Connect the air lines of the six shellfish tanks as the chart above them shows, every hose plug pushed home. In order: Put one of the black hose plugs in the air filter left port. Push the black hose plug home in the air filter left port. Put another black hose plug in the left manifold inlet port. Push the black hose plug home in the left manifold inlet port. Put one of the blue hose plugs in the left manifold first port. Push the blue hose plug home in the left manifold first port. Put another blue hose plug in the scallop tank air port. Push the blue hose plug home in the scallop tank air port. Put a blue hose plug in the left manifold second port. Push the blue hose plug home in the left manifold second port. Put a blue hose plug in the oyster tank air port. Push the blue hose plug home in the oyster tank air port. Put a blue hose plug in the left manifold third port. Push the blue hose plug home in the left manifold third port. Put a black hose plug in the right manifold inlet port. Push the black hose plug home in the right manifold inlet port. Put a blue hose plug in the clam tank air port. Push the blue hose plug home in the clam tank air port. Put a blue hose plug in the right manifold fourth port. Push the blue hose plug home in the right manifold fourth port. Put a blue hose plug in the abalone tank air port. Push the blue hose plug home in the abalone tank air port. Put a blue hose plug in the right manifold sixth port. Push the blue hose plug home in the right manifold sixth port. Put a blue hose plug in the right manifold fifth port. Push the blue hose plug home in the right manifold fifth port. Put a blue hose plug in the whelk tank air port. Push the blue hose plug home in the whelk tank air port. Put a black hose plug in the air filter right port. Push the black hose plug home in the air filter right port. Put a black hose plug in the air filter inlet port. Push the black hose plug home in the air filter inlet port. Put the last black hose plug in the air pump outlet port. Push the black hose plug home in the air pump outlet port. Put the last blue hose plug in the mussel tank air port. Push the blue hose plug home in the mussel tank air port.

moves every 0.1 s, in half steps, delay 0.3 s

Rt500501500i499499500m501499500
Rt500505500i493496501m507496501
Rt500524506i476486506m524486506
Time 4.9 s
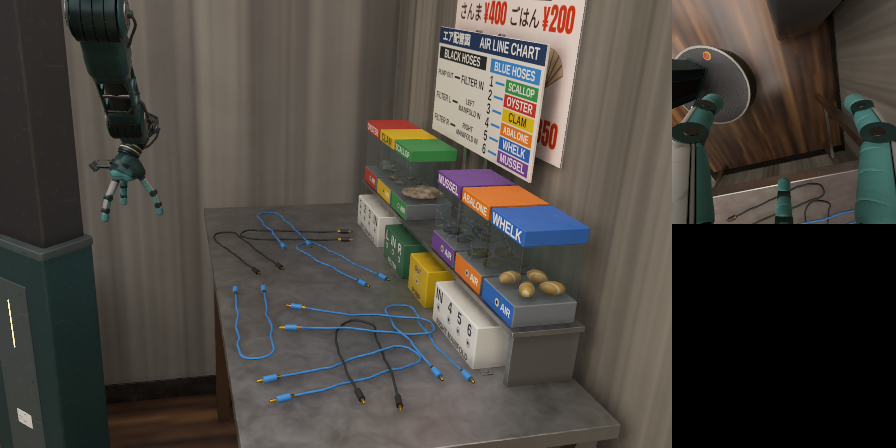C519 R363649692500600500553500585148t500416653i573542653m427542653e381576644

Rt500535507i476486505m524486505
Rt500535505i476486503m524486503
Rt500539498i476486500m524486500
Rt500541490i477487498m523487498
Rt500540484i478487496m522487496
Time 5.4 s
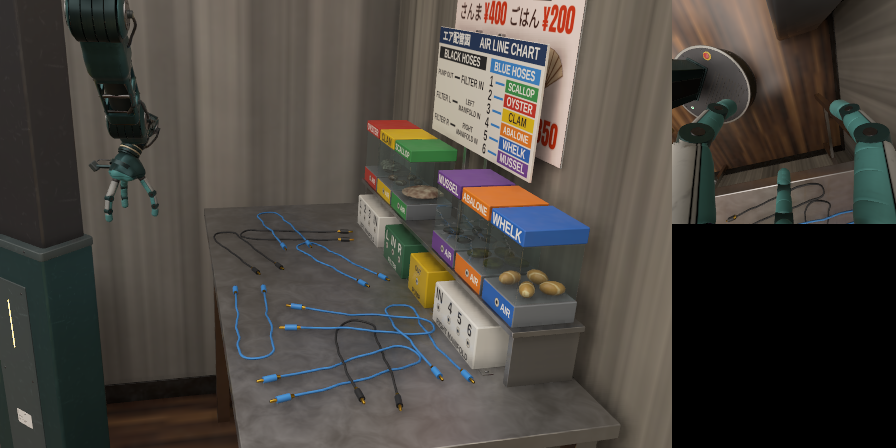C519 R363649692500600500553500585100t500443659i551530658m449530658e381576644

Rt500537478i484491495m516491495
Rt500532472
Rt500525475
Rt500520478
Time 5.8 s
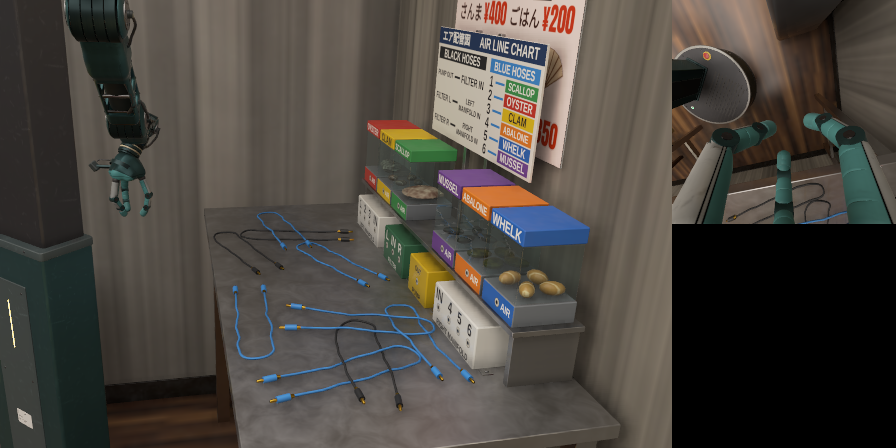C519 R363649692500600500553500585027t500492647i525514655m475514655e381576644

Rt500513485
Rt500507487
Rt500502491
R507502500501500498500
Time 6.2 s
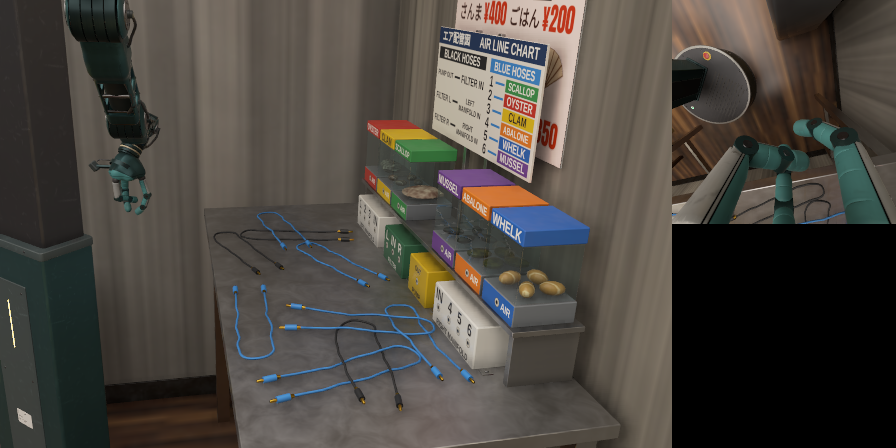C519 R363649692500600500553500585031t500527615i519511652m481511652e381576644

R517506500504502498500t500499495
R529510501508504496500
R542510500510506493500
R551512497511508491500
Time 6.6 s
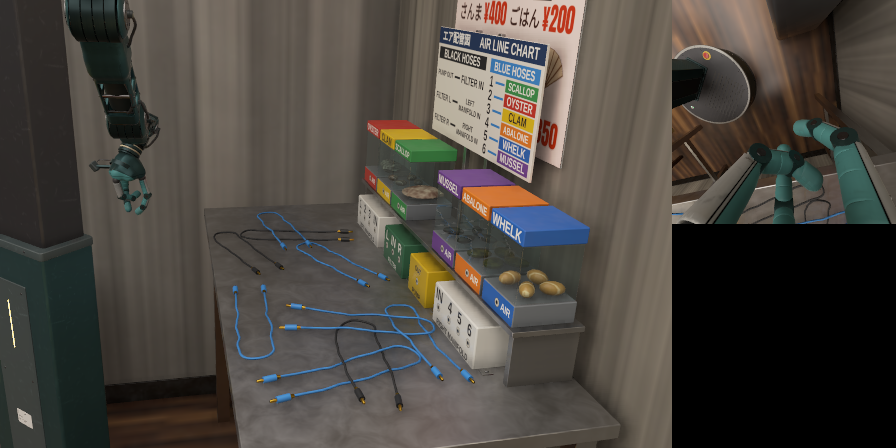C519 R364650692501600501553499584032t500530606i519511652m481511652e381577643

R560512496514508490500
R567512492517510490500t500500501
R575510485518512486500
R581504476519514484500t500500502
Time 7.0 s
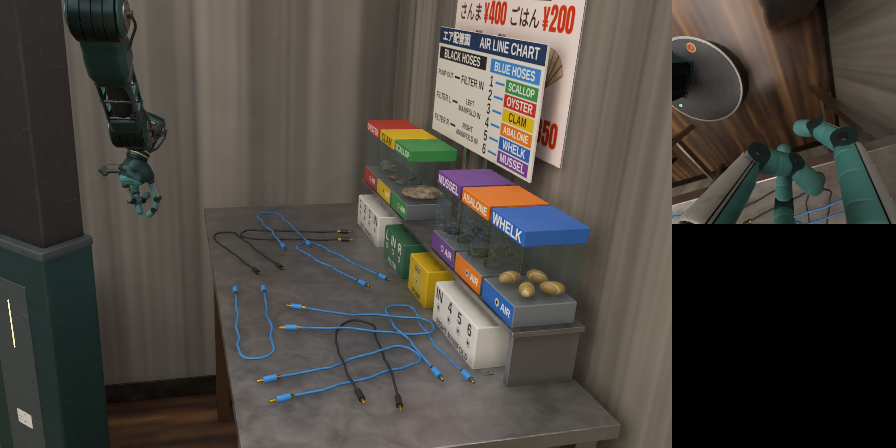C519 R376652692507599510558488581032t500529603i519511652m481511652e386583636

R585498470520514482500
R586494463518516481500t500501502
R586486455518516481500
R584478447520518480500
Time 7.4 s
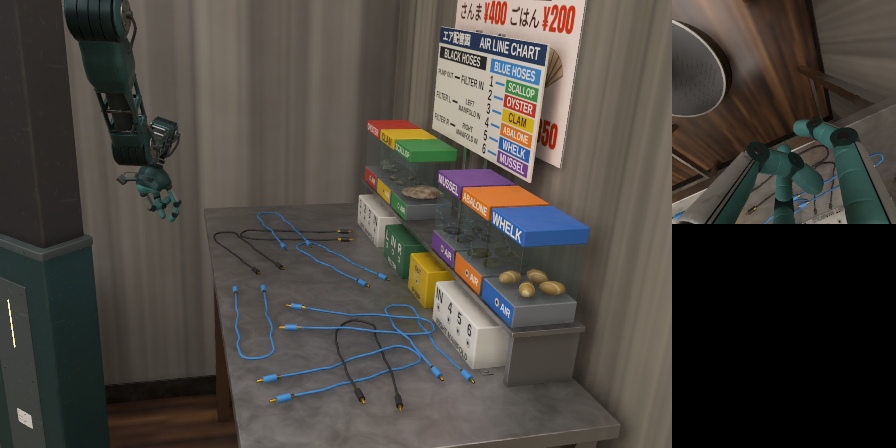C519 R391653689518596521563473573032t500529605i519511652m481511652e390592622

R579472441518518478500
R572466436516518477500
R566460432515518479500
R559458431514518480500
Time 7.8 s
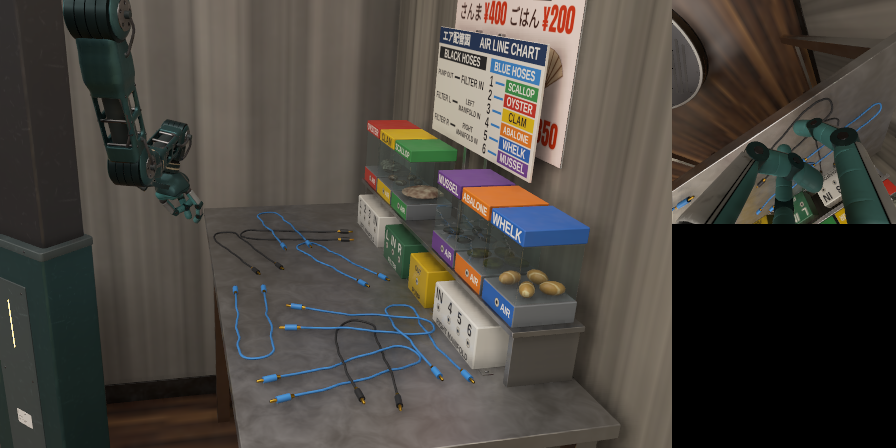C519 R413649677536587532566452557032t500530606i519511652m481511652e392598604

R550458433512518479500
R542456437511516481500
R536458442509514484500
R529464449508512486500
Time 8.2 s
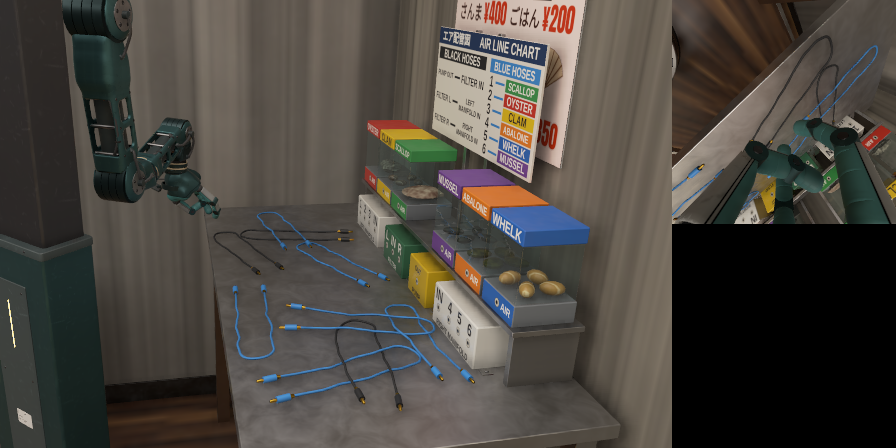C519 R425640664551578535565438544032t500530606i519511652m481511652e389600588

R520470458505510489500
R515476469503508492500
R510484480502506494500
hold
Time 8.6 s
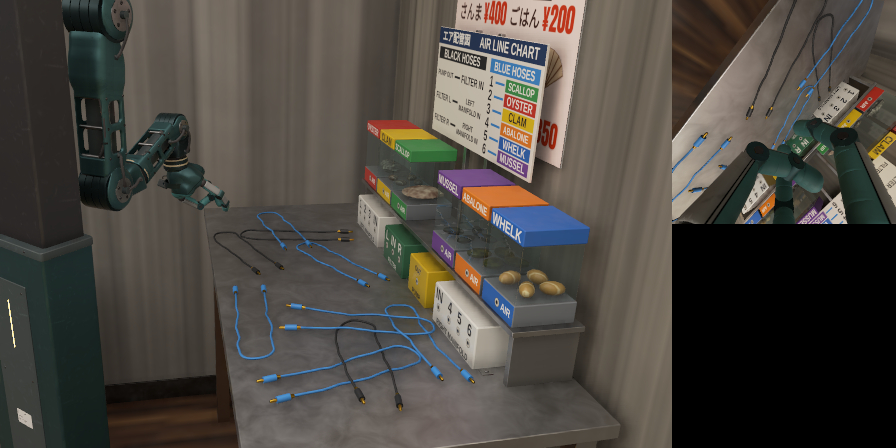C519 R433630650564569535561428533032t500530606i519511652m481511652e386599578

hold
R500500500
hold
hold
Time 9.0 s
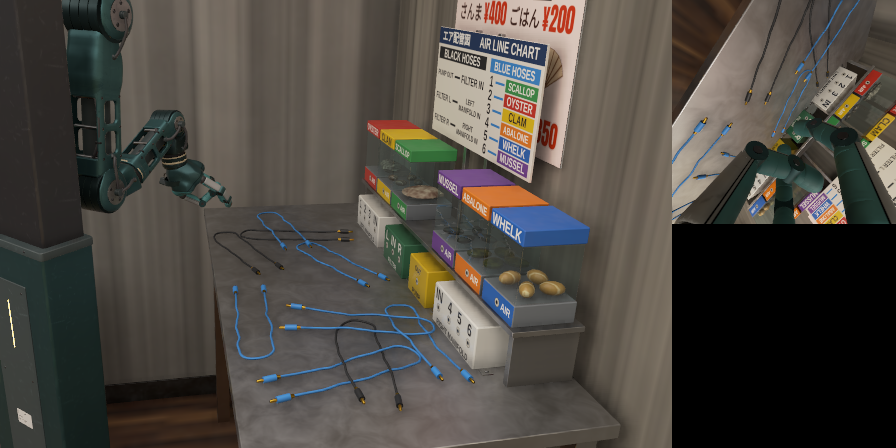C519 R435628648566567533560426530032t500530606i519511652m481511652e385599576

B503500498
B512500494
B524500487
B536499481
B546499475
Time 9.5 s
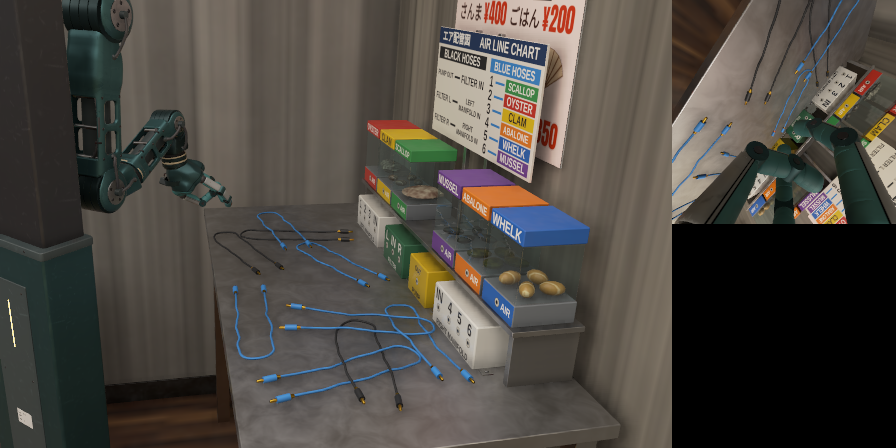C519 R435628648566567533560426530032t500530606i519511652m481511652e386599578

B554499472
R503502502 B560498469
B563498466
B562498468
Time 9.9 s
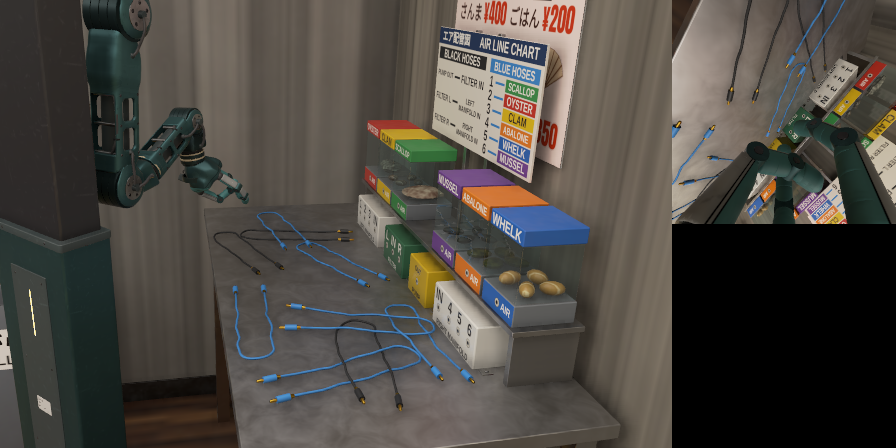C519 R450628659568567529562426526032t500530606i519511652m481511652e397599593

B559498469
B554498472
B546499477
B536499483
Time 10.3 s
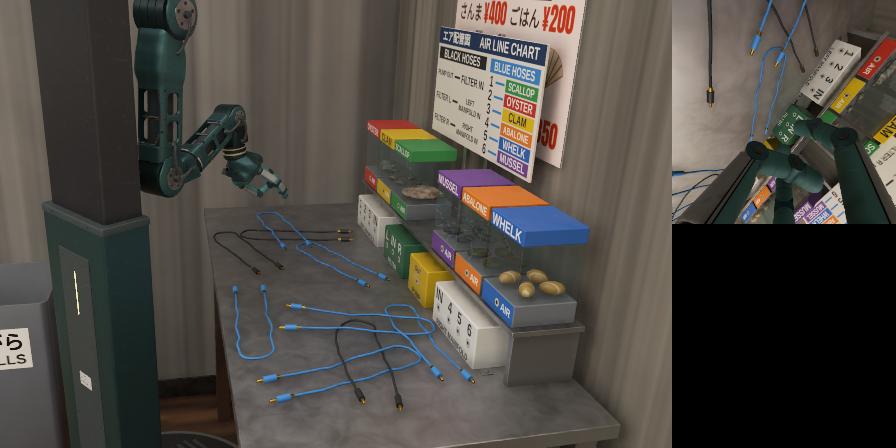C519 R474628673571567522564426520032t500530606i519511652m481511652e415599613

B524500487
B512500494
hold
hold
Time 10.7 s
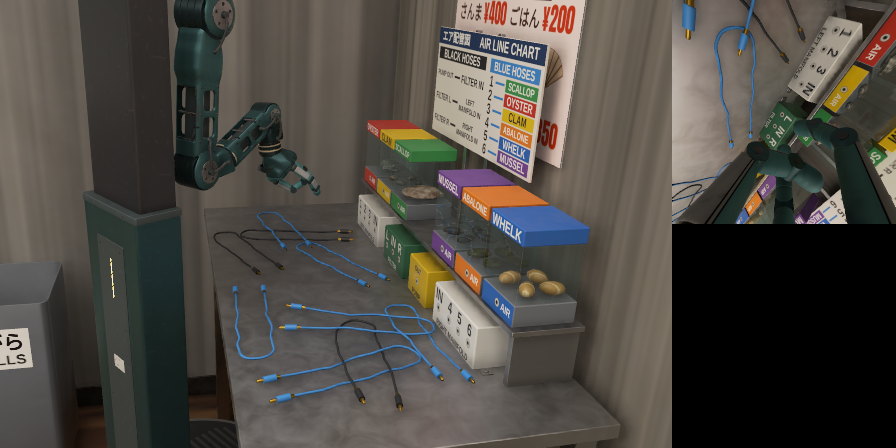C519 R492629682572567517566426516032t500530606i519511652m481511652e427599624

hold
hold
R503502503
hold
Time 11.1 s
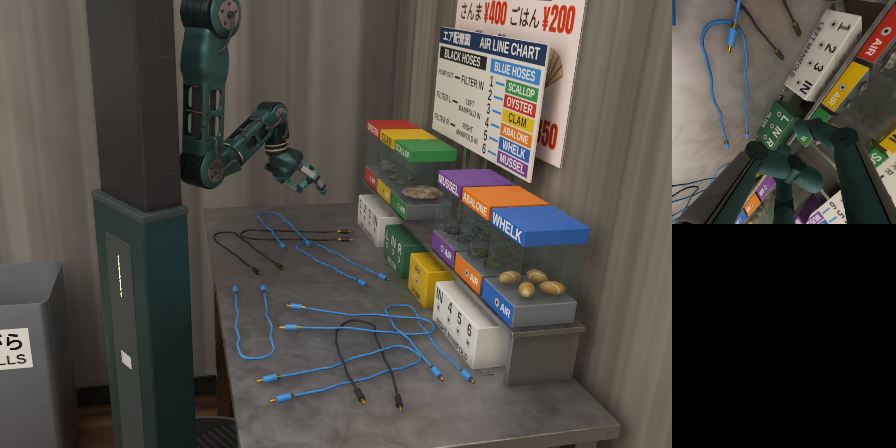C519 R493628682572567517565426515032t500530606i519511652m481511652e428599625

hold
hold
E504501
E524507
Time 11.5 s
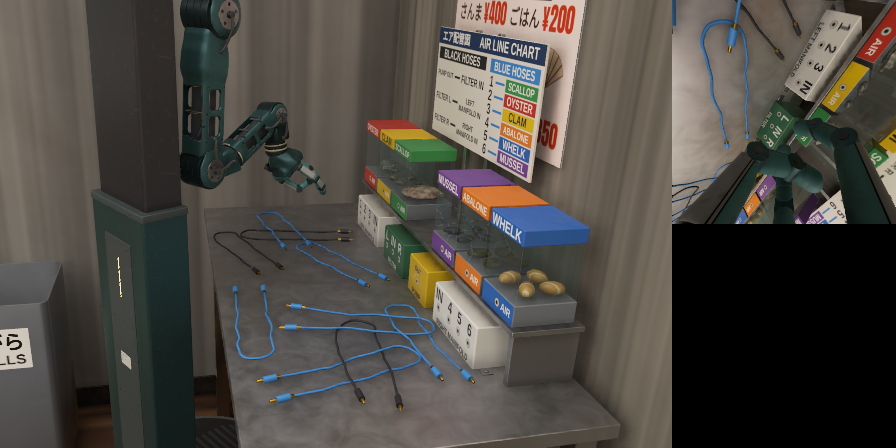C519 R493628683572567517565426515032t500530606i519511652m481511652e428599625

E552515
E575521
E580522
E561517
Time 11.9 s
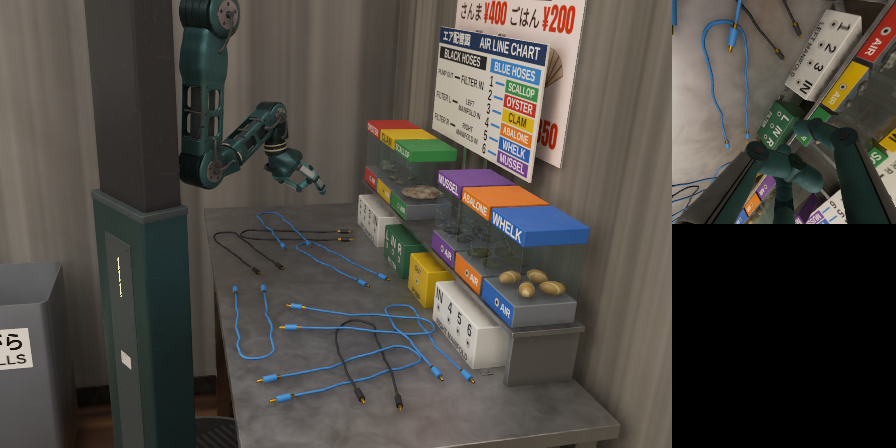C519 R493628683572567517565426515032t500530606i519511652m481511652e428599625

hold
hold
hold
hold
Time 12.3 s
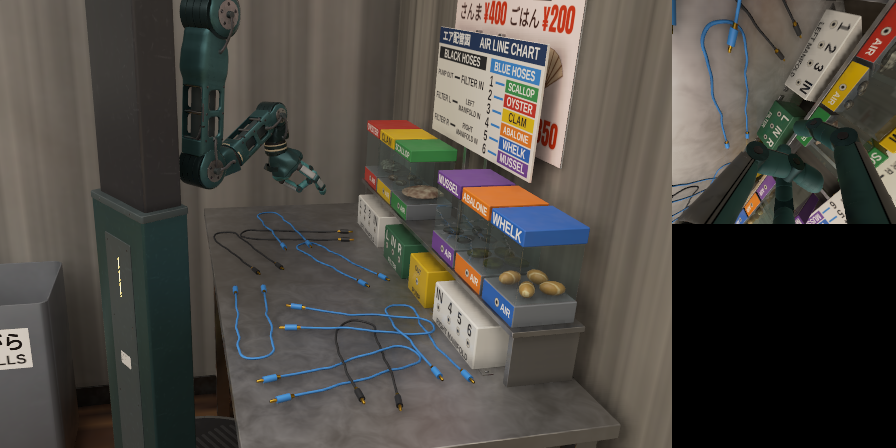C519 R493628683572567517565426515032t500530606i519511652m481511652e428599625

hold
hold
R501502501
R506510508
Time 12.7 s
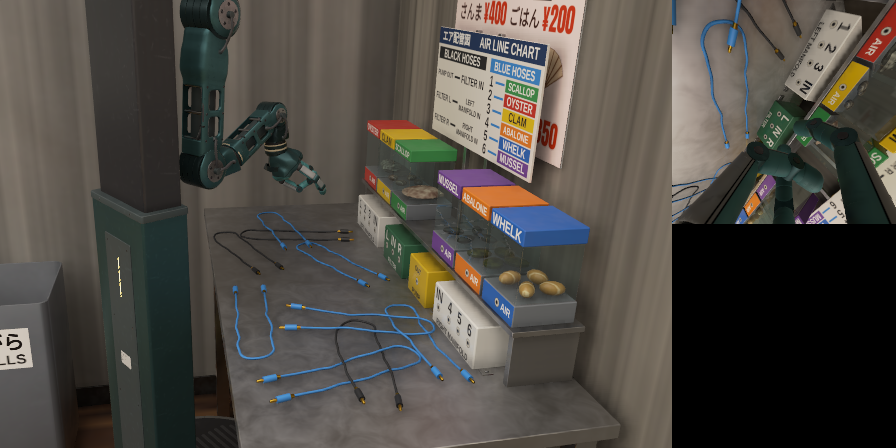C519 R493628683572567517565426515032t500530606i519511652m481511652e428599625

R512520517
R520538531
R531554546499502504500
R538564556498514520500
R544568561496524535500
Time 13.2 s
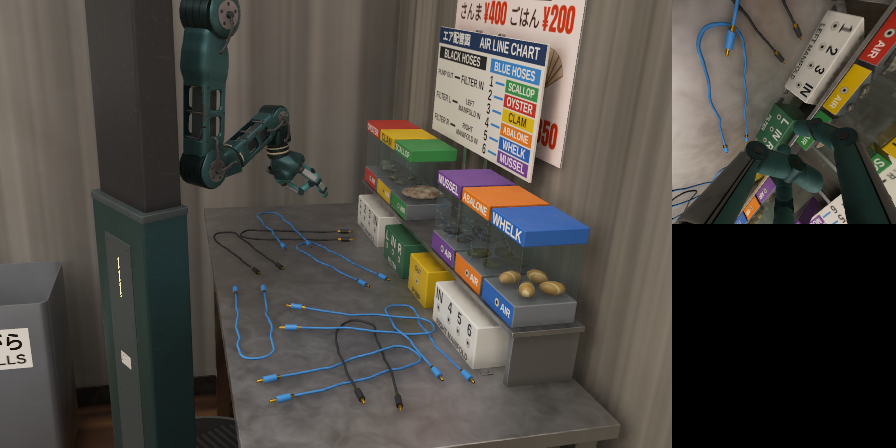C519 R497635688572567516566426515032t500530606i519511652m481511652e430600627

R544566561495526543500
R541560559497526541500
R535552547499518530500
R526542536502512518500
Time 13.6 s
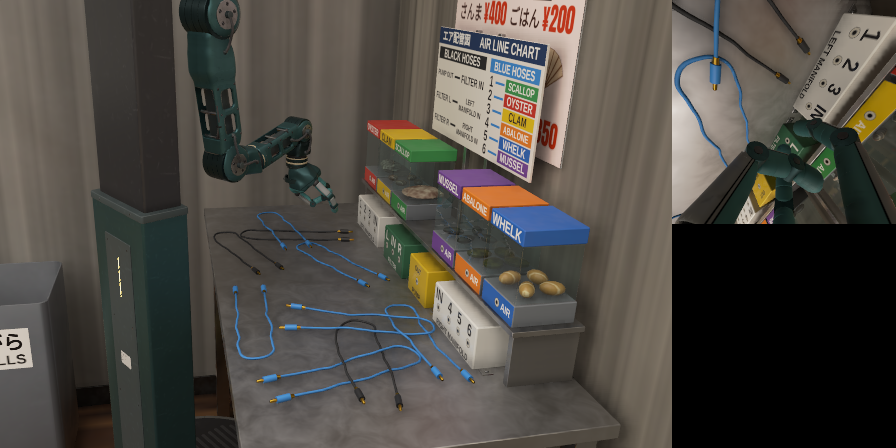C519 R506650701555584503584445504032t500530606i519511652m481511652e444598647

R516532524502506510500
R510520515
R504510507
R500502503500498500500
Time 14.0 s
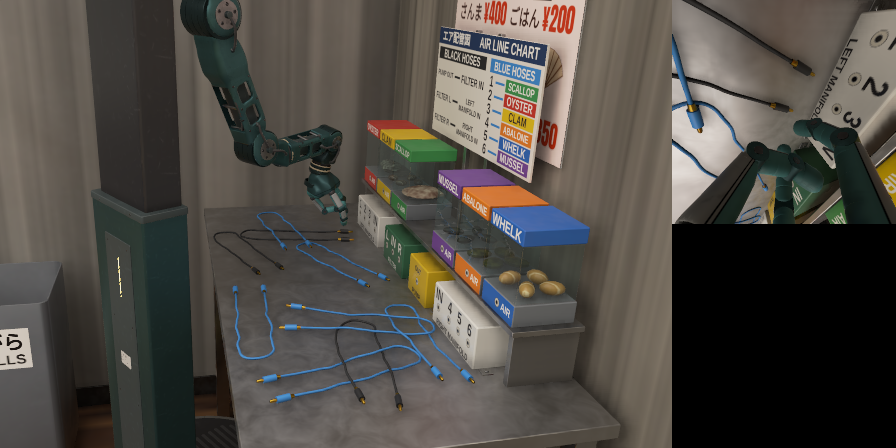C519 R511658708544590498590456497032t500530606i519511652m481511652e457592659

hold
R500500500
hold
R500508500
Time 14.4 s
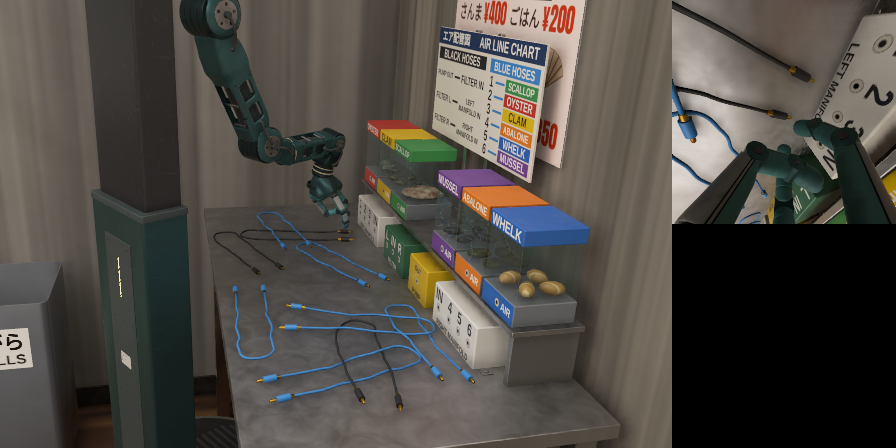C519 R511659709544590499590456497032t500530606i519511652m481511652e458592660

R499516501
R499526501500498500500
R497534500500496500500
R497538500500496500500
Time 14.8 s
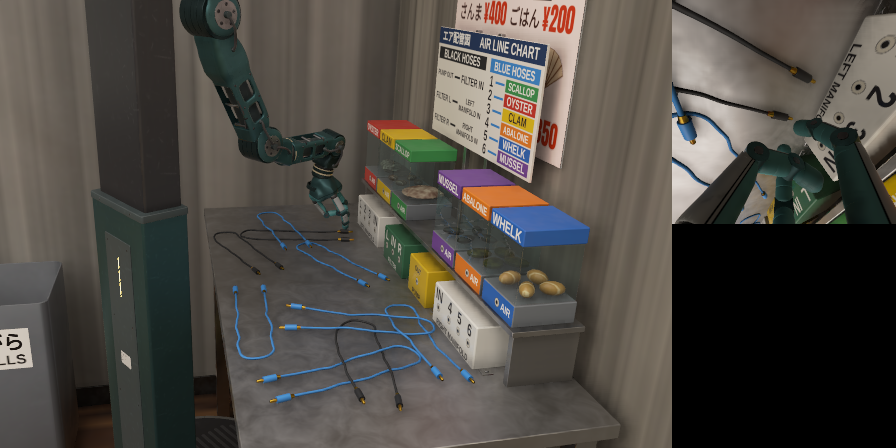C519 R511662709544590499590456498032t500530606i519511652m481511652e458591661

R499536501500496500500
R499526501
R499516501
R500508500
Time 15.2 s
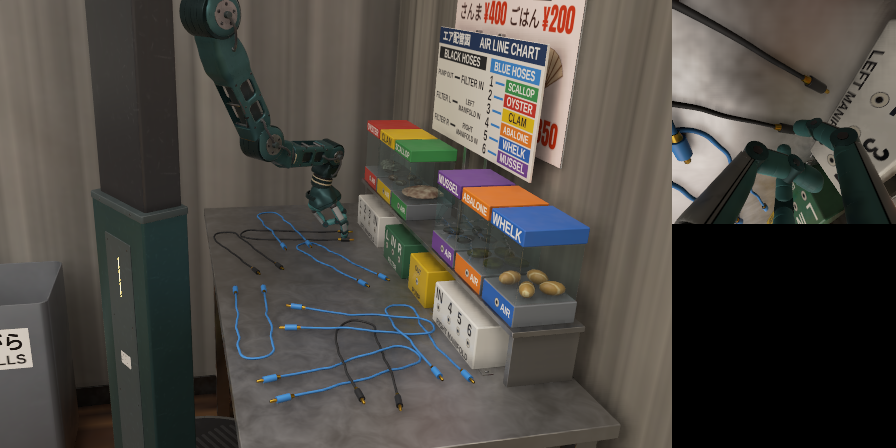C519 R511669709544590500590456500032t500530606i519511652m481511652e459591662

R500502500
hold
hold
Ri486492496m514492496
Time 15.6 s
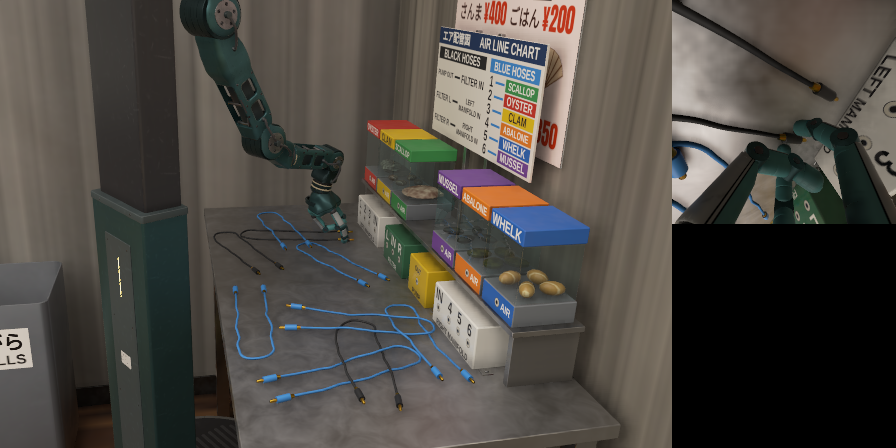C519 R511671709544590500590456500032t500530606i519511652m481511652e460590663

Ri481489490m519489490
Ri481489489m519489489
Ri481489487m519489487
Ri481489486m519489486
hold
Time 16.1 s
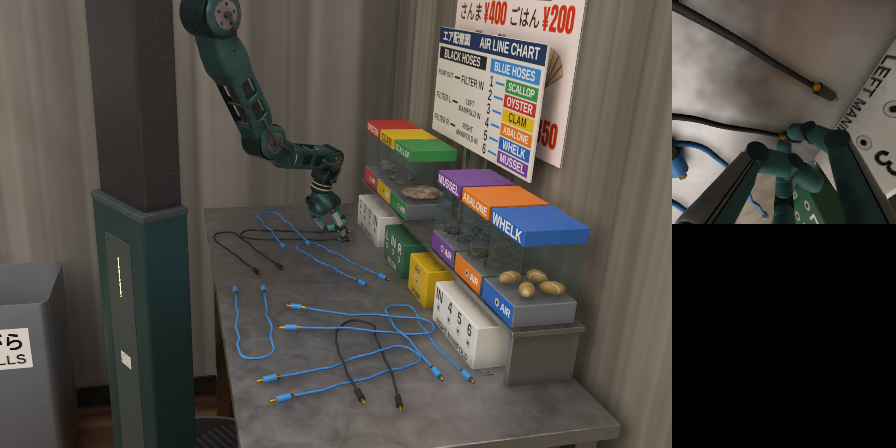C519 R511671709544590500590456500020t500530606i511506650m489506650e460590663

Rt500500499
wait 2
R500488500
R499474499
R496450499
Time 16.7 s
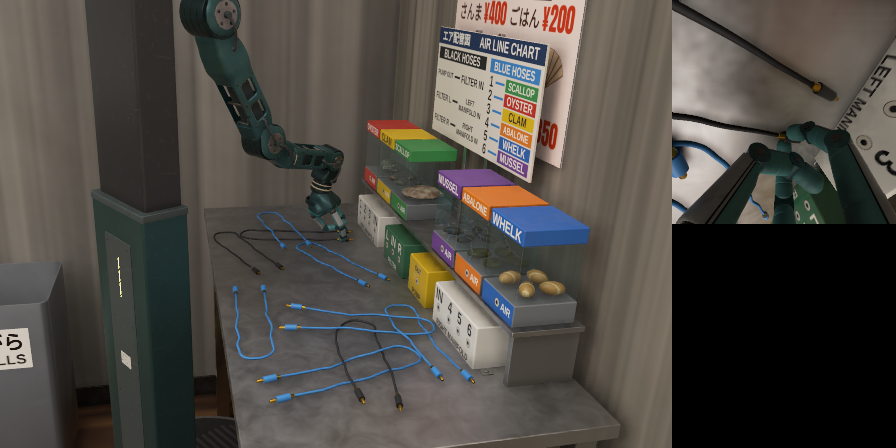C519 R510671709544590500590456500020t500530605i511506650m489506650e460590663

R486432495500498500500
R459432482500494500500
R438444463500490500500
R456470424500486500500
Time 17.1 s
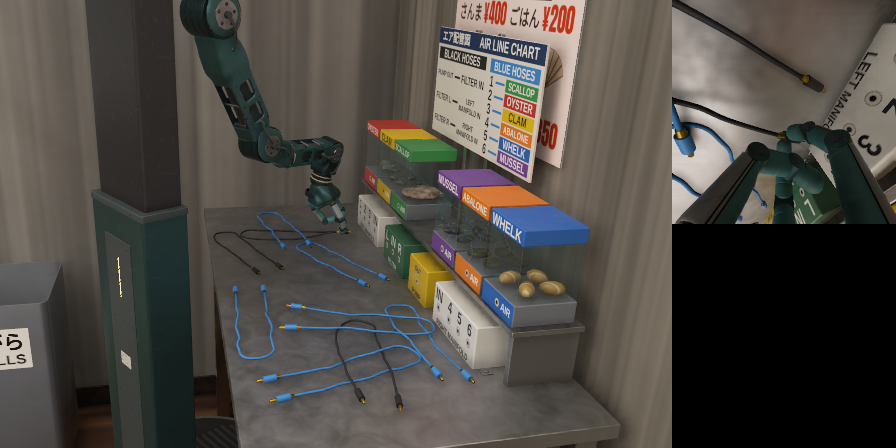C519 R509661708544590500590456501020t500530605i511506650m489506650e456592659

R489494387500484500500
R520510378499484501500
R543516386499484501500
R572522411497486500500
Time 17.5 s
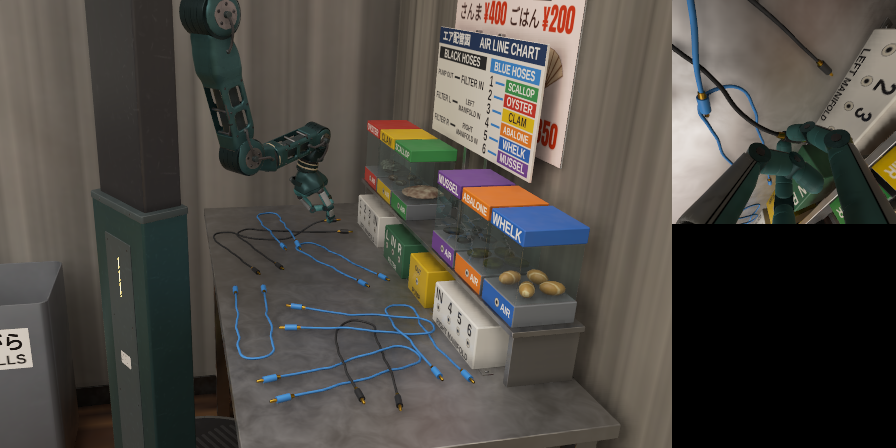C519 R501654693543590506589456510020t500530605i511506650m489506650e445598645

R592528439497488500500
R597528471499492499500
R586524494
R562514504
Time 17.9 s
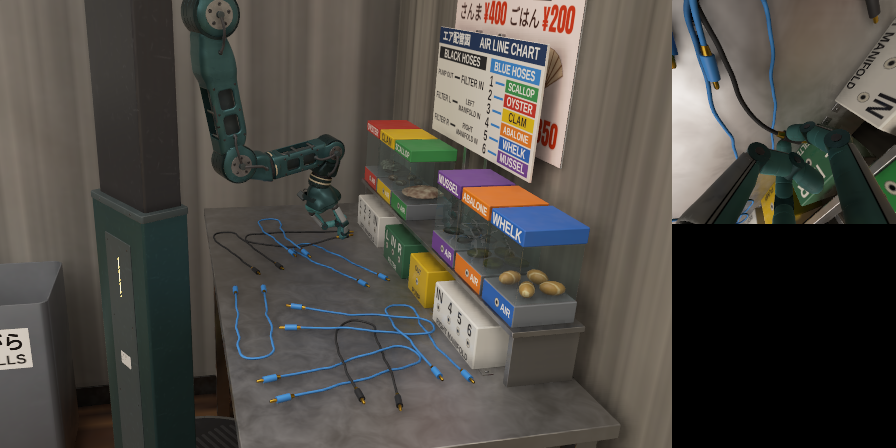C519 R517659672541590511588457520020t500530605i511506650m489506650e448598641

R537508505
R517504502
hold
R500498500
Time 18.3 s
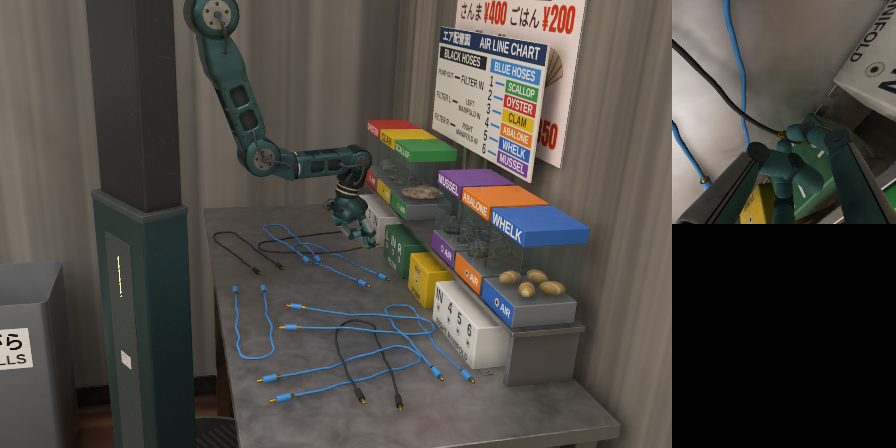C519 R529662673542590511588457521020t500530606i511506650m489506650e460595645

hold
hold
R504502501
R511502503
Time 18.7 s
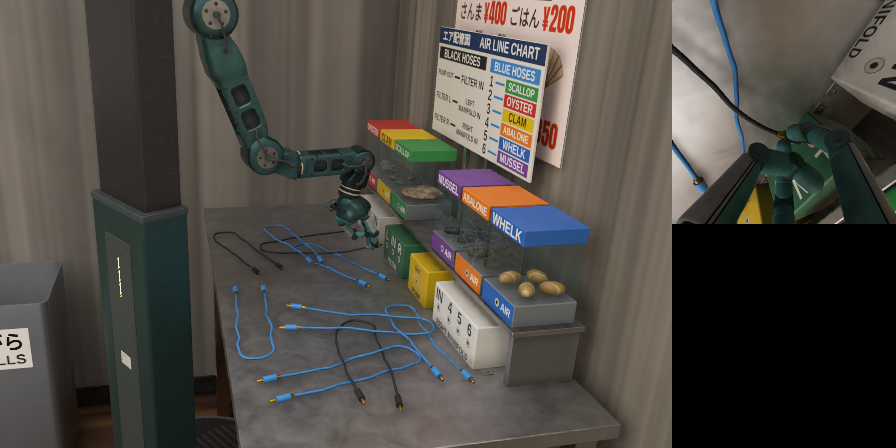C519 R530662673542590510588457521020t500530605i511506650m489506650e461595645

R514502503
R514500503
R511498503
R510498501
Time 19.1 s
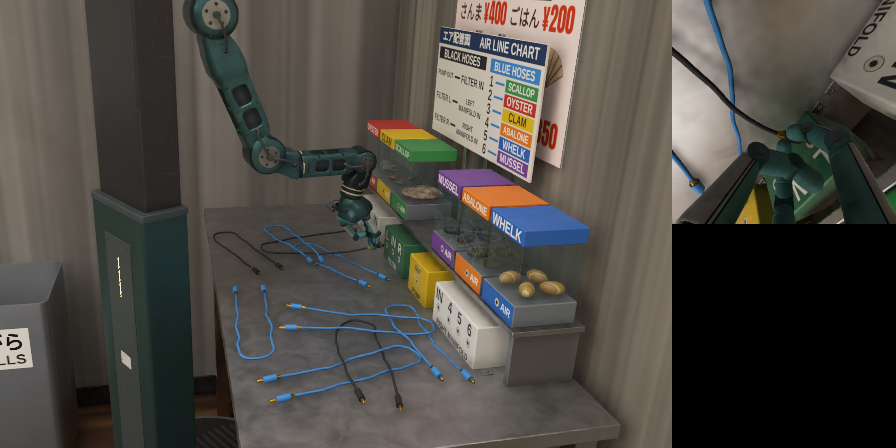C519 R532663674542590510588457521020t500530605i511506650m489506650e463594646

R507498501
R506496500
R510494501
R514496503
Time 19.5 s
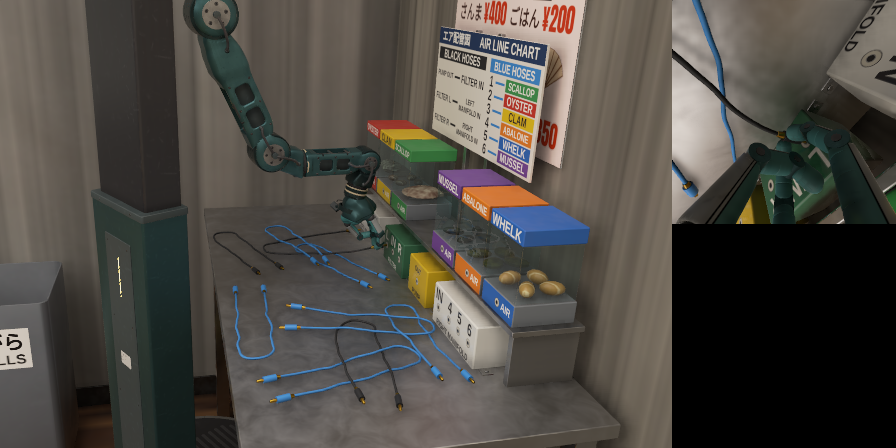C519 R533663674542590510588457521020t500530605i511506650m489506650e465593646

R516496504
hold
R510498501
hold
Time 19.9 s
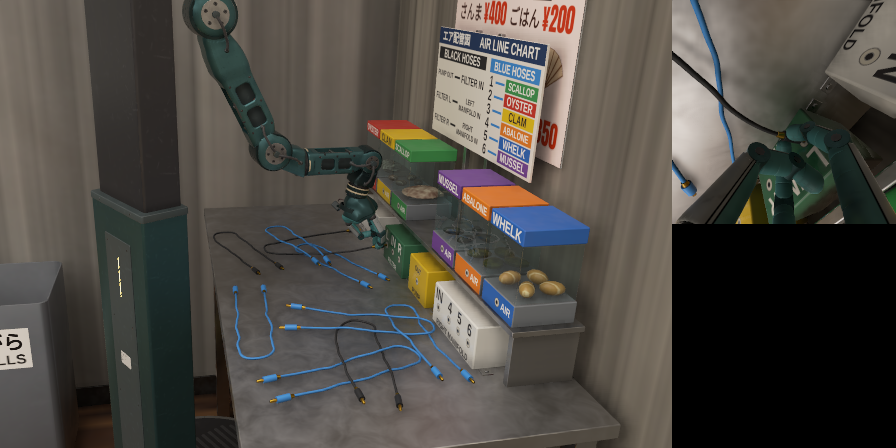C519 R534662674541590510588457521020t500530605i511506650m489506649e466592647

Rt500500501i485491489m515491489
Ri509505498m491505498
Rt500500499
Ri509505498m491505498
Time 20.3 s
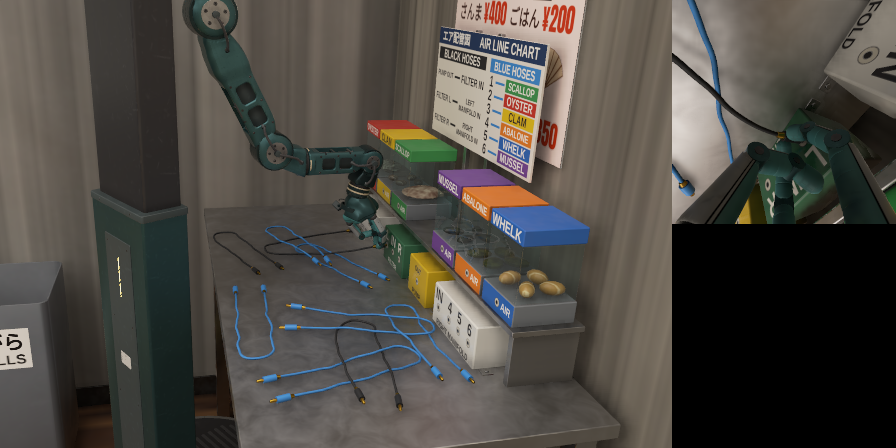C519 R534662674541590510588457521020t500530606i511506649m489506649e466592647

Ri509505502m490506502
Ri503502504m497502504
Rt500500501i499500504m501500504
Ri497498503m503498503
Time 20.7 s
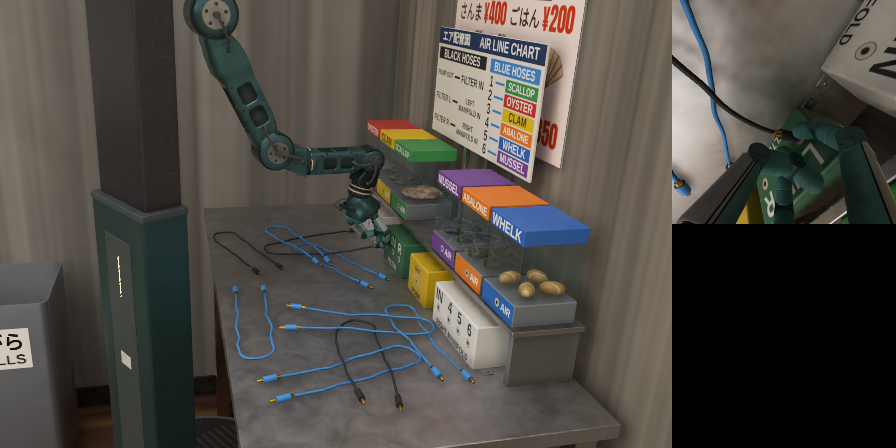C519 R536662674542590510588457521033t500530605i520511647m480511647e467592647

Rt500500502m503498502
hold
hold
R497500500
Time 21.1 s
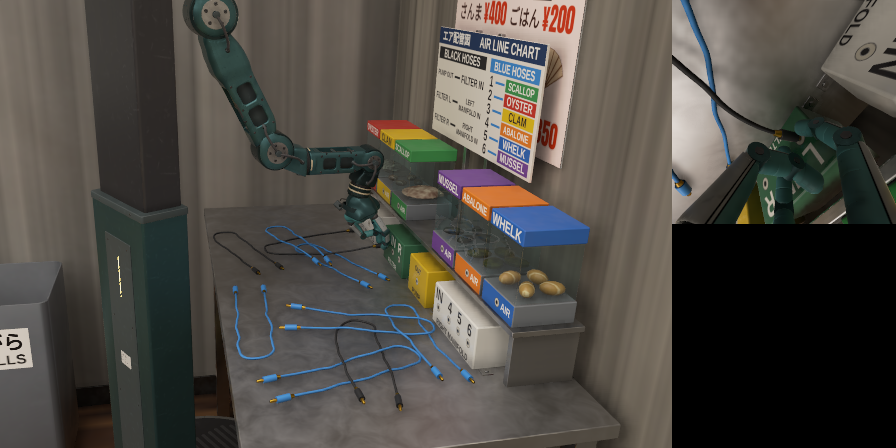C519 R536662674542590510588457521033t500530606i520511652m480511652e467592647

R486504497
R474508495
R480506498
hold
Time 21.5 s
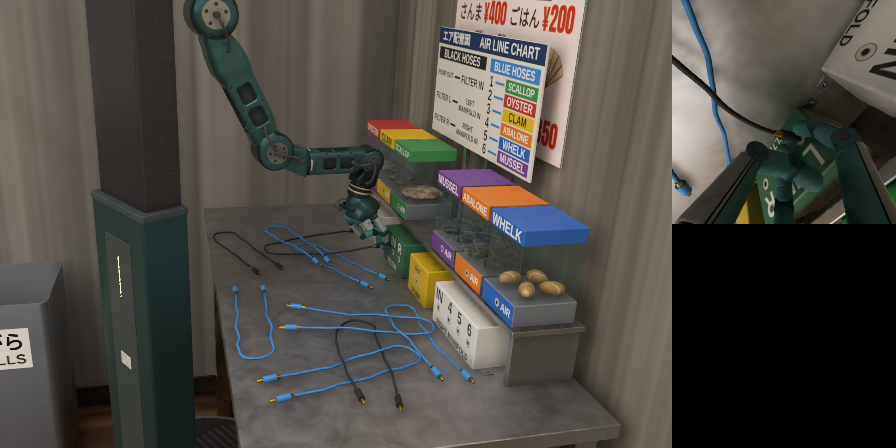C519 R534662674542590510588457521032t500530607i519511652m481511653e465593646

hold
hold
Ri491495501m508495500
Ri482490491m519489490
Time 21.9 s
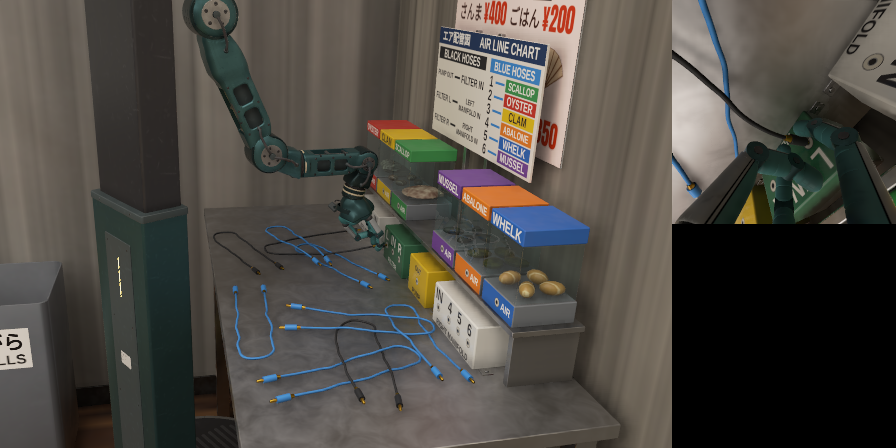C519 R532663674542590510588457521032t500530607i519511652m481511653e463594646

R499500499i481489490m519489489
Ri481489487m519489487
Ri481489486m518489486
hold
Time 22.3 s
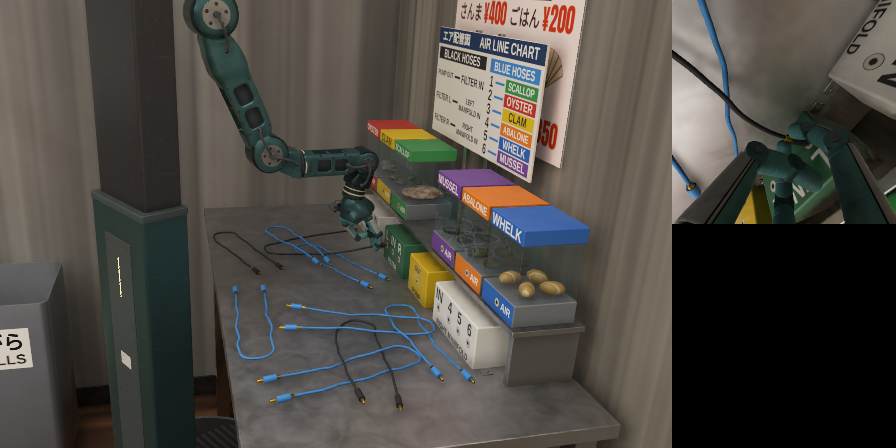C519 R532663674542590510588456521018t500530607i510506649m491505649e463594646

hold
Rt500500499i482490487
hold
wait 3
R507498501
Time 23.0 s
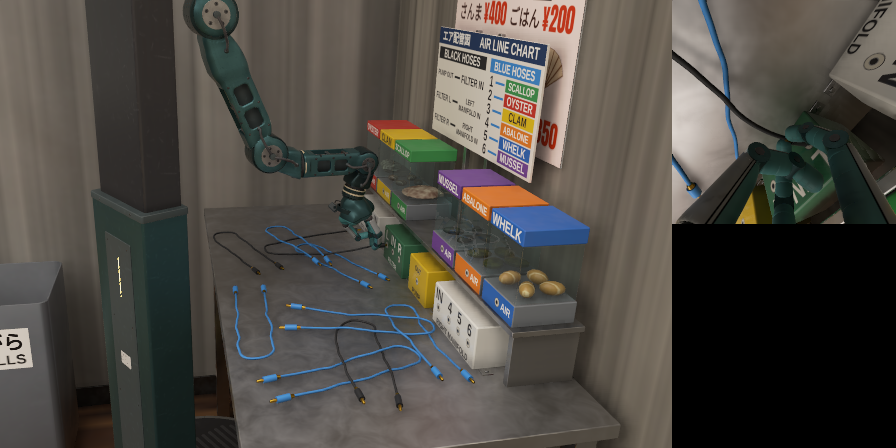C519 R532663674542590510588457521017t500530606i509505649m491505649e463594646

R516496504
R523494505
R531494508
R537494508t500499499
R540494511
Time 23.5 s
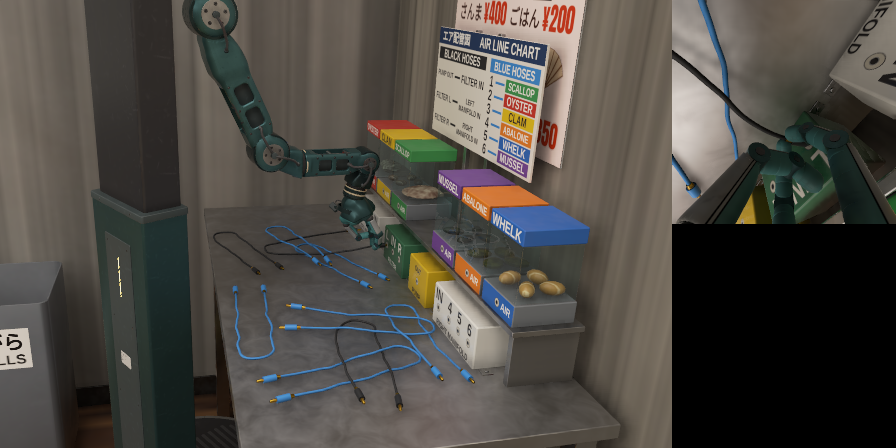C519 R533663674541591510588458521017t500530606i509505649m491505648e465593646

R534496508
R534494508501500496500
R523496505t500501501
R510498504
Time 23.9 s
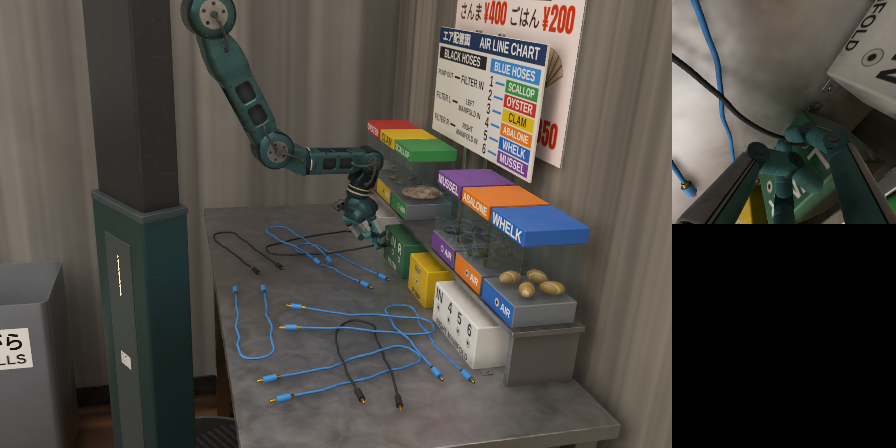C519 R534663674540591510589459521016t500529605i509505648m491505648e468591647

R501500501
R496500499
R493500499
hold
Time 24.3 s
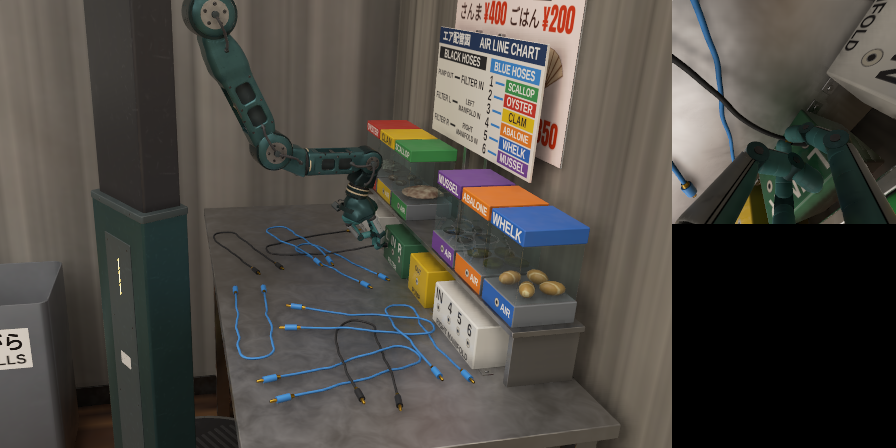C519 R534663674542590510588457521017t500530606i509505648m491505648e465592647

R496500499t500499499
hold
Ri499499497m502499497
Ri509505499m491505499
Rt500501501i509505498m491505498
Ri509505498m491505498
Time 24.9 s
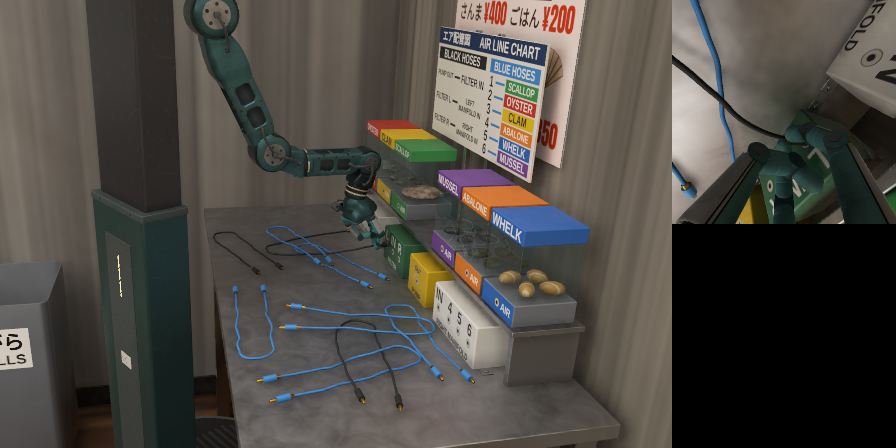C519 R534663674542590510588457521017t500529605i510506649m491505648e465593646

Ri509505502m491505502
Ri503502504m496502504
Ri499499504m501500504
Ri497499504m502499504
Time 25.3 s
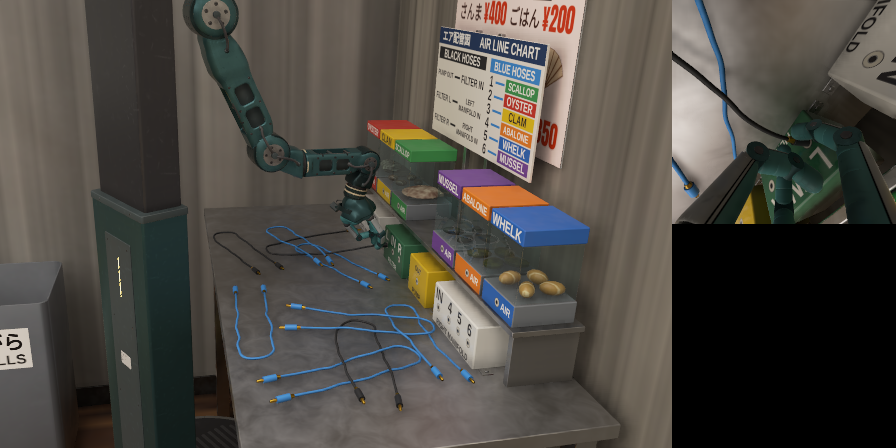C519 R533663674542590510588457521030t500530606i518510646m482510646e464593646

hold
hold
hold
hold
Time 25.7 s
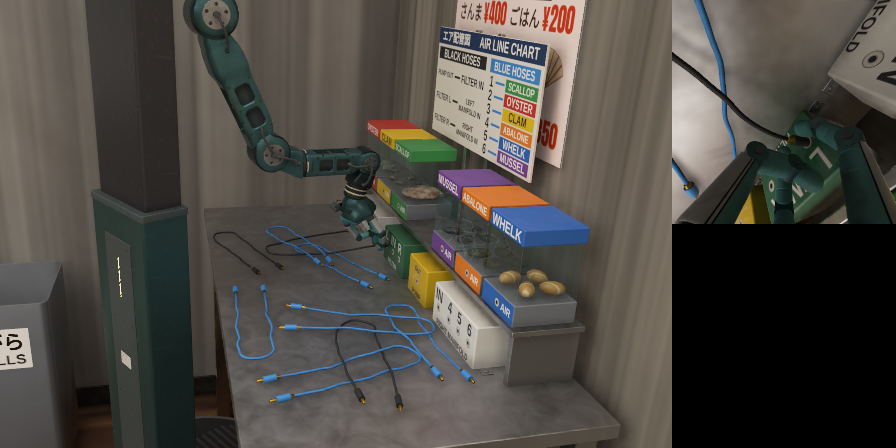C519 R533663674542590510588457521033t500530606i520511652m480511651e464593646

hold
R496492499
R489480497m501500500
R473472493
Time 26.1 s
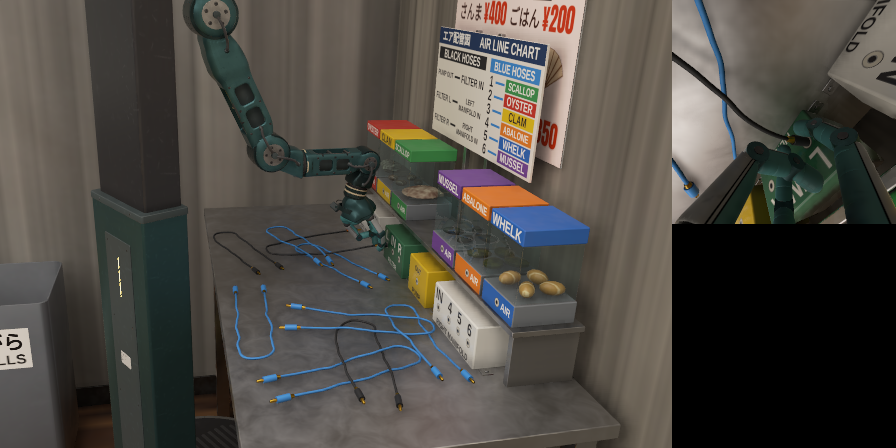C519 R533663674542590510588457521033t500530606i519511653m481511652e464593646

R455468490
R430470489501500493500
R414474495503500489500
R410468522504500482500
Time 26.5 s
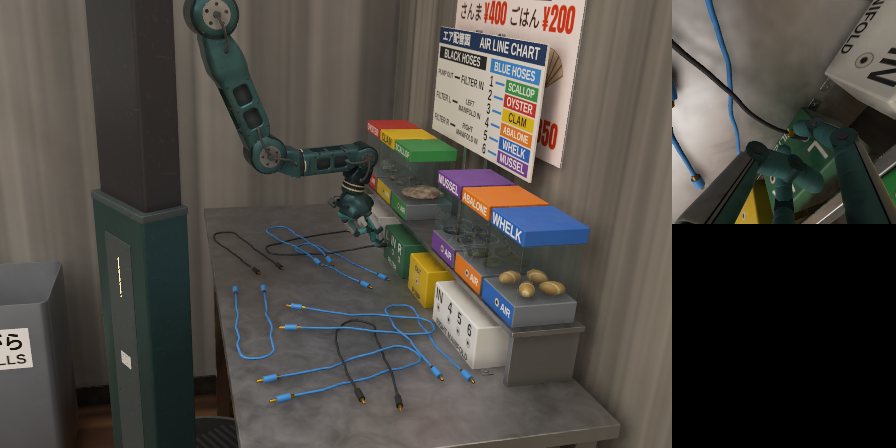C519 R529658673542590510588457521032t500530606i519511653m481511652e458596644

R419458553507500476500
R434452572507500473500
R446452579505500474500
R460458576505500480500
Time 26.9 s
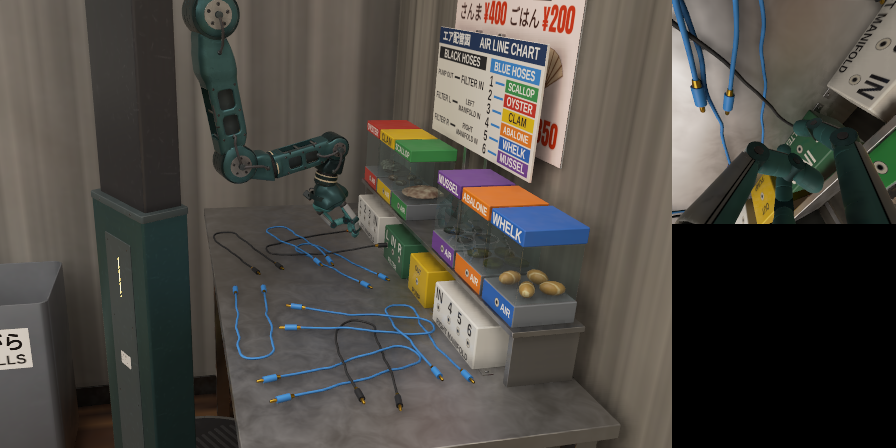C519 R509649677554583513581445519032t500530606i519511653m481511652e438600636

R473464563505498489500
R482472544504498493500
R488482527
R495492514
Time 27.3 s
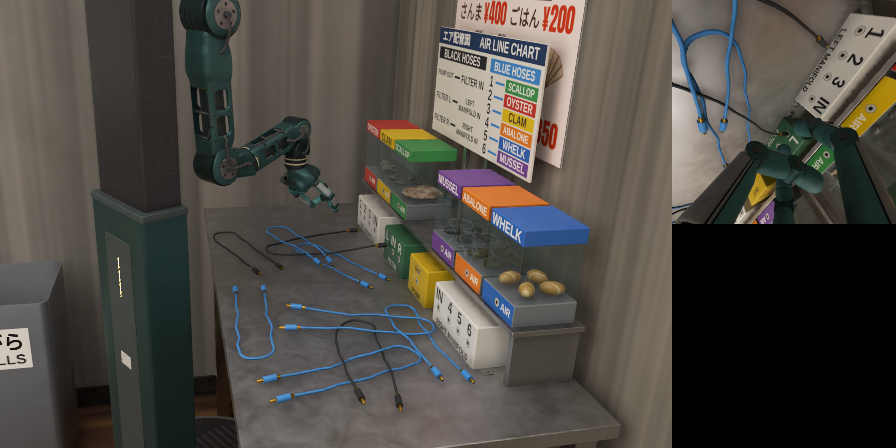C519 R501640691565574515572433517032t500530606i519511653m481511652e436600636

hold
hold
hold
hold
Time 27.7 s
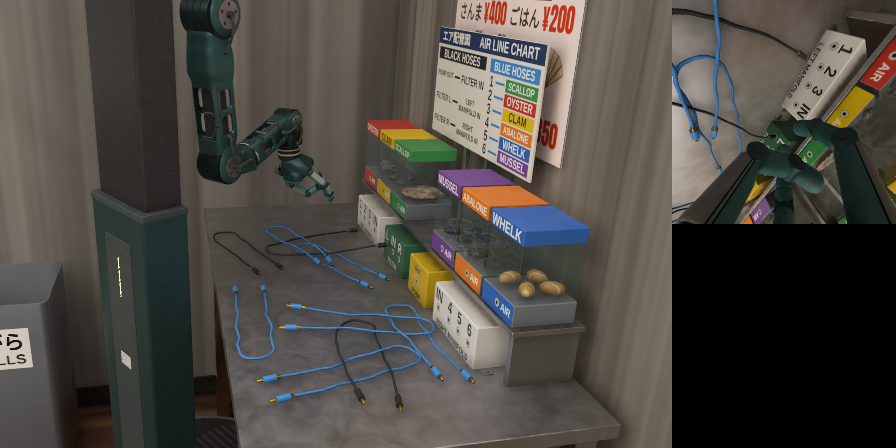C519 R498637697567573516571431517032t500530606i519511653m481511652e437600638

R500510500e500510500
R500526500e501526501
R500540500e500538500
R500548500e499542499
R500550500e499542499
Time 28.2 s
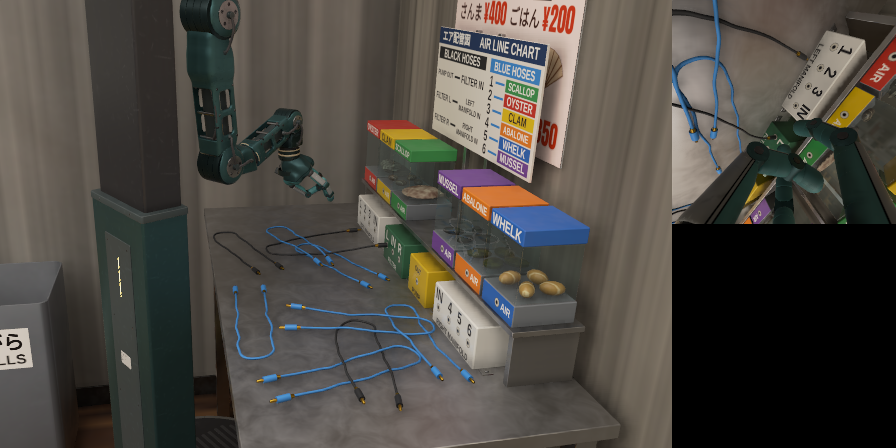C519 R499639697567573516571431517032t500530606i519511653m481511652e437602638

R500544500e500542500
R500536500e501542501
R500524500e503538503
hold
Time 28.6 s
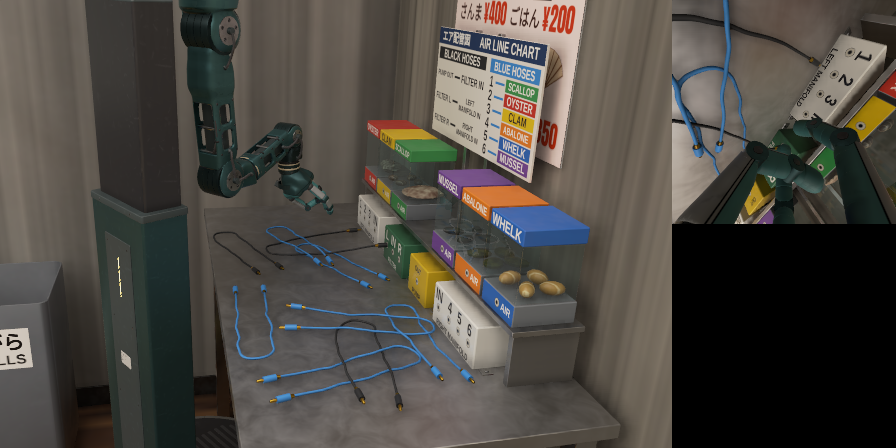C519 R499650697567573516571431517032t500530606i519511653m481511652e436612637

hold
hold
hold
hold
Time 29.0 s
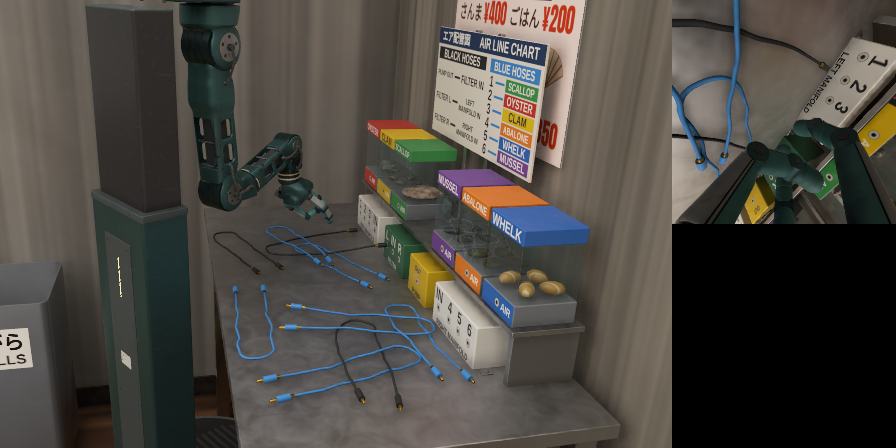C519 R499653697567573516571431517032t500530606i519511653m481511652e437616638

R504504510
R512506522
R523510542
R534514557499500504500
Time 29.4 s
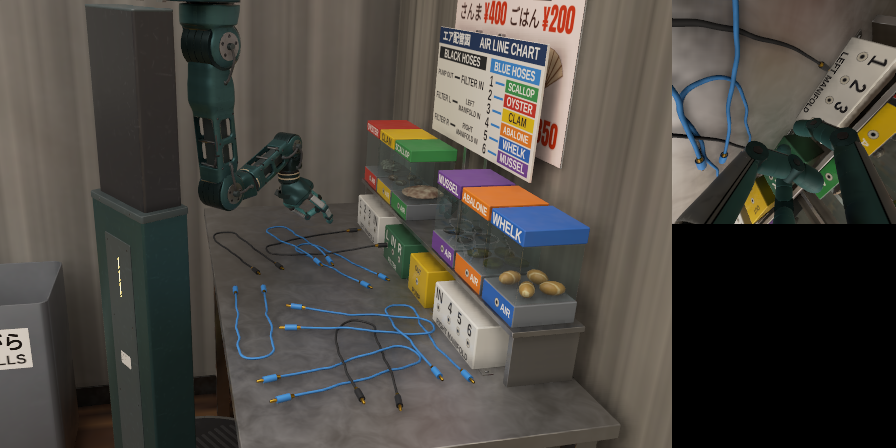C519 R499654698567573516571431517032t500530606i519511653m481511652e437616638

R542514571496500516500
R548514577494500530500
R548512574492500534500
R541510567494500533500
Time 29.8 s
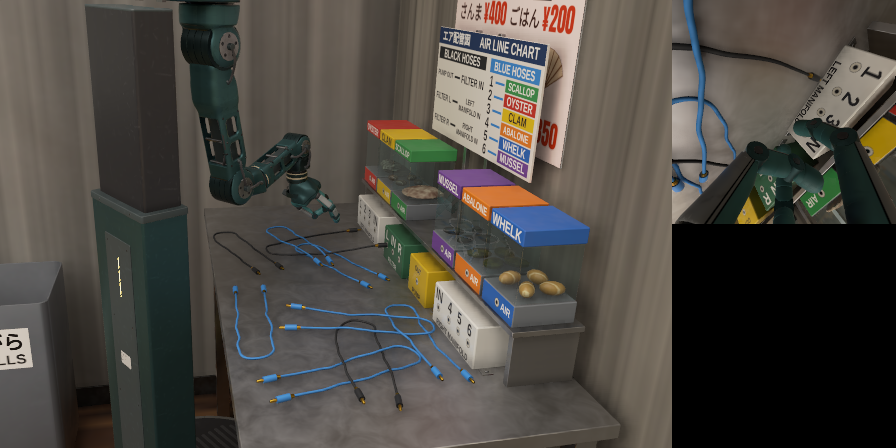C519 R506657709563576515574435518032t500530606i519511653m481511652e446614651

R534508555495500523500
R526506542496500513500
R516504529
R510504518
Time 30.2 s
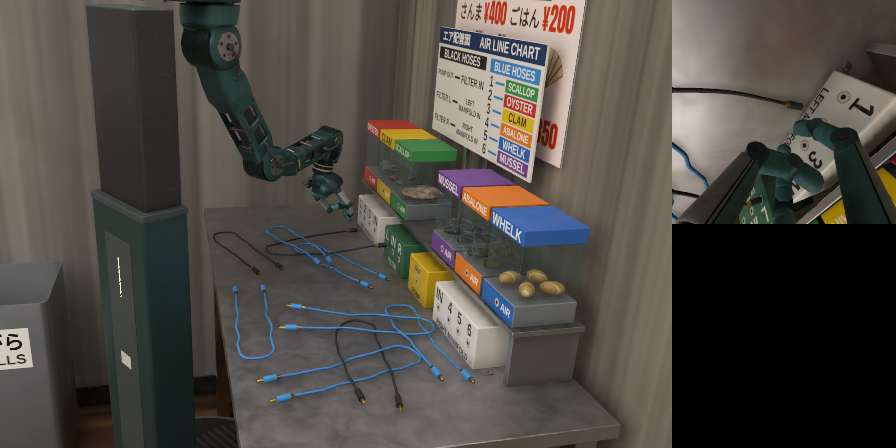C519 R515659724545589510586454520032t500530606i519511653m481511652e463602670

R504502510
hold
hold
hold
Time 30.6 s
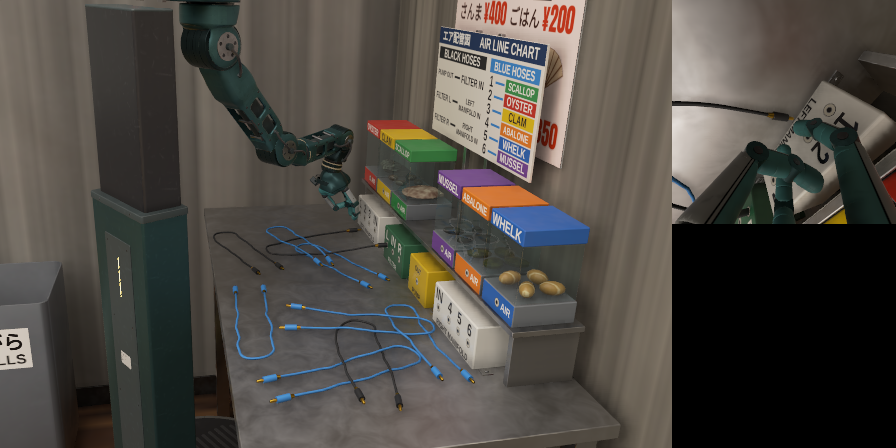C519 R517660729543590509588456521032t500530606i519511653m481511652e467597675

R499508499501498501500
R500516497501496501500
R500526497500492500500
R500532497500488500500
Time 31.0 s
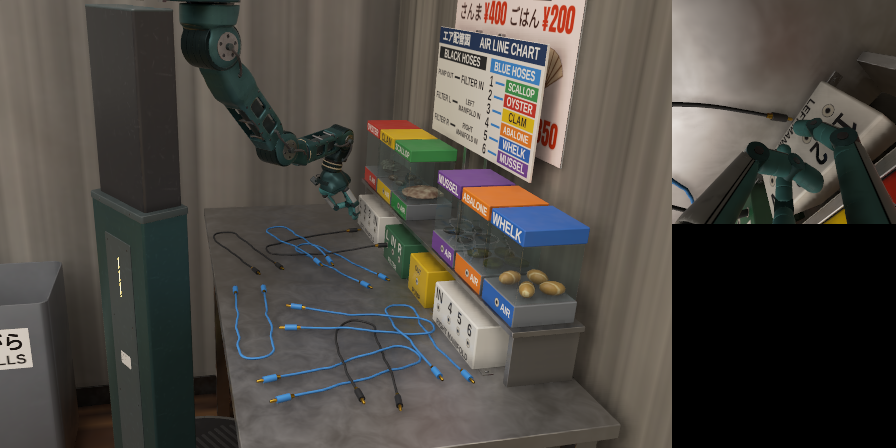C519 R517661729542590510588456521032t500530606i519511653m481511652e467597675

R500536497500488500500
R499534499500492500500
R499526499
R500516500
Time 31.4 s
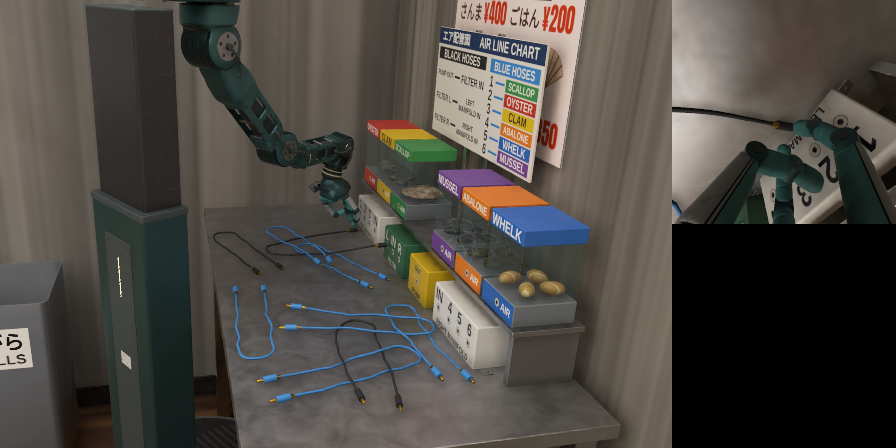C519 R517668728541590513586457528032t500530606i519511653m481511652e467597675

hold
hold
hold
hold
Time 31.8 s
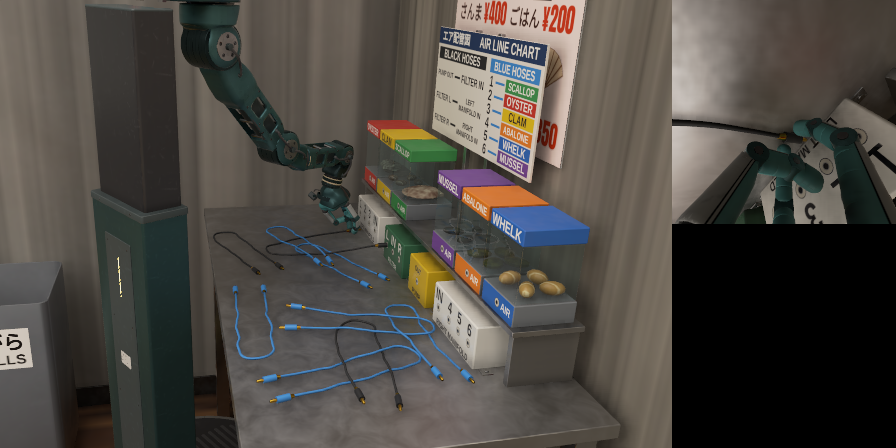C519 R517671728541590514585457529032t500530606i519511652m481511652e468597675

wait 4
R500498500
hold
hold
hold
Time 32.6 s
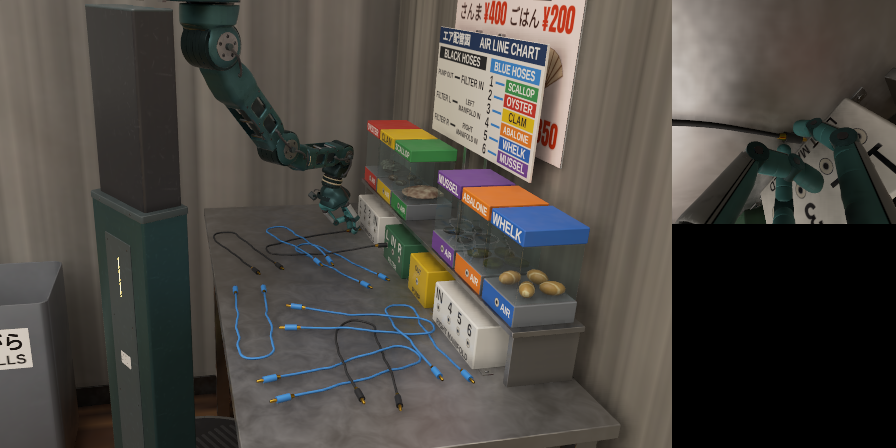C519 R517671728541590514585457529032t500530606i519511652m481511652e468597675

Ri492495500m509495500
Ri481489490m518489490
Ri481489489m519489489
Ri481489487m519489487
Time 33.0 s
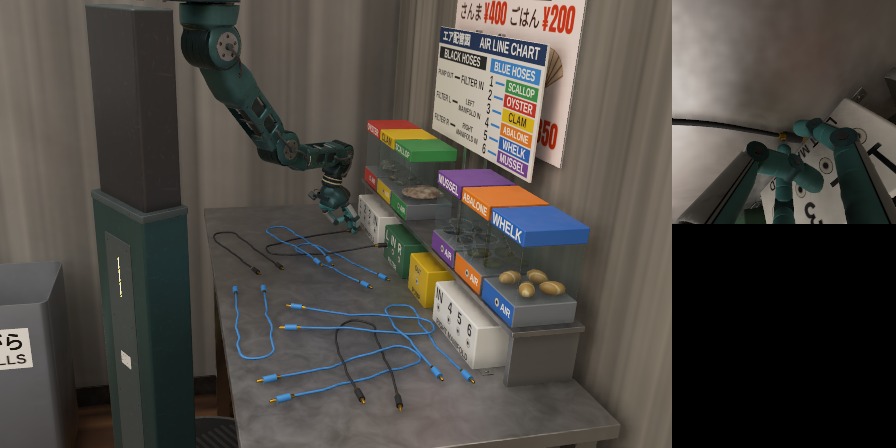C519 R517671728541590514585457529032t500530606i519511653m481511652e468597675

Ri481489487m519489487
hold
hold
Rt500499499
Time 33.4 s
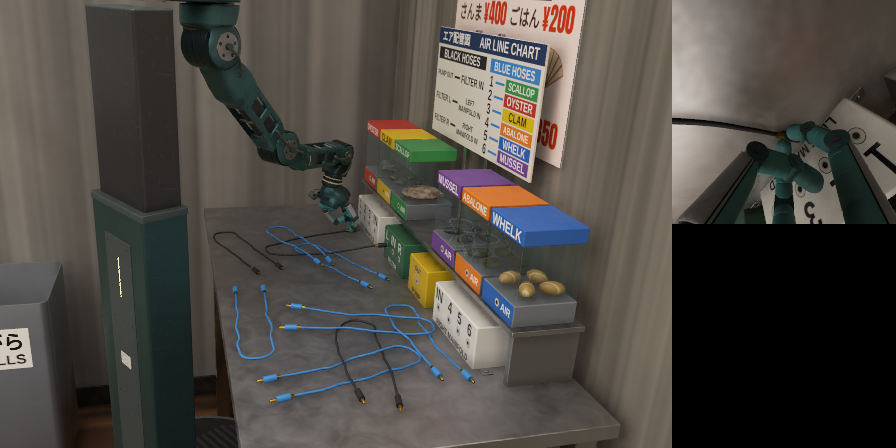C519 R517671728541590514585457529020t500530606i511506650m489506650e468597675

hold
hold
hold
hold
hold
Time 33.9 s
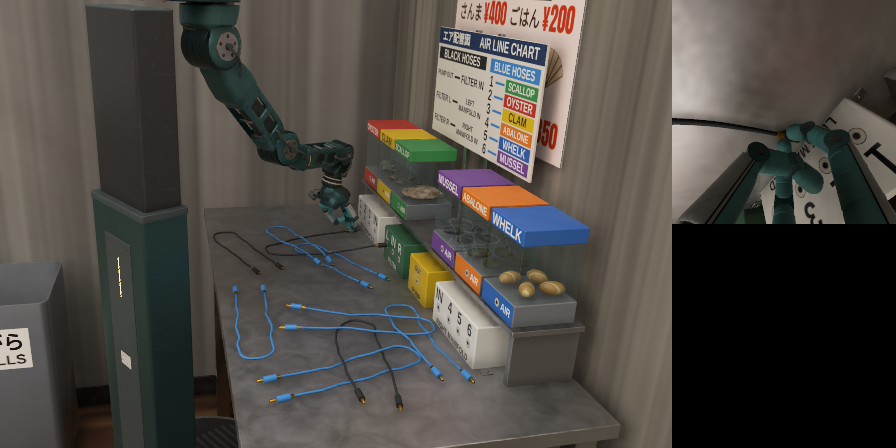C519 R517671728541590514585457529019t500529605i511506650m489506650e468597675

hold
hold
hold
R496490499
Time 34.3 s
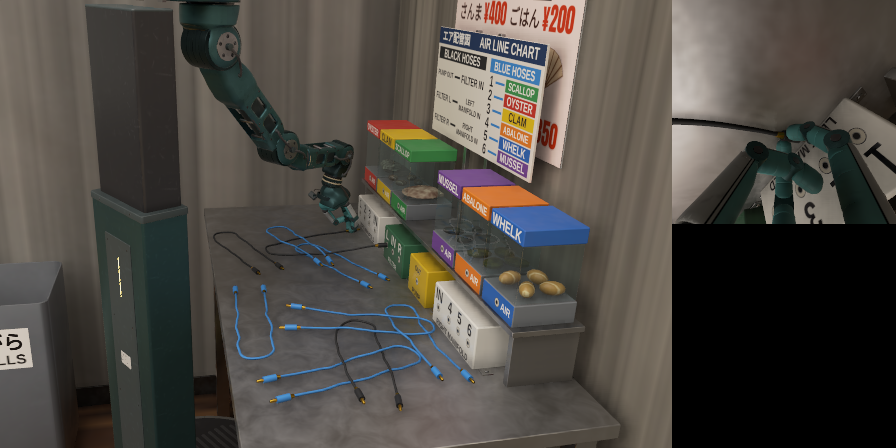C519 R517671728541590514585457529019t500529605i511506650m490506650e468597675

R493478496
R488464486
R484454471503502500500
R482458447510506498500
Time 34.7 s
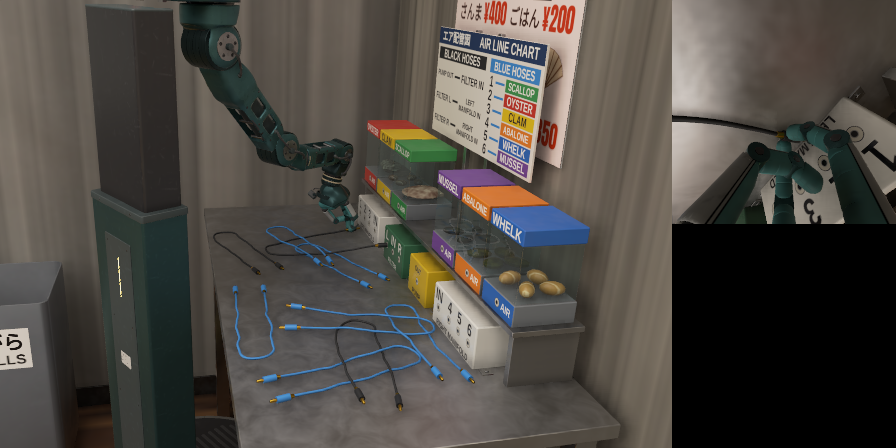C519 R516668728541590514585457529019t500529605i511506650m489506650e467598674

R482468424518510498500
R487486401523512500500
R499500391521514501500
R531510424510508504500
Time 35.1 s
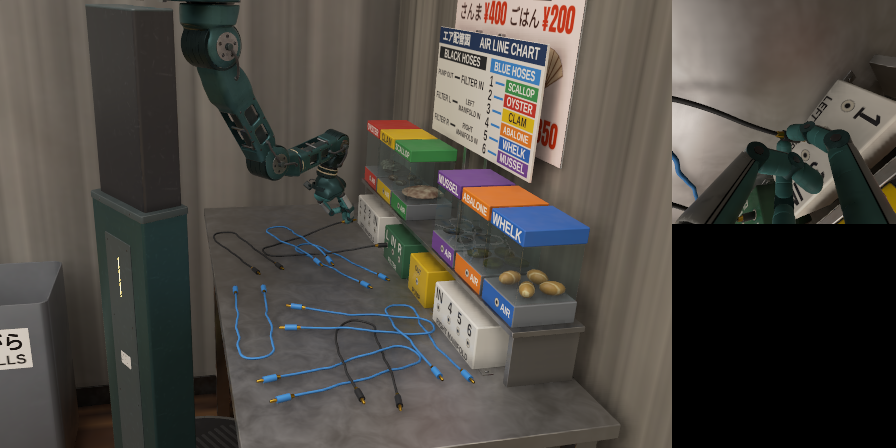C519 R513660717542589519586454522019t500529605i511506650m489506650e459607661

R560514466500502506500
R556512493493498507500
R534506505492498509500
R513500504
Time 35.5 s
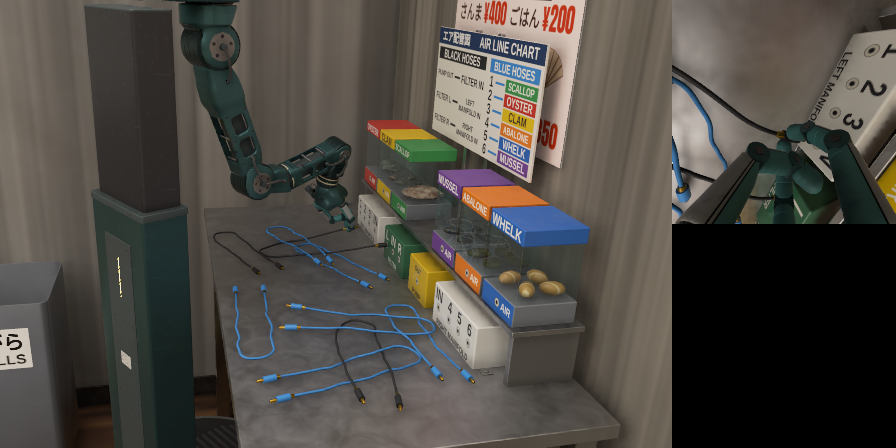C519 R518661701541588525588455513019t500529605i511506650m489506650e458611651

hold
R497498497499500499500
hold
hold
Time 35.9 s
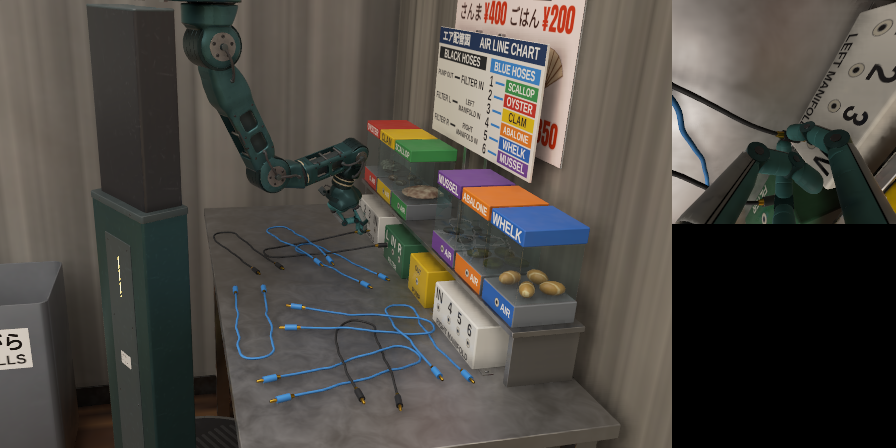C519 R523662702537590522590459515019t500529605i511506650m489506650e463609654

hold
hold
R510500501
R518500504
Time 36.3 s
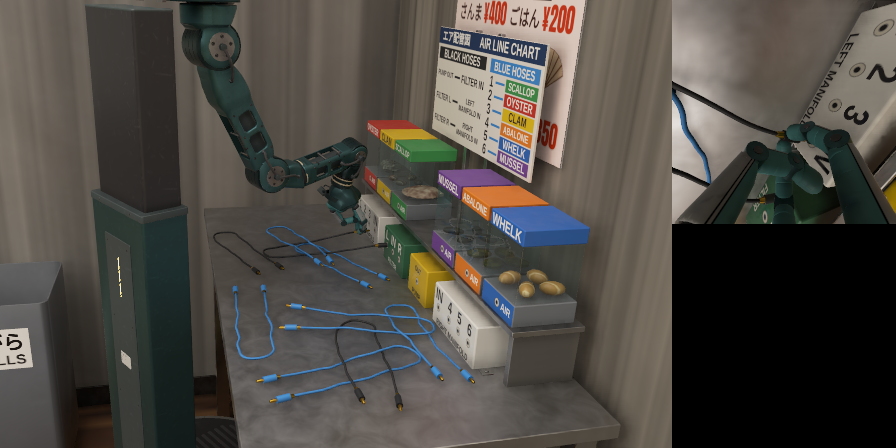C519 R523662702538590522590459516019t500529605i511506650m489506650e463609654

R520500505
R516500504
R514498503
R511496503
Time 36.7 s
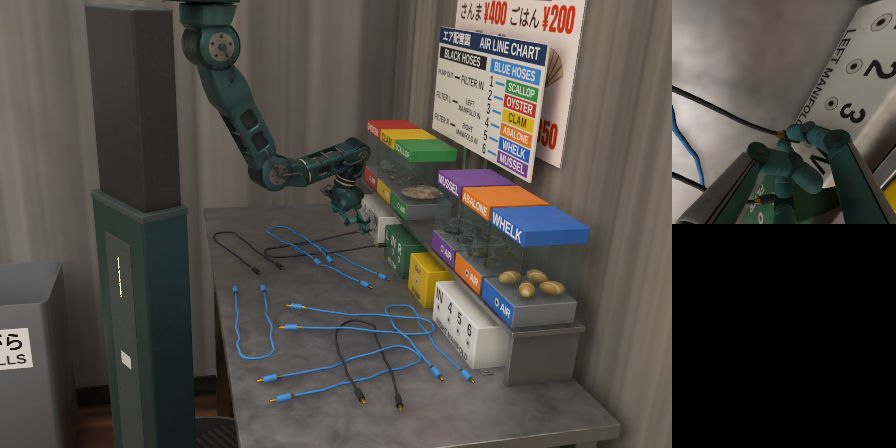C519 R526662702538590522590459516019t500529605i511506650m489506650e465607655

R513494504
R516496504
R516496504
hold
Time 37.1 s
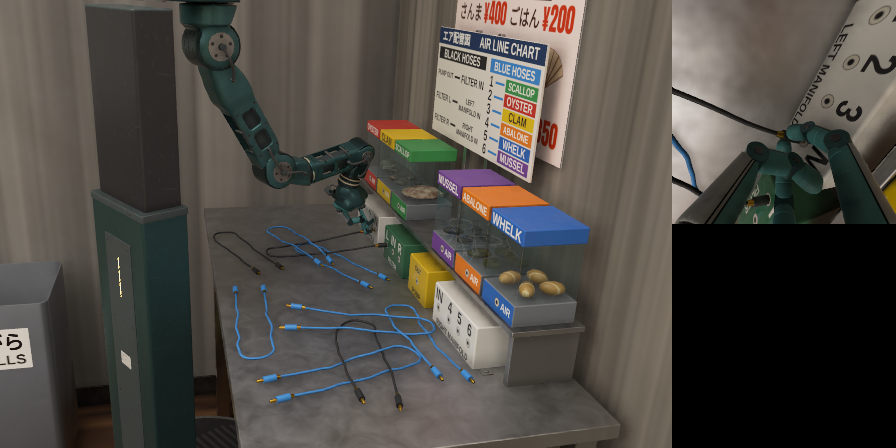C519 R527662703537590521590459516019t500529605i511506650m489506650e467606656

hold
hold
Rt500500499i498499497m502499496
Ri509505498m491505498
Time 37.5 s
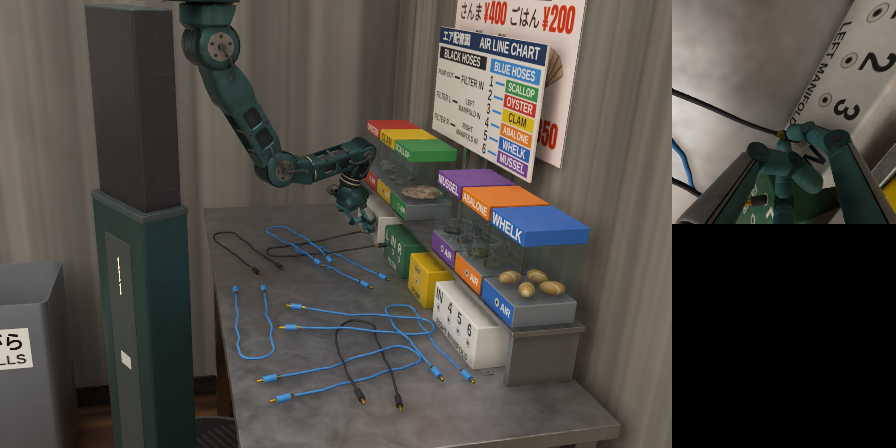C519 R528662703537590521590459516019t500529605i511506650m489506650e468606656

Rm491505498
Rt500500501i510506499m490506498
Rt500501502i506503503m493504503
Ri501501504m498501504
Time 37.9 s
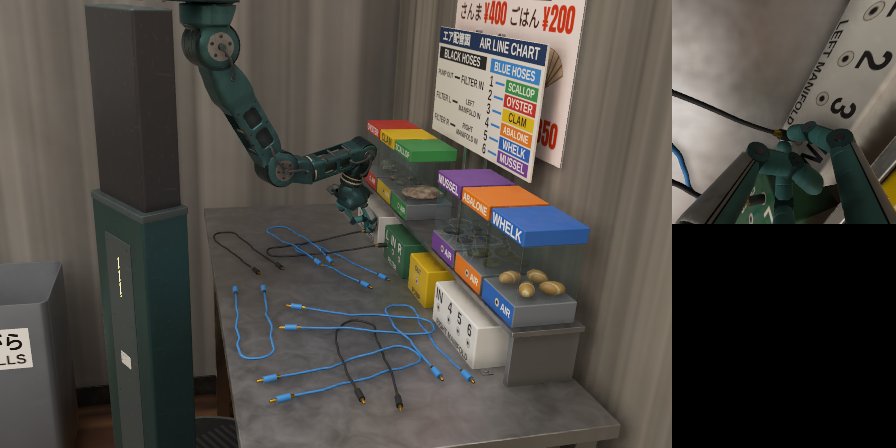C519 R529661703538590522590459516026t500529604i516509648m484509647e469605657

Ri499499504m502499504
Rm503498503
Ri498499501
hold
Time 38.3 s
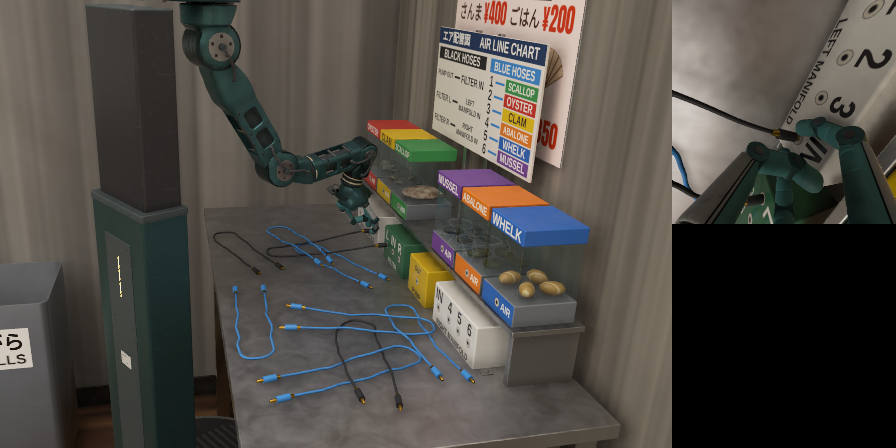C519 R529661703538590522590459516035t500530606i521512652m479512651e469605657

hold
R484504496
R472510495
R479508496
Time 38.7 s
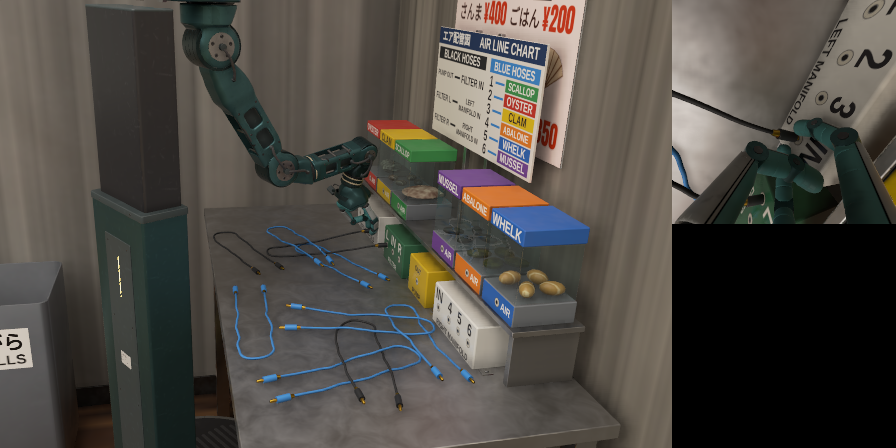C519 R529661703538590522590459516032t500530606i519511652m481511652e468605657

hold
hold
R501500501
hold
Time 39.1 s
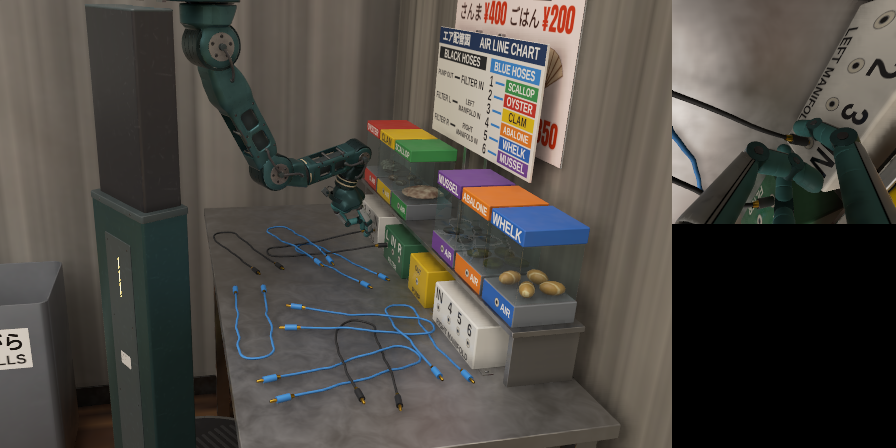C519 R525663702538590522590458516032t500530606i519511652m481511652e465607655

hold
Ri486492496m514492496
Ri481489490m519489490
Ri481489489m519489489
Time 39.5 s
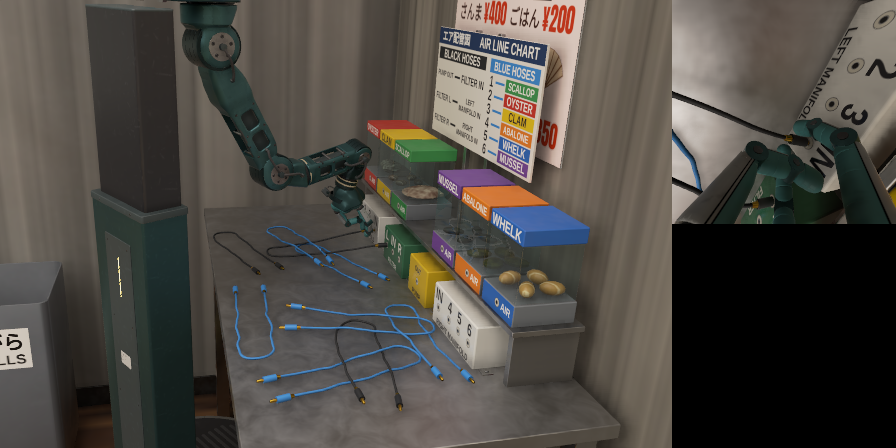C519 R525663702538590522590459516032t500530606i519511652m481511652e465607655

Ri481489486m519489486
Ri482489486m518489486
hold
hold
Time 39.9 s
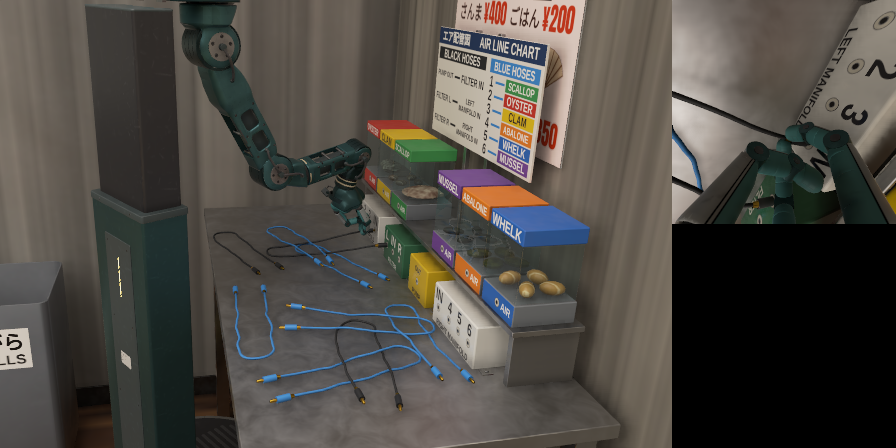C519 R525663702538590522590459516018t500530606i510506649m491505649e465607655

Rt500499499
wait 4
R507498501
R516496504
R524494507
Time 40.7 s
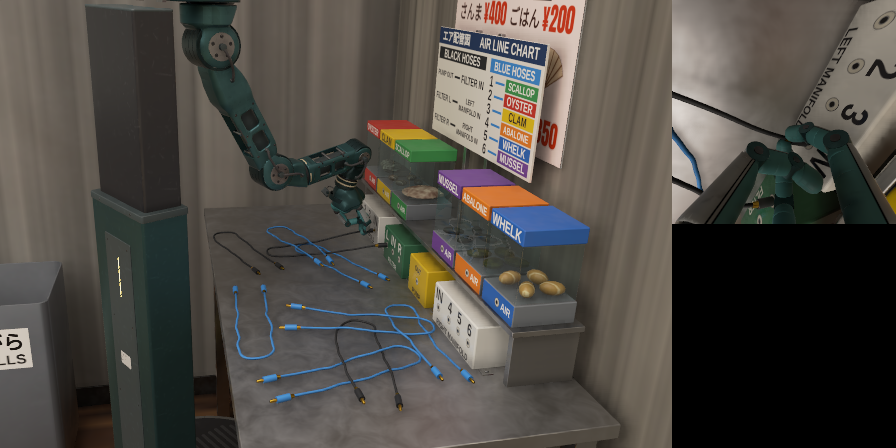C519 R525663702538590522590459516017t500529605i509505649m491505649e465607655

R531494508
R536494509
R536496509t500500499
R534494511
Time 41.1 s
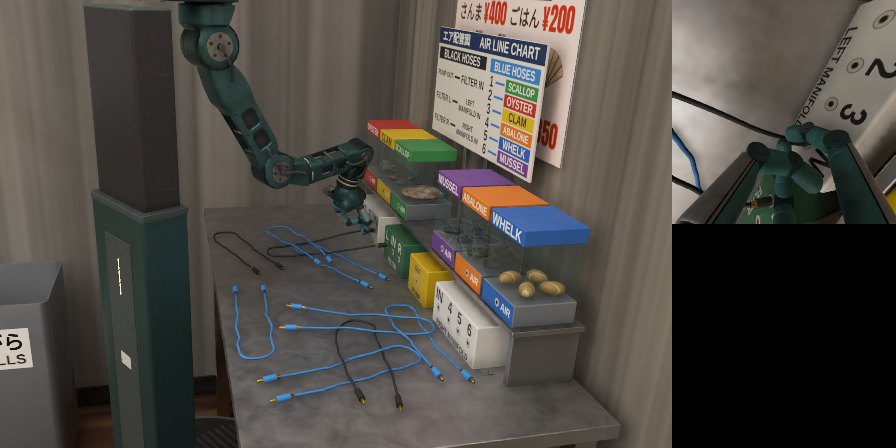C519 R527662703536591521590460516016t500529605i509505648m491505648e468606656

hold
R523496508t500501501
R510498504
R501500501
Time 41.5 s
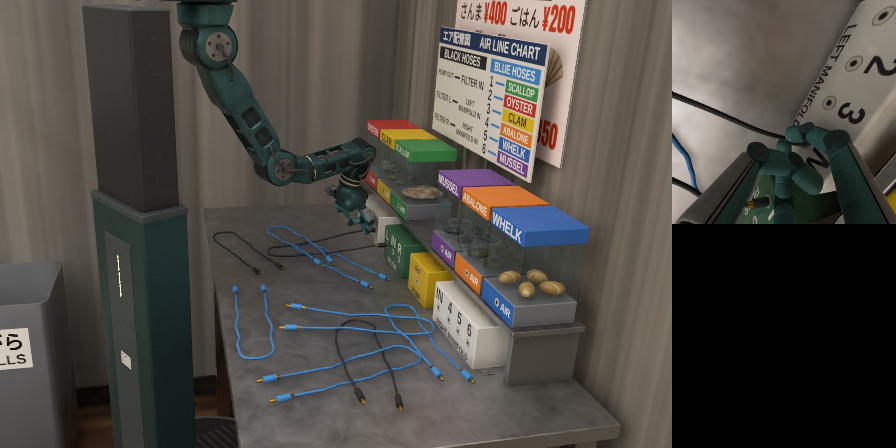C519 R527663703536591521590461517016t500529604i509505648m491505648e469605657

R494500500
hold
Rt500500501
Rt500499500
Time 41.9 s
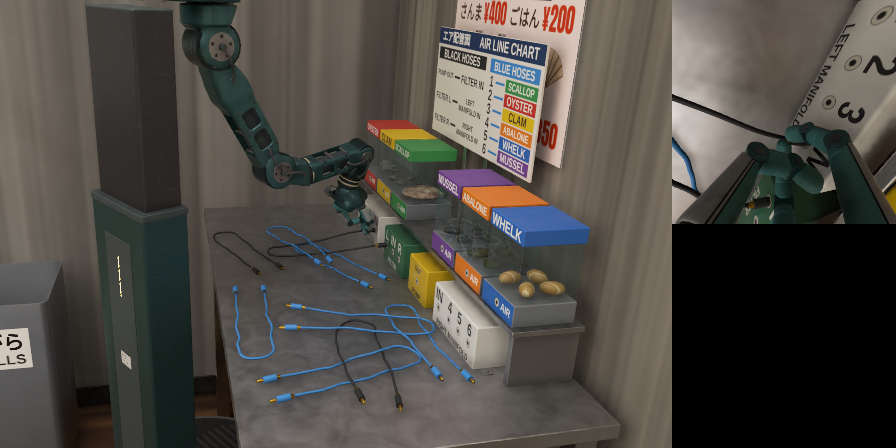C519 R527663703538590522590459515017t500530606i509505648m491505648e466607656

Rt500499499
Ri499499496m502499496
Ri509505499m491505499
Rt500500501i509505499m491505499
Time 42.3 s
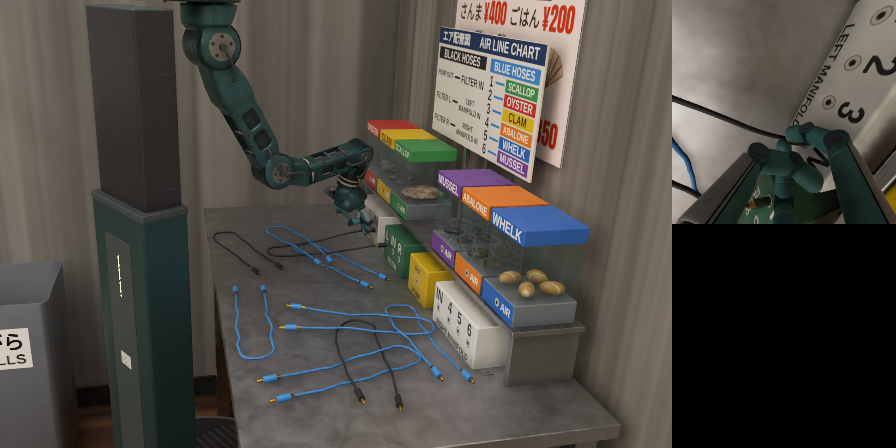C519 R527663703538590522590459515017t500529605i509505648m491505648e466607656

Rt500501501i509505498m491505498
Rt500501502i508505502m491505502
Ri503502504m497502504
Ri499499504m501499504
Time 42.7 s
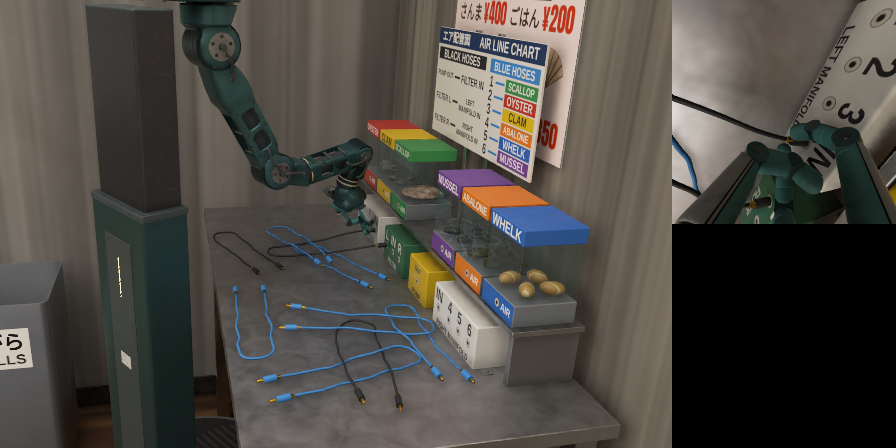C519 R526663703538590522590459516029t500529606i517510647m483510647e466607656

Ri498499504m503499504
hold
hold
hold
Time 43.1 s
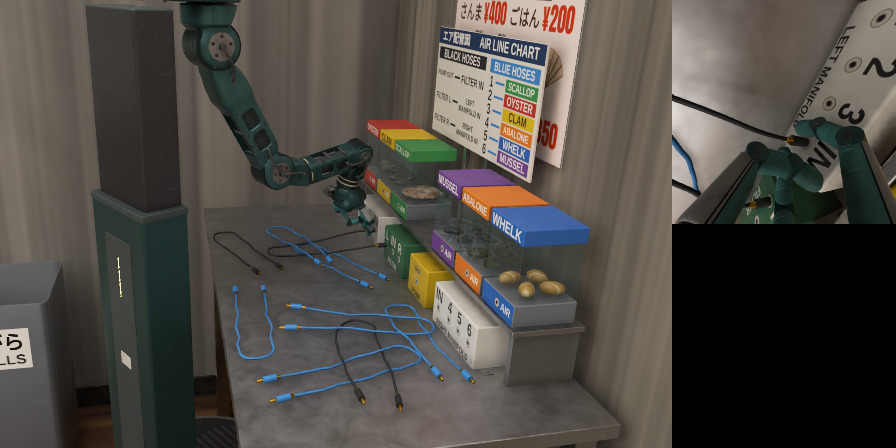C519 R526663703538590522590459516033t500530607i519511651m481511651e466607656

R497494500504502496500
R491488497507502493500
R479478493510504487500
R464470491514508483500
R442472488513518490500
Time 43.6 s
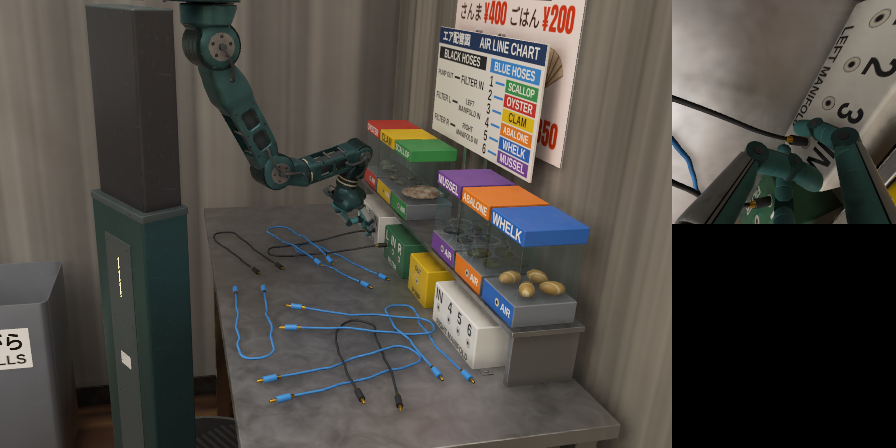C519 R526662703540589523589456514032t500530607i519511652m481511652e464608654

R428478486507530498500
R435484484503544506500
R449490484499554510500
R460494478496558513500
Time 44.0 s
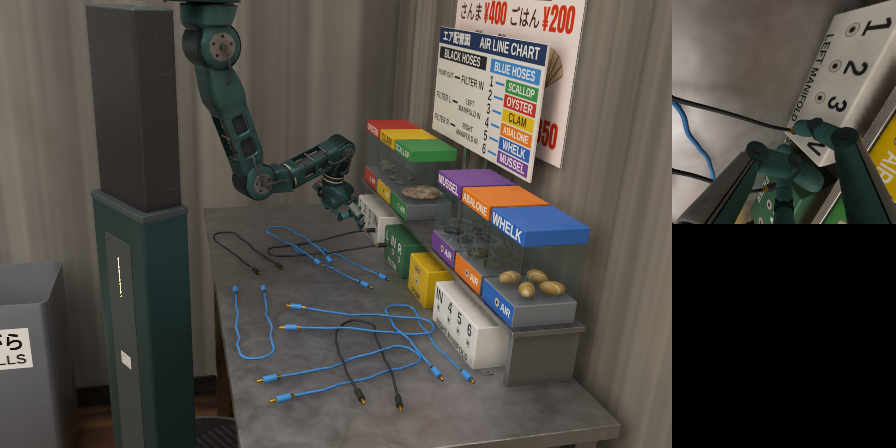C519 R514655700550583524586449498032t500530607i519511652m481511652e450614646

R470494471493560513500
R479492461492560511500
R488490458492560511500
R496494455492560511500
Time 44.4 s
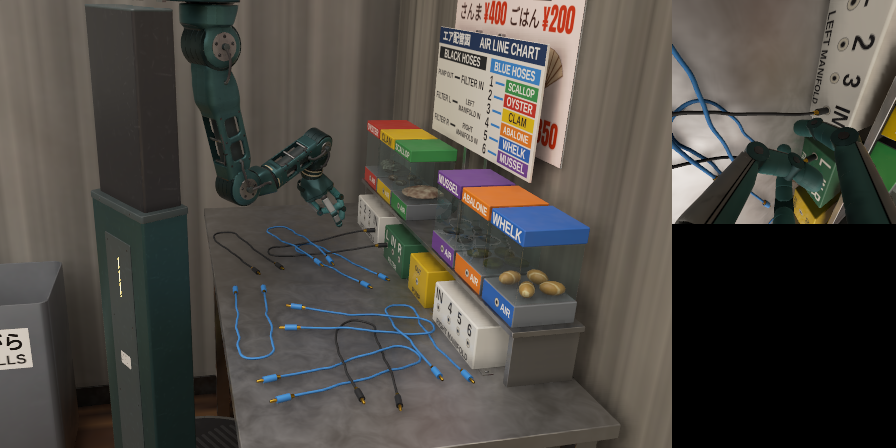C519 R505653695550587503582454467032t500530607i519511652m481511652e445615644

R502496455492560511500
R505502455490560510500
R505510455492558509500
R503522453493548507500
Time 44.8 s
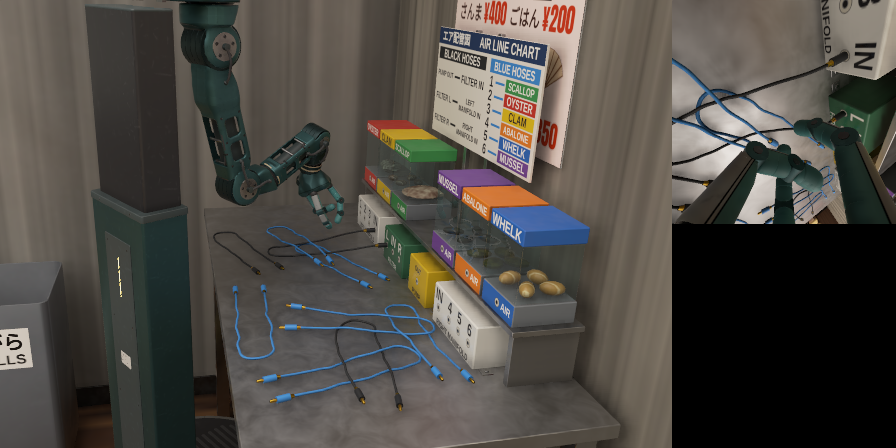C519 R503652684535590475560458432032t500530607i519511652m481511652e447615645

R502532452494534506500
R501532462497518503500
R500524477
R500512492
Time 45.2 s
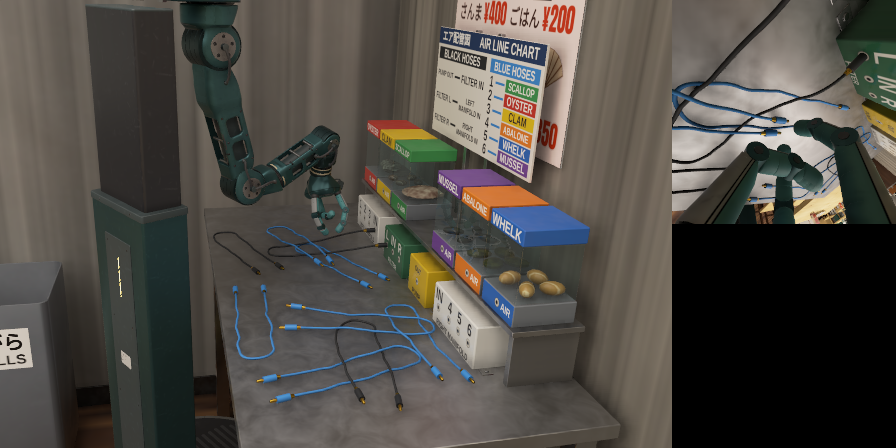C519 R503656673517590460535456417032t500530607i519511652m481511652e448615644

R500504497
hold
R500500500
R500502500
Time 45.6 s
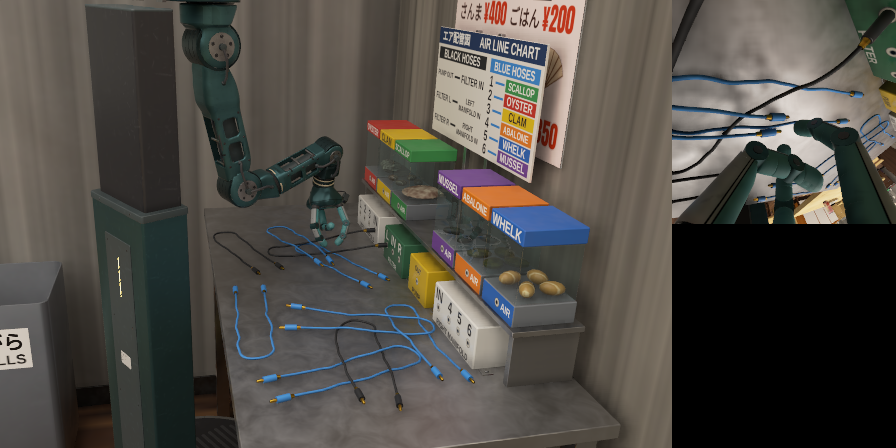C519 R503660670516590459533456416032t500530607i519511652m481511652e447615642

R499506501504498501500
R499512501507496504500
R497518500514492505500
R499524499520488508500
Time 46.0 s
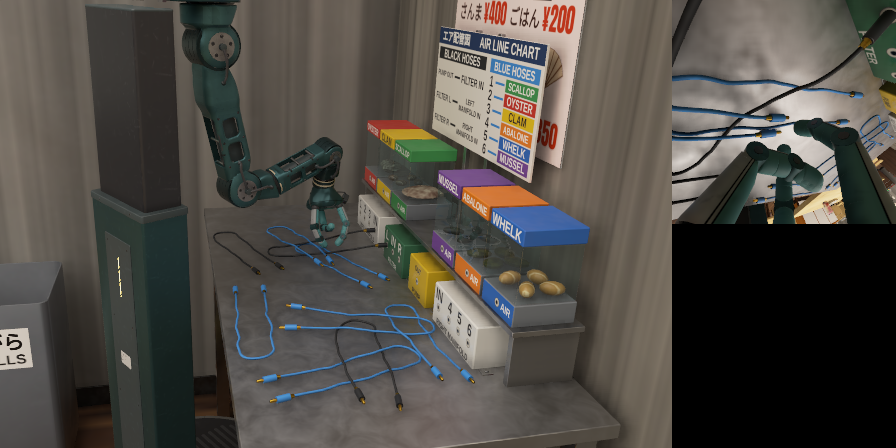C519 R503660670516590460534457416032t500530607i519511652m481511652e446615642

R499528499521488509500
R499530499519490510500
R499526499511494505500
R500522500
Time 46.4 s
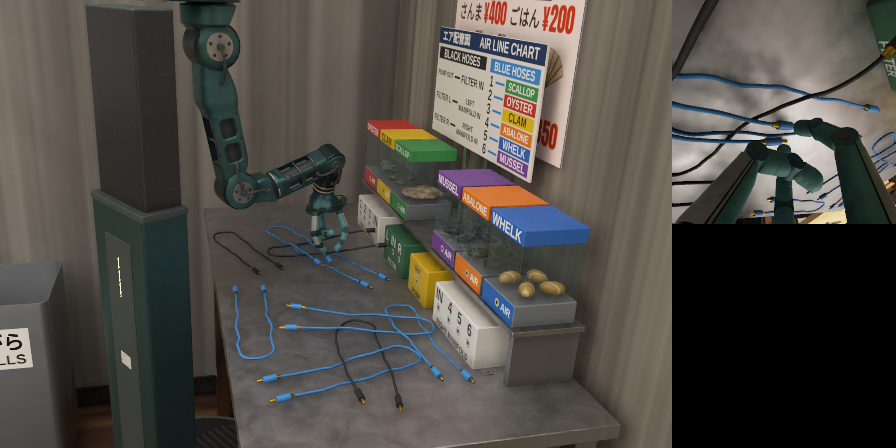C519 R503666670513596474542471414032t500530607i519511652m481511652e445615639

hold
R500504500500498500500
hold
hold
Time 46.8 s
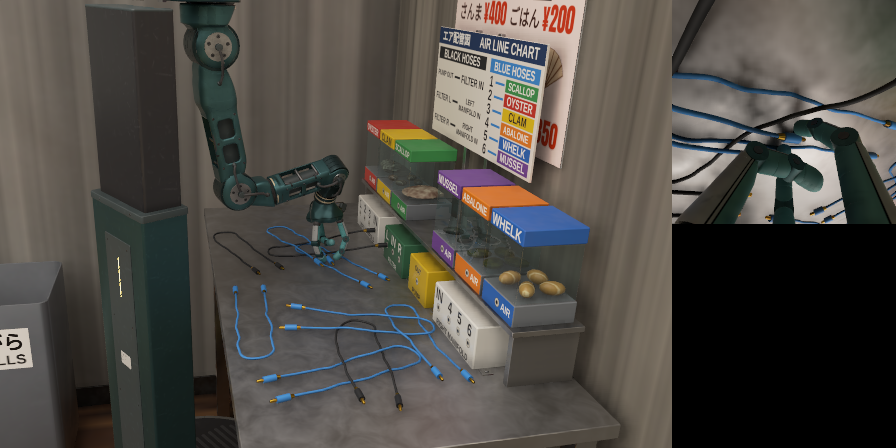C519 R502670670511597479545476414032t500530607i519511652m481511652e445616639

Ri491495500m509495500
Ri482489491m519489491
Ri481489490m519489490
Ri481489487m519489487
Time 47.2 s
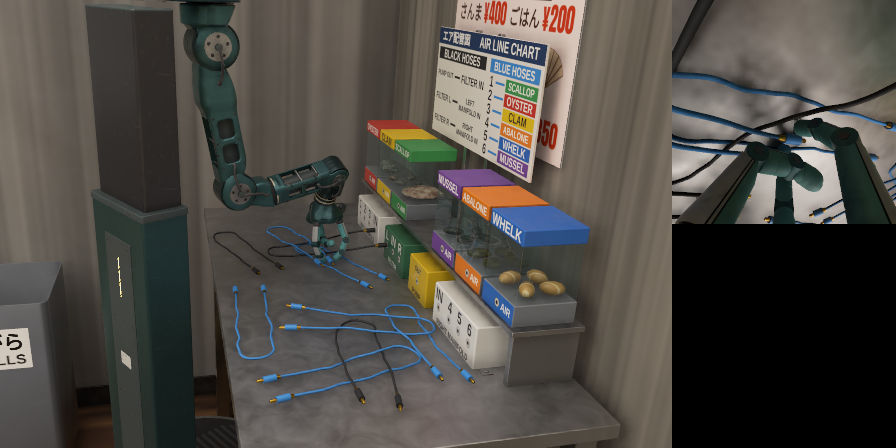C519 R502670670511597479546476414027t500530607i516509652m485509653e445616639

Ri481489487m519489487
Rm519489487
hold
Rt500500499
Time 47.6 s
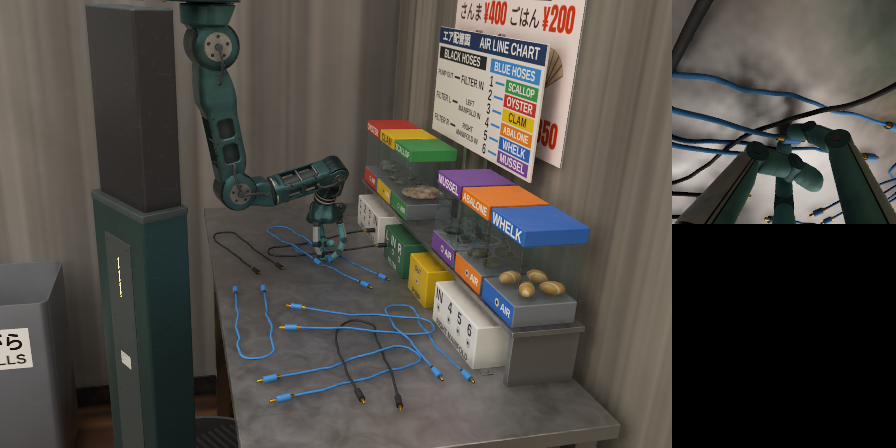C519 R502670670511597479546476414021t500530607i512507650m489507651e445616639

hold
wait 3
R500484503
R497468509
R495452528500496500500
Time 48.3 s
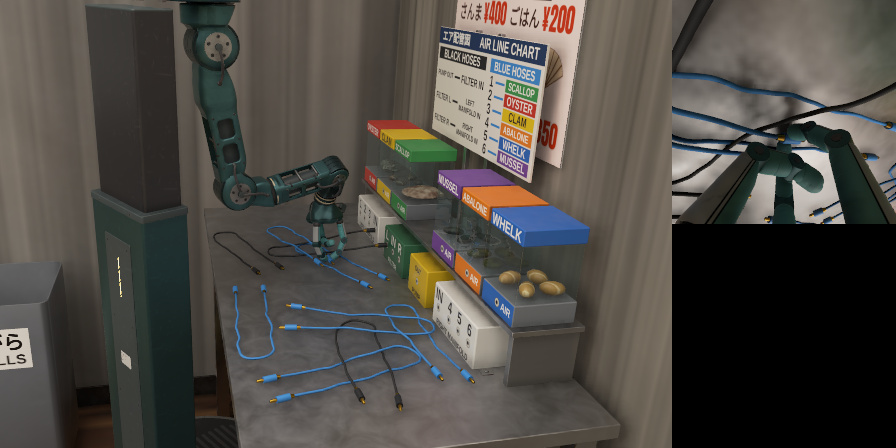C519 R502670670511597479546476414021t500530606i512507650m489507651e445616639

R491442550499490499500
R486450572496472496500
R480466587496452493500
R479480591497444492500
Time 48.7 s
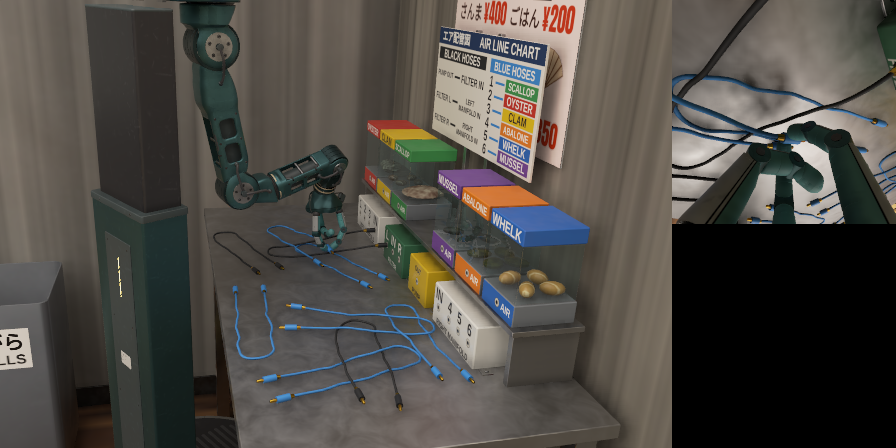C519 R501659678514597479551475418021t500530606i512507650m489506651e447615641

R481490589497442492500
R482496588498440490500
R482500588501440490500
R488504588501442490500
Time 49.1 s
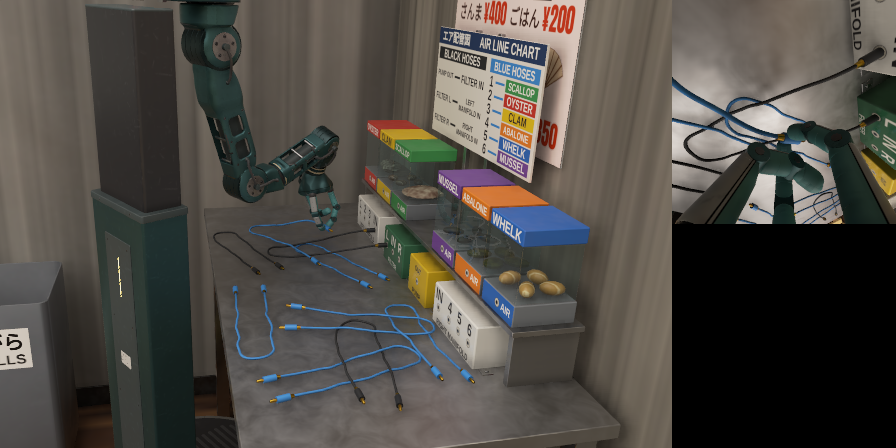C519 R497655699529595485578468447021t500530606i512507650m489506651e451613650

R496506588503442489500
R506508586504440490500
R517512586505442491500
R537516583506450494500
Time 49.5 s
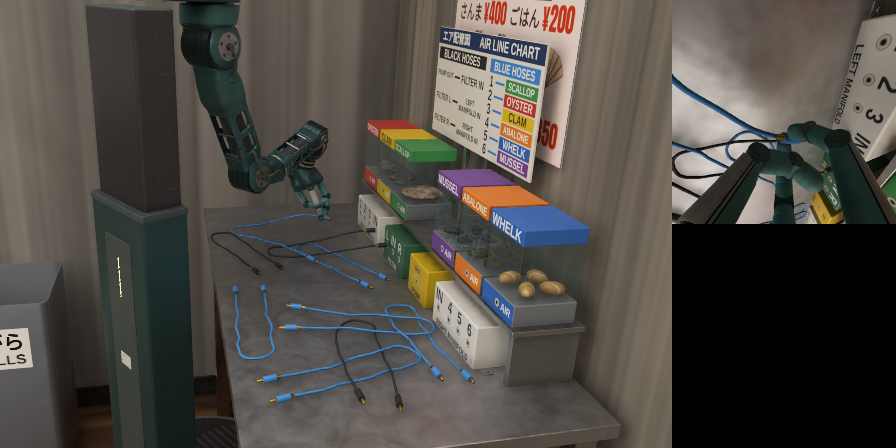C519 R495656719540592502591461486021t500530606i512507650m489506651e452610660

R555518575504460496500
R565518557503478497500
R560516536
R544512520
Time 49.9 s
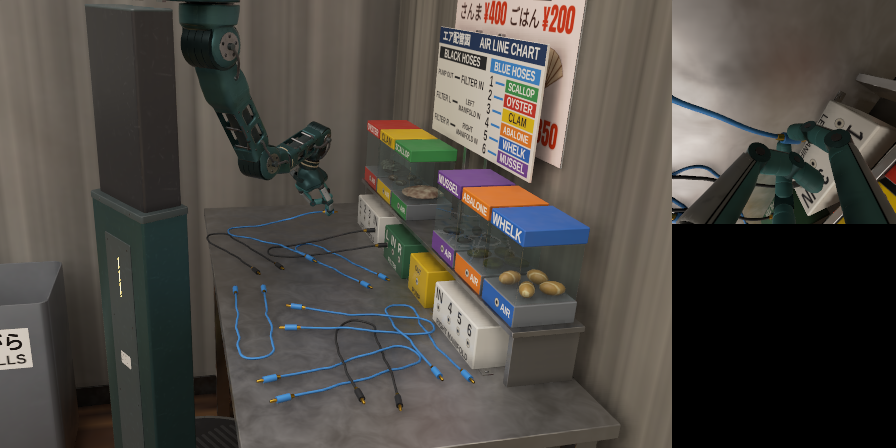C519 R503659735541590517589457514021t500530606i512507650m489506651e459603672

R528506508
R513502501
hold
R500500500
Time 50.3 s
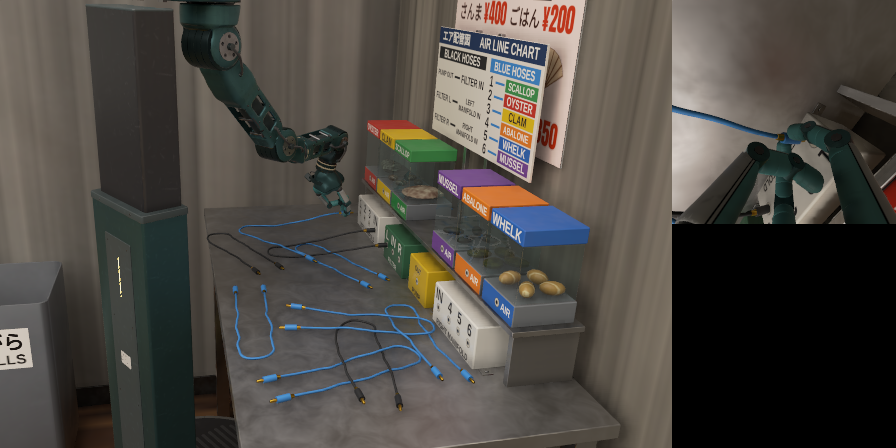C519 R513662741540590519589457517021t500530606i512507650m489506651e467595679

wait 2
R504500501
R513500504
R517500505
R516498504
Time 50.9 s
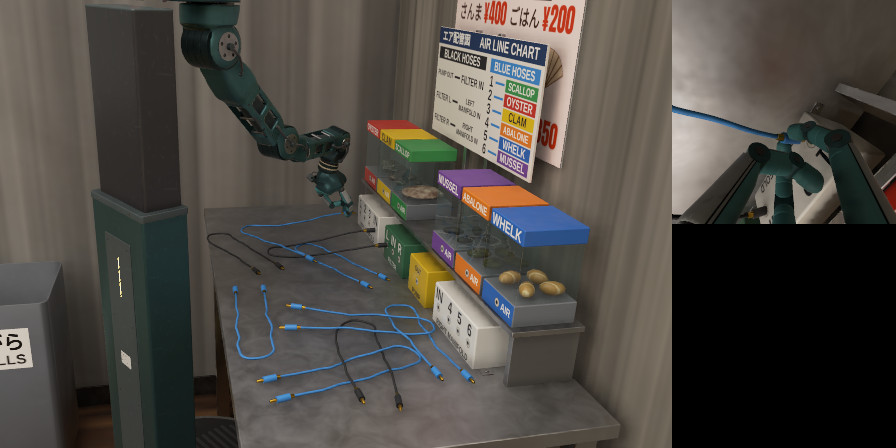C519 R514662741541589519588456516021t500530606i512507650m489506651e468594680

R511500503
R509500503
R506500500
R504500501
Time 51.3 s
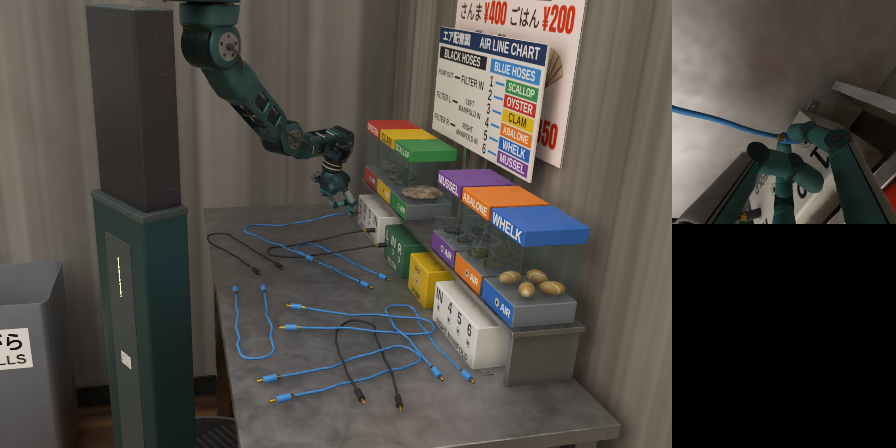C519 R517662742541589519588456516021t500530606i512507650m489506651e470591682

R504500501
hold
hold
R506500503
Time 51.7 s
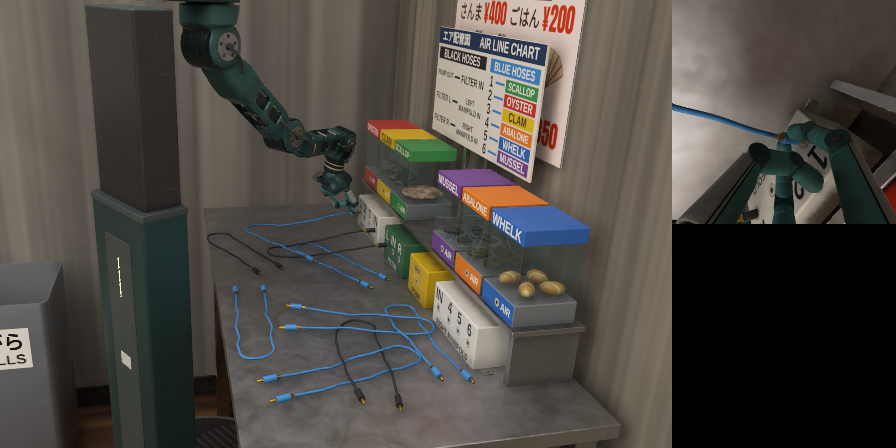C519 R518663742540589519589456516021t500530606i512507650m489506650e471590682

R509500503
R510498504
R511498503
hold
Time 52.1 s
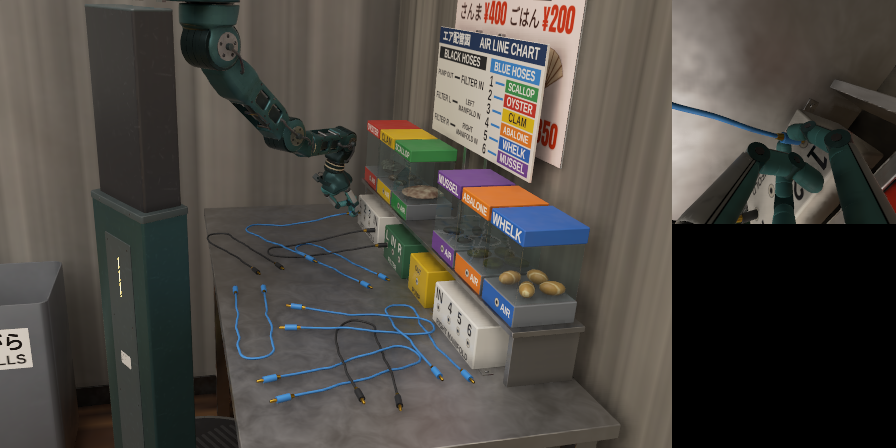C519 R518663742540590519589457517021t500530606i512507650m489506650e472589683

hold
hold
R506500503
hold
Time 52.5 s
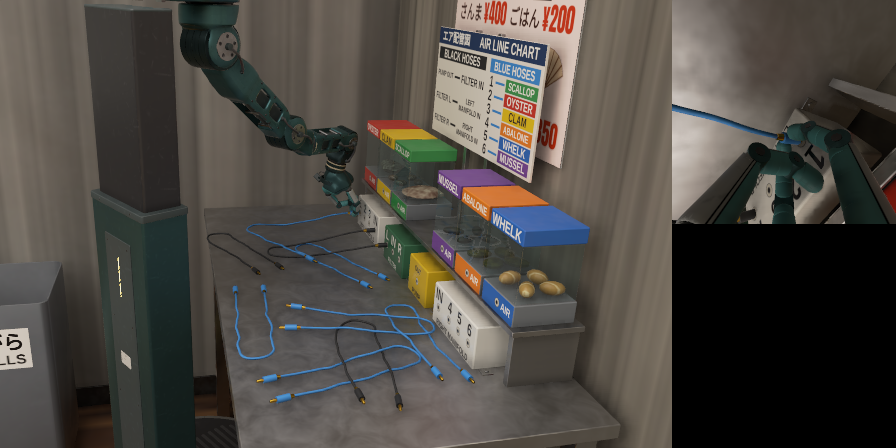C519 R519662742540590519589457517020t500530606i512507650m489506650e472589683

hold
Ri499499497m501499497
Ri509505498m491505498
Ri509505498m491505498
Ri509505498m491505498
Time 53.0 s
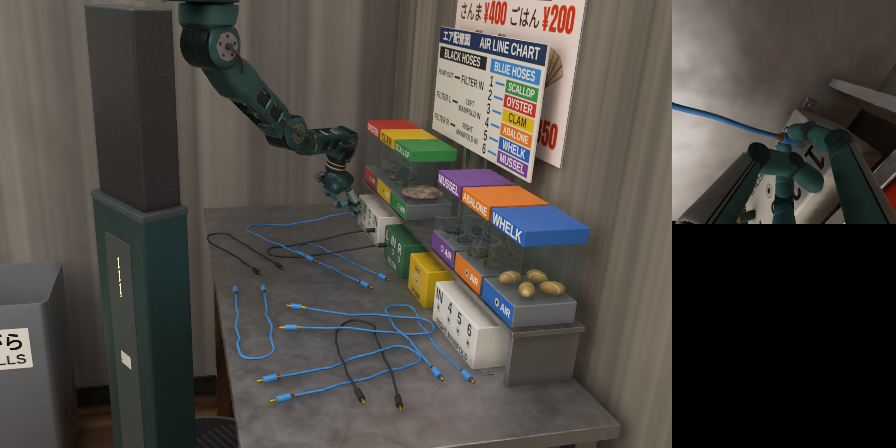C519 R519663742540590519589457517021t500530606i512507650m489506650e472588683

Ri506503502m494504502
Ri501500504m499501504
Ri497498504m502499504
Rt500500499i497498503
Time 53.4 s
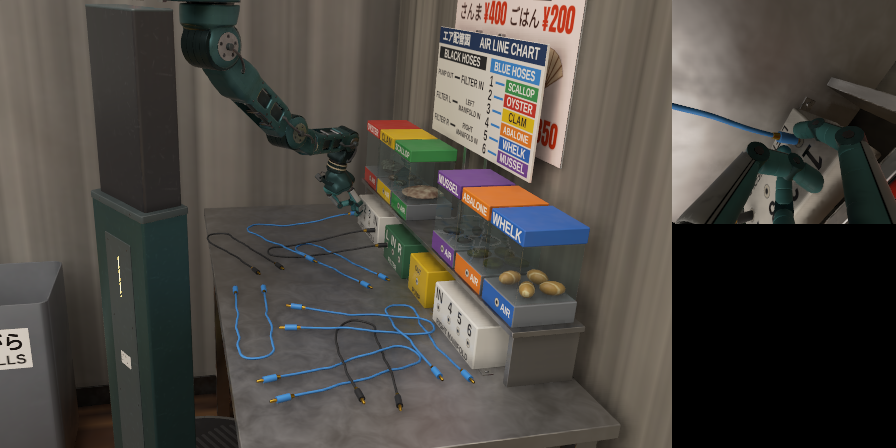C519 R520663742541589519589456516035t500530606i521512648m479512648e473588684

Rm502499501
hold
Rt500500501
hold
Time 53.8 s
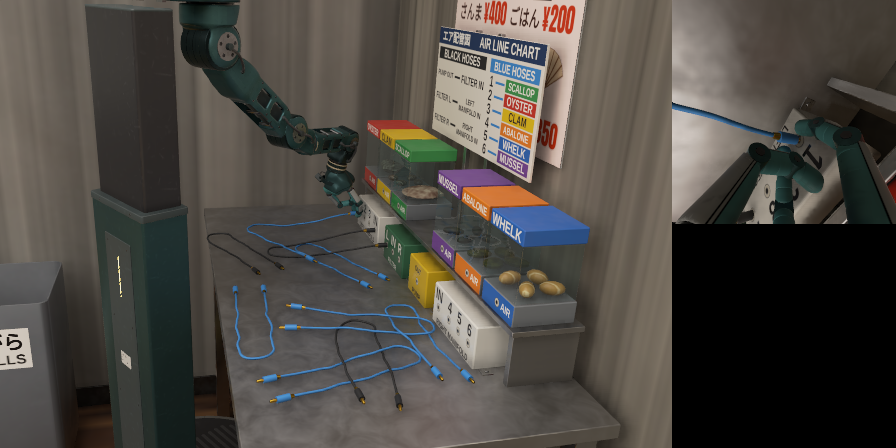C519 R520662742541589519588456516033t500530605i520511652m481511652e473588684

R496500499
R483502495
R473504493
R479502493
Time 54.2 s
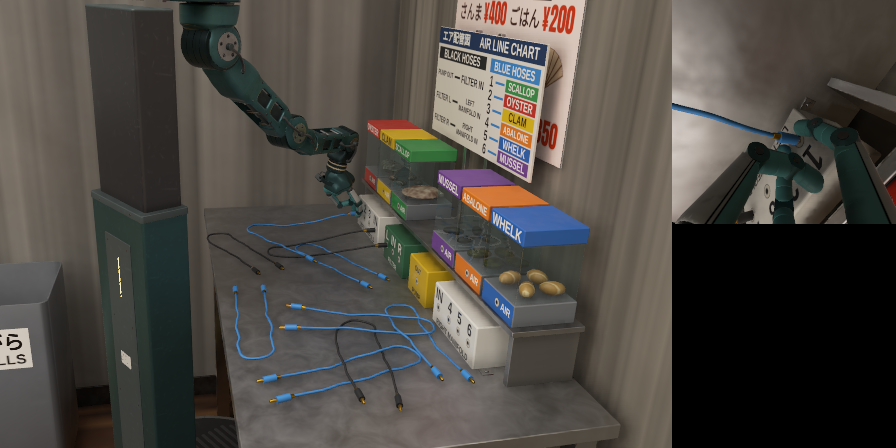C519 R519662742541589519588456516033t500530606i519511653m481511652e472588683

Ri499500500
R500500500
hold
Ri492495500m509495500
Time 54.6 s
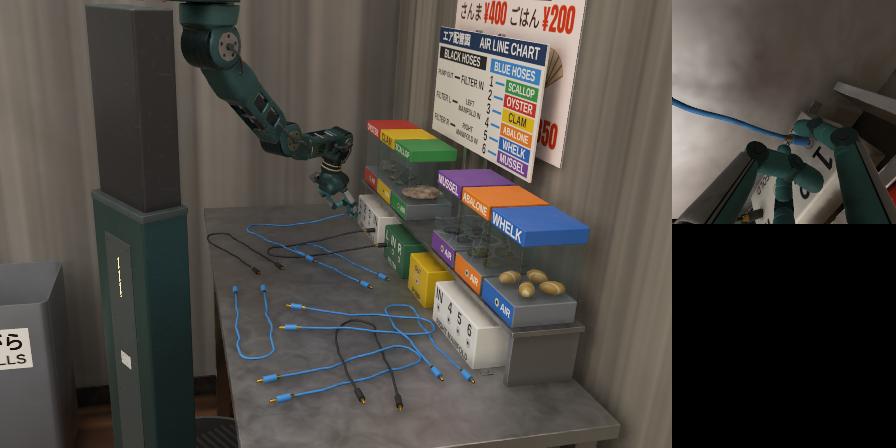C519 R516663741541589519588456516033t500530606i519511653m481511652e469593681

Ri481489490m519489491
Ri481489489m519489489
Ri481489487m519489487
Ri482489486m519489486
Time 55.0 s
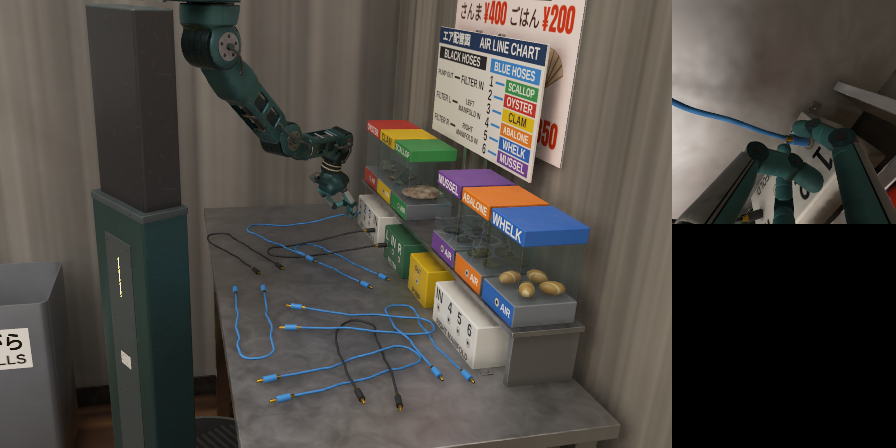C519 R516663741540589519588456516018t500530606i510506650m490506650e469592681

hold
hold
Rt500500499
hold
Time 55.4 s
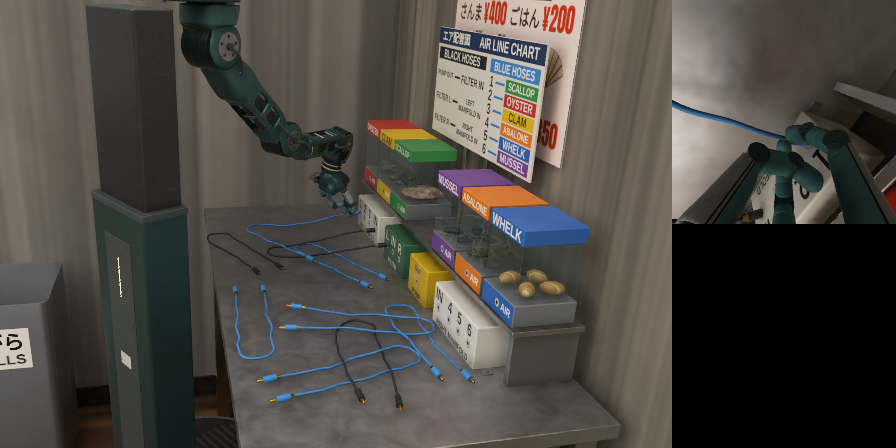C519 R516663741541589519588456516017t500530605i509505649m491505649e469592681

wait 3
R506498503
R516498504
R524494507
R530494509t500500501
R534494511503500497500
R538492512t500500499
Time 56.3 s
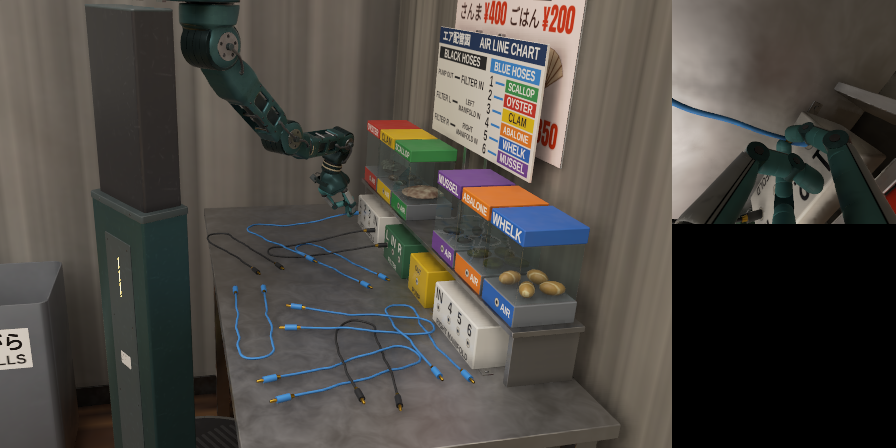C519 R516663741539590518589458517017t500530605i509505649m491505649e471590682

R536494509
Rt500500499
R523496508t500500501
R510498504
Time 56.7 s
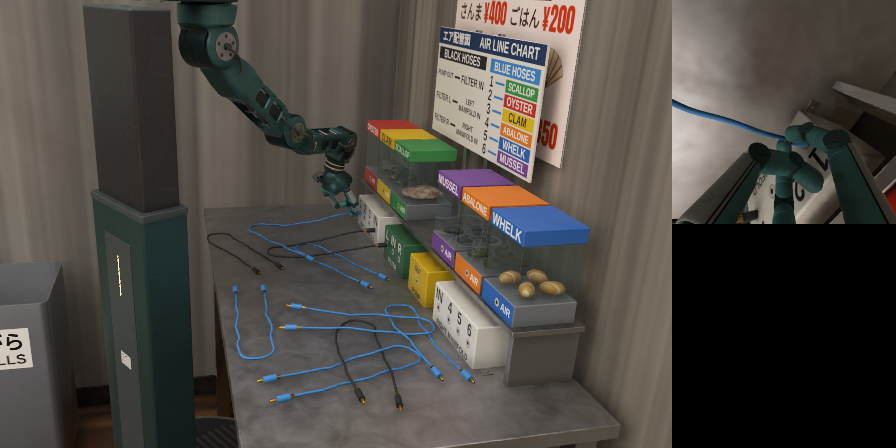C519 R518663742539590518589458518017t500530605i509505648m491505648e473587684

R501498501
R494500500
hold
R497500500t500500501
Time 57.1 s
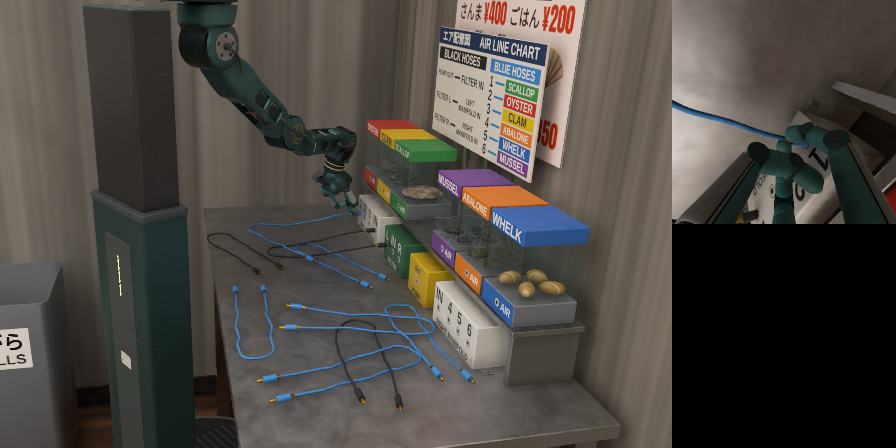C519 R518663742540590519589457517017t500530606i509505648m491505648e471591682

R496500502t500500499
hold
Ri496497495m505497495
Ri509505499m491505499
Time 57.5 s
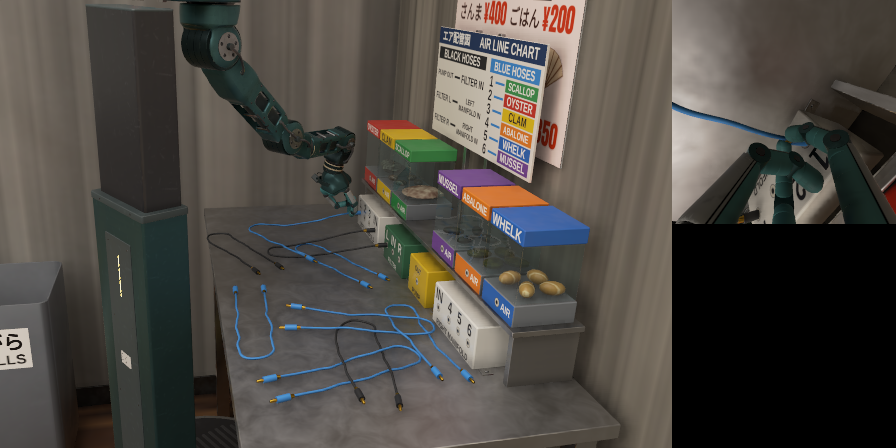C519 R517663742541589519588456516017t500530606i509505648m491505649e470591682

Rt500500501i509505499m491505499
R497498500i509505498m491505498
Ri509505501m490506501
R503500497t500500501i504502504m496502504
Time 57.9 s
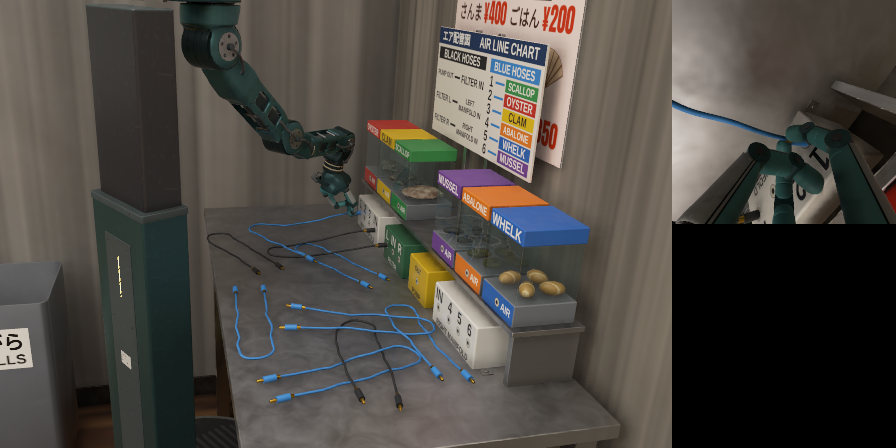C519 R517663742541589519588456517022t500530605i512507647m488507647e470591682

Ri500500504m500500504
Ri497499504m503498504
Ri498499502
hold
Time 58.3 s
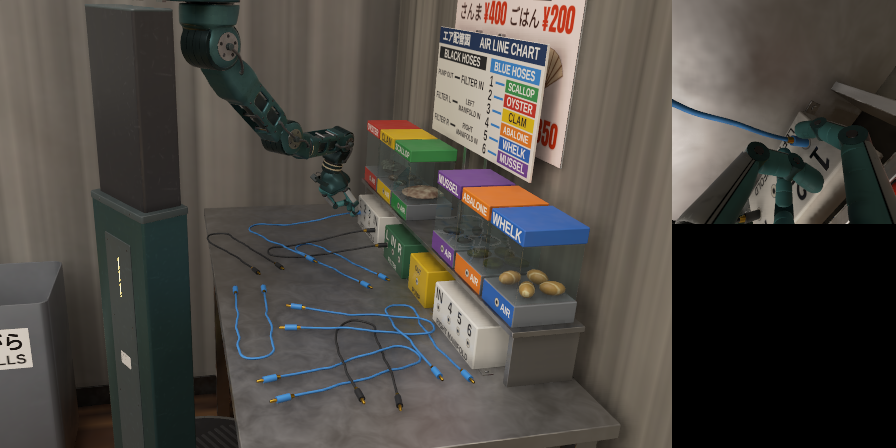C519 R517663741541589519588456517036t500530606i521512650m478512650e470592681

hold
R497492500
R490482499i499500501
R477474495
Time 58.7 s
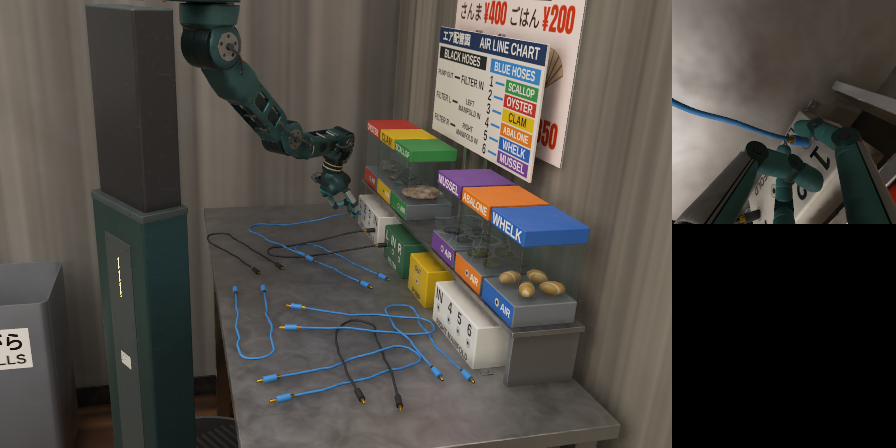C519 R517663742541589519588456517033t500530607i519511652m481511652e470592681

R460470489
R436472480499506499500
R420480468500514497500
R428488445498528493500
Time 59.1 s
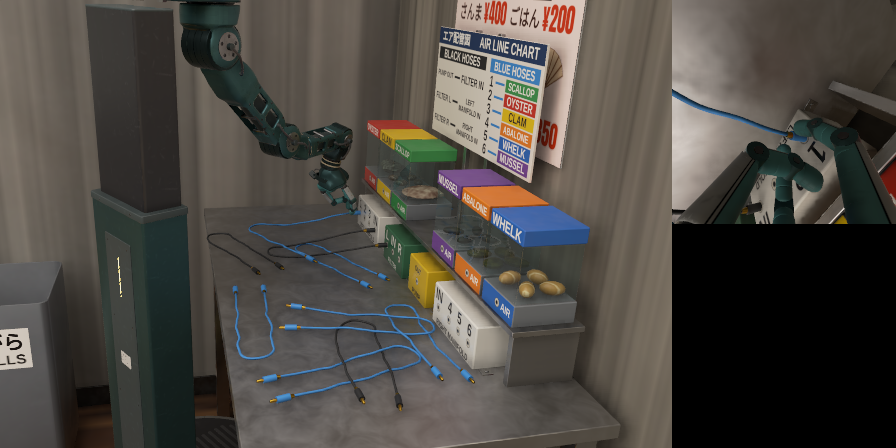C519 R512657740541589520588456517032t500530607i519511653m481511652e466596678

R446494423496542490500
R463498412496550490500
R474500409494550492500
R481500407493550490500
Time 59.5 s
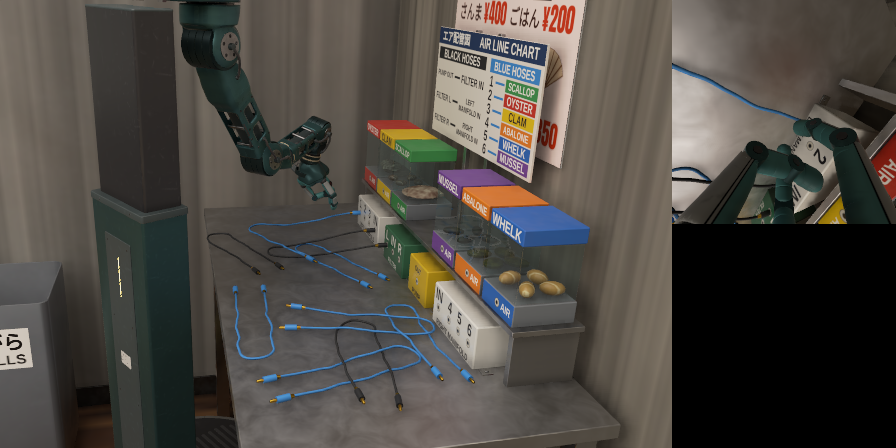C519 R497654729548587509588452499032t500530607i519511653m481511652e453607667

R484500407491550489500
R485500406490550490500
R488500405490550493500
R492500404490550493500
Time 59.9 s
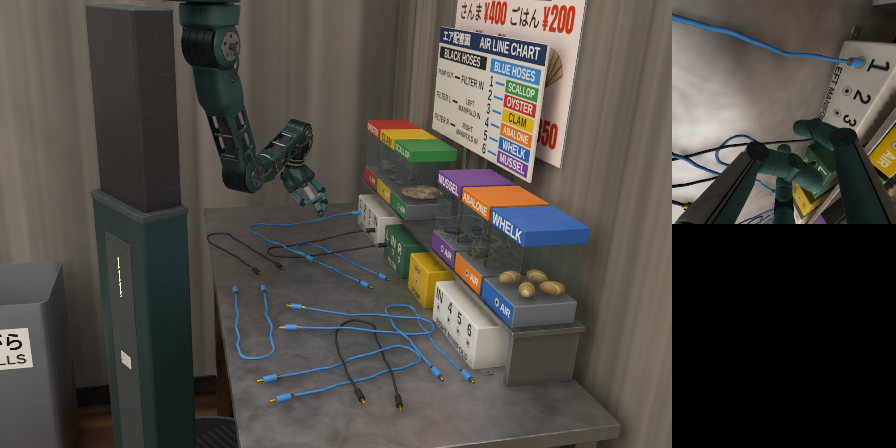C519 R492654707553583486578445470032t500530607i519511653m481511652e445613654

R494502405490548493500
R494500414493534496500
R494500422494520497500
R496500441496510499500
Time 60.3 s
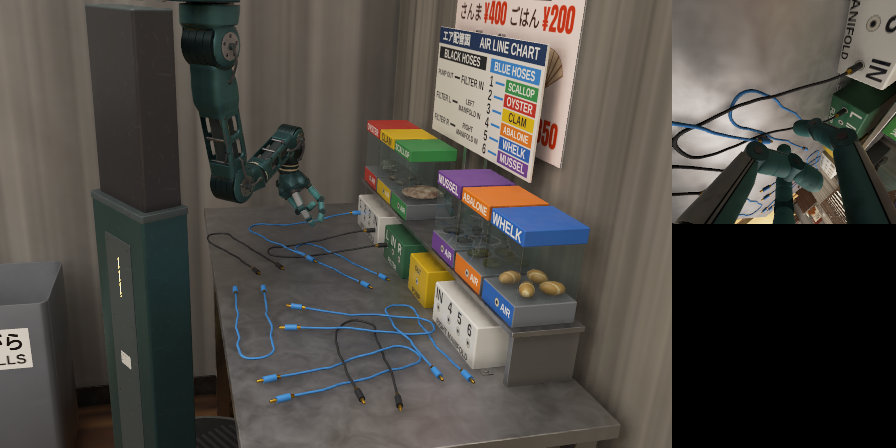C519 R490654688548579463561439450032t500530607i519511653m481511652e440615645

R498500462
hold
R500500497
hold
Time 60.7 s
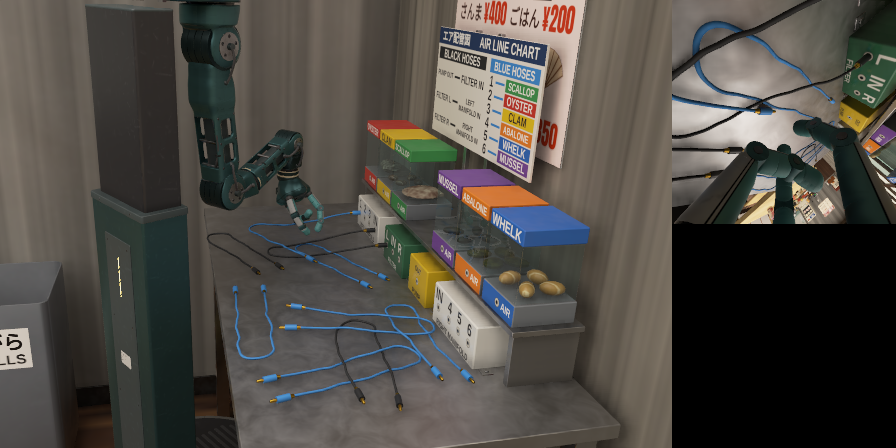C519 R489653673544577454553437443032t500530607i519511653m481511652e436616637

hold
hold
R500490500e501490501
R501476501e501476501
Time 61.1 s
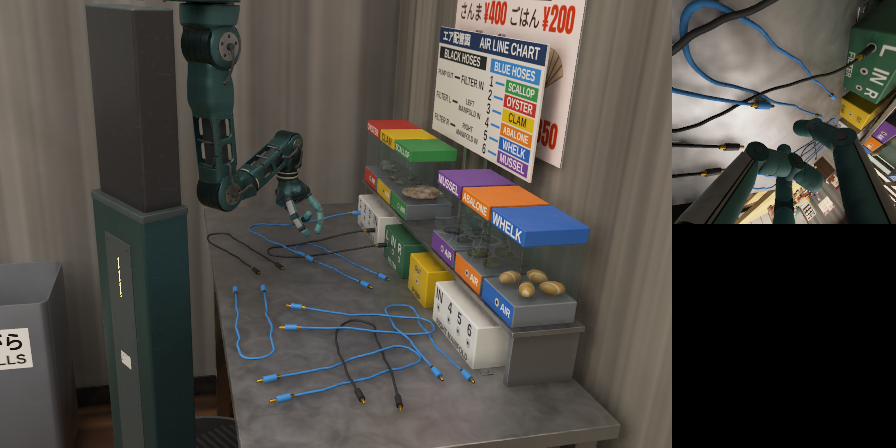C519 R489653671544577454553436444032t500530607i519511653m481511652e436616637

R501462501e503464503
R500450500e503460503
R500452500e503460503
R500458500e501460501
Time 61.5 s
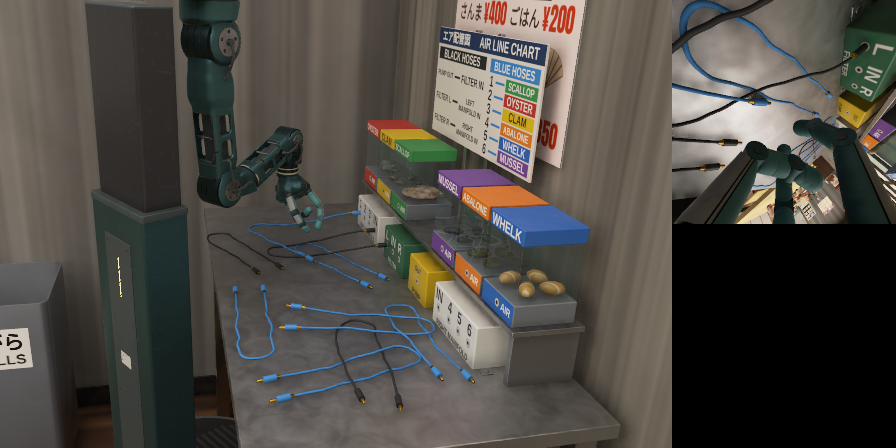C519 R489648671544577454553436444032t500530607i519511653m481511652e436612637

R500462500499500501500e500460500
R500462500e500460500
R500464500e499460499
R500472500e496460496
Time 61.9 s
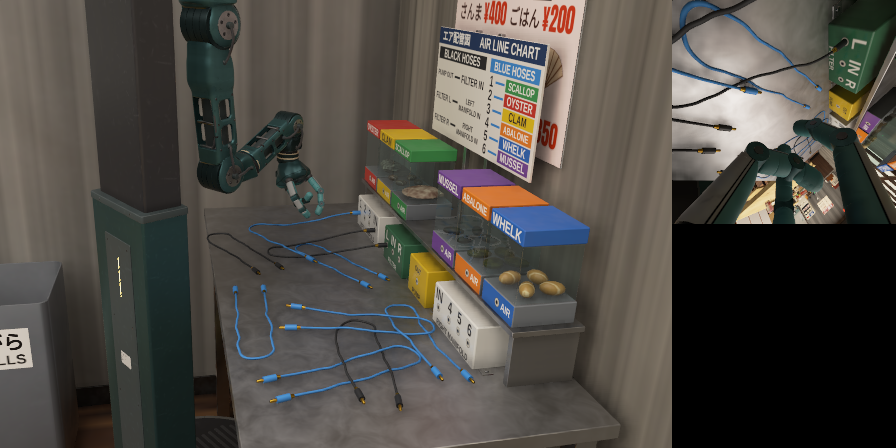C519 R489637671544577454553436444032t500530607i519511653m481511652e437603637

hold
R499498499
hold
hold
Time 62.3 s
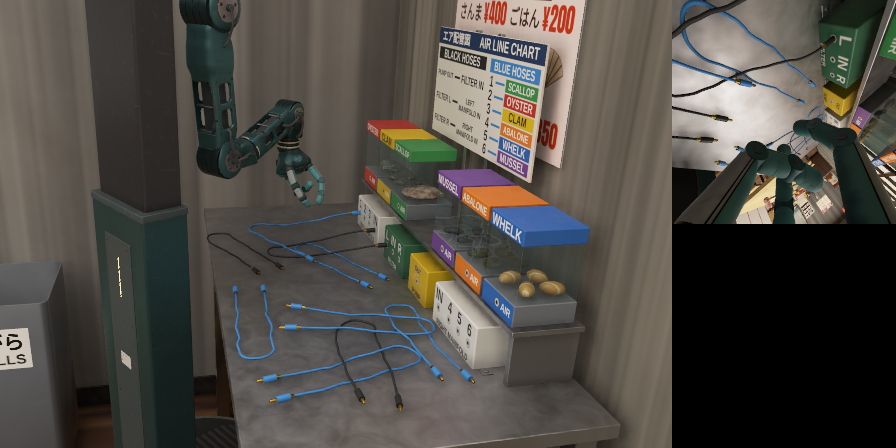C519 R489633671544577454553436444032t500530607i519511653m481511652e436595637

hold
R500512500
R500530500
R500558500504500504500
R501580499511500508500
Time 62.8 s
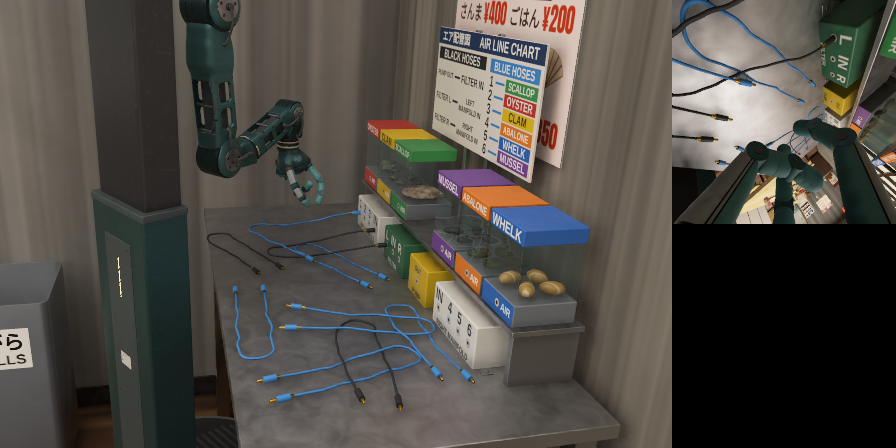C519 R489633671544577454553436444032t500530607i519511653m481511652e436596637

R501588499516500512500
R501584499517500514500
R501564499
R500540500
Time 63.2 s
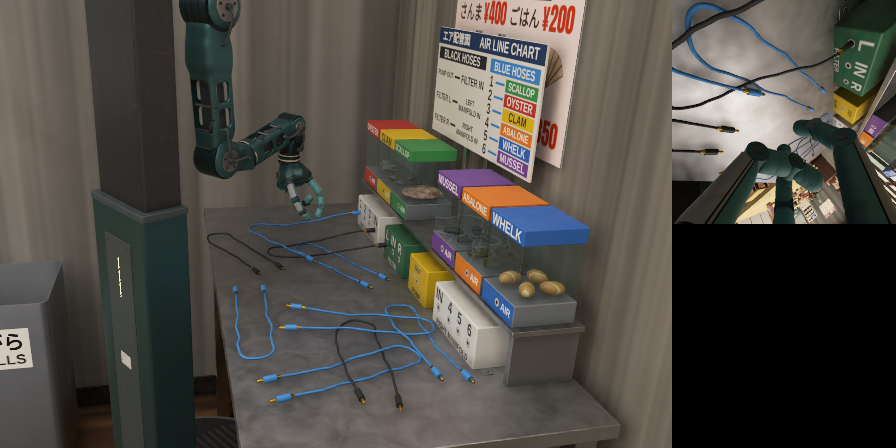C519 R489647671540581457556442441032t500530607i519511653m481511652e434596634

R499518501501498501500
hold
R500500500
hold
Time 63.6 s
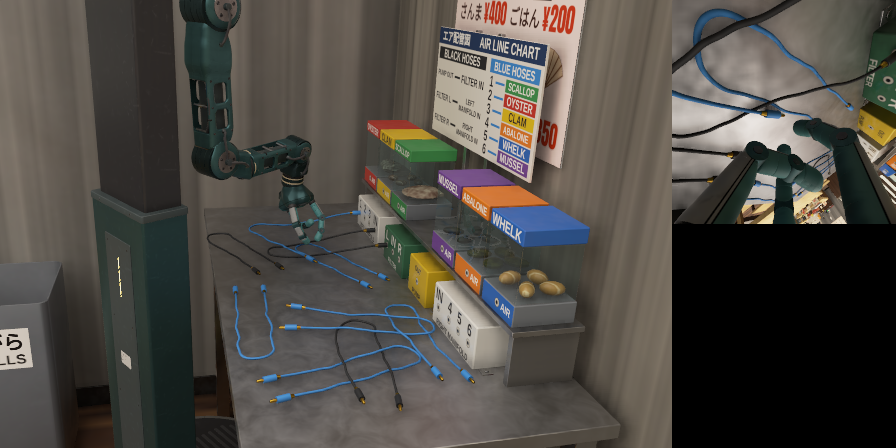C519 R489660671536586462559448438032t500530607i519511653m481511652e434596634

hold
R497506497501500501500
R493514496503498503500
R490524493507494507500
R489528492510492510500
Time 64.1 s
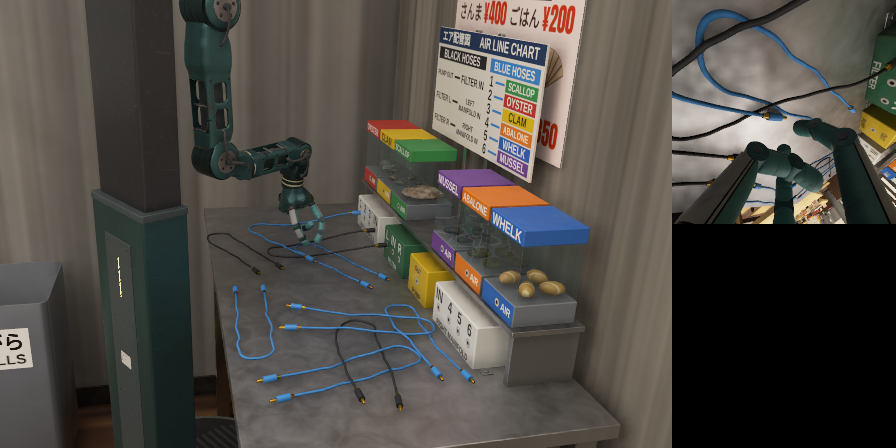C519 R489660671535586463559449438032t500530607i519511653m481511652e434596634

R491526495507494507500
R493518496
R496510499
hold
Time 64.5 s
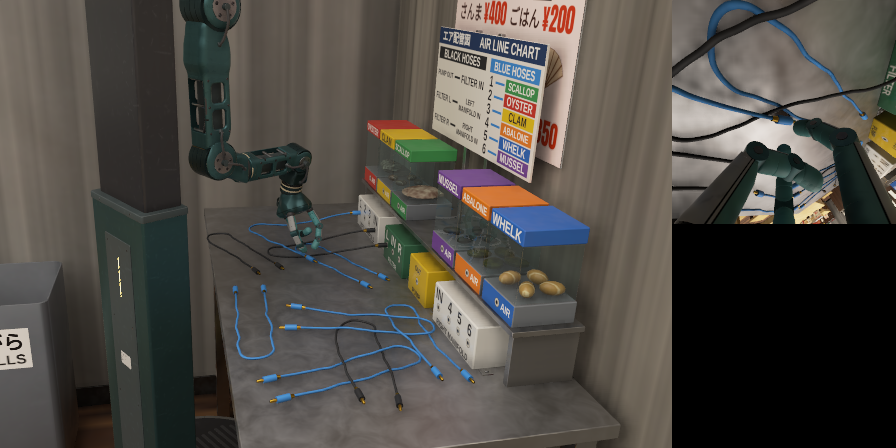C519 R487666670532590469565456438032t500530607i519511653m481511652e432596632

R500500500
hold
hold
R500506500
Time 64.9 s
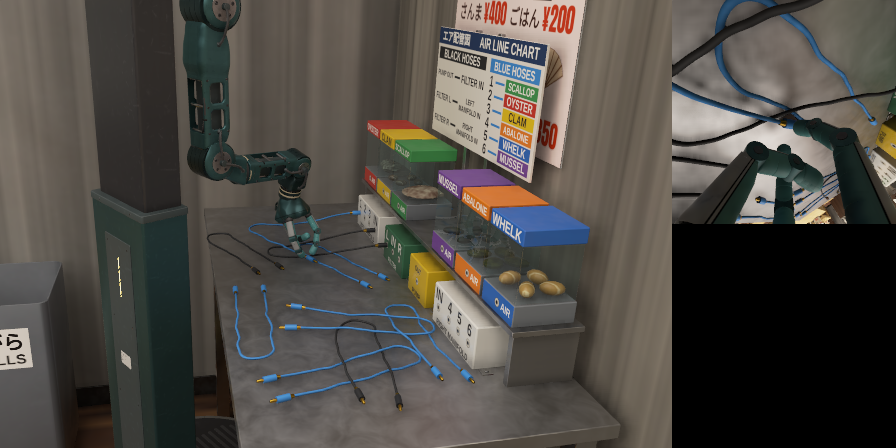C519 R486668670532590470565456438032t500530607i519511653m481511652e432596632

R500514500
R504516504
R507512507
R510508510
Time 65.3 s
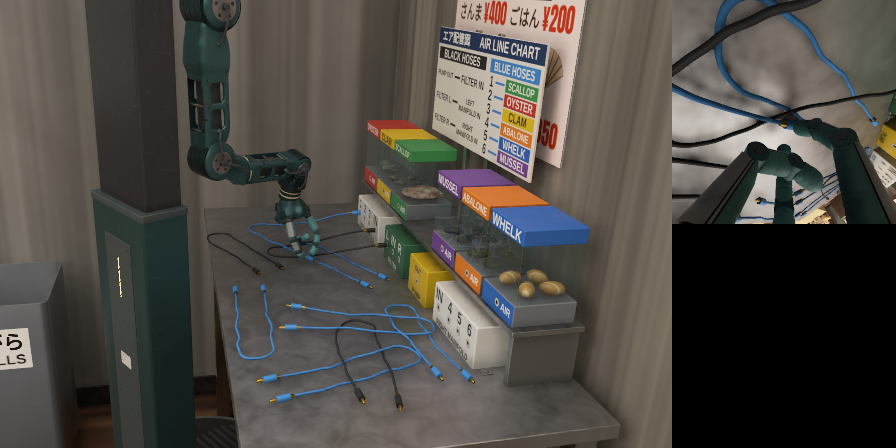C519 R486669670532590470565456438032t500530607i519511653m481511652e432596632

R512504511
R509502511
R507502510501500501500
R503502503
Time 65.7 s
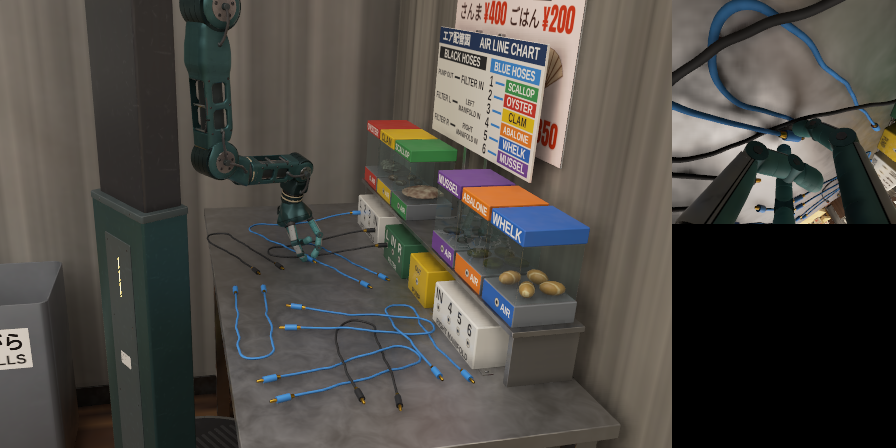C519 R488671672532590470565456438031t500530607i517510652m481511652e435596634

R496504496
R494504494
hold
hold
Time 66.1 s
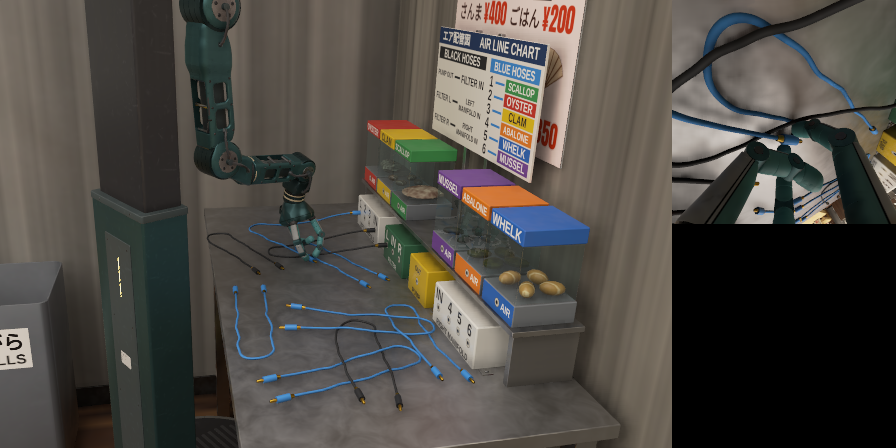C519 R488671672532590470565456438031t500530607i518510652m481511652e435596635

hold
R499504496500506500500
R497504494500512500500
R497504494499510501500
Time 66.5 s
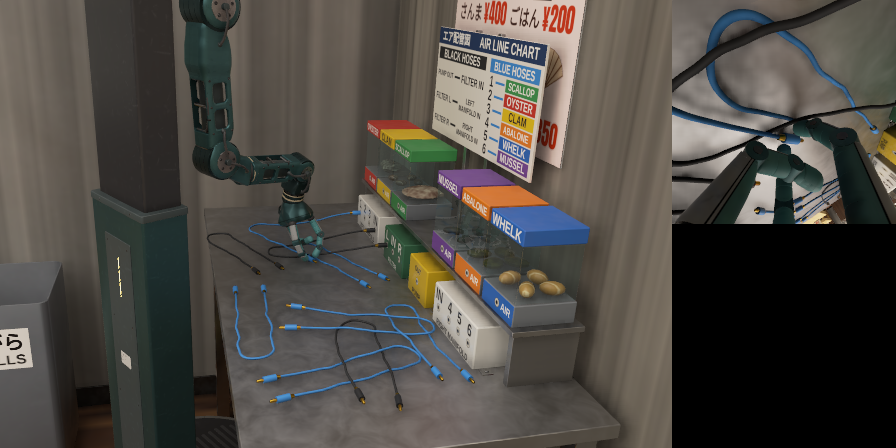C519 R488671672532590470565456438031t500530607i518511652m481511652e435596634

hold
hold
R500506497493502496500
R499510499486502489500
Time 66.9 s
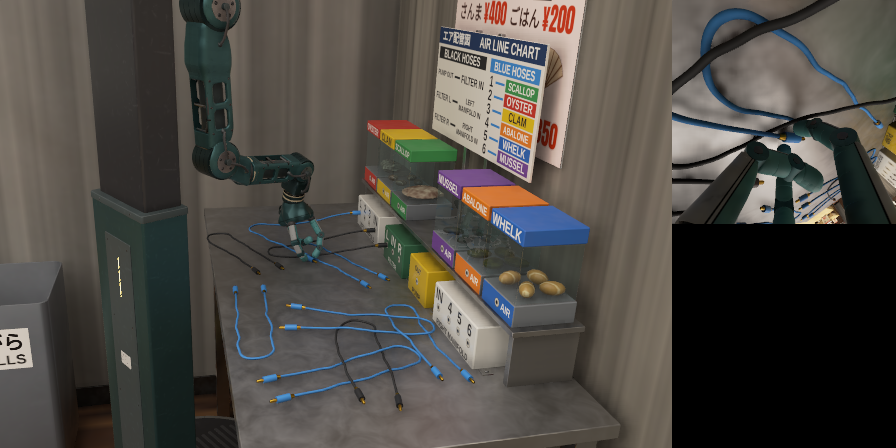C519 R488671672531590469561456434032t500530607i519511652m481511652e435596634

hold
R499506496496502499500
hold
hold
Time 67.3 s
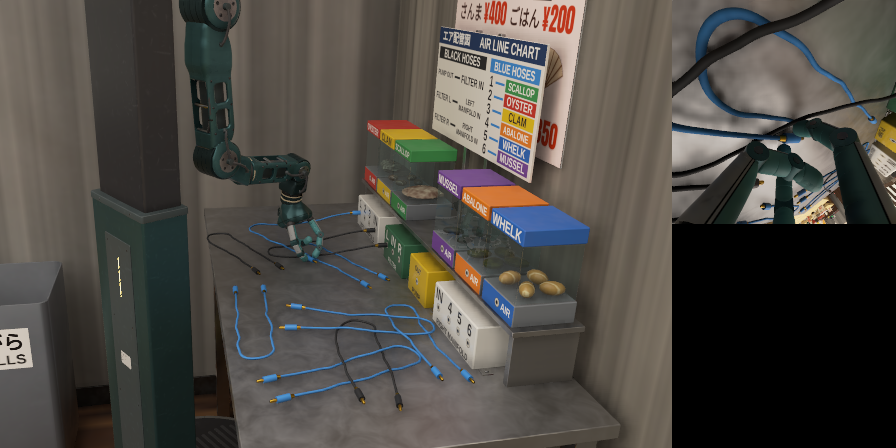C519 R488671672536586463558449437031t500530607i518511652m481511652e435596635

Ri491495501m510495501
Ri482489490m519489490
Ri481489489m519489489
Ri480489488m519489487
Ri481489487m518489486
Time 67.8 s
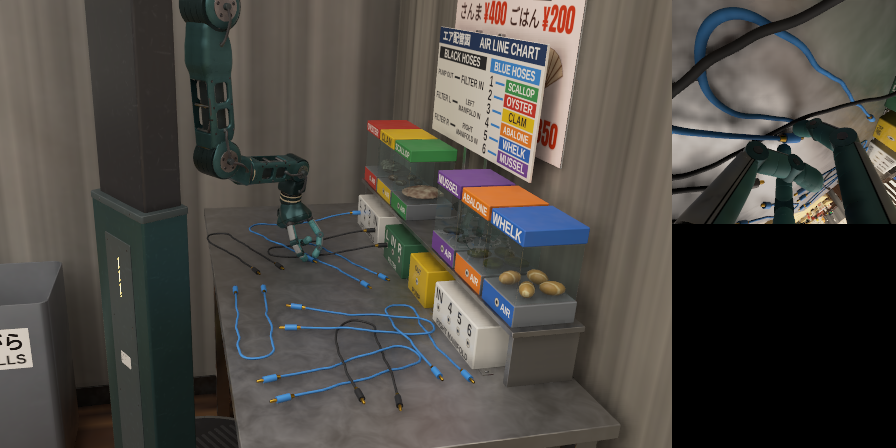C519 R489671672536586463557448436023t500530607i515509653m489507652e435596635

hold
hold
Rt500500499
Rt500499498
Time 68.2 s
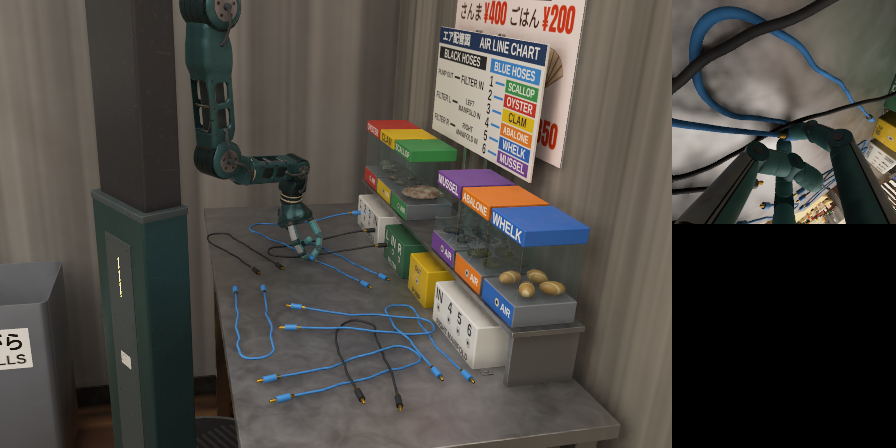C519 R489671672536586463557448436020t500530607i514508650m492505649e435596635

hold
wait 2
R500494492
R507480484
R519456477
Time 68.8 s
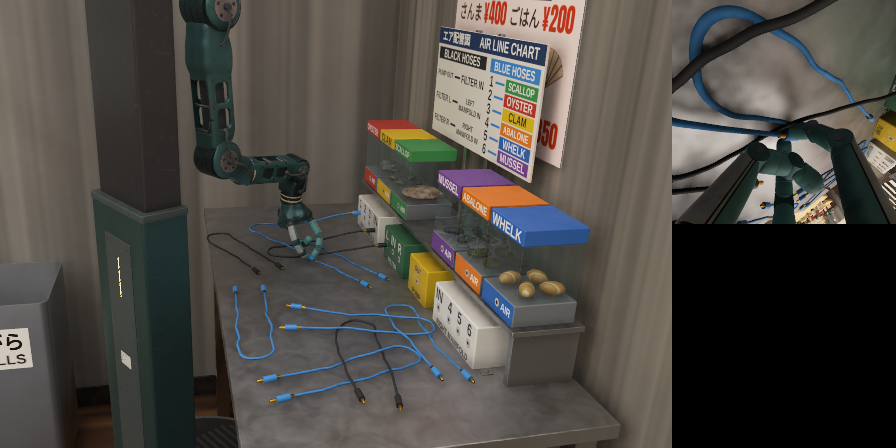C519 R489671672536586463557448436019t500529605i514508650m492505649e435596635

R529436473500498500500
R537422491499488499500
R543416513497476500500
R547426523496460499500
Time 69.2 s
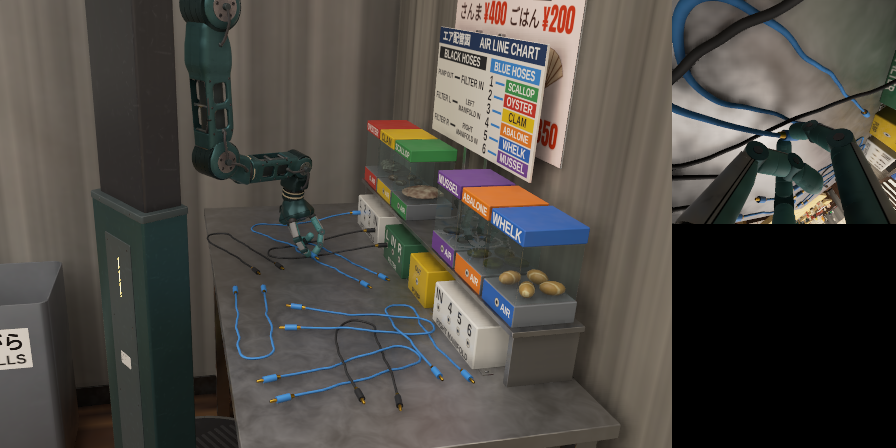C519 R491664668535586463558449436019t500529605i514508650m492505649e434596633

R550446523497446497500
R551458522499438496500
R553462520498438493500
R558468520500438492500
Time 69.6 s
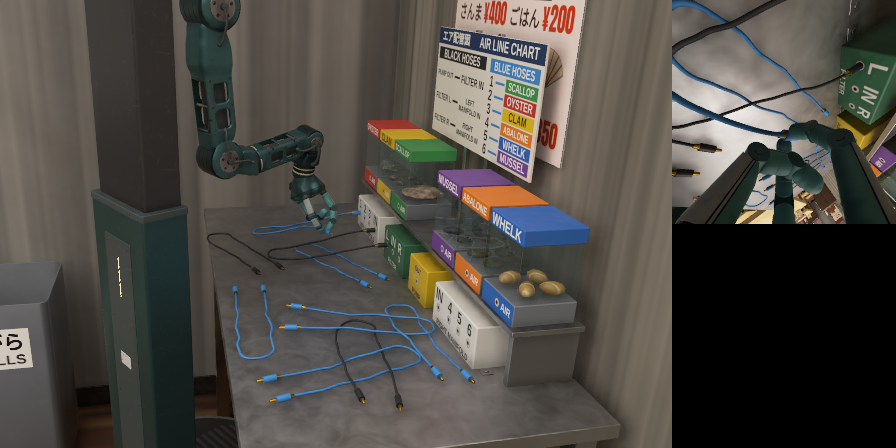C519 R501648671544585471571448453019t500529605i514508650m492505649e438595637

R561476517500440492500
R567482517498440493500
R571486518499444496500
R575490520499464499500
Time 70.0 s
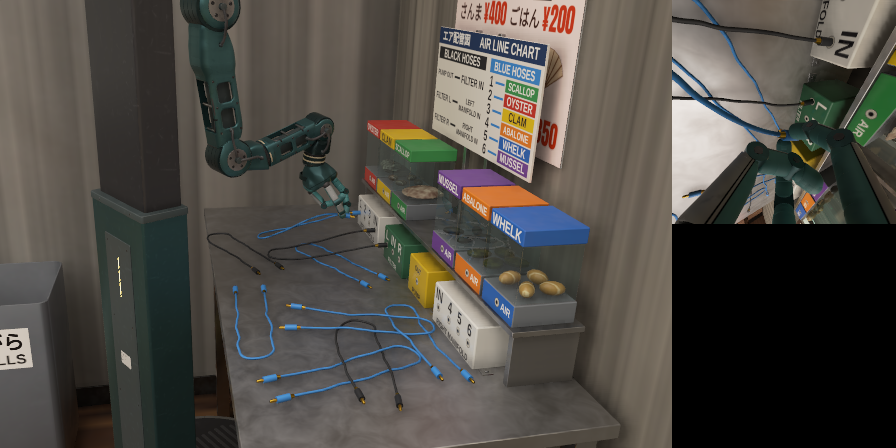C519 R514640676556583496582444490019t500529605i514508650m492505649e443595640

R577492518496484501500
R560494516497494503500
R537496511497500503500
R517498505499500501500
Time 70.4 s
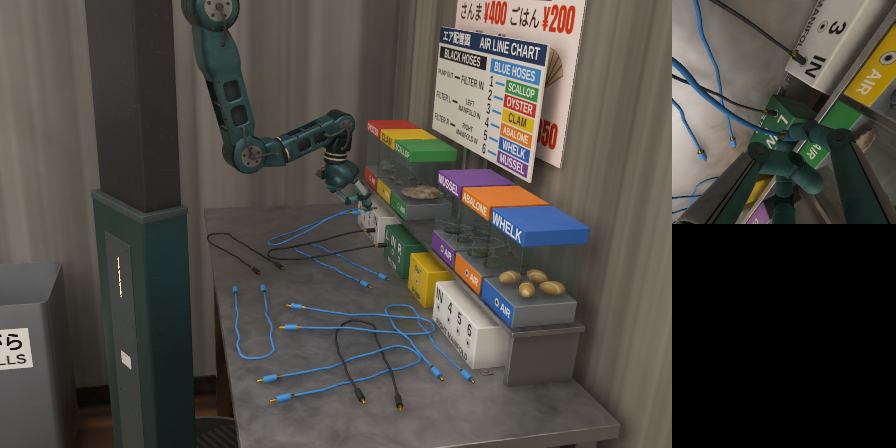C519 R532637681556582514580442518019t500529605i514508650m492505649e456592645

hold
hold
hold
hold
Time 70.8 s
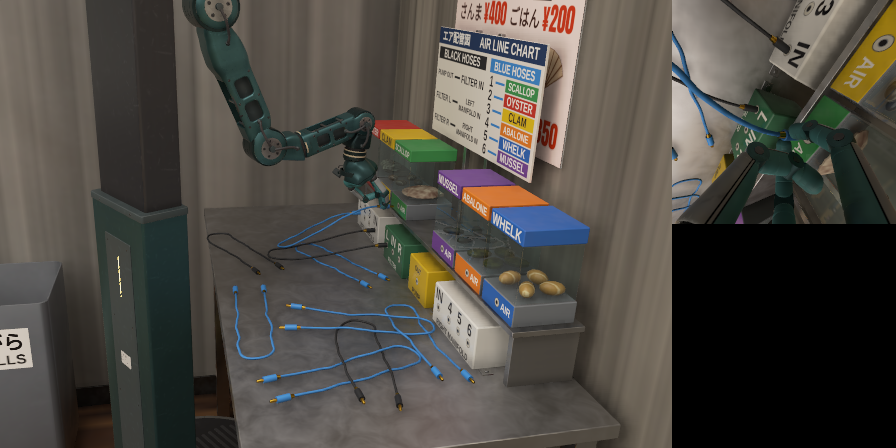C519 R537637682555583514580444520019t500529605i514508650m492505649e462590648

R507500501
R514498503
R517496502
R516498504
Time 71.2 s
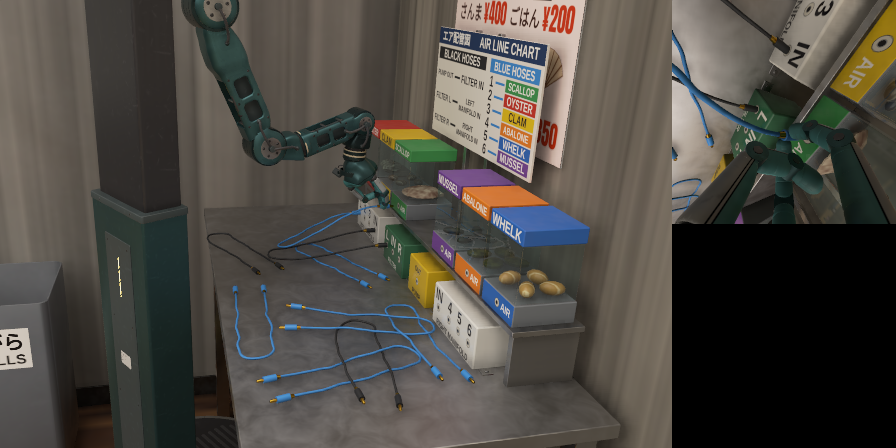C519 R537637682555583514580444520019t500529605i514508650m492505649e462589648

R511500503
R507502498
R507500498
R507500498
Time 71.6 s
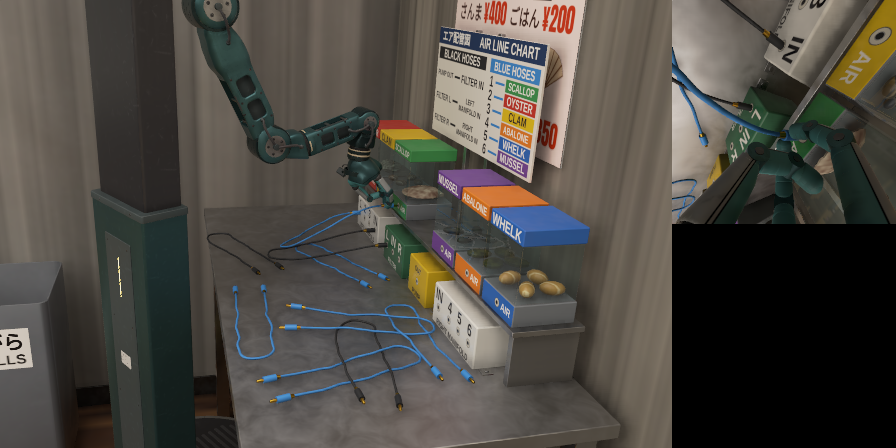C519 R541636683555583513580444520019t500529605i514508650m492505649e465588649

hold
hold
hold
hold
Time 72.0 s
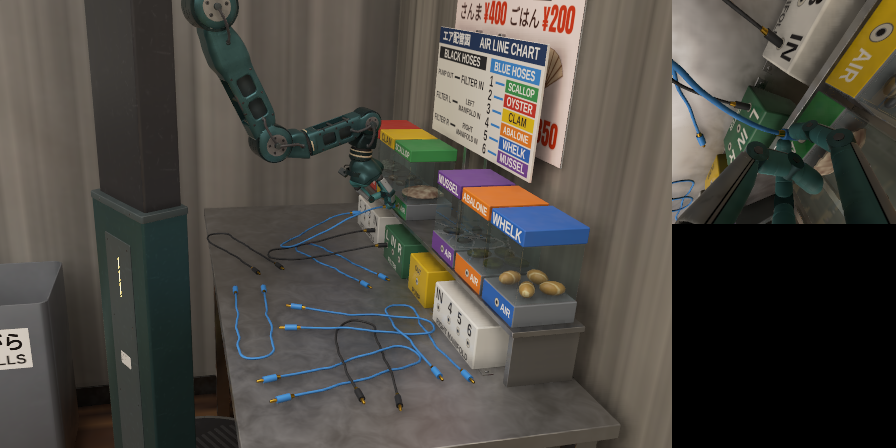C519 R541637682554583514580444520019t500529605i514508650m492505649e466588649

hold
hold
R506500500
R508498500
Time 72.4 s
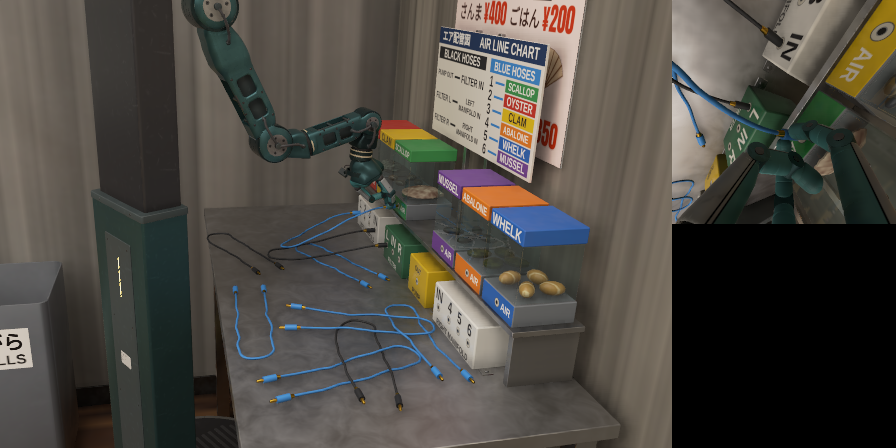C519 R541637682554583514580444520019t500529605i513508650m492505649e466588649

R513498501
R516498501
hold
hold
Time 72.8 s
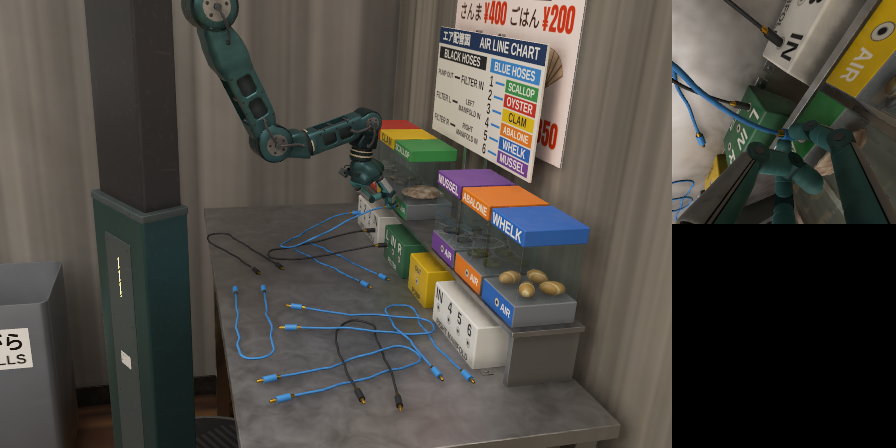C519 R541637682554583514580444520019t500529605i513508650m492505649e466588649

hold
Rt500501502i492495495m507496495
Rt500501500i510506499m490505499
Rt500500499i509505498
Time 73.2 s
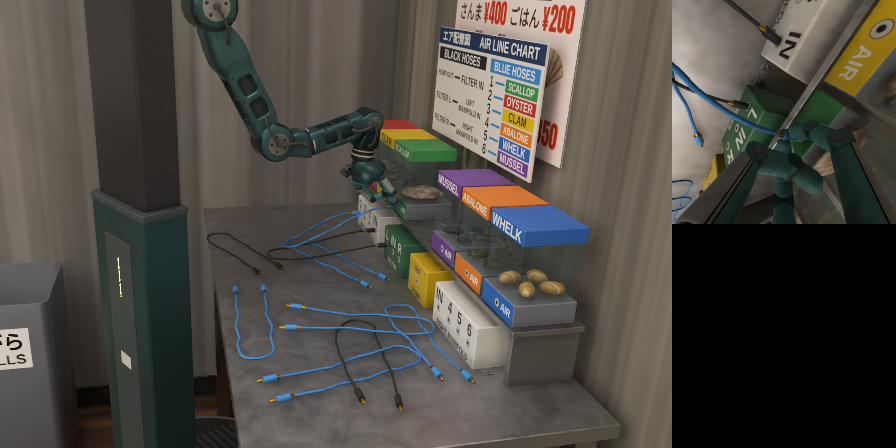C519 R542637683554583514581444520019t500529605i513508650m492505649e467587649

Rt500500499i509505498m490506499
Ri505503502m491505502
Rt500500501i500500503m496502503
Rt500500501i497498503m499501504
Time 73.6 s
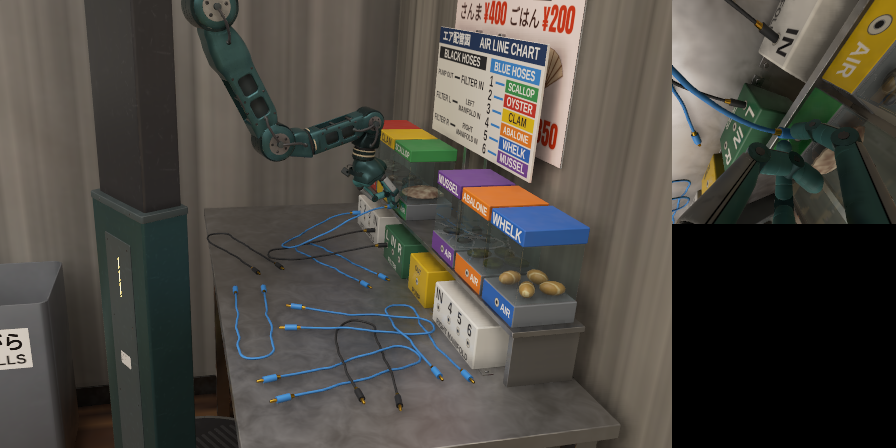C519 R543636682555583514580444520029t500529605i520511648m485509647e467587649

Rt500500501i496498502m501499503
Rt500500501i497498502
Rm501499501
hold
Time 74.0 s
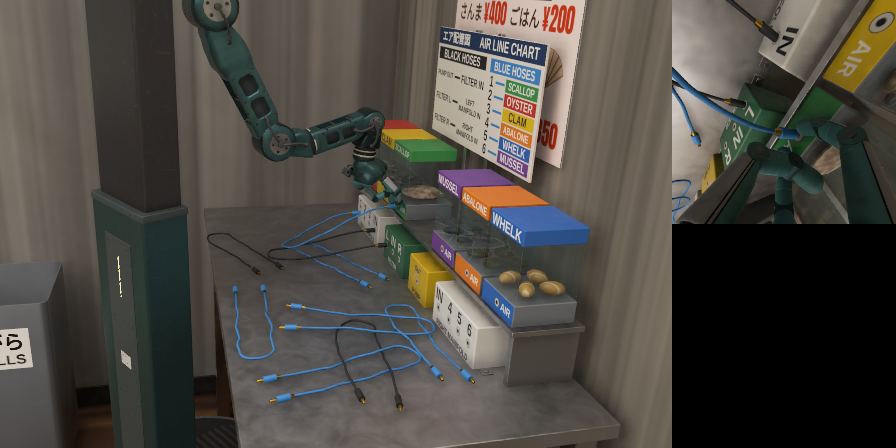C519 R543636682555583514580444519034t500529606i520512651m480512651e467587649

hold
R492502500513500507500
R483504498526500514500
R480504495530500515500
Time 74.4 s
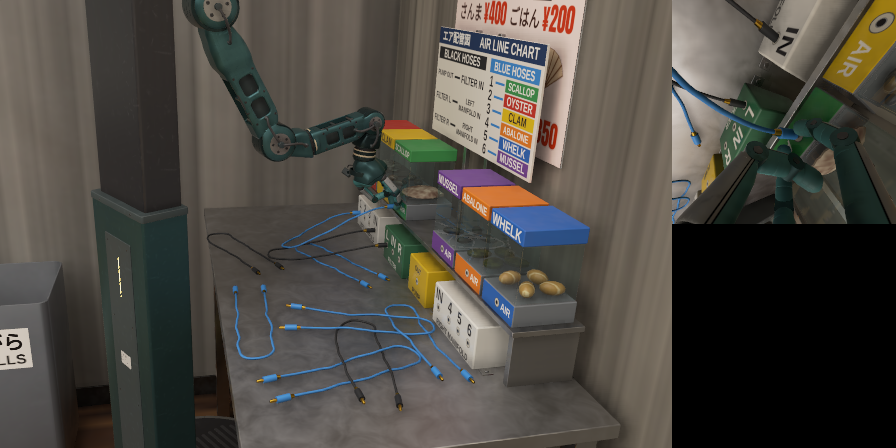C519 R543636683555583514580444519032t500529606i519511653m481511652e467587649

R483504495527500512500
R490502499517498508500
hold
hold
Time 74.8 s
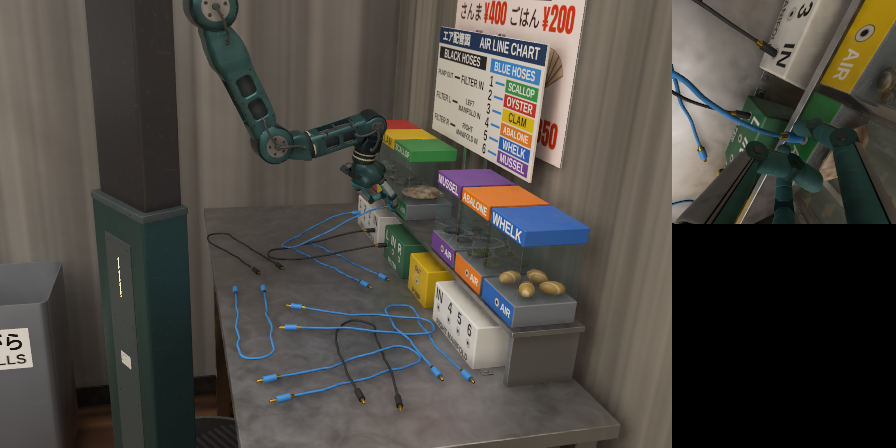C519 R540637682547583528585448510032t500529606i519511653m481511652e466589645

hold
R500500500
Ri485492496m515491496
Ri481489489m519489490
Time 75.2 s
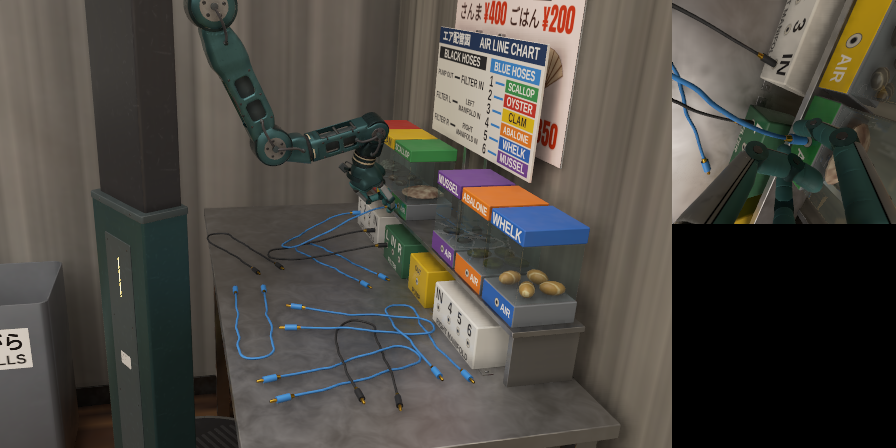C519 R539637683545583533586450508032t500529606i519511653m481511652e466589644

Ri481489489m518489490
Ri481489486m519489486
hold
hold
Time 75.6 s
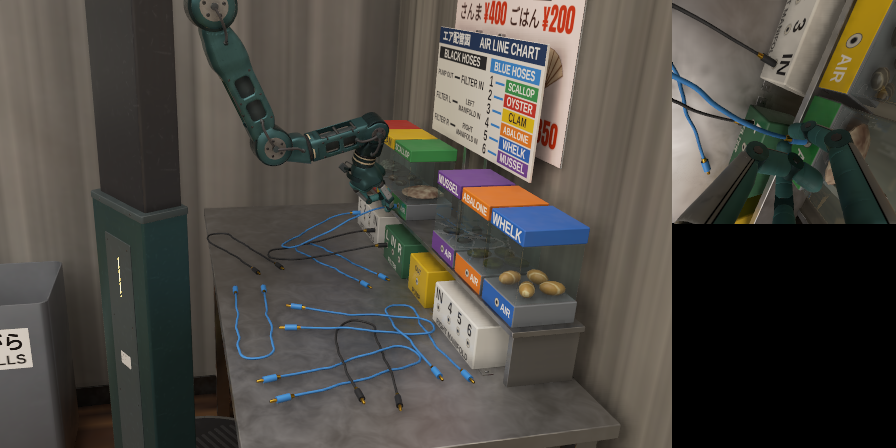C519 R539637682545583533586450508018t500529606i510506649m490506649e466589644

Rt500500499
hold
hold
hold
R507498501
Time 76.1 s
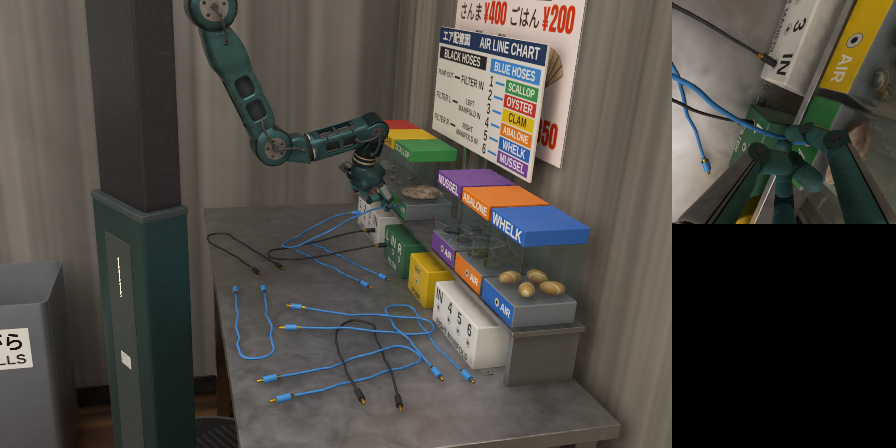C519 R539637682545583533586450508018t500529605i510506649m490506649e466589644

R516496504
R526494505
R533492506
R538492509t500500501
R538494509
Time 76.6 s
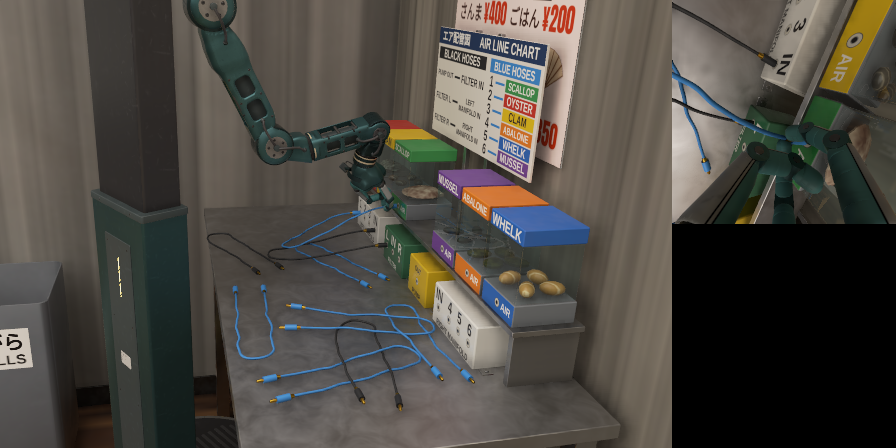C519 R539637683544584533587451509017t500529605i510506649m491505649e468588645

R536494509501502496500t500500499
hold
R524496507
R513500504
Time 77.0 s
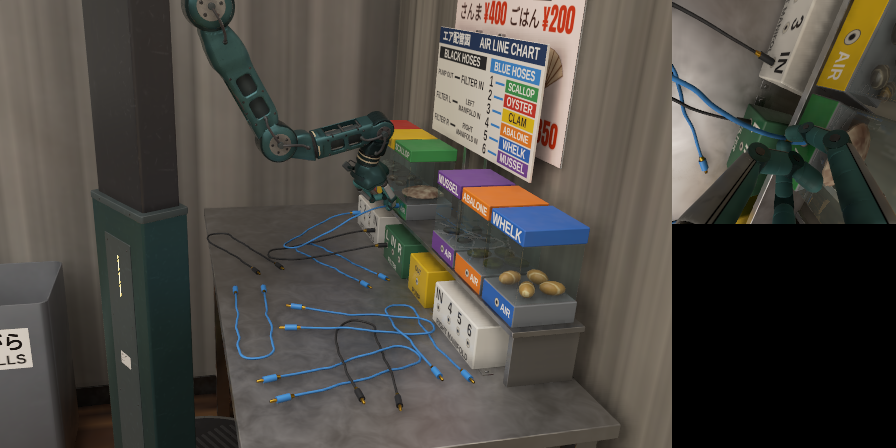C519 R541637683543585532588453509017t500529606i509505649m491505649e470586645

R504500501
R497500500
R496500499
Rt500500502
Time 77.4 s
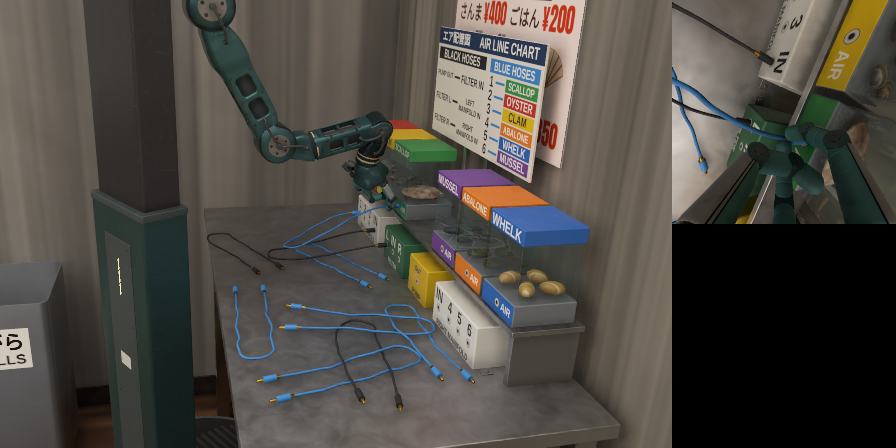C519 R540637683545583533587451508017t500529605i509505649m491505649e468588645

hold
hold
Rt500500499i498499496m502499496
Rt500500498i509505498m491505498
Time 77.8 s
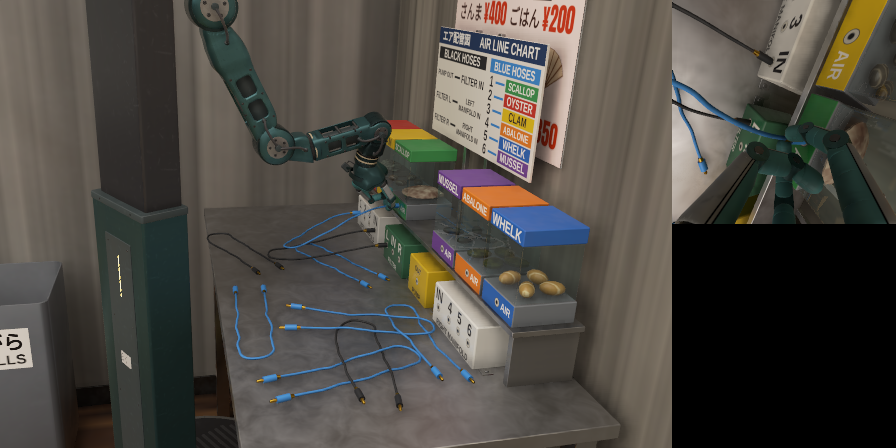C519 R540637683545583533586450508017t500529607i509505649m491505649e467588644

Ri509505499m491505499
Ri509505498m491505498
Rt500500501i508505502m492505502
Ri503502504m497502504
Rt500500502i500500504m500500504
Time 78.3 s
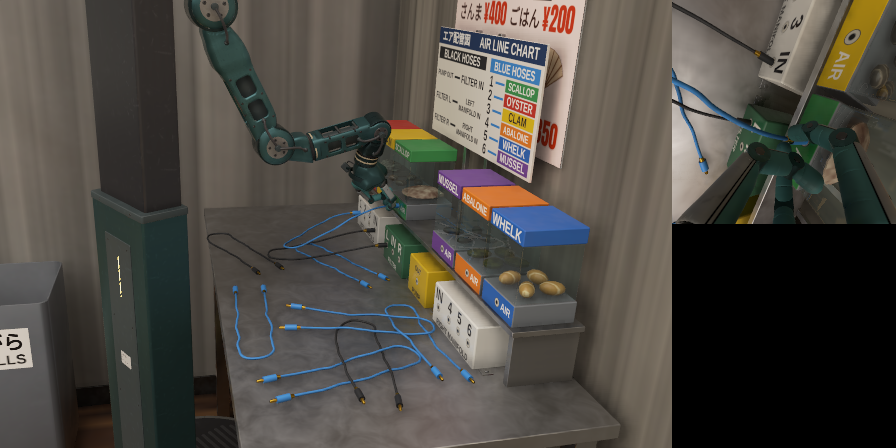C519 R540637683545583533586450508028t500529605i516509647m484509647e467588644

Rt500500501i498499503m502499503
Ri498499502m502499502
hold
hold
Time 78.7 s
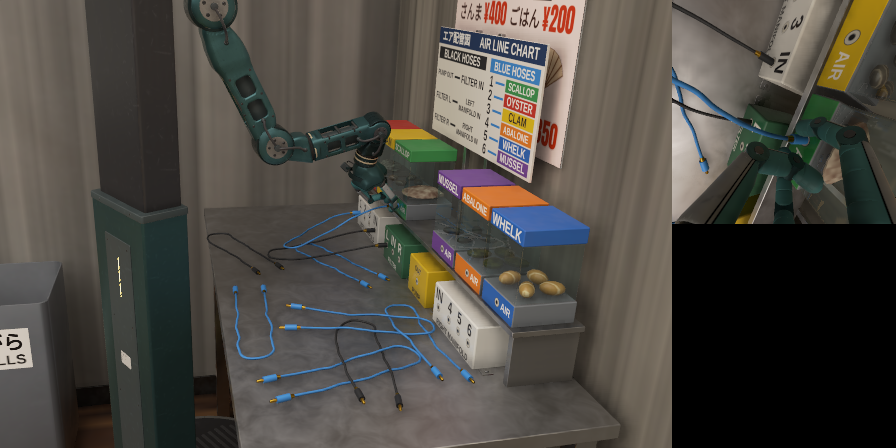C519 R540637683545583532586450508034t500529606i520512651m480512651e467588644

hold
R497494500503502494500
R490488499505504489500
R473480493508504483500
R455472490509508479500
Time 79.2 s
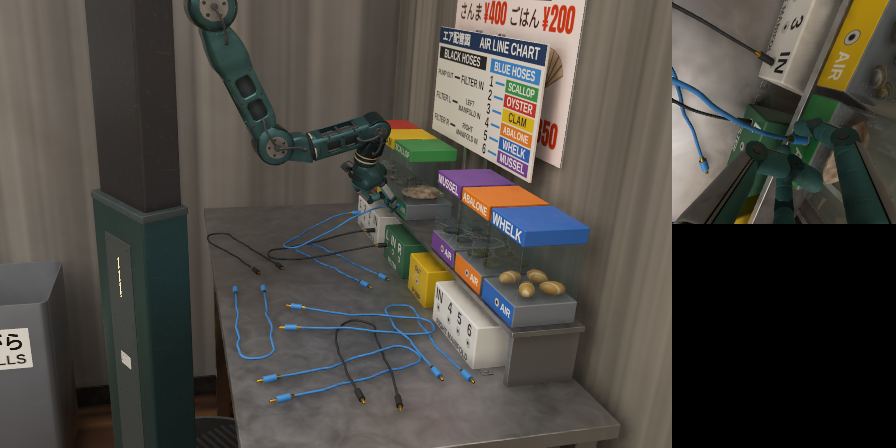C519 R540637683547582533586449507033t500530607i519511652m481511652e466589644

R426472484508514483500
R405480478505522491500
R407498464501536501500
R430516452496546510500
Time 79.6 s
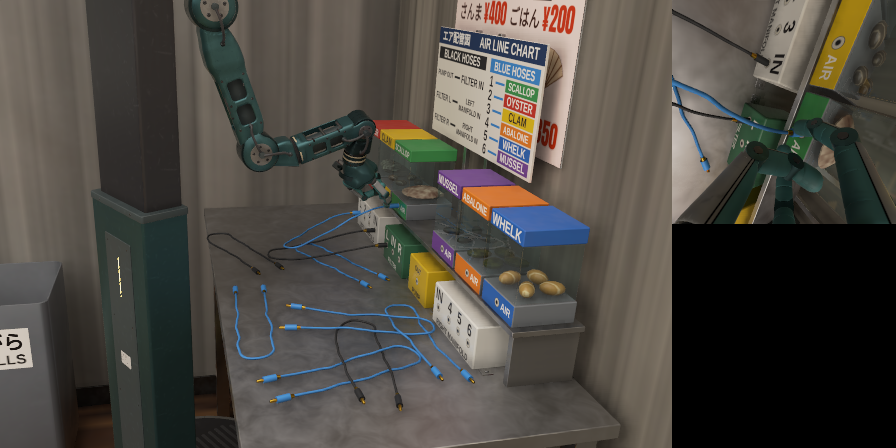C519 R533632681558574534579439500032t500530606i519511652m481511652e450594639

R476536441490548516500
R520550436485548522500
R547554440482546527500
R558554445482544530500
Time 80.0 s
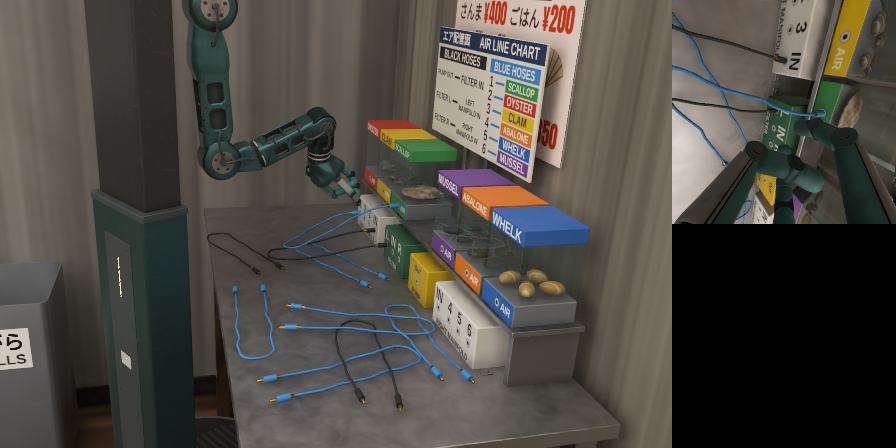C519 R515633672563576516577441478032t500529607i519511652m481511652e435596634

R561556448485546527500
R557558449488544521500
R547558454493532513500
R536552460497518506500
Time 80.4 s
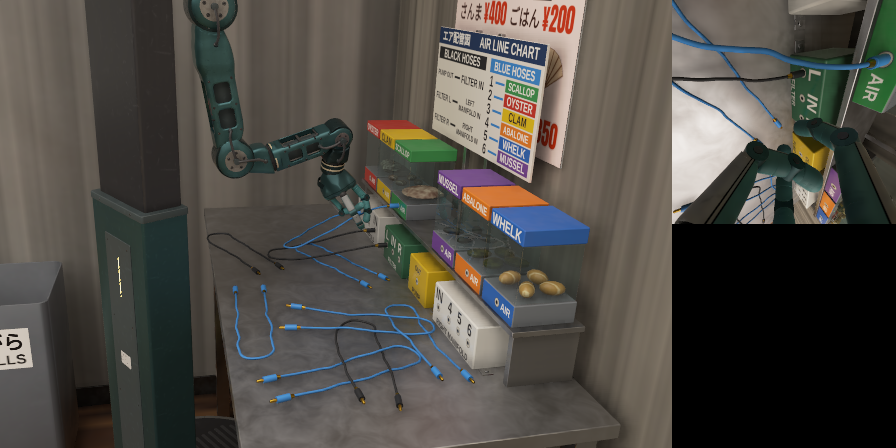C519 R525645658547587486577452457032t500530606i519511652m481511652e452594639

R524540473
R514526486
R506512494
R501502499
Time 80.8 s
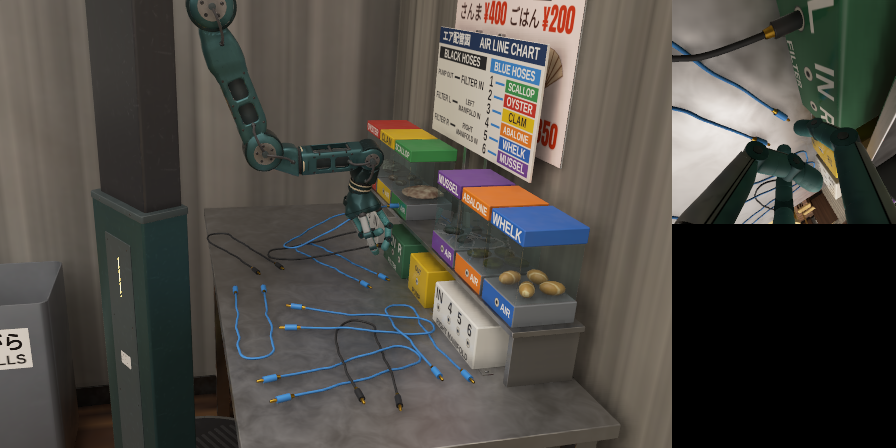C519 R535658647534590473570456444032t500529607i519511652m481511652e464590639

R500500500500500500500
hold
R500502500
R497508500
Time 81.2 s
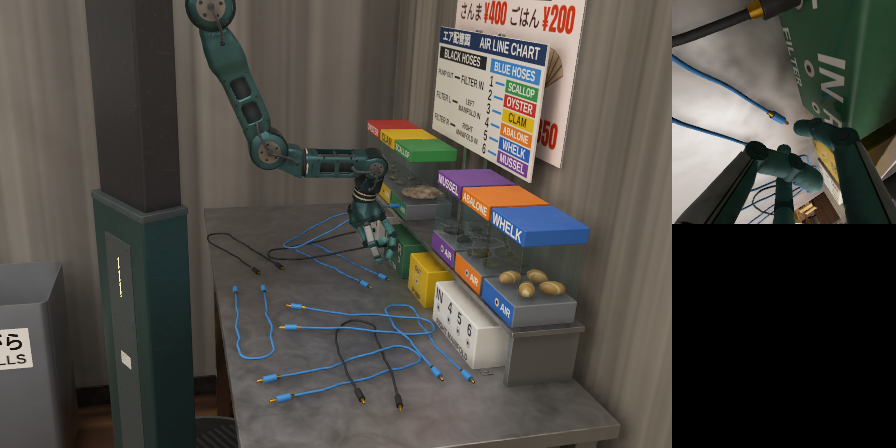C519 R536660646534590473570456444032t500530606i519511652m481511652e465590639

R494516500500502500500
R493526502500506500500
R496536501500506500500
R501536501500504500500
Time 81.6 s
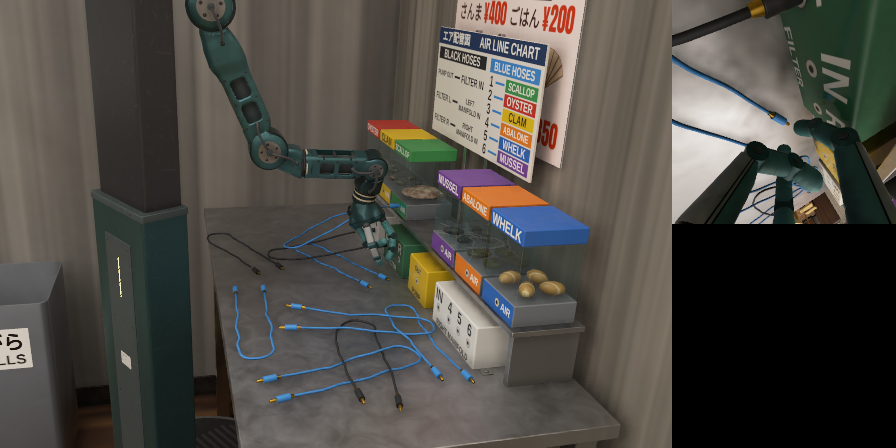C519 R535662646534590473570456443032t500529607i519511652m481511652e464590639

R506532503500504500500
R506524503
R504516501
hold
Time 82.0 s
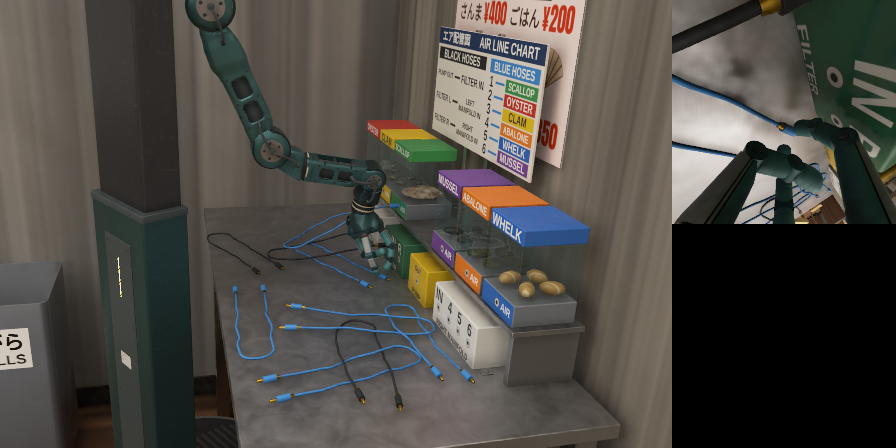C519 R535669646533590471568456441032t500530607i519511652m481511652e467589640

hold
hold
Ri486492496m514492496
Ri481489490m519489490
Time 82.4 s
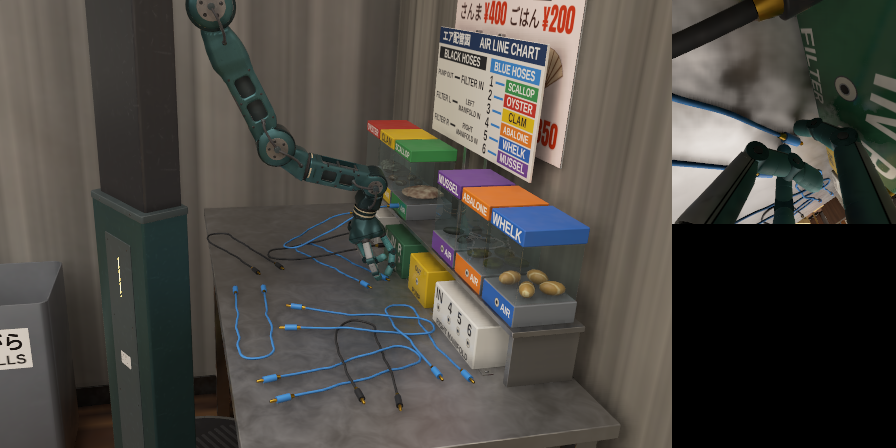C519 R536671647533590471567456440032t500530606i519511652m481511652e469588640

Ri481489490m519489490
Ri481489487m519489487
Ri481489487m519489487
hold
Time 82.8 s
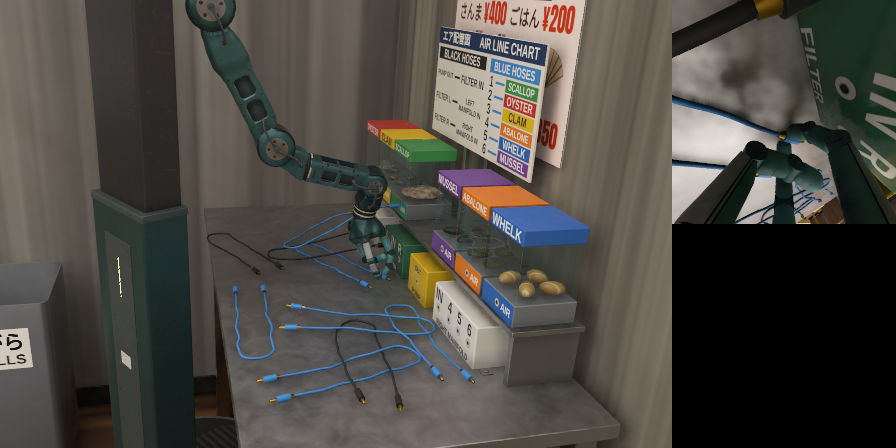C519 R536671647533590471567456440020t500529607i511506650m489507650e469588640

hold
Rt500500499
Rt500500498i482490487
hold
hold
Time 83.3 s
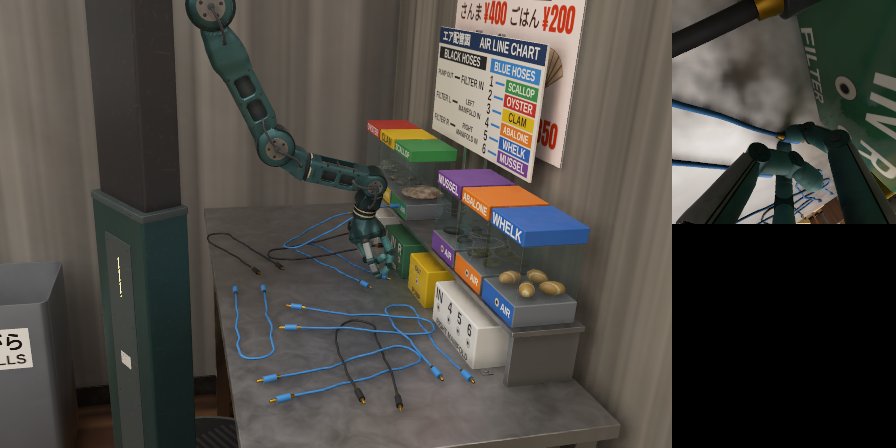C519 R536671647533590471567456440020t500529605i510506649m489507650e469588640

hold
R499492501
R494480503
R483464506
R472450512
R461436521
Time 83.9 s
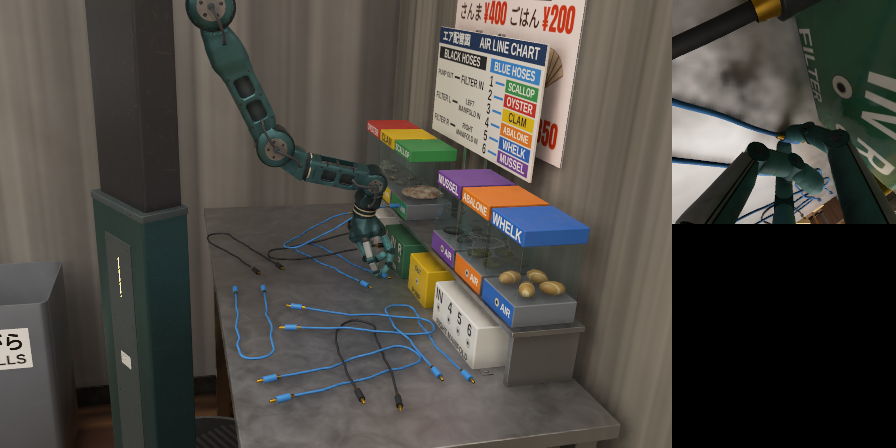C519 R536669647533590471567456440020t500529605i510506649m489507650e467589640

R448426531500500497500
R437424539501498493500
R429428545504494490500
R422434550507486490500
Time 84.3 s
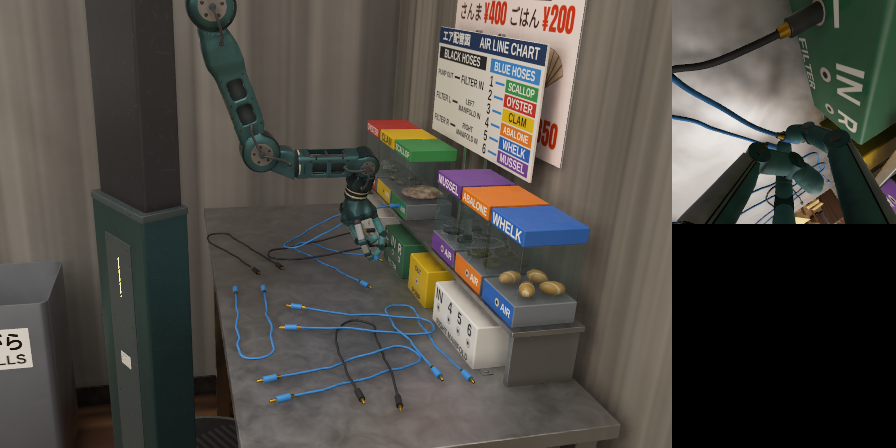C519 R526653653535589472567455440019t500529605i510506649m489507650e456592639

R418438551507478490500
R412450554505470491500
R409464560504462493500
R411484567501456496500
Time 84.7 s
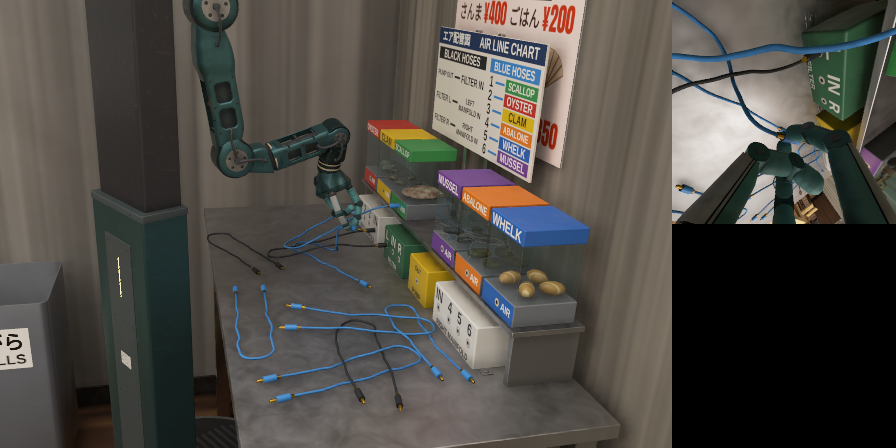C519 R509639664545587481570452447019t500529605i510506649m489507650e440595636

R417502572500452500500
R425520575500450500500
R431530578499450501500
R434534578496450504500
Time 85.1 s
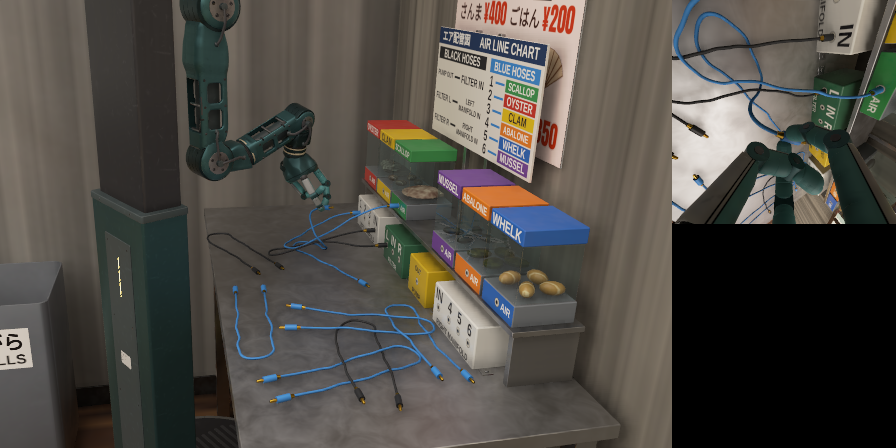C519 R492636677551586496581450469019t500529605i510506649m489506650e431596630

R438532579493450504500
R439532580490448504500
R439530580490448504500
R436522578490450504500
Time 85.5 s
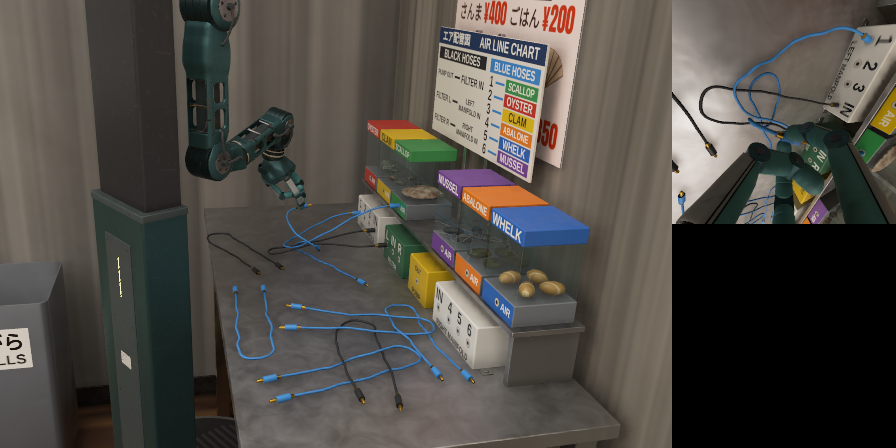C519 R475644696548587513587451508019t500529605i510506649m489506650e433596631

R431512575490452504500
R425502575494454503500
R421496574497460503500
R425492567499474501500
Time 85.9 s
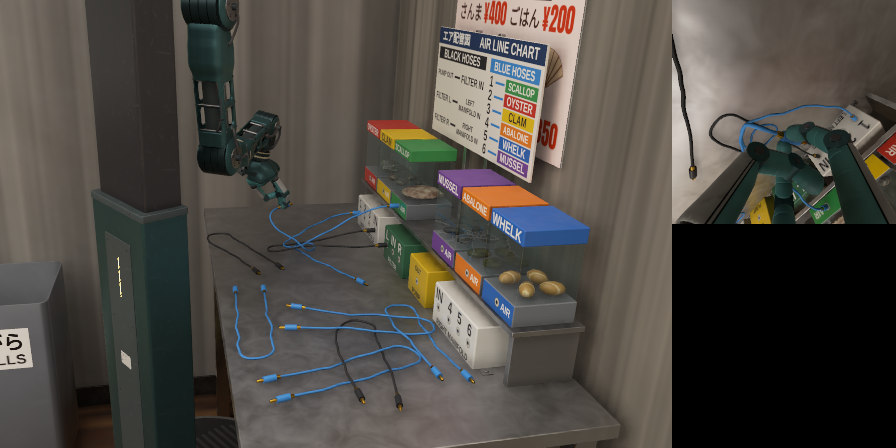C519 R463648712541589521580454539019t500529605i510506649m489506650e436595643

R436492558500488500500
R456494543501496501500
R472496526
R487498510
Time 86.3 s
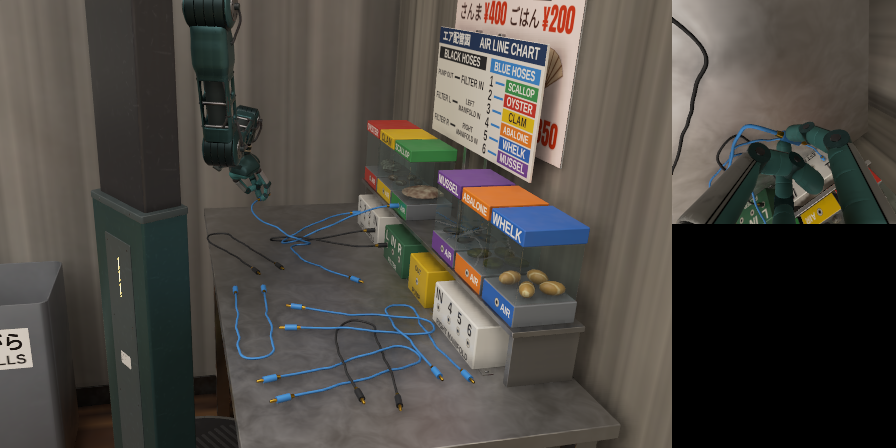C519 R446646727536589528570455556019t500529605i510506649m489506650e435593655

hold
hold
hold
hold
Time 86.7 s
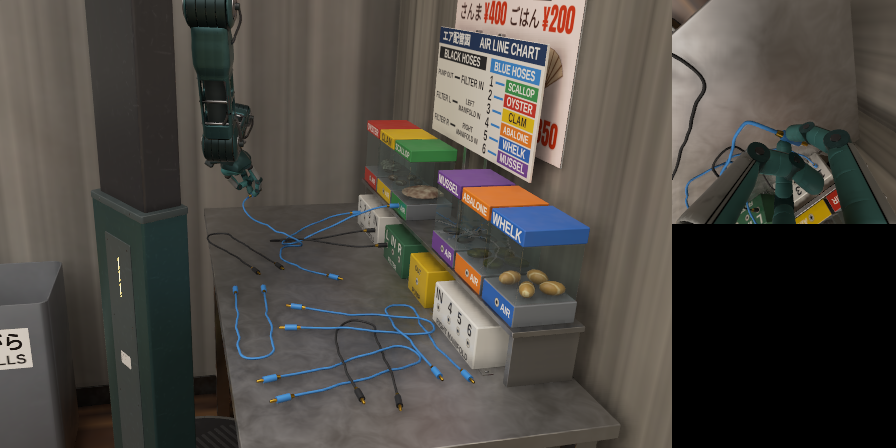C519 R443646730535589528570455556019t500529605i510506649m489506650e434592658

R500504500
R500514500e500512500
R500528500e500528500
R500532500e500536500
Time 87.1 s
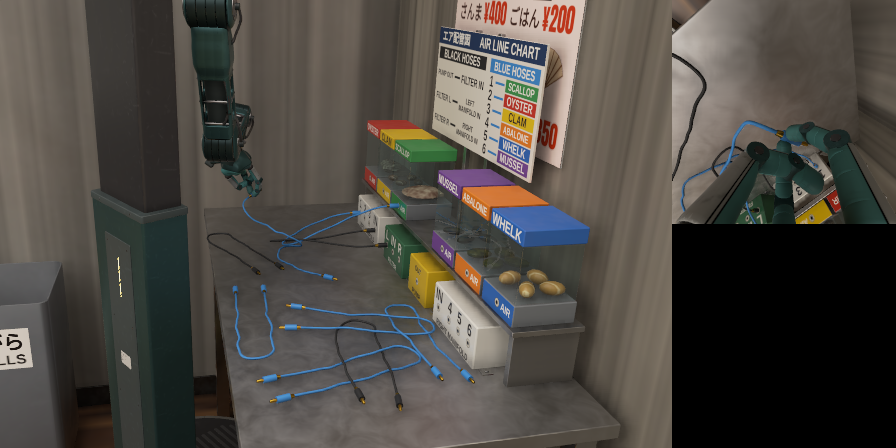C519 R443646730535589528570455556019t500529605i510506649m489506650e434592658

R500526500e500528500
Re500514500
R500502500
hold
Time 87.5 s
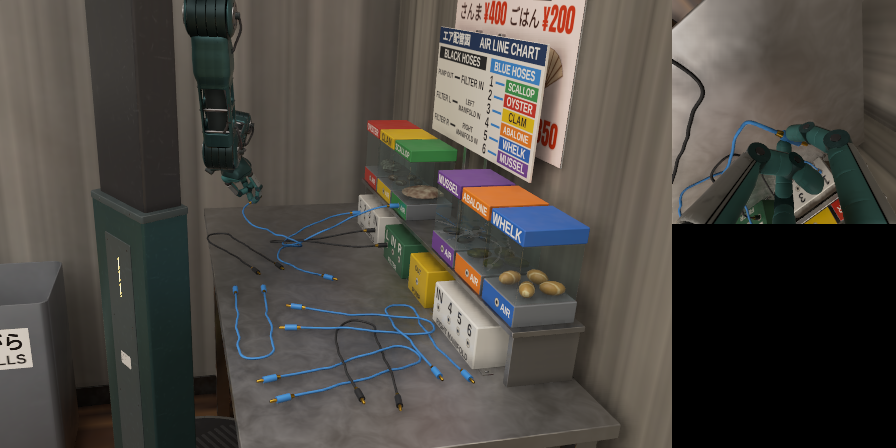C519 R443653730535589528570455556019t500529605i510506649m489506650e434598658

hold
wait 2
B501500493
B503500479
B505500463
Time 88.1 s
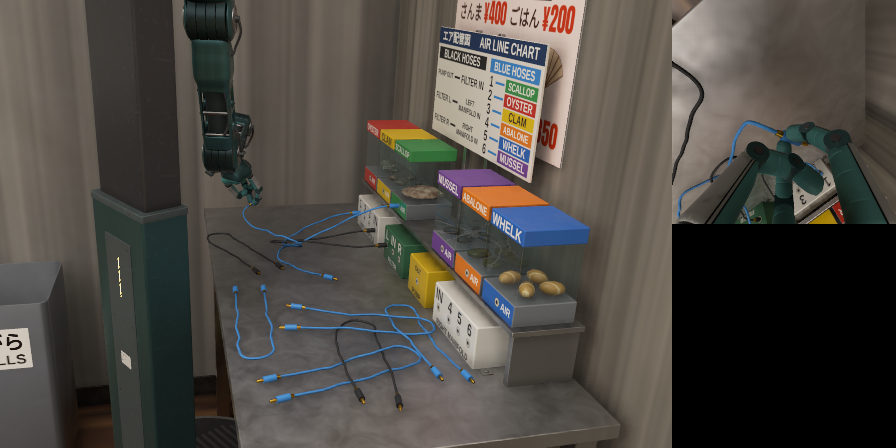C519 R443653730535589528570455556019t500529605i510506649m489506650e434599658

R504500501 B507500449
B508500439
B509499432
R501500498 B509499430
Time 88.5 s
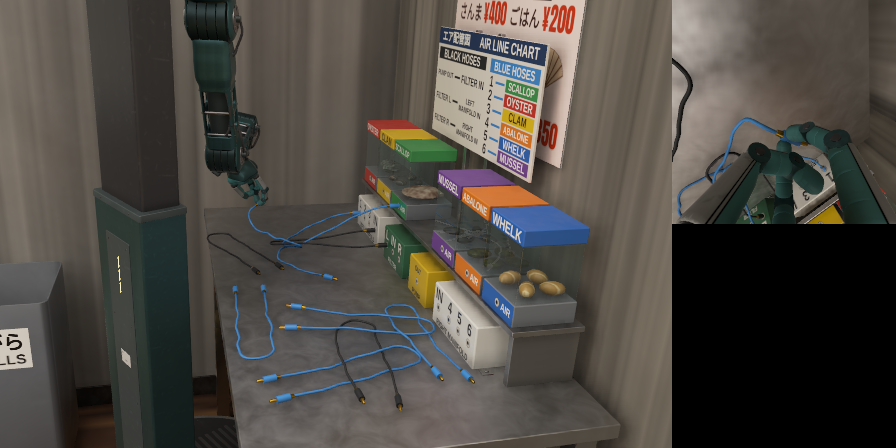C519 R455653729537589525575455549019t500529605i510506649m489506650e439599658

B509499432
B509499437
B508500446
B506500458
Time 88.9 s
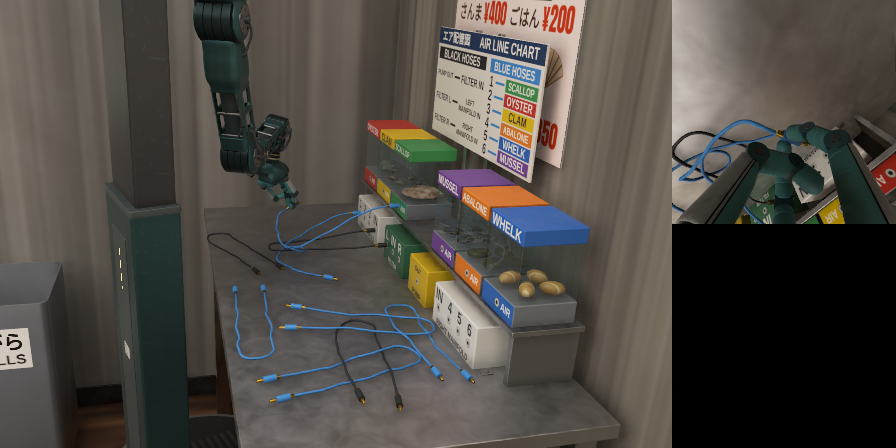C519 R481653721541590516584455532019t500529605i510506649m489506650e450599655

B503500473
R496500501 B501500488
hold
hold
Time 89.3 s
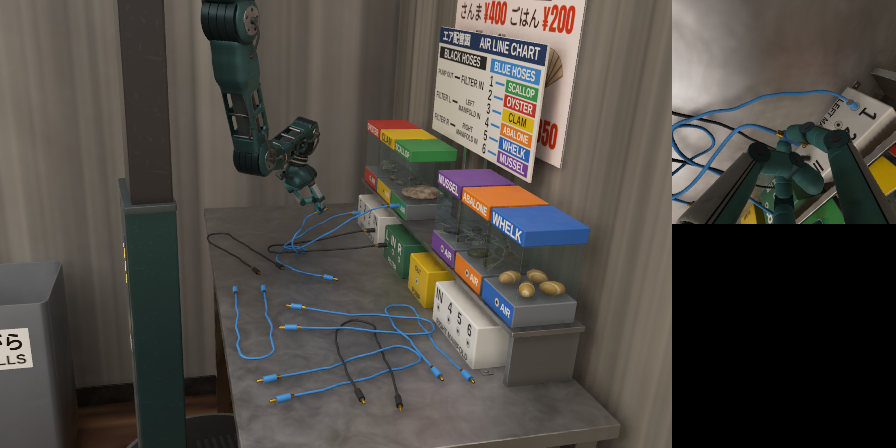C519 R495653714543590511587456521019t500529605i510506649m489506650e457599652

hold
hold
hold
R499504510
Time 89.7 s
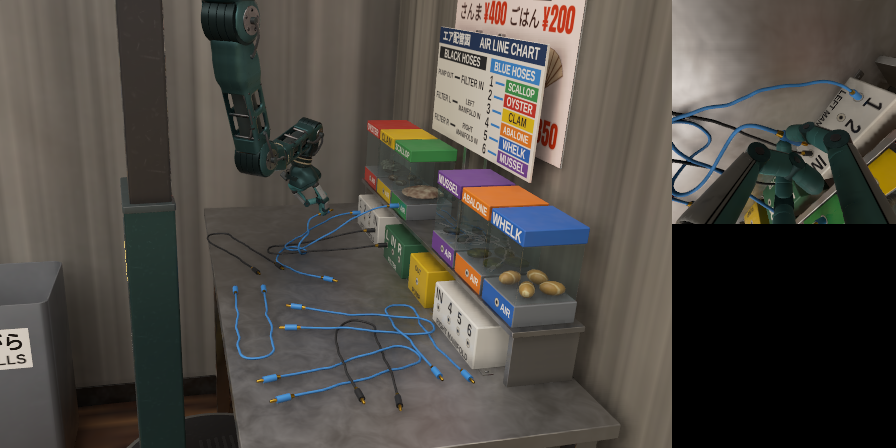C519 R496653713543589511587455520019t500529605i510506649m489506650e457599652

R501508523
R513514536
R531520546
R554524547499500502500
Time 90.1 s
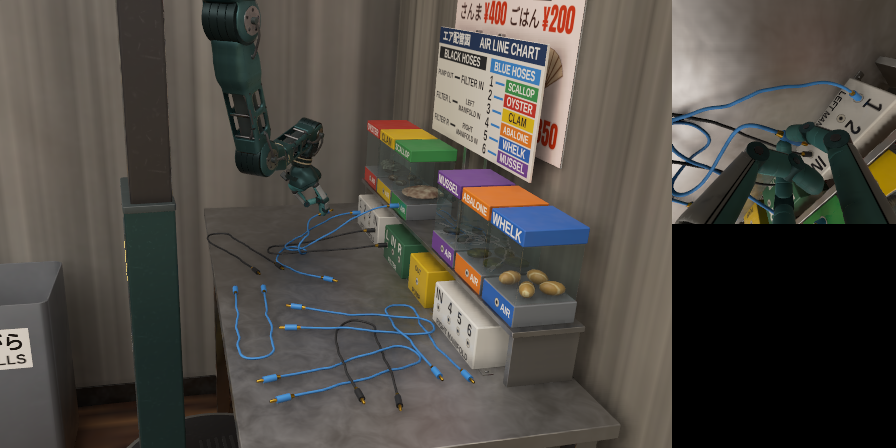C519 R496654715543590510587455520019t500529605i510506649m489506650e457598654

R571526540
R570522530499498502500
R559516519
R539510511
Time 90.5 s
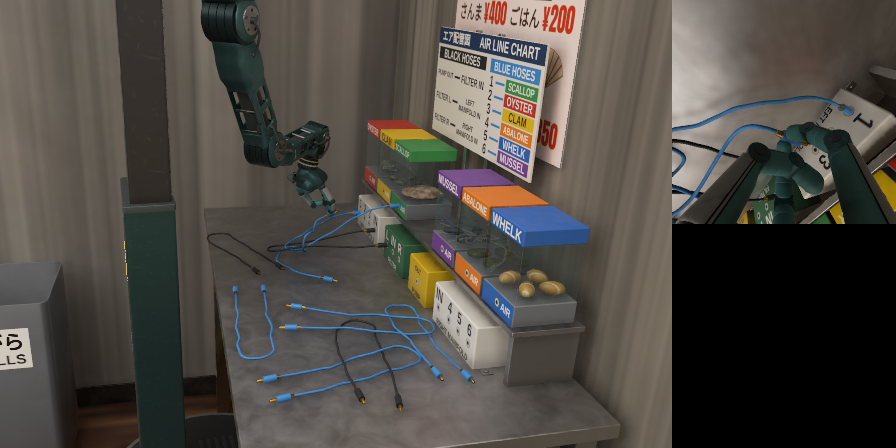C519 R504658724543590510587456520019t500529605i510506649m489506650e465592666

R523504506
R510502501
hold
R500500500
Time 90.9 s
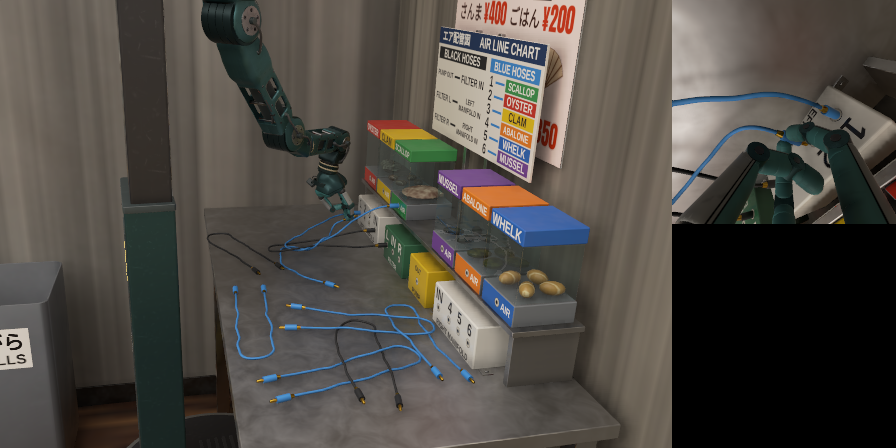C519 R516662728542590510588457521019t500529605i510506649m489506650e473586673

hold
hold
R504508501
R508514503
R509510503
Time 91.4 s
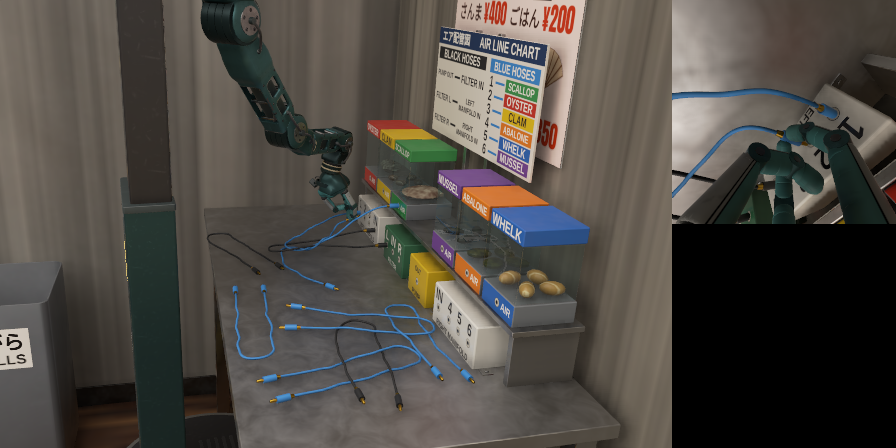C519 R517662729542590510588457521019t500529605i510506649m489506650e473585673

R511502504
R512500502
R512498502
R509496503
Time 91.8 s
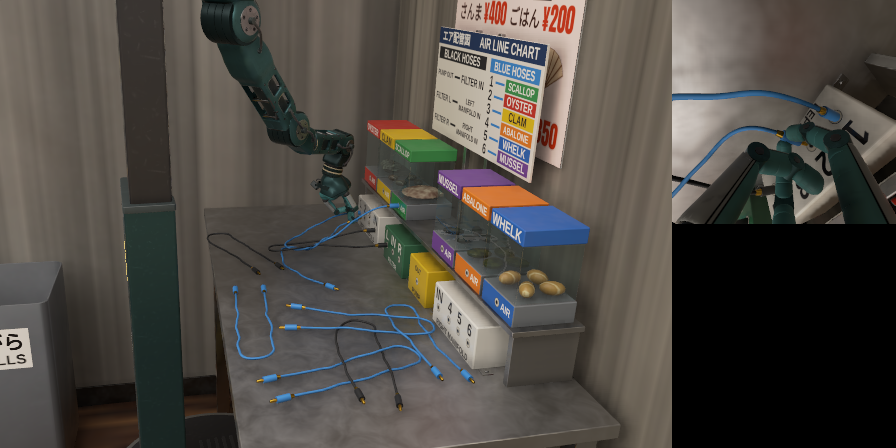C519 R518664729542590510588457521019t500529605i510506649m489506650e475583675

R506494502
R506490502
R508486503
hold
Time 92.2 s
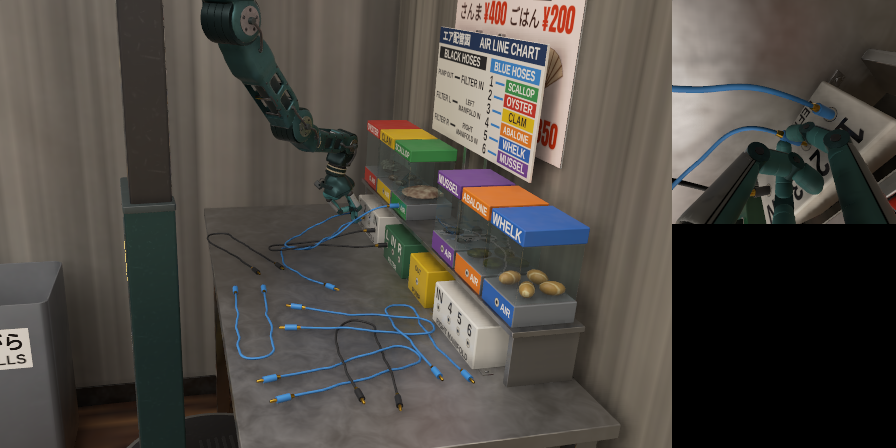C519 R520664730542590510588457521019t500529605i510506649m489506650e477582676

hold
R508496501
hold
R506496502
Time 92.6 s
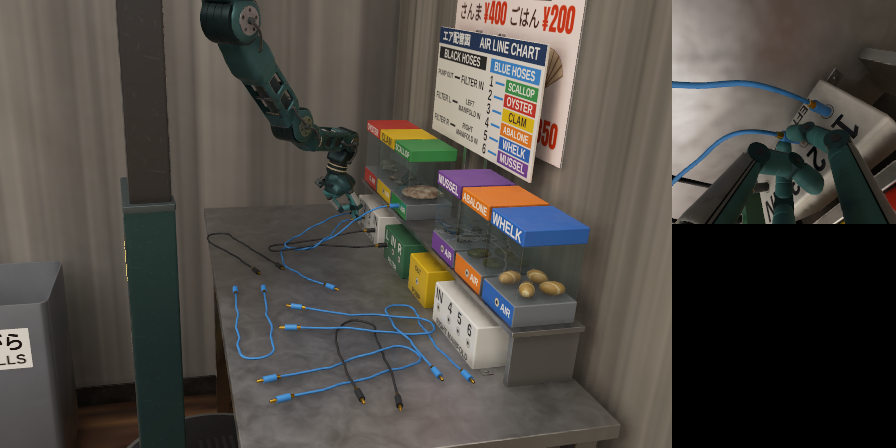C519 R521662730542590510588457521019t500529605i510506649m489506650e477582676

hold
R508496503
R509496503
R513496504
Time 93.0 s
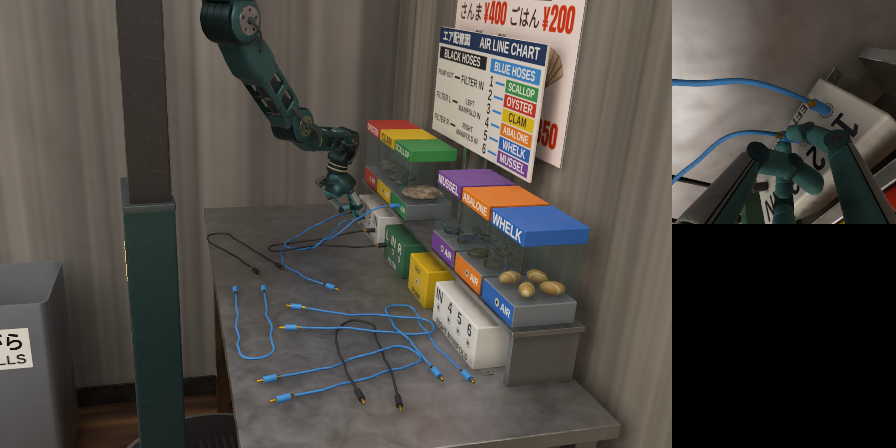C519 R521662729542590510588457521019t500529605i510506649m489506650e477582676

R515496505
hold
hold
R511496506t500500501i505503498m495503499
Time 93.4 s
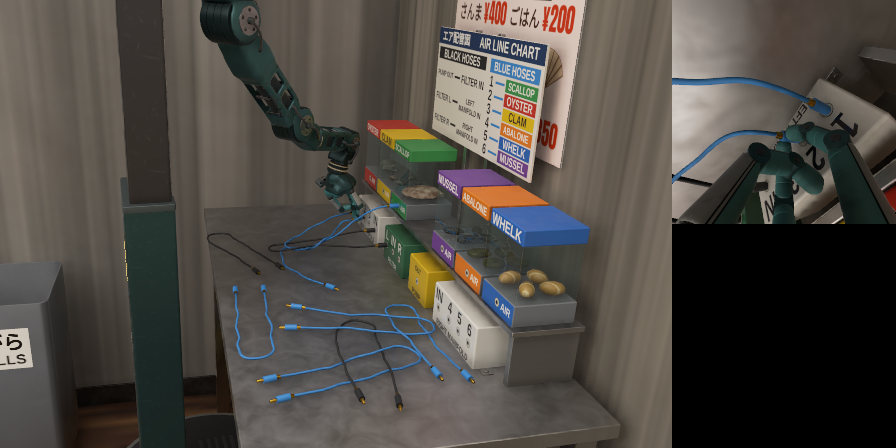C519 R521662729541590510588457522019t500529605i510506649m489506650e478581677

R513496504t500500502i509505499m491505499
Ri509505498m491505498
R500502500i512507501m489506500
Ri504503503m496502502
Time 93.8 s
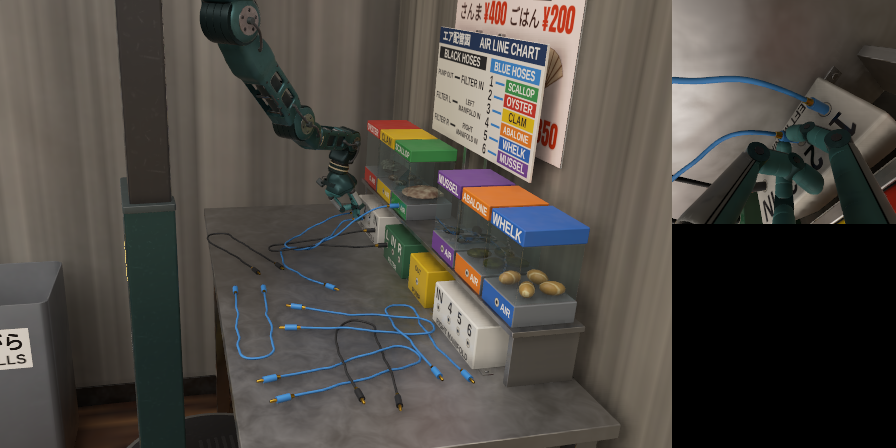C519 R523661730542590510588457521026t500530606i514508648m485509649e478580677

Ri501500504m500500504
Rt500500499
Rt500500498i497498502m503498502
Rt500500499
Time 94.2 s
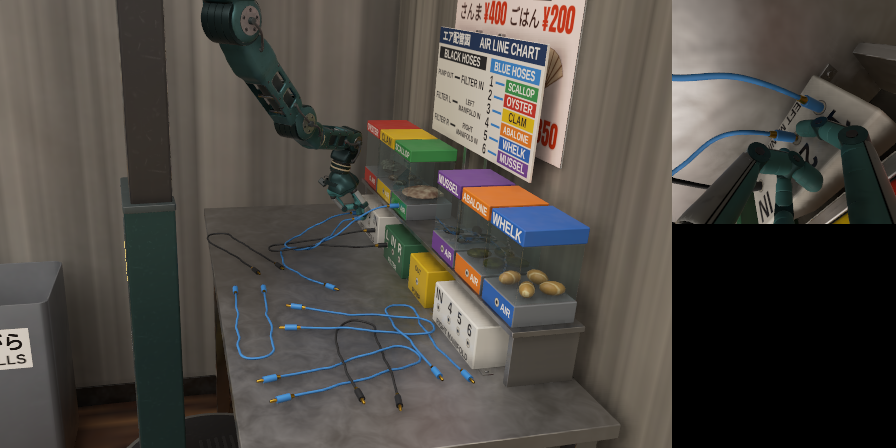C519 R523661730542590510588456521035t500529607i521512651m479512651e478580677

hold
hold
R483504494t500500501
R469508492
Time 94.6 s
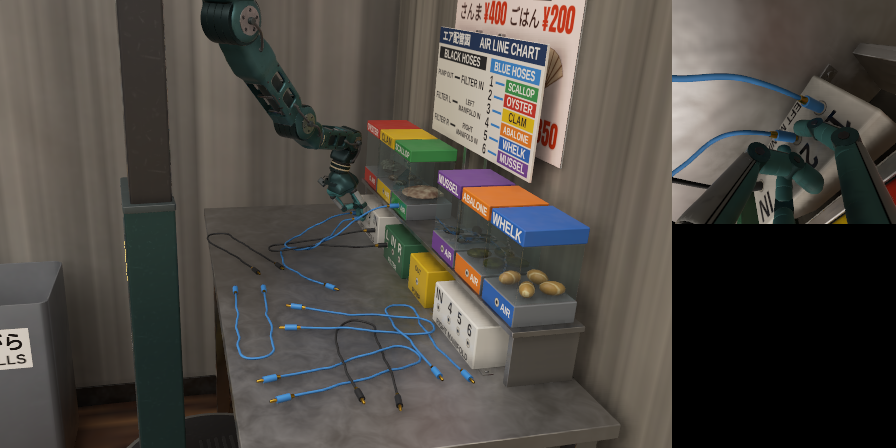C519 R523661730542590510588457521032t500530605i519511652m481511652e478580677

R477508494t500500501
R492502497
hold
hold
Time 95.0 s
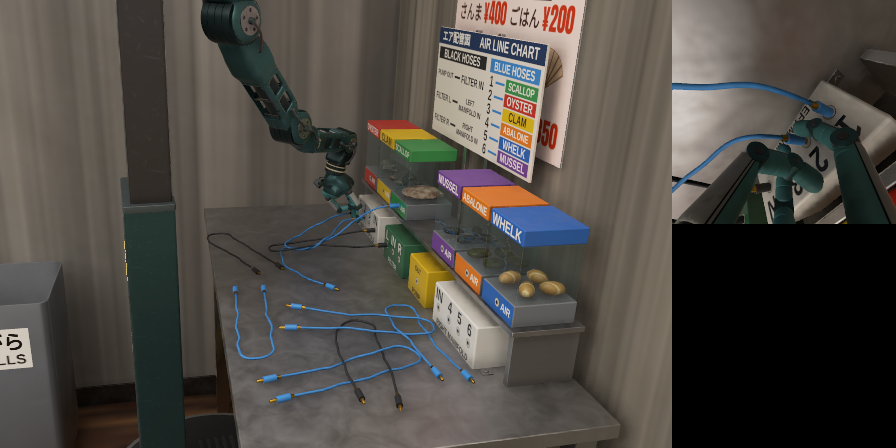C519 R519663729542590510587456521032t500530606i518511652m481511652e475584675

hold
hold
Ri485491495m515491495
Ri482489490m519489490
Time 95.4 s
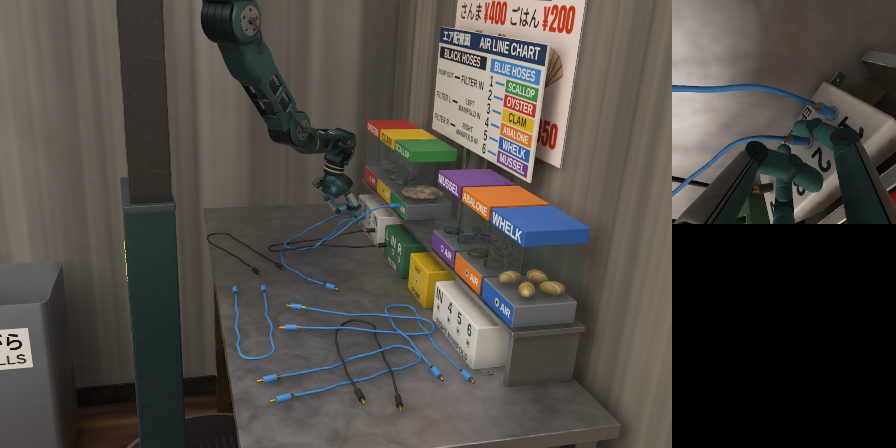C519 R519663729542590510588457521032t500530606i518511652m481511652e475584674

Ri482489490m518489490
Ri482489486m519489486
hold
hold
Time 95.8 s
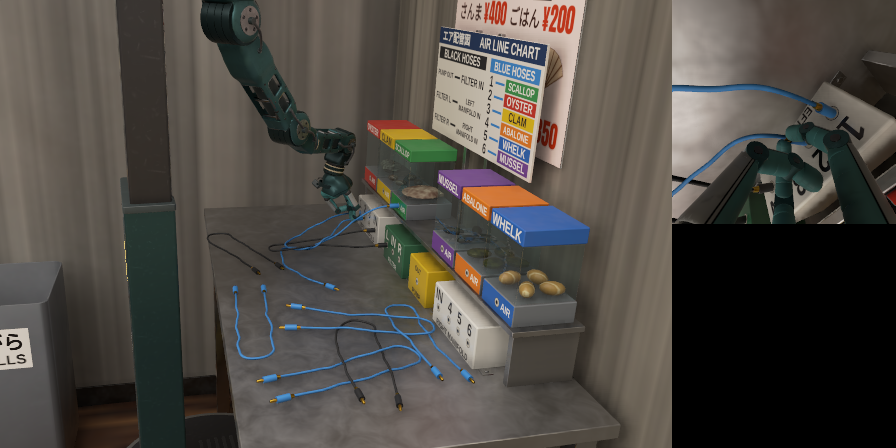C519 R519663729542590510588457521018t500530606i510506649m490506649e475584674

Rt500500499
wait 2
R508498503
R515496505
R525496508
R530494510
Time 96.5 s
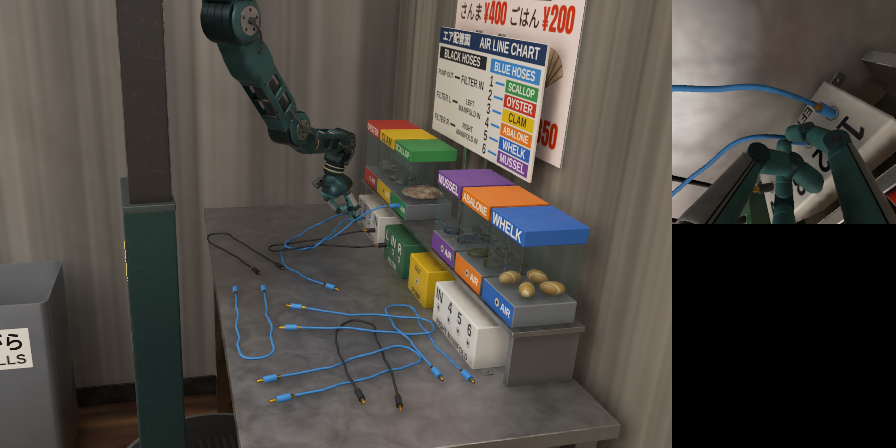C519 R519663729542590510588457521018t500530606i510506649m490506649e475584675

R537492510t500500501
R541494511
R535496509
R535494509504502495500t500500499
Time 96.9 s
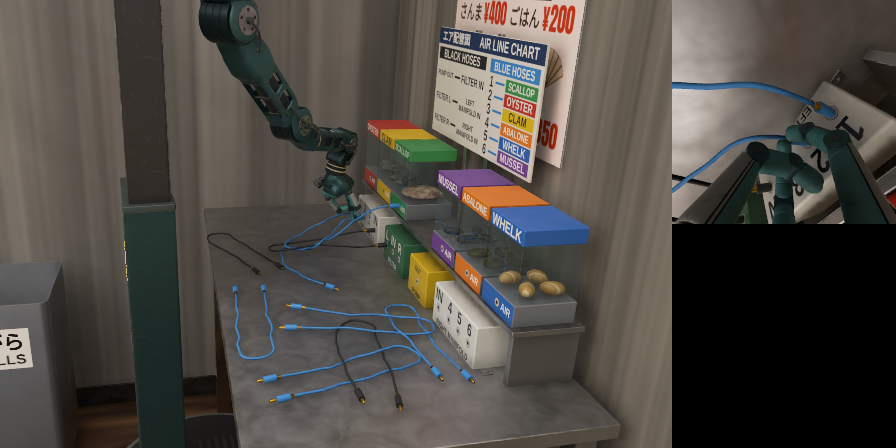C519 R520662729541591509588458522018t500530606i510506649m490506649e478580677

R523496506
R511498504
R502500501
R496500499
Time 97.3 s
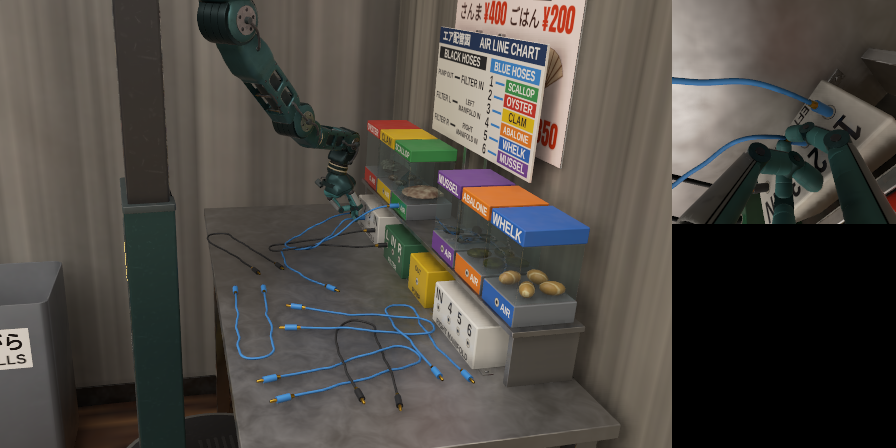C519 R520663729541591509588458522018t500530606i510506649m491505649e478581677

R496500499
R496500499
Rt500500501
hold
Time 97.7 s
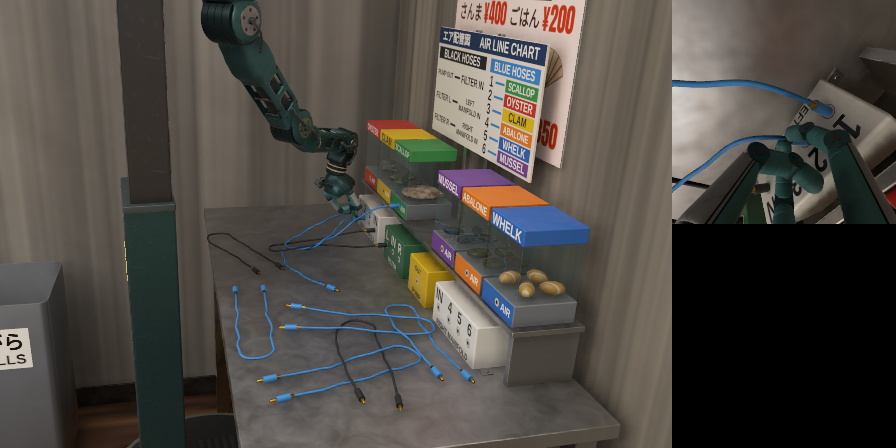C519 R520663729543590510588456521017t500530605i510506649m491505649e476583675

Ri499499496m502499496
Rt500500499i509505498m491505498
Ri509505498
Ri509505498m491505498
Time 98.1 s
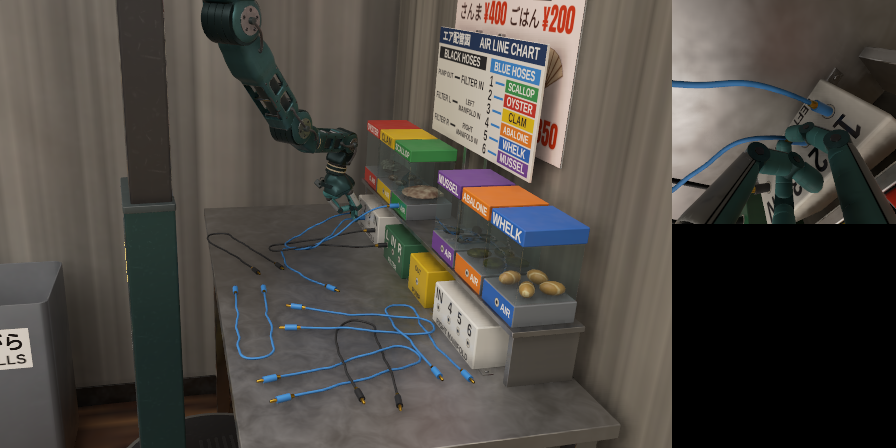C519 R520663729543590510587456521017t500529606i510506649m491505649e476583675

Ri508505503m491505503
Rt500500501i503502505m497502505
Ri498499504m501499504
Ri498499503m502499503
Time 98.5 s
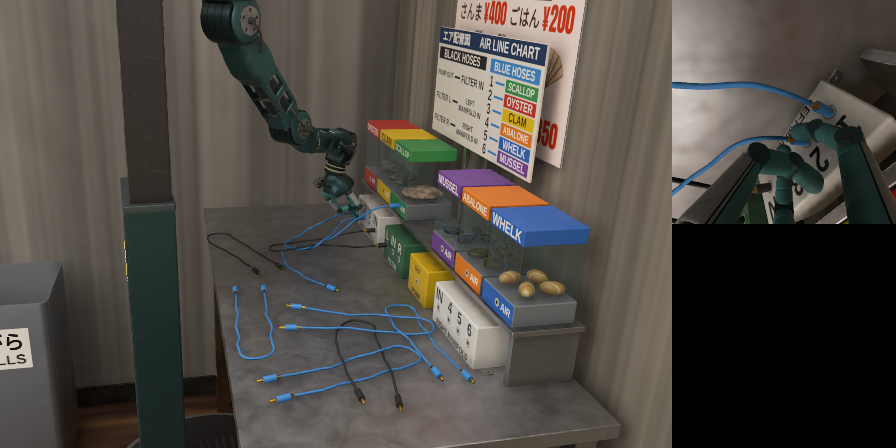C519 R520663729543590510588456521032t500530605i519511646m481511646e475583675

Ri498499502m502499502
hold
hold
hold
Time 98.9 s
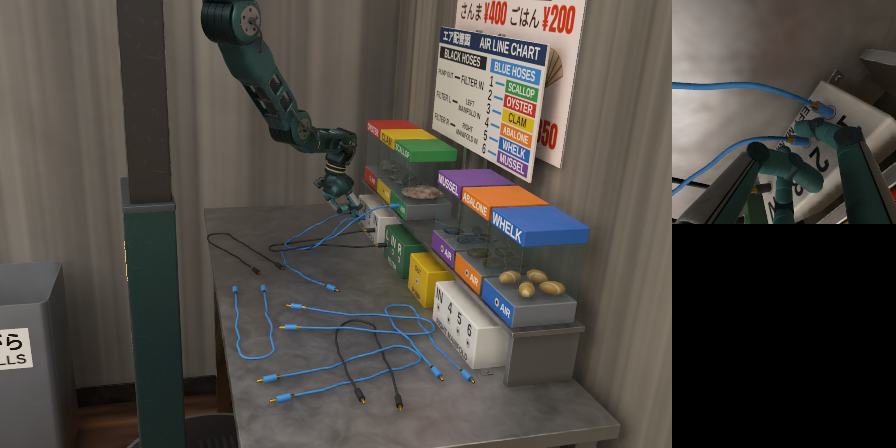C519 R520663729543590510588456521033t500530606i519511652m481511652e475583675

R496492499
R491482497
R477474494
R461468489
R439468482503502499500
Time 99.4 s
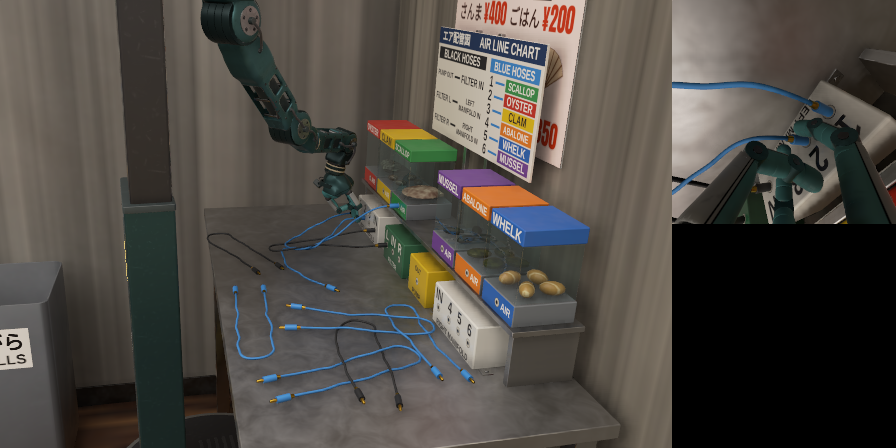C519 R519661729543590510588456521032t500530606i519511652m481511652e474585673

R420470474508504496500
R426468457511510493500
R442460439513516494500
R454452428514520496500
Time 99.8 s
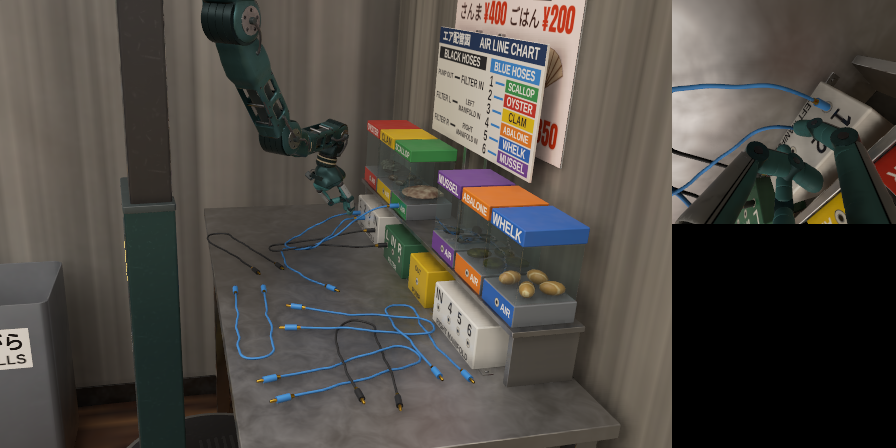C519 R509654726543589511587455519032t500530606i519511652m481511652e464593664

R462446422514524496500
R471452410509528497500
R477464398506532500500
R488482389503536499500
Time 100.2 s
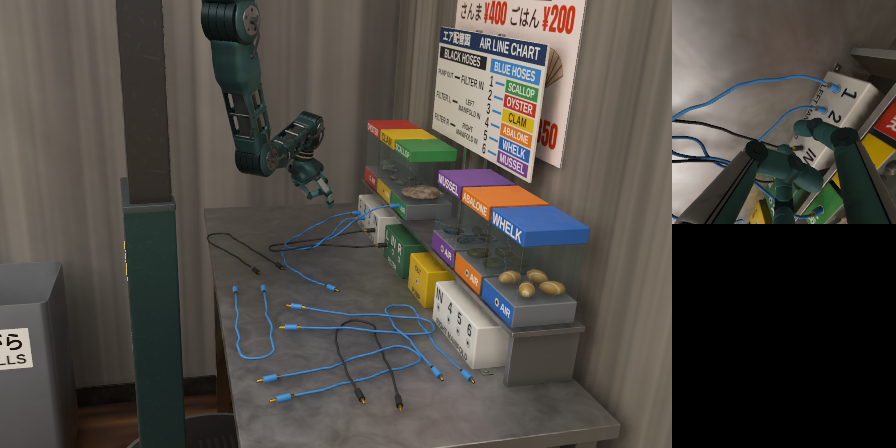C519 R496645713549586515587450503032t500530606i519511652m481511652e453601645

R500496384501538498500
R508506380499538497500
R512510382497538497500
R515518385494536498500
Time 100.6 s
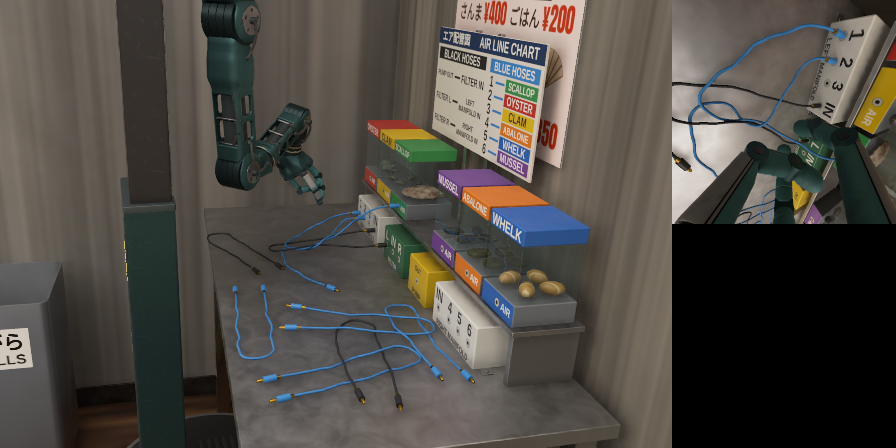C519 R493638687552585504583450477032t500530606i519511652m481511652e444602628

R519526391492534499500
R527544397489532503500
R534560404485530506500
R530558403487526508500
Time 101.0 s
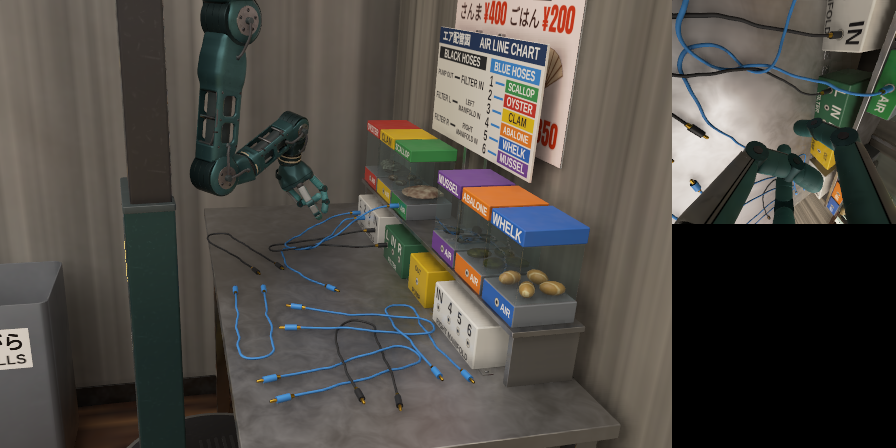C519 R496642661552585487574448457032t500530606i519511652m481511652e432600618

R524548403489520509500
R514540412491512508500
R509532429497506503500
R506526451
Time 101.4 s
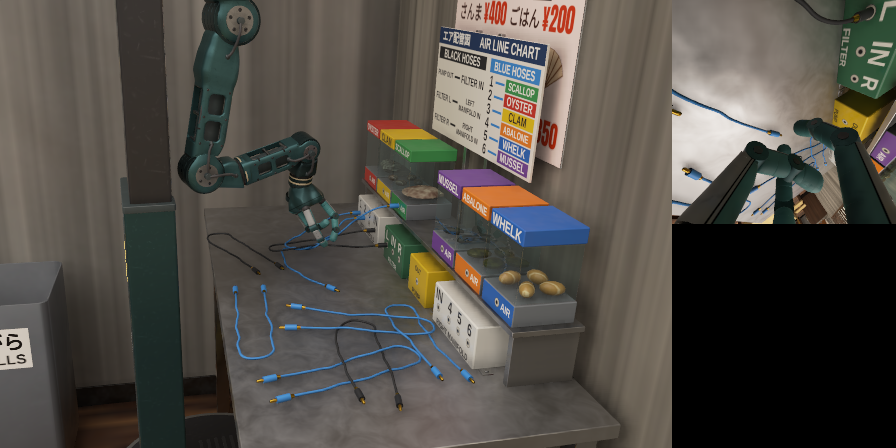C519 R502654638542586471568449447032t500530606i519511652m481511652e427600623

R503522472498500499500
R502512488
hold
hold
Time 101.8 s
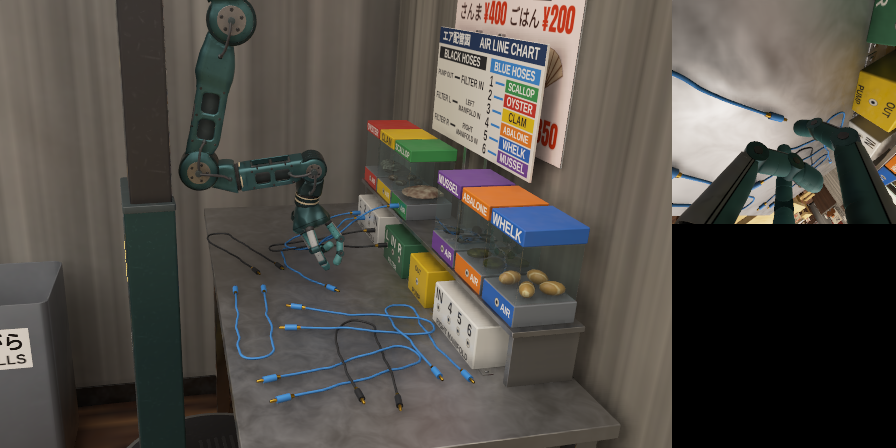C519 R503660627540586468567449446032t500530606i519511652m481511652e426600628

hold
R500506500500502500500
R499514502
R501524504500506500500
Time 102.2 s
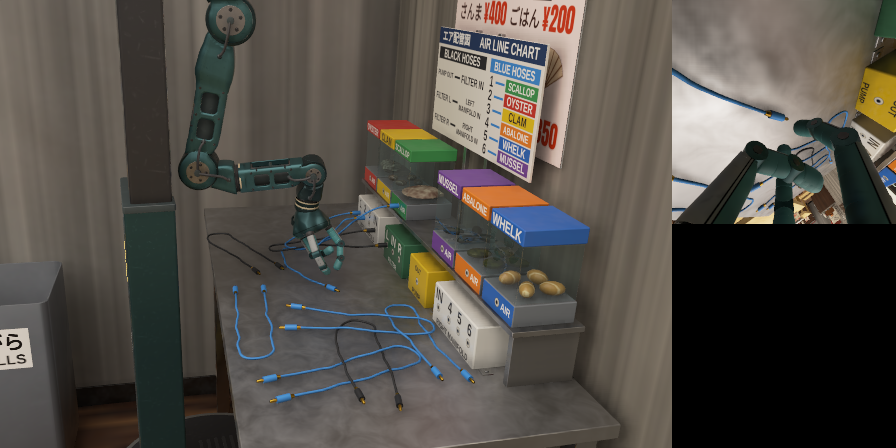C519 R503660626540586468567449447032t500530606i519511652m481511652e426600628

R501534504500510500500
R501536504500510500500
R501534503500508500500
R499528502
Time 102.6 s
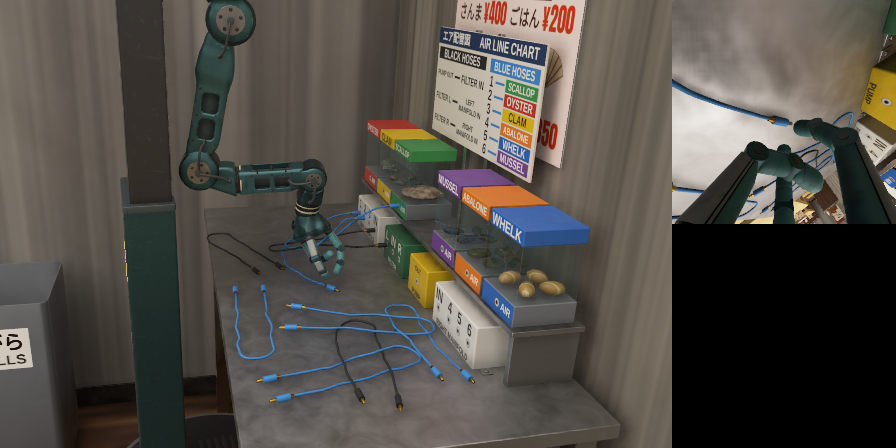C519 R503666627538586465564448443032t500530606i519511652m481511652e427600627

R497518501
R500508500
R500502500
hold
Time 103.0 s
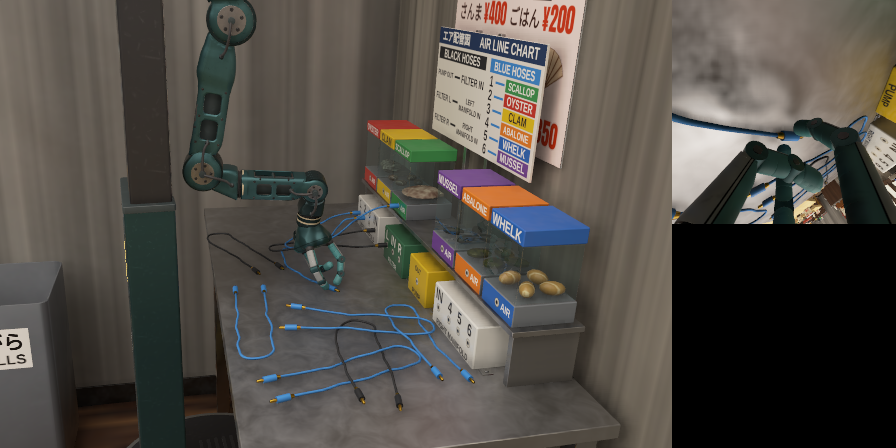C519 R503671627537586464562448441032t500530606i519511652m481511652e428601627

hold
Ri491495500m508495500
Ri481489490m519489490
Ri481489489m519489489
Ri481489487m519489487
Ri481489486m519489486
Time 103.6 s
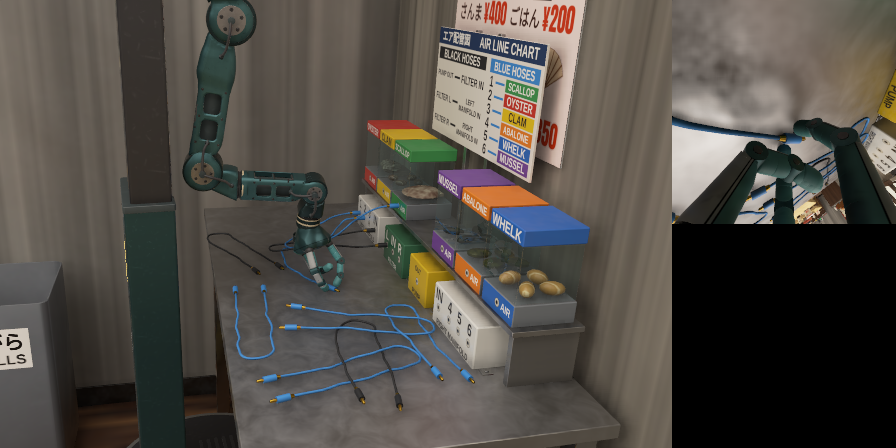C519 R503671627538586465562448441023t500530606i513507651m487507651e428601627

hold
hold
hold
Rt500500499
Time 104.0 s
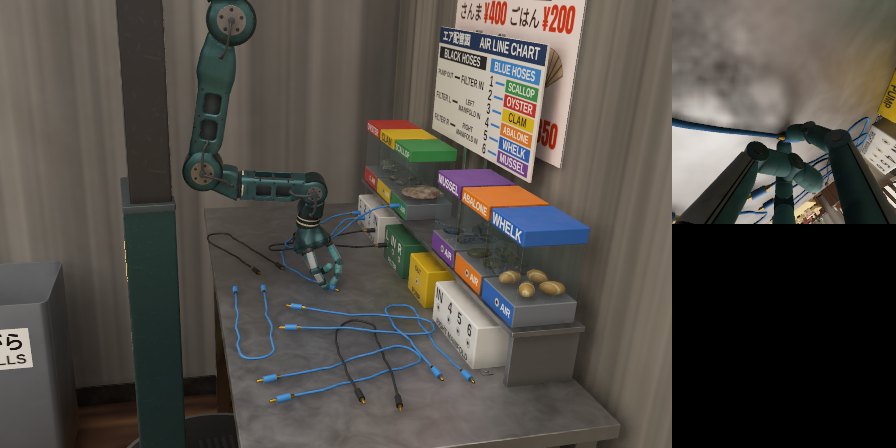C519 R503672627538586465562448441020t500530606i511506650m489506650e428601627

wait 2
R499486502
R496470505
R492448516
R487430534
R488428563501494498500
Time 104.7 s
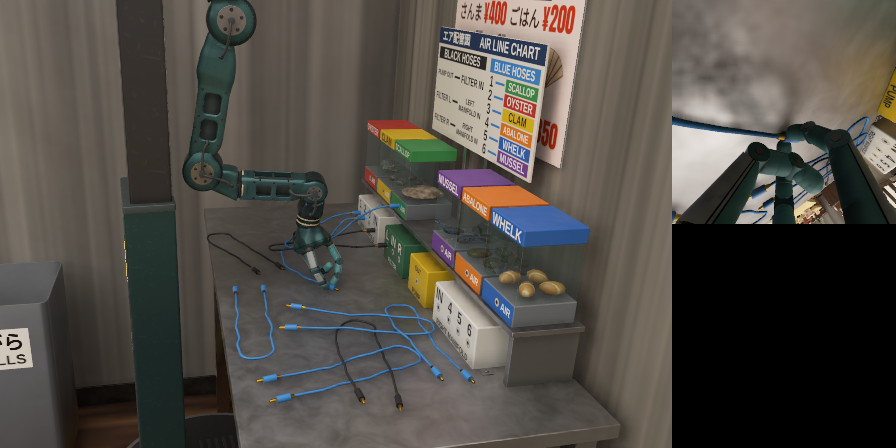C519 R503669628538586465562448441020t500530605i511506650m489506650e427600627

R488432587503488497500
R488434599506482494500
R486436605509474490500
R485440609511470491500
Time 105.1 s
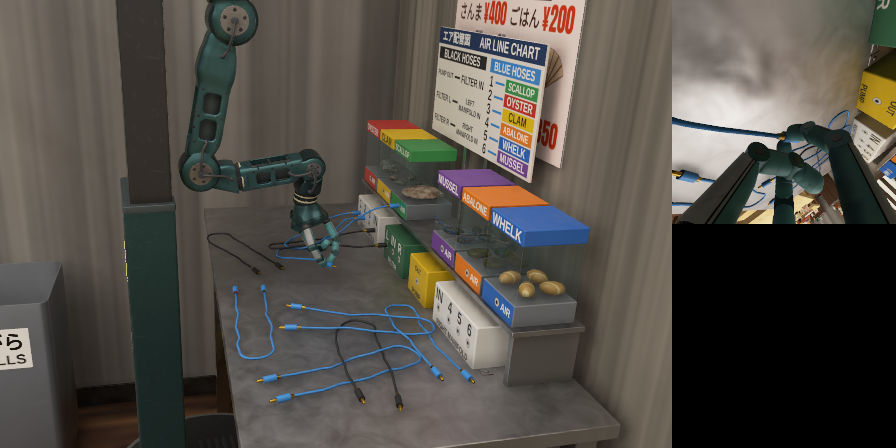C519 R500655638540585466564448443020t500529605i511506650m489506650e428600622

R486446613513468492500
R490462619510466495500
R497476623507464498500
R503488625504464499500
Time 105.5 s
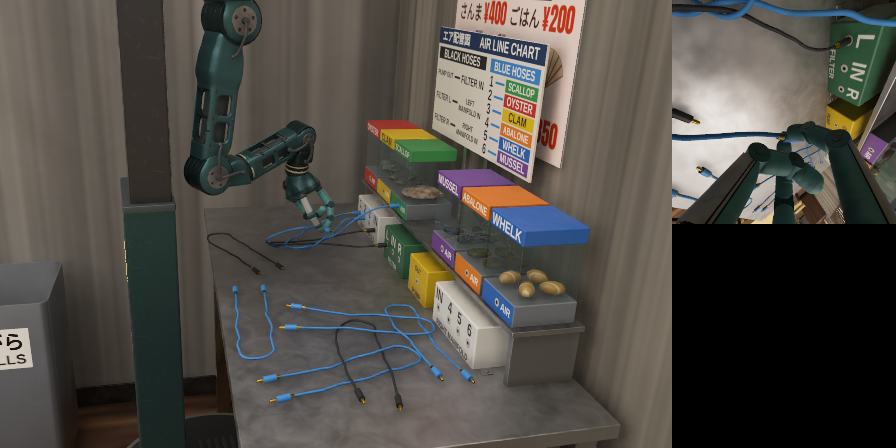C519 R497640665552584484571447454020t500530605i511506650m489506650e436601620

R505496626504464499500
R507502626503464499500
R510504623500464500500
R516510619496464501500
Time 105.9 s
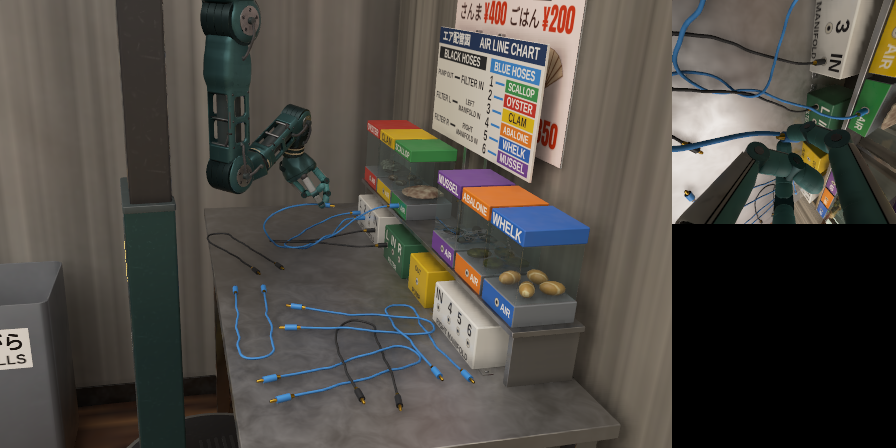C519 R497637693555583501580447473020t500530605i511506650m489506650e448602634

R523514617493464502500
R528508612491466503500
R534498608490468505500
R545490601492476506500
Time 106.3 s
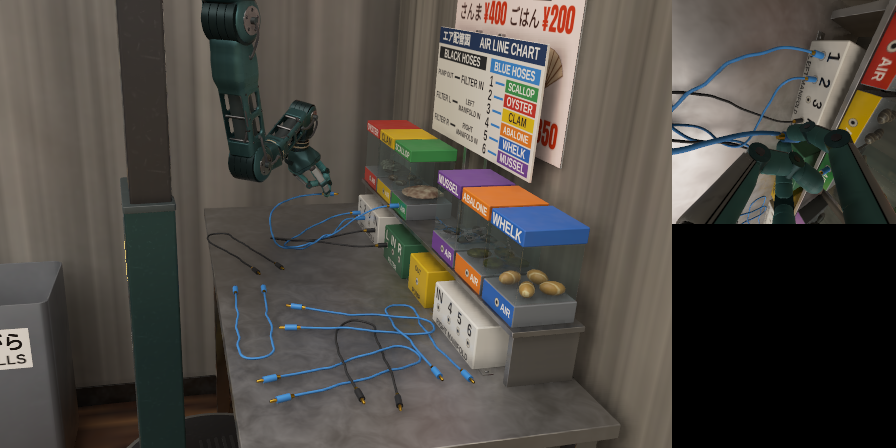C519 R500638716554583512584446495020t500530605i511506650m489506650e457598654

R552486591497486503500
R557490569499494502500
R556494546
R544496525
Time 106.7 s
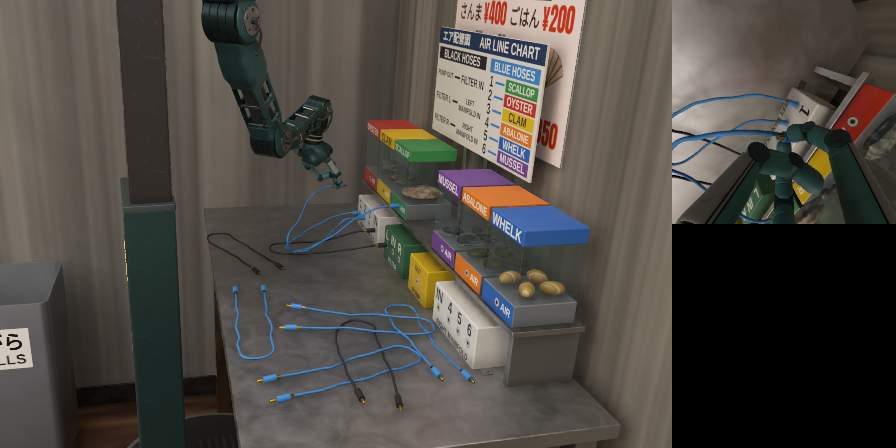C519 R508638740549586516585449516020t500530605i511506650m489506650e468585677

R530498512
R516500503
hold
hold
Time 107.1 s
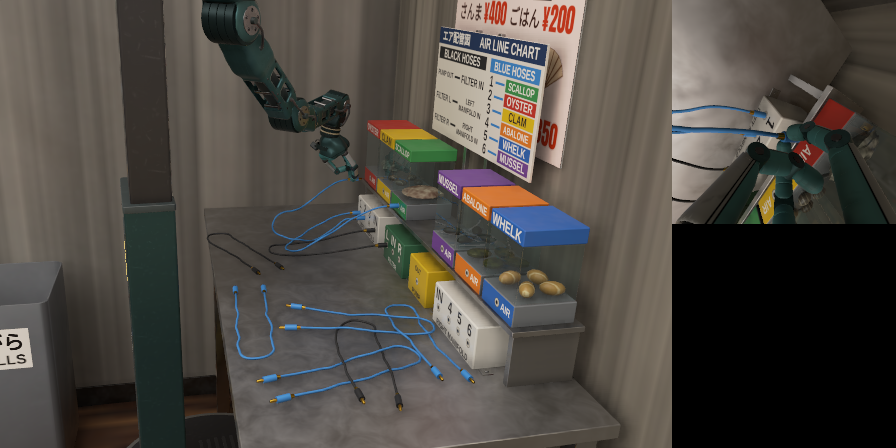C519 R519637750548586517585450517020t500529605i511506650m489506650e475575685

hold
R506500500
R514500502
R518498504
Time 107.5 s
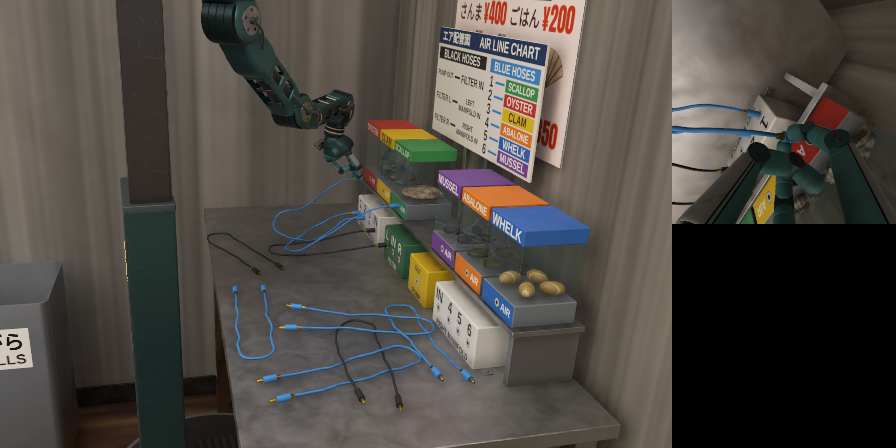C519 R520637750548586517585450517020t500530605i511506650m489506650e476575685

R518498504
R514500502
R511498504
R511496504
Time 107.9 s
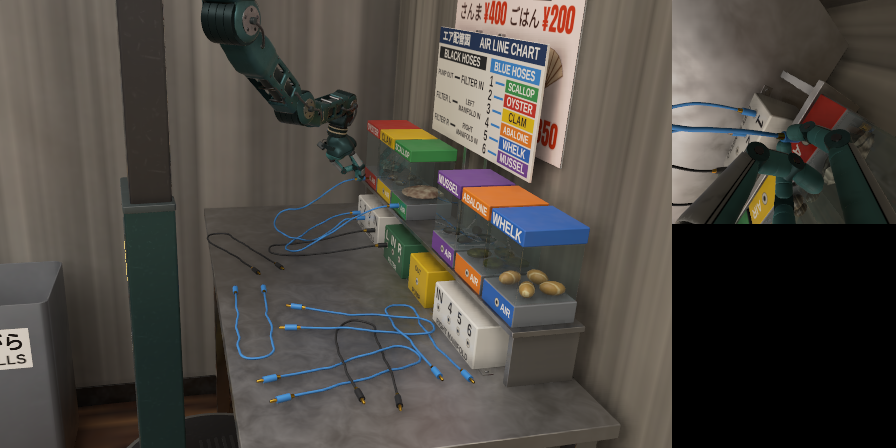C519 R524637751548586517585450517020t500530605i511506650m489506650e478572687

R514496502
R513498504
R514498502
hold
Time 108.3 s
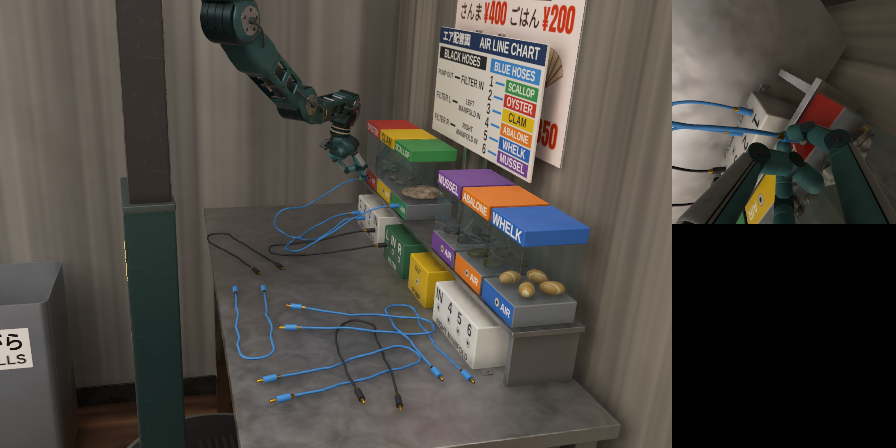C519 R525637751547587517585450517020t500530605i511506650m489506649e480570688

hold
hold
Rt500500502i488493492m512493492
Rt500500501i509505498m491505498
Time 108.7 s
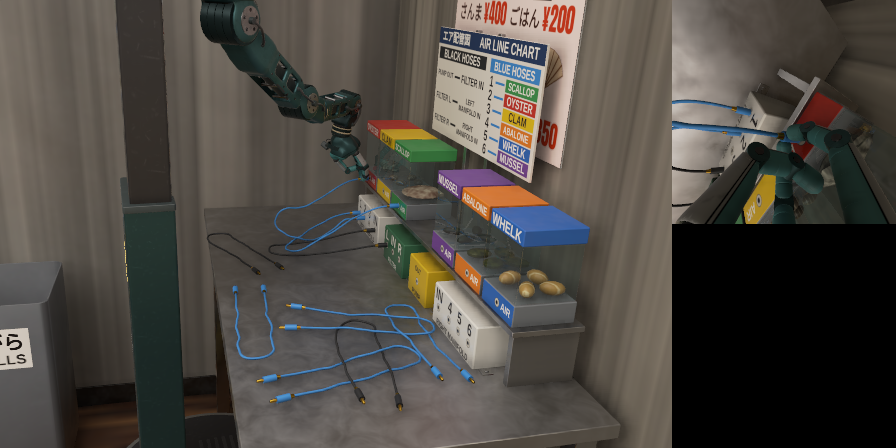C519 R525637751547587517585450517020t500530605i511506650m489506649e480569688

hold
Rt500500499i509505498m491505498
R497500501t500500499i509505502m491505502
R496500501i503502504m497502504
Ri499499504m501500504
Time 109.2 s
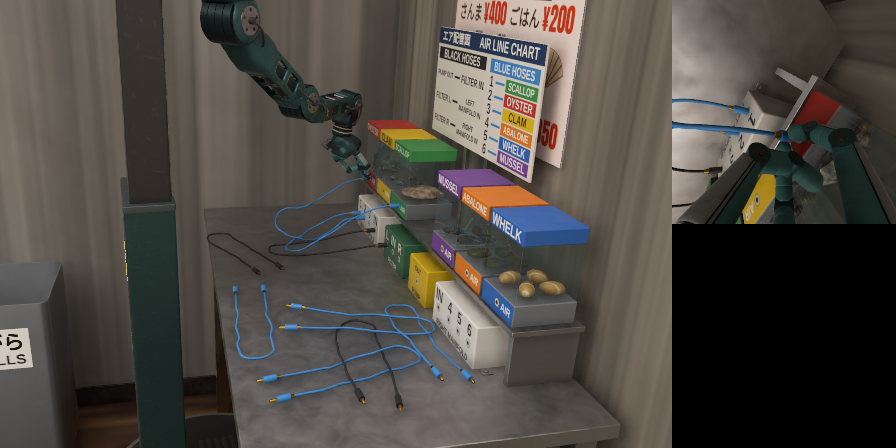C519 R527636751548586517585450517031t500530606i518510647m482510647e480569688

Ri497498503m503498503
Rt500500501
hold
hold
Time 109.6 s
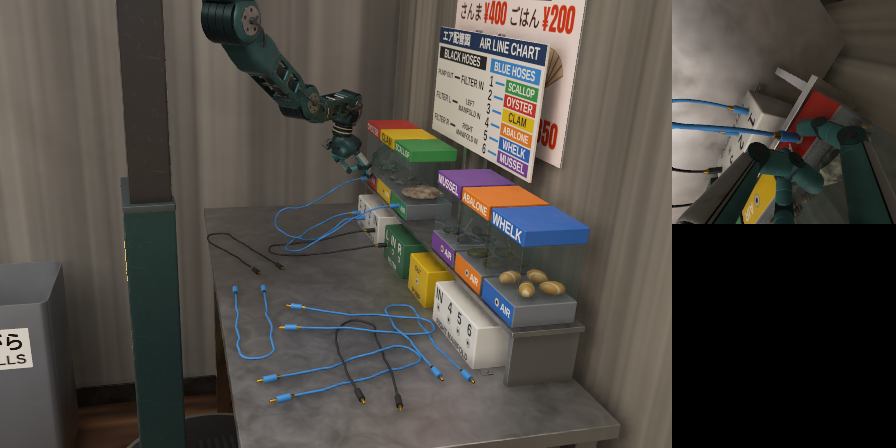C519 R526636751548586517585450517035t500530605i521512651m479512651e480569688

Rm500500501
R498500499
R484502497
R472506495
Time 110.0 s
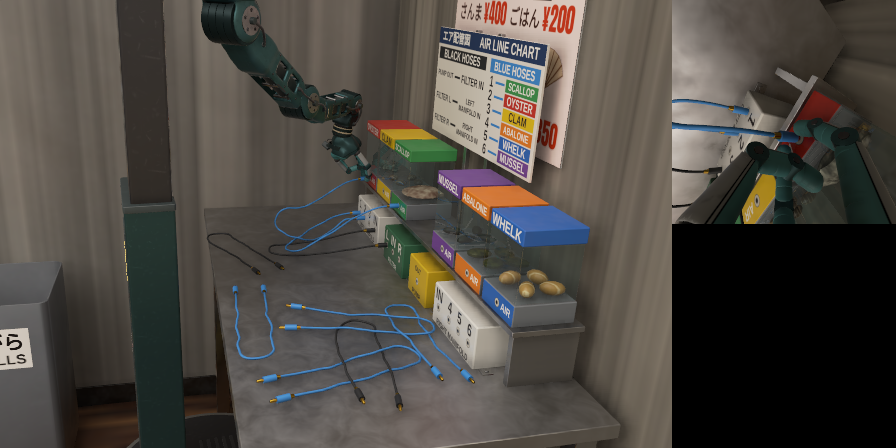C519 R526636751548586517585450517032t500530606i519511652m481511652e480569688

R480506496
R494502498
hold
hold
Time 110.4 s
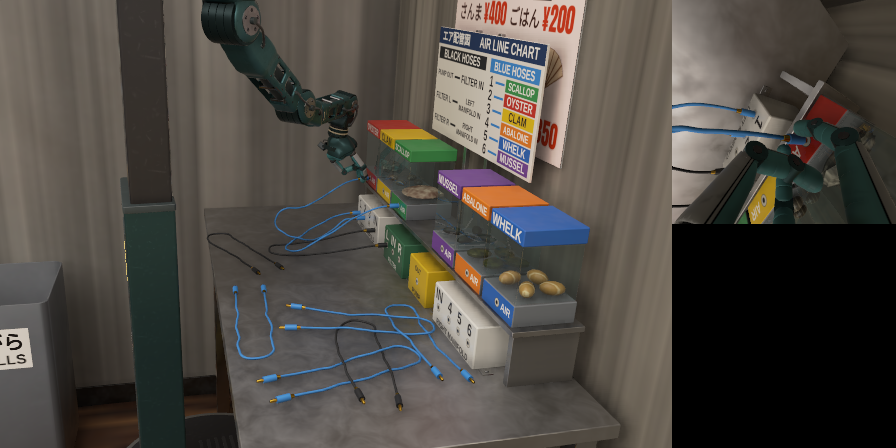C519 R522637751548586517585450517032t500530606i519511652m481511653e477573686

hold
hold
Ri487492497m515492496
Ri482489491m519489490
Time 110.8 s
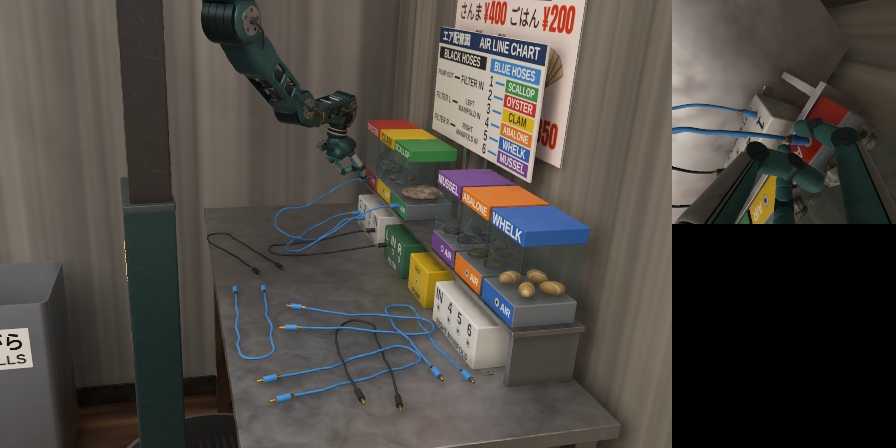C519 R522637751548586517585450517032t500530606i519511652m481511653e477573686

Ri482489490m519489489
Ri482489487m519489486
Ri482489486
hold
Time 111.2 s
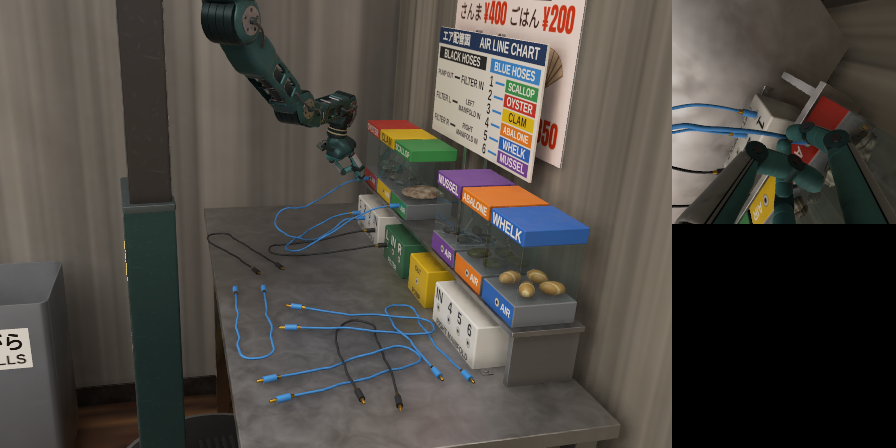C519 R522637750548586517585450517018t500530606i510506649m490506649e477573686

hold
Rt500500499
hold
hold
R506496500
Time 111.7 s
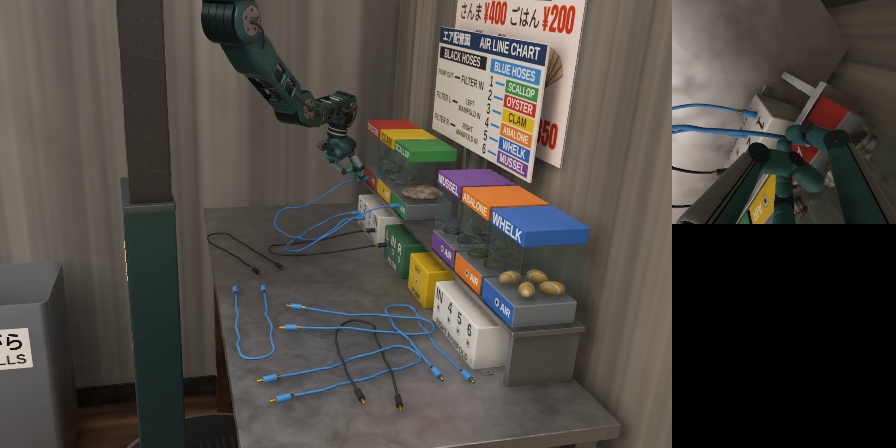C519 R522637751548586517585450517018t500530606i510506649m491505649e477573686

R515494501
R524494504
R532494506
R535492508t500500501
R540492507
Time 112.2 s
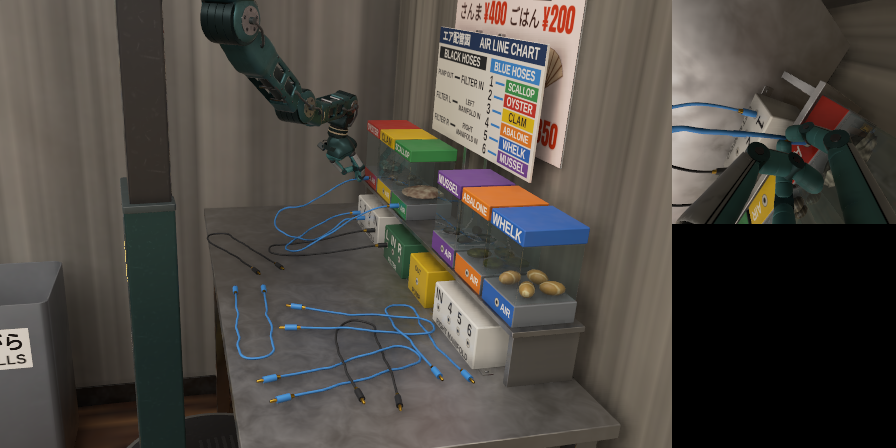C519 R523637751547587516585451518017t500530605i510506649m491505649e479571687

R535494508
Rt500500499
R524494504
R510496501
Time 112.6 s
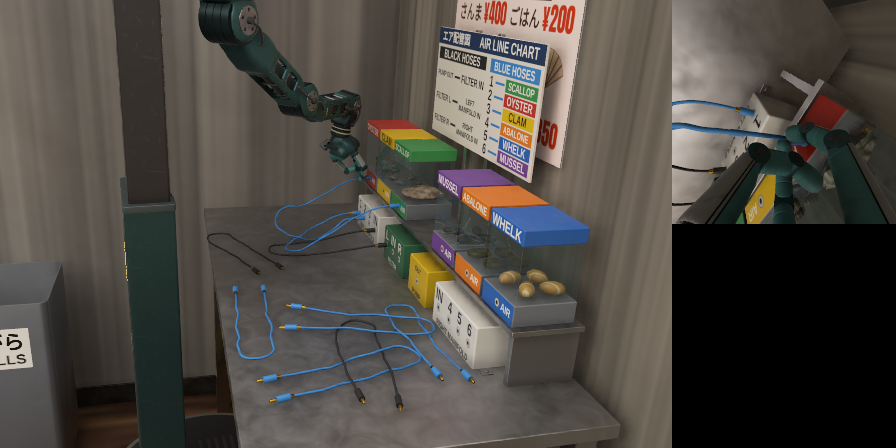C519 R524637751546587516586452518017t500530606i510506649m491505649e481568689

R503498499
R497500497
R495498496
Rt500500501
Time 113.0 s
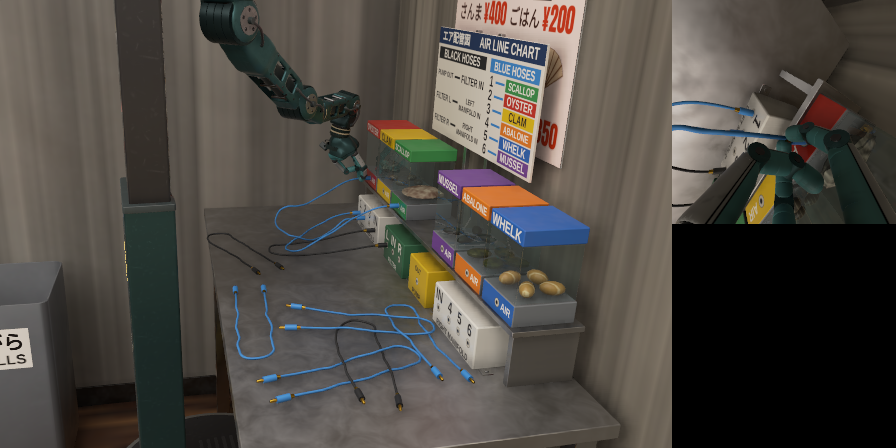C519 R524637751547587517585450517017t500530605i510506649m491505649e479571687

hold
hold
Ri509505499m491505499
R496500499t500500499
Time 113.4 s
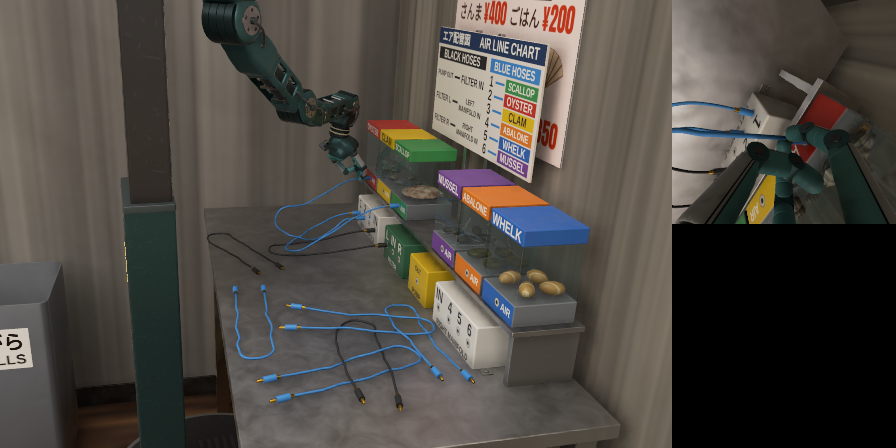C519 R524637751548586517585450517017t500530606i510506649m491505649e478572687

Ri509505498m491505498
Ri511507501m488507501
Ri505503503m495503503
Ri501500504m499501504
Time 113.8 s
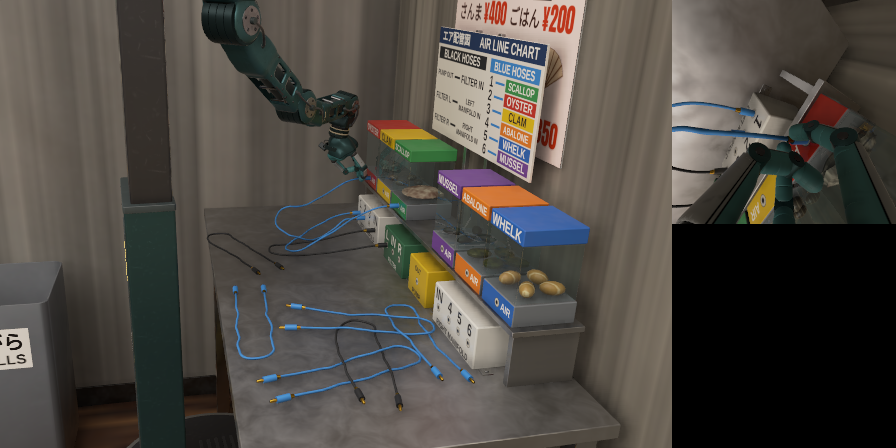C519 R523637750548586517585450517029t500530605i518510647m483510647e478572687

Rt500500501i497498503m503499503
Ri497498502m503498502
hold
Ri499499501
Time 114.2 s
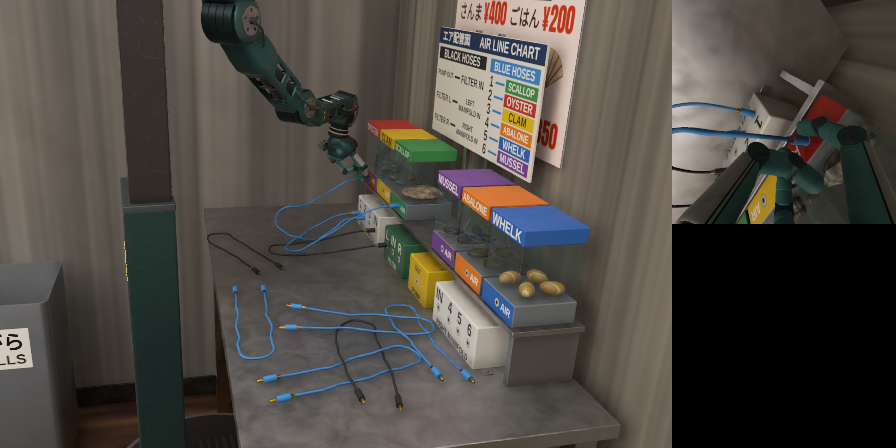C519 R523637751548586517585450517034t500530606i520512651m480512651e478572687

Rm500500501
hold
R500498500
R496492499
R491484497
R477476494503500499500
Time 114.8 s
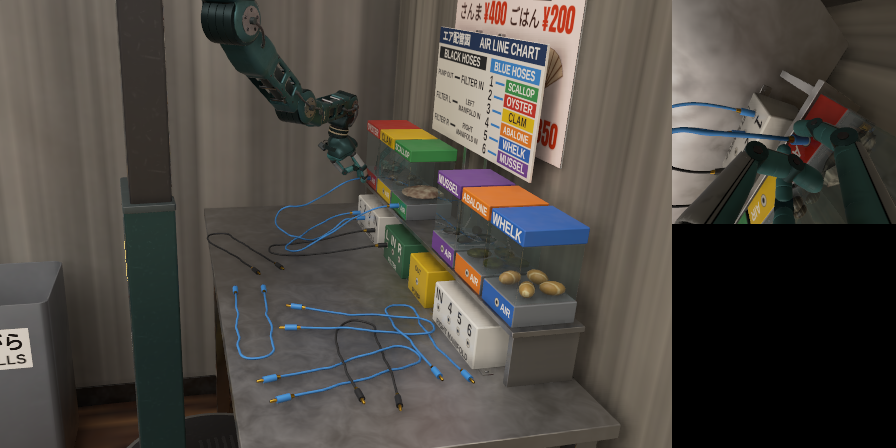C519 R523637751548586517585450517032t500530606i519511652m481511653e478572687

R457472490505502497500
R434474483508502496500
R416480474510504495500
R414490453511508497500
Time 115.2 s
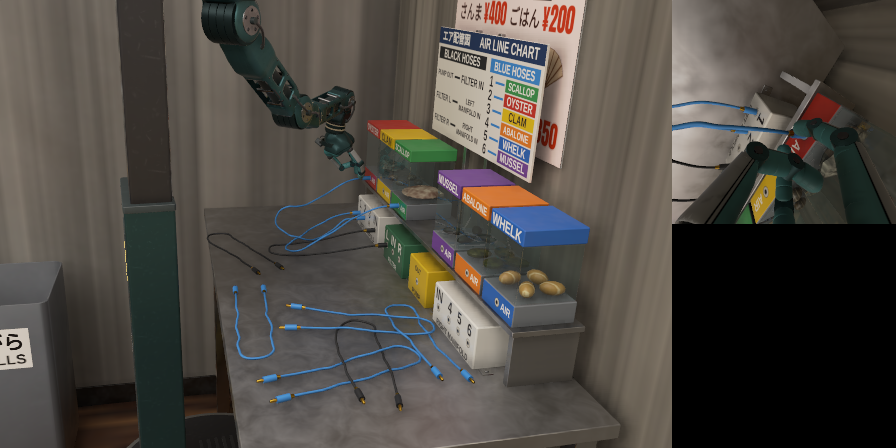C519 R518632749549585519584449515032t500530606i519511652m481511653e474577683

R424500429509514499500
R444506408506524502500
R461508395503532503500
R471510391503540505500
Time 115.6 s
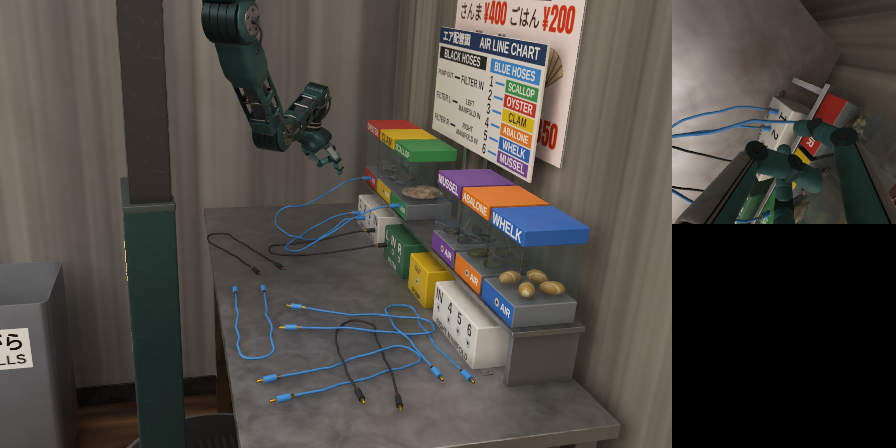C519 R501629739552583522584446506032t500530606i519511652m481511653e462591669

R476512393502546507500
R480512394499548508500
R484510396499550508500
R488510395500550506500
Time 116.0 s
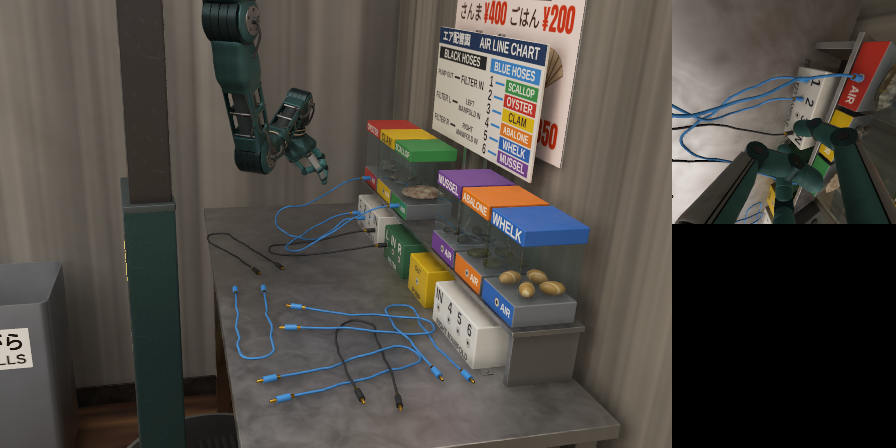C519 R493631716553584509584449480032t500530606i519511652m481511653e454599651

R492512396498550506500
R494512397498550506500
R496512396498550506500
R501512395496550505500
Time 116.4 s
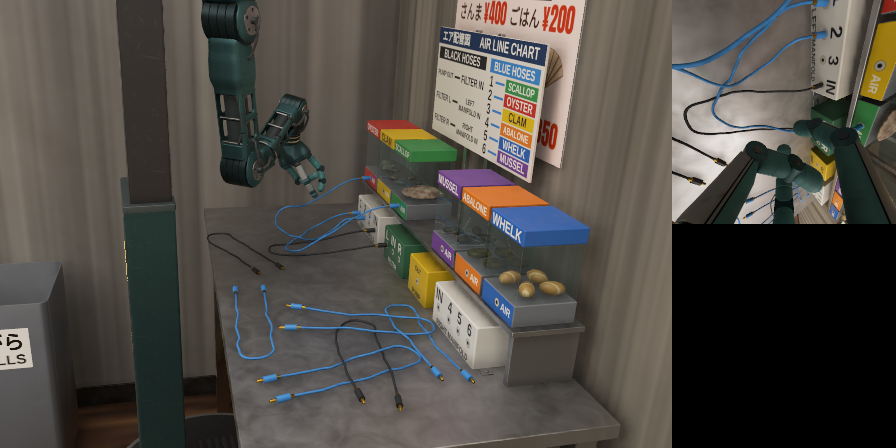C519 R490634689547587487571454447032t500530606i519511652m481511653e448602635

R505512396494550504500
R505512396494548506500
R506512392494548506500
R508512391494548506500
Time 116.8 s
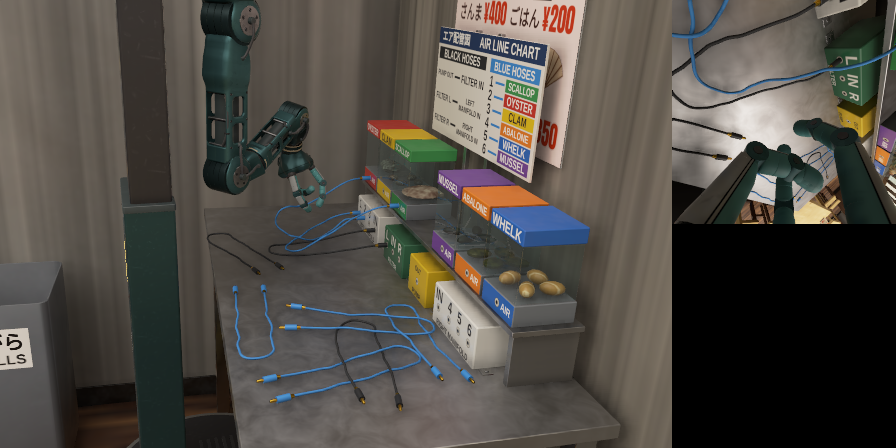C519 R490636668536589472551456426032t500530606i519511652m481511653e440602623

R507512391494546506500
R507510391494542504500
R506510392495540503500
R505510394497540503500
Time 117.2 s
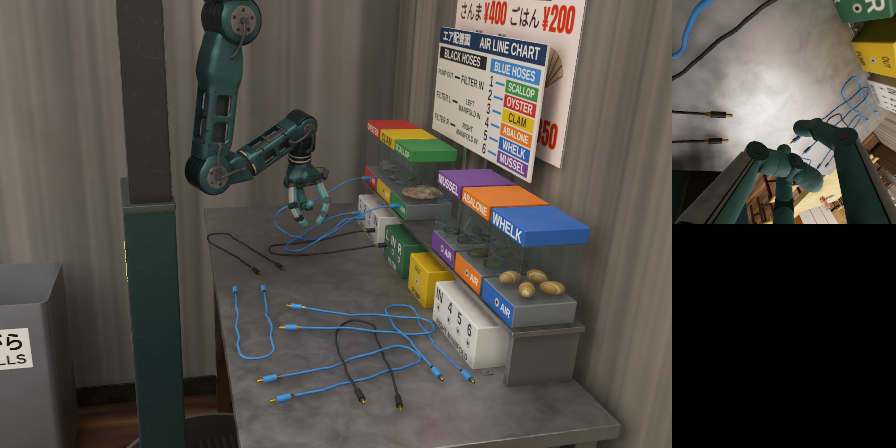C519 R491639644518589459524455414032t500530606i519511652m481511653e430601621

R503510396497540501500
R501510395497540501500
R500510392499540502500
R498510390500542500500
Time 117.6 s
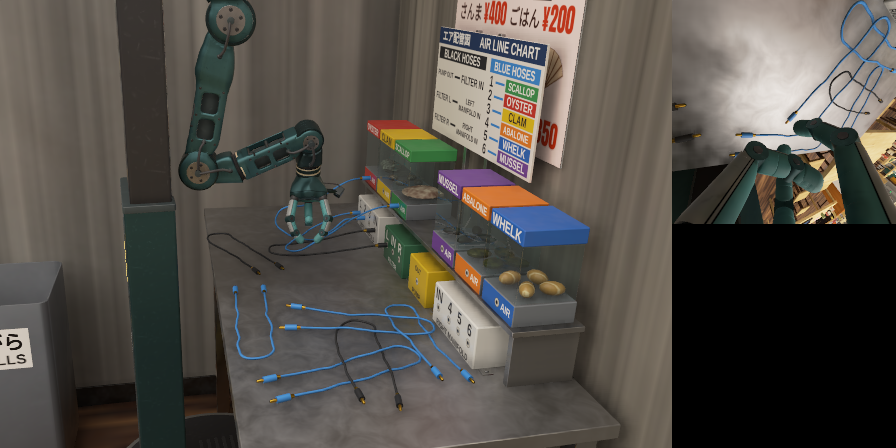C519 R491641620501589455497455411032t500530606i519511652m481511653e426600630

R495512387497542501500
R491514386497544501500
R489514385500546500500
R489514385500548500500
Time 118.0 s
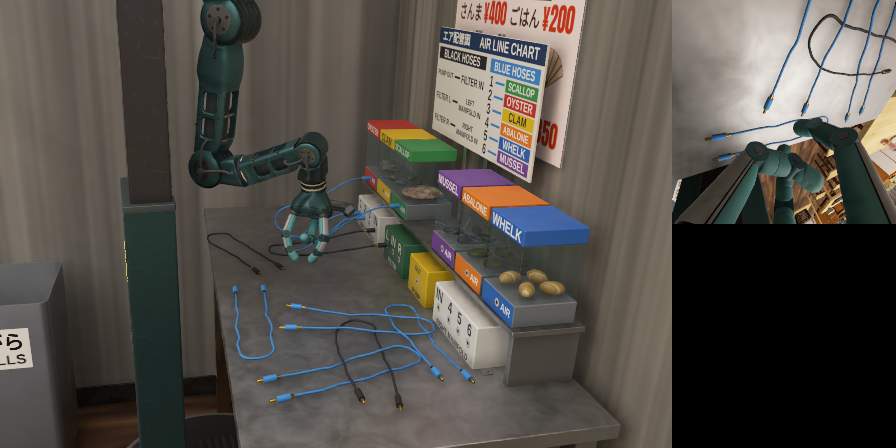C519 R489644593484589458466455417032t500530606i519511652m481511653e435602635

R489516385499548502500
R490516383500548500500
R493518382500546500500
R493520380498538499500
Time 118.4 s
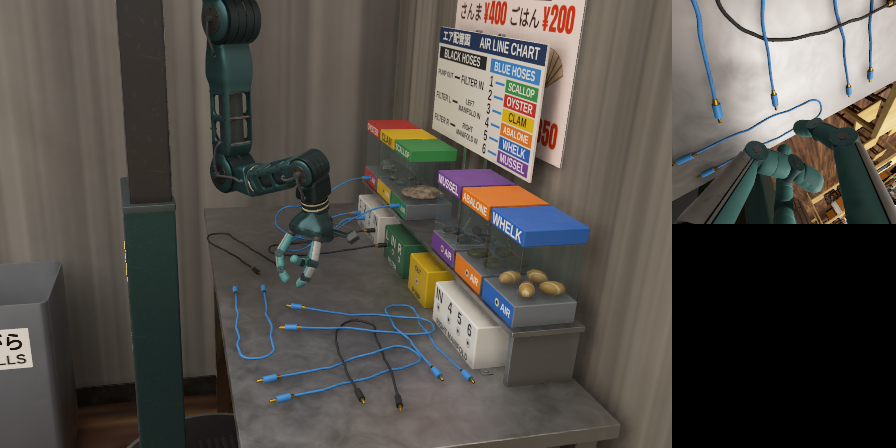C519 R485648569470590468438456435032t500530606i519511652m481511653e449602626

R493520380498530499500
R494522384498520499500
R496526391498510499500
R498526409498504499500
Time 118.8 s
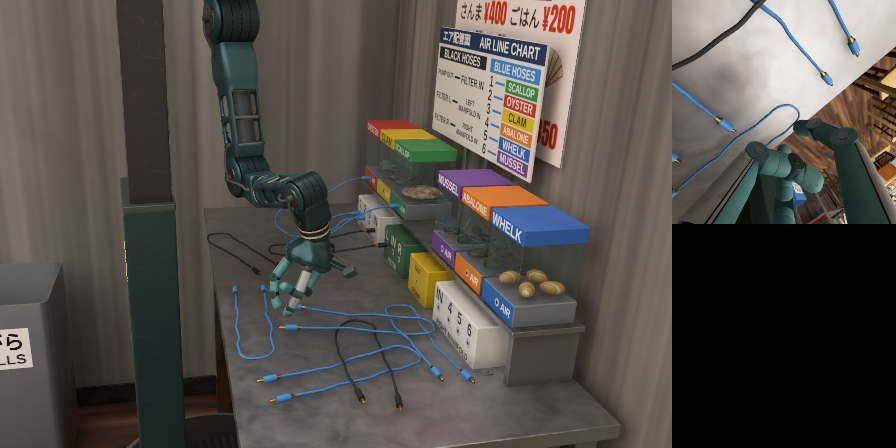C519 R483652546462590478423456453032t500530606i519511652m481511653e458598608

R500524430
R500520456
R499514477
R501506490
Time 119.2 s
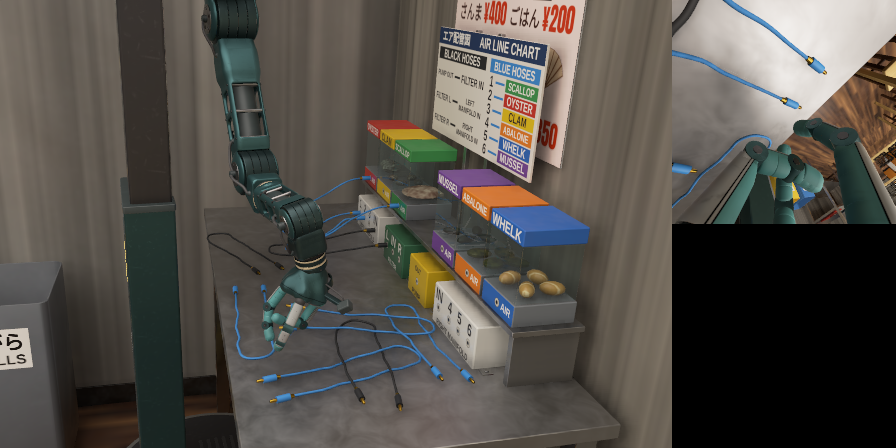C519 R482659525461590480421456458032t500530606i519511652m481511653e463591591

hold
hold
hold
R500508500
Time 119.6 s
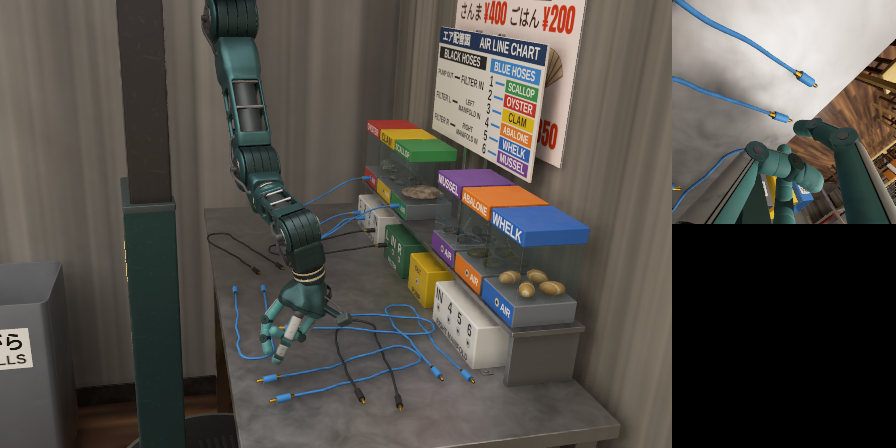C519 R482660523461590479421456457032t500530606i519511652m481511653e464589587

R500516500500502500500
R501526498500508500500
R501534498500510500500
R501536498500508500500
R501534498
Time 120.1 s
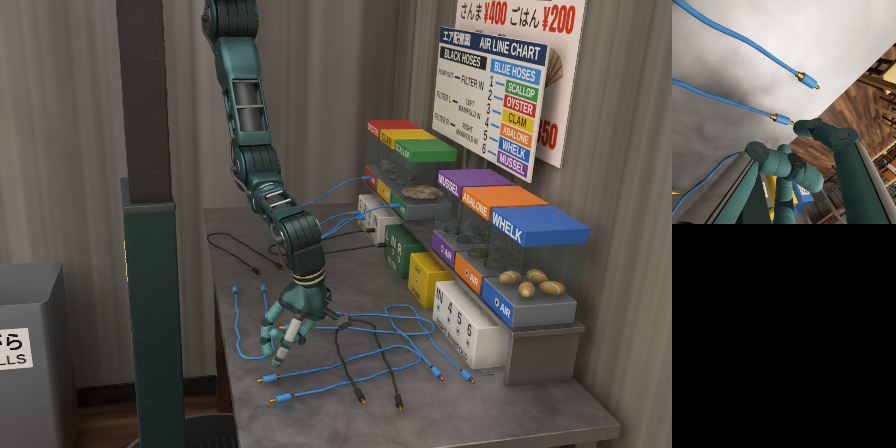C519 R482663523461590480420456459032t500530606i519511652m481511653e464588586

R501524498
R500516500
hold
hold
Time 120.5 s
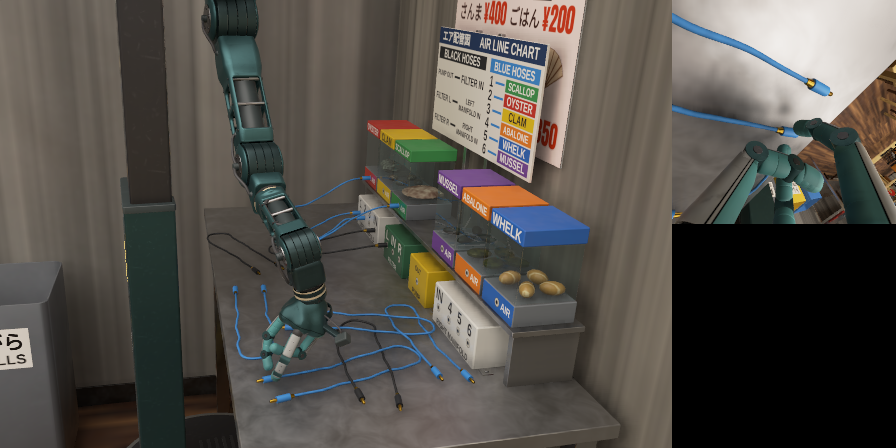C519 R482670523460590482419456462032t500530606i519511652m481511653e466585582

hold
R499500502500502500500
hold
hold
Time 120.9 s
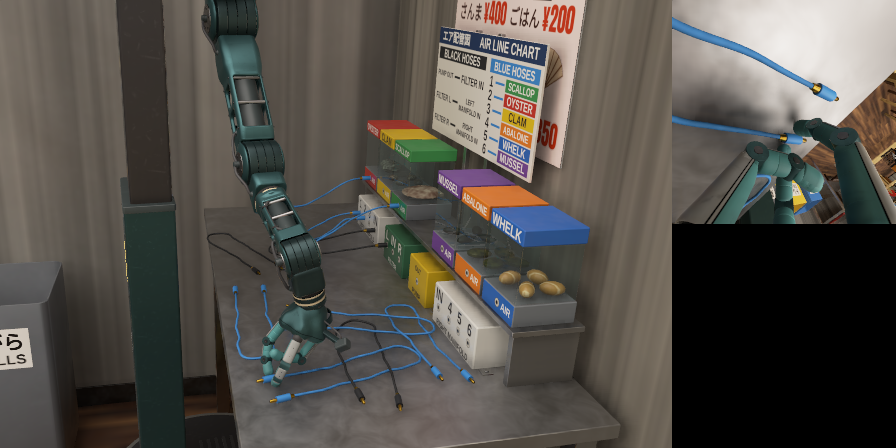C519 R482671523460590482418456462032t500530606i519511652m481511653e466584582

Ri491495500m509495500
Ri481489490m519489490
Ri481489488m520489488
Ri481489487m519489487
Ri481489486m519489486
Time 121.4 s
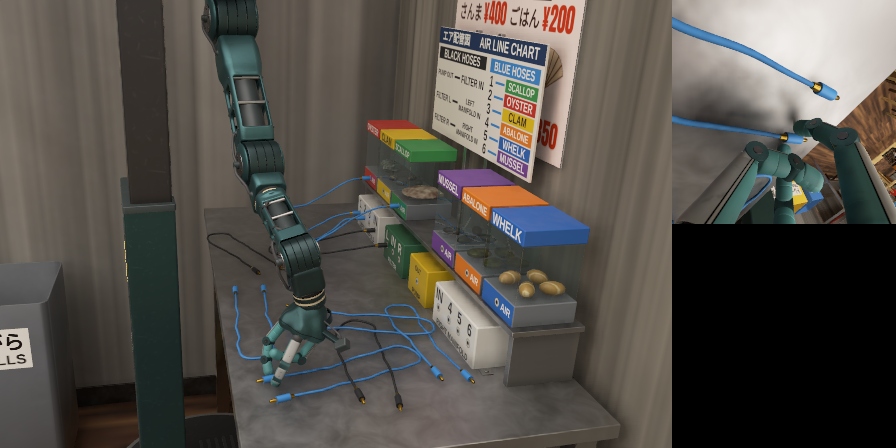C519 R481671523460590482418456463028t500530606i516509653m483510653e466585582

hold
hold
Rt500500499
hold
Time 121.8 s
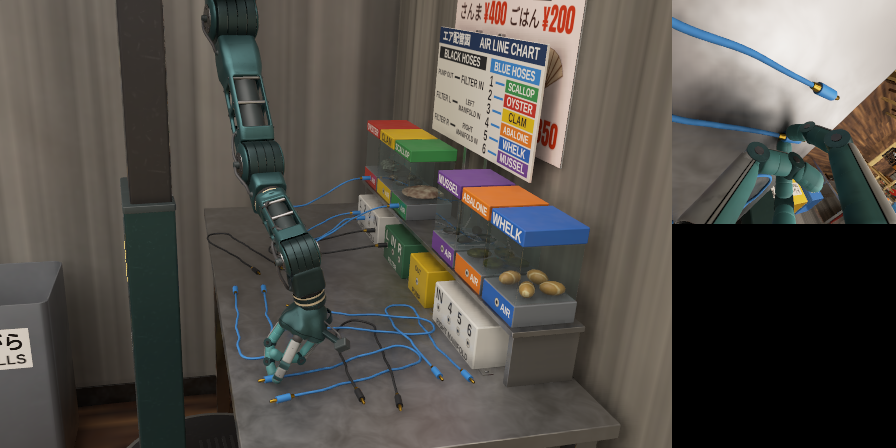C519 R482671523460590482418456463020t500530606i511506649m489506650e466585582

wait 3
R500492500
R501484504
R503476518
R504468533500498500500
R505464556500496500500
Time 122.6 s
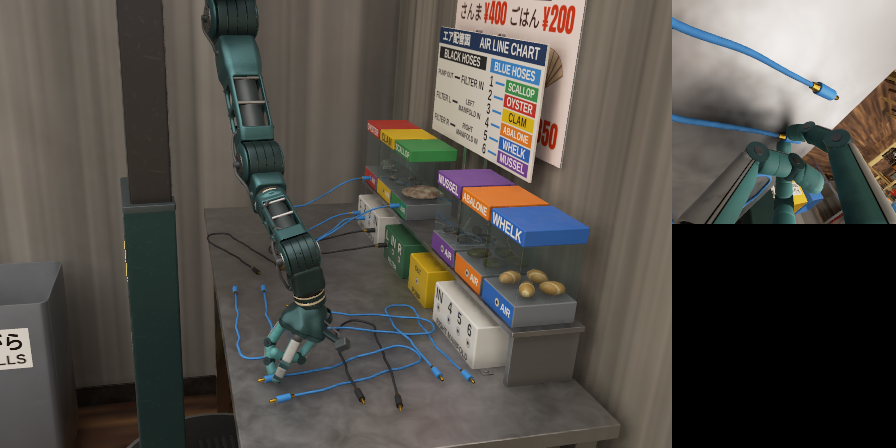C519 R482670523460590482418456463020t500529605i511506649m489506650e466586583

R506464578500490500500
R507470595500476500500
R507478601502460501500
R507484595501448503500
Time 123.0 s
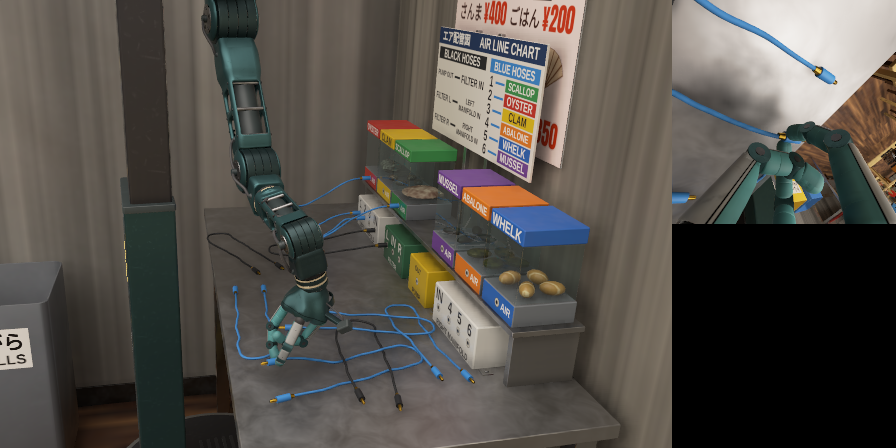C519 R483663532461590481419456461020t500530605i511506649m489506650e462594598

R509488587501442503500
R511492582502440501500
R512494578502440501500
R515494575500440500500
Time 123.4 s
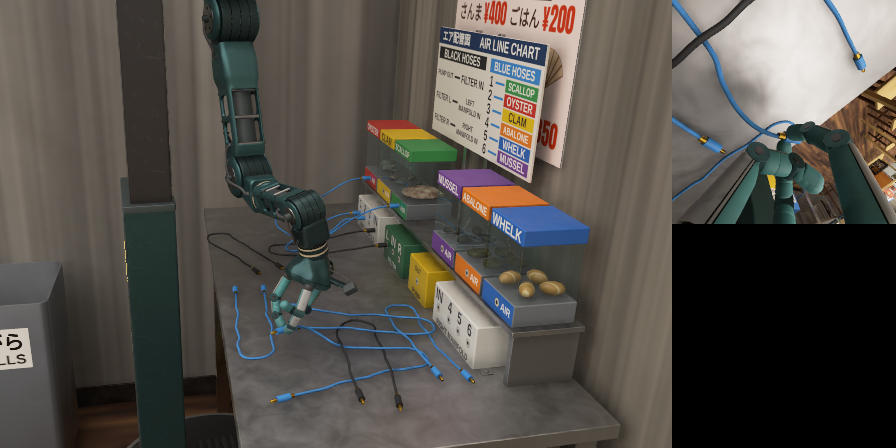C519 R485658555471590467440456433020t500530605i511506649m489506650e454601617

R519494571500440500500
R524496569502440501500
R530498569502442501500
R534498568502442501500
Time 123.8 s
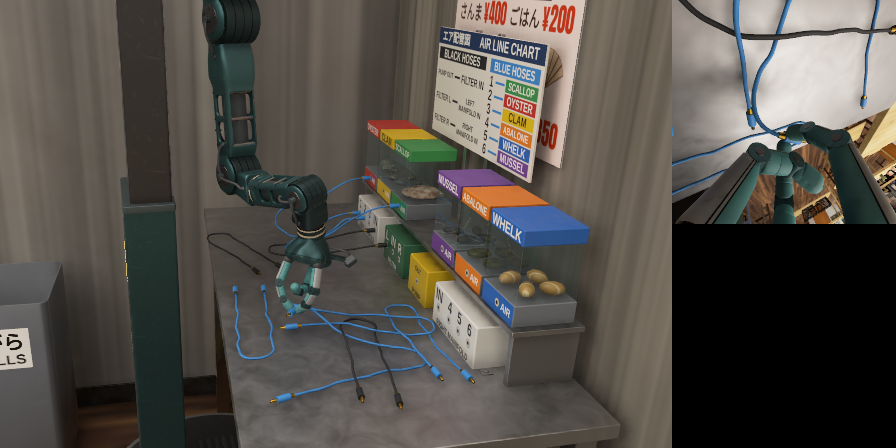C519 R489656571489590457476456414020t500530605i511506649m489506650e446602629

R536498571502442501500
R539498574501442498500
R539498578501442498500
R538498584499444496500
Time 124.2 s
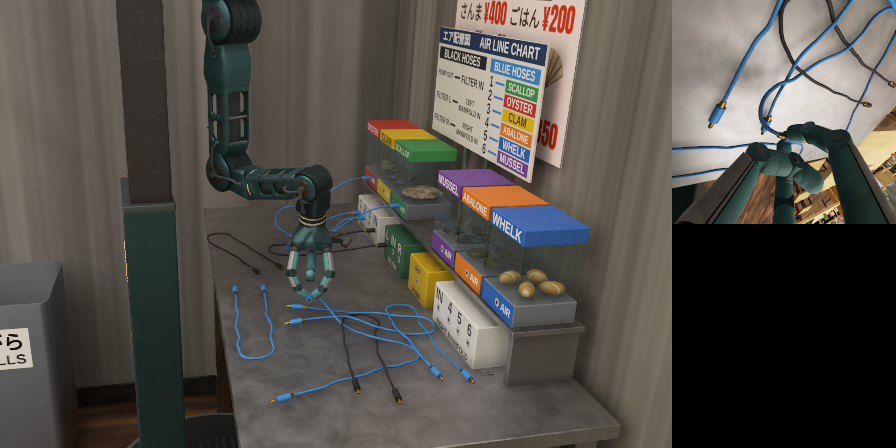C519 R497656587508590457516456412020t500530605i511506649m489506650e441602633

R536498590499446496500
R530496594500448494500
R525494597501450490500
R517488601502450488500
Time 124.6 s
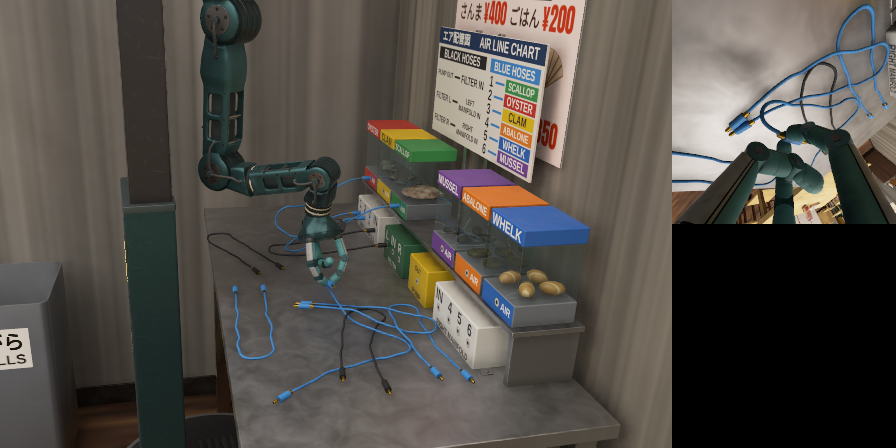C519 R505655603525589462547455425019t500529605i511506649m489506650e436602633

R509482602502450488500
R499474599502450486500
R493466597503452484500
R486462594505452485500
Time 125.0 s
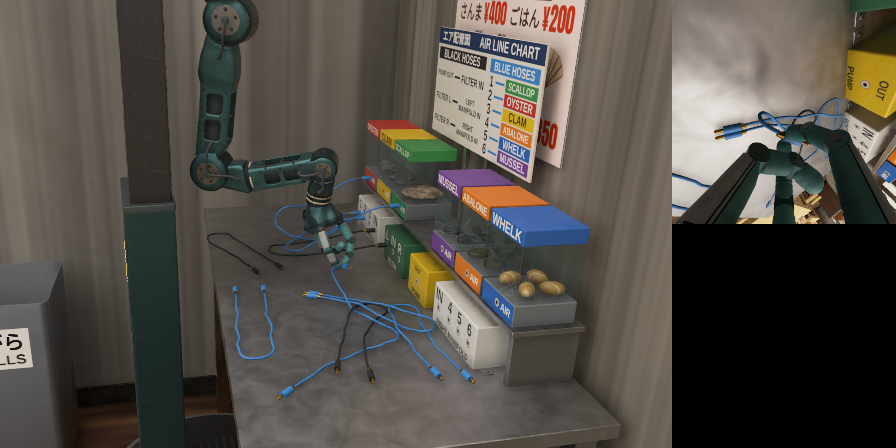C519 R510653625544586475569450448019t500530605i510506649m489506650e431601629

R480460592504450487500
R476460591504450489500
R474460592506452489500
R470466597507456492500
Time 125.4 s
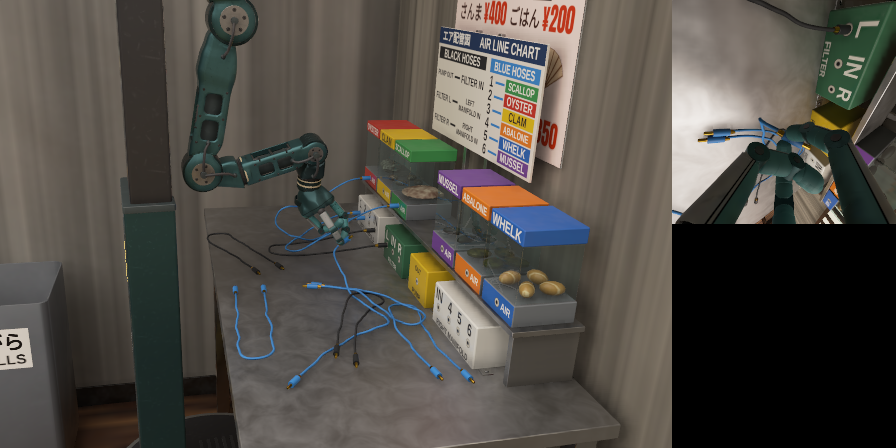C519 R508644650560580499578441479019t500530605i510506649m489506649e427600622

R466470603508462496500
R464474608509476503500
R467480611510490508500
R480486618507496511500
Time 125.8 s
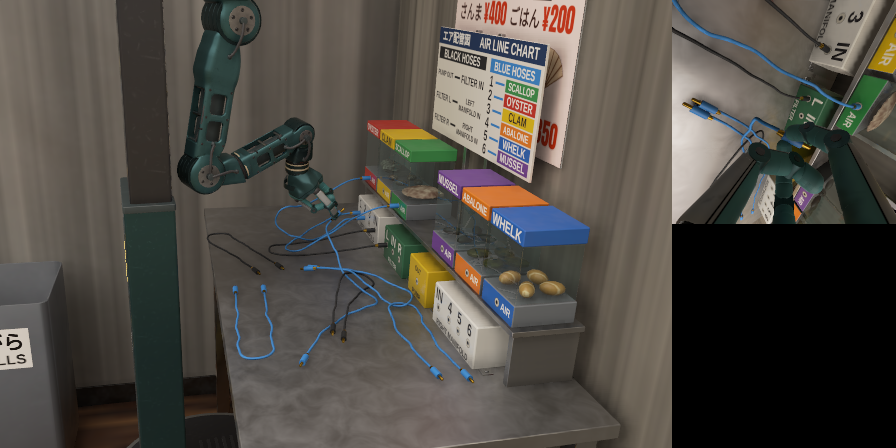C519 R501636672561576522577437502019t500530605i510506649m489506649e432600618

R499496620504498512500
R528514608499498508500
R550534590492498506500
R557556563485496508500
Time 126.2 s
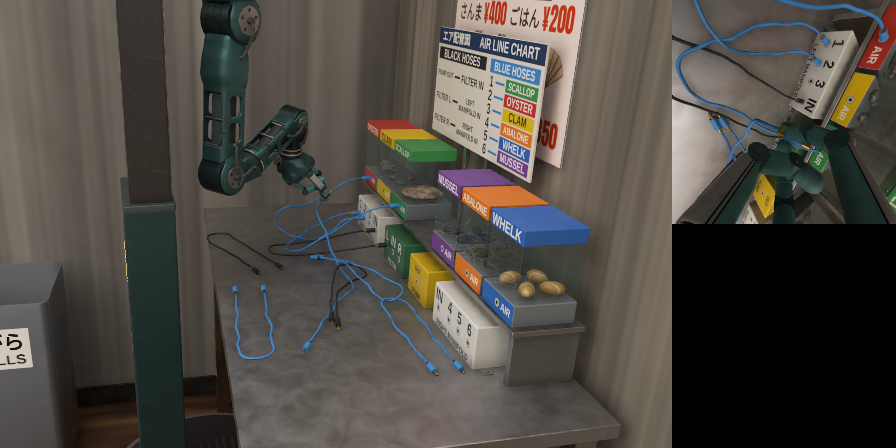C519 R496633694556578528580440504019t500530605i510506649m489506649e446602630

R557574538482496511500
R555578524482496511500
R551574519482496511500
R542562514484496510500
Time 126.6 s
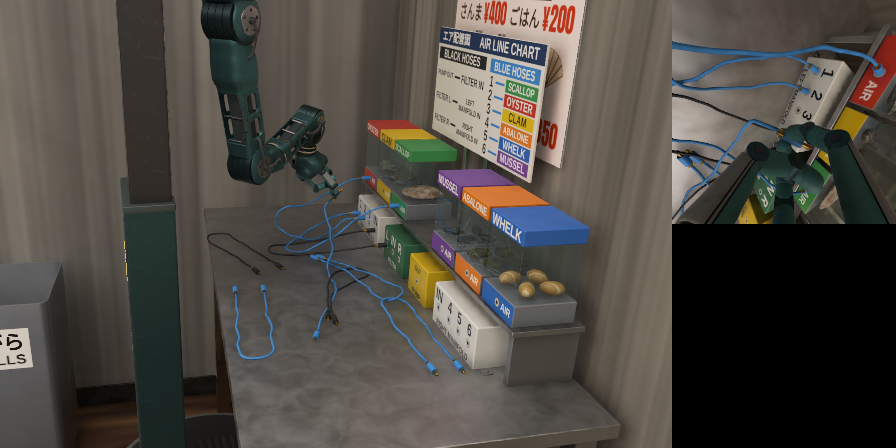C519 R506643712551583522583446510019t500530605i510506649m489506649e458599648

R535548509487496508500
R523532506491498508500
R512518502
R504508499499500502500
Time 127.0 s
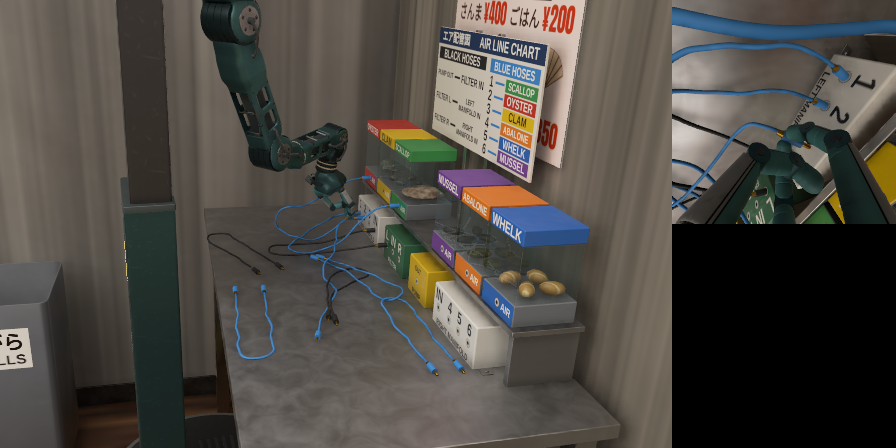C519 R516658716544589512587454519019t500530605i510506649m489506649e468594660

hold
hold
hold
R503510503
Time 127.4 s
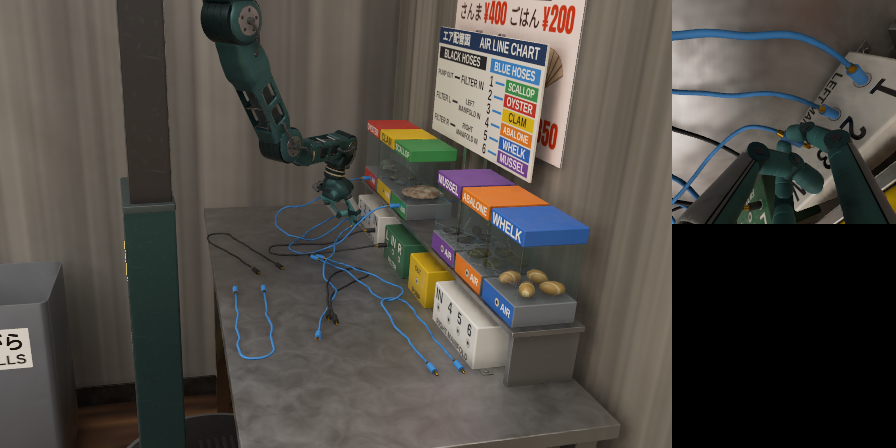C519 R519662716541590510588457521019t500530605i510506649m489506649e471592663

R506518506
R509514505
R509504503
R512500502
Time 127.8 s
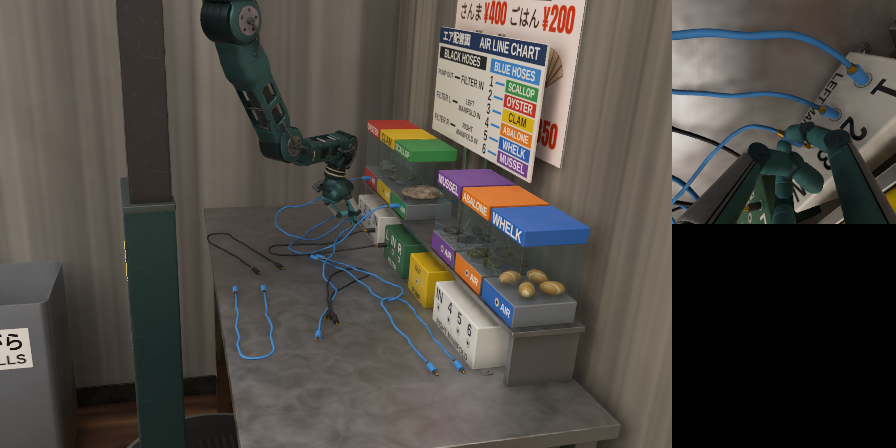C519 R519663717541590510588457521019t500529605i510506649m489506649e472591664

R514500502
R510496501
R506490500
R506488500
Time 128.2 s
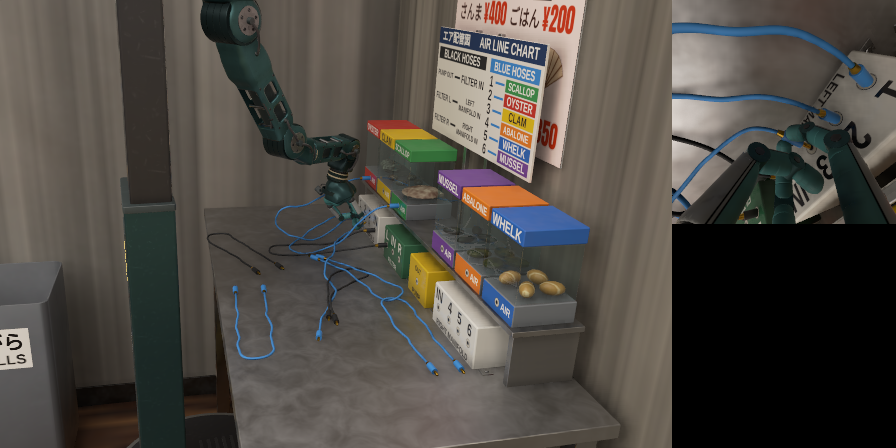C519 R522665717541590510588457521019t500530605i510506649m489506649e474589665

R504486499
hold
R504496501
hold
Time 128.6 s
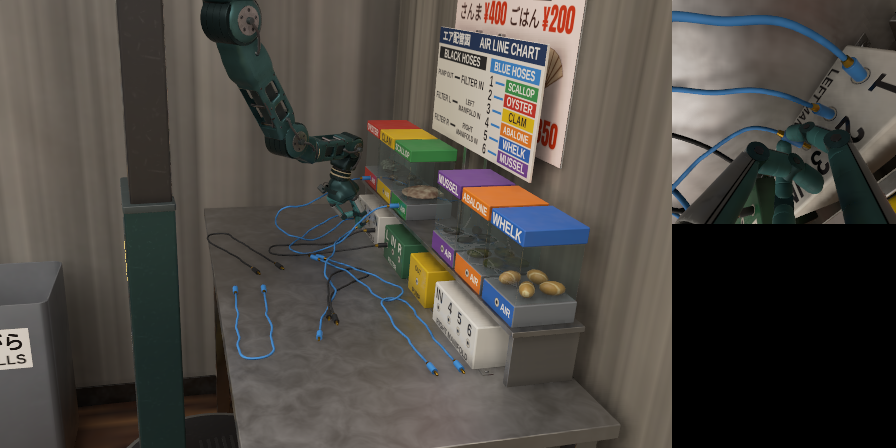C519 R523662717541591510588458521019t500529605i510506649m489506649e474589665

hold
hold
R506500502
R508500503
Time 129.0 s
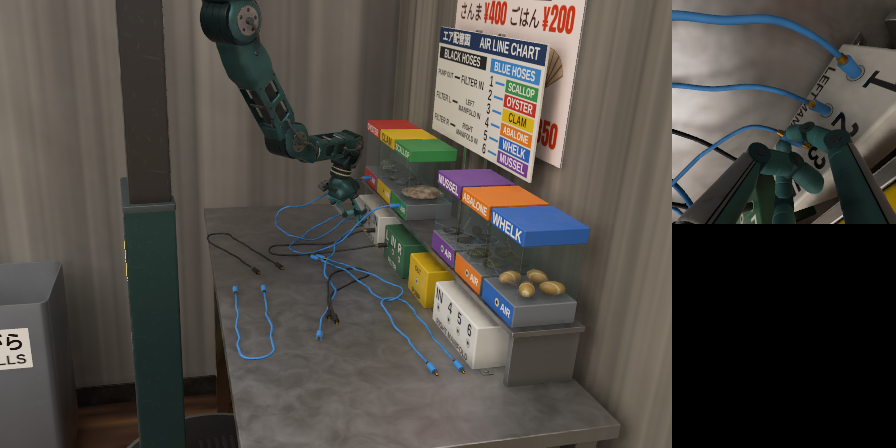C519 R523662717541591510588458521019t500530605i510506649m489506649e474589665

R511500504
R513498504
R511498504
hold
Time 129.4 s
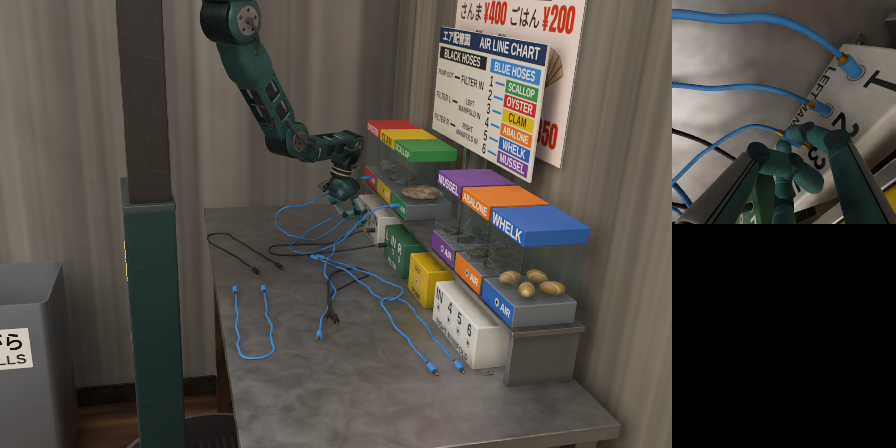C519 R524662717541591510588458521019t500530605i510506649m489506649e475589666

R508498503
R508498503
hold
hold
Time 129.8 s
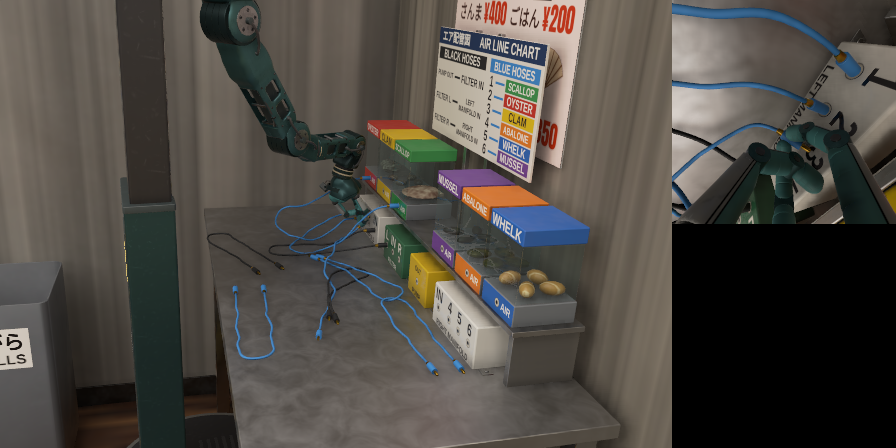C519 R524662717541591510588458521019t500529605i510506649m489506649e475588666

Ri485491490m515492490
Rt500500501i510505498m491505498
hold
Rm491505498
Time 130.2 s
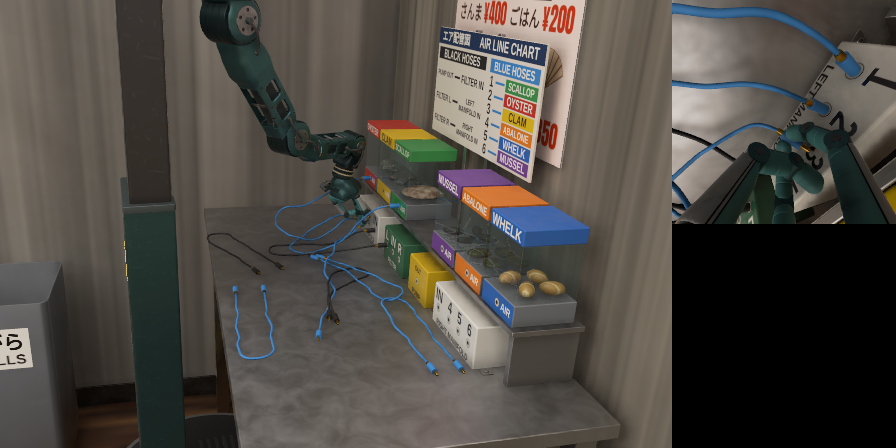C519 R525662717541591510588458521019t500530605i510506649m489506649e475588666

Ri511506501m489506501
Ri504502503m496502503
Rt500500499i500500504m501500504
Ri496498503m504498503
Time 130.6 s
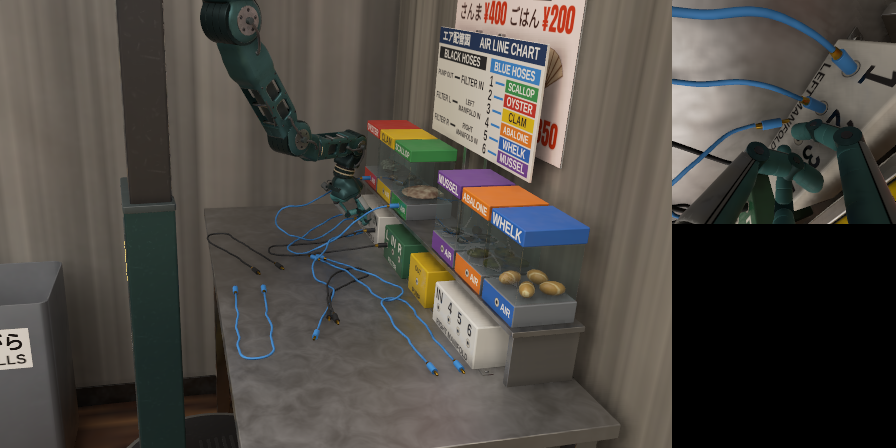C519 R526662718541590510588457521033t500530606i520511647m480511647e476588666

Ri497498503m503498503
hold
hold
Rt500500501
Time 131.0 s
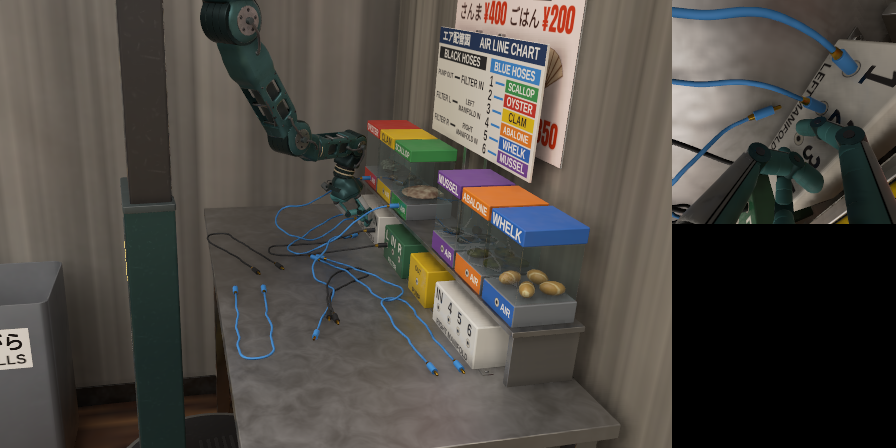C519 R525662718542590510588457521033t500530605i520511652m480511651e476588666

hold
R498500499
R491498497500498500500
R485496495500492500500
R486496491500476500500
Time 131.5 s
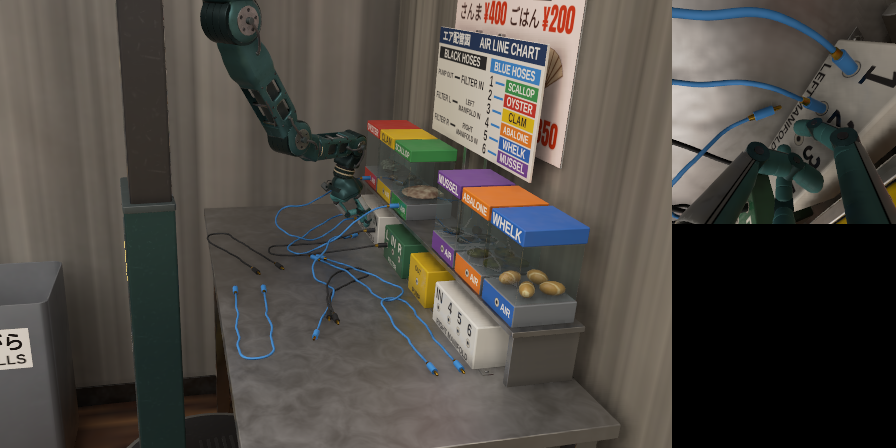C519 R525662718541590510588457521033t500530606i519511653m481511653e476588666

R490498492501458498500
R489500490501444498500
R487498489501438498500
R489498488498442499500
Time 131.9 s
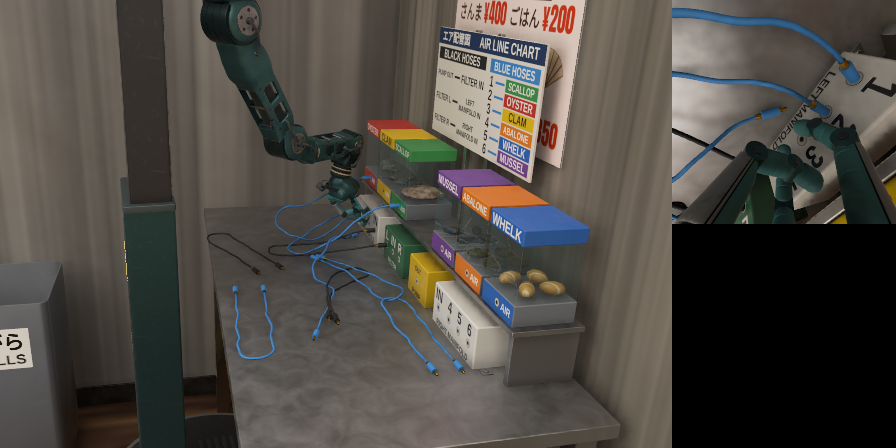C519 R522661717539590520580457541033t500530606i519511653m481511653e473591663

R492498491498450499500
R493496496500466500500
R493496496500482500500
hold
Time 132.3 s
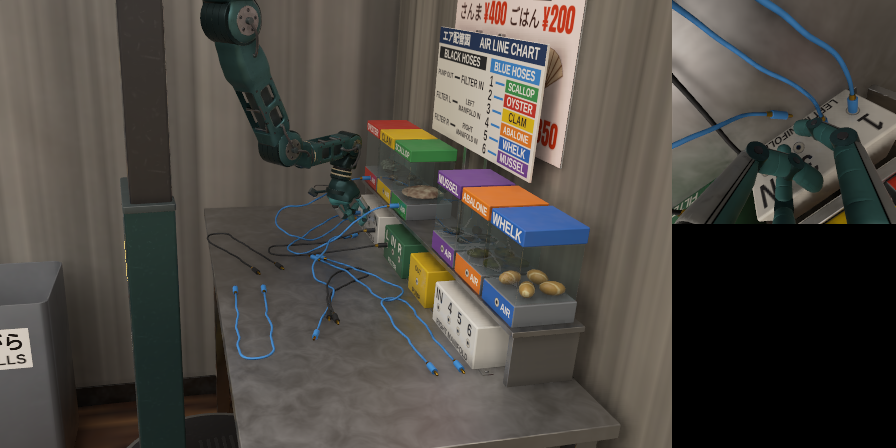C519 R520661715529590533559456568033t500530606i519511653m481511653e470593659

hold
hold
R497506501
R497514501
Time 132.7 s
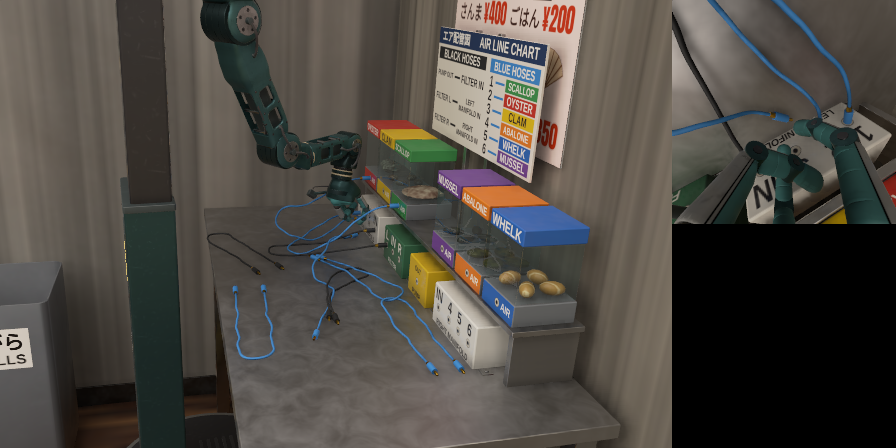C519 R519660714526590535554456572033t500530606i519511653m481511653e470594658

R498526499
R500534500
R500536500
R500534500
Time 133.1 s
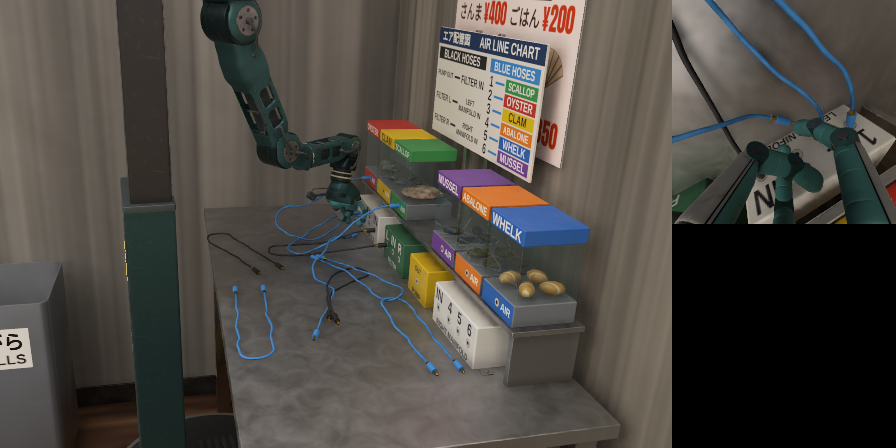C519 R518663714526590535554456572033t500530606i519511653m481511653e470594658

R502526501
R504514501
R502506501
hold
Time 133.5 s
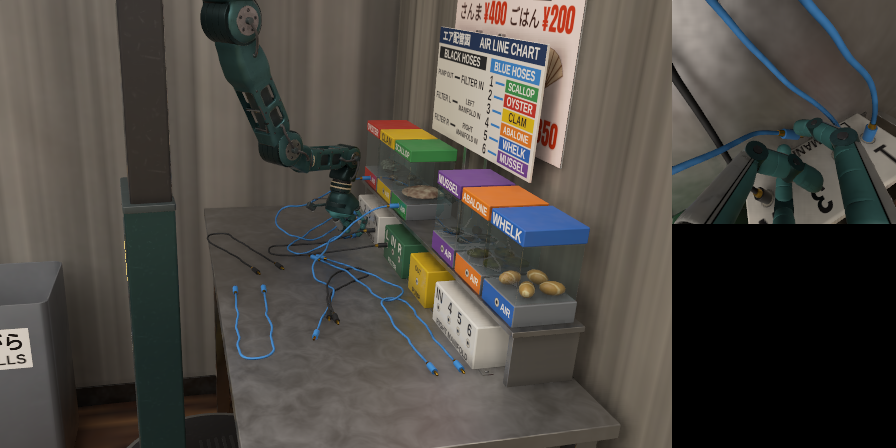C519 R519671714526590535554456572033t500530606i519511653m481511653e471593659

hold
Ri493496500m509495500
Ri481489490m519489490
Ri480489488m520489488
Ri481489487m519489487
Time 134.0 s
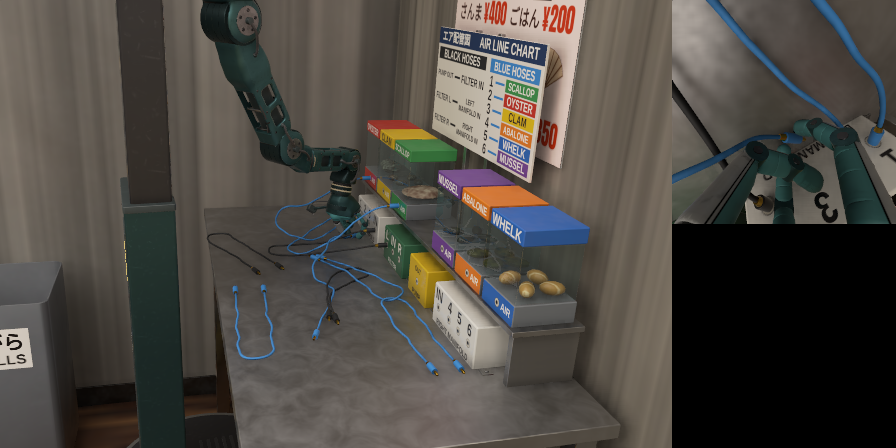C519 R519671715526590535554456572031t500530606i518511653m482510653e471593660

Ri481489487m519489487
Rm519489486
Ri481489487
Rt500500499m518489487
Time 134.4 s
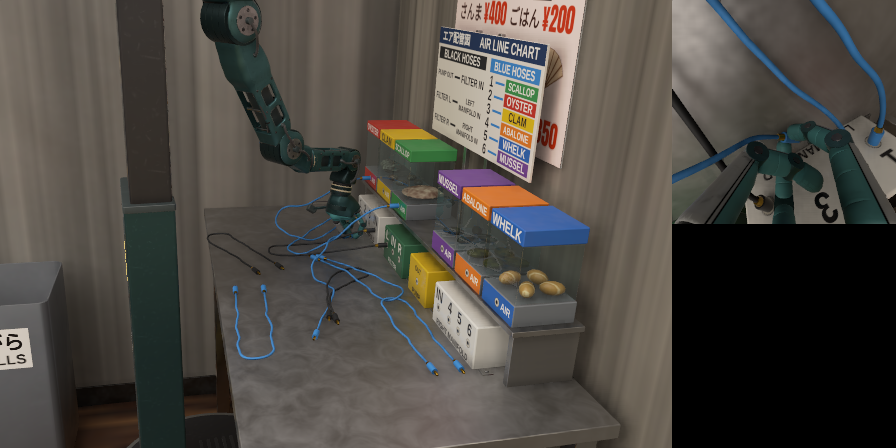C519 R519671715526590535554456572020t500530606i511507650m489506650e471593660

hold
hold
R496490501
R492482499500502500500
R487476502503512499500
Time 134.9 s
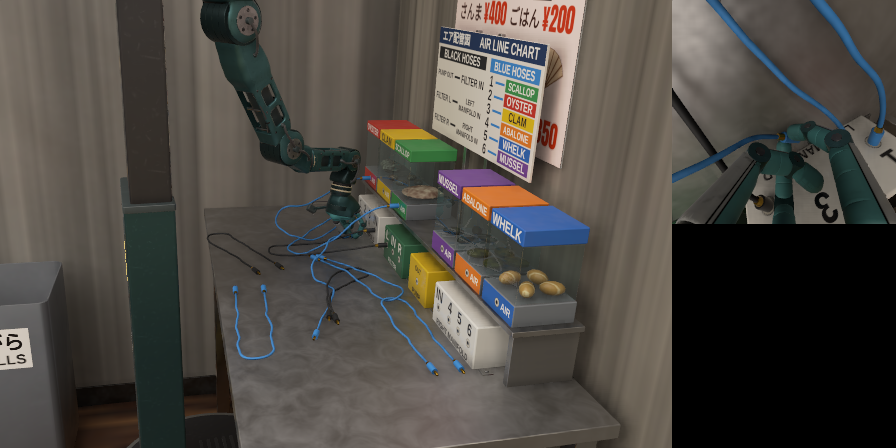C519 R519671715526590535554456572020t500530605i511507650m489506649e471593660

R482472503503526499500
R478472503503542499500
R477474505503554497500
R481480506501558496500
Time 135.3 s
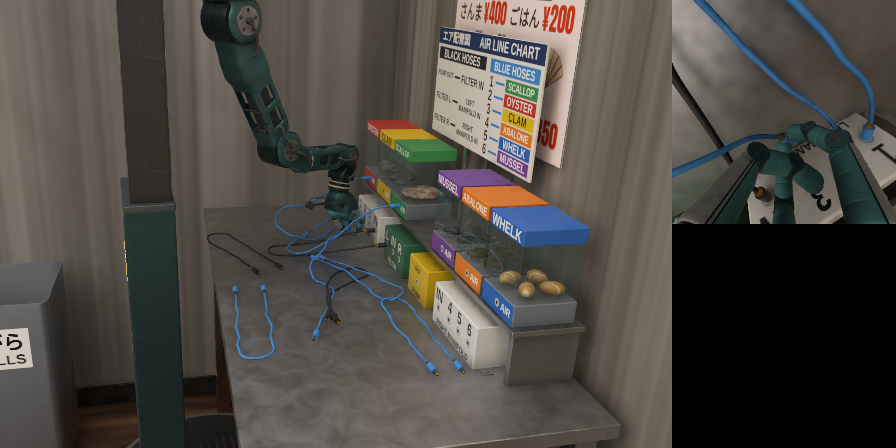C519 R517667715529590534558455568020t500530605i511507650m489506649e468595657

R489484509501556496500
R508492507503548497500
R526502504503536499500
R533504502500518500500
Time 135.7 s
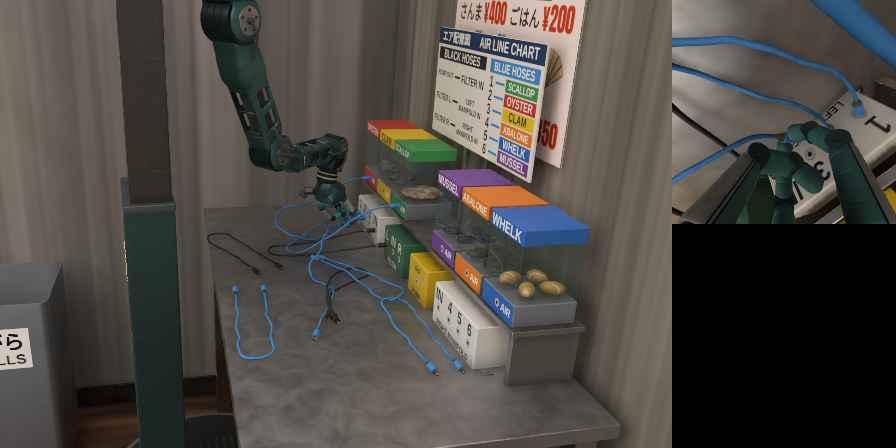C519 R513662716543588520579453539020t500529605i511507650m489506649e464596657

R529504501500506500500
R516502501
hold
hold
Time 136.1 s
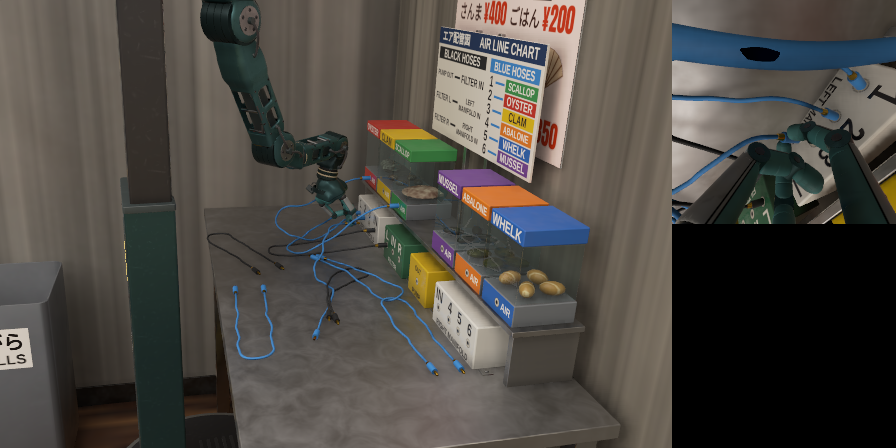C519 R518662716547588511585452521020t500530605i511507650m489506649e468593661

hold
R502500501
R510500501
R516498503
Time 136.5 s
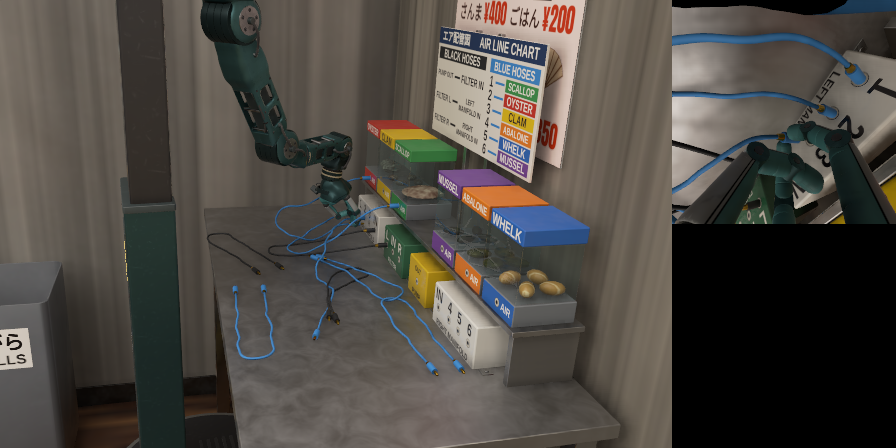C519 R519662716547587511585452520020t500530605i511507650m489506649e468593661

R518498504
R516500503
R513500504
R511500504
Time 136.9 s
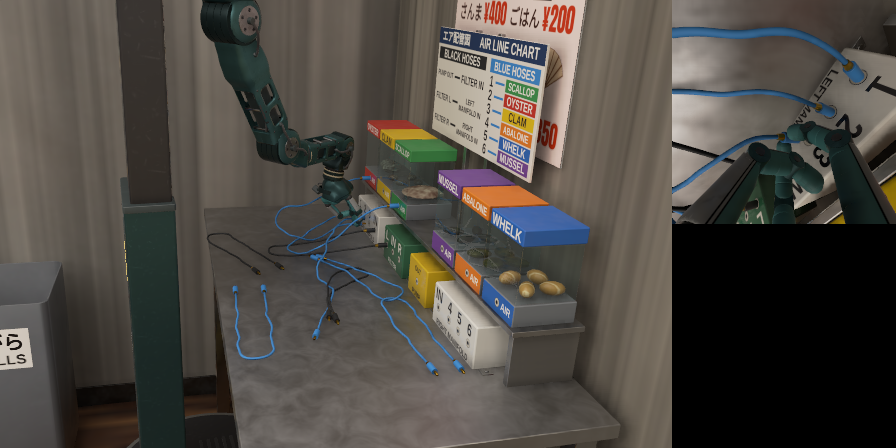C519 R521662717547587511585452520020t500530605i511507650m489506649e470592662

R512500502
R513498504
hold
R511500504
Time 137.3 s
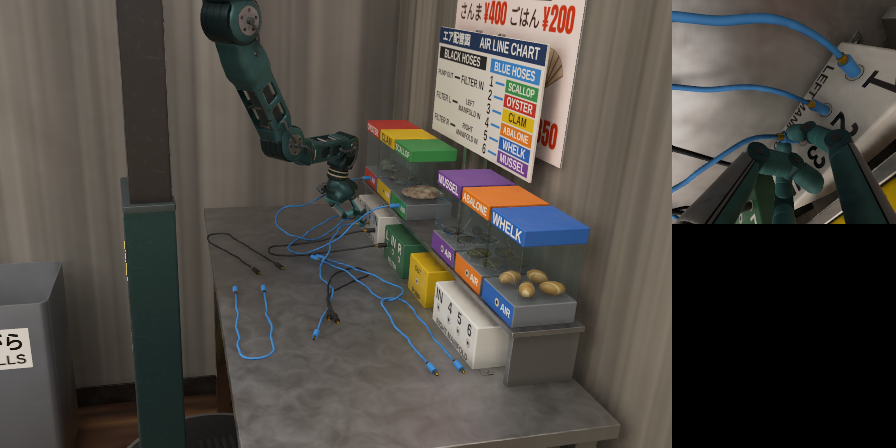C519 R524662717547588511585452521020t500530605i511506649m489506649e472591664

hold
hold
R506498502i488493492m511494493
Ri509505498m491505498
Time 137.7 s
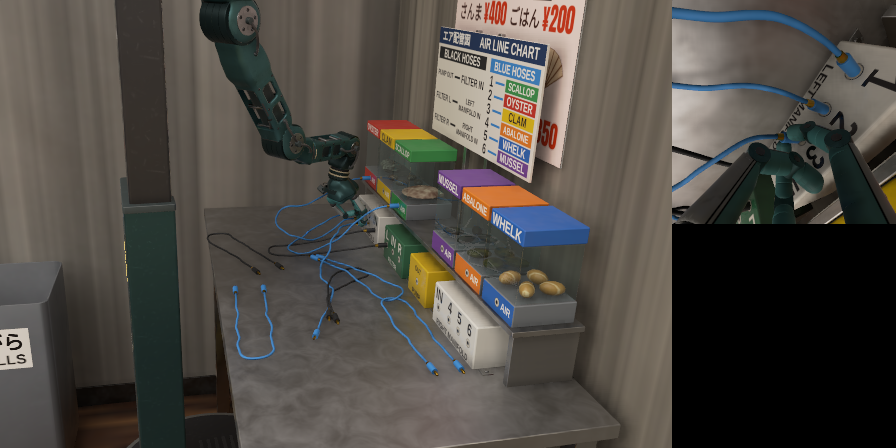C519 R525662718547588511585452521020t500530605i511506649m489506649e473590664

hold
Rt500500501i509505498m491505498
Ri509505501m491505501
Ri503502504m497502504
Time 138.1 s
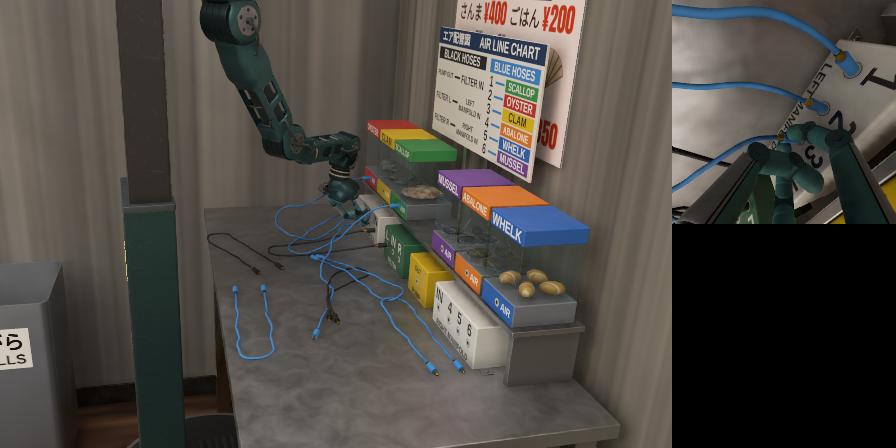C519 R525662718547587511585451520026t500530605i515509647m485509647e473590664

Ri499499504m501499504
Ri497498503m503498503
Ri497498502m503498502
hold
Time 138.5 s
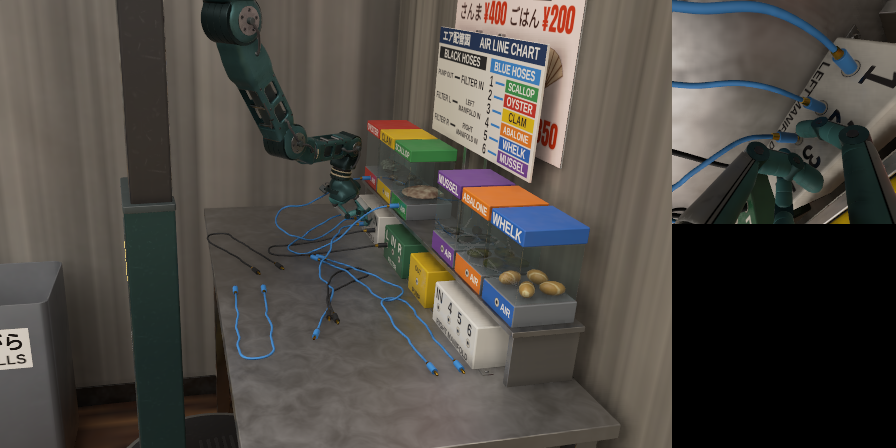C519 R526662718547587511585452520037t500530606i522513650m478513650e473590664

hold
hold
R484502497
R471504493
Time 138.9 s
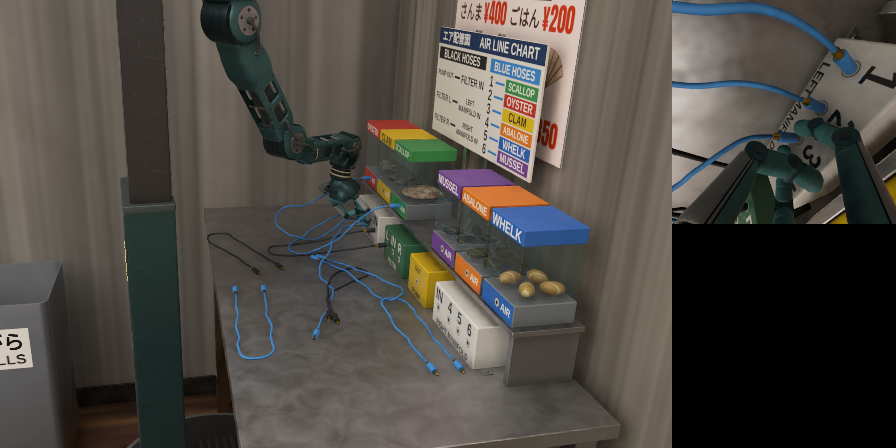C519 R526662718547587511585452520033t500530606i519511652m481511652e473590664

R478504495
R492502497
R500500500
hold
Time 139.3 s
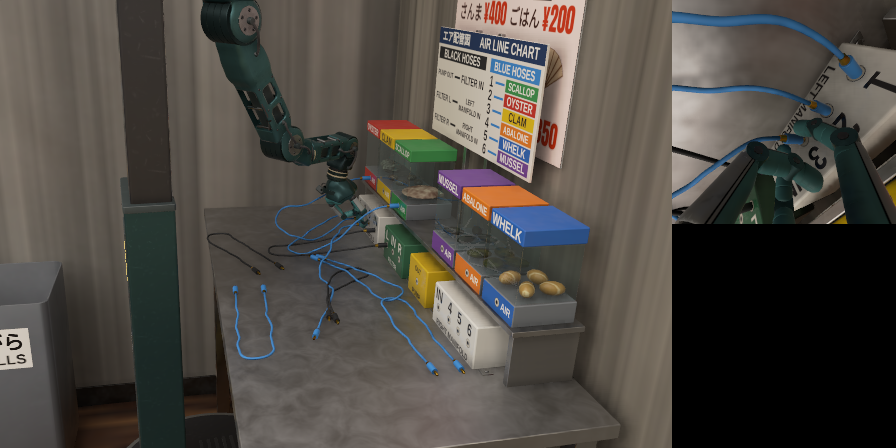C519 R521663717547587511585452521032t500530606i519511652m481511652e470592662

hold
hold
Ri486492496m514492496
Ri481489490m519489490
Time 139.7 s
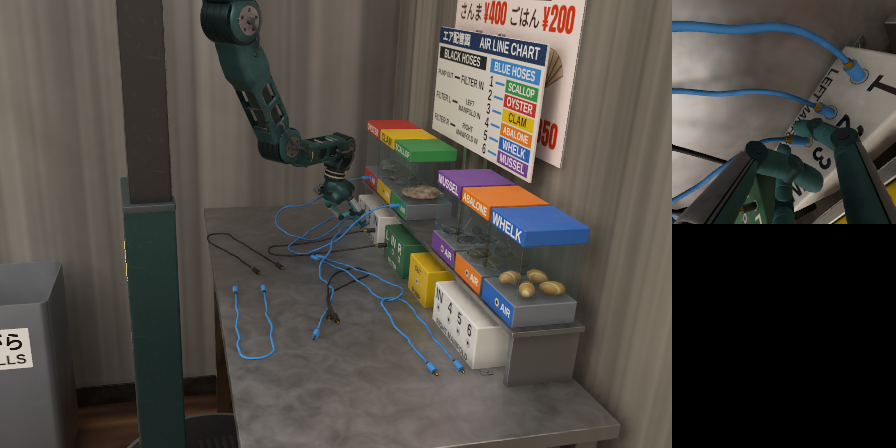C519 R522663717547587511585452521032t500530606i519511652m481511652e470592662

Ri481489490m519489490
Ri482490487m519489486
Ri482489486
hold
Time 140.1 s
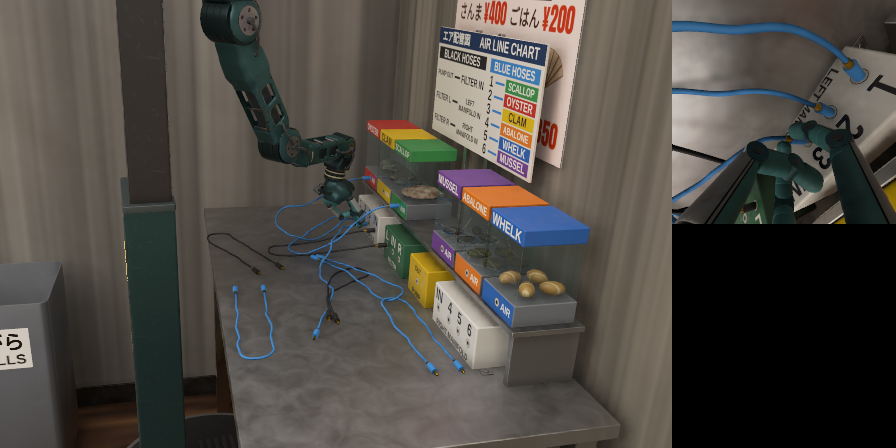C519 R521663717547587511585452520018t500530606i510506649m490506650e470592662

hold
Rt500500499
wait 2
R508498503
R516496503
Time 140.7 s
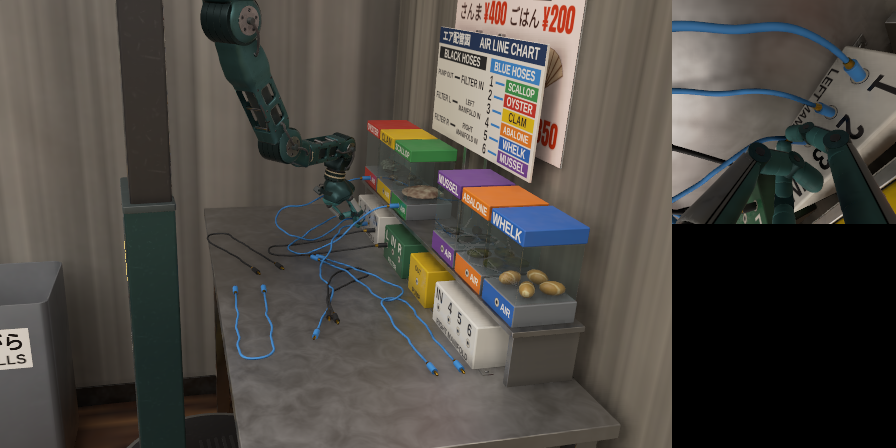C519 R521663717547588511585452521018t500530605i510506649m490506650e470592662

R523494506
R531494508t500500501
R537494510
R541494511
R535494508t500500499
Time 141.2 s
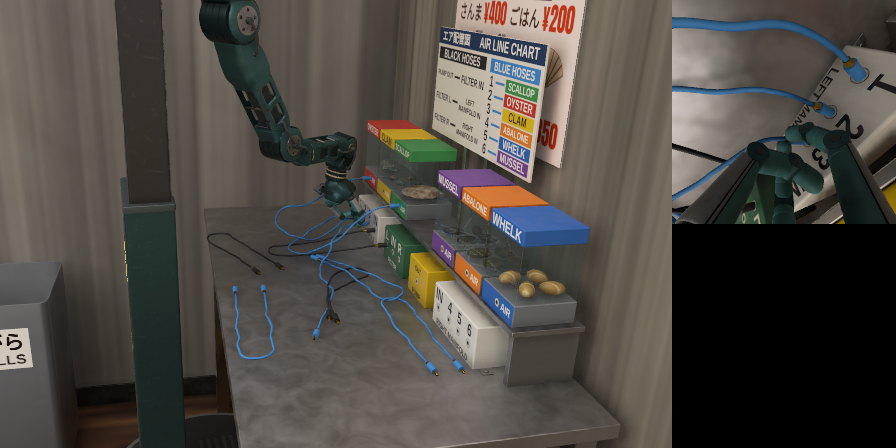C519 R522663717546588511586453521018t500530605i509505649m490506649e472591664

hold
R525496506
R512498502
R504500499
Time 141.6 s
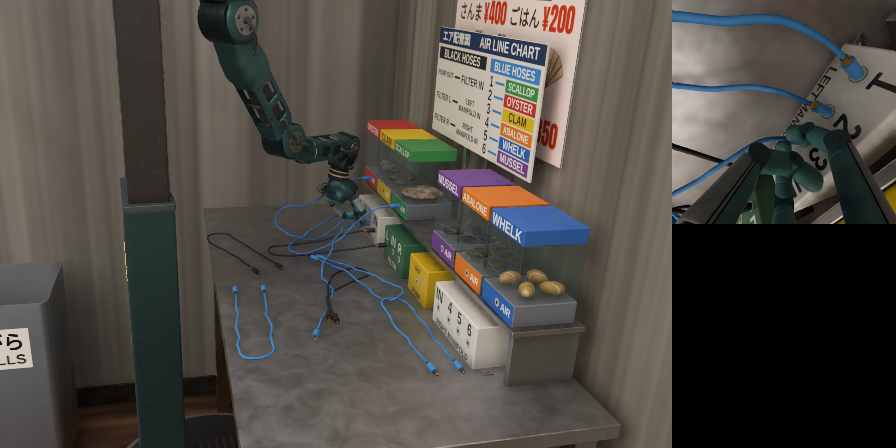C519 R523663717545589510586454522018t500530605i510506649m490506649e473590665

R497500497
R496500499
R496500499t500500501
hold
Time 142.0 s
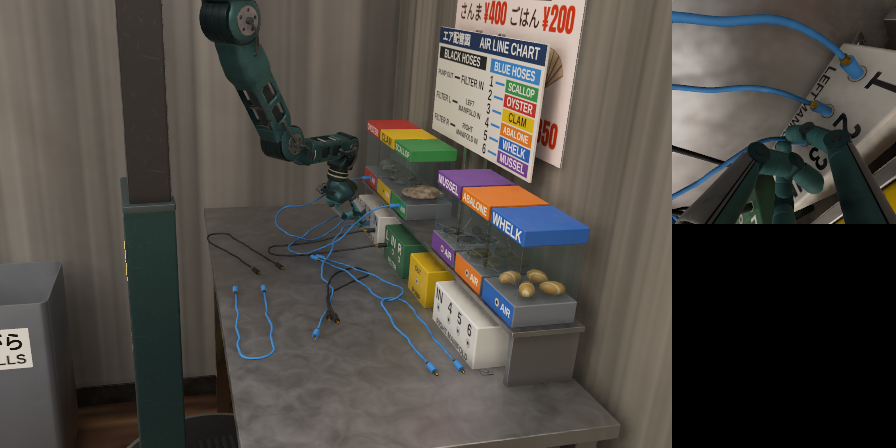C519 R523663717547588511585452521018t500530605i510506649m490506649e471592663

hold
Rt500500499i498499496m502499496
Ri509505499m491505499
Ri509505498m491505498
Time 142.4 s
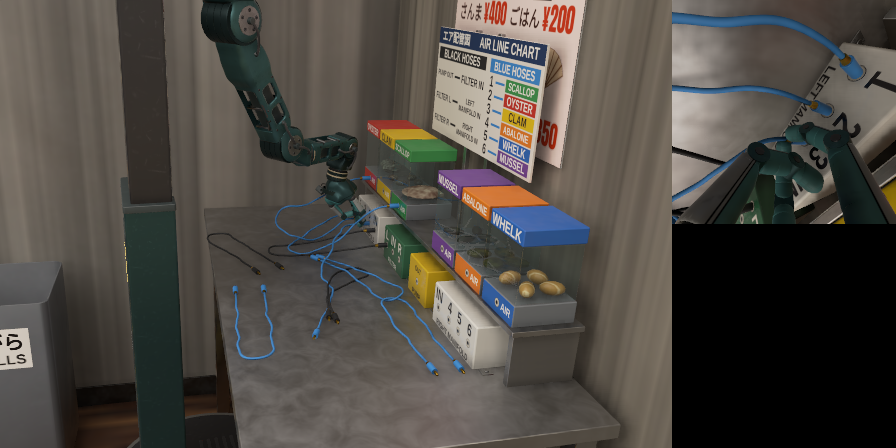C519 R523663717547587511585451520018t500530606i510506649m490506649e471592663

Ri509505498m491505498
Rt500500501i508505502m492505502
Ri503502504m497502504
Ri499499504m501499504
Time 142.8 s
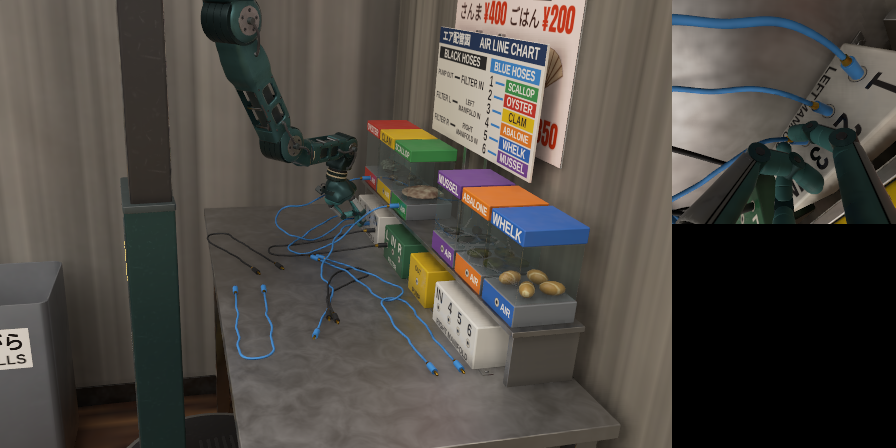C519 R522663717547587511585452521029t500530605i517510646m483510647e471592663

Rt500500501i498499504m502499504
Rm502499502
hold
hold
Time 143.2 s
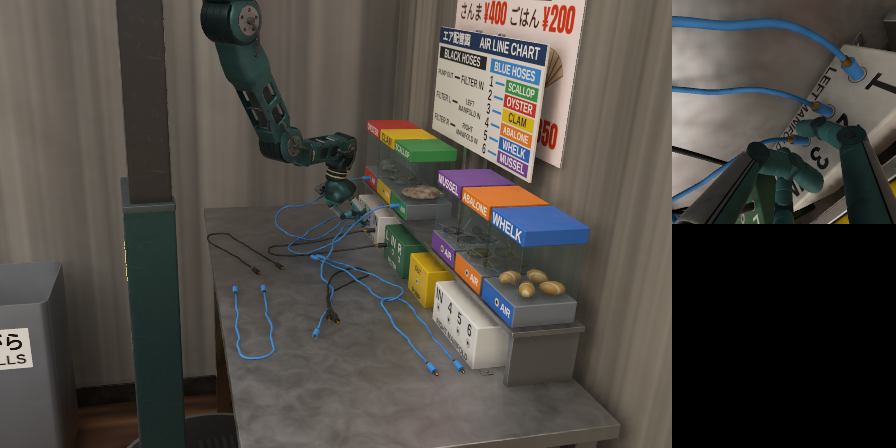C519 R522663717547587511585452521034t500530606i520512650m480512651e471592663

hold
R496490499
R491480497503500499500
R480468496508500496500
R467454491511502493500
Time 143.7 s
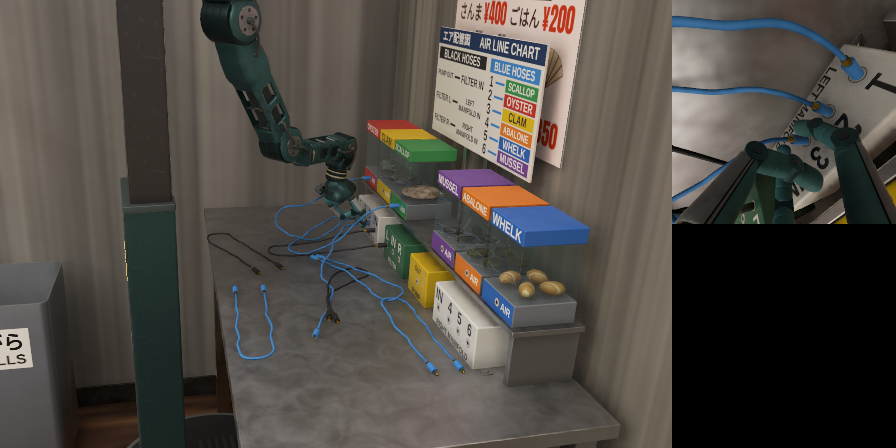C519 R522662717547587511585452520033t500530607i519511652m481511652e470592662

R450442486514502490500
R435436481516504490500
R426436469517506493500
R425440454514510496500
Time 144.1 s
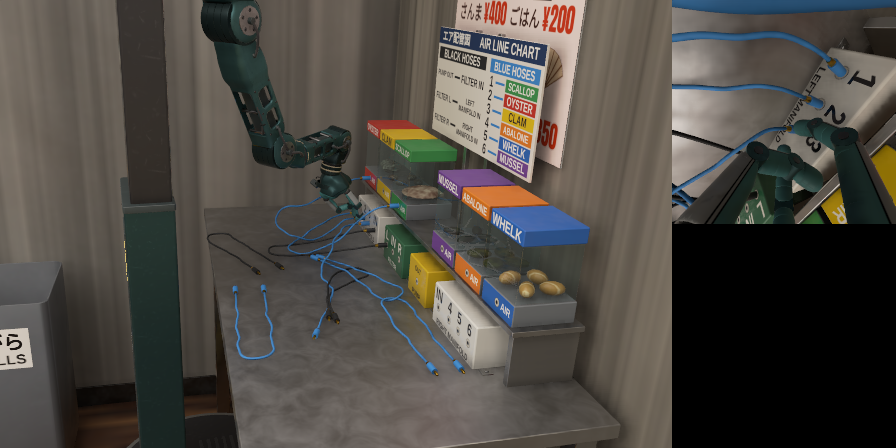C519 R517654716551585516583447517033t500530607i519511652m481511652e462597654

R435450428510520501500
R453462407507532504500
R471480396506542506500
R485498392504546508500
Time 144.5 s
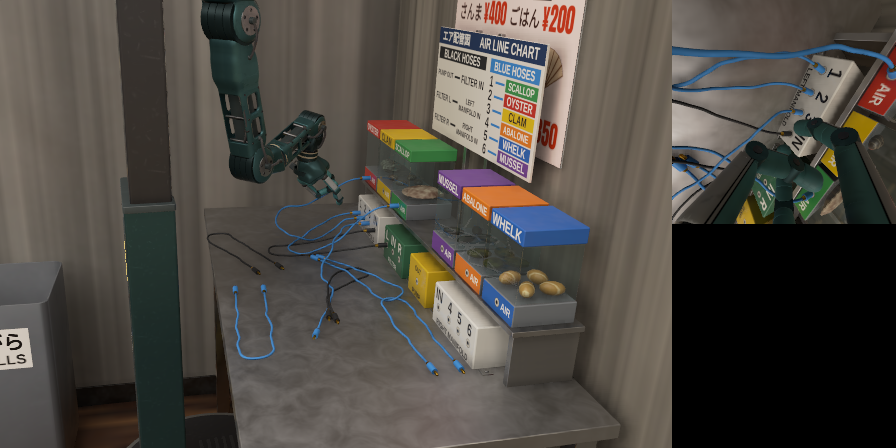C519 R501640707555580522582442505033t500530607i519511652m481511652e450602639

R496508389502548507500
R505510390502550507500
R510514392501550504500
R514522393497548503500
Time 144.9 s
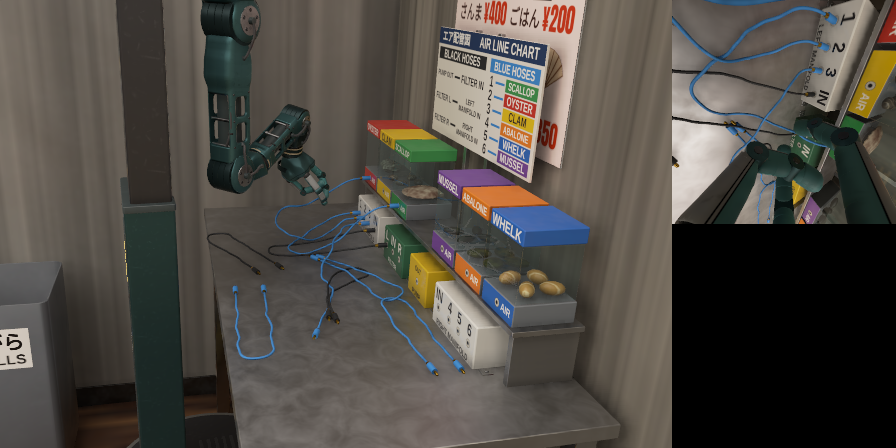C519 R495637684556583508582447477033t500530607i519511652m481511652e440602623

R524536396494546506500
R531548401491546510500
R534550402489544513500
R533542399489542515500
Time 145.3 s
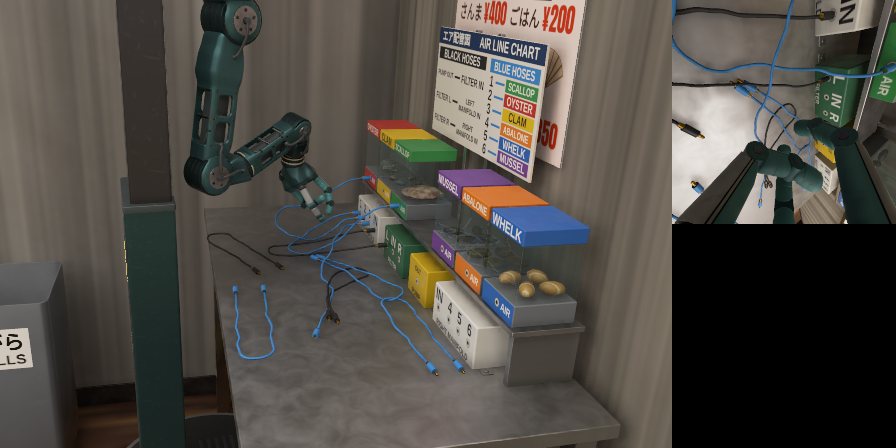C519 R498641659551585488570451448033t500530607i519511652m481511652e429600619

R526528395491544516500
R519514391495546515500
R517508385499546510500
R515508385499546504500
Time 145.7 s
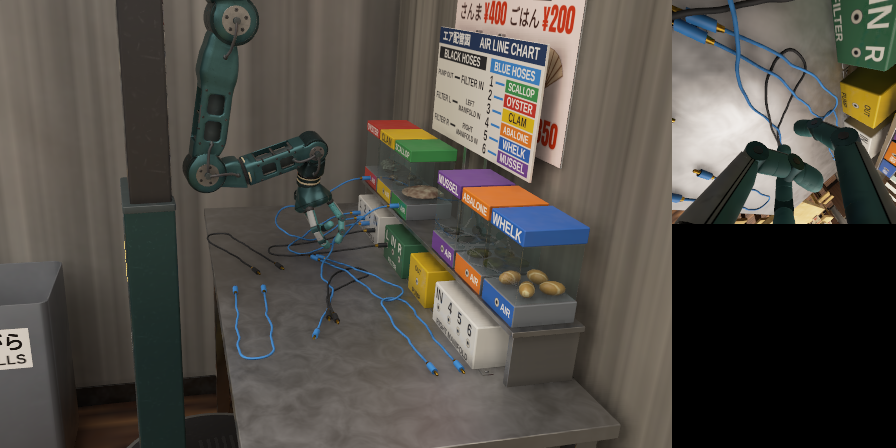C519 R504651633531589466552454428033t500530607i519511652m481511652e432601627

R514510382499542502500
R514514382497536501500
R512520394497522501500
R510524413498508499500
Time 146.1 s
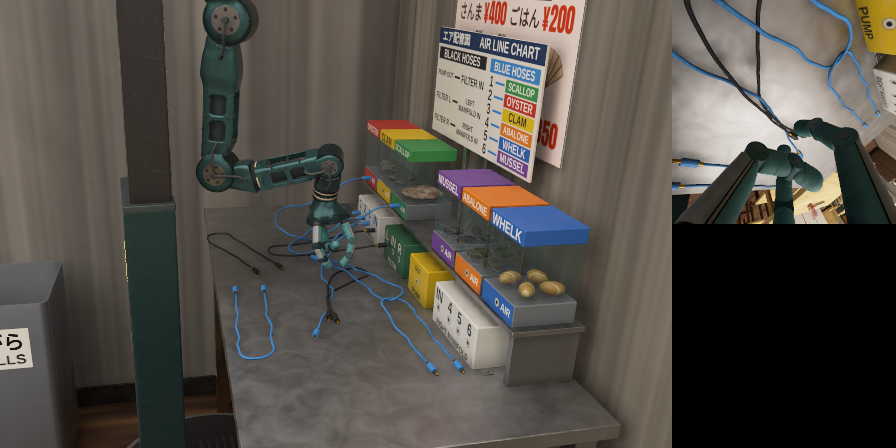C519 R507653611515590459530456415033t500530607i519511652m481511652e440602631

R507524441498502499500
R504520468
R502510486
hold
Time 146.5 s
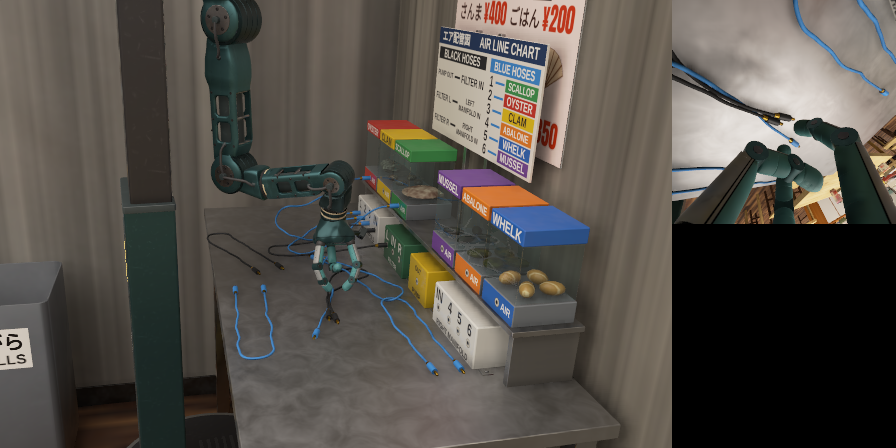C519 R508658589509590458518457412033t500530607i519511652m481511652e448602629

hold
hold
hold
R494506498502502501500
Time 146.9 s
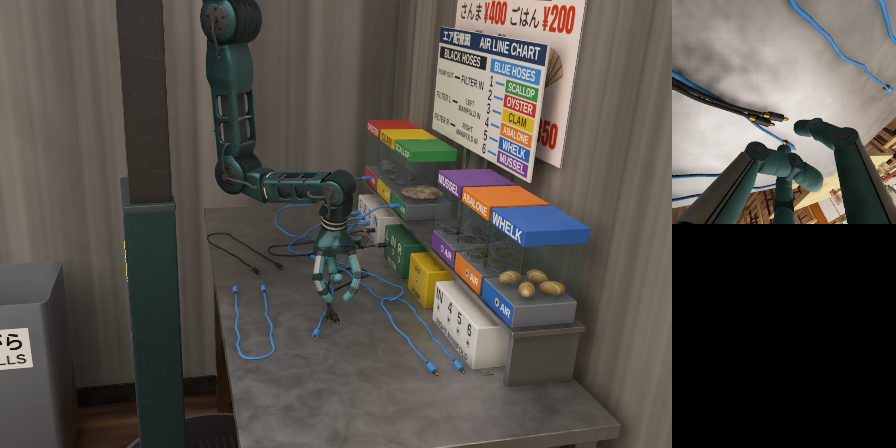C519 R508660587509590457518456412033t500530607i519511652m481511652e449602628

R487514496504508501500
R479520493506516500500
R473524491508520501500
R473522491508516501500
R477520492506512502500
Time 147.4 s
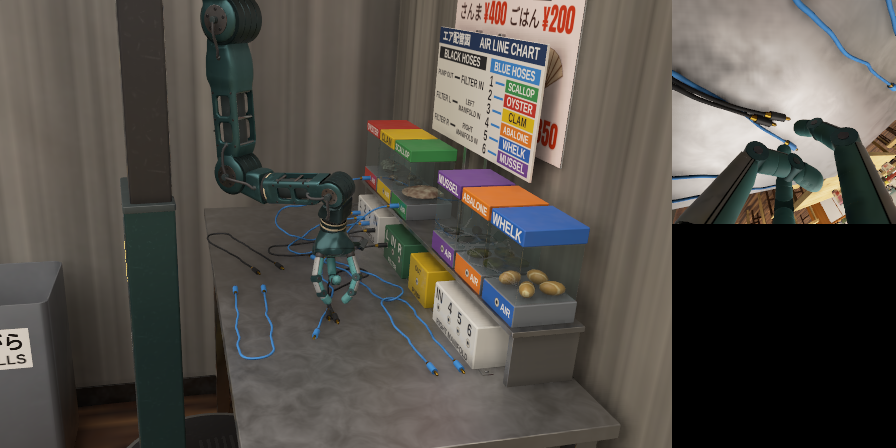C519 R506662586506591459513458410033t500530607i519511652m481511652e448602628

R489520496502506501500
R496520499
R500516500
R502512501
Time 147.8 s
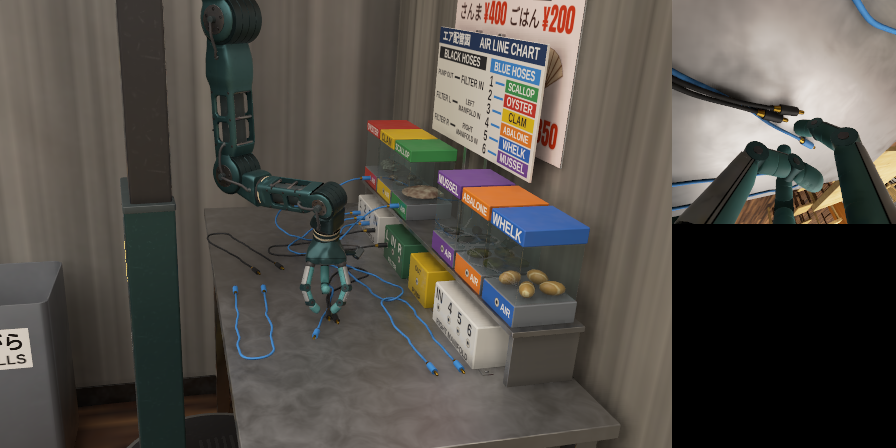C519 R501667585501593463504463407033t500530607i519511652m481511652e448602628

R508508501
R512506502
R516504503
R518500504
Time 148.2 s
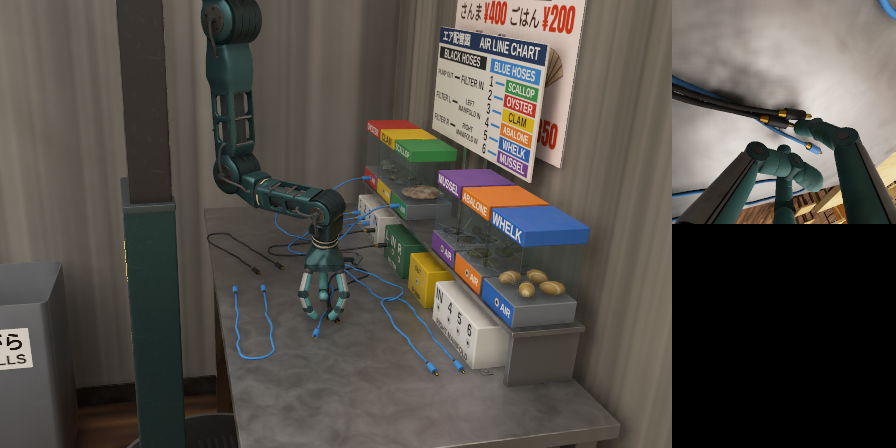C519 R501670585502593462504462407032t500530607i519511652m481511652e448602628

R516500508
R514500515
R507500523
R500500532
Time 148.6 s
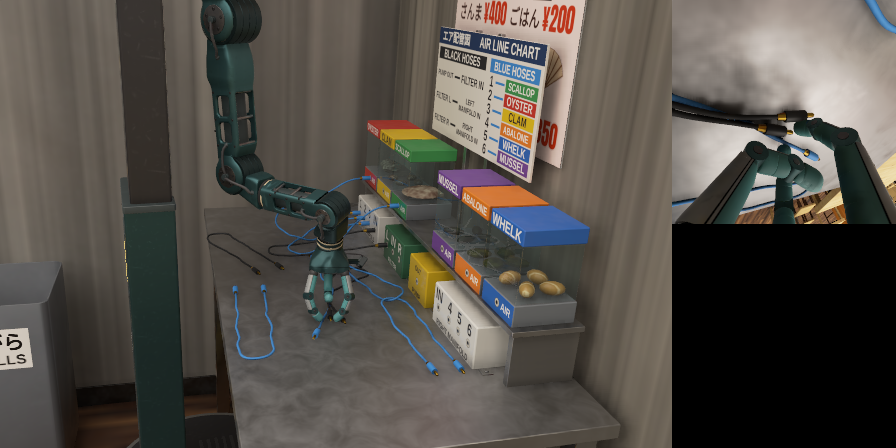C519 R505671585501593462504462408033t500530607i519511652m481511652e450602627

R496500532
R496500526
R492500510
R491500495
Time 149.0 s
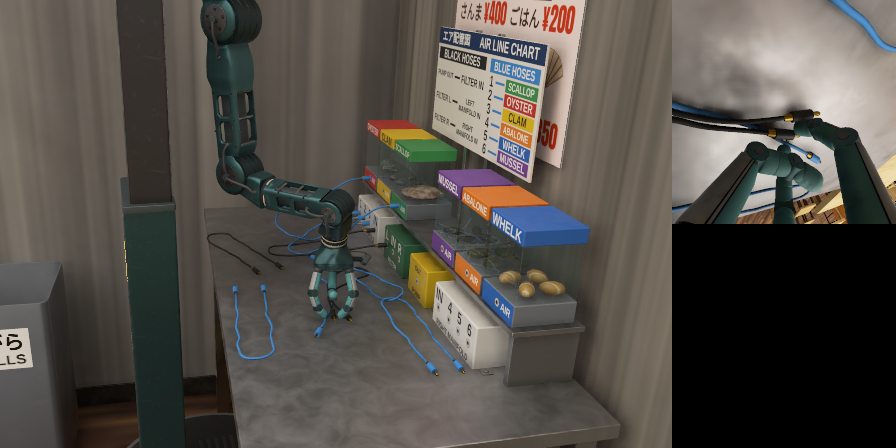C519 R506671592501593462504462408033t500530607i519511652m481511652e448602628

R494500492
hold
hold
hold
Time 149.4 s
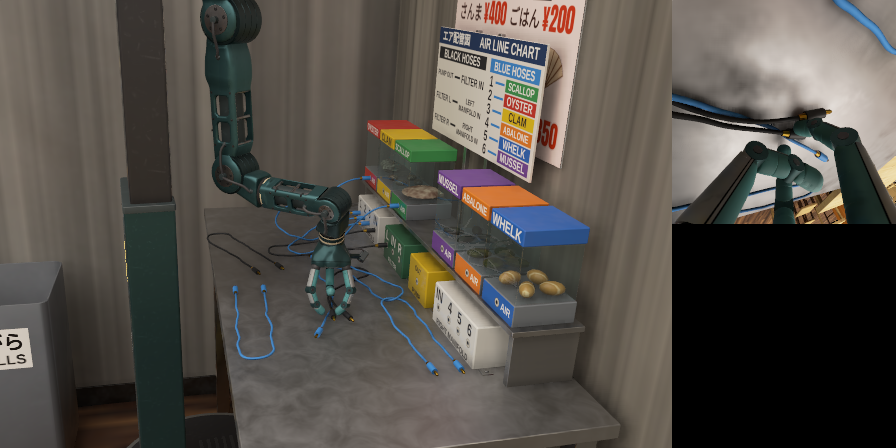C519 R504671593502593462504462407033t500530607i519511652m481511652e447602629

Ri486492497m514492497
Ri481489491m518489491
Ri481489490m519489490
Ri481489487m519489487
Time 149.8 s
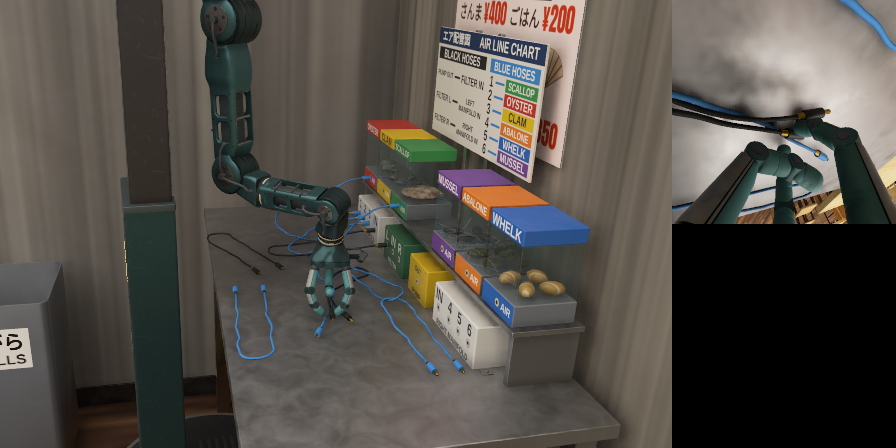C519 R504671592502593462504462407032t500530607i519511652m481511652e447602629

Ri481489487m519489487
hold
hold
hold
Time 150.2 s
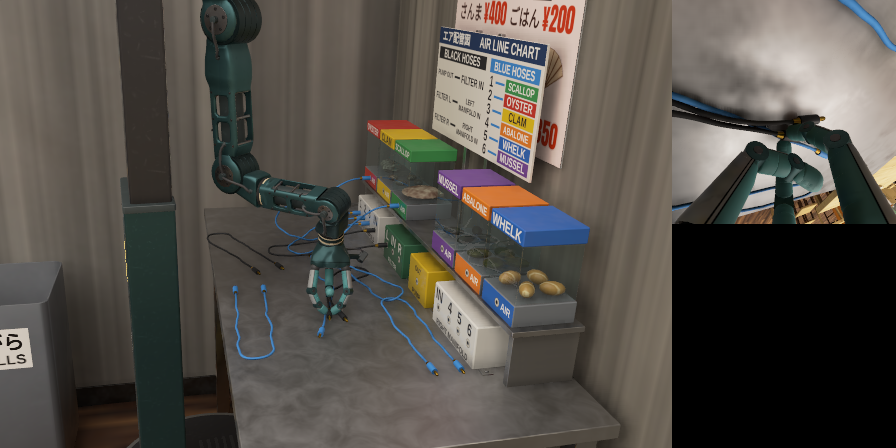C519 R504671592502593462504462407020t500530607i511506650m489506650e447602629

Rt500500499
hold
hold
R501488498
R503470497
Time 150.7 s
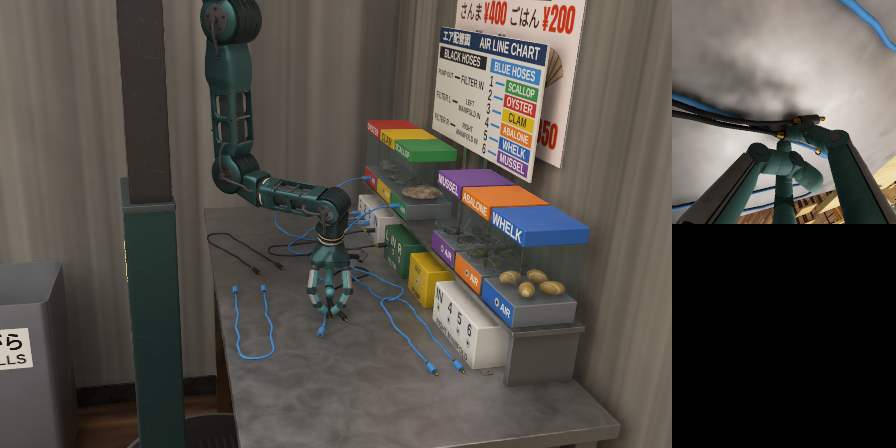C519 R504671592502593462504462407020t500530606i511506650m489506650e447602629

R513450494497494495500
R521440488493484489500
R525450483489464488500
R527466482487446489500
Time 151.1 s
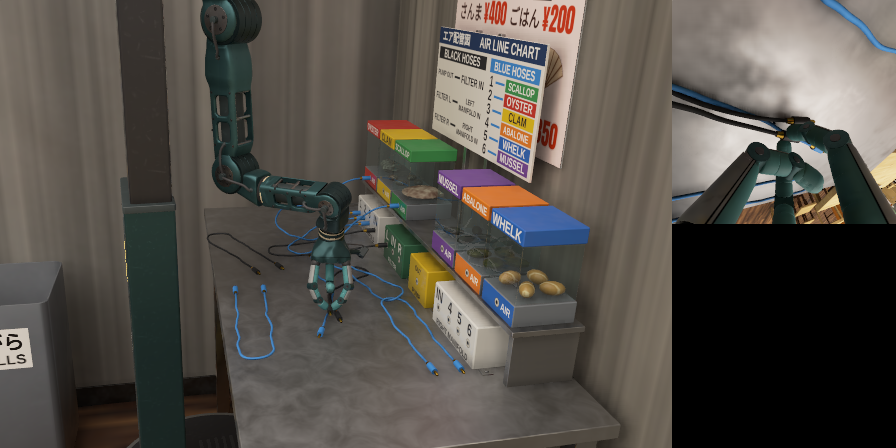C519 R506664592504592462505462408020t500530606i511506650m489506650e447602629

R532478481487440494500
R534486480488438498500
R537494478489438501500
R537498476491438503500
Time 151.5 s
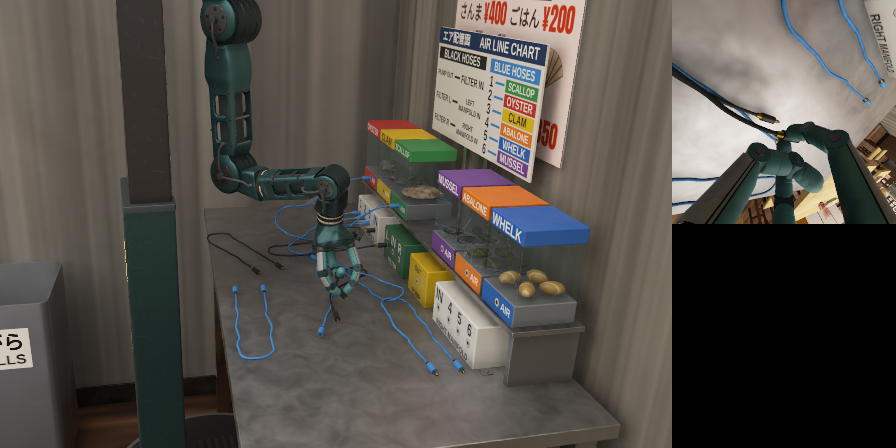C519 R512656588526588459533452419020t500530606i511506650m489506650e447602629

R539502479491436503500
R540502480491436503500
R542504482494436506500
R544504483495438509500
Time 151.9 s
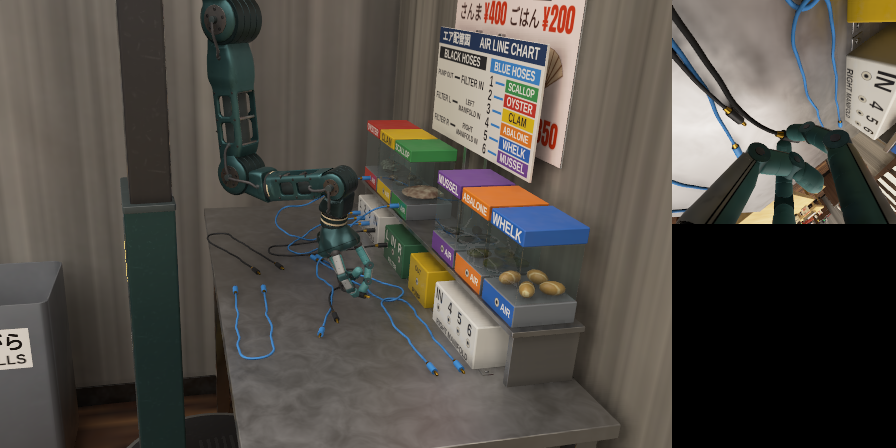C519 R522655583544585471571448452020t500530606i511506650m489506650e452602626

R545506485499438510500
R548506488503438511500
R554510490504438512500
R561512493503442509500
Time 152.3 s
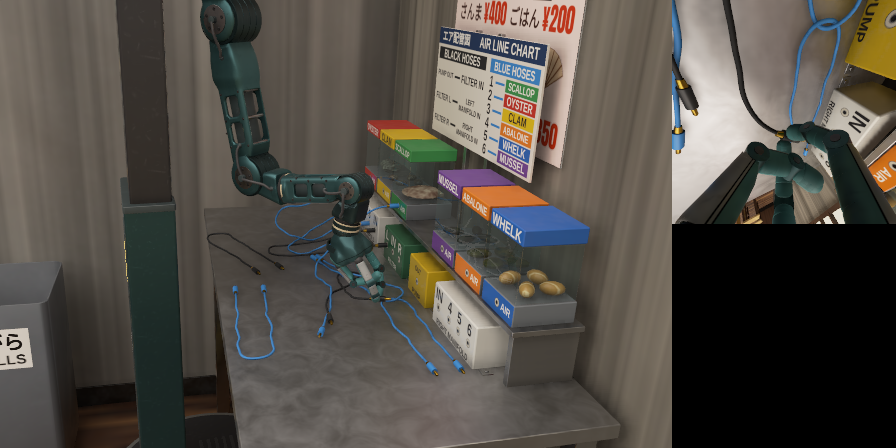C519 R531656580547587489586451487020t500530606i511506650m489506650e463600619

R565516500503464505500
R565518507501486503500
R552514509
R532508506
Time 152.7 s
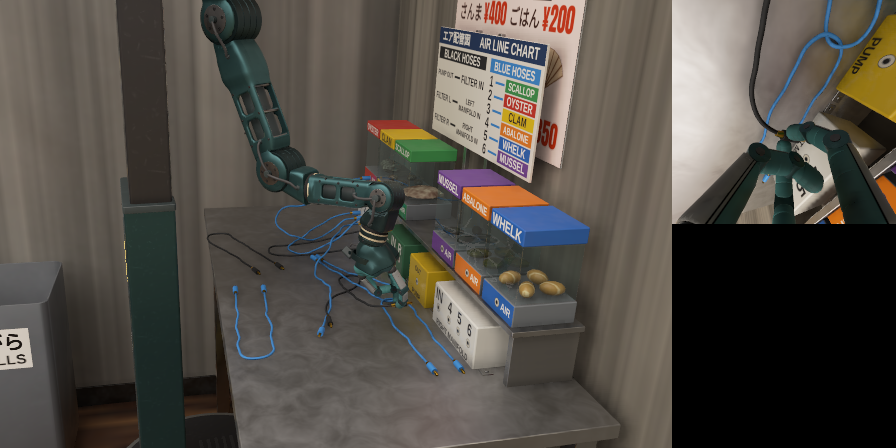C519 R544659579542590509588457520020t500530606i511506650m489506650e479593610

R513504504
hold
hold
hold
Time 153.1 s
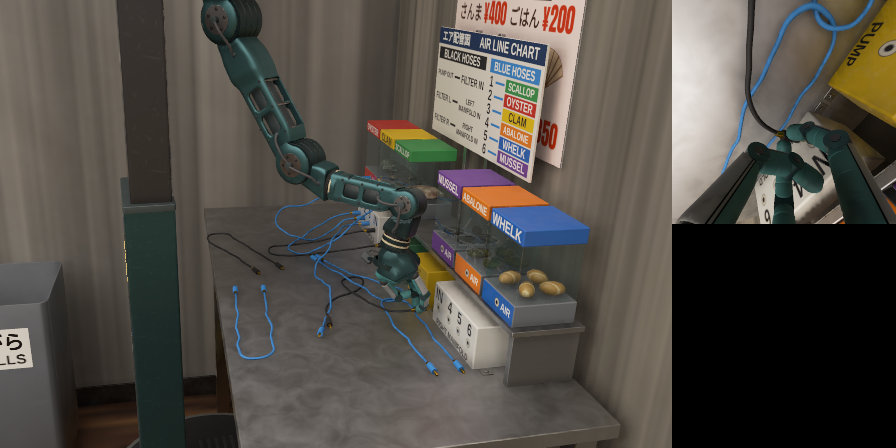C519 R552662580541591510588458521020t500530606i511506650m489506650e486589608

hold
hold
R501500498
hold
hold
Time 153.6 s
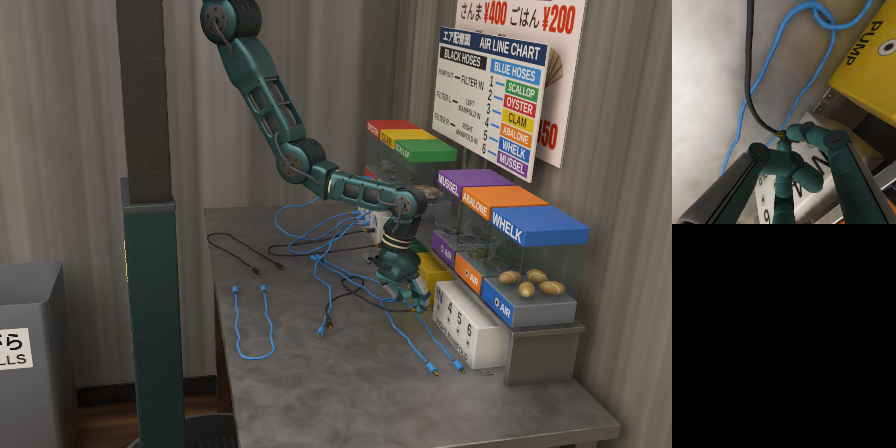C519 R552662580541591510588458521020t500530606i511506650m489506650e486589609

R501500498
hold
hold
R507500504
R515500507
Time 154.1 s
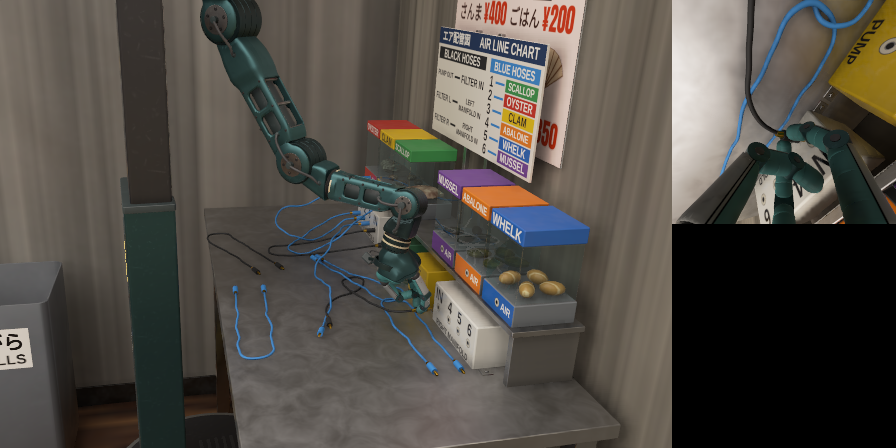C519 R552662580541591510588458521020t500530606i511506650m489506650e486589608

R517500506
R516500503
R512498502
R508498501
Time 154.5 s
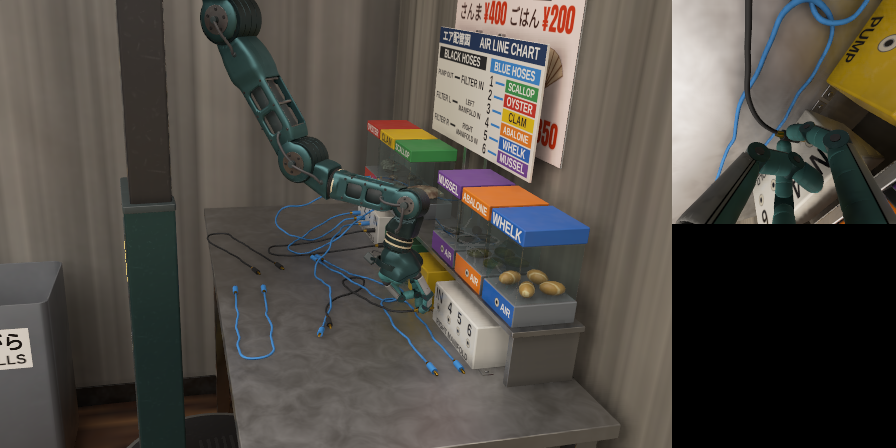C519 R554662581541591510588458521019t500530606i511506650m489506650e489587608

R506496500
R506496500
R512496502
R516496503
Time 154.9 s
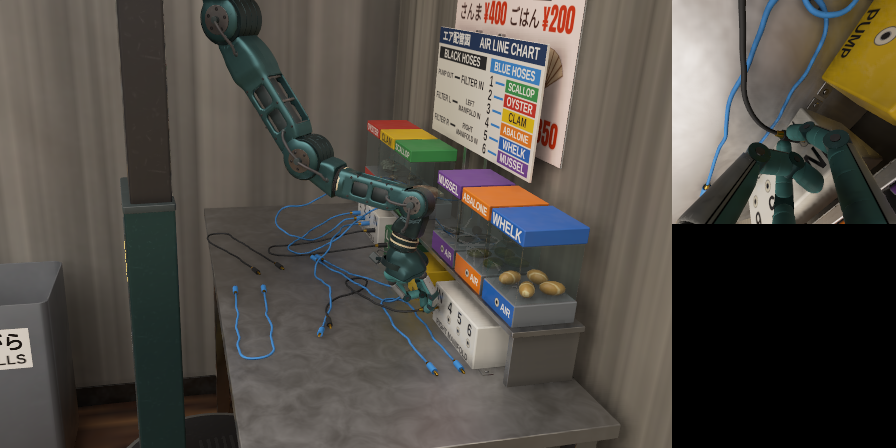C519 R556662581541591510588458521020t500530606i511506650m489506650e491586608

hold
R510498501
hold
hold
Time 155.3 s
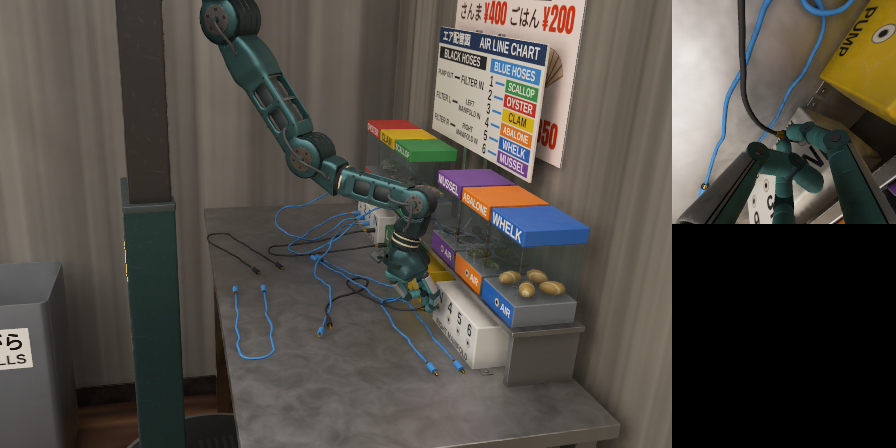C519 R557661581541591510588458521020t500530606i511506650m489506650e492585607

Rt500500499i498499497m502499496
Ri509505498m491505498
hold
Rt500500501i510506498m490506499
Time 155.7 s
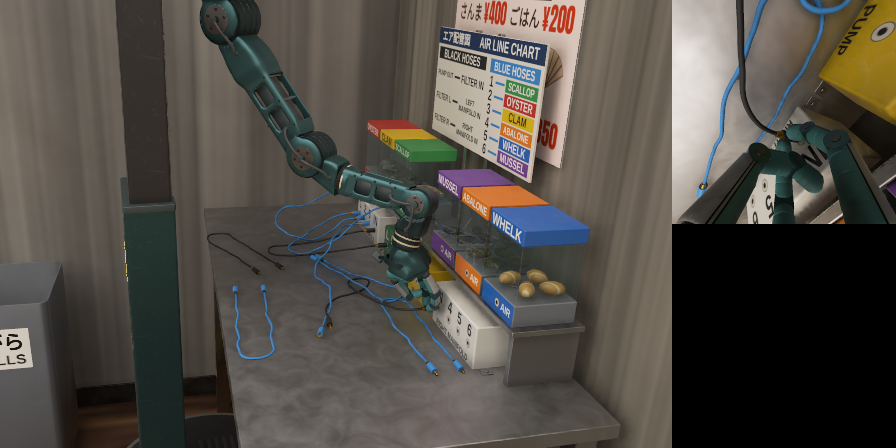C519 R557661581541591510588458521020t500530606i511506650m489506650e492585607

Ri506503503m494504503
R498500499i501501504m498501504
Rt500500501i498499504m501499504
hold
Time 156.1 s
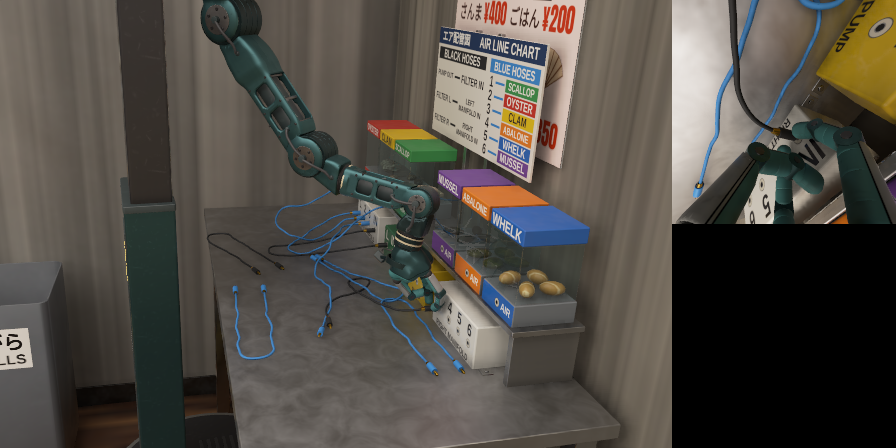C519 R558661582541591510588458521034t500530606i520512648m480512648e493585607

Ri498499501m502499501
hold
hold
R484506497
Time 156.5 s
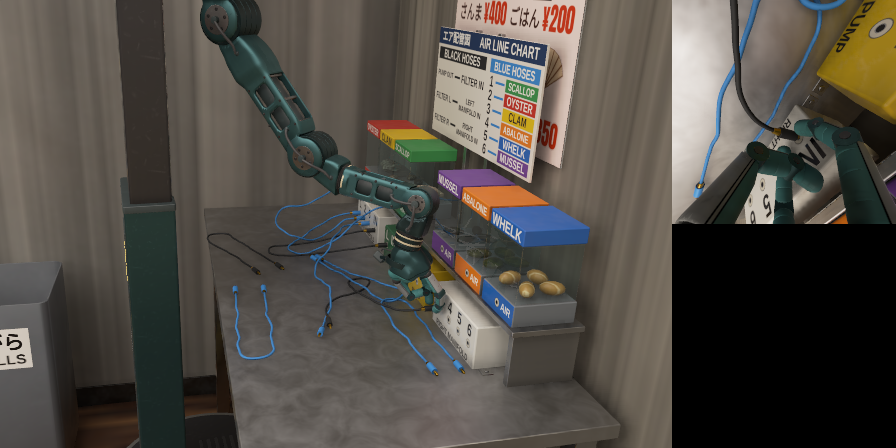C519 R558661581541591510588458521033t500530607i519511652m481511652e492585607

R470510494
R478508497
hold
R500502500
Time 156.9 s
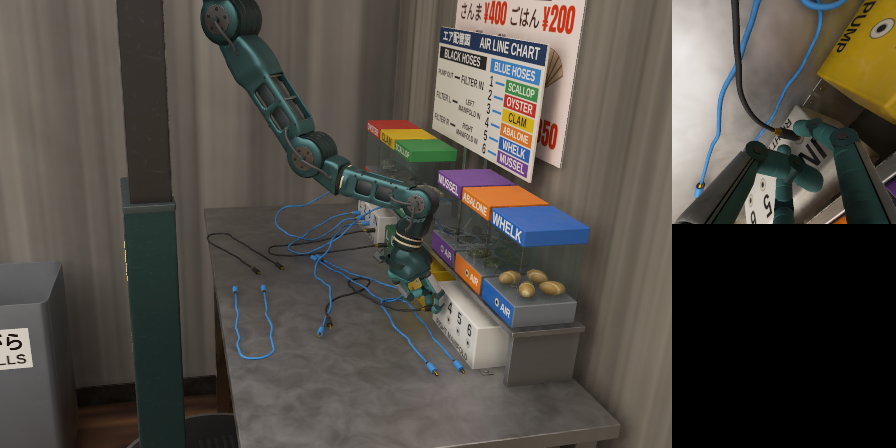C519 R556662581541591510588458521032t500530607i519511653m481511652e490587608

hold
R500500500i492495500m509495500
Ri481489490m519489491
Ri480489489m519489490
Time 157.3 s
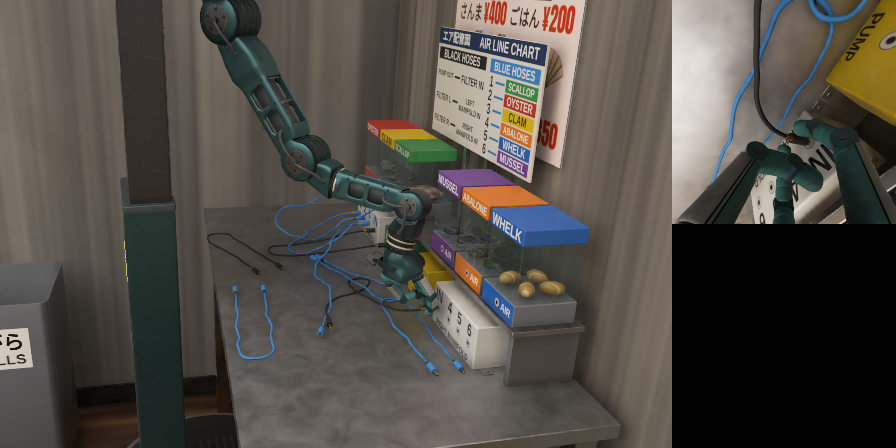C519 R554663581541591510588458521032t500530607i519511653m481511652e489587608

Ri481489487m519489487
Ri481489486m519489486
hold
hold
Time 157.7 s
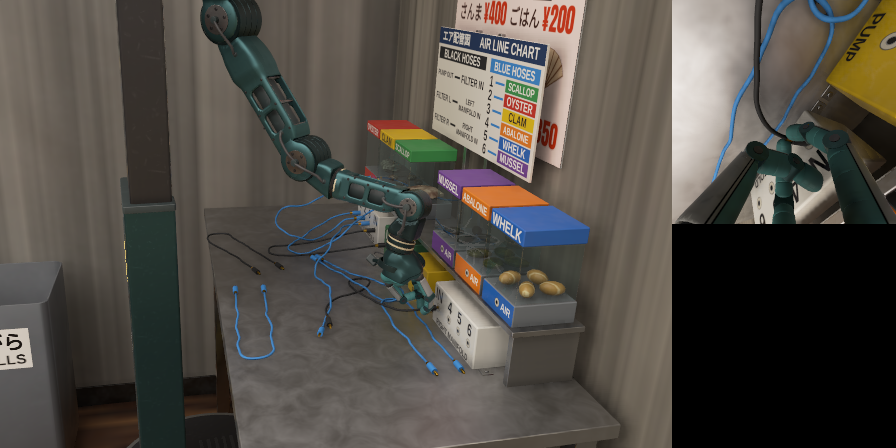C519 R554663581541591510588458521018t500530607i510506650m491505649e489587608

Rt500500499
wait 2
R506498500
R514496502
R523494506
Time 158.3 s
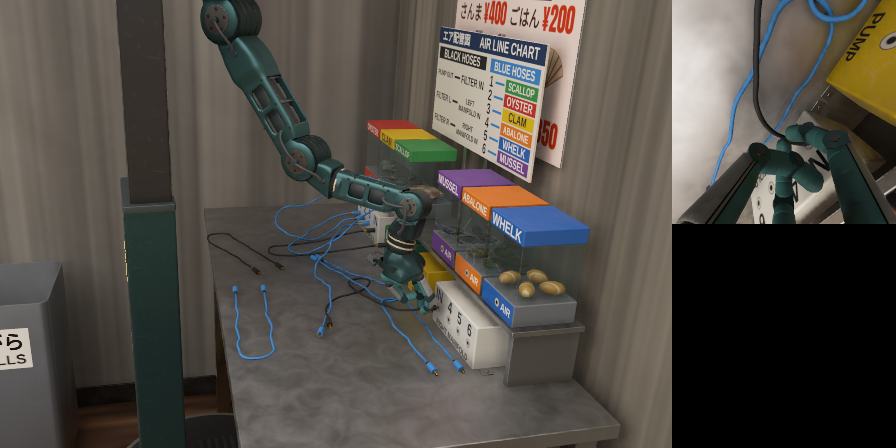C519 R554663581541591510588458521017t500530606i509505649m491505649e489587608

R532494506
R536494506t500500501
R540494507
R534496505
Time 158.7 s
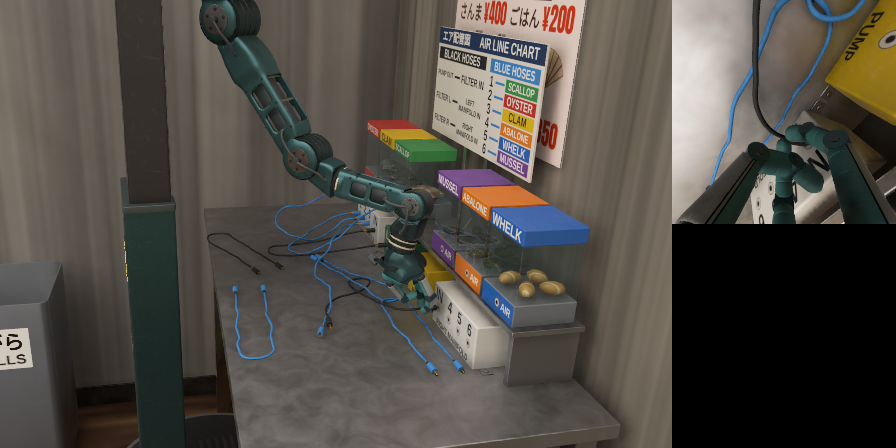C519 R555663581540591510589459521017t500530606i509505649m491505649e492585607

Rt500500499
R522496503
R510498501
R501498498
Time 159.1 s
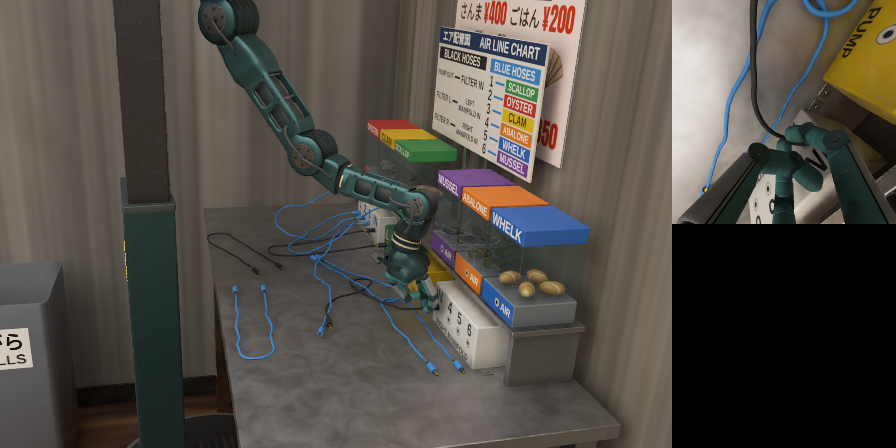C519 R556663581539591510589459521017t500530607i509505649m491505649e493584607

R494500498
hold
R496500499t500500501
hold
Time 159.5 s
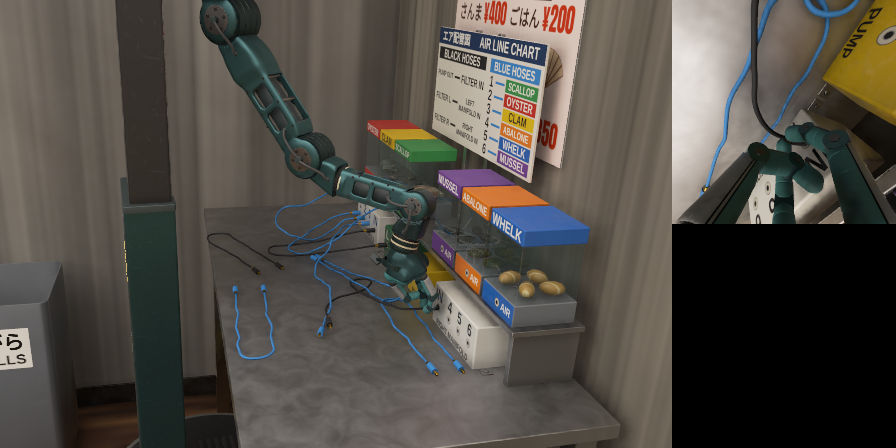C519 R556663581541591510588458522017t500530606i509505649m491505649e490586608

hold
R496500499i509505499m491505499
Rt500500499
Ri509505498m491505498
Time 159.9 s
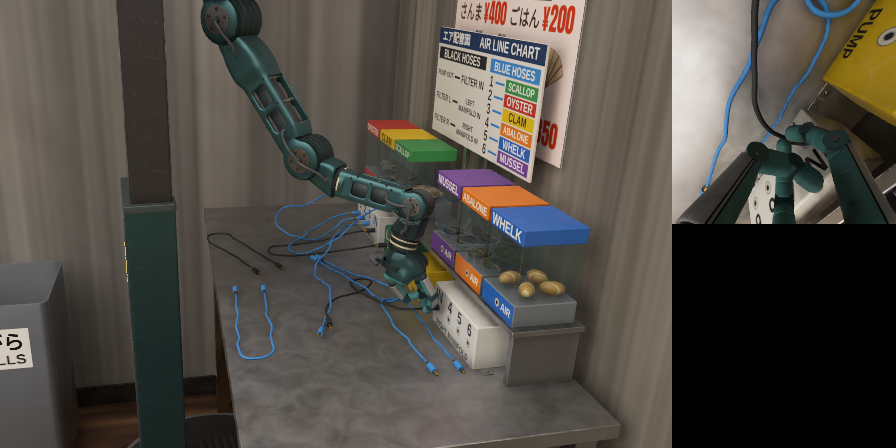C519 R556663581541590510588457522017t500530607i509505649m491505649e490586608

Ri512507500m488507500
Ri505503503m495503503
R501500503i501501504m498501504
Rt500500501i497498504m503498504
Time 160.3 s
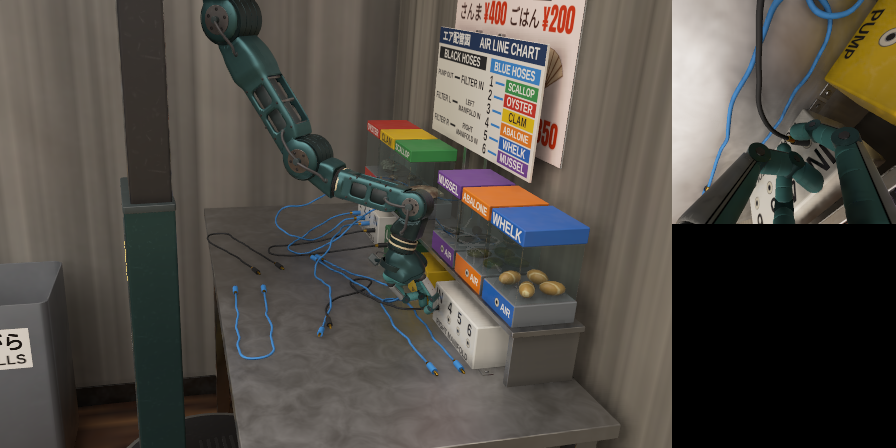C519 R555663581541591510588458521029t500530606i517510647m483510647e490586608

Rm503498502
hold
hold
R496490499m500500501
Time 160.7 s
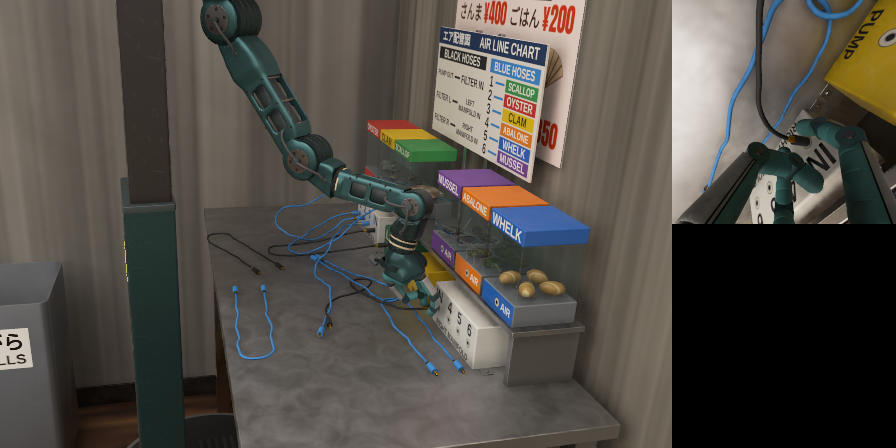C519 R555663581541591510588458521034t500530606i520512652m480511652e490587608

R491482497
R475474494
R459468491500502500500
R441472487499518497500
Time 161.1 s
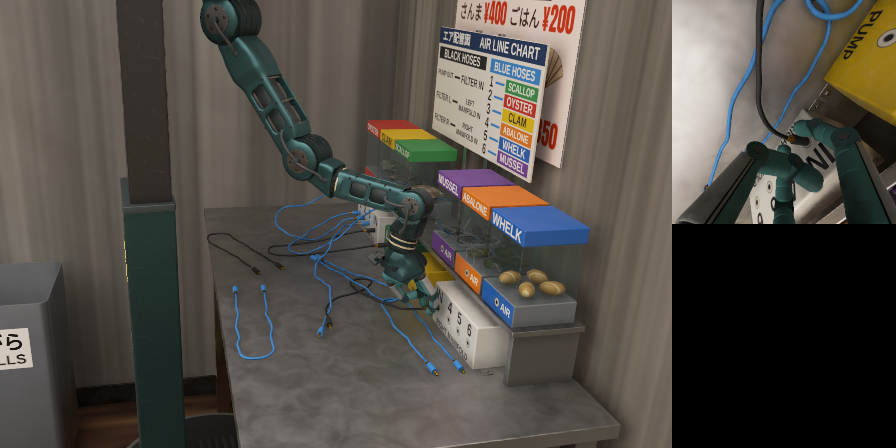C519 R555661581541591510588458521032t500530607i519511652m481511652e488588608

R430482488499534496500
R435490493498548493500
R446494499497556491500
R453496501497558489500
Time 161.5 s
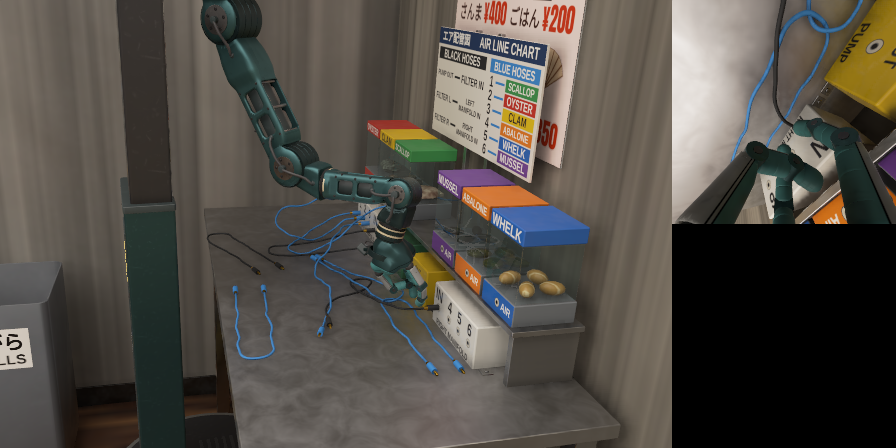C519 R542655578544590504589456510032t500530607i519511652m481511653e476594611

R456498505497558489500
R456496506499560489500
R456496506503560492500
R458496507504560493500
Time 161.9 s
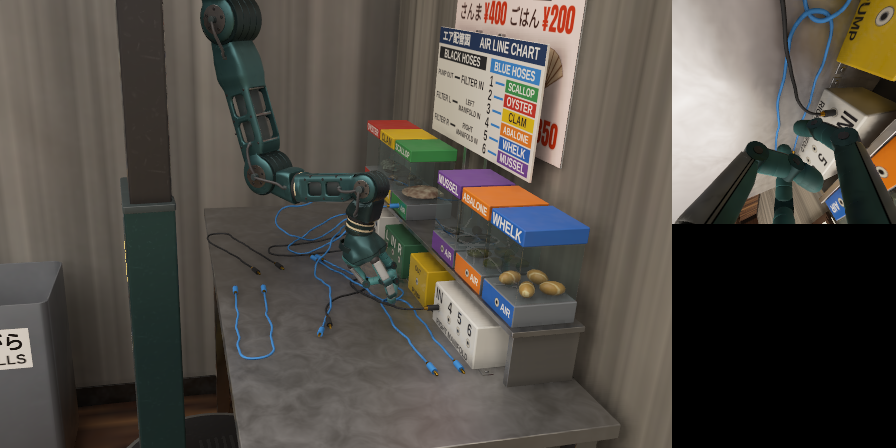C519 R531653577547586481582449473032t500530607i519511652m481511653e463600619

R459496510506560494500
R460496512508560496500
R460498512507560498500
R461504510507558498500
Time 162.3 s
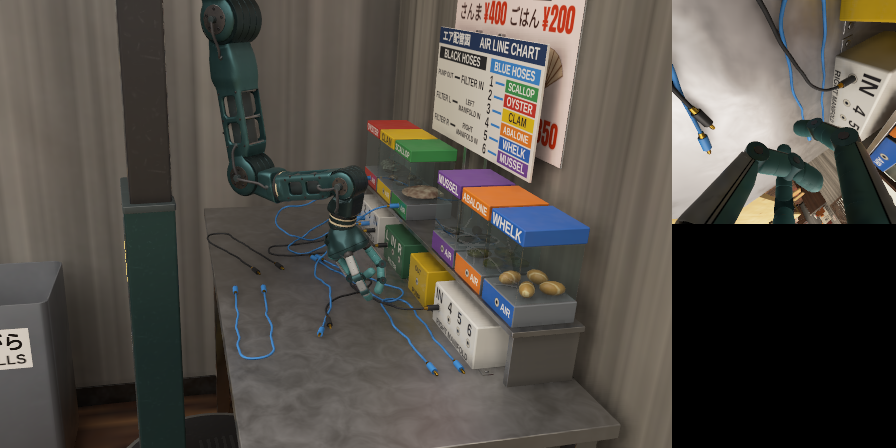C519 R522652579539584463558446438032t500530607i519511652m481511653e454602625

R461512508508556501500
R458522507508544507500
R460530508508530513500
R468530506507514511500
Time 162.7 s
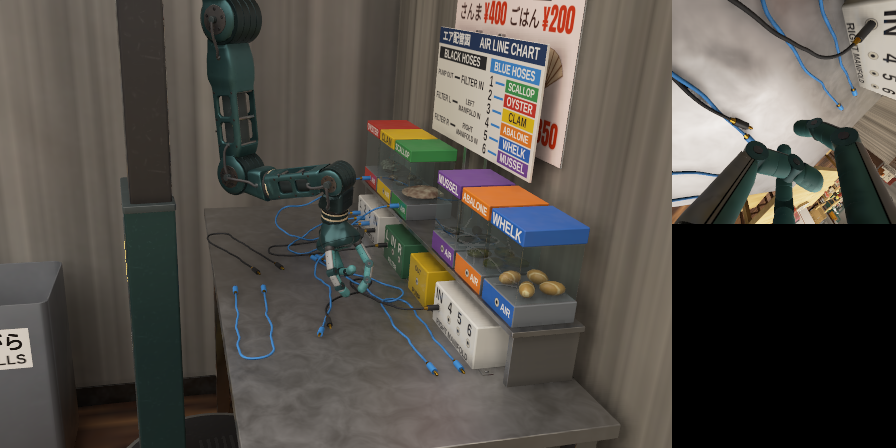C519 R512653581521586454524450417032t500530607i519511652m481511653e449602628

R478524503504504506500
R489514503503500503500
hold
hold
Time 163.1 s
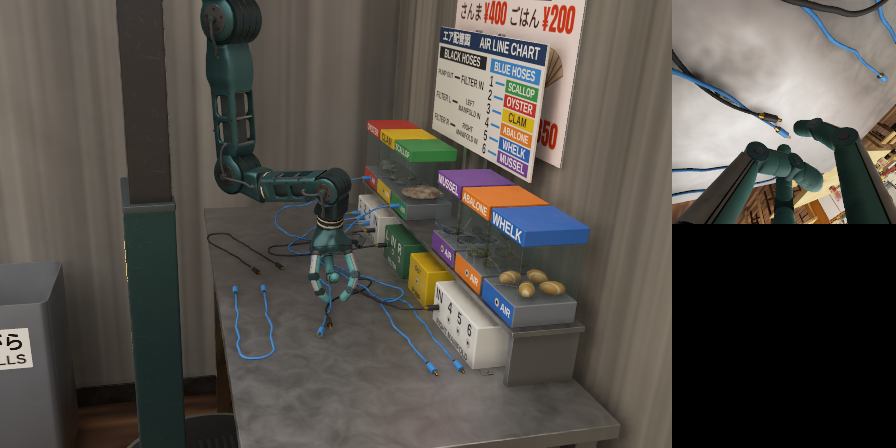C519 R505659582509589456516455412032t500530607i519511652m481511653e448602628

hold
R500506500
R499512502
R499522502504502501500
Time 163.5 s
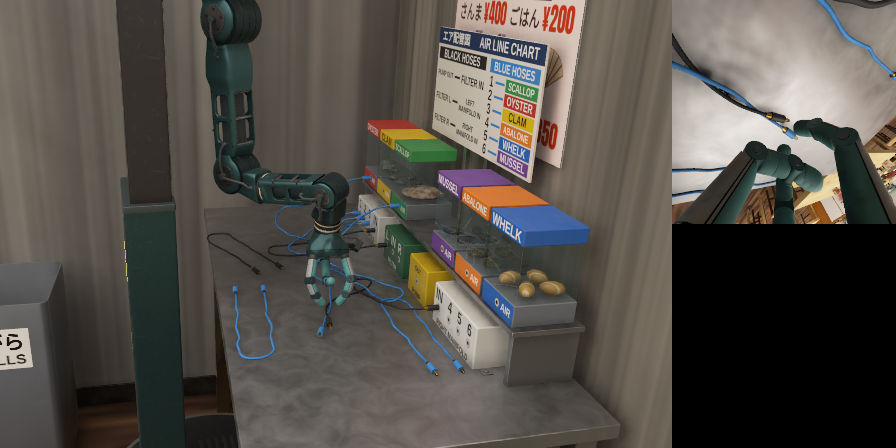C519 R504660582508590457516456411032t500530607i519511652m481511653e448602628

R499530502508504503500
R499534502506504500500
R502534501504504499500
R500526500
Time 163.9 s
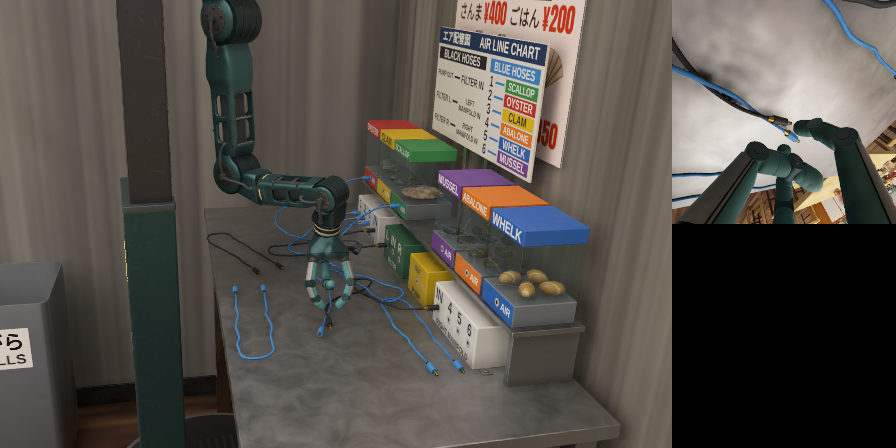C519 R504664583507591459516458411032t500530607i519511652m481511653e449602628

R500516500
R499508502
hold
hold
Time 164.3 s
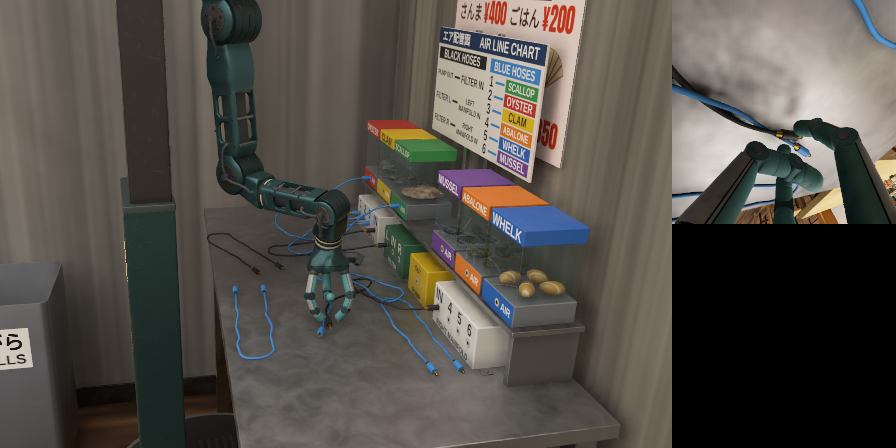C519 R504670583506592461514461409032t500530607i519511652m481511653e450602627

hold
Ri485492496m515492496
Ri482489491m519489490
Ri482489490m519489489
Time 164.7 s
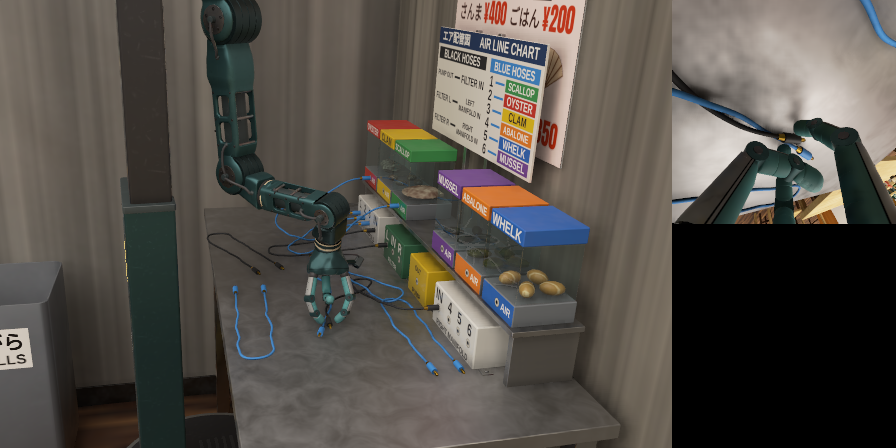C519 R504671583506592461514461409032t500530607i519511652m481511653e450602627

Ri481489487m519489487
Ri481489487m519489487
Rm519489487
Rt500500499
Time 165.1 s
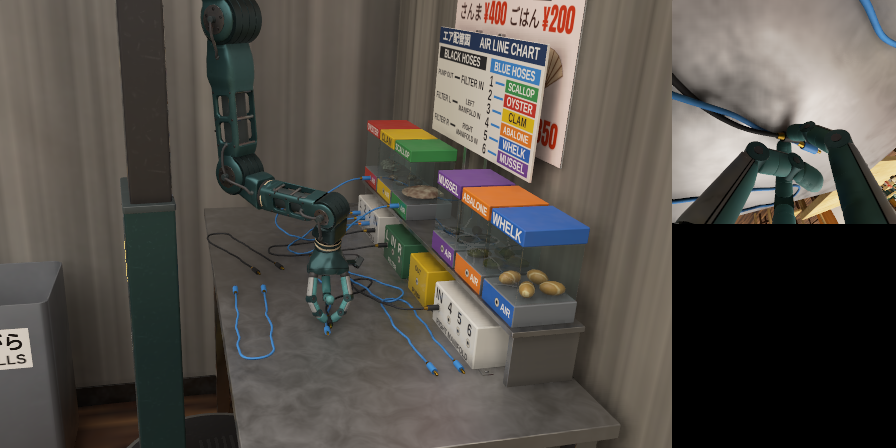C519 R504671583506592461514461409020t500530607i511506650m489506650e450602627

hold
hold
R496488499
R492476499500502500500
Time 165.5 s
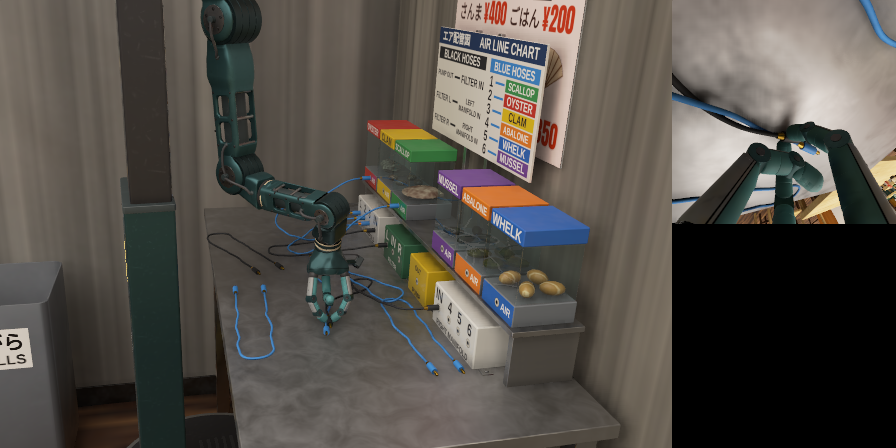C519 R504671583506592461514461409020t500530606i511506650m489506650e450602627

R482472503500516500500
R475476505499530502500
R473484506497538501500
R471492505498542499500
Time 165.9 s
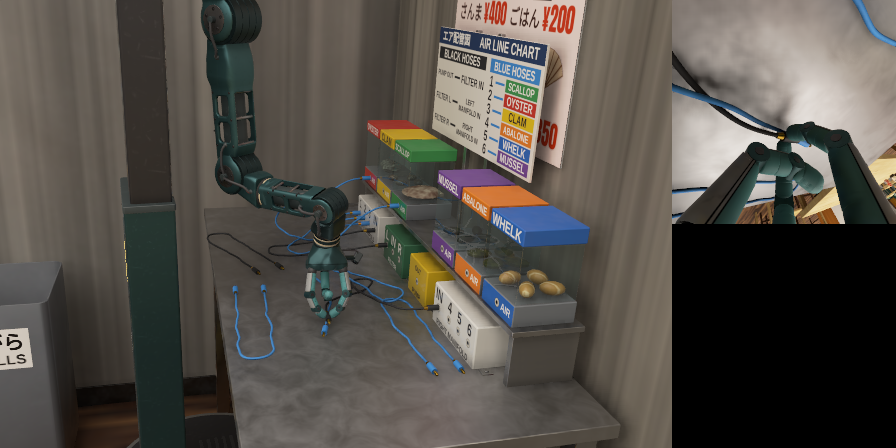C519 R501666583503592461506461408020t500530606i511506650m489506650e448602628

R471500505500544500500
R471506505500544500500
R470514507498540499500
R468520508497534501500
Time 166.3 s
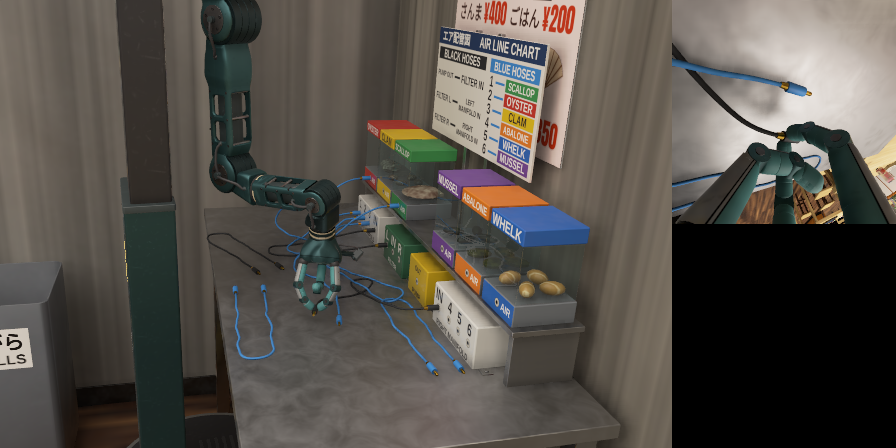C519 R496665585491592461481460410020t500530606i511506650m489506650e444602631

R472524508497520501500
R479524506
R489514503
hold
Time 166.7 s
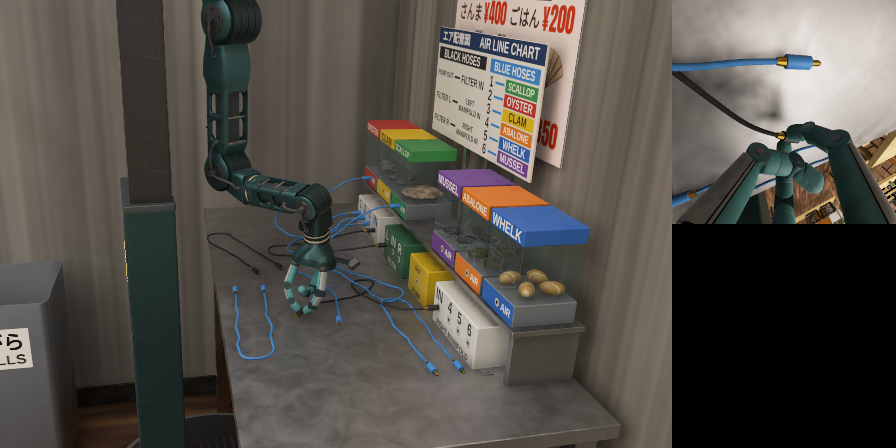C519 R489669586481591463459459418020t500530606i511506650m489506650e441602634

R500500500
hold
hold
hold
hold
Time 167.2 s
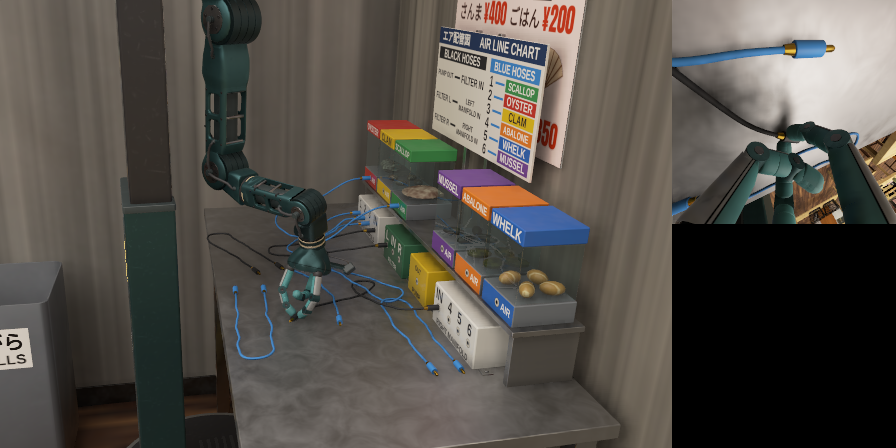C519 R487671586481591463459459419020t500530606i511506650m489506650e440602634

R499500502
hold
hold
hold
Rt500500501i509505499m490506499
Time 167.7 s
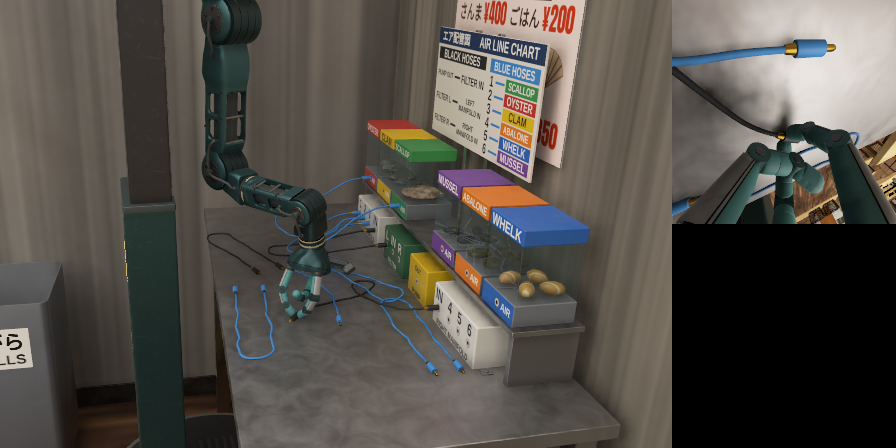C519 R487671587481591463460459418020t500530606i511506650m489506650e440602635

hold
Ri509505498m491505498
Ri510506501m492505501
Rt500500499i503502503m498501503
Ri500500504m501499504
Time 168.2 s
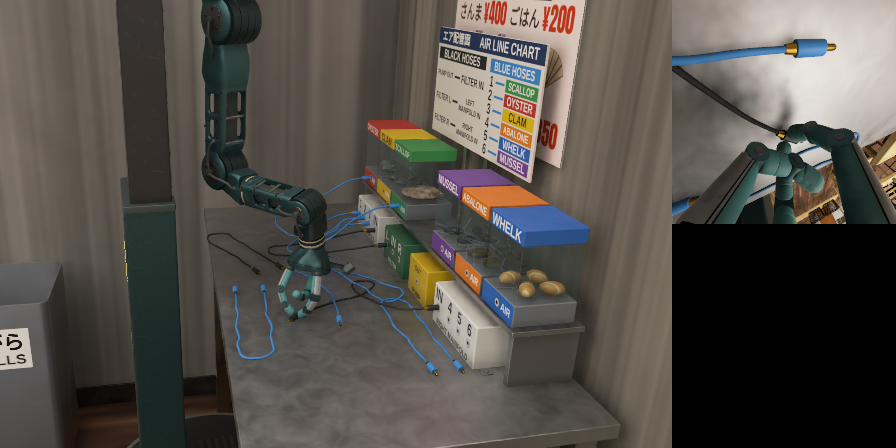C519 R487671587481591463460459418029t500530607i516509648m483510649e440602635

Ri497498503
hold
hold
Rt500500501
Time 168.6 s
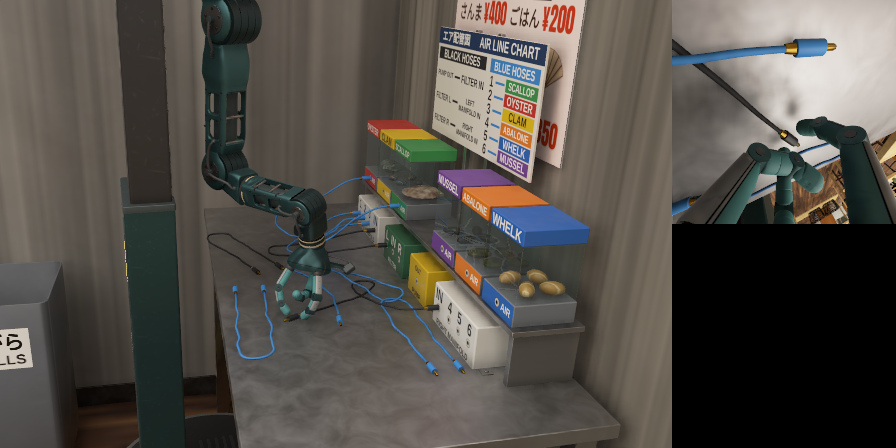C519 R487671587482591463460459418035t500530606i521512651m479512652e440602635

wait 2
R500488500
R503472499
R508450501
R518432502500494500500
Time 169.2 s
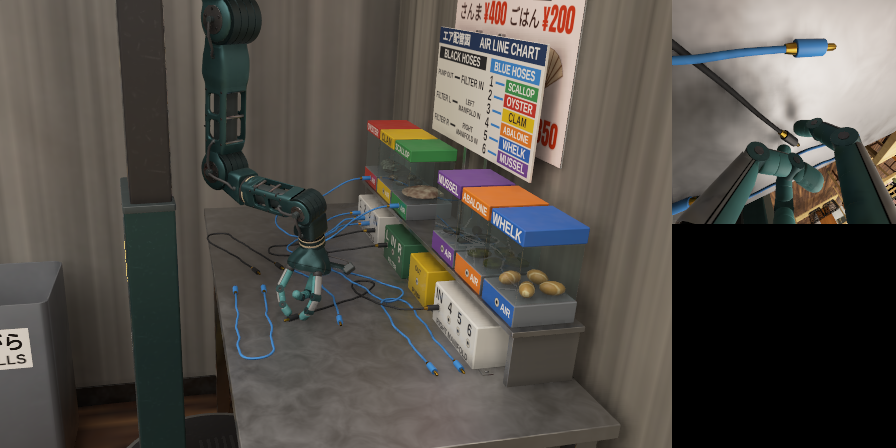C519 R487670587482591463460459418032t500530607i519511652m481511652e440602635

R534434501497474501500
R548450501492454504500
R559474500488446504500
R563496502489446503500
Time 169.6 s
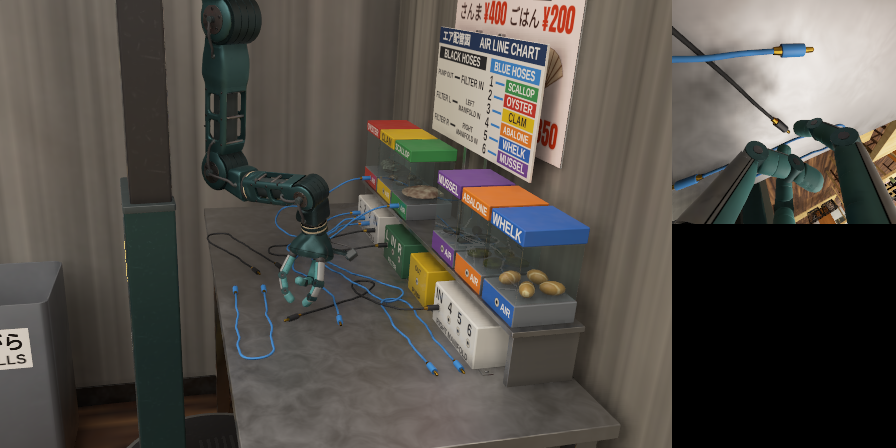C519 R491657587485591461467458416032t500530607i519511652m481511652e441602633

R558518502491454501500
R548532501494466500500
R534532501496482499500
R521524499
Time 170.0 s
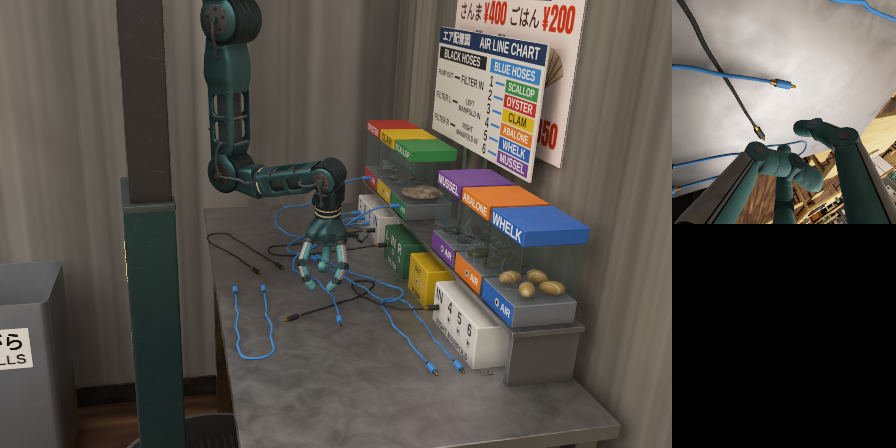C519 R503654587499587451499451413032t500530607i519511652m481511652e446602630

R511512499
hold
hold
hold
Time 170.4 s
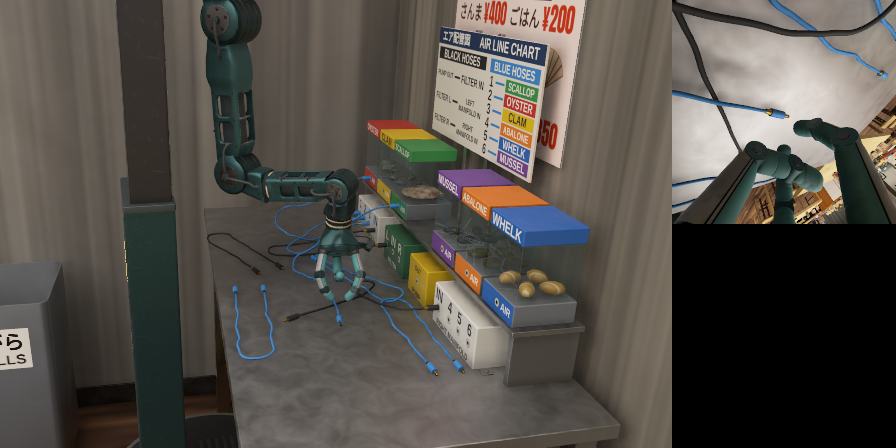C519 R510660587505586449509449415032t500530607i519511652m481511652e449602628

R500506500
R500514500
R499524502500502500500
R499534502500504500500
R501536503
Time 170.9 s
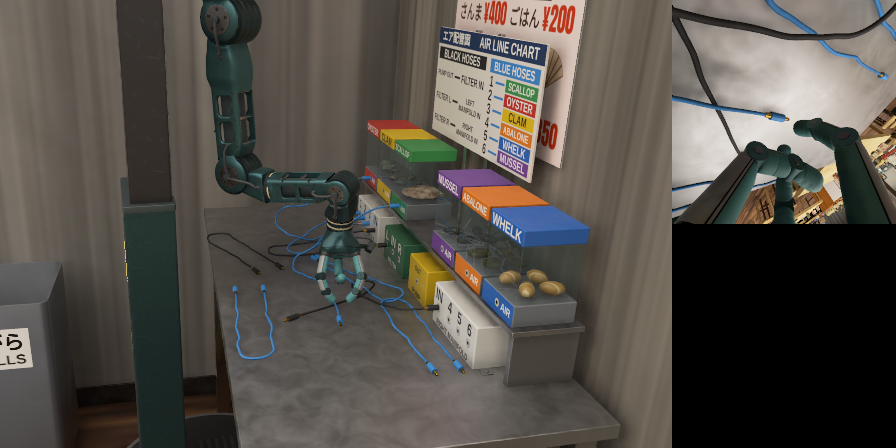C519 R510661587505586449508449414032t500530607i519511652m481511652e449602628

R502534501500502500500
R500526500
R500518500
hold
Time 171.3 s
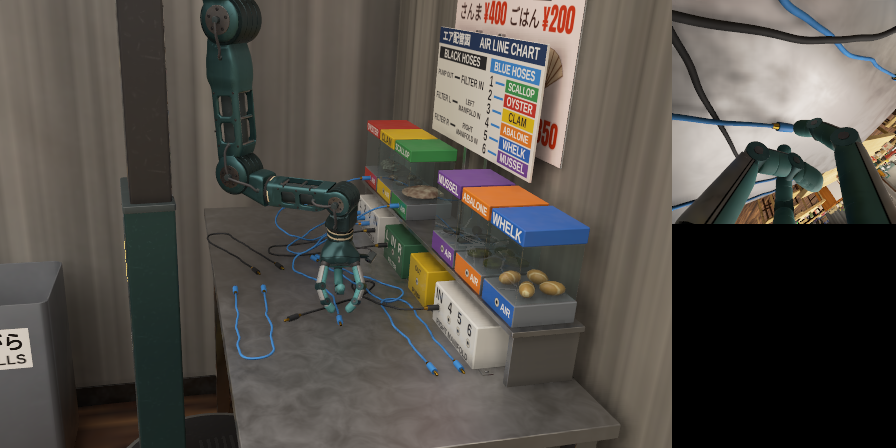C519 R511669587504586449506449414032t500530607i519511652m481511652e450602628

hold
hold
hold
Ri491495501m509495501
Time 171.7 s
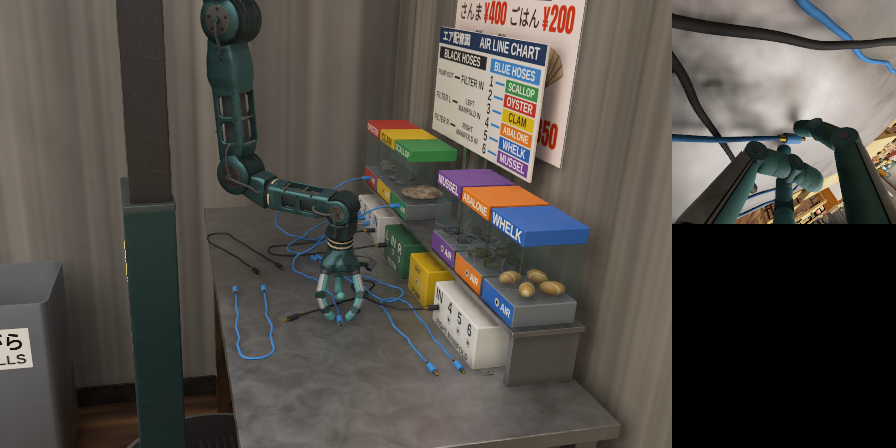C519 R511672587504586449506449414032t500530607i519511652m481511652e450602628

Ri482490491m519489491
Ri481489490m519489489
Ri481489487m520489487
Ri481489487m519489487
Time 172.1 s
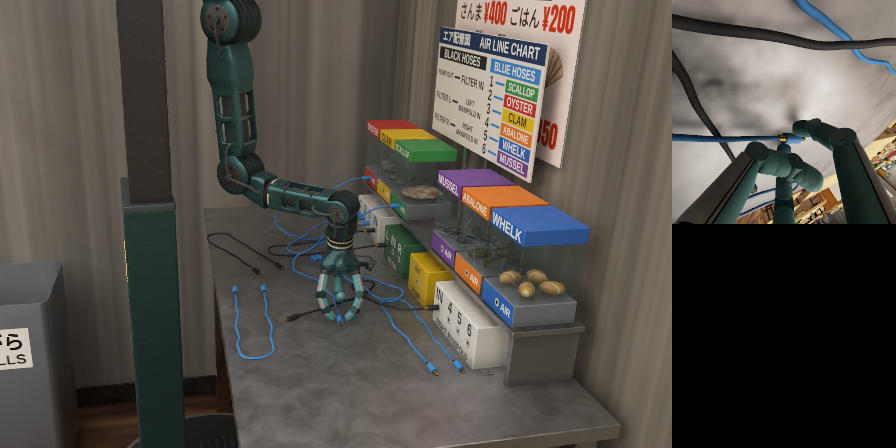C519 R511671587504586449506449414021t500530607i511506651m488507651e450602628

Rm519489487
hold
hold
Ri481489487
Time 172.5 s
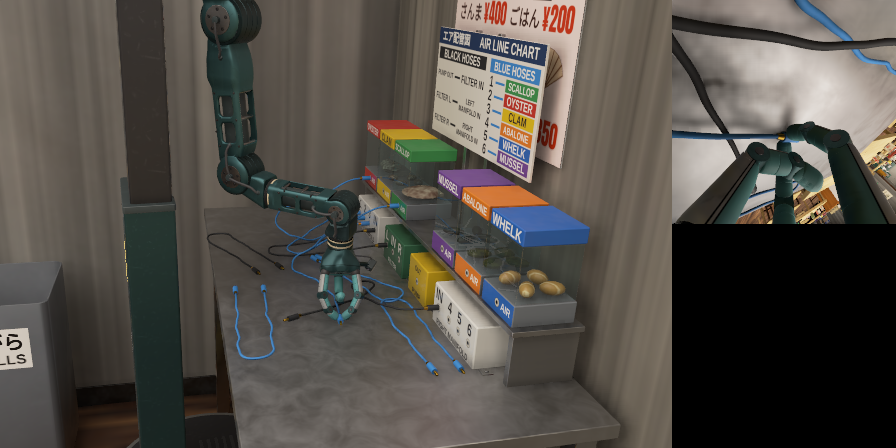C519 R511672587504586449506449414020t500530607i511506650m489506650e450602628

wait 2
R499488504
R494474511
R490456524
R485440539
R477430562500498500500
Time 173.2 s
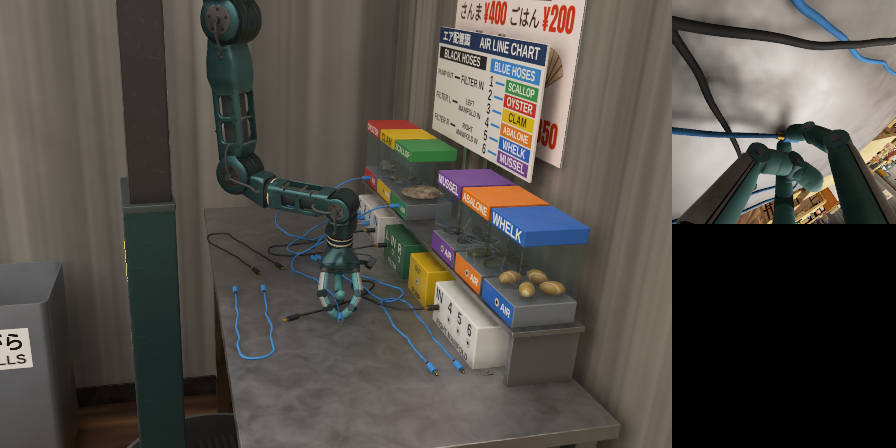C519 R510669588504586449506449414020t500530607i511506650m489506650e449602628

R471428583500494500500
R467436599501488498500
R465448606501482498500
R465458606503476499500
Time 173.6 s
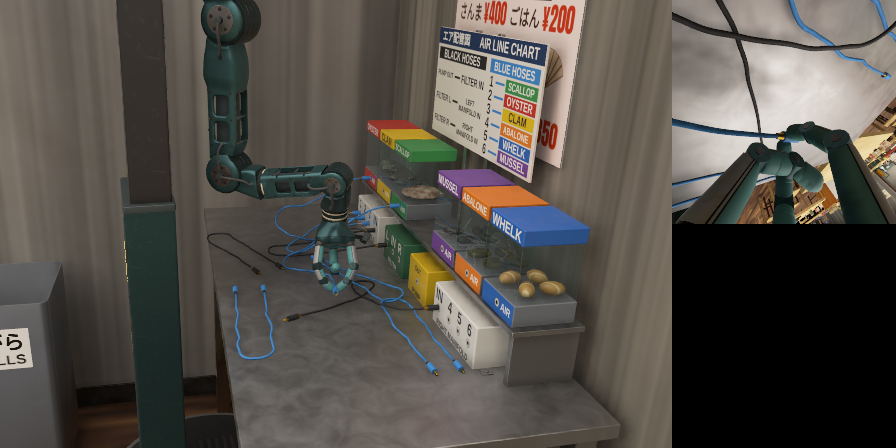C519 R505652604506586449509449415020t500530607i511506650m489506650e440602631

R465466606503472499500
R465472606503470499500
R467476605503470499500
R467480605503470499500
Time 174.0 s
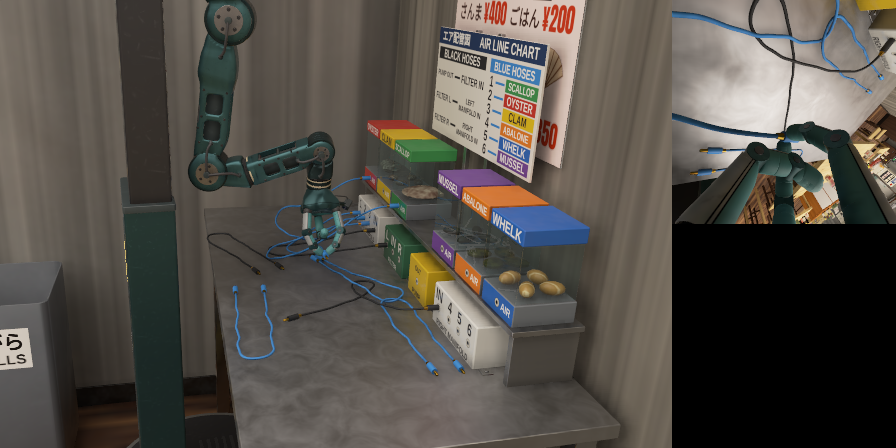C519 R498644625516586451522449417020t500530607i511506650m489506650e430601627

R467482607503470497500
R468482610503470497500
R467482613503468499500
R466484615504466499500
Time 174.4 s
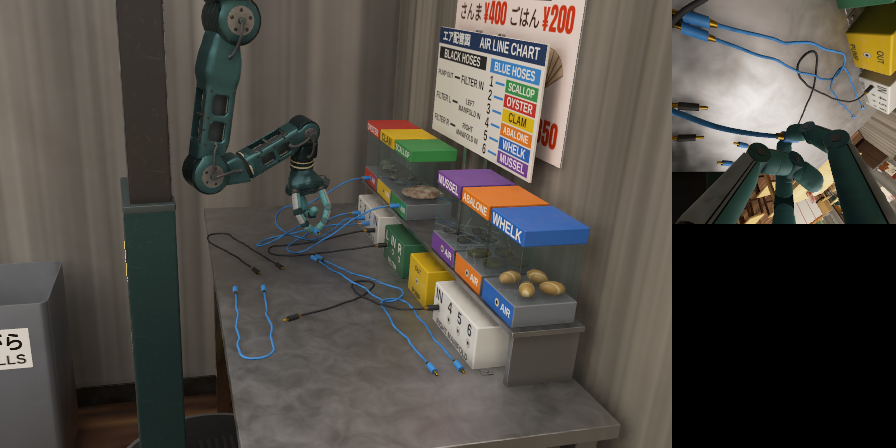C519 R491639648528585457539448424020t500530607i511506650m489506650e433601620

R465486619504466499500
R464486621504466499500
R464488621504466499500
R464490621504466499500
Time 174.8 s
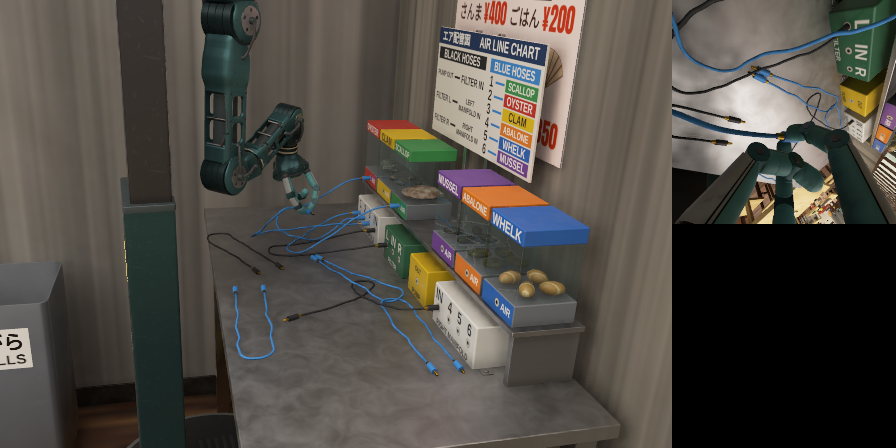C519 R483635676541585468558448437020t500530607i511506650m489506650e444602626

R464490621504466499500
R466490622504466499500
R466490622504466499500
R467490620504466501500
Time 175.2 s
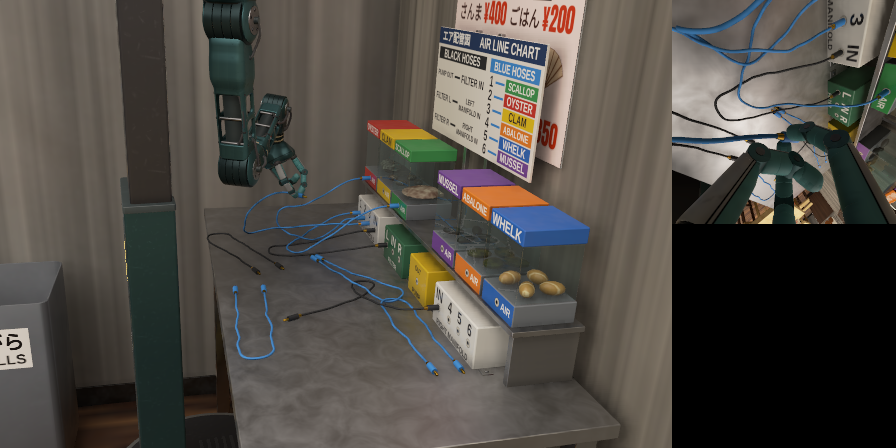C519 R476633703549585481571449452020t500530607i511506650m489506650e448601643

R468492618504466501500
R469494618504466499500
R474494618506466500500
R480492618506466500500
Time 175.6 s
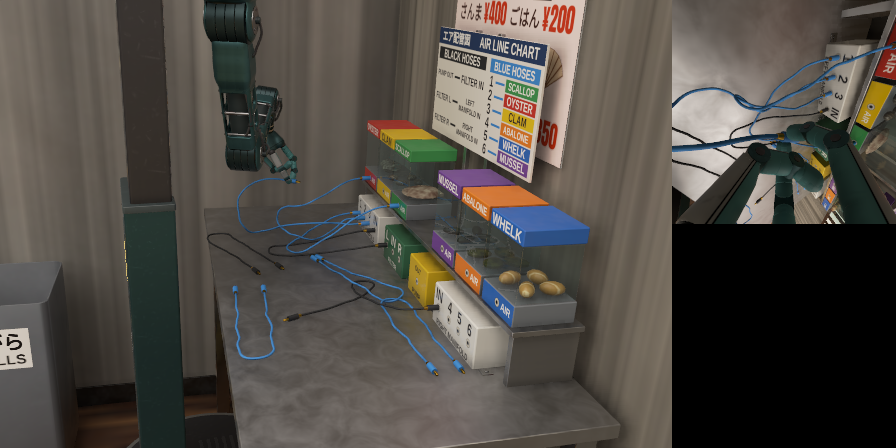C519 R470631727552585494580449468020t500530607i511506650m489506650e448596663

R492492607506466502500
R529496560506468502500
R566502503506468500500
R582506449506470500500
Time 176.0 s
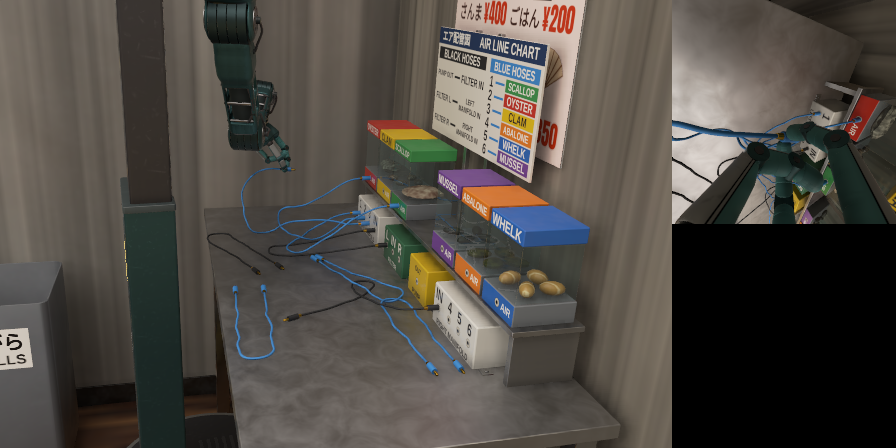C519 R466629754551585512586449491020t500530607i511506650m489506650e448586680

R583506414506476502500
R583508401504482499500
R586510404503488497500
R591512414501494498500
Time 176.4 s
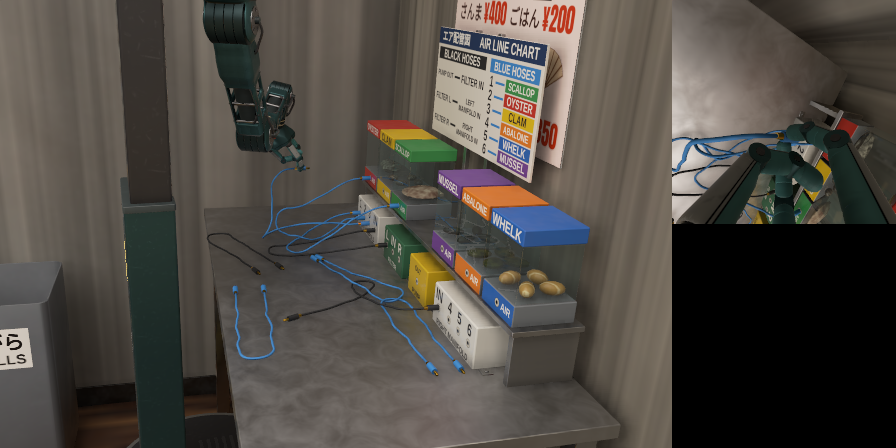C519 R481630745547585525586450505020t500530607i511506650m489506650e455592670

R597512422
R607514432
R609516443
R602516460496500499500
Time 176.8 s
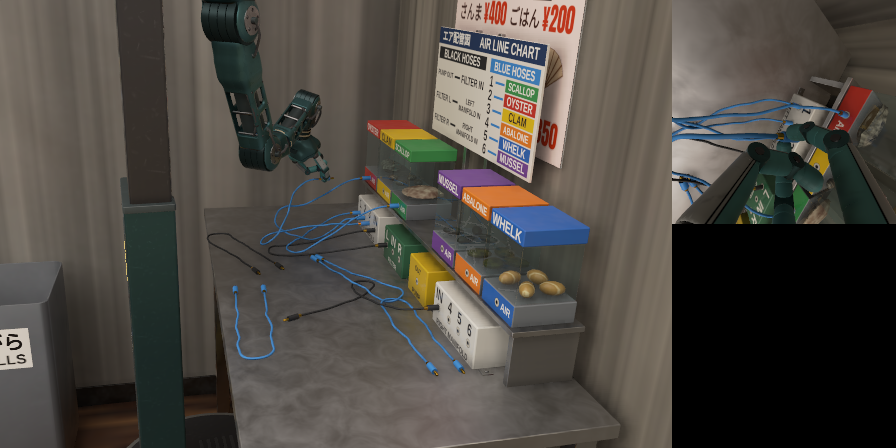C519 R504633724546584529586449510020t500530607i511506650m489506650e460597656

R588512476
R563508489
R537506495497502501500
R517502499
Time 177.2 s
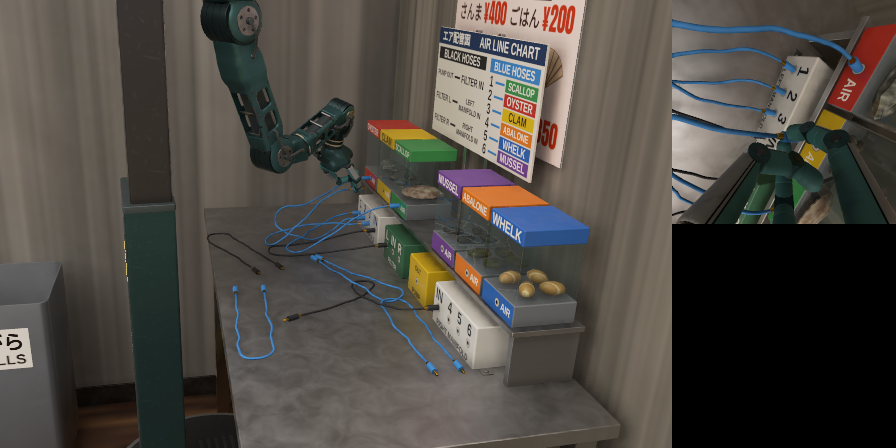C519 R525636716546584528586449511020t500530607i511506650m489506650e468595655

hold
hold
hold
R508500501
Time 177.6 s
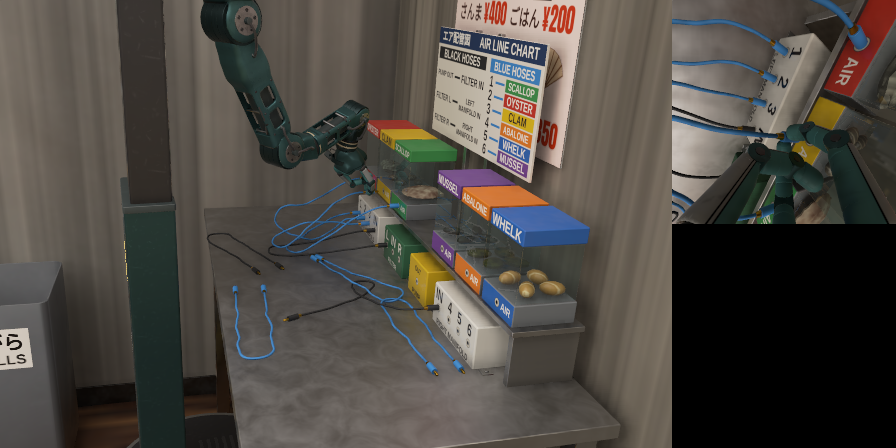C519 R528637716546585527586450511020t500530607i511506650m489506650e472594656

R518502504
R520500504
R518498504
R514498502
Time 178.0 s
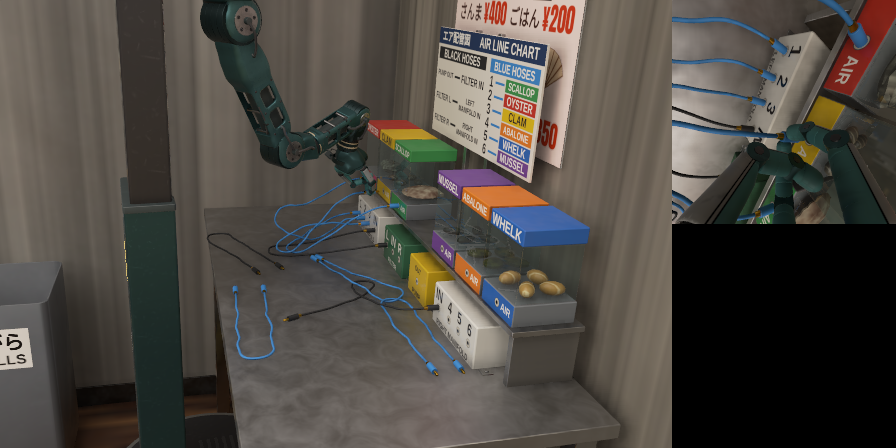C519 R530637716546585527586450511020t500530607i511506650m489506650e473593657

R512498502
R514496502
R516496503501500498500
hold
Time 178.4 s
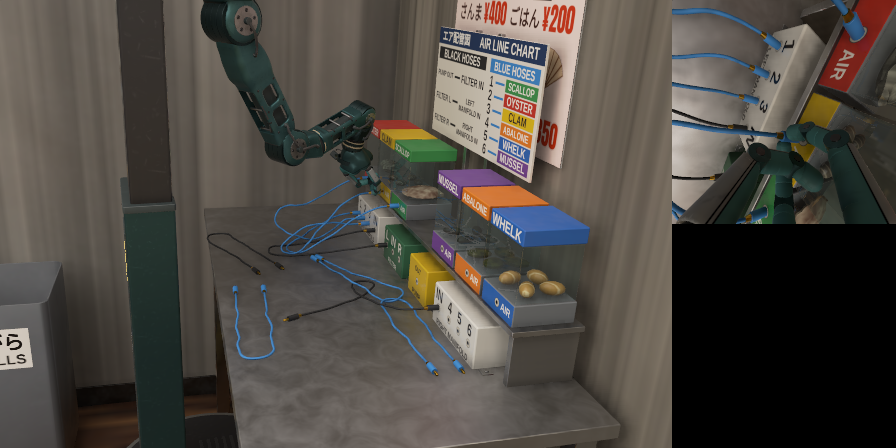C519 R533637717545585527586451511020t500530607i511506650m489506650e475592658

hold
hold
Ri509505499m490506499
hold
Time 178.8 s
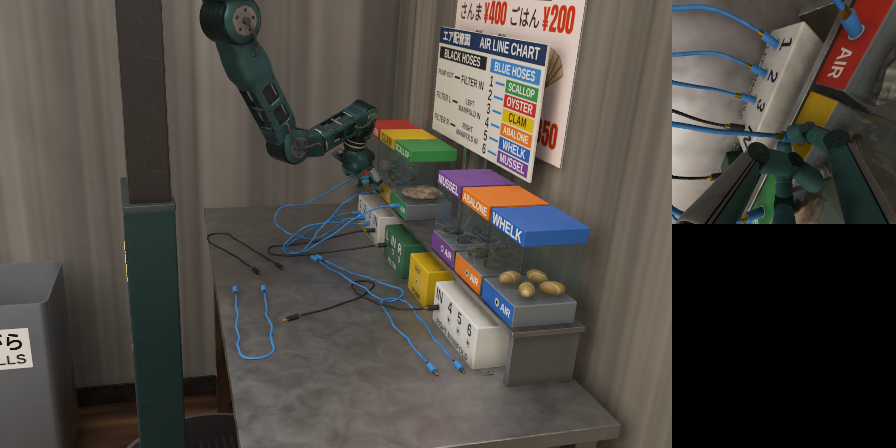C519 R534637717545585527586450511020t500530607i511506650m489506650e476591659

Ri509505498m491505498
Rt500500499i510506501m492505501
Ri503502503m498501503
Ri500500504m501500504
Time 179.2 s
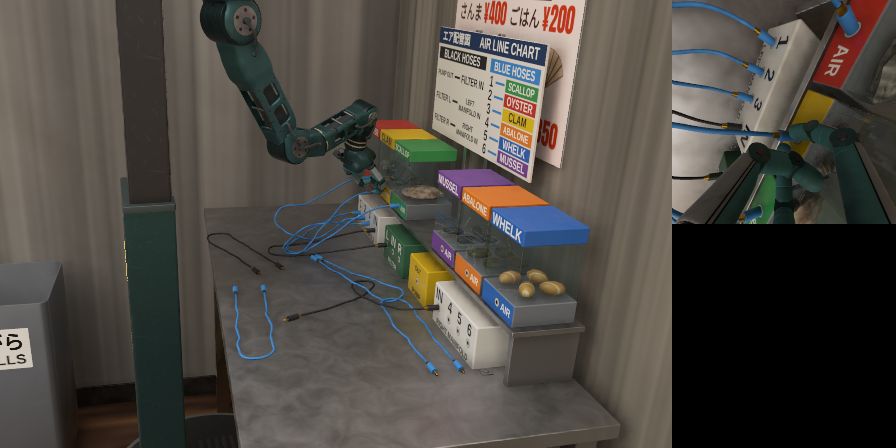C519 R535636717546584527586450511032t500530607i518511648m481511648e476591659

hold
Rm503498501
Rt500500501i498499501
hold
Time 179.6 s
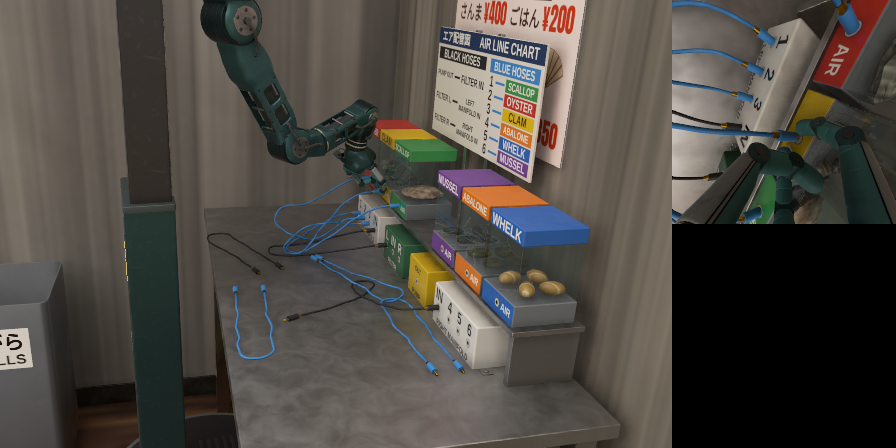C519 R535636717546584527586450511034t500530606i520512652m480512652e476591659

hold
hold
R484504497
R470508494
R476506496
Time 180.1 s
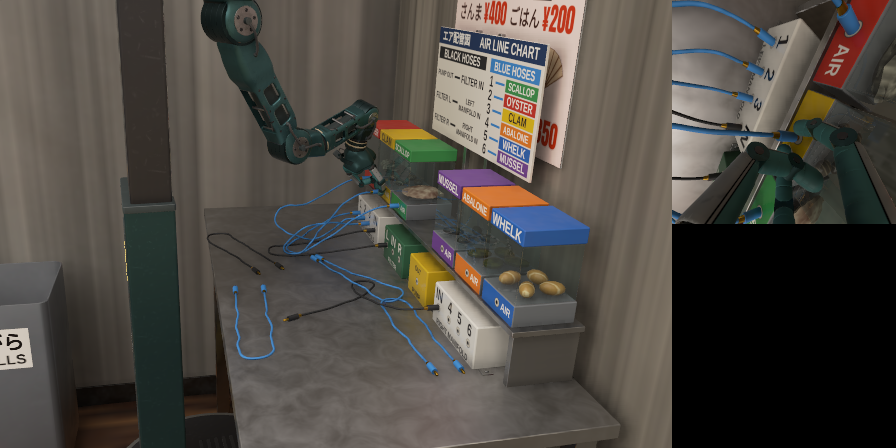C519 R535636717546584527586450511032t500530607i519511653m481511652e476591659

hold
hold
hold
hold
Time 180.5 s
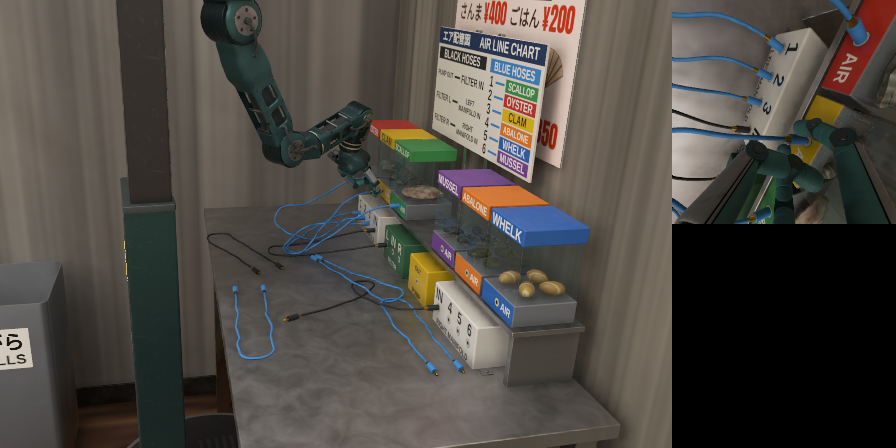C519 R530637716546584527586450511032t500530607i519511653m481511652e473593657

hold
Ri485491496m515491496
Ri481489489m518489490
Ri481489489m518489490
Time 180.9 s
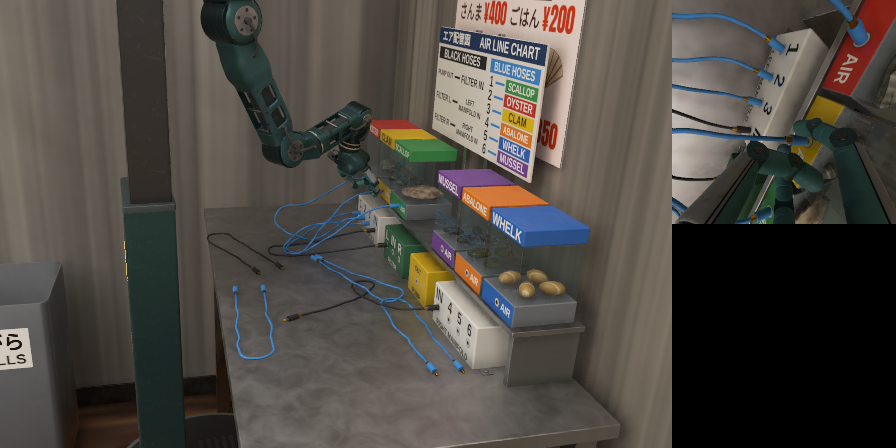C519 R531637717546584527586450511032t500530607i519511653m481511652e473593657

Ri481489486m519489486
hold
Ri482489486
hold
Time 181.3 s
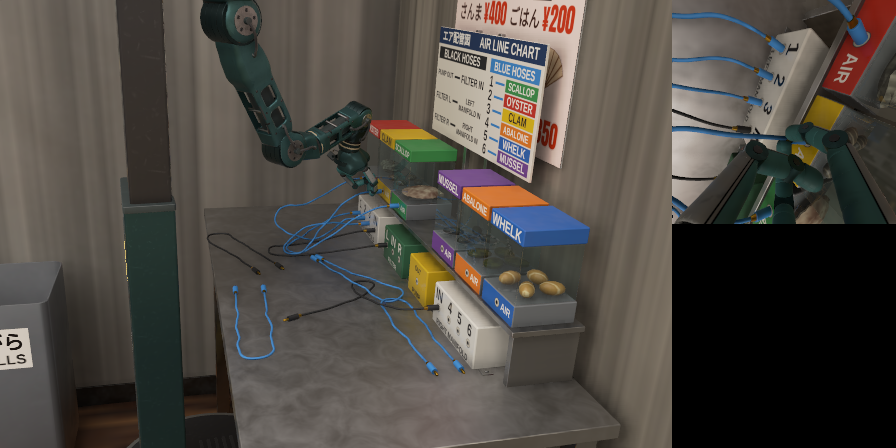C519 R531637716546584527586450511018t500530607i510505649m490506649e473593657

hold
Rt500500499
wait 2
R508496503
R516494503
R523492506
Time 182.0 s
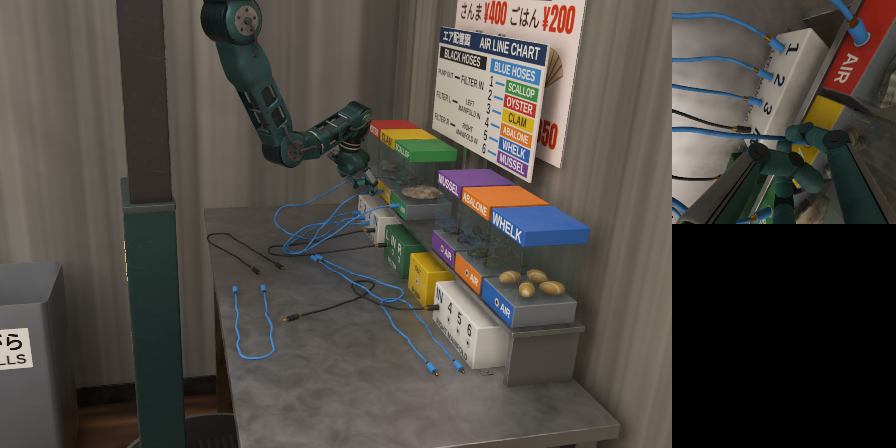C519 R531637716546585527586450511018t500530606i509505649m490506649e473593657

R531494508t500500501
R537494508
R541494509
R535494508
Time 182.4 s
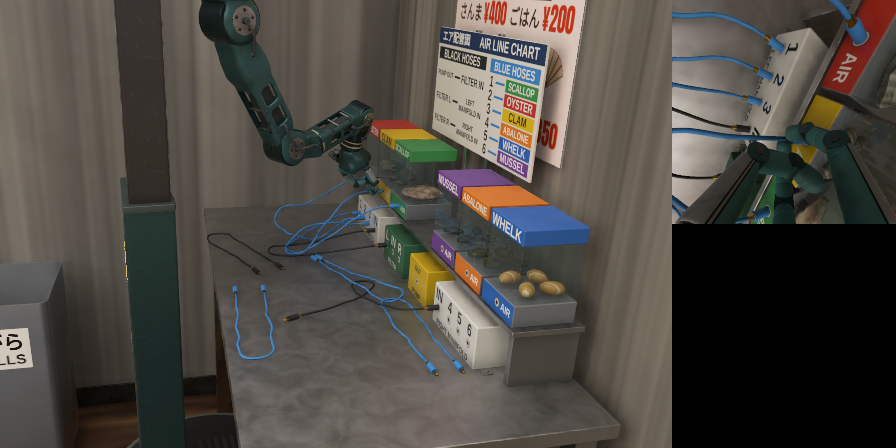C519 R531637717545585527587451512018t500530606i509505649m491505649e475592659

Rt500500499
R523496506t500499498
R512498502
R504498499501502496500
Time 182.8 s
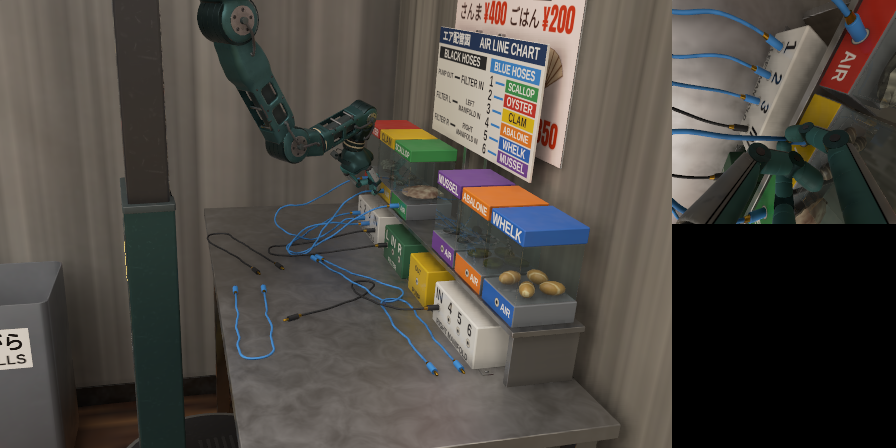C519 R532637717544586527587452512017t500530606i509505649m491505649e476591659

R496500499
R496500499
Rt500501502
hold
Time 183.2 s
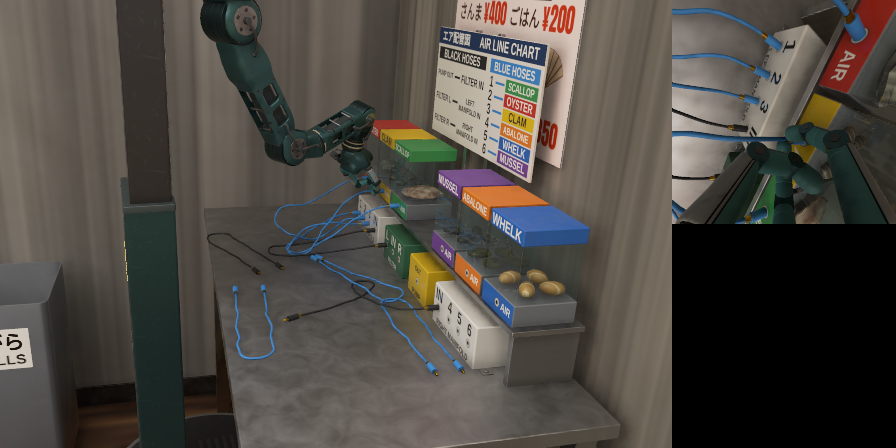C519 R532637717546585527586450511017t500529605i509505649m490505649e474592658

hold
Ri509505498m491505498
R496498499t500500499
R496498499t500499498i509505498m491505498
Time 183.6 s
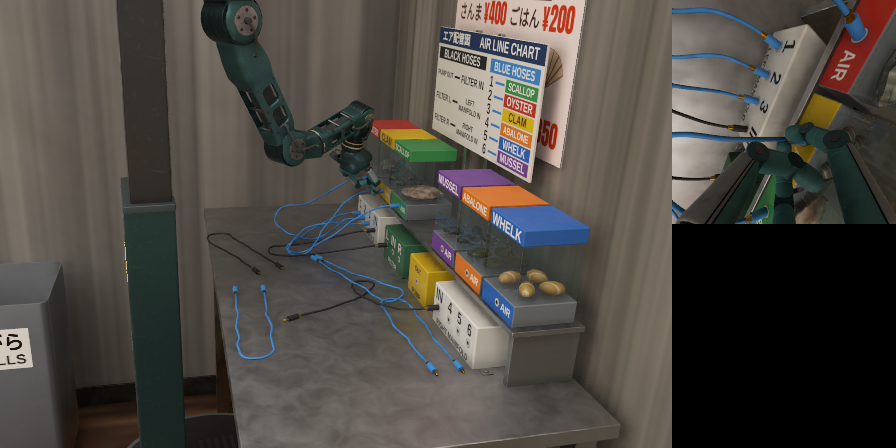C519 R532637717546585527586450511017t500530607i509505649m490505649e474592658

Ri512507501m488507501
Ri505503504m495503504
Rt500500501i501500504m500500504
Ri497498503m503498503
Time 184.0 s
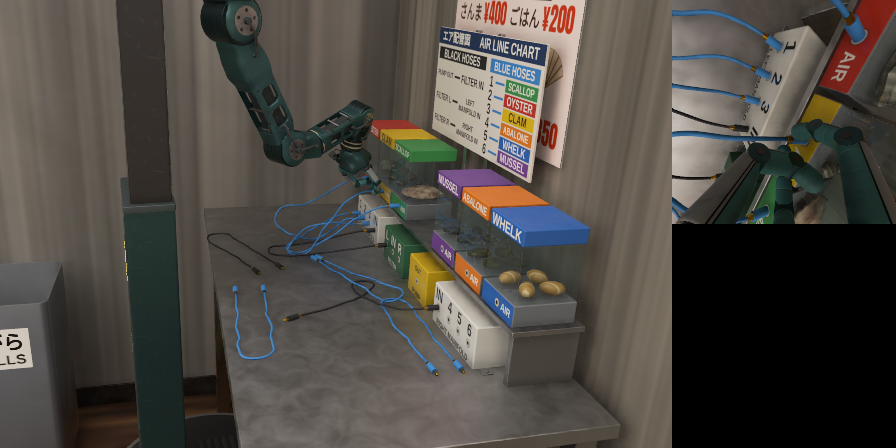C519 R531637717546584527586450511031t500529605i519511647m481511647e474593658

Ri497498502m503498502
Ri498499502
hold
Rt500500501
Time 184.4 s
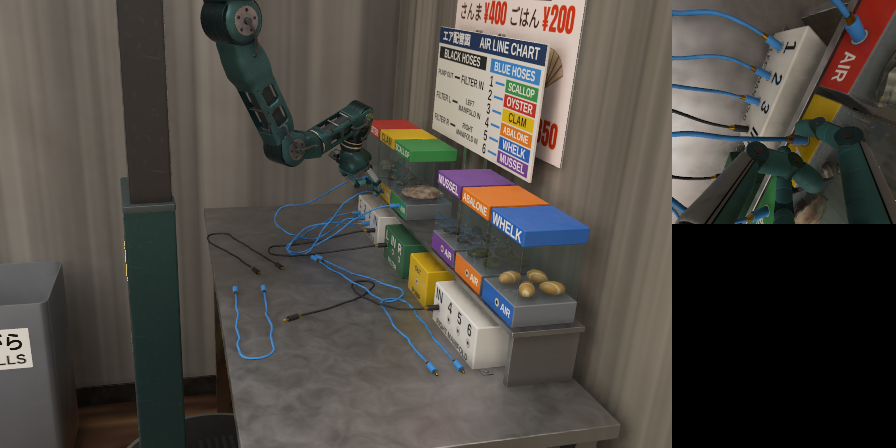C519 R532637717546584527586450511032t500529606i519511652m481511652e474593658

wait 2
R496492499503500497500
R489484496508502494500
R471476493513504492500
R453470489516506489500
R426474482513510492500
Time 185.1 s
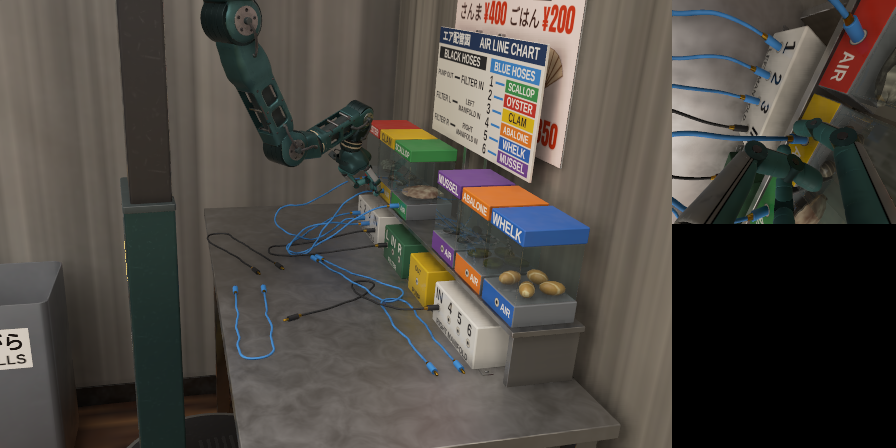C519 R531636717547583528585448510032t500529607i519511653m481511652e472594656

R406482473506518500500
R413496452502530507500
R433510429499540510500
R457514414497546509500
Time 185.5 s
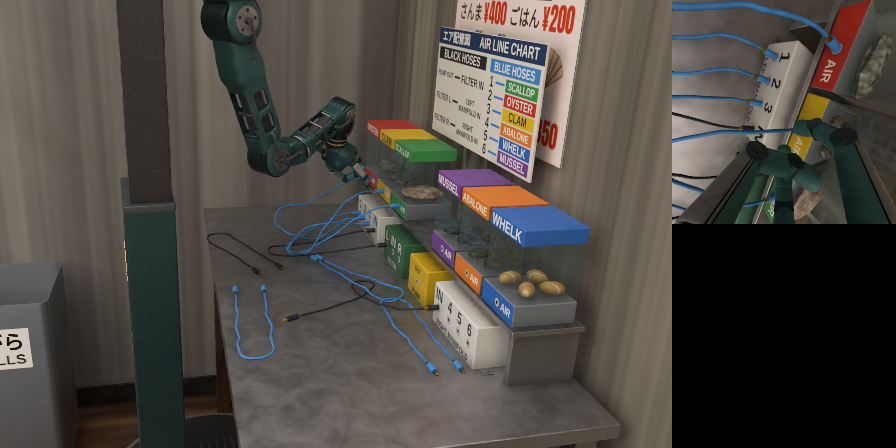C519 R515630712555578532582443497032t500529607i519511653m481511652e459600647

R474512405497550509500
R484508400499550510500
R491508398499550510500
R497512400494548513500
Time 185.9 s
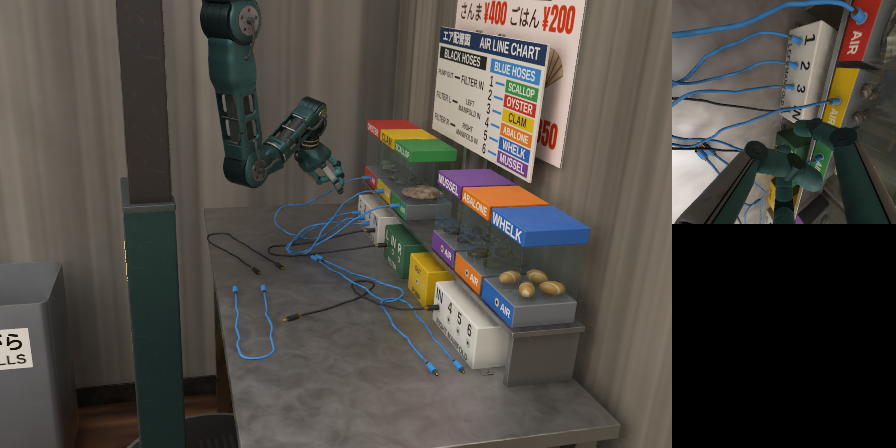C519 R505632694556582512580449469032t500529607i519511653m481511652e449602634

R500522403488546517500
R510546413486540516500
R519566422487532515500
R521570435487520515500
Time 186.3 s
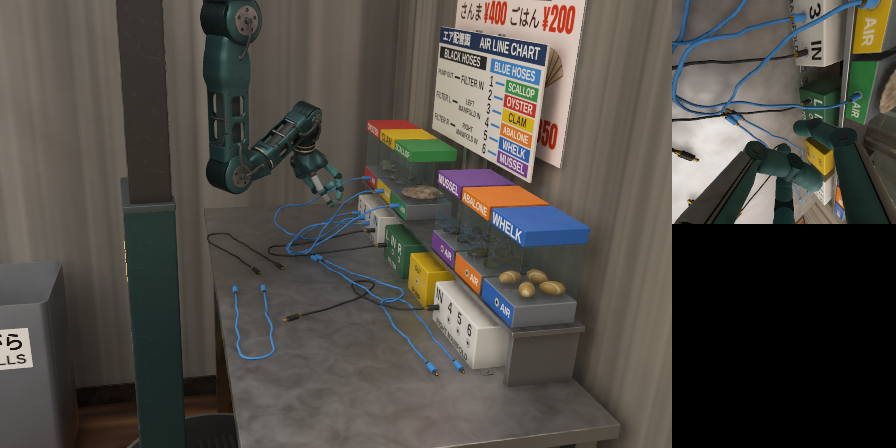C519 R503634674550586492571454446032t500529607i519511653m481511652e442602627

R521562450487506513500
R516542465491500510500
R510524476494498506500
R504510487497498503500
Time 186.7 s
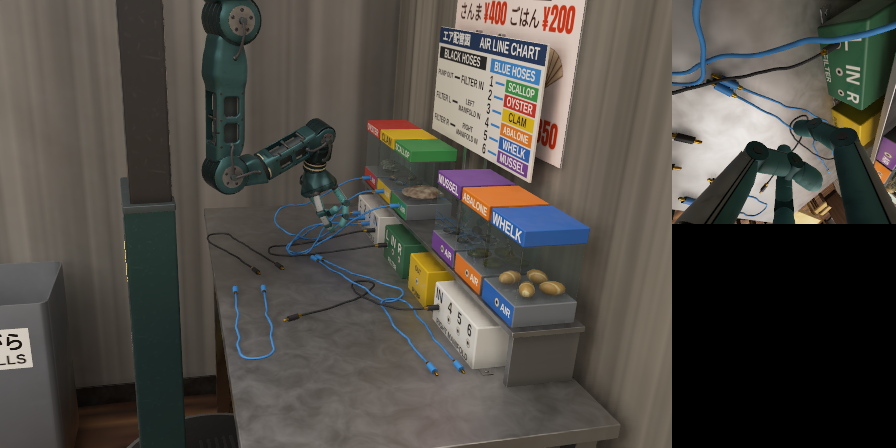C519 R506648657536590474564457436032t500529607i519511653m481511652e442602628

hold
hold
hold
B499500500
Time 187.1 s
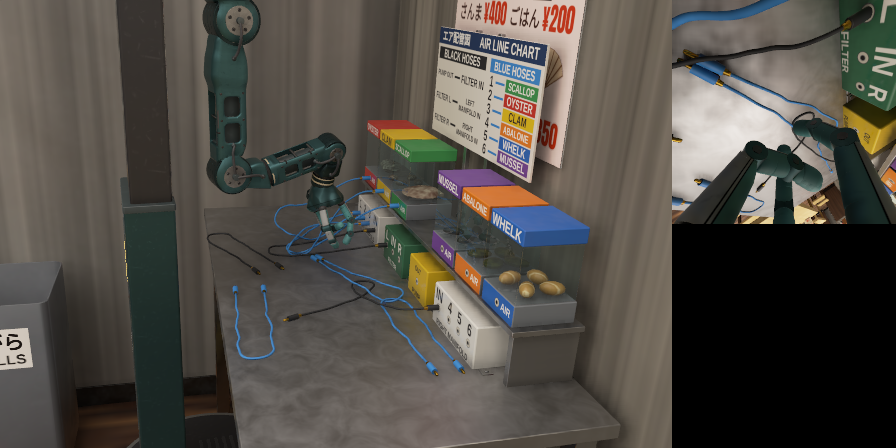C519 R508653652532590471566457439032t500529607i519511653m481511652e443602629

B493500503
B480500510
B466499518
B455499525
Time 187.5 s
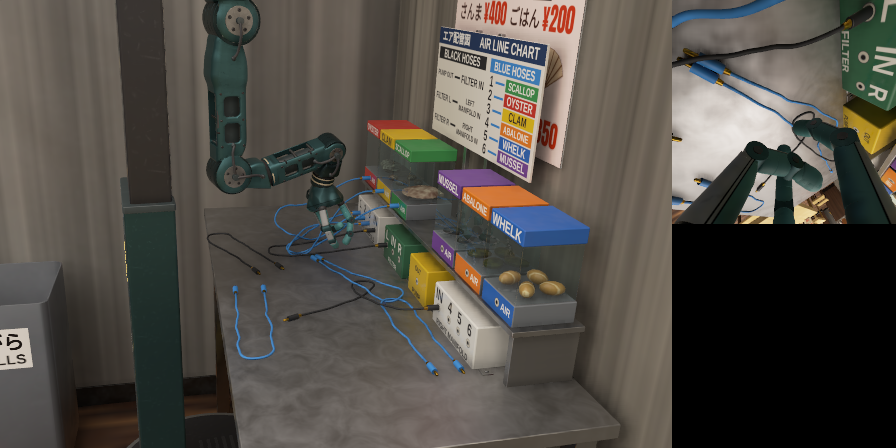C519 R507653652532590471567457439032t500529607i519511653m481511652e442602628

B447499528
B442498530
B440498532
B443498530
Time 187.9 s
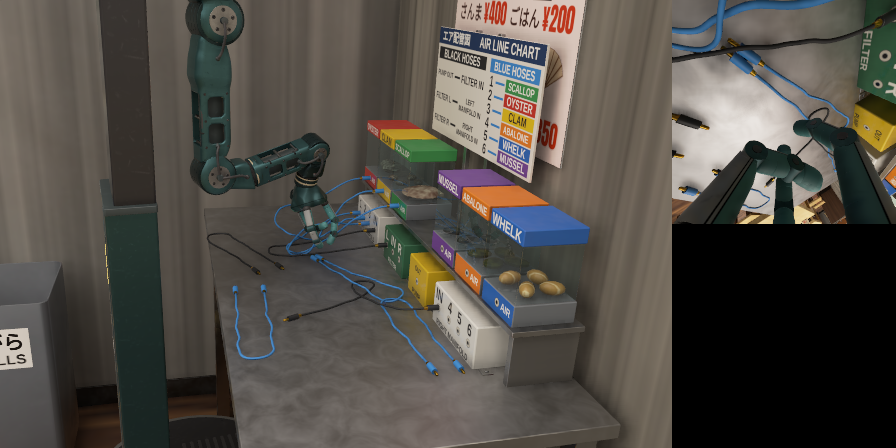C519 R487653651534590473571457444032t500529607i519511653m481511652e424602623

B449499526
B458499521
B469499517
B482500510
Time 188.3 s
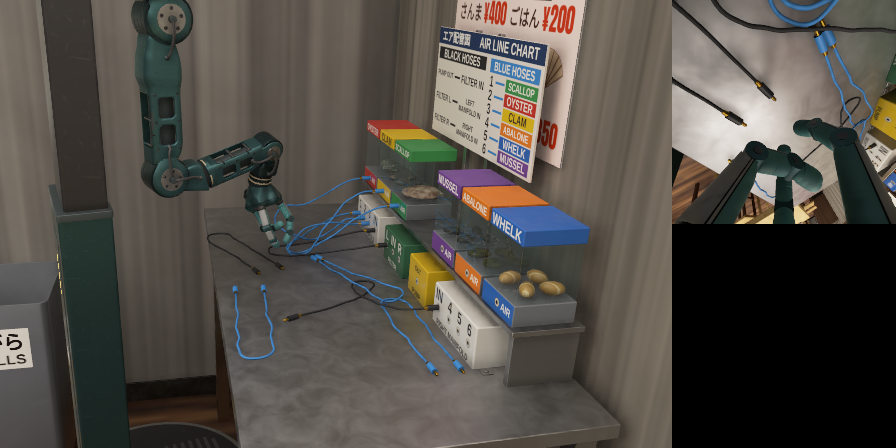C519 R461653648536590477575457450032t500529607i519511653m481511652e401602614

B494500500
B500500493
B501500485
B501500477
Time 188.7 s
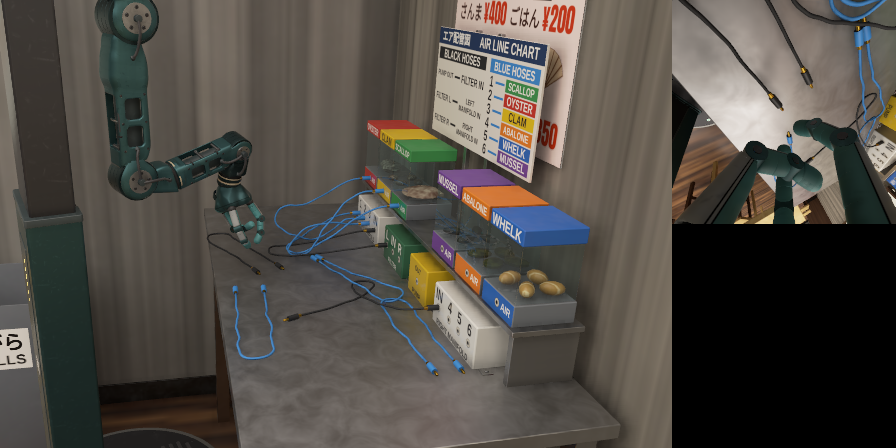C519 R451652646537590478577457453032t500529607i519511653m481511652e392602610

R497498496 B501500469
B500500462
B499500454
B500500448
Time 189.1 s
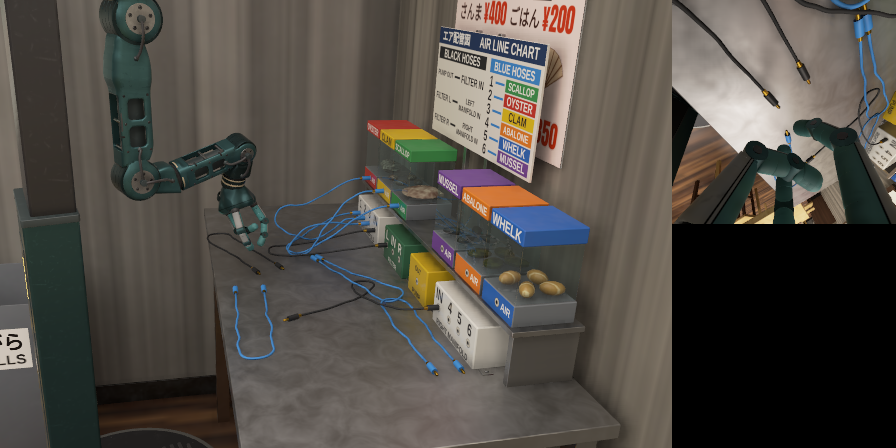C519 R455653642536590476574457449032t500529607i519511653m481511652e393602609

B500500442
B500500436
B500500432
B500500427
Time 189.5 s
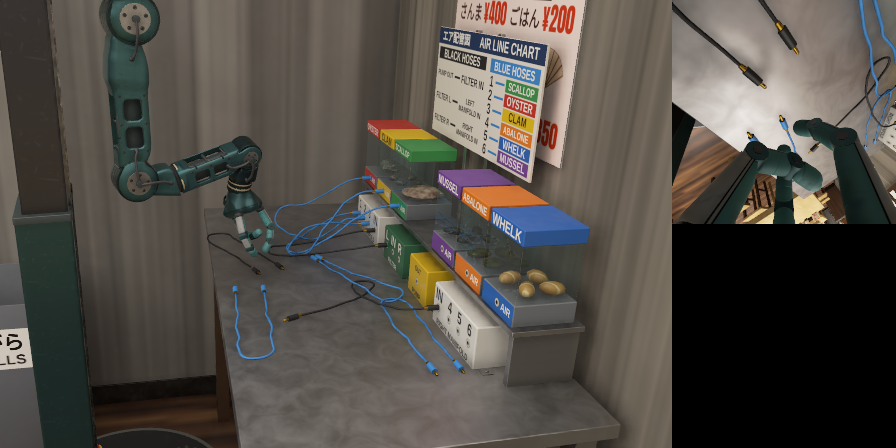C519 R460653628531590470565457437032t500529607i519511653m481511652e394602607

R500500498 B500500424
B500500421
B500500420
B500500418
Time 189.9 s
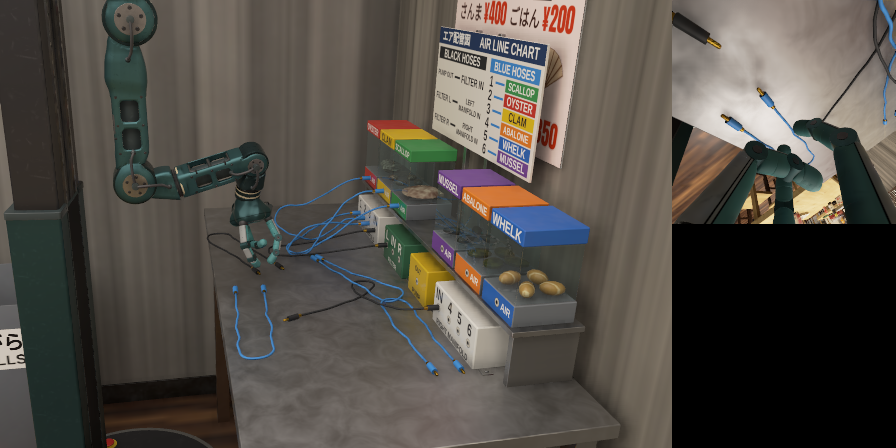C519 R464653612525590465551457426032t500529607i519511653m481511652e395602603

B500500418
B500500419
B500500420
B500500422
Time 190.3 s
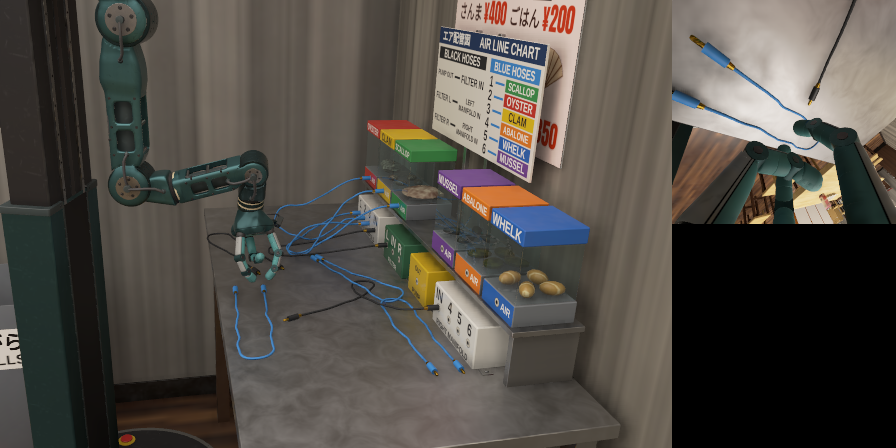C519 R463653588514590459529457414032t500529607i519511653m481511652e395602599

B500500426
B500500430
B500500434
B500500439
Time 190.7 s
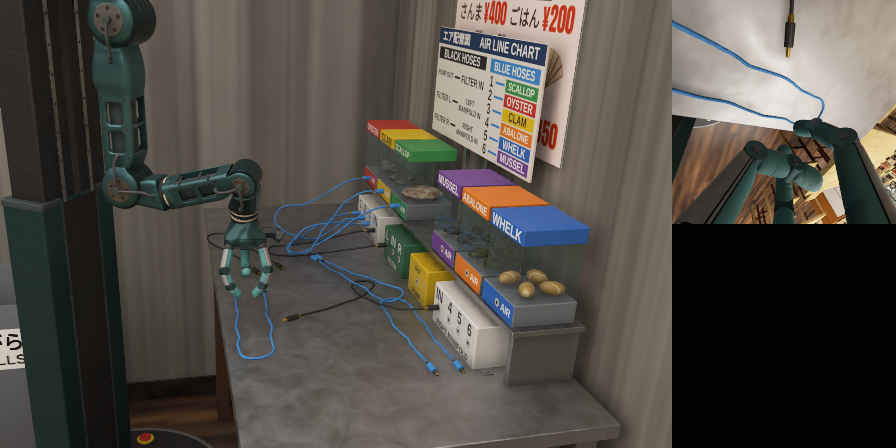C519 R458653570505590457510457410032t500529607i519511653m481511652e393602595

B500500445
B500500452
B500500458
R501500502 B500500466
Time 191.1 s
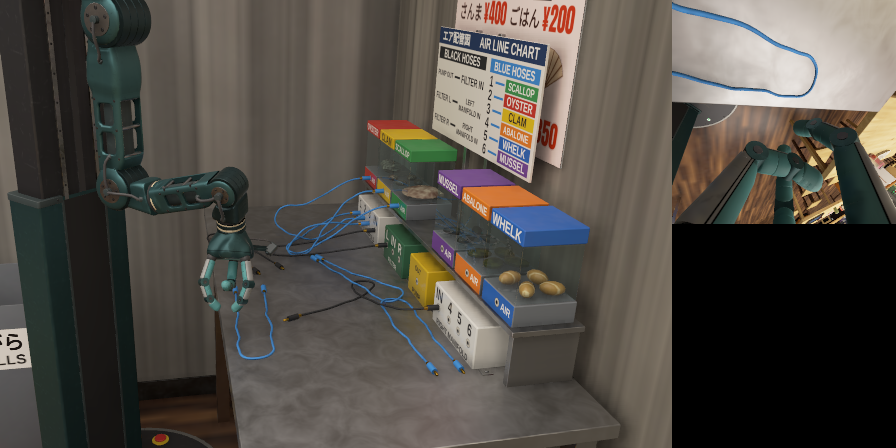C519 R450653555497590457492457410032t500529607i519511653m481511652e392602592

B500500474
B500500482
B500500489
R501500501 B502500498
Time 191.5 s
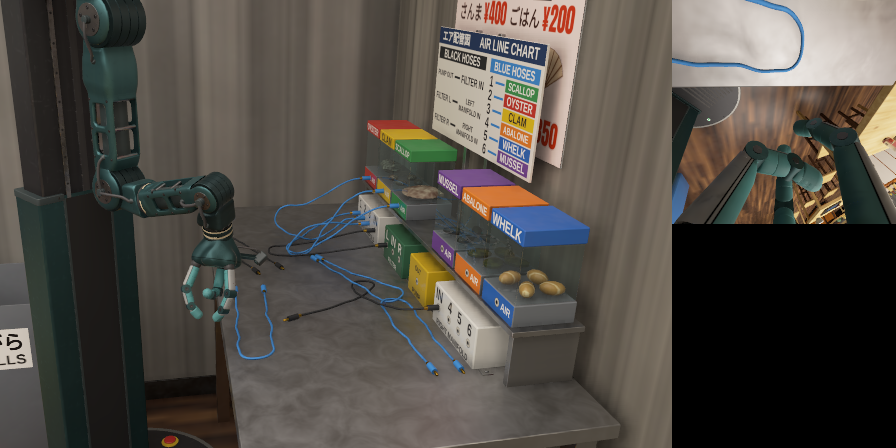C519 R444653546492590458482457412032t500529607i519511653m481511652e390602590

B509500511
B520500526
B532501540
R507502496 B542502552
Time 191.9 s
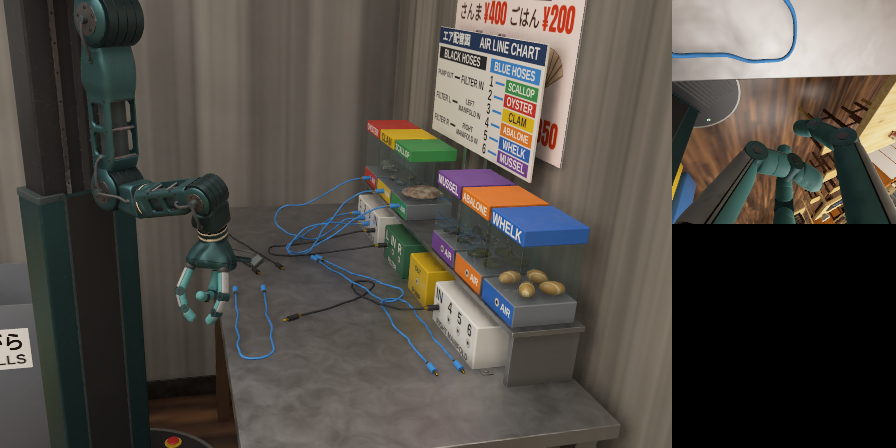C519 R444653545491590458480457412032t500529607i519511653m481511652e392602589

B550503561
B555503567
B559504570
B560504572
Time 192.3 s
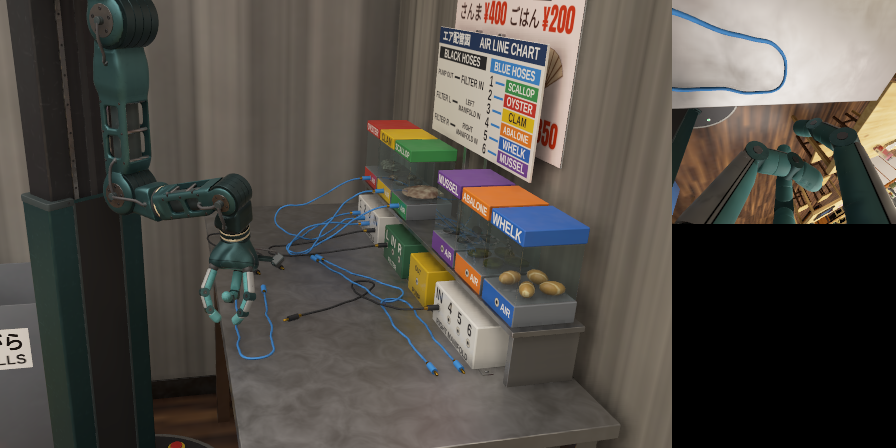C519 R466653544498590457493457410032t500529607i519511653m481511652e407602581

B558504569
B554503564
B547503555
B538502546
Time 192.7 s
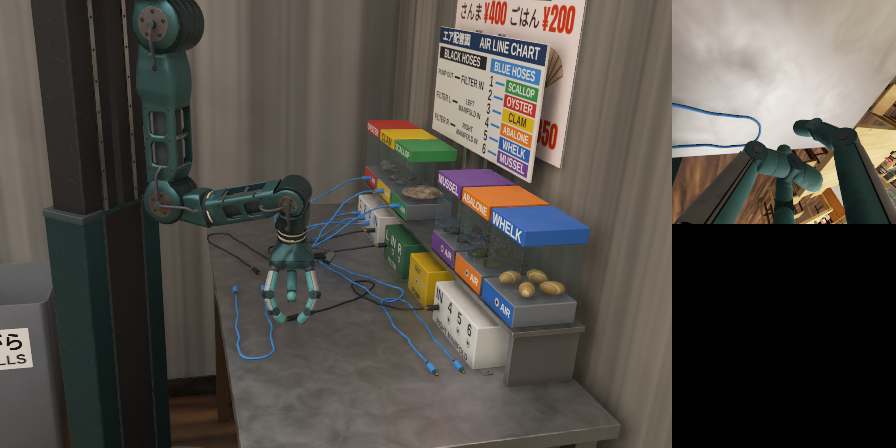C519 R497653550507590458513457411032t500529607i519511653m481511652e432602572

B528501533
B517501519
R494498499500500500500
hold
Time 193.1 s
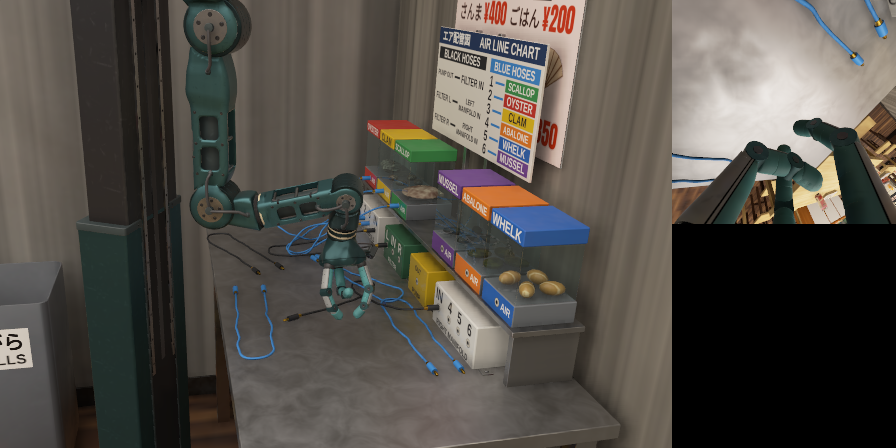C519 R517653556512590459525457413032t500529607i519511653m481511652e449602570

R496498499
hold
hold
hold
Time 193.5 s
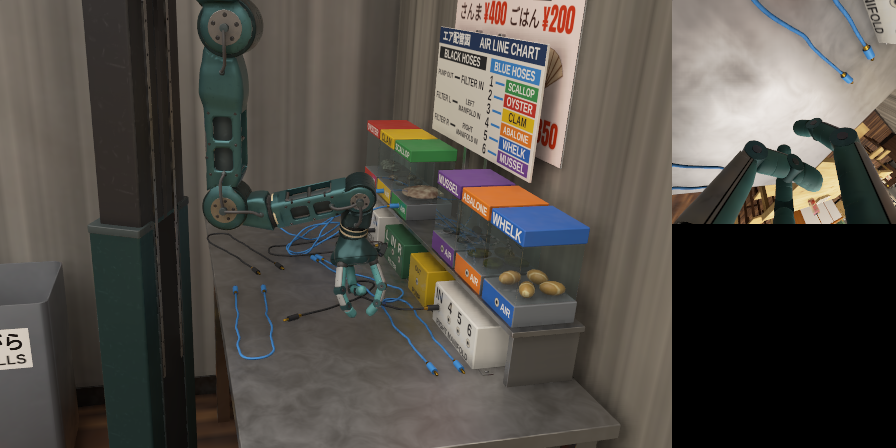C519 R519653557513590459527457414032t500529607i519511653m481511652e451602569

hold
hold
hold
hold
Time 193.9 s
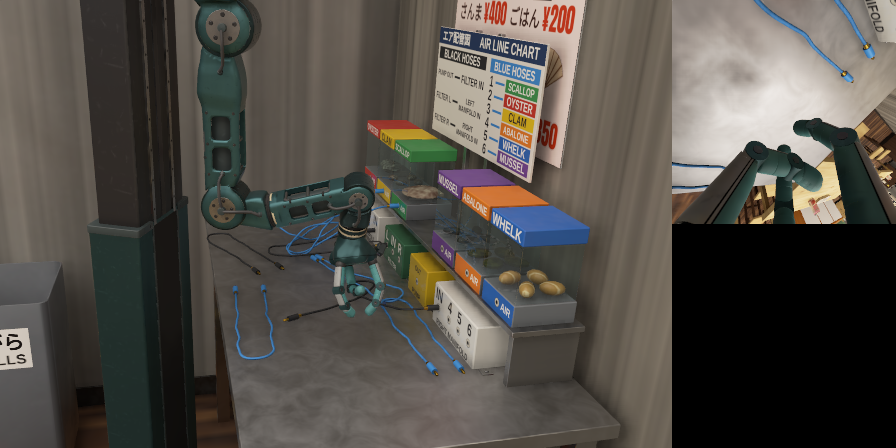C519 R519653557513590459527457414032t500529607i519511653m481511652e451602569

R511502494
R522504487
R538508478
R557510468
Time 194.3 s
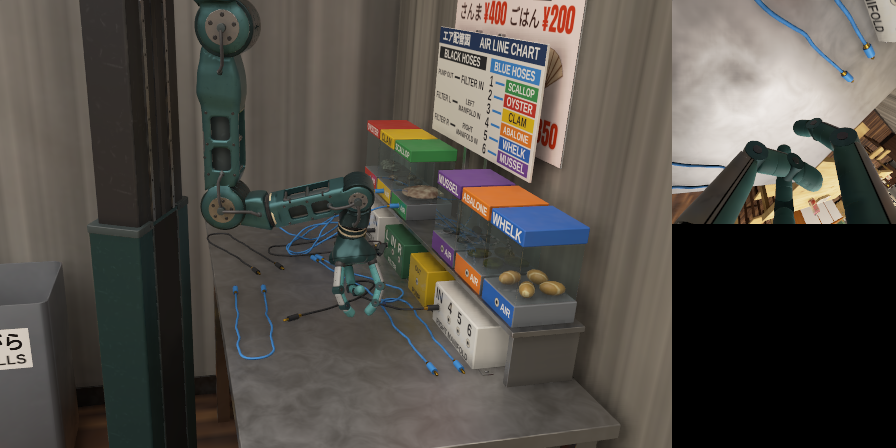C519 R520653557513590459527457414032t500529607i519511653m481511652e452602569

R573514456500494500500
R584516450500488500500
R587516447498484498500
R585516448498484498500
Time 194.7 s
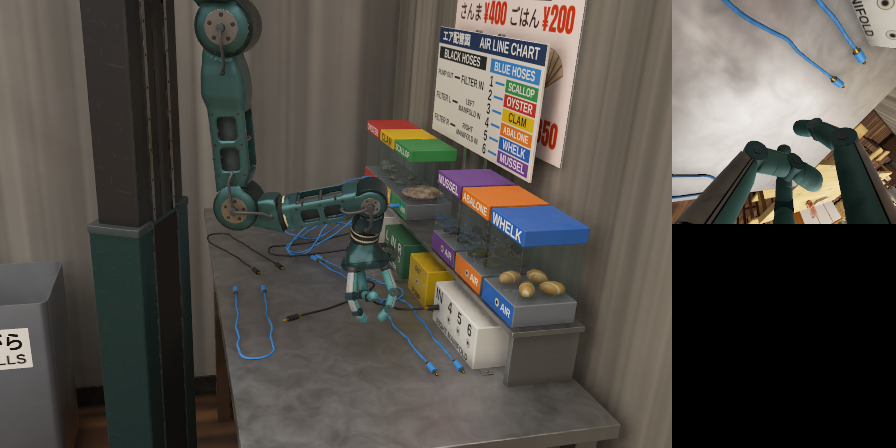C519 R532655550514590459529457414032t500529607i519511653m481511652e464602568

R571514457500488500500
R556510466500492498500
R538506478
R522502487
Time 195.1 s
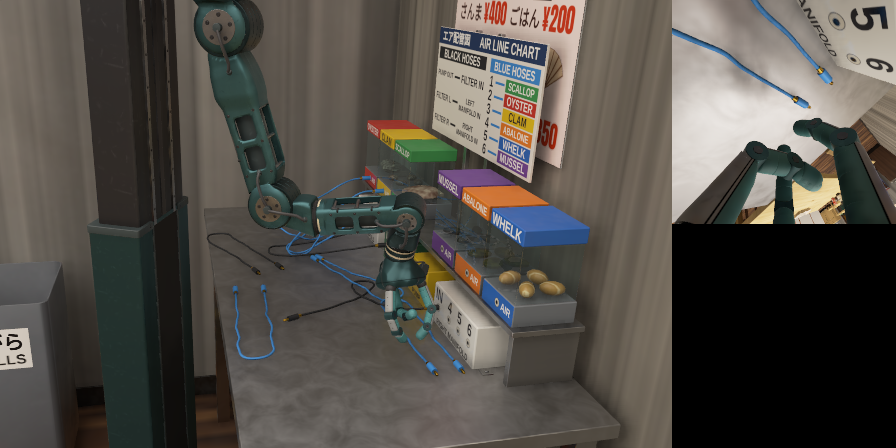C519 R550659539518590461538457418032t500529607i519511653m481511652e482597563

R511500494
hold
hold
hold
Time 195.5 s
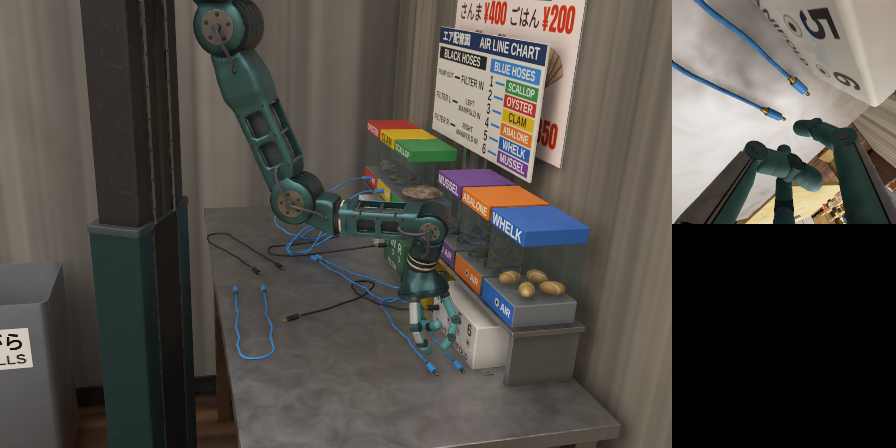C519 R556660535519590460539456419032t500529607i519511653m481511652e488595560

R495506503
R491512506500502500500
R490524512500504500500
R491536516500506500500
R497540515
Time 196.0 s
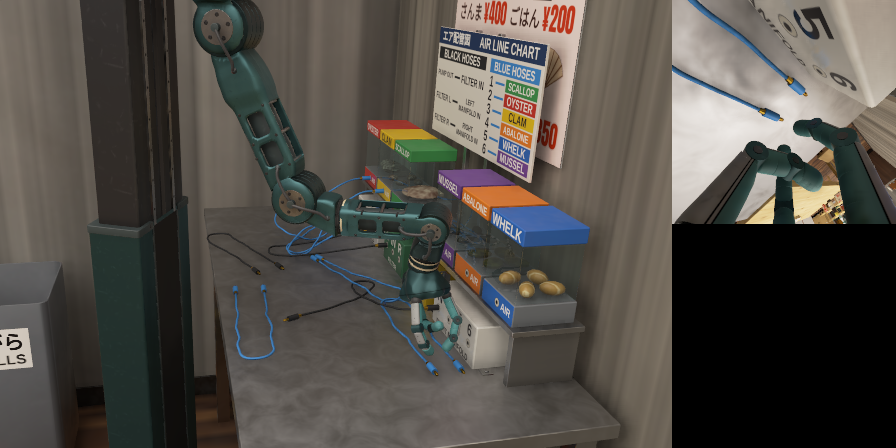C519 R555661536519590460539456419032t500529607i519511653m481511652e487595561

R502536512500502500500
R506526507
R505516503
hold
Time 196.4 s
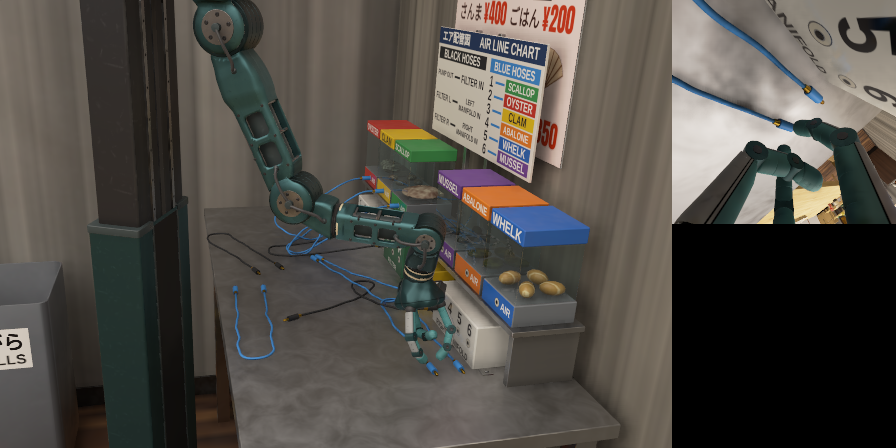C519 R554668539518590460536456418032t500529607i519511653m481511652e487595562

hold
R500500500
hold
Ri492495500m509495501
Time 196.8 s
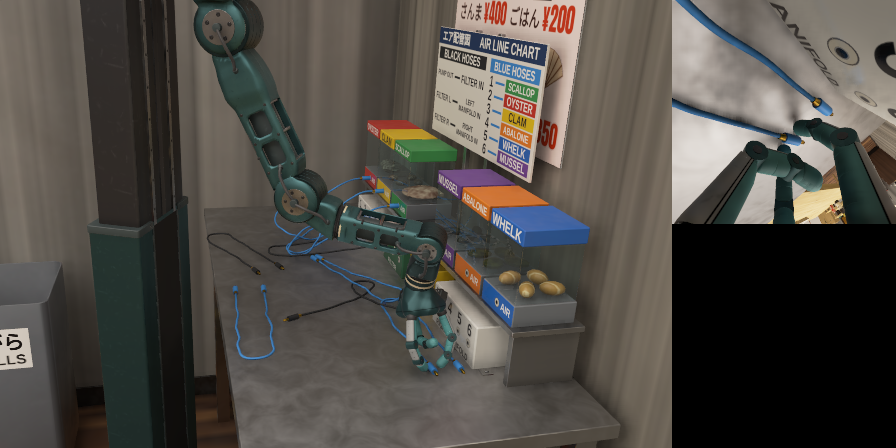C519 R555671539518590460536456418032t500529607i519511653m481511652e488595562

Ri493496500m518490491
Ri480489489m519489490
Ri482490488m519489487
Rm518489486
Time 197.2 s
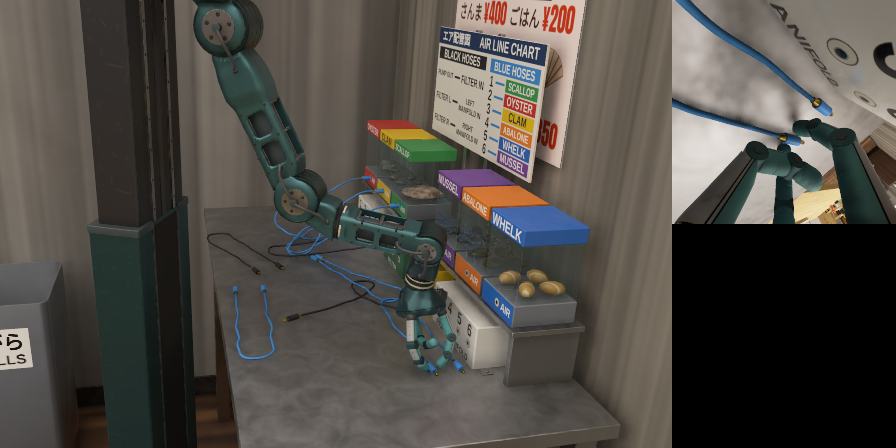C519 R555671539518590460536456418024t500529607i515509653m487507652e489595562

hold
hold
Rt500500499
Rt500500498
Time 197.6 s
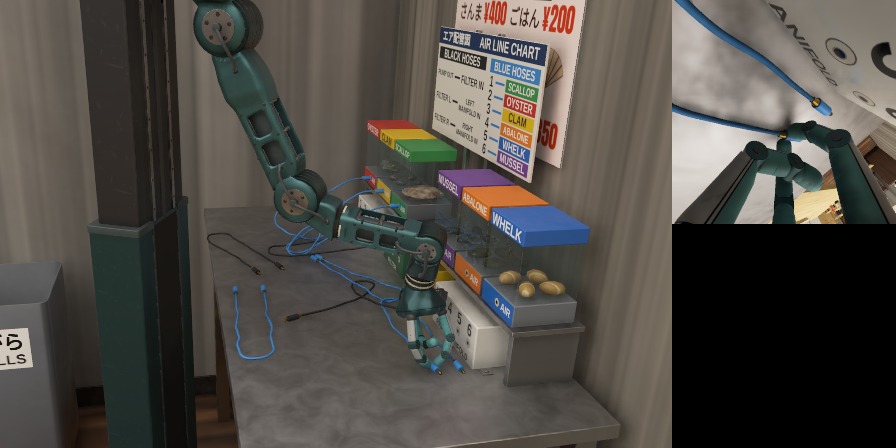C519 R555671539518590460536456418019t500529607i513507651m491505649e488595562

hold
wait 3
R496492501
R492480502
R483464506500496500500
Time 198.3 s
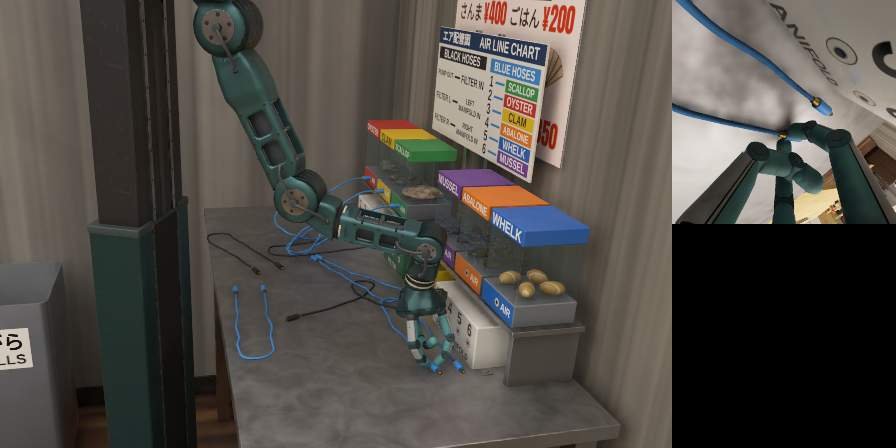C519 R555671539518590460536456418019t500529605i513508651m491505649e489595562

R474454512500488500500
R466456515500468500500
R461462518498450500500
R457474521498440498500
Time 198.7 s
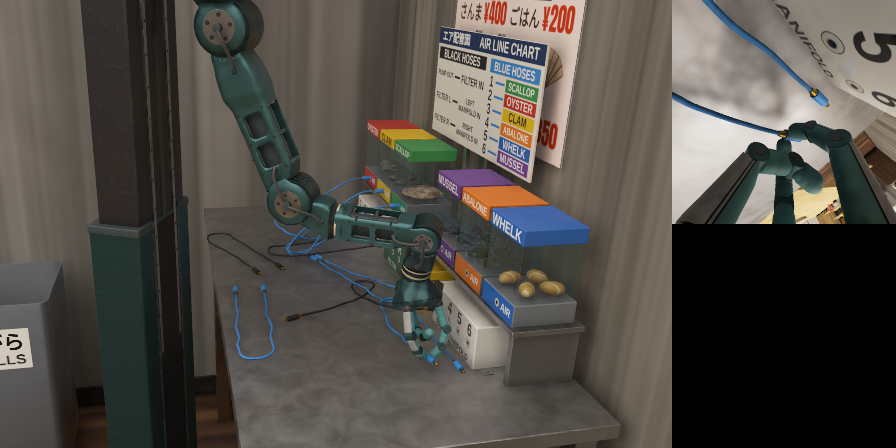C519 R550663541521590461542456420019t500529605i513508651m491505649e483597563

R458482525497438496500
R459490527497440495500
R461494528497440495500
R468498531498438498500
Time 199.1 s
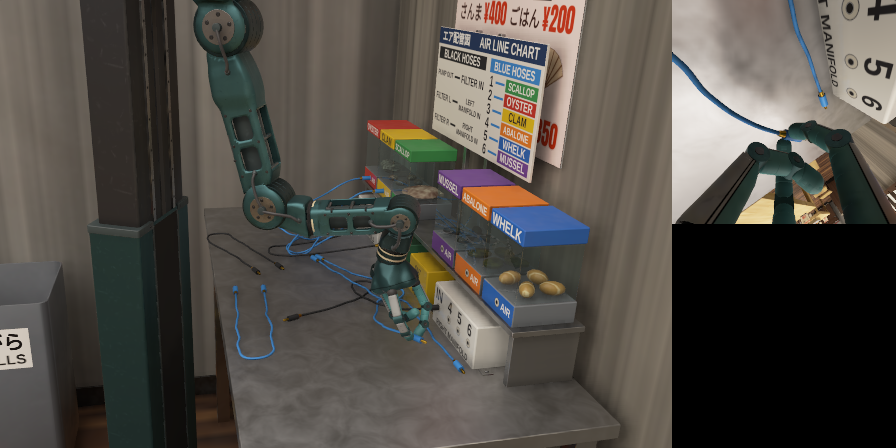C519 R543658546536589472568454443019t500529605i513508651m491505649e469601566

R477500535496438501500
R495506538496440501500
R515510536498442502500
R539512533499444504500
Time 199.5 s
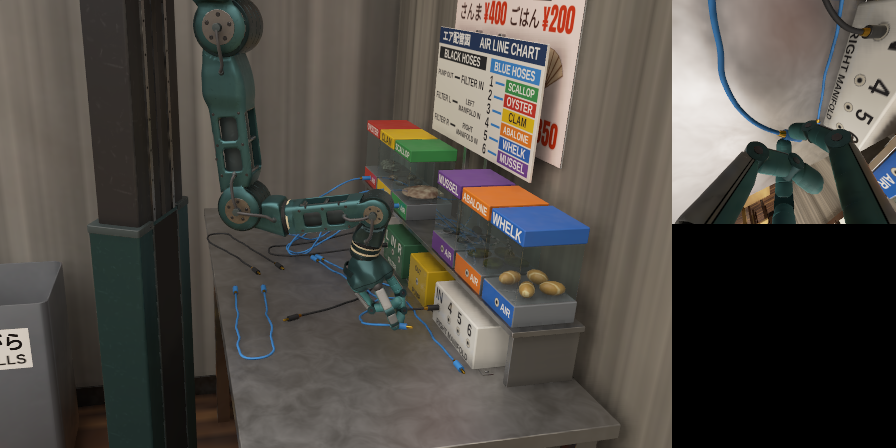C519 R536657553547588490585452481019t500529605i513508651m491505649e459602568

R557514531499452506500
R569514527501472506500
R570512522
R554508515
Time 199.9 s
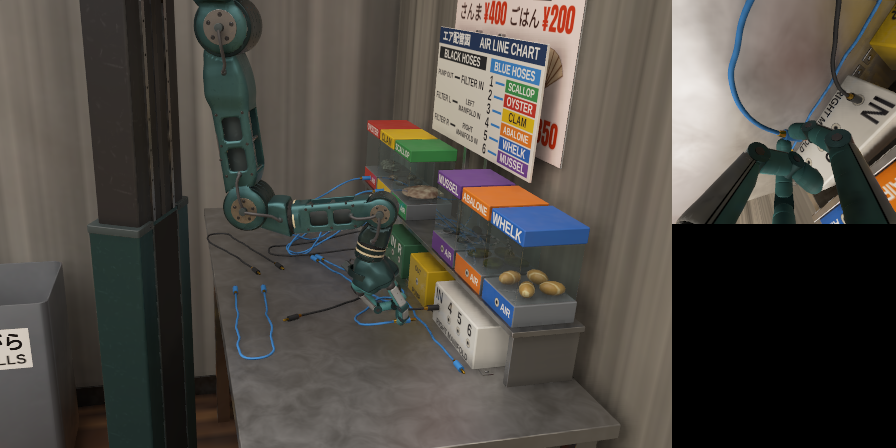C519 R543660562545589508587454518019t500529605i513508651m491505649e467601568

R533504510500500500500
R513502503
hold
R500500500
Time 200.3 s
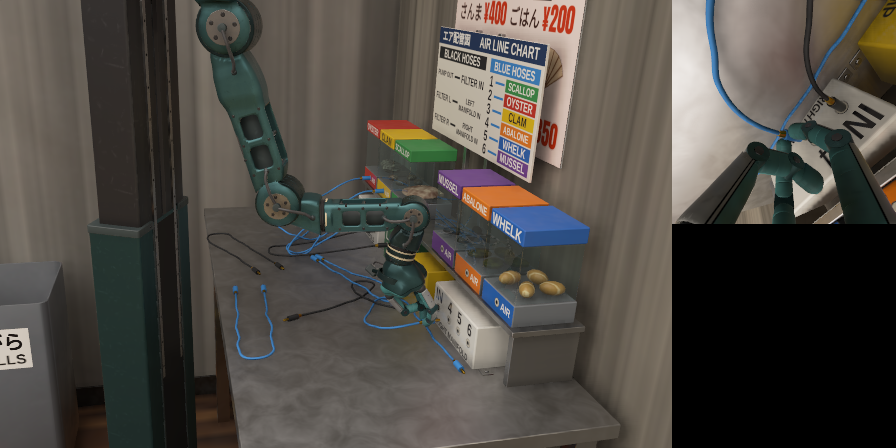C519 R555662565543590511587455521019t500529605i513507651m491505649e479598567

hold
R502500500
R508500498
R512500500
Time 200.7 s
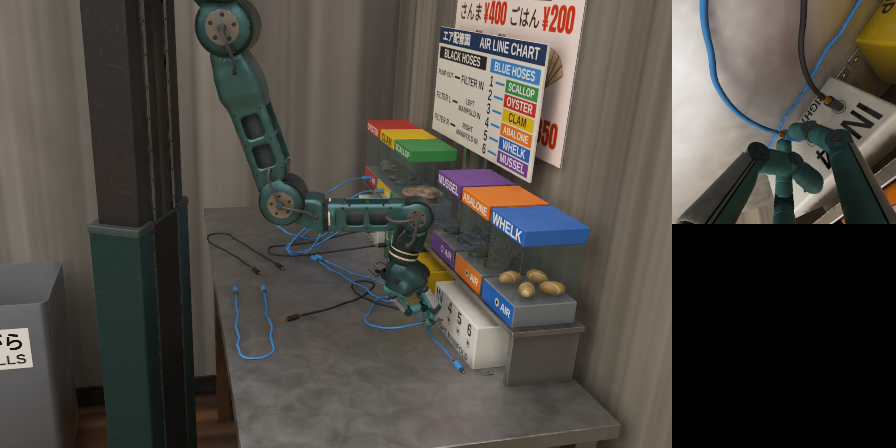C519 R555662565543589511587455521019t500529605i513507651m491505649e480598567

R515500501
R513500503
R511498504
R507498503
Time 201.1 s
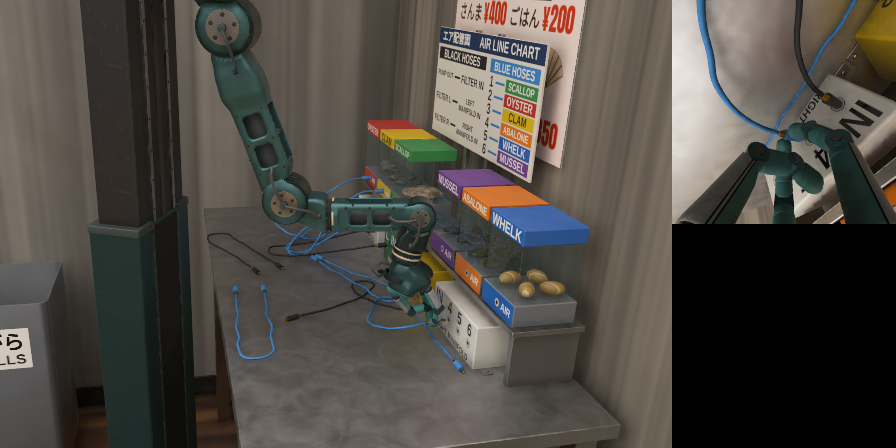C519 R558662565543589511587455521019t500529605i513507651m491505649e482597567

R504498501
R506498501
hold
R504498501
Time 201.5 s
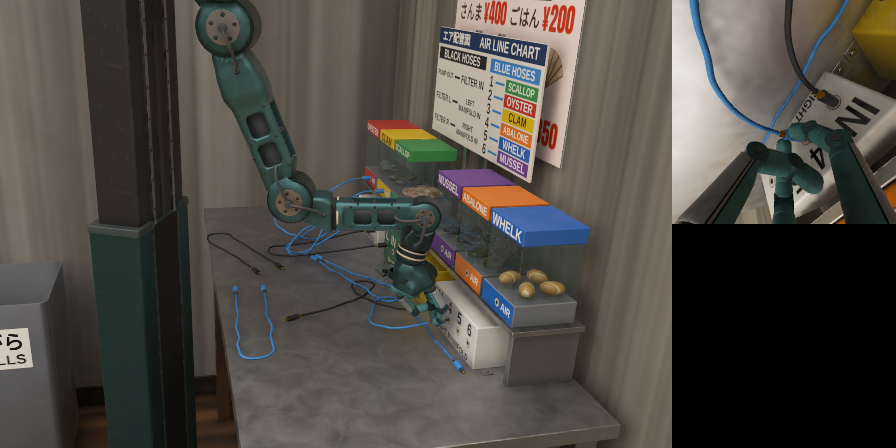C519 R559662566543590511587455521019t500529605i513508651m491505649e484597567

hold
hold
R507498503
R509498502
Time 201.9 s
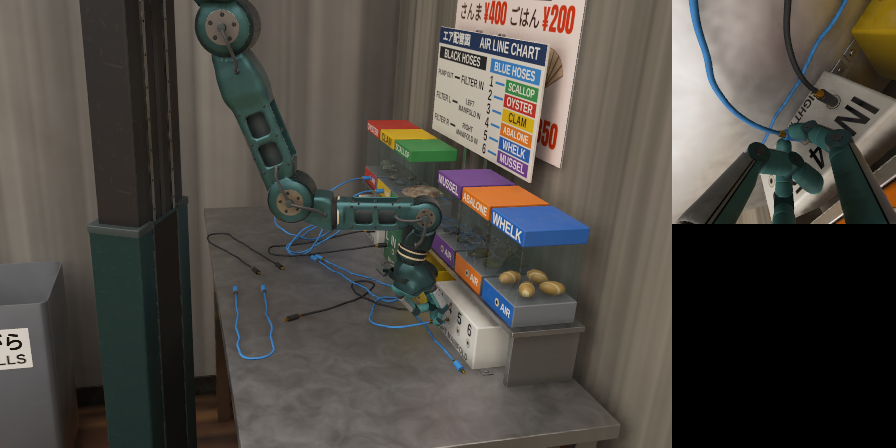C519 R559662566543590510587456521019t500529605i513508651m491505649e484597567

R511498504
R513498503
R513498503
hold
hold
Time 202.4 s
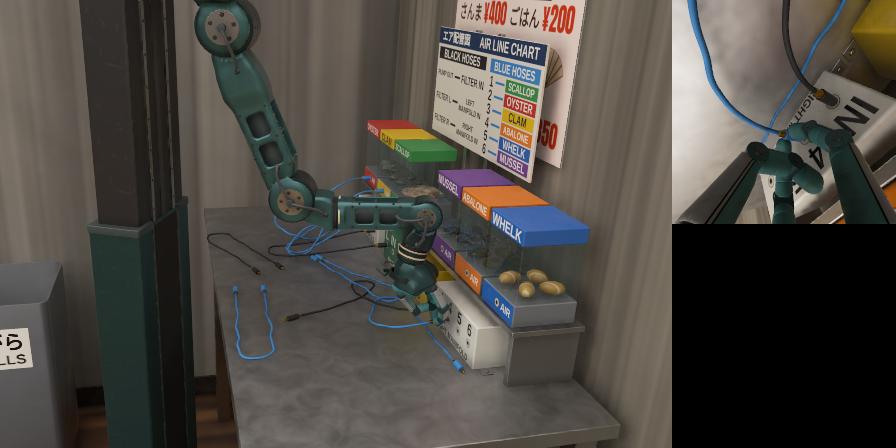C519 R560662566543590511587456521019t500529605i513508651m491505649e485596568

hold
Ri502501498m502499496
Ri510506499m490505499
Ri509505498
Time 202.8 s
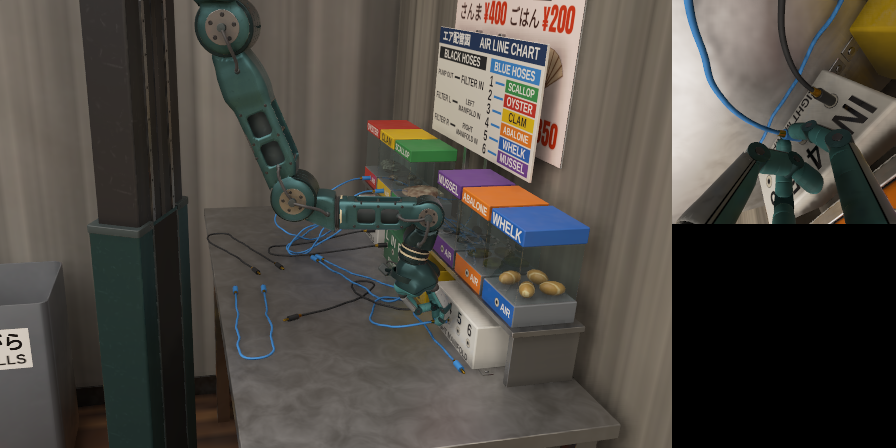C519 R560662566543590510587456521019t500529605i513508651m491505649e486596568

Rt500500501i511506500m490506499
Ri502501502m492504503
Rt500500501i498499503m497502504
Ri495497502m500500504
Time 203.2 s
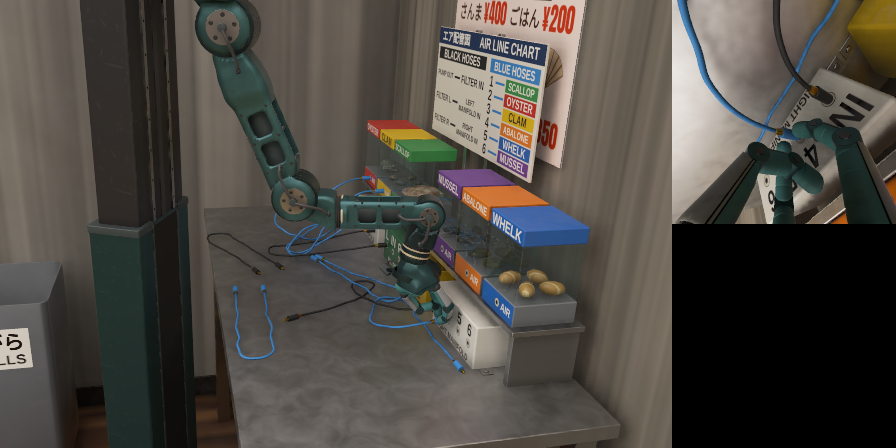C519 R561662566543589511587455521030t500529605i521512649m485509647e486596568

Ri496498501m501499503
hold
hold
R485504499
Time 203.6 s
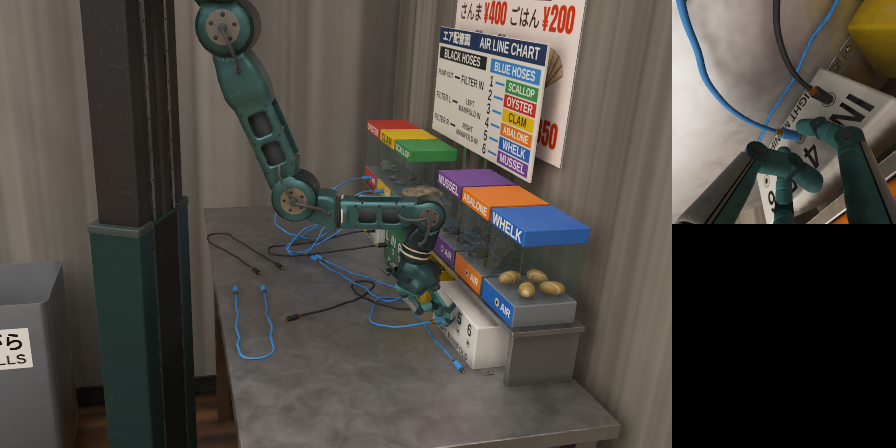C519 R561662566544589511587455521034t500529606i520512652m480511651e486596568

R473508497
R479506498
hold
R500500500
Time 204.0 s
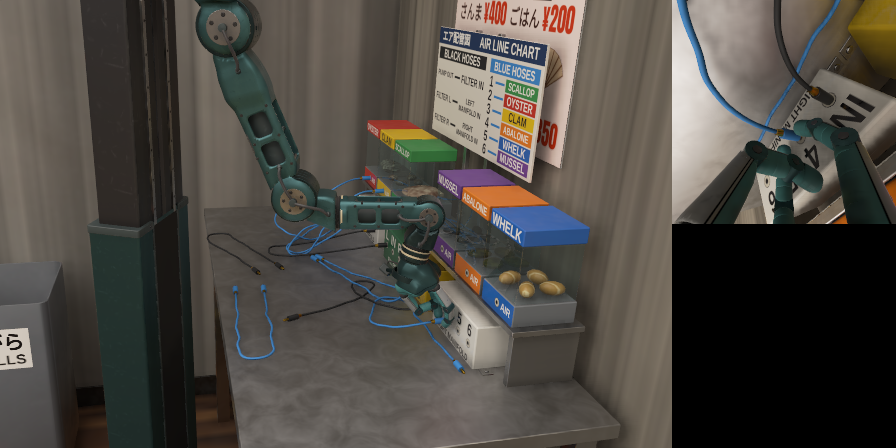C519 R559662566543590511587455521032t500529606i519511652m481511652e483597568

hold
Ri491495500m509495500
Ri481489491m519489491
Ri481489490m519489490
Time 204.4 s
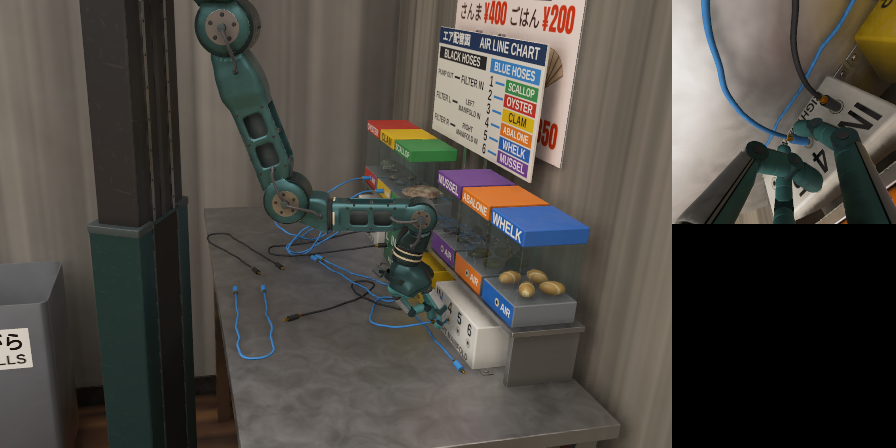C519 R558663566544589511587455521032t500529606i519511652m481511652e482597568

Ri481489487m519489487
Ri481489486m519489486
hold
hold
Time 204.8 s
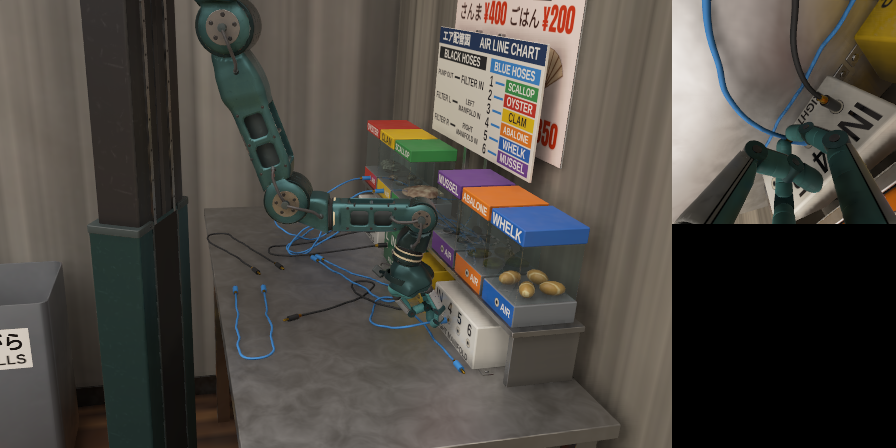C519 R558663566544589511587455521017t500529606i510505650m490506650e482597568

Rt500500499
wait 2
R506498501
R515498503
R524496505
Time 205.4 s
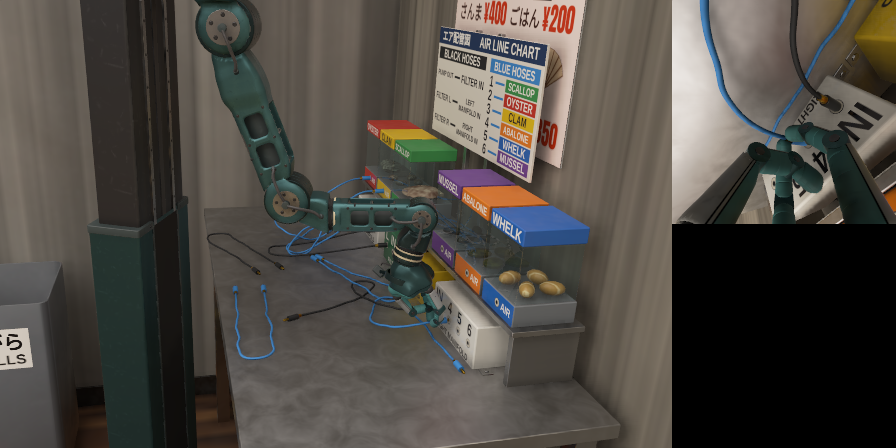C519 R558663566543589511587455521017t500529605i509505649m491505649e482597568

R532494508
R537492509t500500502
R540492508
R534496507t500500501
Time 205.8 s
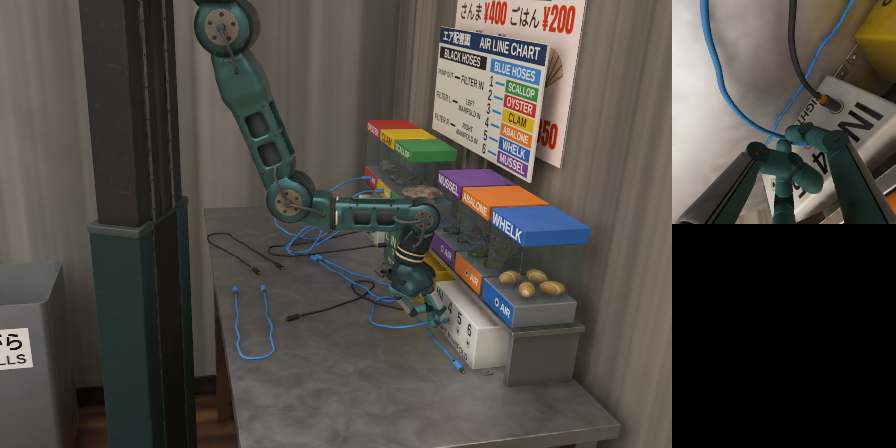C519 R558663566542590510588457521017t500529605i509505649m491505649e485596568

Rt500500499
R524496505t500500498
R511498502
R502500500
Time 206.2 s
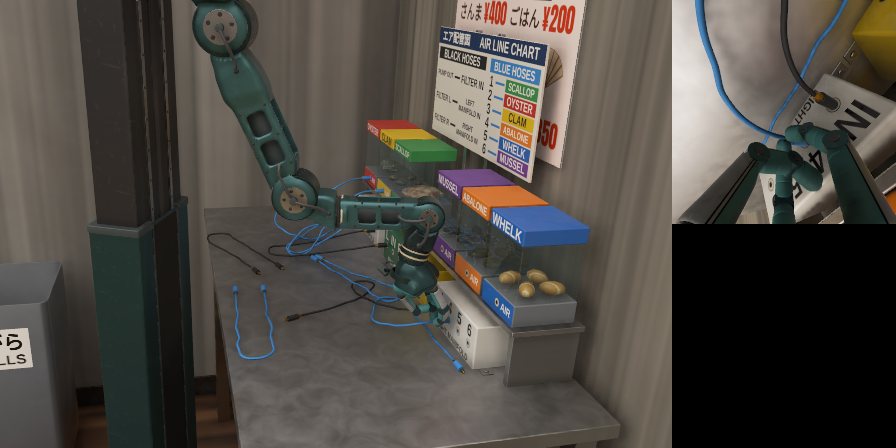C519 R560663567541591510588458521016t500529607i509505649m491505649e487596568

R496500499
R494500499
hold
Rt500500502
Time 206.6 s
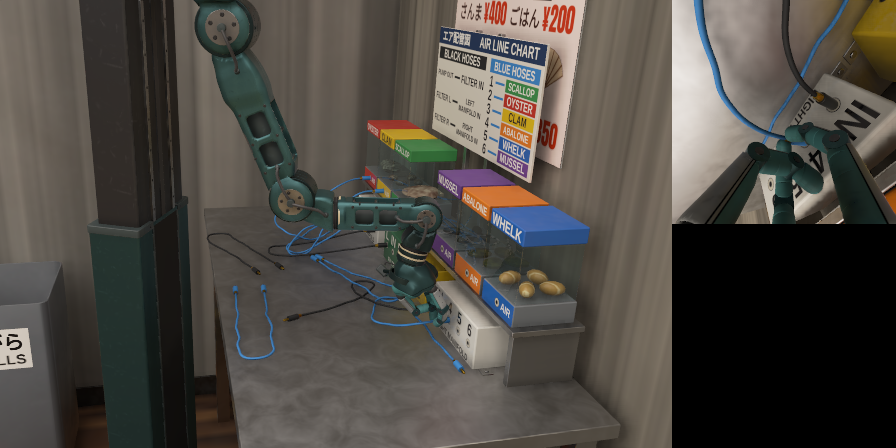C519 R559663567543590511587456521017t500529605i509505649m491505649e484597568

hold
Ri498499496m502499496
Rt500500499i509505499m491505499
Rt500500498i509505499m491505499
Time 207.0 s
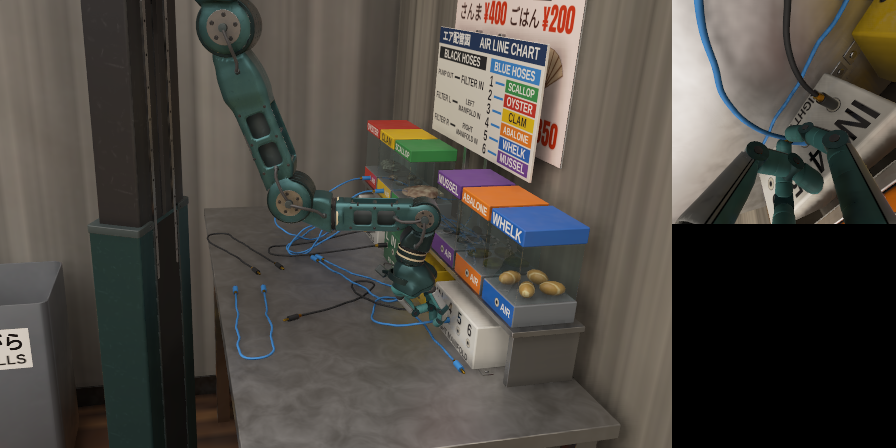C519 R559663566544589511587455521017t500529606i509505649m491505649e484597568

Ri509505498m491505498
Ri509505502m491505502
Rt500500501i504502504m496502504
Ri500500504m500500504
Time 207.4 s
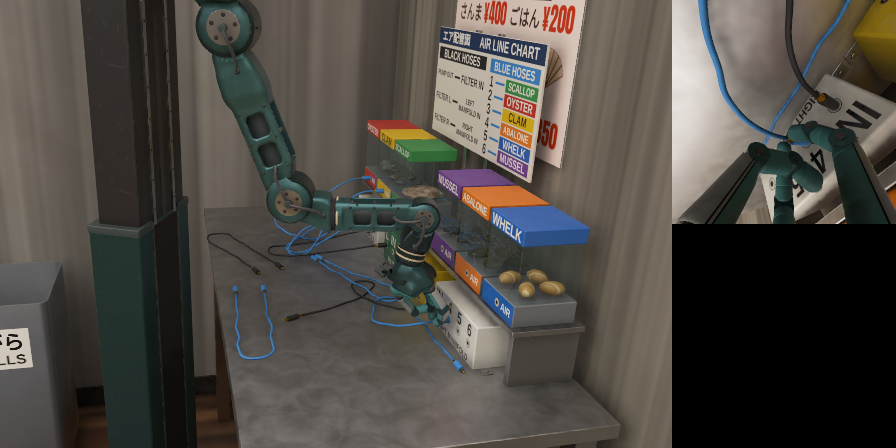C519 R559663566543589511587455521027t500529605i516509648m484509648e483597568

Ri498499503m502499503
hold
Ri499499501m501499501
hold
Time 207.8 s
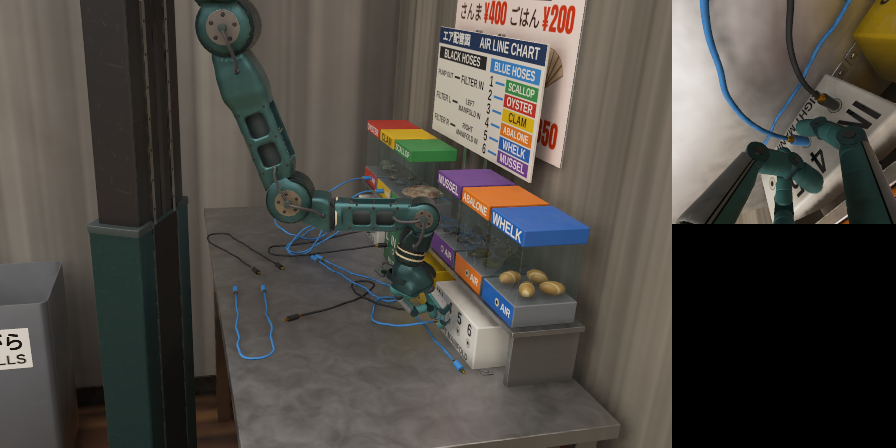C519 R559663566543589511587455521035t500529606i521512651m479512651e483597568

hold
R496490499
R489480498
R474472493500500498500
R454468487499500496500
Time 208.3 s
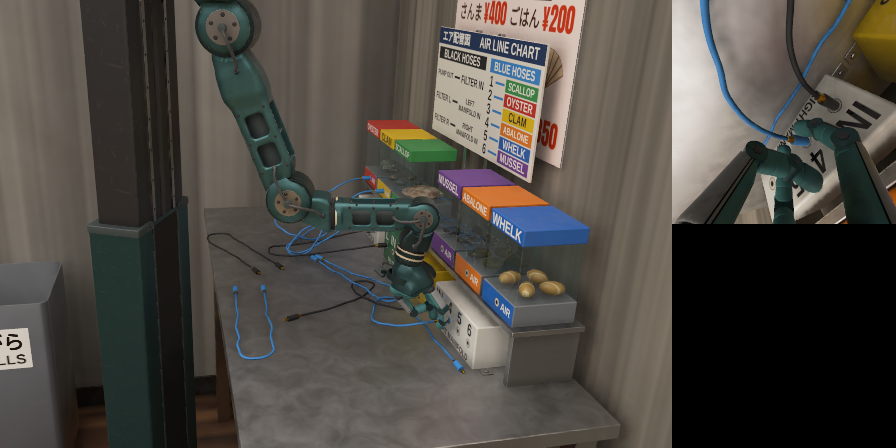C519 R558662566543589511587455521032t500529606i519511652m481511652e483597568

R428472478501500494500
R422478467502500489500
R475484448503500487500
R543488432505500487500
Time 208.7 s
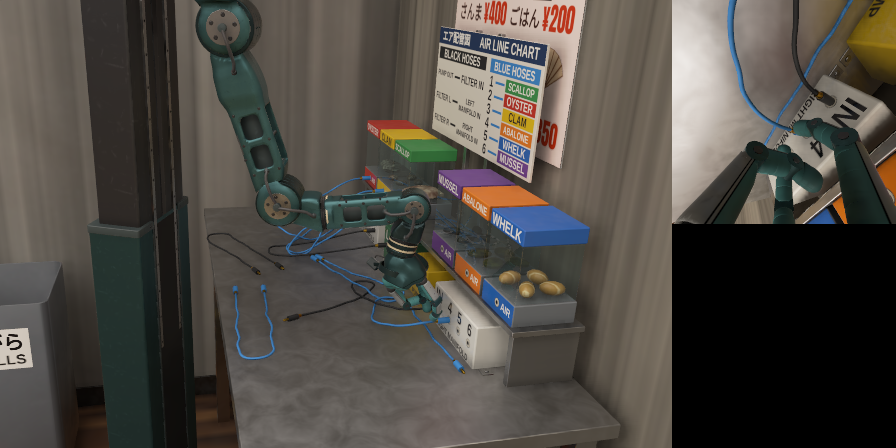C519 R551656564545589510586453521032t500529606i519511652m481511652e471600567

R584502432505500485500
R592516440503500485500
R575528456502500489500
R551532471501502494500
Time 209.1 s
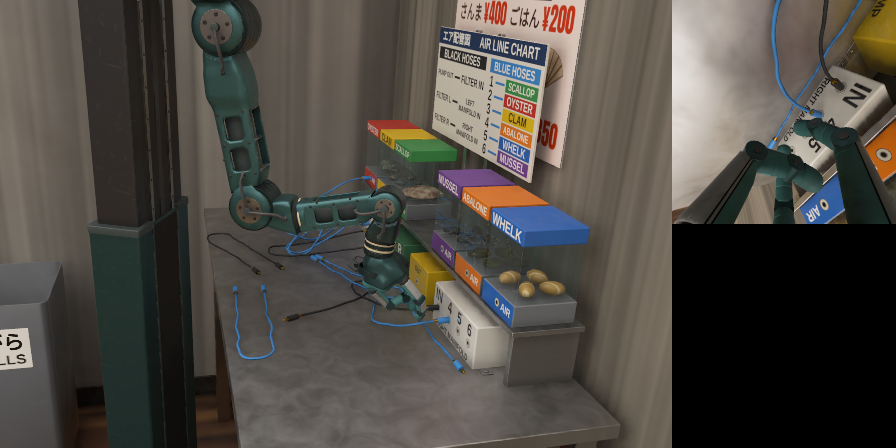C519 R550653552554583514581444519032t500529606i519511652m481511652e472600564

R527528484499502496500
R514520491
hold
hold
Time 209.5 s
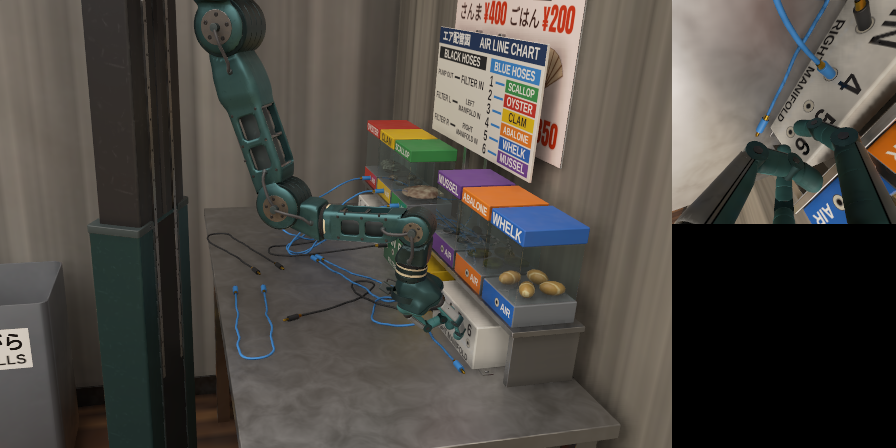C519 R566659543560579515577438518032t500529606i519511652m481511652e482597559

hold
hold
R496506501
R496514501
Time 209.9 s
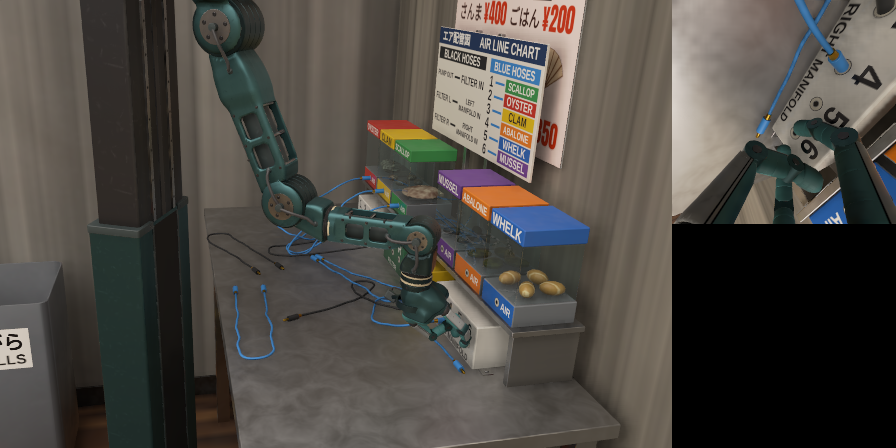C519 R567661543560579515577438518032t500529606i519511652m481511652e483596559

R500526500
R504532501
R507536503
R507534505
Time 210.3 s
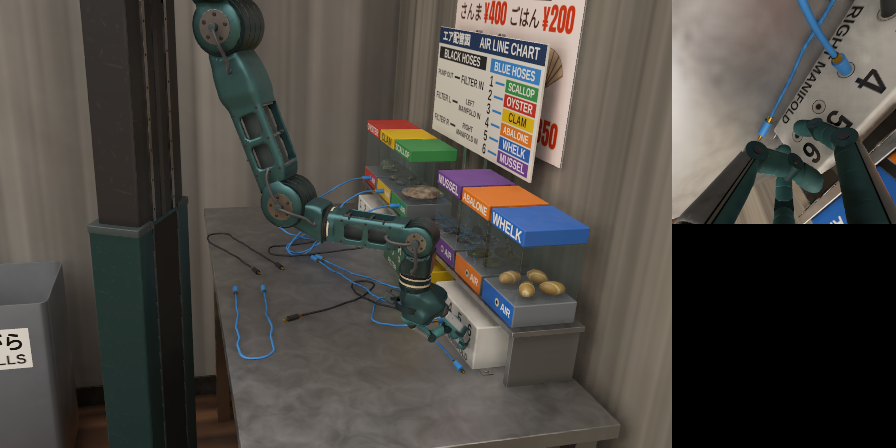C519 R566664543560579514577438518032t500529606i519511652m481511652e483596559

R507526503
R504518499500498500500
R495510497500490500500
R486502493500478500500
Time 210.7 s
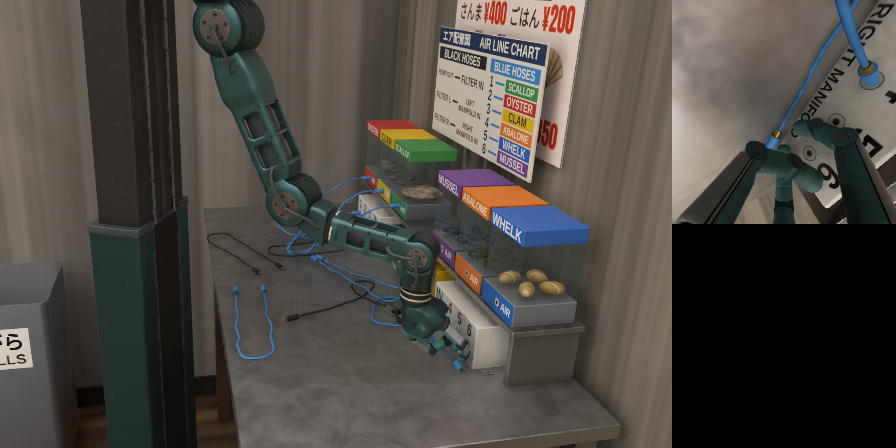C519 R568671543560579515576438518032t500529606i519511652m481511652e487595558

R482500490500468500500
R479500488500462500500
R479500486498460500500
R481500486498460500500
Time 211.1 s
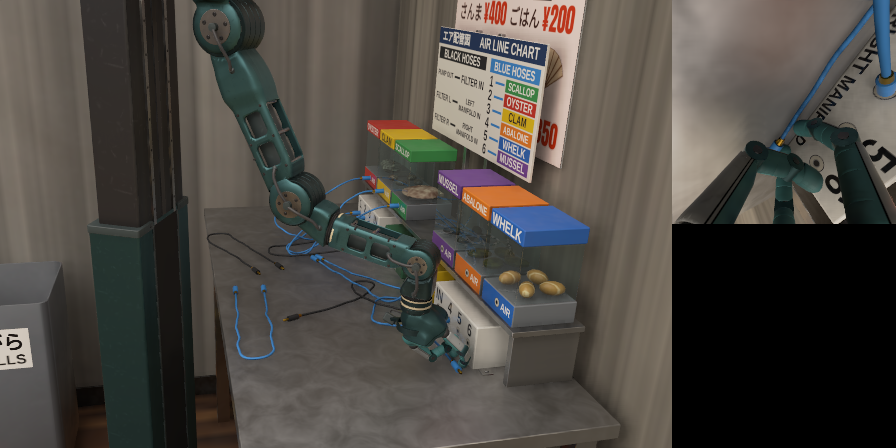C519 R565672542557578524573438529032t500529606i519511652m481511652e487595556

R481500486500462500500
R481500488500464500500
R486498491500470500500
R491494494500478500500
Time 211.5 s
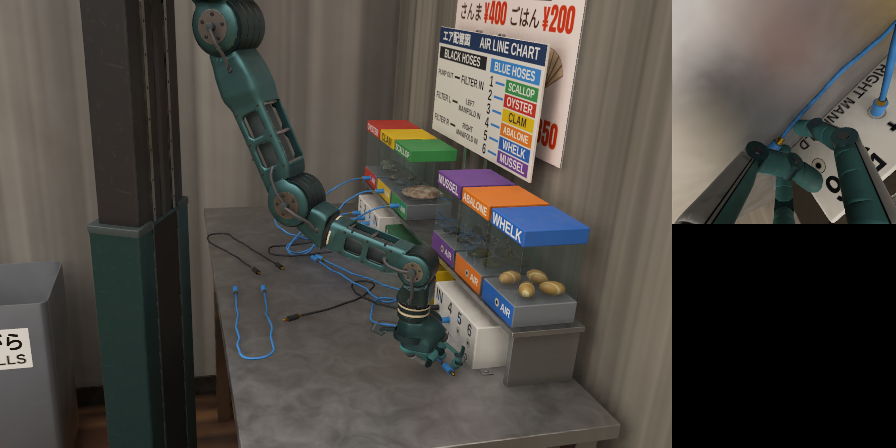C519 R561672540549579538562438548032t500529606i519511652m481511652e488594553

R495480495500488500500
R500468500500500500500
R506454507500514500500
R510446510500524500500
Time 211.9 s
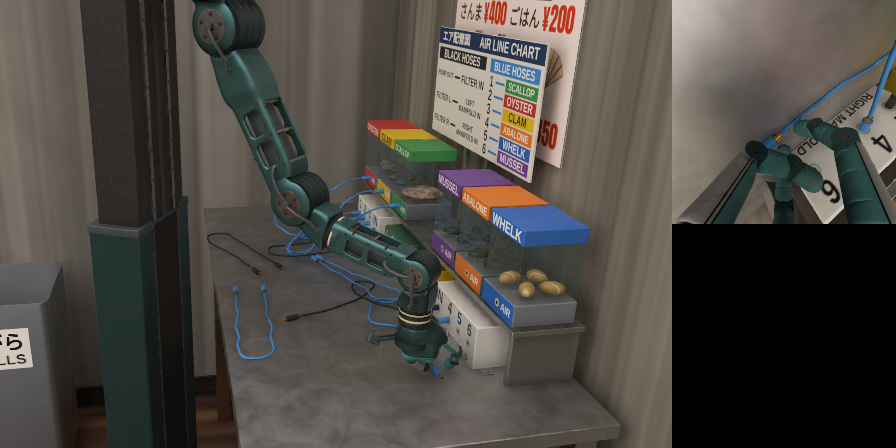C519 R558670538540578547551438560032t500529606i519511652m481511652e488593551

R507464507500518502500
hold
hold
hold
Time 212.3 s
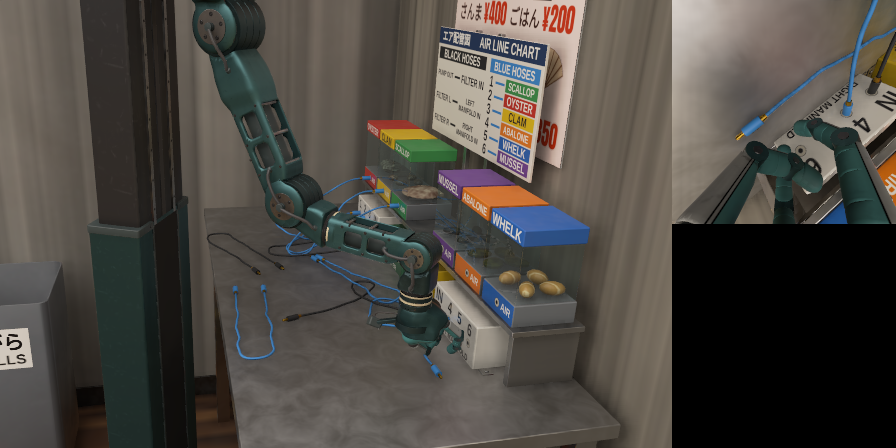C519 R559661539545579541558439553032t500529606i519511652m481511652e485595554

hold
hold
R495498497500504500500
R492498491500510500500
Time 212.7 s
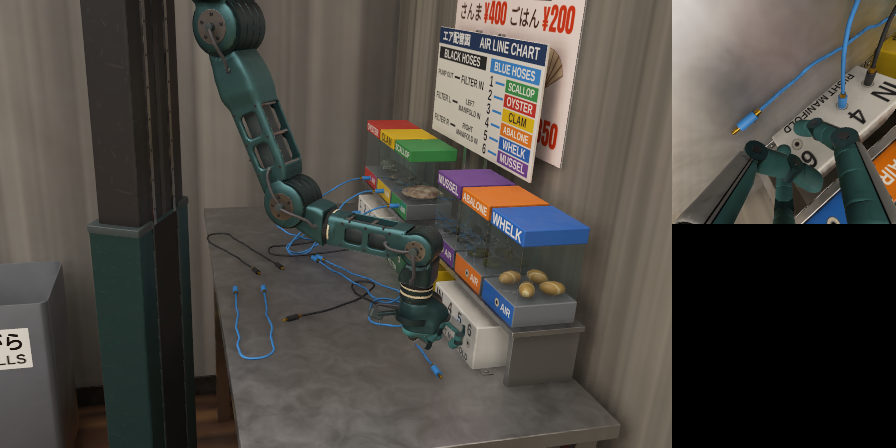C519 R560661539545579542558439553032t500529606i519511652m481511652e485595554

R493500493498524500500
R494500499498538502500
R495500503498550502500
R495500505498558502500
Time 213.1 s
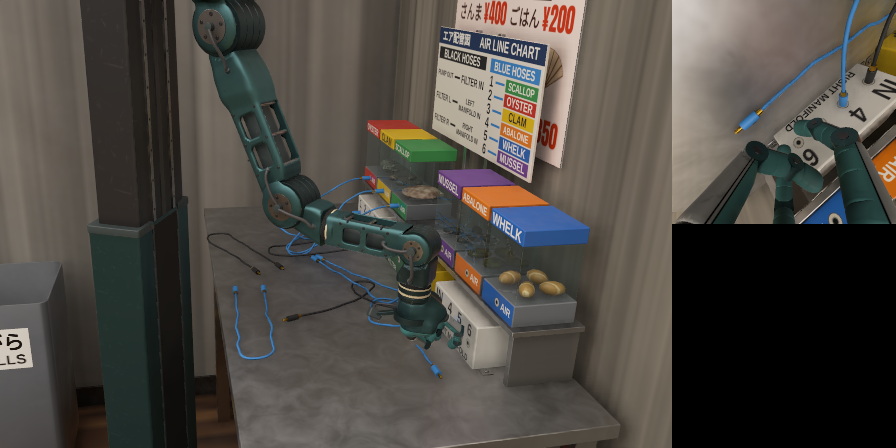C519 R559660538548579539562439549032t500529606i519511652m481511652e483596555

R495500507499562504500
R497498507499562504500
R499500504499562504500
R501500504501564504500
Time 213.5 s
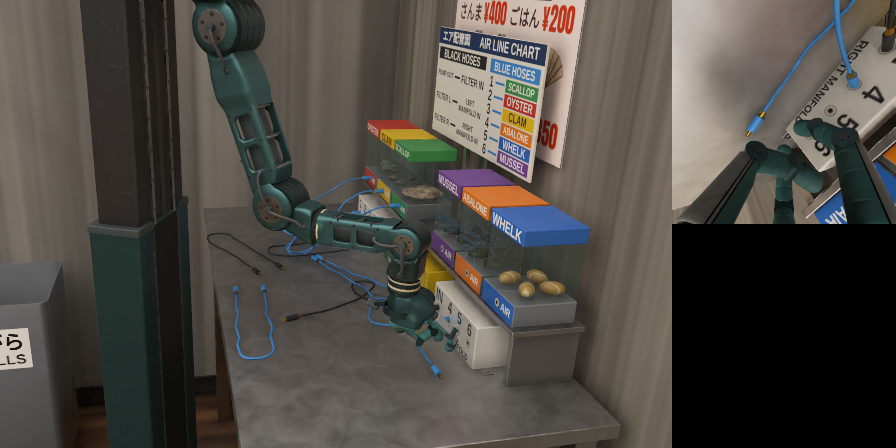C519 R558660538557580516577441522032t500529606i519511652m481511652e478598559

R499500504501564504500
R498500502501562504500
R498498502503562504500
R498498502503562504500
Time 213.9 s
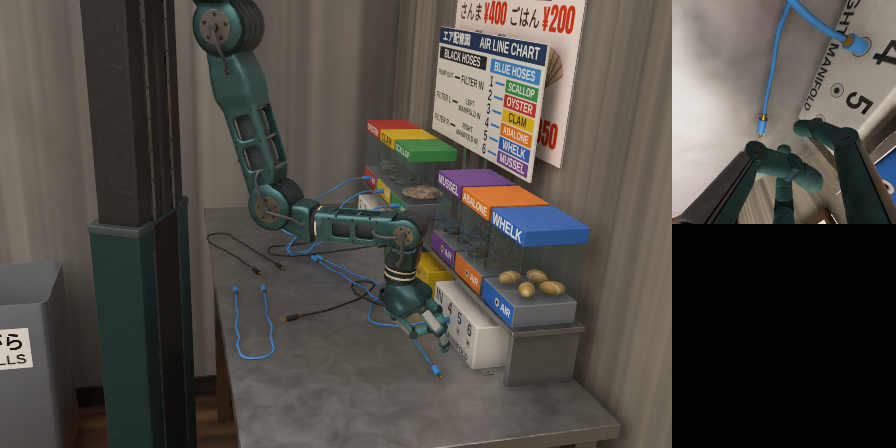C519 R557660539554583485580444479032t500529606i519511652m481511652e477599562

R498500502503562504500
R500500502503560504500
R500500500502554502500
R500498498502546502500
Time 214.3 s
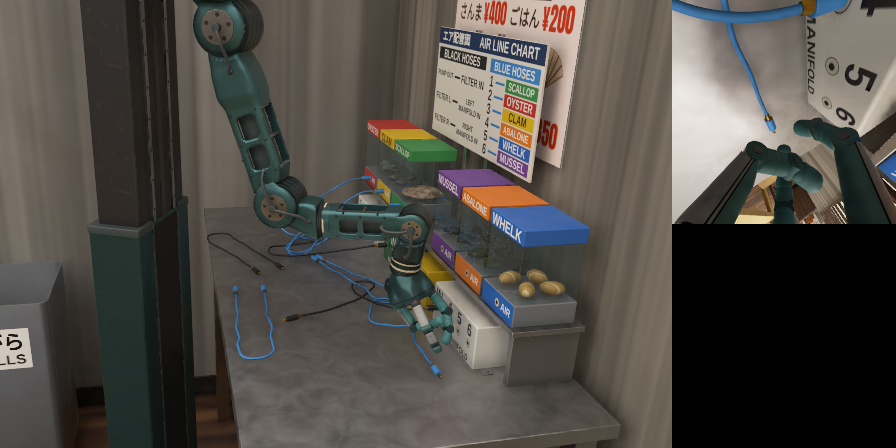C519 R557660539542584466566446447032t500529606i519511652m481511652e481598564

R501498496502530502500
R502498491502514500500
R501500494
R500500498500502500500
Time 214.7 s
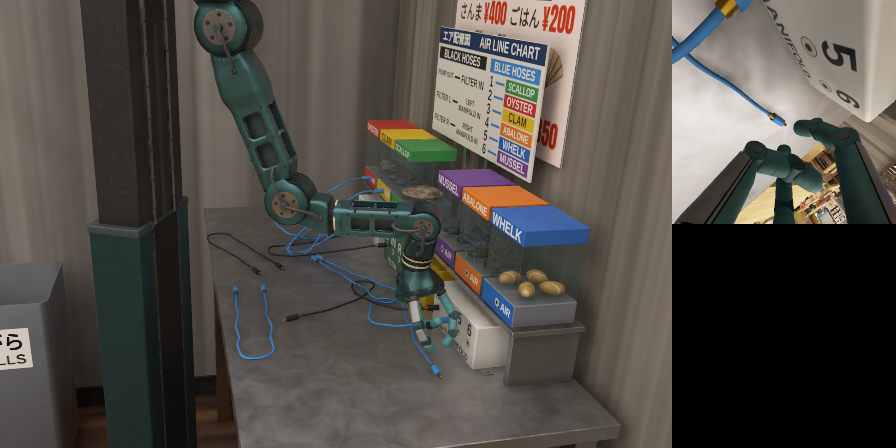C519 R556660538524585454541448425032t500529606i519511652m481511652e485596563

hold
R500500500
R500502500
R496506499
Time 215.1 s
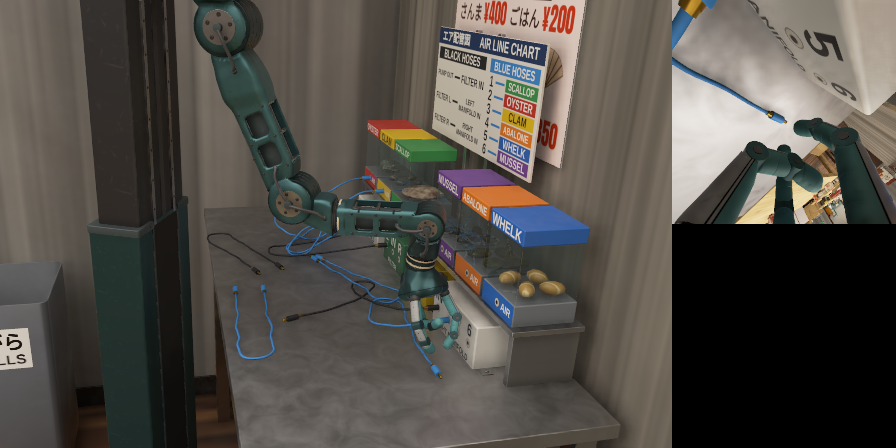C519 R556660537523586453538448424032t500529606i519511652m481511652e486596563

R493512495500498500500
R493526495
R495538497500496500500
R502538500
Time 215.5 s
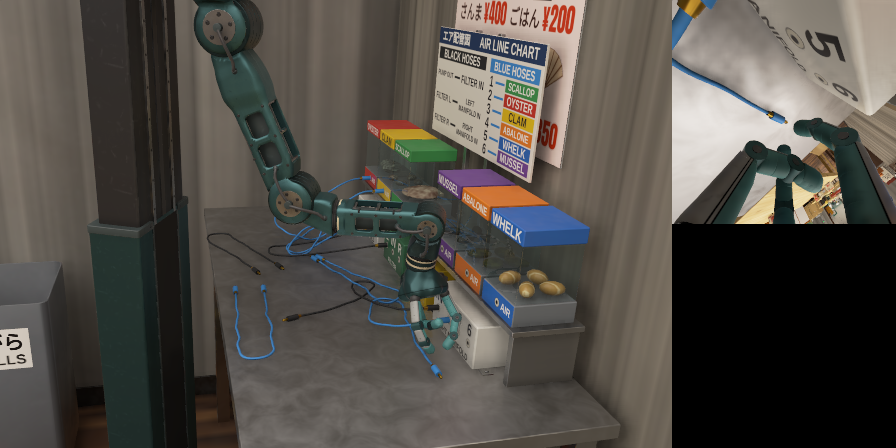C519 R556661537523586453539448424032t500529606i519511652m481511652e485596563

R509534502
R509524502
R506514501
R502508502
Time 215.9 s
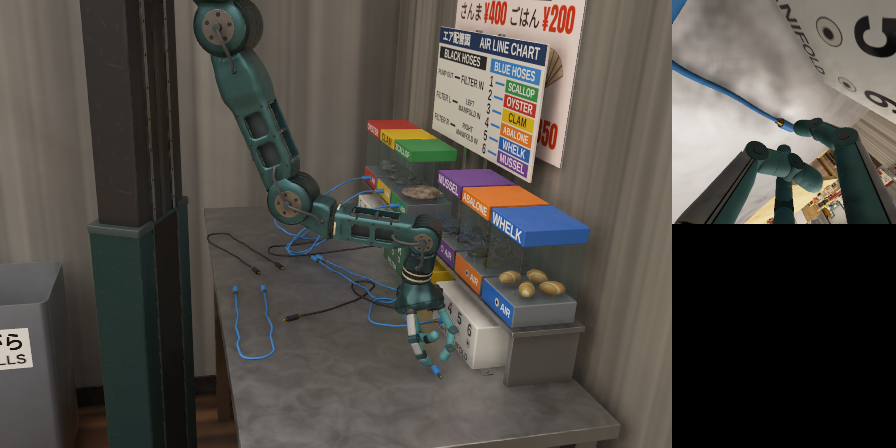C519 R556669537523586454540448425032t500529606i519511652m481511652e487595563

hold
hold
R498500502500498500500
R499500506
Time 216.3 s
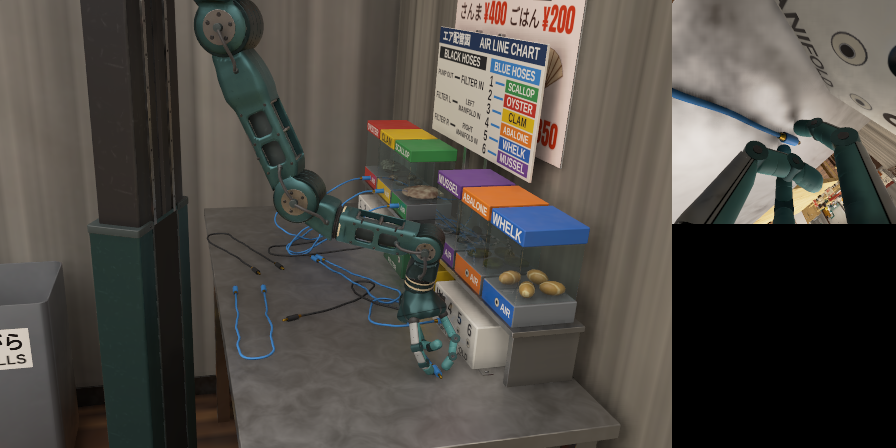C519 R557672537524586454540448425032t500529606i519511652m481511652e488595562

hold
hold
hold
Ri486492497m514492497
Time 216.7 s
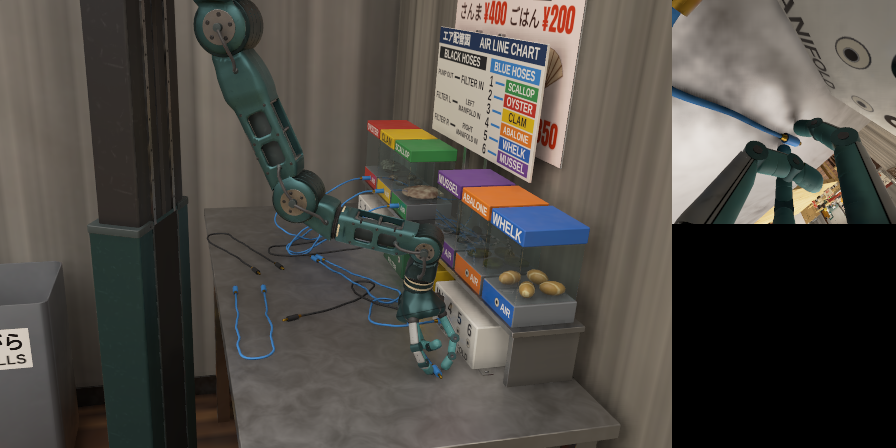C519 R557672538524586454541448425032t500529606i519511652m481511652e488595563

Ri481489491m518489491
Ri480489488m519489490
Ri481489487m519489487
Ri481489487m519489487
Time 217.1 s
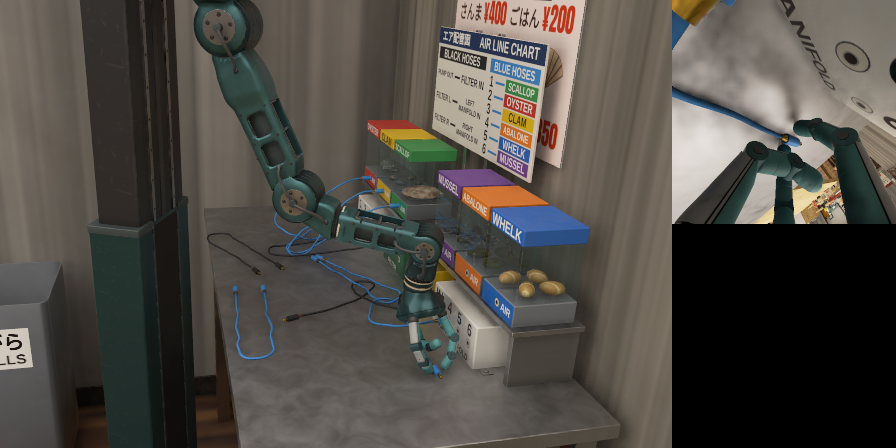C519 R557672538524585454541448425021t500529606i512507651m488507651e488595563

Ri481489487
hold
Rt500500499
hold
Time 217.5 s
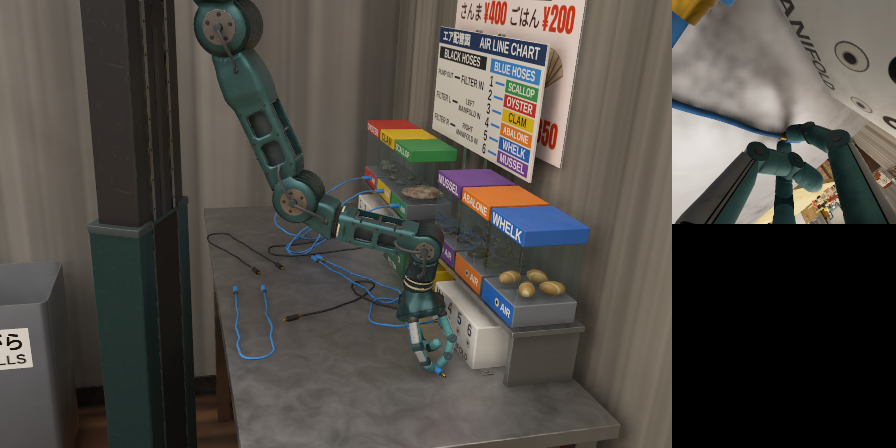C519 R557672538524585454541448425020t500529606i510506649m489507650e488595563

hold
R496490501
R492478502
R491460504
R486444509500496498500
R480442514498478498500
R479448517495458497500
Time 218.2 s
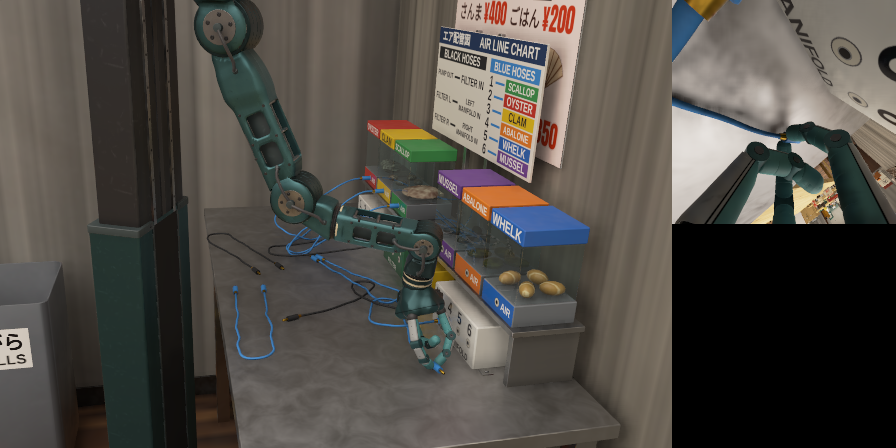C519 R555667538524586454541448425020t500529605i510506649m488507650e485596563

R477460515493446495500
R476470513493442495500
R476474511495440495500
R474474512496440493500
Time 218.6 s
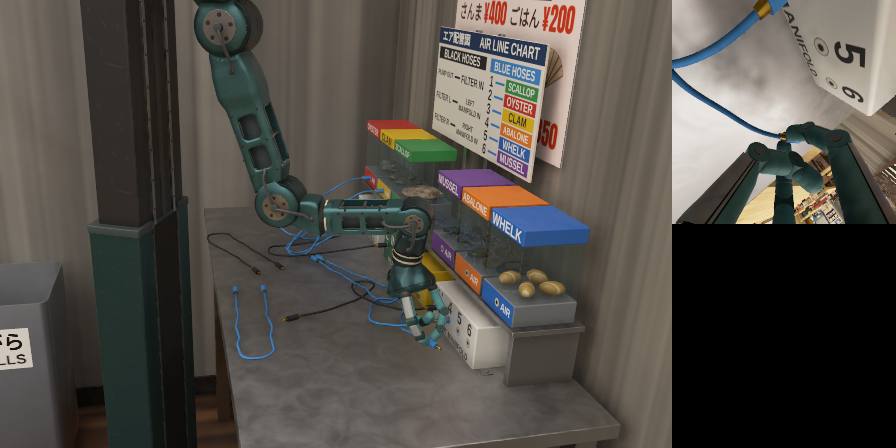C519 R552656541536584459555446436019t500529605i510506649m488507650e474600566

R474476512496440493500
R474478513496440493500
R474478513496440493500
R476480513498442492500
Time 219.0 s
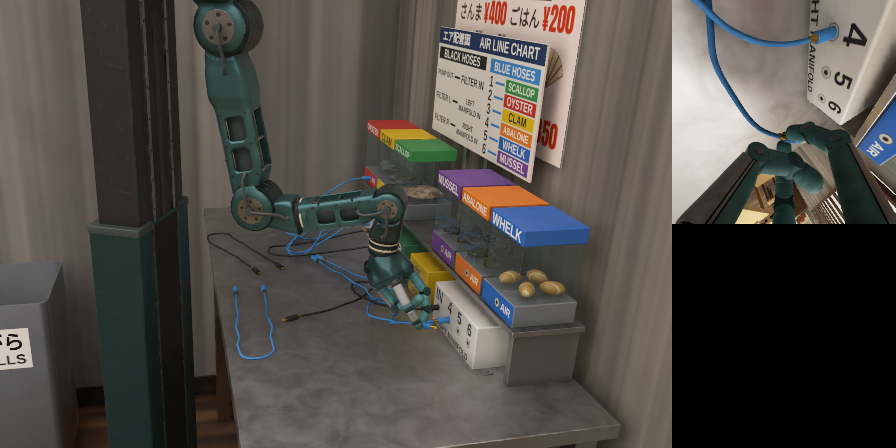C519 R546650545555581477574441469019t500529605i510506649m489507650e463602567

R476482513500450492500
R477482515501460494500
R479484517500476498500
R482486514500490500500
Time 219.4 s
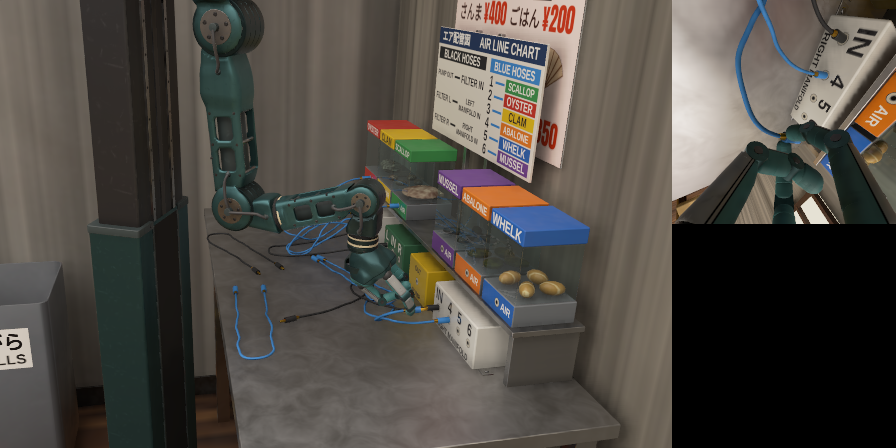C519 R541645548564577503577436504019t500529605i510506649m489507650e456602569

R489492508
R496498503
hold
hold
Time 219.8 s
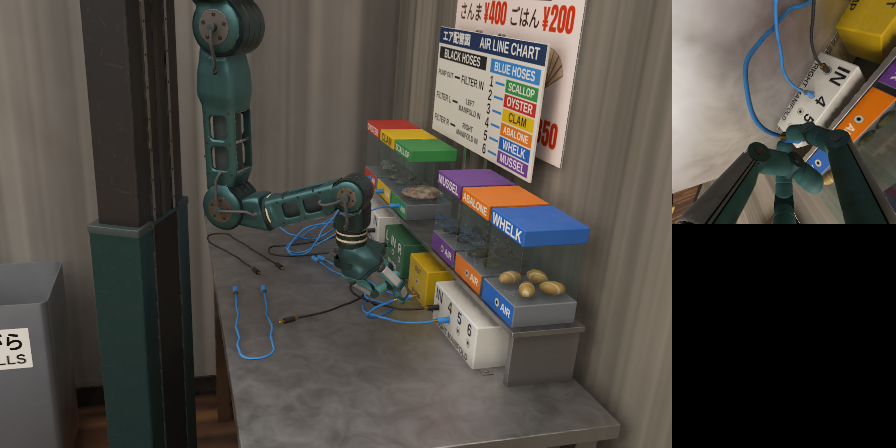C519 R537642551564575513574434515019t500529605i510506649m489507650e453602570

B499500500
B490500502
B475500506
R494496501 B463499515
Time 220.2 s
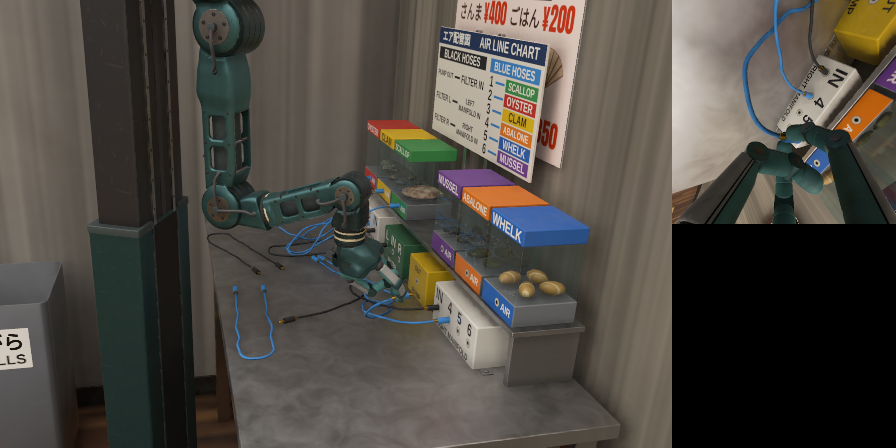C519 R536642551564575513574434515019t500529605i510506649m489507650e452602570

B460499520
B467499517
B482499513
hold
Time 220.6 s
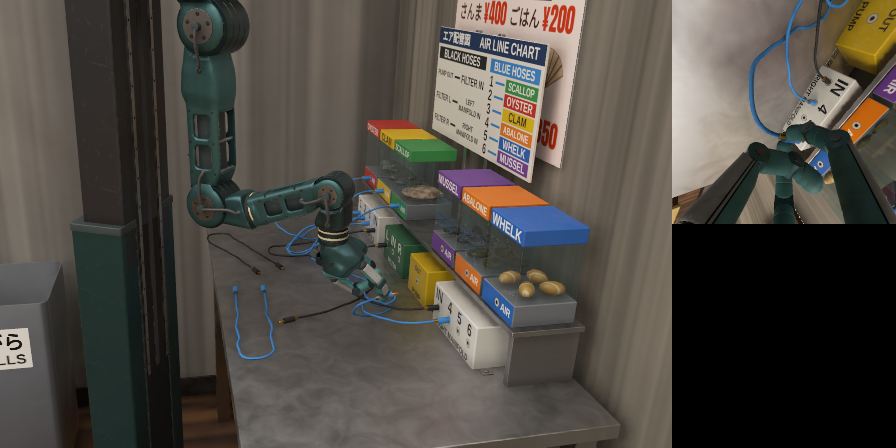C519 R520642556564575514574434516019t500529605i510506649m489507650e439602573

hold
hold
hold
hold
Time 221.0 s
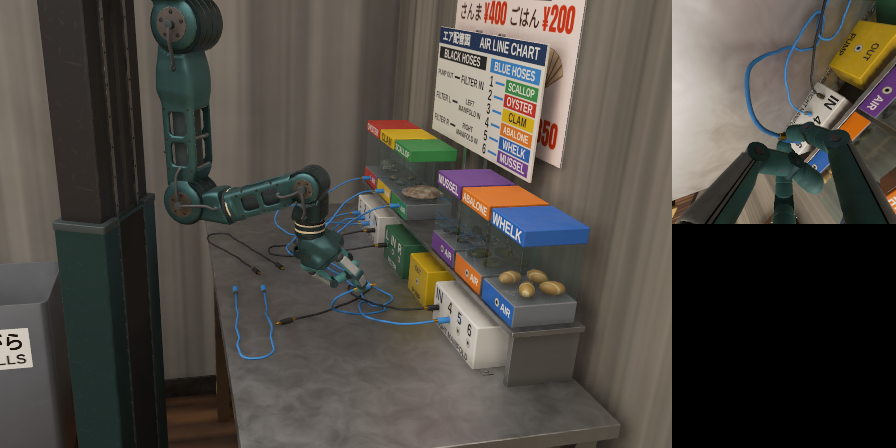C519 R520642559564576515574435517019t500529605i510506649m488507650e434602574

hold
hold
hold
hold
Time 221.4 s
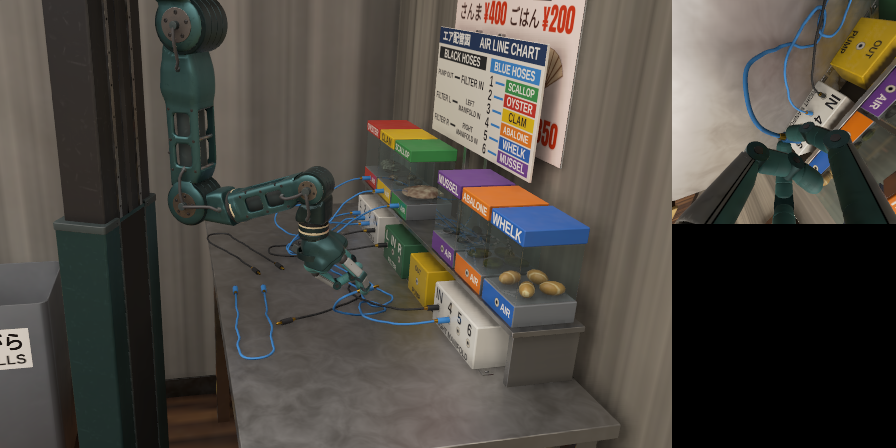C519 R518642558564575515573434517019t500529605i510506649m488507650e435602574

B500500500
R503496504
R515494505
R536492510
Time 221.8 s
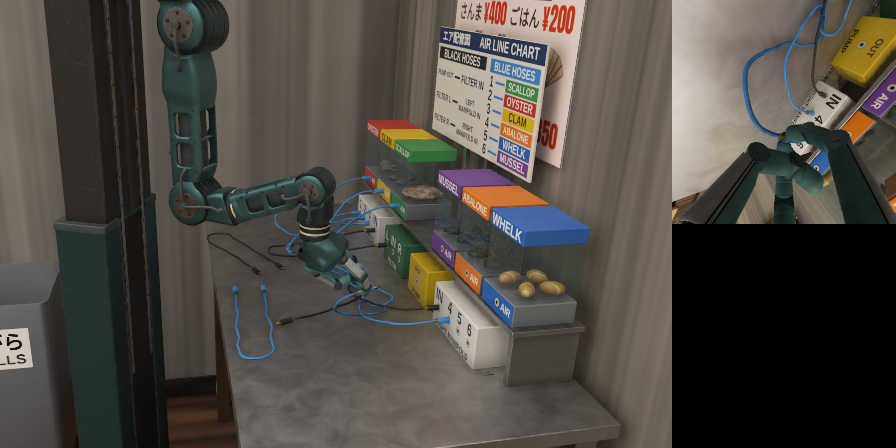C519 R519642558564575515574434517019t500529605i510506649m488507650e435602574

R560490516496500499500
R581488524490500500500
R599484529484498501500
R607484532480498503500
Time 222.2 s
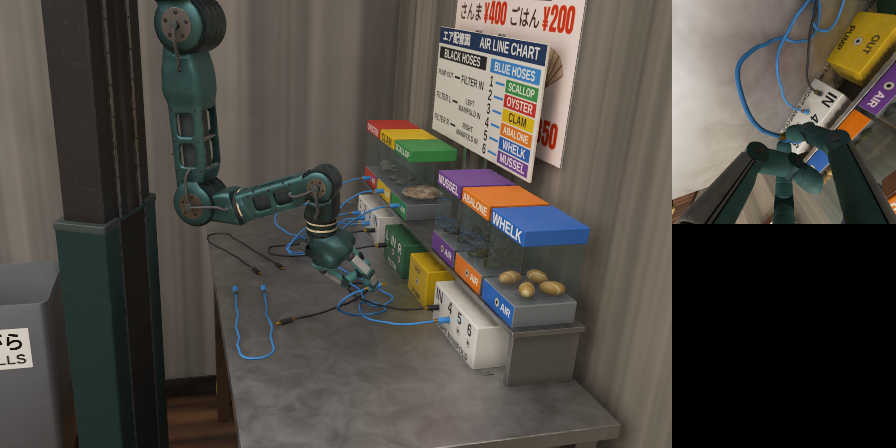C519 R527640560564575514573434518019t500529605i510506649m488507650e441602572

R609486532483500507500
R598490525490502512500
R578494519497502515500
R553496513500502514500
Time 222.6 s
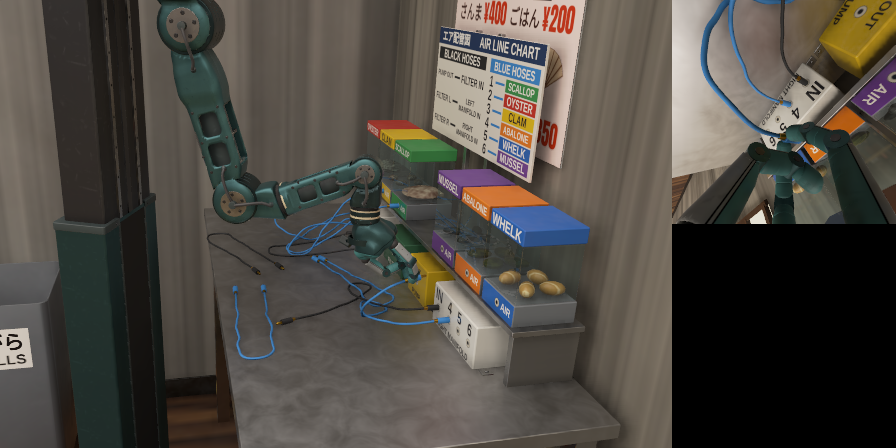C519 R552637568561579503576441527019t500529605i510506649m488507650e463598572

R530496507500502510500
R513496502501502506500
hold
R500500500
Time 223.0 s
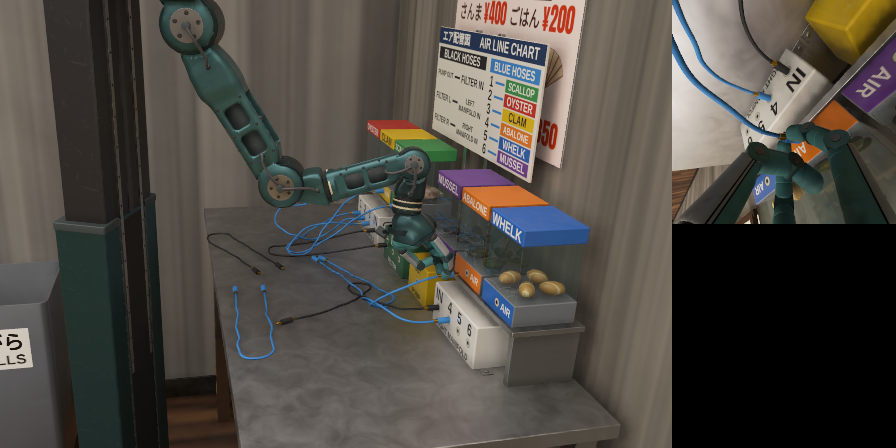C519 R563637570553585502581448526019t500529605i510506649m488507650e480590574

hold
hold
R509500503
R515502503
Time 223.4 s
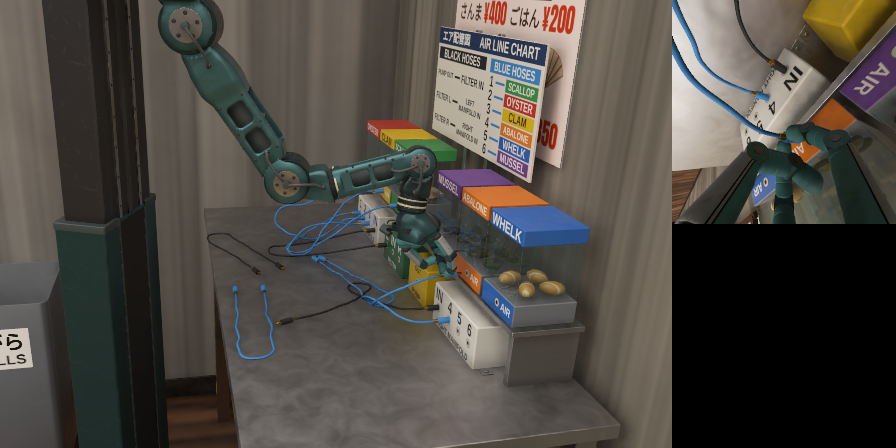C519 R563637570553585502582448526019t500529605i510506649m488507650e481589573

R517502505
R515500505
R515496503
R513496502
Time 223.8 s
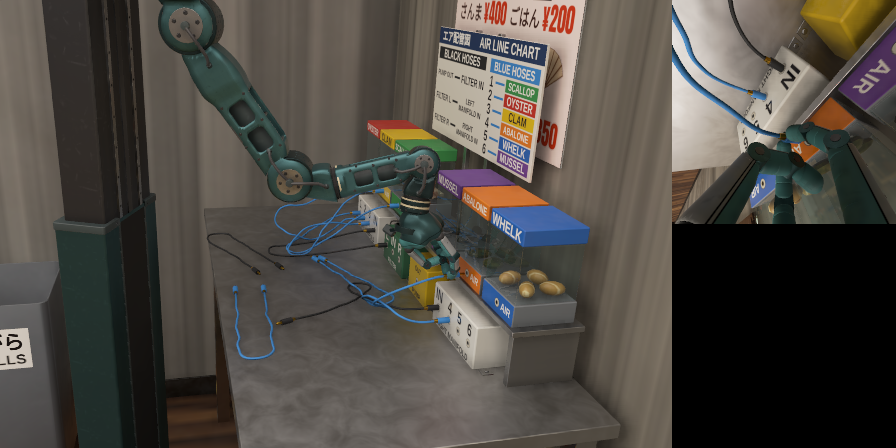C519 R565637571553585502582448526019t500529605i510506649m488507650e484588574

R514494502
R517494503
hold
hold
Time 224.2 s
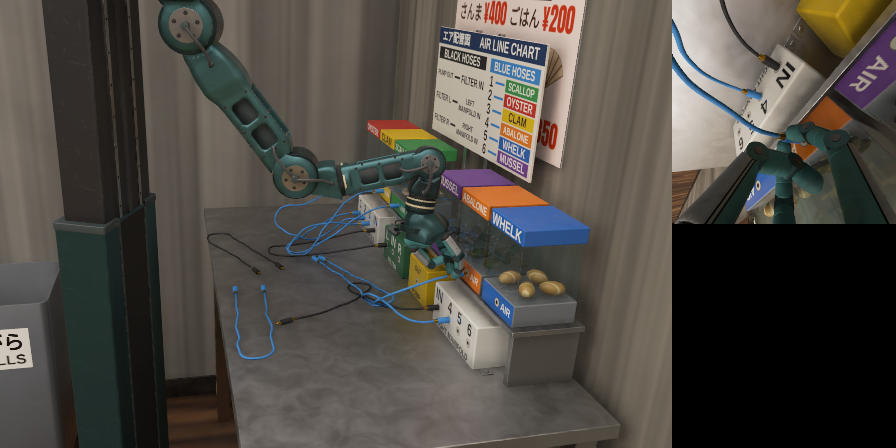C519 R567637571552585502582449526019t500529605i510506649m489507650e486586574

hold
R508498501500500498500
Ri498499497m502499497
Ri509505498m491505498
hold
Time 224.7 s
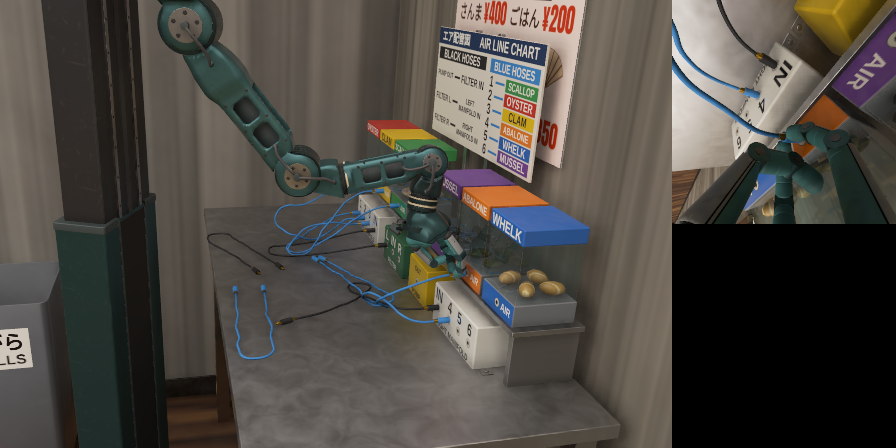C519 R568637571552585502582449526019t500529605i510506649m489507650e487585574

Rt500500501i509505498m490506499
Ri507504503m495503503
Ri502501504m499500503
Ri499499504m502499504
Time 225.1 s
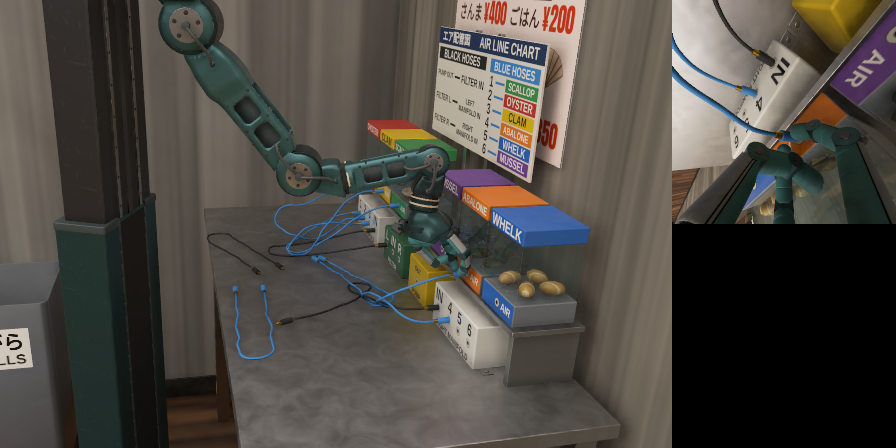C519 R569636572553585502582449526031t500529605i518510647m481511648e487585574

Ri498499503
hold
hold
hold
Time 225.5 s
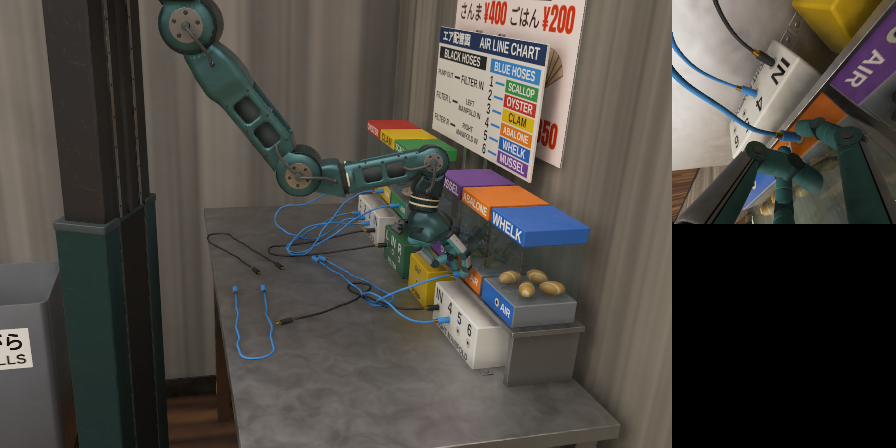C519 R569636571553585502582448526033t500529606i519511651m480511652e487585574

hold
R487504496
R477506494
R481506495
hold
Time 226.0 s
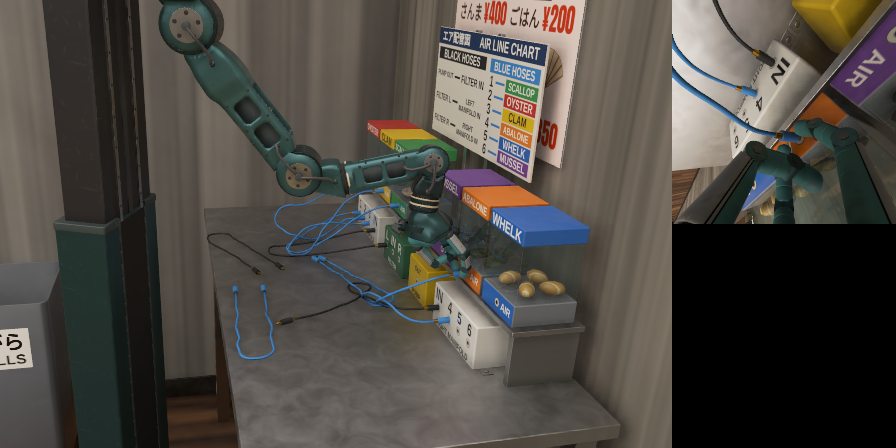C519 R568637571553585502582448526032t500529606i519511652m481511652e486586574

hold
hold
hold
hold
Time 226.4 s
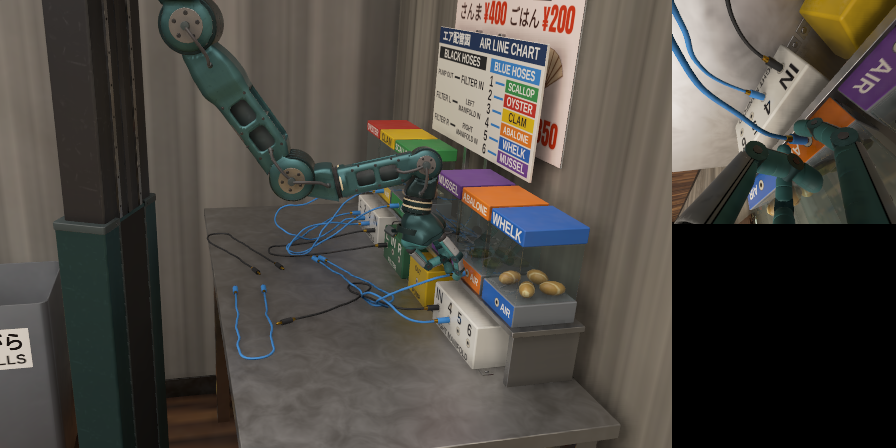C519 R565637571553585502582448526032t500529606i519511652m481511652e484588574

Ri486492497m514492497
Ri481489490m519489490
Ri481489489m519489489
Ri481489486m519489486
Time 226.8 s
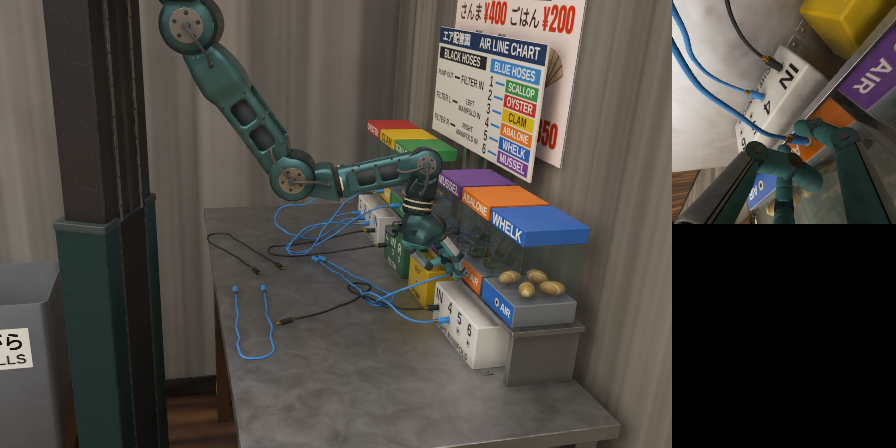C519 R566637571553585502582449526032t500529606i519511652m481511652e484587574

Rm518489486
Ri482489486
hold
Rt500500498
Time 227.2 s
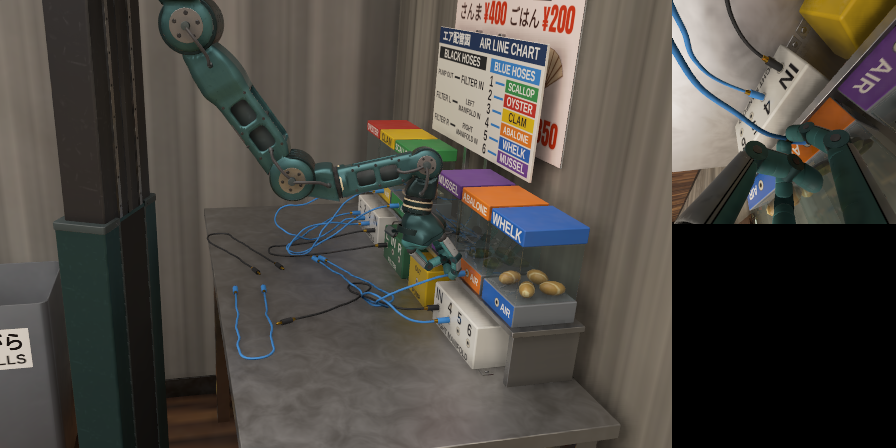C519 R566637571553585502582449526018t500529606i510506649m491505649e484587574

Rt500500499
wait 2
R506496501
R514494502
R523494504
R532494507t500500501
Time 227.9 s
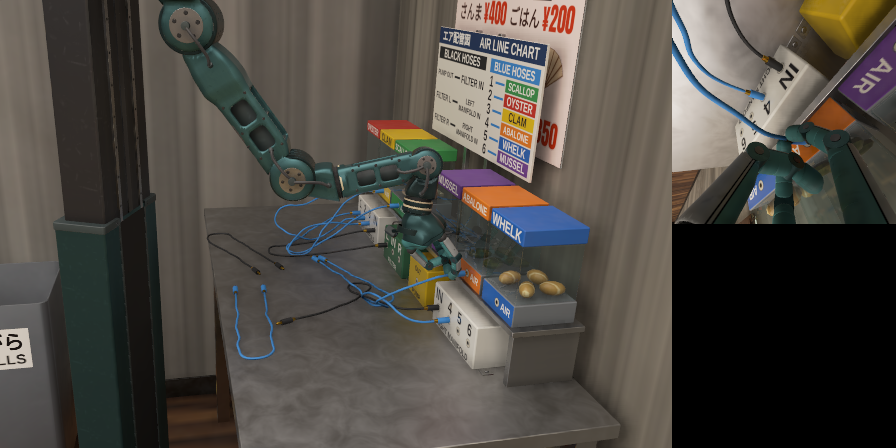C519 R566637571552585502582449526017t500529605i510506649m491505649e484587574

R536492508
R538492509t500500499
R534492508
R534492508
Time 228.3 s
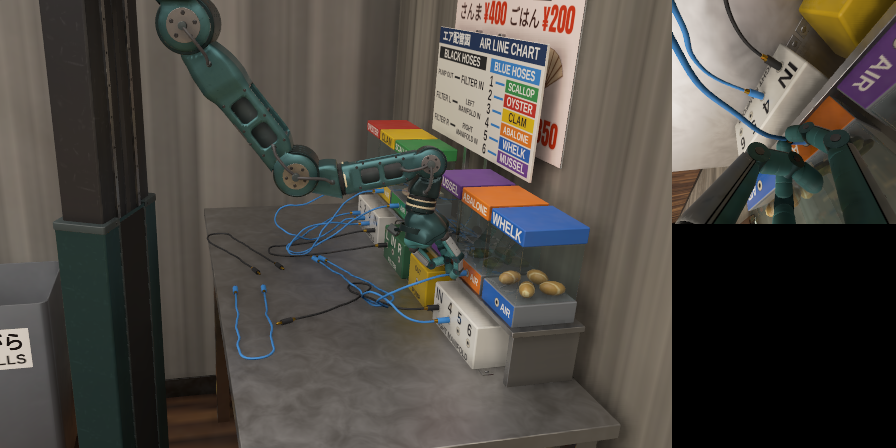C519 R567637571551586502583450526017t500529606i509505649m491505648e488585574

R523494504
R511496502
R502498500
R496498499
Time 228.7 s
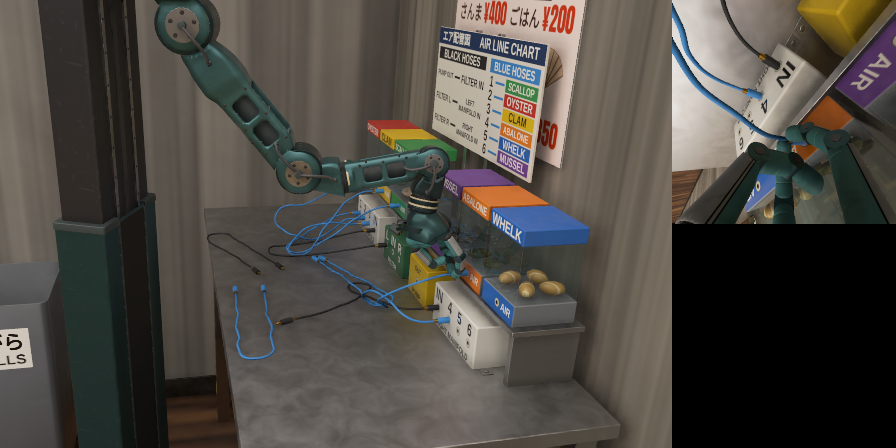C519 R567637571551586502583450526017t500529604i510506648m491505648e488585574

R494498499
Rt500500502
hold
Rt500501500
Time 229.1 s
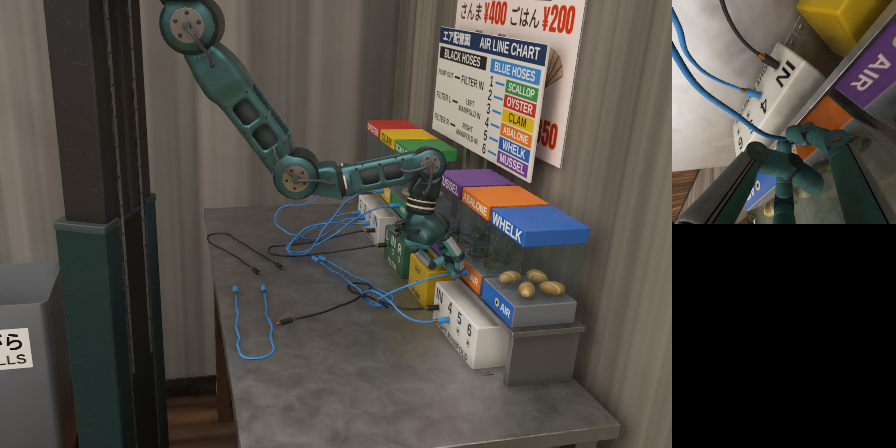C519 R567637571553585502582449526017t500529605i510506649m491505648e485587574

Rt500500499i498499497m501499497
Ri509505499m491505499
Rm491505499
Rt500500501i509505498m491505498
Ri508505502m492505502
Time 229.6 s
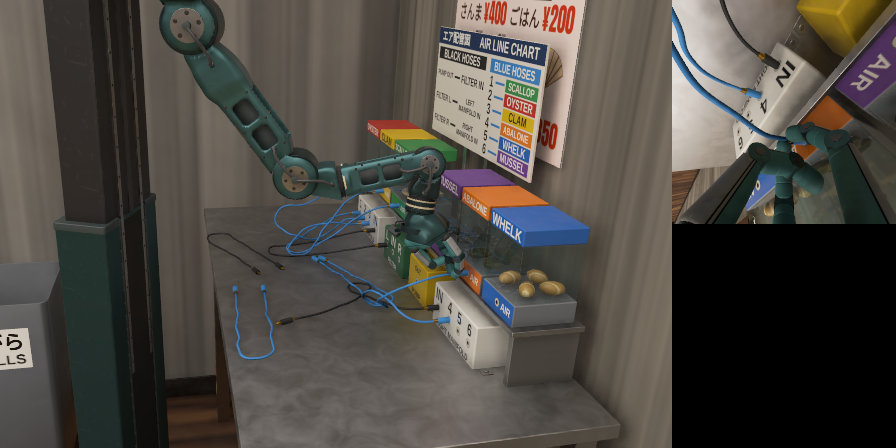C519 R567637571553585502582449526020t500529605i511506648m489506647e485587574

Ri503502504m497502504
Rt500500501i499500504m501500504
Ri498499503m502499503
R500500500i498499502m502499502
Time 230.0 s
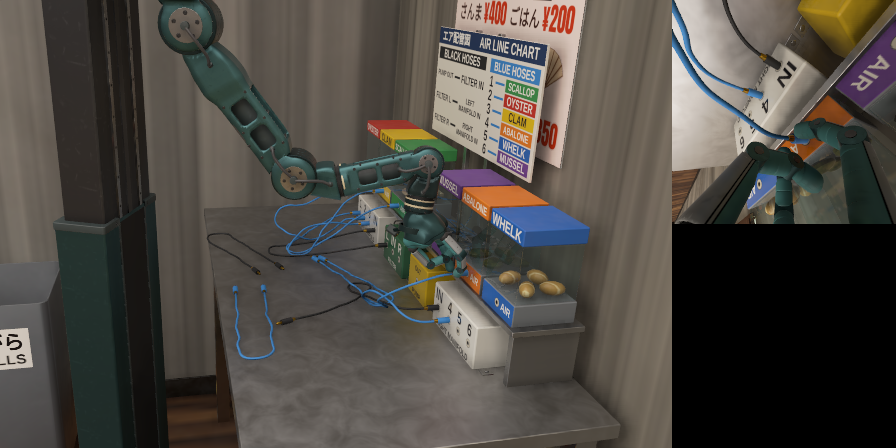C519 R566637571553585502582449526035t500529606i521512649m479512649e485587574

hold
hold
hold
R498496498499500496500
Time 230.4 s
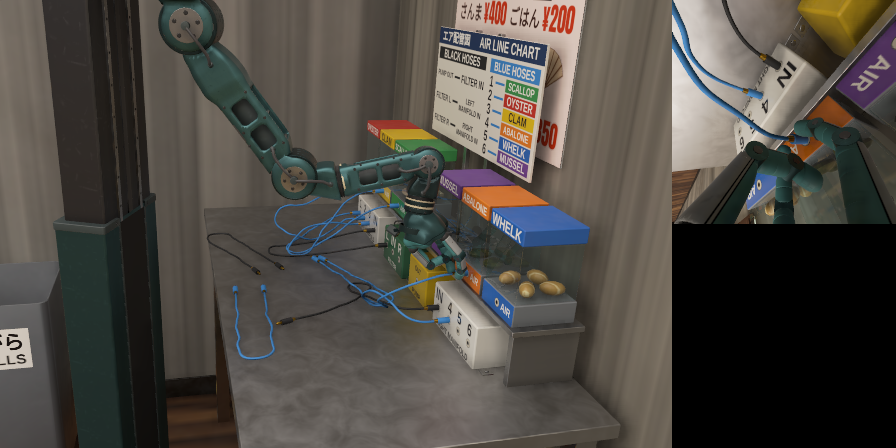C519 R567637571553585502582448526033t500529607i519511652m481511652e485587574

R493490497500498490500
R481482495498496480500
R466476492497494470500
R438476484496494468500
R411478481495490474500
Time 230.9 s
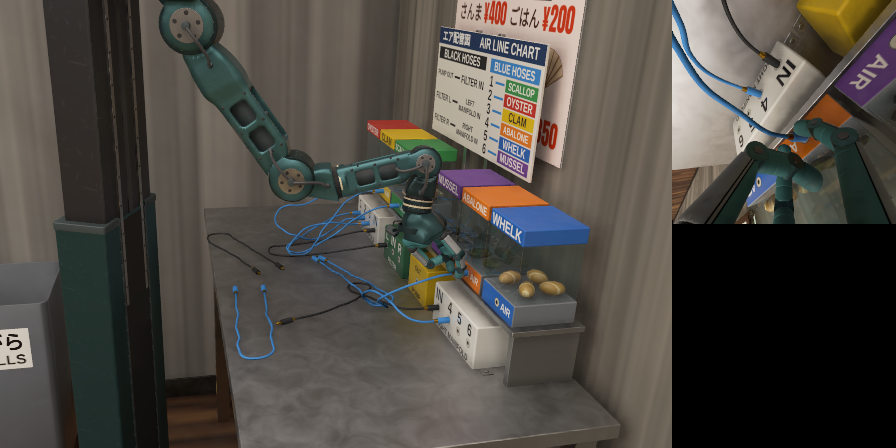C519 R566635570557582503578444527032t500529607i519511652m481511652e479590574

R396486484491478485500
R389498491487466496500
R394508509486458502500
R401514526485452507500
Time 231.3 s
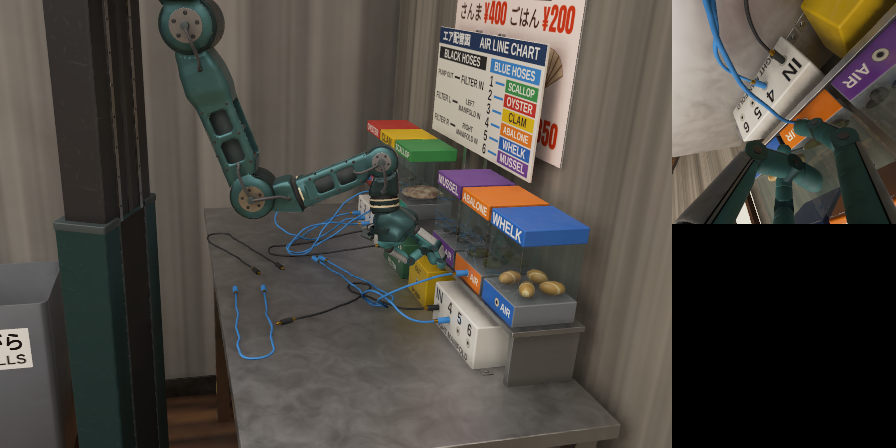C519 R551630567572569505564431534032t500529607i519511652m481511652e455600573

R409520536485450509500
R412522544488448510500
R413524548490448514500
R416524551493450516500
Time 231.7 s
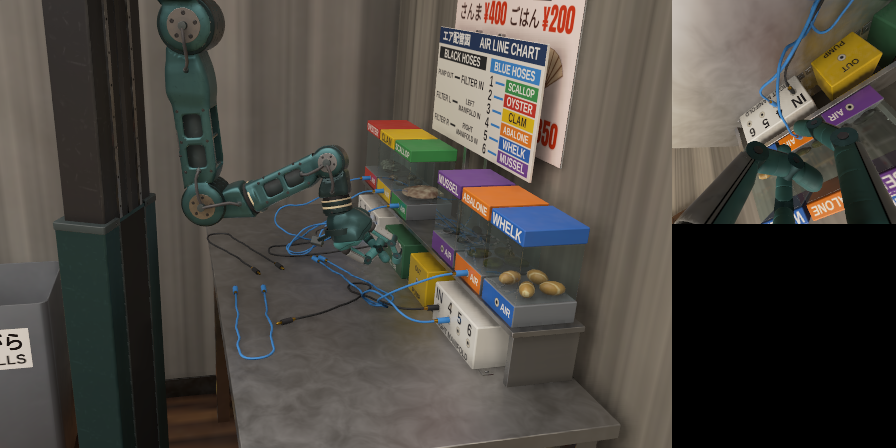C519 R528632571566572521549437561032t500529607i519511652m481511652e434602574

R420526555493450517500
R423526558495450519500
R425528560496450521500
R425530560496452523500
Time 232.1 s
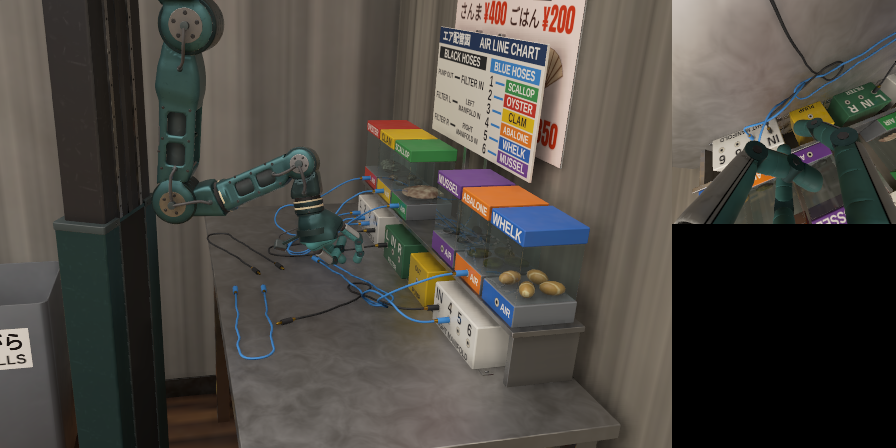C519 R508637582547580538527446580032t500529607i519511652m481511652e422601573

R425532560494452523500
R425534560494452521500
R424538562495454519500
R424542562495460515500
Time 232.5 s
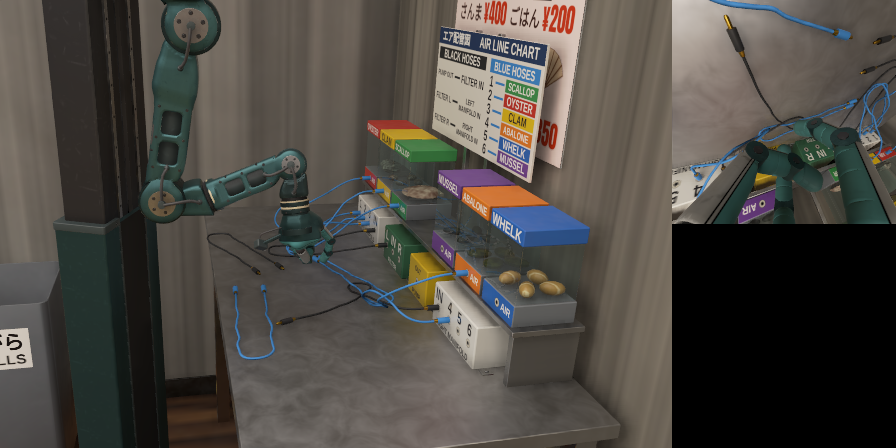C519 R490644596517587546504453588032t500529607i519511652m481511652e419600569

R432544553497476509500
R444544542501490504500
R462536529
R478524516
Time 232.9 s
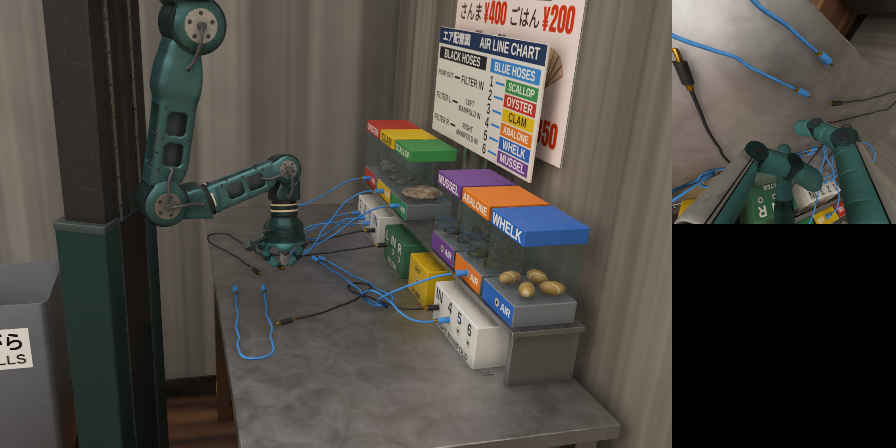C519 R473653609491590542481457588032t500529607i519511652m481511652e420600562

R491512508
R498504502
R500500500500500500500
hold
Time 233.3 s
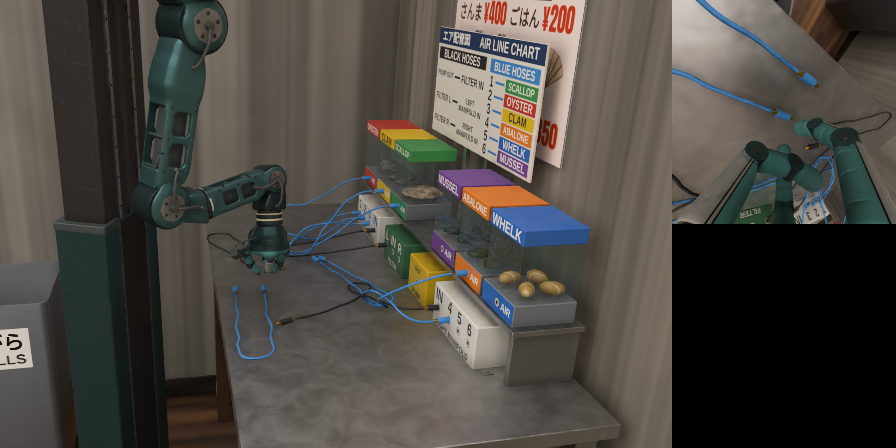C519 R465660614490590542479456587032t500529607i519511652m481511652e421600559

R500500500
R500506500
R500514502500502500500
R500524502500506500500
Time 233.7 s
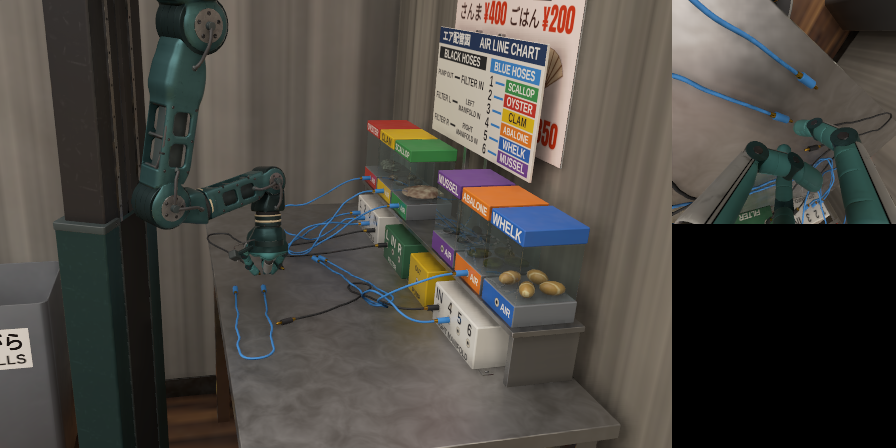C519 R465660615490590543479456587032t500529607i519511652m481511652e421600559

R500532502500508500500
R498536500500506500500
R498536500500506500500
R500528500
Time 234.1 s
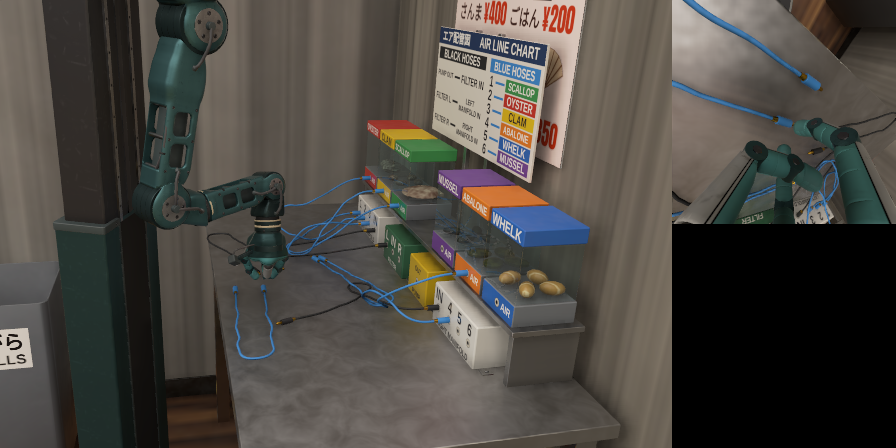C519 R465665615491590543482456588032t500529607i519511652m481511652e421600559

R500516500
R500508500
R500502500
hold
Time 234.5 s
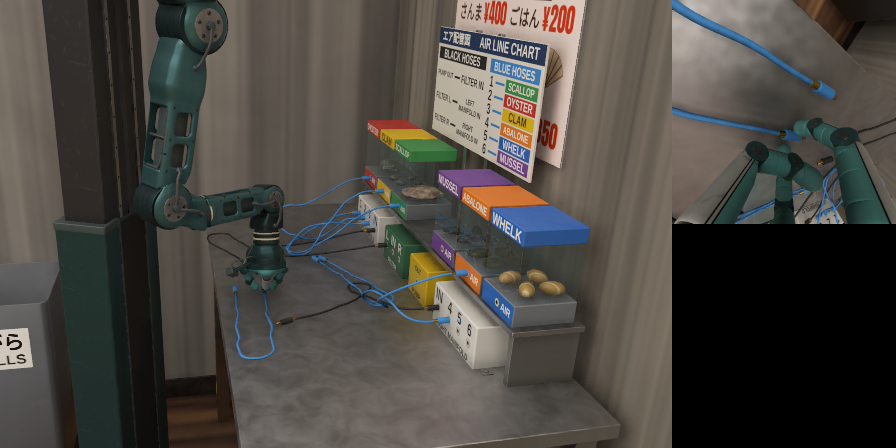C519 R465671615492590543485456589032t500529607i519511652m481511652e422600559

hold
Ri491495500m509495500
Ri481489491m518489491
Ri480489489m520489489
Ri481489487m519489487
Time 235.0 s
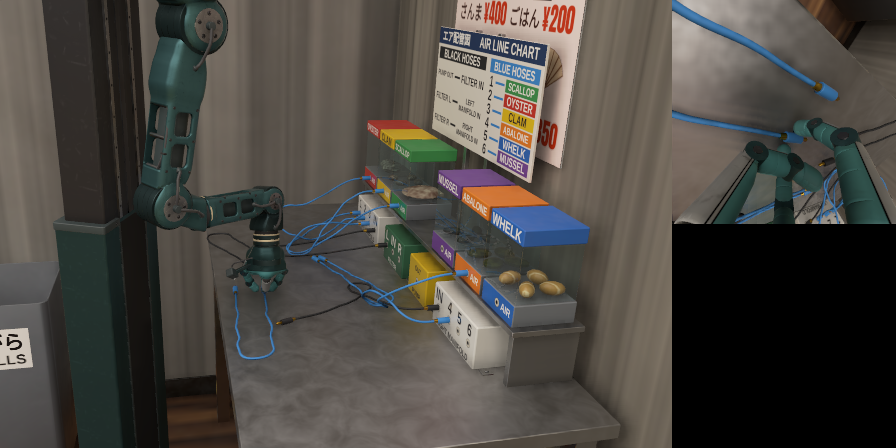C519 R465671615492590543485456589030t500529607i518510653m482510652e422600559

Ri481489487m519489487
Ri481489487
Rm519489487
Rt500500499
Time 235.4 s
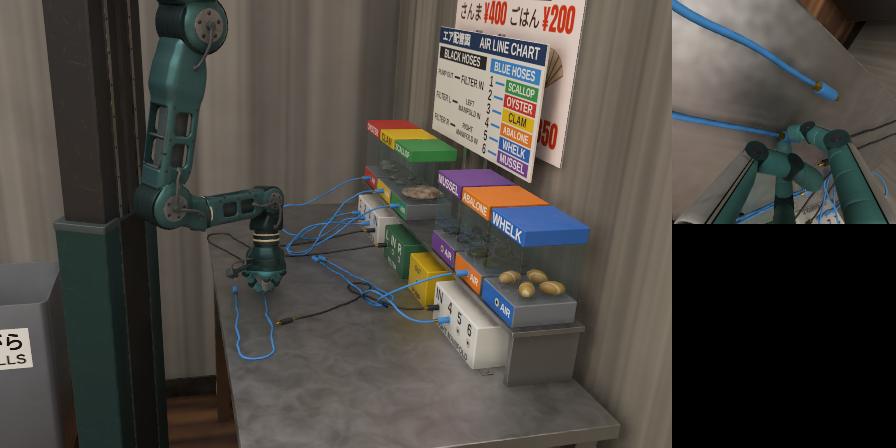C519 R465671615492590543485456589020t500529607i511506650m489506650e422600559

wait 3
R506488501
R514474502
R531454501502500498500
R547436500503502493500
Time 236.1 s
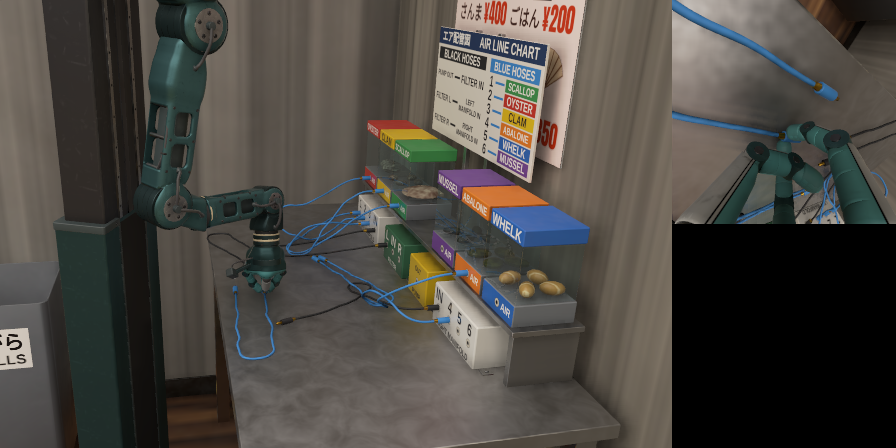C519 R465670615492590543485456589019t500529606i511506650m489506650e422600559

R564428493508512486500
R574428483513522481500
R579434476514534477500
R580444472514542477500
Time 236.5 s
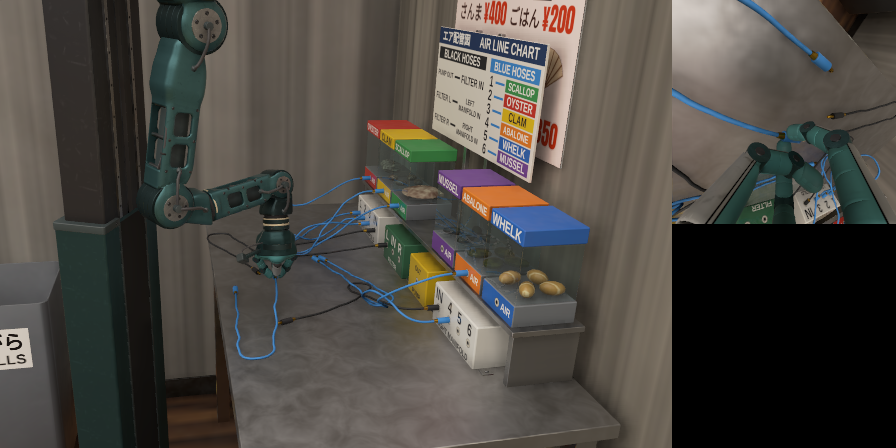C519 R476657615499589546486454588019t500529606i511506650m489506650e422600563

R581452461511544480500
R581458451509546482500
R577468440506550487500
R569476429505550491500
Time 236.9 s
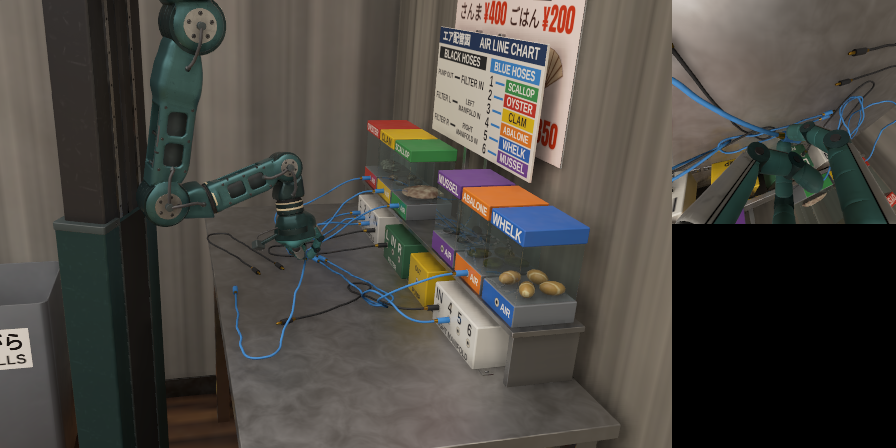C519 R494644608527582551503446584019t500529606i511506650m489506650e420601567

R558484417505550495500
R549490408504550499500
R538494404504552499500
R532496403504552499500
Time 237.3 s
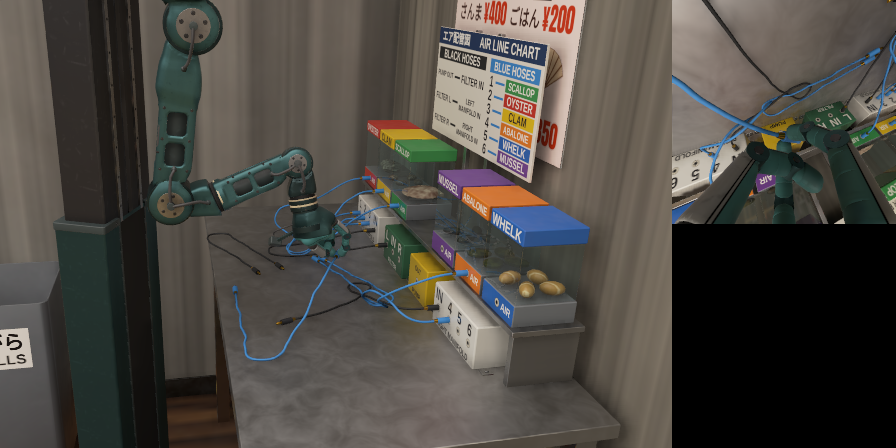C519 R512638589552576538533441574019t500529606i511506650m489506650e424601572

R529500401506552501500
R530504403507552503500
R532516405507550507500
R536528406508544511500
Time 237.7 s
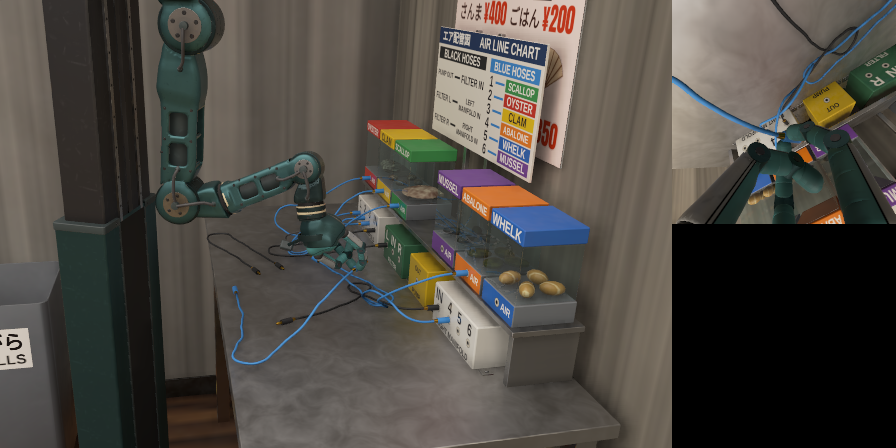C519 R519638567563575519559438552019t500529606i511506650m489506650e429602574

R542542413509532519500
R543552423509520527500
R537550443509512529500
R528540461509506527500
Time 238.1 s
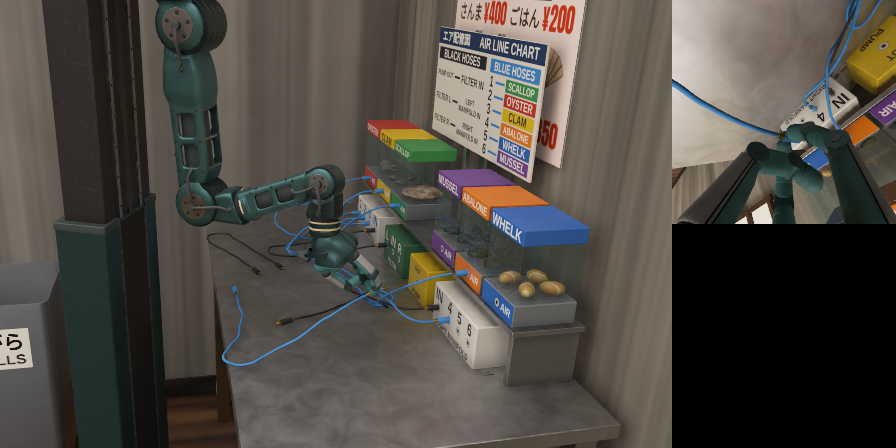C519 R526644549560580507575441530019t500529606i511506650m489506650e444602571

R518524476506504521500
R510512486504502513500
R503504493
R502500498
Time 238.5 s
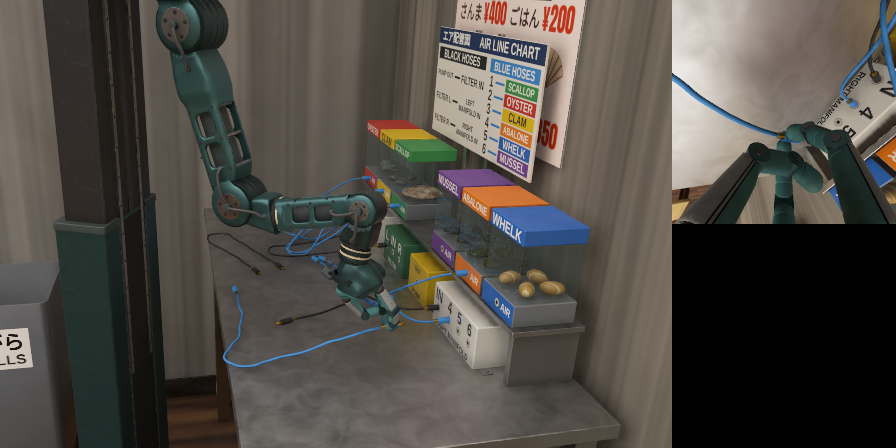C519 R532653539544589509587455522019t500529606i511506650m489506650e461598563

hold
hold
B504500500
B516500500
B528500500
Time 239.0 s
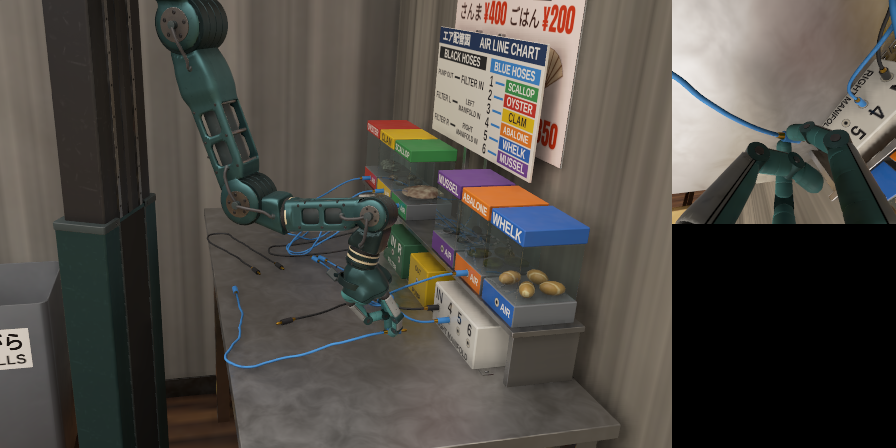C519 R533653538542590510588457521019t500529606i511506650m489506650e463597562

B530500500
B520500500
hold
hold
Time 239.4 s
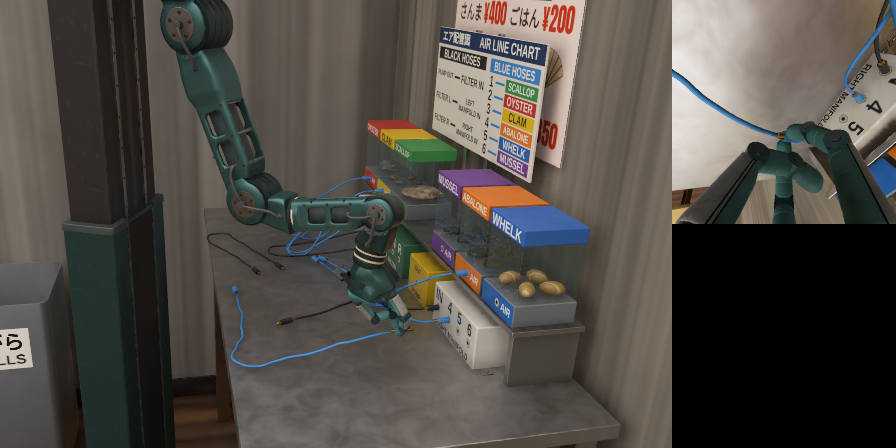C519 R540653537542590510587456521019t500529606i511506650m489506650e473597560

hold
hold
hold
hold
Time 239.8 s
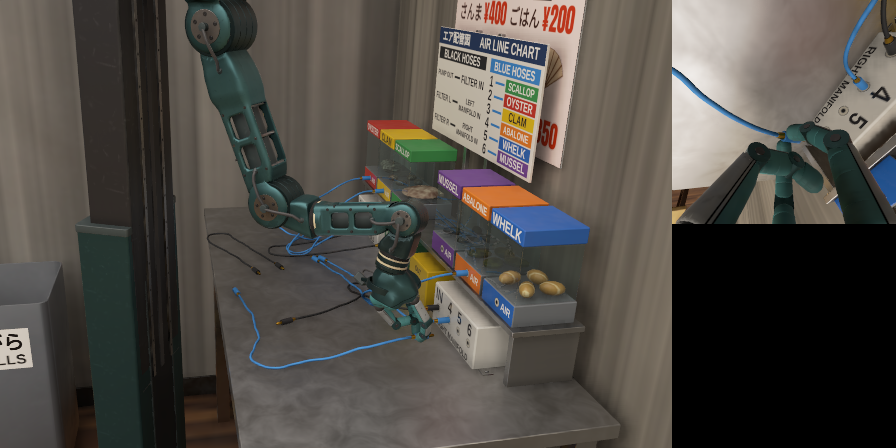C519 R544654536542590510588457521019t500529606i511506650m489506650e475597560

hold
hold
hold
hold
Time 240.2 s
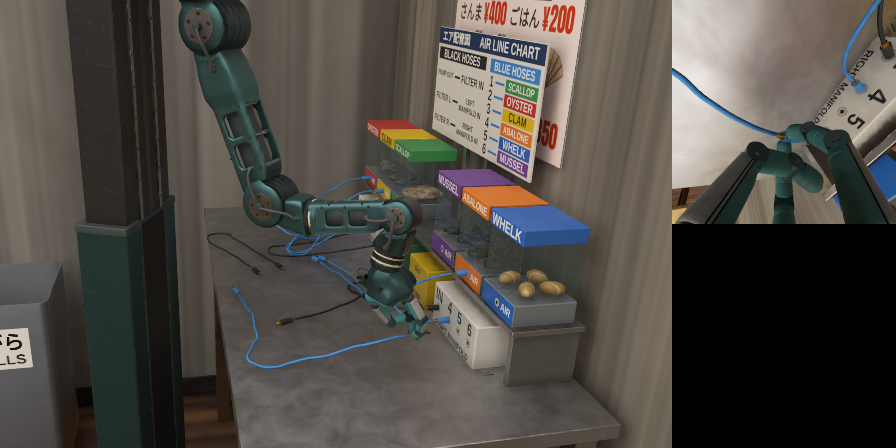C519 R545654536542590510588457521019t500529606i511506650m489506650e475597560

R511506502
R523516506
R539522511
R549526516498500502500
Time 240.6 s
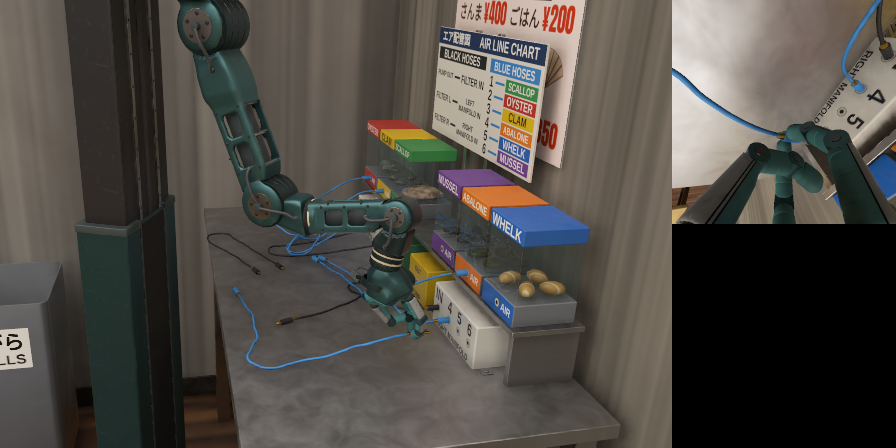C519 R544654536542590510588457521019t500529606i511506650m489506650e475597560

R552524517
R551520515
R541514511
R525508506
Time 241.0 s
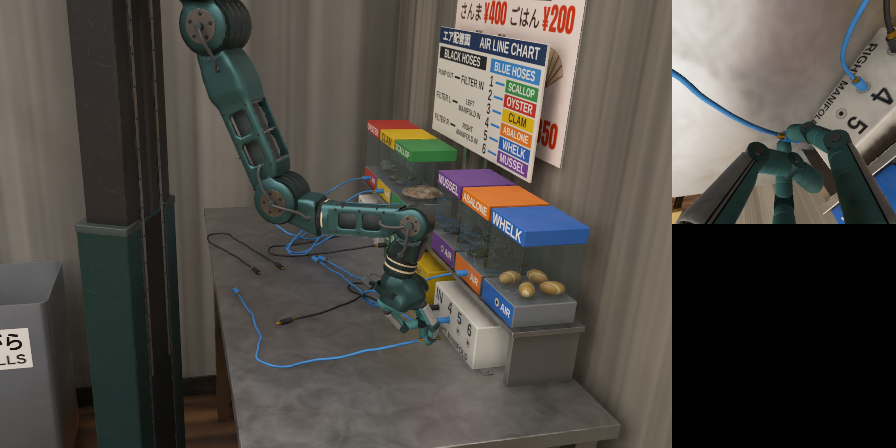C519 R553659539541591510588458522019t500529606i511506650m489506650e484593559

R511502502
hold
hold
R500500500
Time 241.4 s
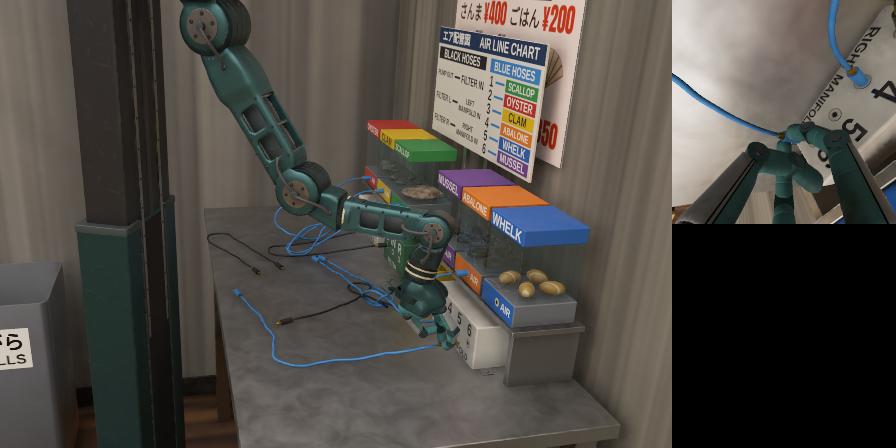C519 R561662541541591510588458522019t500529606i511506650m489506650e491589558

hold
hold
R508500501
R517502503
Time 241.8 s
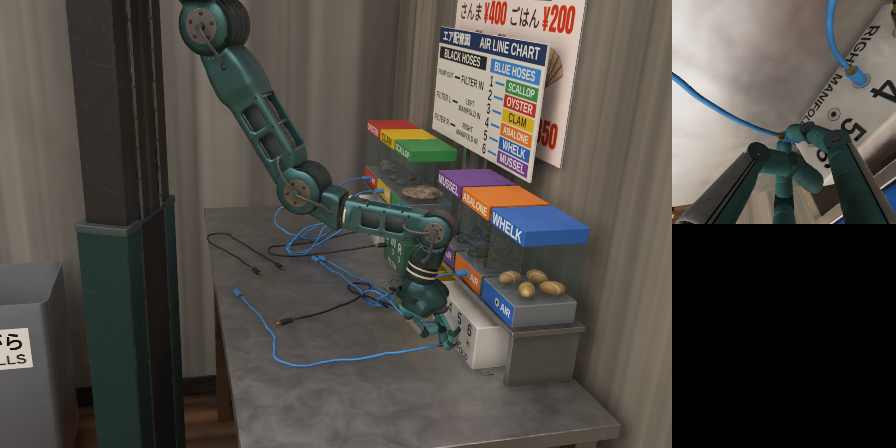C519 R561662541541591510588458522019t500529606i511506650m489506650e491589558

R519502505
R517500503
R515500503
R513500504
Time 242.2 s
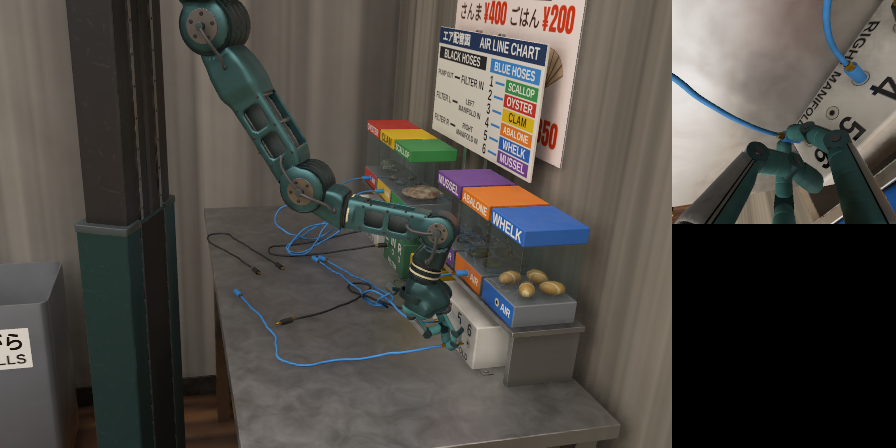C519 R563662542541591510588458521019t500529606i511506650m489506650e494587558

R513498504
R515496503
R515496503
hold
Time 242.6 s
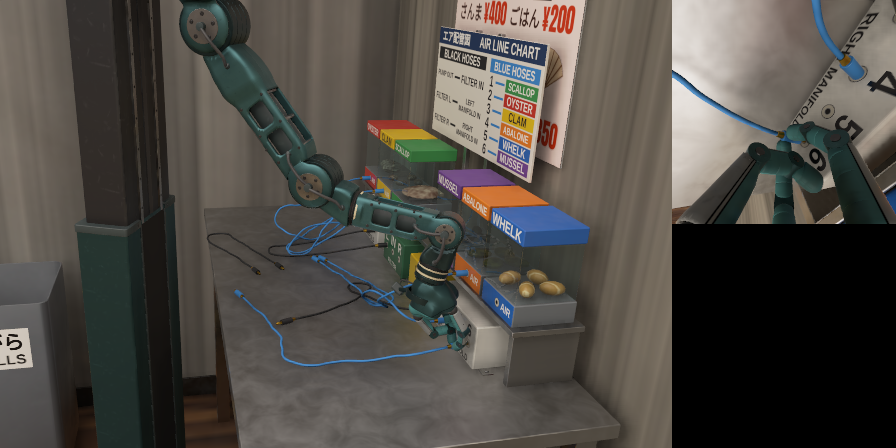C519 R565662542540591510588459521019t500529606i511506650m489506650e497585558

hold
hold
Rt500500501i510506499m491505499
hold
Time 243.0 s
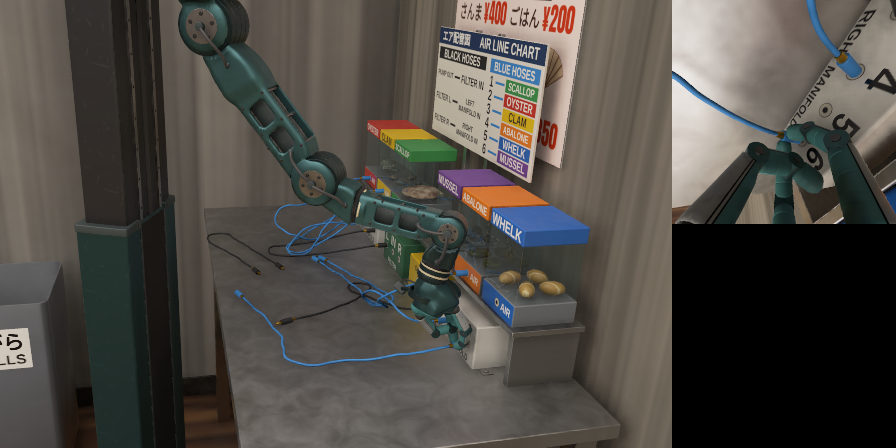C519 R566662542540591510589459521019t500529606i511506650m489506650e498584558

Ri509505498m491505498
Rt500500499i509505501m490506501
Rt500500498i502501503m497502503
Ri499500504m500500504
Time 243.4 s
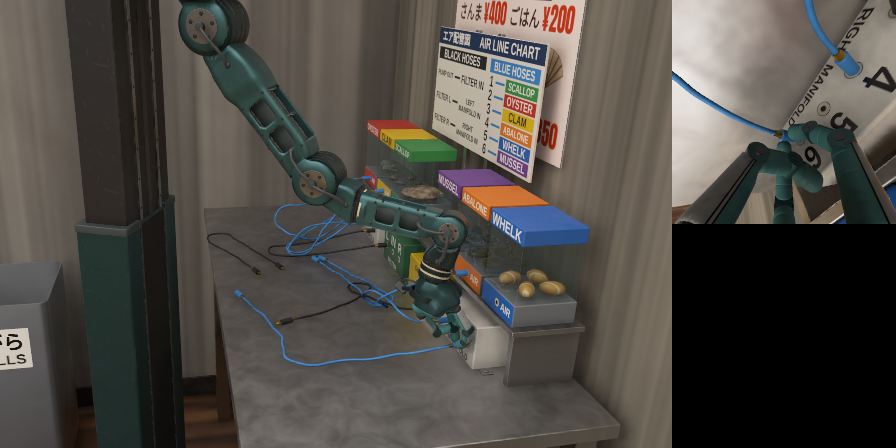C519 R567662543541591510588458522028t500529607i517510649m484509648e498584558

hold
Rt500500501
Ri498499500
Rm501499500
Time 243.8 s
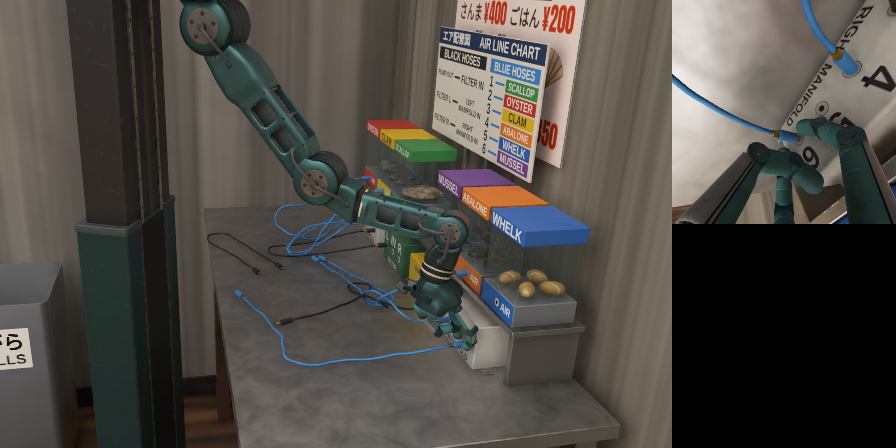C519 R567662543541591510588458522035t500529605i521512652m479512652e498584558

Rt500500501
hold
R498502498
R485506497
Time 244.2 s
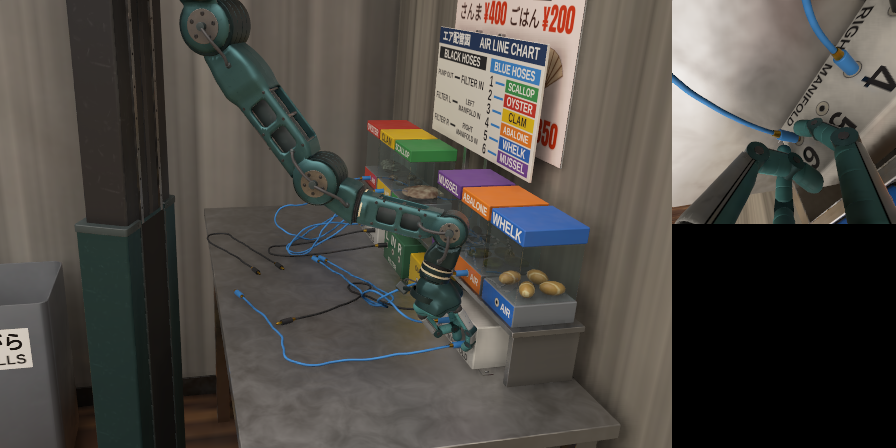C519 R567662543541591510588458522032t500530606i519511652m481511652e498584558

R475508494
R481504495
hold
hold
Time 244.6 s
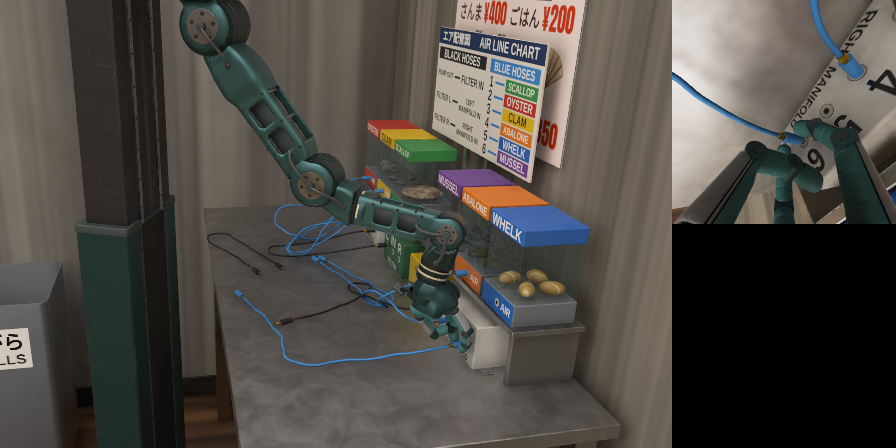C519 R564663542541591510588458522032t500530607i519511652m481511652e495586558

hold
hold
hold
Ri485492496m515492496
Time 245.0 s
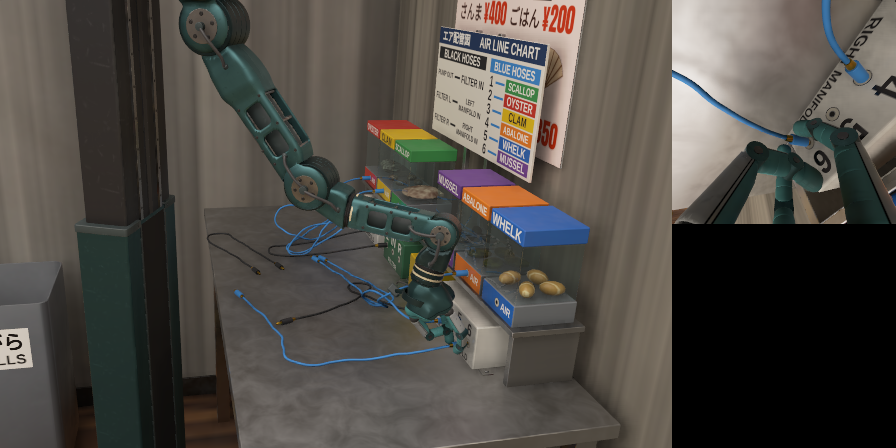C519 R564663542541591510588458522032t500530607i519511652m481511652e494587558

Ri482489491m518489491
Ri482489490m518490490
Ri481489486m519489486
hold
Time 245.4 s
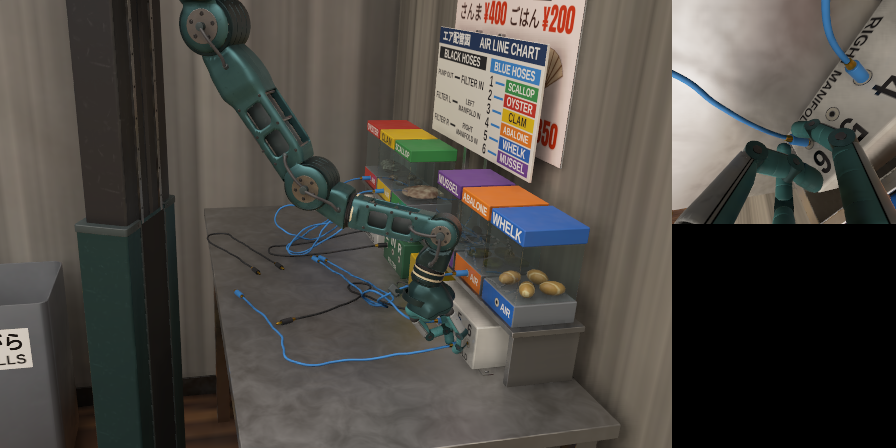C519 R563663542541591510588458522019t500530607i510506650m490506650e494587558

Ri482489486m518489486
hold
Rt500500499
Rt500500498
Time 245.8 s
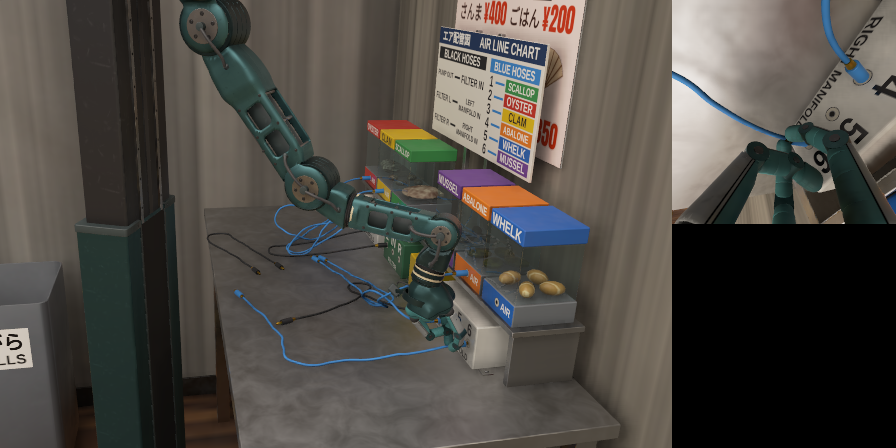C519 R564663542541591510588458522017t500529606i509505649m491505649e494587558

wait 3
R507498503
R515496505
R523494506
R530494507t500500502
R536494508
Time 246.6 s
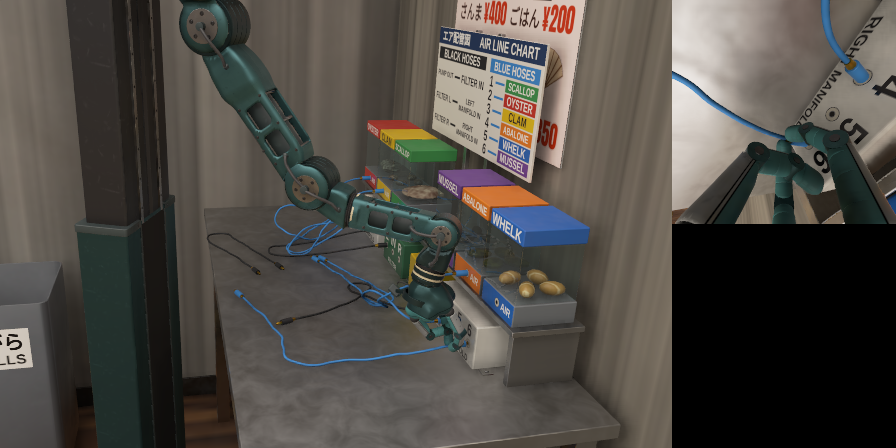C519 R564663542540591510589459521017t500529605i509505649m491505648e495586558

R540492509t500499500
R534494510t500500499
hold
R523496506
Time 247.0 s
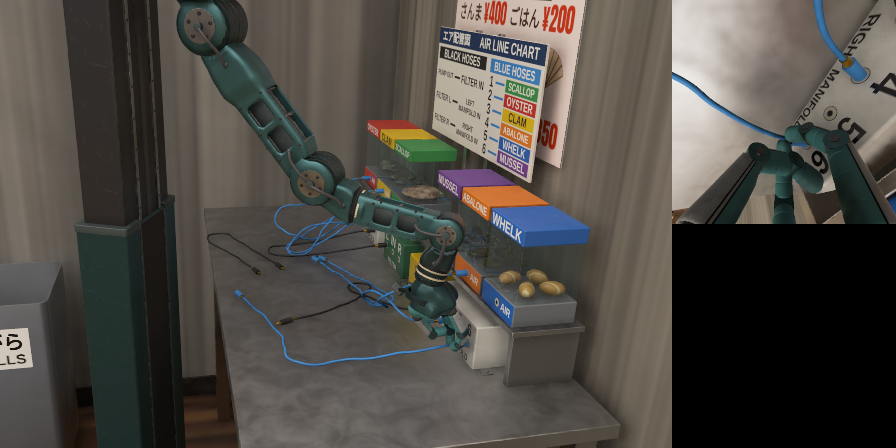C519 R565663542539592509589460521017t500529606i509505648m491505648e499583557

R511498502
R502498502
R494498499
hold
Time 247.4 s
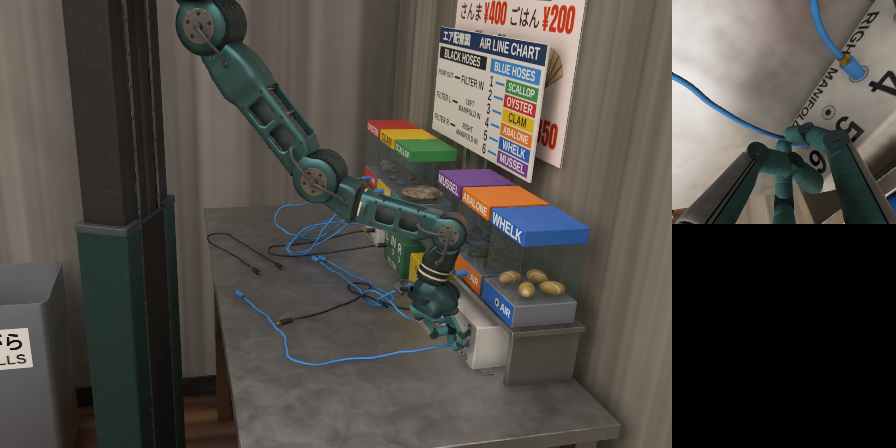C519 R565663542540591510589459521017t500529605i509505648m491505648e497584558

hold
R496500501t500500502
R496500499500502500500t500499500
Rt500500499
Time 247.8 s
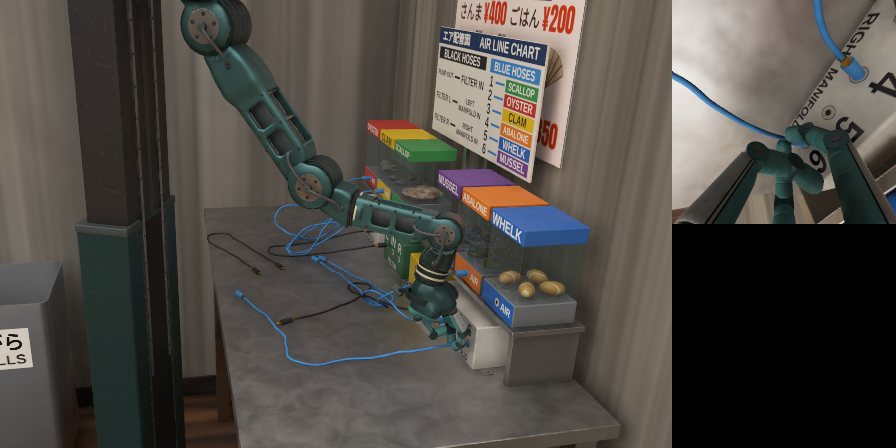C519 R565663542541591510588458522017t500529605i509505648m491505648e495586558

hold
R496500501i499499497m502499496
Rt500500501i509505499m491505499
Ri509505498m491505498
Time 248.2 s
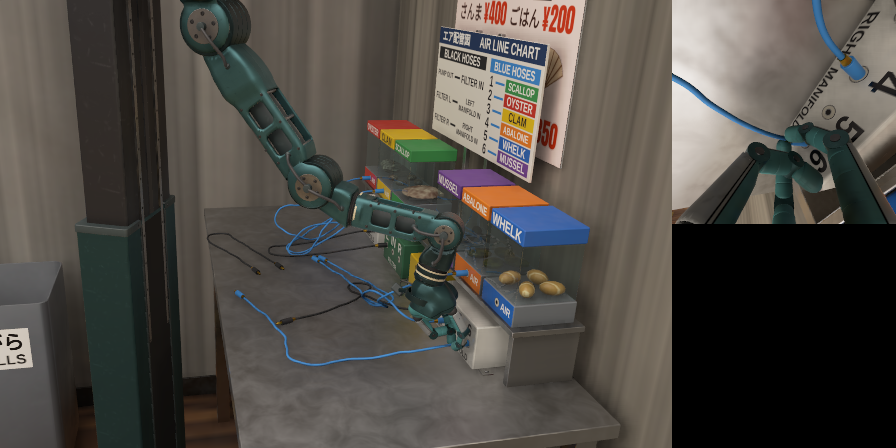C519 R565663542541591509588458521017t500529605i509505648m491505648e495586558

Ri509505498m491505498
Rt500500501i508505502m491505502
R500500500i504502505m496502505
Ri499500504m501499504
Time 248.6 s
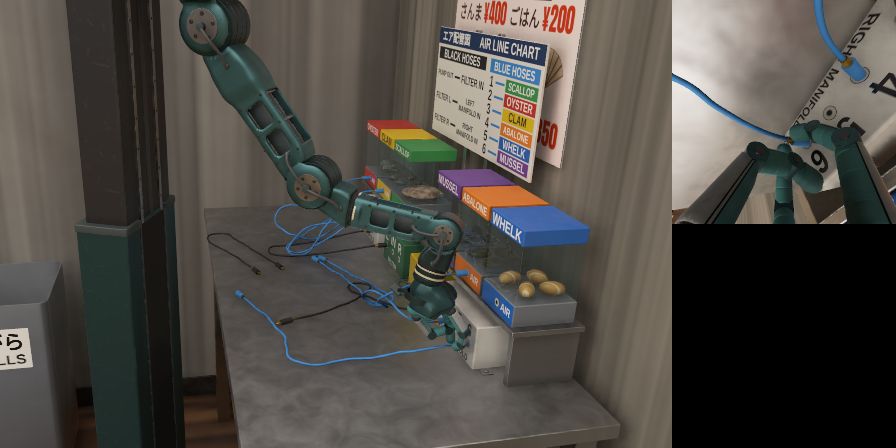C519 R564663542541591509588458521029t500529606i517510646m483510646e495586558

Ri498499504m503498504
hold
hold
hold
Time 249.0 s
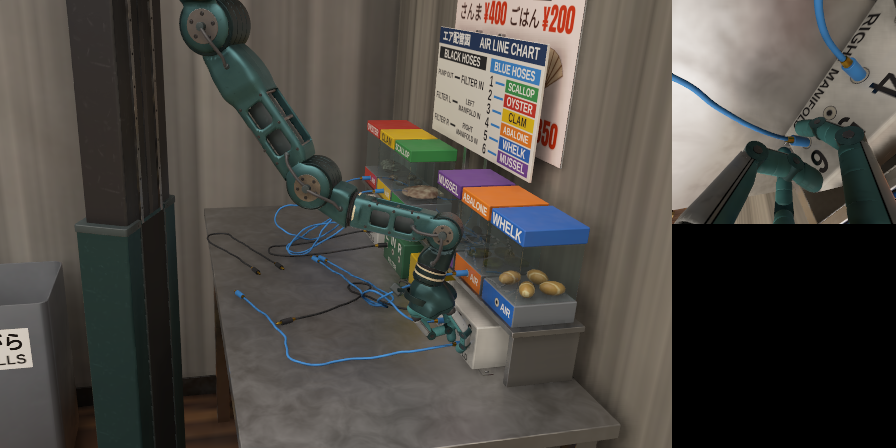C519 R564663542541591509588458521033t500529607i519511651m480511651e495586558

hold
hold
R498494500500498498500
R494486499499498496500
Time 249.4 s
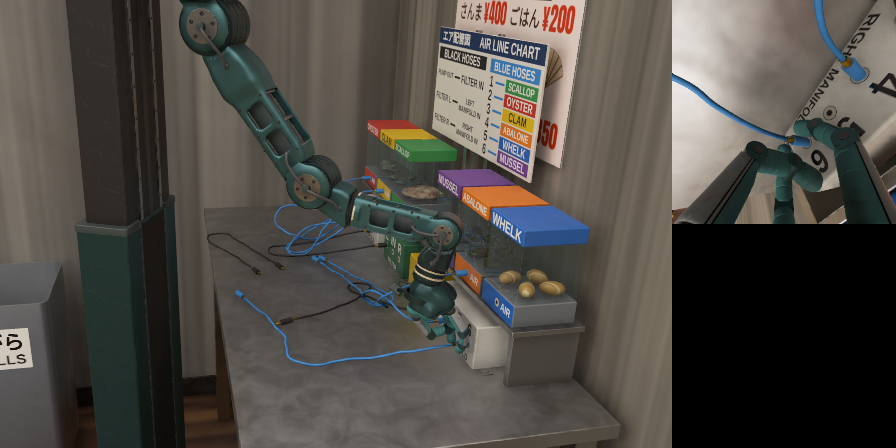C519 R564663542541591509588458521032t500529607i519511652m481511652e495586558

R485478497499500492500
R477472494496498487500
R462464490493496481500
R447456489490496475500
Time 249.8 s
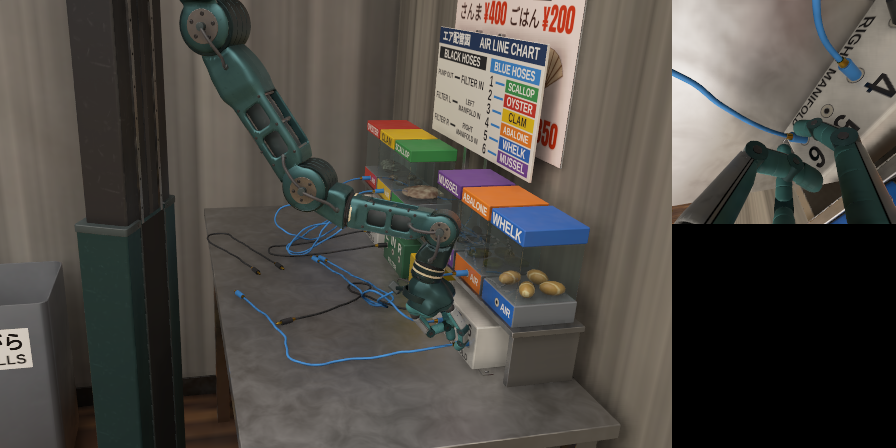C519 R563660542544589509587455522032t500529607i519511652m481511652e491589559

R433450489490494477500
R424446493489494482500
R421444512489488486500
R419446537490480492500
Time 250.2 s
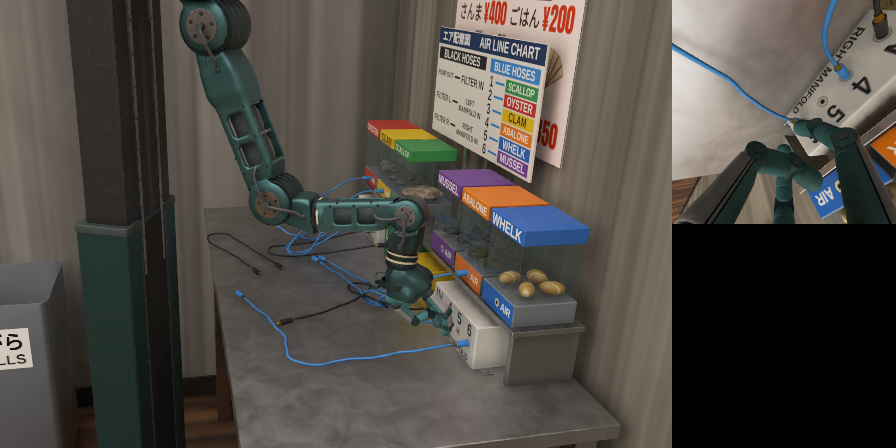C519 R550648539558581505577443529032t500529607i519511652m481511652e471598563

R425458560491470495500
R434472577490460500500
R444486585490452502500
R450496588492448503500
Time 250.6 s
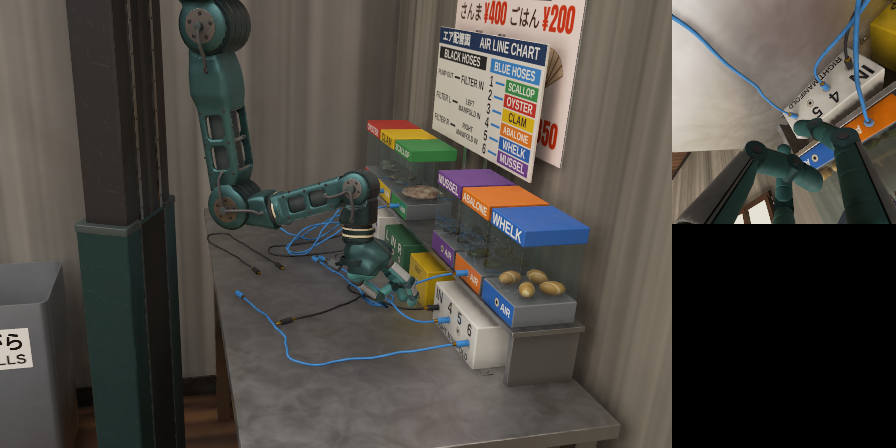C519 R535639547562578508568441543032t500529607i519511652m481511652e452602570

R459504590494448503500
R466508593496450503500
R472518596497450505500
R482530597499450506500
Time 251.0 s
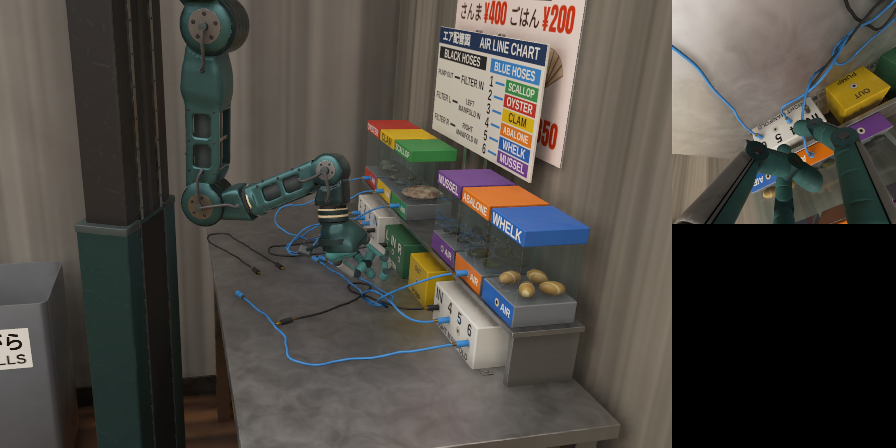C519 R524637567555580525548446569032t500529607i519511652m481511652e439602573

R491544597500454510500
R499552596500456514500
R497546596500456520500
R491534597496456523500
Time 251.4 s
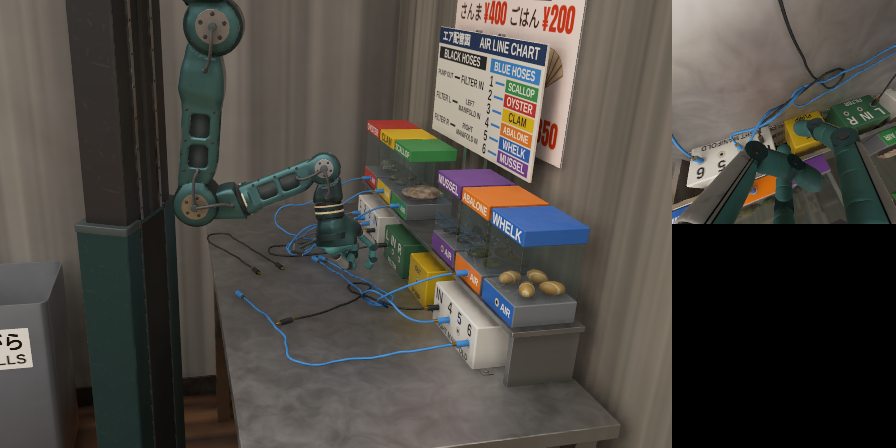C519 R519644589538583540522450583032t500529607i519511652m481511652e438602570

R483520600494456523500
R475508602494456521500
R471502603494452513500
R471502603497450509500
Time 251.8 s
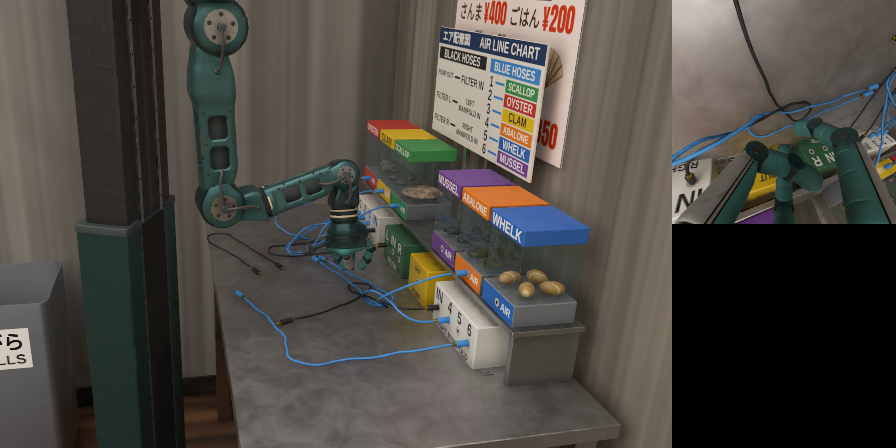C519 R516652611509589545501454589032t500529607i519511652m481511652e451602573

R471504603499450504500
R469506603500452502500
R466510606502458502500
R466516608502468500500
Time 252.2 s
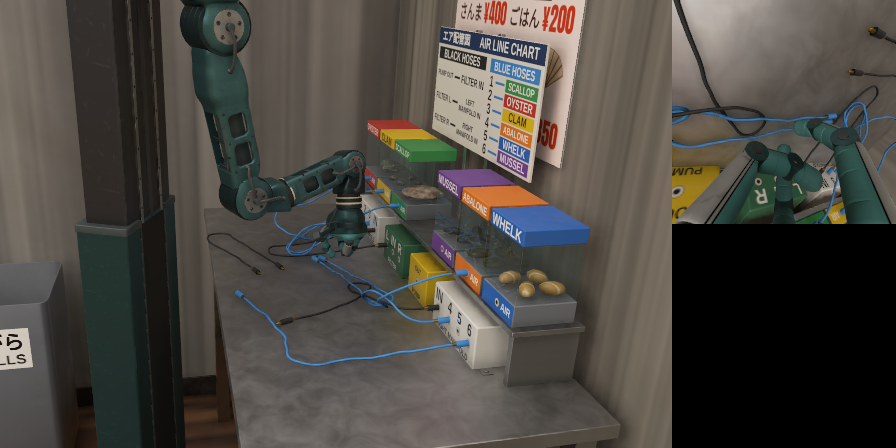C519 R508653636484590540467457584032t500529607i519511652m481511652e461600583

R470522595502482500500
R474524574502492500500
R484522547
R492518526
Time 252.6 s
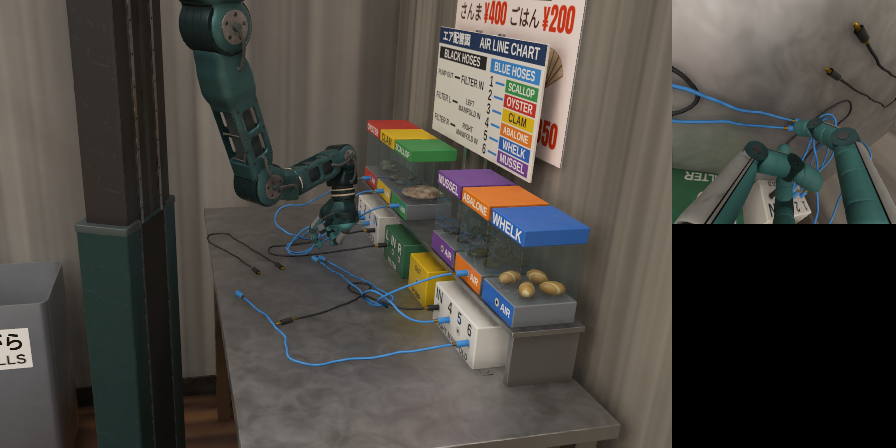C519 R501656656476590536451457576032t500529607i519511652m481511652e466597596

R496508511
R498502500
hold
hold
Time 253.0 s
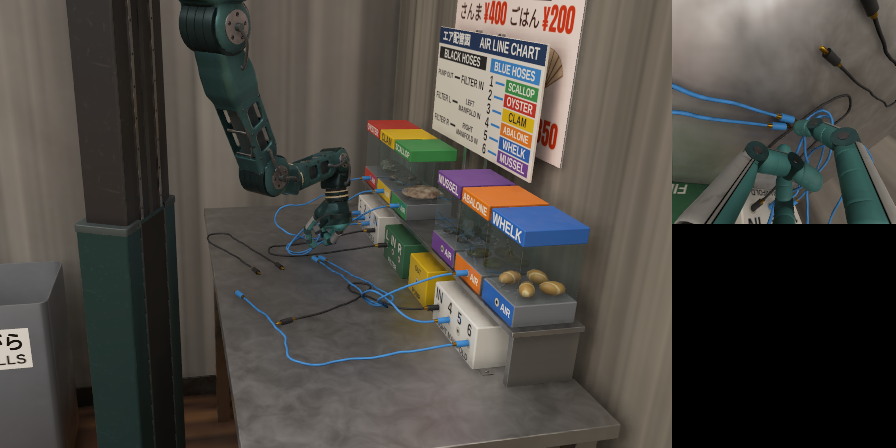C519 R498660663476590536450456575032t500529607i519511652m481511652e467595601

hold
hold
R502500500
hold
R502500500
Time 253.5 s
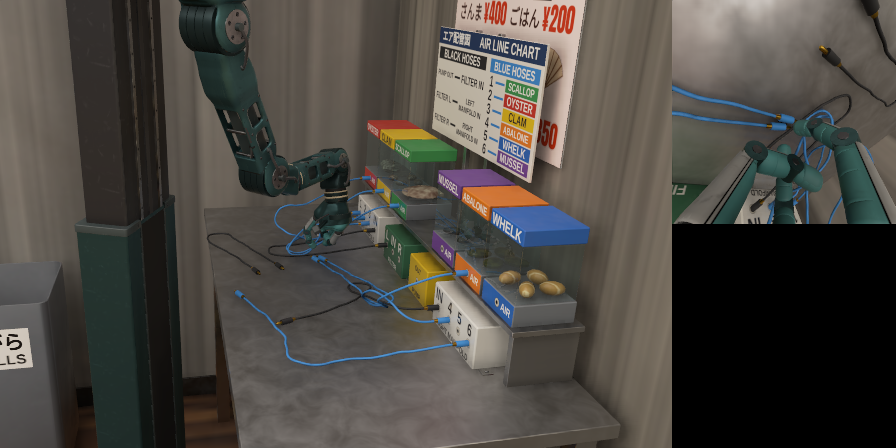C519 R498660663476590537450456575032t500529607i519511652m481511652e467595601

hold
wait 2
R492514503
R485528505500498500500
R481534505
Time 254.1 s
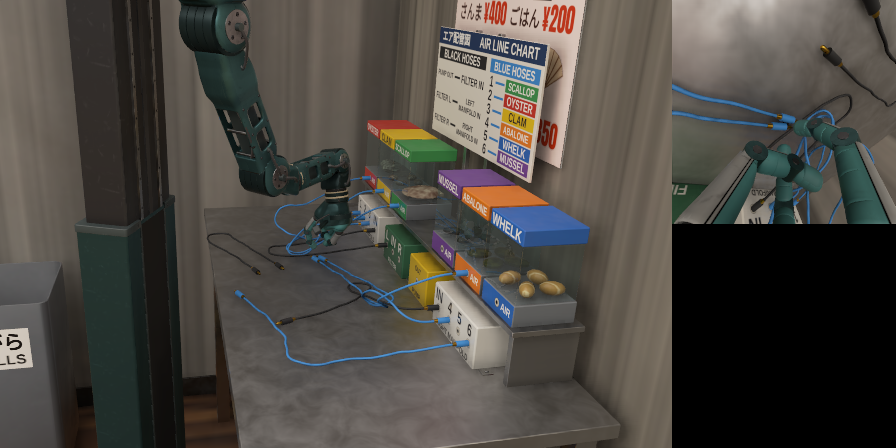C519 R499660663476590537450456575032t500529607i519511652m481511652e467595601

R483532505500498500500
R490518504500498500500
hold
R500500500
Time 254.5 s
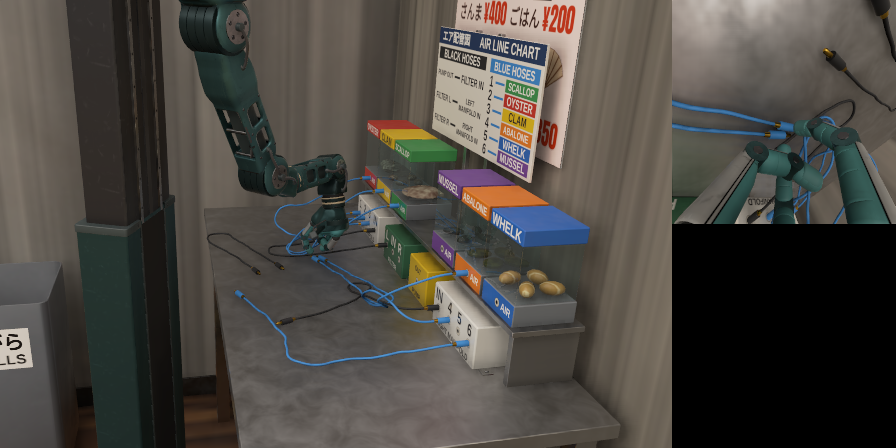C519 R495667664475590536449456574032t500529607i519511652m481511652e466595601

hold
hold
R500506498
R500514500
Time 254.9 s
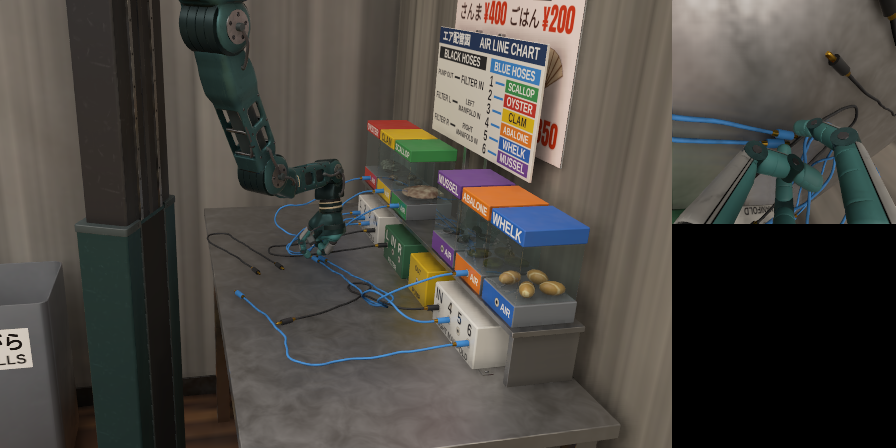C519 R495668664475590536449456574032t500529607i519511652m481511652e466595602

R502516502
R507512505
R511508506m499500501
R512506508m498501502
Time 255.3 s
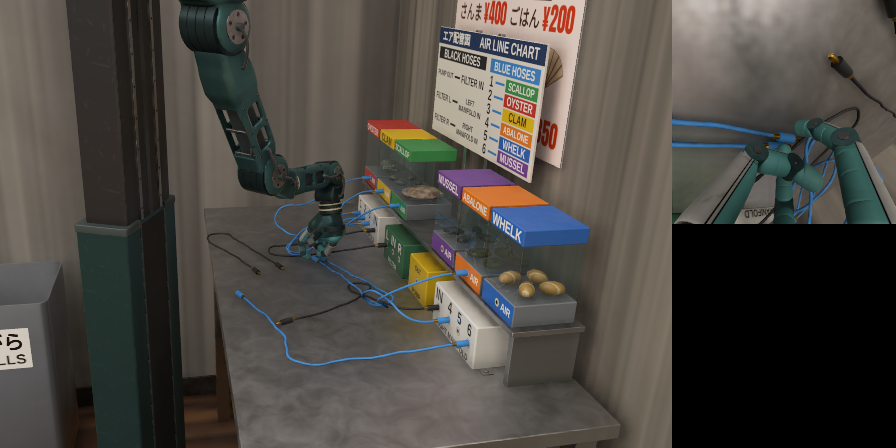C519 R495670664475590536449456574032t500529607i519511652m481511652e466594602

R512502508
R509500506m499500500
R502502500m501500499
R493502495
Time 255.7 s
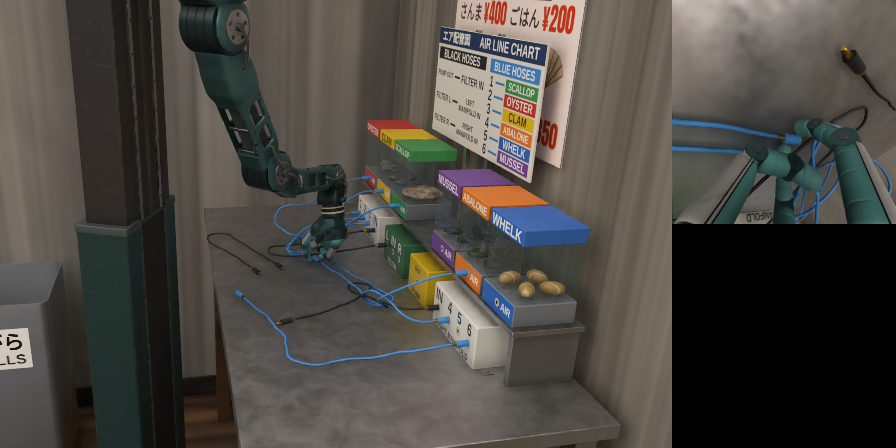C519 R497671666475590536449456574032t500529607i519511652m481511653e468593605

R493500495
hold
hold
hold
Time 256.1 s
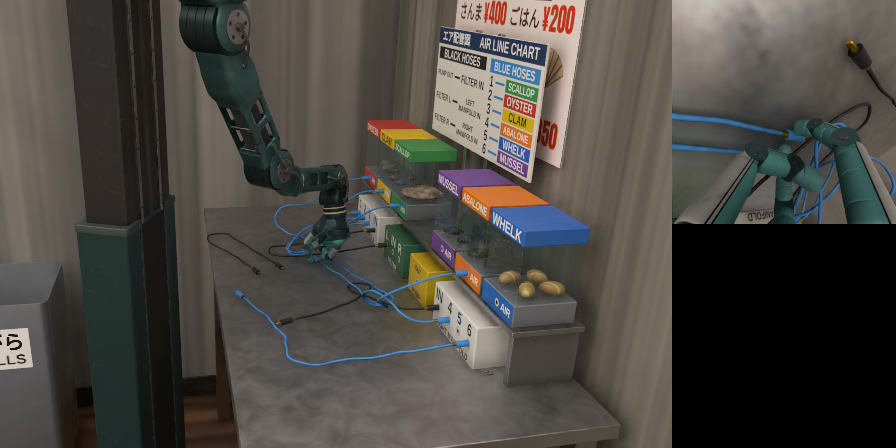C519 R497671666475590536449456574032t500529607i519511652m481511652e468593605

Ri491495500m508495500
Ri481489491m519489490
Ri481489489m520489488
Ri481489487m515491489
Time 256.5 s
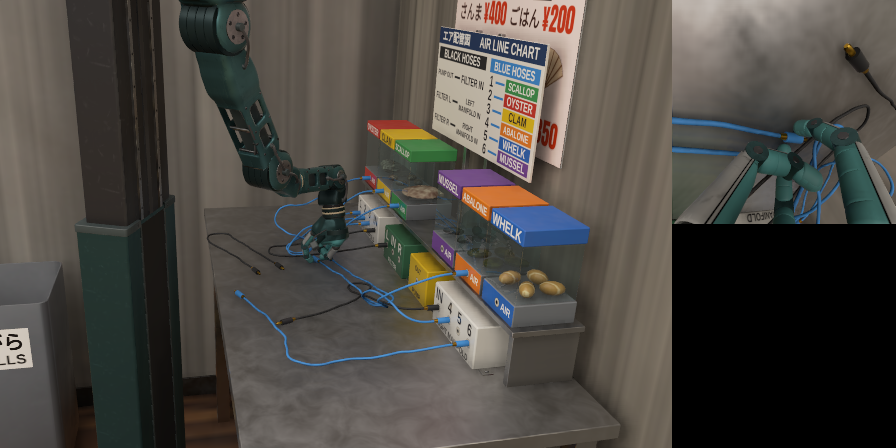C519 R497671666475590536449456574030t500529607i518510652m482510653e468593605

Ri481489487
Ri481489487
hold
Rt500500499
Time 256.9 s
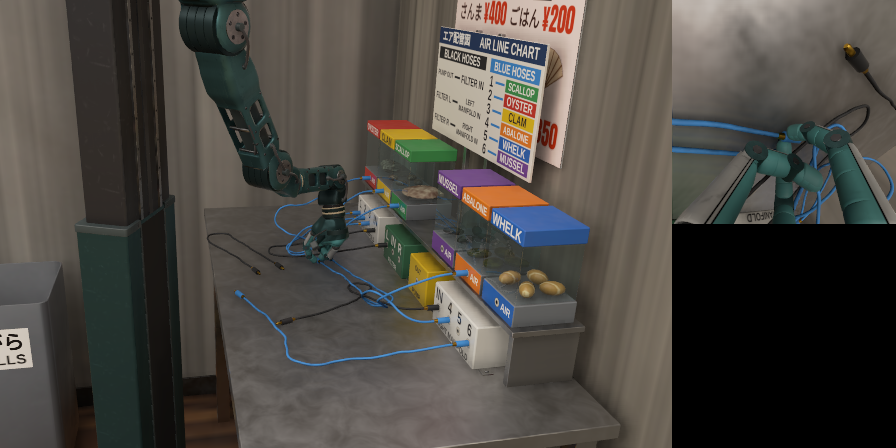C519 R497671666475590536449456574020t500529607i510506650m489507650e468593605

hold
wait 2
R506496489
R514490475
R519476460
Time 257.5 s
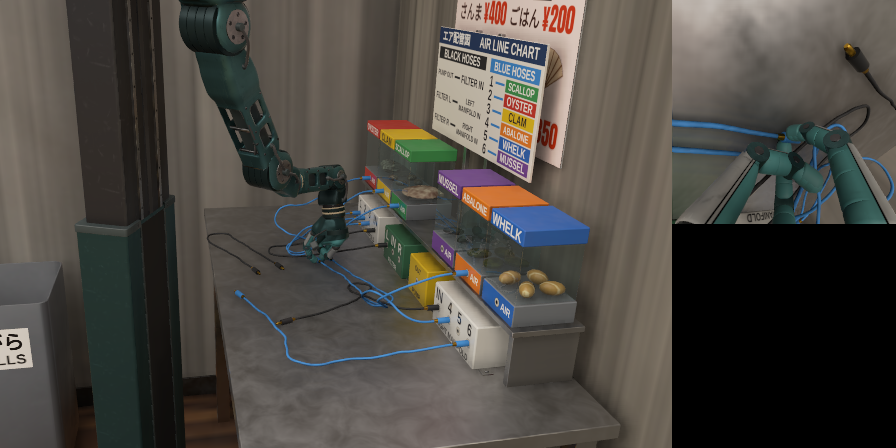C519 R497671666475590536449456574020t500529606i510506650m488507650e468593605

R524460449
R522440439500502500500
R518430428500504500500
R515438412502514498500
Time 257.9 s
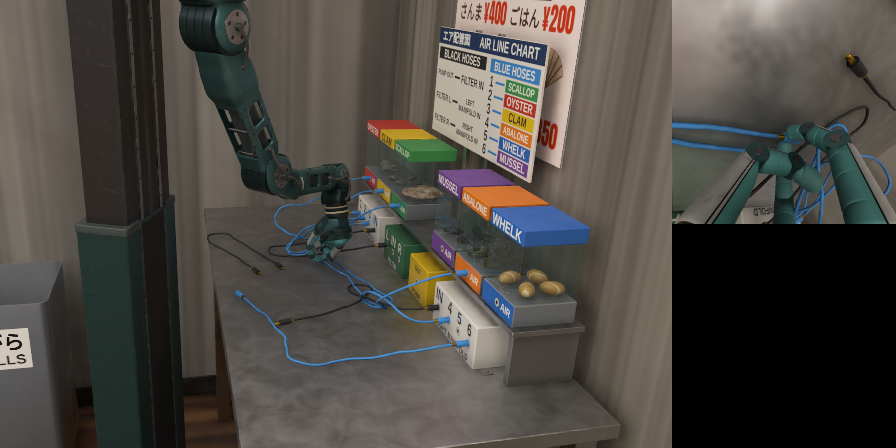C519 R500667659475590536449456574019t500529606i510506650m488507650e467596598

R515452398503526495500
R511464390505538495500
R511472388505546493500
R511478390505550491500
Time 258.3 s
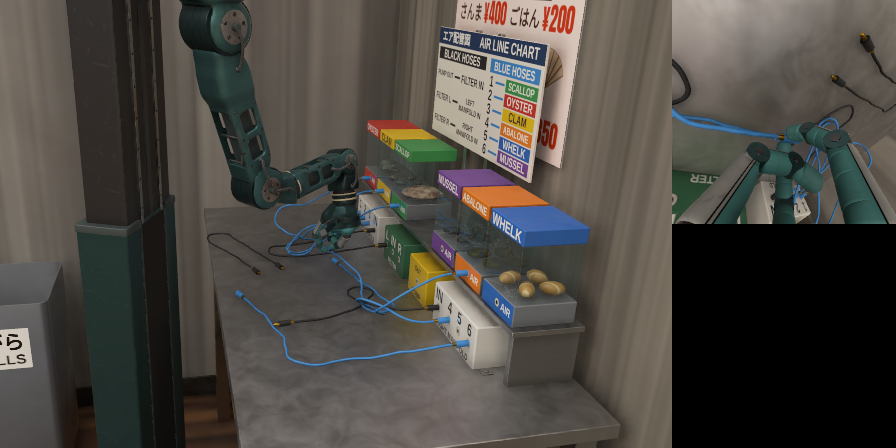C519 R505653639482590540456456578020t500529606i510506650m488507650e460600584

R510482393505552491500
R510484395503552493500
R512484394503552493500
R514484394501552496500
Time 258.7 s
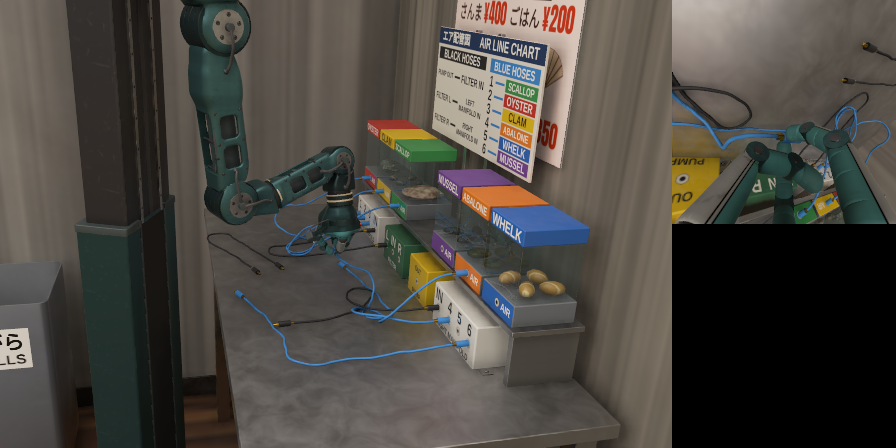C519 R508647618500588547481454587020t500529606i510506650m488507650e447602572

R514484396499550496500
R516486396499552496500
R518488397500552498500
R521492399500552498500
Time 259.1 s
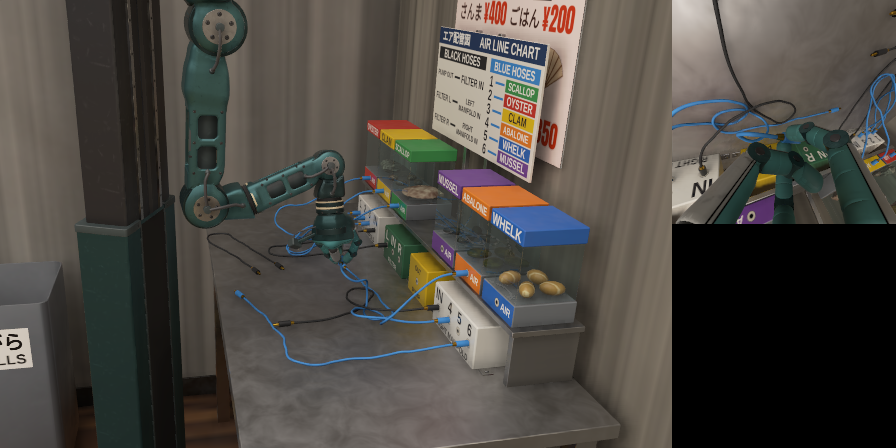C519 R511643591525587543517452586019t500529606i510506650m488507650e437602570

R525498398500552498500
R529504399500554500500
R533506401500554500500
R536512402500552500500
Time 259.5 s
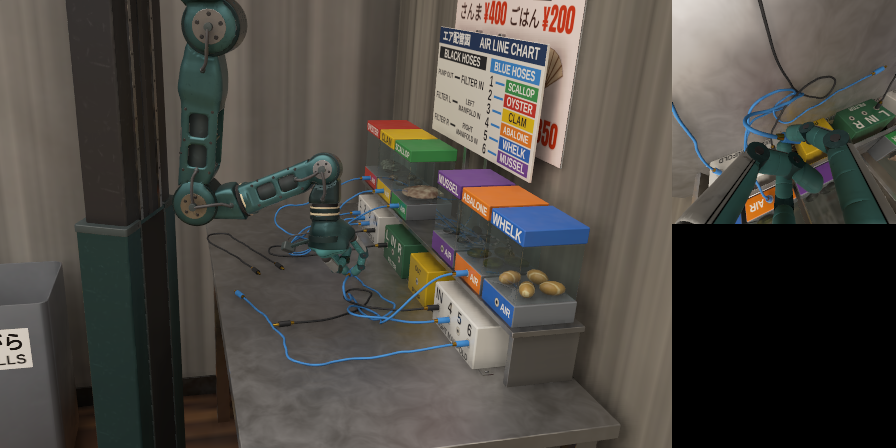C519 R515641571540586533545450575019t500529606i510506650m488507650e438602573

R540518406502552500500
R551526410504548499500
R562534424504542501500
R570544473505530503500
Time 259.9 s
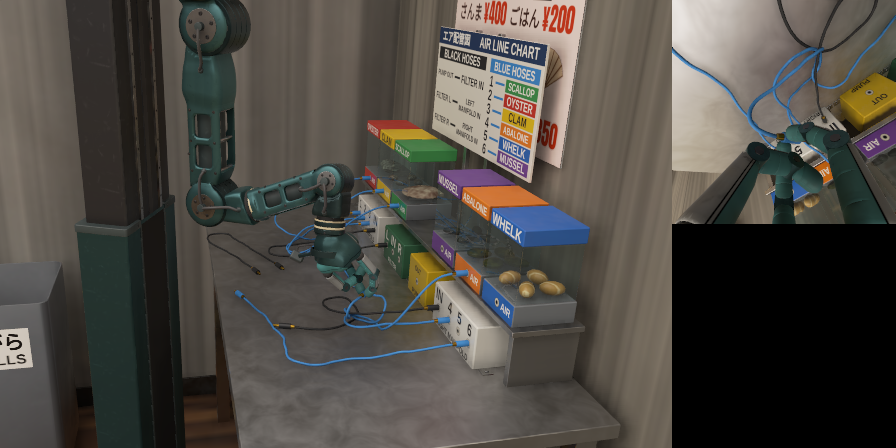C519 R523643549550585516570449550019t500529606i510506650m488507650e448602571

R578550527507518507500
R580548561508508513500
R577542570507504515500
R569530557506502513500
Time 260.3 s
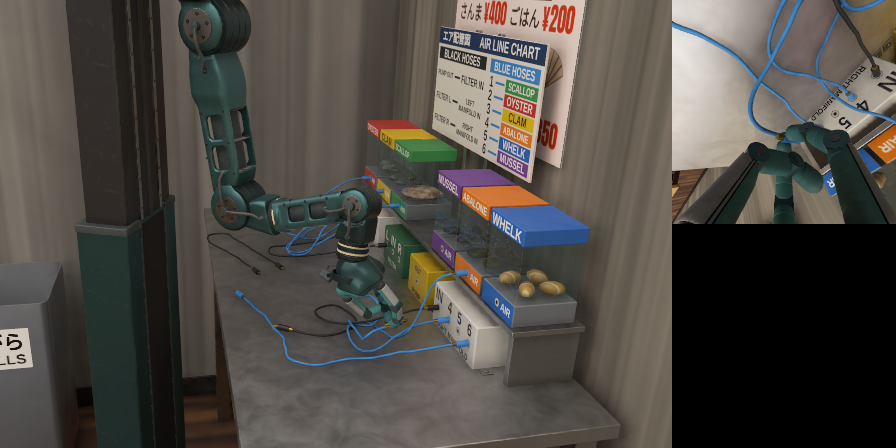C519 R539653540551586507582449525019t500529606i510506650m488507650e463600565

R560522538504502510500
R543514523503500506500
R526506512
R513502504
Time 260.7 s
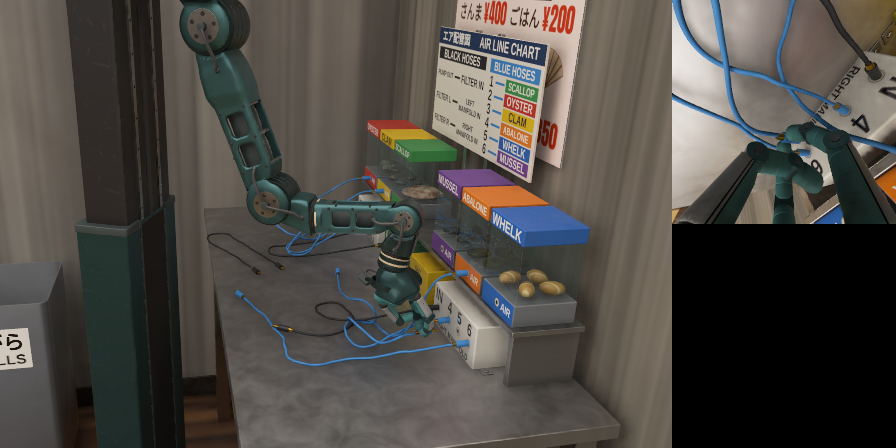C519 R553660551543590509587456521019t500529606i510506650m488507650e481595564

R504500501500500500500
hold
hold
R506498501
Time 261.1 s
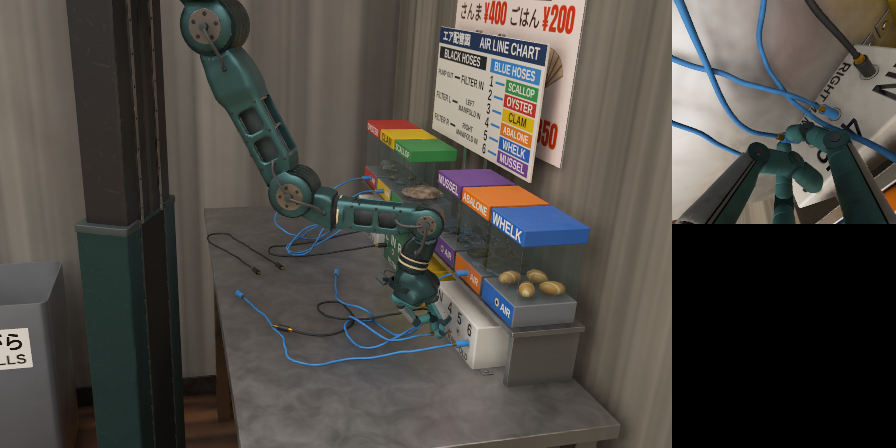C519 R558662553541591510588458521019t500529606i510506650m488507650e486593564

R515498503
R519498505
R517500503
R513502504
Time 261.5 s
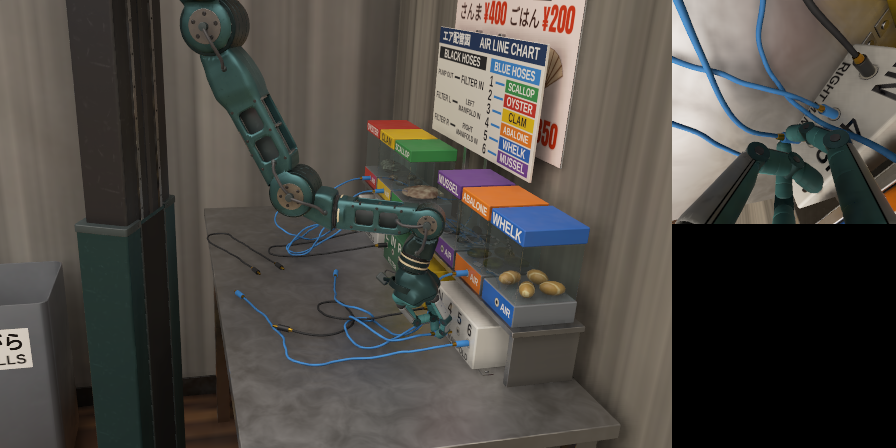C519 R559662554541591510588458521019t500529606i510506650m488507650e487592564

R511500504
R513498504
R515498503
hold
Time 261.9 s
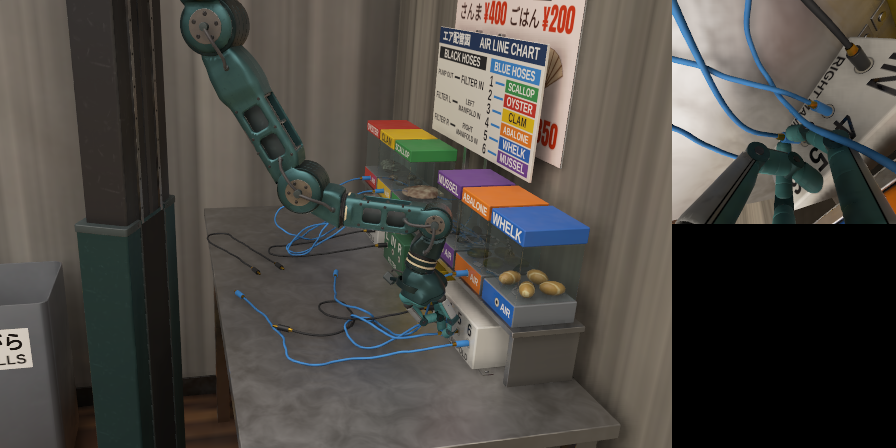C519 R562662554541591510588458521019t500529606i510506649m488507650e490590564

hold
hold
hold
Rt500500501i509505499m490506499
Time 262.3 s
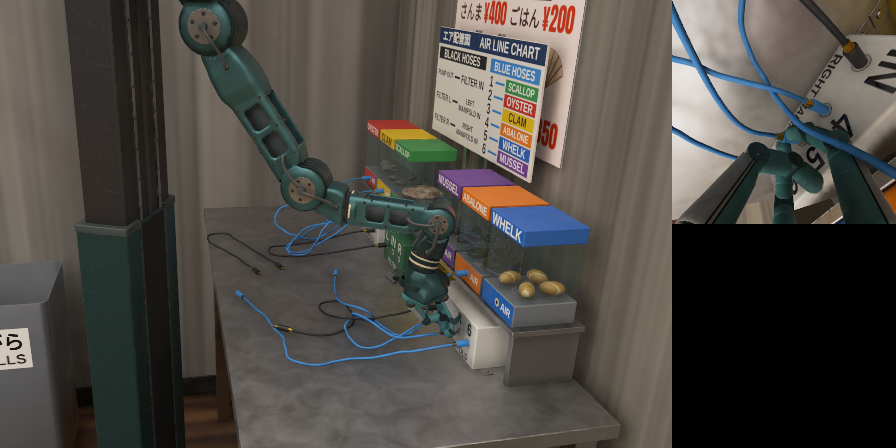C519 R563662555541591510588458521019t500529606i510506649m488507650e492589564

Rm491505498
Ri510505499m491505498
Ri512507500m492505500
R500500500t500500499i505503503m498501503
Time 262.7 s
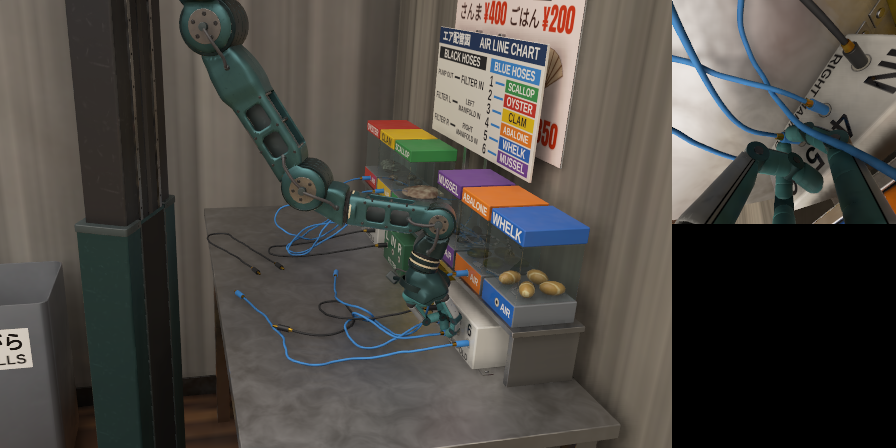C519 R564662555541591510588458521022t500529606i511506648m486508648e492589564

Rt500500498i501500504m502499504
hold
Ri497498502m503498502
Rt500500501m502499501
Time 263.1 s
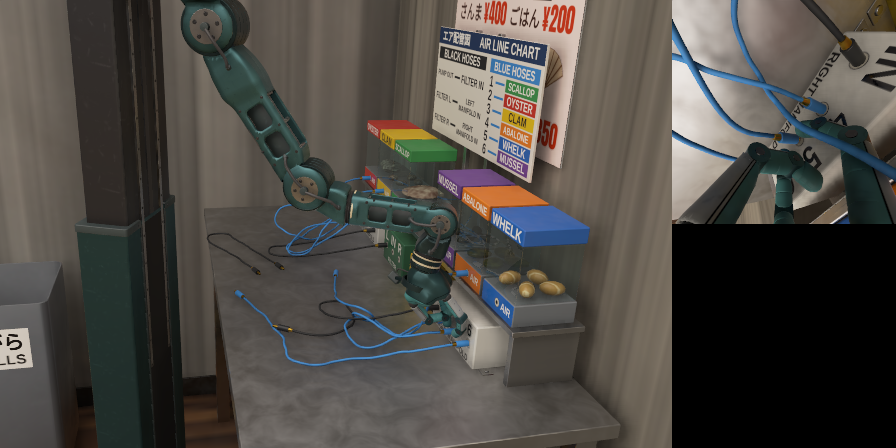C519 R564662555541591510588458521038t500529606i522513649m477513649e492589564

hold
hold
Rt500500501
hold
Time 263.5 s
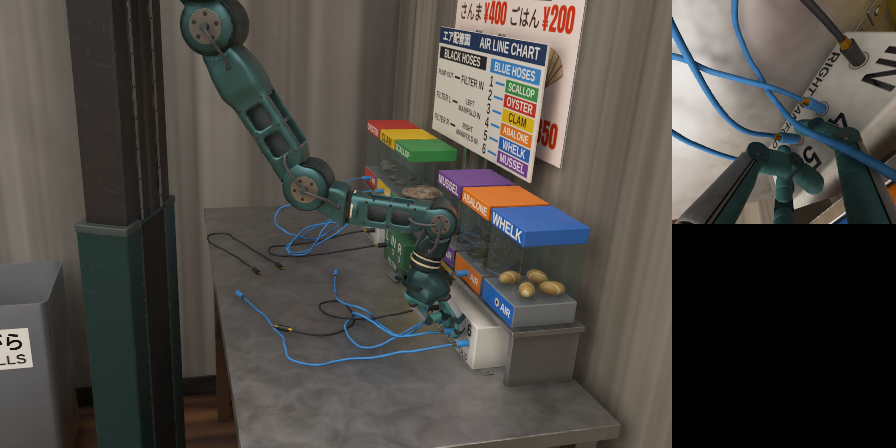C519 R564662555541591510588458521032t500529606i519511652m481511652e492589564

R491500497
R479500494
R477500494
R487500496
R496500499
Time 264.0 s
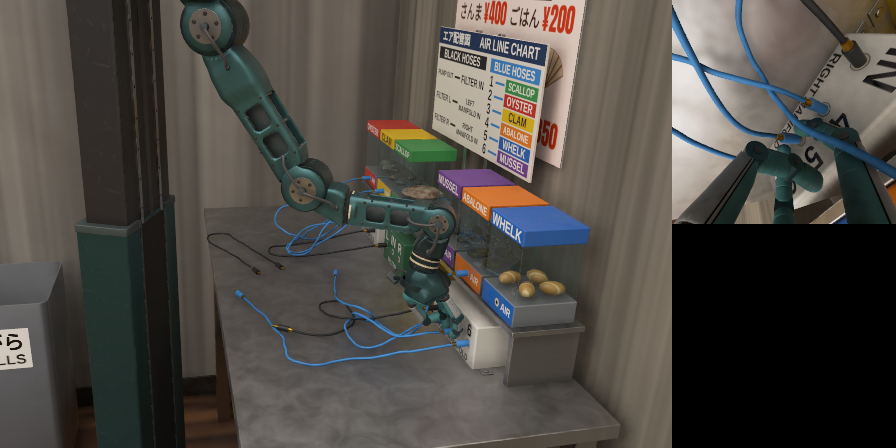C519 R561662554541591510588458521032t500529606i519511652m481511652e490590564

hold
hold
Ri486492497m514492497
Ri481489490m519489490
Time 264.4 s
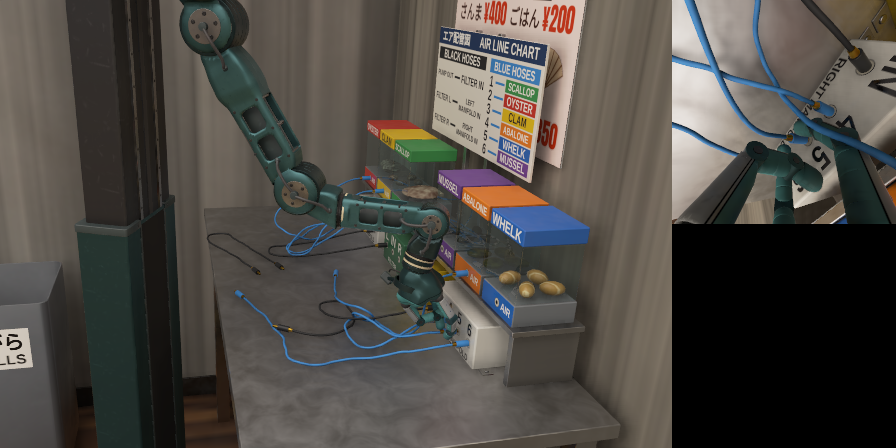C519 R560662554541591510588458521032t500529607i519511652m481511652e488591564

Ri481489490m519489490
Ri481489486m519489486
hold
hold
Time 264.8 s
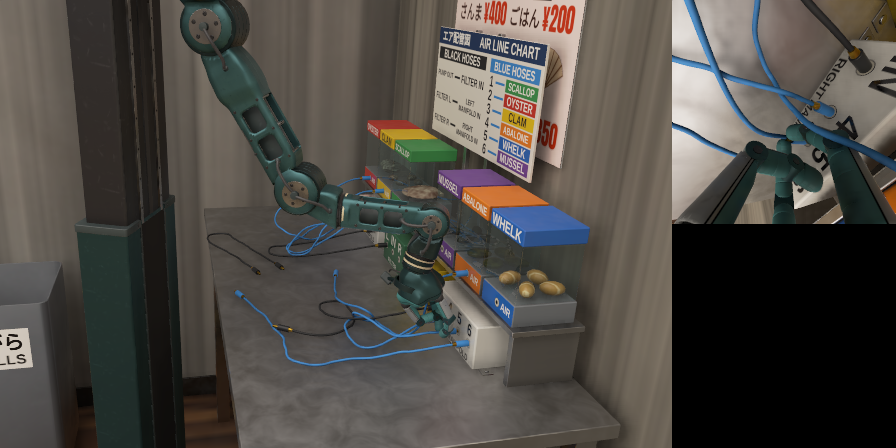C519 R560662554541591510588458521018t500529606i510506649m490505649e488591564

hold
Rt500500498
hold
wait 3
R502502500
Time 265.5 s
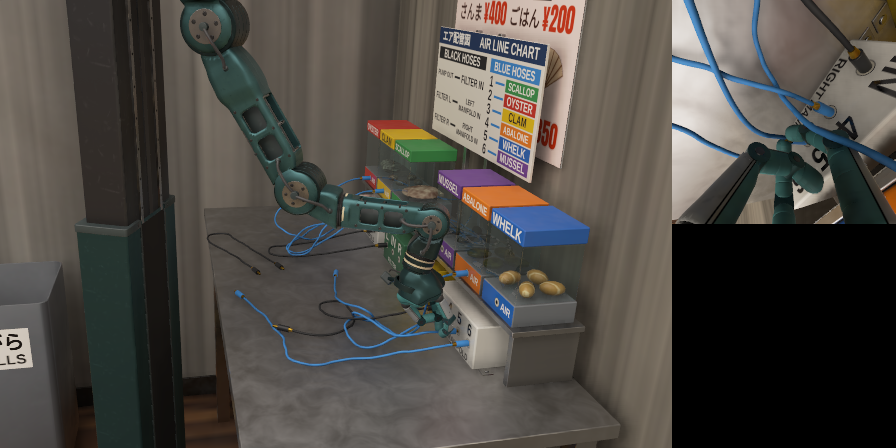C519 R560662554541591510588458521017t500529605i510506649m491505649e488591564

R504506501
R511504502
R517500503
R523496506
R532494507
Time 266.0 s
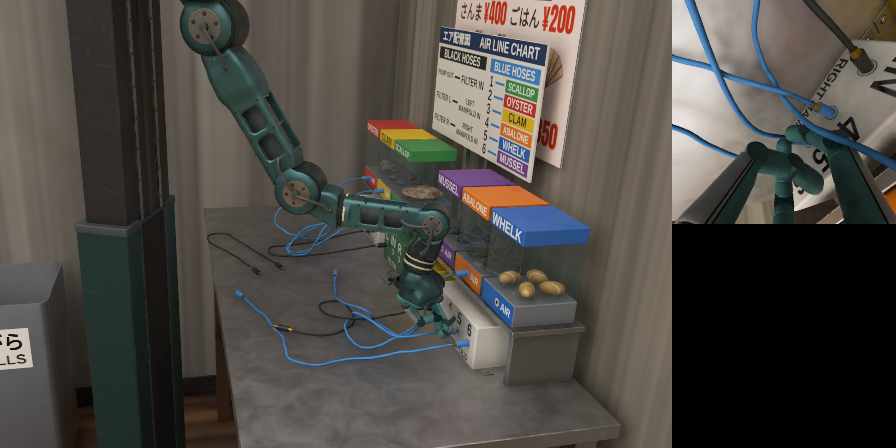C519 R561663554541591510588458521017t500529605i509505649m491505649e489591564

R536494508
R540494509
R536496508t500500501
hold
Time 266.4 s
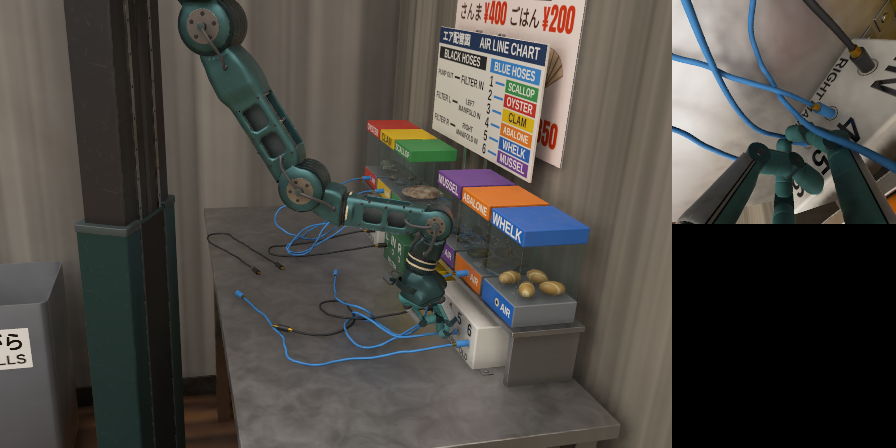C519 R562662554540591510589459521016t500529605i510506649m492505648e492589564

R523498506t500500502
R511500504
R502500502
R496500499
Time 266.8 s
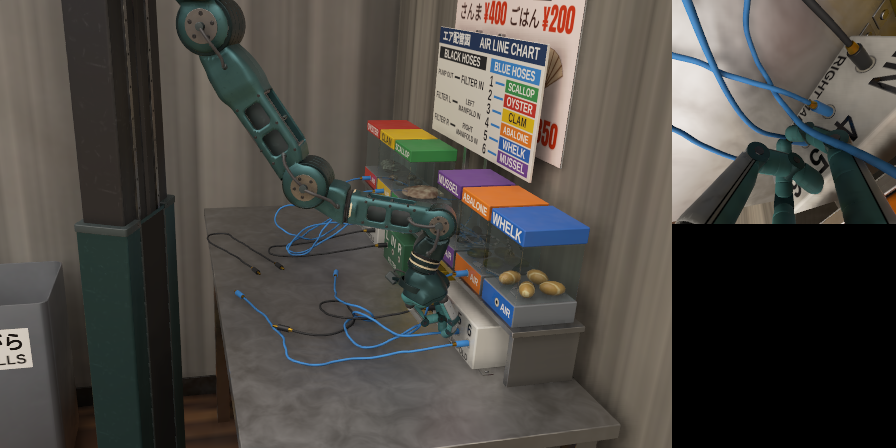C519 R562662554539592509589460520016t500529605i510506649m492505648e493589564

hold
R496500501
Rt500500498
R498502498t500500499
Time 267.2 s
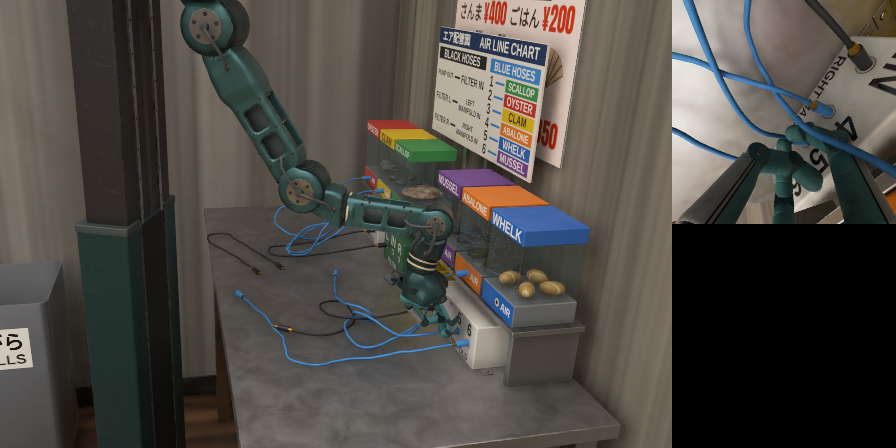C519 R562662554541591510588458521016t500529607i510506649m492505648e490590564

R498502498
Rt500500501i495497495m503498497
Ri509505499m491505499
Ri509505499m491505499
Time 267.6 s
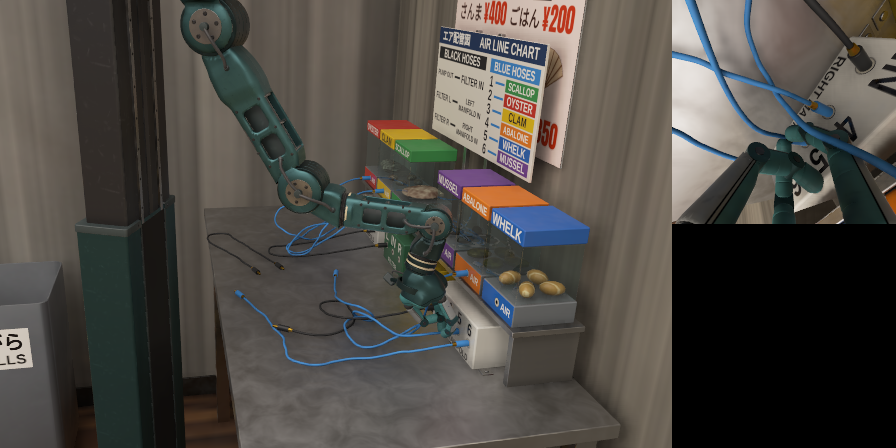C519 R562663554541591510588458521016t500530606i509505649m492505648e490590564

R498500500i509505498m491505498
Ri510506501m489506502
Rt500500499i504502503m495503504
Ri500500504m499500504
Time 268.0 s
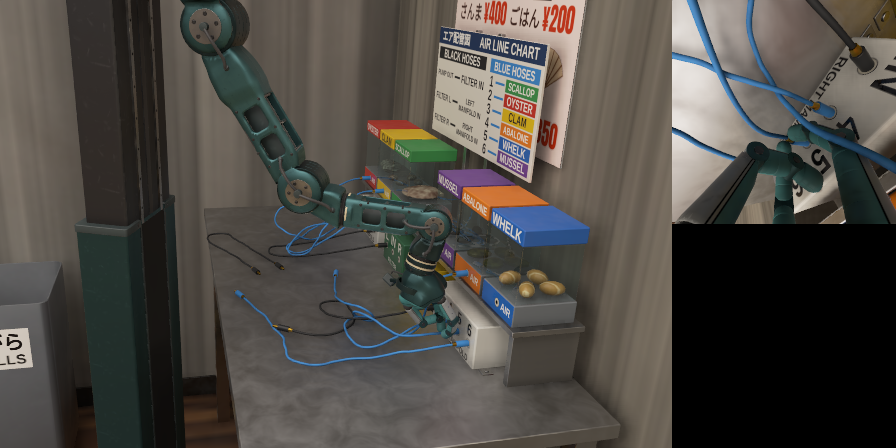C519 R561663554541591510588458521026t500529606i516509648m485508647e490591564

Ri497499504m502499504
hold
hold
Rt500500501
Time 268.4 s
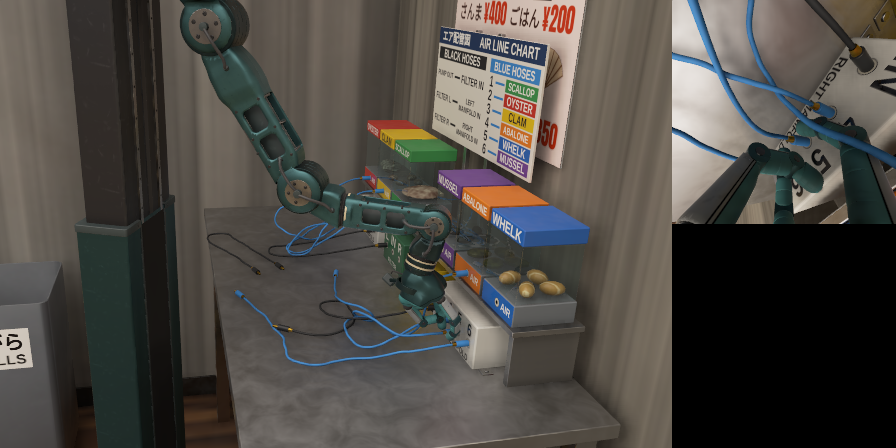C519 R562663554541591510588458521034t500530605i520512651m480512651e490591564

hold
hold
R496492499
R491482497499500496500m501500500
R481476495498498488500
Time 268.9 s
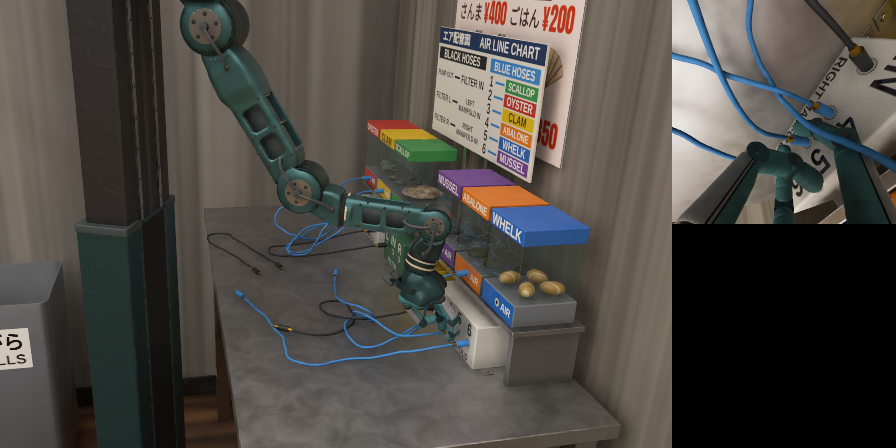C519 R562663554541591510588458521033t500530606i519511652m481511652e490591564

R466470492497496482500
R445464487494496475500
R429458486491494469500
R418446496489490471500
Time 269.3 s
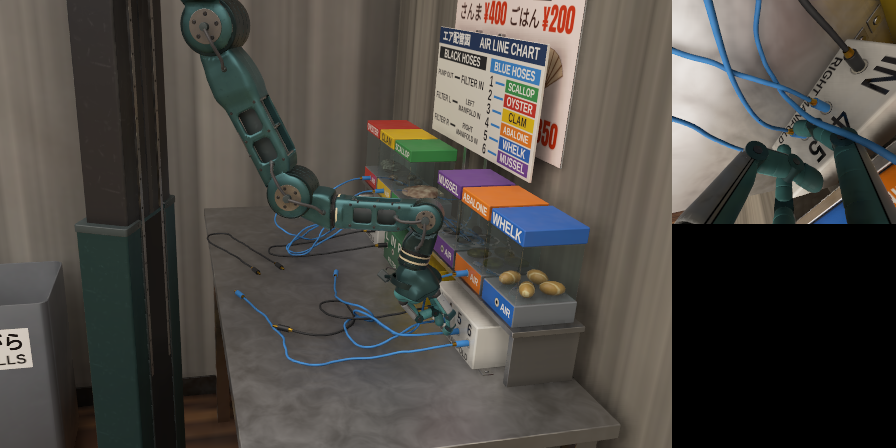C519 R556656553550586509583450523032t500530606i519511652m481511652e480595565

R416438509488486478500
R418438531489476486500
R422444554490466492500
R432464575491456495500
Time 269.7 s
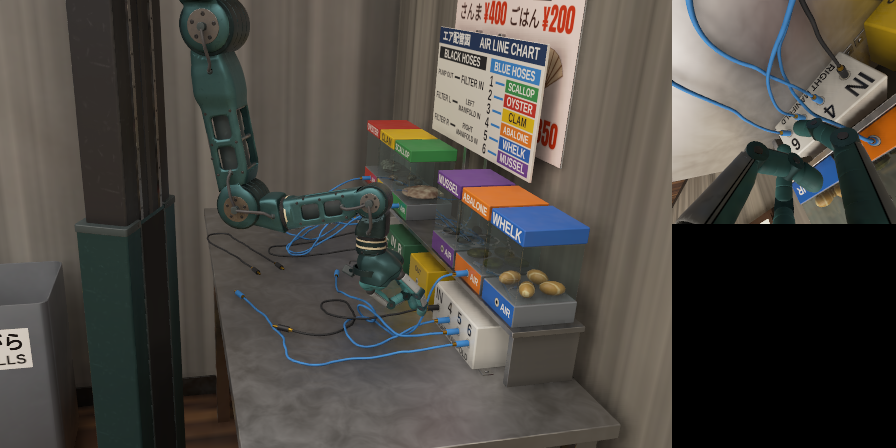C519 R541646552564577507571438533032t500530606i519511652m481511652e454602570

R443484589494452499500
R457504599498450500500
R469522603501450504500
R487544602502454510500
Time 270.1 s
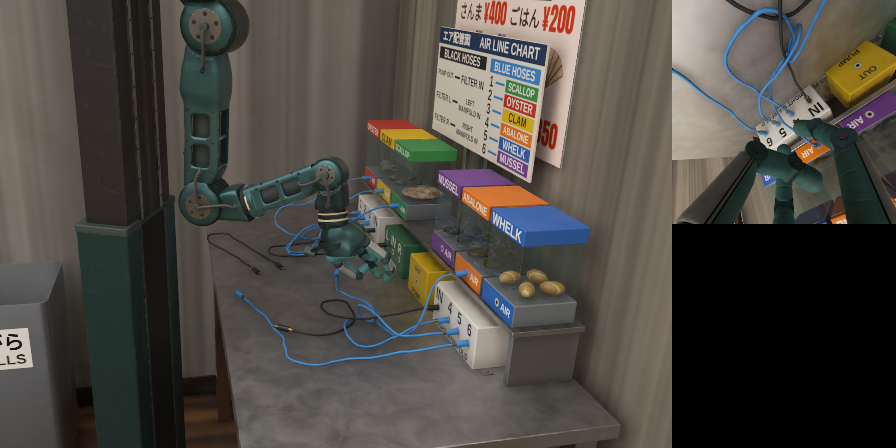C519 R524637571561575524553439559032t500530606i519511652m481511652e437602573

R499560600503458518500
R501556599500458524500
R495544600497458529500
R484526604497456527500
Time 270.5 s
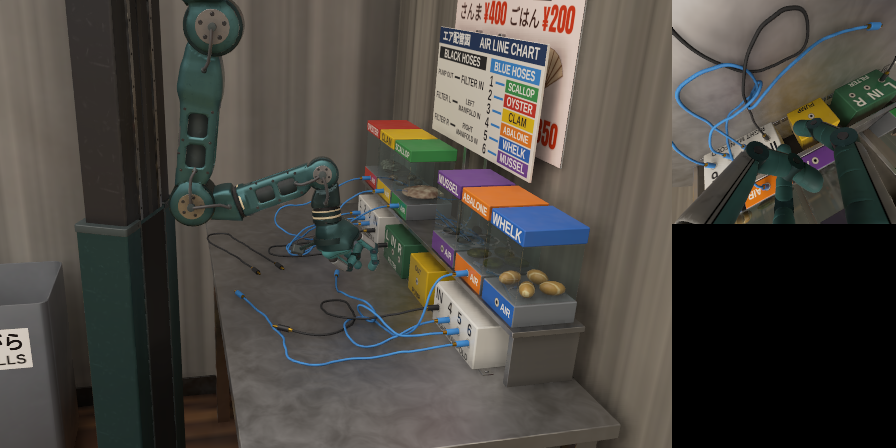C519 R521647594542580542536442574032t500530606i519511652m481511652e437602570

R476512608498454521500
R471510611500454512500
R468514609503458506500
R469520599502470502500
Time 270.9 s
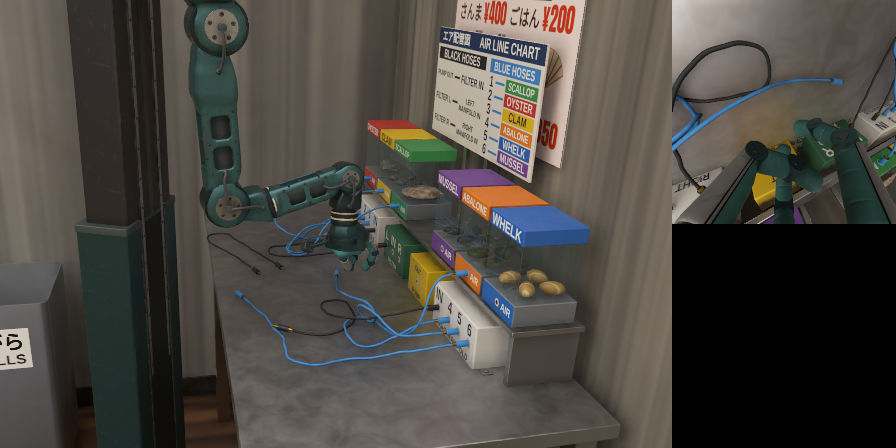C519 R517653614515586548521449584032t500529606i519511652m481511652e452602574

R474526582502486500500
R483528556502496500500
R491522530
R496512513502500500500
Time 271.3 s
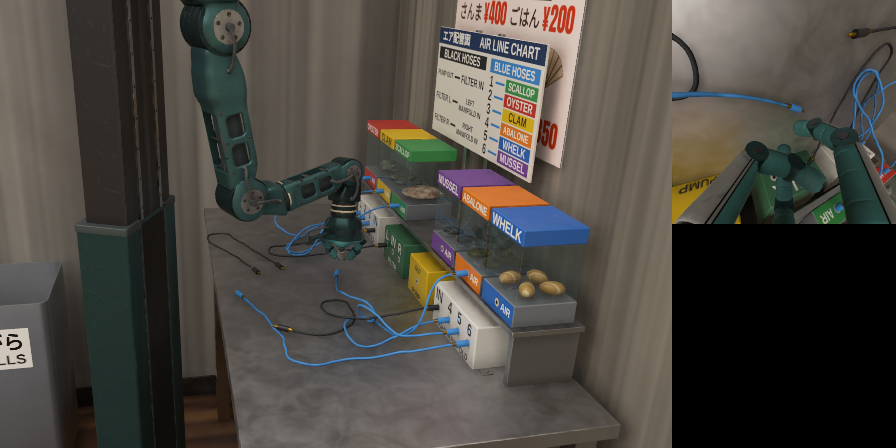C519 R510657636502586551503449586032t500530606i519511652m481511652e458601581

hold
hold
hold
R500506502
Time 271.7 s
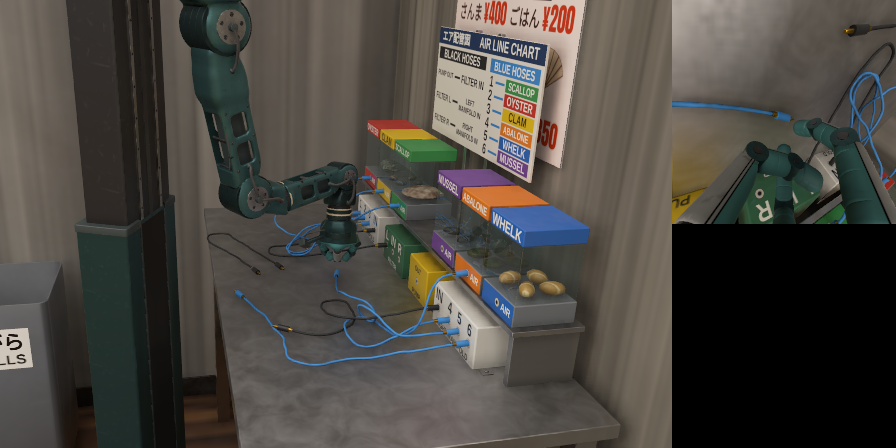C519 R509660640502586551502449586032t500529606i519511652m481511652e459601582

R501514504
R499524506500502500500
R497532507500504500500
R497536507500504500500
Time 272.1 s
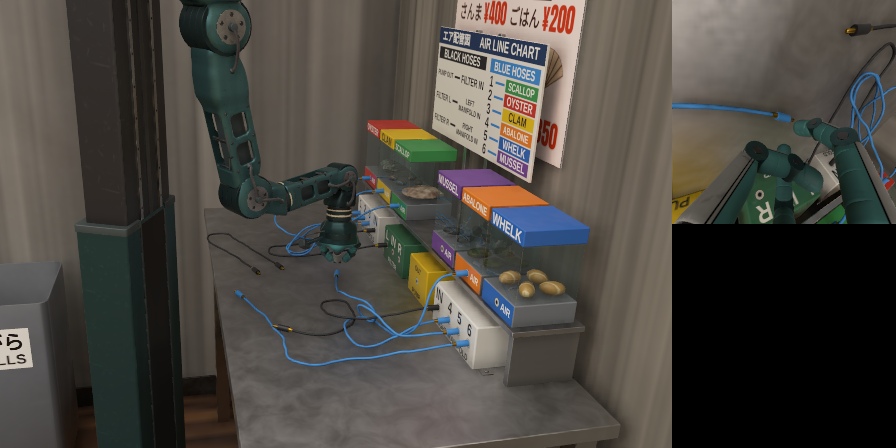C519 R509663641502586551503449586032t500530606i519511652m481511652e459601582

R499534504
R500526502
R500516500
R500508500
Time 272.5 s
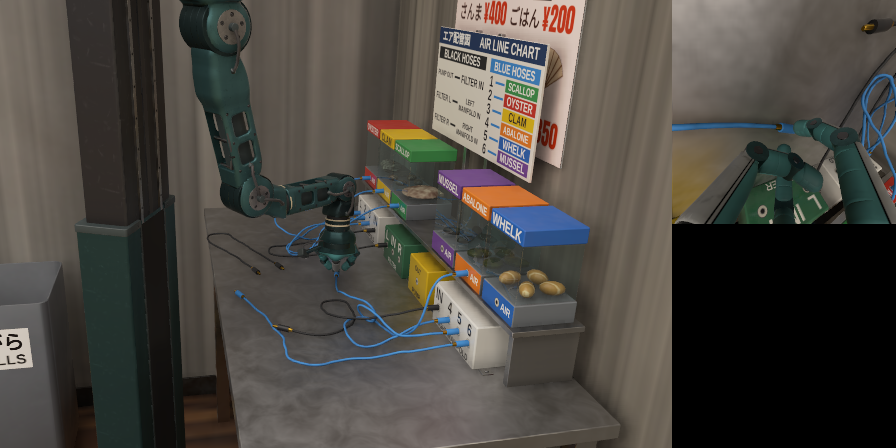C519 R509669642503586551505448586032t500530606i519511652m481511652e460601583

hold
hold
Ri492495500m509495500
Ri481489490m519489490
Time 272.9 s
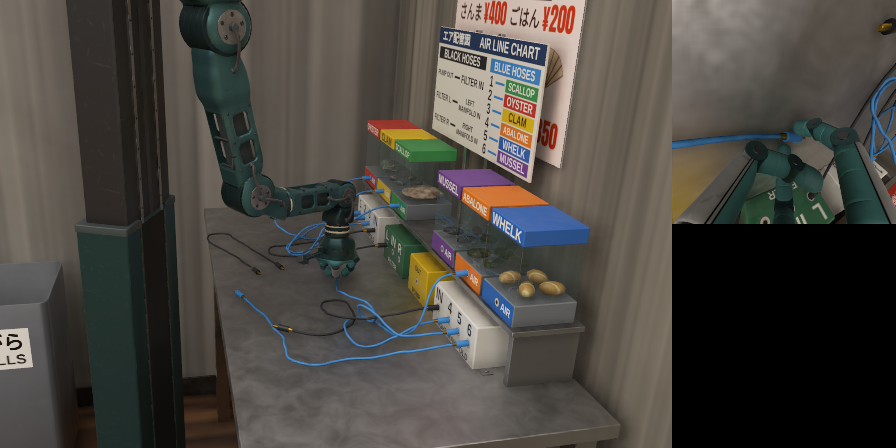C519 R509672642503586552504448586032t500530606i519511652m481511652e460600584

Ri480489489m519489489
Ri481489487m519489487
Ri481489486m519489486
hold
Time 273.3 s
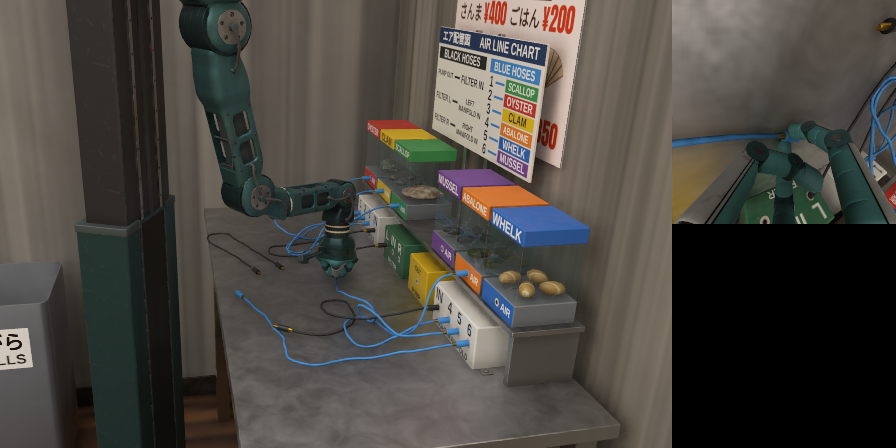C519 R509672642503586551504448586020t500530606i511506650m489506650e460600584

hold
Rt500500499
hold
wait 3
R499488496
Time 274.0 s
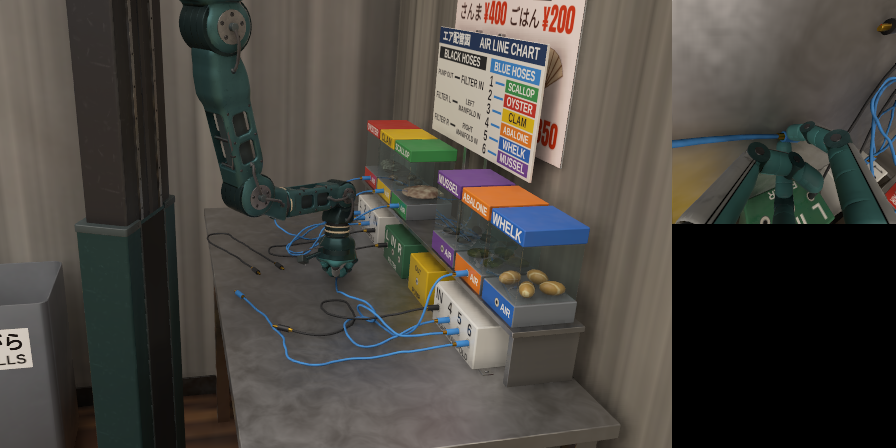C519 R509672642503586551505449586020t500530605i511506650m489506650e460600584

R498474490
R496456478
R495440462502502500500
R495432438504508497500
R493432416503514493500
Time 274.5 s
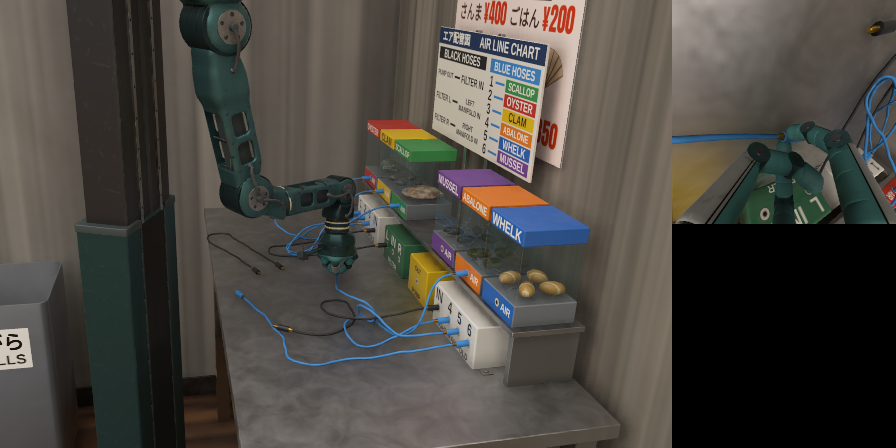C519 R508666639503586551505449586020t500529606i511506650m489506650e458601581

R492442398505524491500
R492454388506534491500
R494464383504538489500
R498470383502538489500
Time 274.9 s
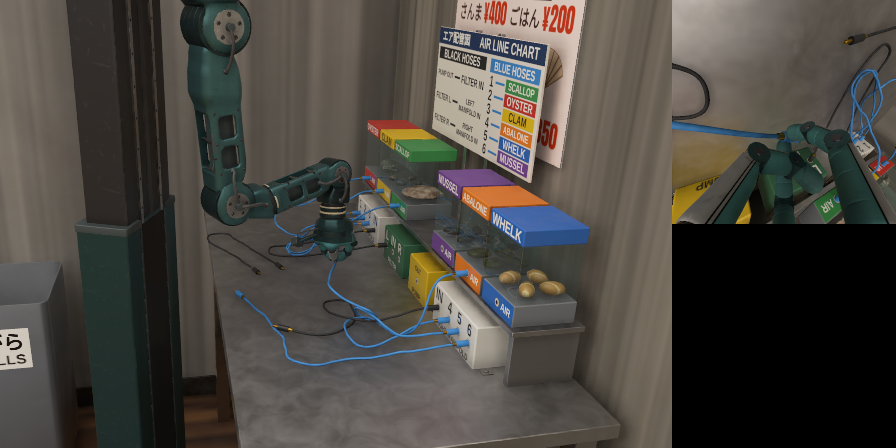C519 R507650619515583553514445582020t500530605i511506650m489506650e447602571

R506474383500538490500
R512478384498540488500
R518480385496540489500
R524480384494540489500
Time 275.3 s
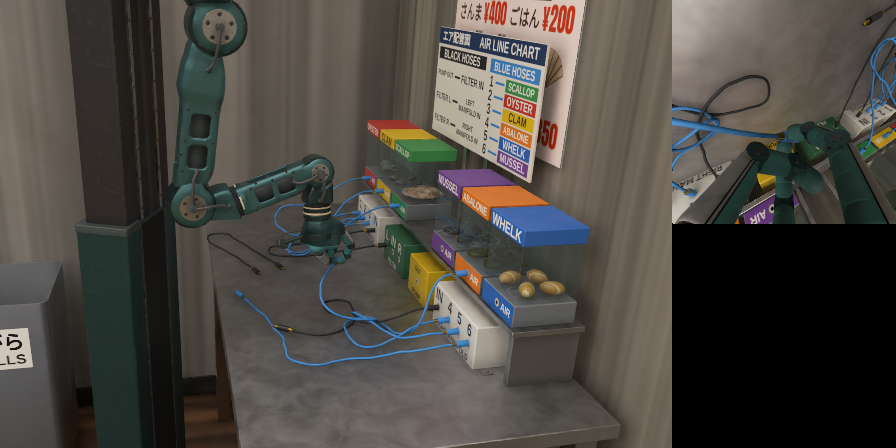C519 R508644593536580547532442575020t500529606i511506650m489506650e430601568

R531482385492540491500
R539484386493540493500
R545486386497542494500
R552488389499542496500
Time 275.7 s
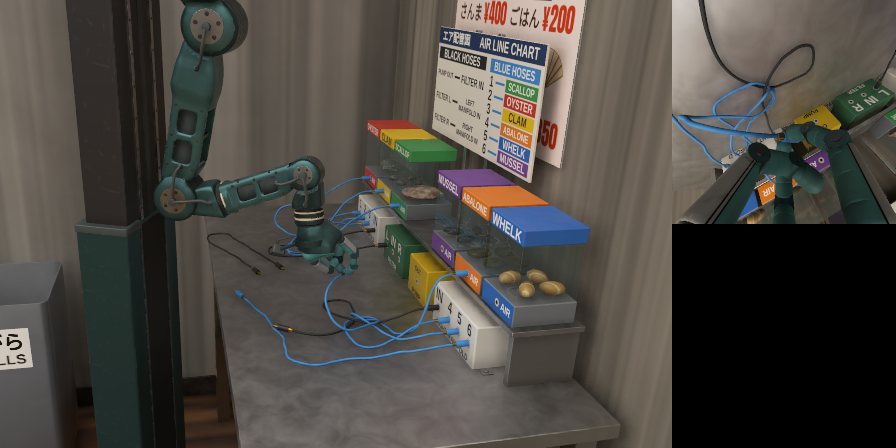C519 R514639568554579531549441565020t500530605i511506650m489506650e428600575

R557488395500542498500
R563488397502542498500
R572490404504538497500
R585492418504532499500
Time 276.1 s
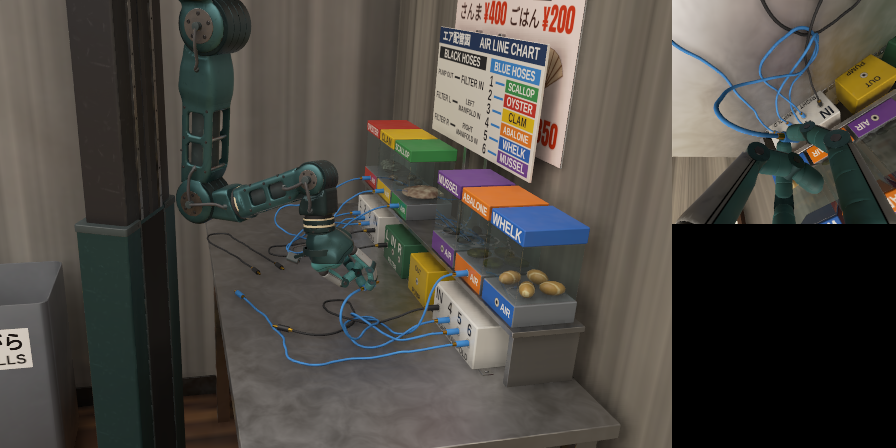C519 R524637546562577515563440549020t500530605i511506650m489506650e443602574

R602498456506520501500
R613502496509510503500
R613504519510506508500
R606504528511504516500
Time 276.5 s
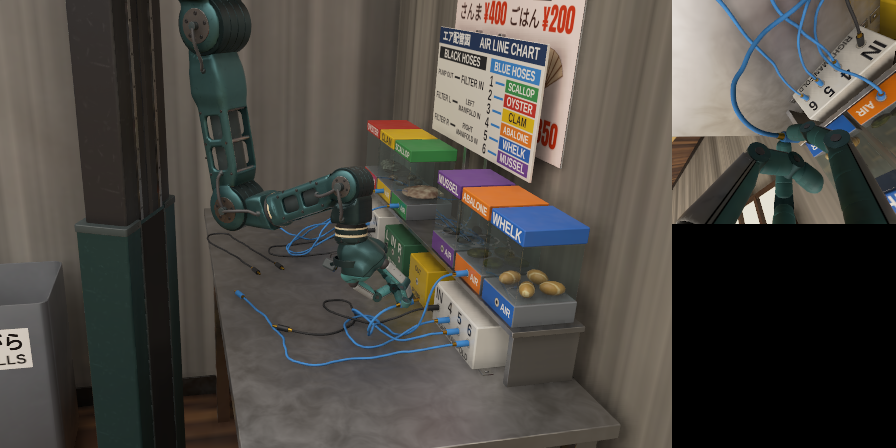C519 R546636530564576504572437530020t500529606i511506650m489506650e463600563

R588502525512502522500
R564500517512502522500
R538498510509502517500
R519498505504502510500
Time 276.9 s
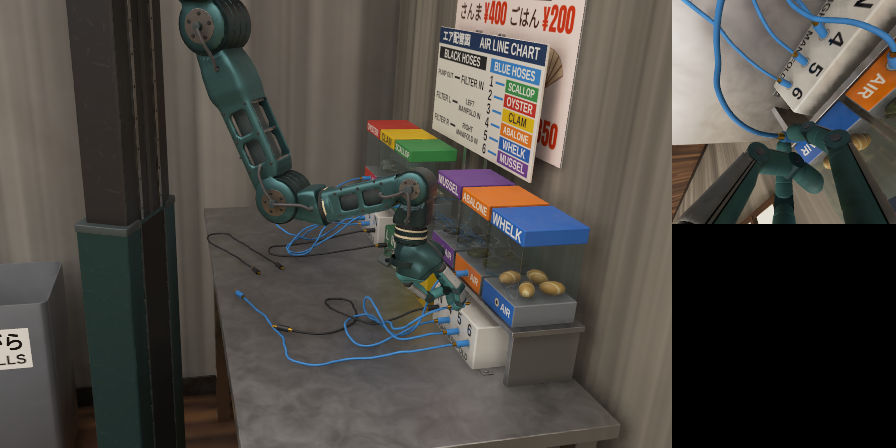C519 R567637535554584509581445522020t500530605i511506650m489506650e487591556

R509498503
hold
hold
hold
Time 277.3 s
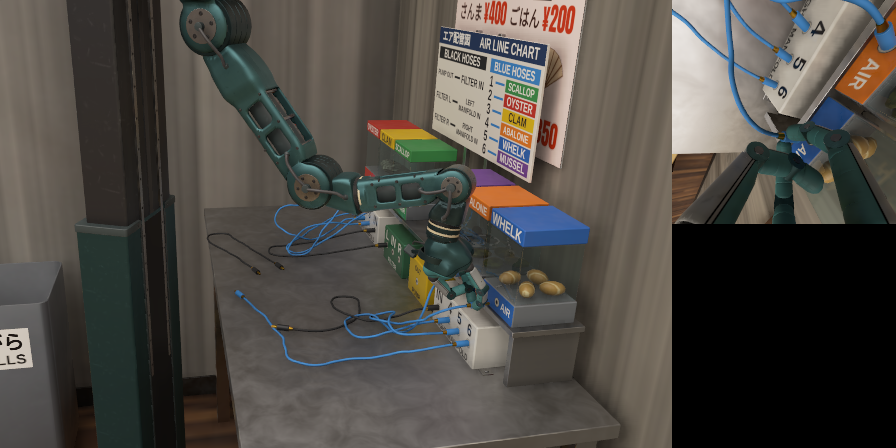C519 R571637536549587511584450520020t500529605i511506650m489506650e496585555

R502500500
R509500503
R515498503
R515500503
R515500503
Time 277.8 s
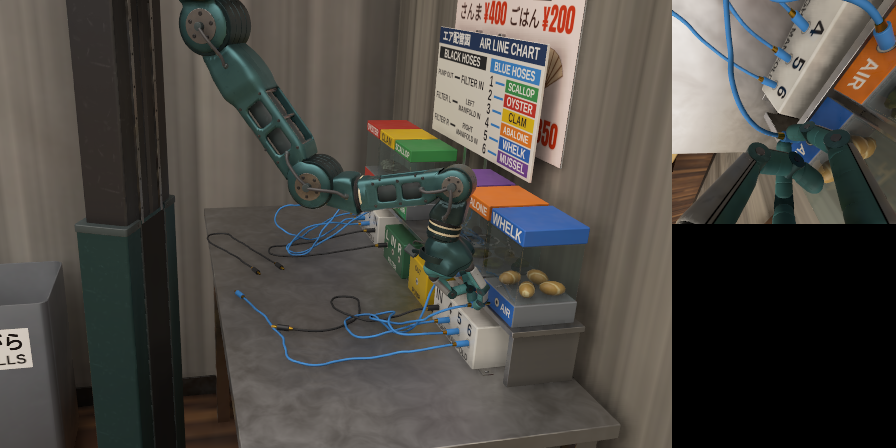C519 R572637536549587511584450520020t500530605i511506650m489506650e497584555

R515498503
R513498502
R513498502
R515496503
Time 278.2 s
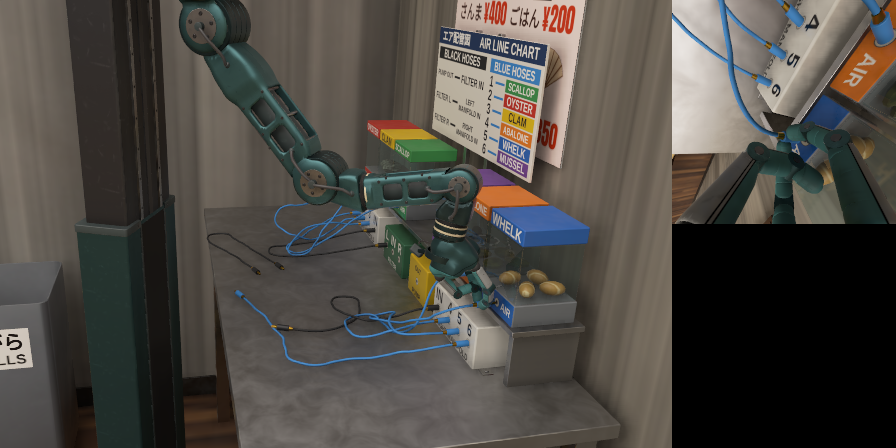C519 R575636537549587511584450520020t500530605i511506650m489506650e500582554

hold
hold
hold
hold
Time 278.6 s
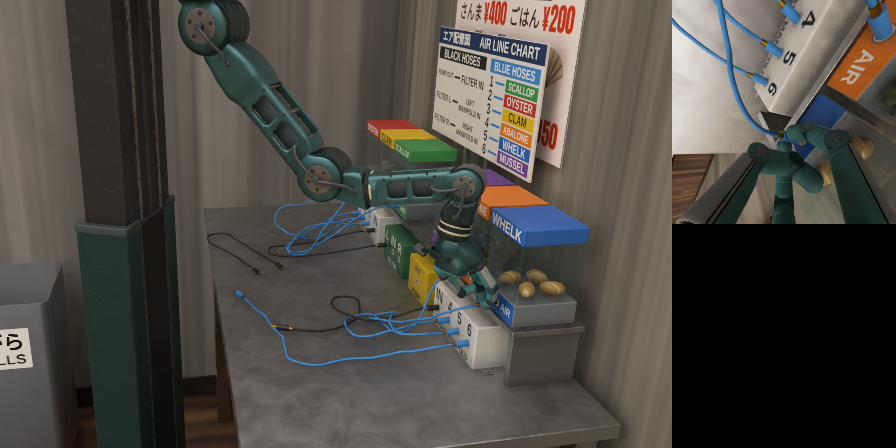C519 R576637537548587511585450520020t500529606i511506650m489506650e501581554

hold
Rt500500501i509505498m491505498
hold
Ri509505498m491505498
Ri510506502m490506502
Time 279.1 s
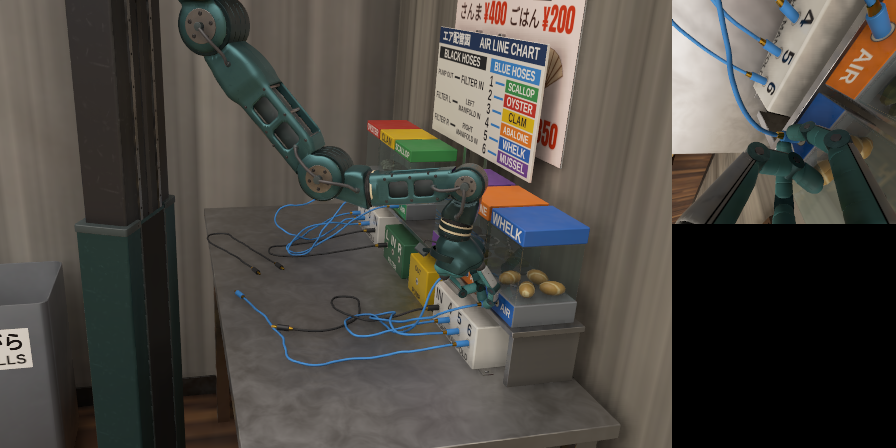C519 R576637537548587511585451520020t500530605i511506650m489506650e501581554

Ri503502503m497502503
Rt500500499i500500504m500500504
Ri497498503m503498503
hold
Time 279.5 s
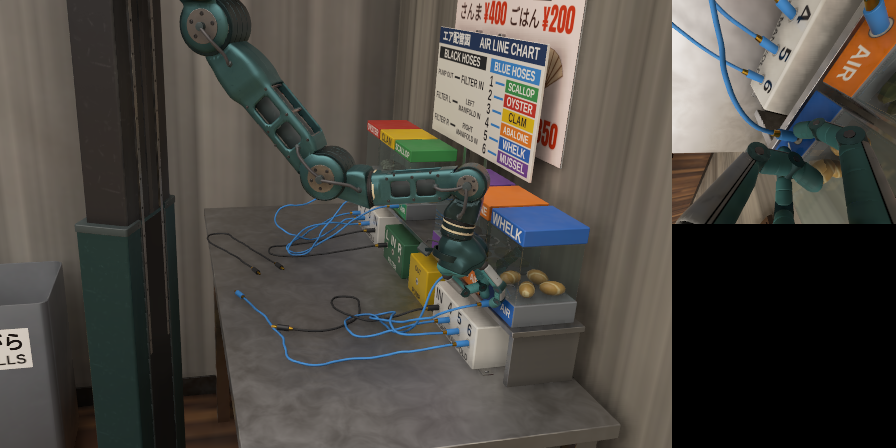C519 R578636538549587511584450520035t500529606i521512648m479512648e501581554

Ri498499501m502499501
hold
Rt500500501
hold
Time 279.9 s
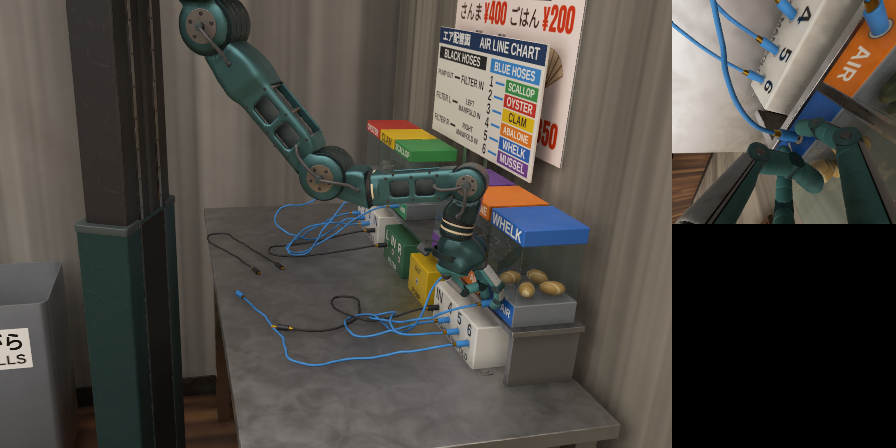C519 R578636537549587511584450520033t500530605i520511652m481511652e501581554

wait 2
R485504497
R472508493
R479506494
hold
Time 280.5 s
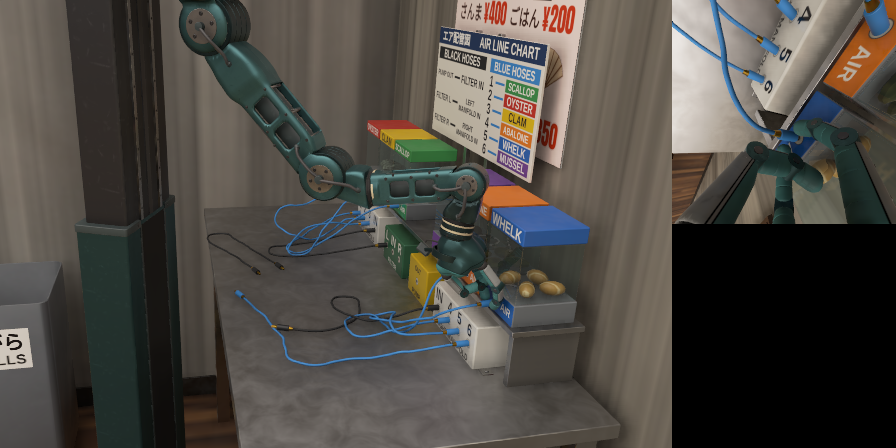C519 R576637537549587511584450520032t500530606i519511652m481511652e500582554

hold
hold
Ri491495500m508495500
Ri481489490m519489490
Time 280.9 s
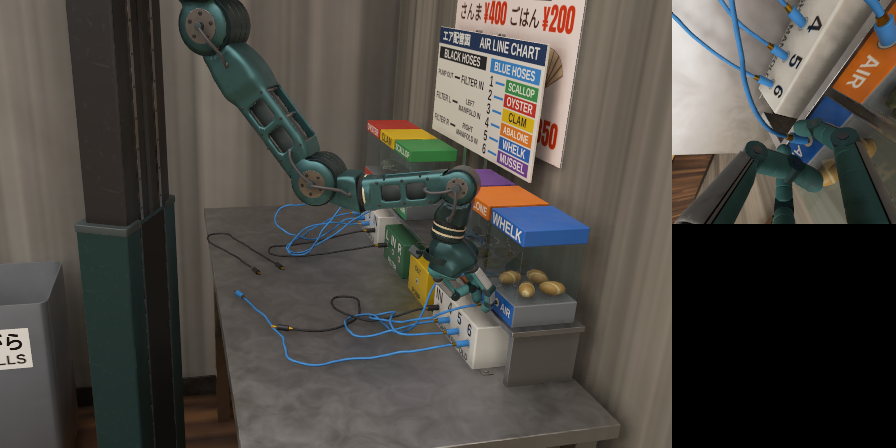C519 R573637536549586511584450520032t500530606i519511652m481511652e498583554

Ri481489489m519489489
Ri481489487m519489487
Ri481489486m518489486
hold
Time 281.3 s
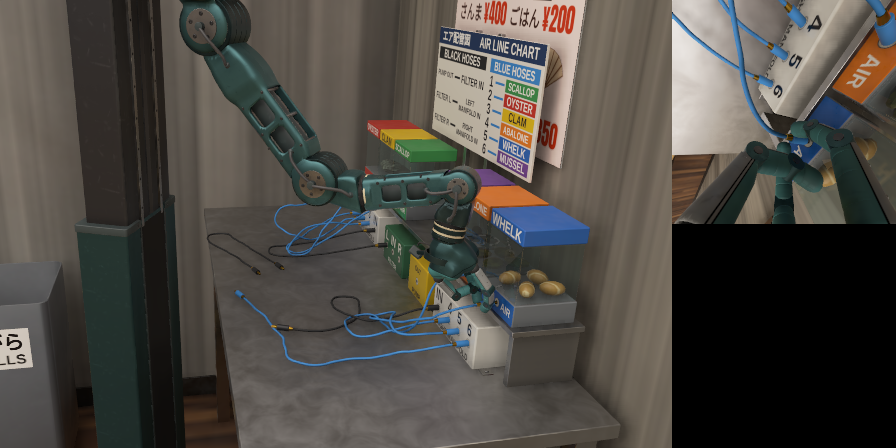C519 R574637537549587511584450520019t500530606i510506650m490506649e498583555

hold
Rt500500499
hold
hold
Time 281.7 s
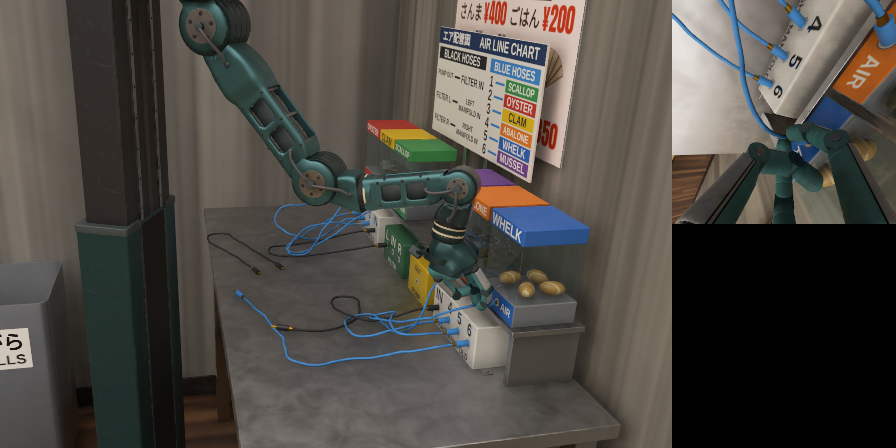C519 R574637537549587511584450520018t500530606i510506650m490506649e498583555

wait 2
R509498503
R517496503
R527492505
R534492508
R538494508t500500499
R538494508
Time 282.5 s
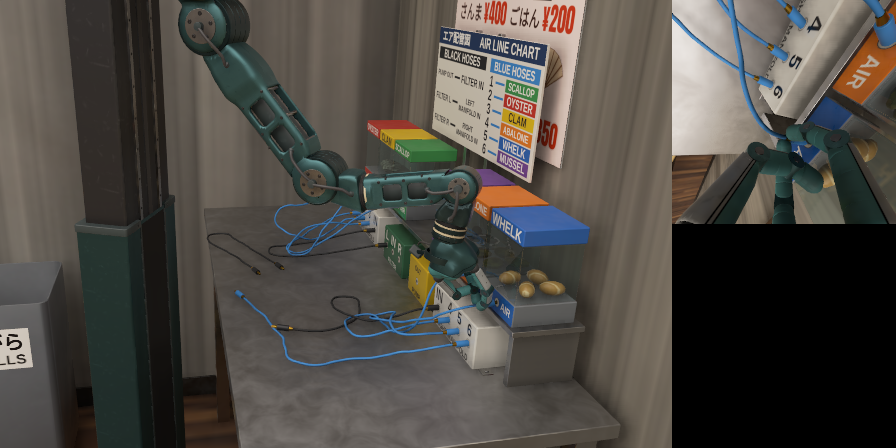C519 R574637537548587511585451520017t500529606i510506649m491505649e500582554

R536494508
Rt500500501
R525496506
R513498504t500500502
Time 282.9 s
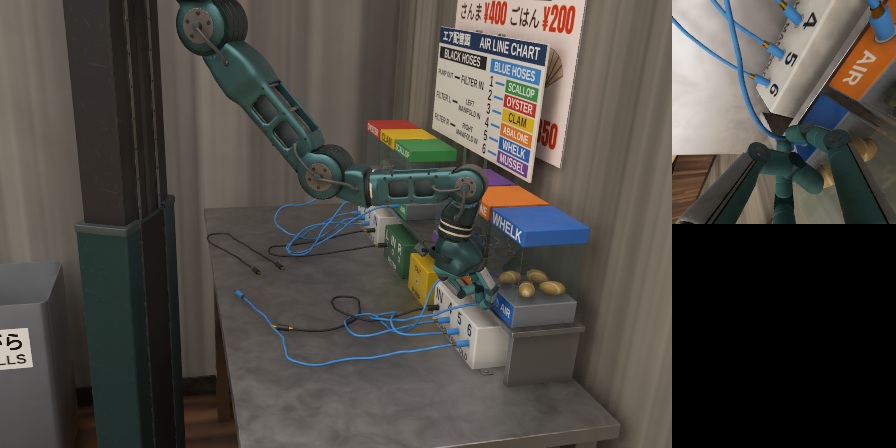C519 R576637537547588511586452519017t500529605i510506649m491505649e502580554

R504500501
R496500499
hold
hold
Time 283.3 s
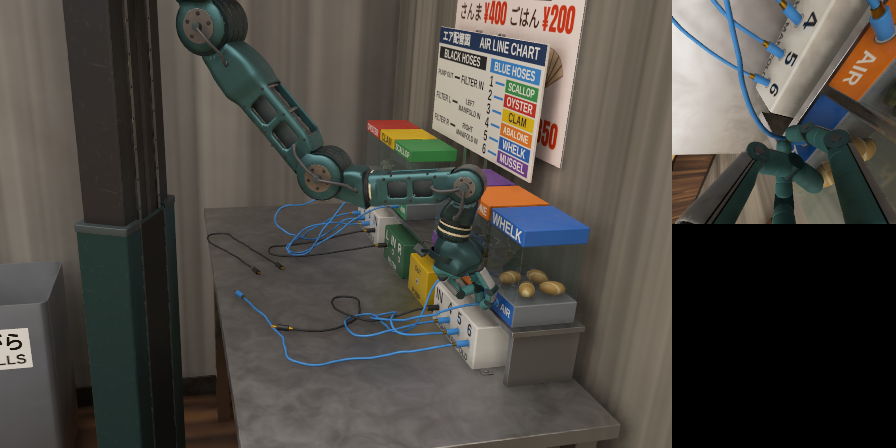C519 R575637537548587511585450520017t500530607i510506649m491505649e500582555

Rt500500498
R498500498
Rt500500499i509505498m491505498
hold
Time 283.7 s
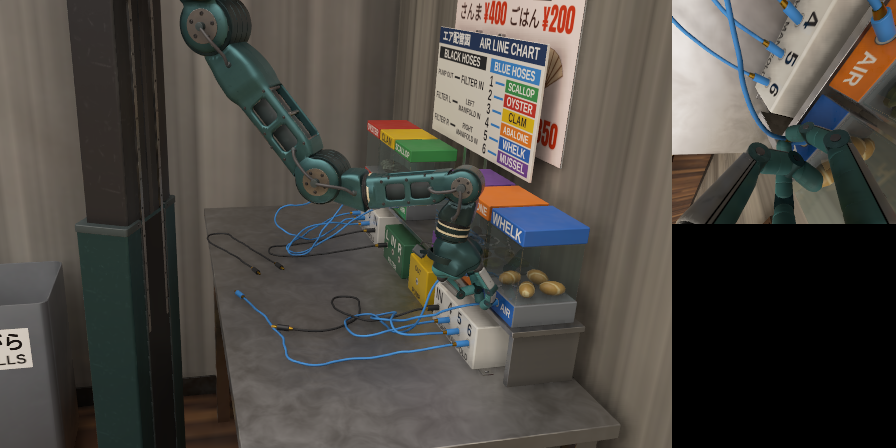C519 R575637537549587511584450520017t500530607i510506649m491505649e499582555

R496498501t500500501i509505498m491505498
R498498500t500500501i512507501m488507501
Rt500500501i505503504m495503504
Ri500500504m500500504
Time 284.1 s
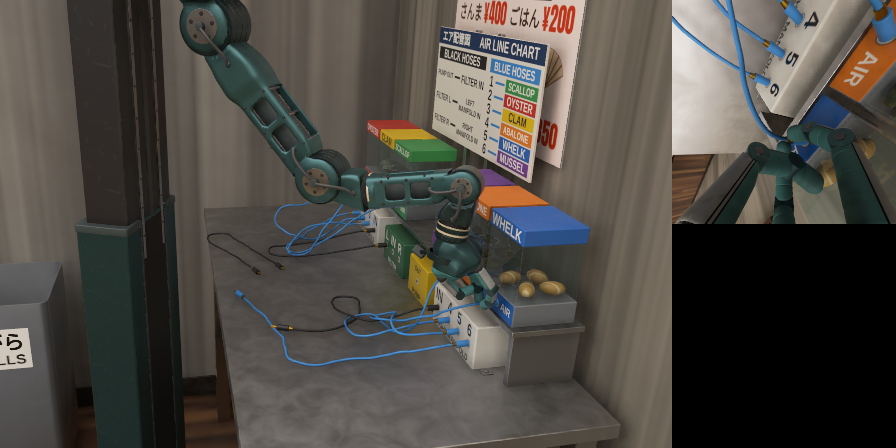C519 R575637537549587511584450520028t500530605i517510646m484509646e499583554

Ri496498503m504498503
Ri497498502m503498502
Ri498499502m501499502
hold
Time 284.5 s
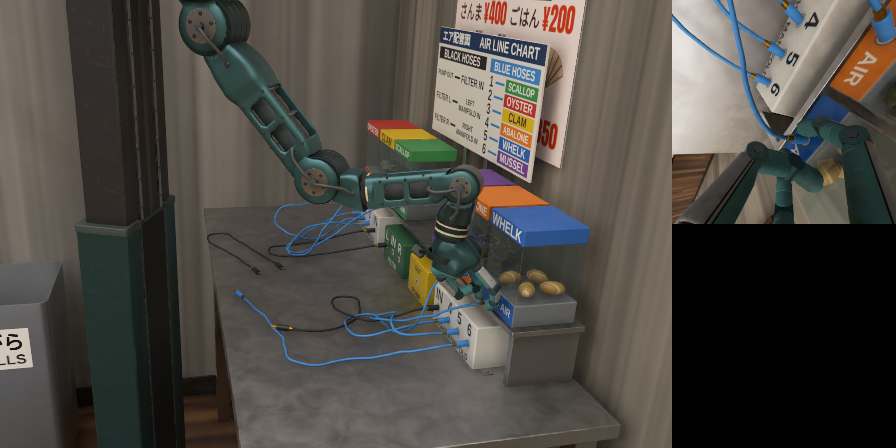C519 R575637537549587511584450520036t500530606i521512650m479512650e499583554

hold
hold
hold
R498496500500500498500
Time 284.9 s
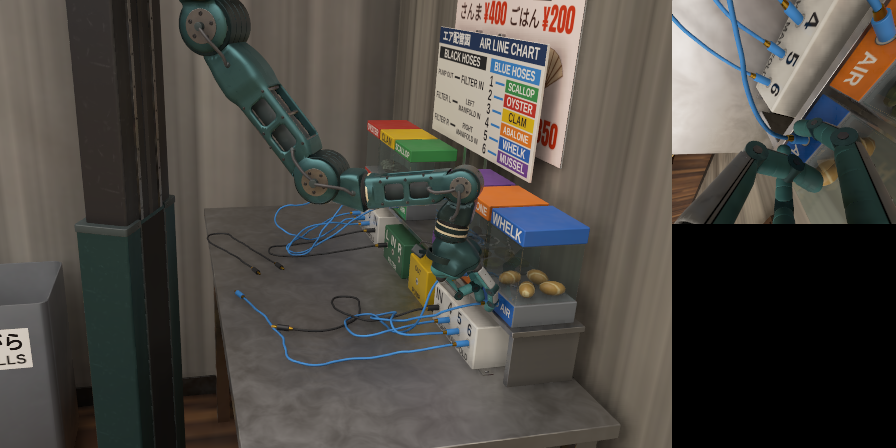C519 R575637537549587511584450520032t500530606i519511653m481511652e499582554

R494490499497498492500
R483482497493498485500
R468476493492498479500
R441474486490494479500
R418476482489488484500
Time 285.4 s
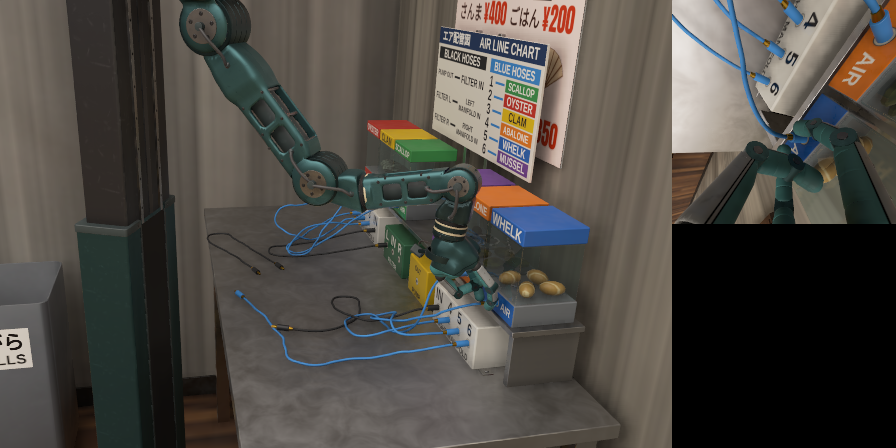C519 R574635537552585510582447522032t500530606i519511653m481511652e495586556

R411484481489474494500
R420492484486458502500
R431502490485446509500
R439508501486442511500
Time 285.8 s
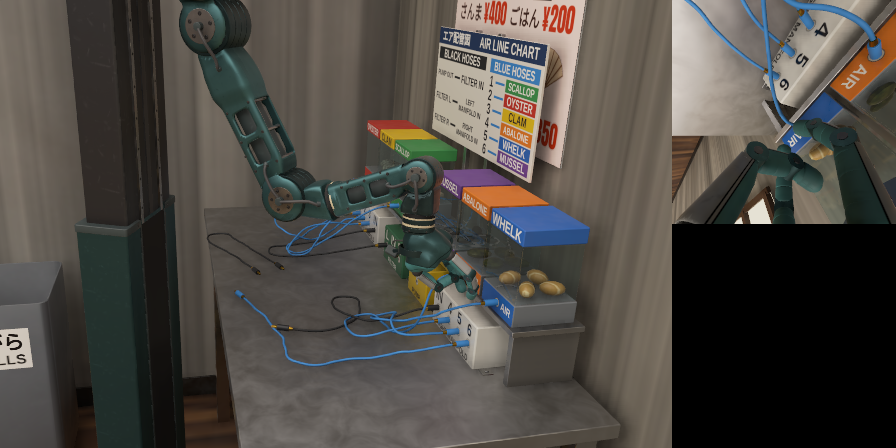C519 R558630533562578510571439535032t500530606i519511653m481511652e478596558

R445510508488440512500
R446510514490440514500
R444512518495442515500
R447514522497442515500
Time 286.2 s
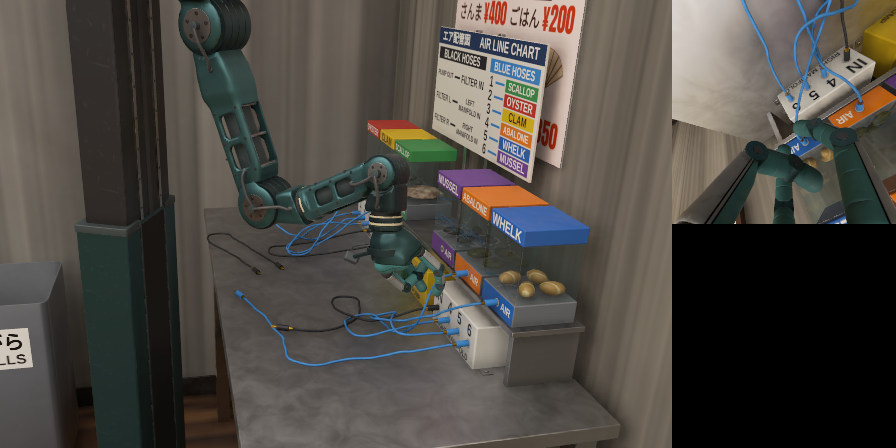C519 R545630533551583523556447564032t500530606i519511653m481511652e470598559

R450518525499440516500
R452518527501440516500
R454518528503440516500
R455520530502440514500
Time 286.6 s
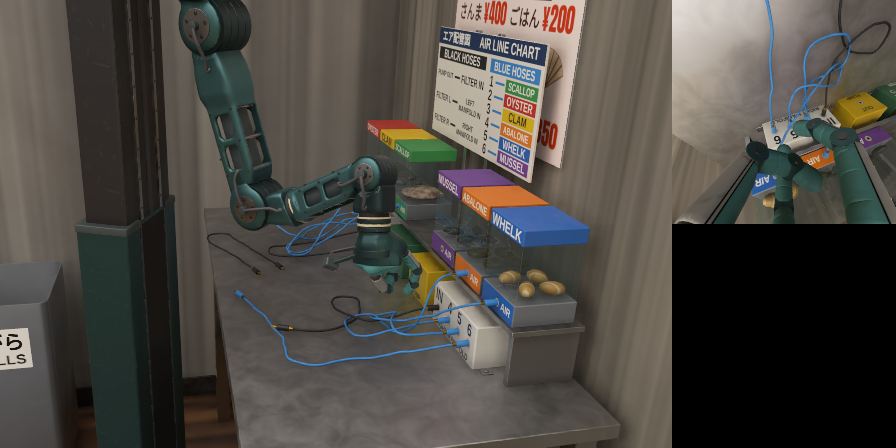C519 R531634538524589539523456587032t500530606i519511653m481511652e467599560

R453520533502440510500
R453520535501440506500
R454520537501440504500
R456522538500438502500
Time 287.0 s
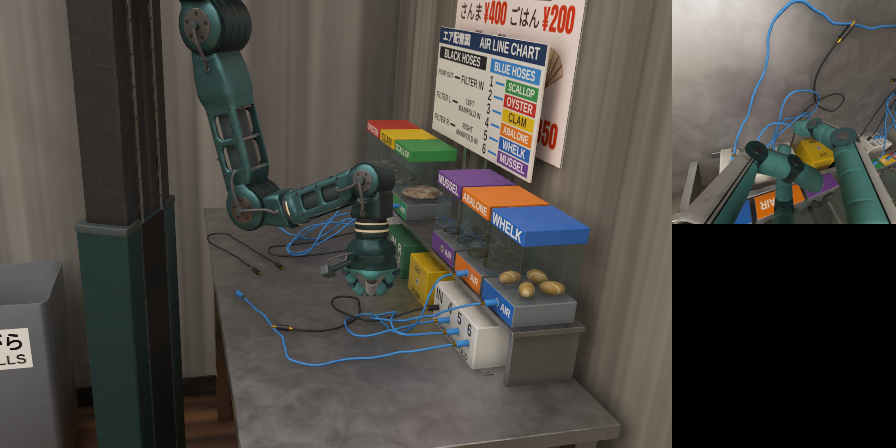C519 R520638545495589545486455588032t500530606i519511653m481511652e464600563

R456522538500438500500
R456522536498440498500
R454524537500440498500
R452526539500440498500
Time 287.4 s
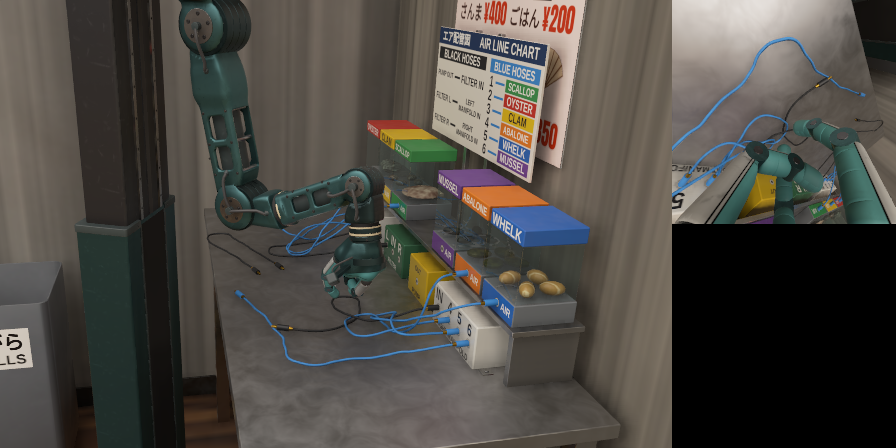C519 R509643553473589537448454572032t500530606i519511653m481511652e456602568

R449532544500444498500
R443538545500450498500
R441542543500464500500
R444544540502476500500
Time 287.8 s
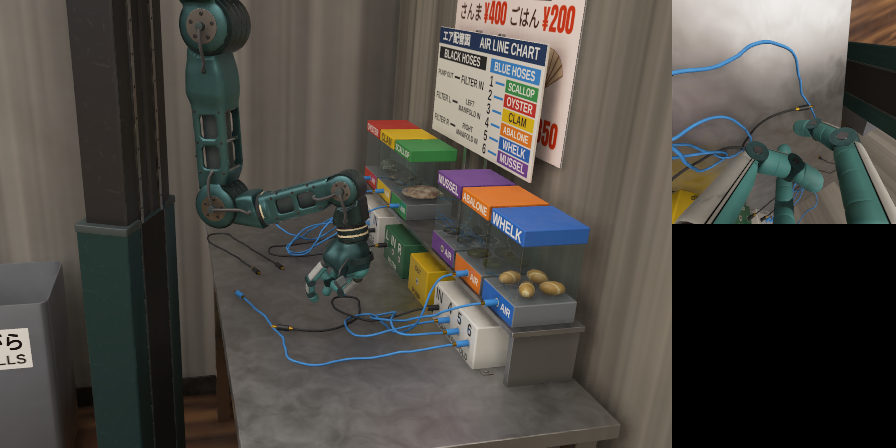C519 R498649561461590520421456542032t500530606i519511653m481511652e444602572

R460538527502486500500
R476528516500492500500
R491514508
hold
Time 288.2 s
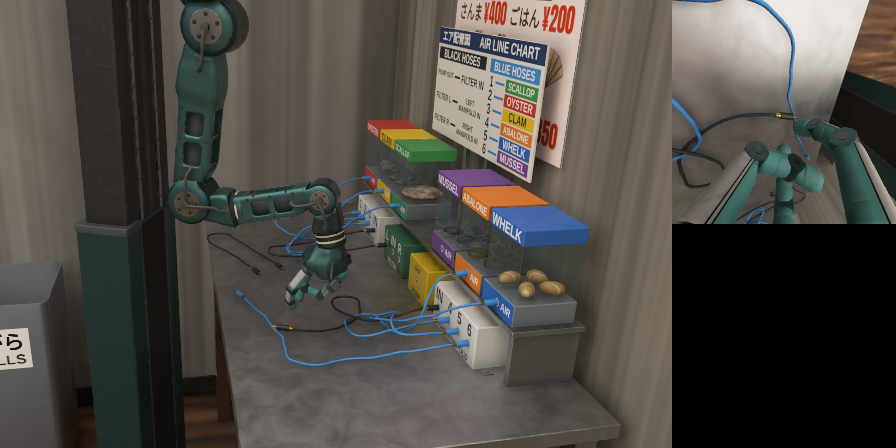C519 R486658569457590512414456524032t500530606i519511653m481511652e430601573

R500500500
hold
hold
hold
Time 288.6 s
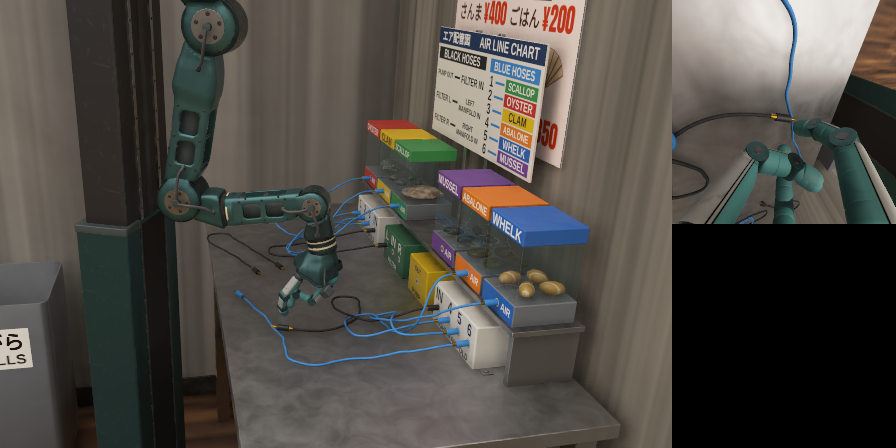C519 R485660570457590511413456523032t500530606i519511653m481511652e429600573

R500506500
R498514500
R496524503500498500500
R494534503500496498500
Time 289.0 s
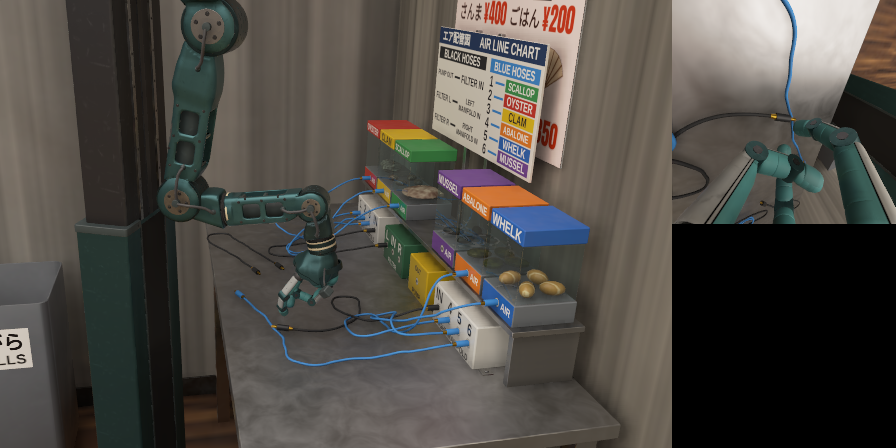C519 R485661570457590511413456523032t500530606i519511653m481511652e429600573

R494536503500496498500
R496534503
R500528500
R500518500
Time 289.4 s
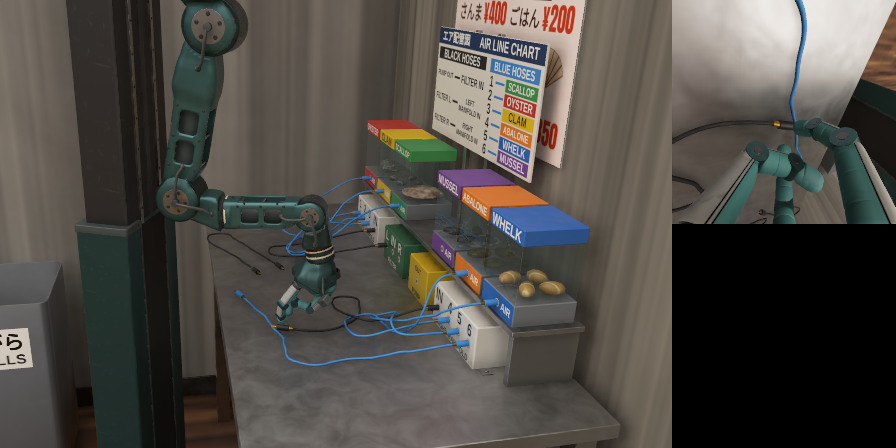C519 R484668571457590510413456521032t500530606i519511653m481511652e428600573

R500508500
hold
hold
Ri486492496m514492496
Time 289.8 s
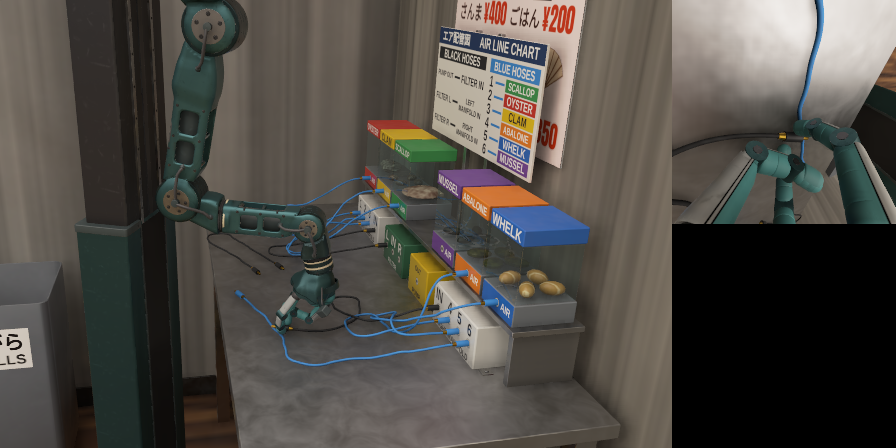C519 R484671571457590510413456521032t500530606i519511653m481511652e428600573

Ri481489490m519489490
Ri481489488m519489490
Ri481489487m519489487
Ri481489486m519489486
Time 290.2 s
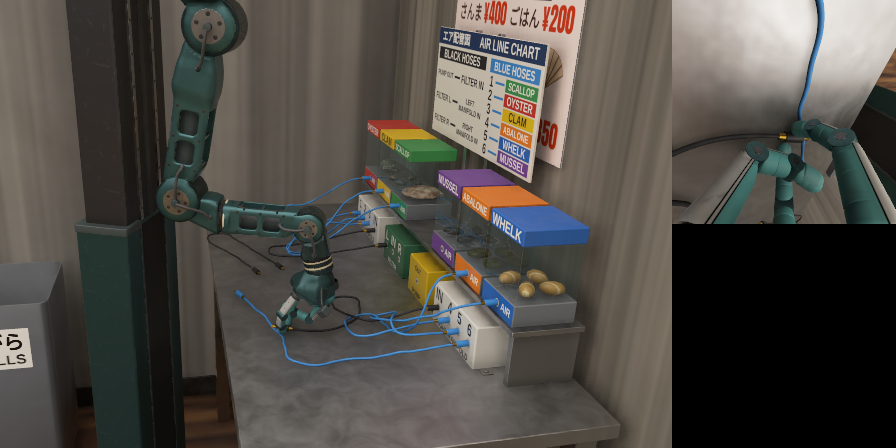C519 R484671571458590510413456521021t500530606i512507650m489507650e428600573

hold
Rm518490487
Rt500500499
hold
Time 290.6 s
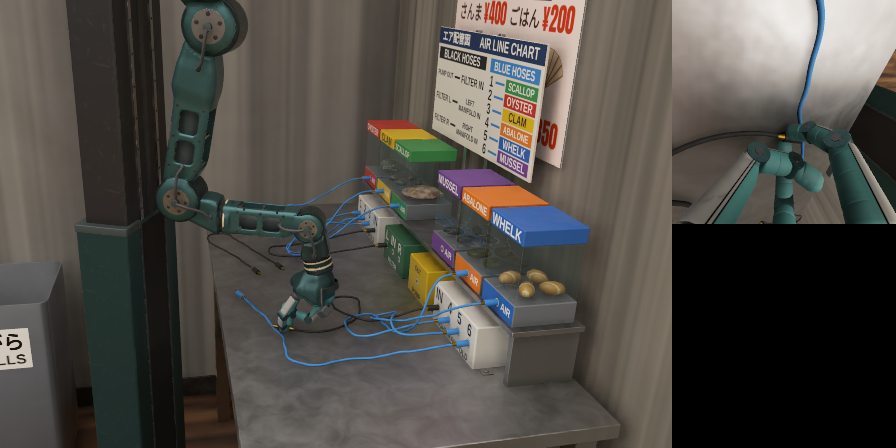C519 R484671571458590510413456521020t500530606i511506650m489506649e428600573

hold
R512492500
R524478500
R530454509
R530436523500506500500
R522438543500524500500
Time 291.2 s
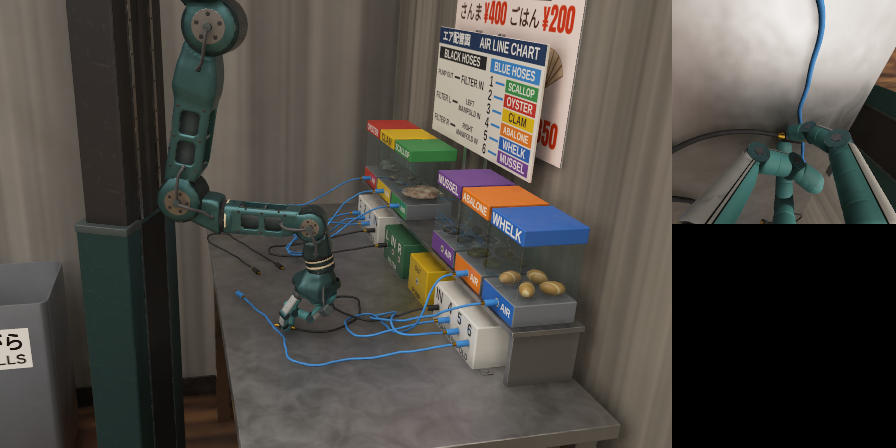C519 R487668571458590510413456521020t500530605i511506650m490506649e430601573

R510450559502542500500
R505464562502554500500
R502478559500560500500
R502486557500560500500
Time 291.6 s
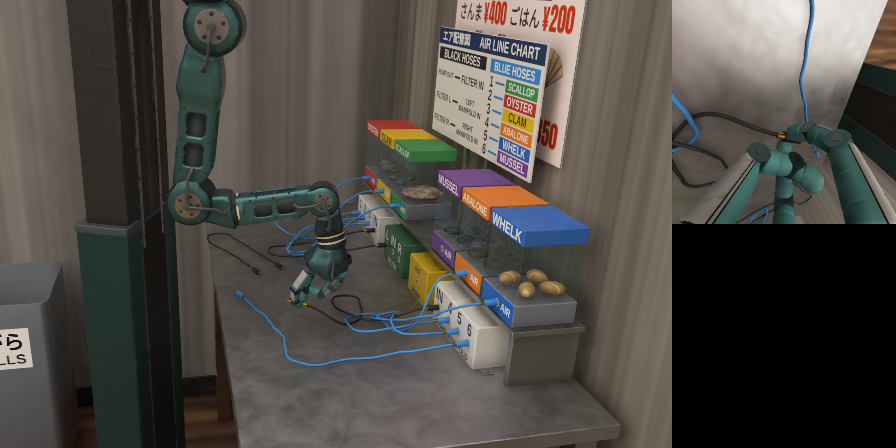C519 R491657579461590517417457536020t500530606i511506650m490506649e433601570

R502488557502560498500
R502488557505558493500
R500492555506556491500
R500492555508554490500
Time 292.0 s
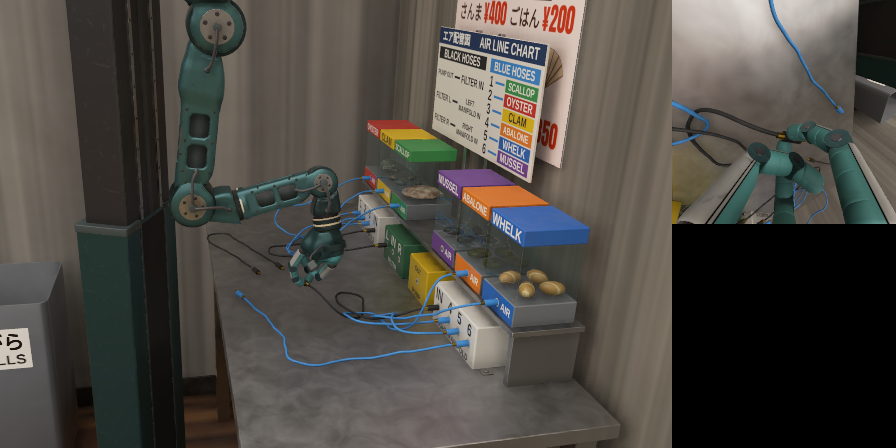C519 R492652594476591534444458572020t500530605i511506650m490506649e434601568

R499494553512552490500
R499496553516550489500
R501496553517550493500
R505498554518552497500
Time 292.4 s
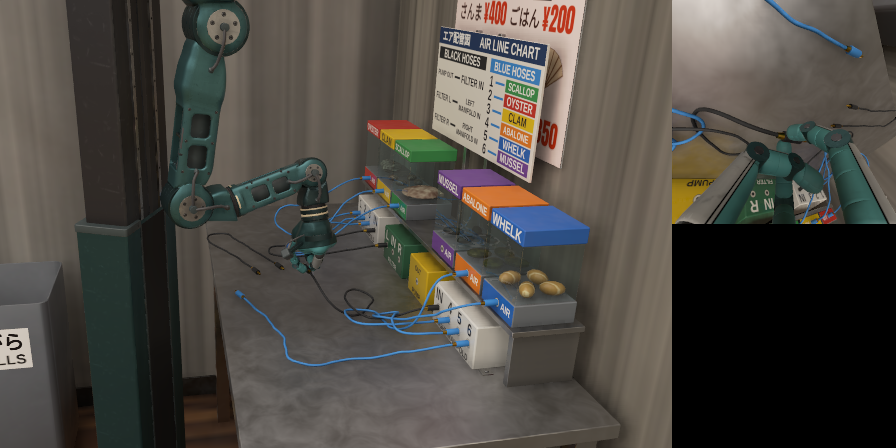C519 R492651607500589546473456586019t500530606i511506650m490506649e432601563

R508500555518554501500
R510500555519556505500
R514500554518558509500
R518502556516560511500
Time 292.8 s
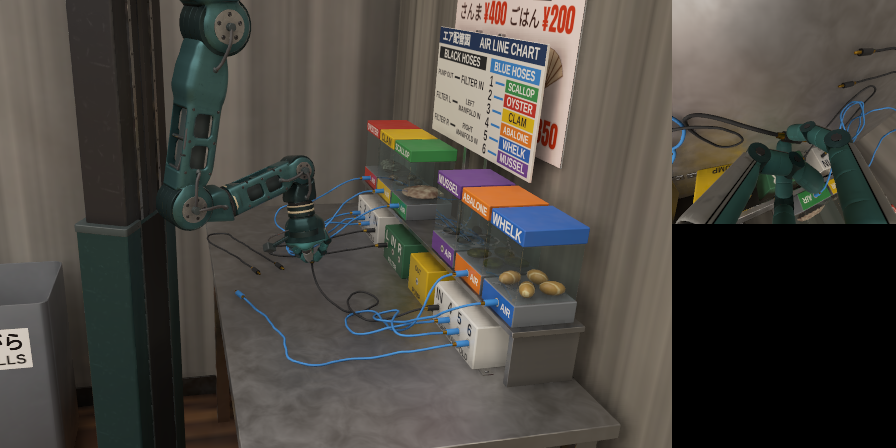C519 R494650617519583552502447585020t500530605i511506650m490506649e433600560

R522504555515560514500
R529506552513560514500
R535508549511562514500
R542512543507562515500
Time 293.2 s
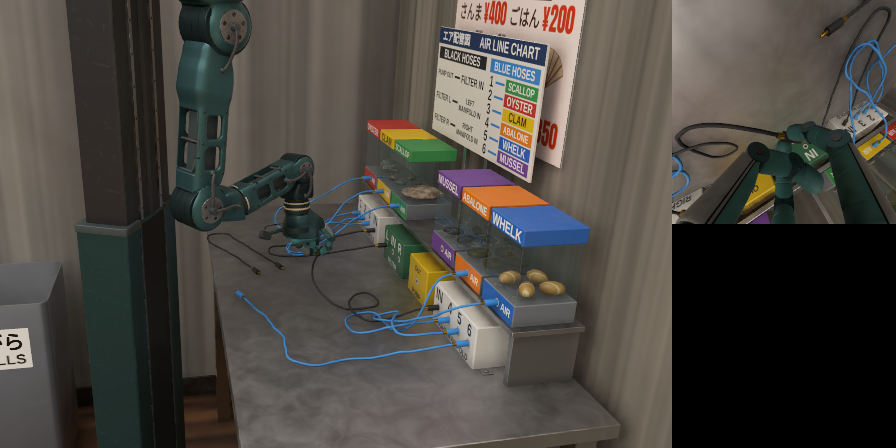C519 R499651631538579548546439564020t500530605i511506650m490506649e440602564

R549514538505562517500
R559518534499558518500
R571520534491552520500
R581522532485534519500
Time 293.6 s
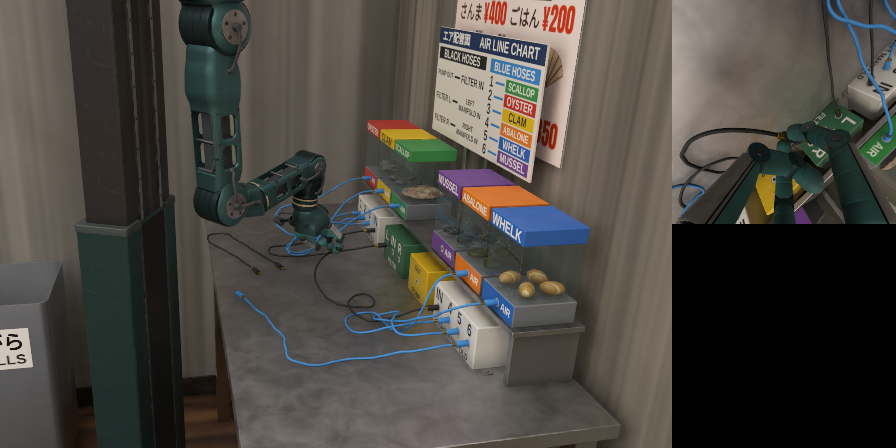C519 R509654640547583531577444532019t500530606i511506650m490506649e451602576

R586524527483514517500
R579520521486504513500
R565516513493500507500
R546512506496498503500
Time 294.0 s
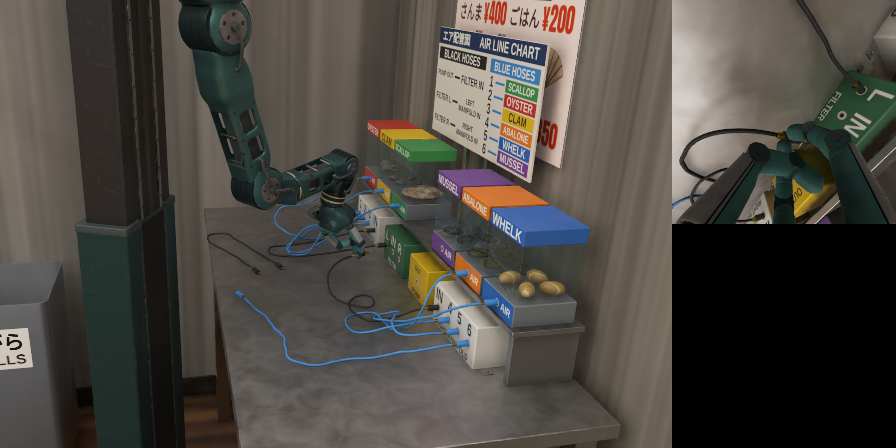C519 R524659646542590512588456519020t500530605i511506650m490506649e469596595

R527508503
R513502502
R504500499
hold
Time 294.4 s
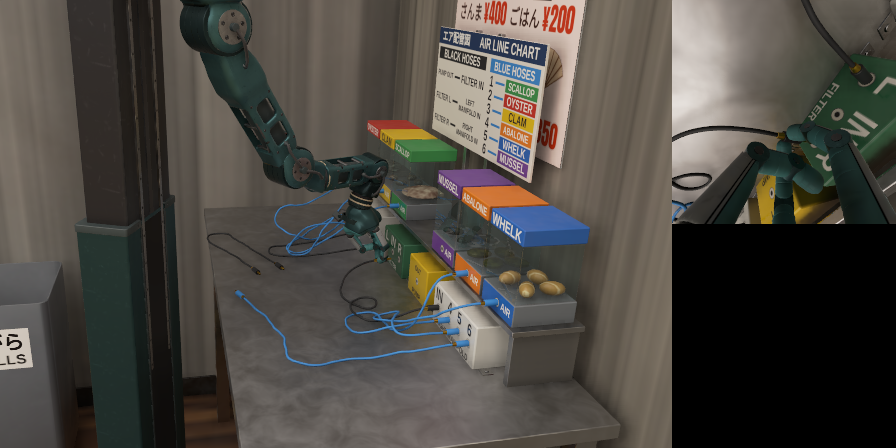C519 R535662648539592509589460521019t500530606i511506650m490506649e481589603

hold
R506500501
R515500503
R517500503
R515500503
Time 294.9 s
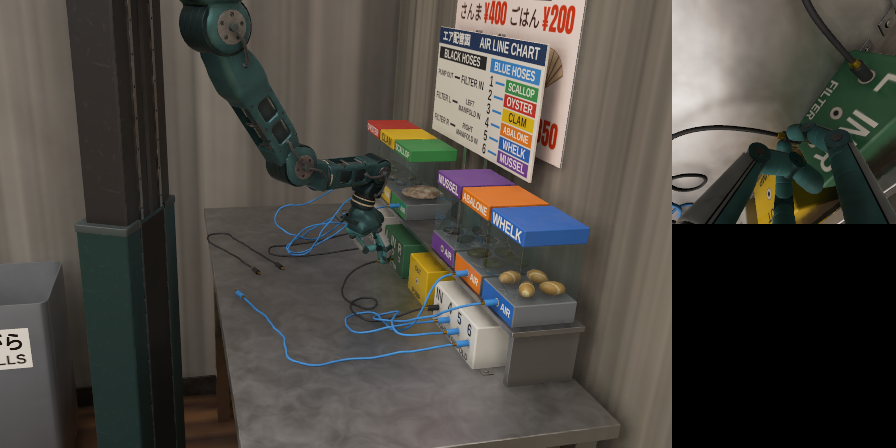C519 R536662648539592509589460521020t500530605i511506650m490506649e482588603

R513498504
R513498504
R513498504
R513496504
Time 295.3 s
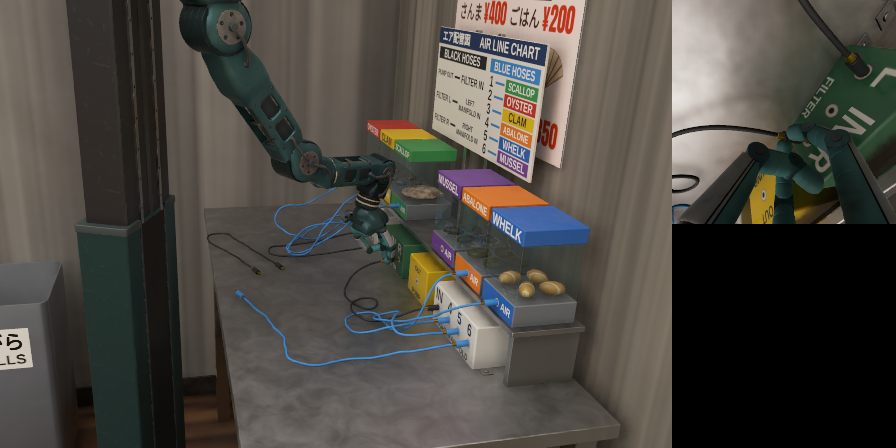C519 R539662648539592509589460521020t500530605i511506650m490506649e485586605

R513496504
hold
hold
hold
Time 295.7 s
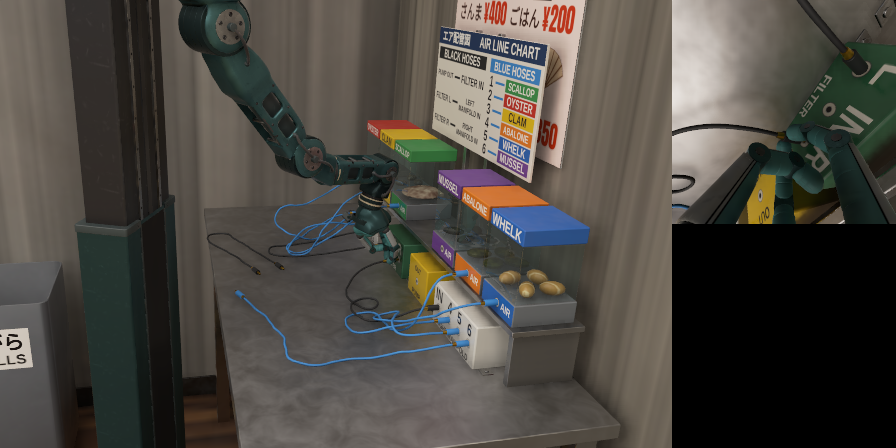C519 R540662649538592509589461522019t500530606i511506650m490506649e486585606

Ri495497495m504498496
Rt500500501i509505498m491505498
Rm491505498
Ri509505498m491505498
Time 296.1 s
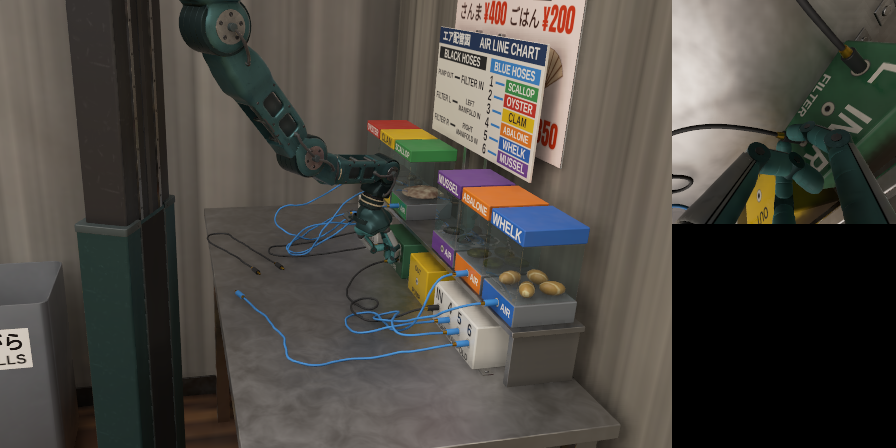C519 R541662649538592509589461522020t500530605i511506650m489506649e487584606

Ri507504502m493504502
Ri502501504m498501504
Rt500500499i498499504m502499504
Ri497499503m502499503
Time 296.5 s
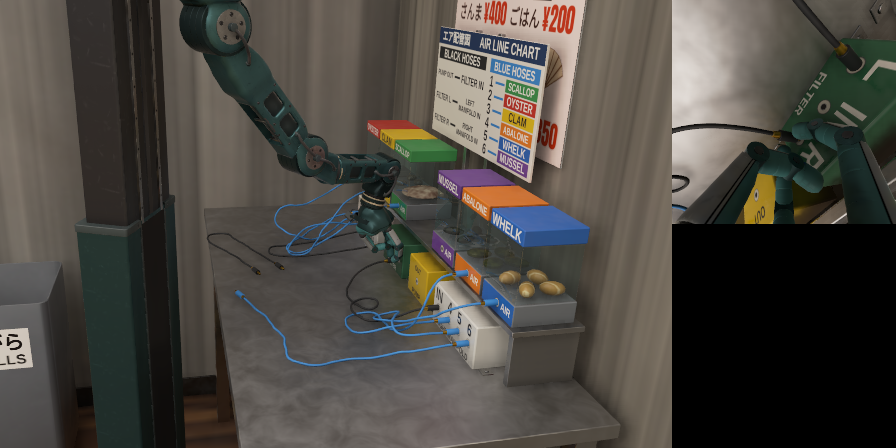C519 R542662649539592509589460521032t500530606i519511647m481511646e487584606

Ri498499502m502499502
hold
hold
Rt500500501
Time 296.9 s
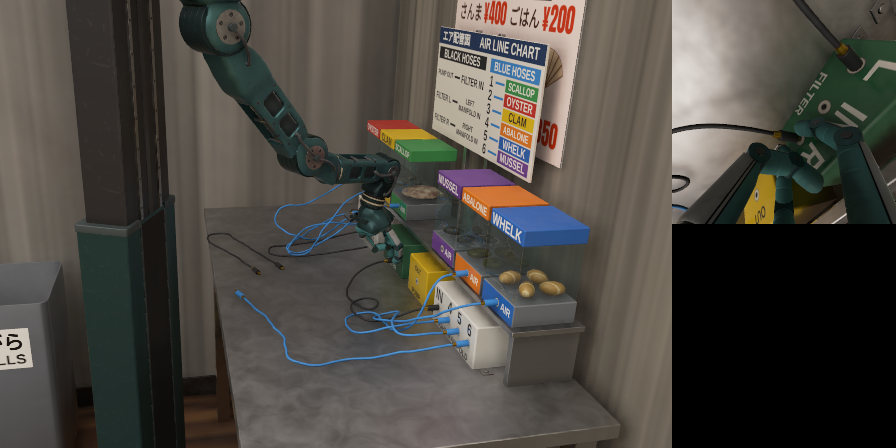C519 R542662649539592509589460521033t500530606i519511651m481511651e487584606

R498500500
R485504497
R475506494
R481504495
hold
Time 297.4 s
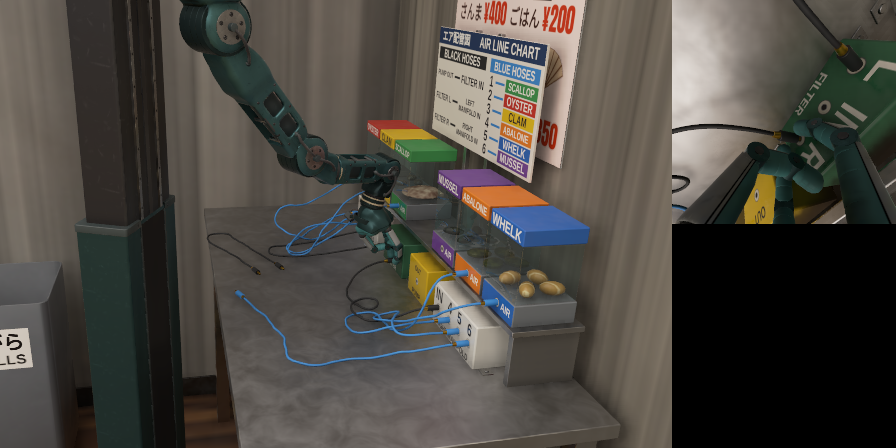C519 R541662649539592509589460521032t500530606i519511652m481511652e486585605

hold
hold
Ri491495500m508495500
Ri481489490m518489490
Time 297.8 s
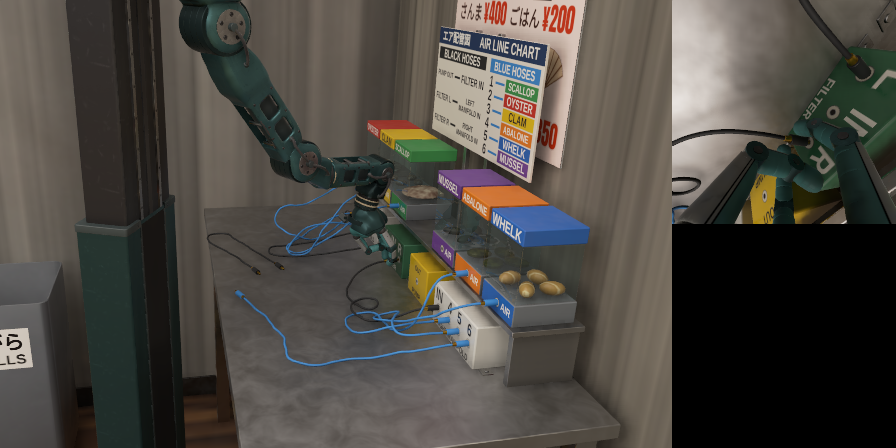C519 R538663648539592509589460521032t500530606i519511652m481511652e483587604

Ri481489489m519489490
Ri481489487m519489487
Ri482490486m518489486
hold
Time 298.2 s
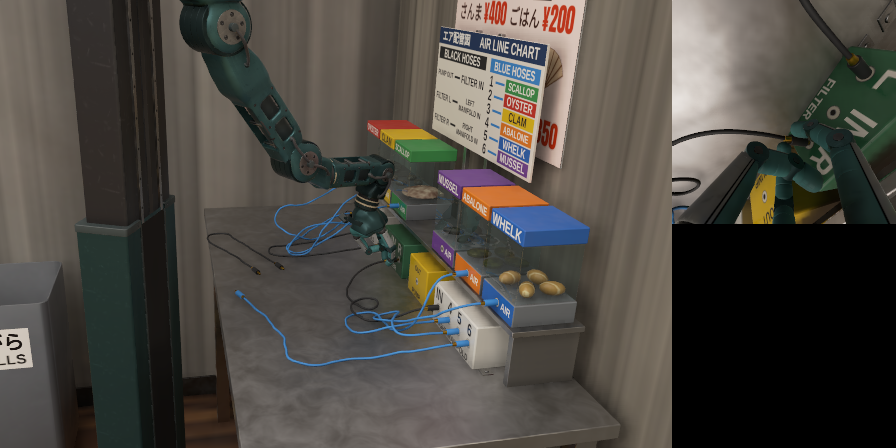C519 R538663648539592509589460521018t500530606i510505650m490506649e483587604

Ri482490486
Rt500500499
Rm517490487
hold
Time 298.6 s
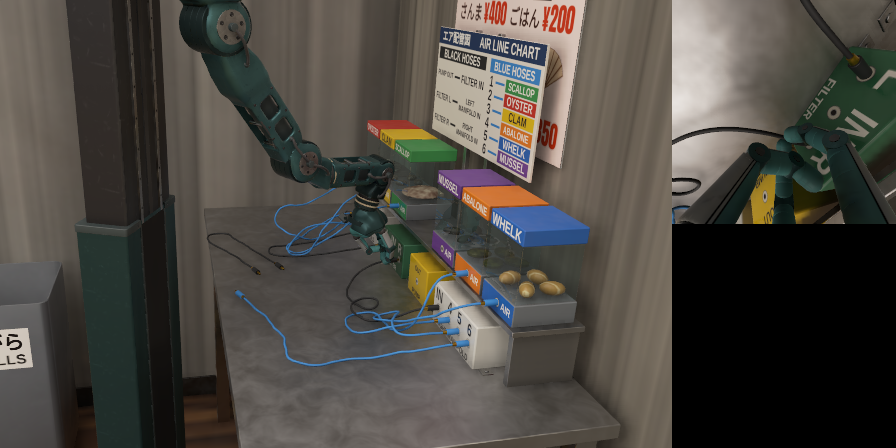C519 R538663648539592509589460521016t500530606i508505648m491505648e483587604

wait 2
R509500503
R515498505
R524494508
R532494509
R539494512t500500499
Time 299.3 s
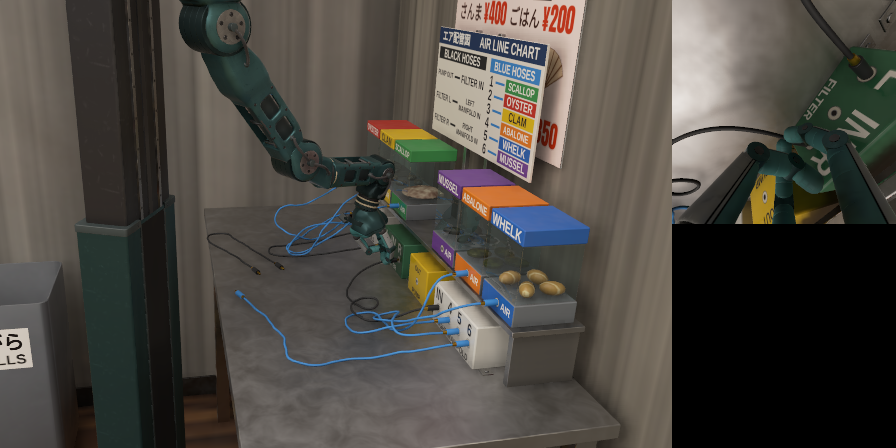C519 R538663648538592509589461522016t500530606i508505648m491505648e484586605

R541494513
R543494513
Rt500500501
R524498508t500500502
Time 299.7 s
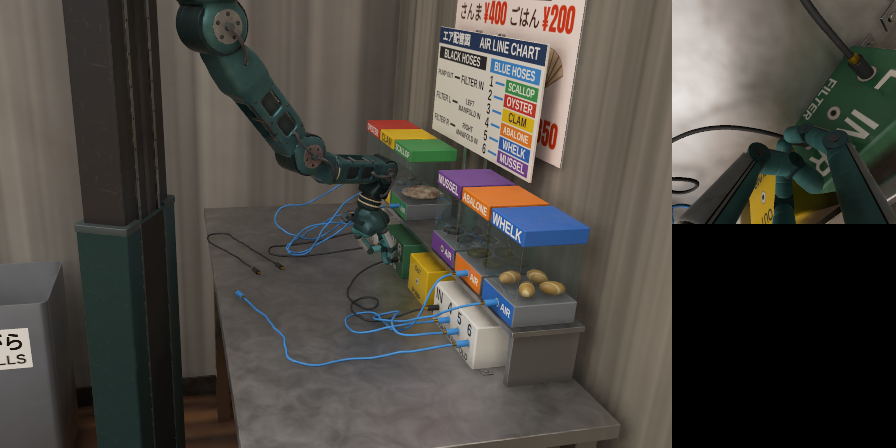C519 R540662649537593508590462522016t500530605i508505647m492505647e488583607

R511500504
R502500502
R496500501
R496500499
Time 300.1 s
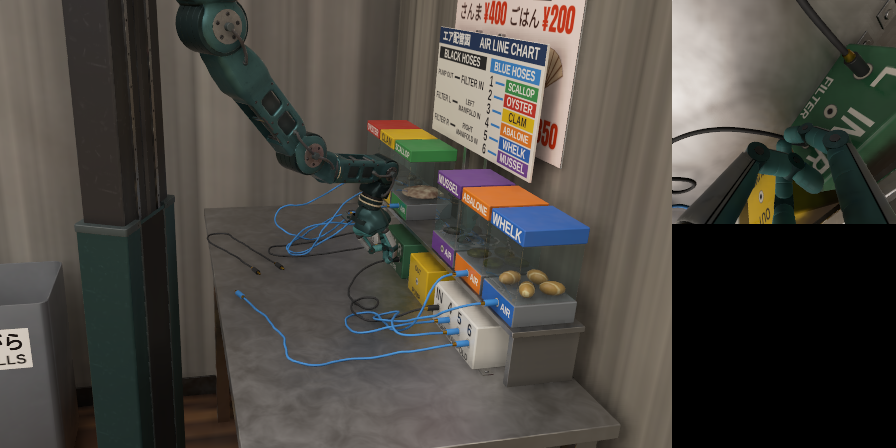C519 R540662649538592509590461522016t500530606i508505647m492505647e486585606

Rt500500499
hold
hold
Ri509505499m491505499
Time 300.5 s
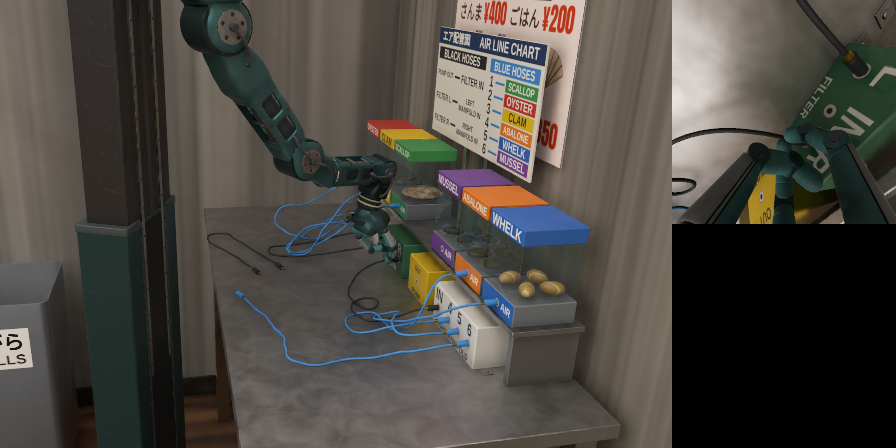C519 R540662649539592509589460521016t500530606i508505648m491505648e485586605

hold
Rt500500501i509505499m491505499
Ri513508502m488507501
Ri506504504m495503504
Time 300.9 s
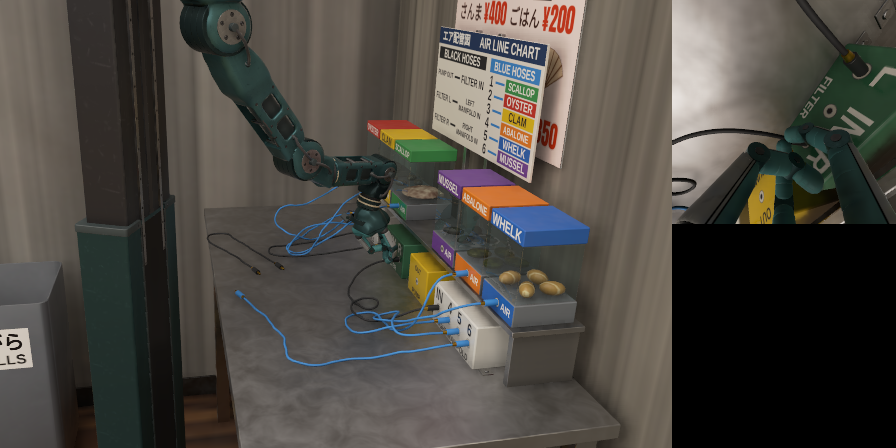C519 R539663649539592509589460521022t500530606i512507646m488507646e485586605

Ri502501504m499501504
Ri497498504m503498504
Ri497498503m503498503
R500500500
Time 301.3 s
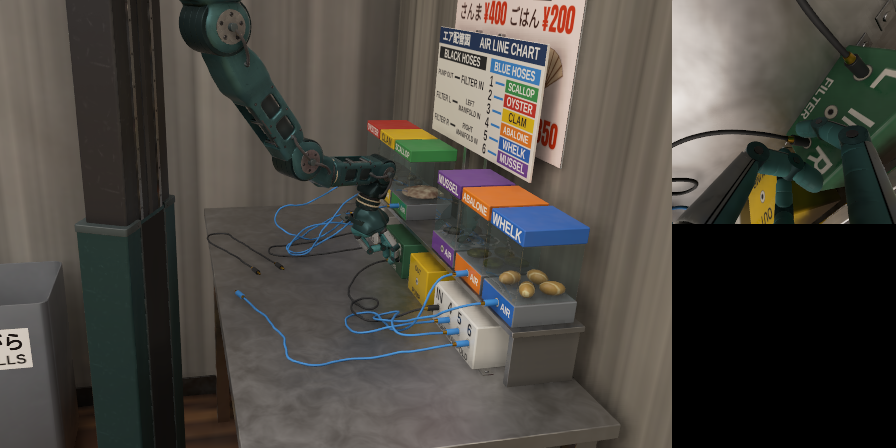C519 R539662649539592509589460521036t500530606i522513650m479512650e484586605

hold
R500500500
hold
hold
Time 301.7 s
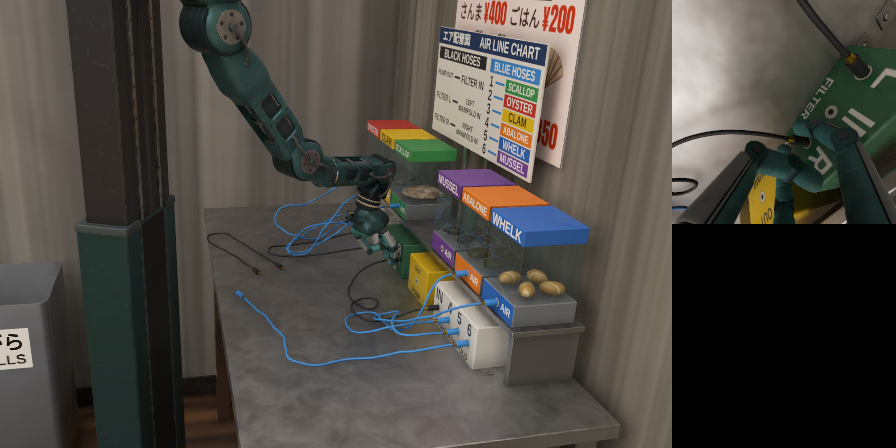C519 R539663649539592509589460521032t500530607i519511653m481511653e484586605

R496492499
R489482498
R472470493
R451466488500502500500
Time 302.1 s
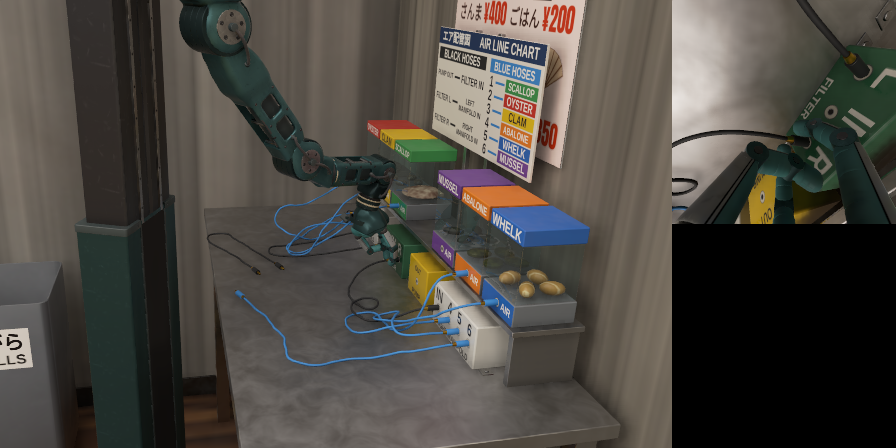C519 R538661648539592509589460521032t500530607i519511653m482511653e484587604

R427472487500514500500
R410482485500528500500
R410488494500540498500
R418492504500550498500
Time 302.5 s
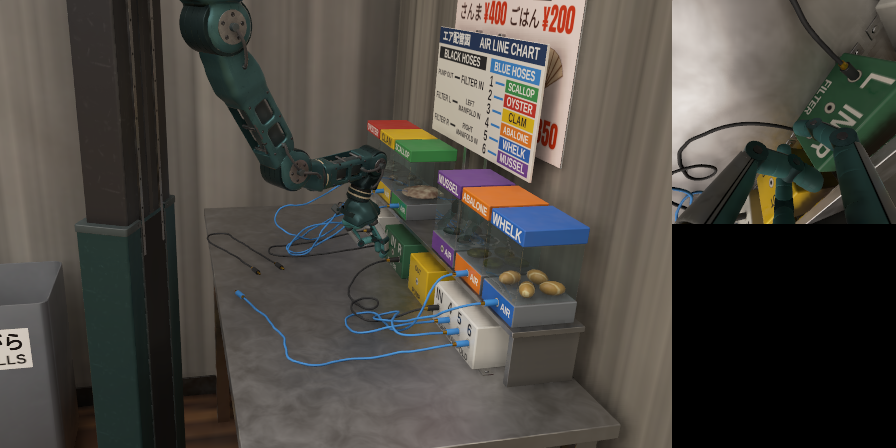C519 R526655646539592506590460515032t500530607i519511653m482511653e475593599

R423494514500556500500
R426496519500556500500
R427496521500556498500
R427494523500558498500
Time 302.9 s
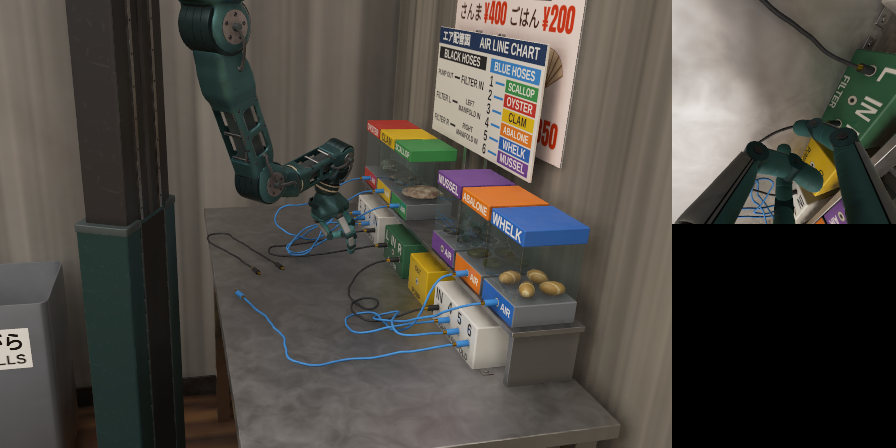C519 R510653646541591493590459485032t500530607i519511653m482511653e464597595

R425496525500558498500
R424498528500558500500
R424504528500560500500
R426510529500558498500
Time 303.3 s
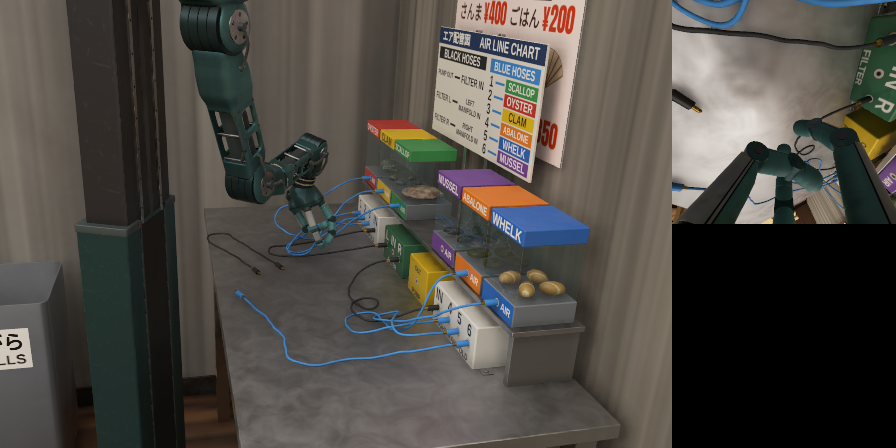C519 R491652652534590473571457445032t500530607i519511653m482511653e459598597

R427522525500544500500
R433532522500528500500
R452532515500514500500
R471524507
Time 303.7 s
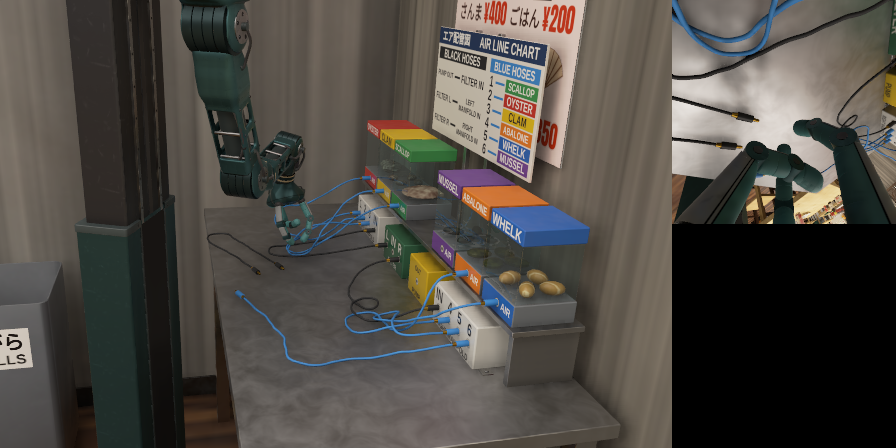C519 R476655657523590462548456424032t500530607i519511653m482511653e455597601

R486514502
hold
hold
hold
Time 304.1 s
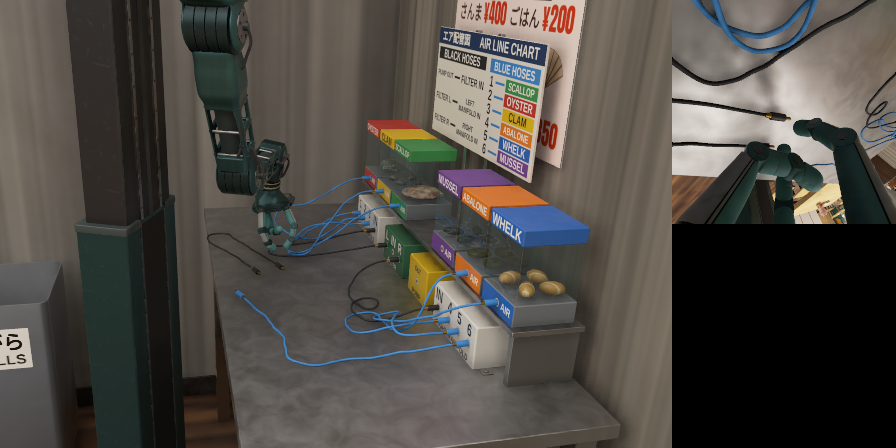C519 R469660659521589461543455421032t500530607i519511653m482511653e453596603

R500506500
R500514502500498500500
R500524502500496500500
R498534500500494500500
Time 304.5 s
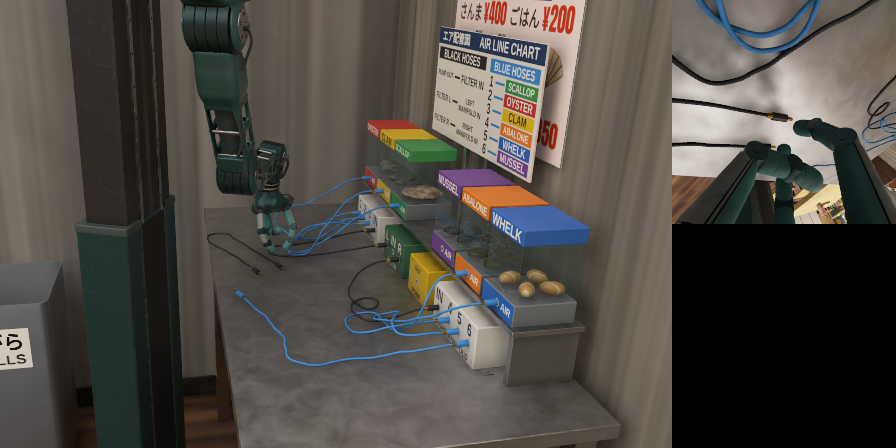C519 R469661659521590461543456421032t500530607i519511653m482511653e453596603

R498538500502494500500
R500534502502494500500
R500526500
R500516500
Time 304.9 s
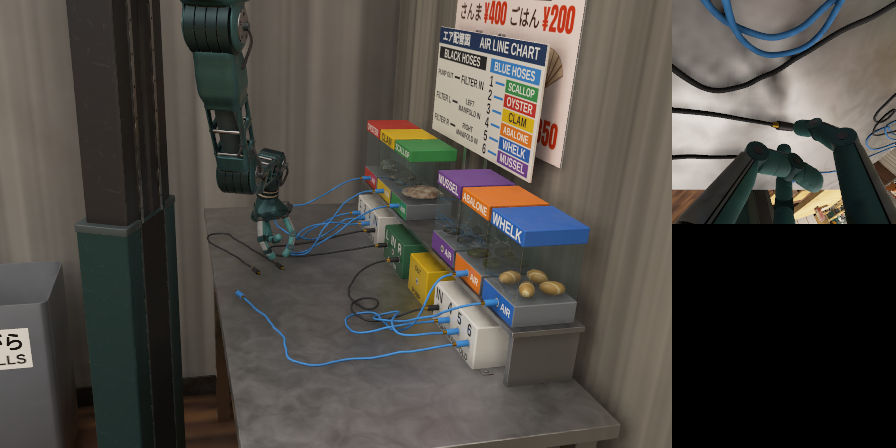C519 R469668660523590462546456423032t500530607i519511653m482511653e453596604

R500508500
hold
hold
R500500500m499500500
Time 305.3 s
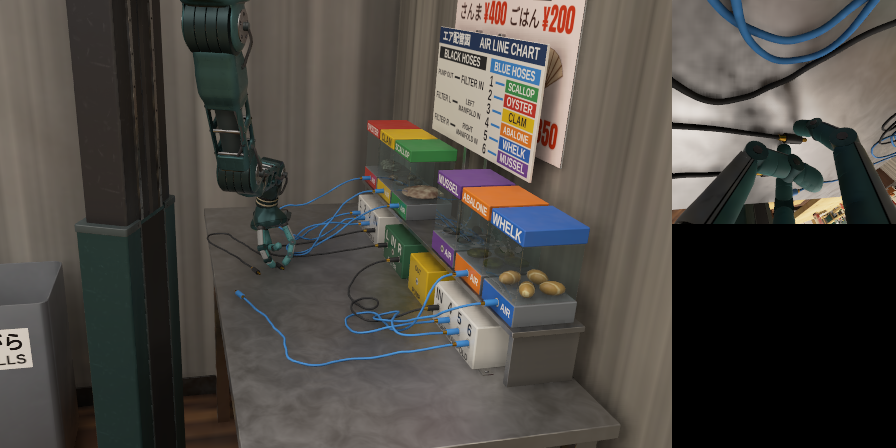C519 R469671660523590463547456423032t500530607i519511653m481511653e453595605

hold
R500498500
hold
hold
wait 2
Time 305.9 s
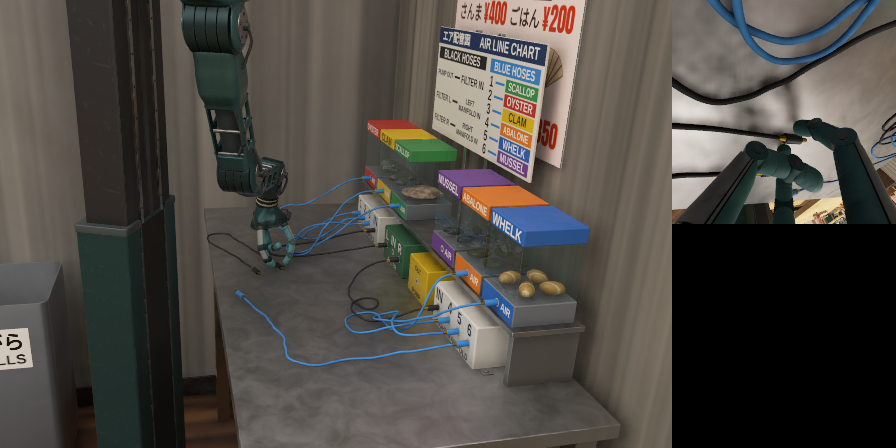C519 R469671660523590463547456423032t500530607i519511653m481511653e453595605

hold
Ri497498500m503498500
Ri482490492m517490493
Ri481489489m519489490
Ri481489488m519489489
Ri481489487m519489487
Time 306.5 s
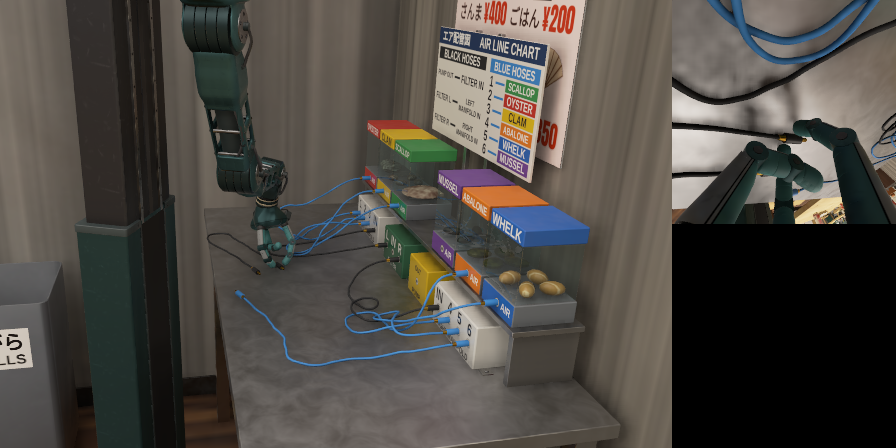C519 R469671660523590463547456423021t500530607i511506650m488507651e453595605

Ri481489487m519489487
hold
hold
Rt500500499
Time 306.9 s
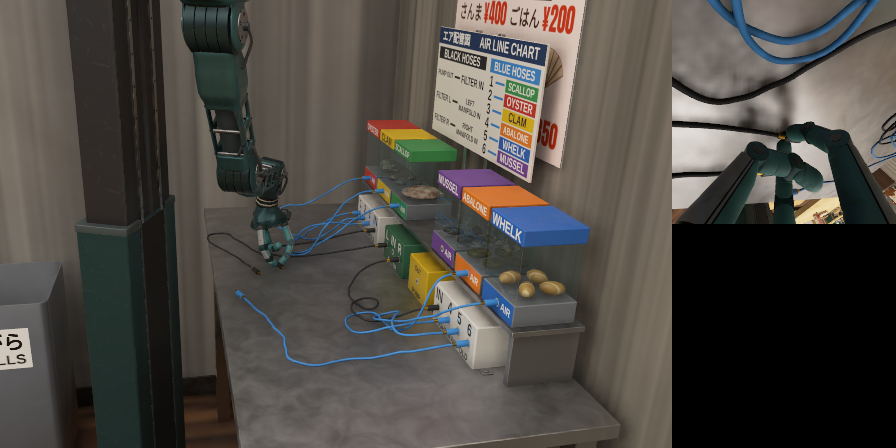C519 R469671660523590463547456423020t500530607i511506650m489506650e453595605

Rt500500498
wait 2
R500488500
R504474499
R516454497500498500500
R530438497500492500500
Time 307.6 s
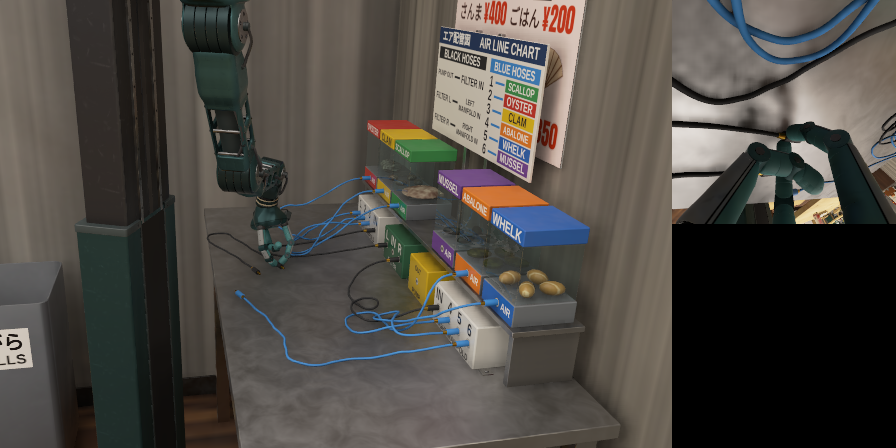C519 R469671660523590463547456423020t500530605i511506650m489506650e453596604

R548444494500472498500
R565458491498452498500
R571476489498444498500
R574490491500442498500
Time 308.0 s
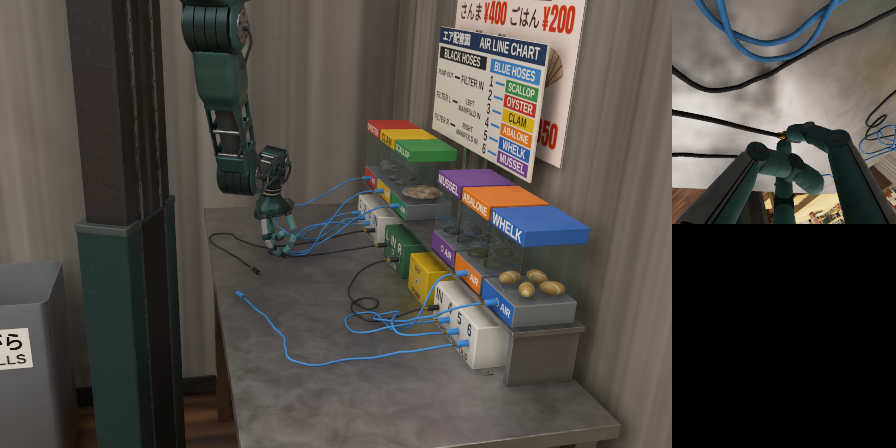C519 R473660660525590465551457426020t500530605i511506650m489506650e454596602

R574498491500442498500
R574502491499444496500
R572506493499444496500
R572506495500444498500
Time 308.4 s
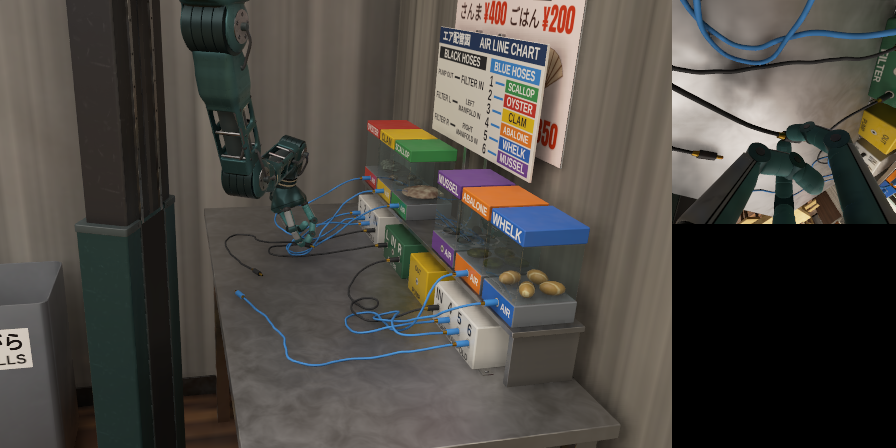C519 R490656658539590479577456454020t500530605i511506650m489506650e458597600

R571508500502446498500
R571510502502446498500
R578512505502452498500
R585516507502460500500
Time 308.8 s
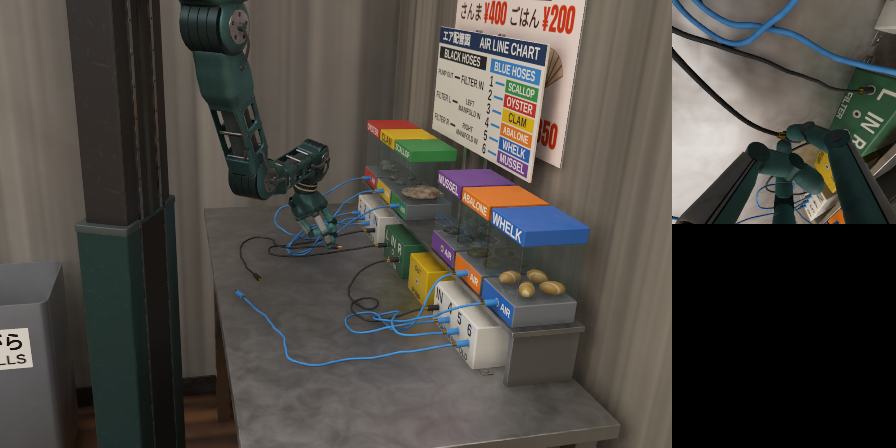C519 R508657657546589500589454493020t500530605i511506650m489506650e463596599

R579516510500476500500
R567514513
R546510510
R525506506
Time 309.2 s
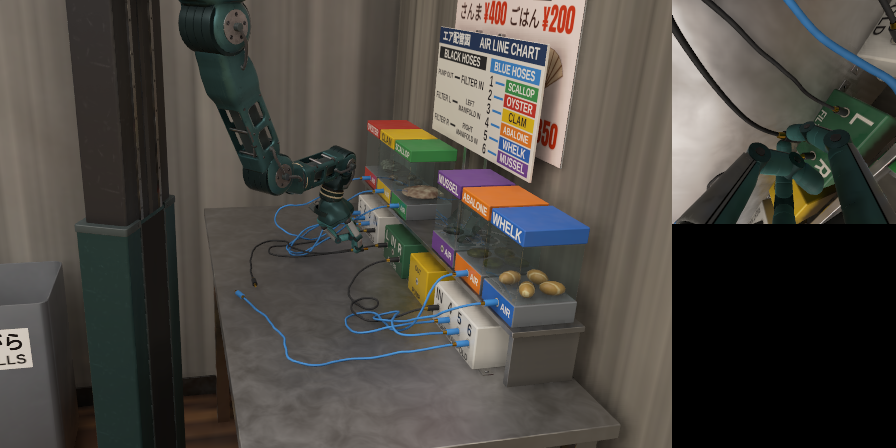C519 R525660659544589514587454518020t500530605i511506650m489506650e473592604

R511502502
hold
hold
hold
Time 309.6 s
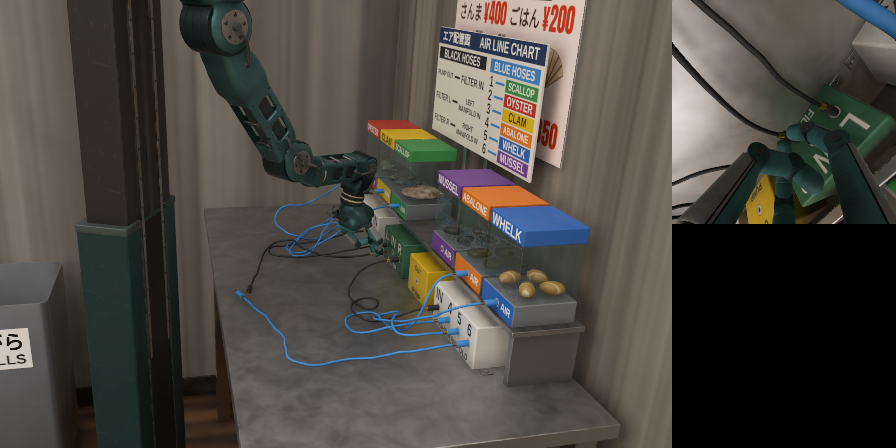C519 R532662660544589514587454519020t500530605i511506650m489506650e479587608

hold
hold
hold
R498500500
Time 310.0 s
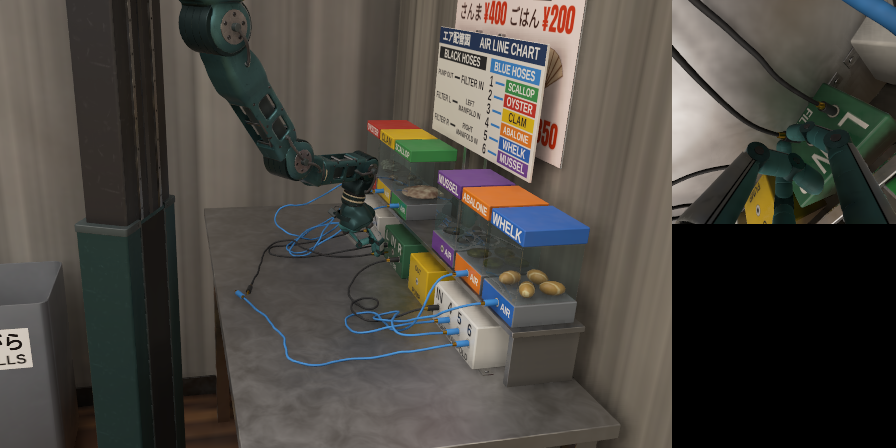C519 R533662660545588514587453519020t500529605i511506650m489506650e479587608

hold
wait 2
R508500501
R514500502
R517500503
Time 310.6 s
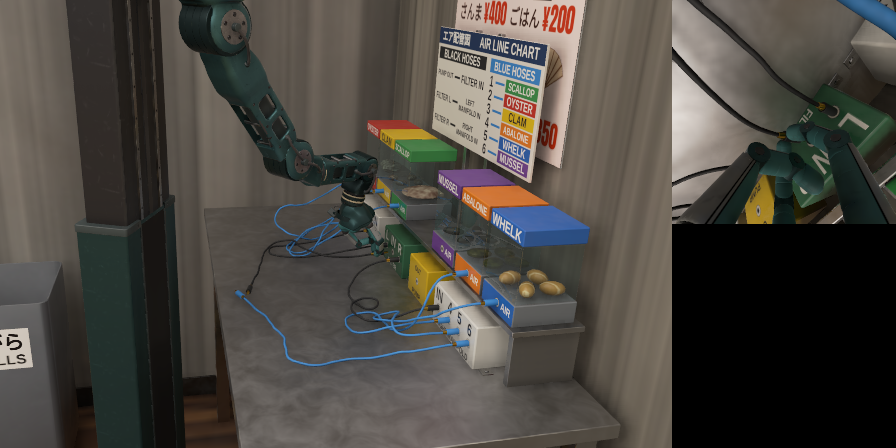C519 R532662660545588514587453519020t500530605i511506650m489506650e479587608

R517500503
R515498503
R513496504
R513494504
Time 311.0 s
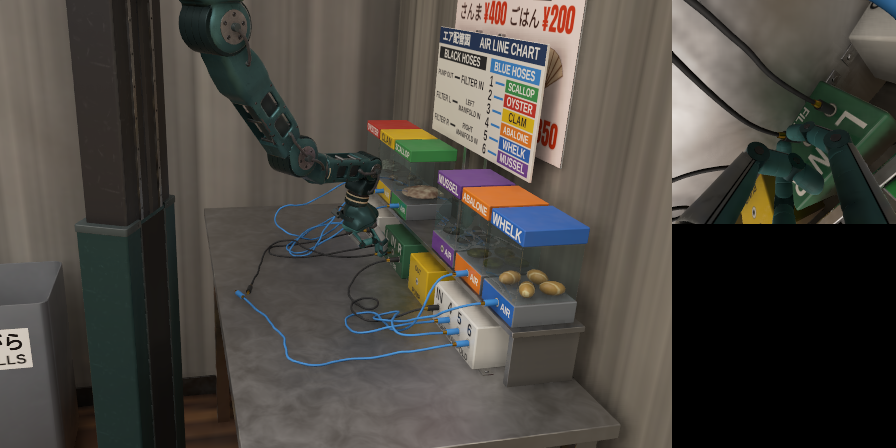C519 R536662661545588514587454519020t500529605i511506650m489506650e482585610

R515494503
R515496503
hold
hold
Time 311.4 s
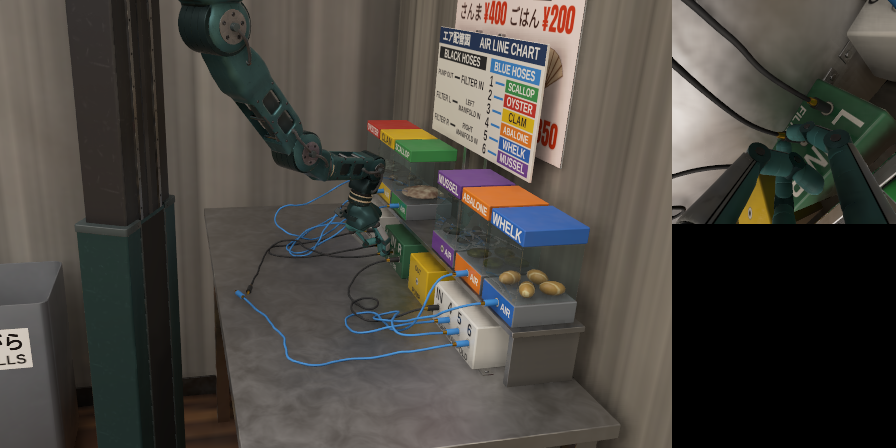C519 R537662661544589514587454519020t500530605i511506650m489506650e484583611

hold
hold
hold
Rt500500502i509505499m491505499
Rt500500501
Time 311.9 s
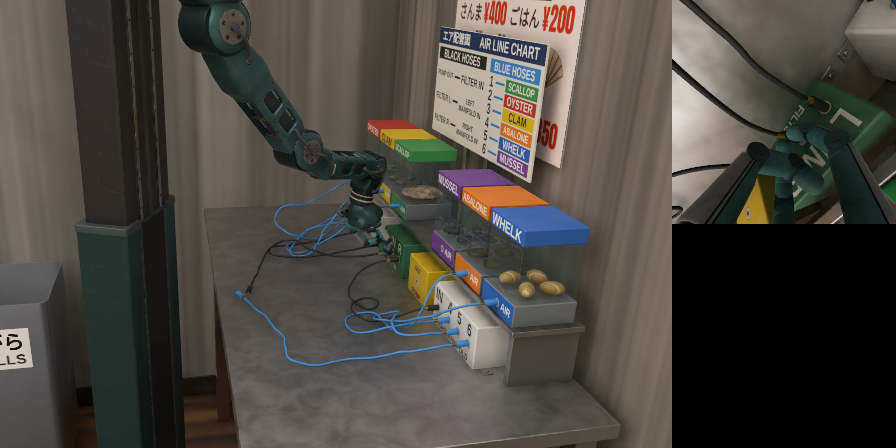C519 R537662661544589514587454519019t500530605i511506650m489506650e484583611

Rt500500499i509505498m491505498
Rt500500499i510506501m490506501
Ri503502503m497502503
Rt500500501i500500504m500500504
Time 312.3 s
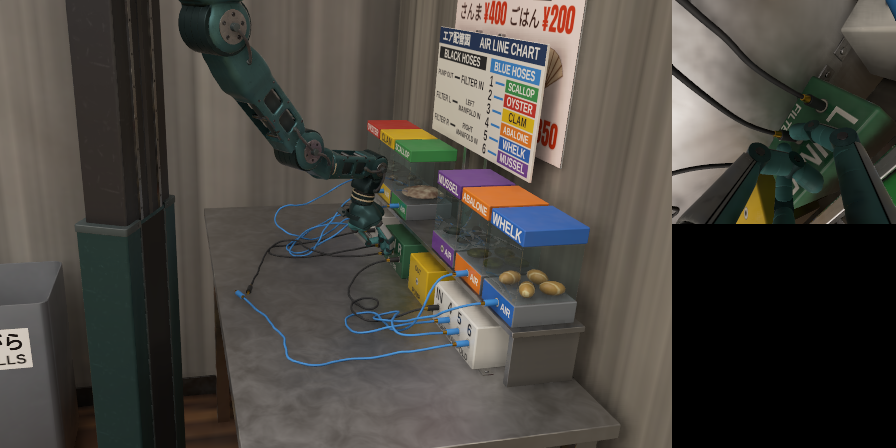C519 R539662662545588514587454519031t500530605i518511648m482511648e485582611

Rt500500502
Ri497498501m503498501
hold
hold
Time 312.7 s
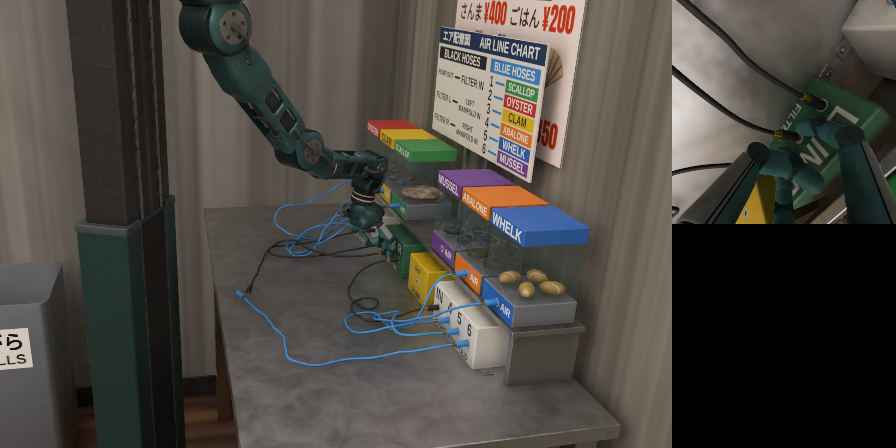C519 R539662662545588514586453519034t500530606i520512652m480512652e485582611

R485504497
R473508495m500500501
R479506498
R494500499
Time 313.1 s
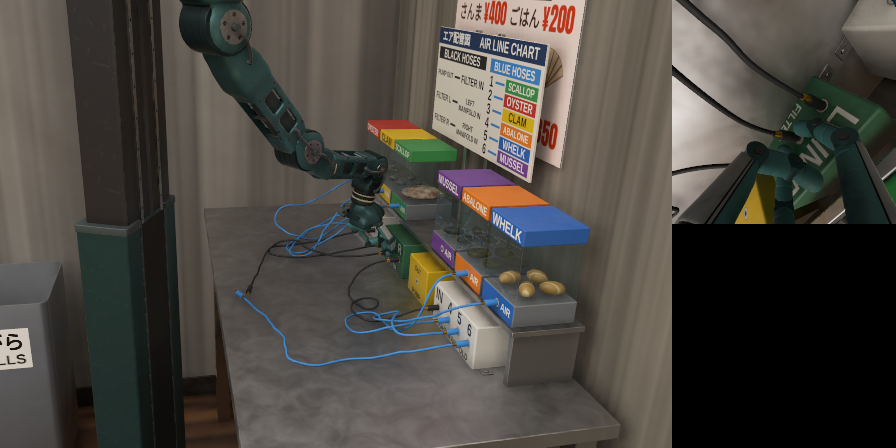C519 R537662661545589514587454519032t500530607i519511652m481511652e484583611

hold
hold
hold
hold
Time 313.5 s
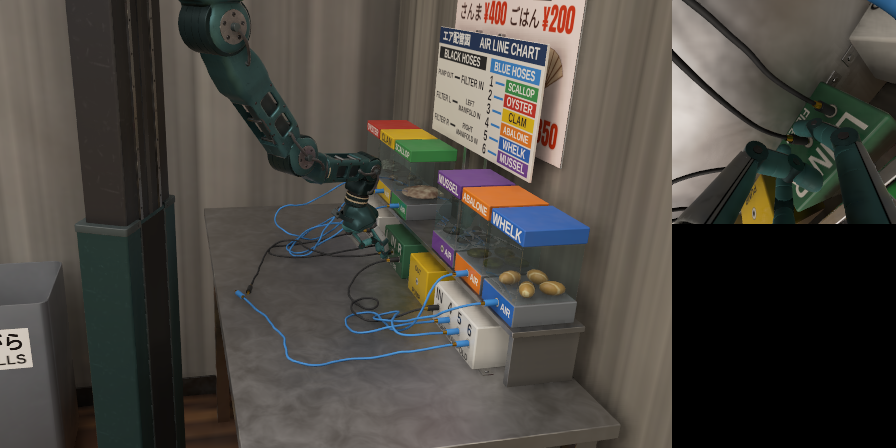C519 R535663661545588514586453519032t500530607i519511652m481511653e481585609

Ri486492496m515491496
Ri482490491m519489490
Ri482490491m519489489
Ri481489486m519489486
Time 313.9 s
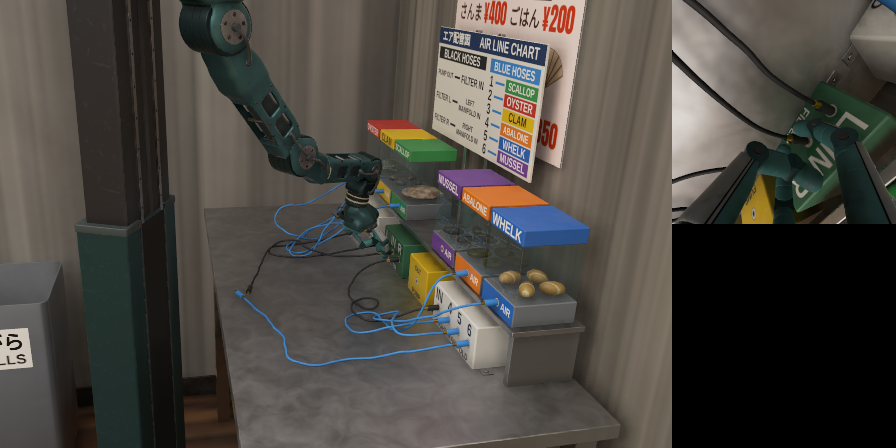C519 R535663661545588514587453519029t500530607i517510651m483510652e482585609

hold
hold
hold
hold
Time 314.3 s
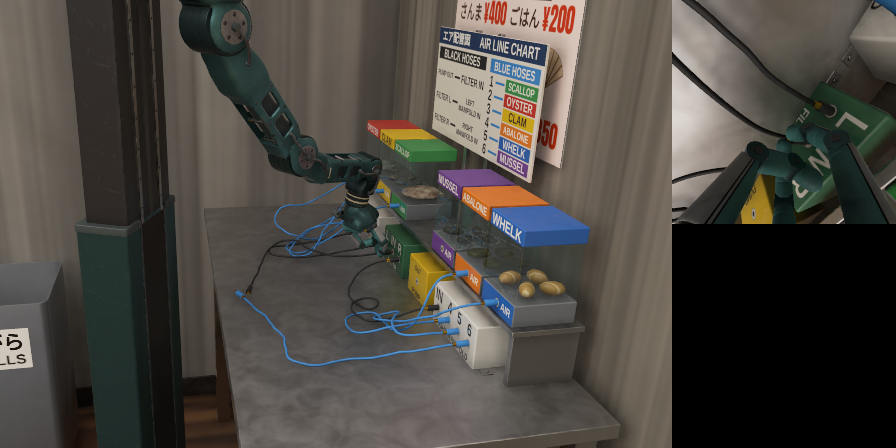C519 R535663661545588514587454519018t500530607i510506649m491505650e482585609

Rt500500499
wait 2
R508498501
R514498502
R523494504
R532492507
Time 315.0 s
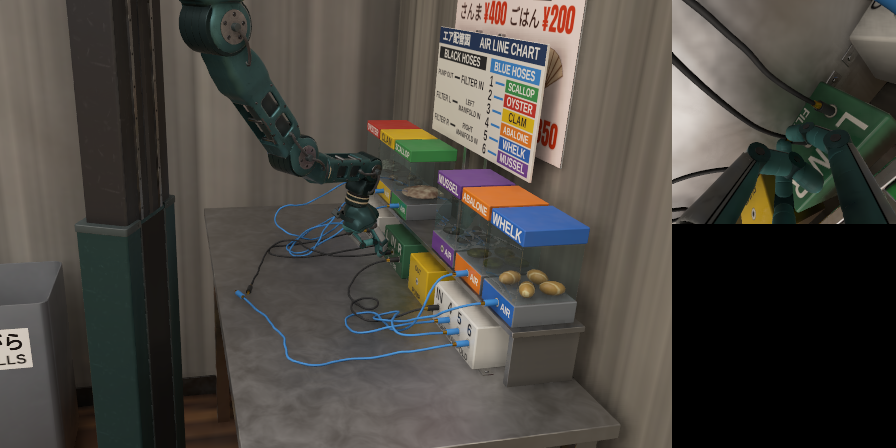C519 R535663661544589514587454519018t500530606i510506649m491505650e482585610

R536494508t500500501
R540492509
R534494508
Rt500500499
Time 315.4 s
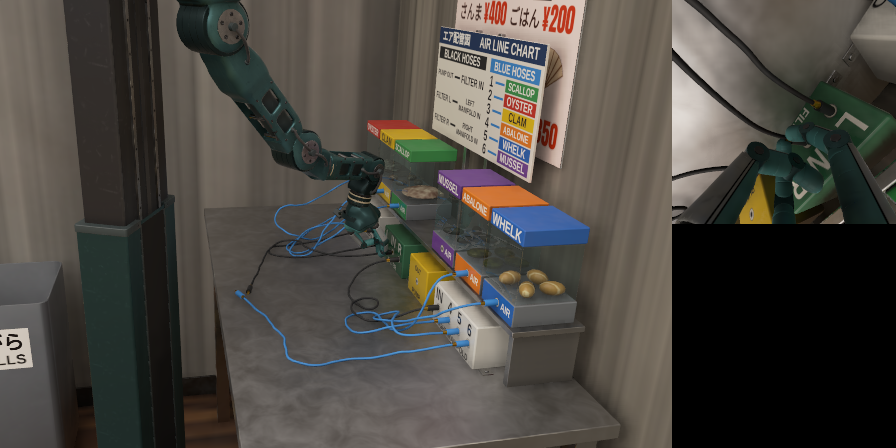C519 R537663661543589513587455520017t500530606i510506649m491505649e485582612

R523496506t500500498
R511498502
R502500500
R496500499
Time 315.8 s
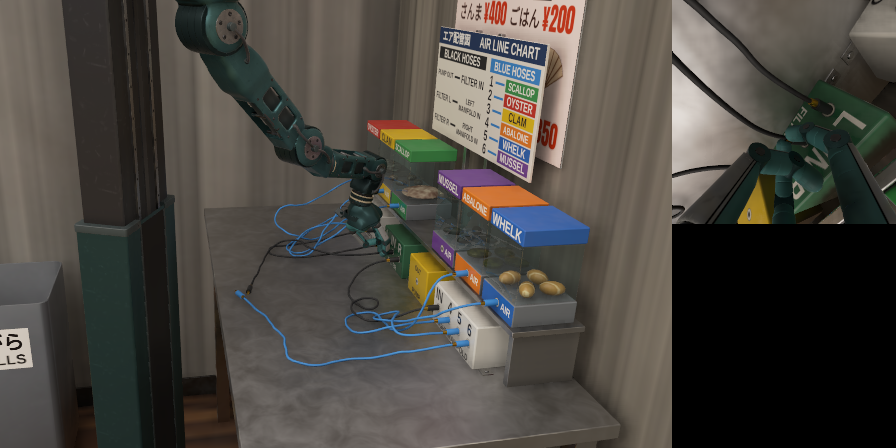C519 R537663661543589513587455520017t500530605i510506649m491505649e485582612

R495500497
hold
Rt500500502
R496500499
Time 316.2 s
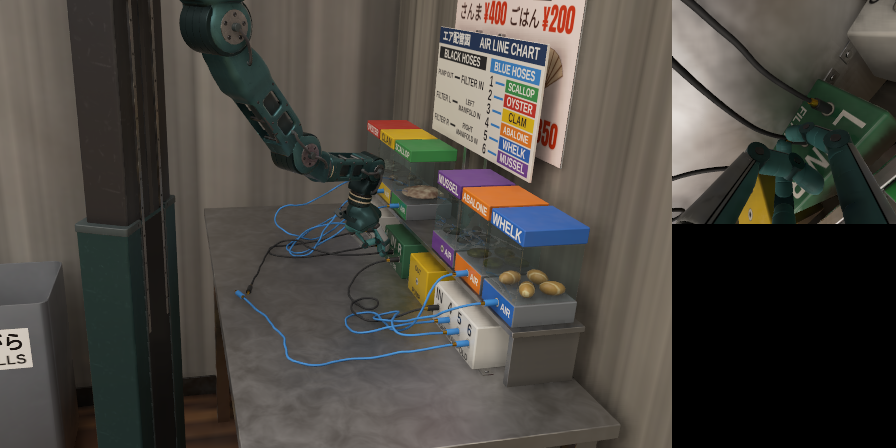C519 R537663661545588514586453519017t500530605i510506649m491505649e483584610

Ri498499497m502499497
R497500496t500500499i509505498m491505498
Ri509505498
Ri509505498m491505498
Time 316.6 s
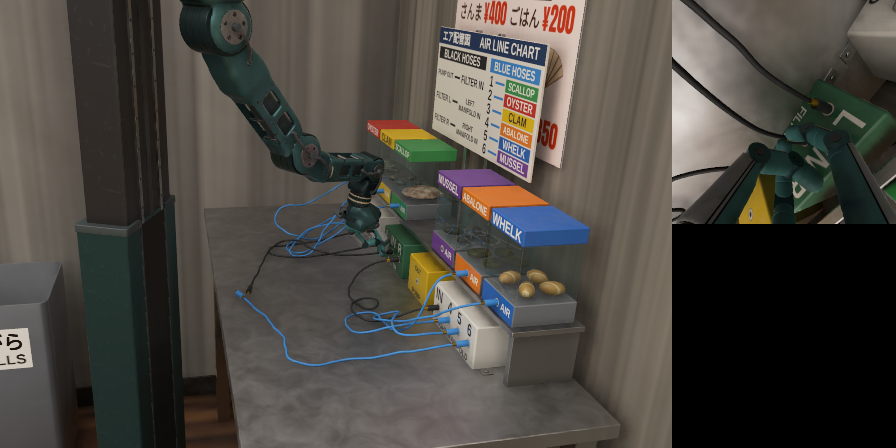C519 R536663661545588514586453519017t500530607i510506649m491505649e483584610

Ri508505502m491505502
Ri503502504m496502504
Rt500500501i499499504m500500504
Ri497498503m502499503
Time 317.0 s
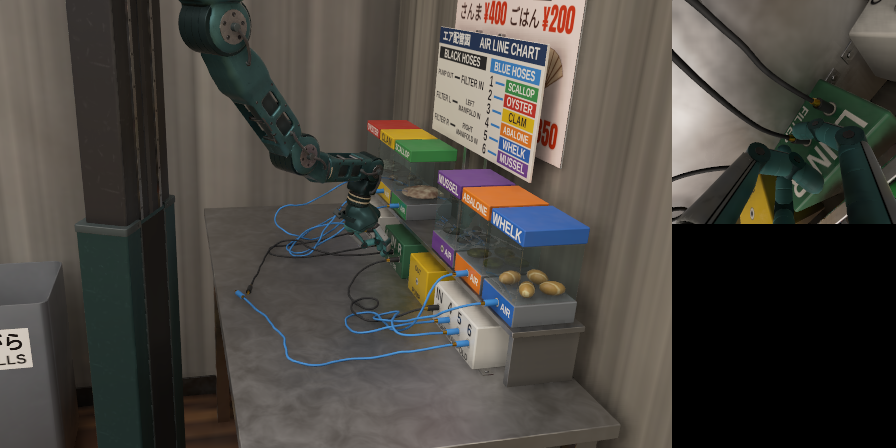C519 R536663661545588514587453519032t500530605i520511647m482510647e482585610

Ri498499502m502499502
hold
Ri499500501
hold
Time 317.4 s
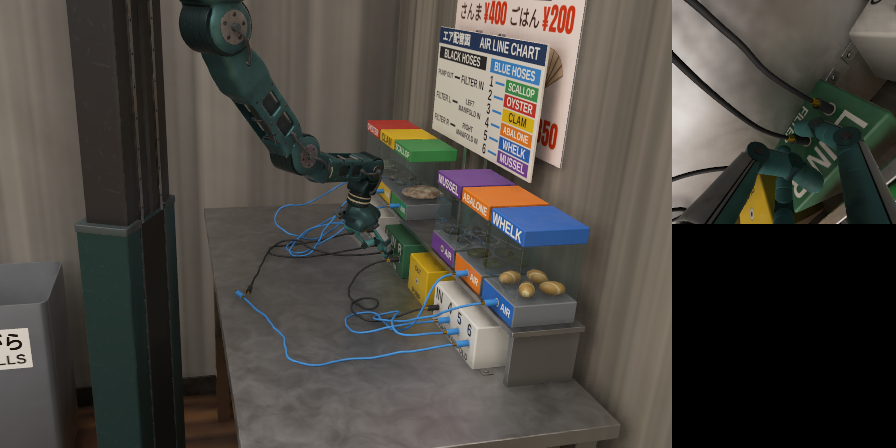C519 R536663661545588514587453519033t500530606i519511652m481511652e482585610

hold
R496492501
R489482498
R474472492
R456468490
R428472484500508500500
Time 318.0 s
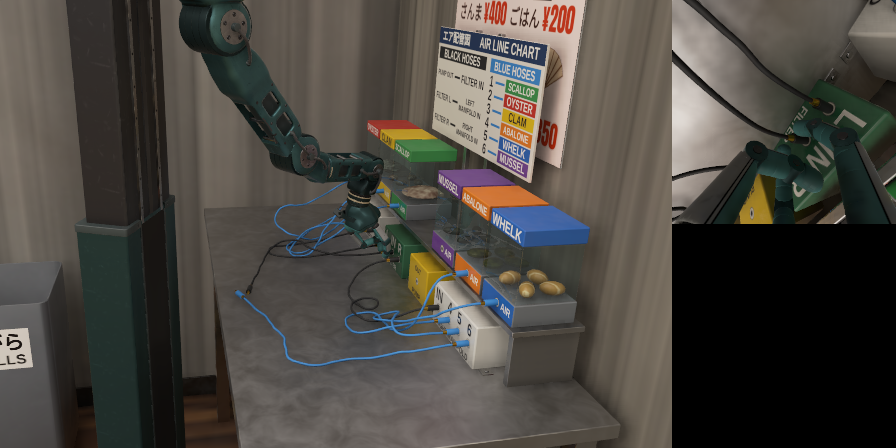C519 R535661661545588514586453519032t500530606i519511653m481511652e481586609

R408480476500522500500
R410488473498538500500
R420492473498552500500
R426496472498558502500
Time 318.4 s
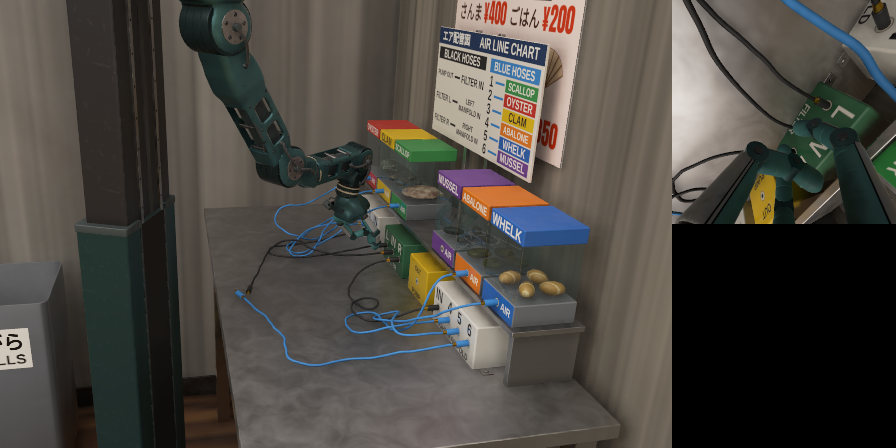C519 R521655657546588511588453512032t500530606i519511653m481511652e469594601

R429496468498560502500
R431496465498562502500
R431496465500562502500
R433496463500562502500
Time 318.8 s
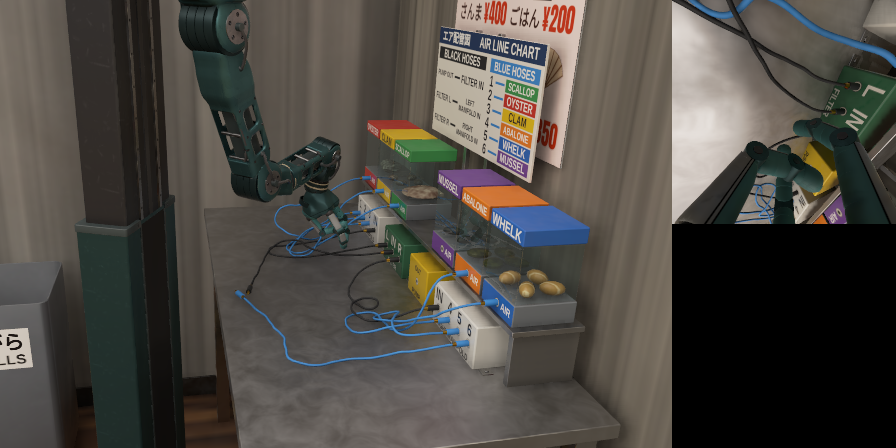C519 R506653651546589493587454481032t500530606i519511653m481511652e460598595

R435496463500562502500
R437496462500562502500
R436498460500562502500
R436500458498562502500
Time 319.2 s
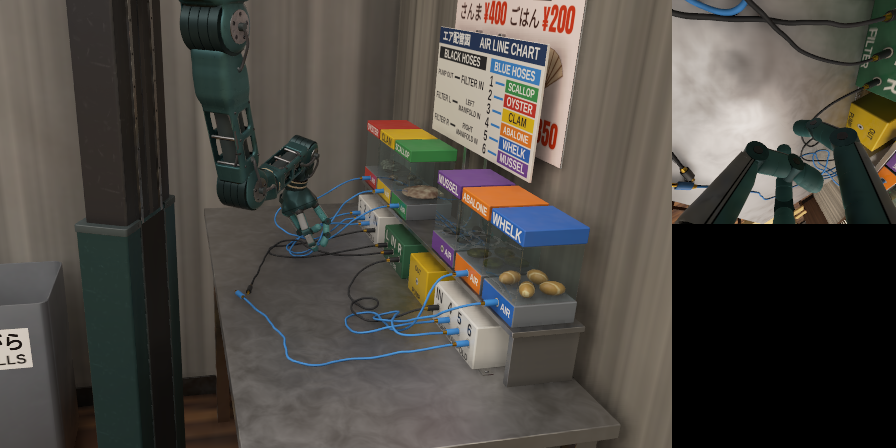C519 R490652643536589473569455443032t500530606i519511653m481511652e454600588

R436502458500560502500
R436508458500560502500
R434514457500558502500
R434522457500542502500
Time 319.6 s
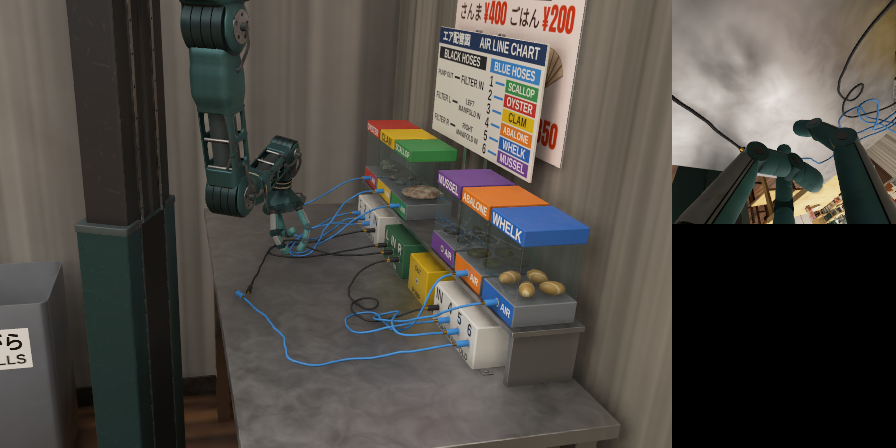C519 R474652633517590459532456416032t500530606i519511653m481511652e449602579

R438528458500524502500
R456528469
R475524484500502500500
R489516494
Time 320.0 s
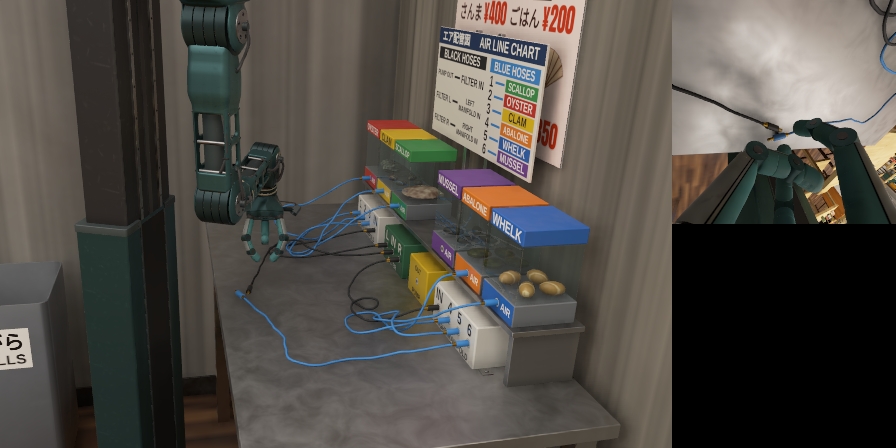C519 R459657623502590456504456410032t500530606i519511653m481511652e446602568

hold
R500500500
hold
hold
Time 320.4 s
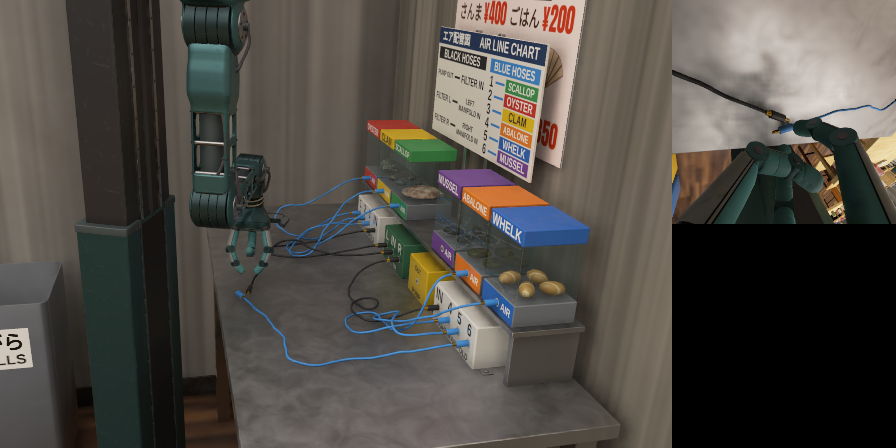C519 R456660621502590456503456410032t500530606i519511653m481511652e446602565

hold
R500506500
R500514502
R503524504500502500500
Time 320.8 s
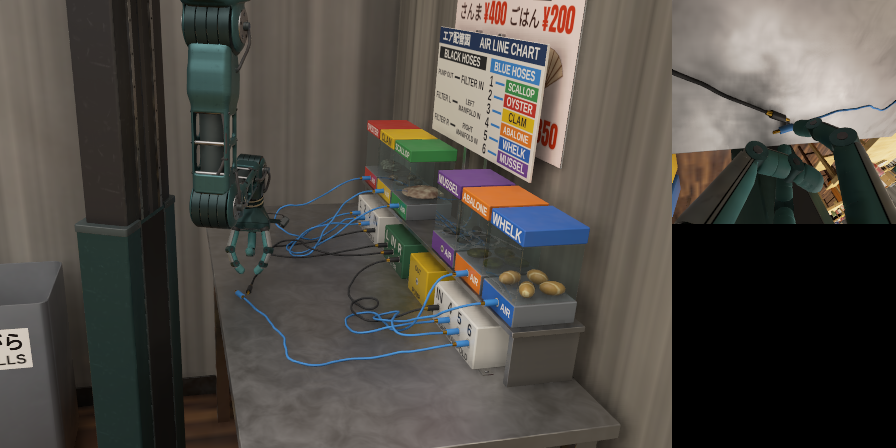C519 R456660621502590456503456410032t500530606i519511653m481511652e446602565

R503532506
R501536504500502500500
R500536502
R500528502
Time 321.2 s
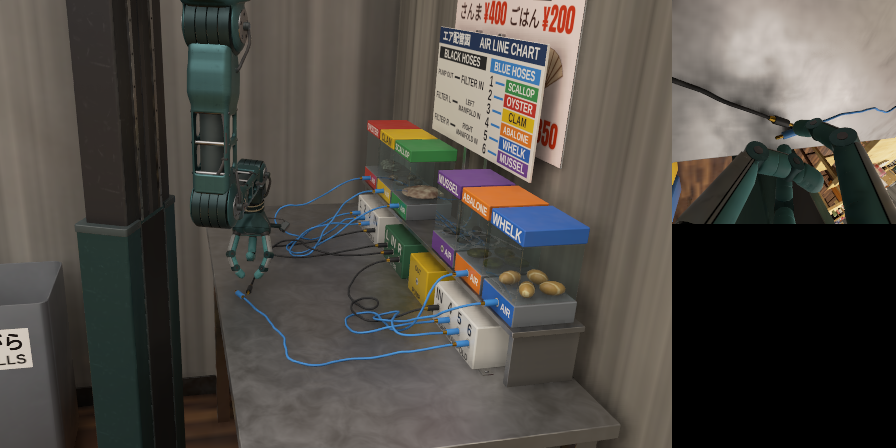C519 R456666622501590456502456410032t500530606i519511653m481511652e446602566

R500518500
R500508500
hold
hold
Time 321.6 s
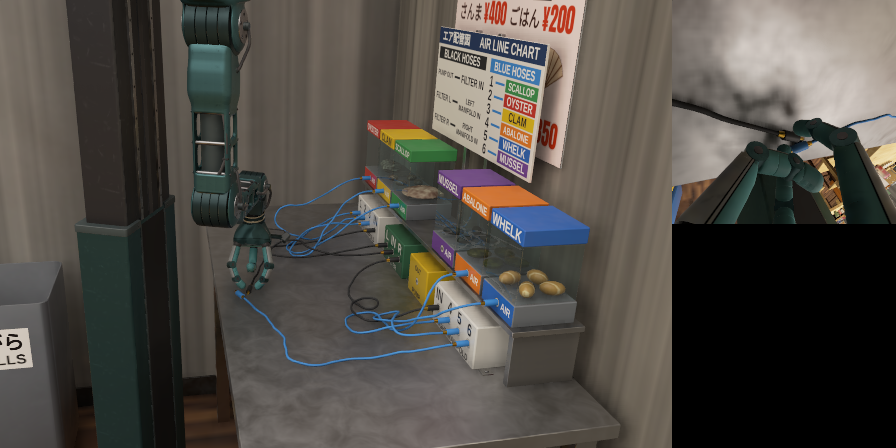C519 R456671622501590456502456410032t500530606i519511653m481511652e446602567

hold
R500498500
hold
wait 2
Ri485491495m515492496
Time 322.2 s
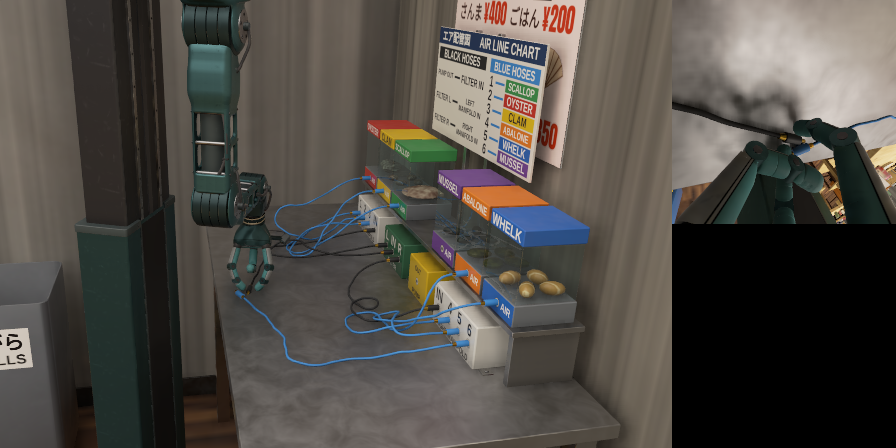C519 R456671622501590456502456410032t500530606i519511653m481511652e446602567

Ri481489490m518489491
Ri481489489m518489490
Ri481489487m519489487
Ri481489486
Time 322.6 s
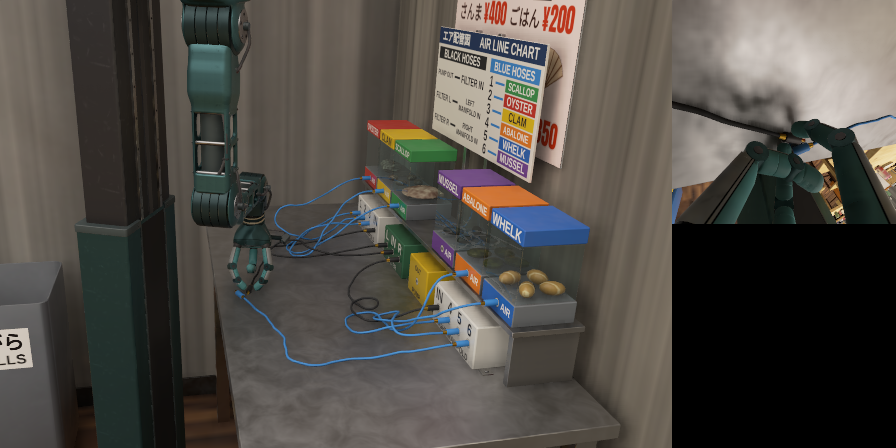C519 R456671622501590456502456410020t500530606i511506650m489507650e446602567

hold
Rm519489487
Rt500500499
hold
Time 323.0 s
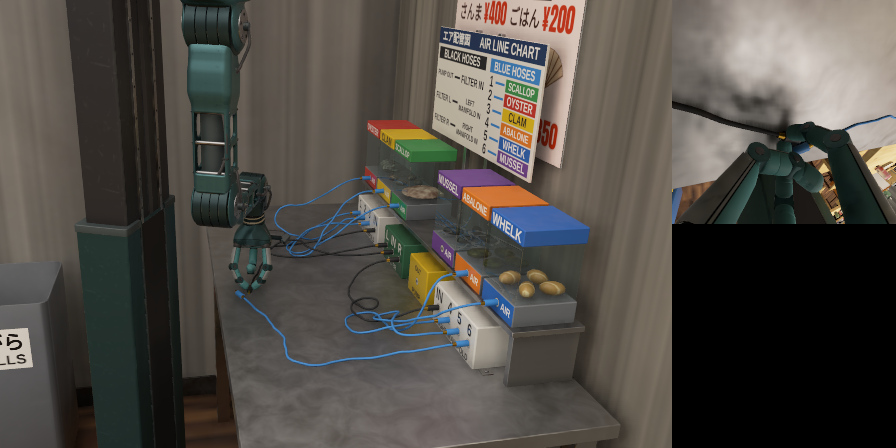C519 R456671622501590456502456410020t500530606i511506650m489506650e446602567

hold
R502488500
R506472499
R522454496500498500500
R541442493500492500500
R557448488500476500500
R567464486500460500500
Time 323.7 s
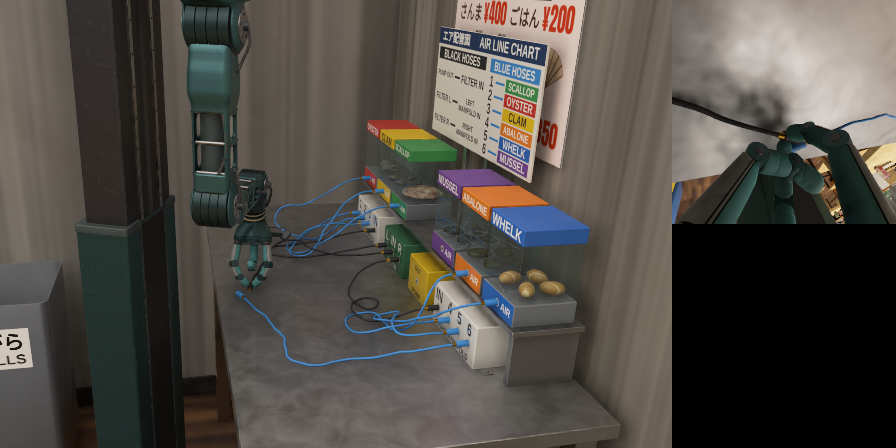C519 R458665622501590456502456410020t500530605i511506650m489506650e446602566

R569476486500450500500
R567484488500446500500
R567492488500444498500
R565496487500444498500
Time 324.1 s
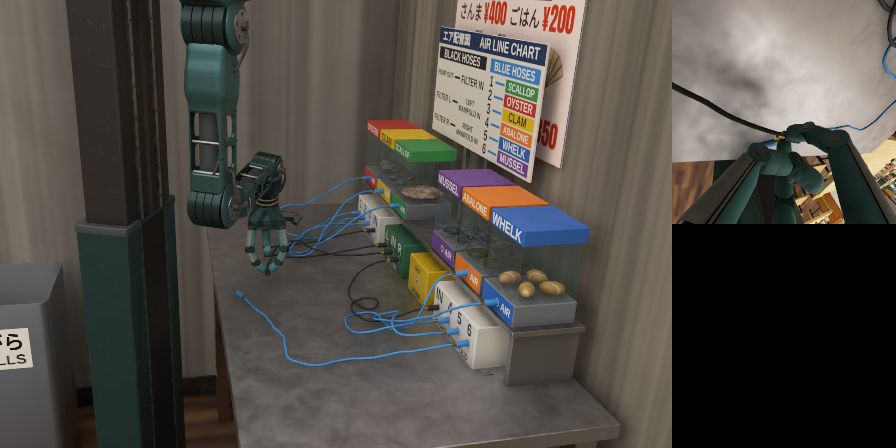C519 R472657619512590459526457414020t500530605i511506650m489506650e445602567

R564498485498446500500
R564500485498446500500
R567500486500446500500
R567502486500446498500
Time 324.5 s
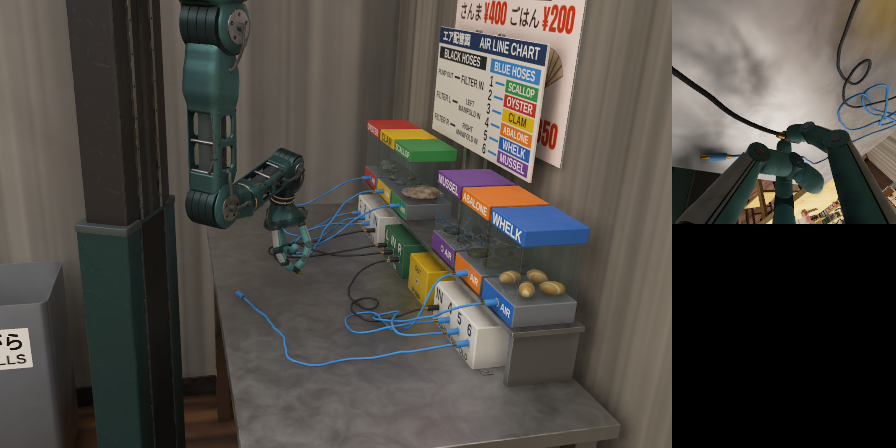C519 R485655617526590466555457429020t500530605i511506650m489506650e445602568

R565504489500448498500
R565504489500448498500
R565504491500448498500
R566504492500448498500
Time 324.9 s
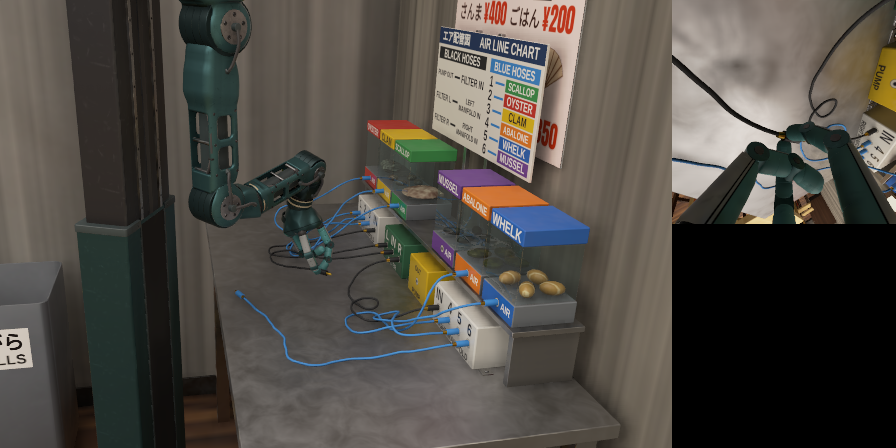C519 R500656614538590479579457457020t500530605i511506650m489506650e447602571

R568506494500448498500
R570508496500448498500
R579510498500452500500
R590512502498460500500
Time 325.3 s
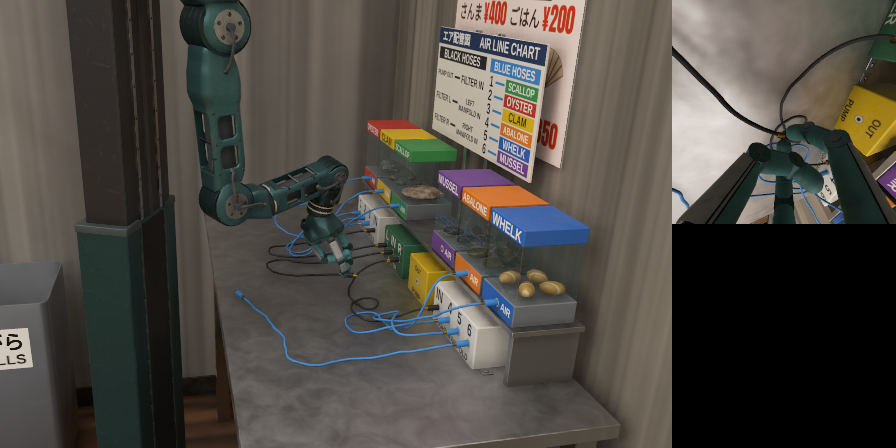C519 R517657612543590498590457495020t500530605i511506650m489506650e453602576

R587514507498476500500
R575514511498492502500
R553510511
R532506507
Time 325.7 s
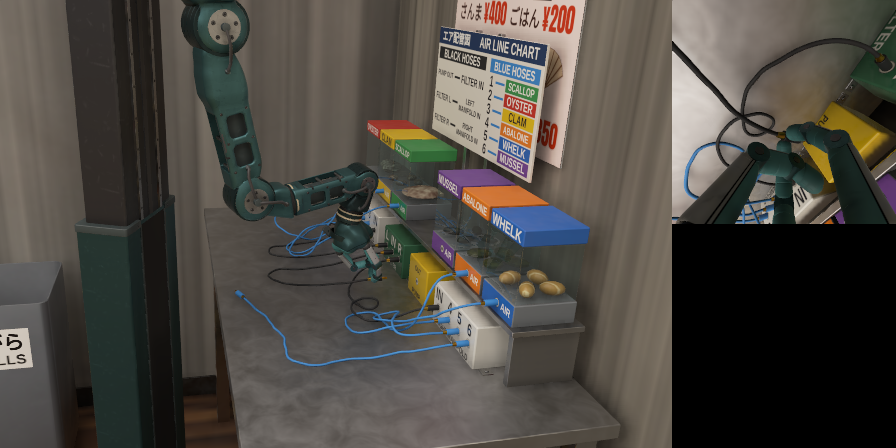C519 R535660613542590511588457521020t500530605i511506650m489506650e467599581

R513502502
hold
hold
hold
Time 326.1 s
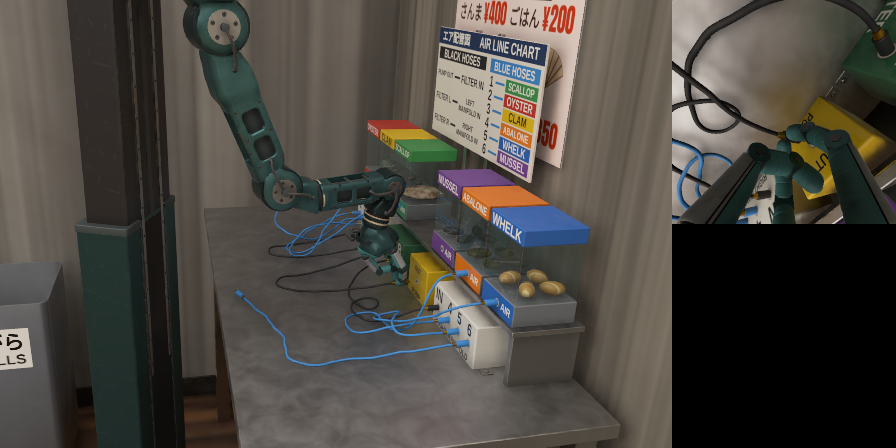C519 R544662614541591510588458521020t500530605i511506650m489506650e476596585

R507502503
R515502503
R517500503
R517500503
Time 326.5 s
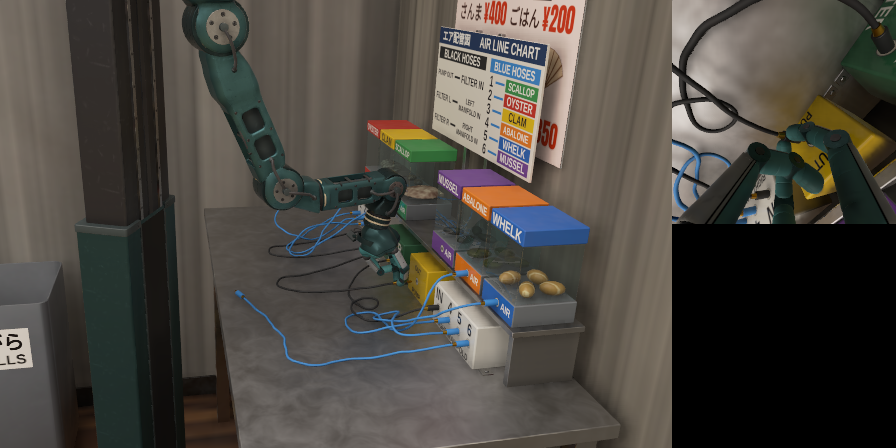C519 R544662614541591510588458521020t500530605i511506650m489506650e476596585

R515498503
R511498504
R513496504
R515496503
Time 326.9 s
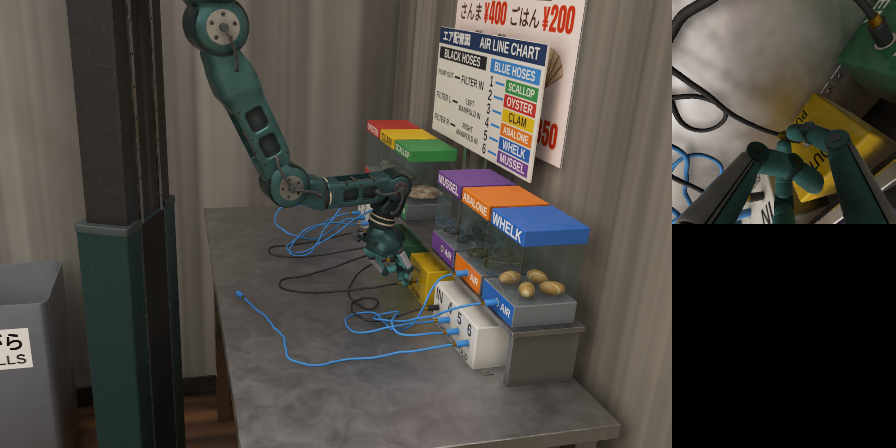C519 R547662615541591510588458521020t500530606i511506650m489506650e480595586

R515498503500500498500
hold
hold
hold
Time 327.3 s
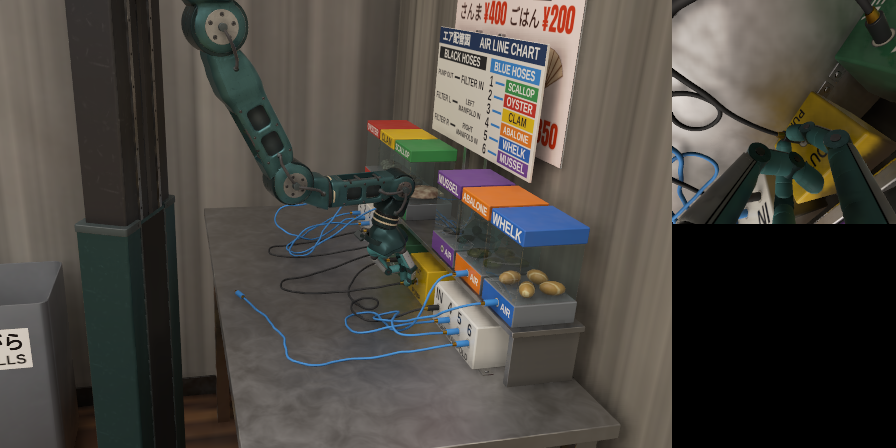C519 R548662615540591510588458521020t500530605i510506650m489506650e481594587

Rt500500501i509505498m490506498
hold
Ri509505498
Ri510506502m492505502
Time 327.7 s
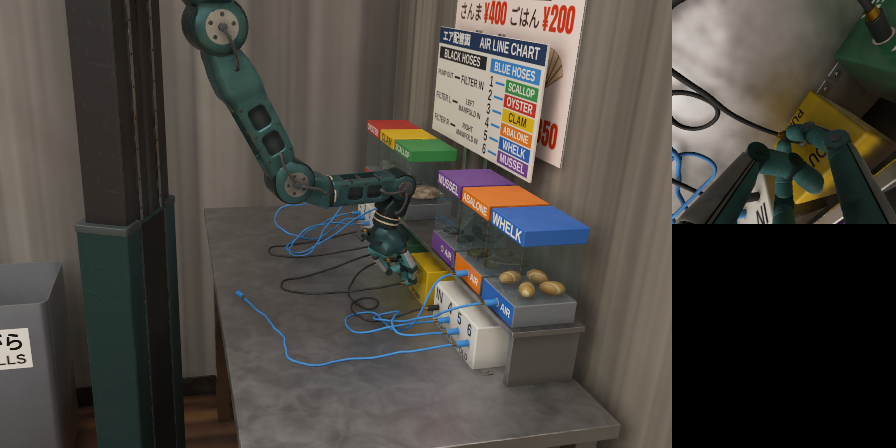C519 R548662615540591510588459521020t500530605i511506650m489506650e481594587

Rt500500499i503502503m499501503
Ri500500504m501499503
Rm503498503
Ri497499502
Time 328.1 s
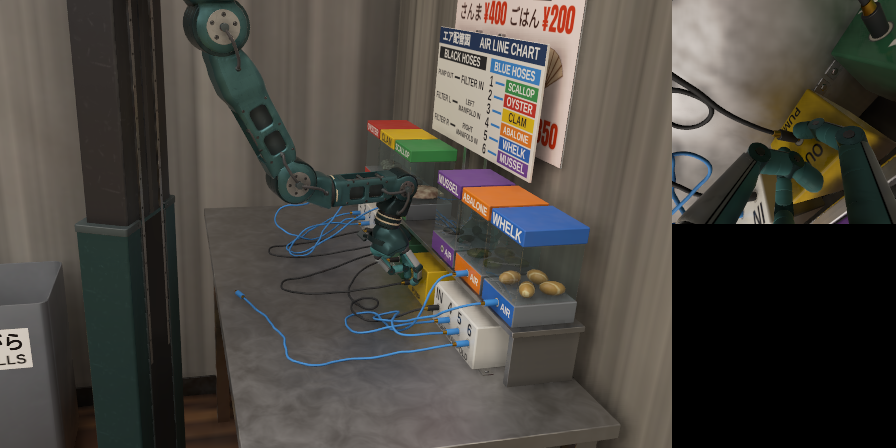C519 R550662616541591510588458521036t500530606i521512648m478512649e482593587

R500500500
Rt500500501
hold
hold
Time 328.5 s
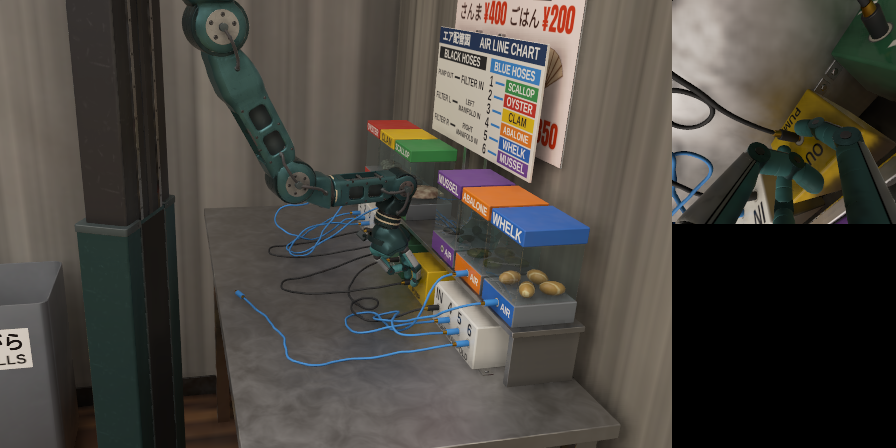C519 R550662616541591510588458521033t500530605i520511652m481511652e482593587

R485504497
R475510494
R481508495
hold
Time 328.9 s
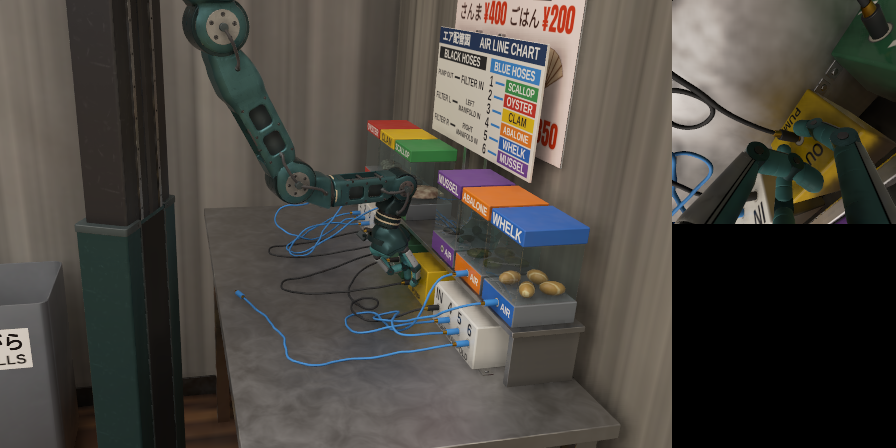C519 R549662615541591510588458521032t500530606i519511652m481511652e481594587

hold
R500500500
Ri491495500m509495500
Ri481489490m519489490
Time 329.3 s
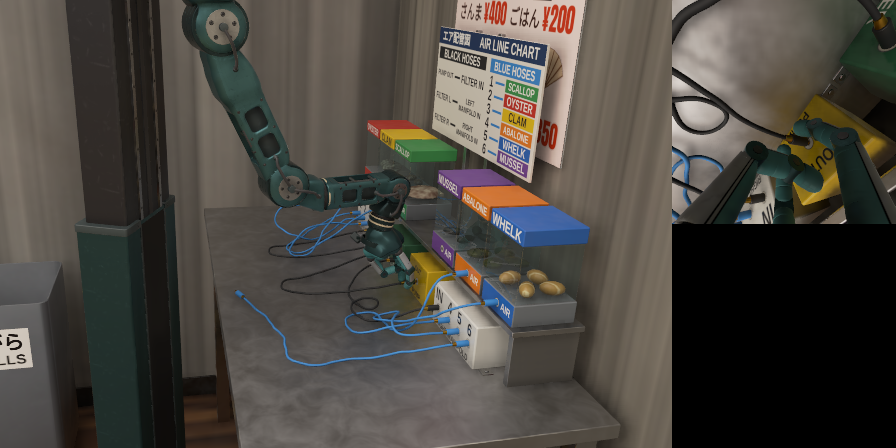C519 R546663615541591510588458521032t500530606i519511652m481511652e478595586

Ri481489489m519489489
Ri481489487m519489487
Ri482489486m518489486
hold
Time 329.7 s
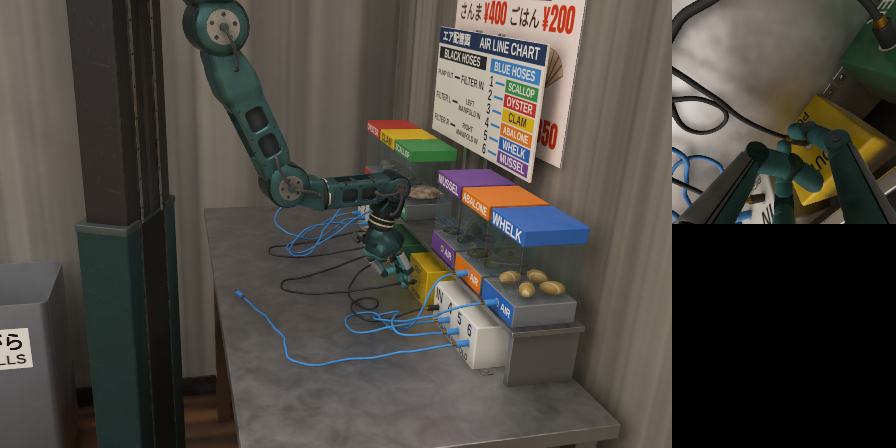C519 R546663615541591510588458521018t500530606i510506649m491505649e478595586

hold
Rt500500499
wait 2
R506498501
R515496503
R523496506
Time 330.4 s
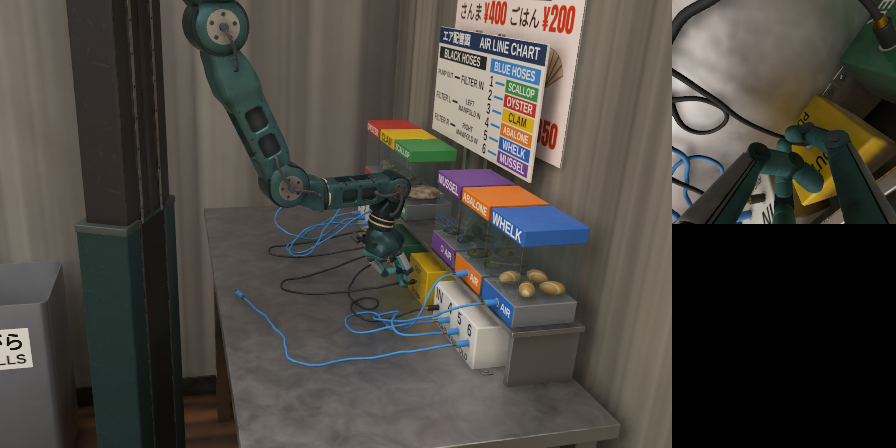C519 R546663615541591510588458521017t500530605i509505649m491505649e478595586

R532494509
R536494510t500500501
R540494509
R534494510
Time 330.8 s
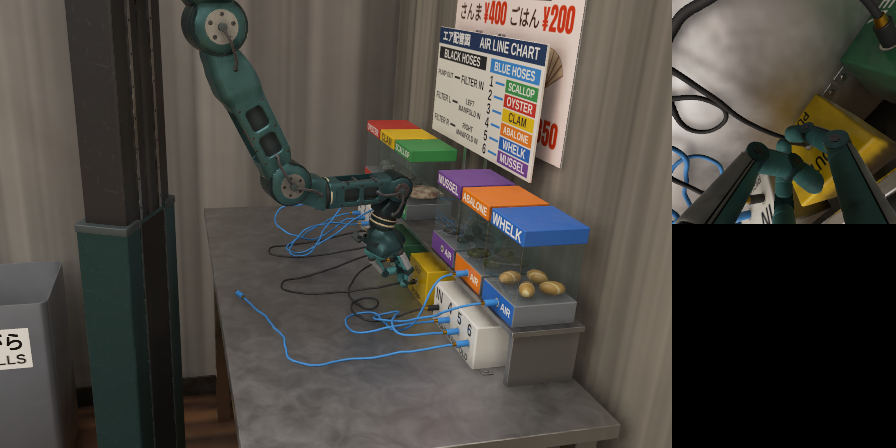C519 R547663615540591509589459522017t500530605i509505648m491505648e481594587

Rt500500498
R523496506t500500499
R511498504
R502500502
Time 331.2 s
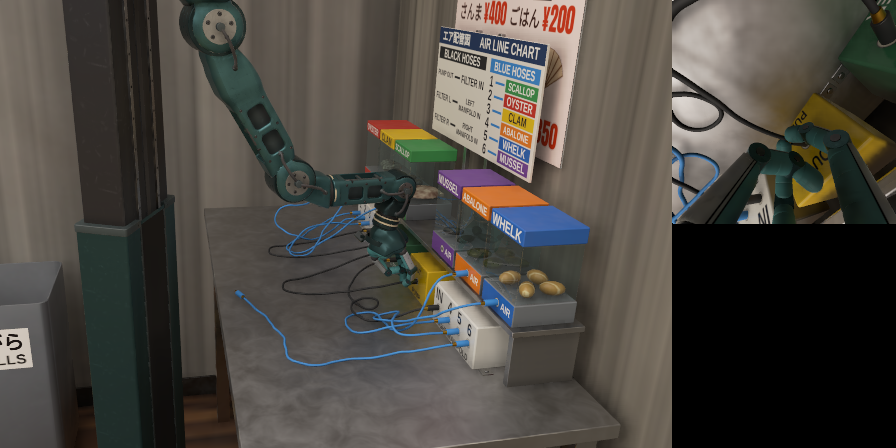C519 R548663615539592509589460522017t500530606i509505648m491505648e483593588

R496500499
R494500499
Rt500500501
hold
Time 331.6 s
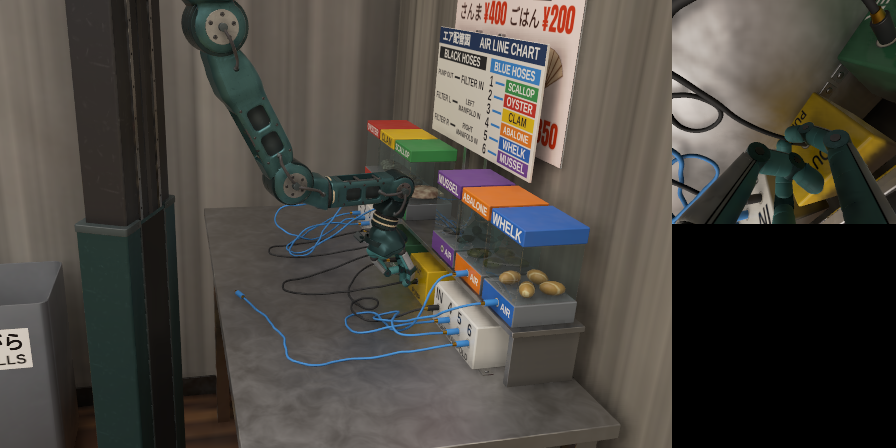C519 R548663615541591510588458521017t500530605i509505648m491505648e480595586

hold
Ri499499497m501499497
Rt500499499i509505499m491505499
Ri509505499m491505499
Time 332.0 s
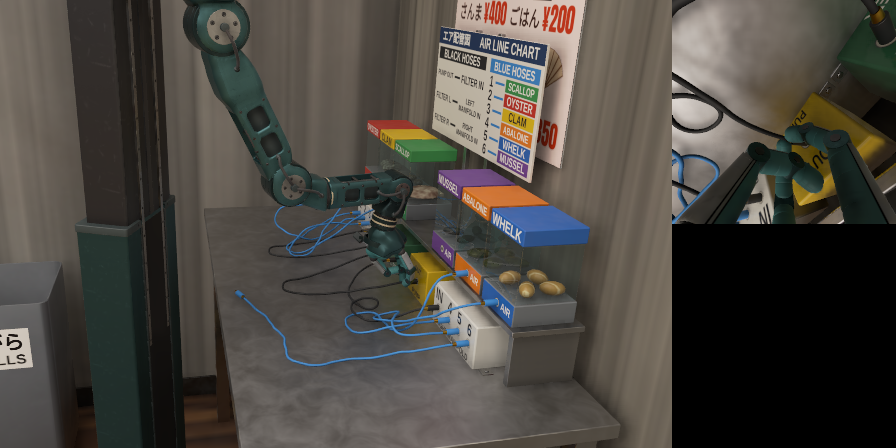C519 R548663615541590510588457521017t500530606i509505648m491505648e479595586

Ri509505498m491505498
Ri508505502m491505502
Rt500501501i504502504m496502504
Ri499500504m501500504
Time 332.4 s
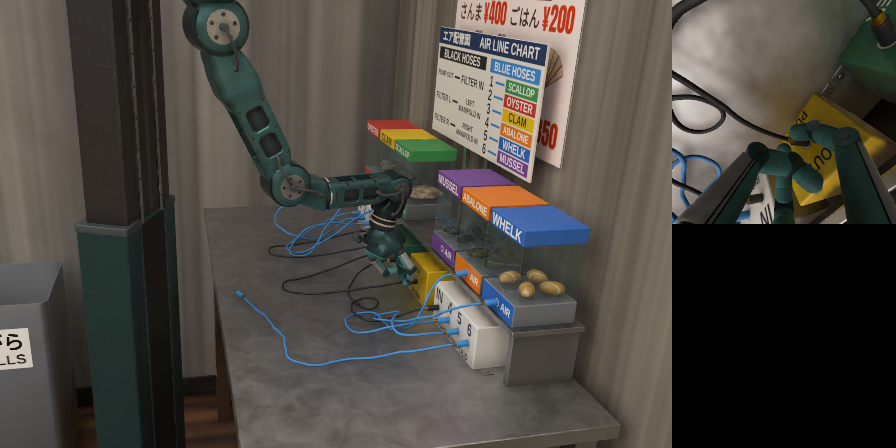C519 R547663615541591510588458521028t500529605i517510647m483510647e479595586

Ri498499504m502499504
Rm502499502
hold
hold
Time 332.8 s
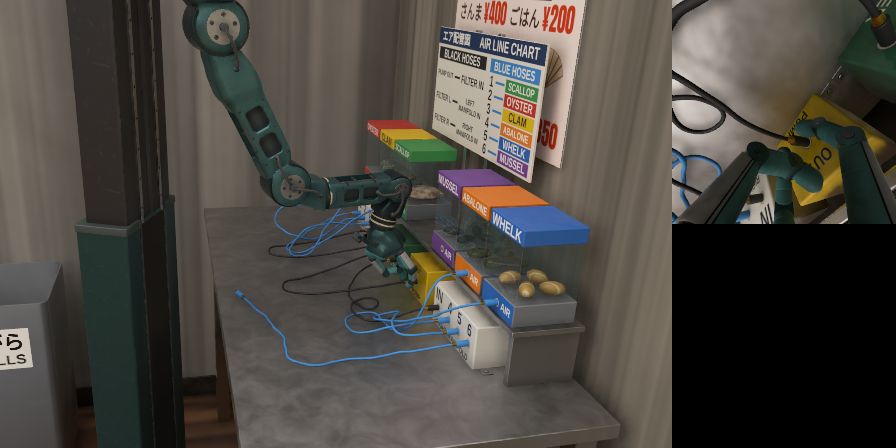C519 R547663615541591510588458521033t500530606i519511651m480511651e479595586

hold
R496490499
R489480498502500498500
R472474493503500493500
R453470488504498489500
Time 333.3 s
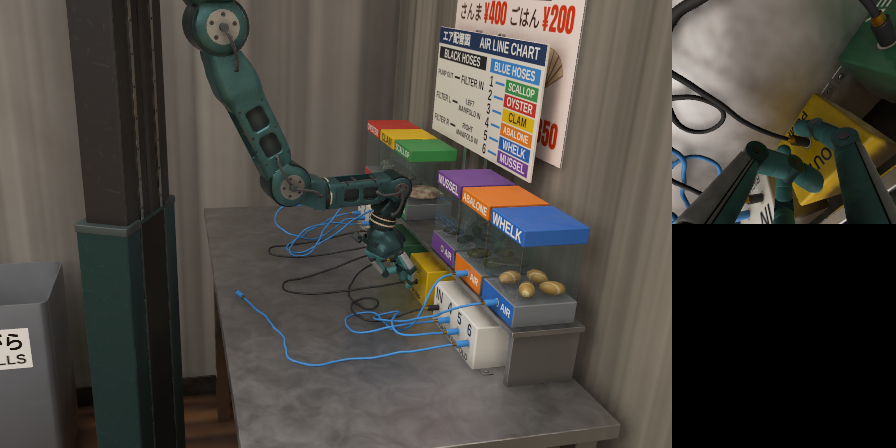C519 R547662615541591510588458521033t500530606i519511652m481511652e479595586

R434474483504484489500
R421482479502468489500
R429490480499452492500
R445496485497440494500
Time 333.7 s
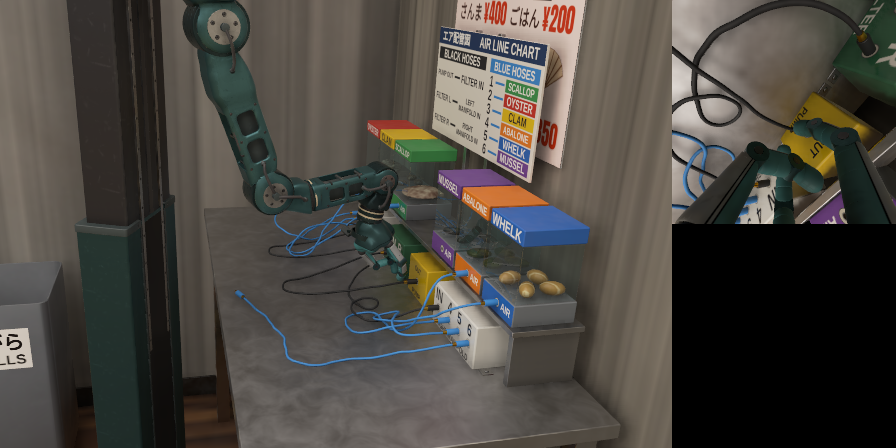C519 R535655612547587516583451527033t500530606i519511652m481511652e466600580

R453500488497436496500
R454500490495436497500
R454498492496438499500
R454498492496438501500
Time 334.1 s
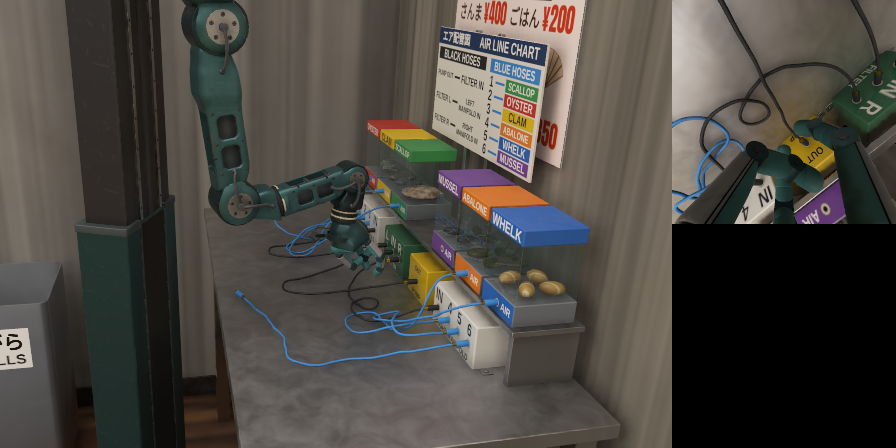C519 R523654610540585533564448557033t500530606i519511652m481511652e452602574

R454498494496436503500
R454498494495436505500
R455500496497436507500
R455500496499436506500
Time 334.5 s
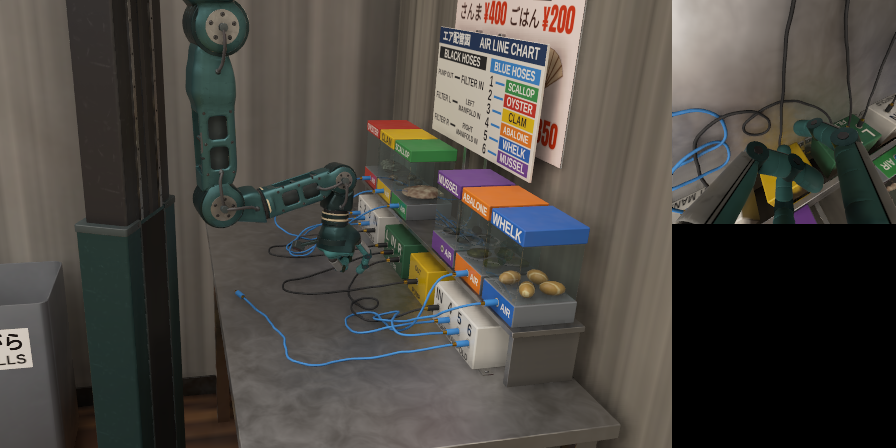C519 R511654608518587546525451583033t500530606i519511652m481511652e445602571

R455498498501438504500
R455498498502438502500
R453500498502436502500
R453500500502436502500
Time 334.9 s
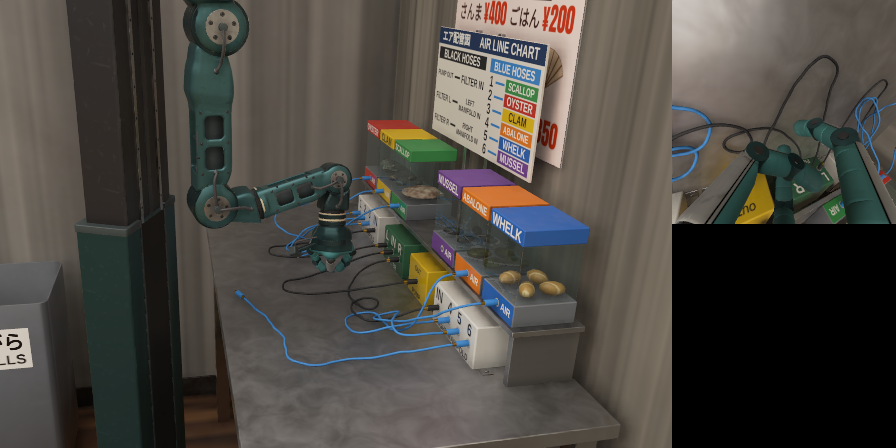C519 R501653607492587548485451586033t500530606i519511652m481511652e443602570

R454500502502436502500
R452500502502438502500
R445498501502448502500
R441498500502462502500
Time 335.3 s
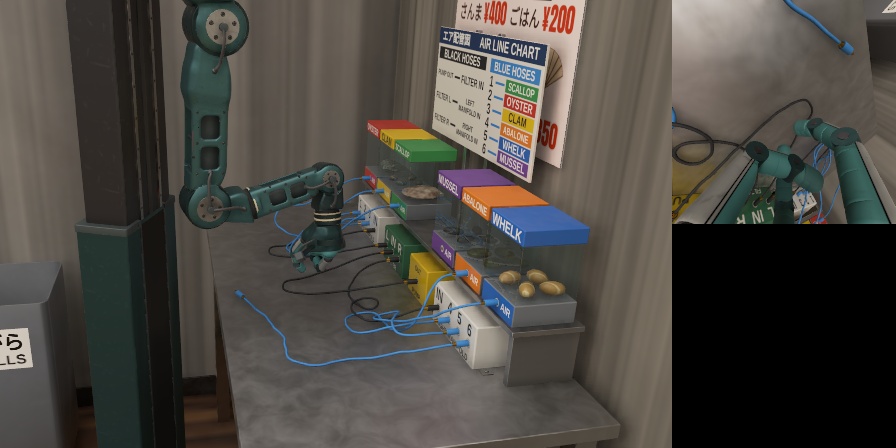C519 R491653607471587541451450571033t500530606i519511652m481511652e440602568

R449500499502480500500
R463500498502494500500
R480500500
R494500499
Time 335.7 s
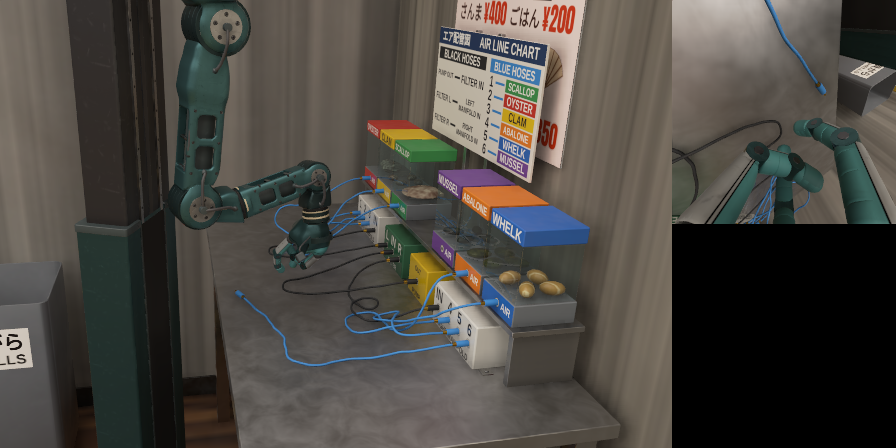C519 R479653607460586532433449553033t500530606i519511652m481511652e434601564

hold
hold
B499500499
B490500492
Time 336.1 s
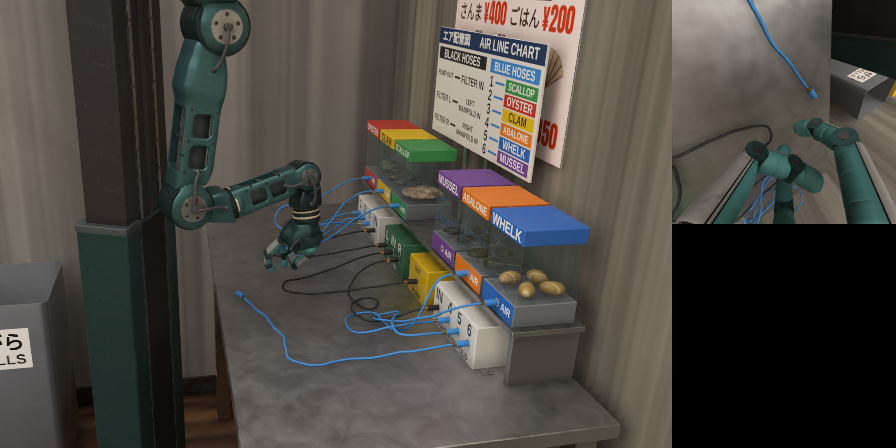C519 R476653607460586532433449553033t500530606i519511652m481511652e432601562

B475500480
B461501469
B453502462
B453502463
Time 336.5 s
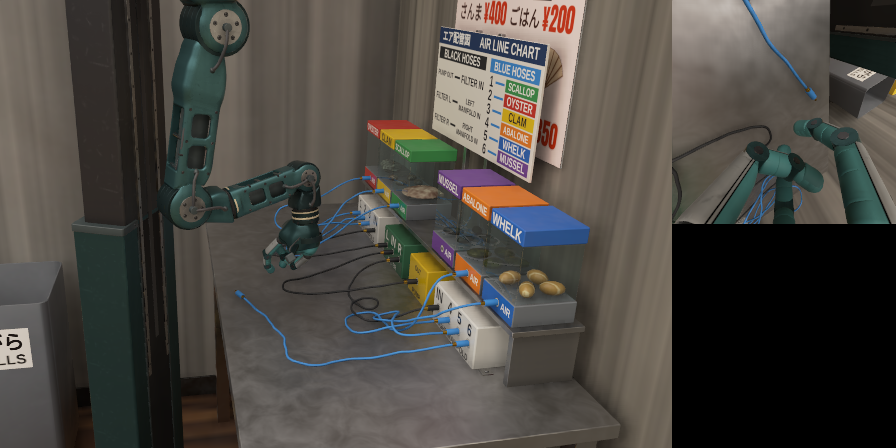C519 R472653606460585534435448555033t500530606i519511652m481511652e427601563

B461501471
B476500482
hold
hold
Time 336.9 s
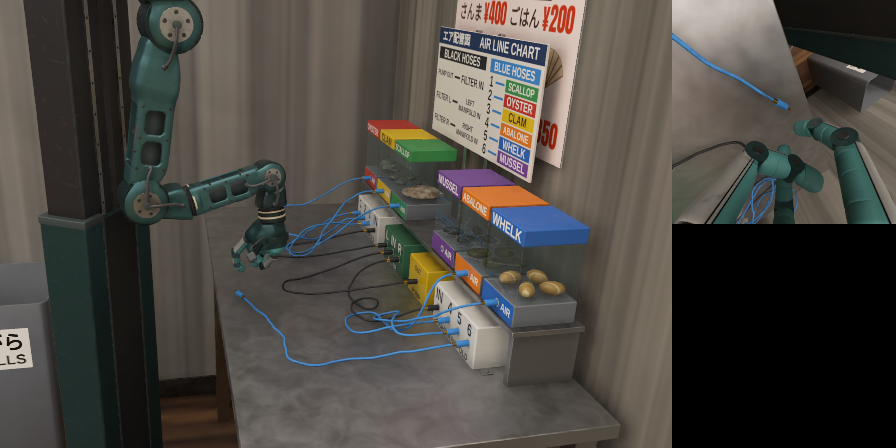C519 R454653606465586537440449562033t500530606i519511652m481511652e407601567

hold
hold
hold
hold
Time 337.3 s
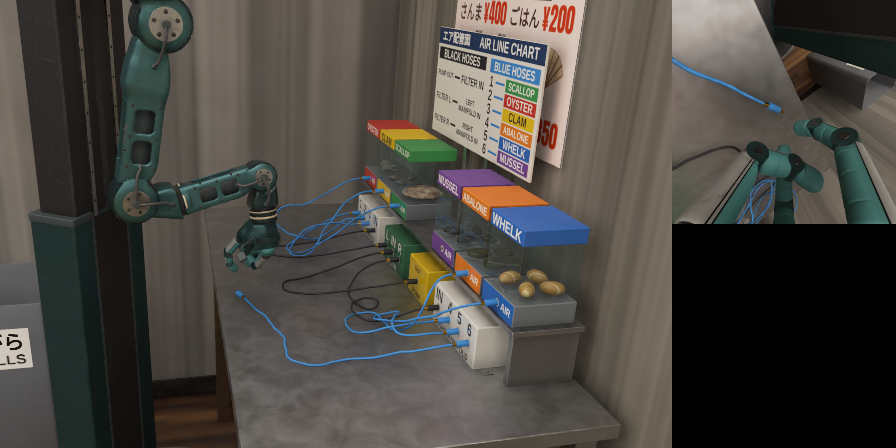C519 R456653606465586538441448562033t500530606i519511652m481511652e405601568

hold
hold
hold
hold
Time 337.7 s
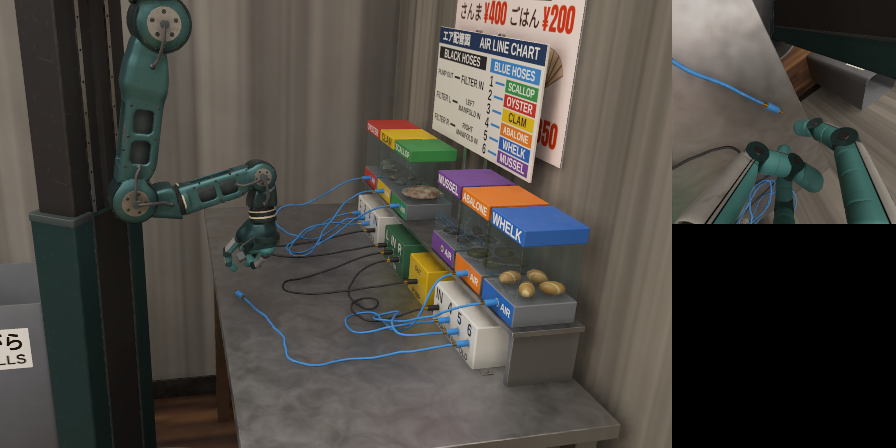C519 R454653606465586538441449562033t500530606i519511652m481511652e405601568

R496512501
R496526501
R498532501
R500530500
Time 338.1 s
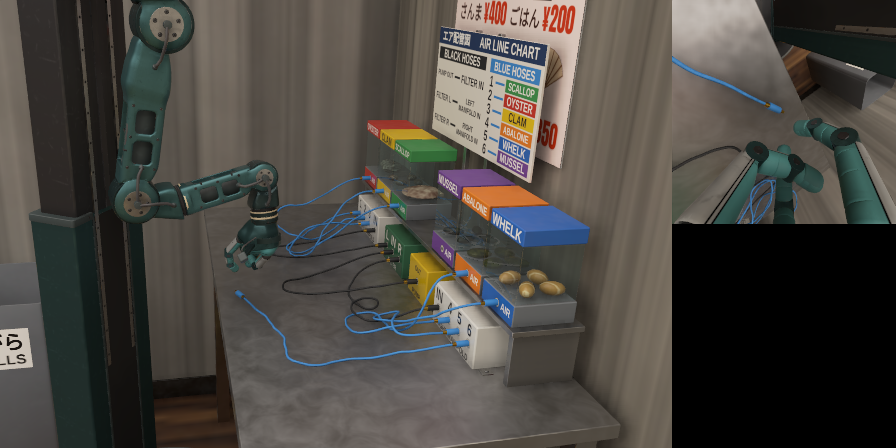C519 R455654606465586538441448562033t500530606i519511652m481511652e405600568

R500518500
hold
hold
hold
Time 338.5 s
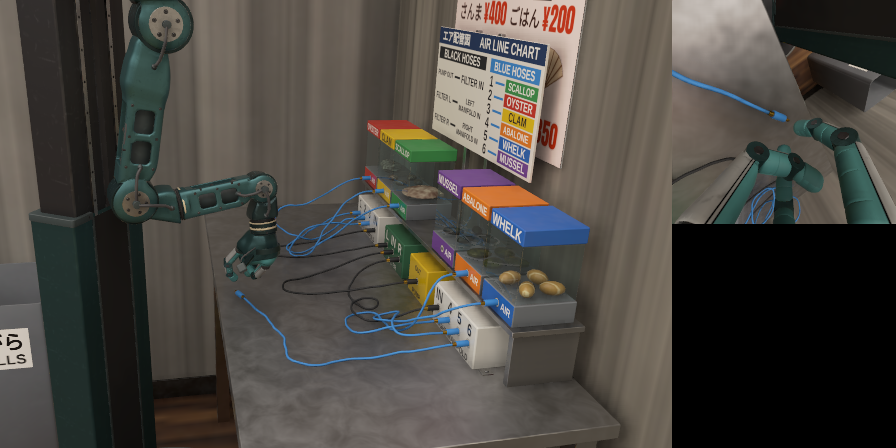C519 R454660606465586538441448562033t500530606i519511652m481511652e404600568

hold
R500506500500502500500
R498514501500504500500
R496524501500510500500
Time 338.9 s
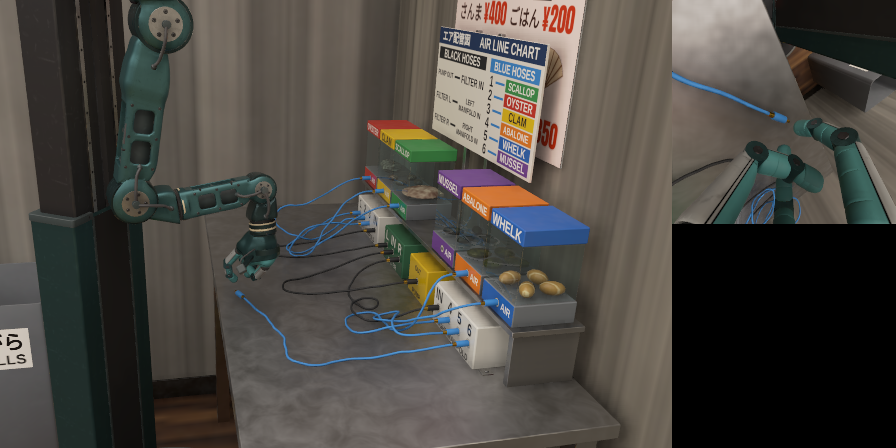C519 R454660606465586538441448562033t500530606i519511652m481511652e404600568

R496530501500516500500
R496536501500518500500
R499536503500514500500
R499528503
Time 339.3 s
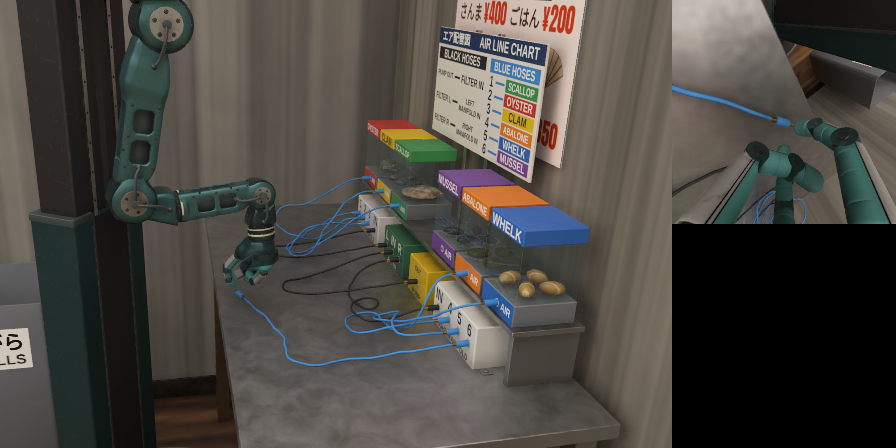C519 R454665606467586540446448566033t500530606i519511652m481511652e403600567

R500518500
R500508500
R500502500
hold
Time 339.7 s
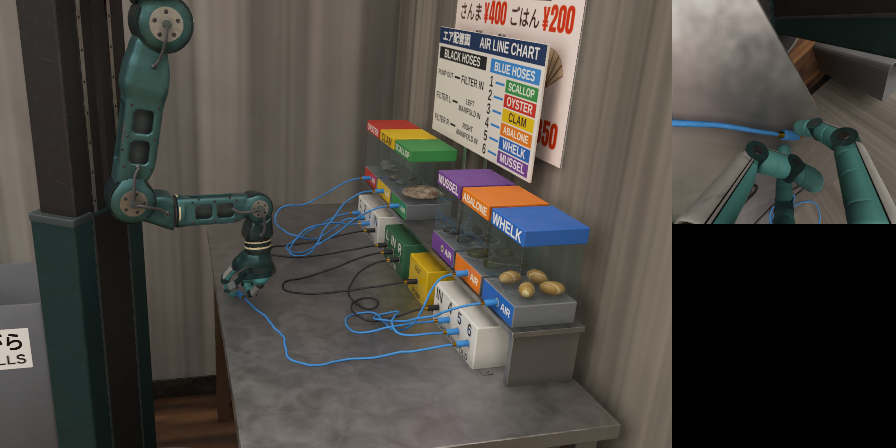C519 R453671607470586542450448569033t500530606i519511652m481511652e403600567

hold
Ri486492497m513492497
Ri481489490m518490491
Ri481489489m518490490
Ri481489487m519489487
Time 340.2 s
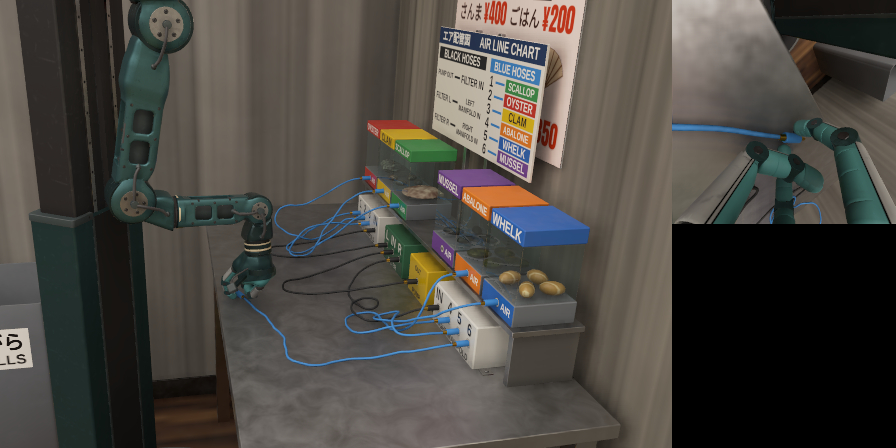C519 R453672607470586542450448570024t500530606i513508651m486508651e403600567

Ri481489486m519489486
hold
hold
hold
Rt500499499
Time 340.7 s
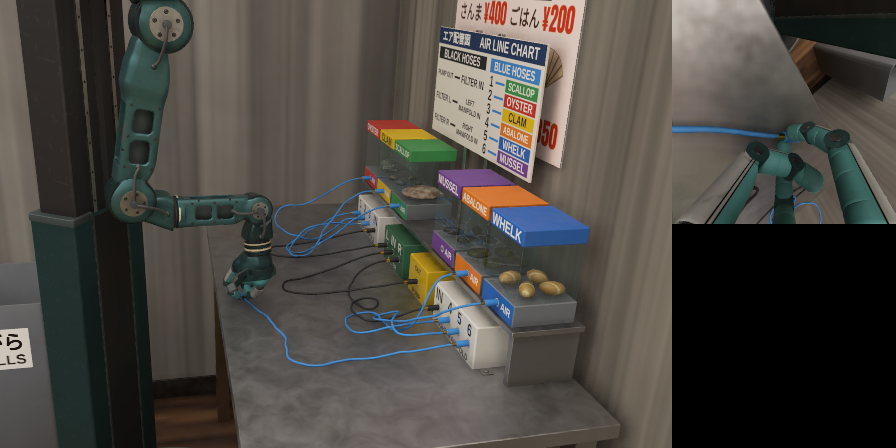C519 R453672607470586542450448570020t500530606i511506650m489507650e403600567

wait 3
R502488499
R506472500500502500500
R520454498
R539440496500506500500
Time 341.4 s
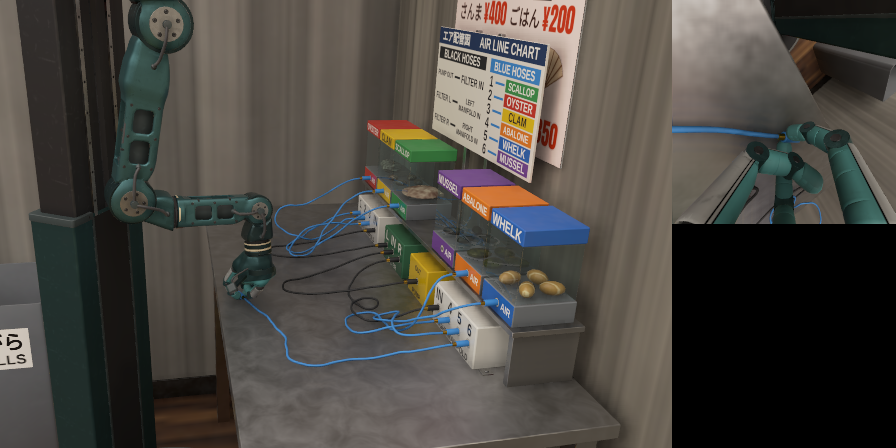C519 R454671607470586542450448570019t500529605i511506650m489507650e403600567

R561438493500520500500
R575442490498536501500
R577454489498550501500
R572464489499556498500
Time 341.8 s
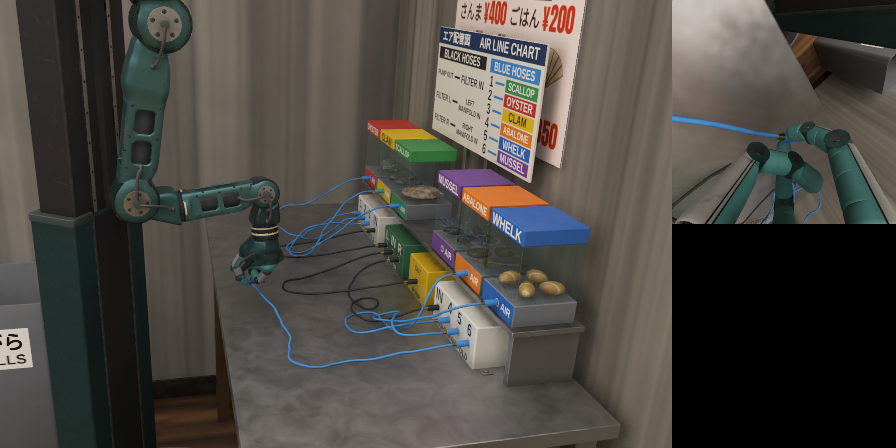C519 R464657605476586545458449575019t500529605i511506650m489507649e407601570

R572470489501556496500
R572474489502556493500
R573478491503556489500
R573480493504556486500
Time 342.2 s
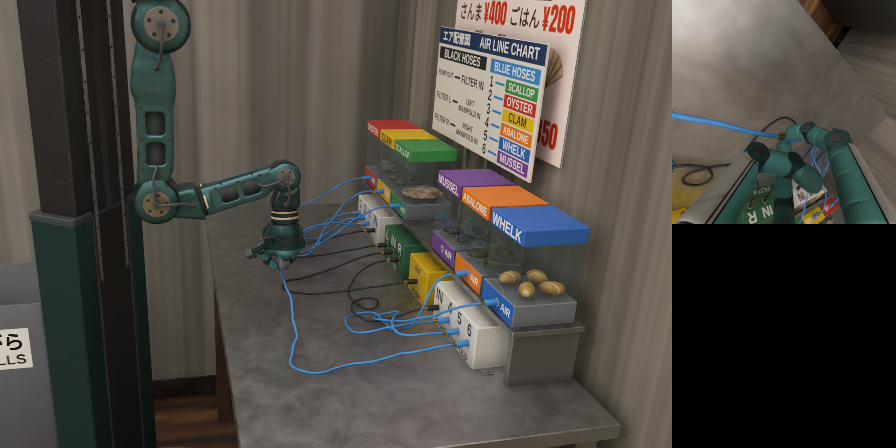C519 R479650603495586551487449585019t500529605i511506650m489507649e417602574

R573482493506556487500
R574484494507556489500
R575484496508556491500
R575484498510556492500
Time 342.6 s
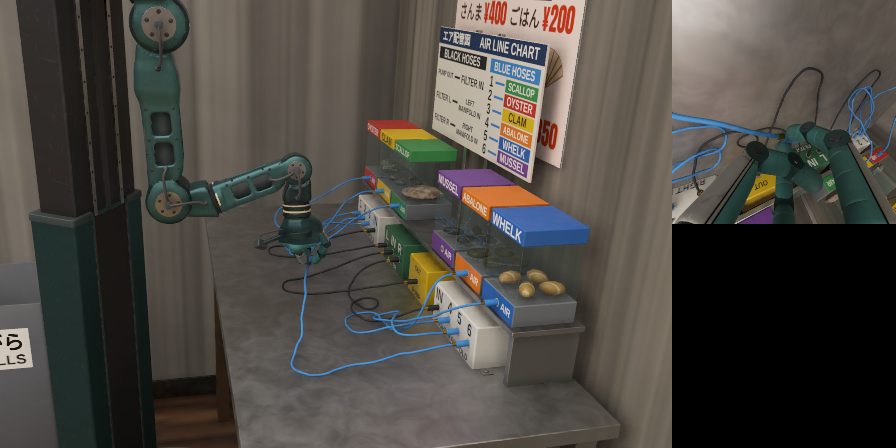C519 R496645601524583550519446582019t500529605i511506650m489507649e422602575

R575484498511558496500
R576486500510558499500
R577486504511556501500
R578486506511556503500
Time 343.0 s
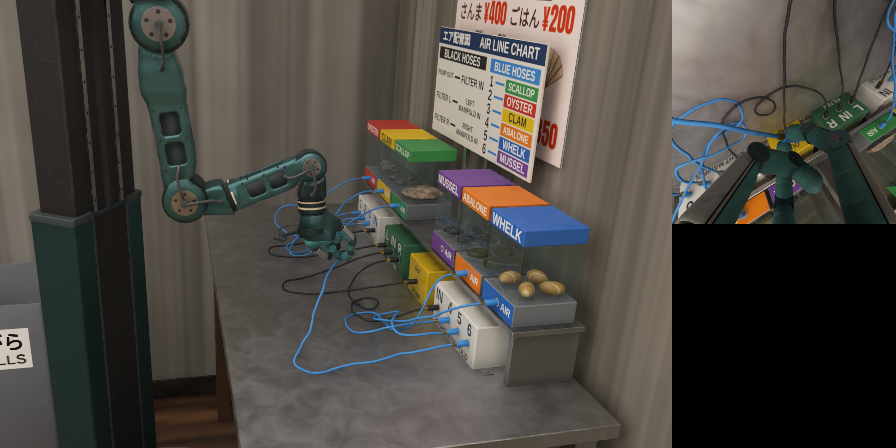C519 R514642600548578539549439562019t500529605i511506650m489507649e432602577

R584488506510554505500
R591488508508550506500
R594488511504532511500
R590490512499514517500
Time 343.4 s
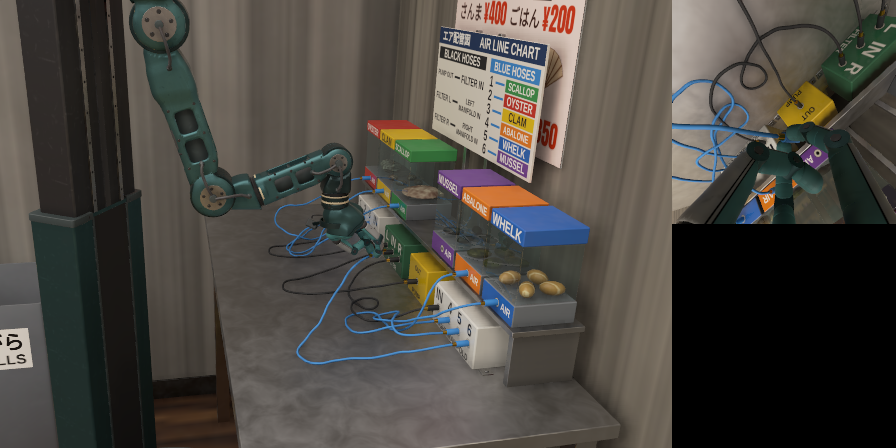C519 R532639601560577522570436532019t500529605i511506650m489507649e447598581

R573492510496506518500
R549494509496502518500
R527496506498500513500
R515496501498498507500
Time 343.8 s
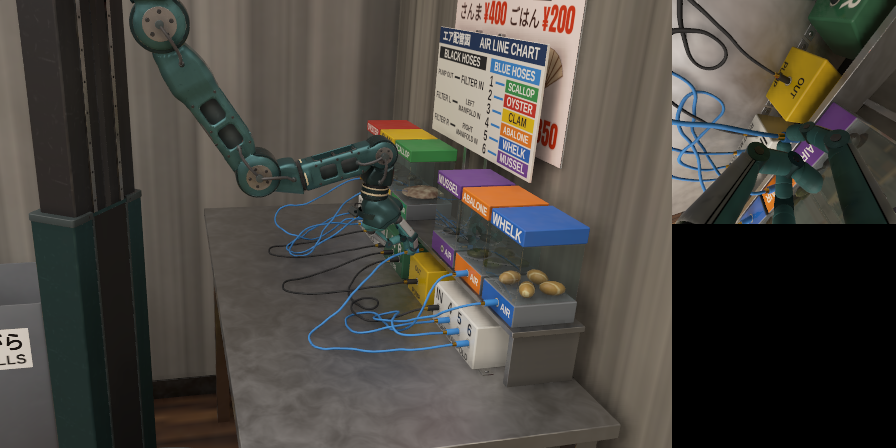C519 R552637603552584512582446520019t500529605i511506650m489507649e470586586

R506498500
hold
hold
R508498504
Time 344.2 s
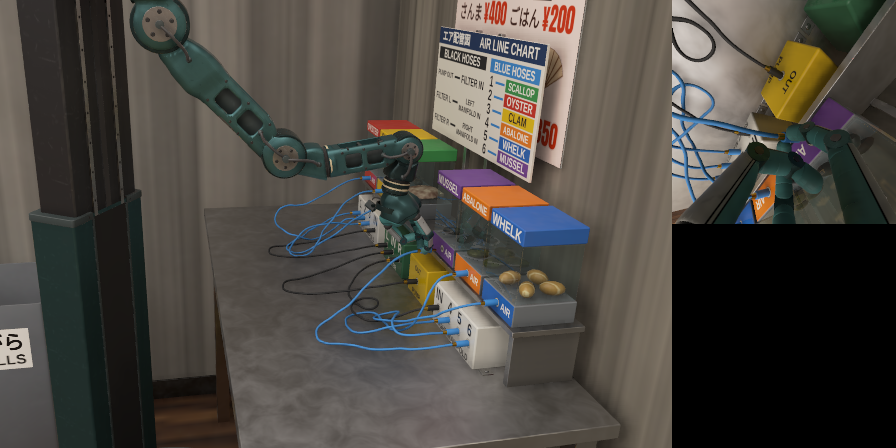C519 R555637604548587511585451521019t500529605i511506650m489507649e478579587

R515498506
R516500505
R516500503
R513498502
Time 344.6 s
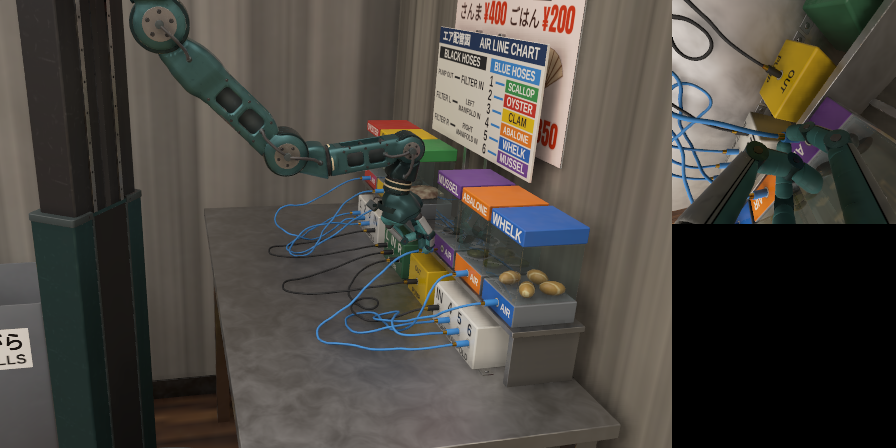C519 R557636605548587511584451521019t500529605i511506650m489507649e479578588

R511498503
R514498504
R516498503
R514496504
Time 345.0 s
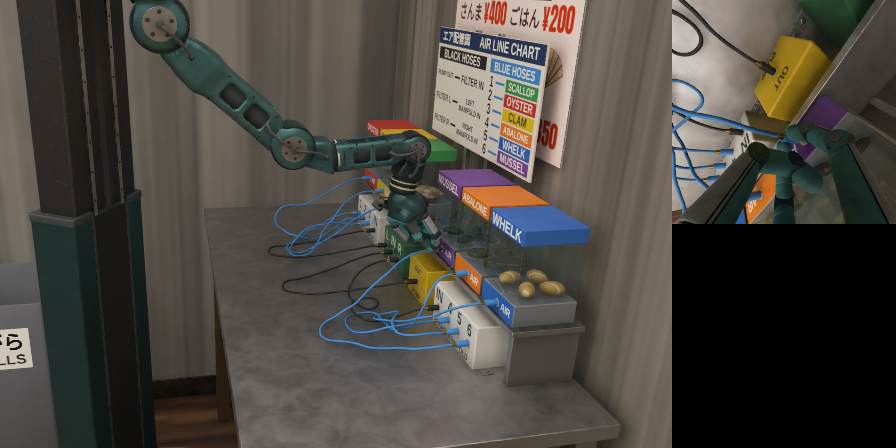C519 R559637605548587511585451521019t500529605i510506650m489507649e482575588

hold
hold
hold
Rt500501501i498499496m501499497
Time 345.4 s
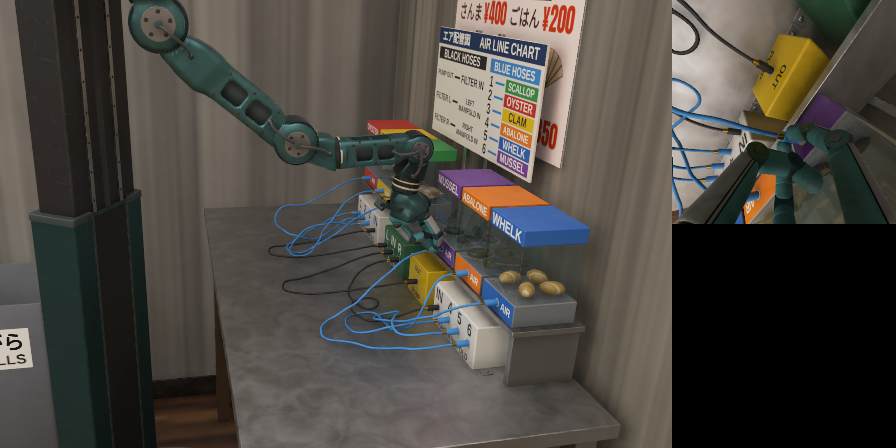C519 R560637605547587511585452521019t500529605i510506649m489507649e484573589

Ri509505498m491505498
Rt500500499m491505498
Ri510506499m490506499
Ri507504503m495503503
Ri502501504m499500504
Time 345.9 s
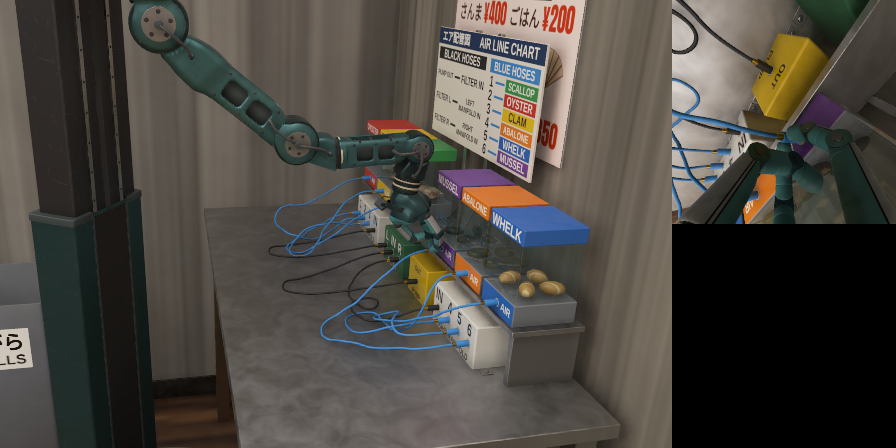C519 R561636606548587511584451521024t500530606i513508647m486508647e484573589

Rt500500501i498499504m503498504
Ri497499503m503498503
Rt500500502
hold
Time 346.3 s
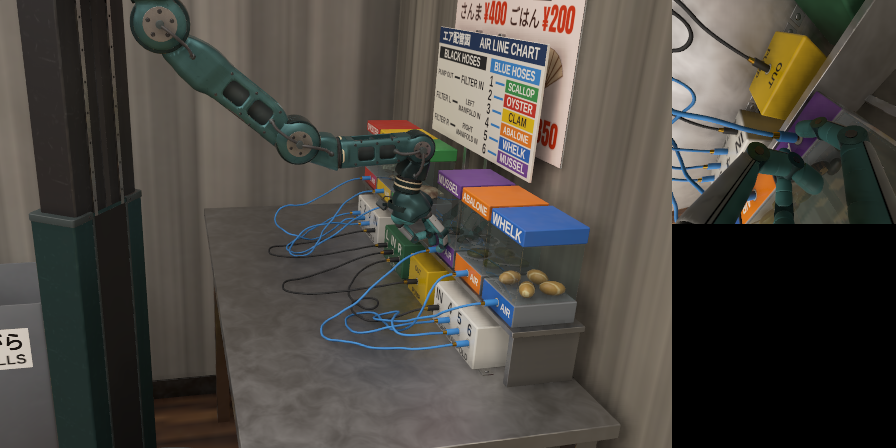C519 R561636606548587511584451521035t500529605i521512651m479512651e484573589

hold
hold
R484504497
R472508492
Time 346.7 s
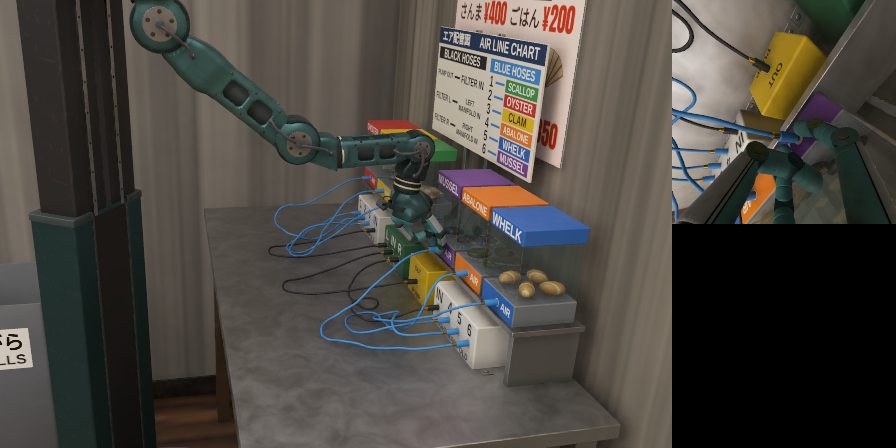C519 R561636606548587511584451521032t500529607i519511652m481511652e484573589

R479506494
hold
hold
hold
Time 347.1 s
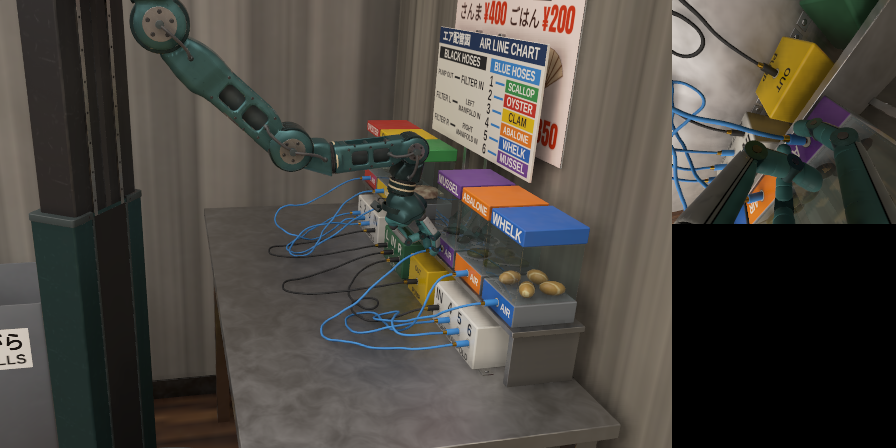C519 R557637605548587511584451521032t500529607i519511652m481511652e480577588

hold
hold
Ri486492497m515491495
Ri481489490m519489490
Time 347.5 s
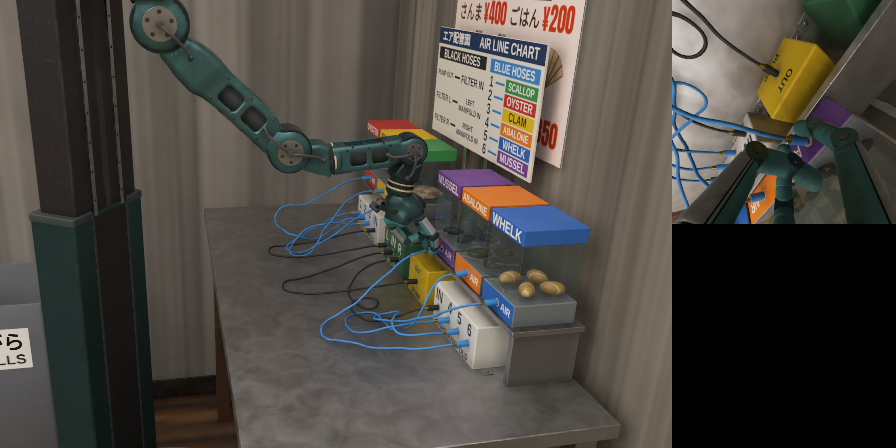C519 R557637605548587511584451521032t500529607i519511652m481511652e480577588

Ri481489489m519489489
Ri481489486m519489486
hold
hold
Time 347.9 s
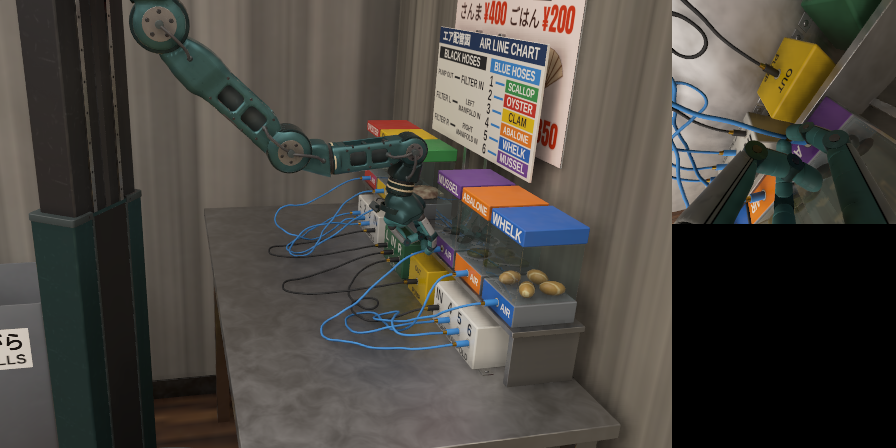C519 R557637605548587511584451521018t500529607i510506650m490506649e480577588

Rt500500499
Rt500500498
hold
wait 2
R507496502
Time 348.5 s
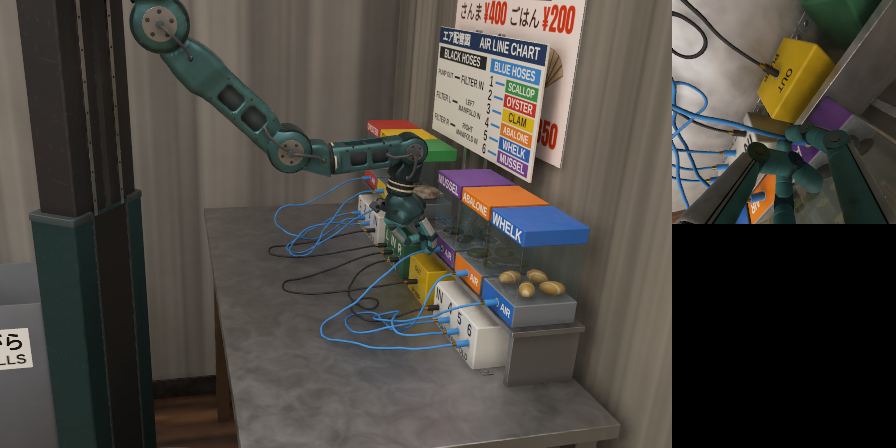C519 R557637605548587511585451521017t500529605i510506649m491505649e480577588

R516494503
R525492506502500499500
R532492508
R537492509t500501502
R539492508t500501500
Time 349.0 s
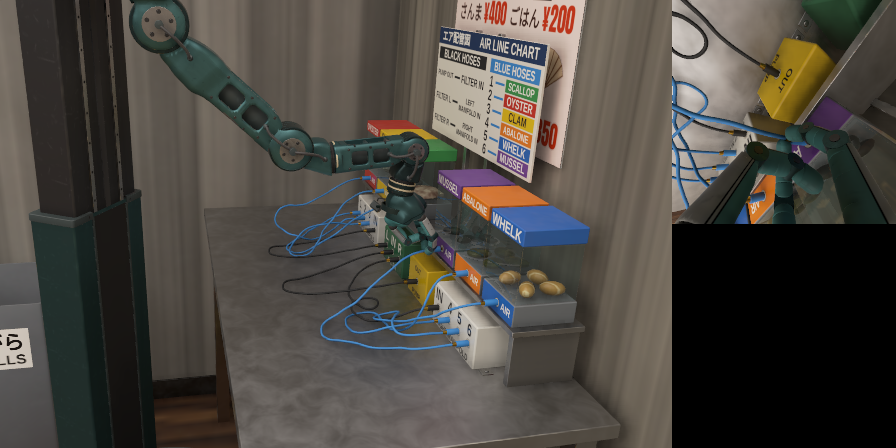C519 R558637605547588511585452521017t500529605i509505649m491505649e483574588

R534492508t500500499
R534494508t500500499
R523496505
R511498503t500500501
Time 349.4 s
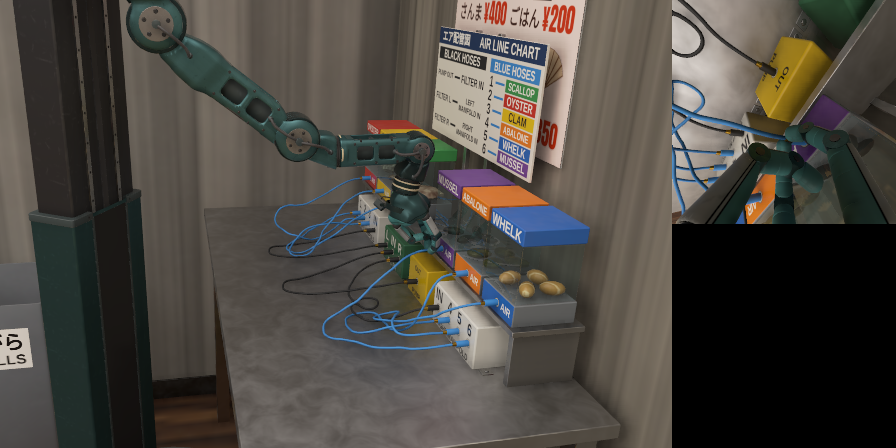C519 R559637605545588511586453521017t500530605i509505649m491505649e486571589

R503498501
R496500499
R493500498
hold
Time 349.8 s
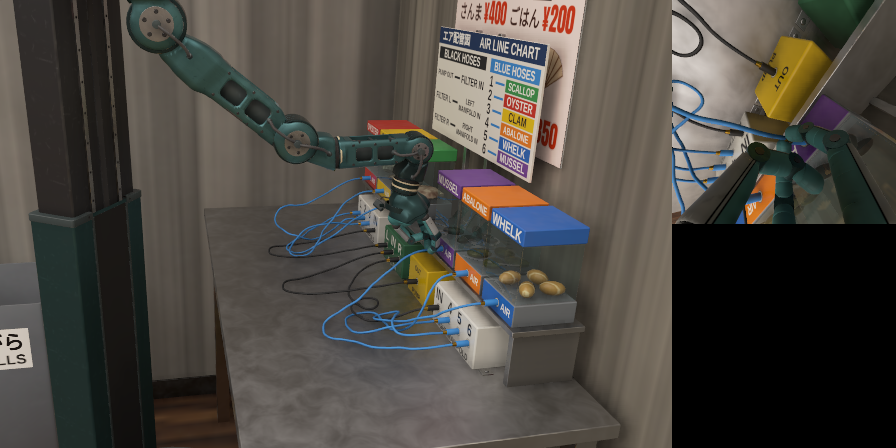C519 R559637605547588512585452521017t500530605i509505649m491505649e483574588

R496498499t500500501
Rt500500499
Ri498499496m502499496
Ri509505499m491505499
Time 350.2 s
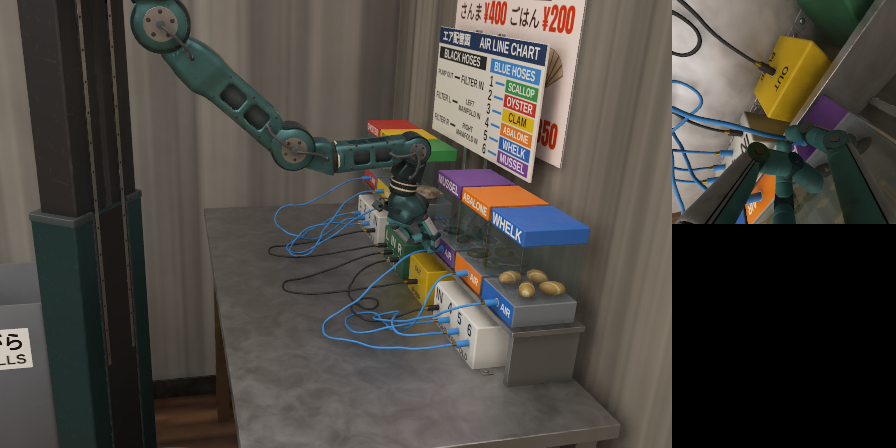C519 R559637605548587512585451521017t500529606i509505649m491505649e482576588

Ri509505498m491505498
Rt500500501i509505498m491505498
Ri508505502m491505502
Rt500500502i503502504m496502504
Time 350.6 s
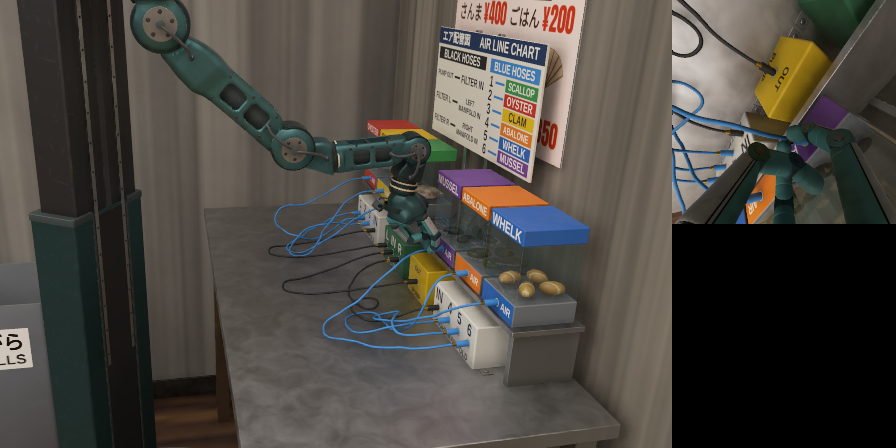C519 R558637605548587512585451521027t500529605i516509647m484509647e481576588

Rt500500501i500500504m501500504
Ri498499503m502499503
Ri498499502m502499502
hold
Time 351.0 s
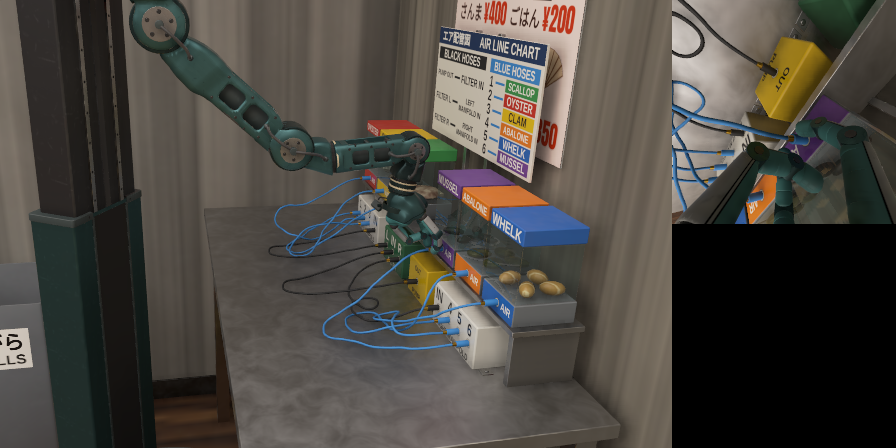C519 R558637605548587512585451520035t500530606i521512650m479512650e481576588

R500500500
hold
hold
R497494499499500498500
R493488498501500496500
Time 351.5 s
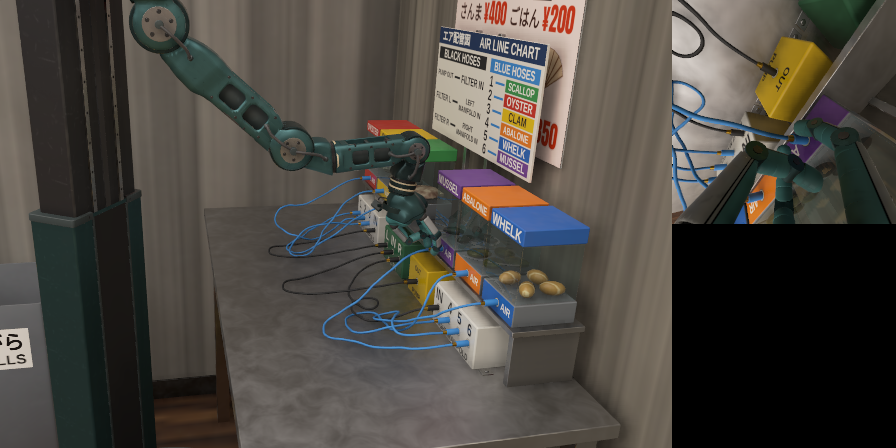C519 R558637605548587512585451520033t500530606i519511652m481511652e481576588

R487486498501500491500
R479484494504500486500
R463480491504500482500
R445478487504500480500
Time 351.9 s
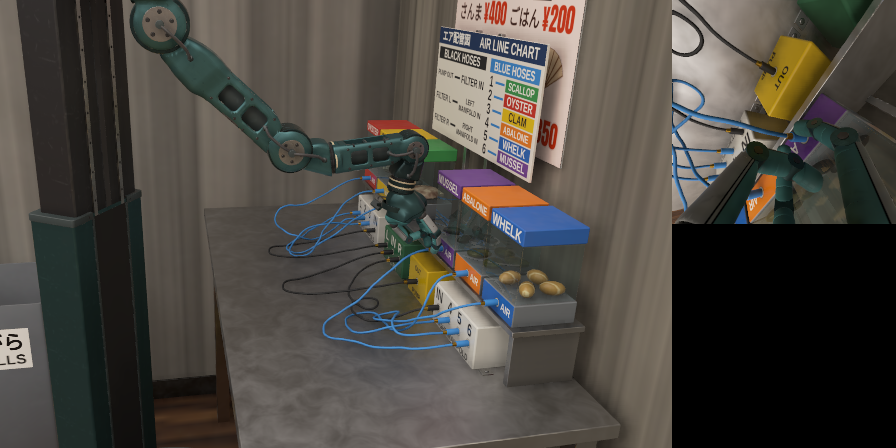C519 R557635605551585512583448520033t500530606i519511652m481511652e478579587

R429482483505500477500
R417490479506500475500
R406496476506500475500
R399498476505500477500
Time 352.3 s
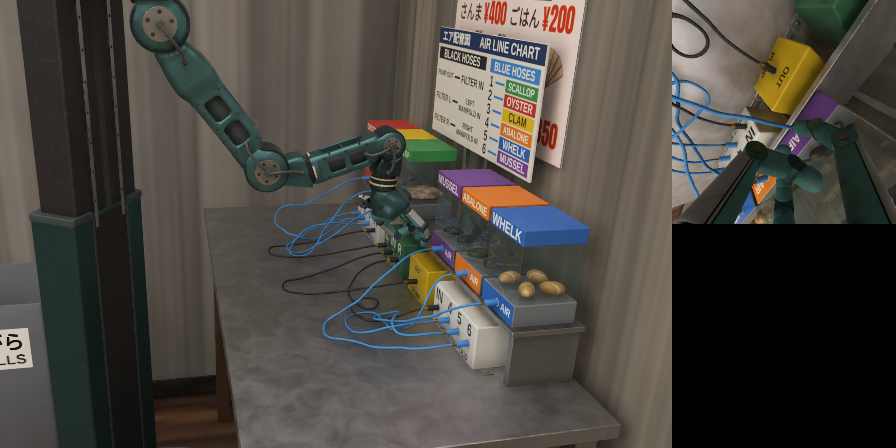C519 R548631602561578515575437519032t500530606i519511652m481511652e460592583

R394498474503502484500
R394498474503502491500
R408500478503500495500
R425502483503500495500
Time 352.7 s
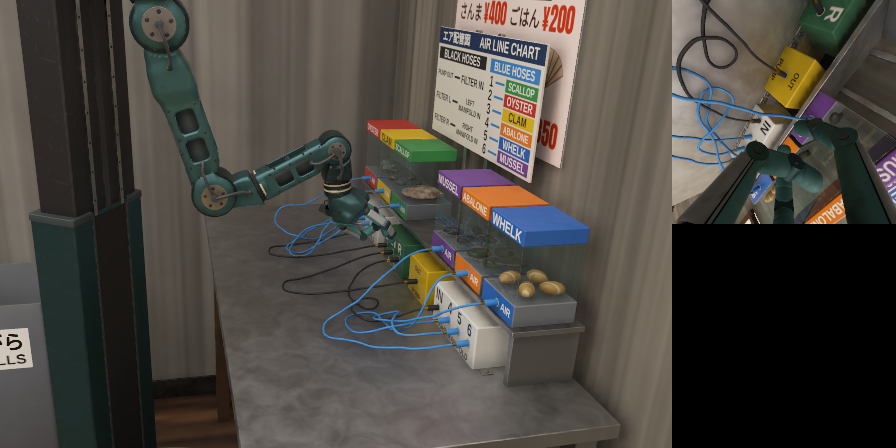C519 R525629597574564517563424515033t500530606i519511652m481511652e432602577

R448502488501500496500
R468500492
R486500496
hold
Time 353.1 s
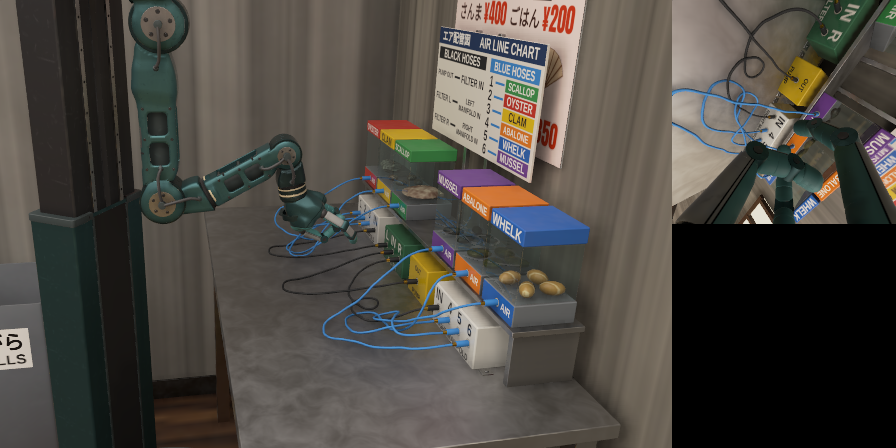C519 R509629593577561518560421514032t500529606i519511652m481511652e413602574

hold
hold
Rt500496511i511506500m489506500
Rt500482531i516509502m484510502
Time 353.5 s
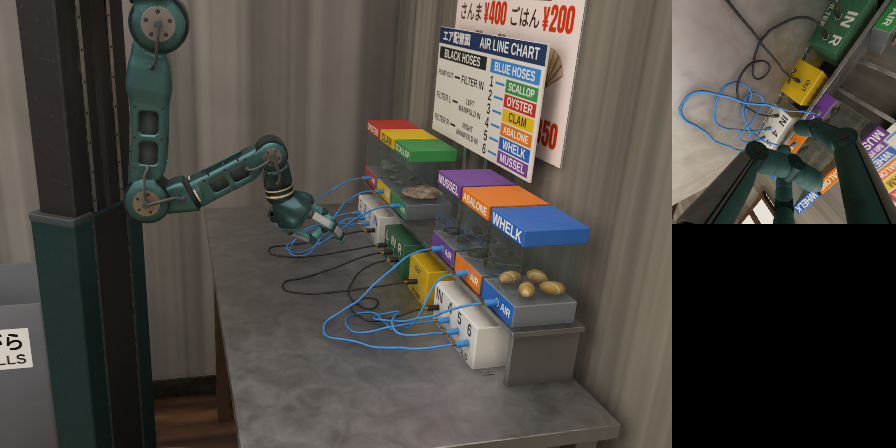C519 R506629592577561518559421514033t500530606i519511652m481511652e411602573

Rt500476533i523513504m477513504
Rt500480519i523513502m477513502
R500500500t500478513i523513500m477513500
Rt500465518i522513498m478512498
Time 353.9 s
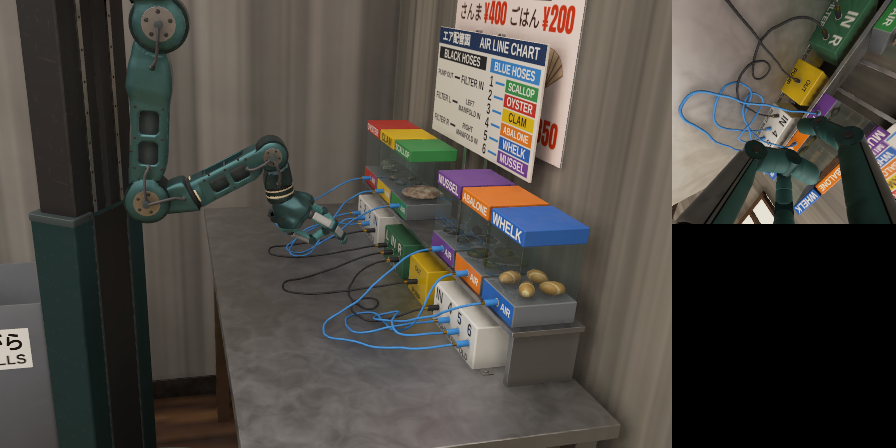C519 R506629592577561518559421514045t500515633i533519654m466519654e411602573

Rt500463517i517510498m484509498
Rt500458513i512507499m488507499
Rt500458505i509505499m491505499
Rt500460499i508505499m492504499
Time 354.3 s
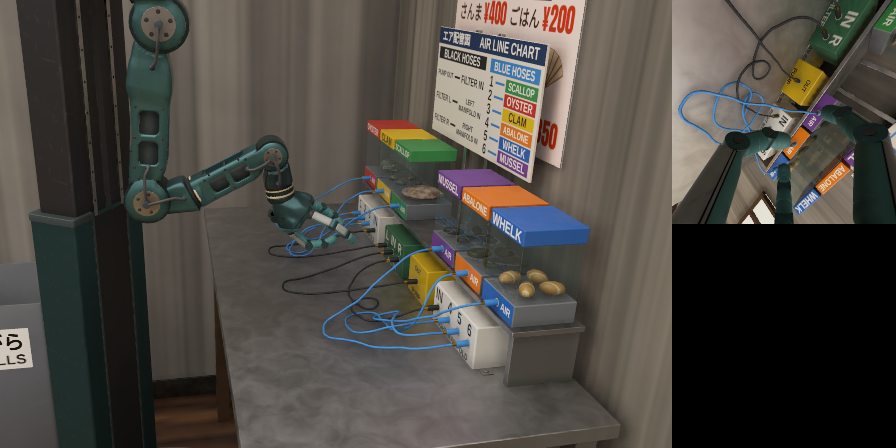C519 R506629592577561518559421514089t500479654i560534654m441534654e411602573

Rt500465494i508504499m492504499
Rt500473492i505503499
hold
Rt500493497
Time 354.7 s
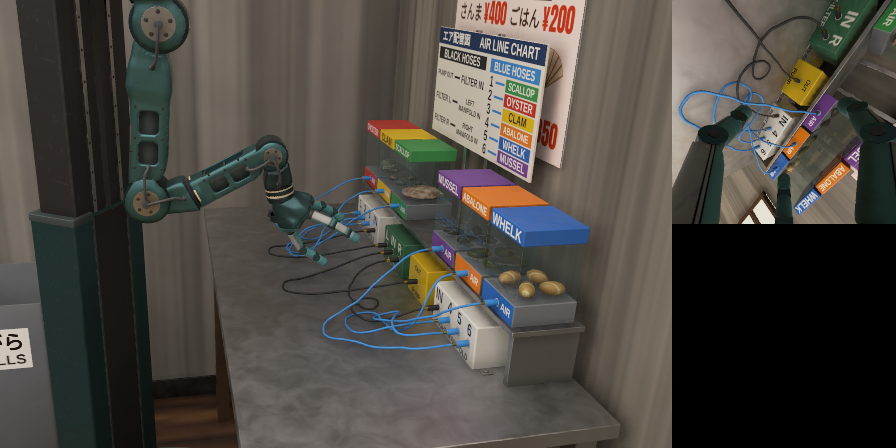C519 R506629592577561518559421514138t500430658i570541653m430540653e411602573

Rt500500499
hold
hold
hold
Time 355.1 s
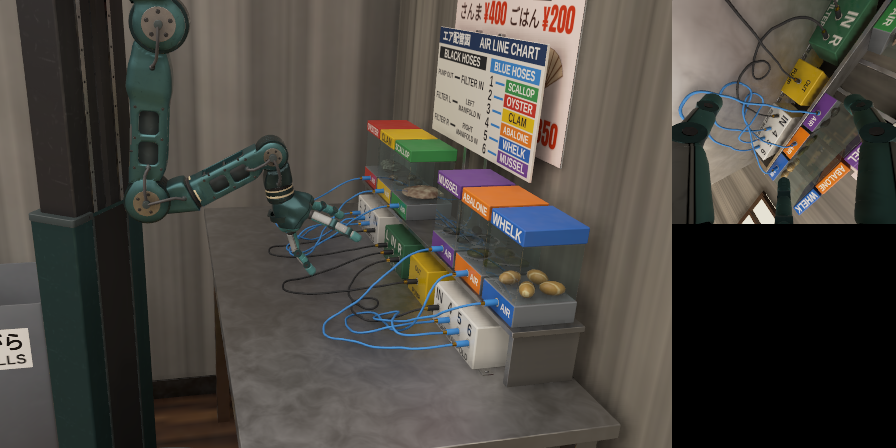C519 R506629592577561518559421514148t500414652i573542653m427542653e411602573

hold
hold
hold
hold
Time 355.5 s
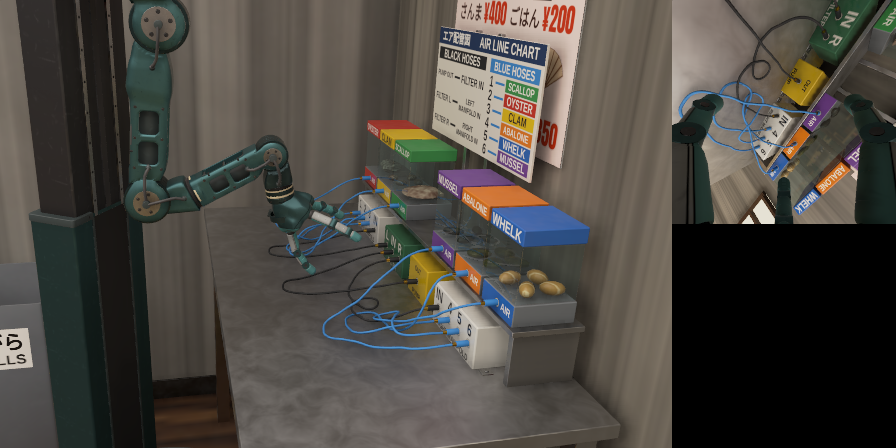C519 R506629592577561518559421514148t500416652i573542653m427542653e411602573

hold
hold
hold
hold
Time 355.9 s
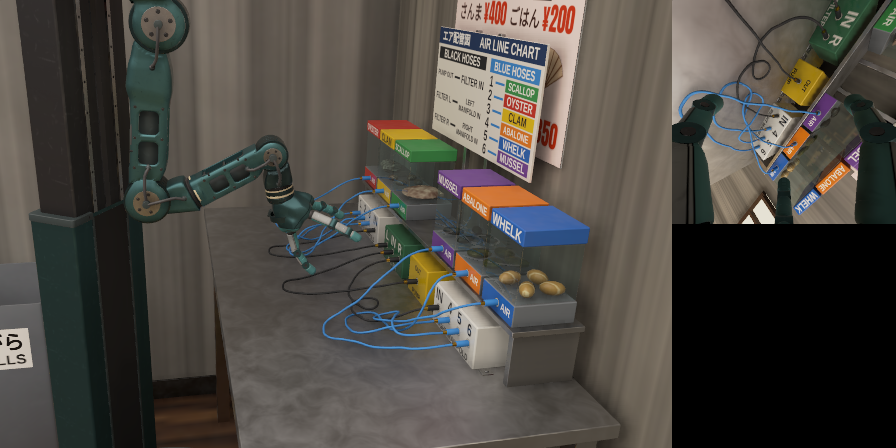C519 R506629592577561518559421514148t500416652i573542653m427542653e411602573

done
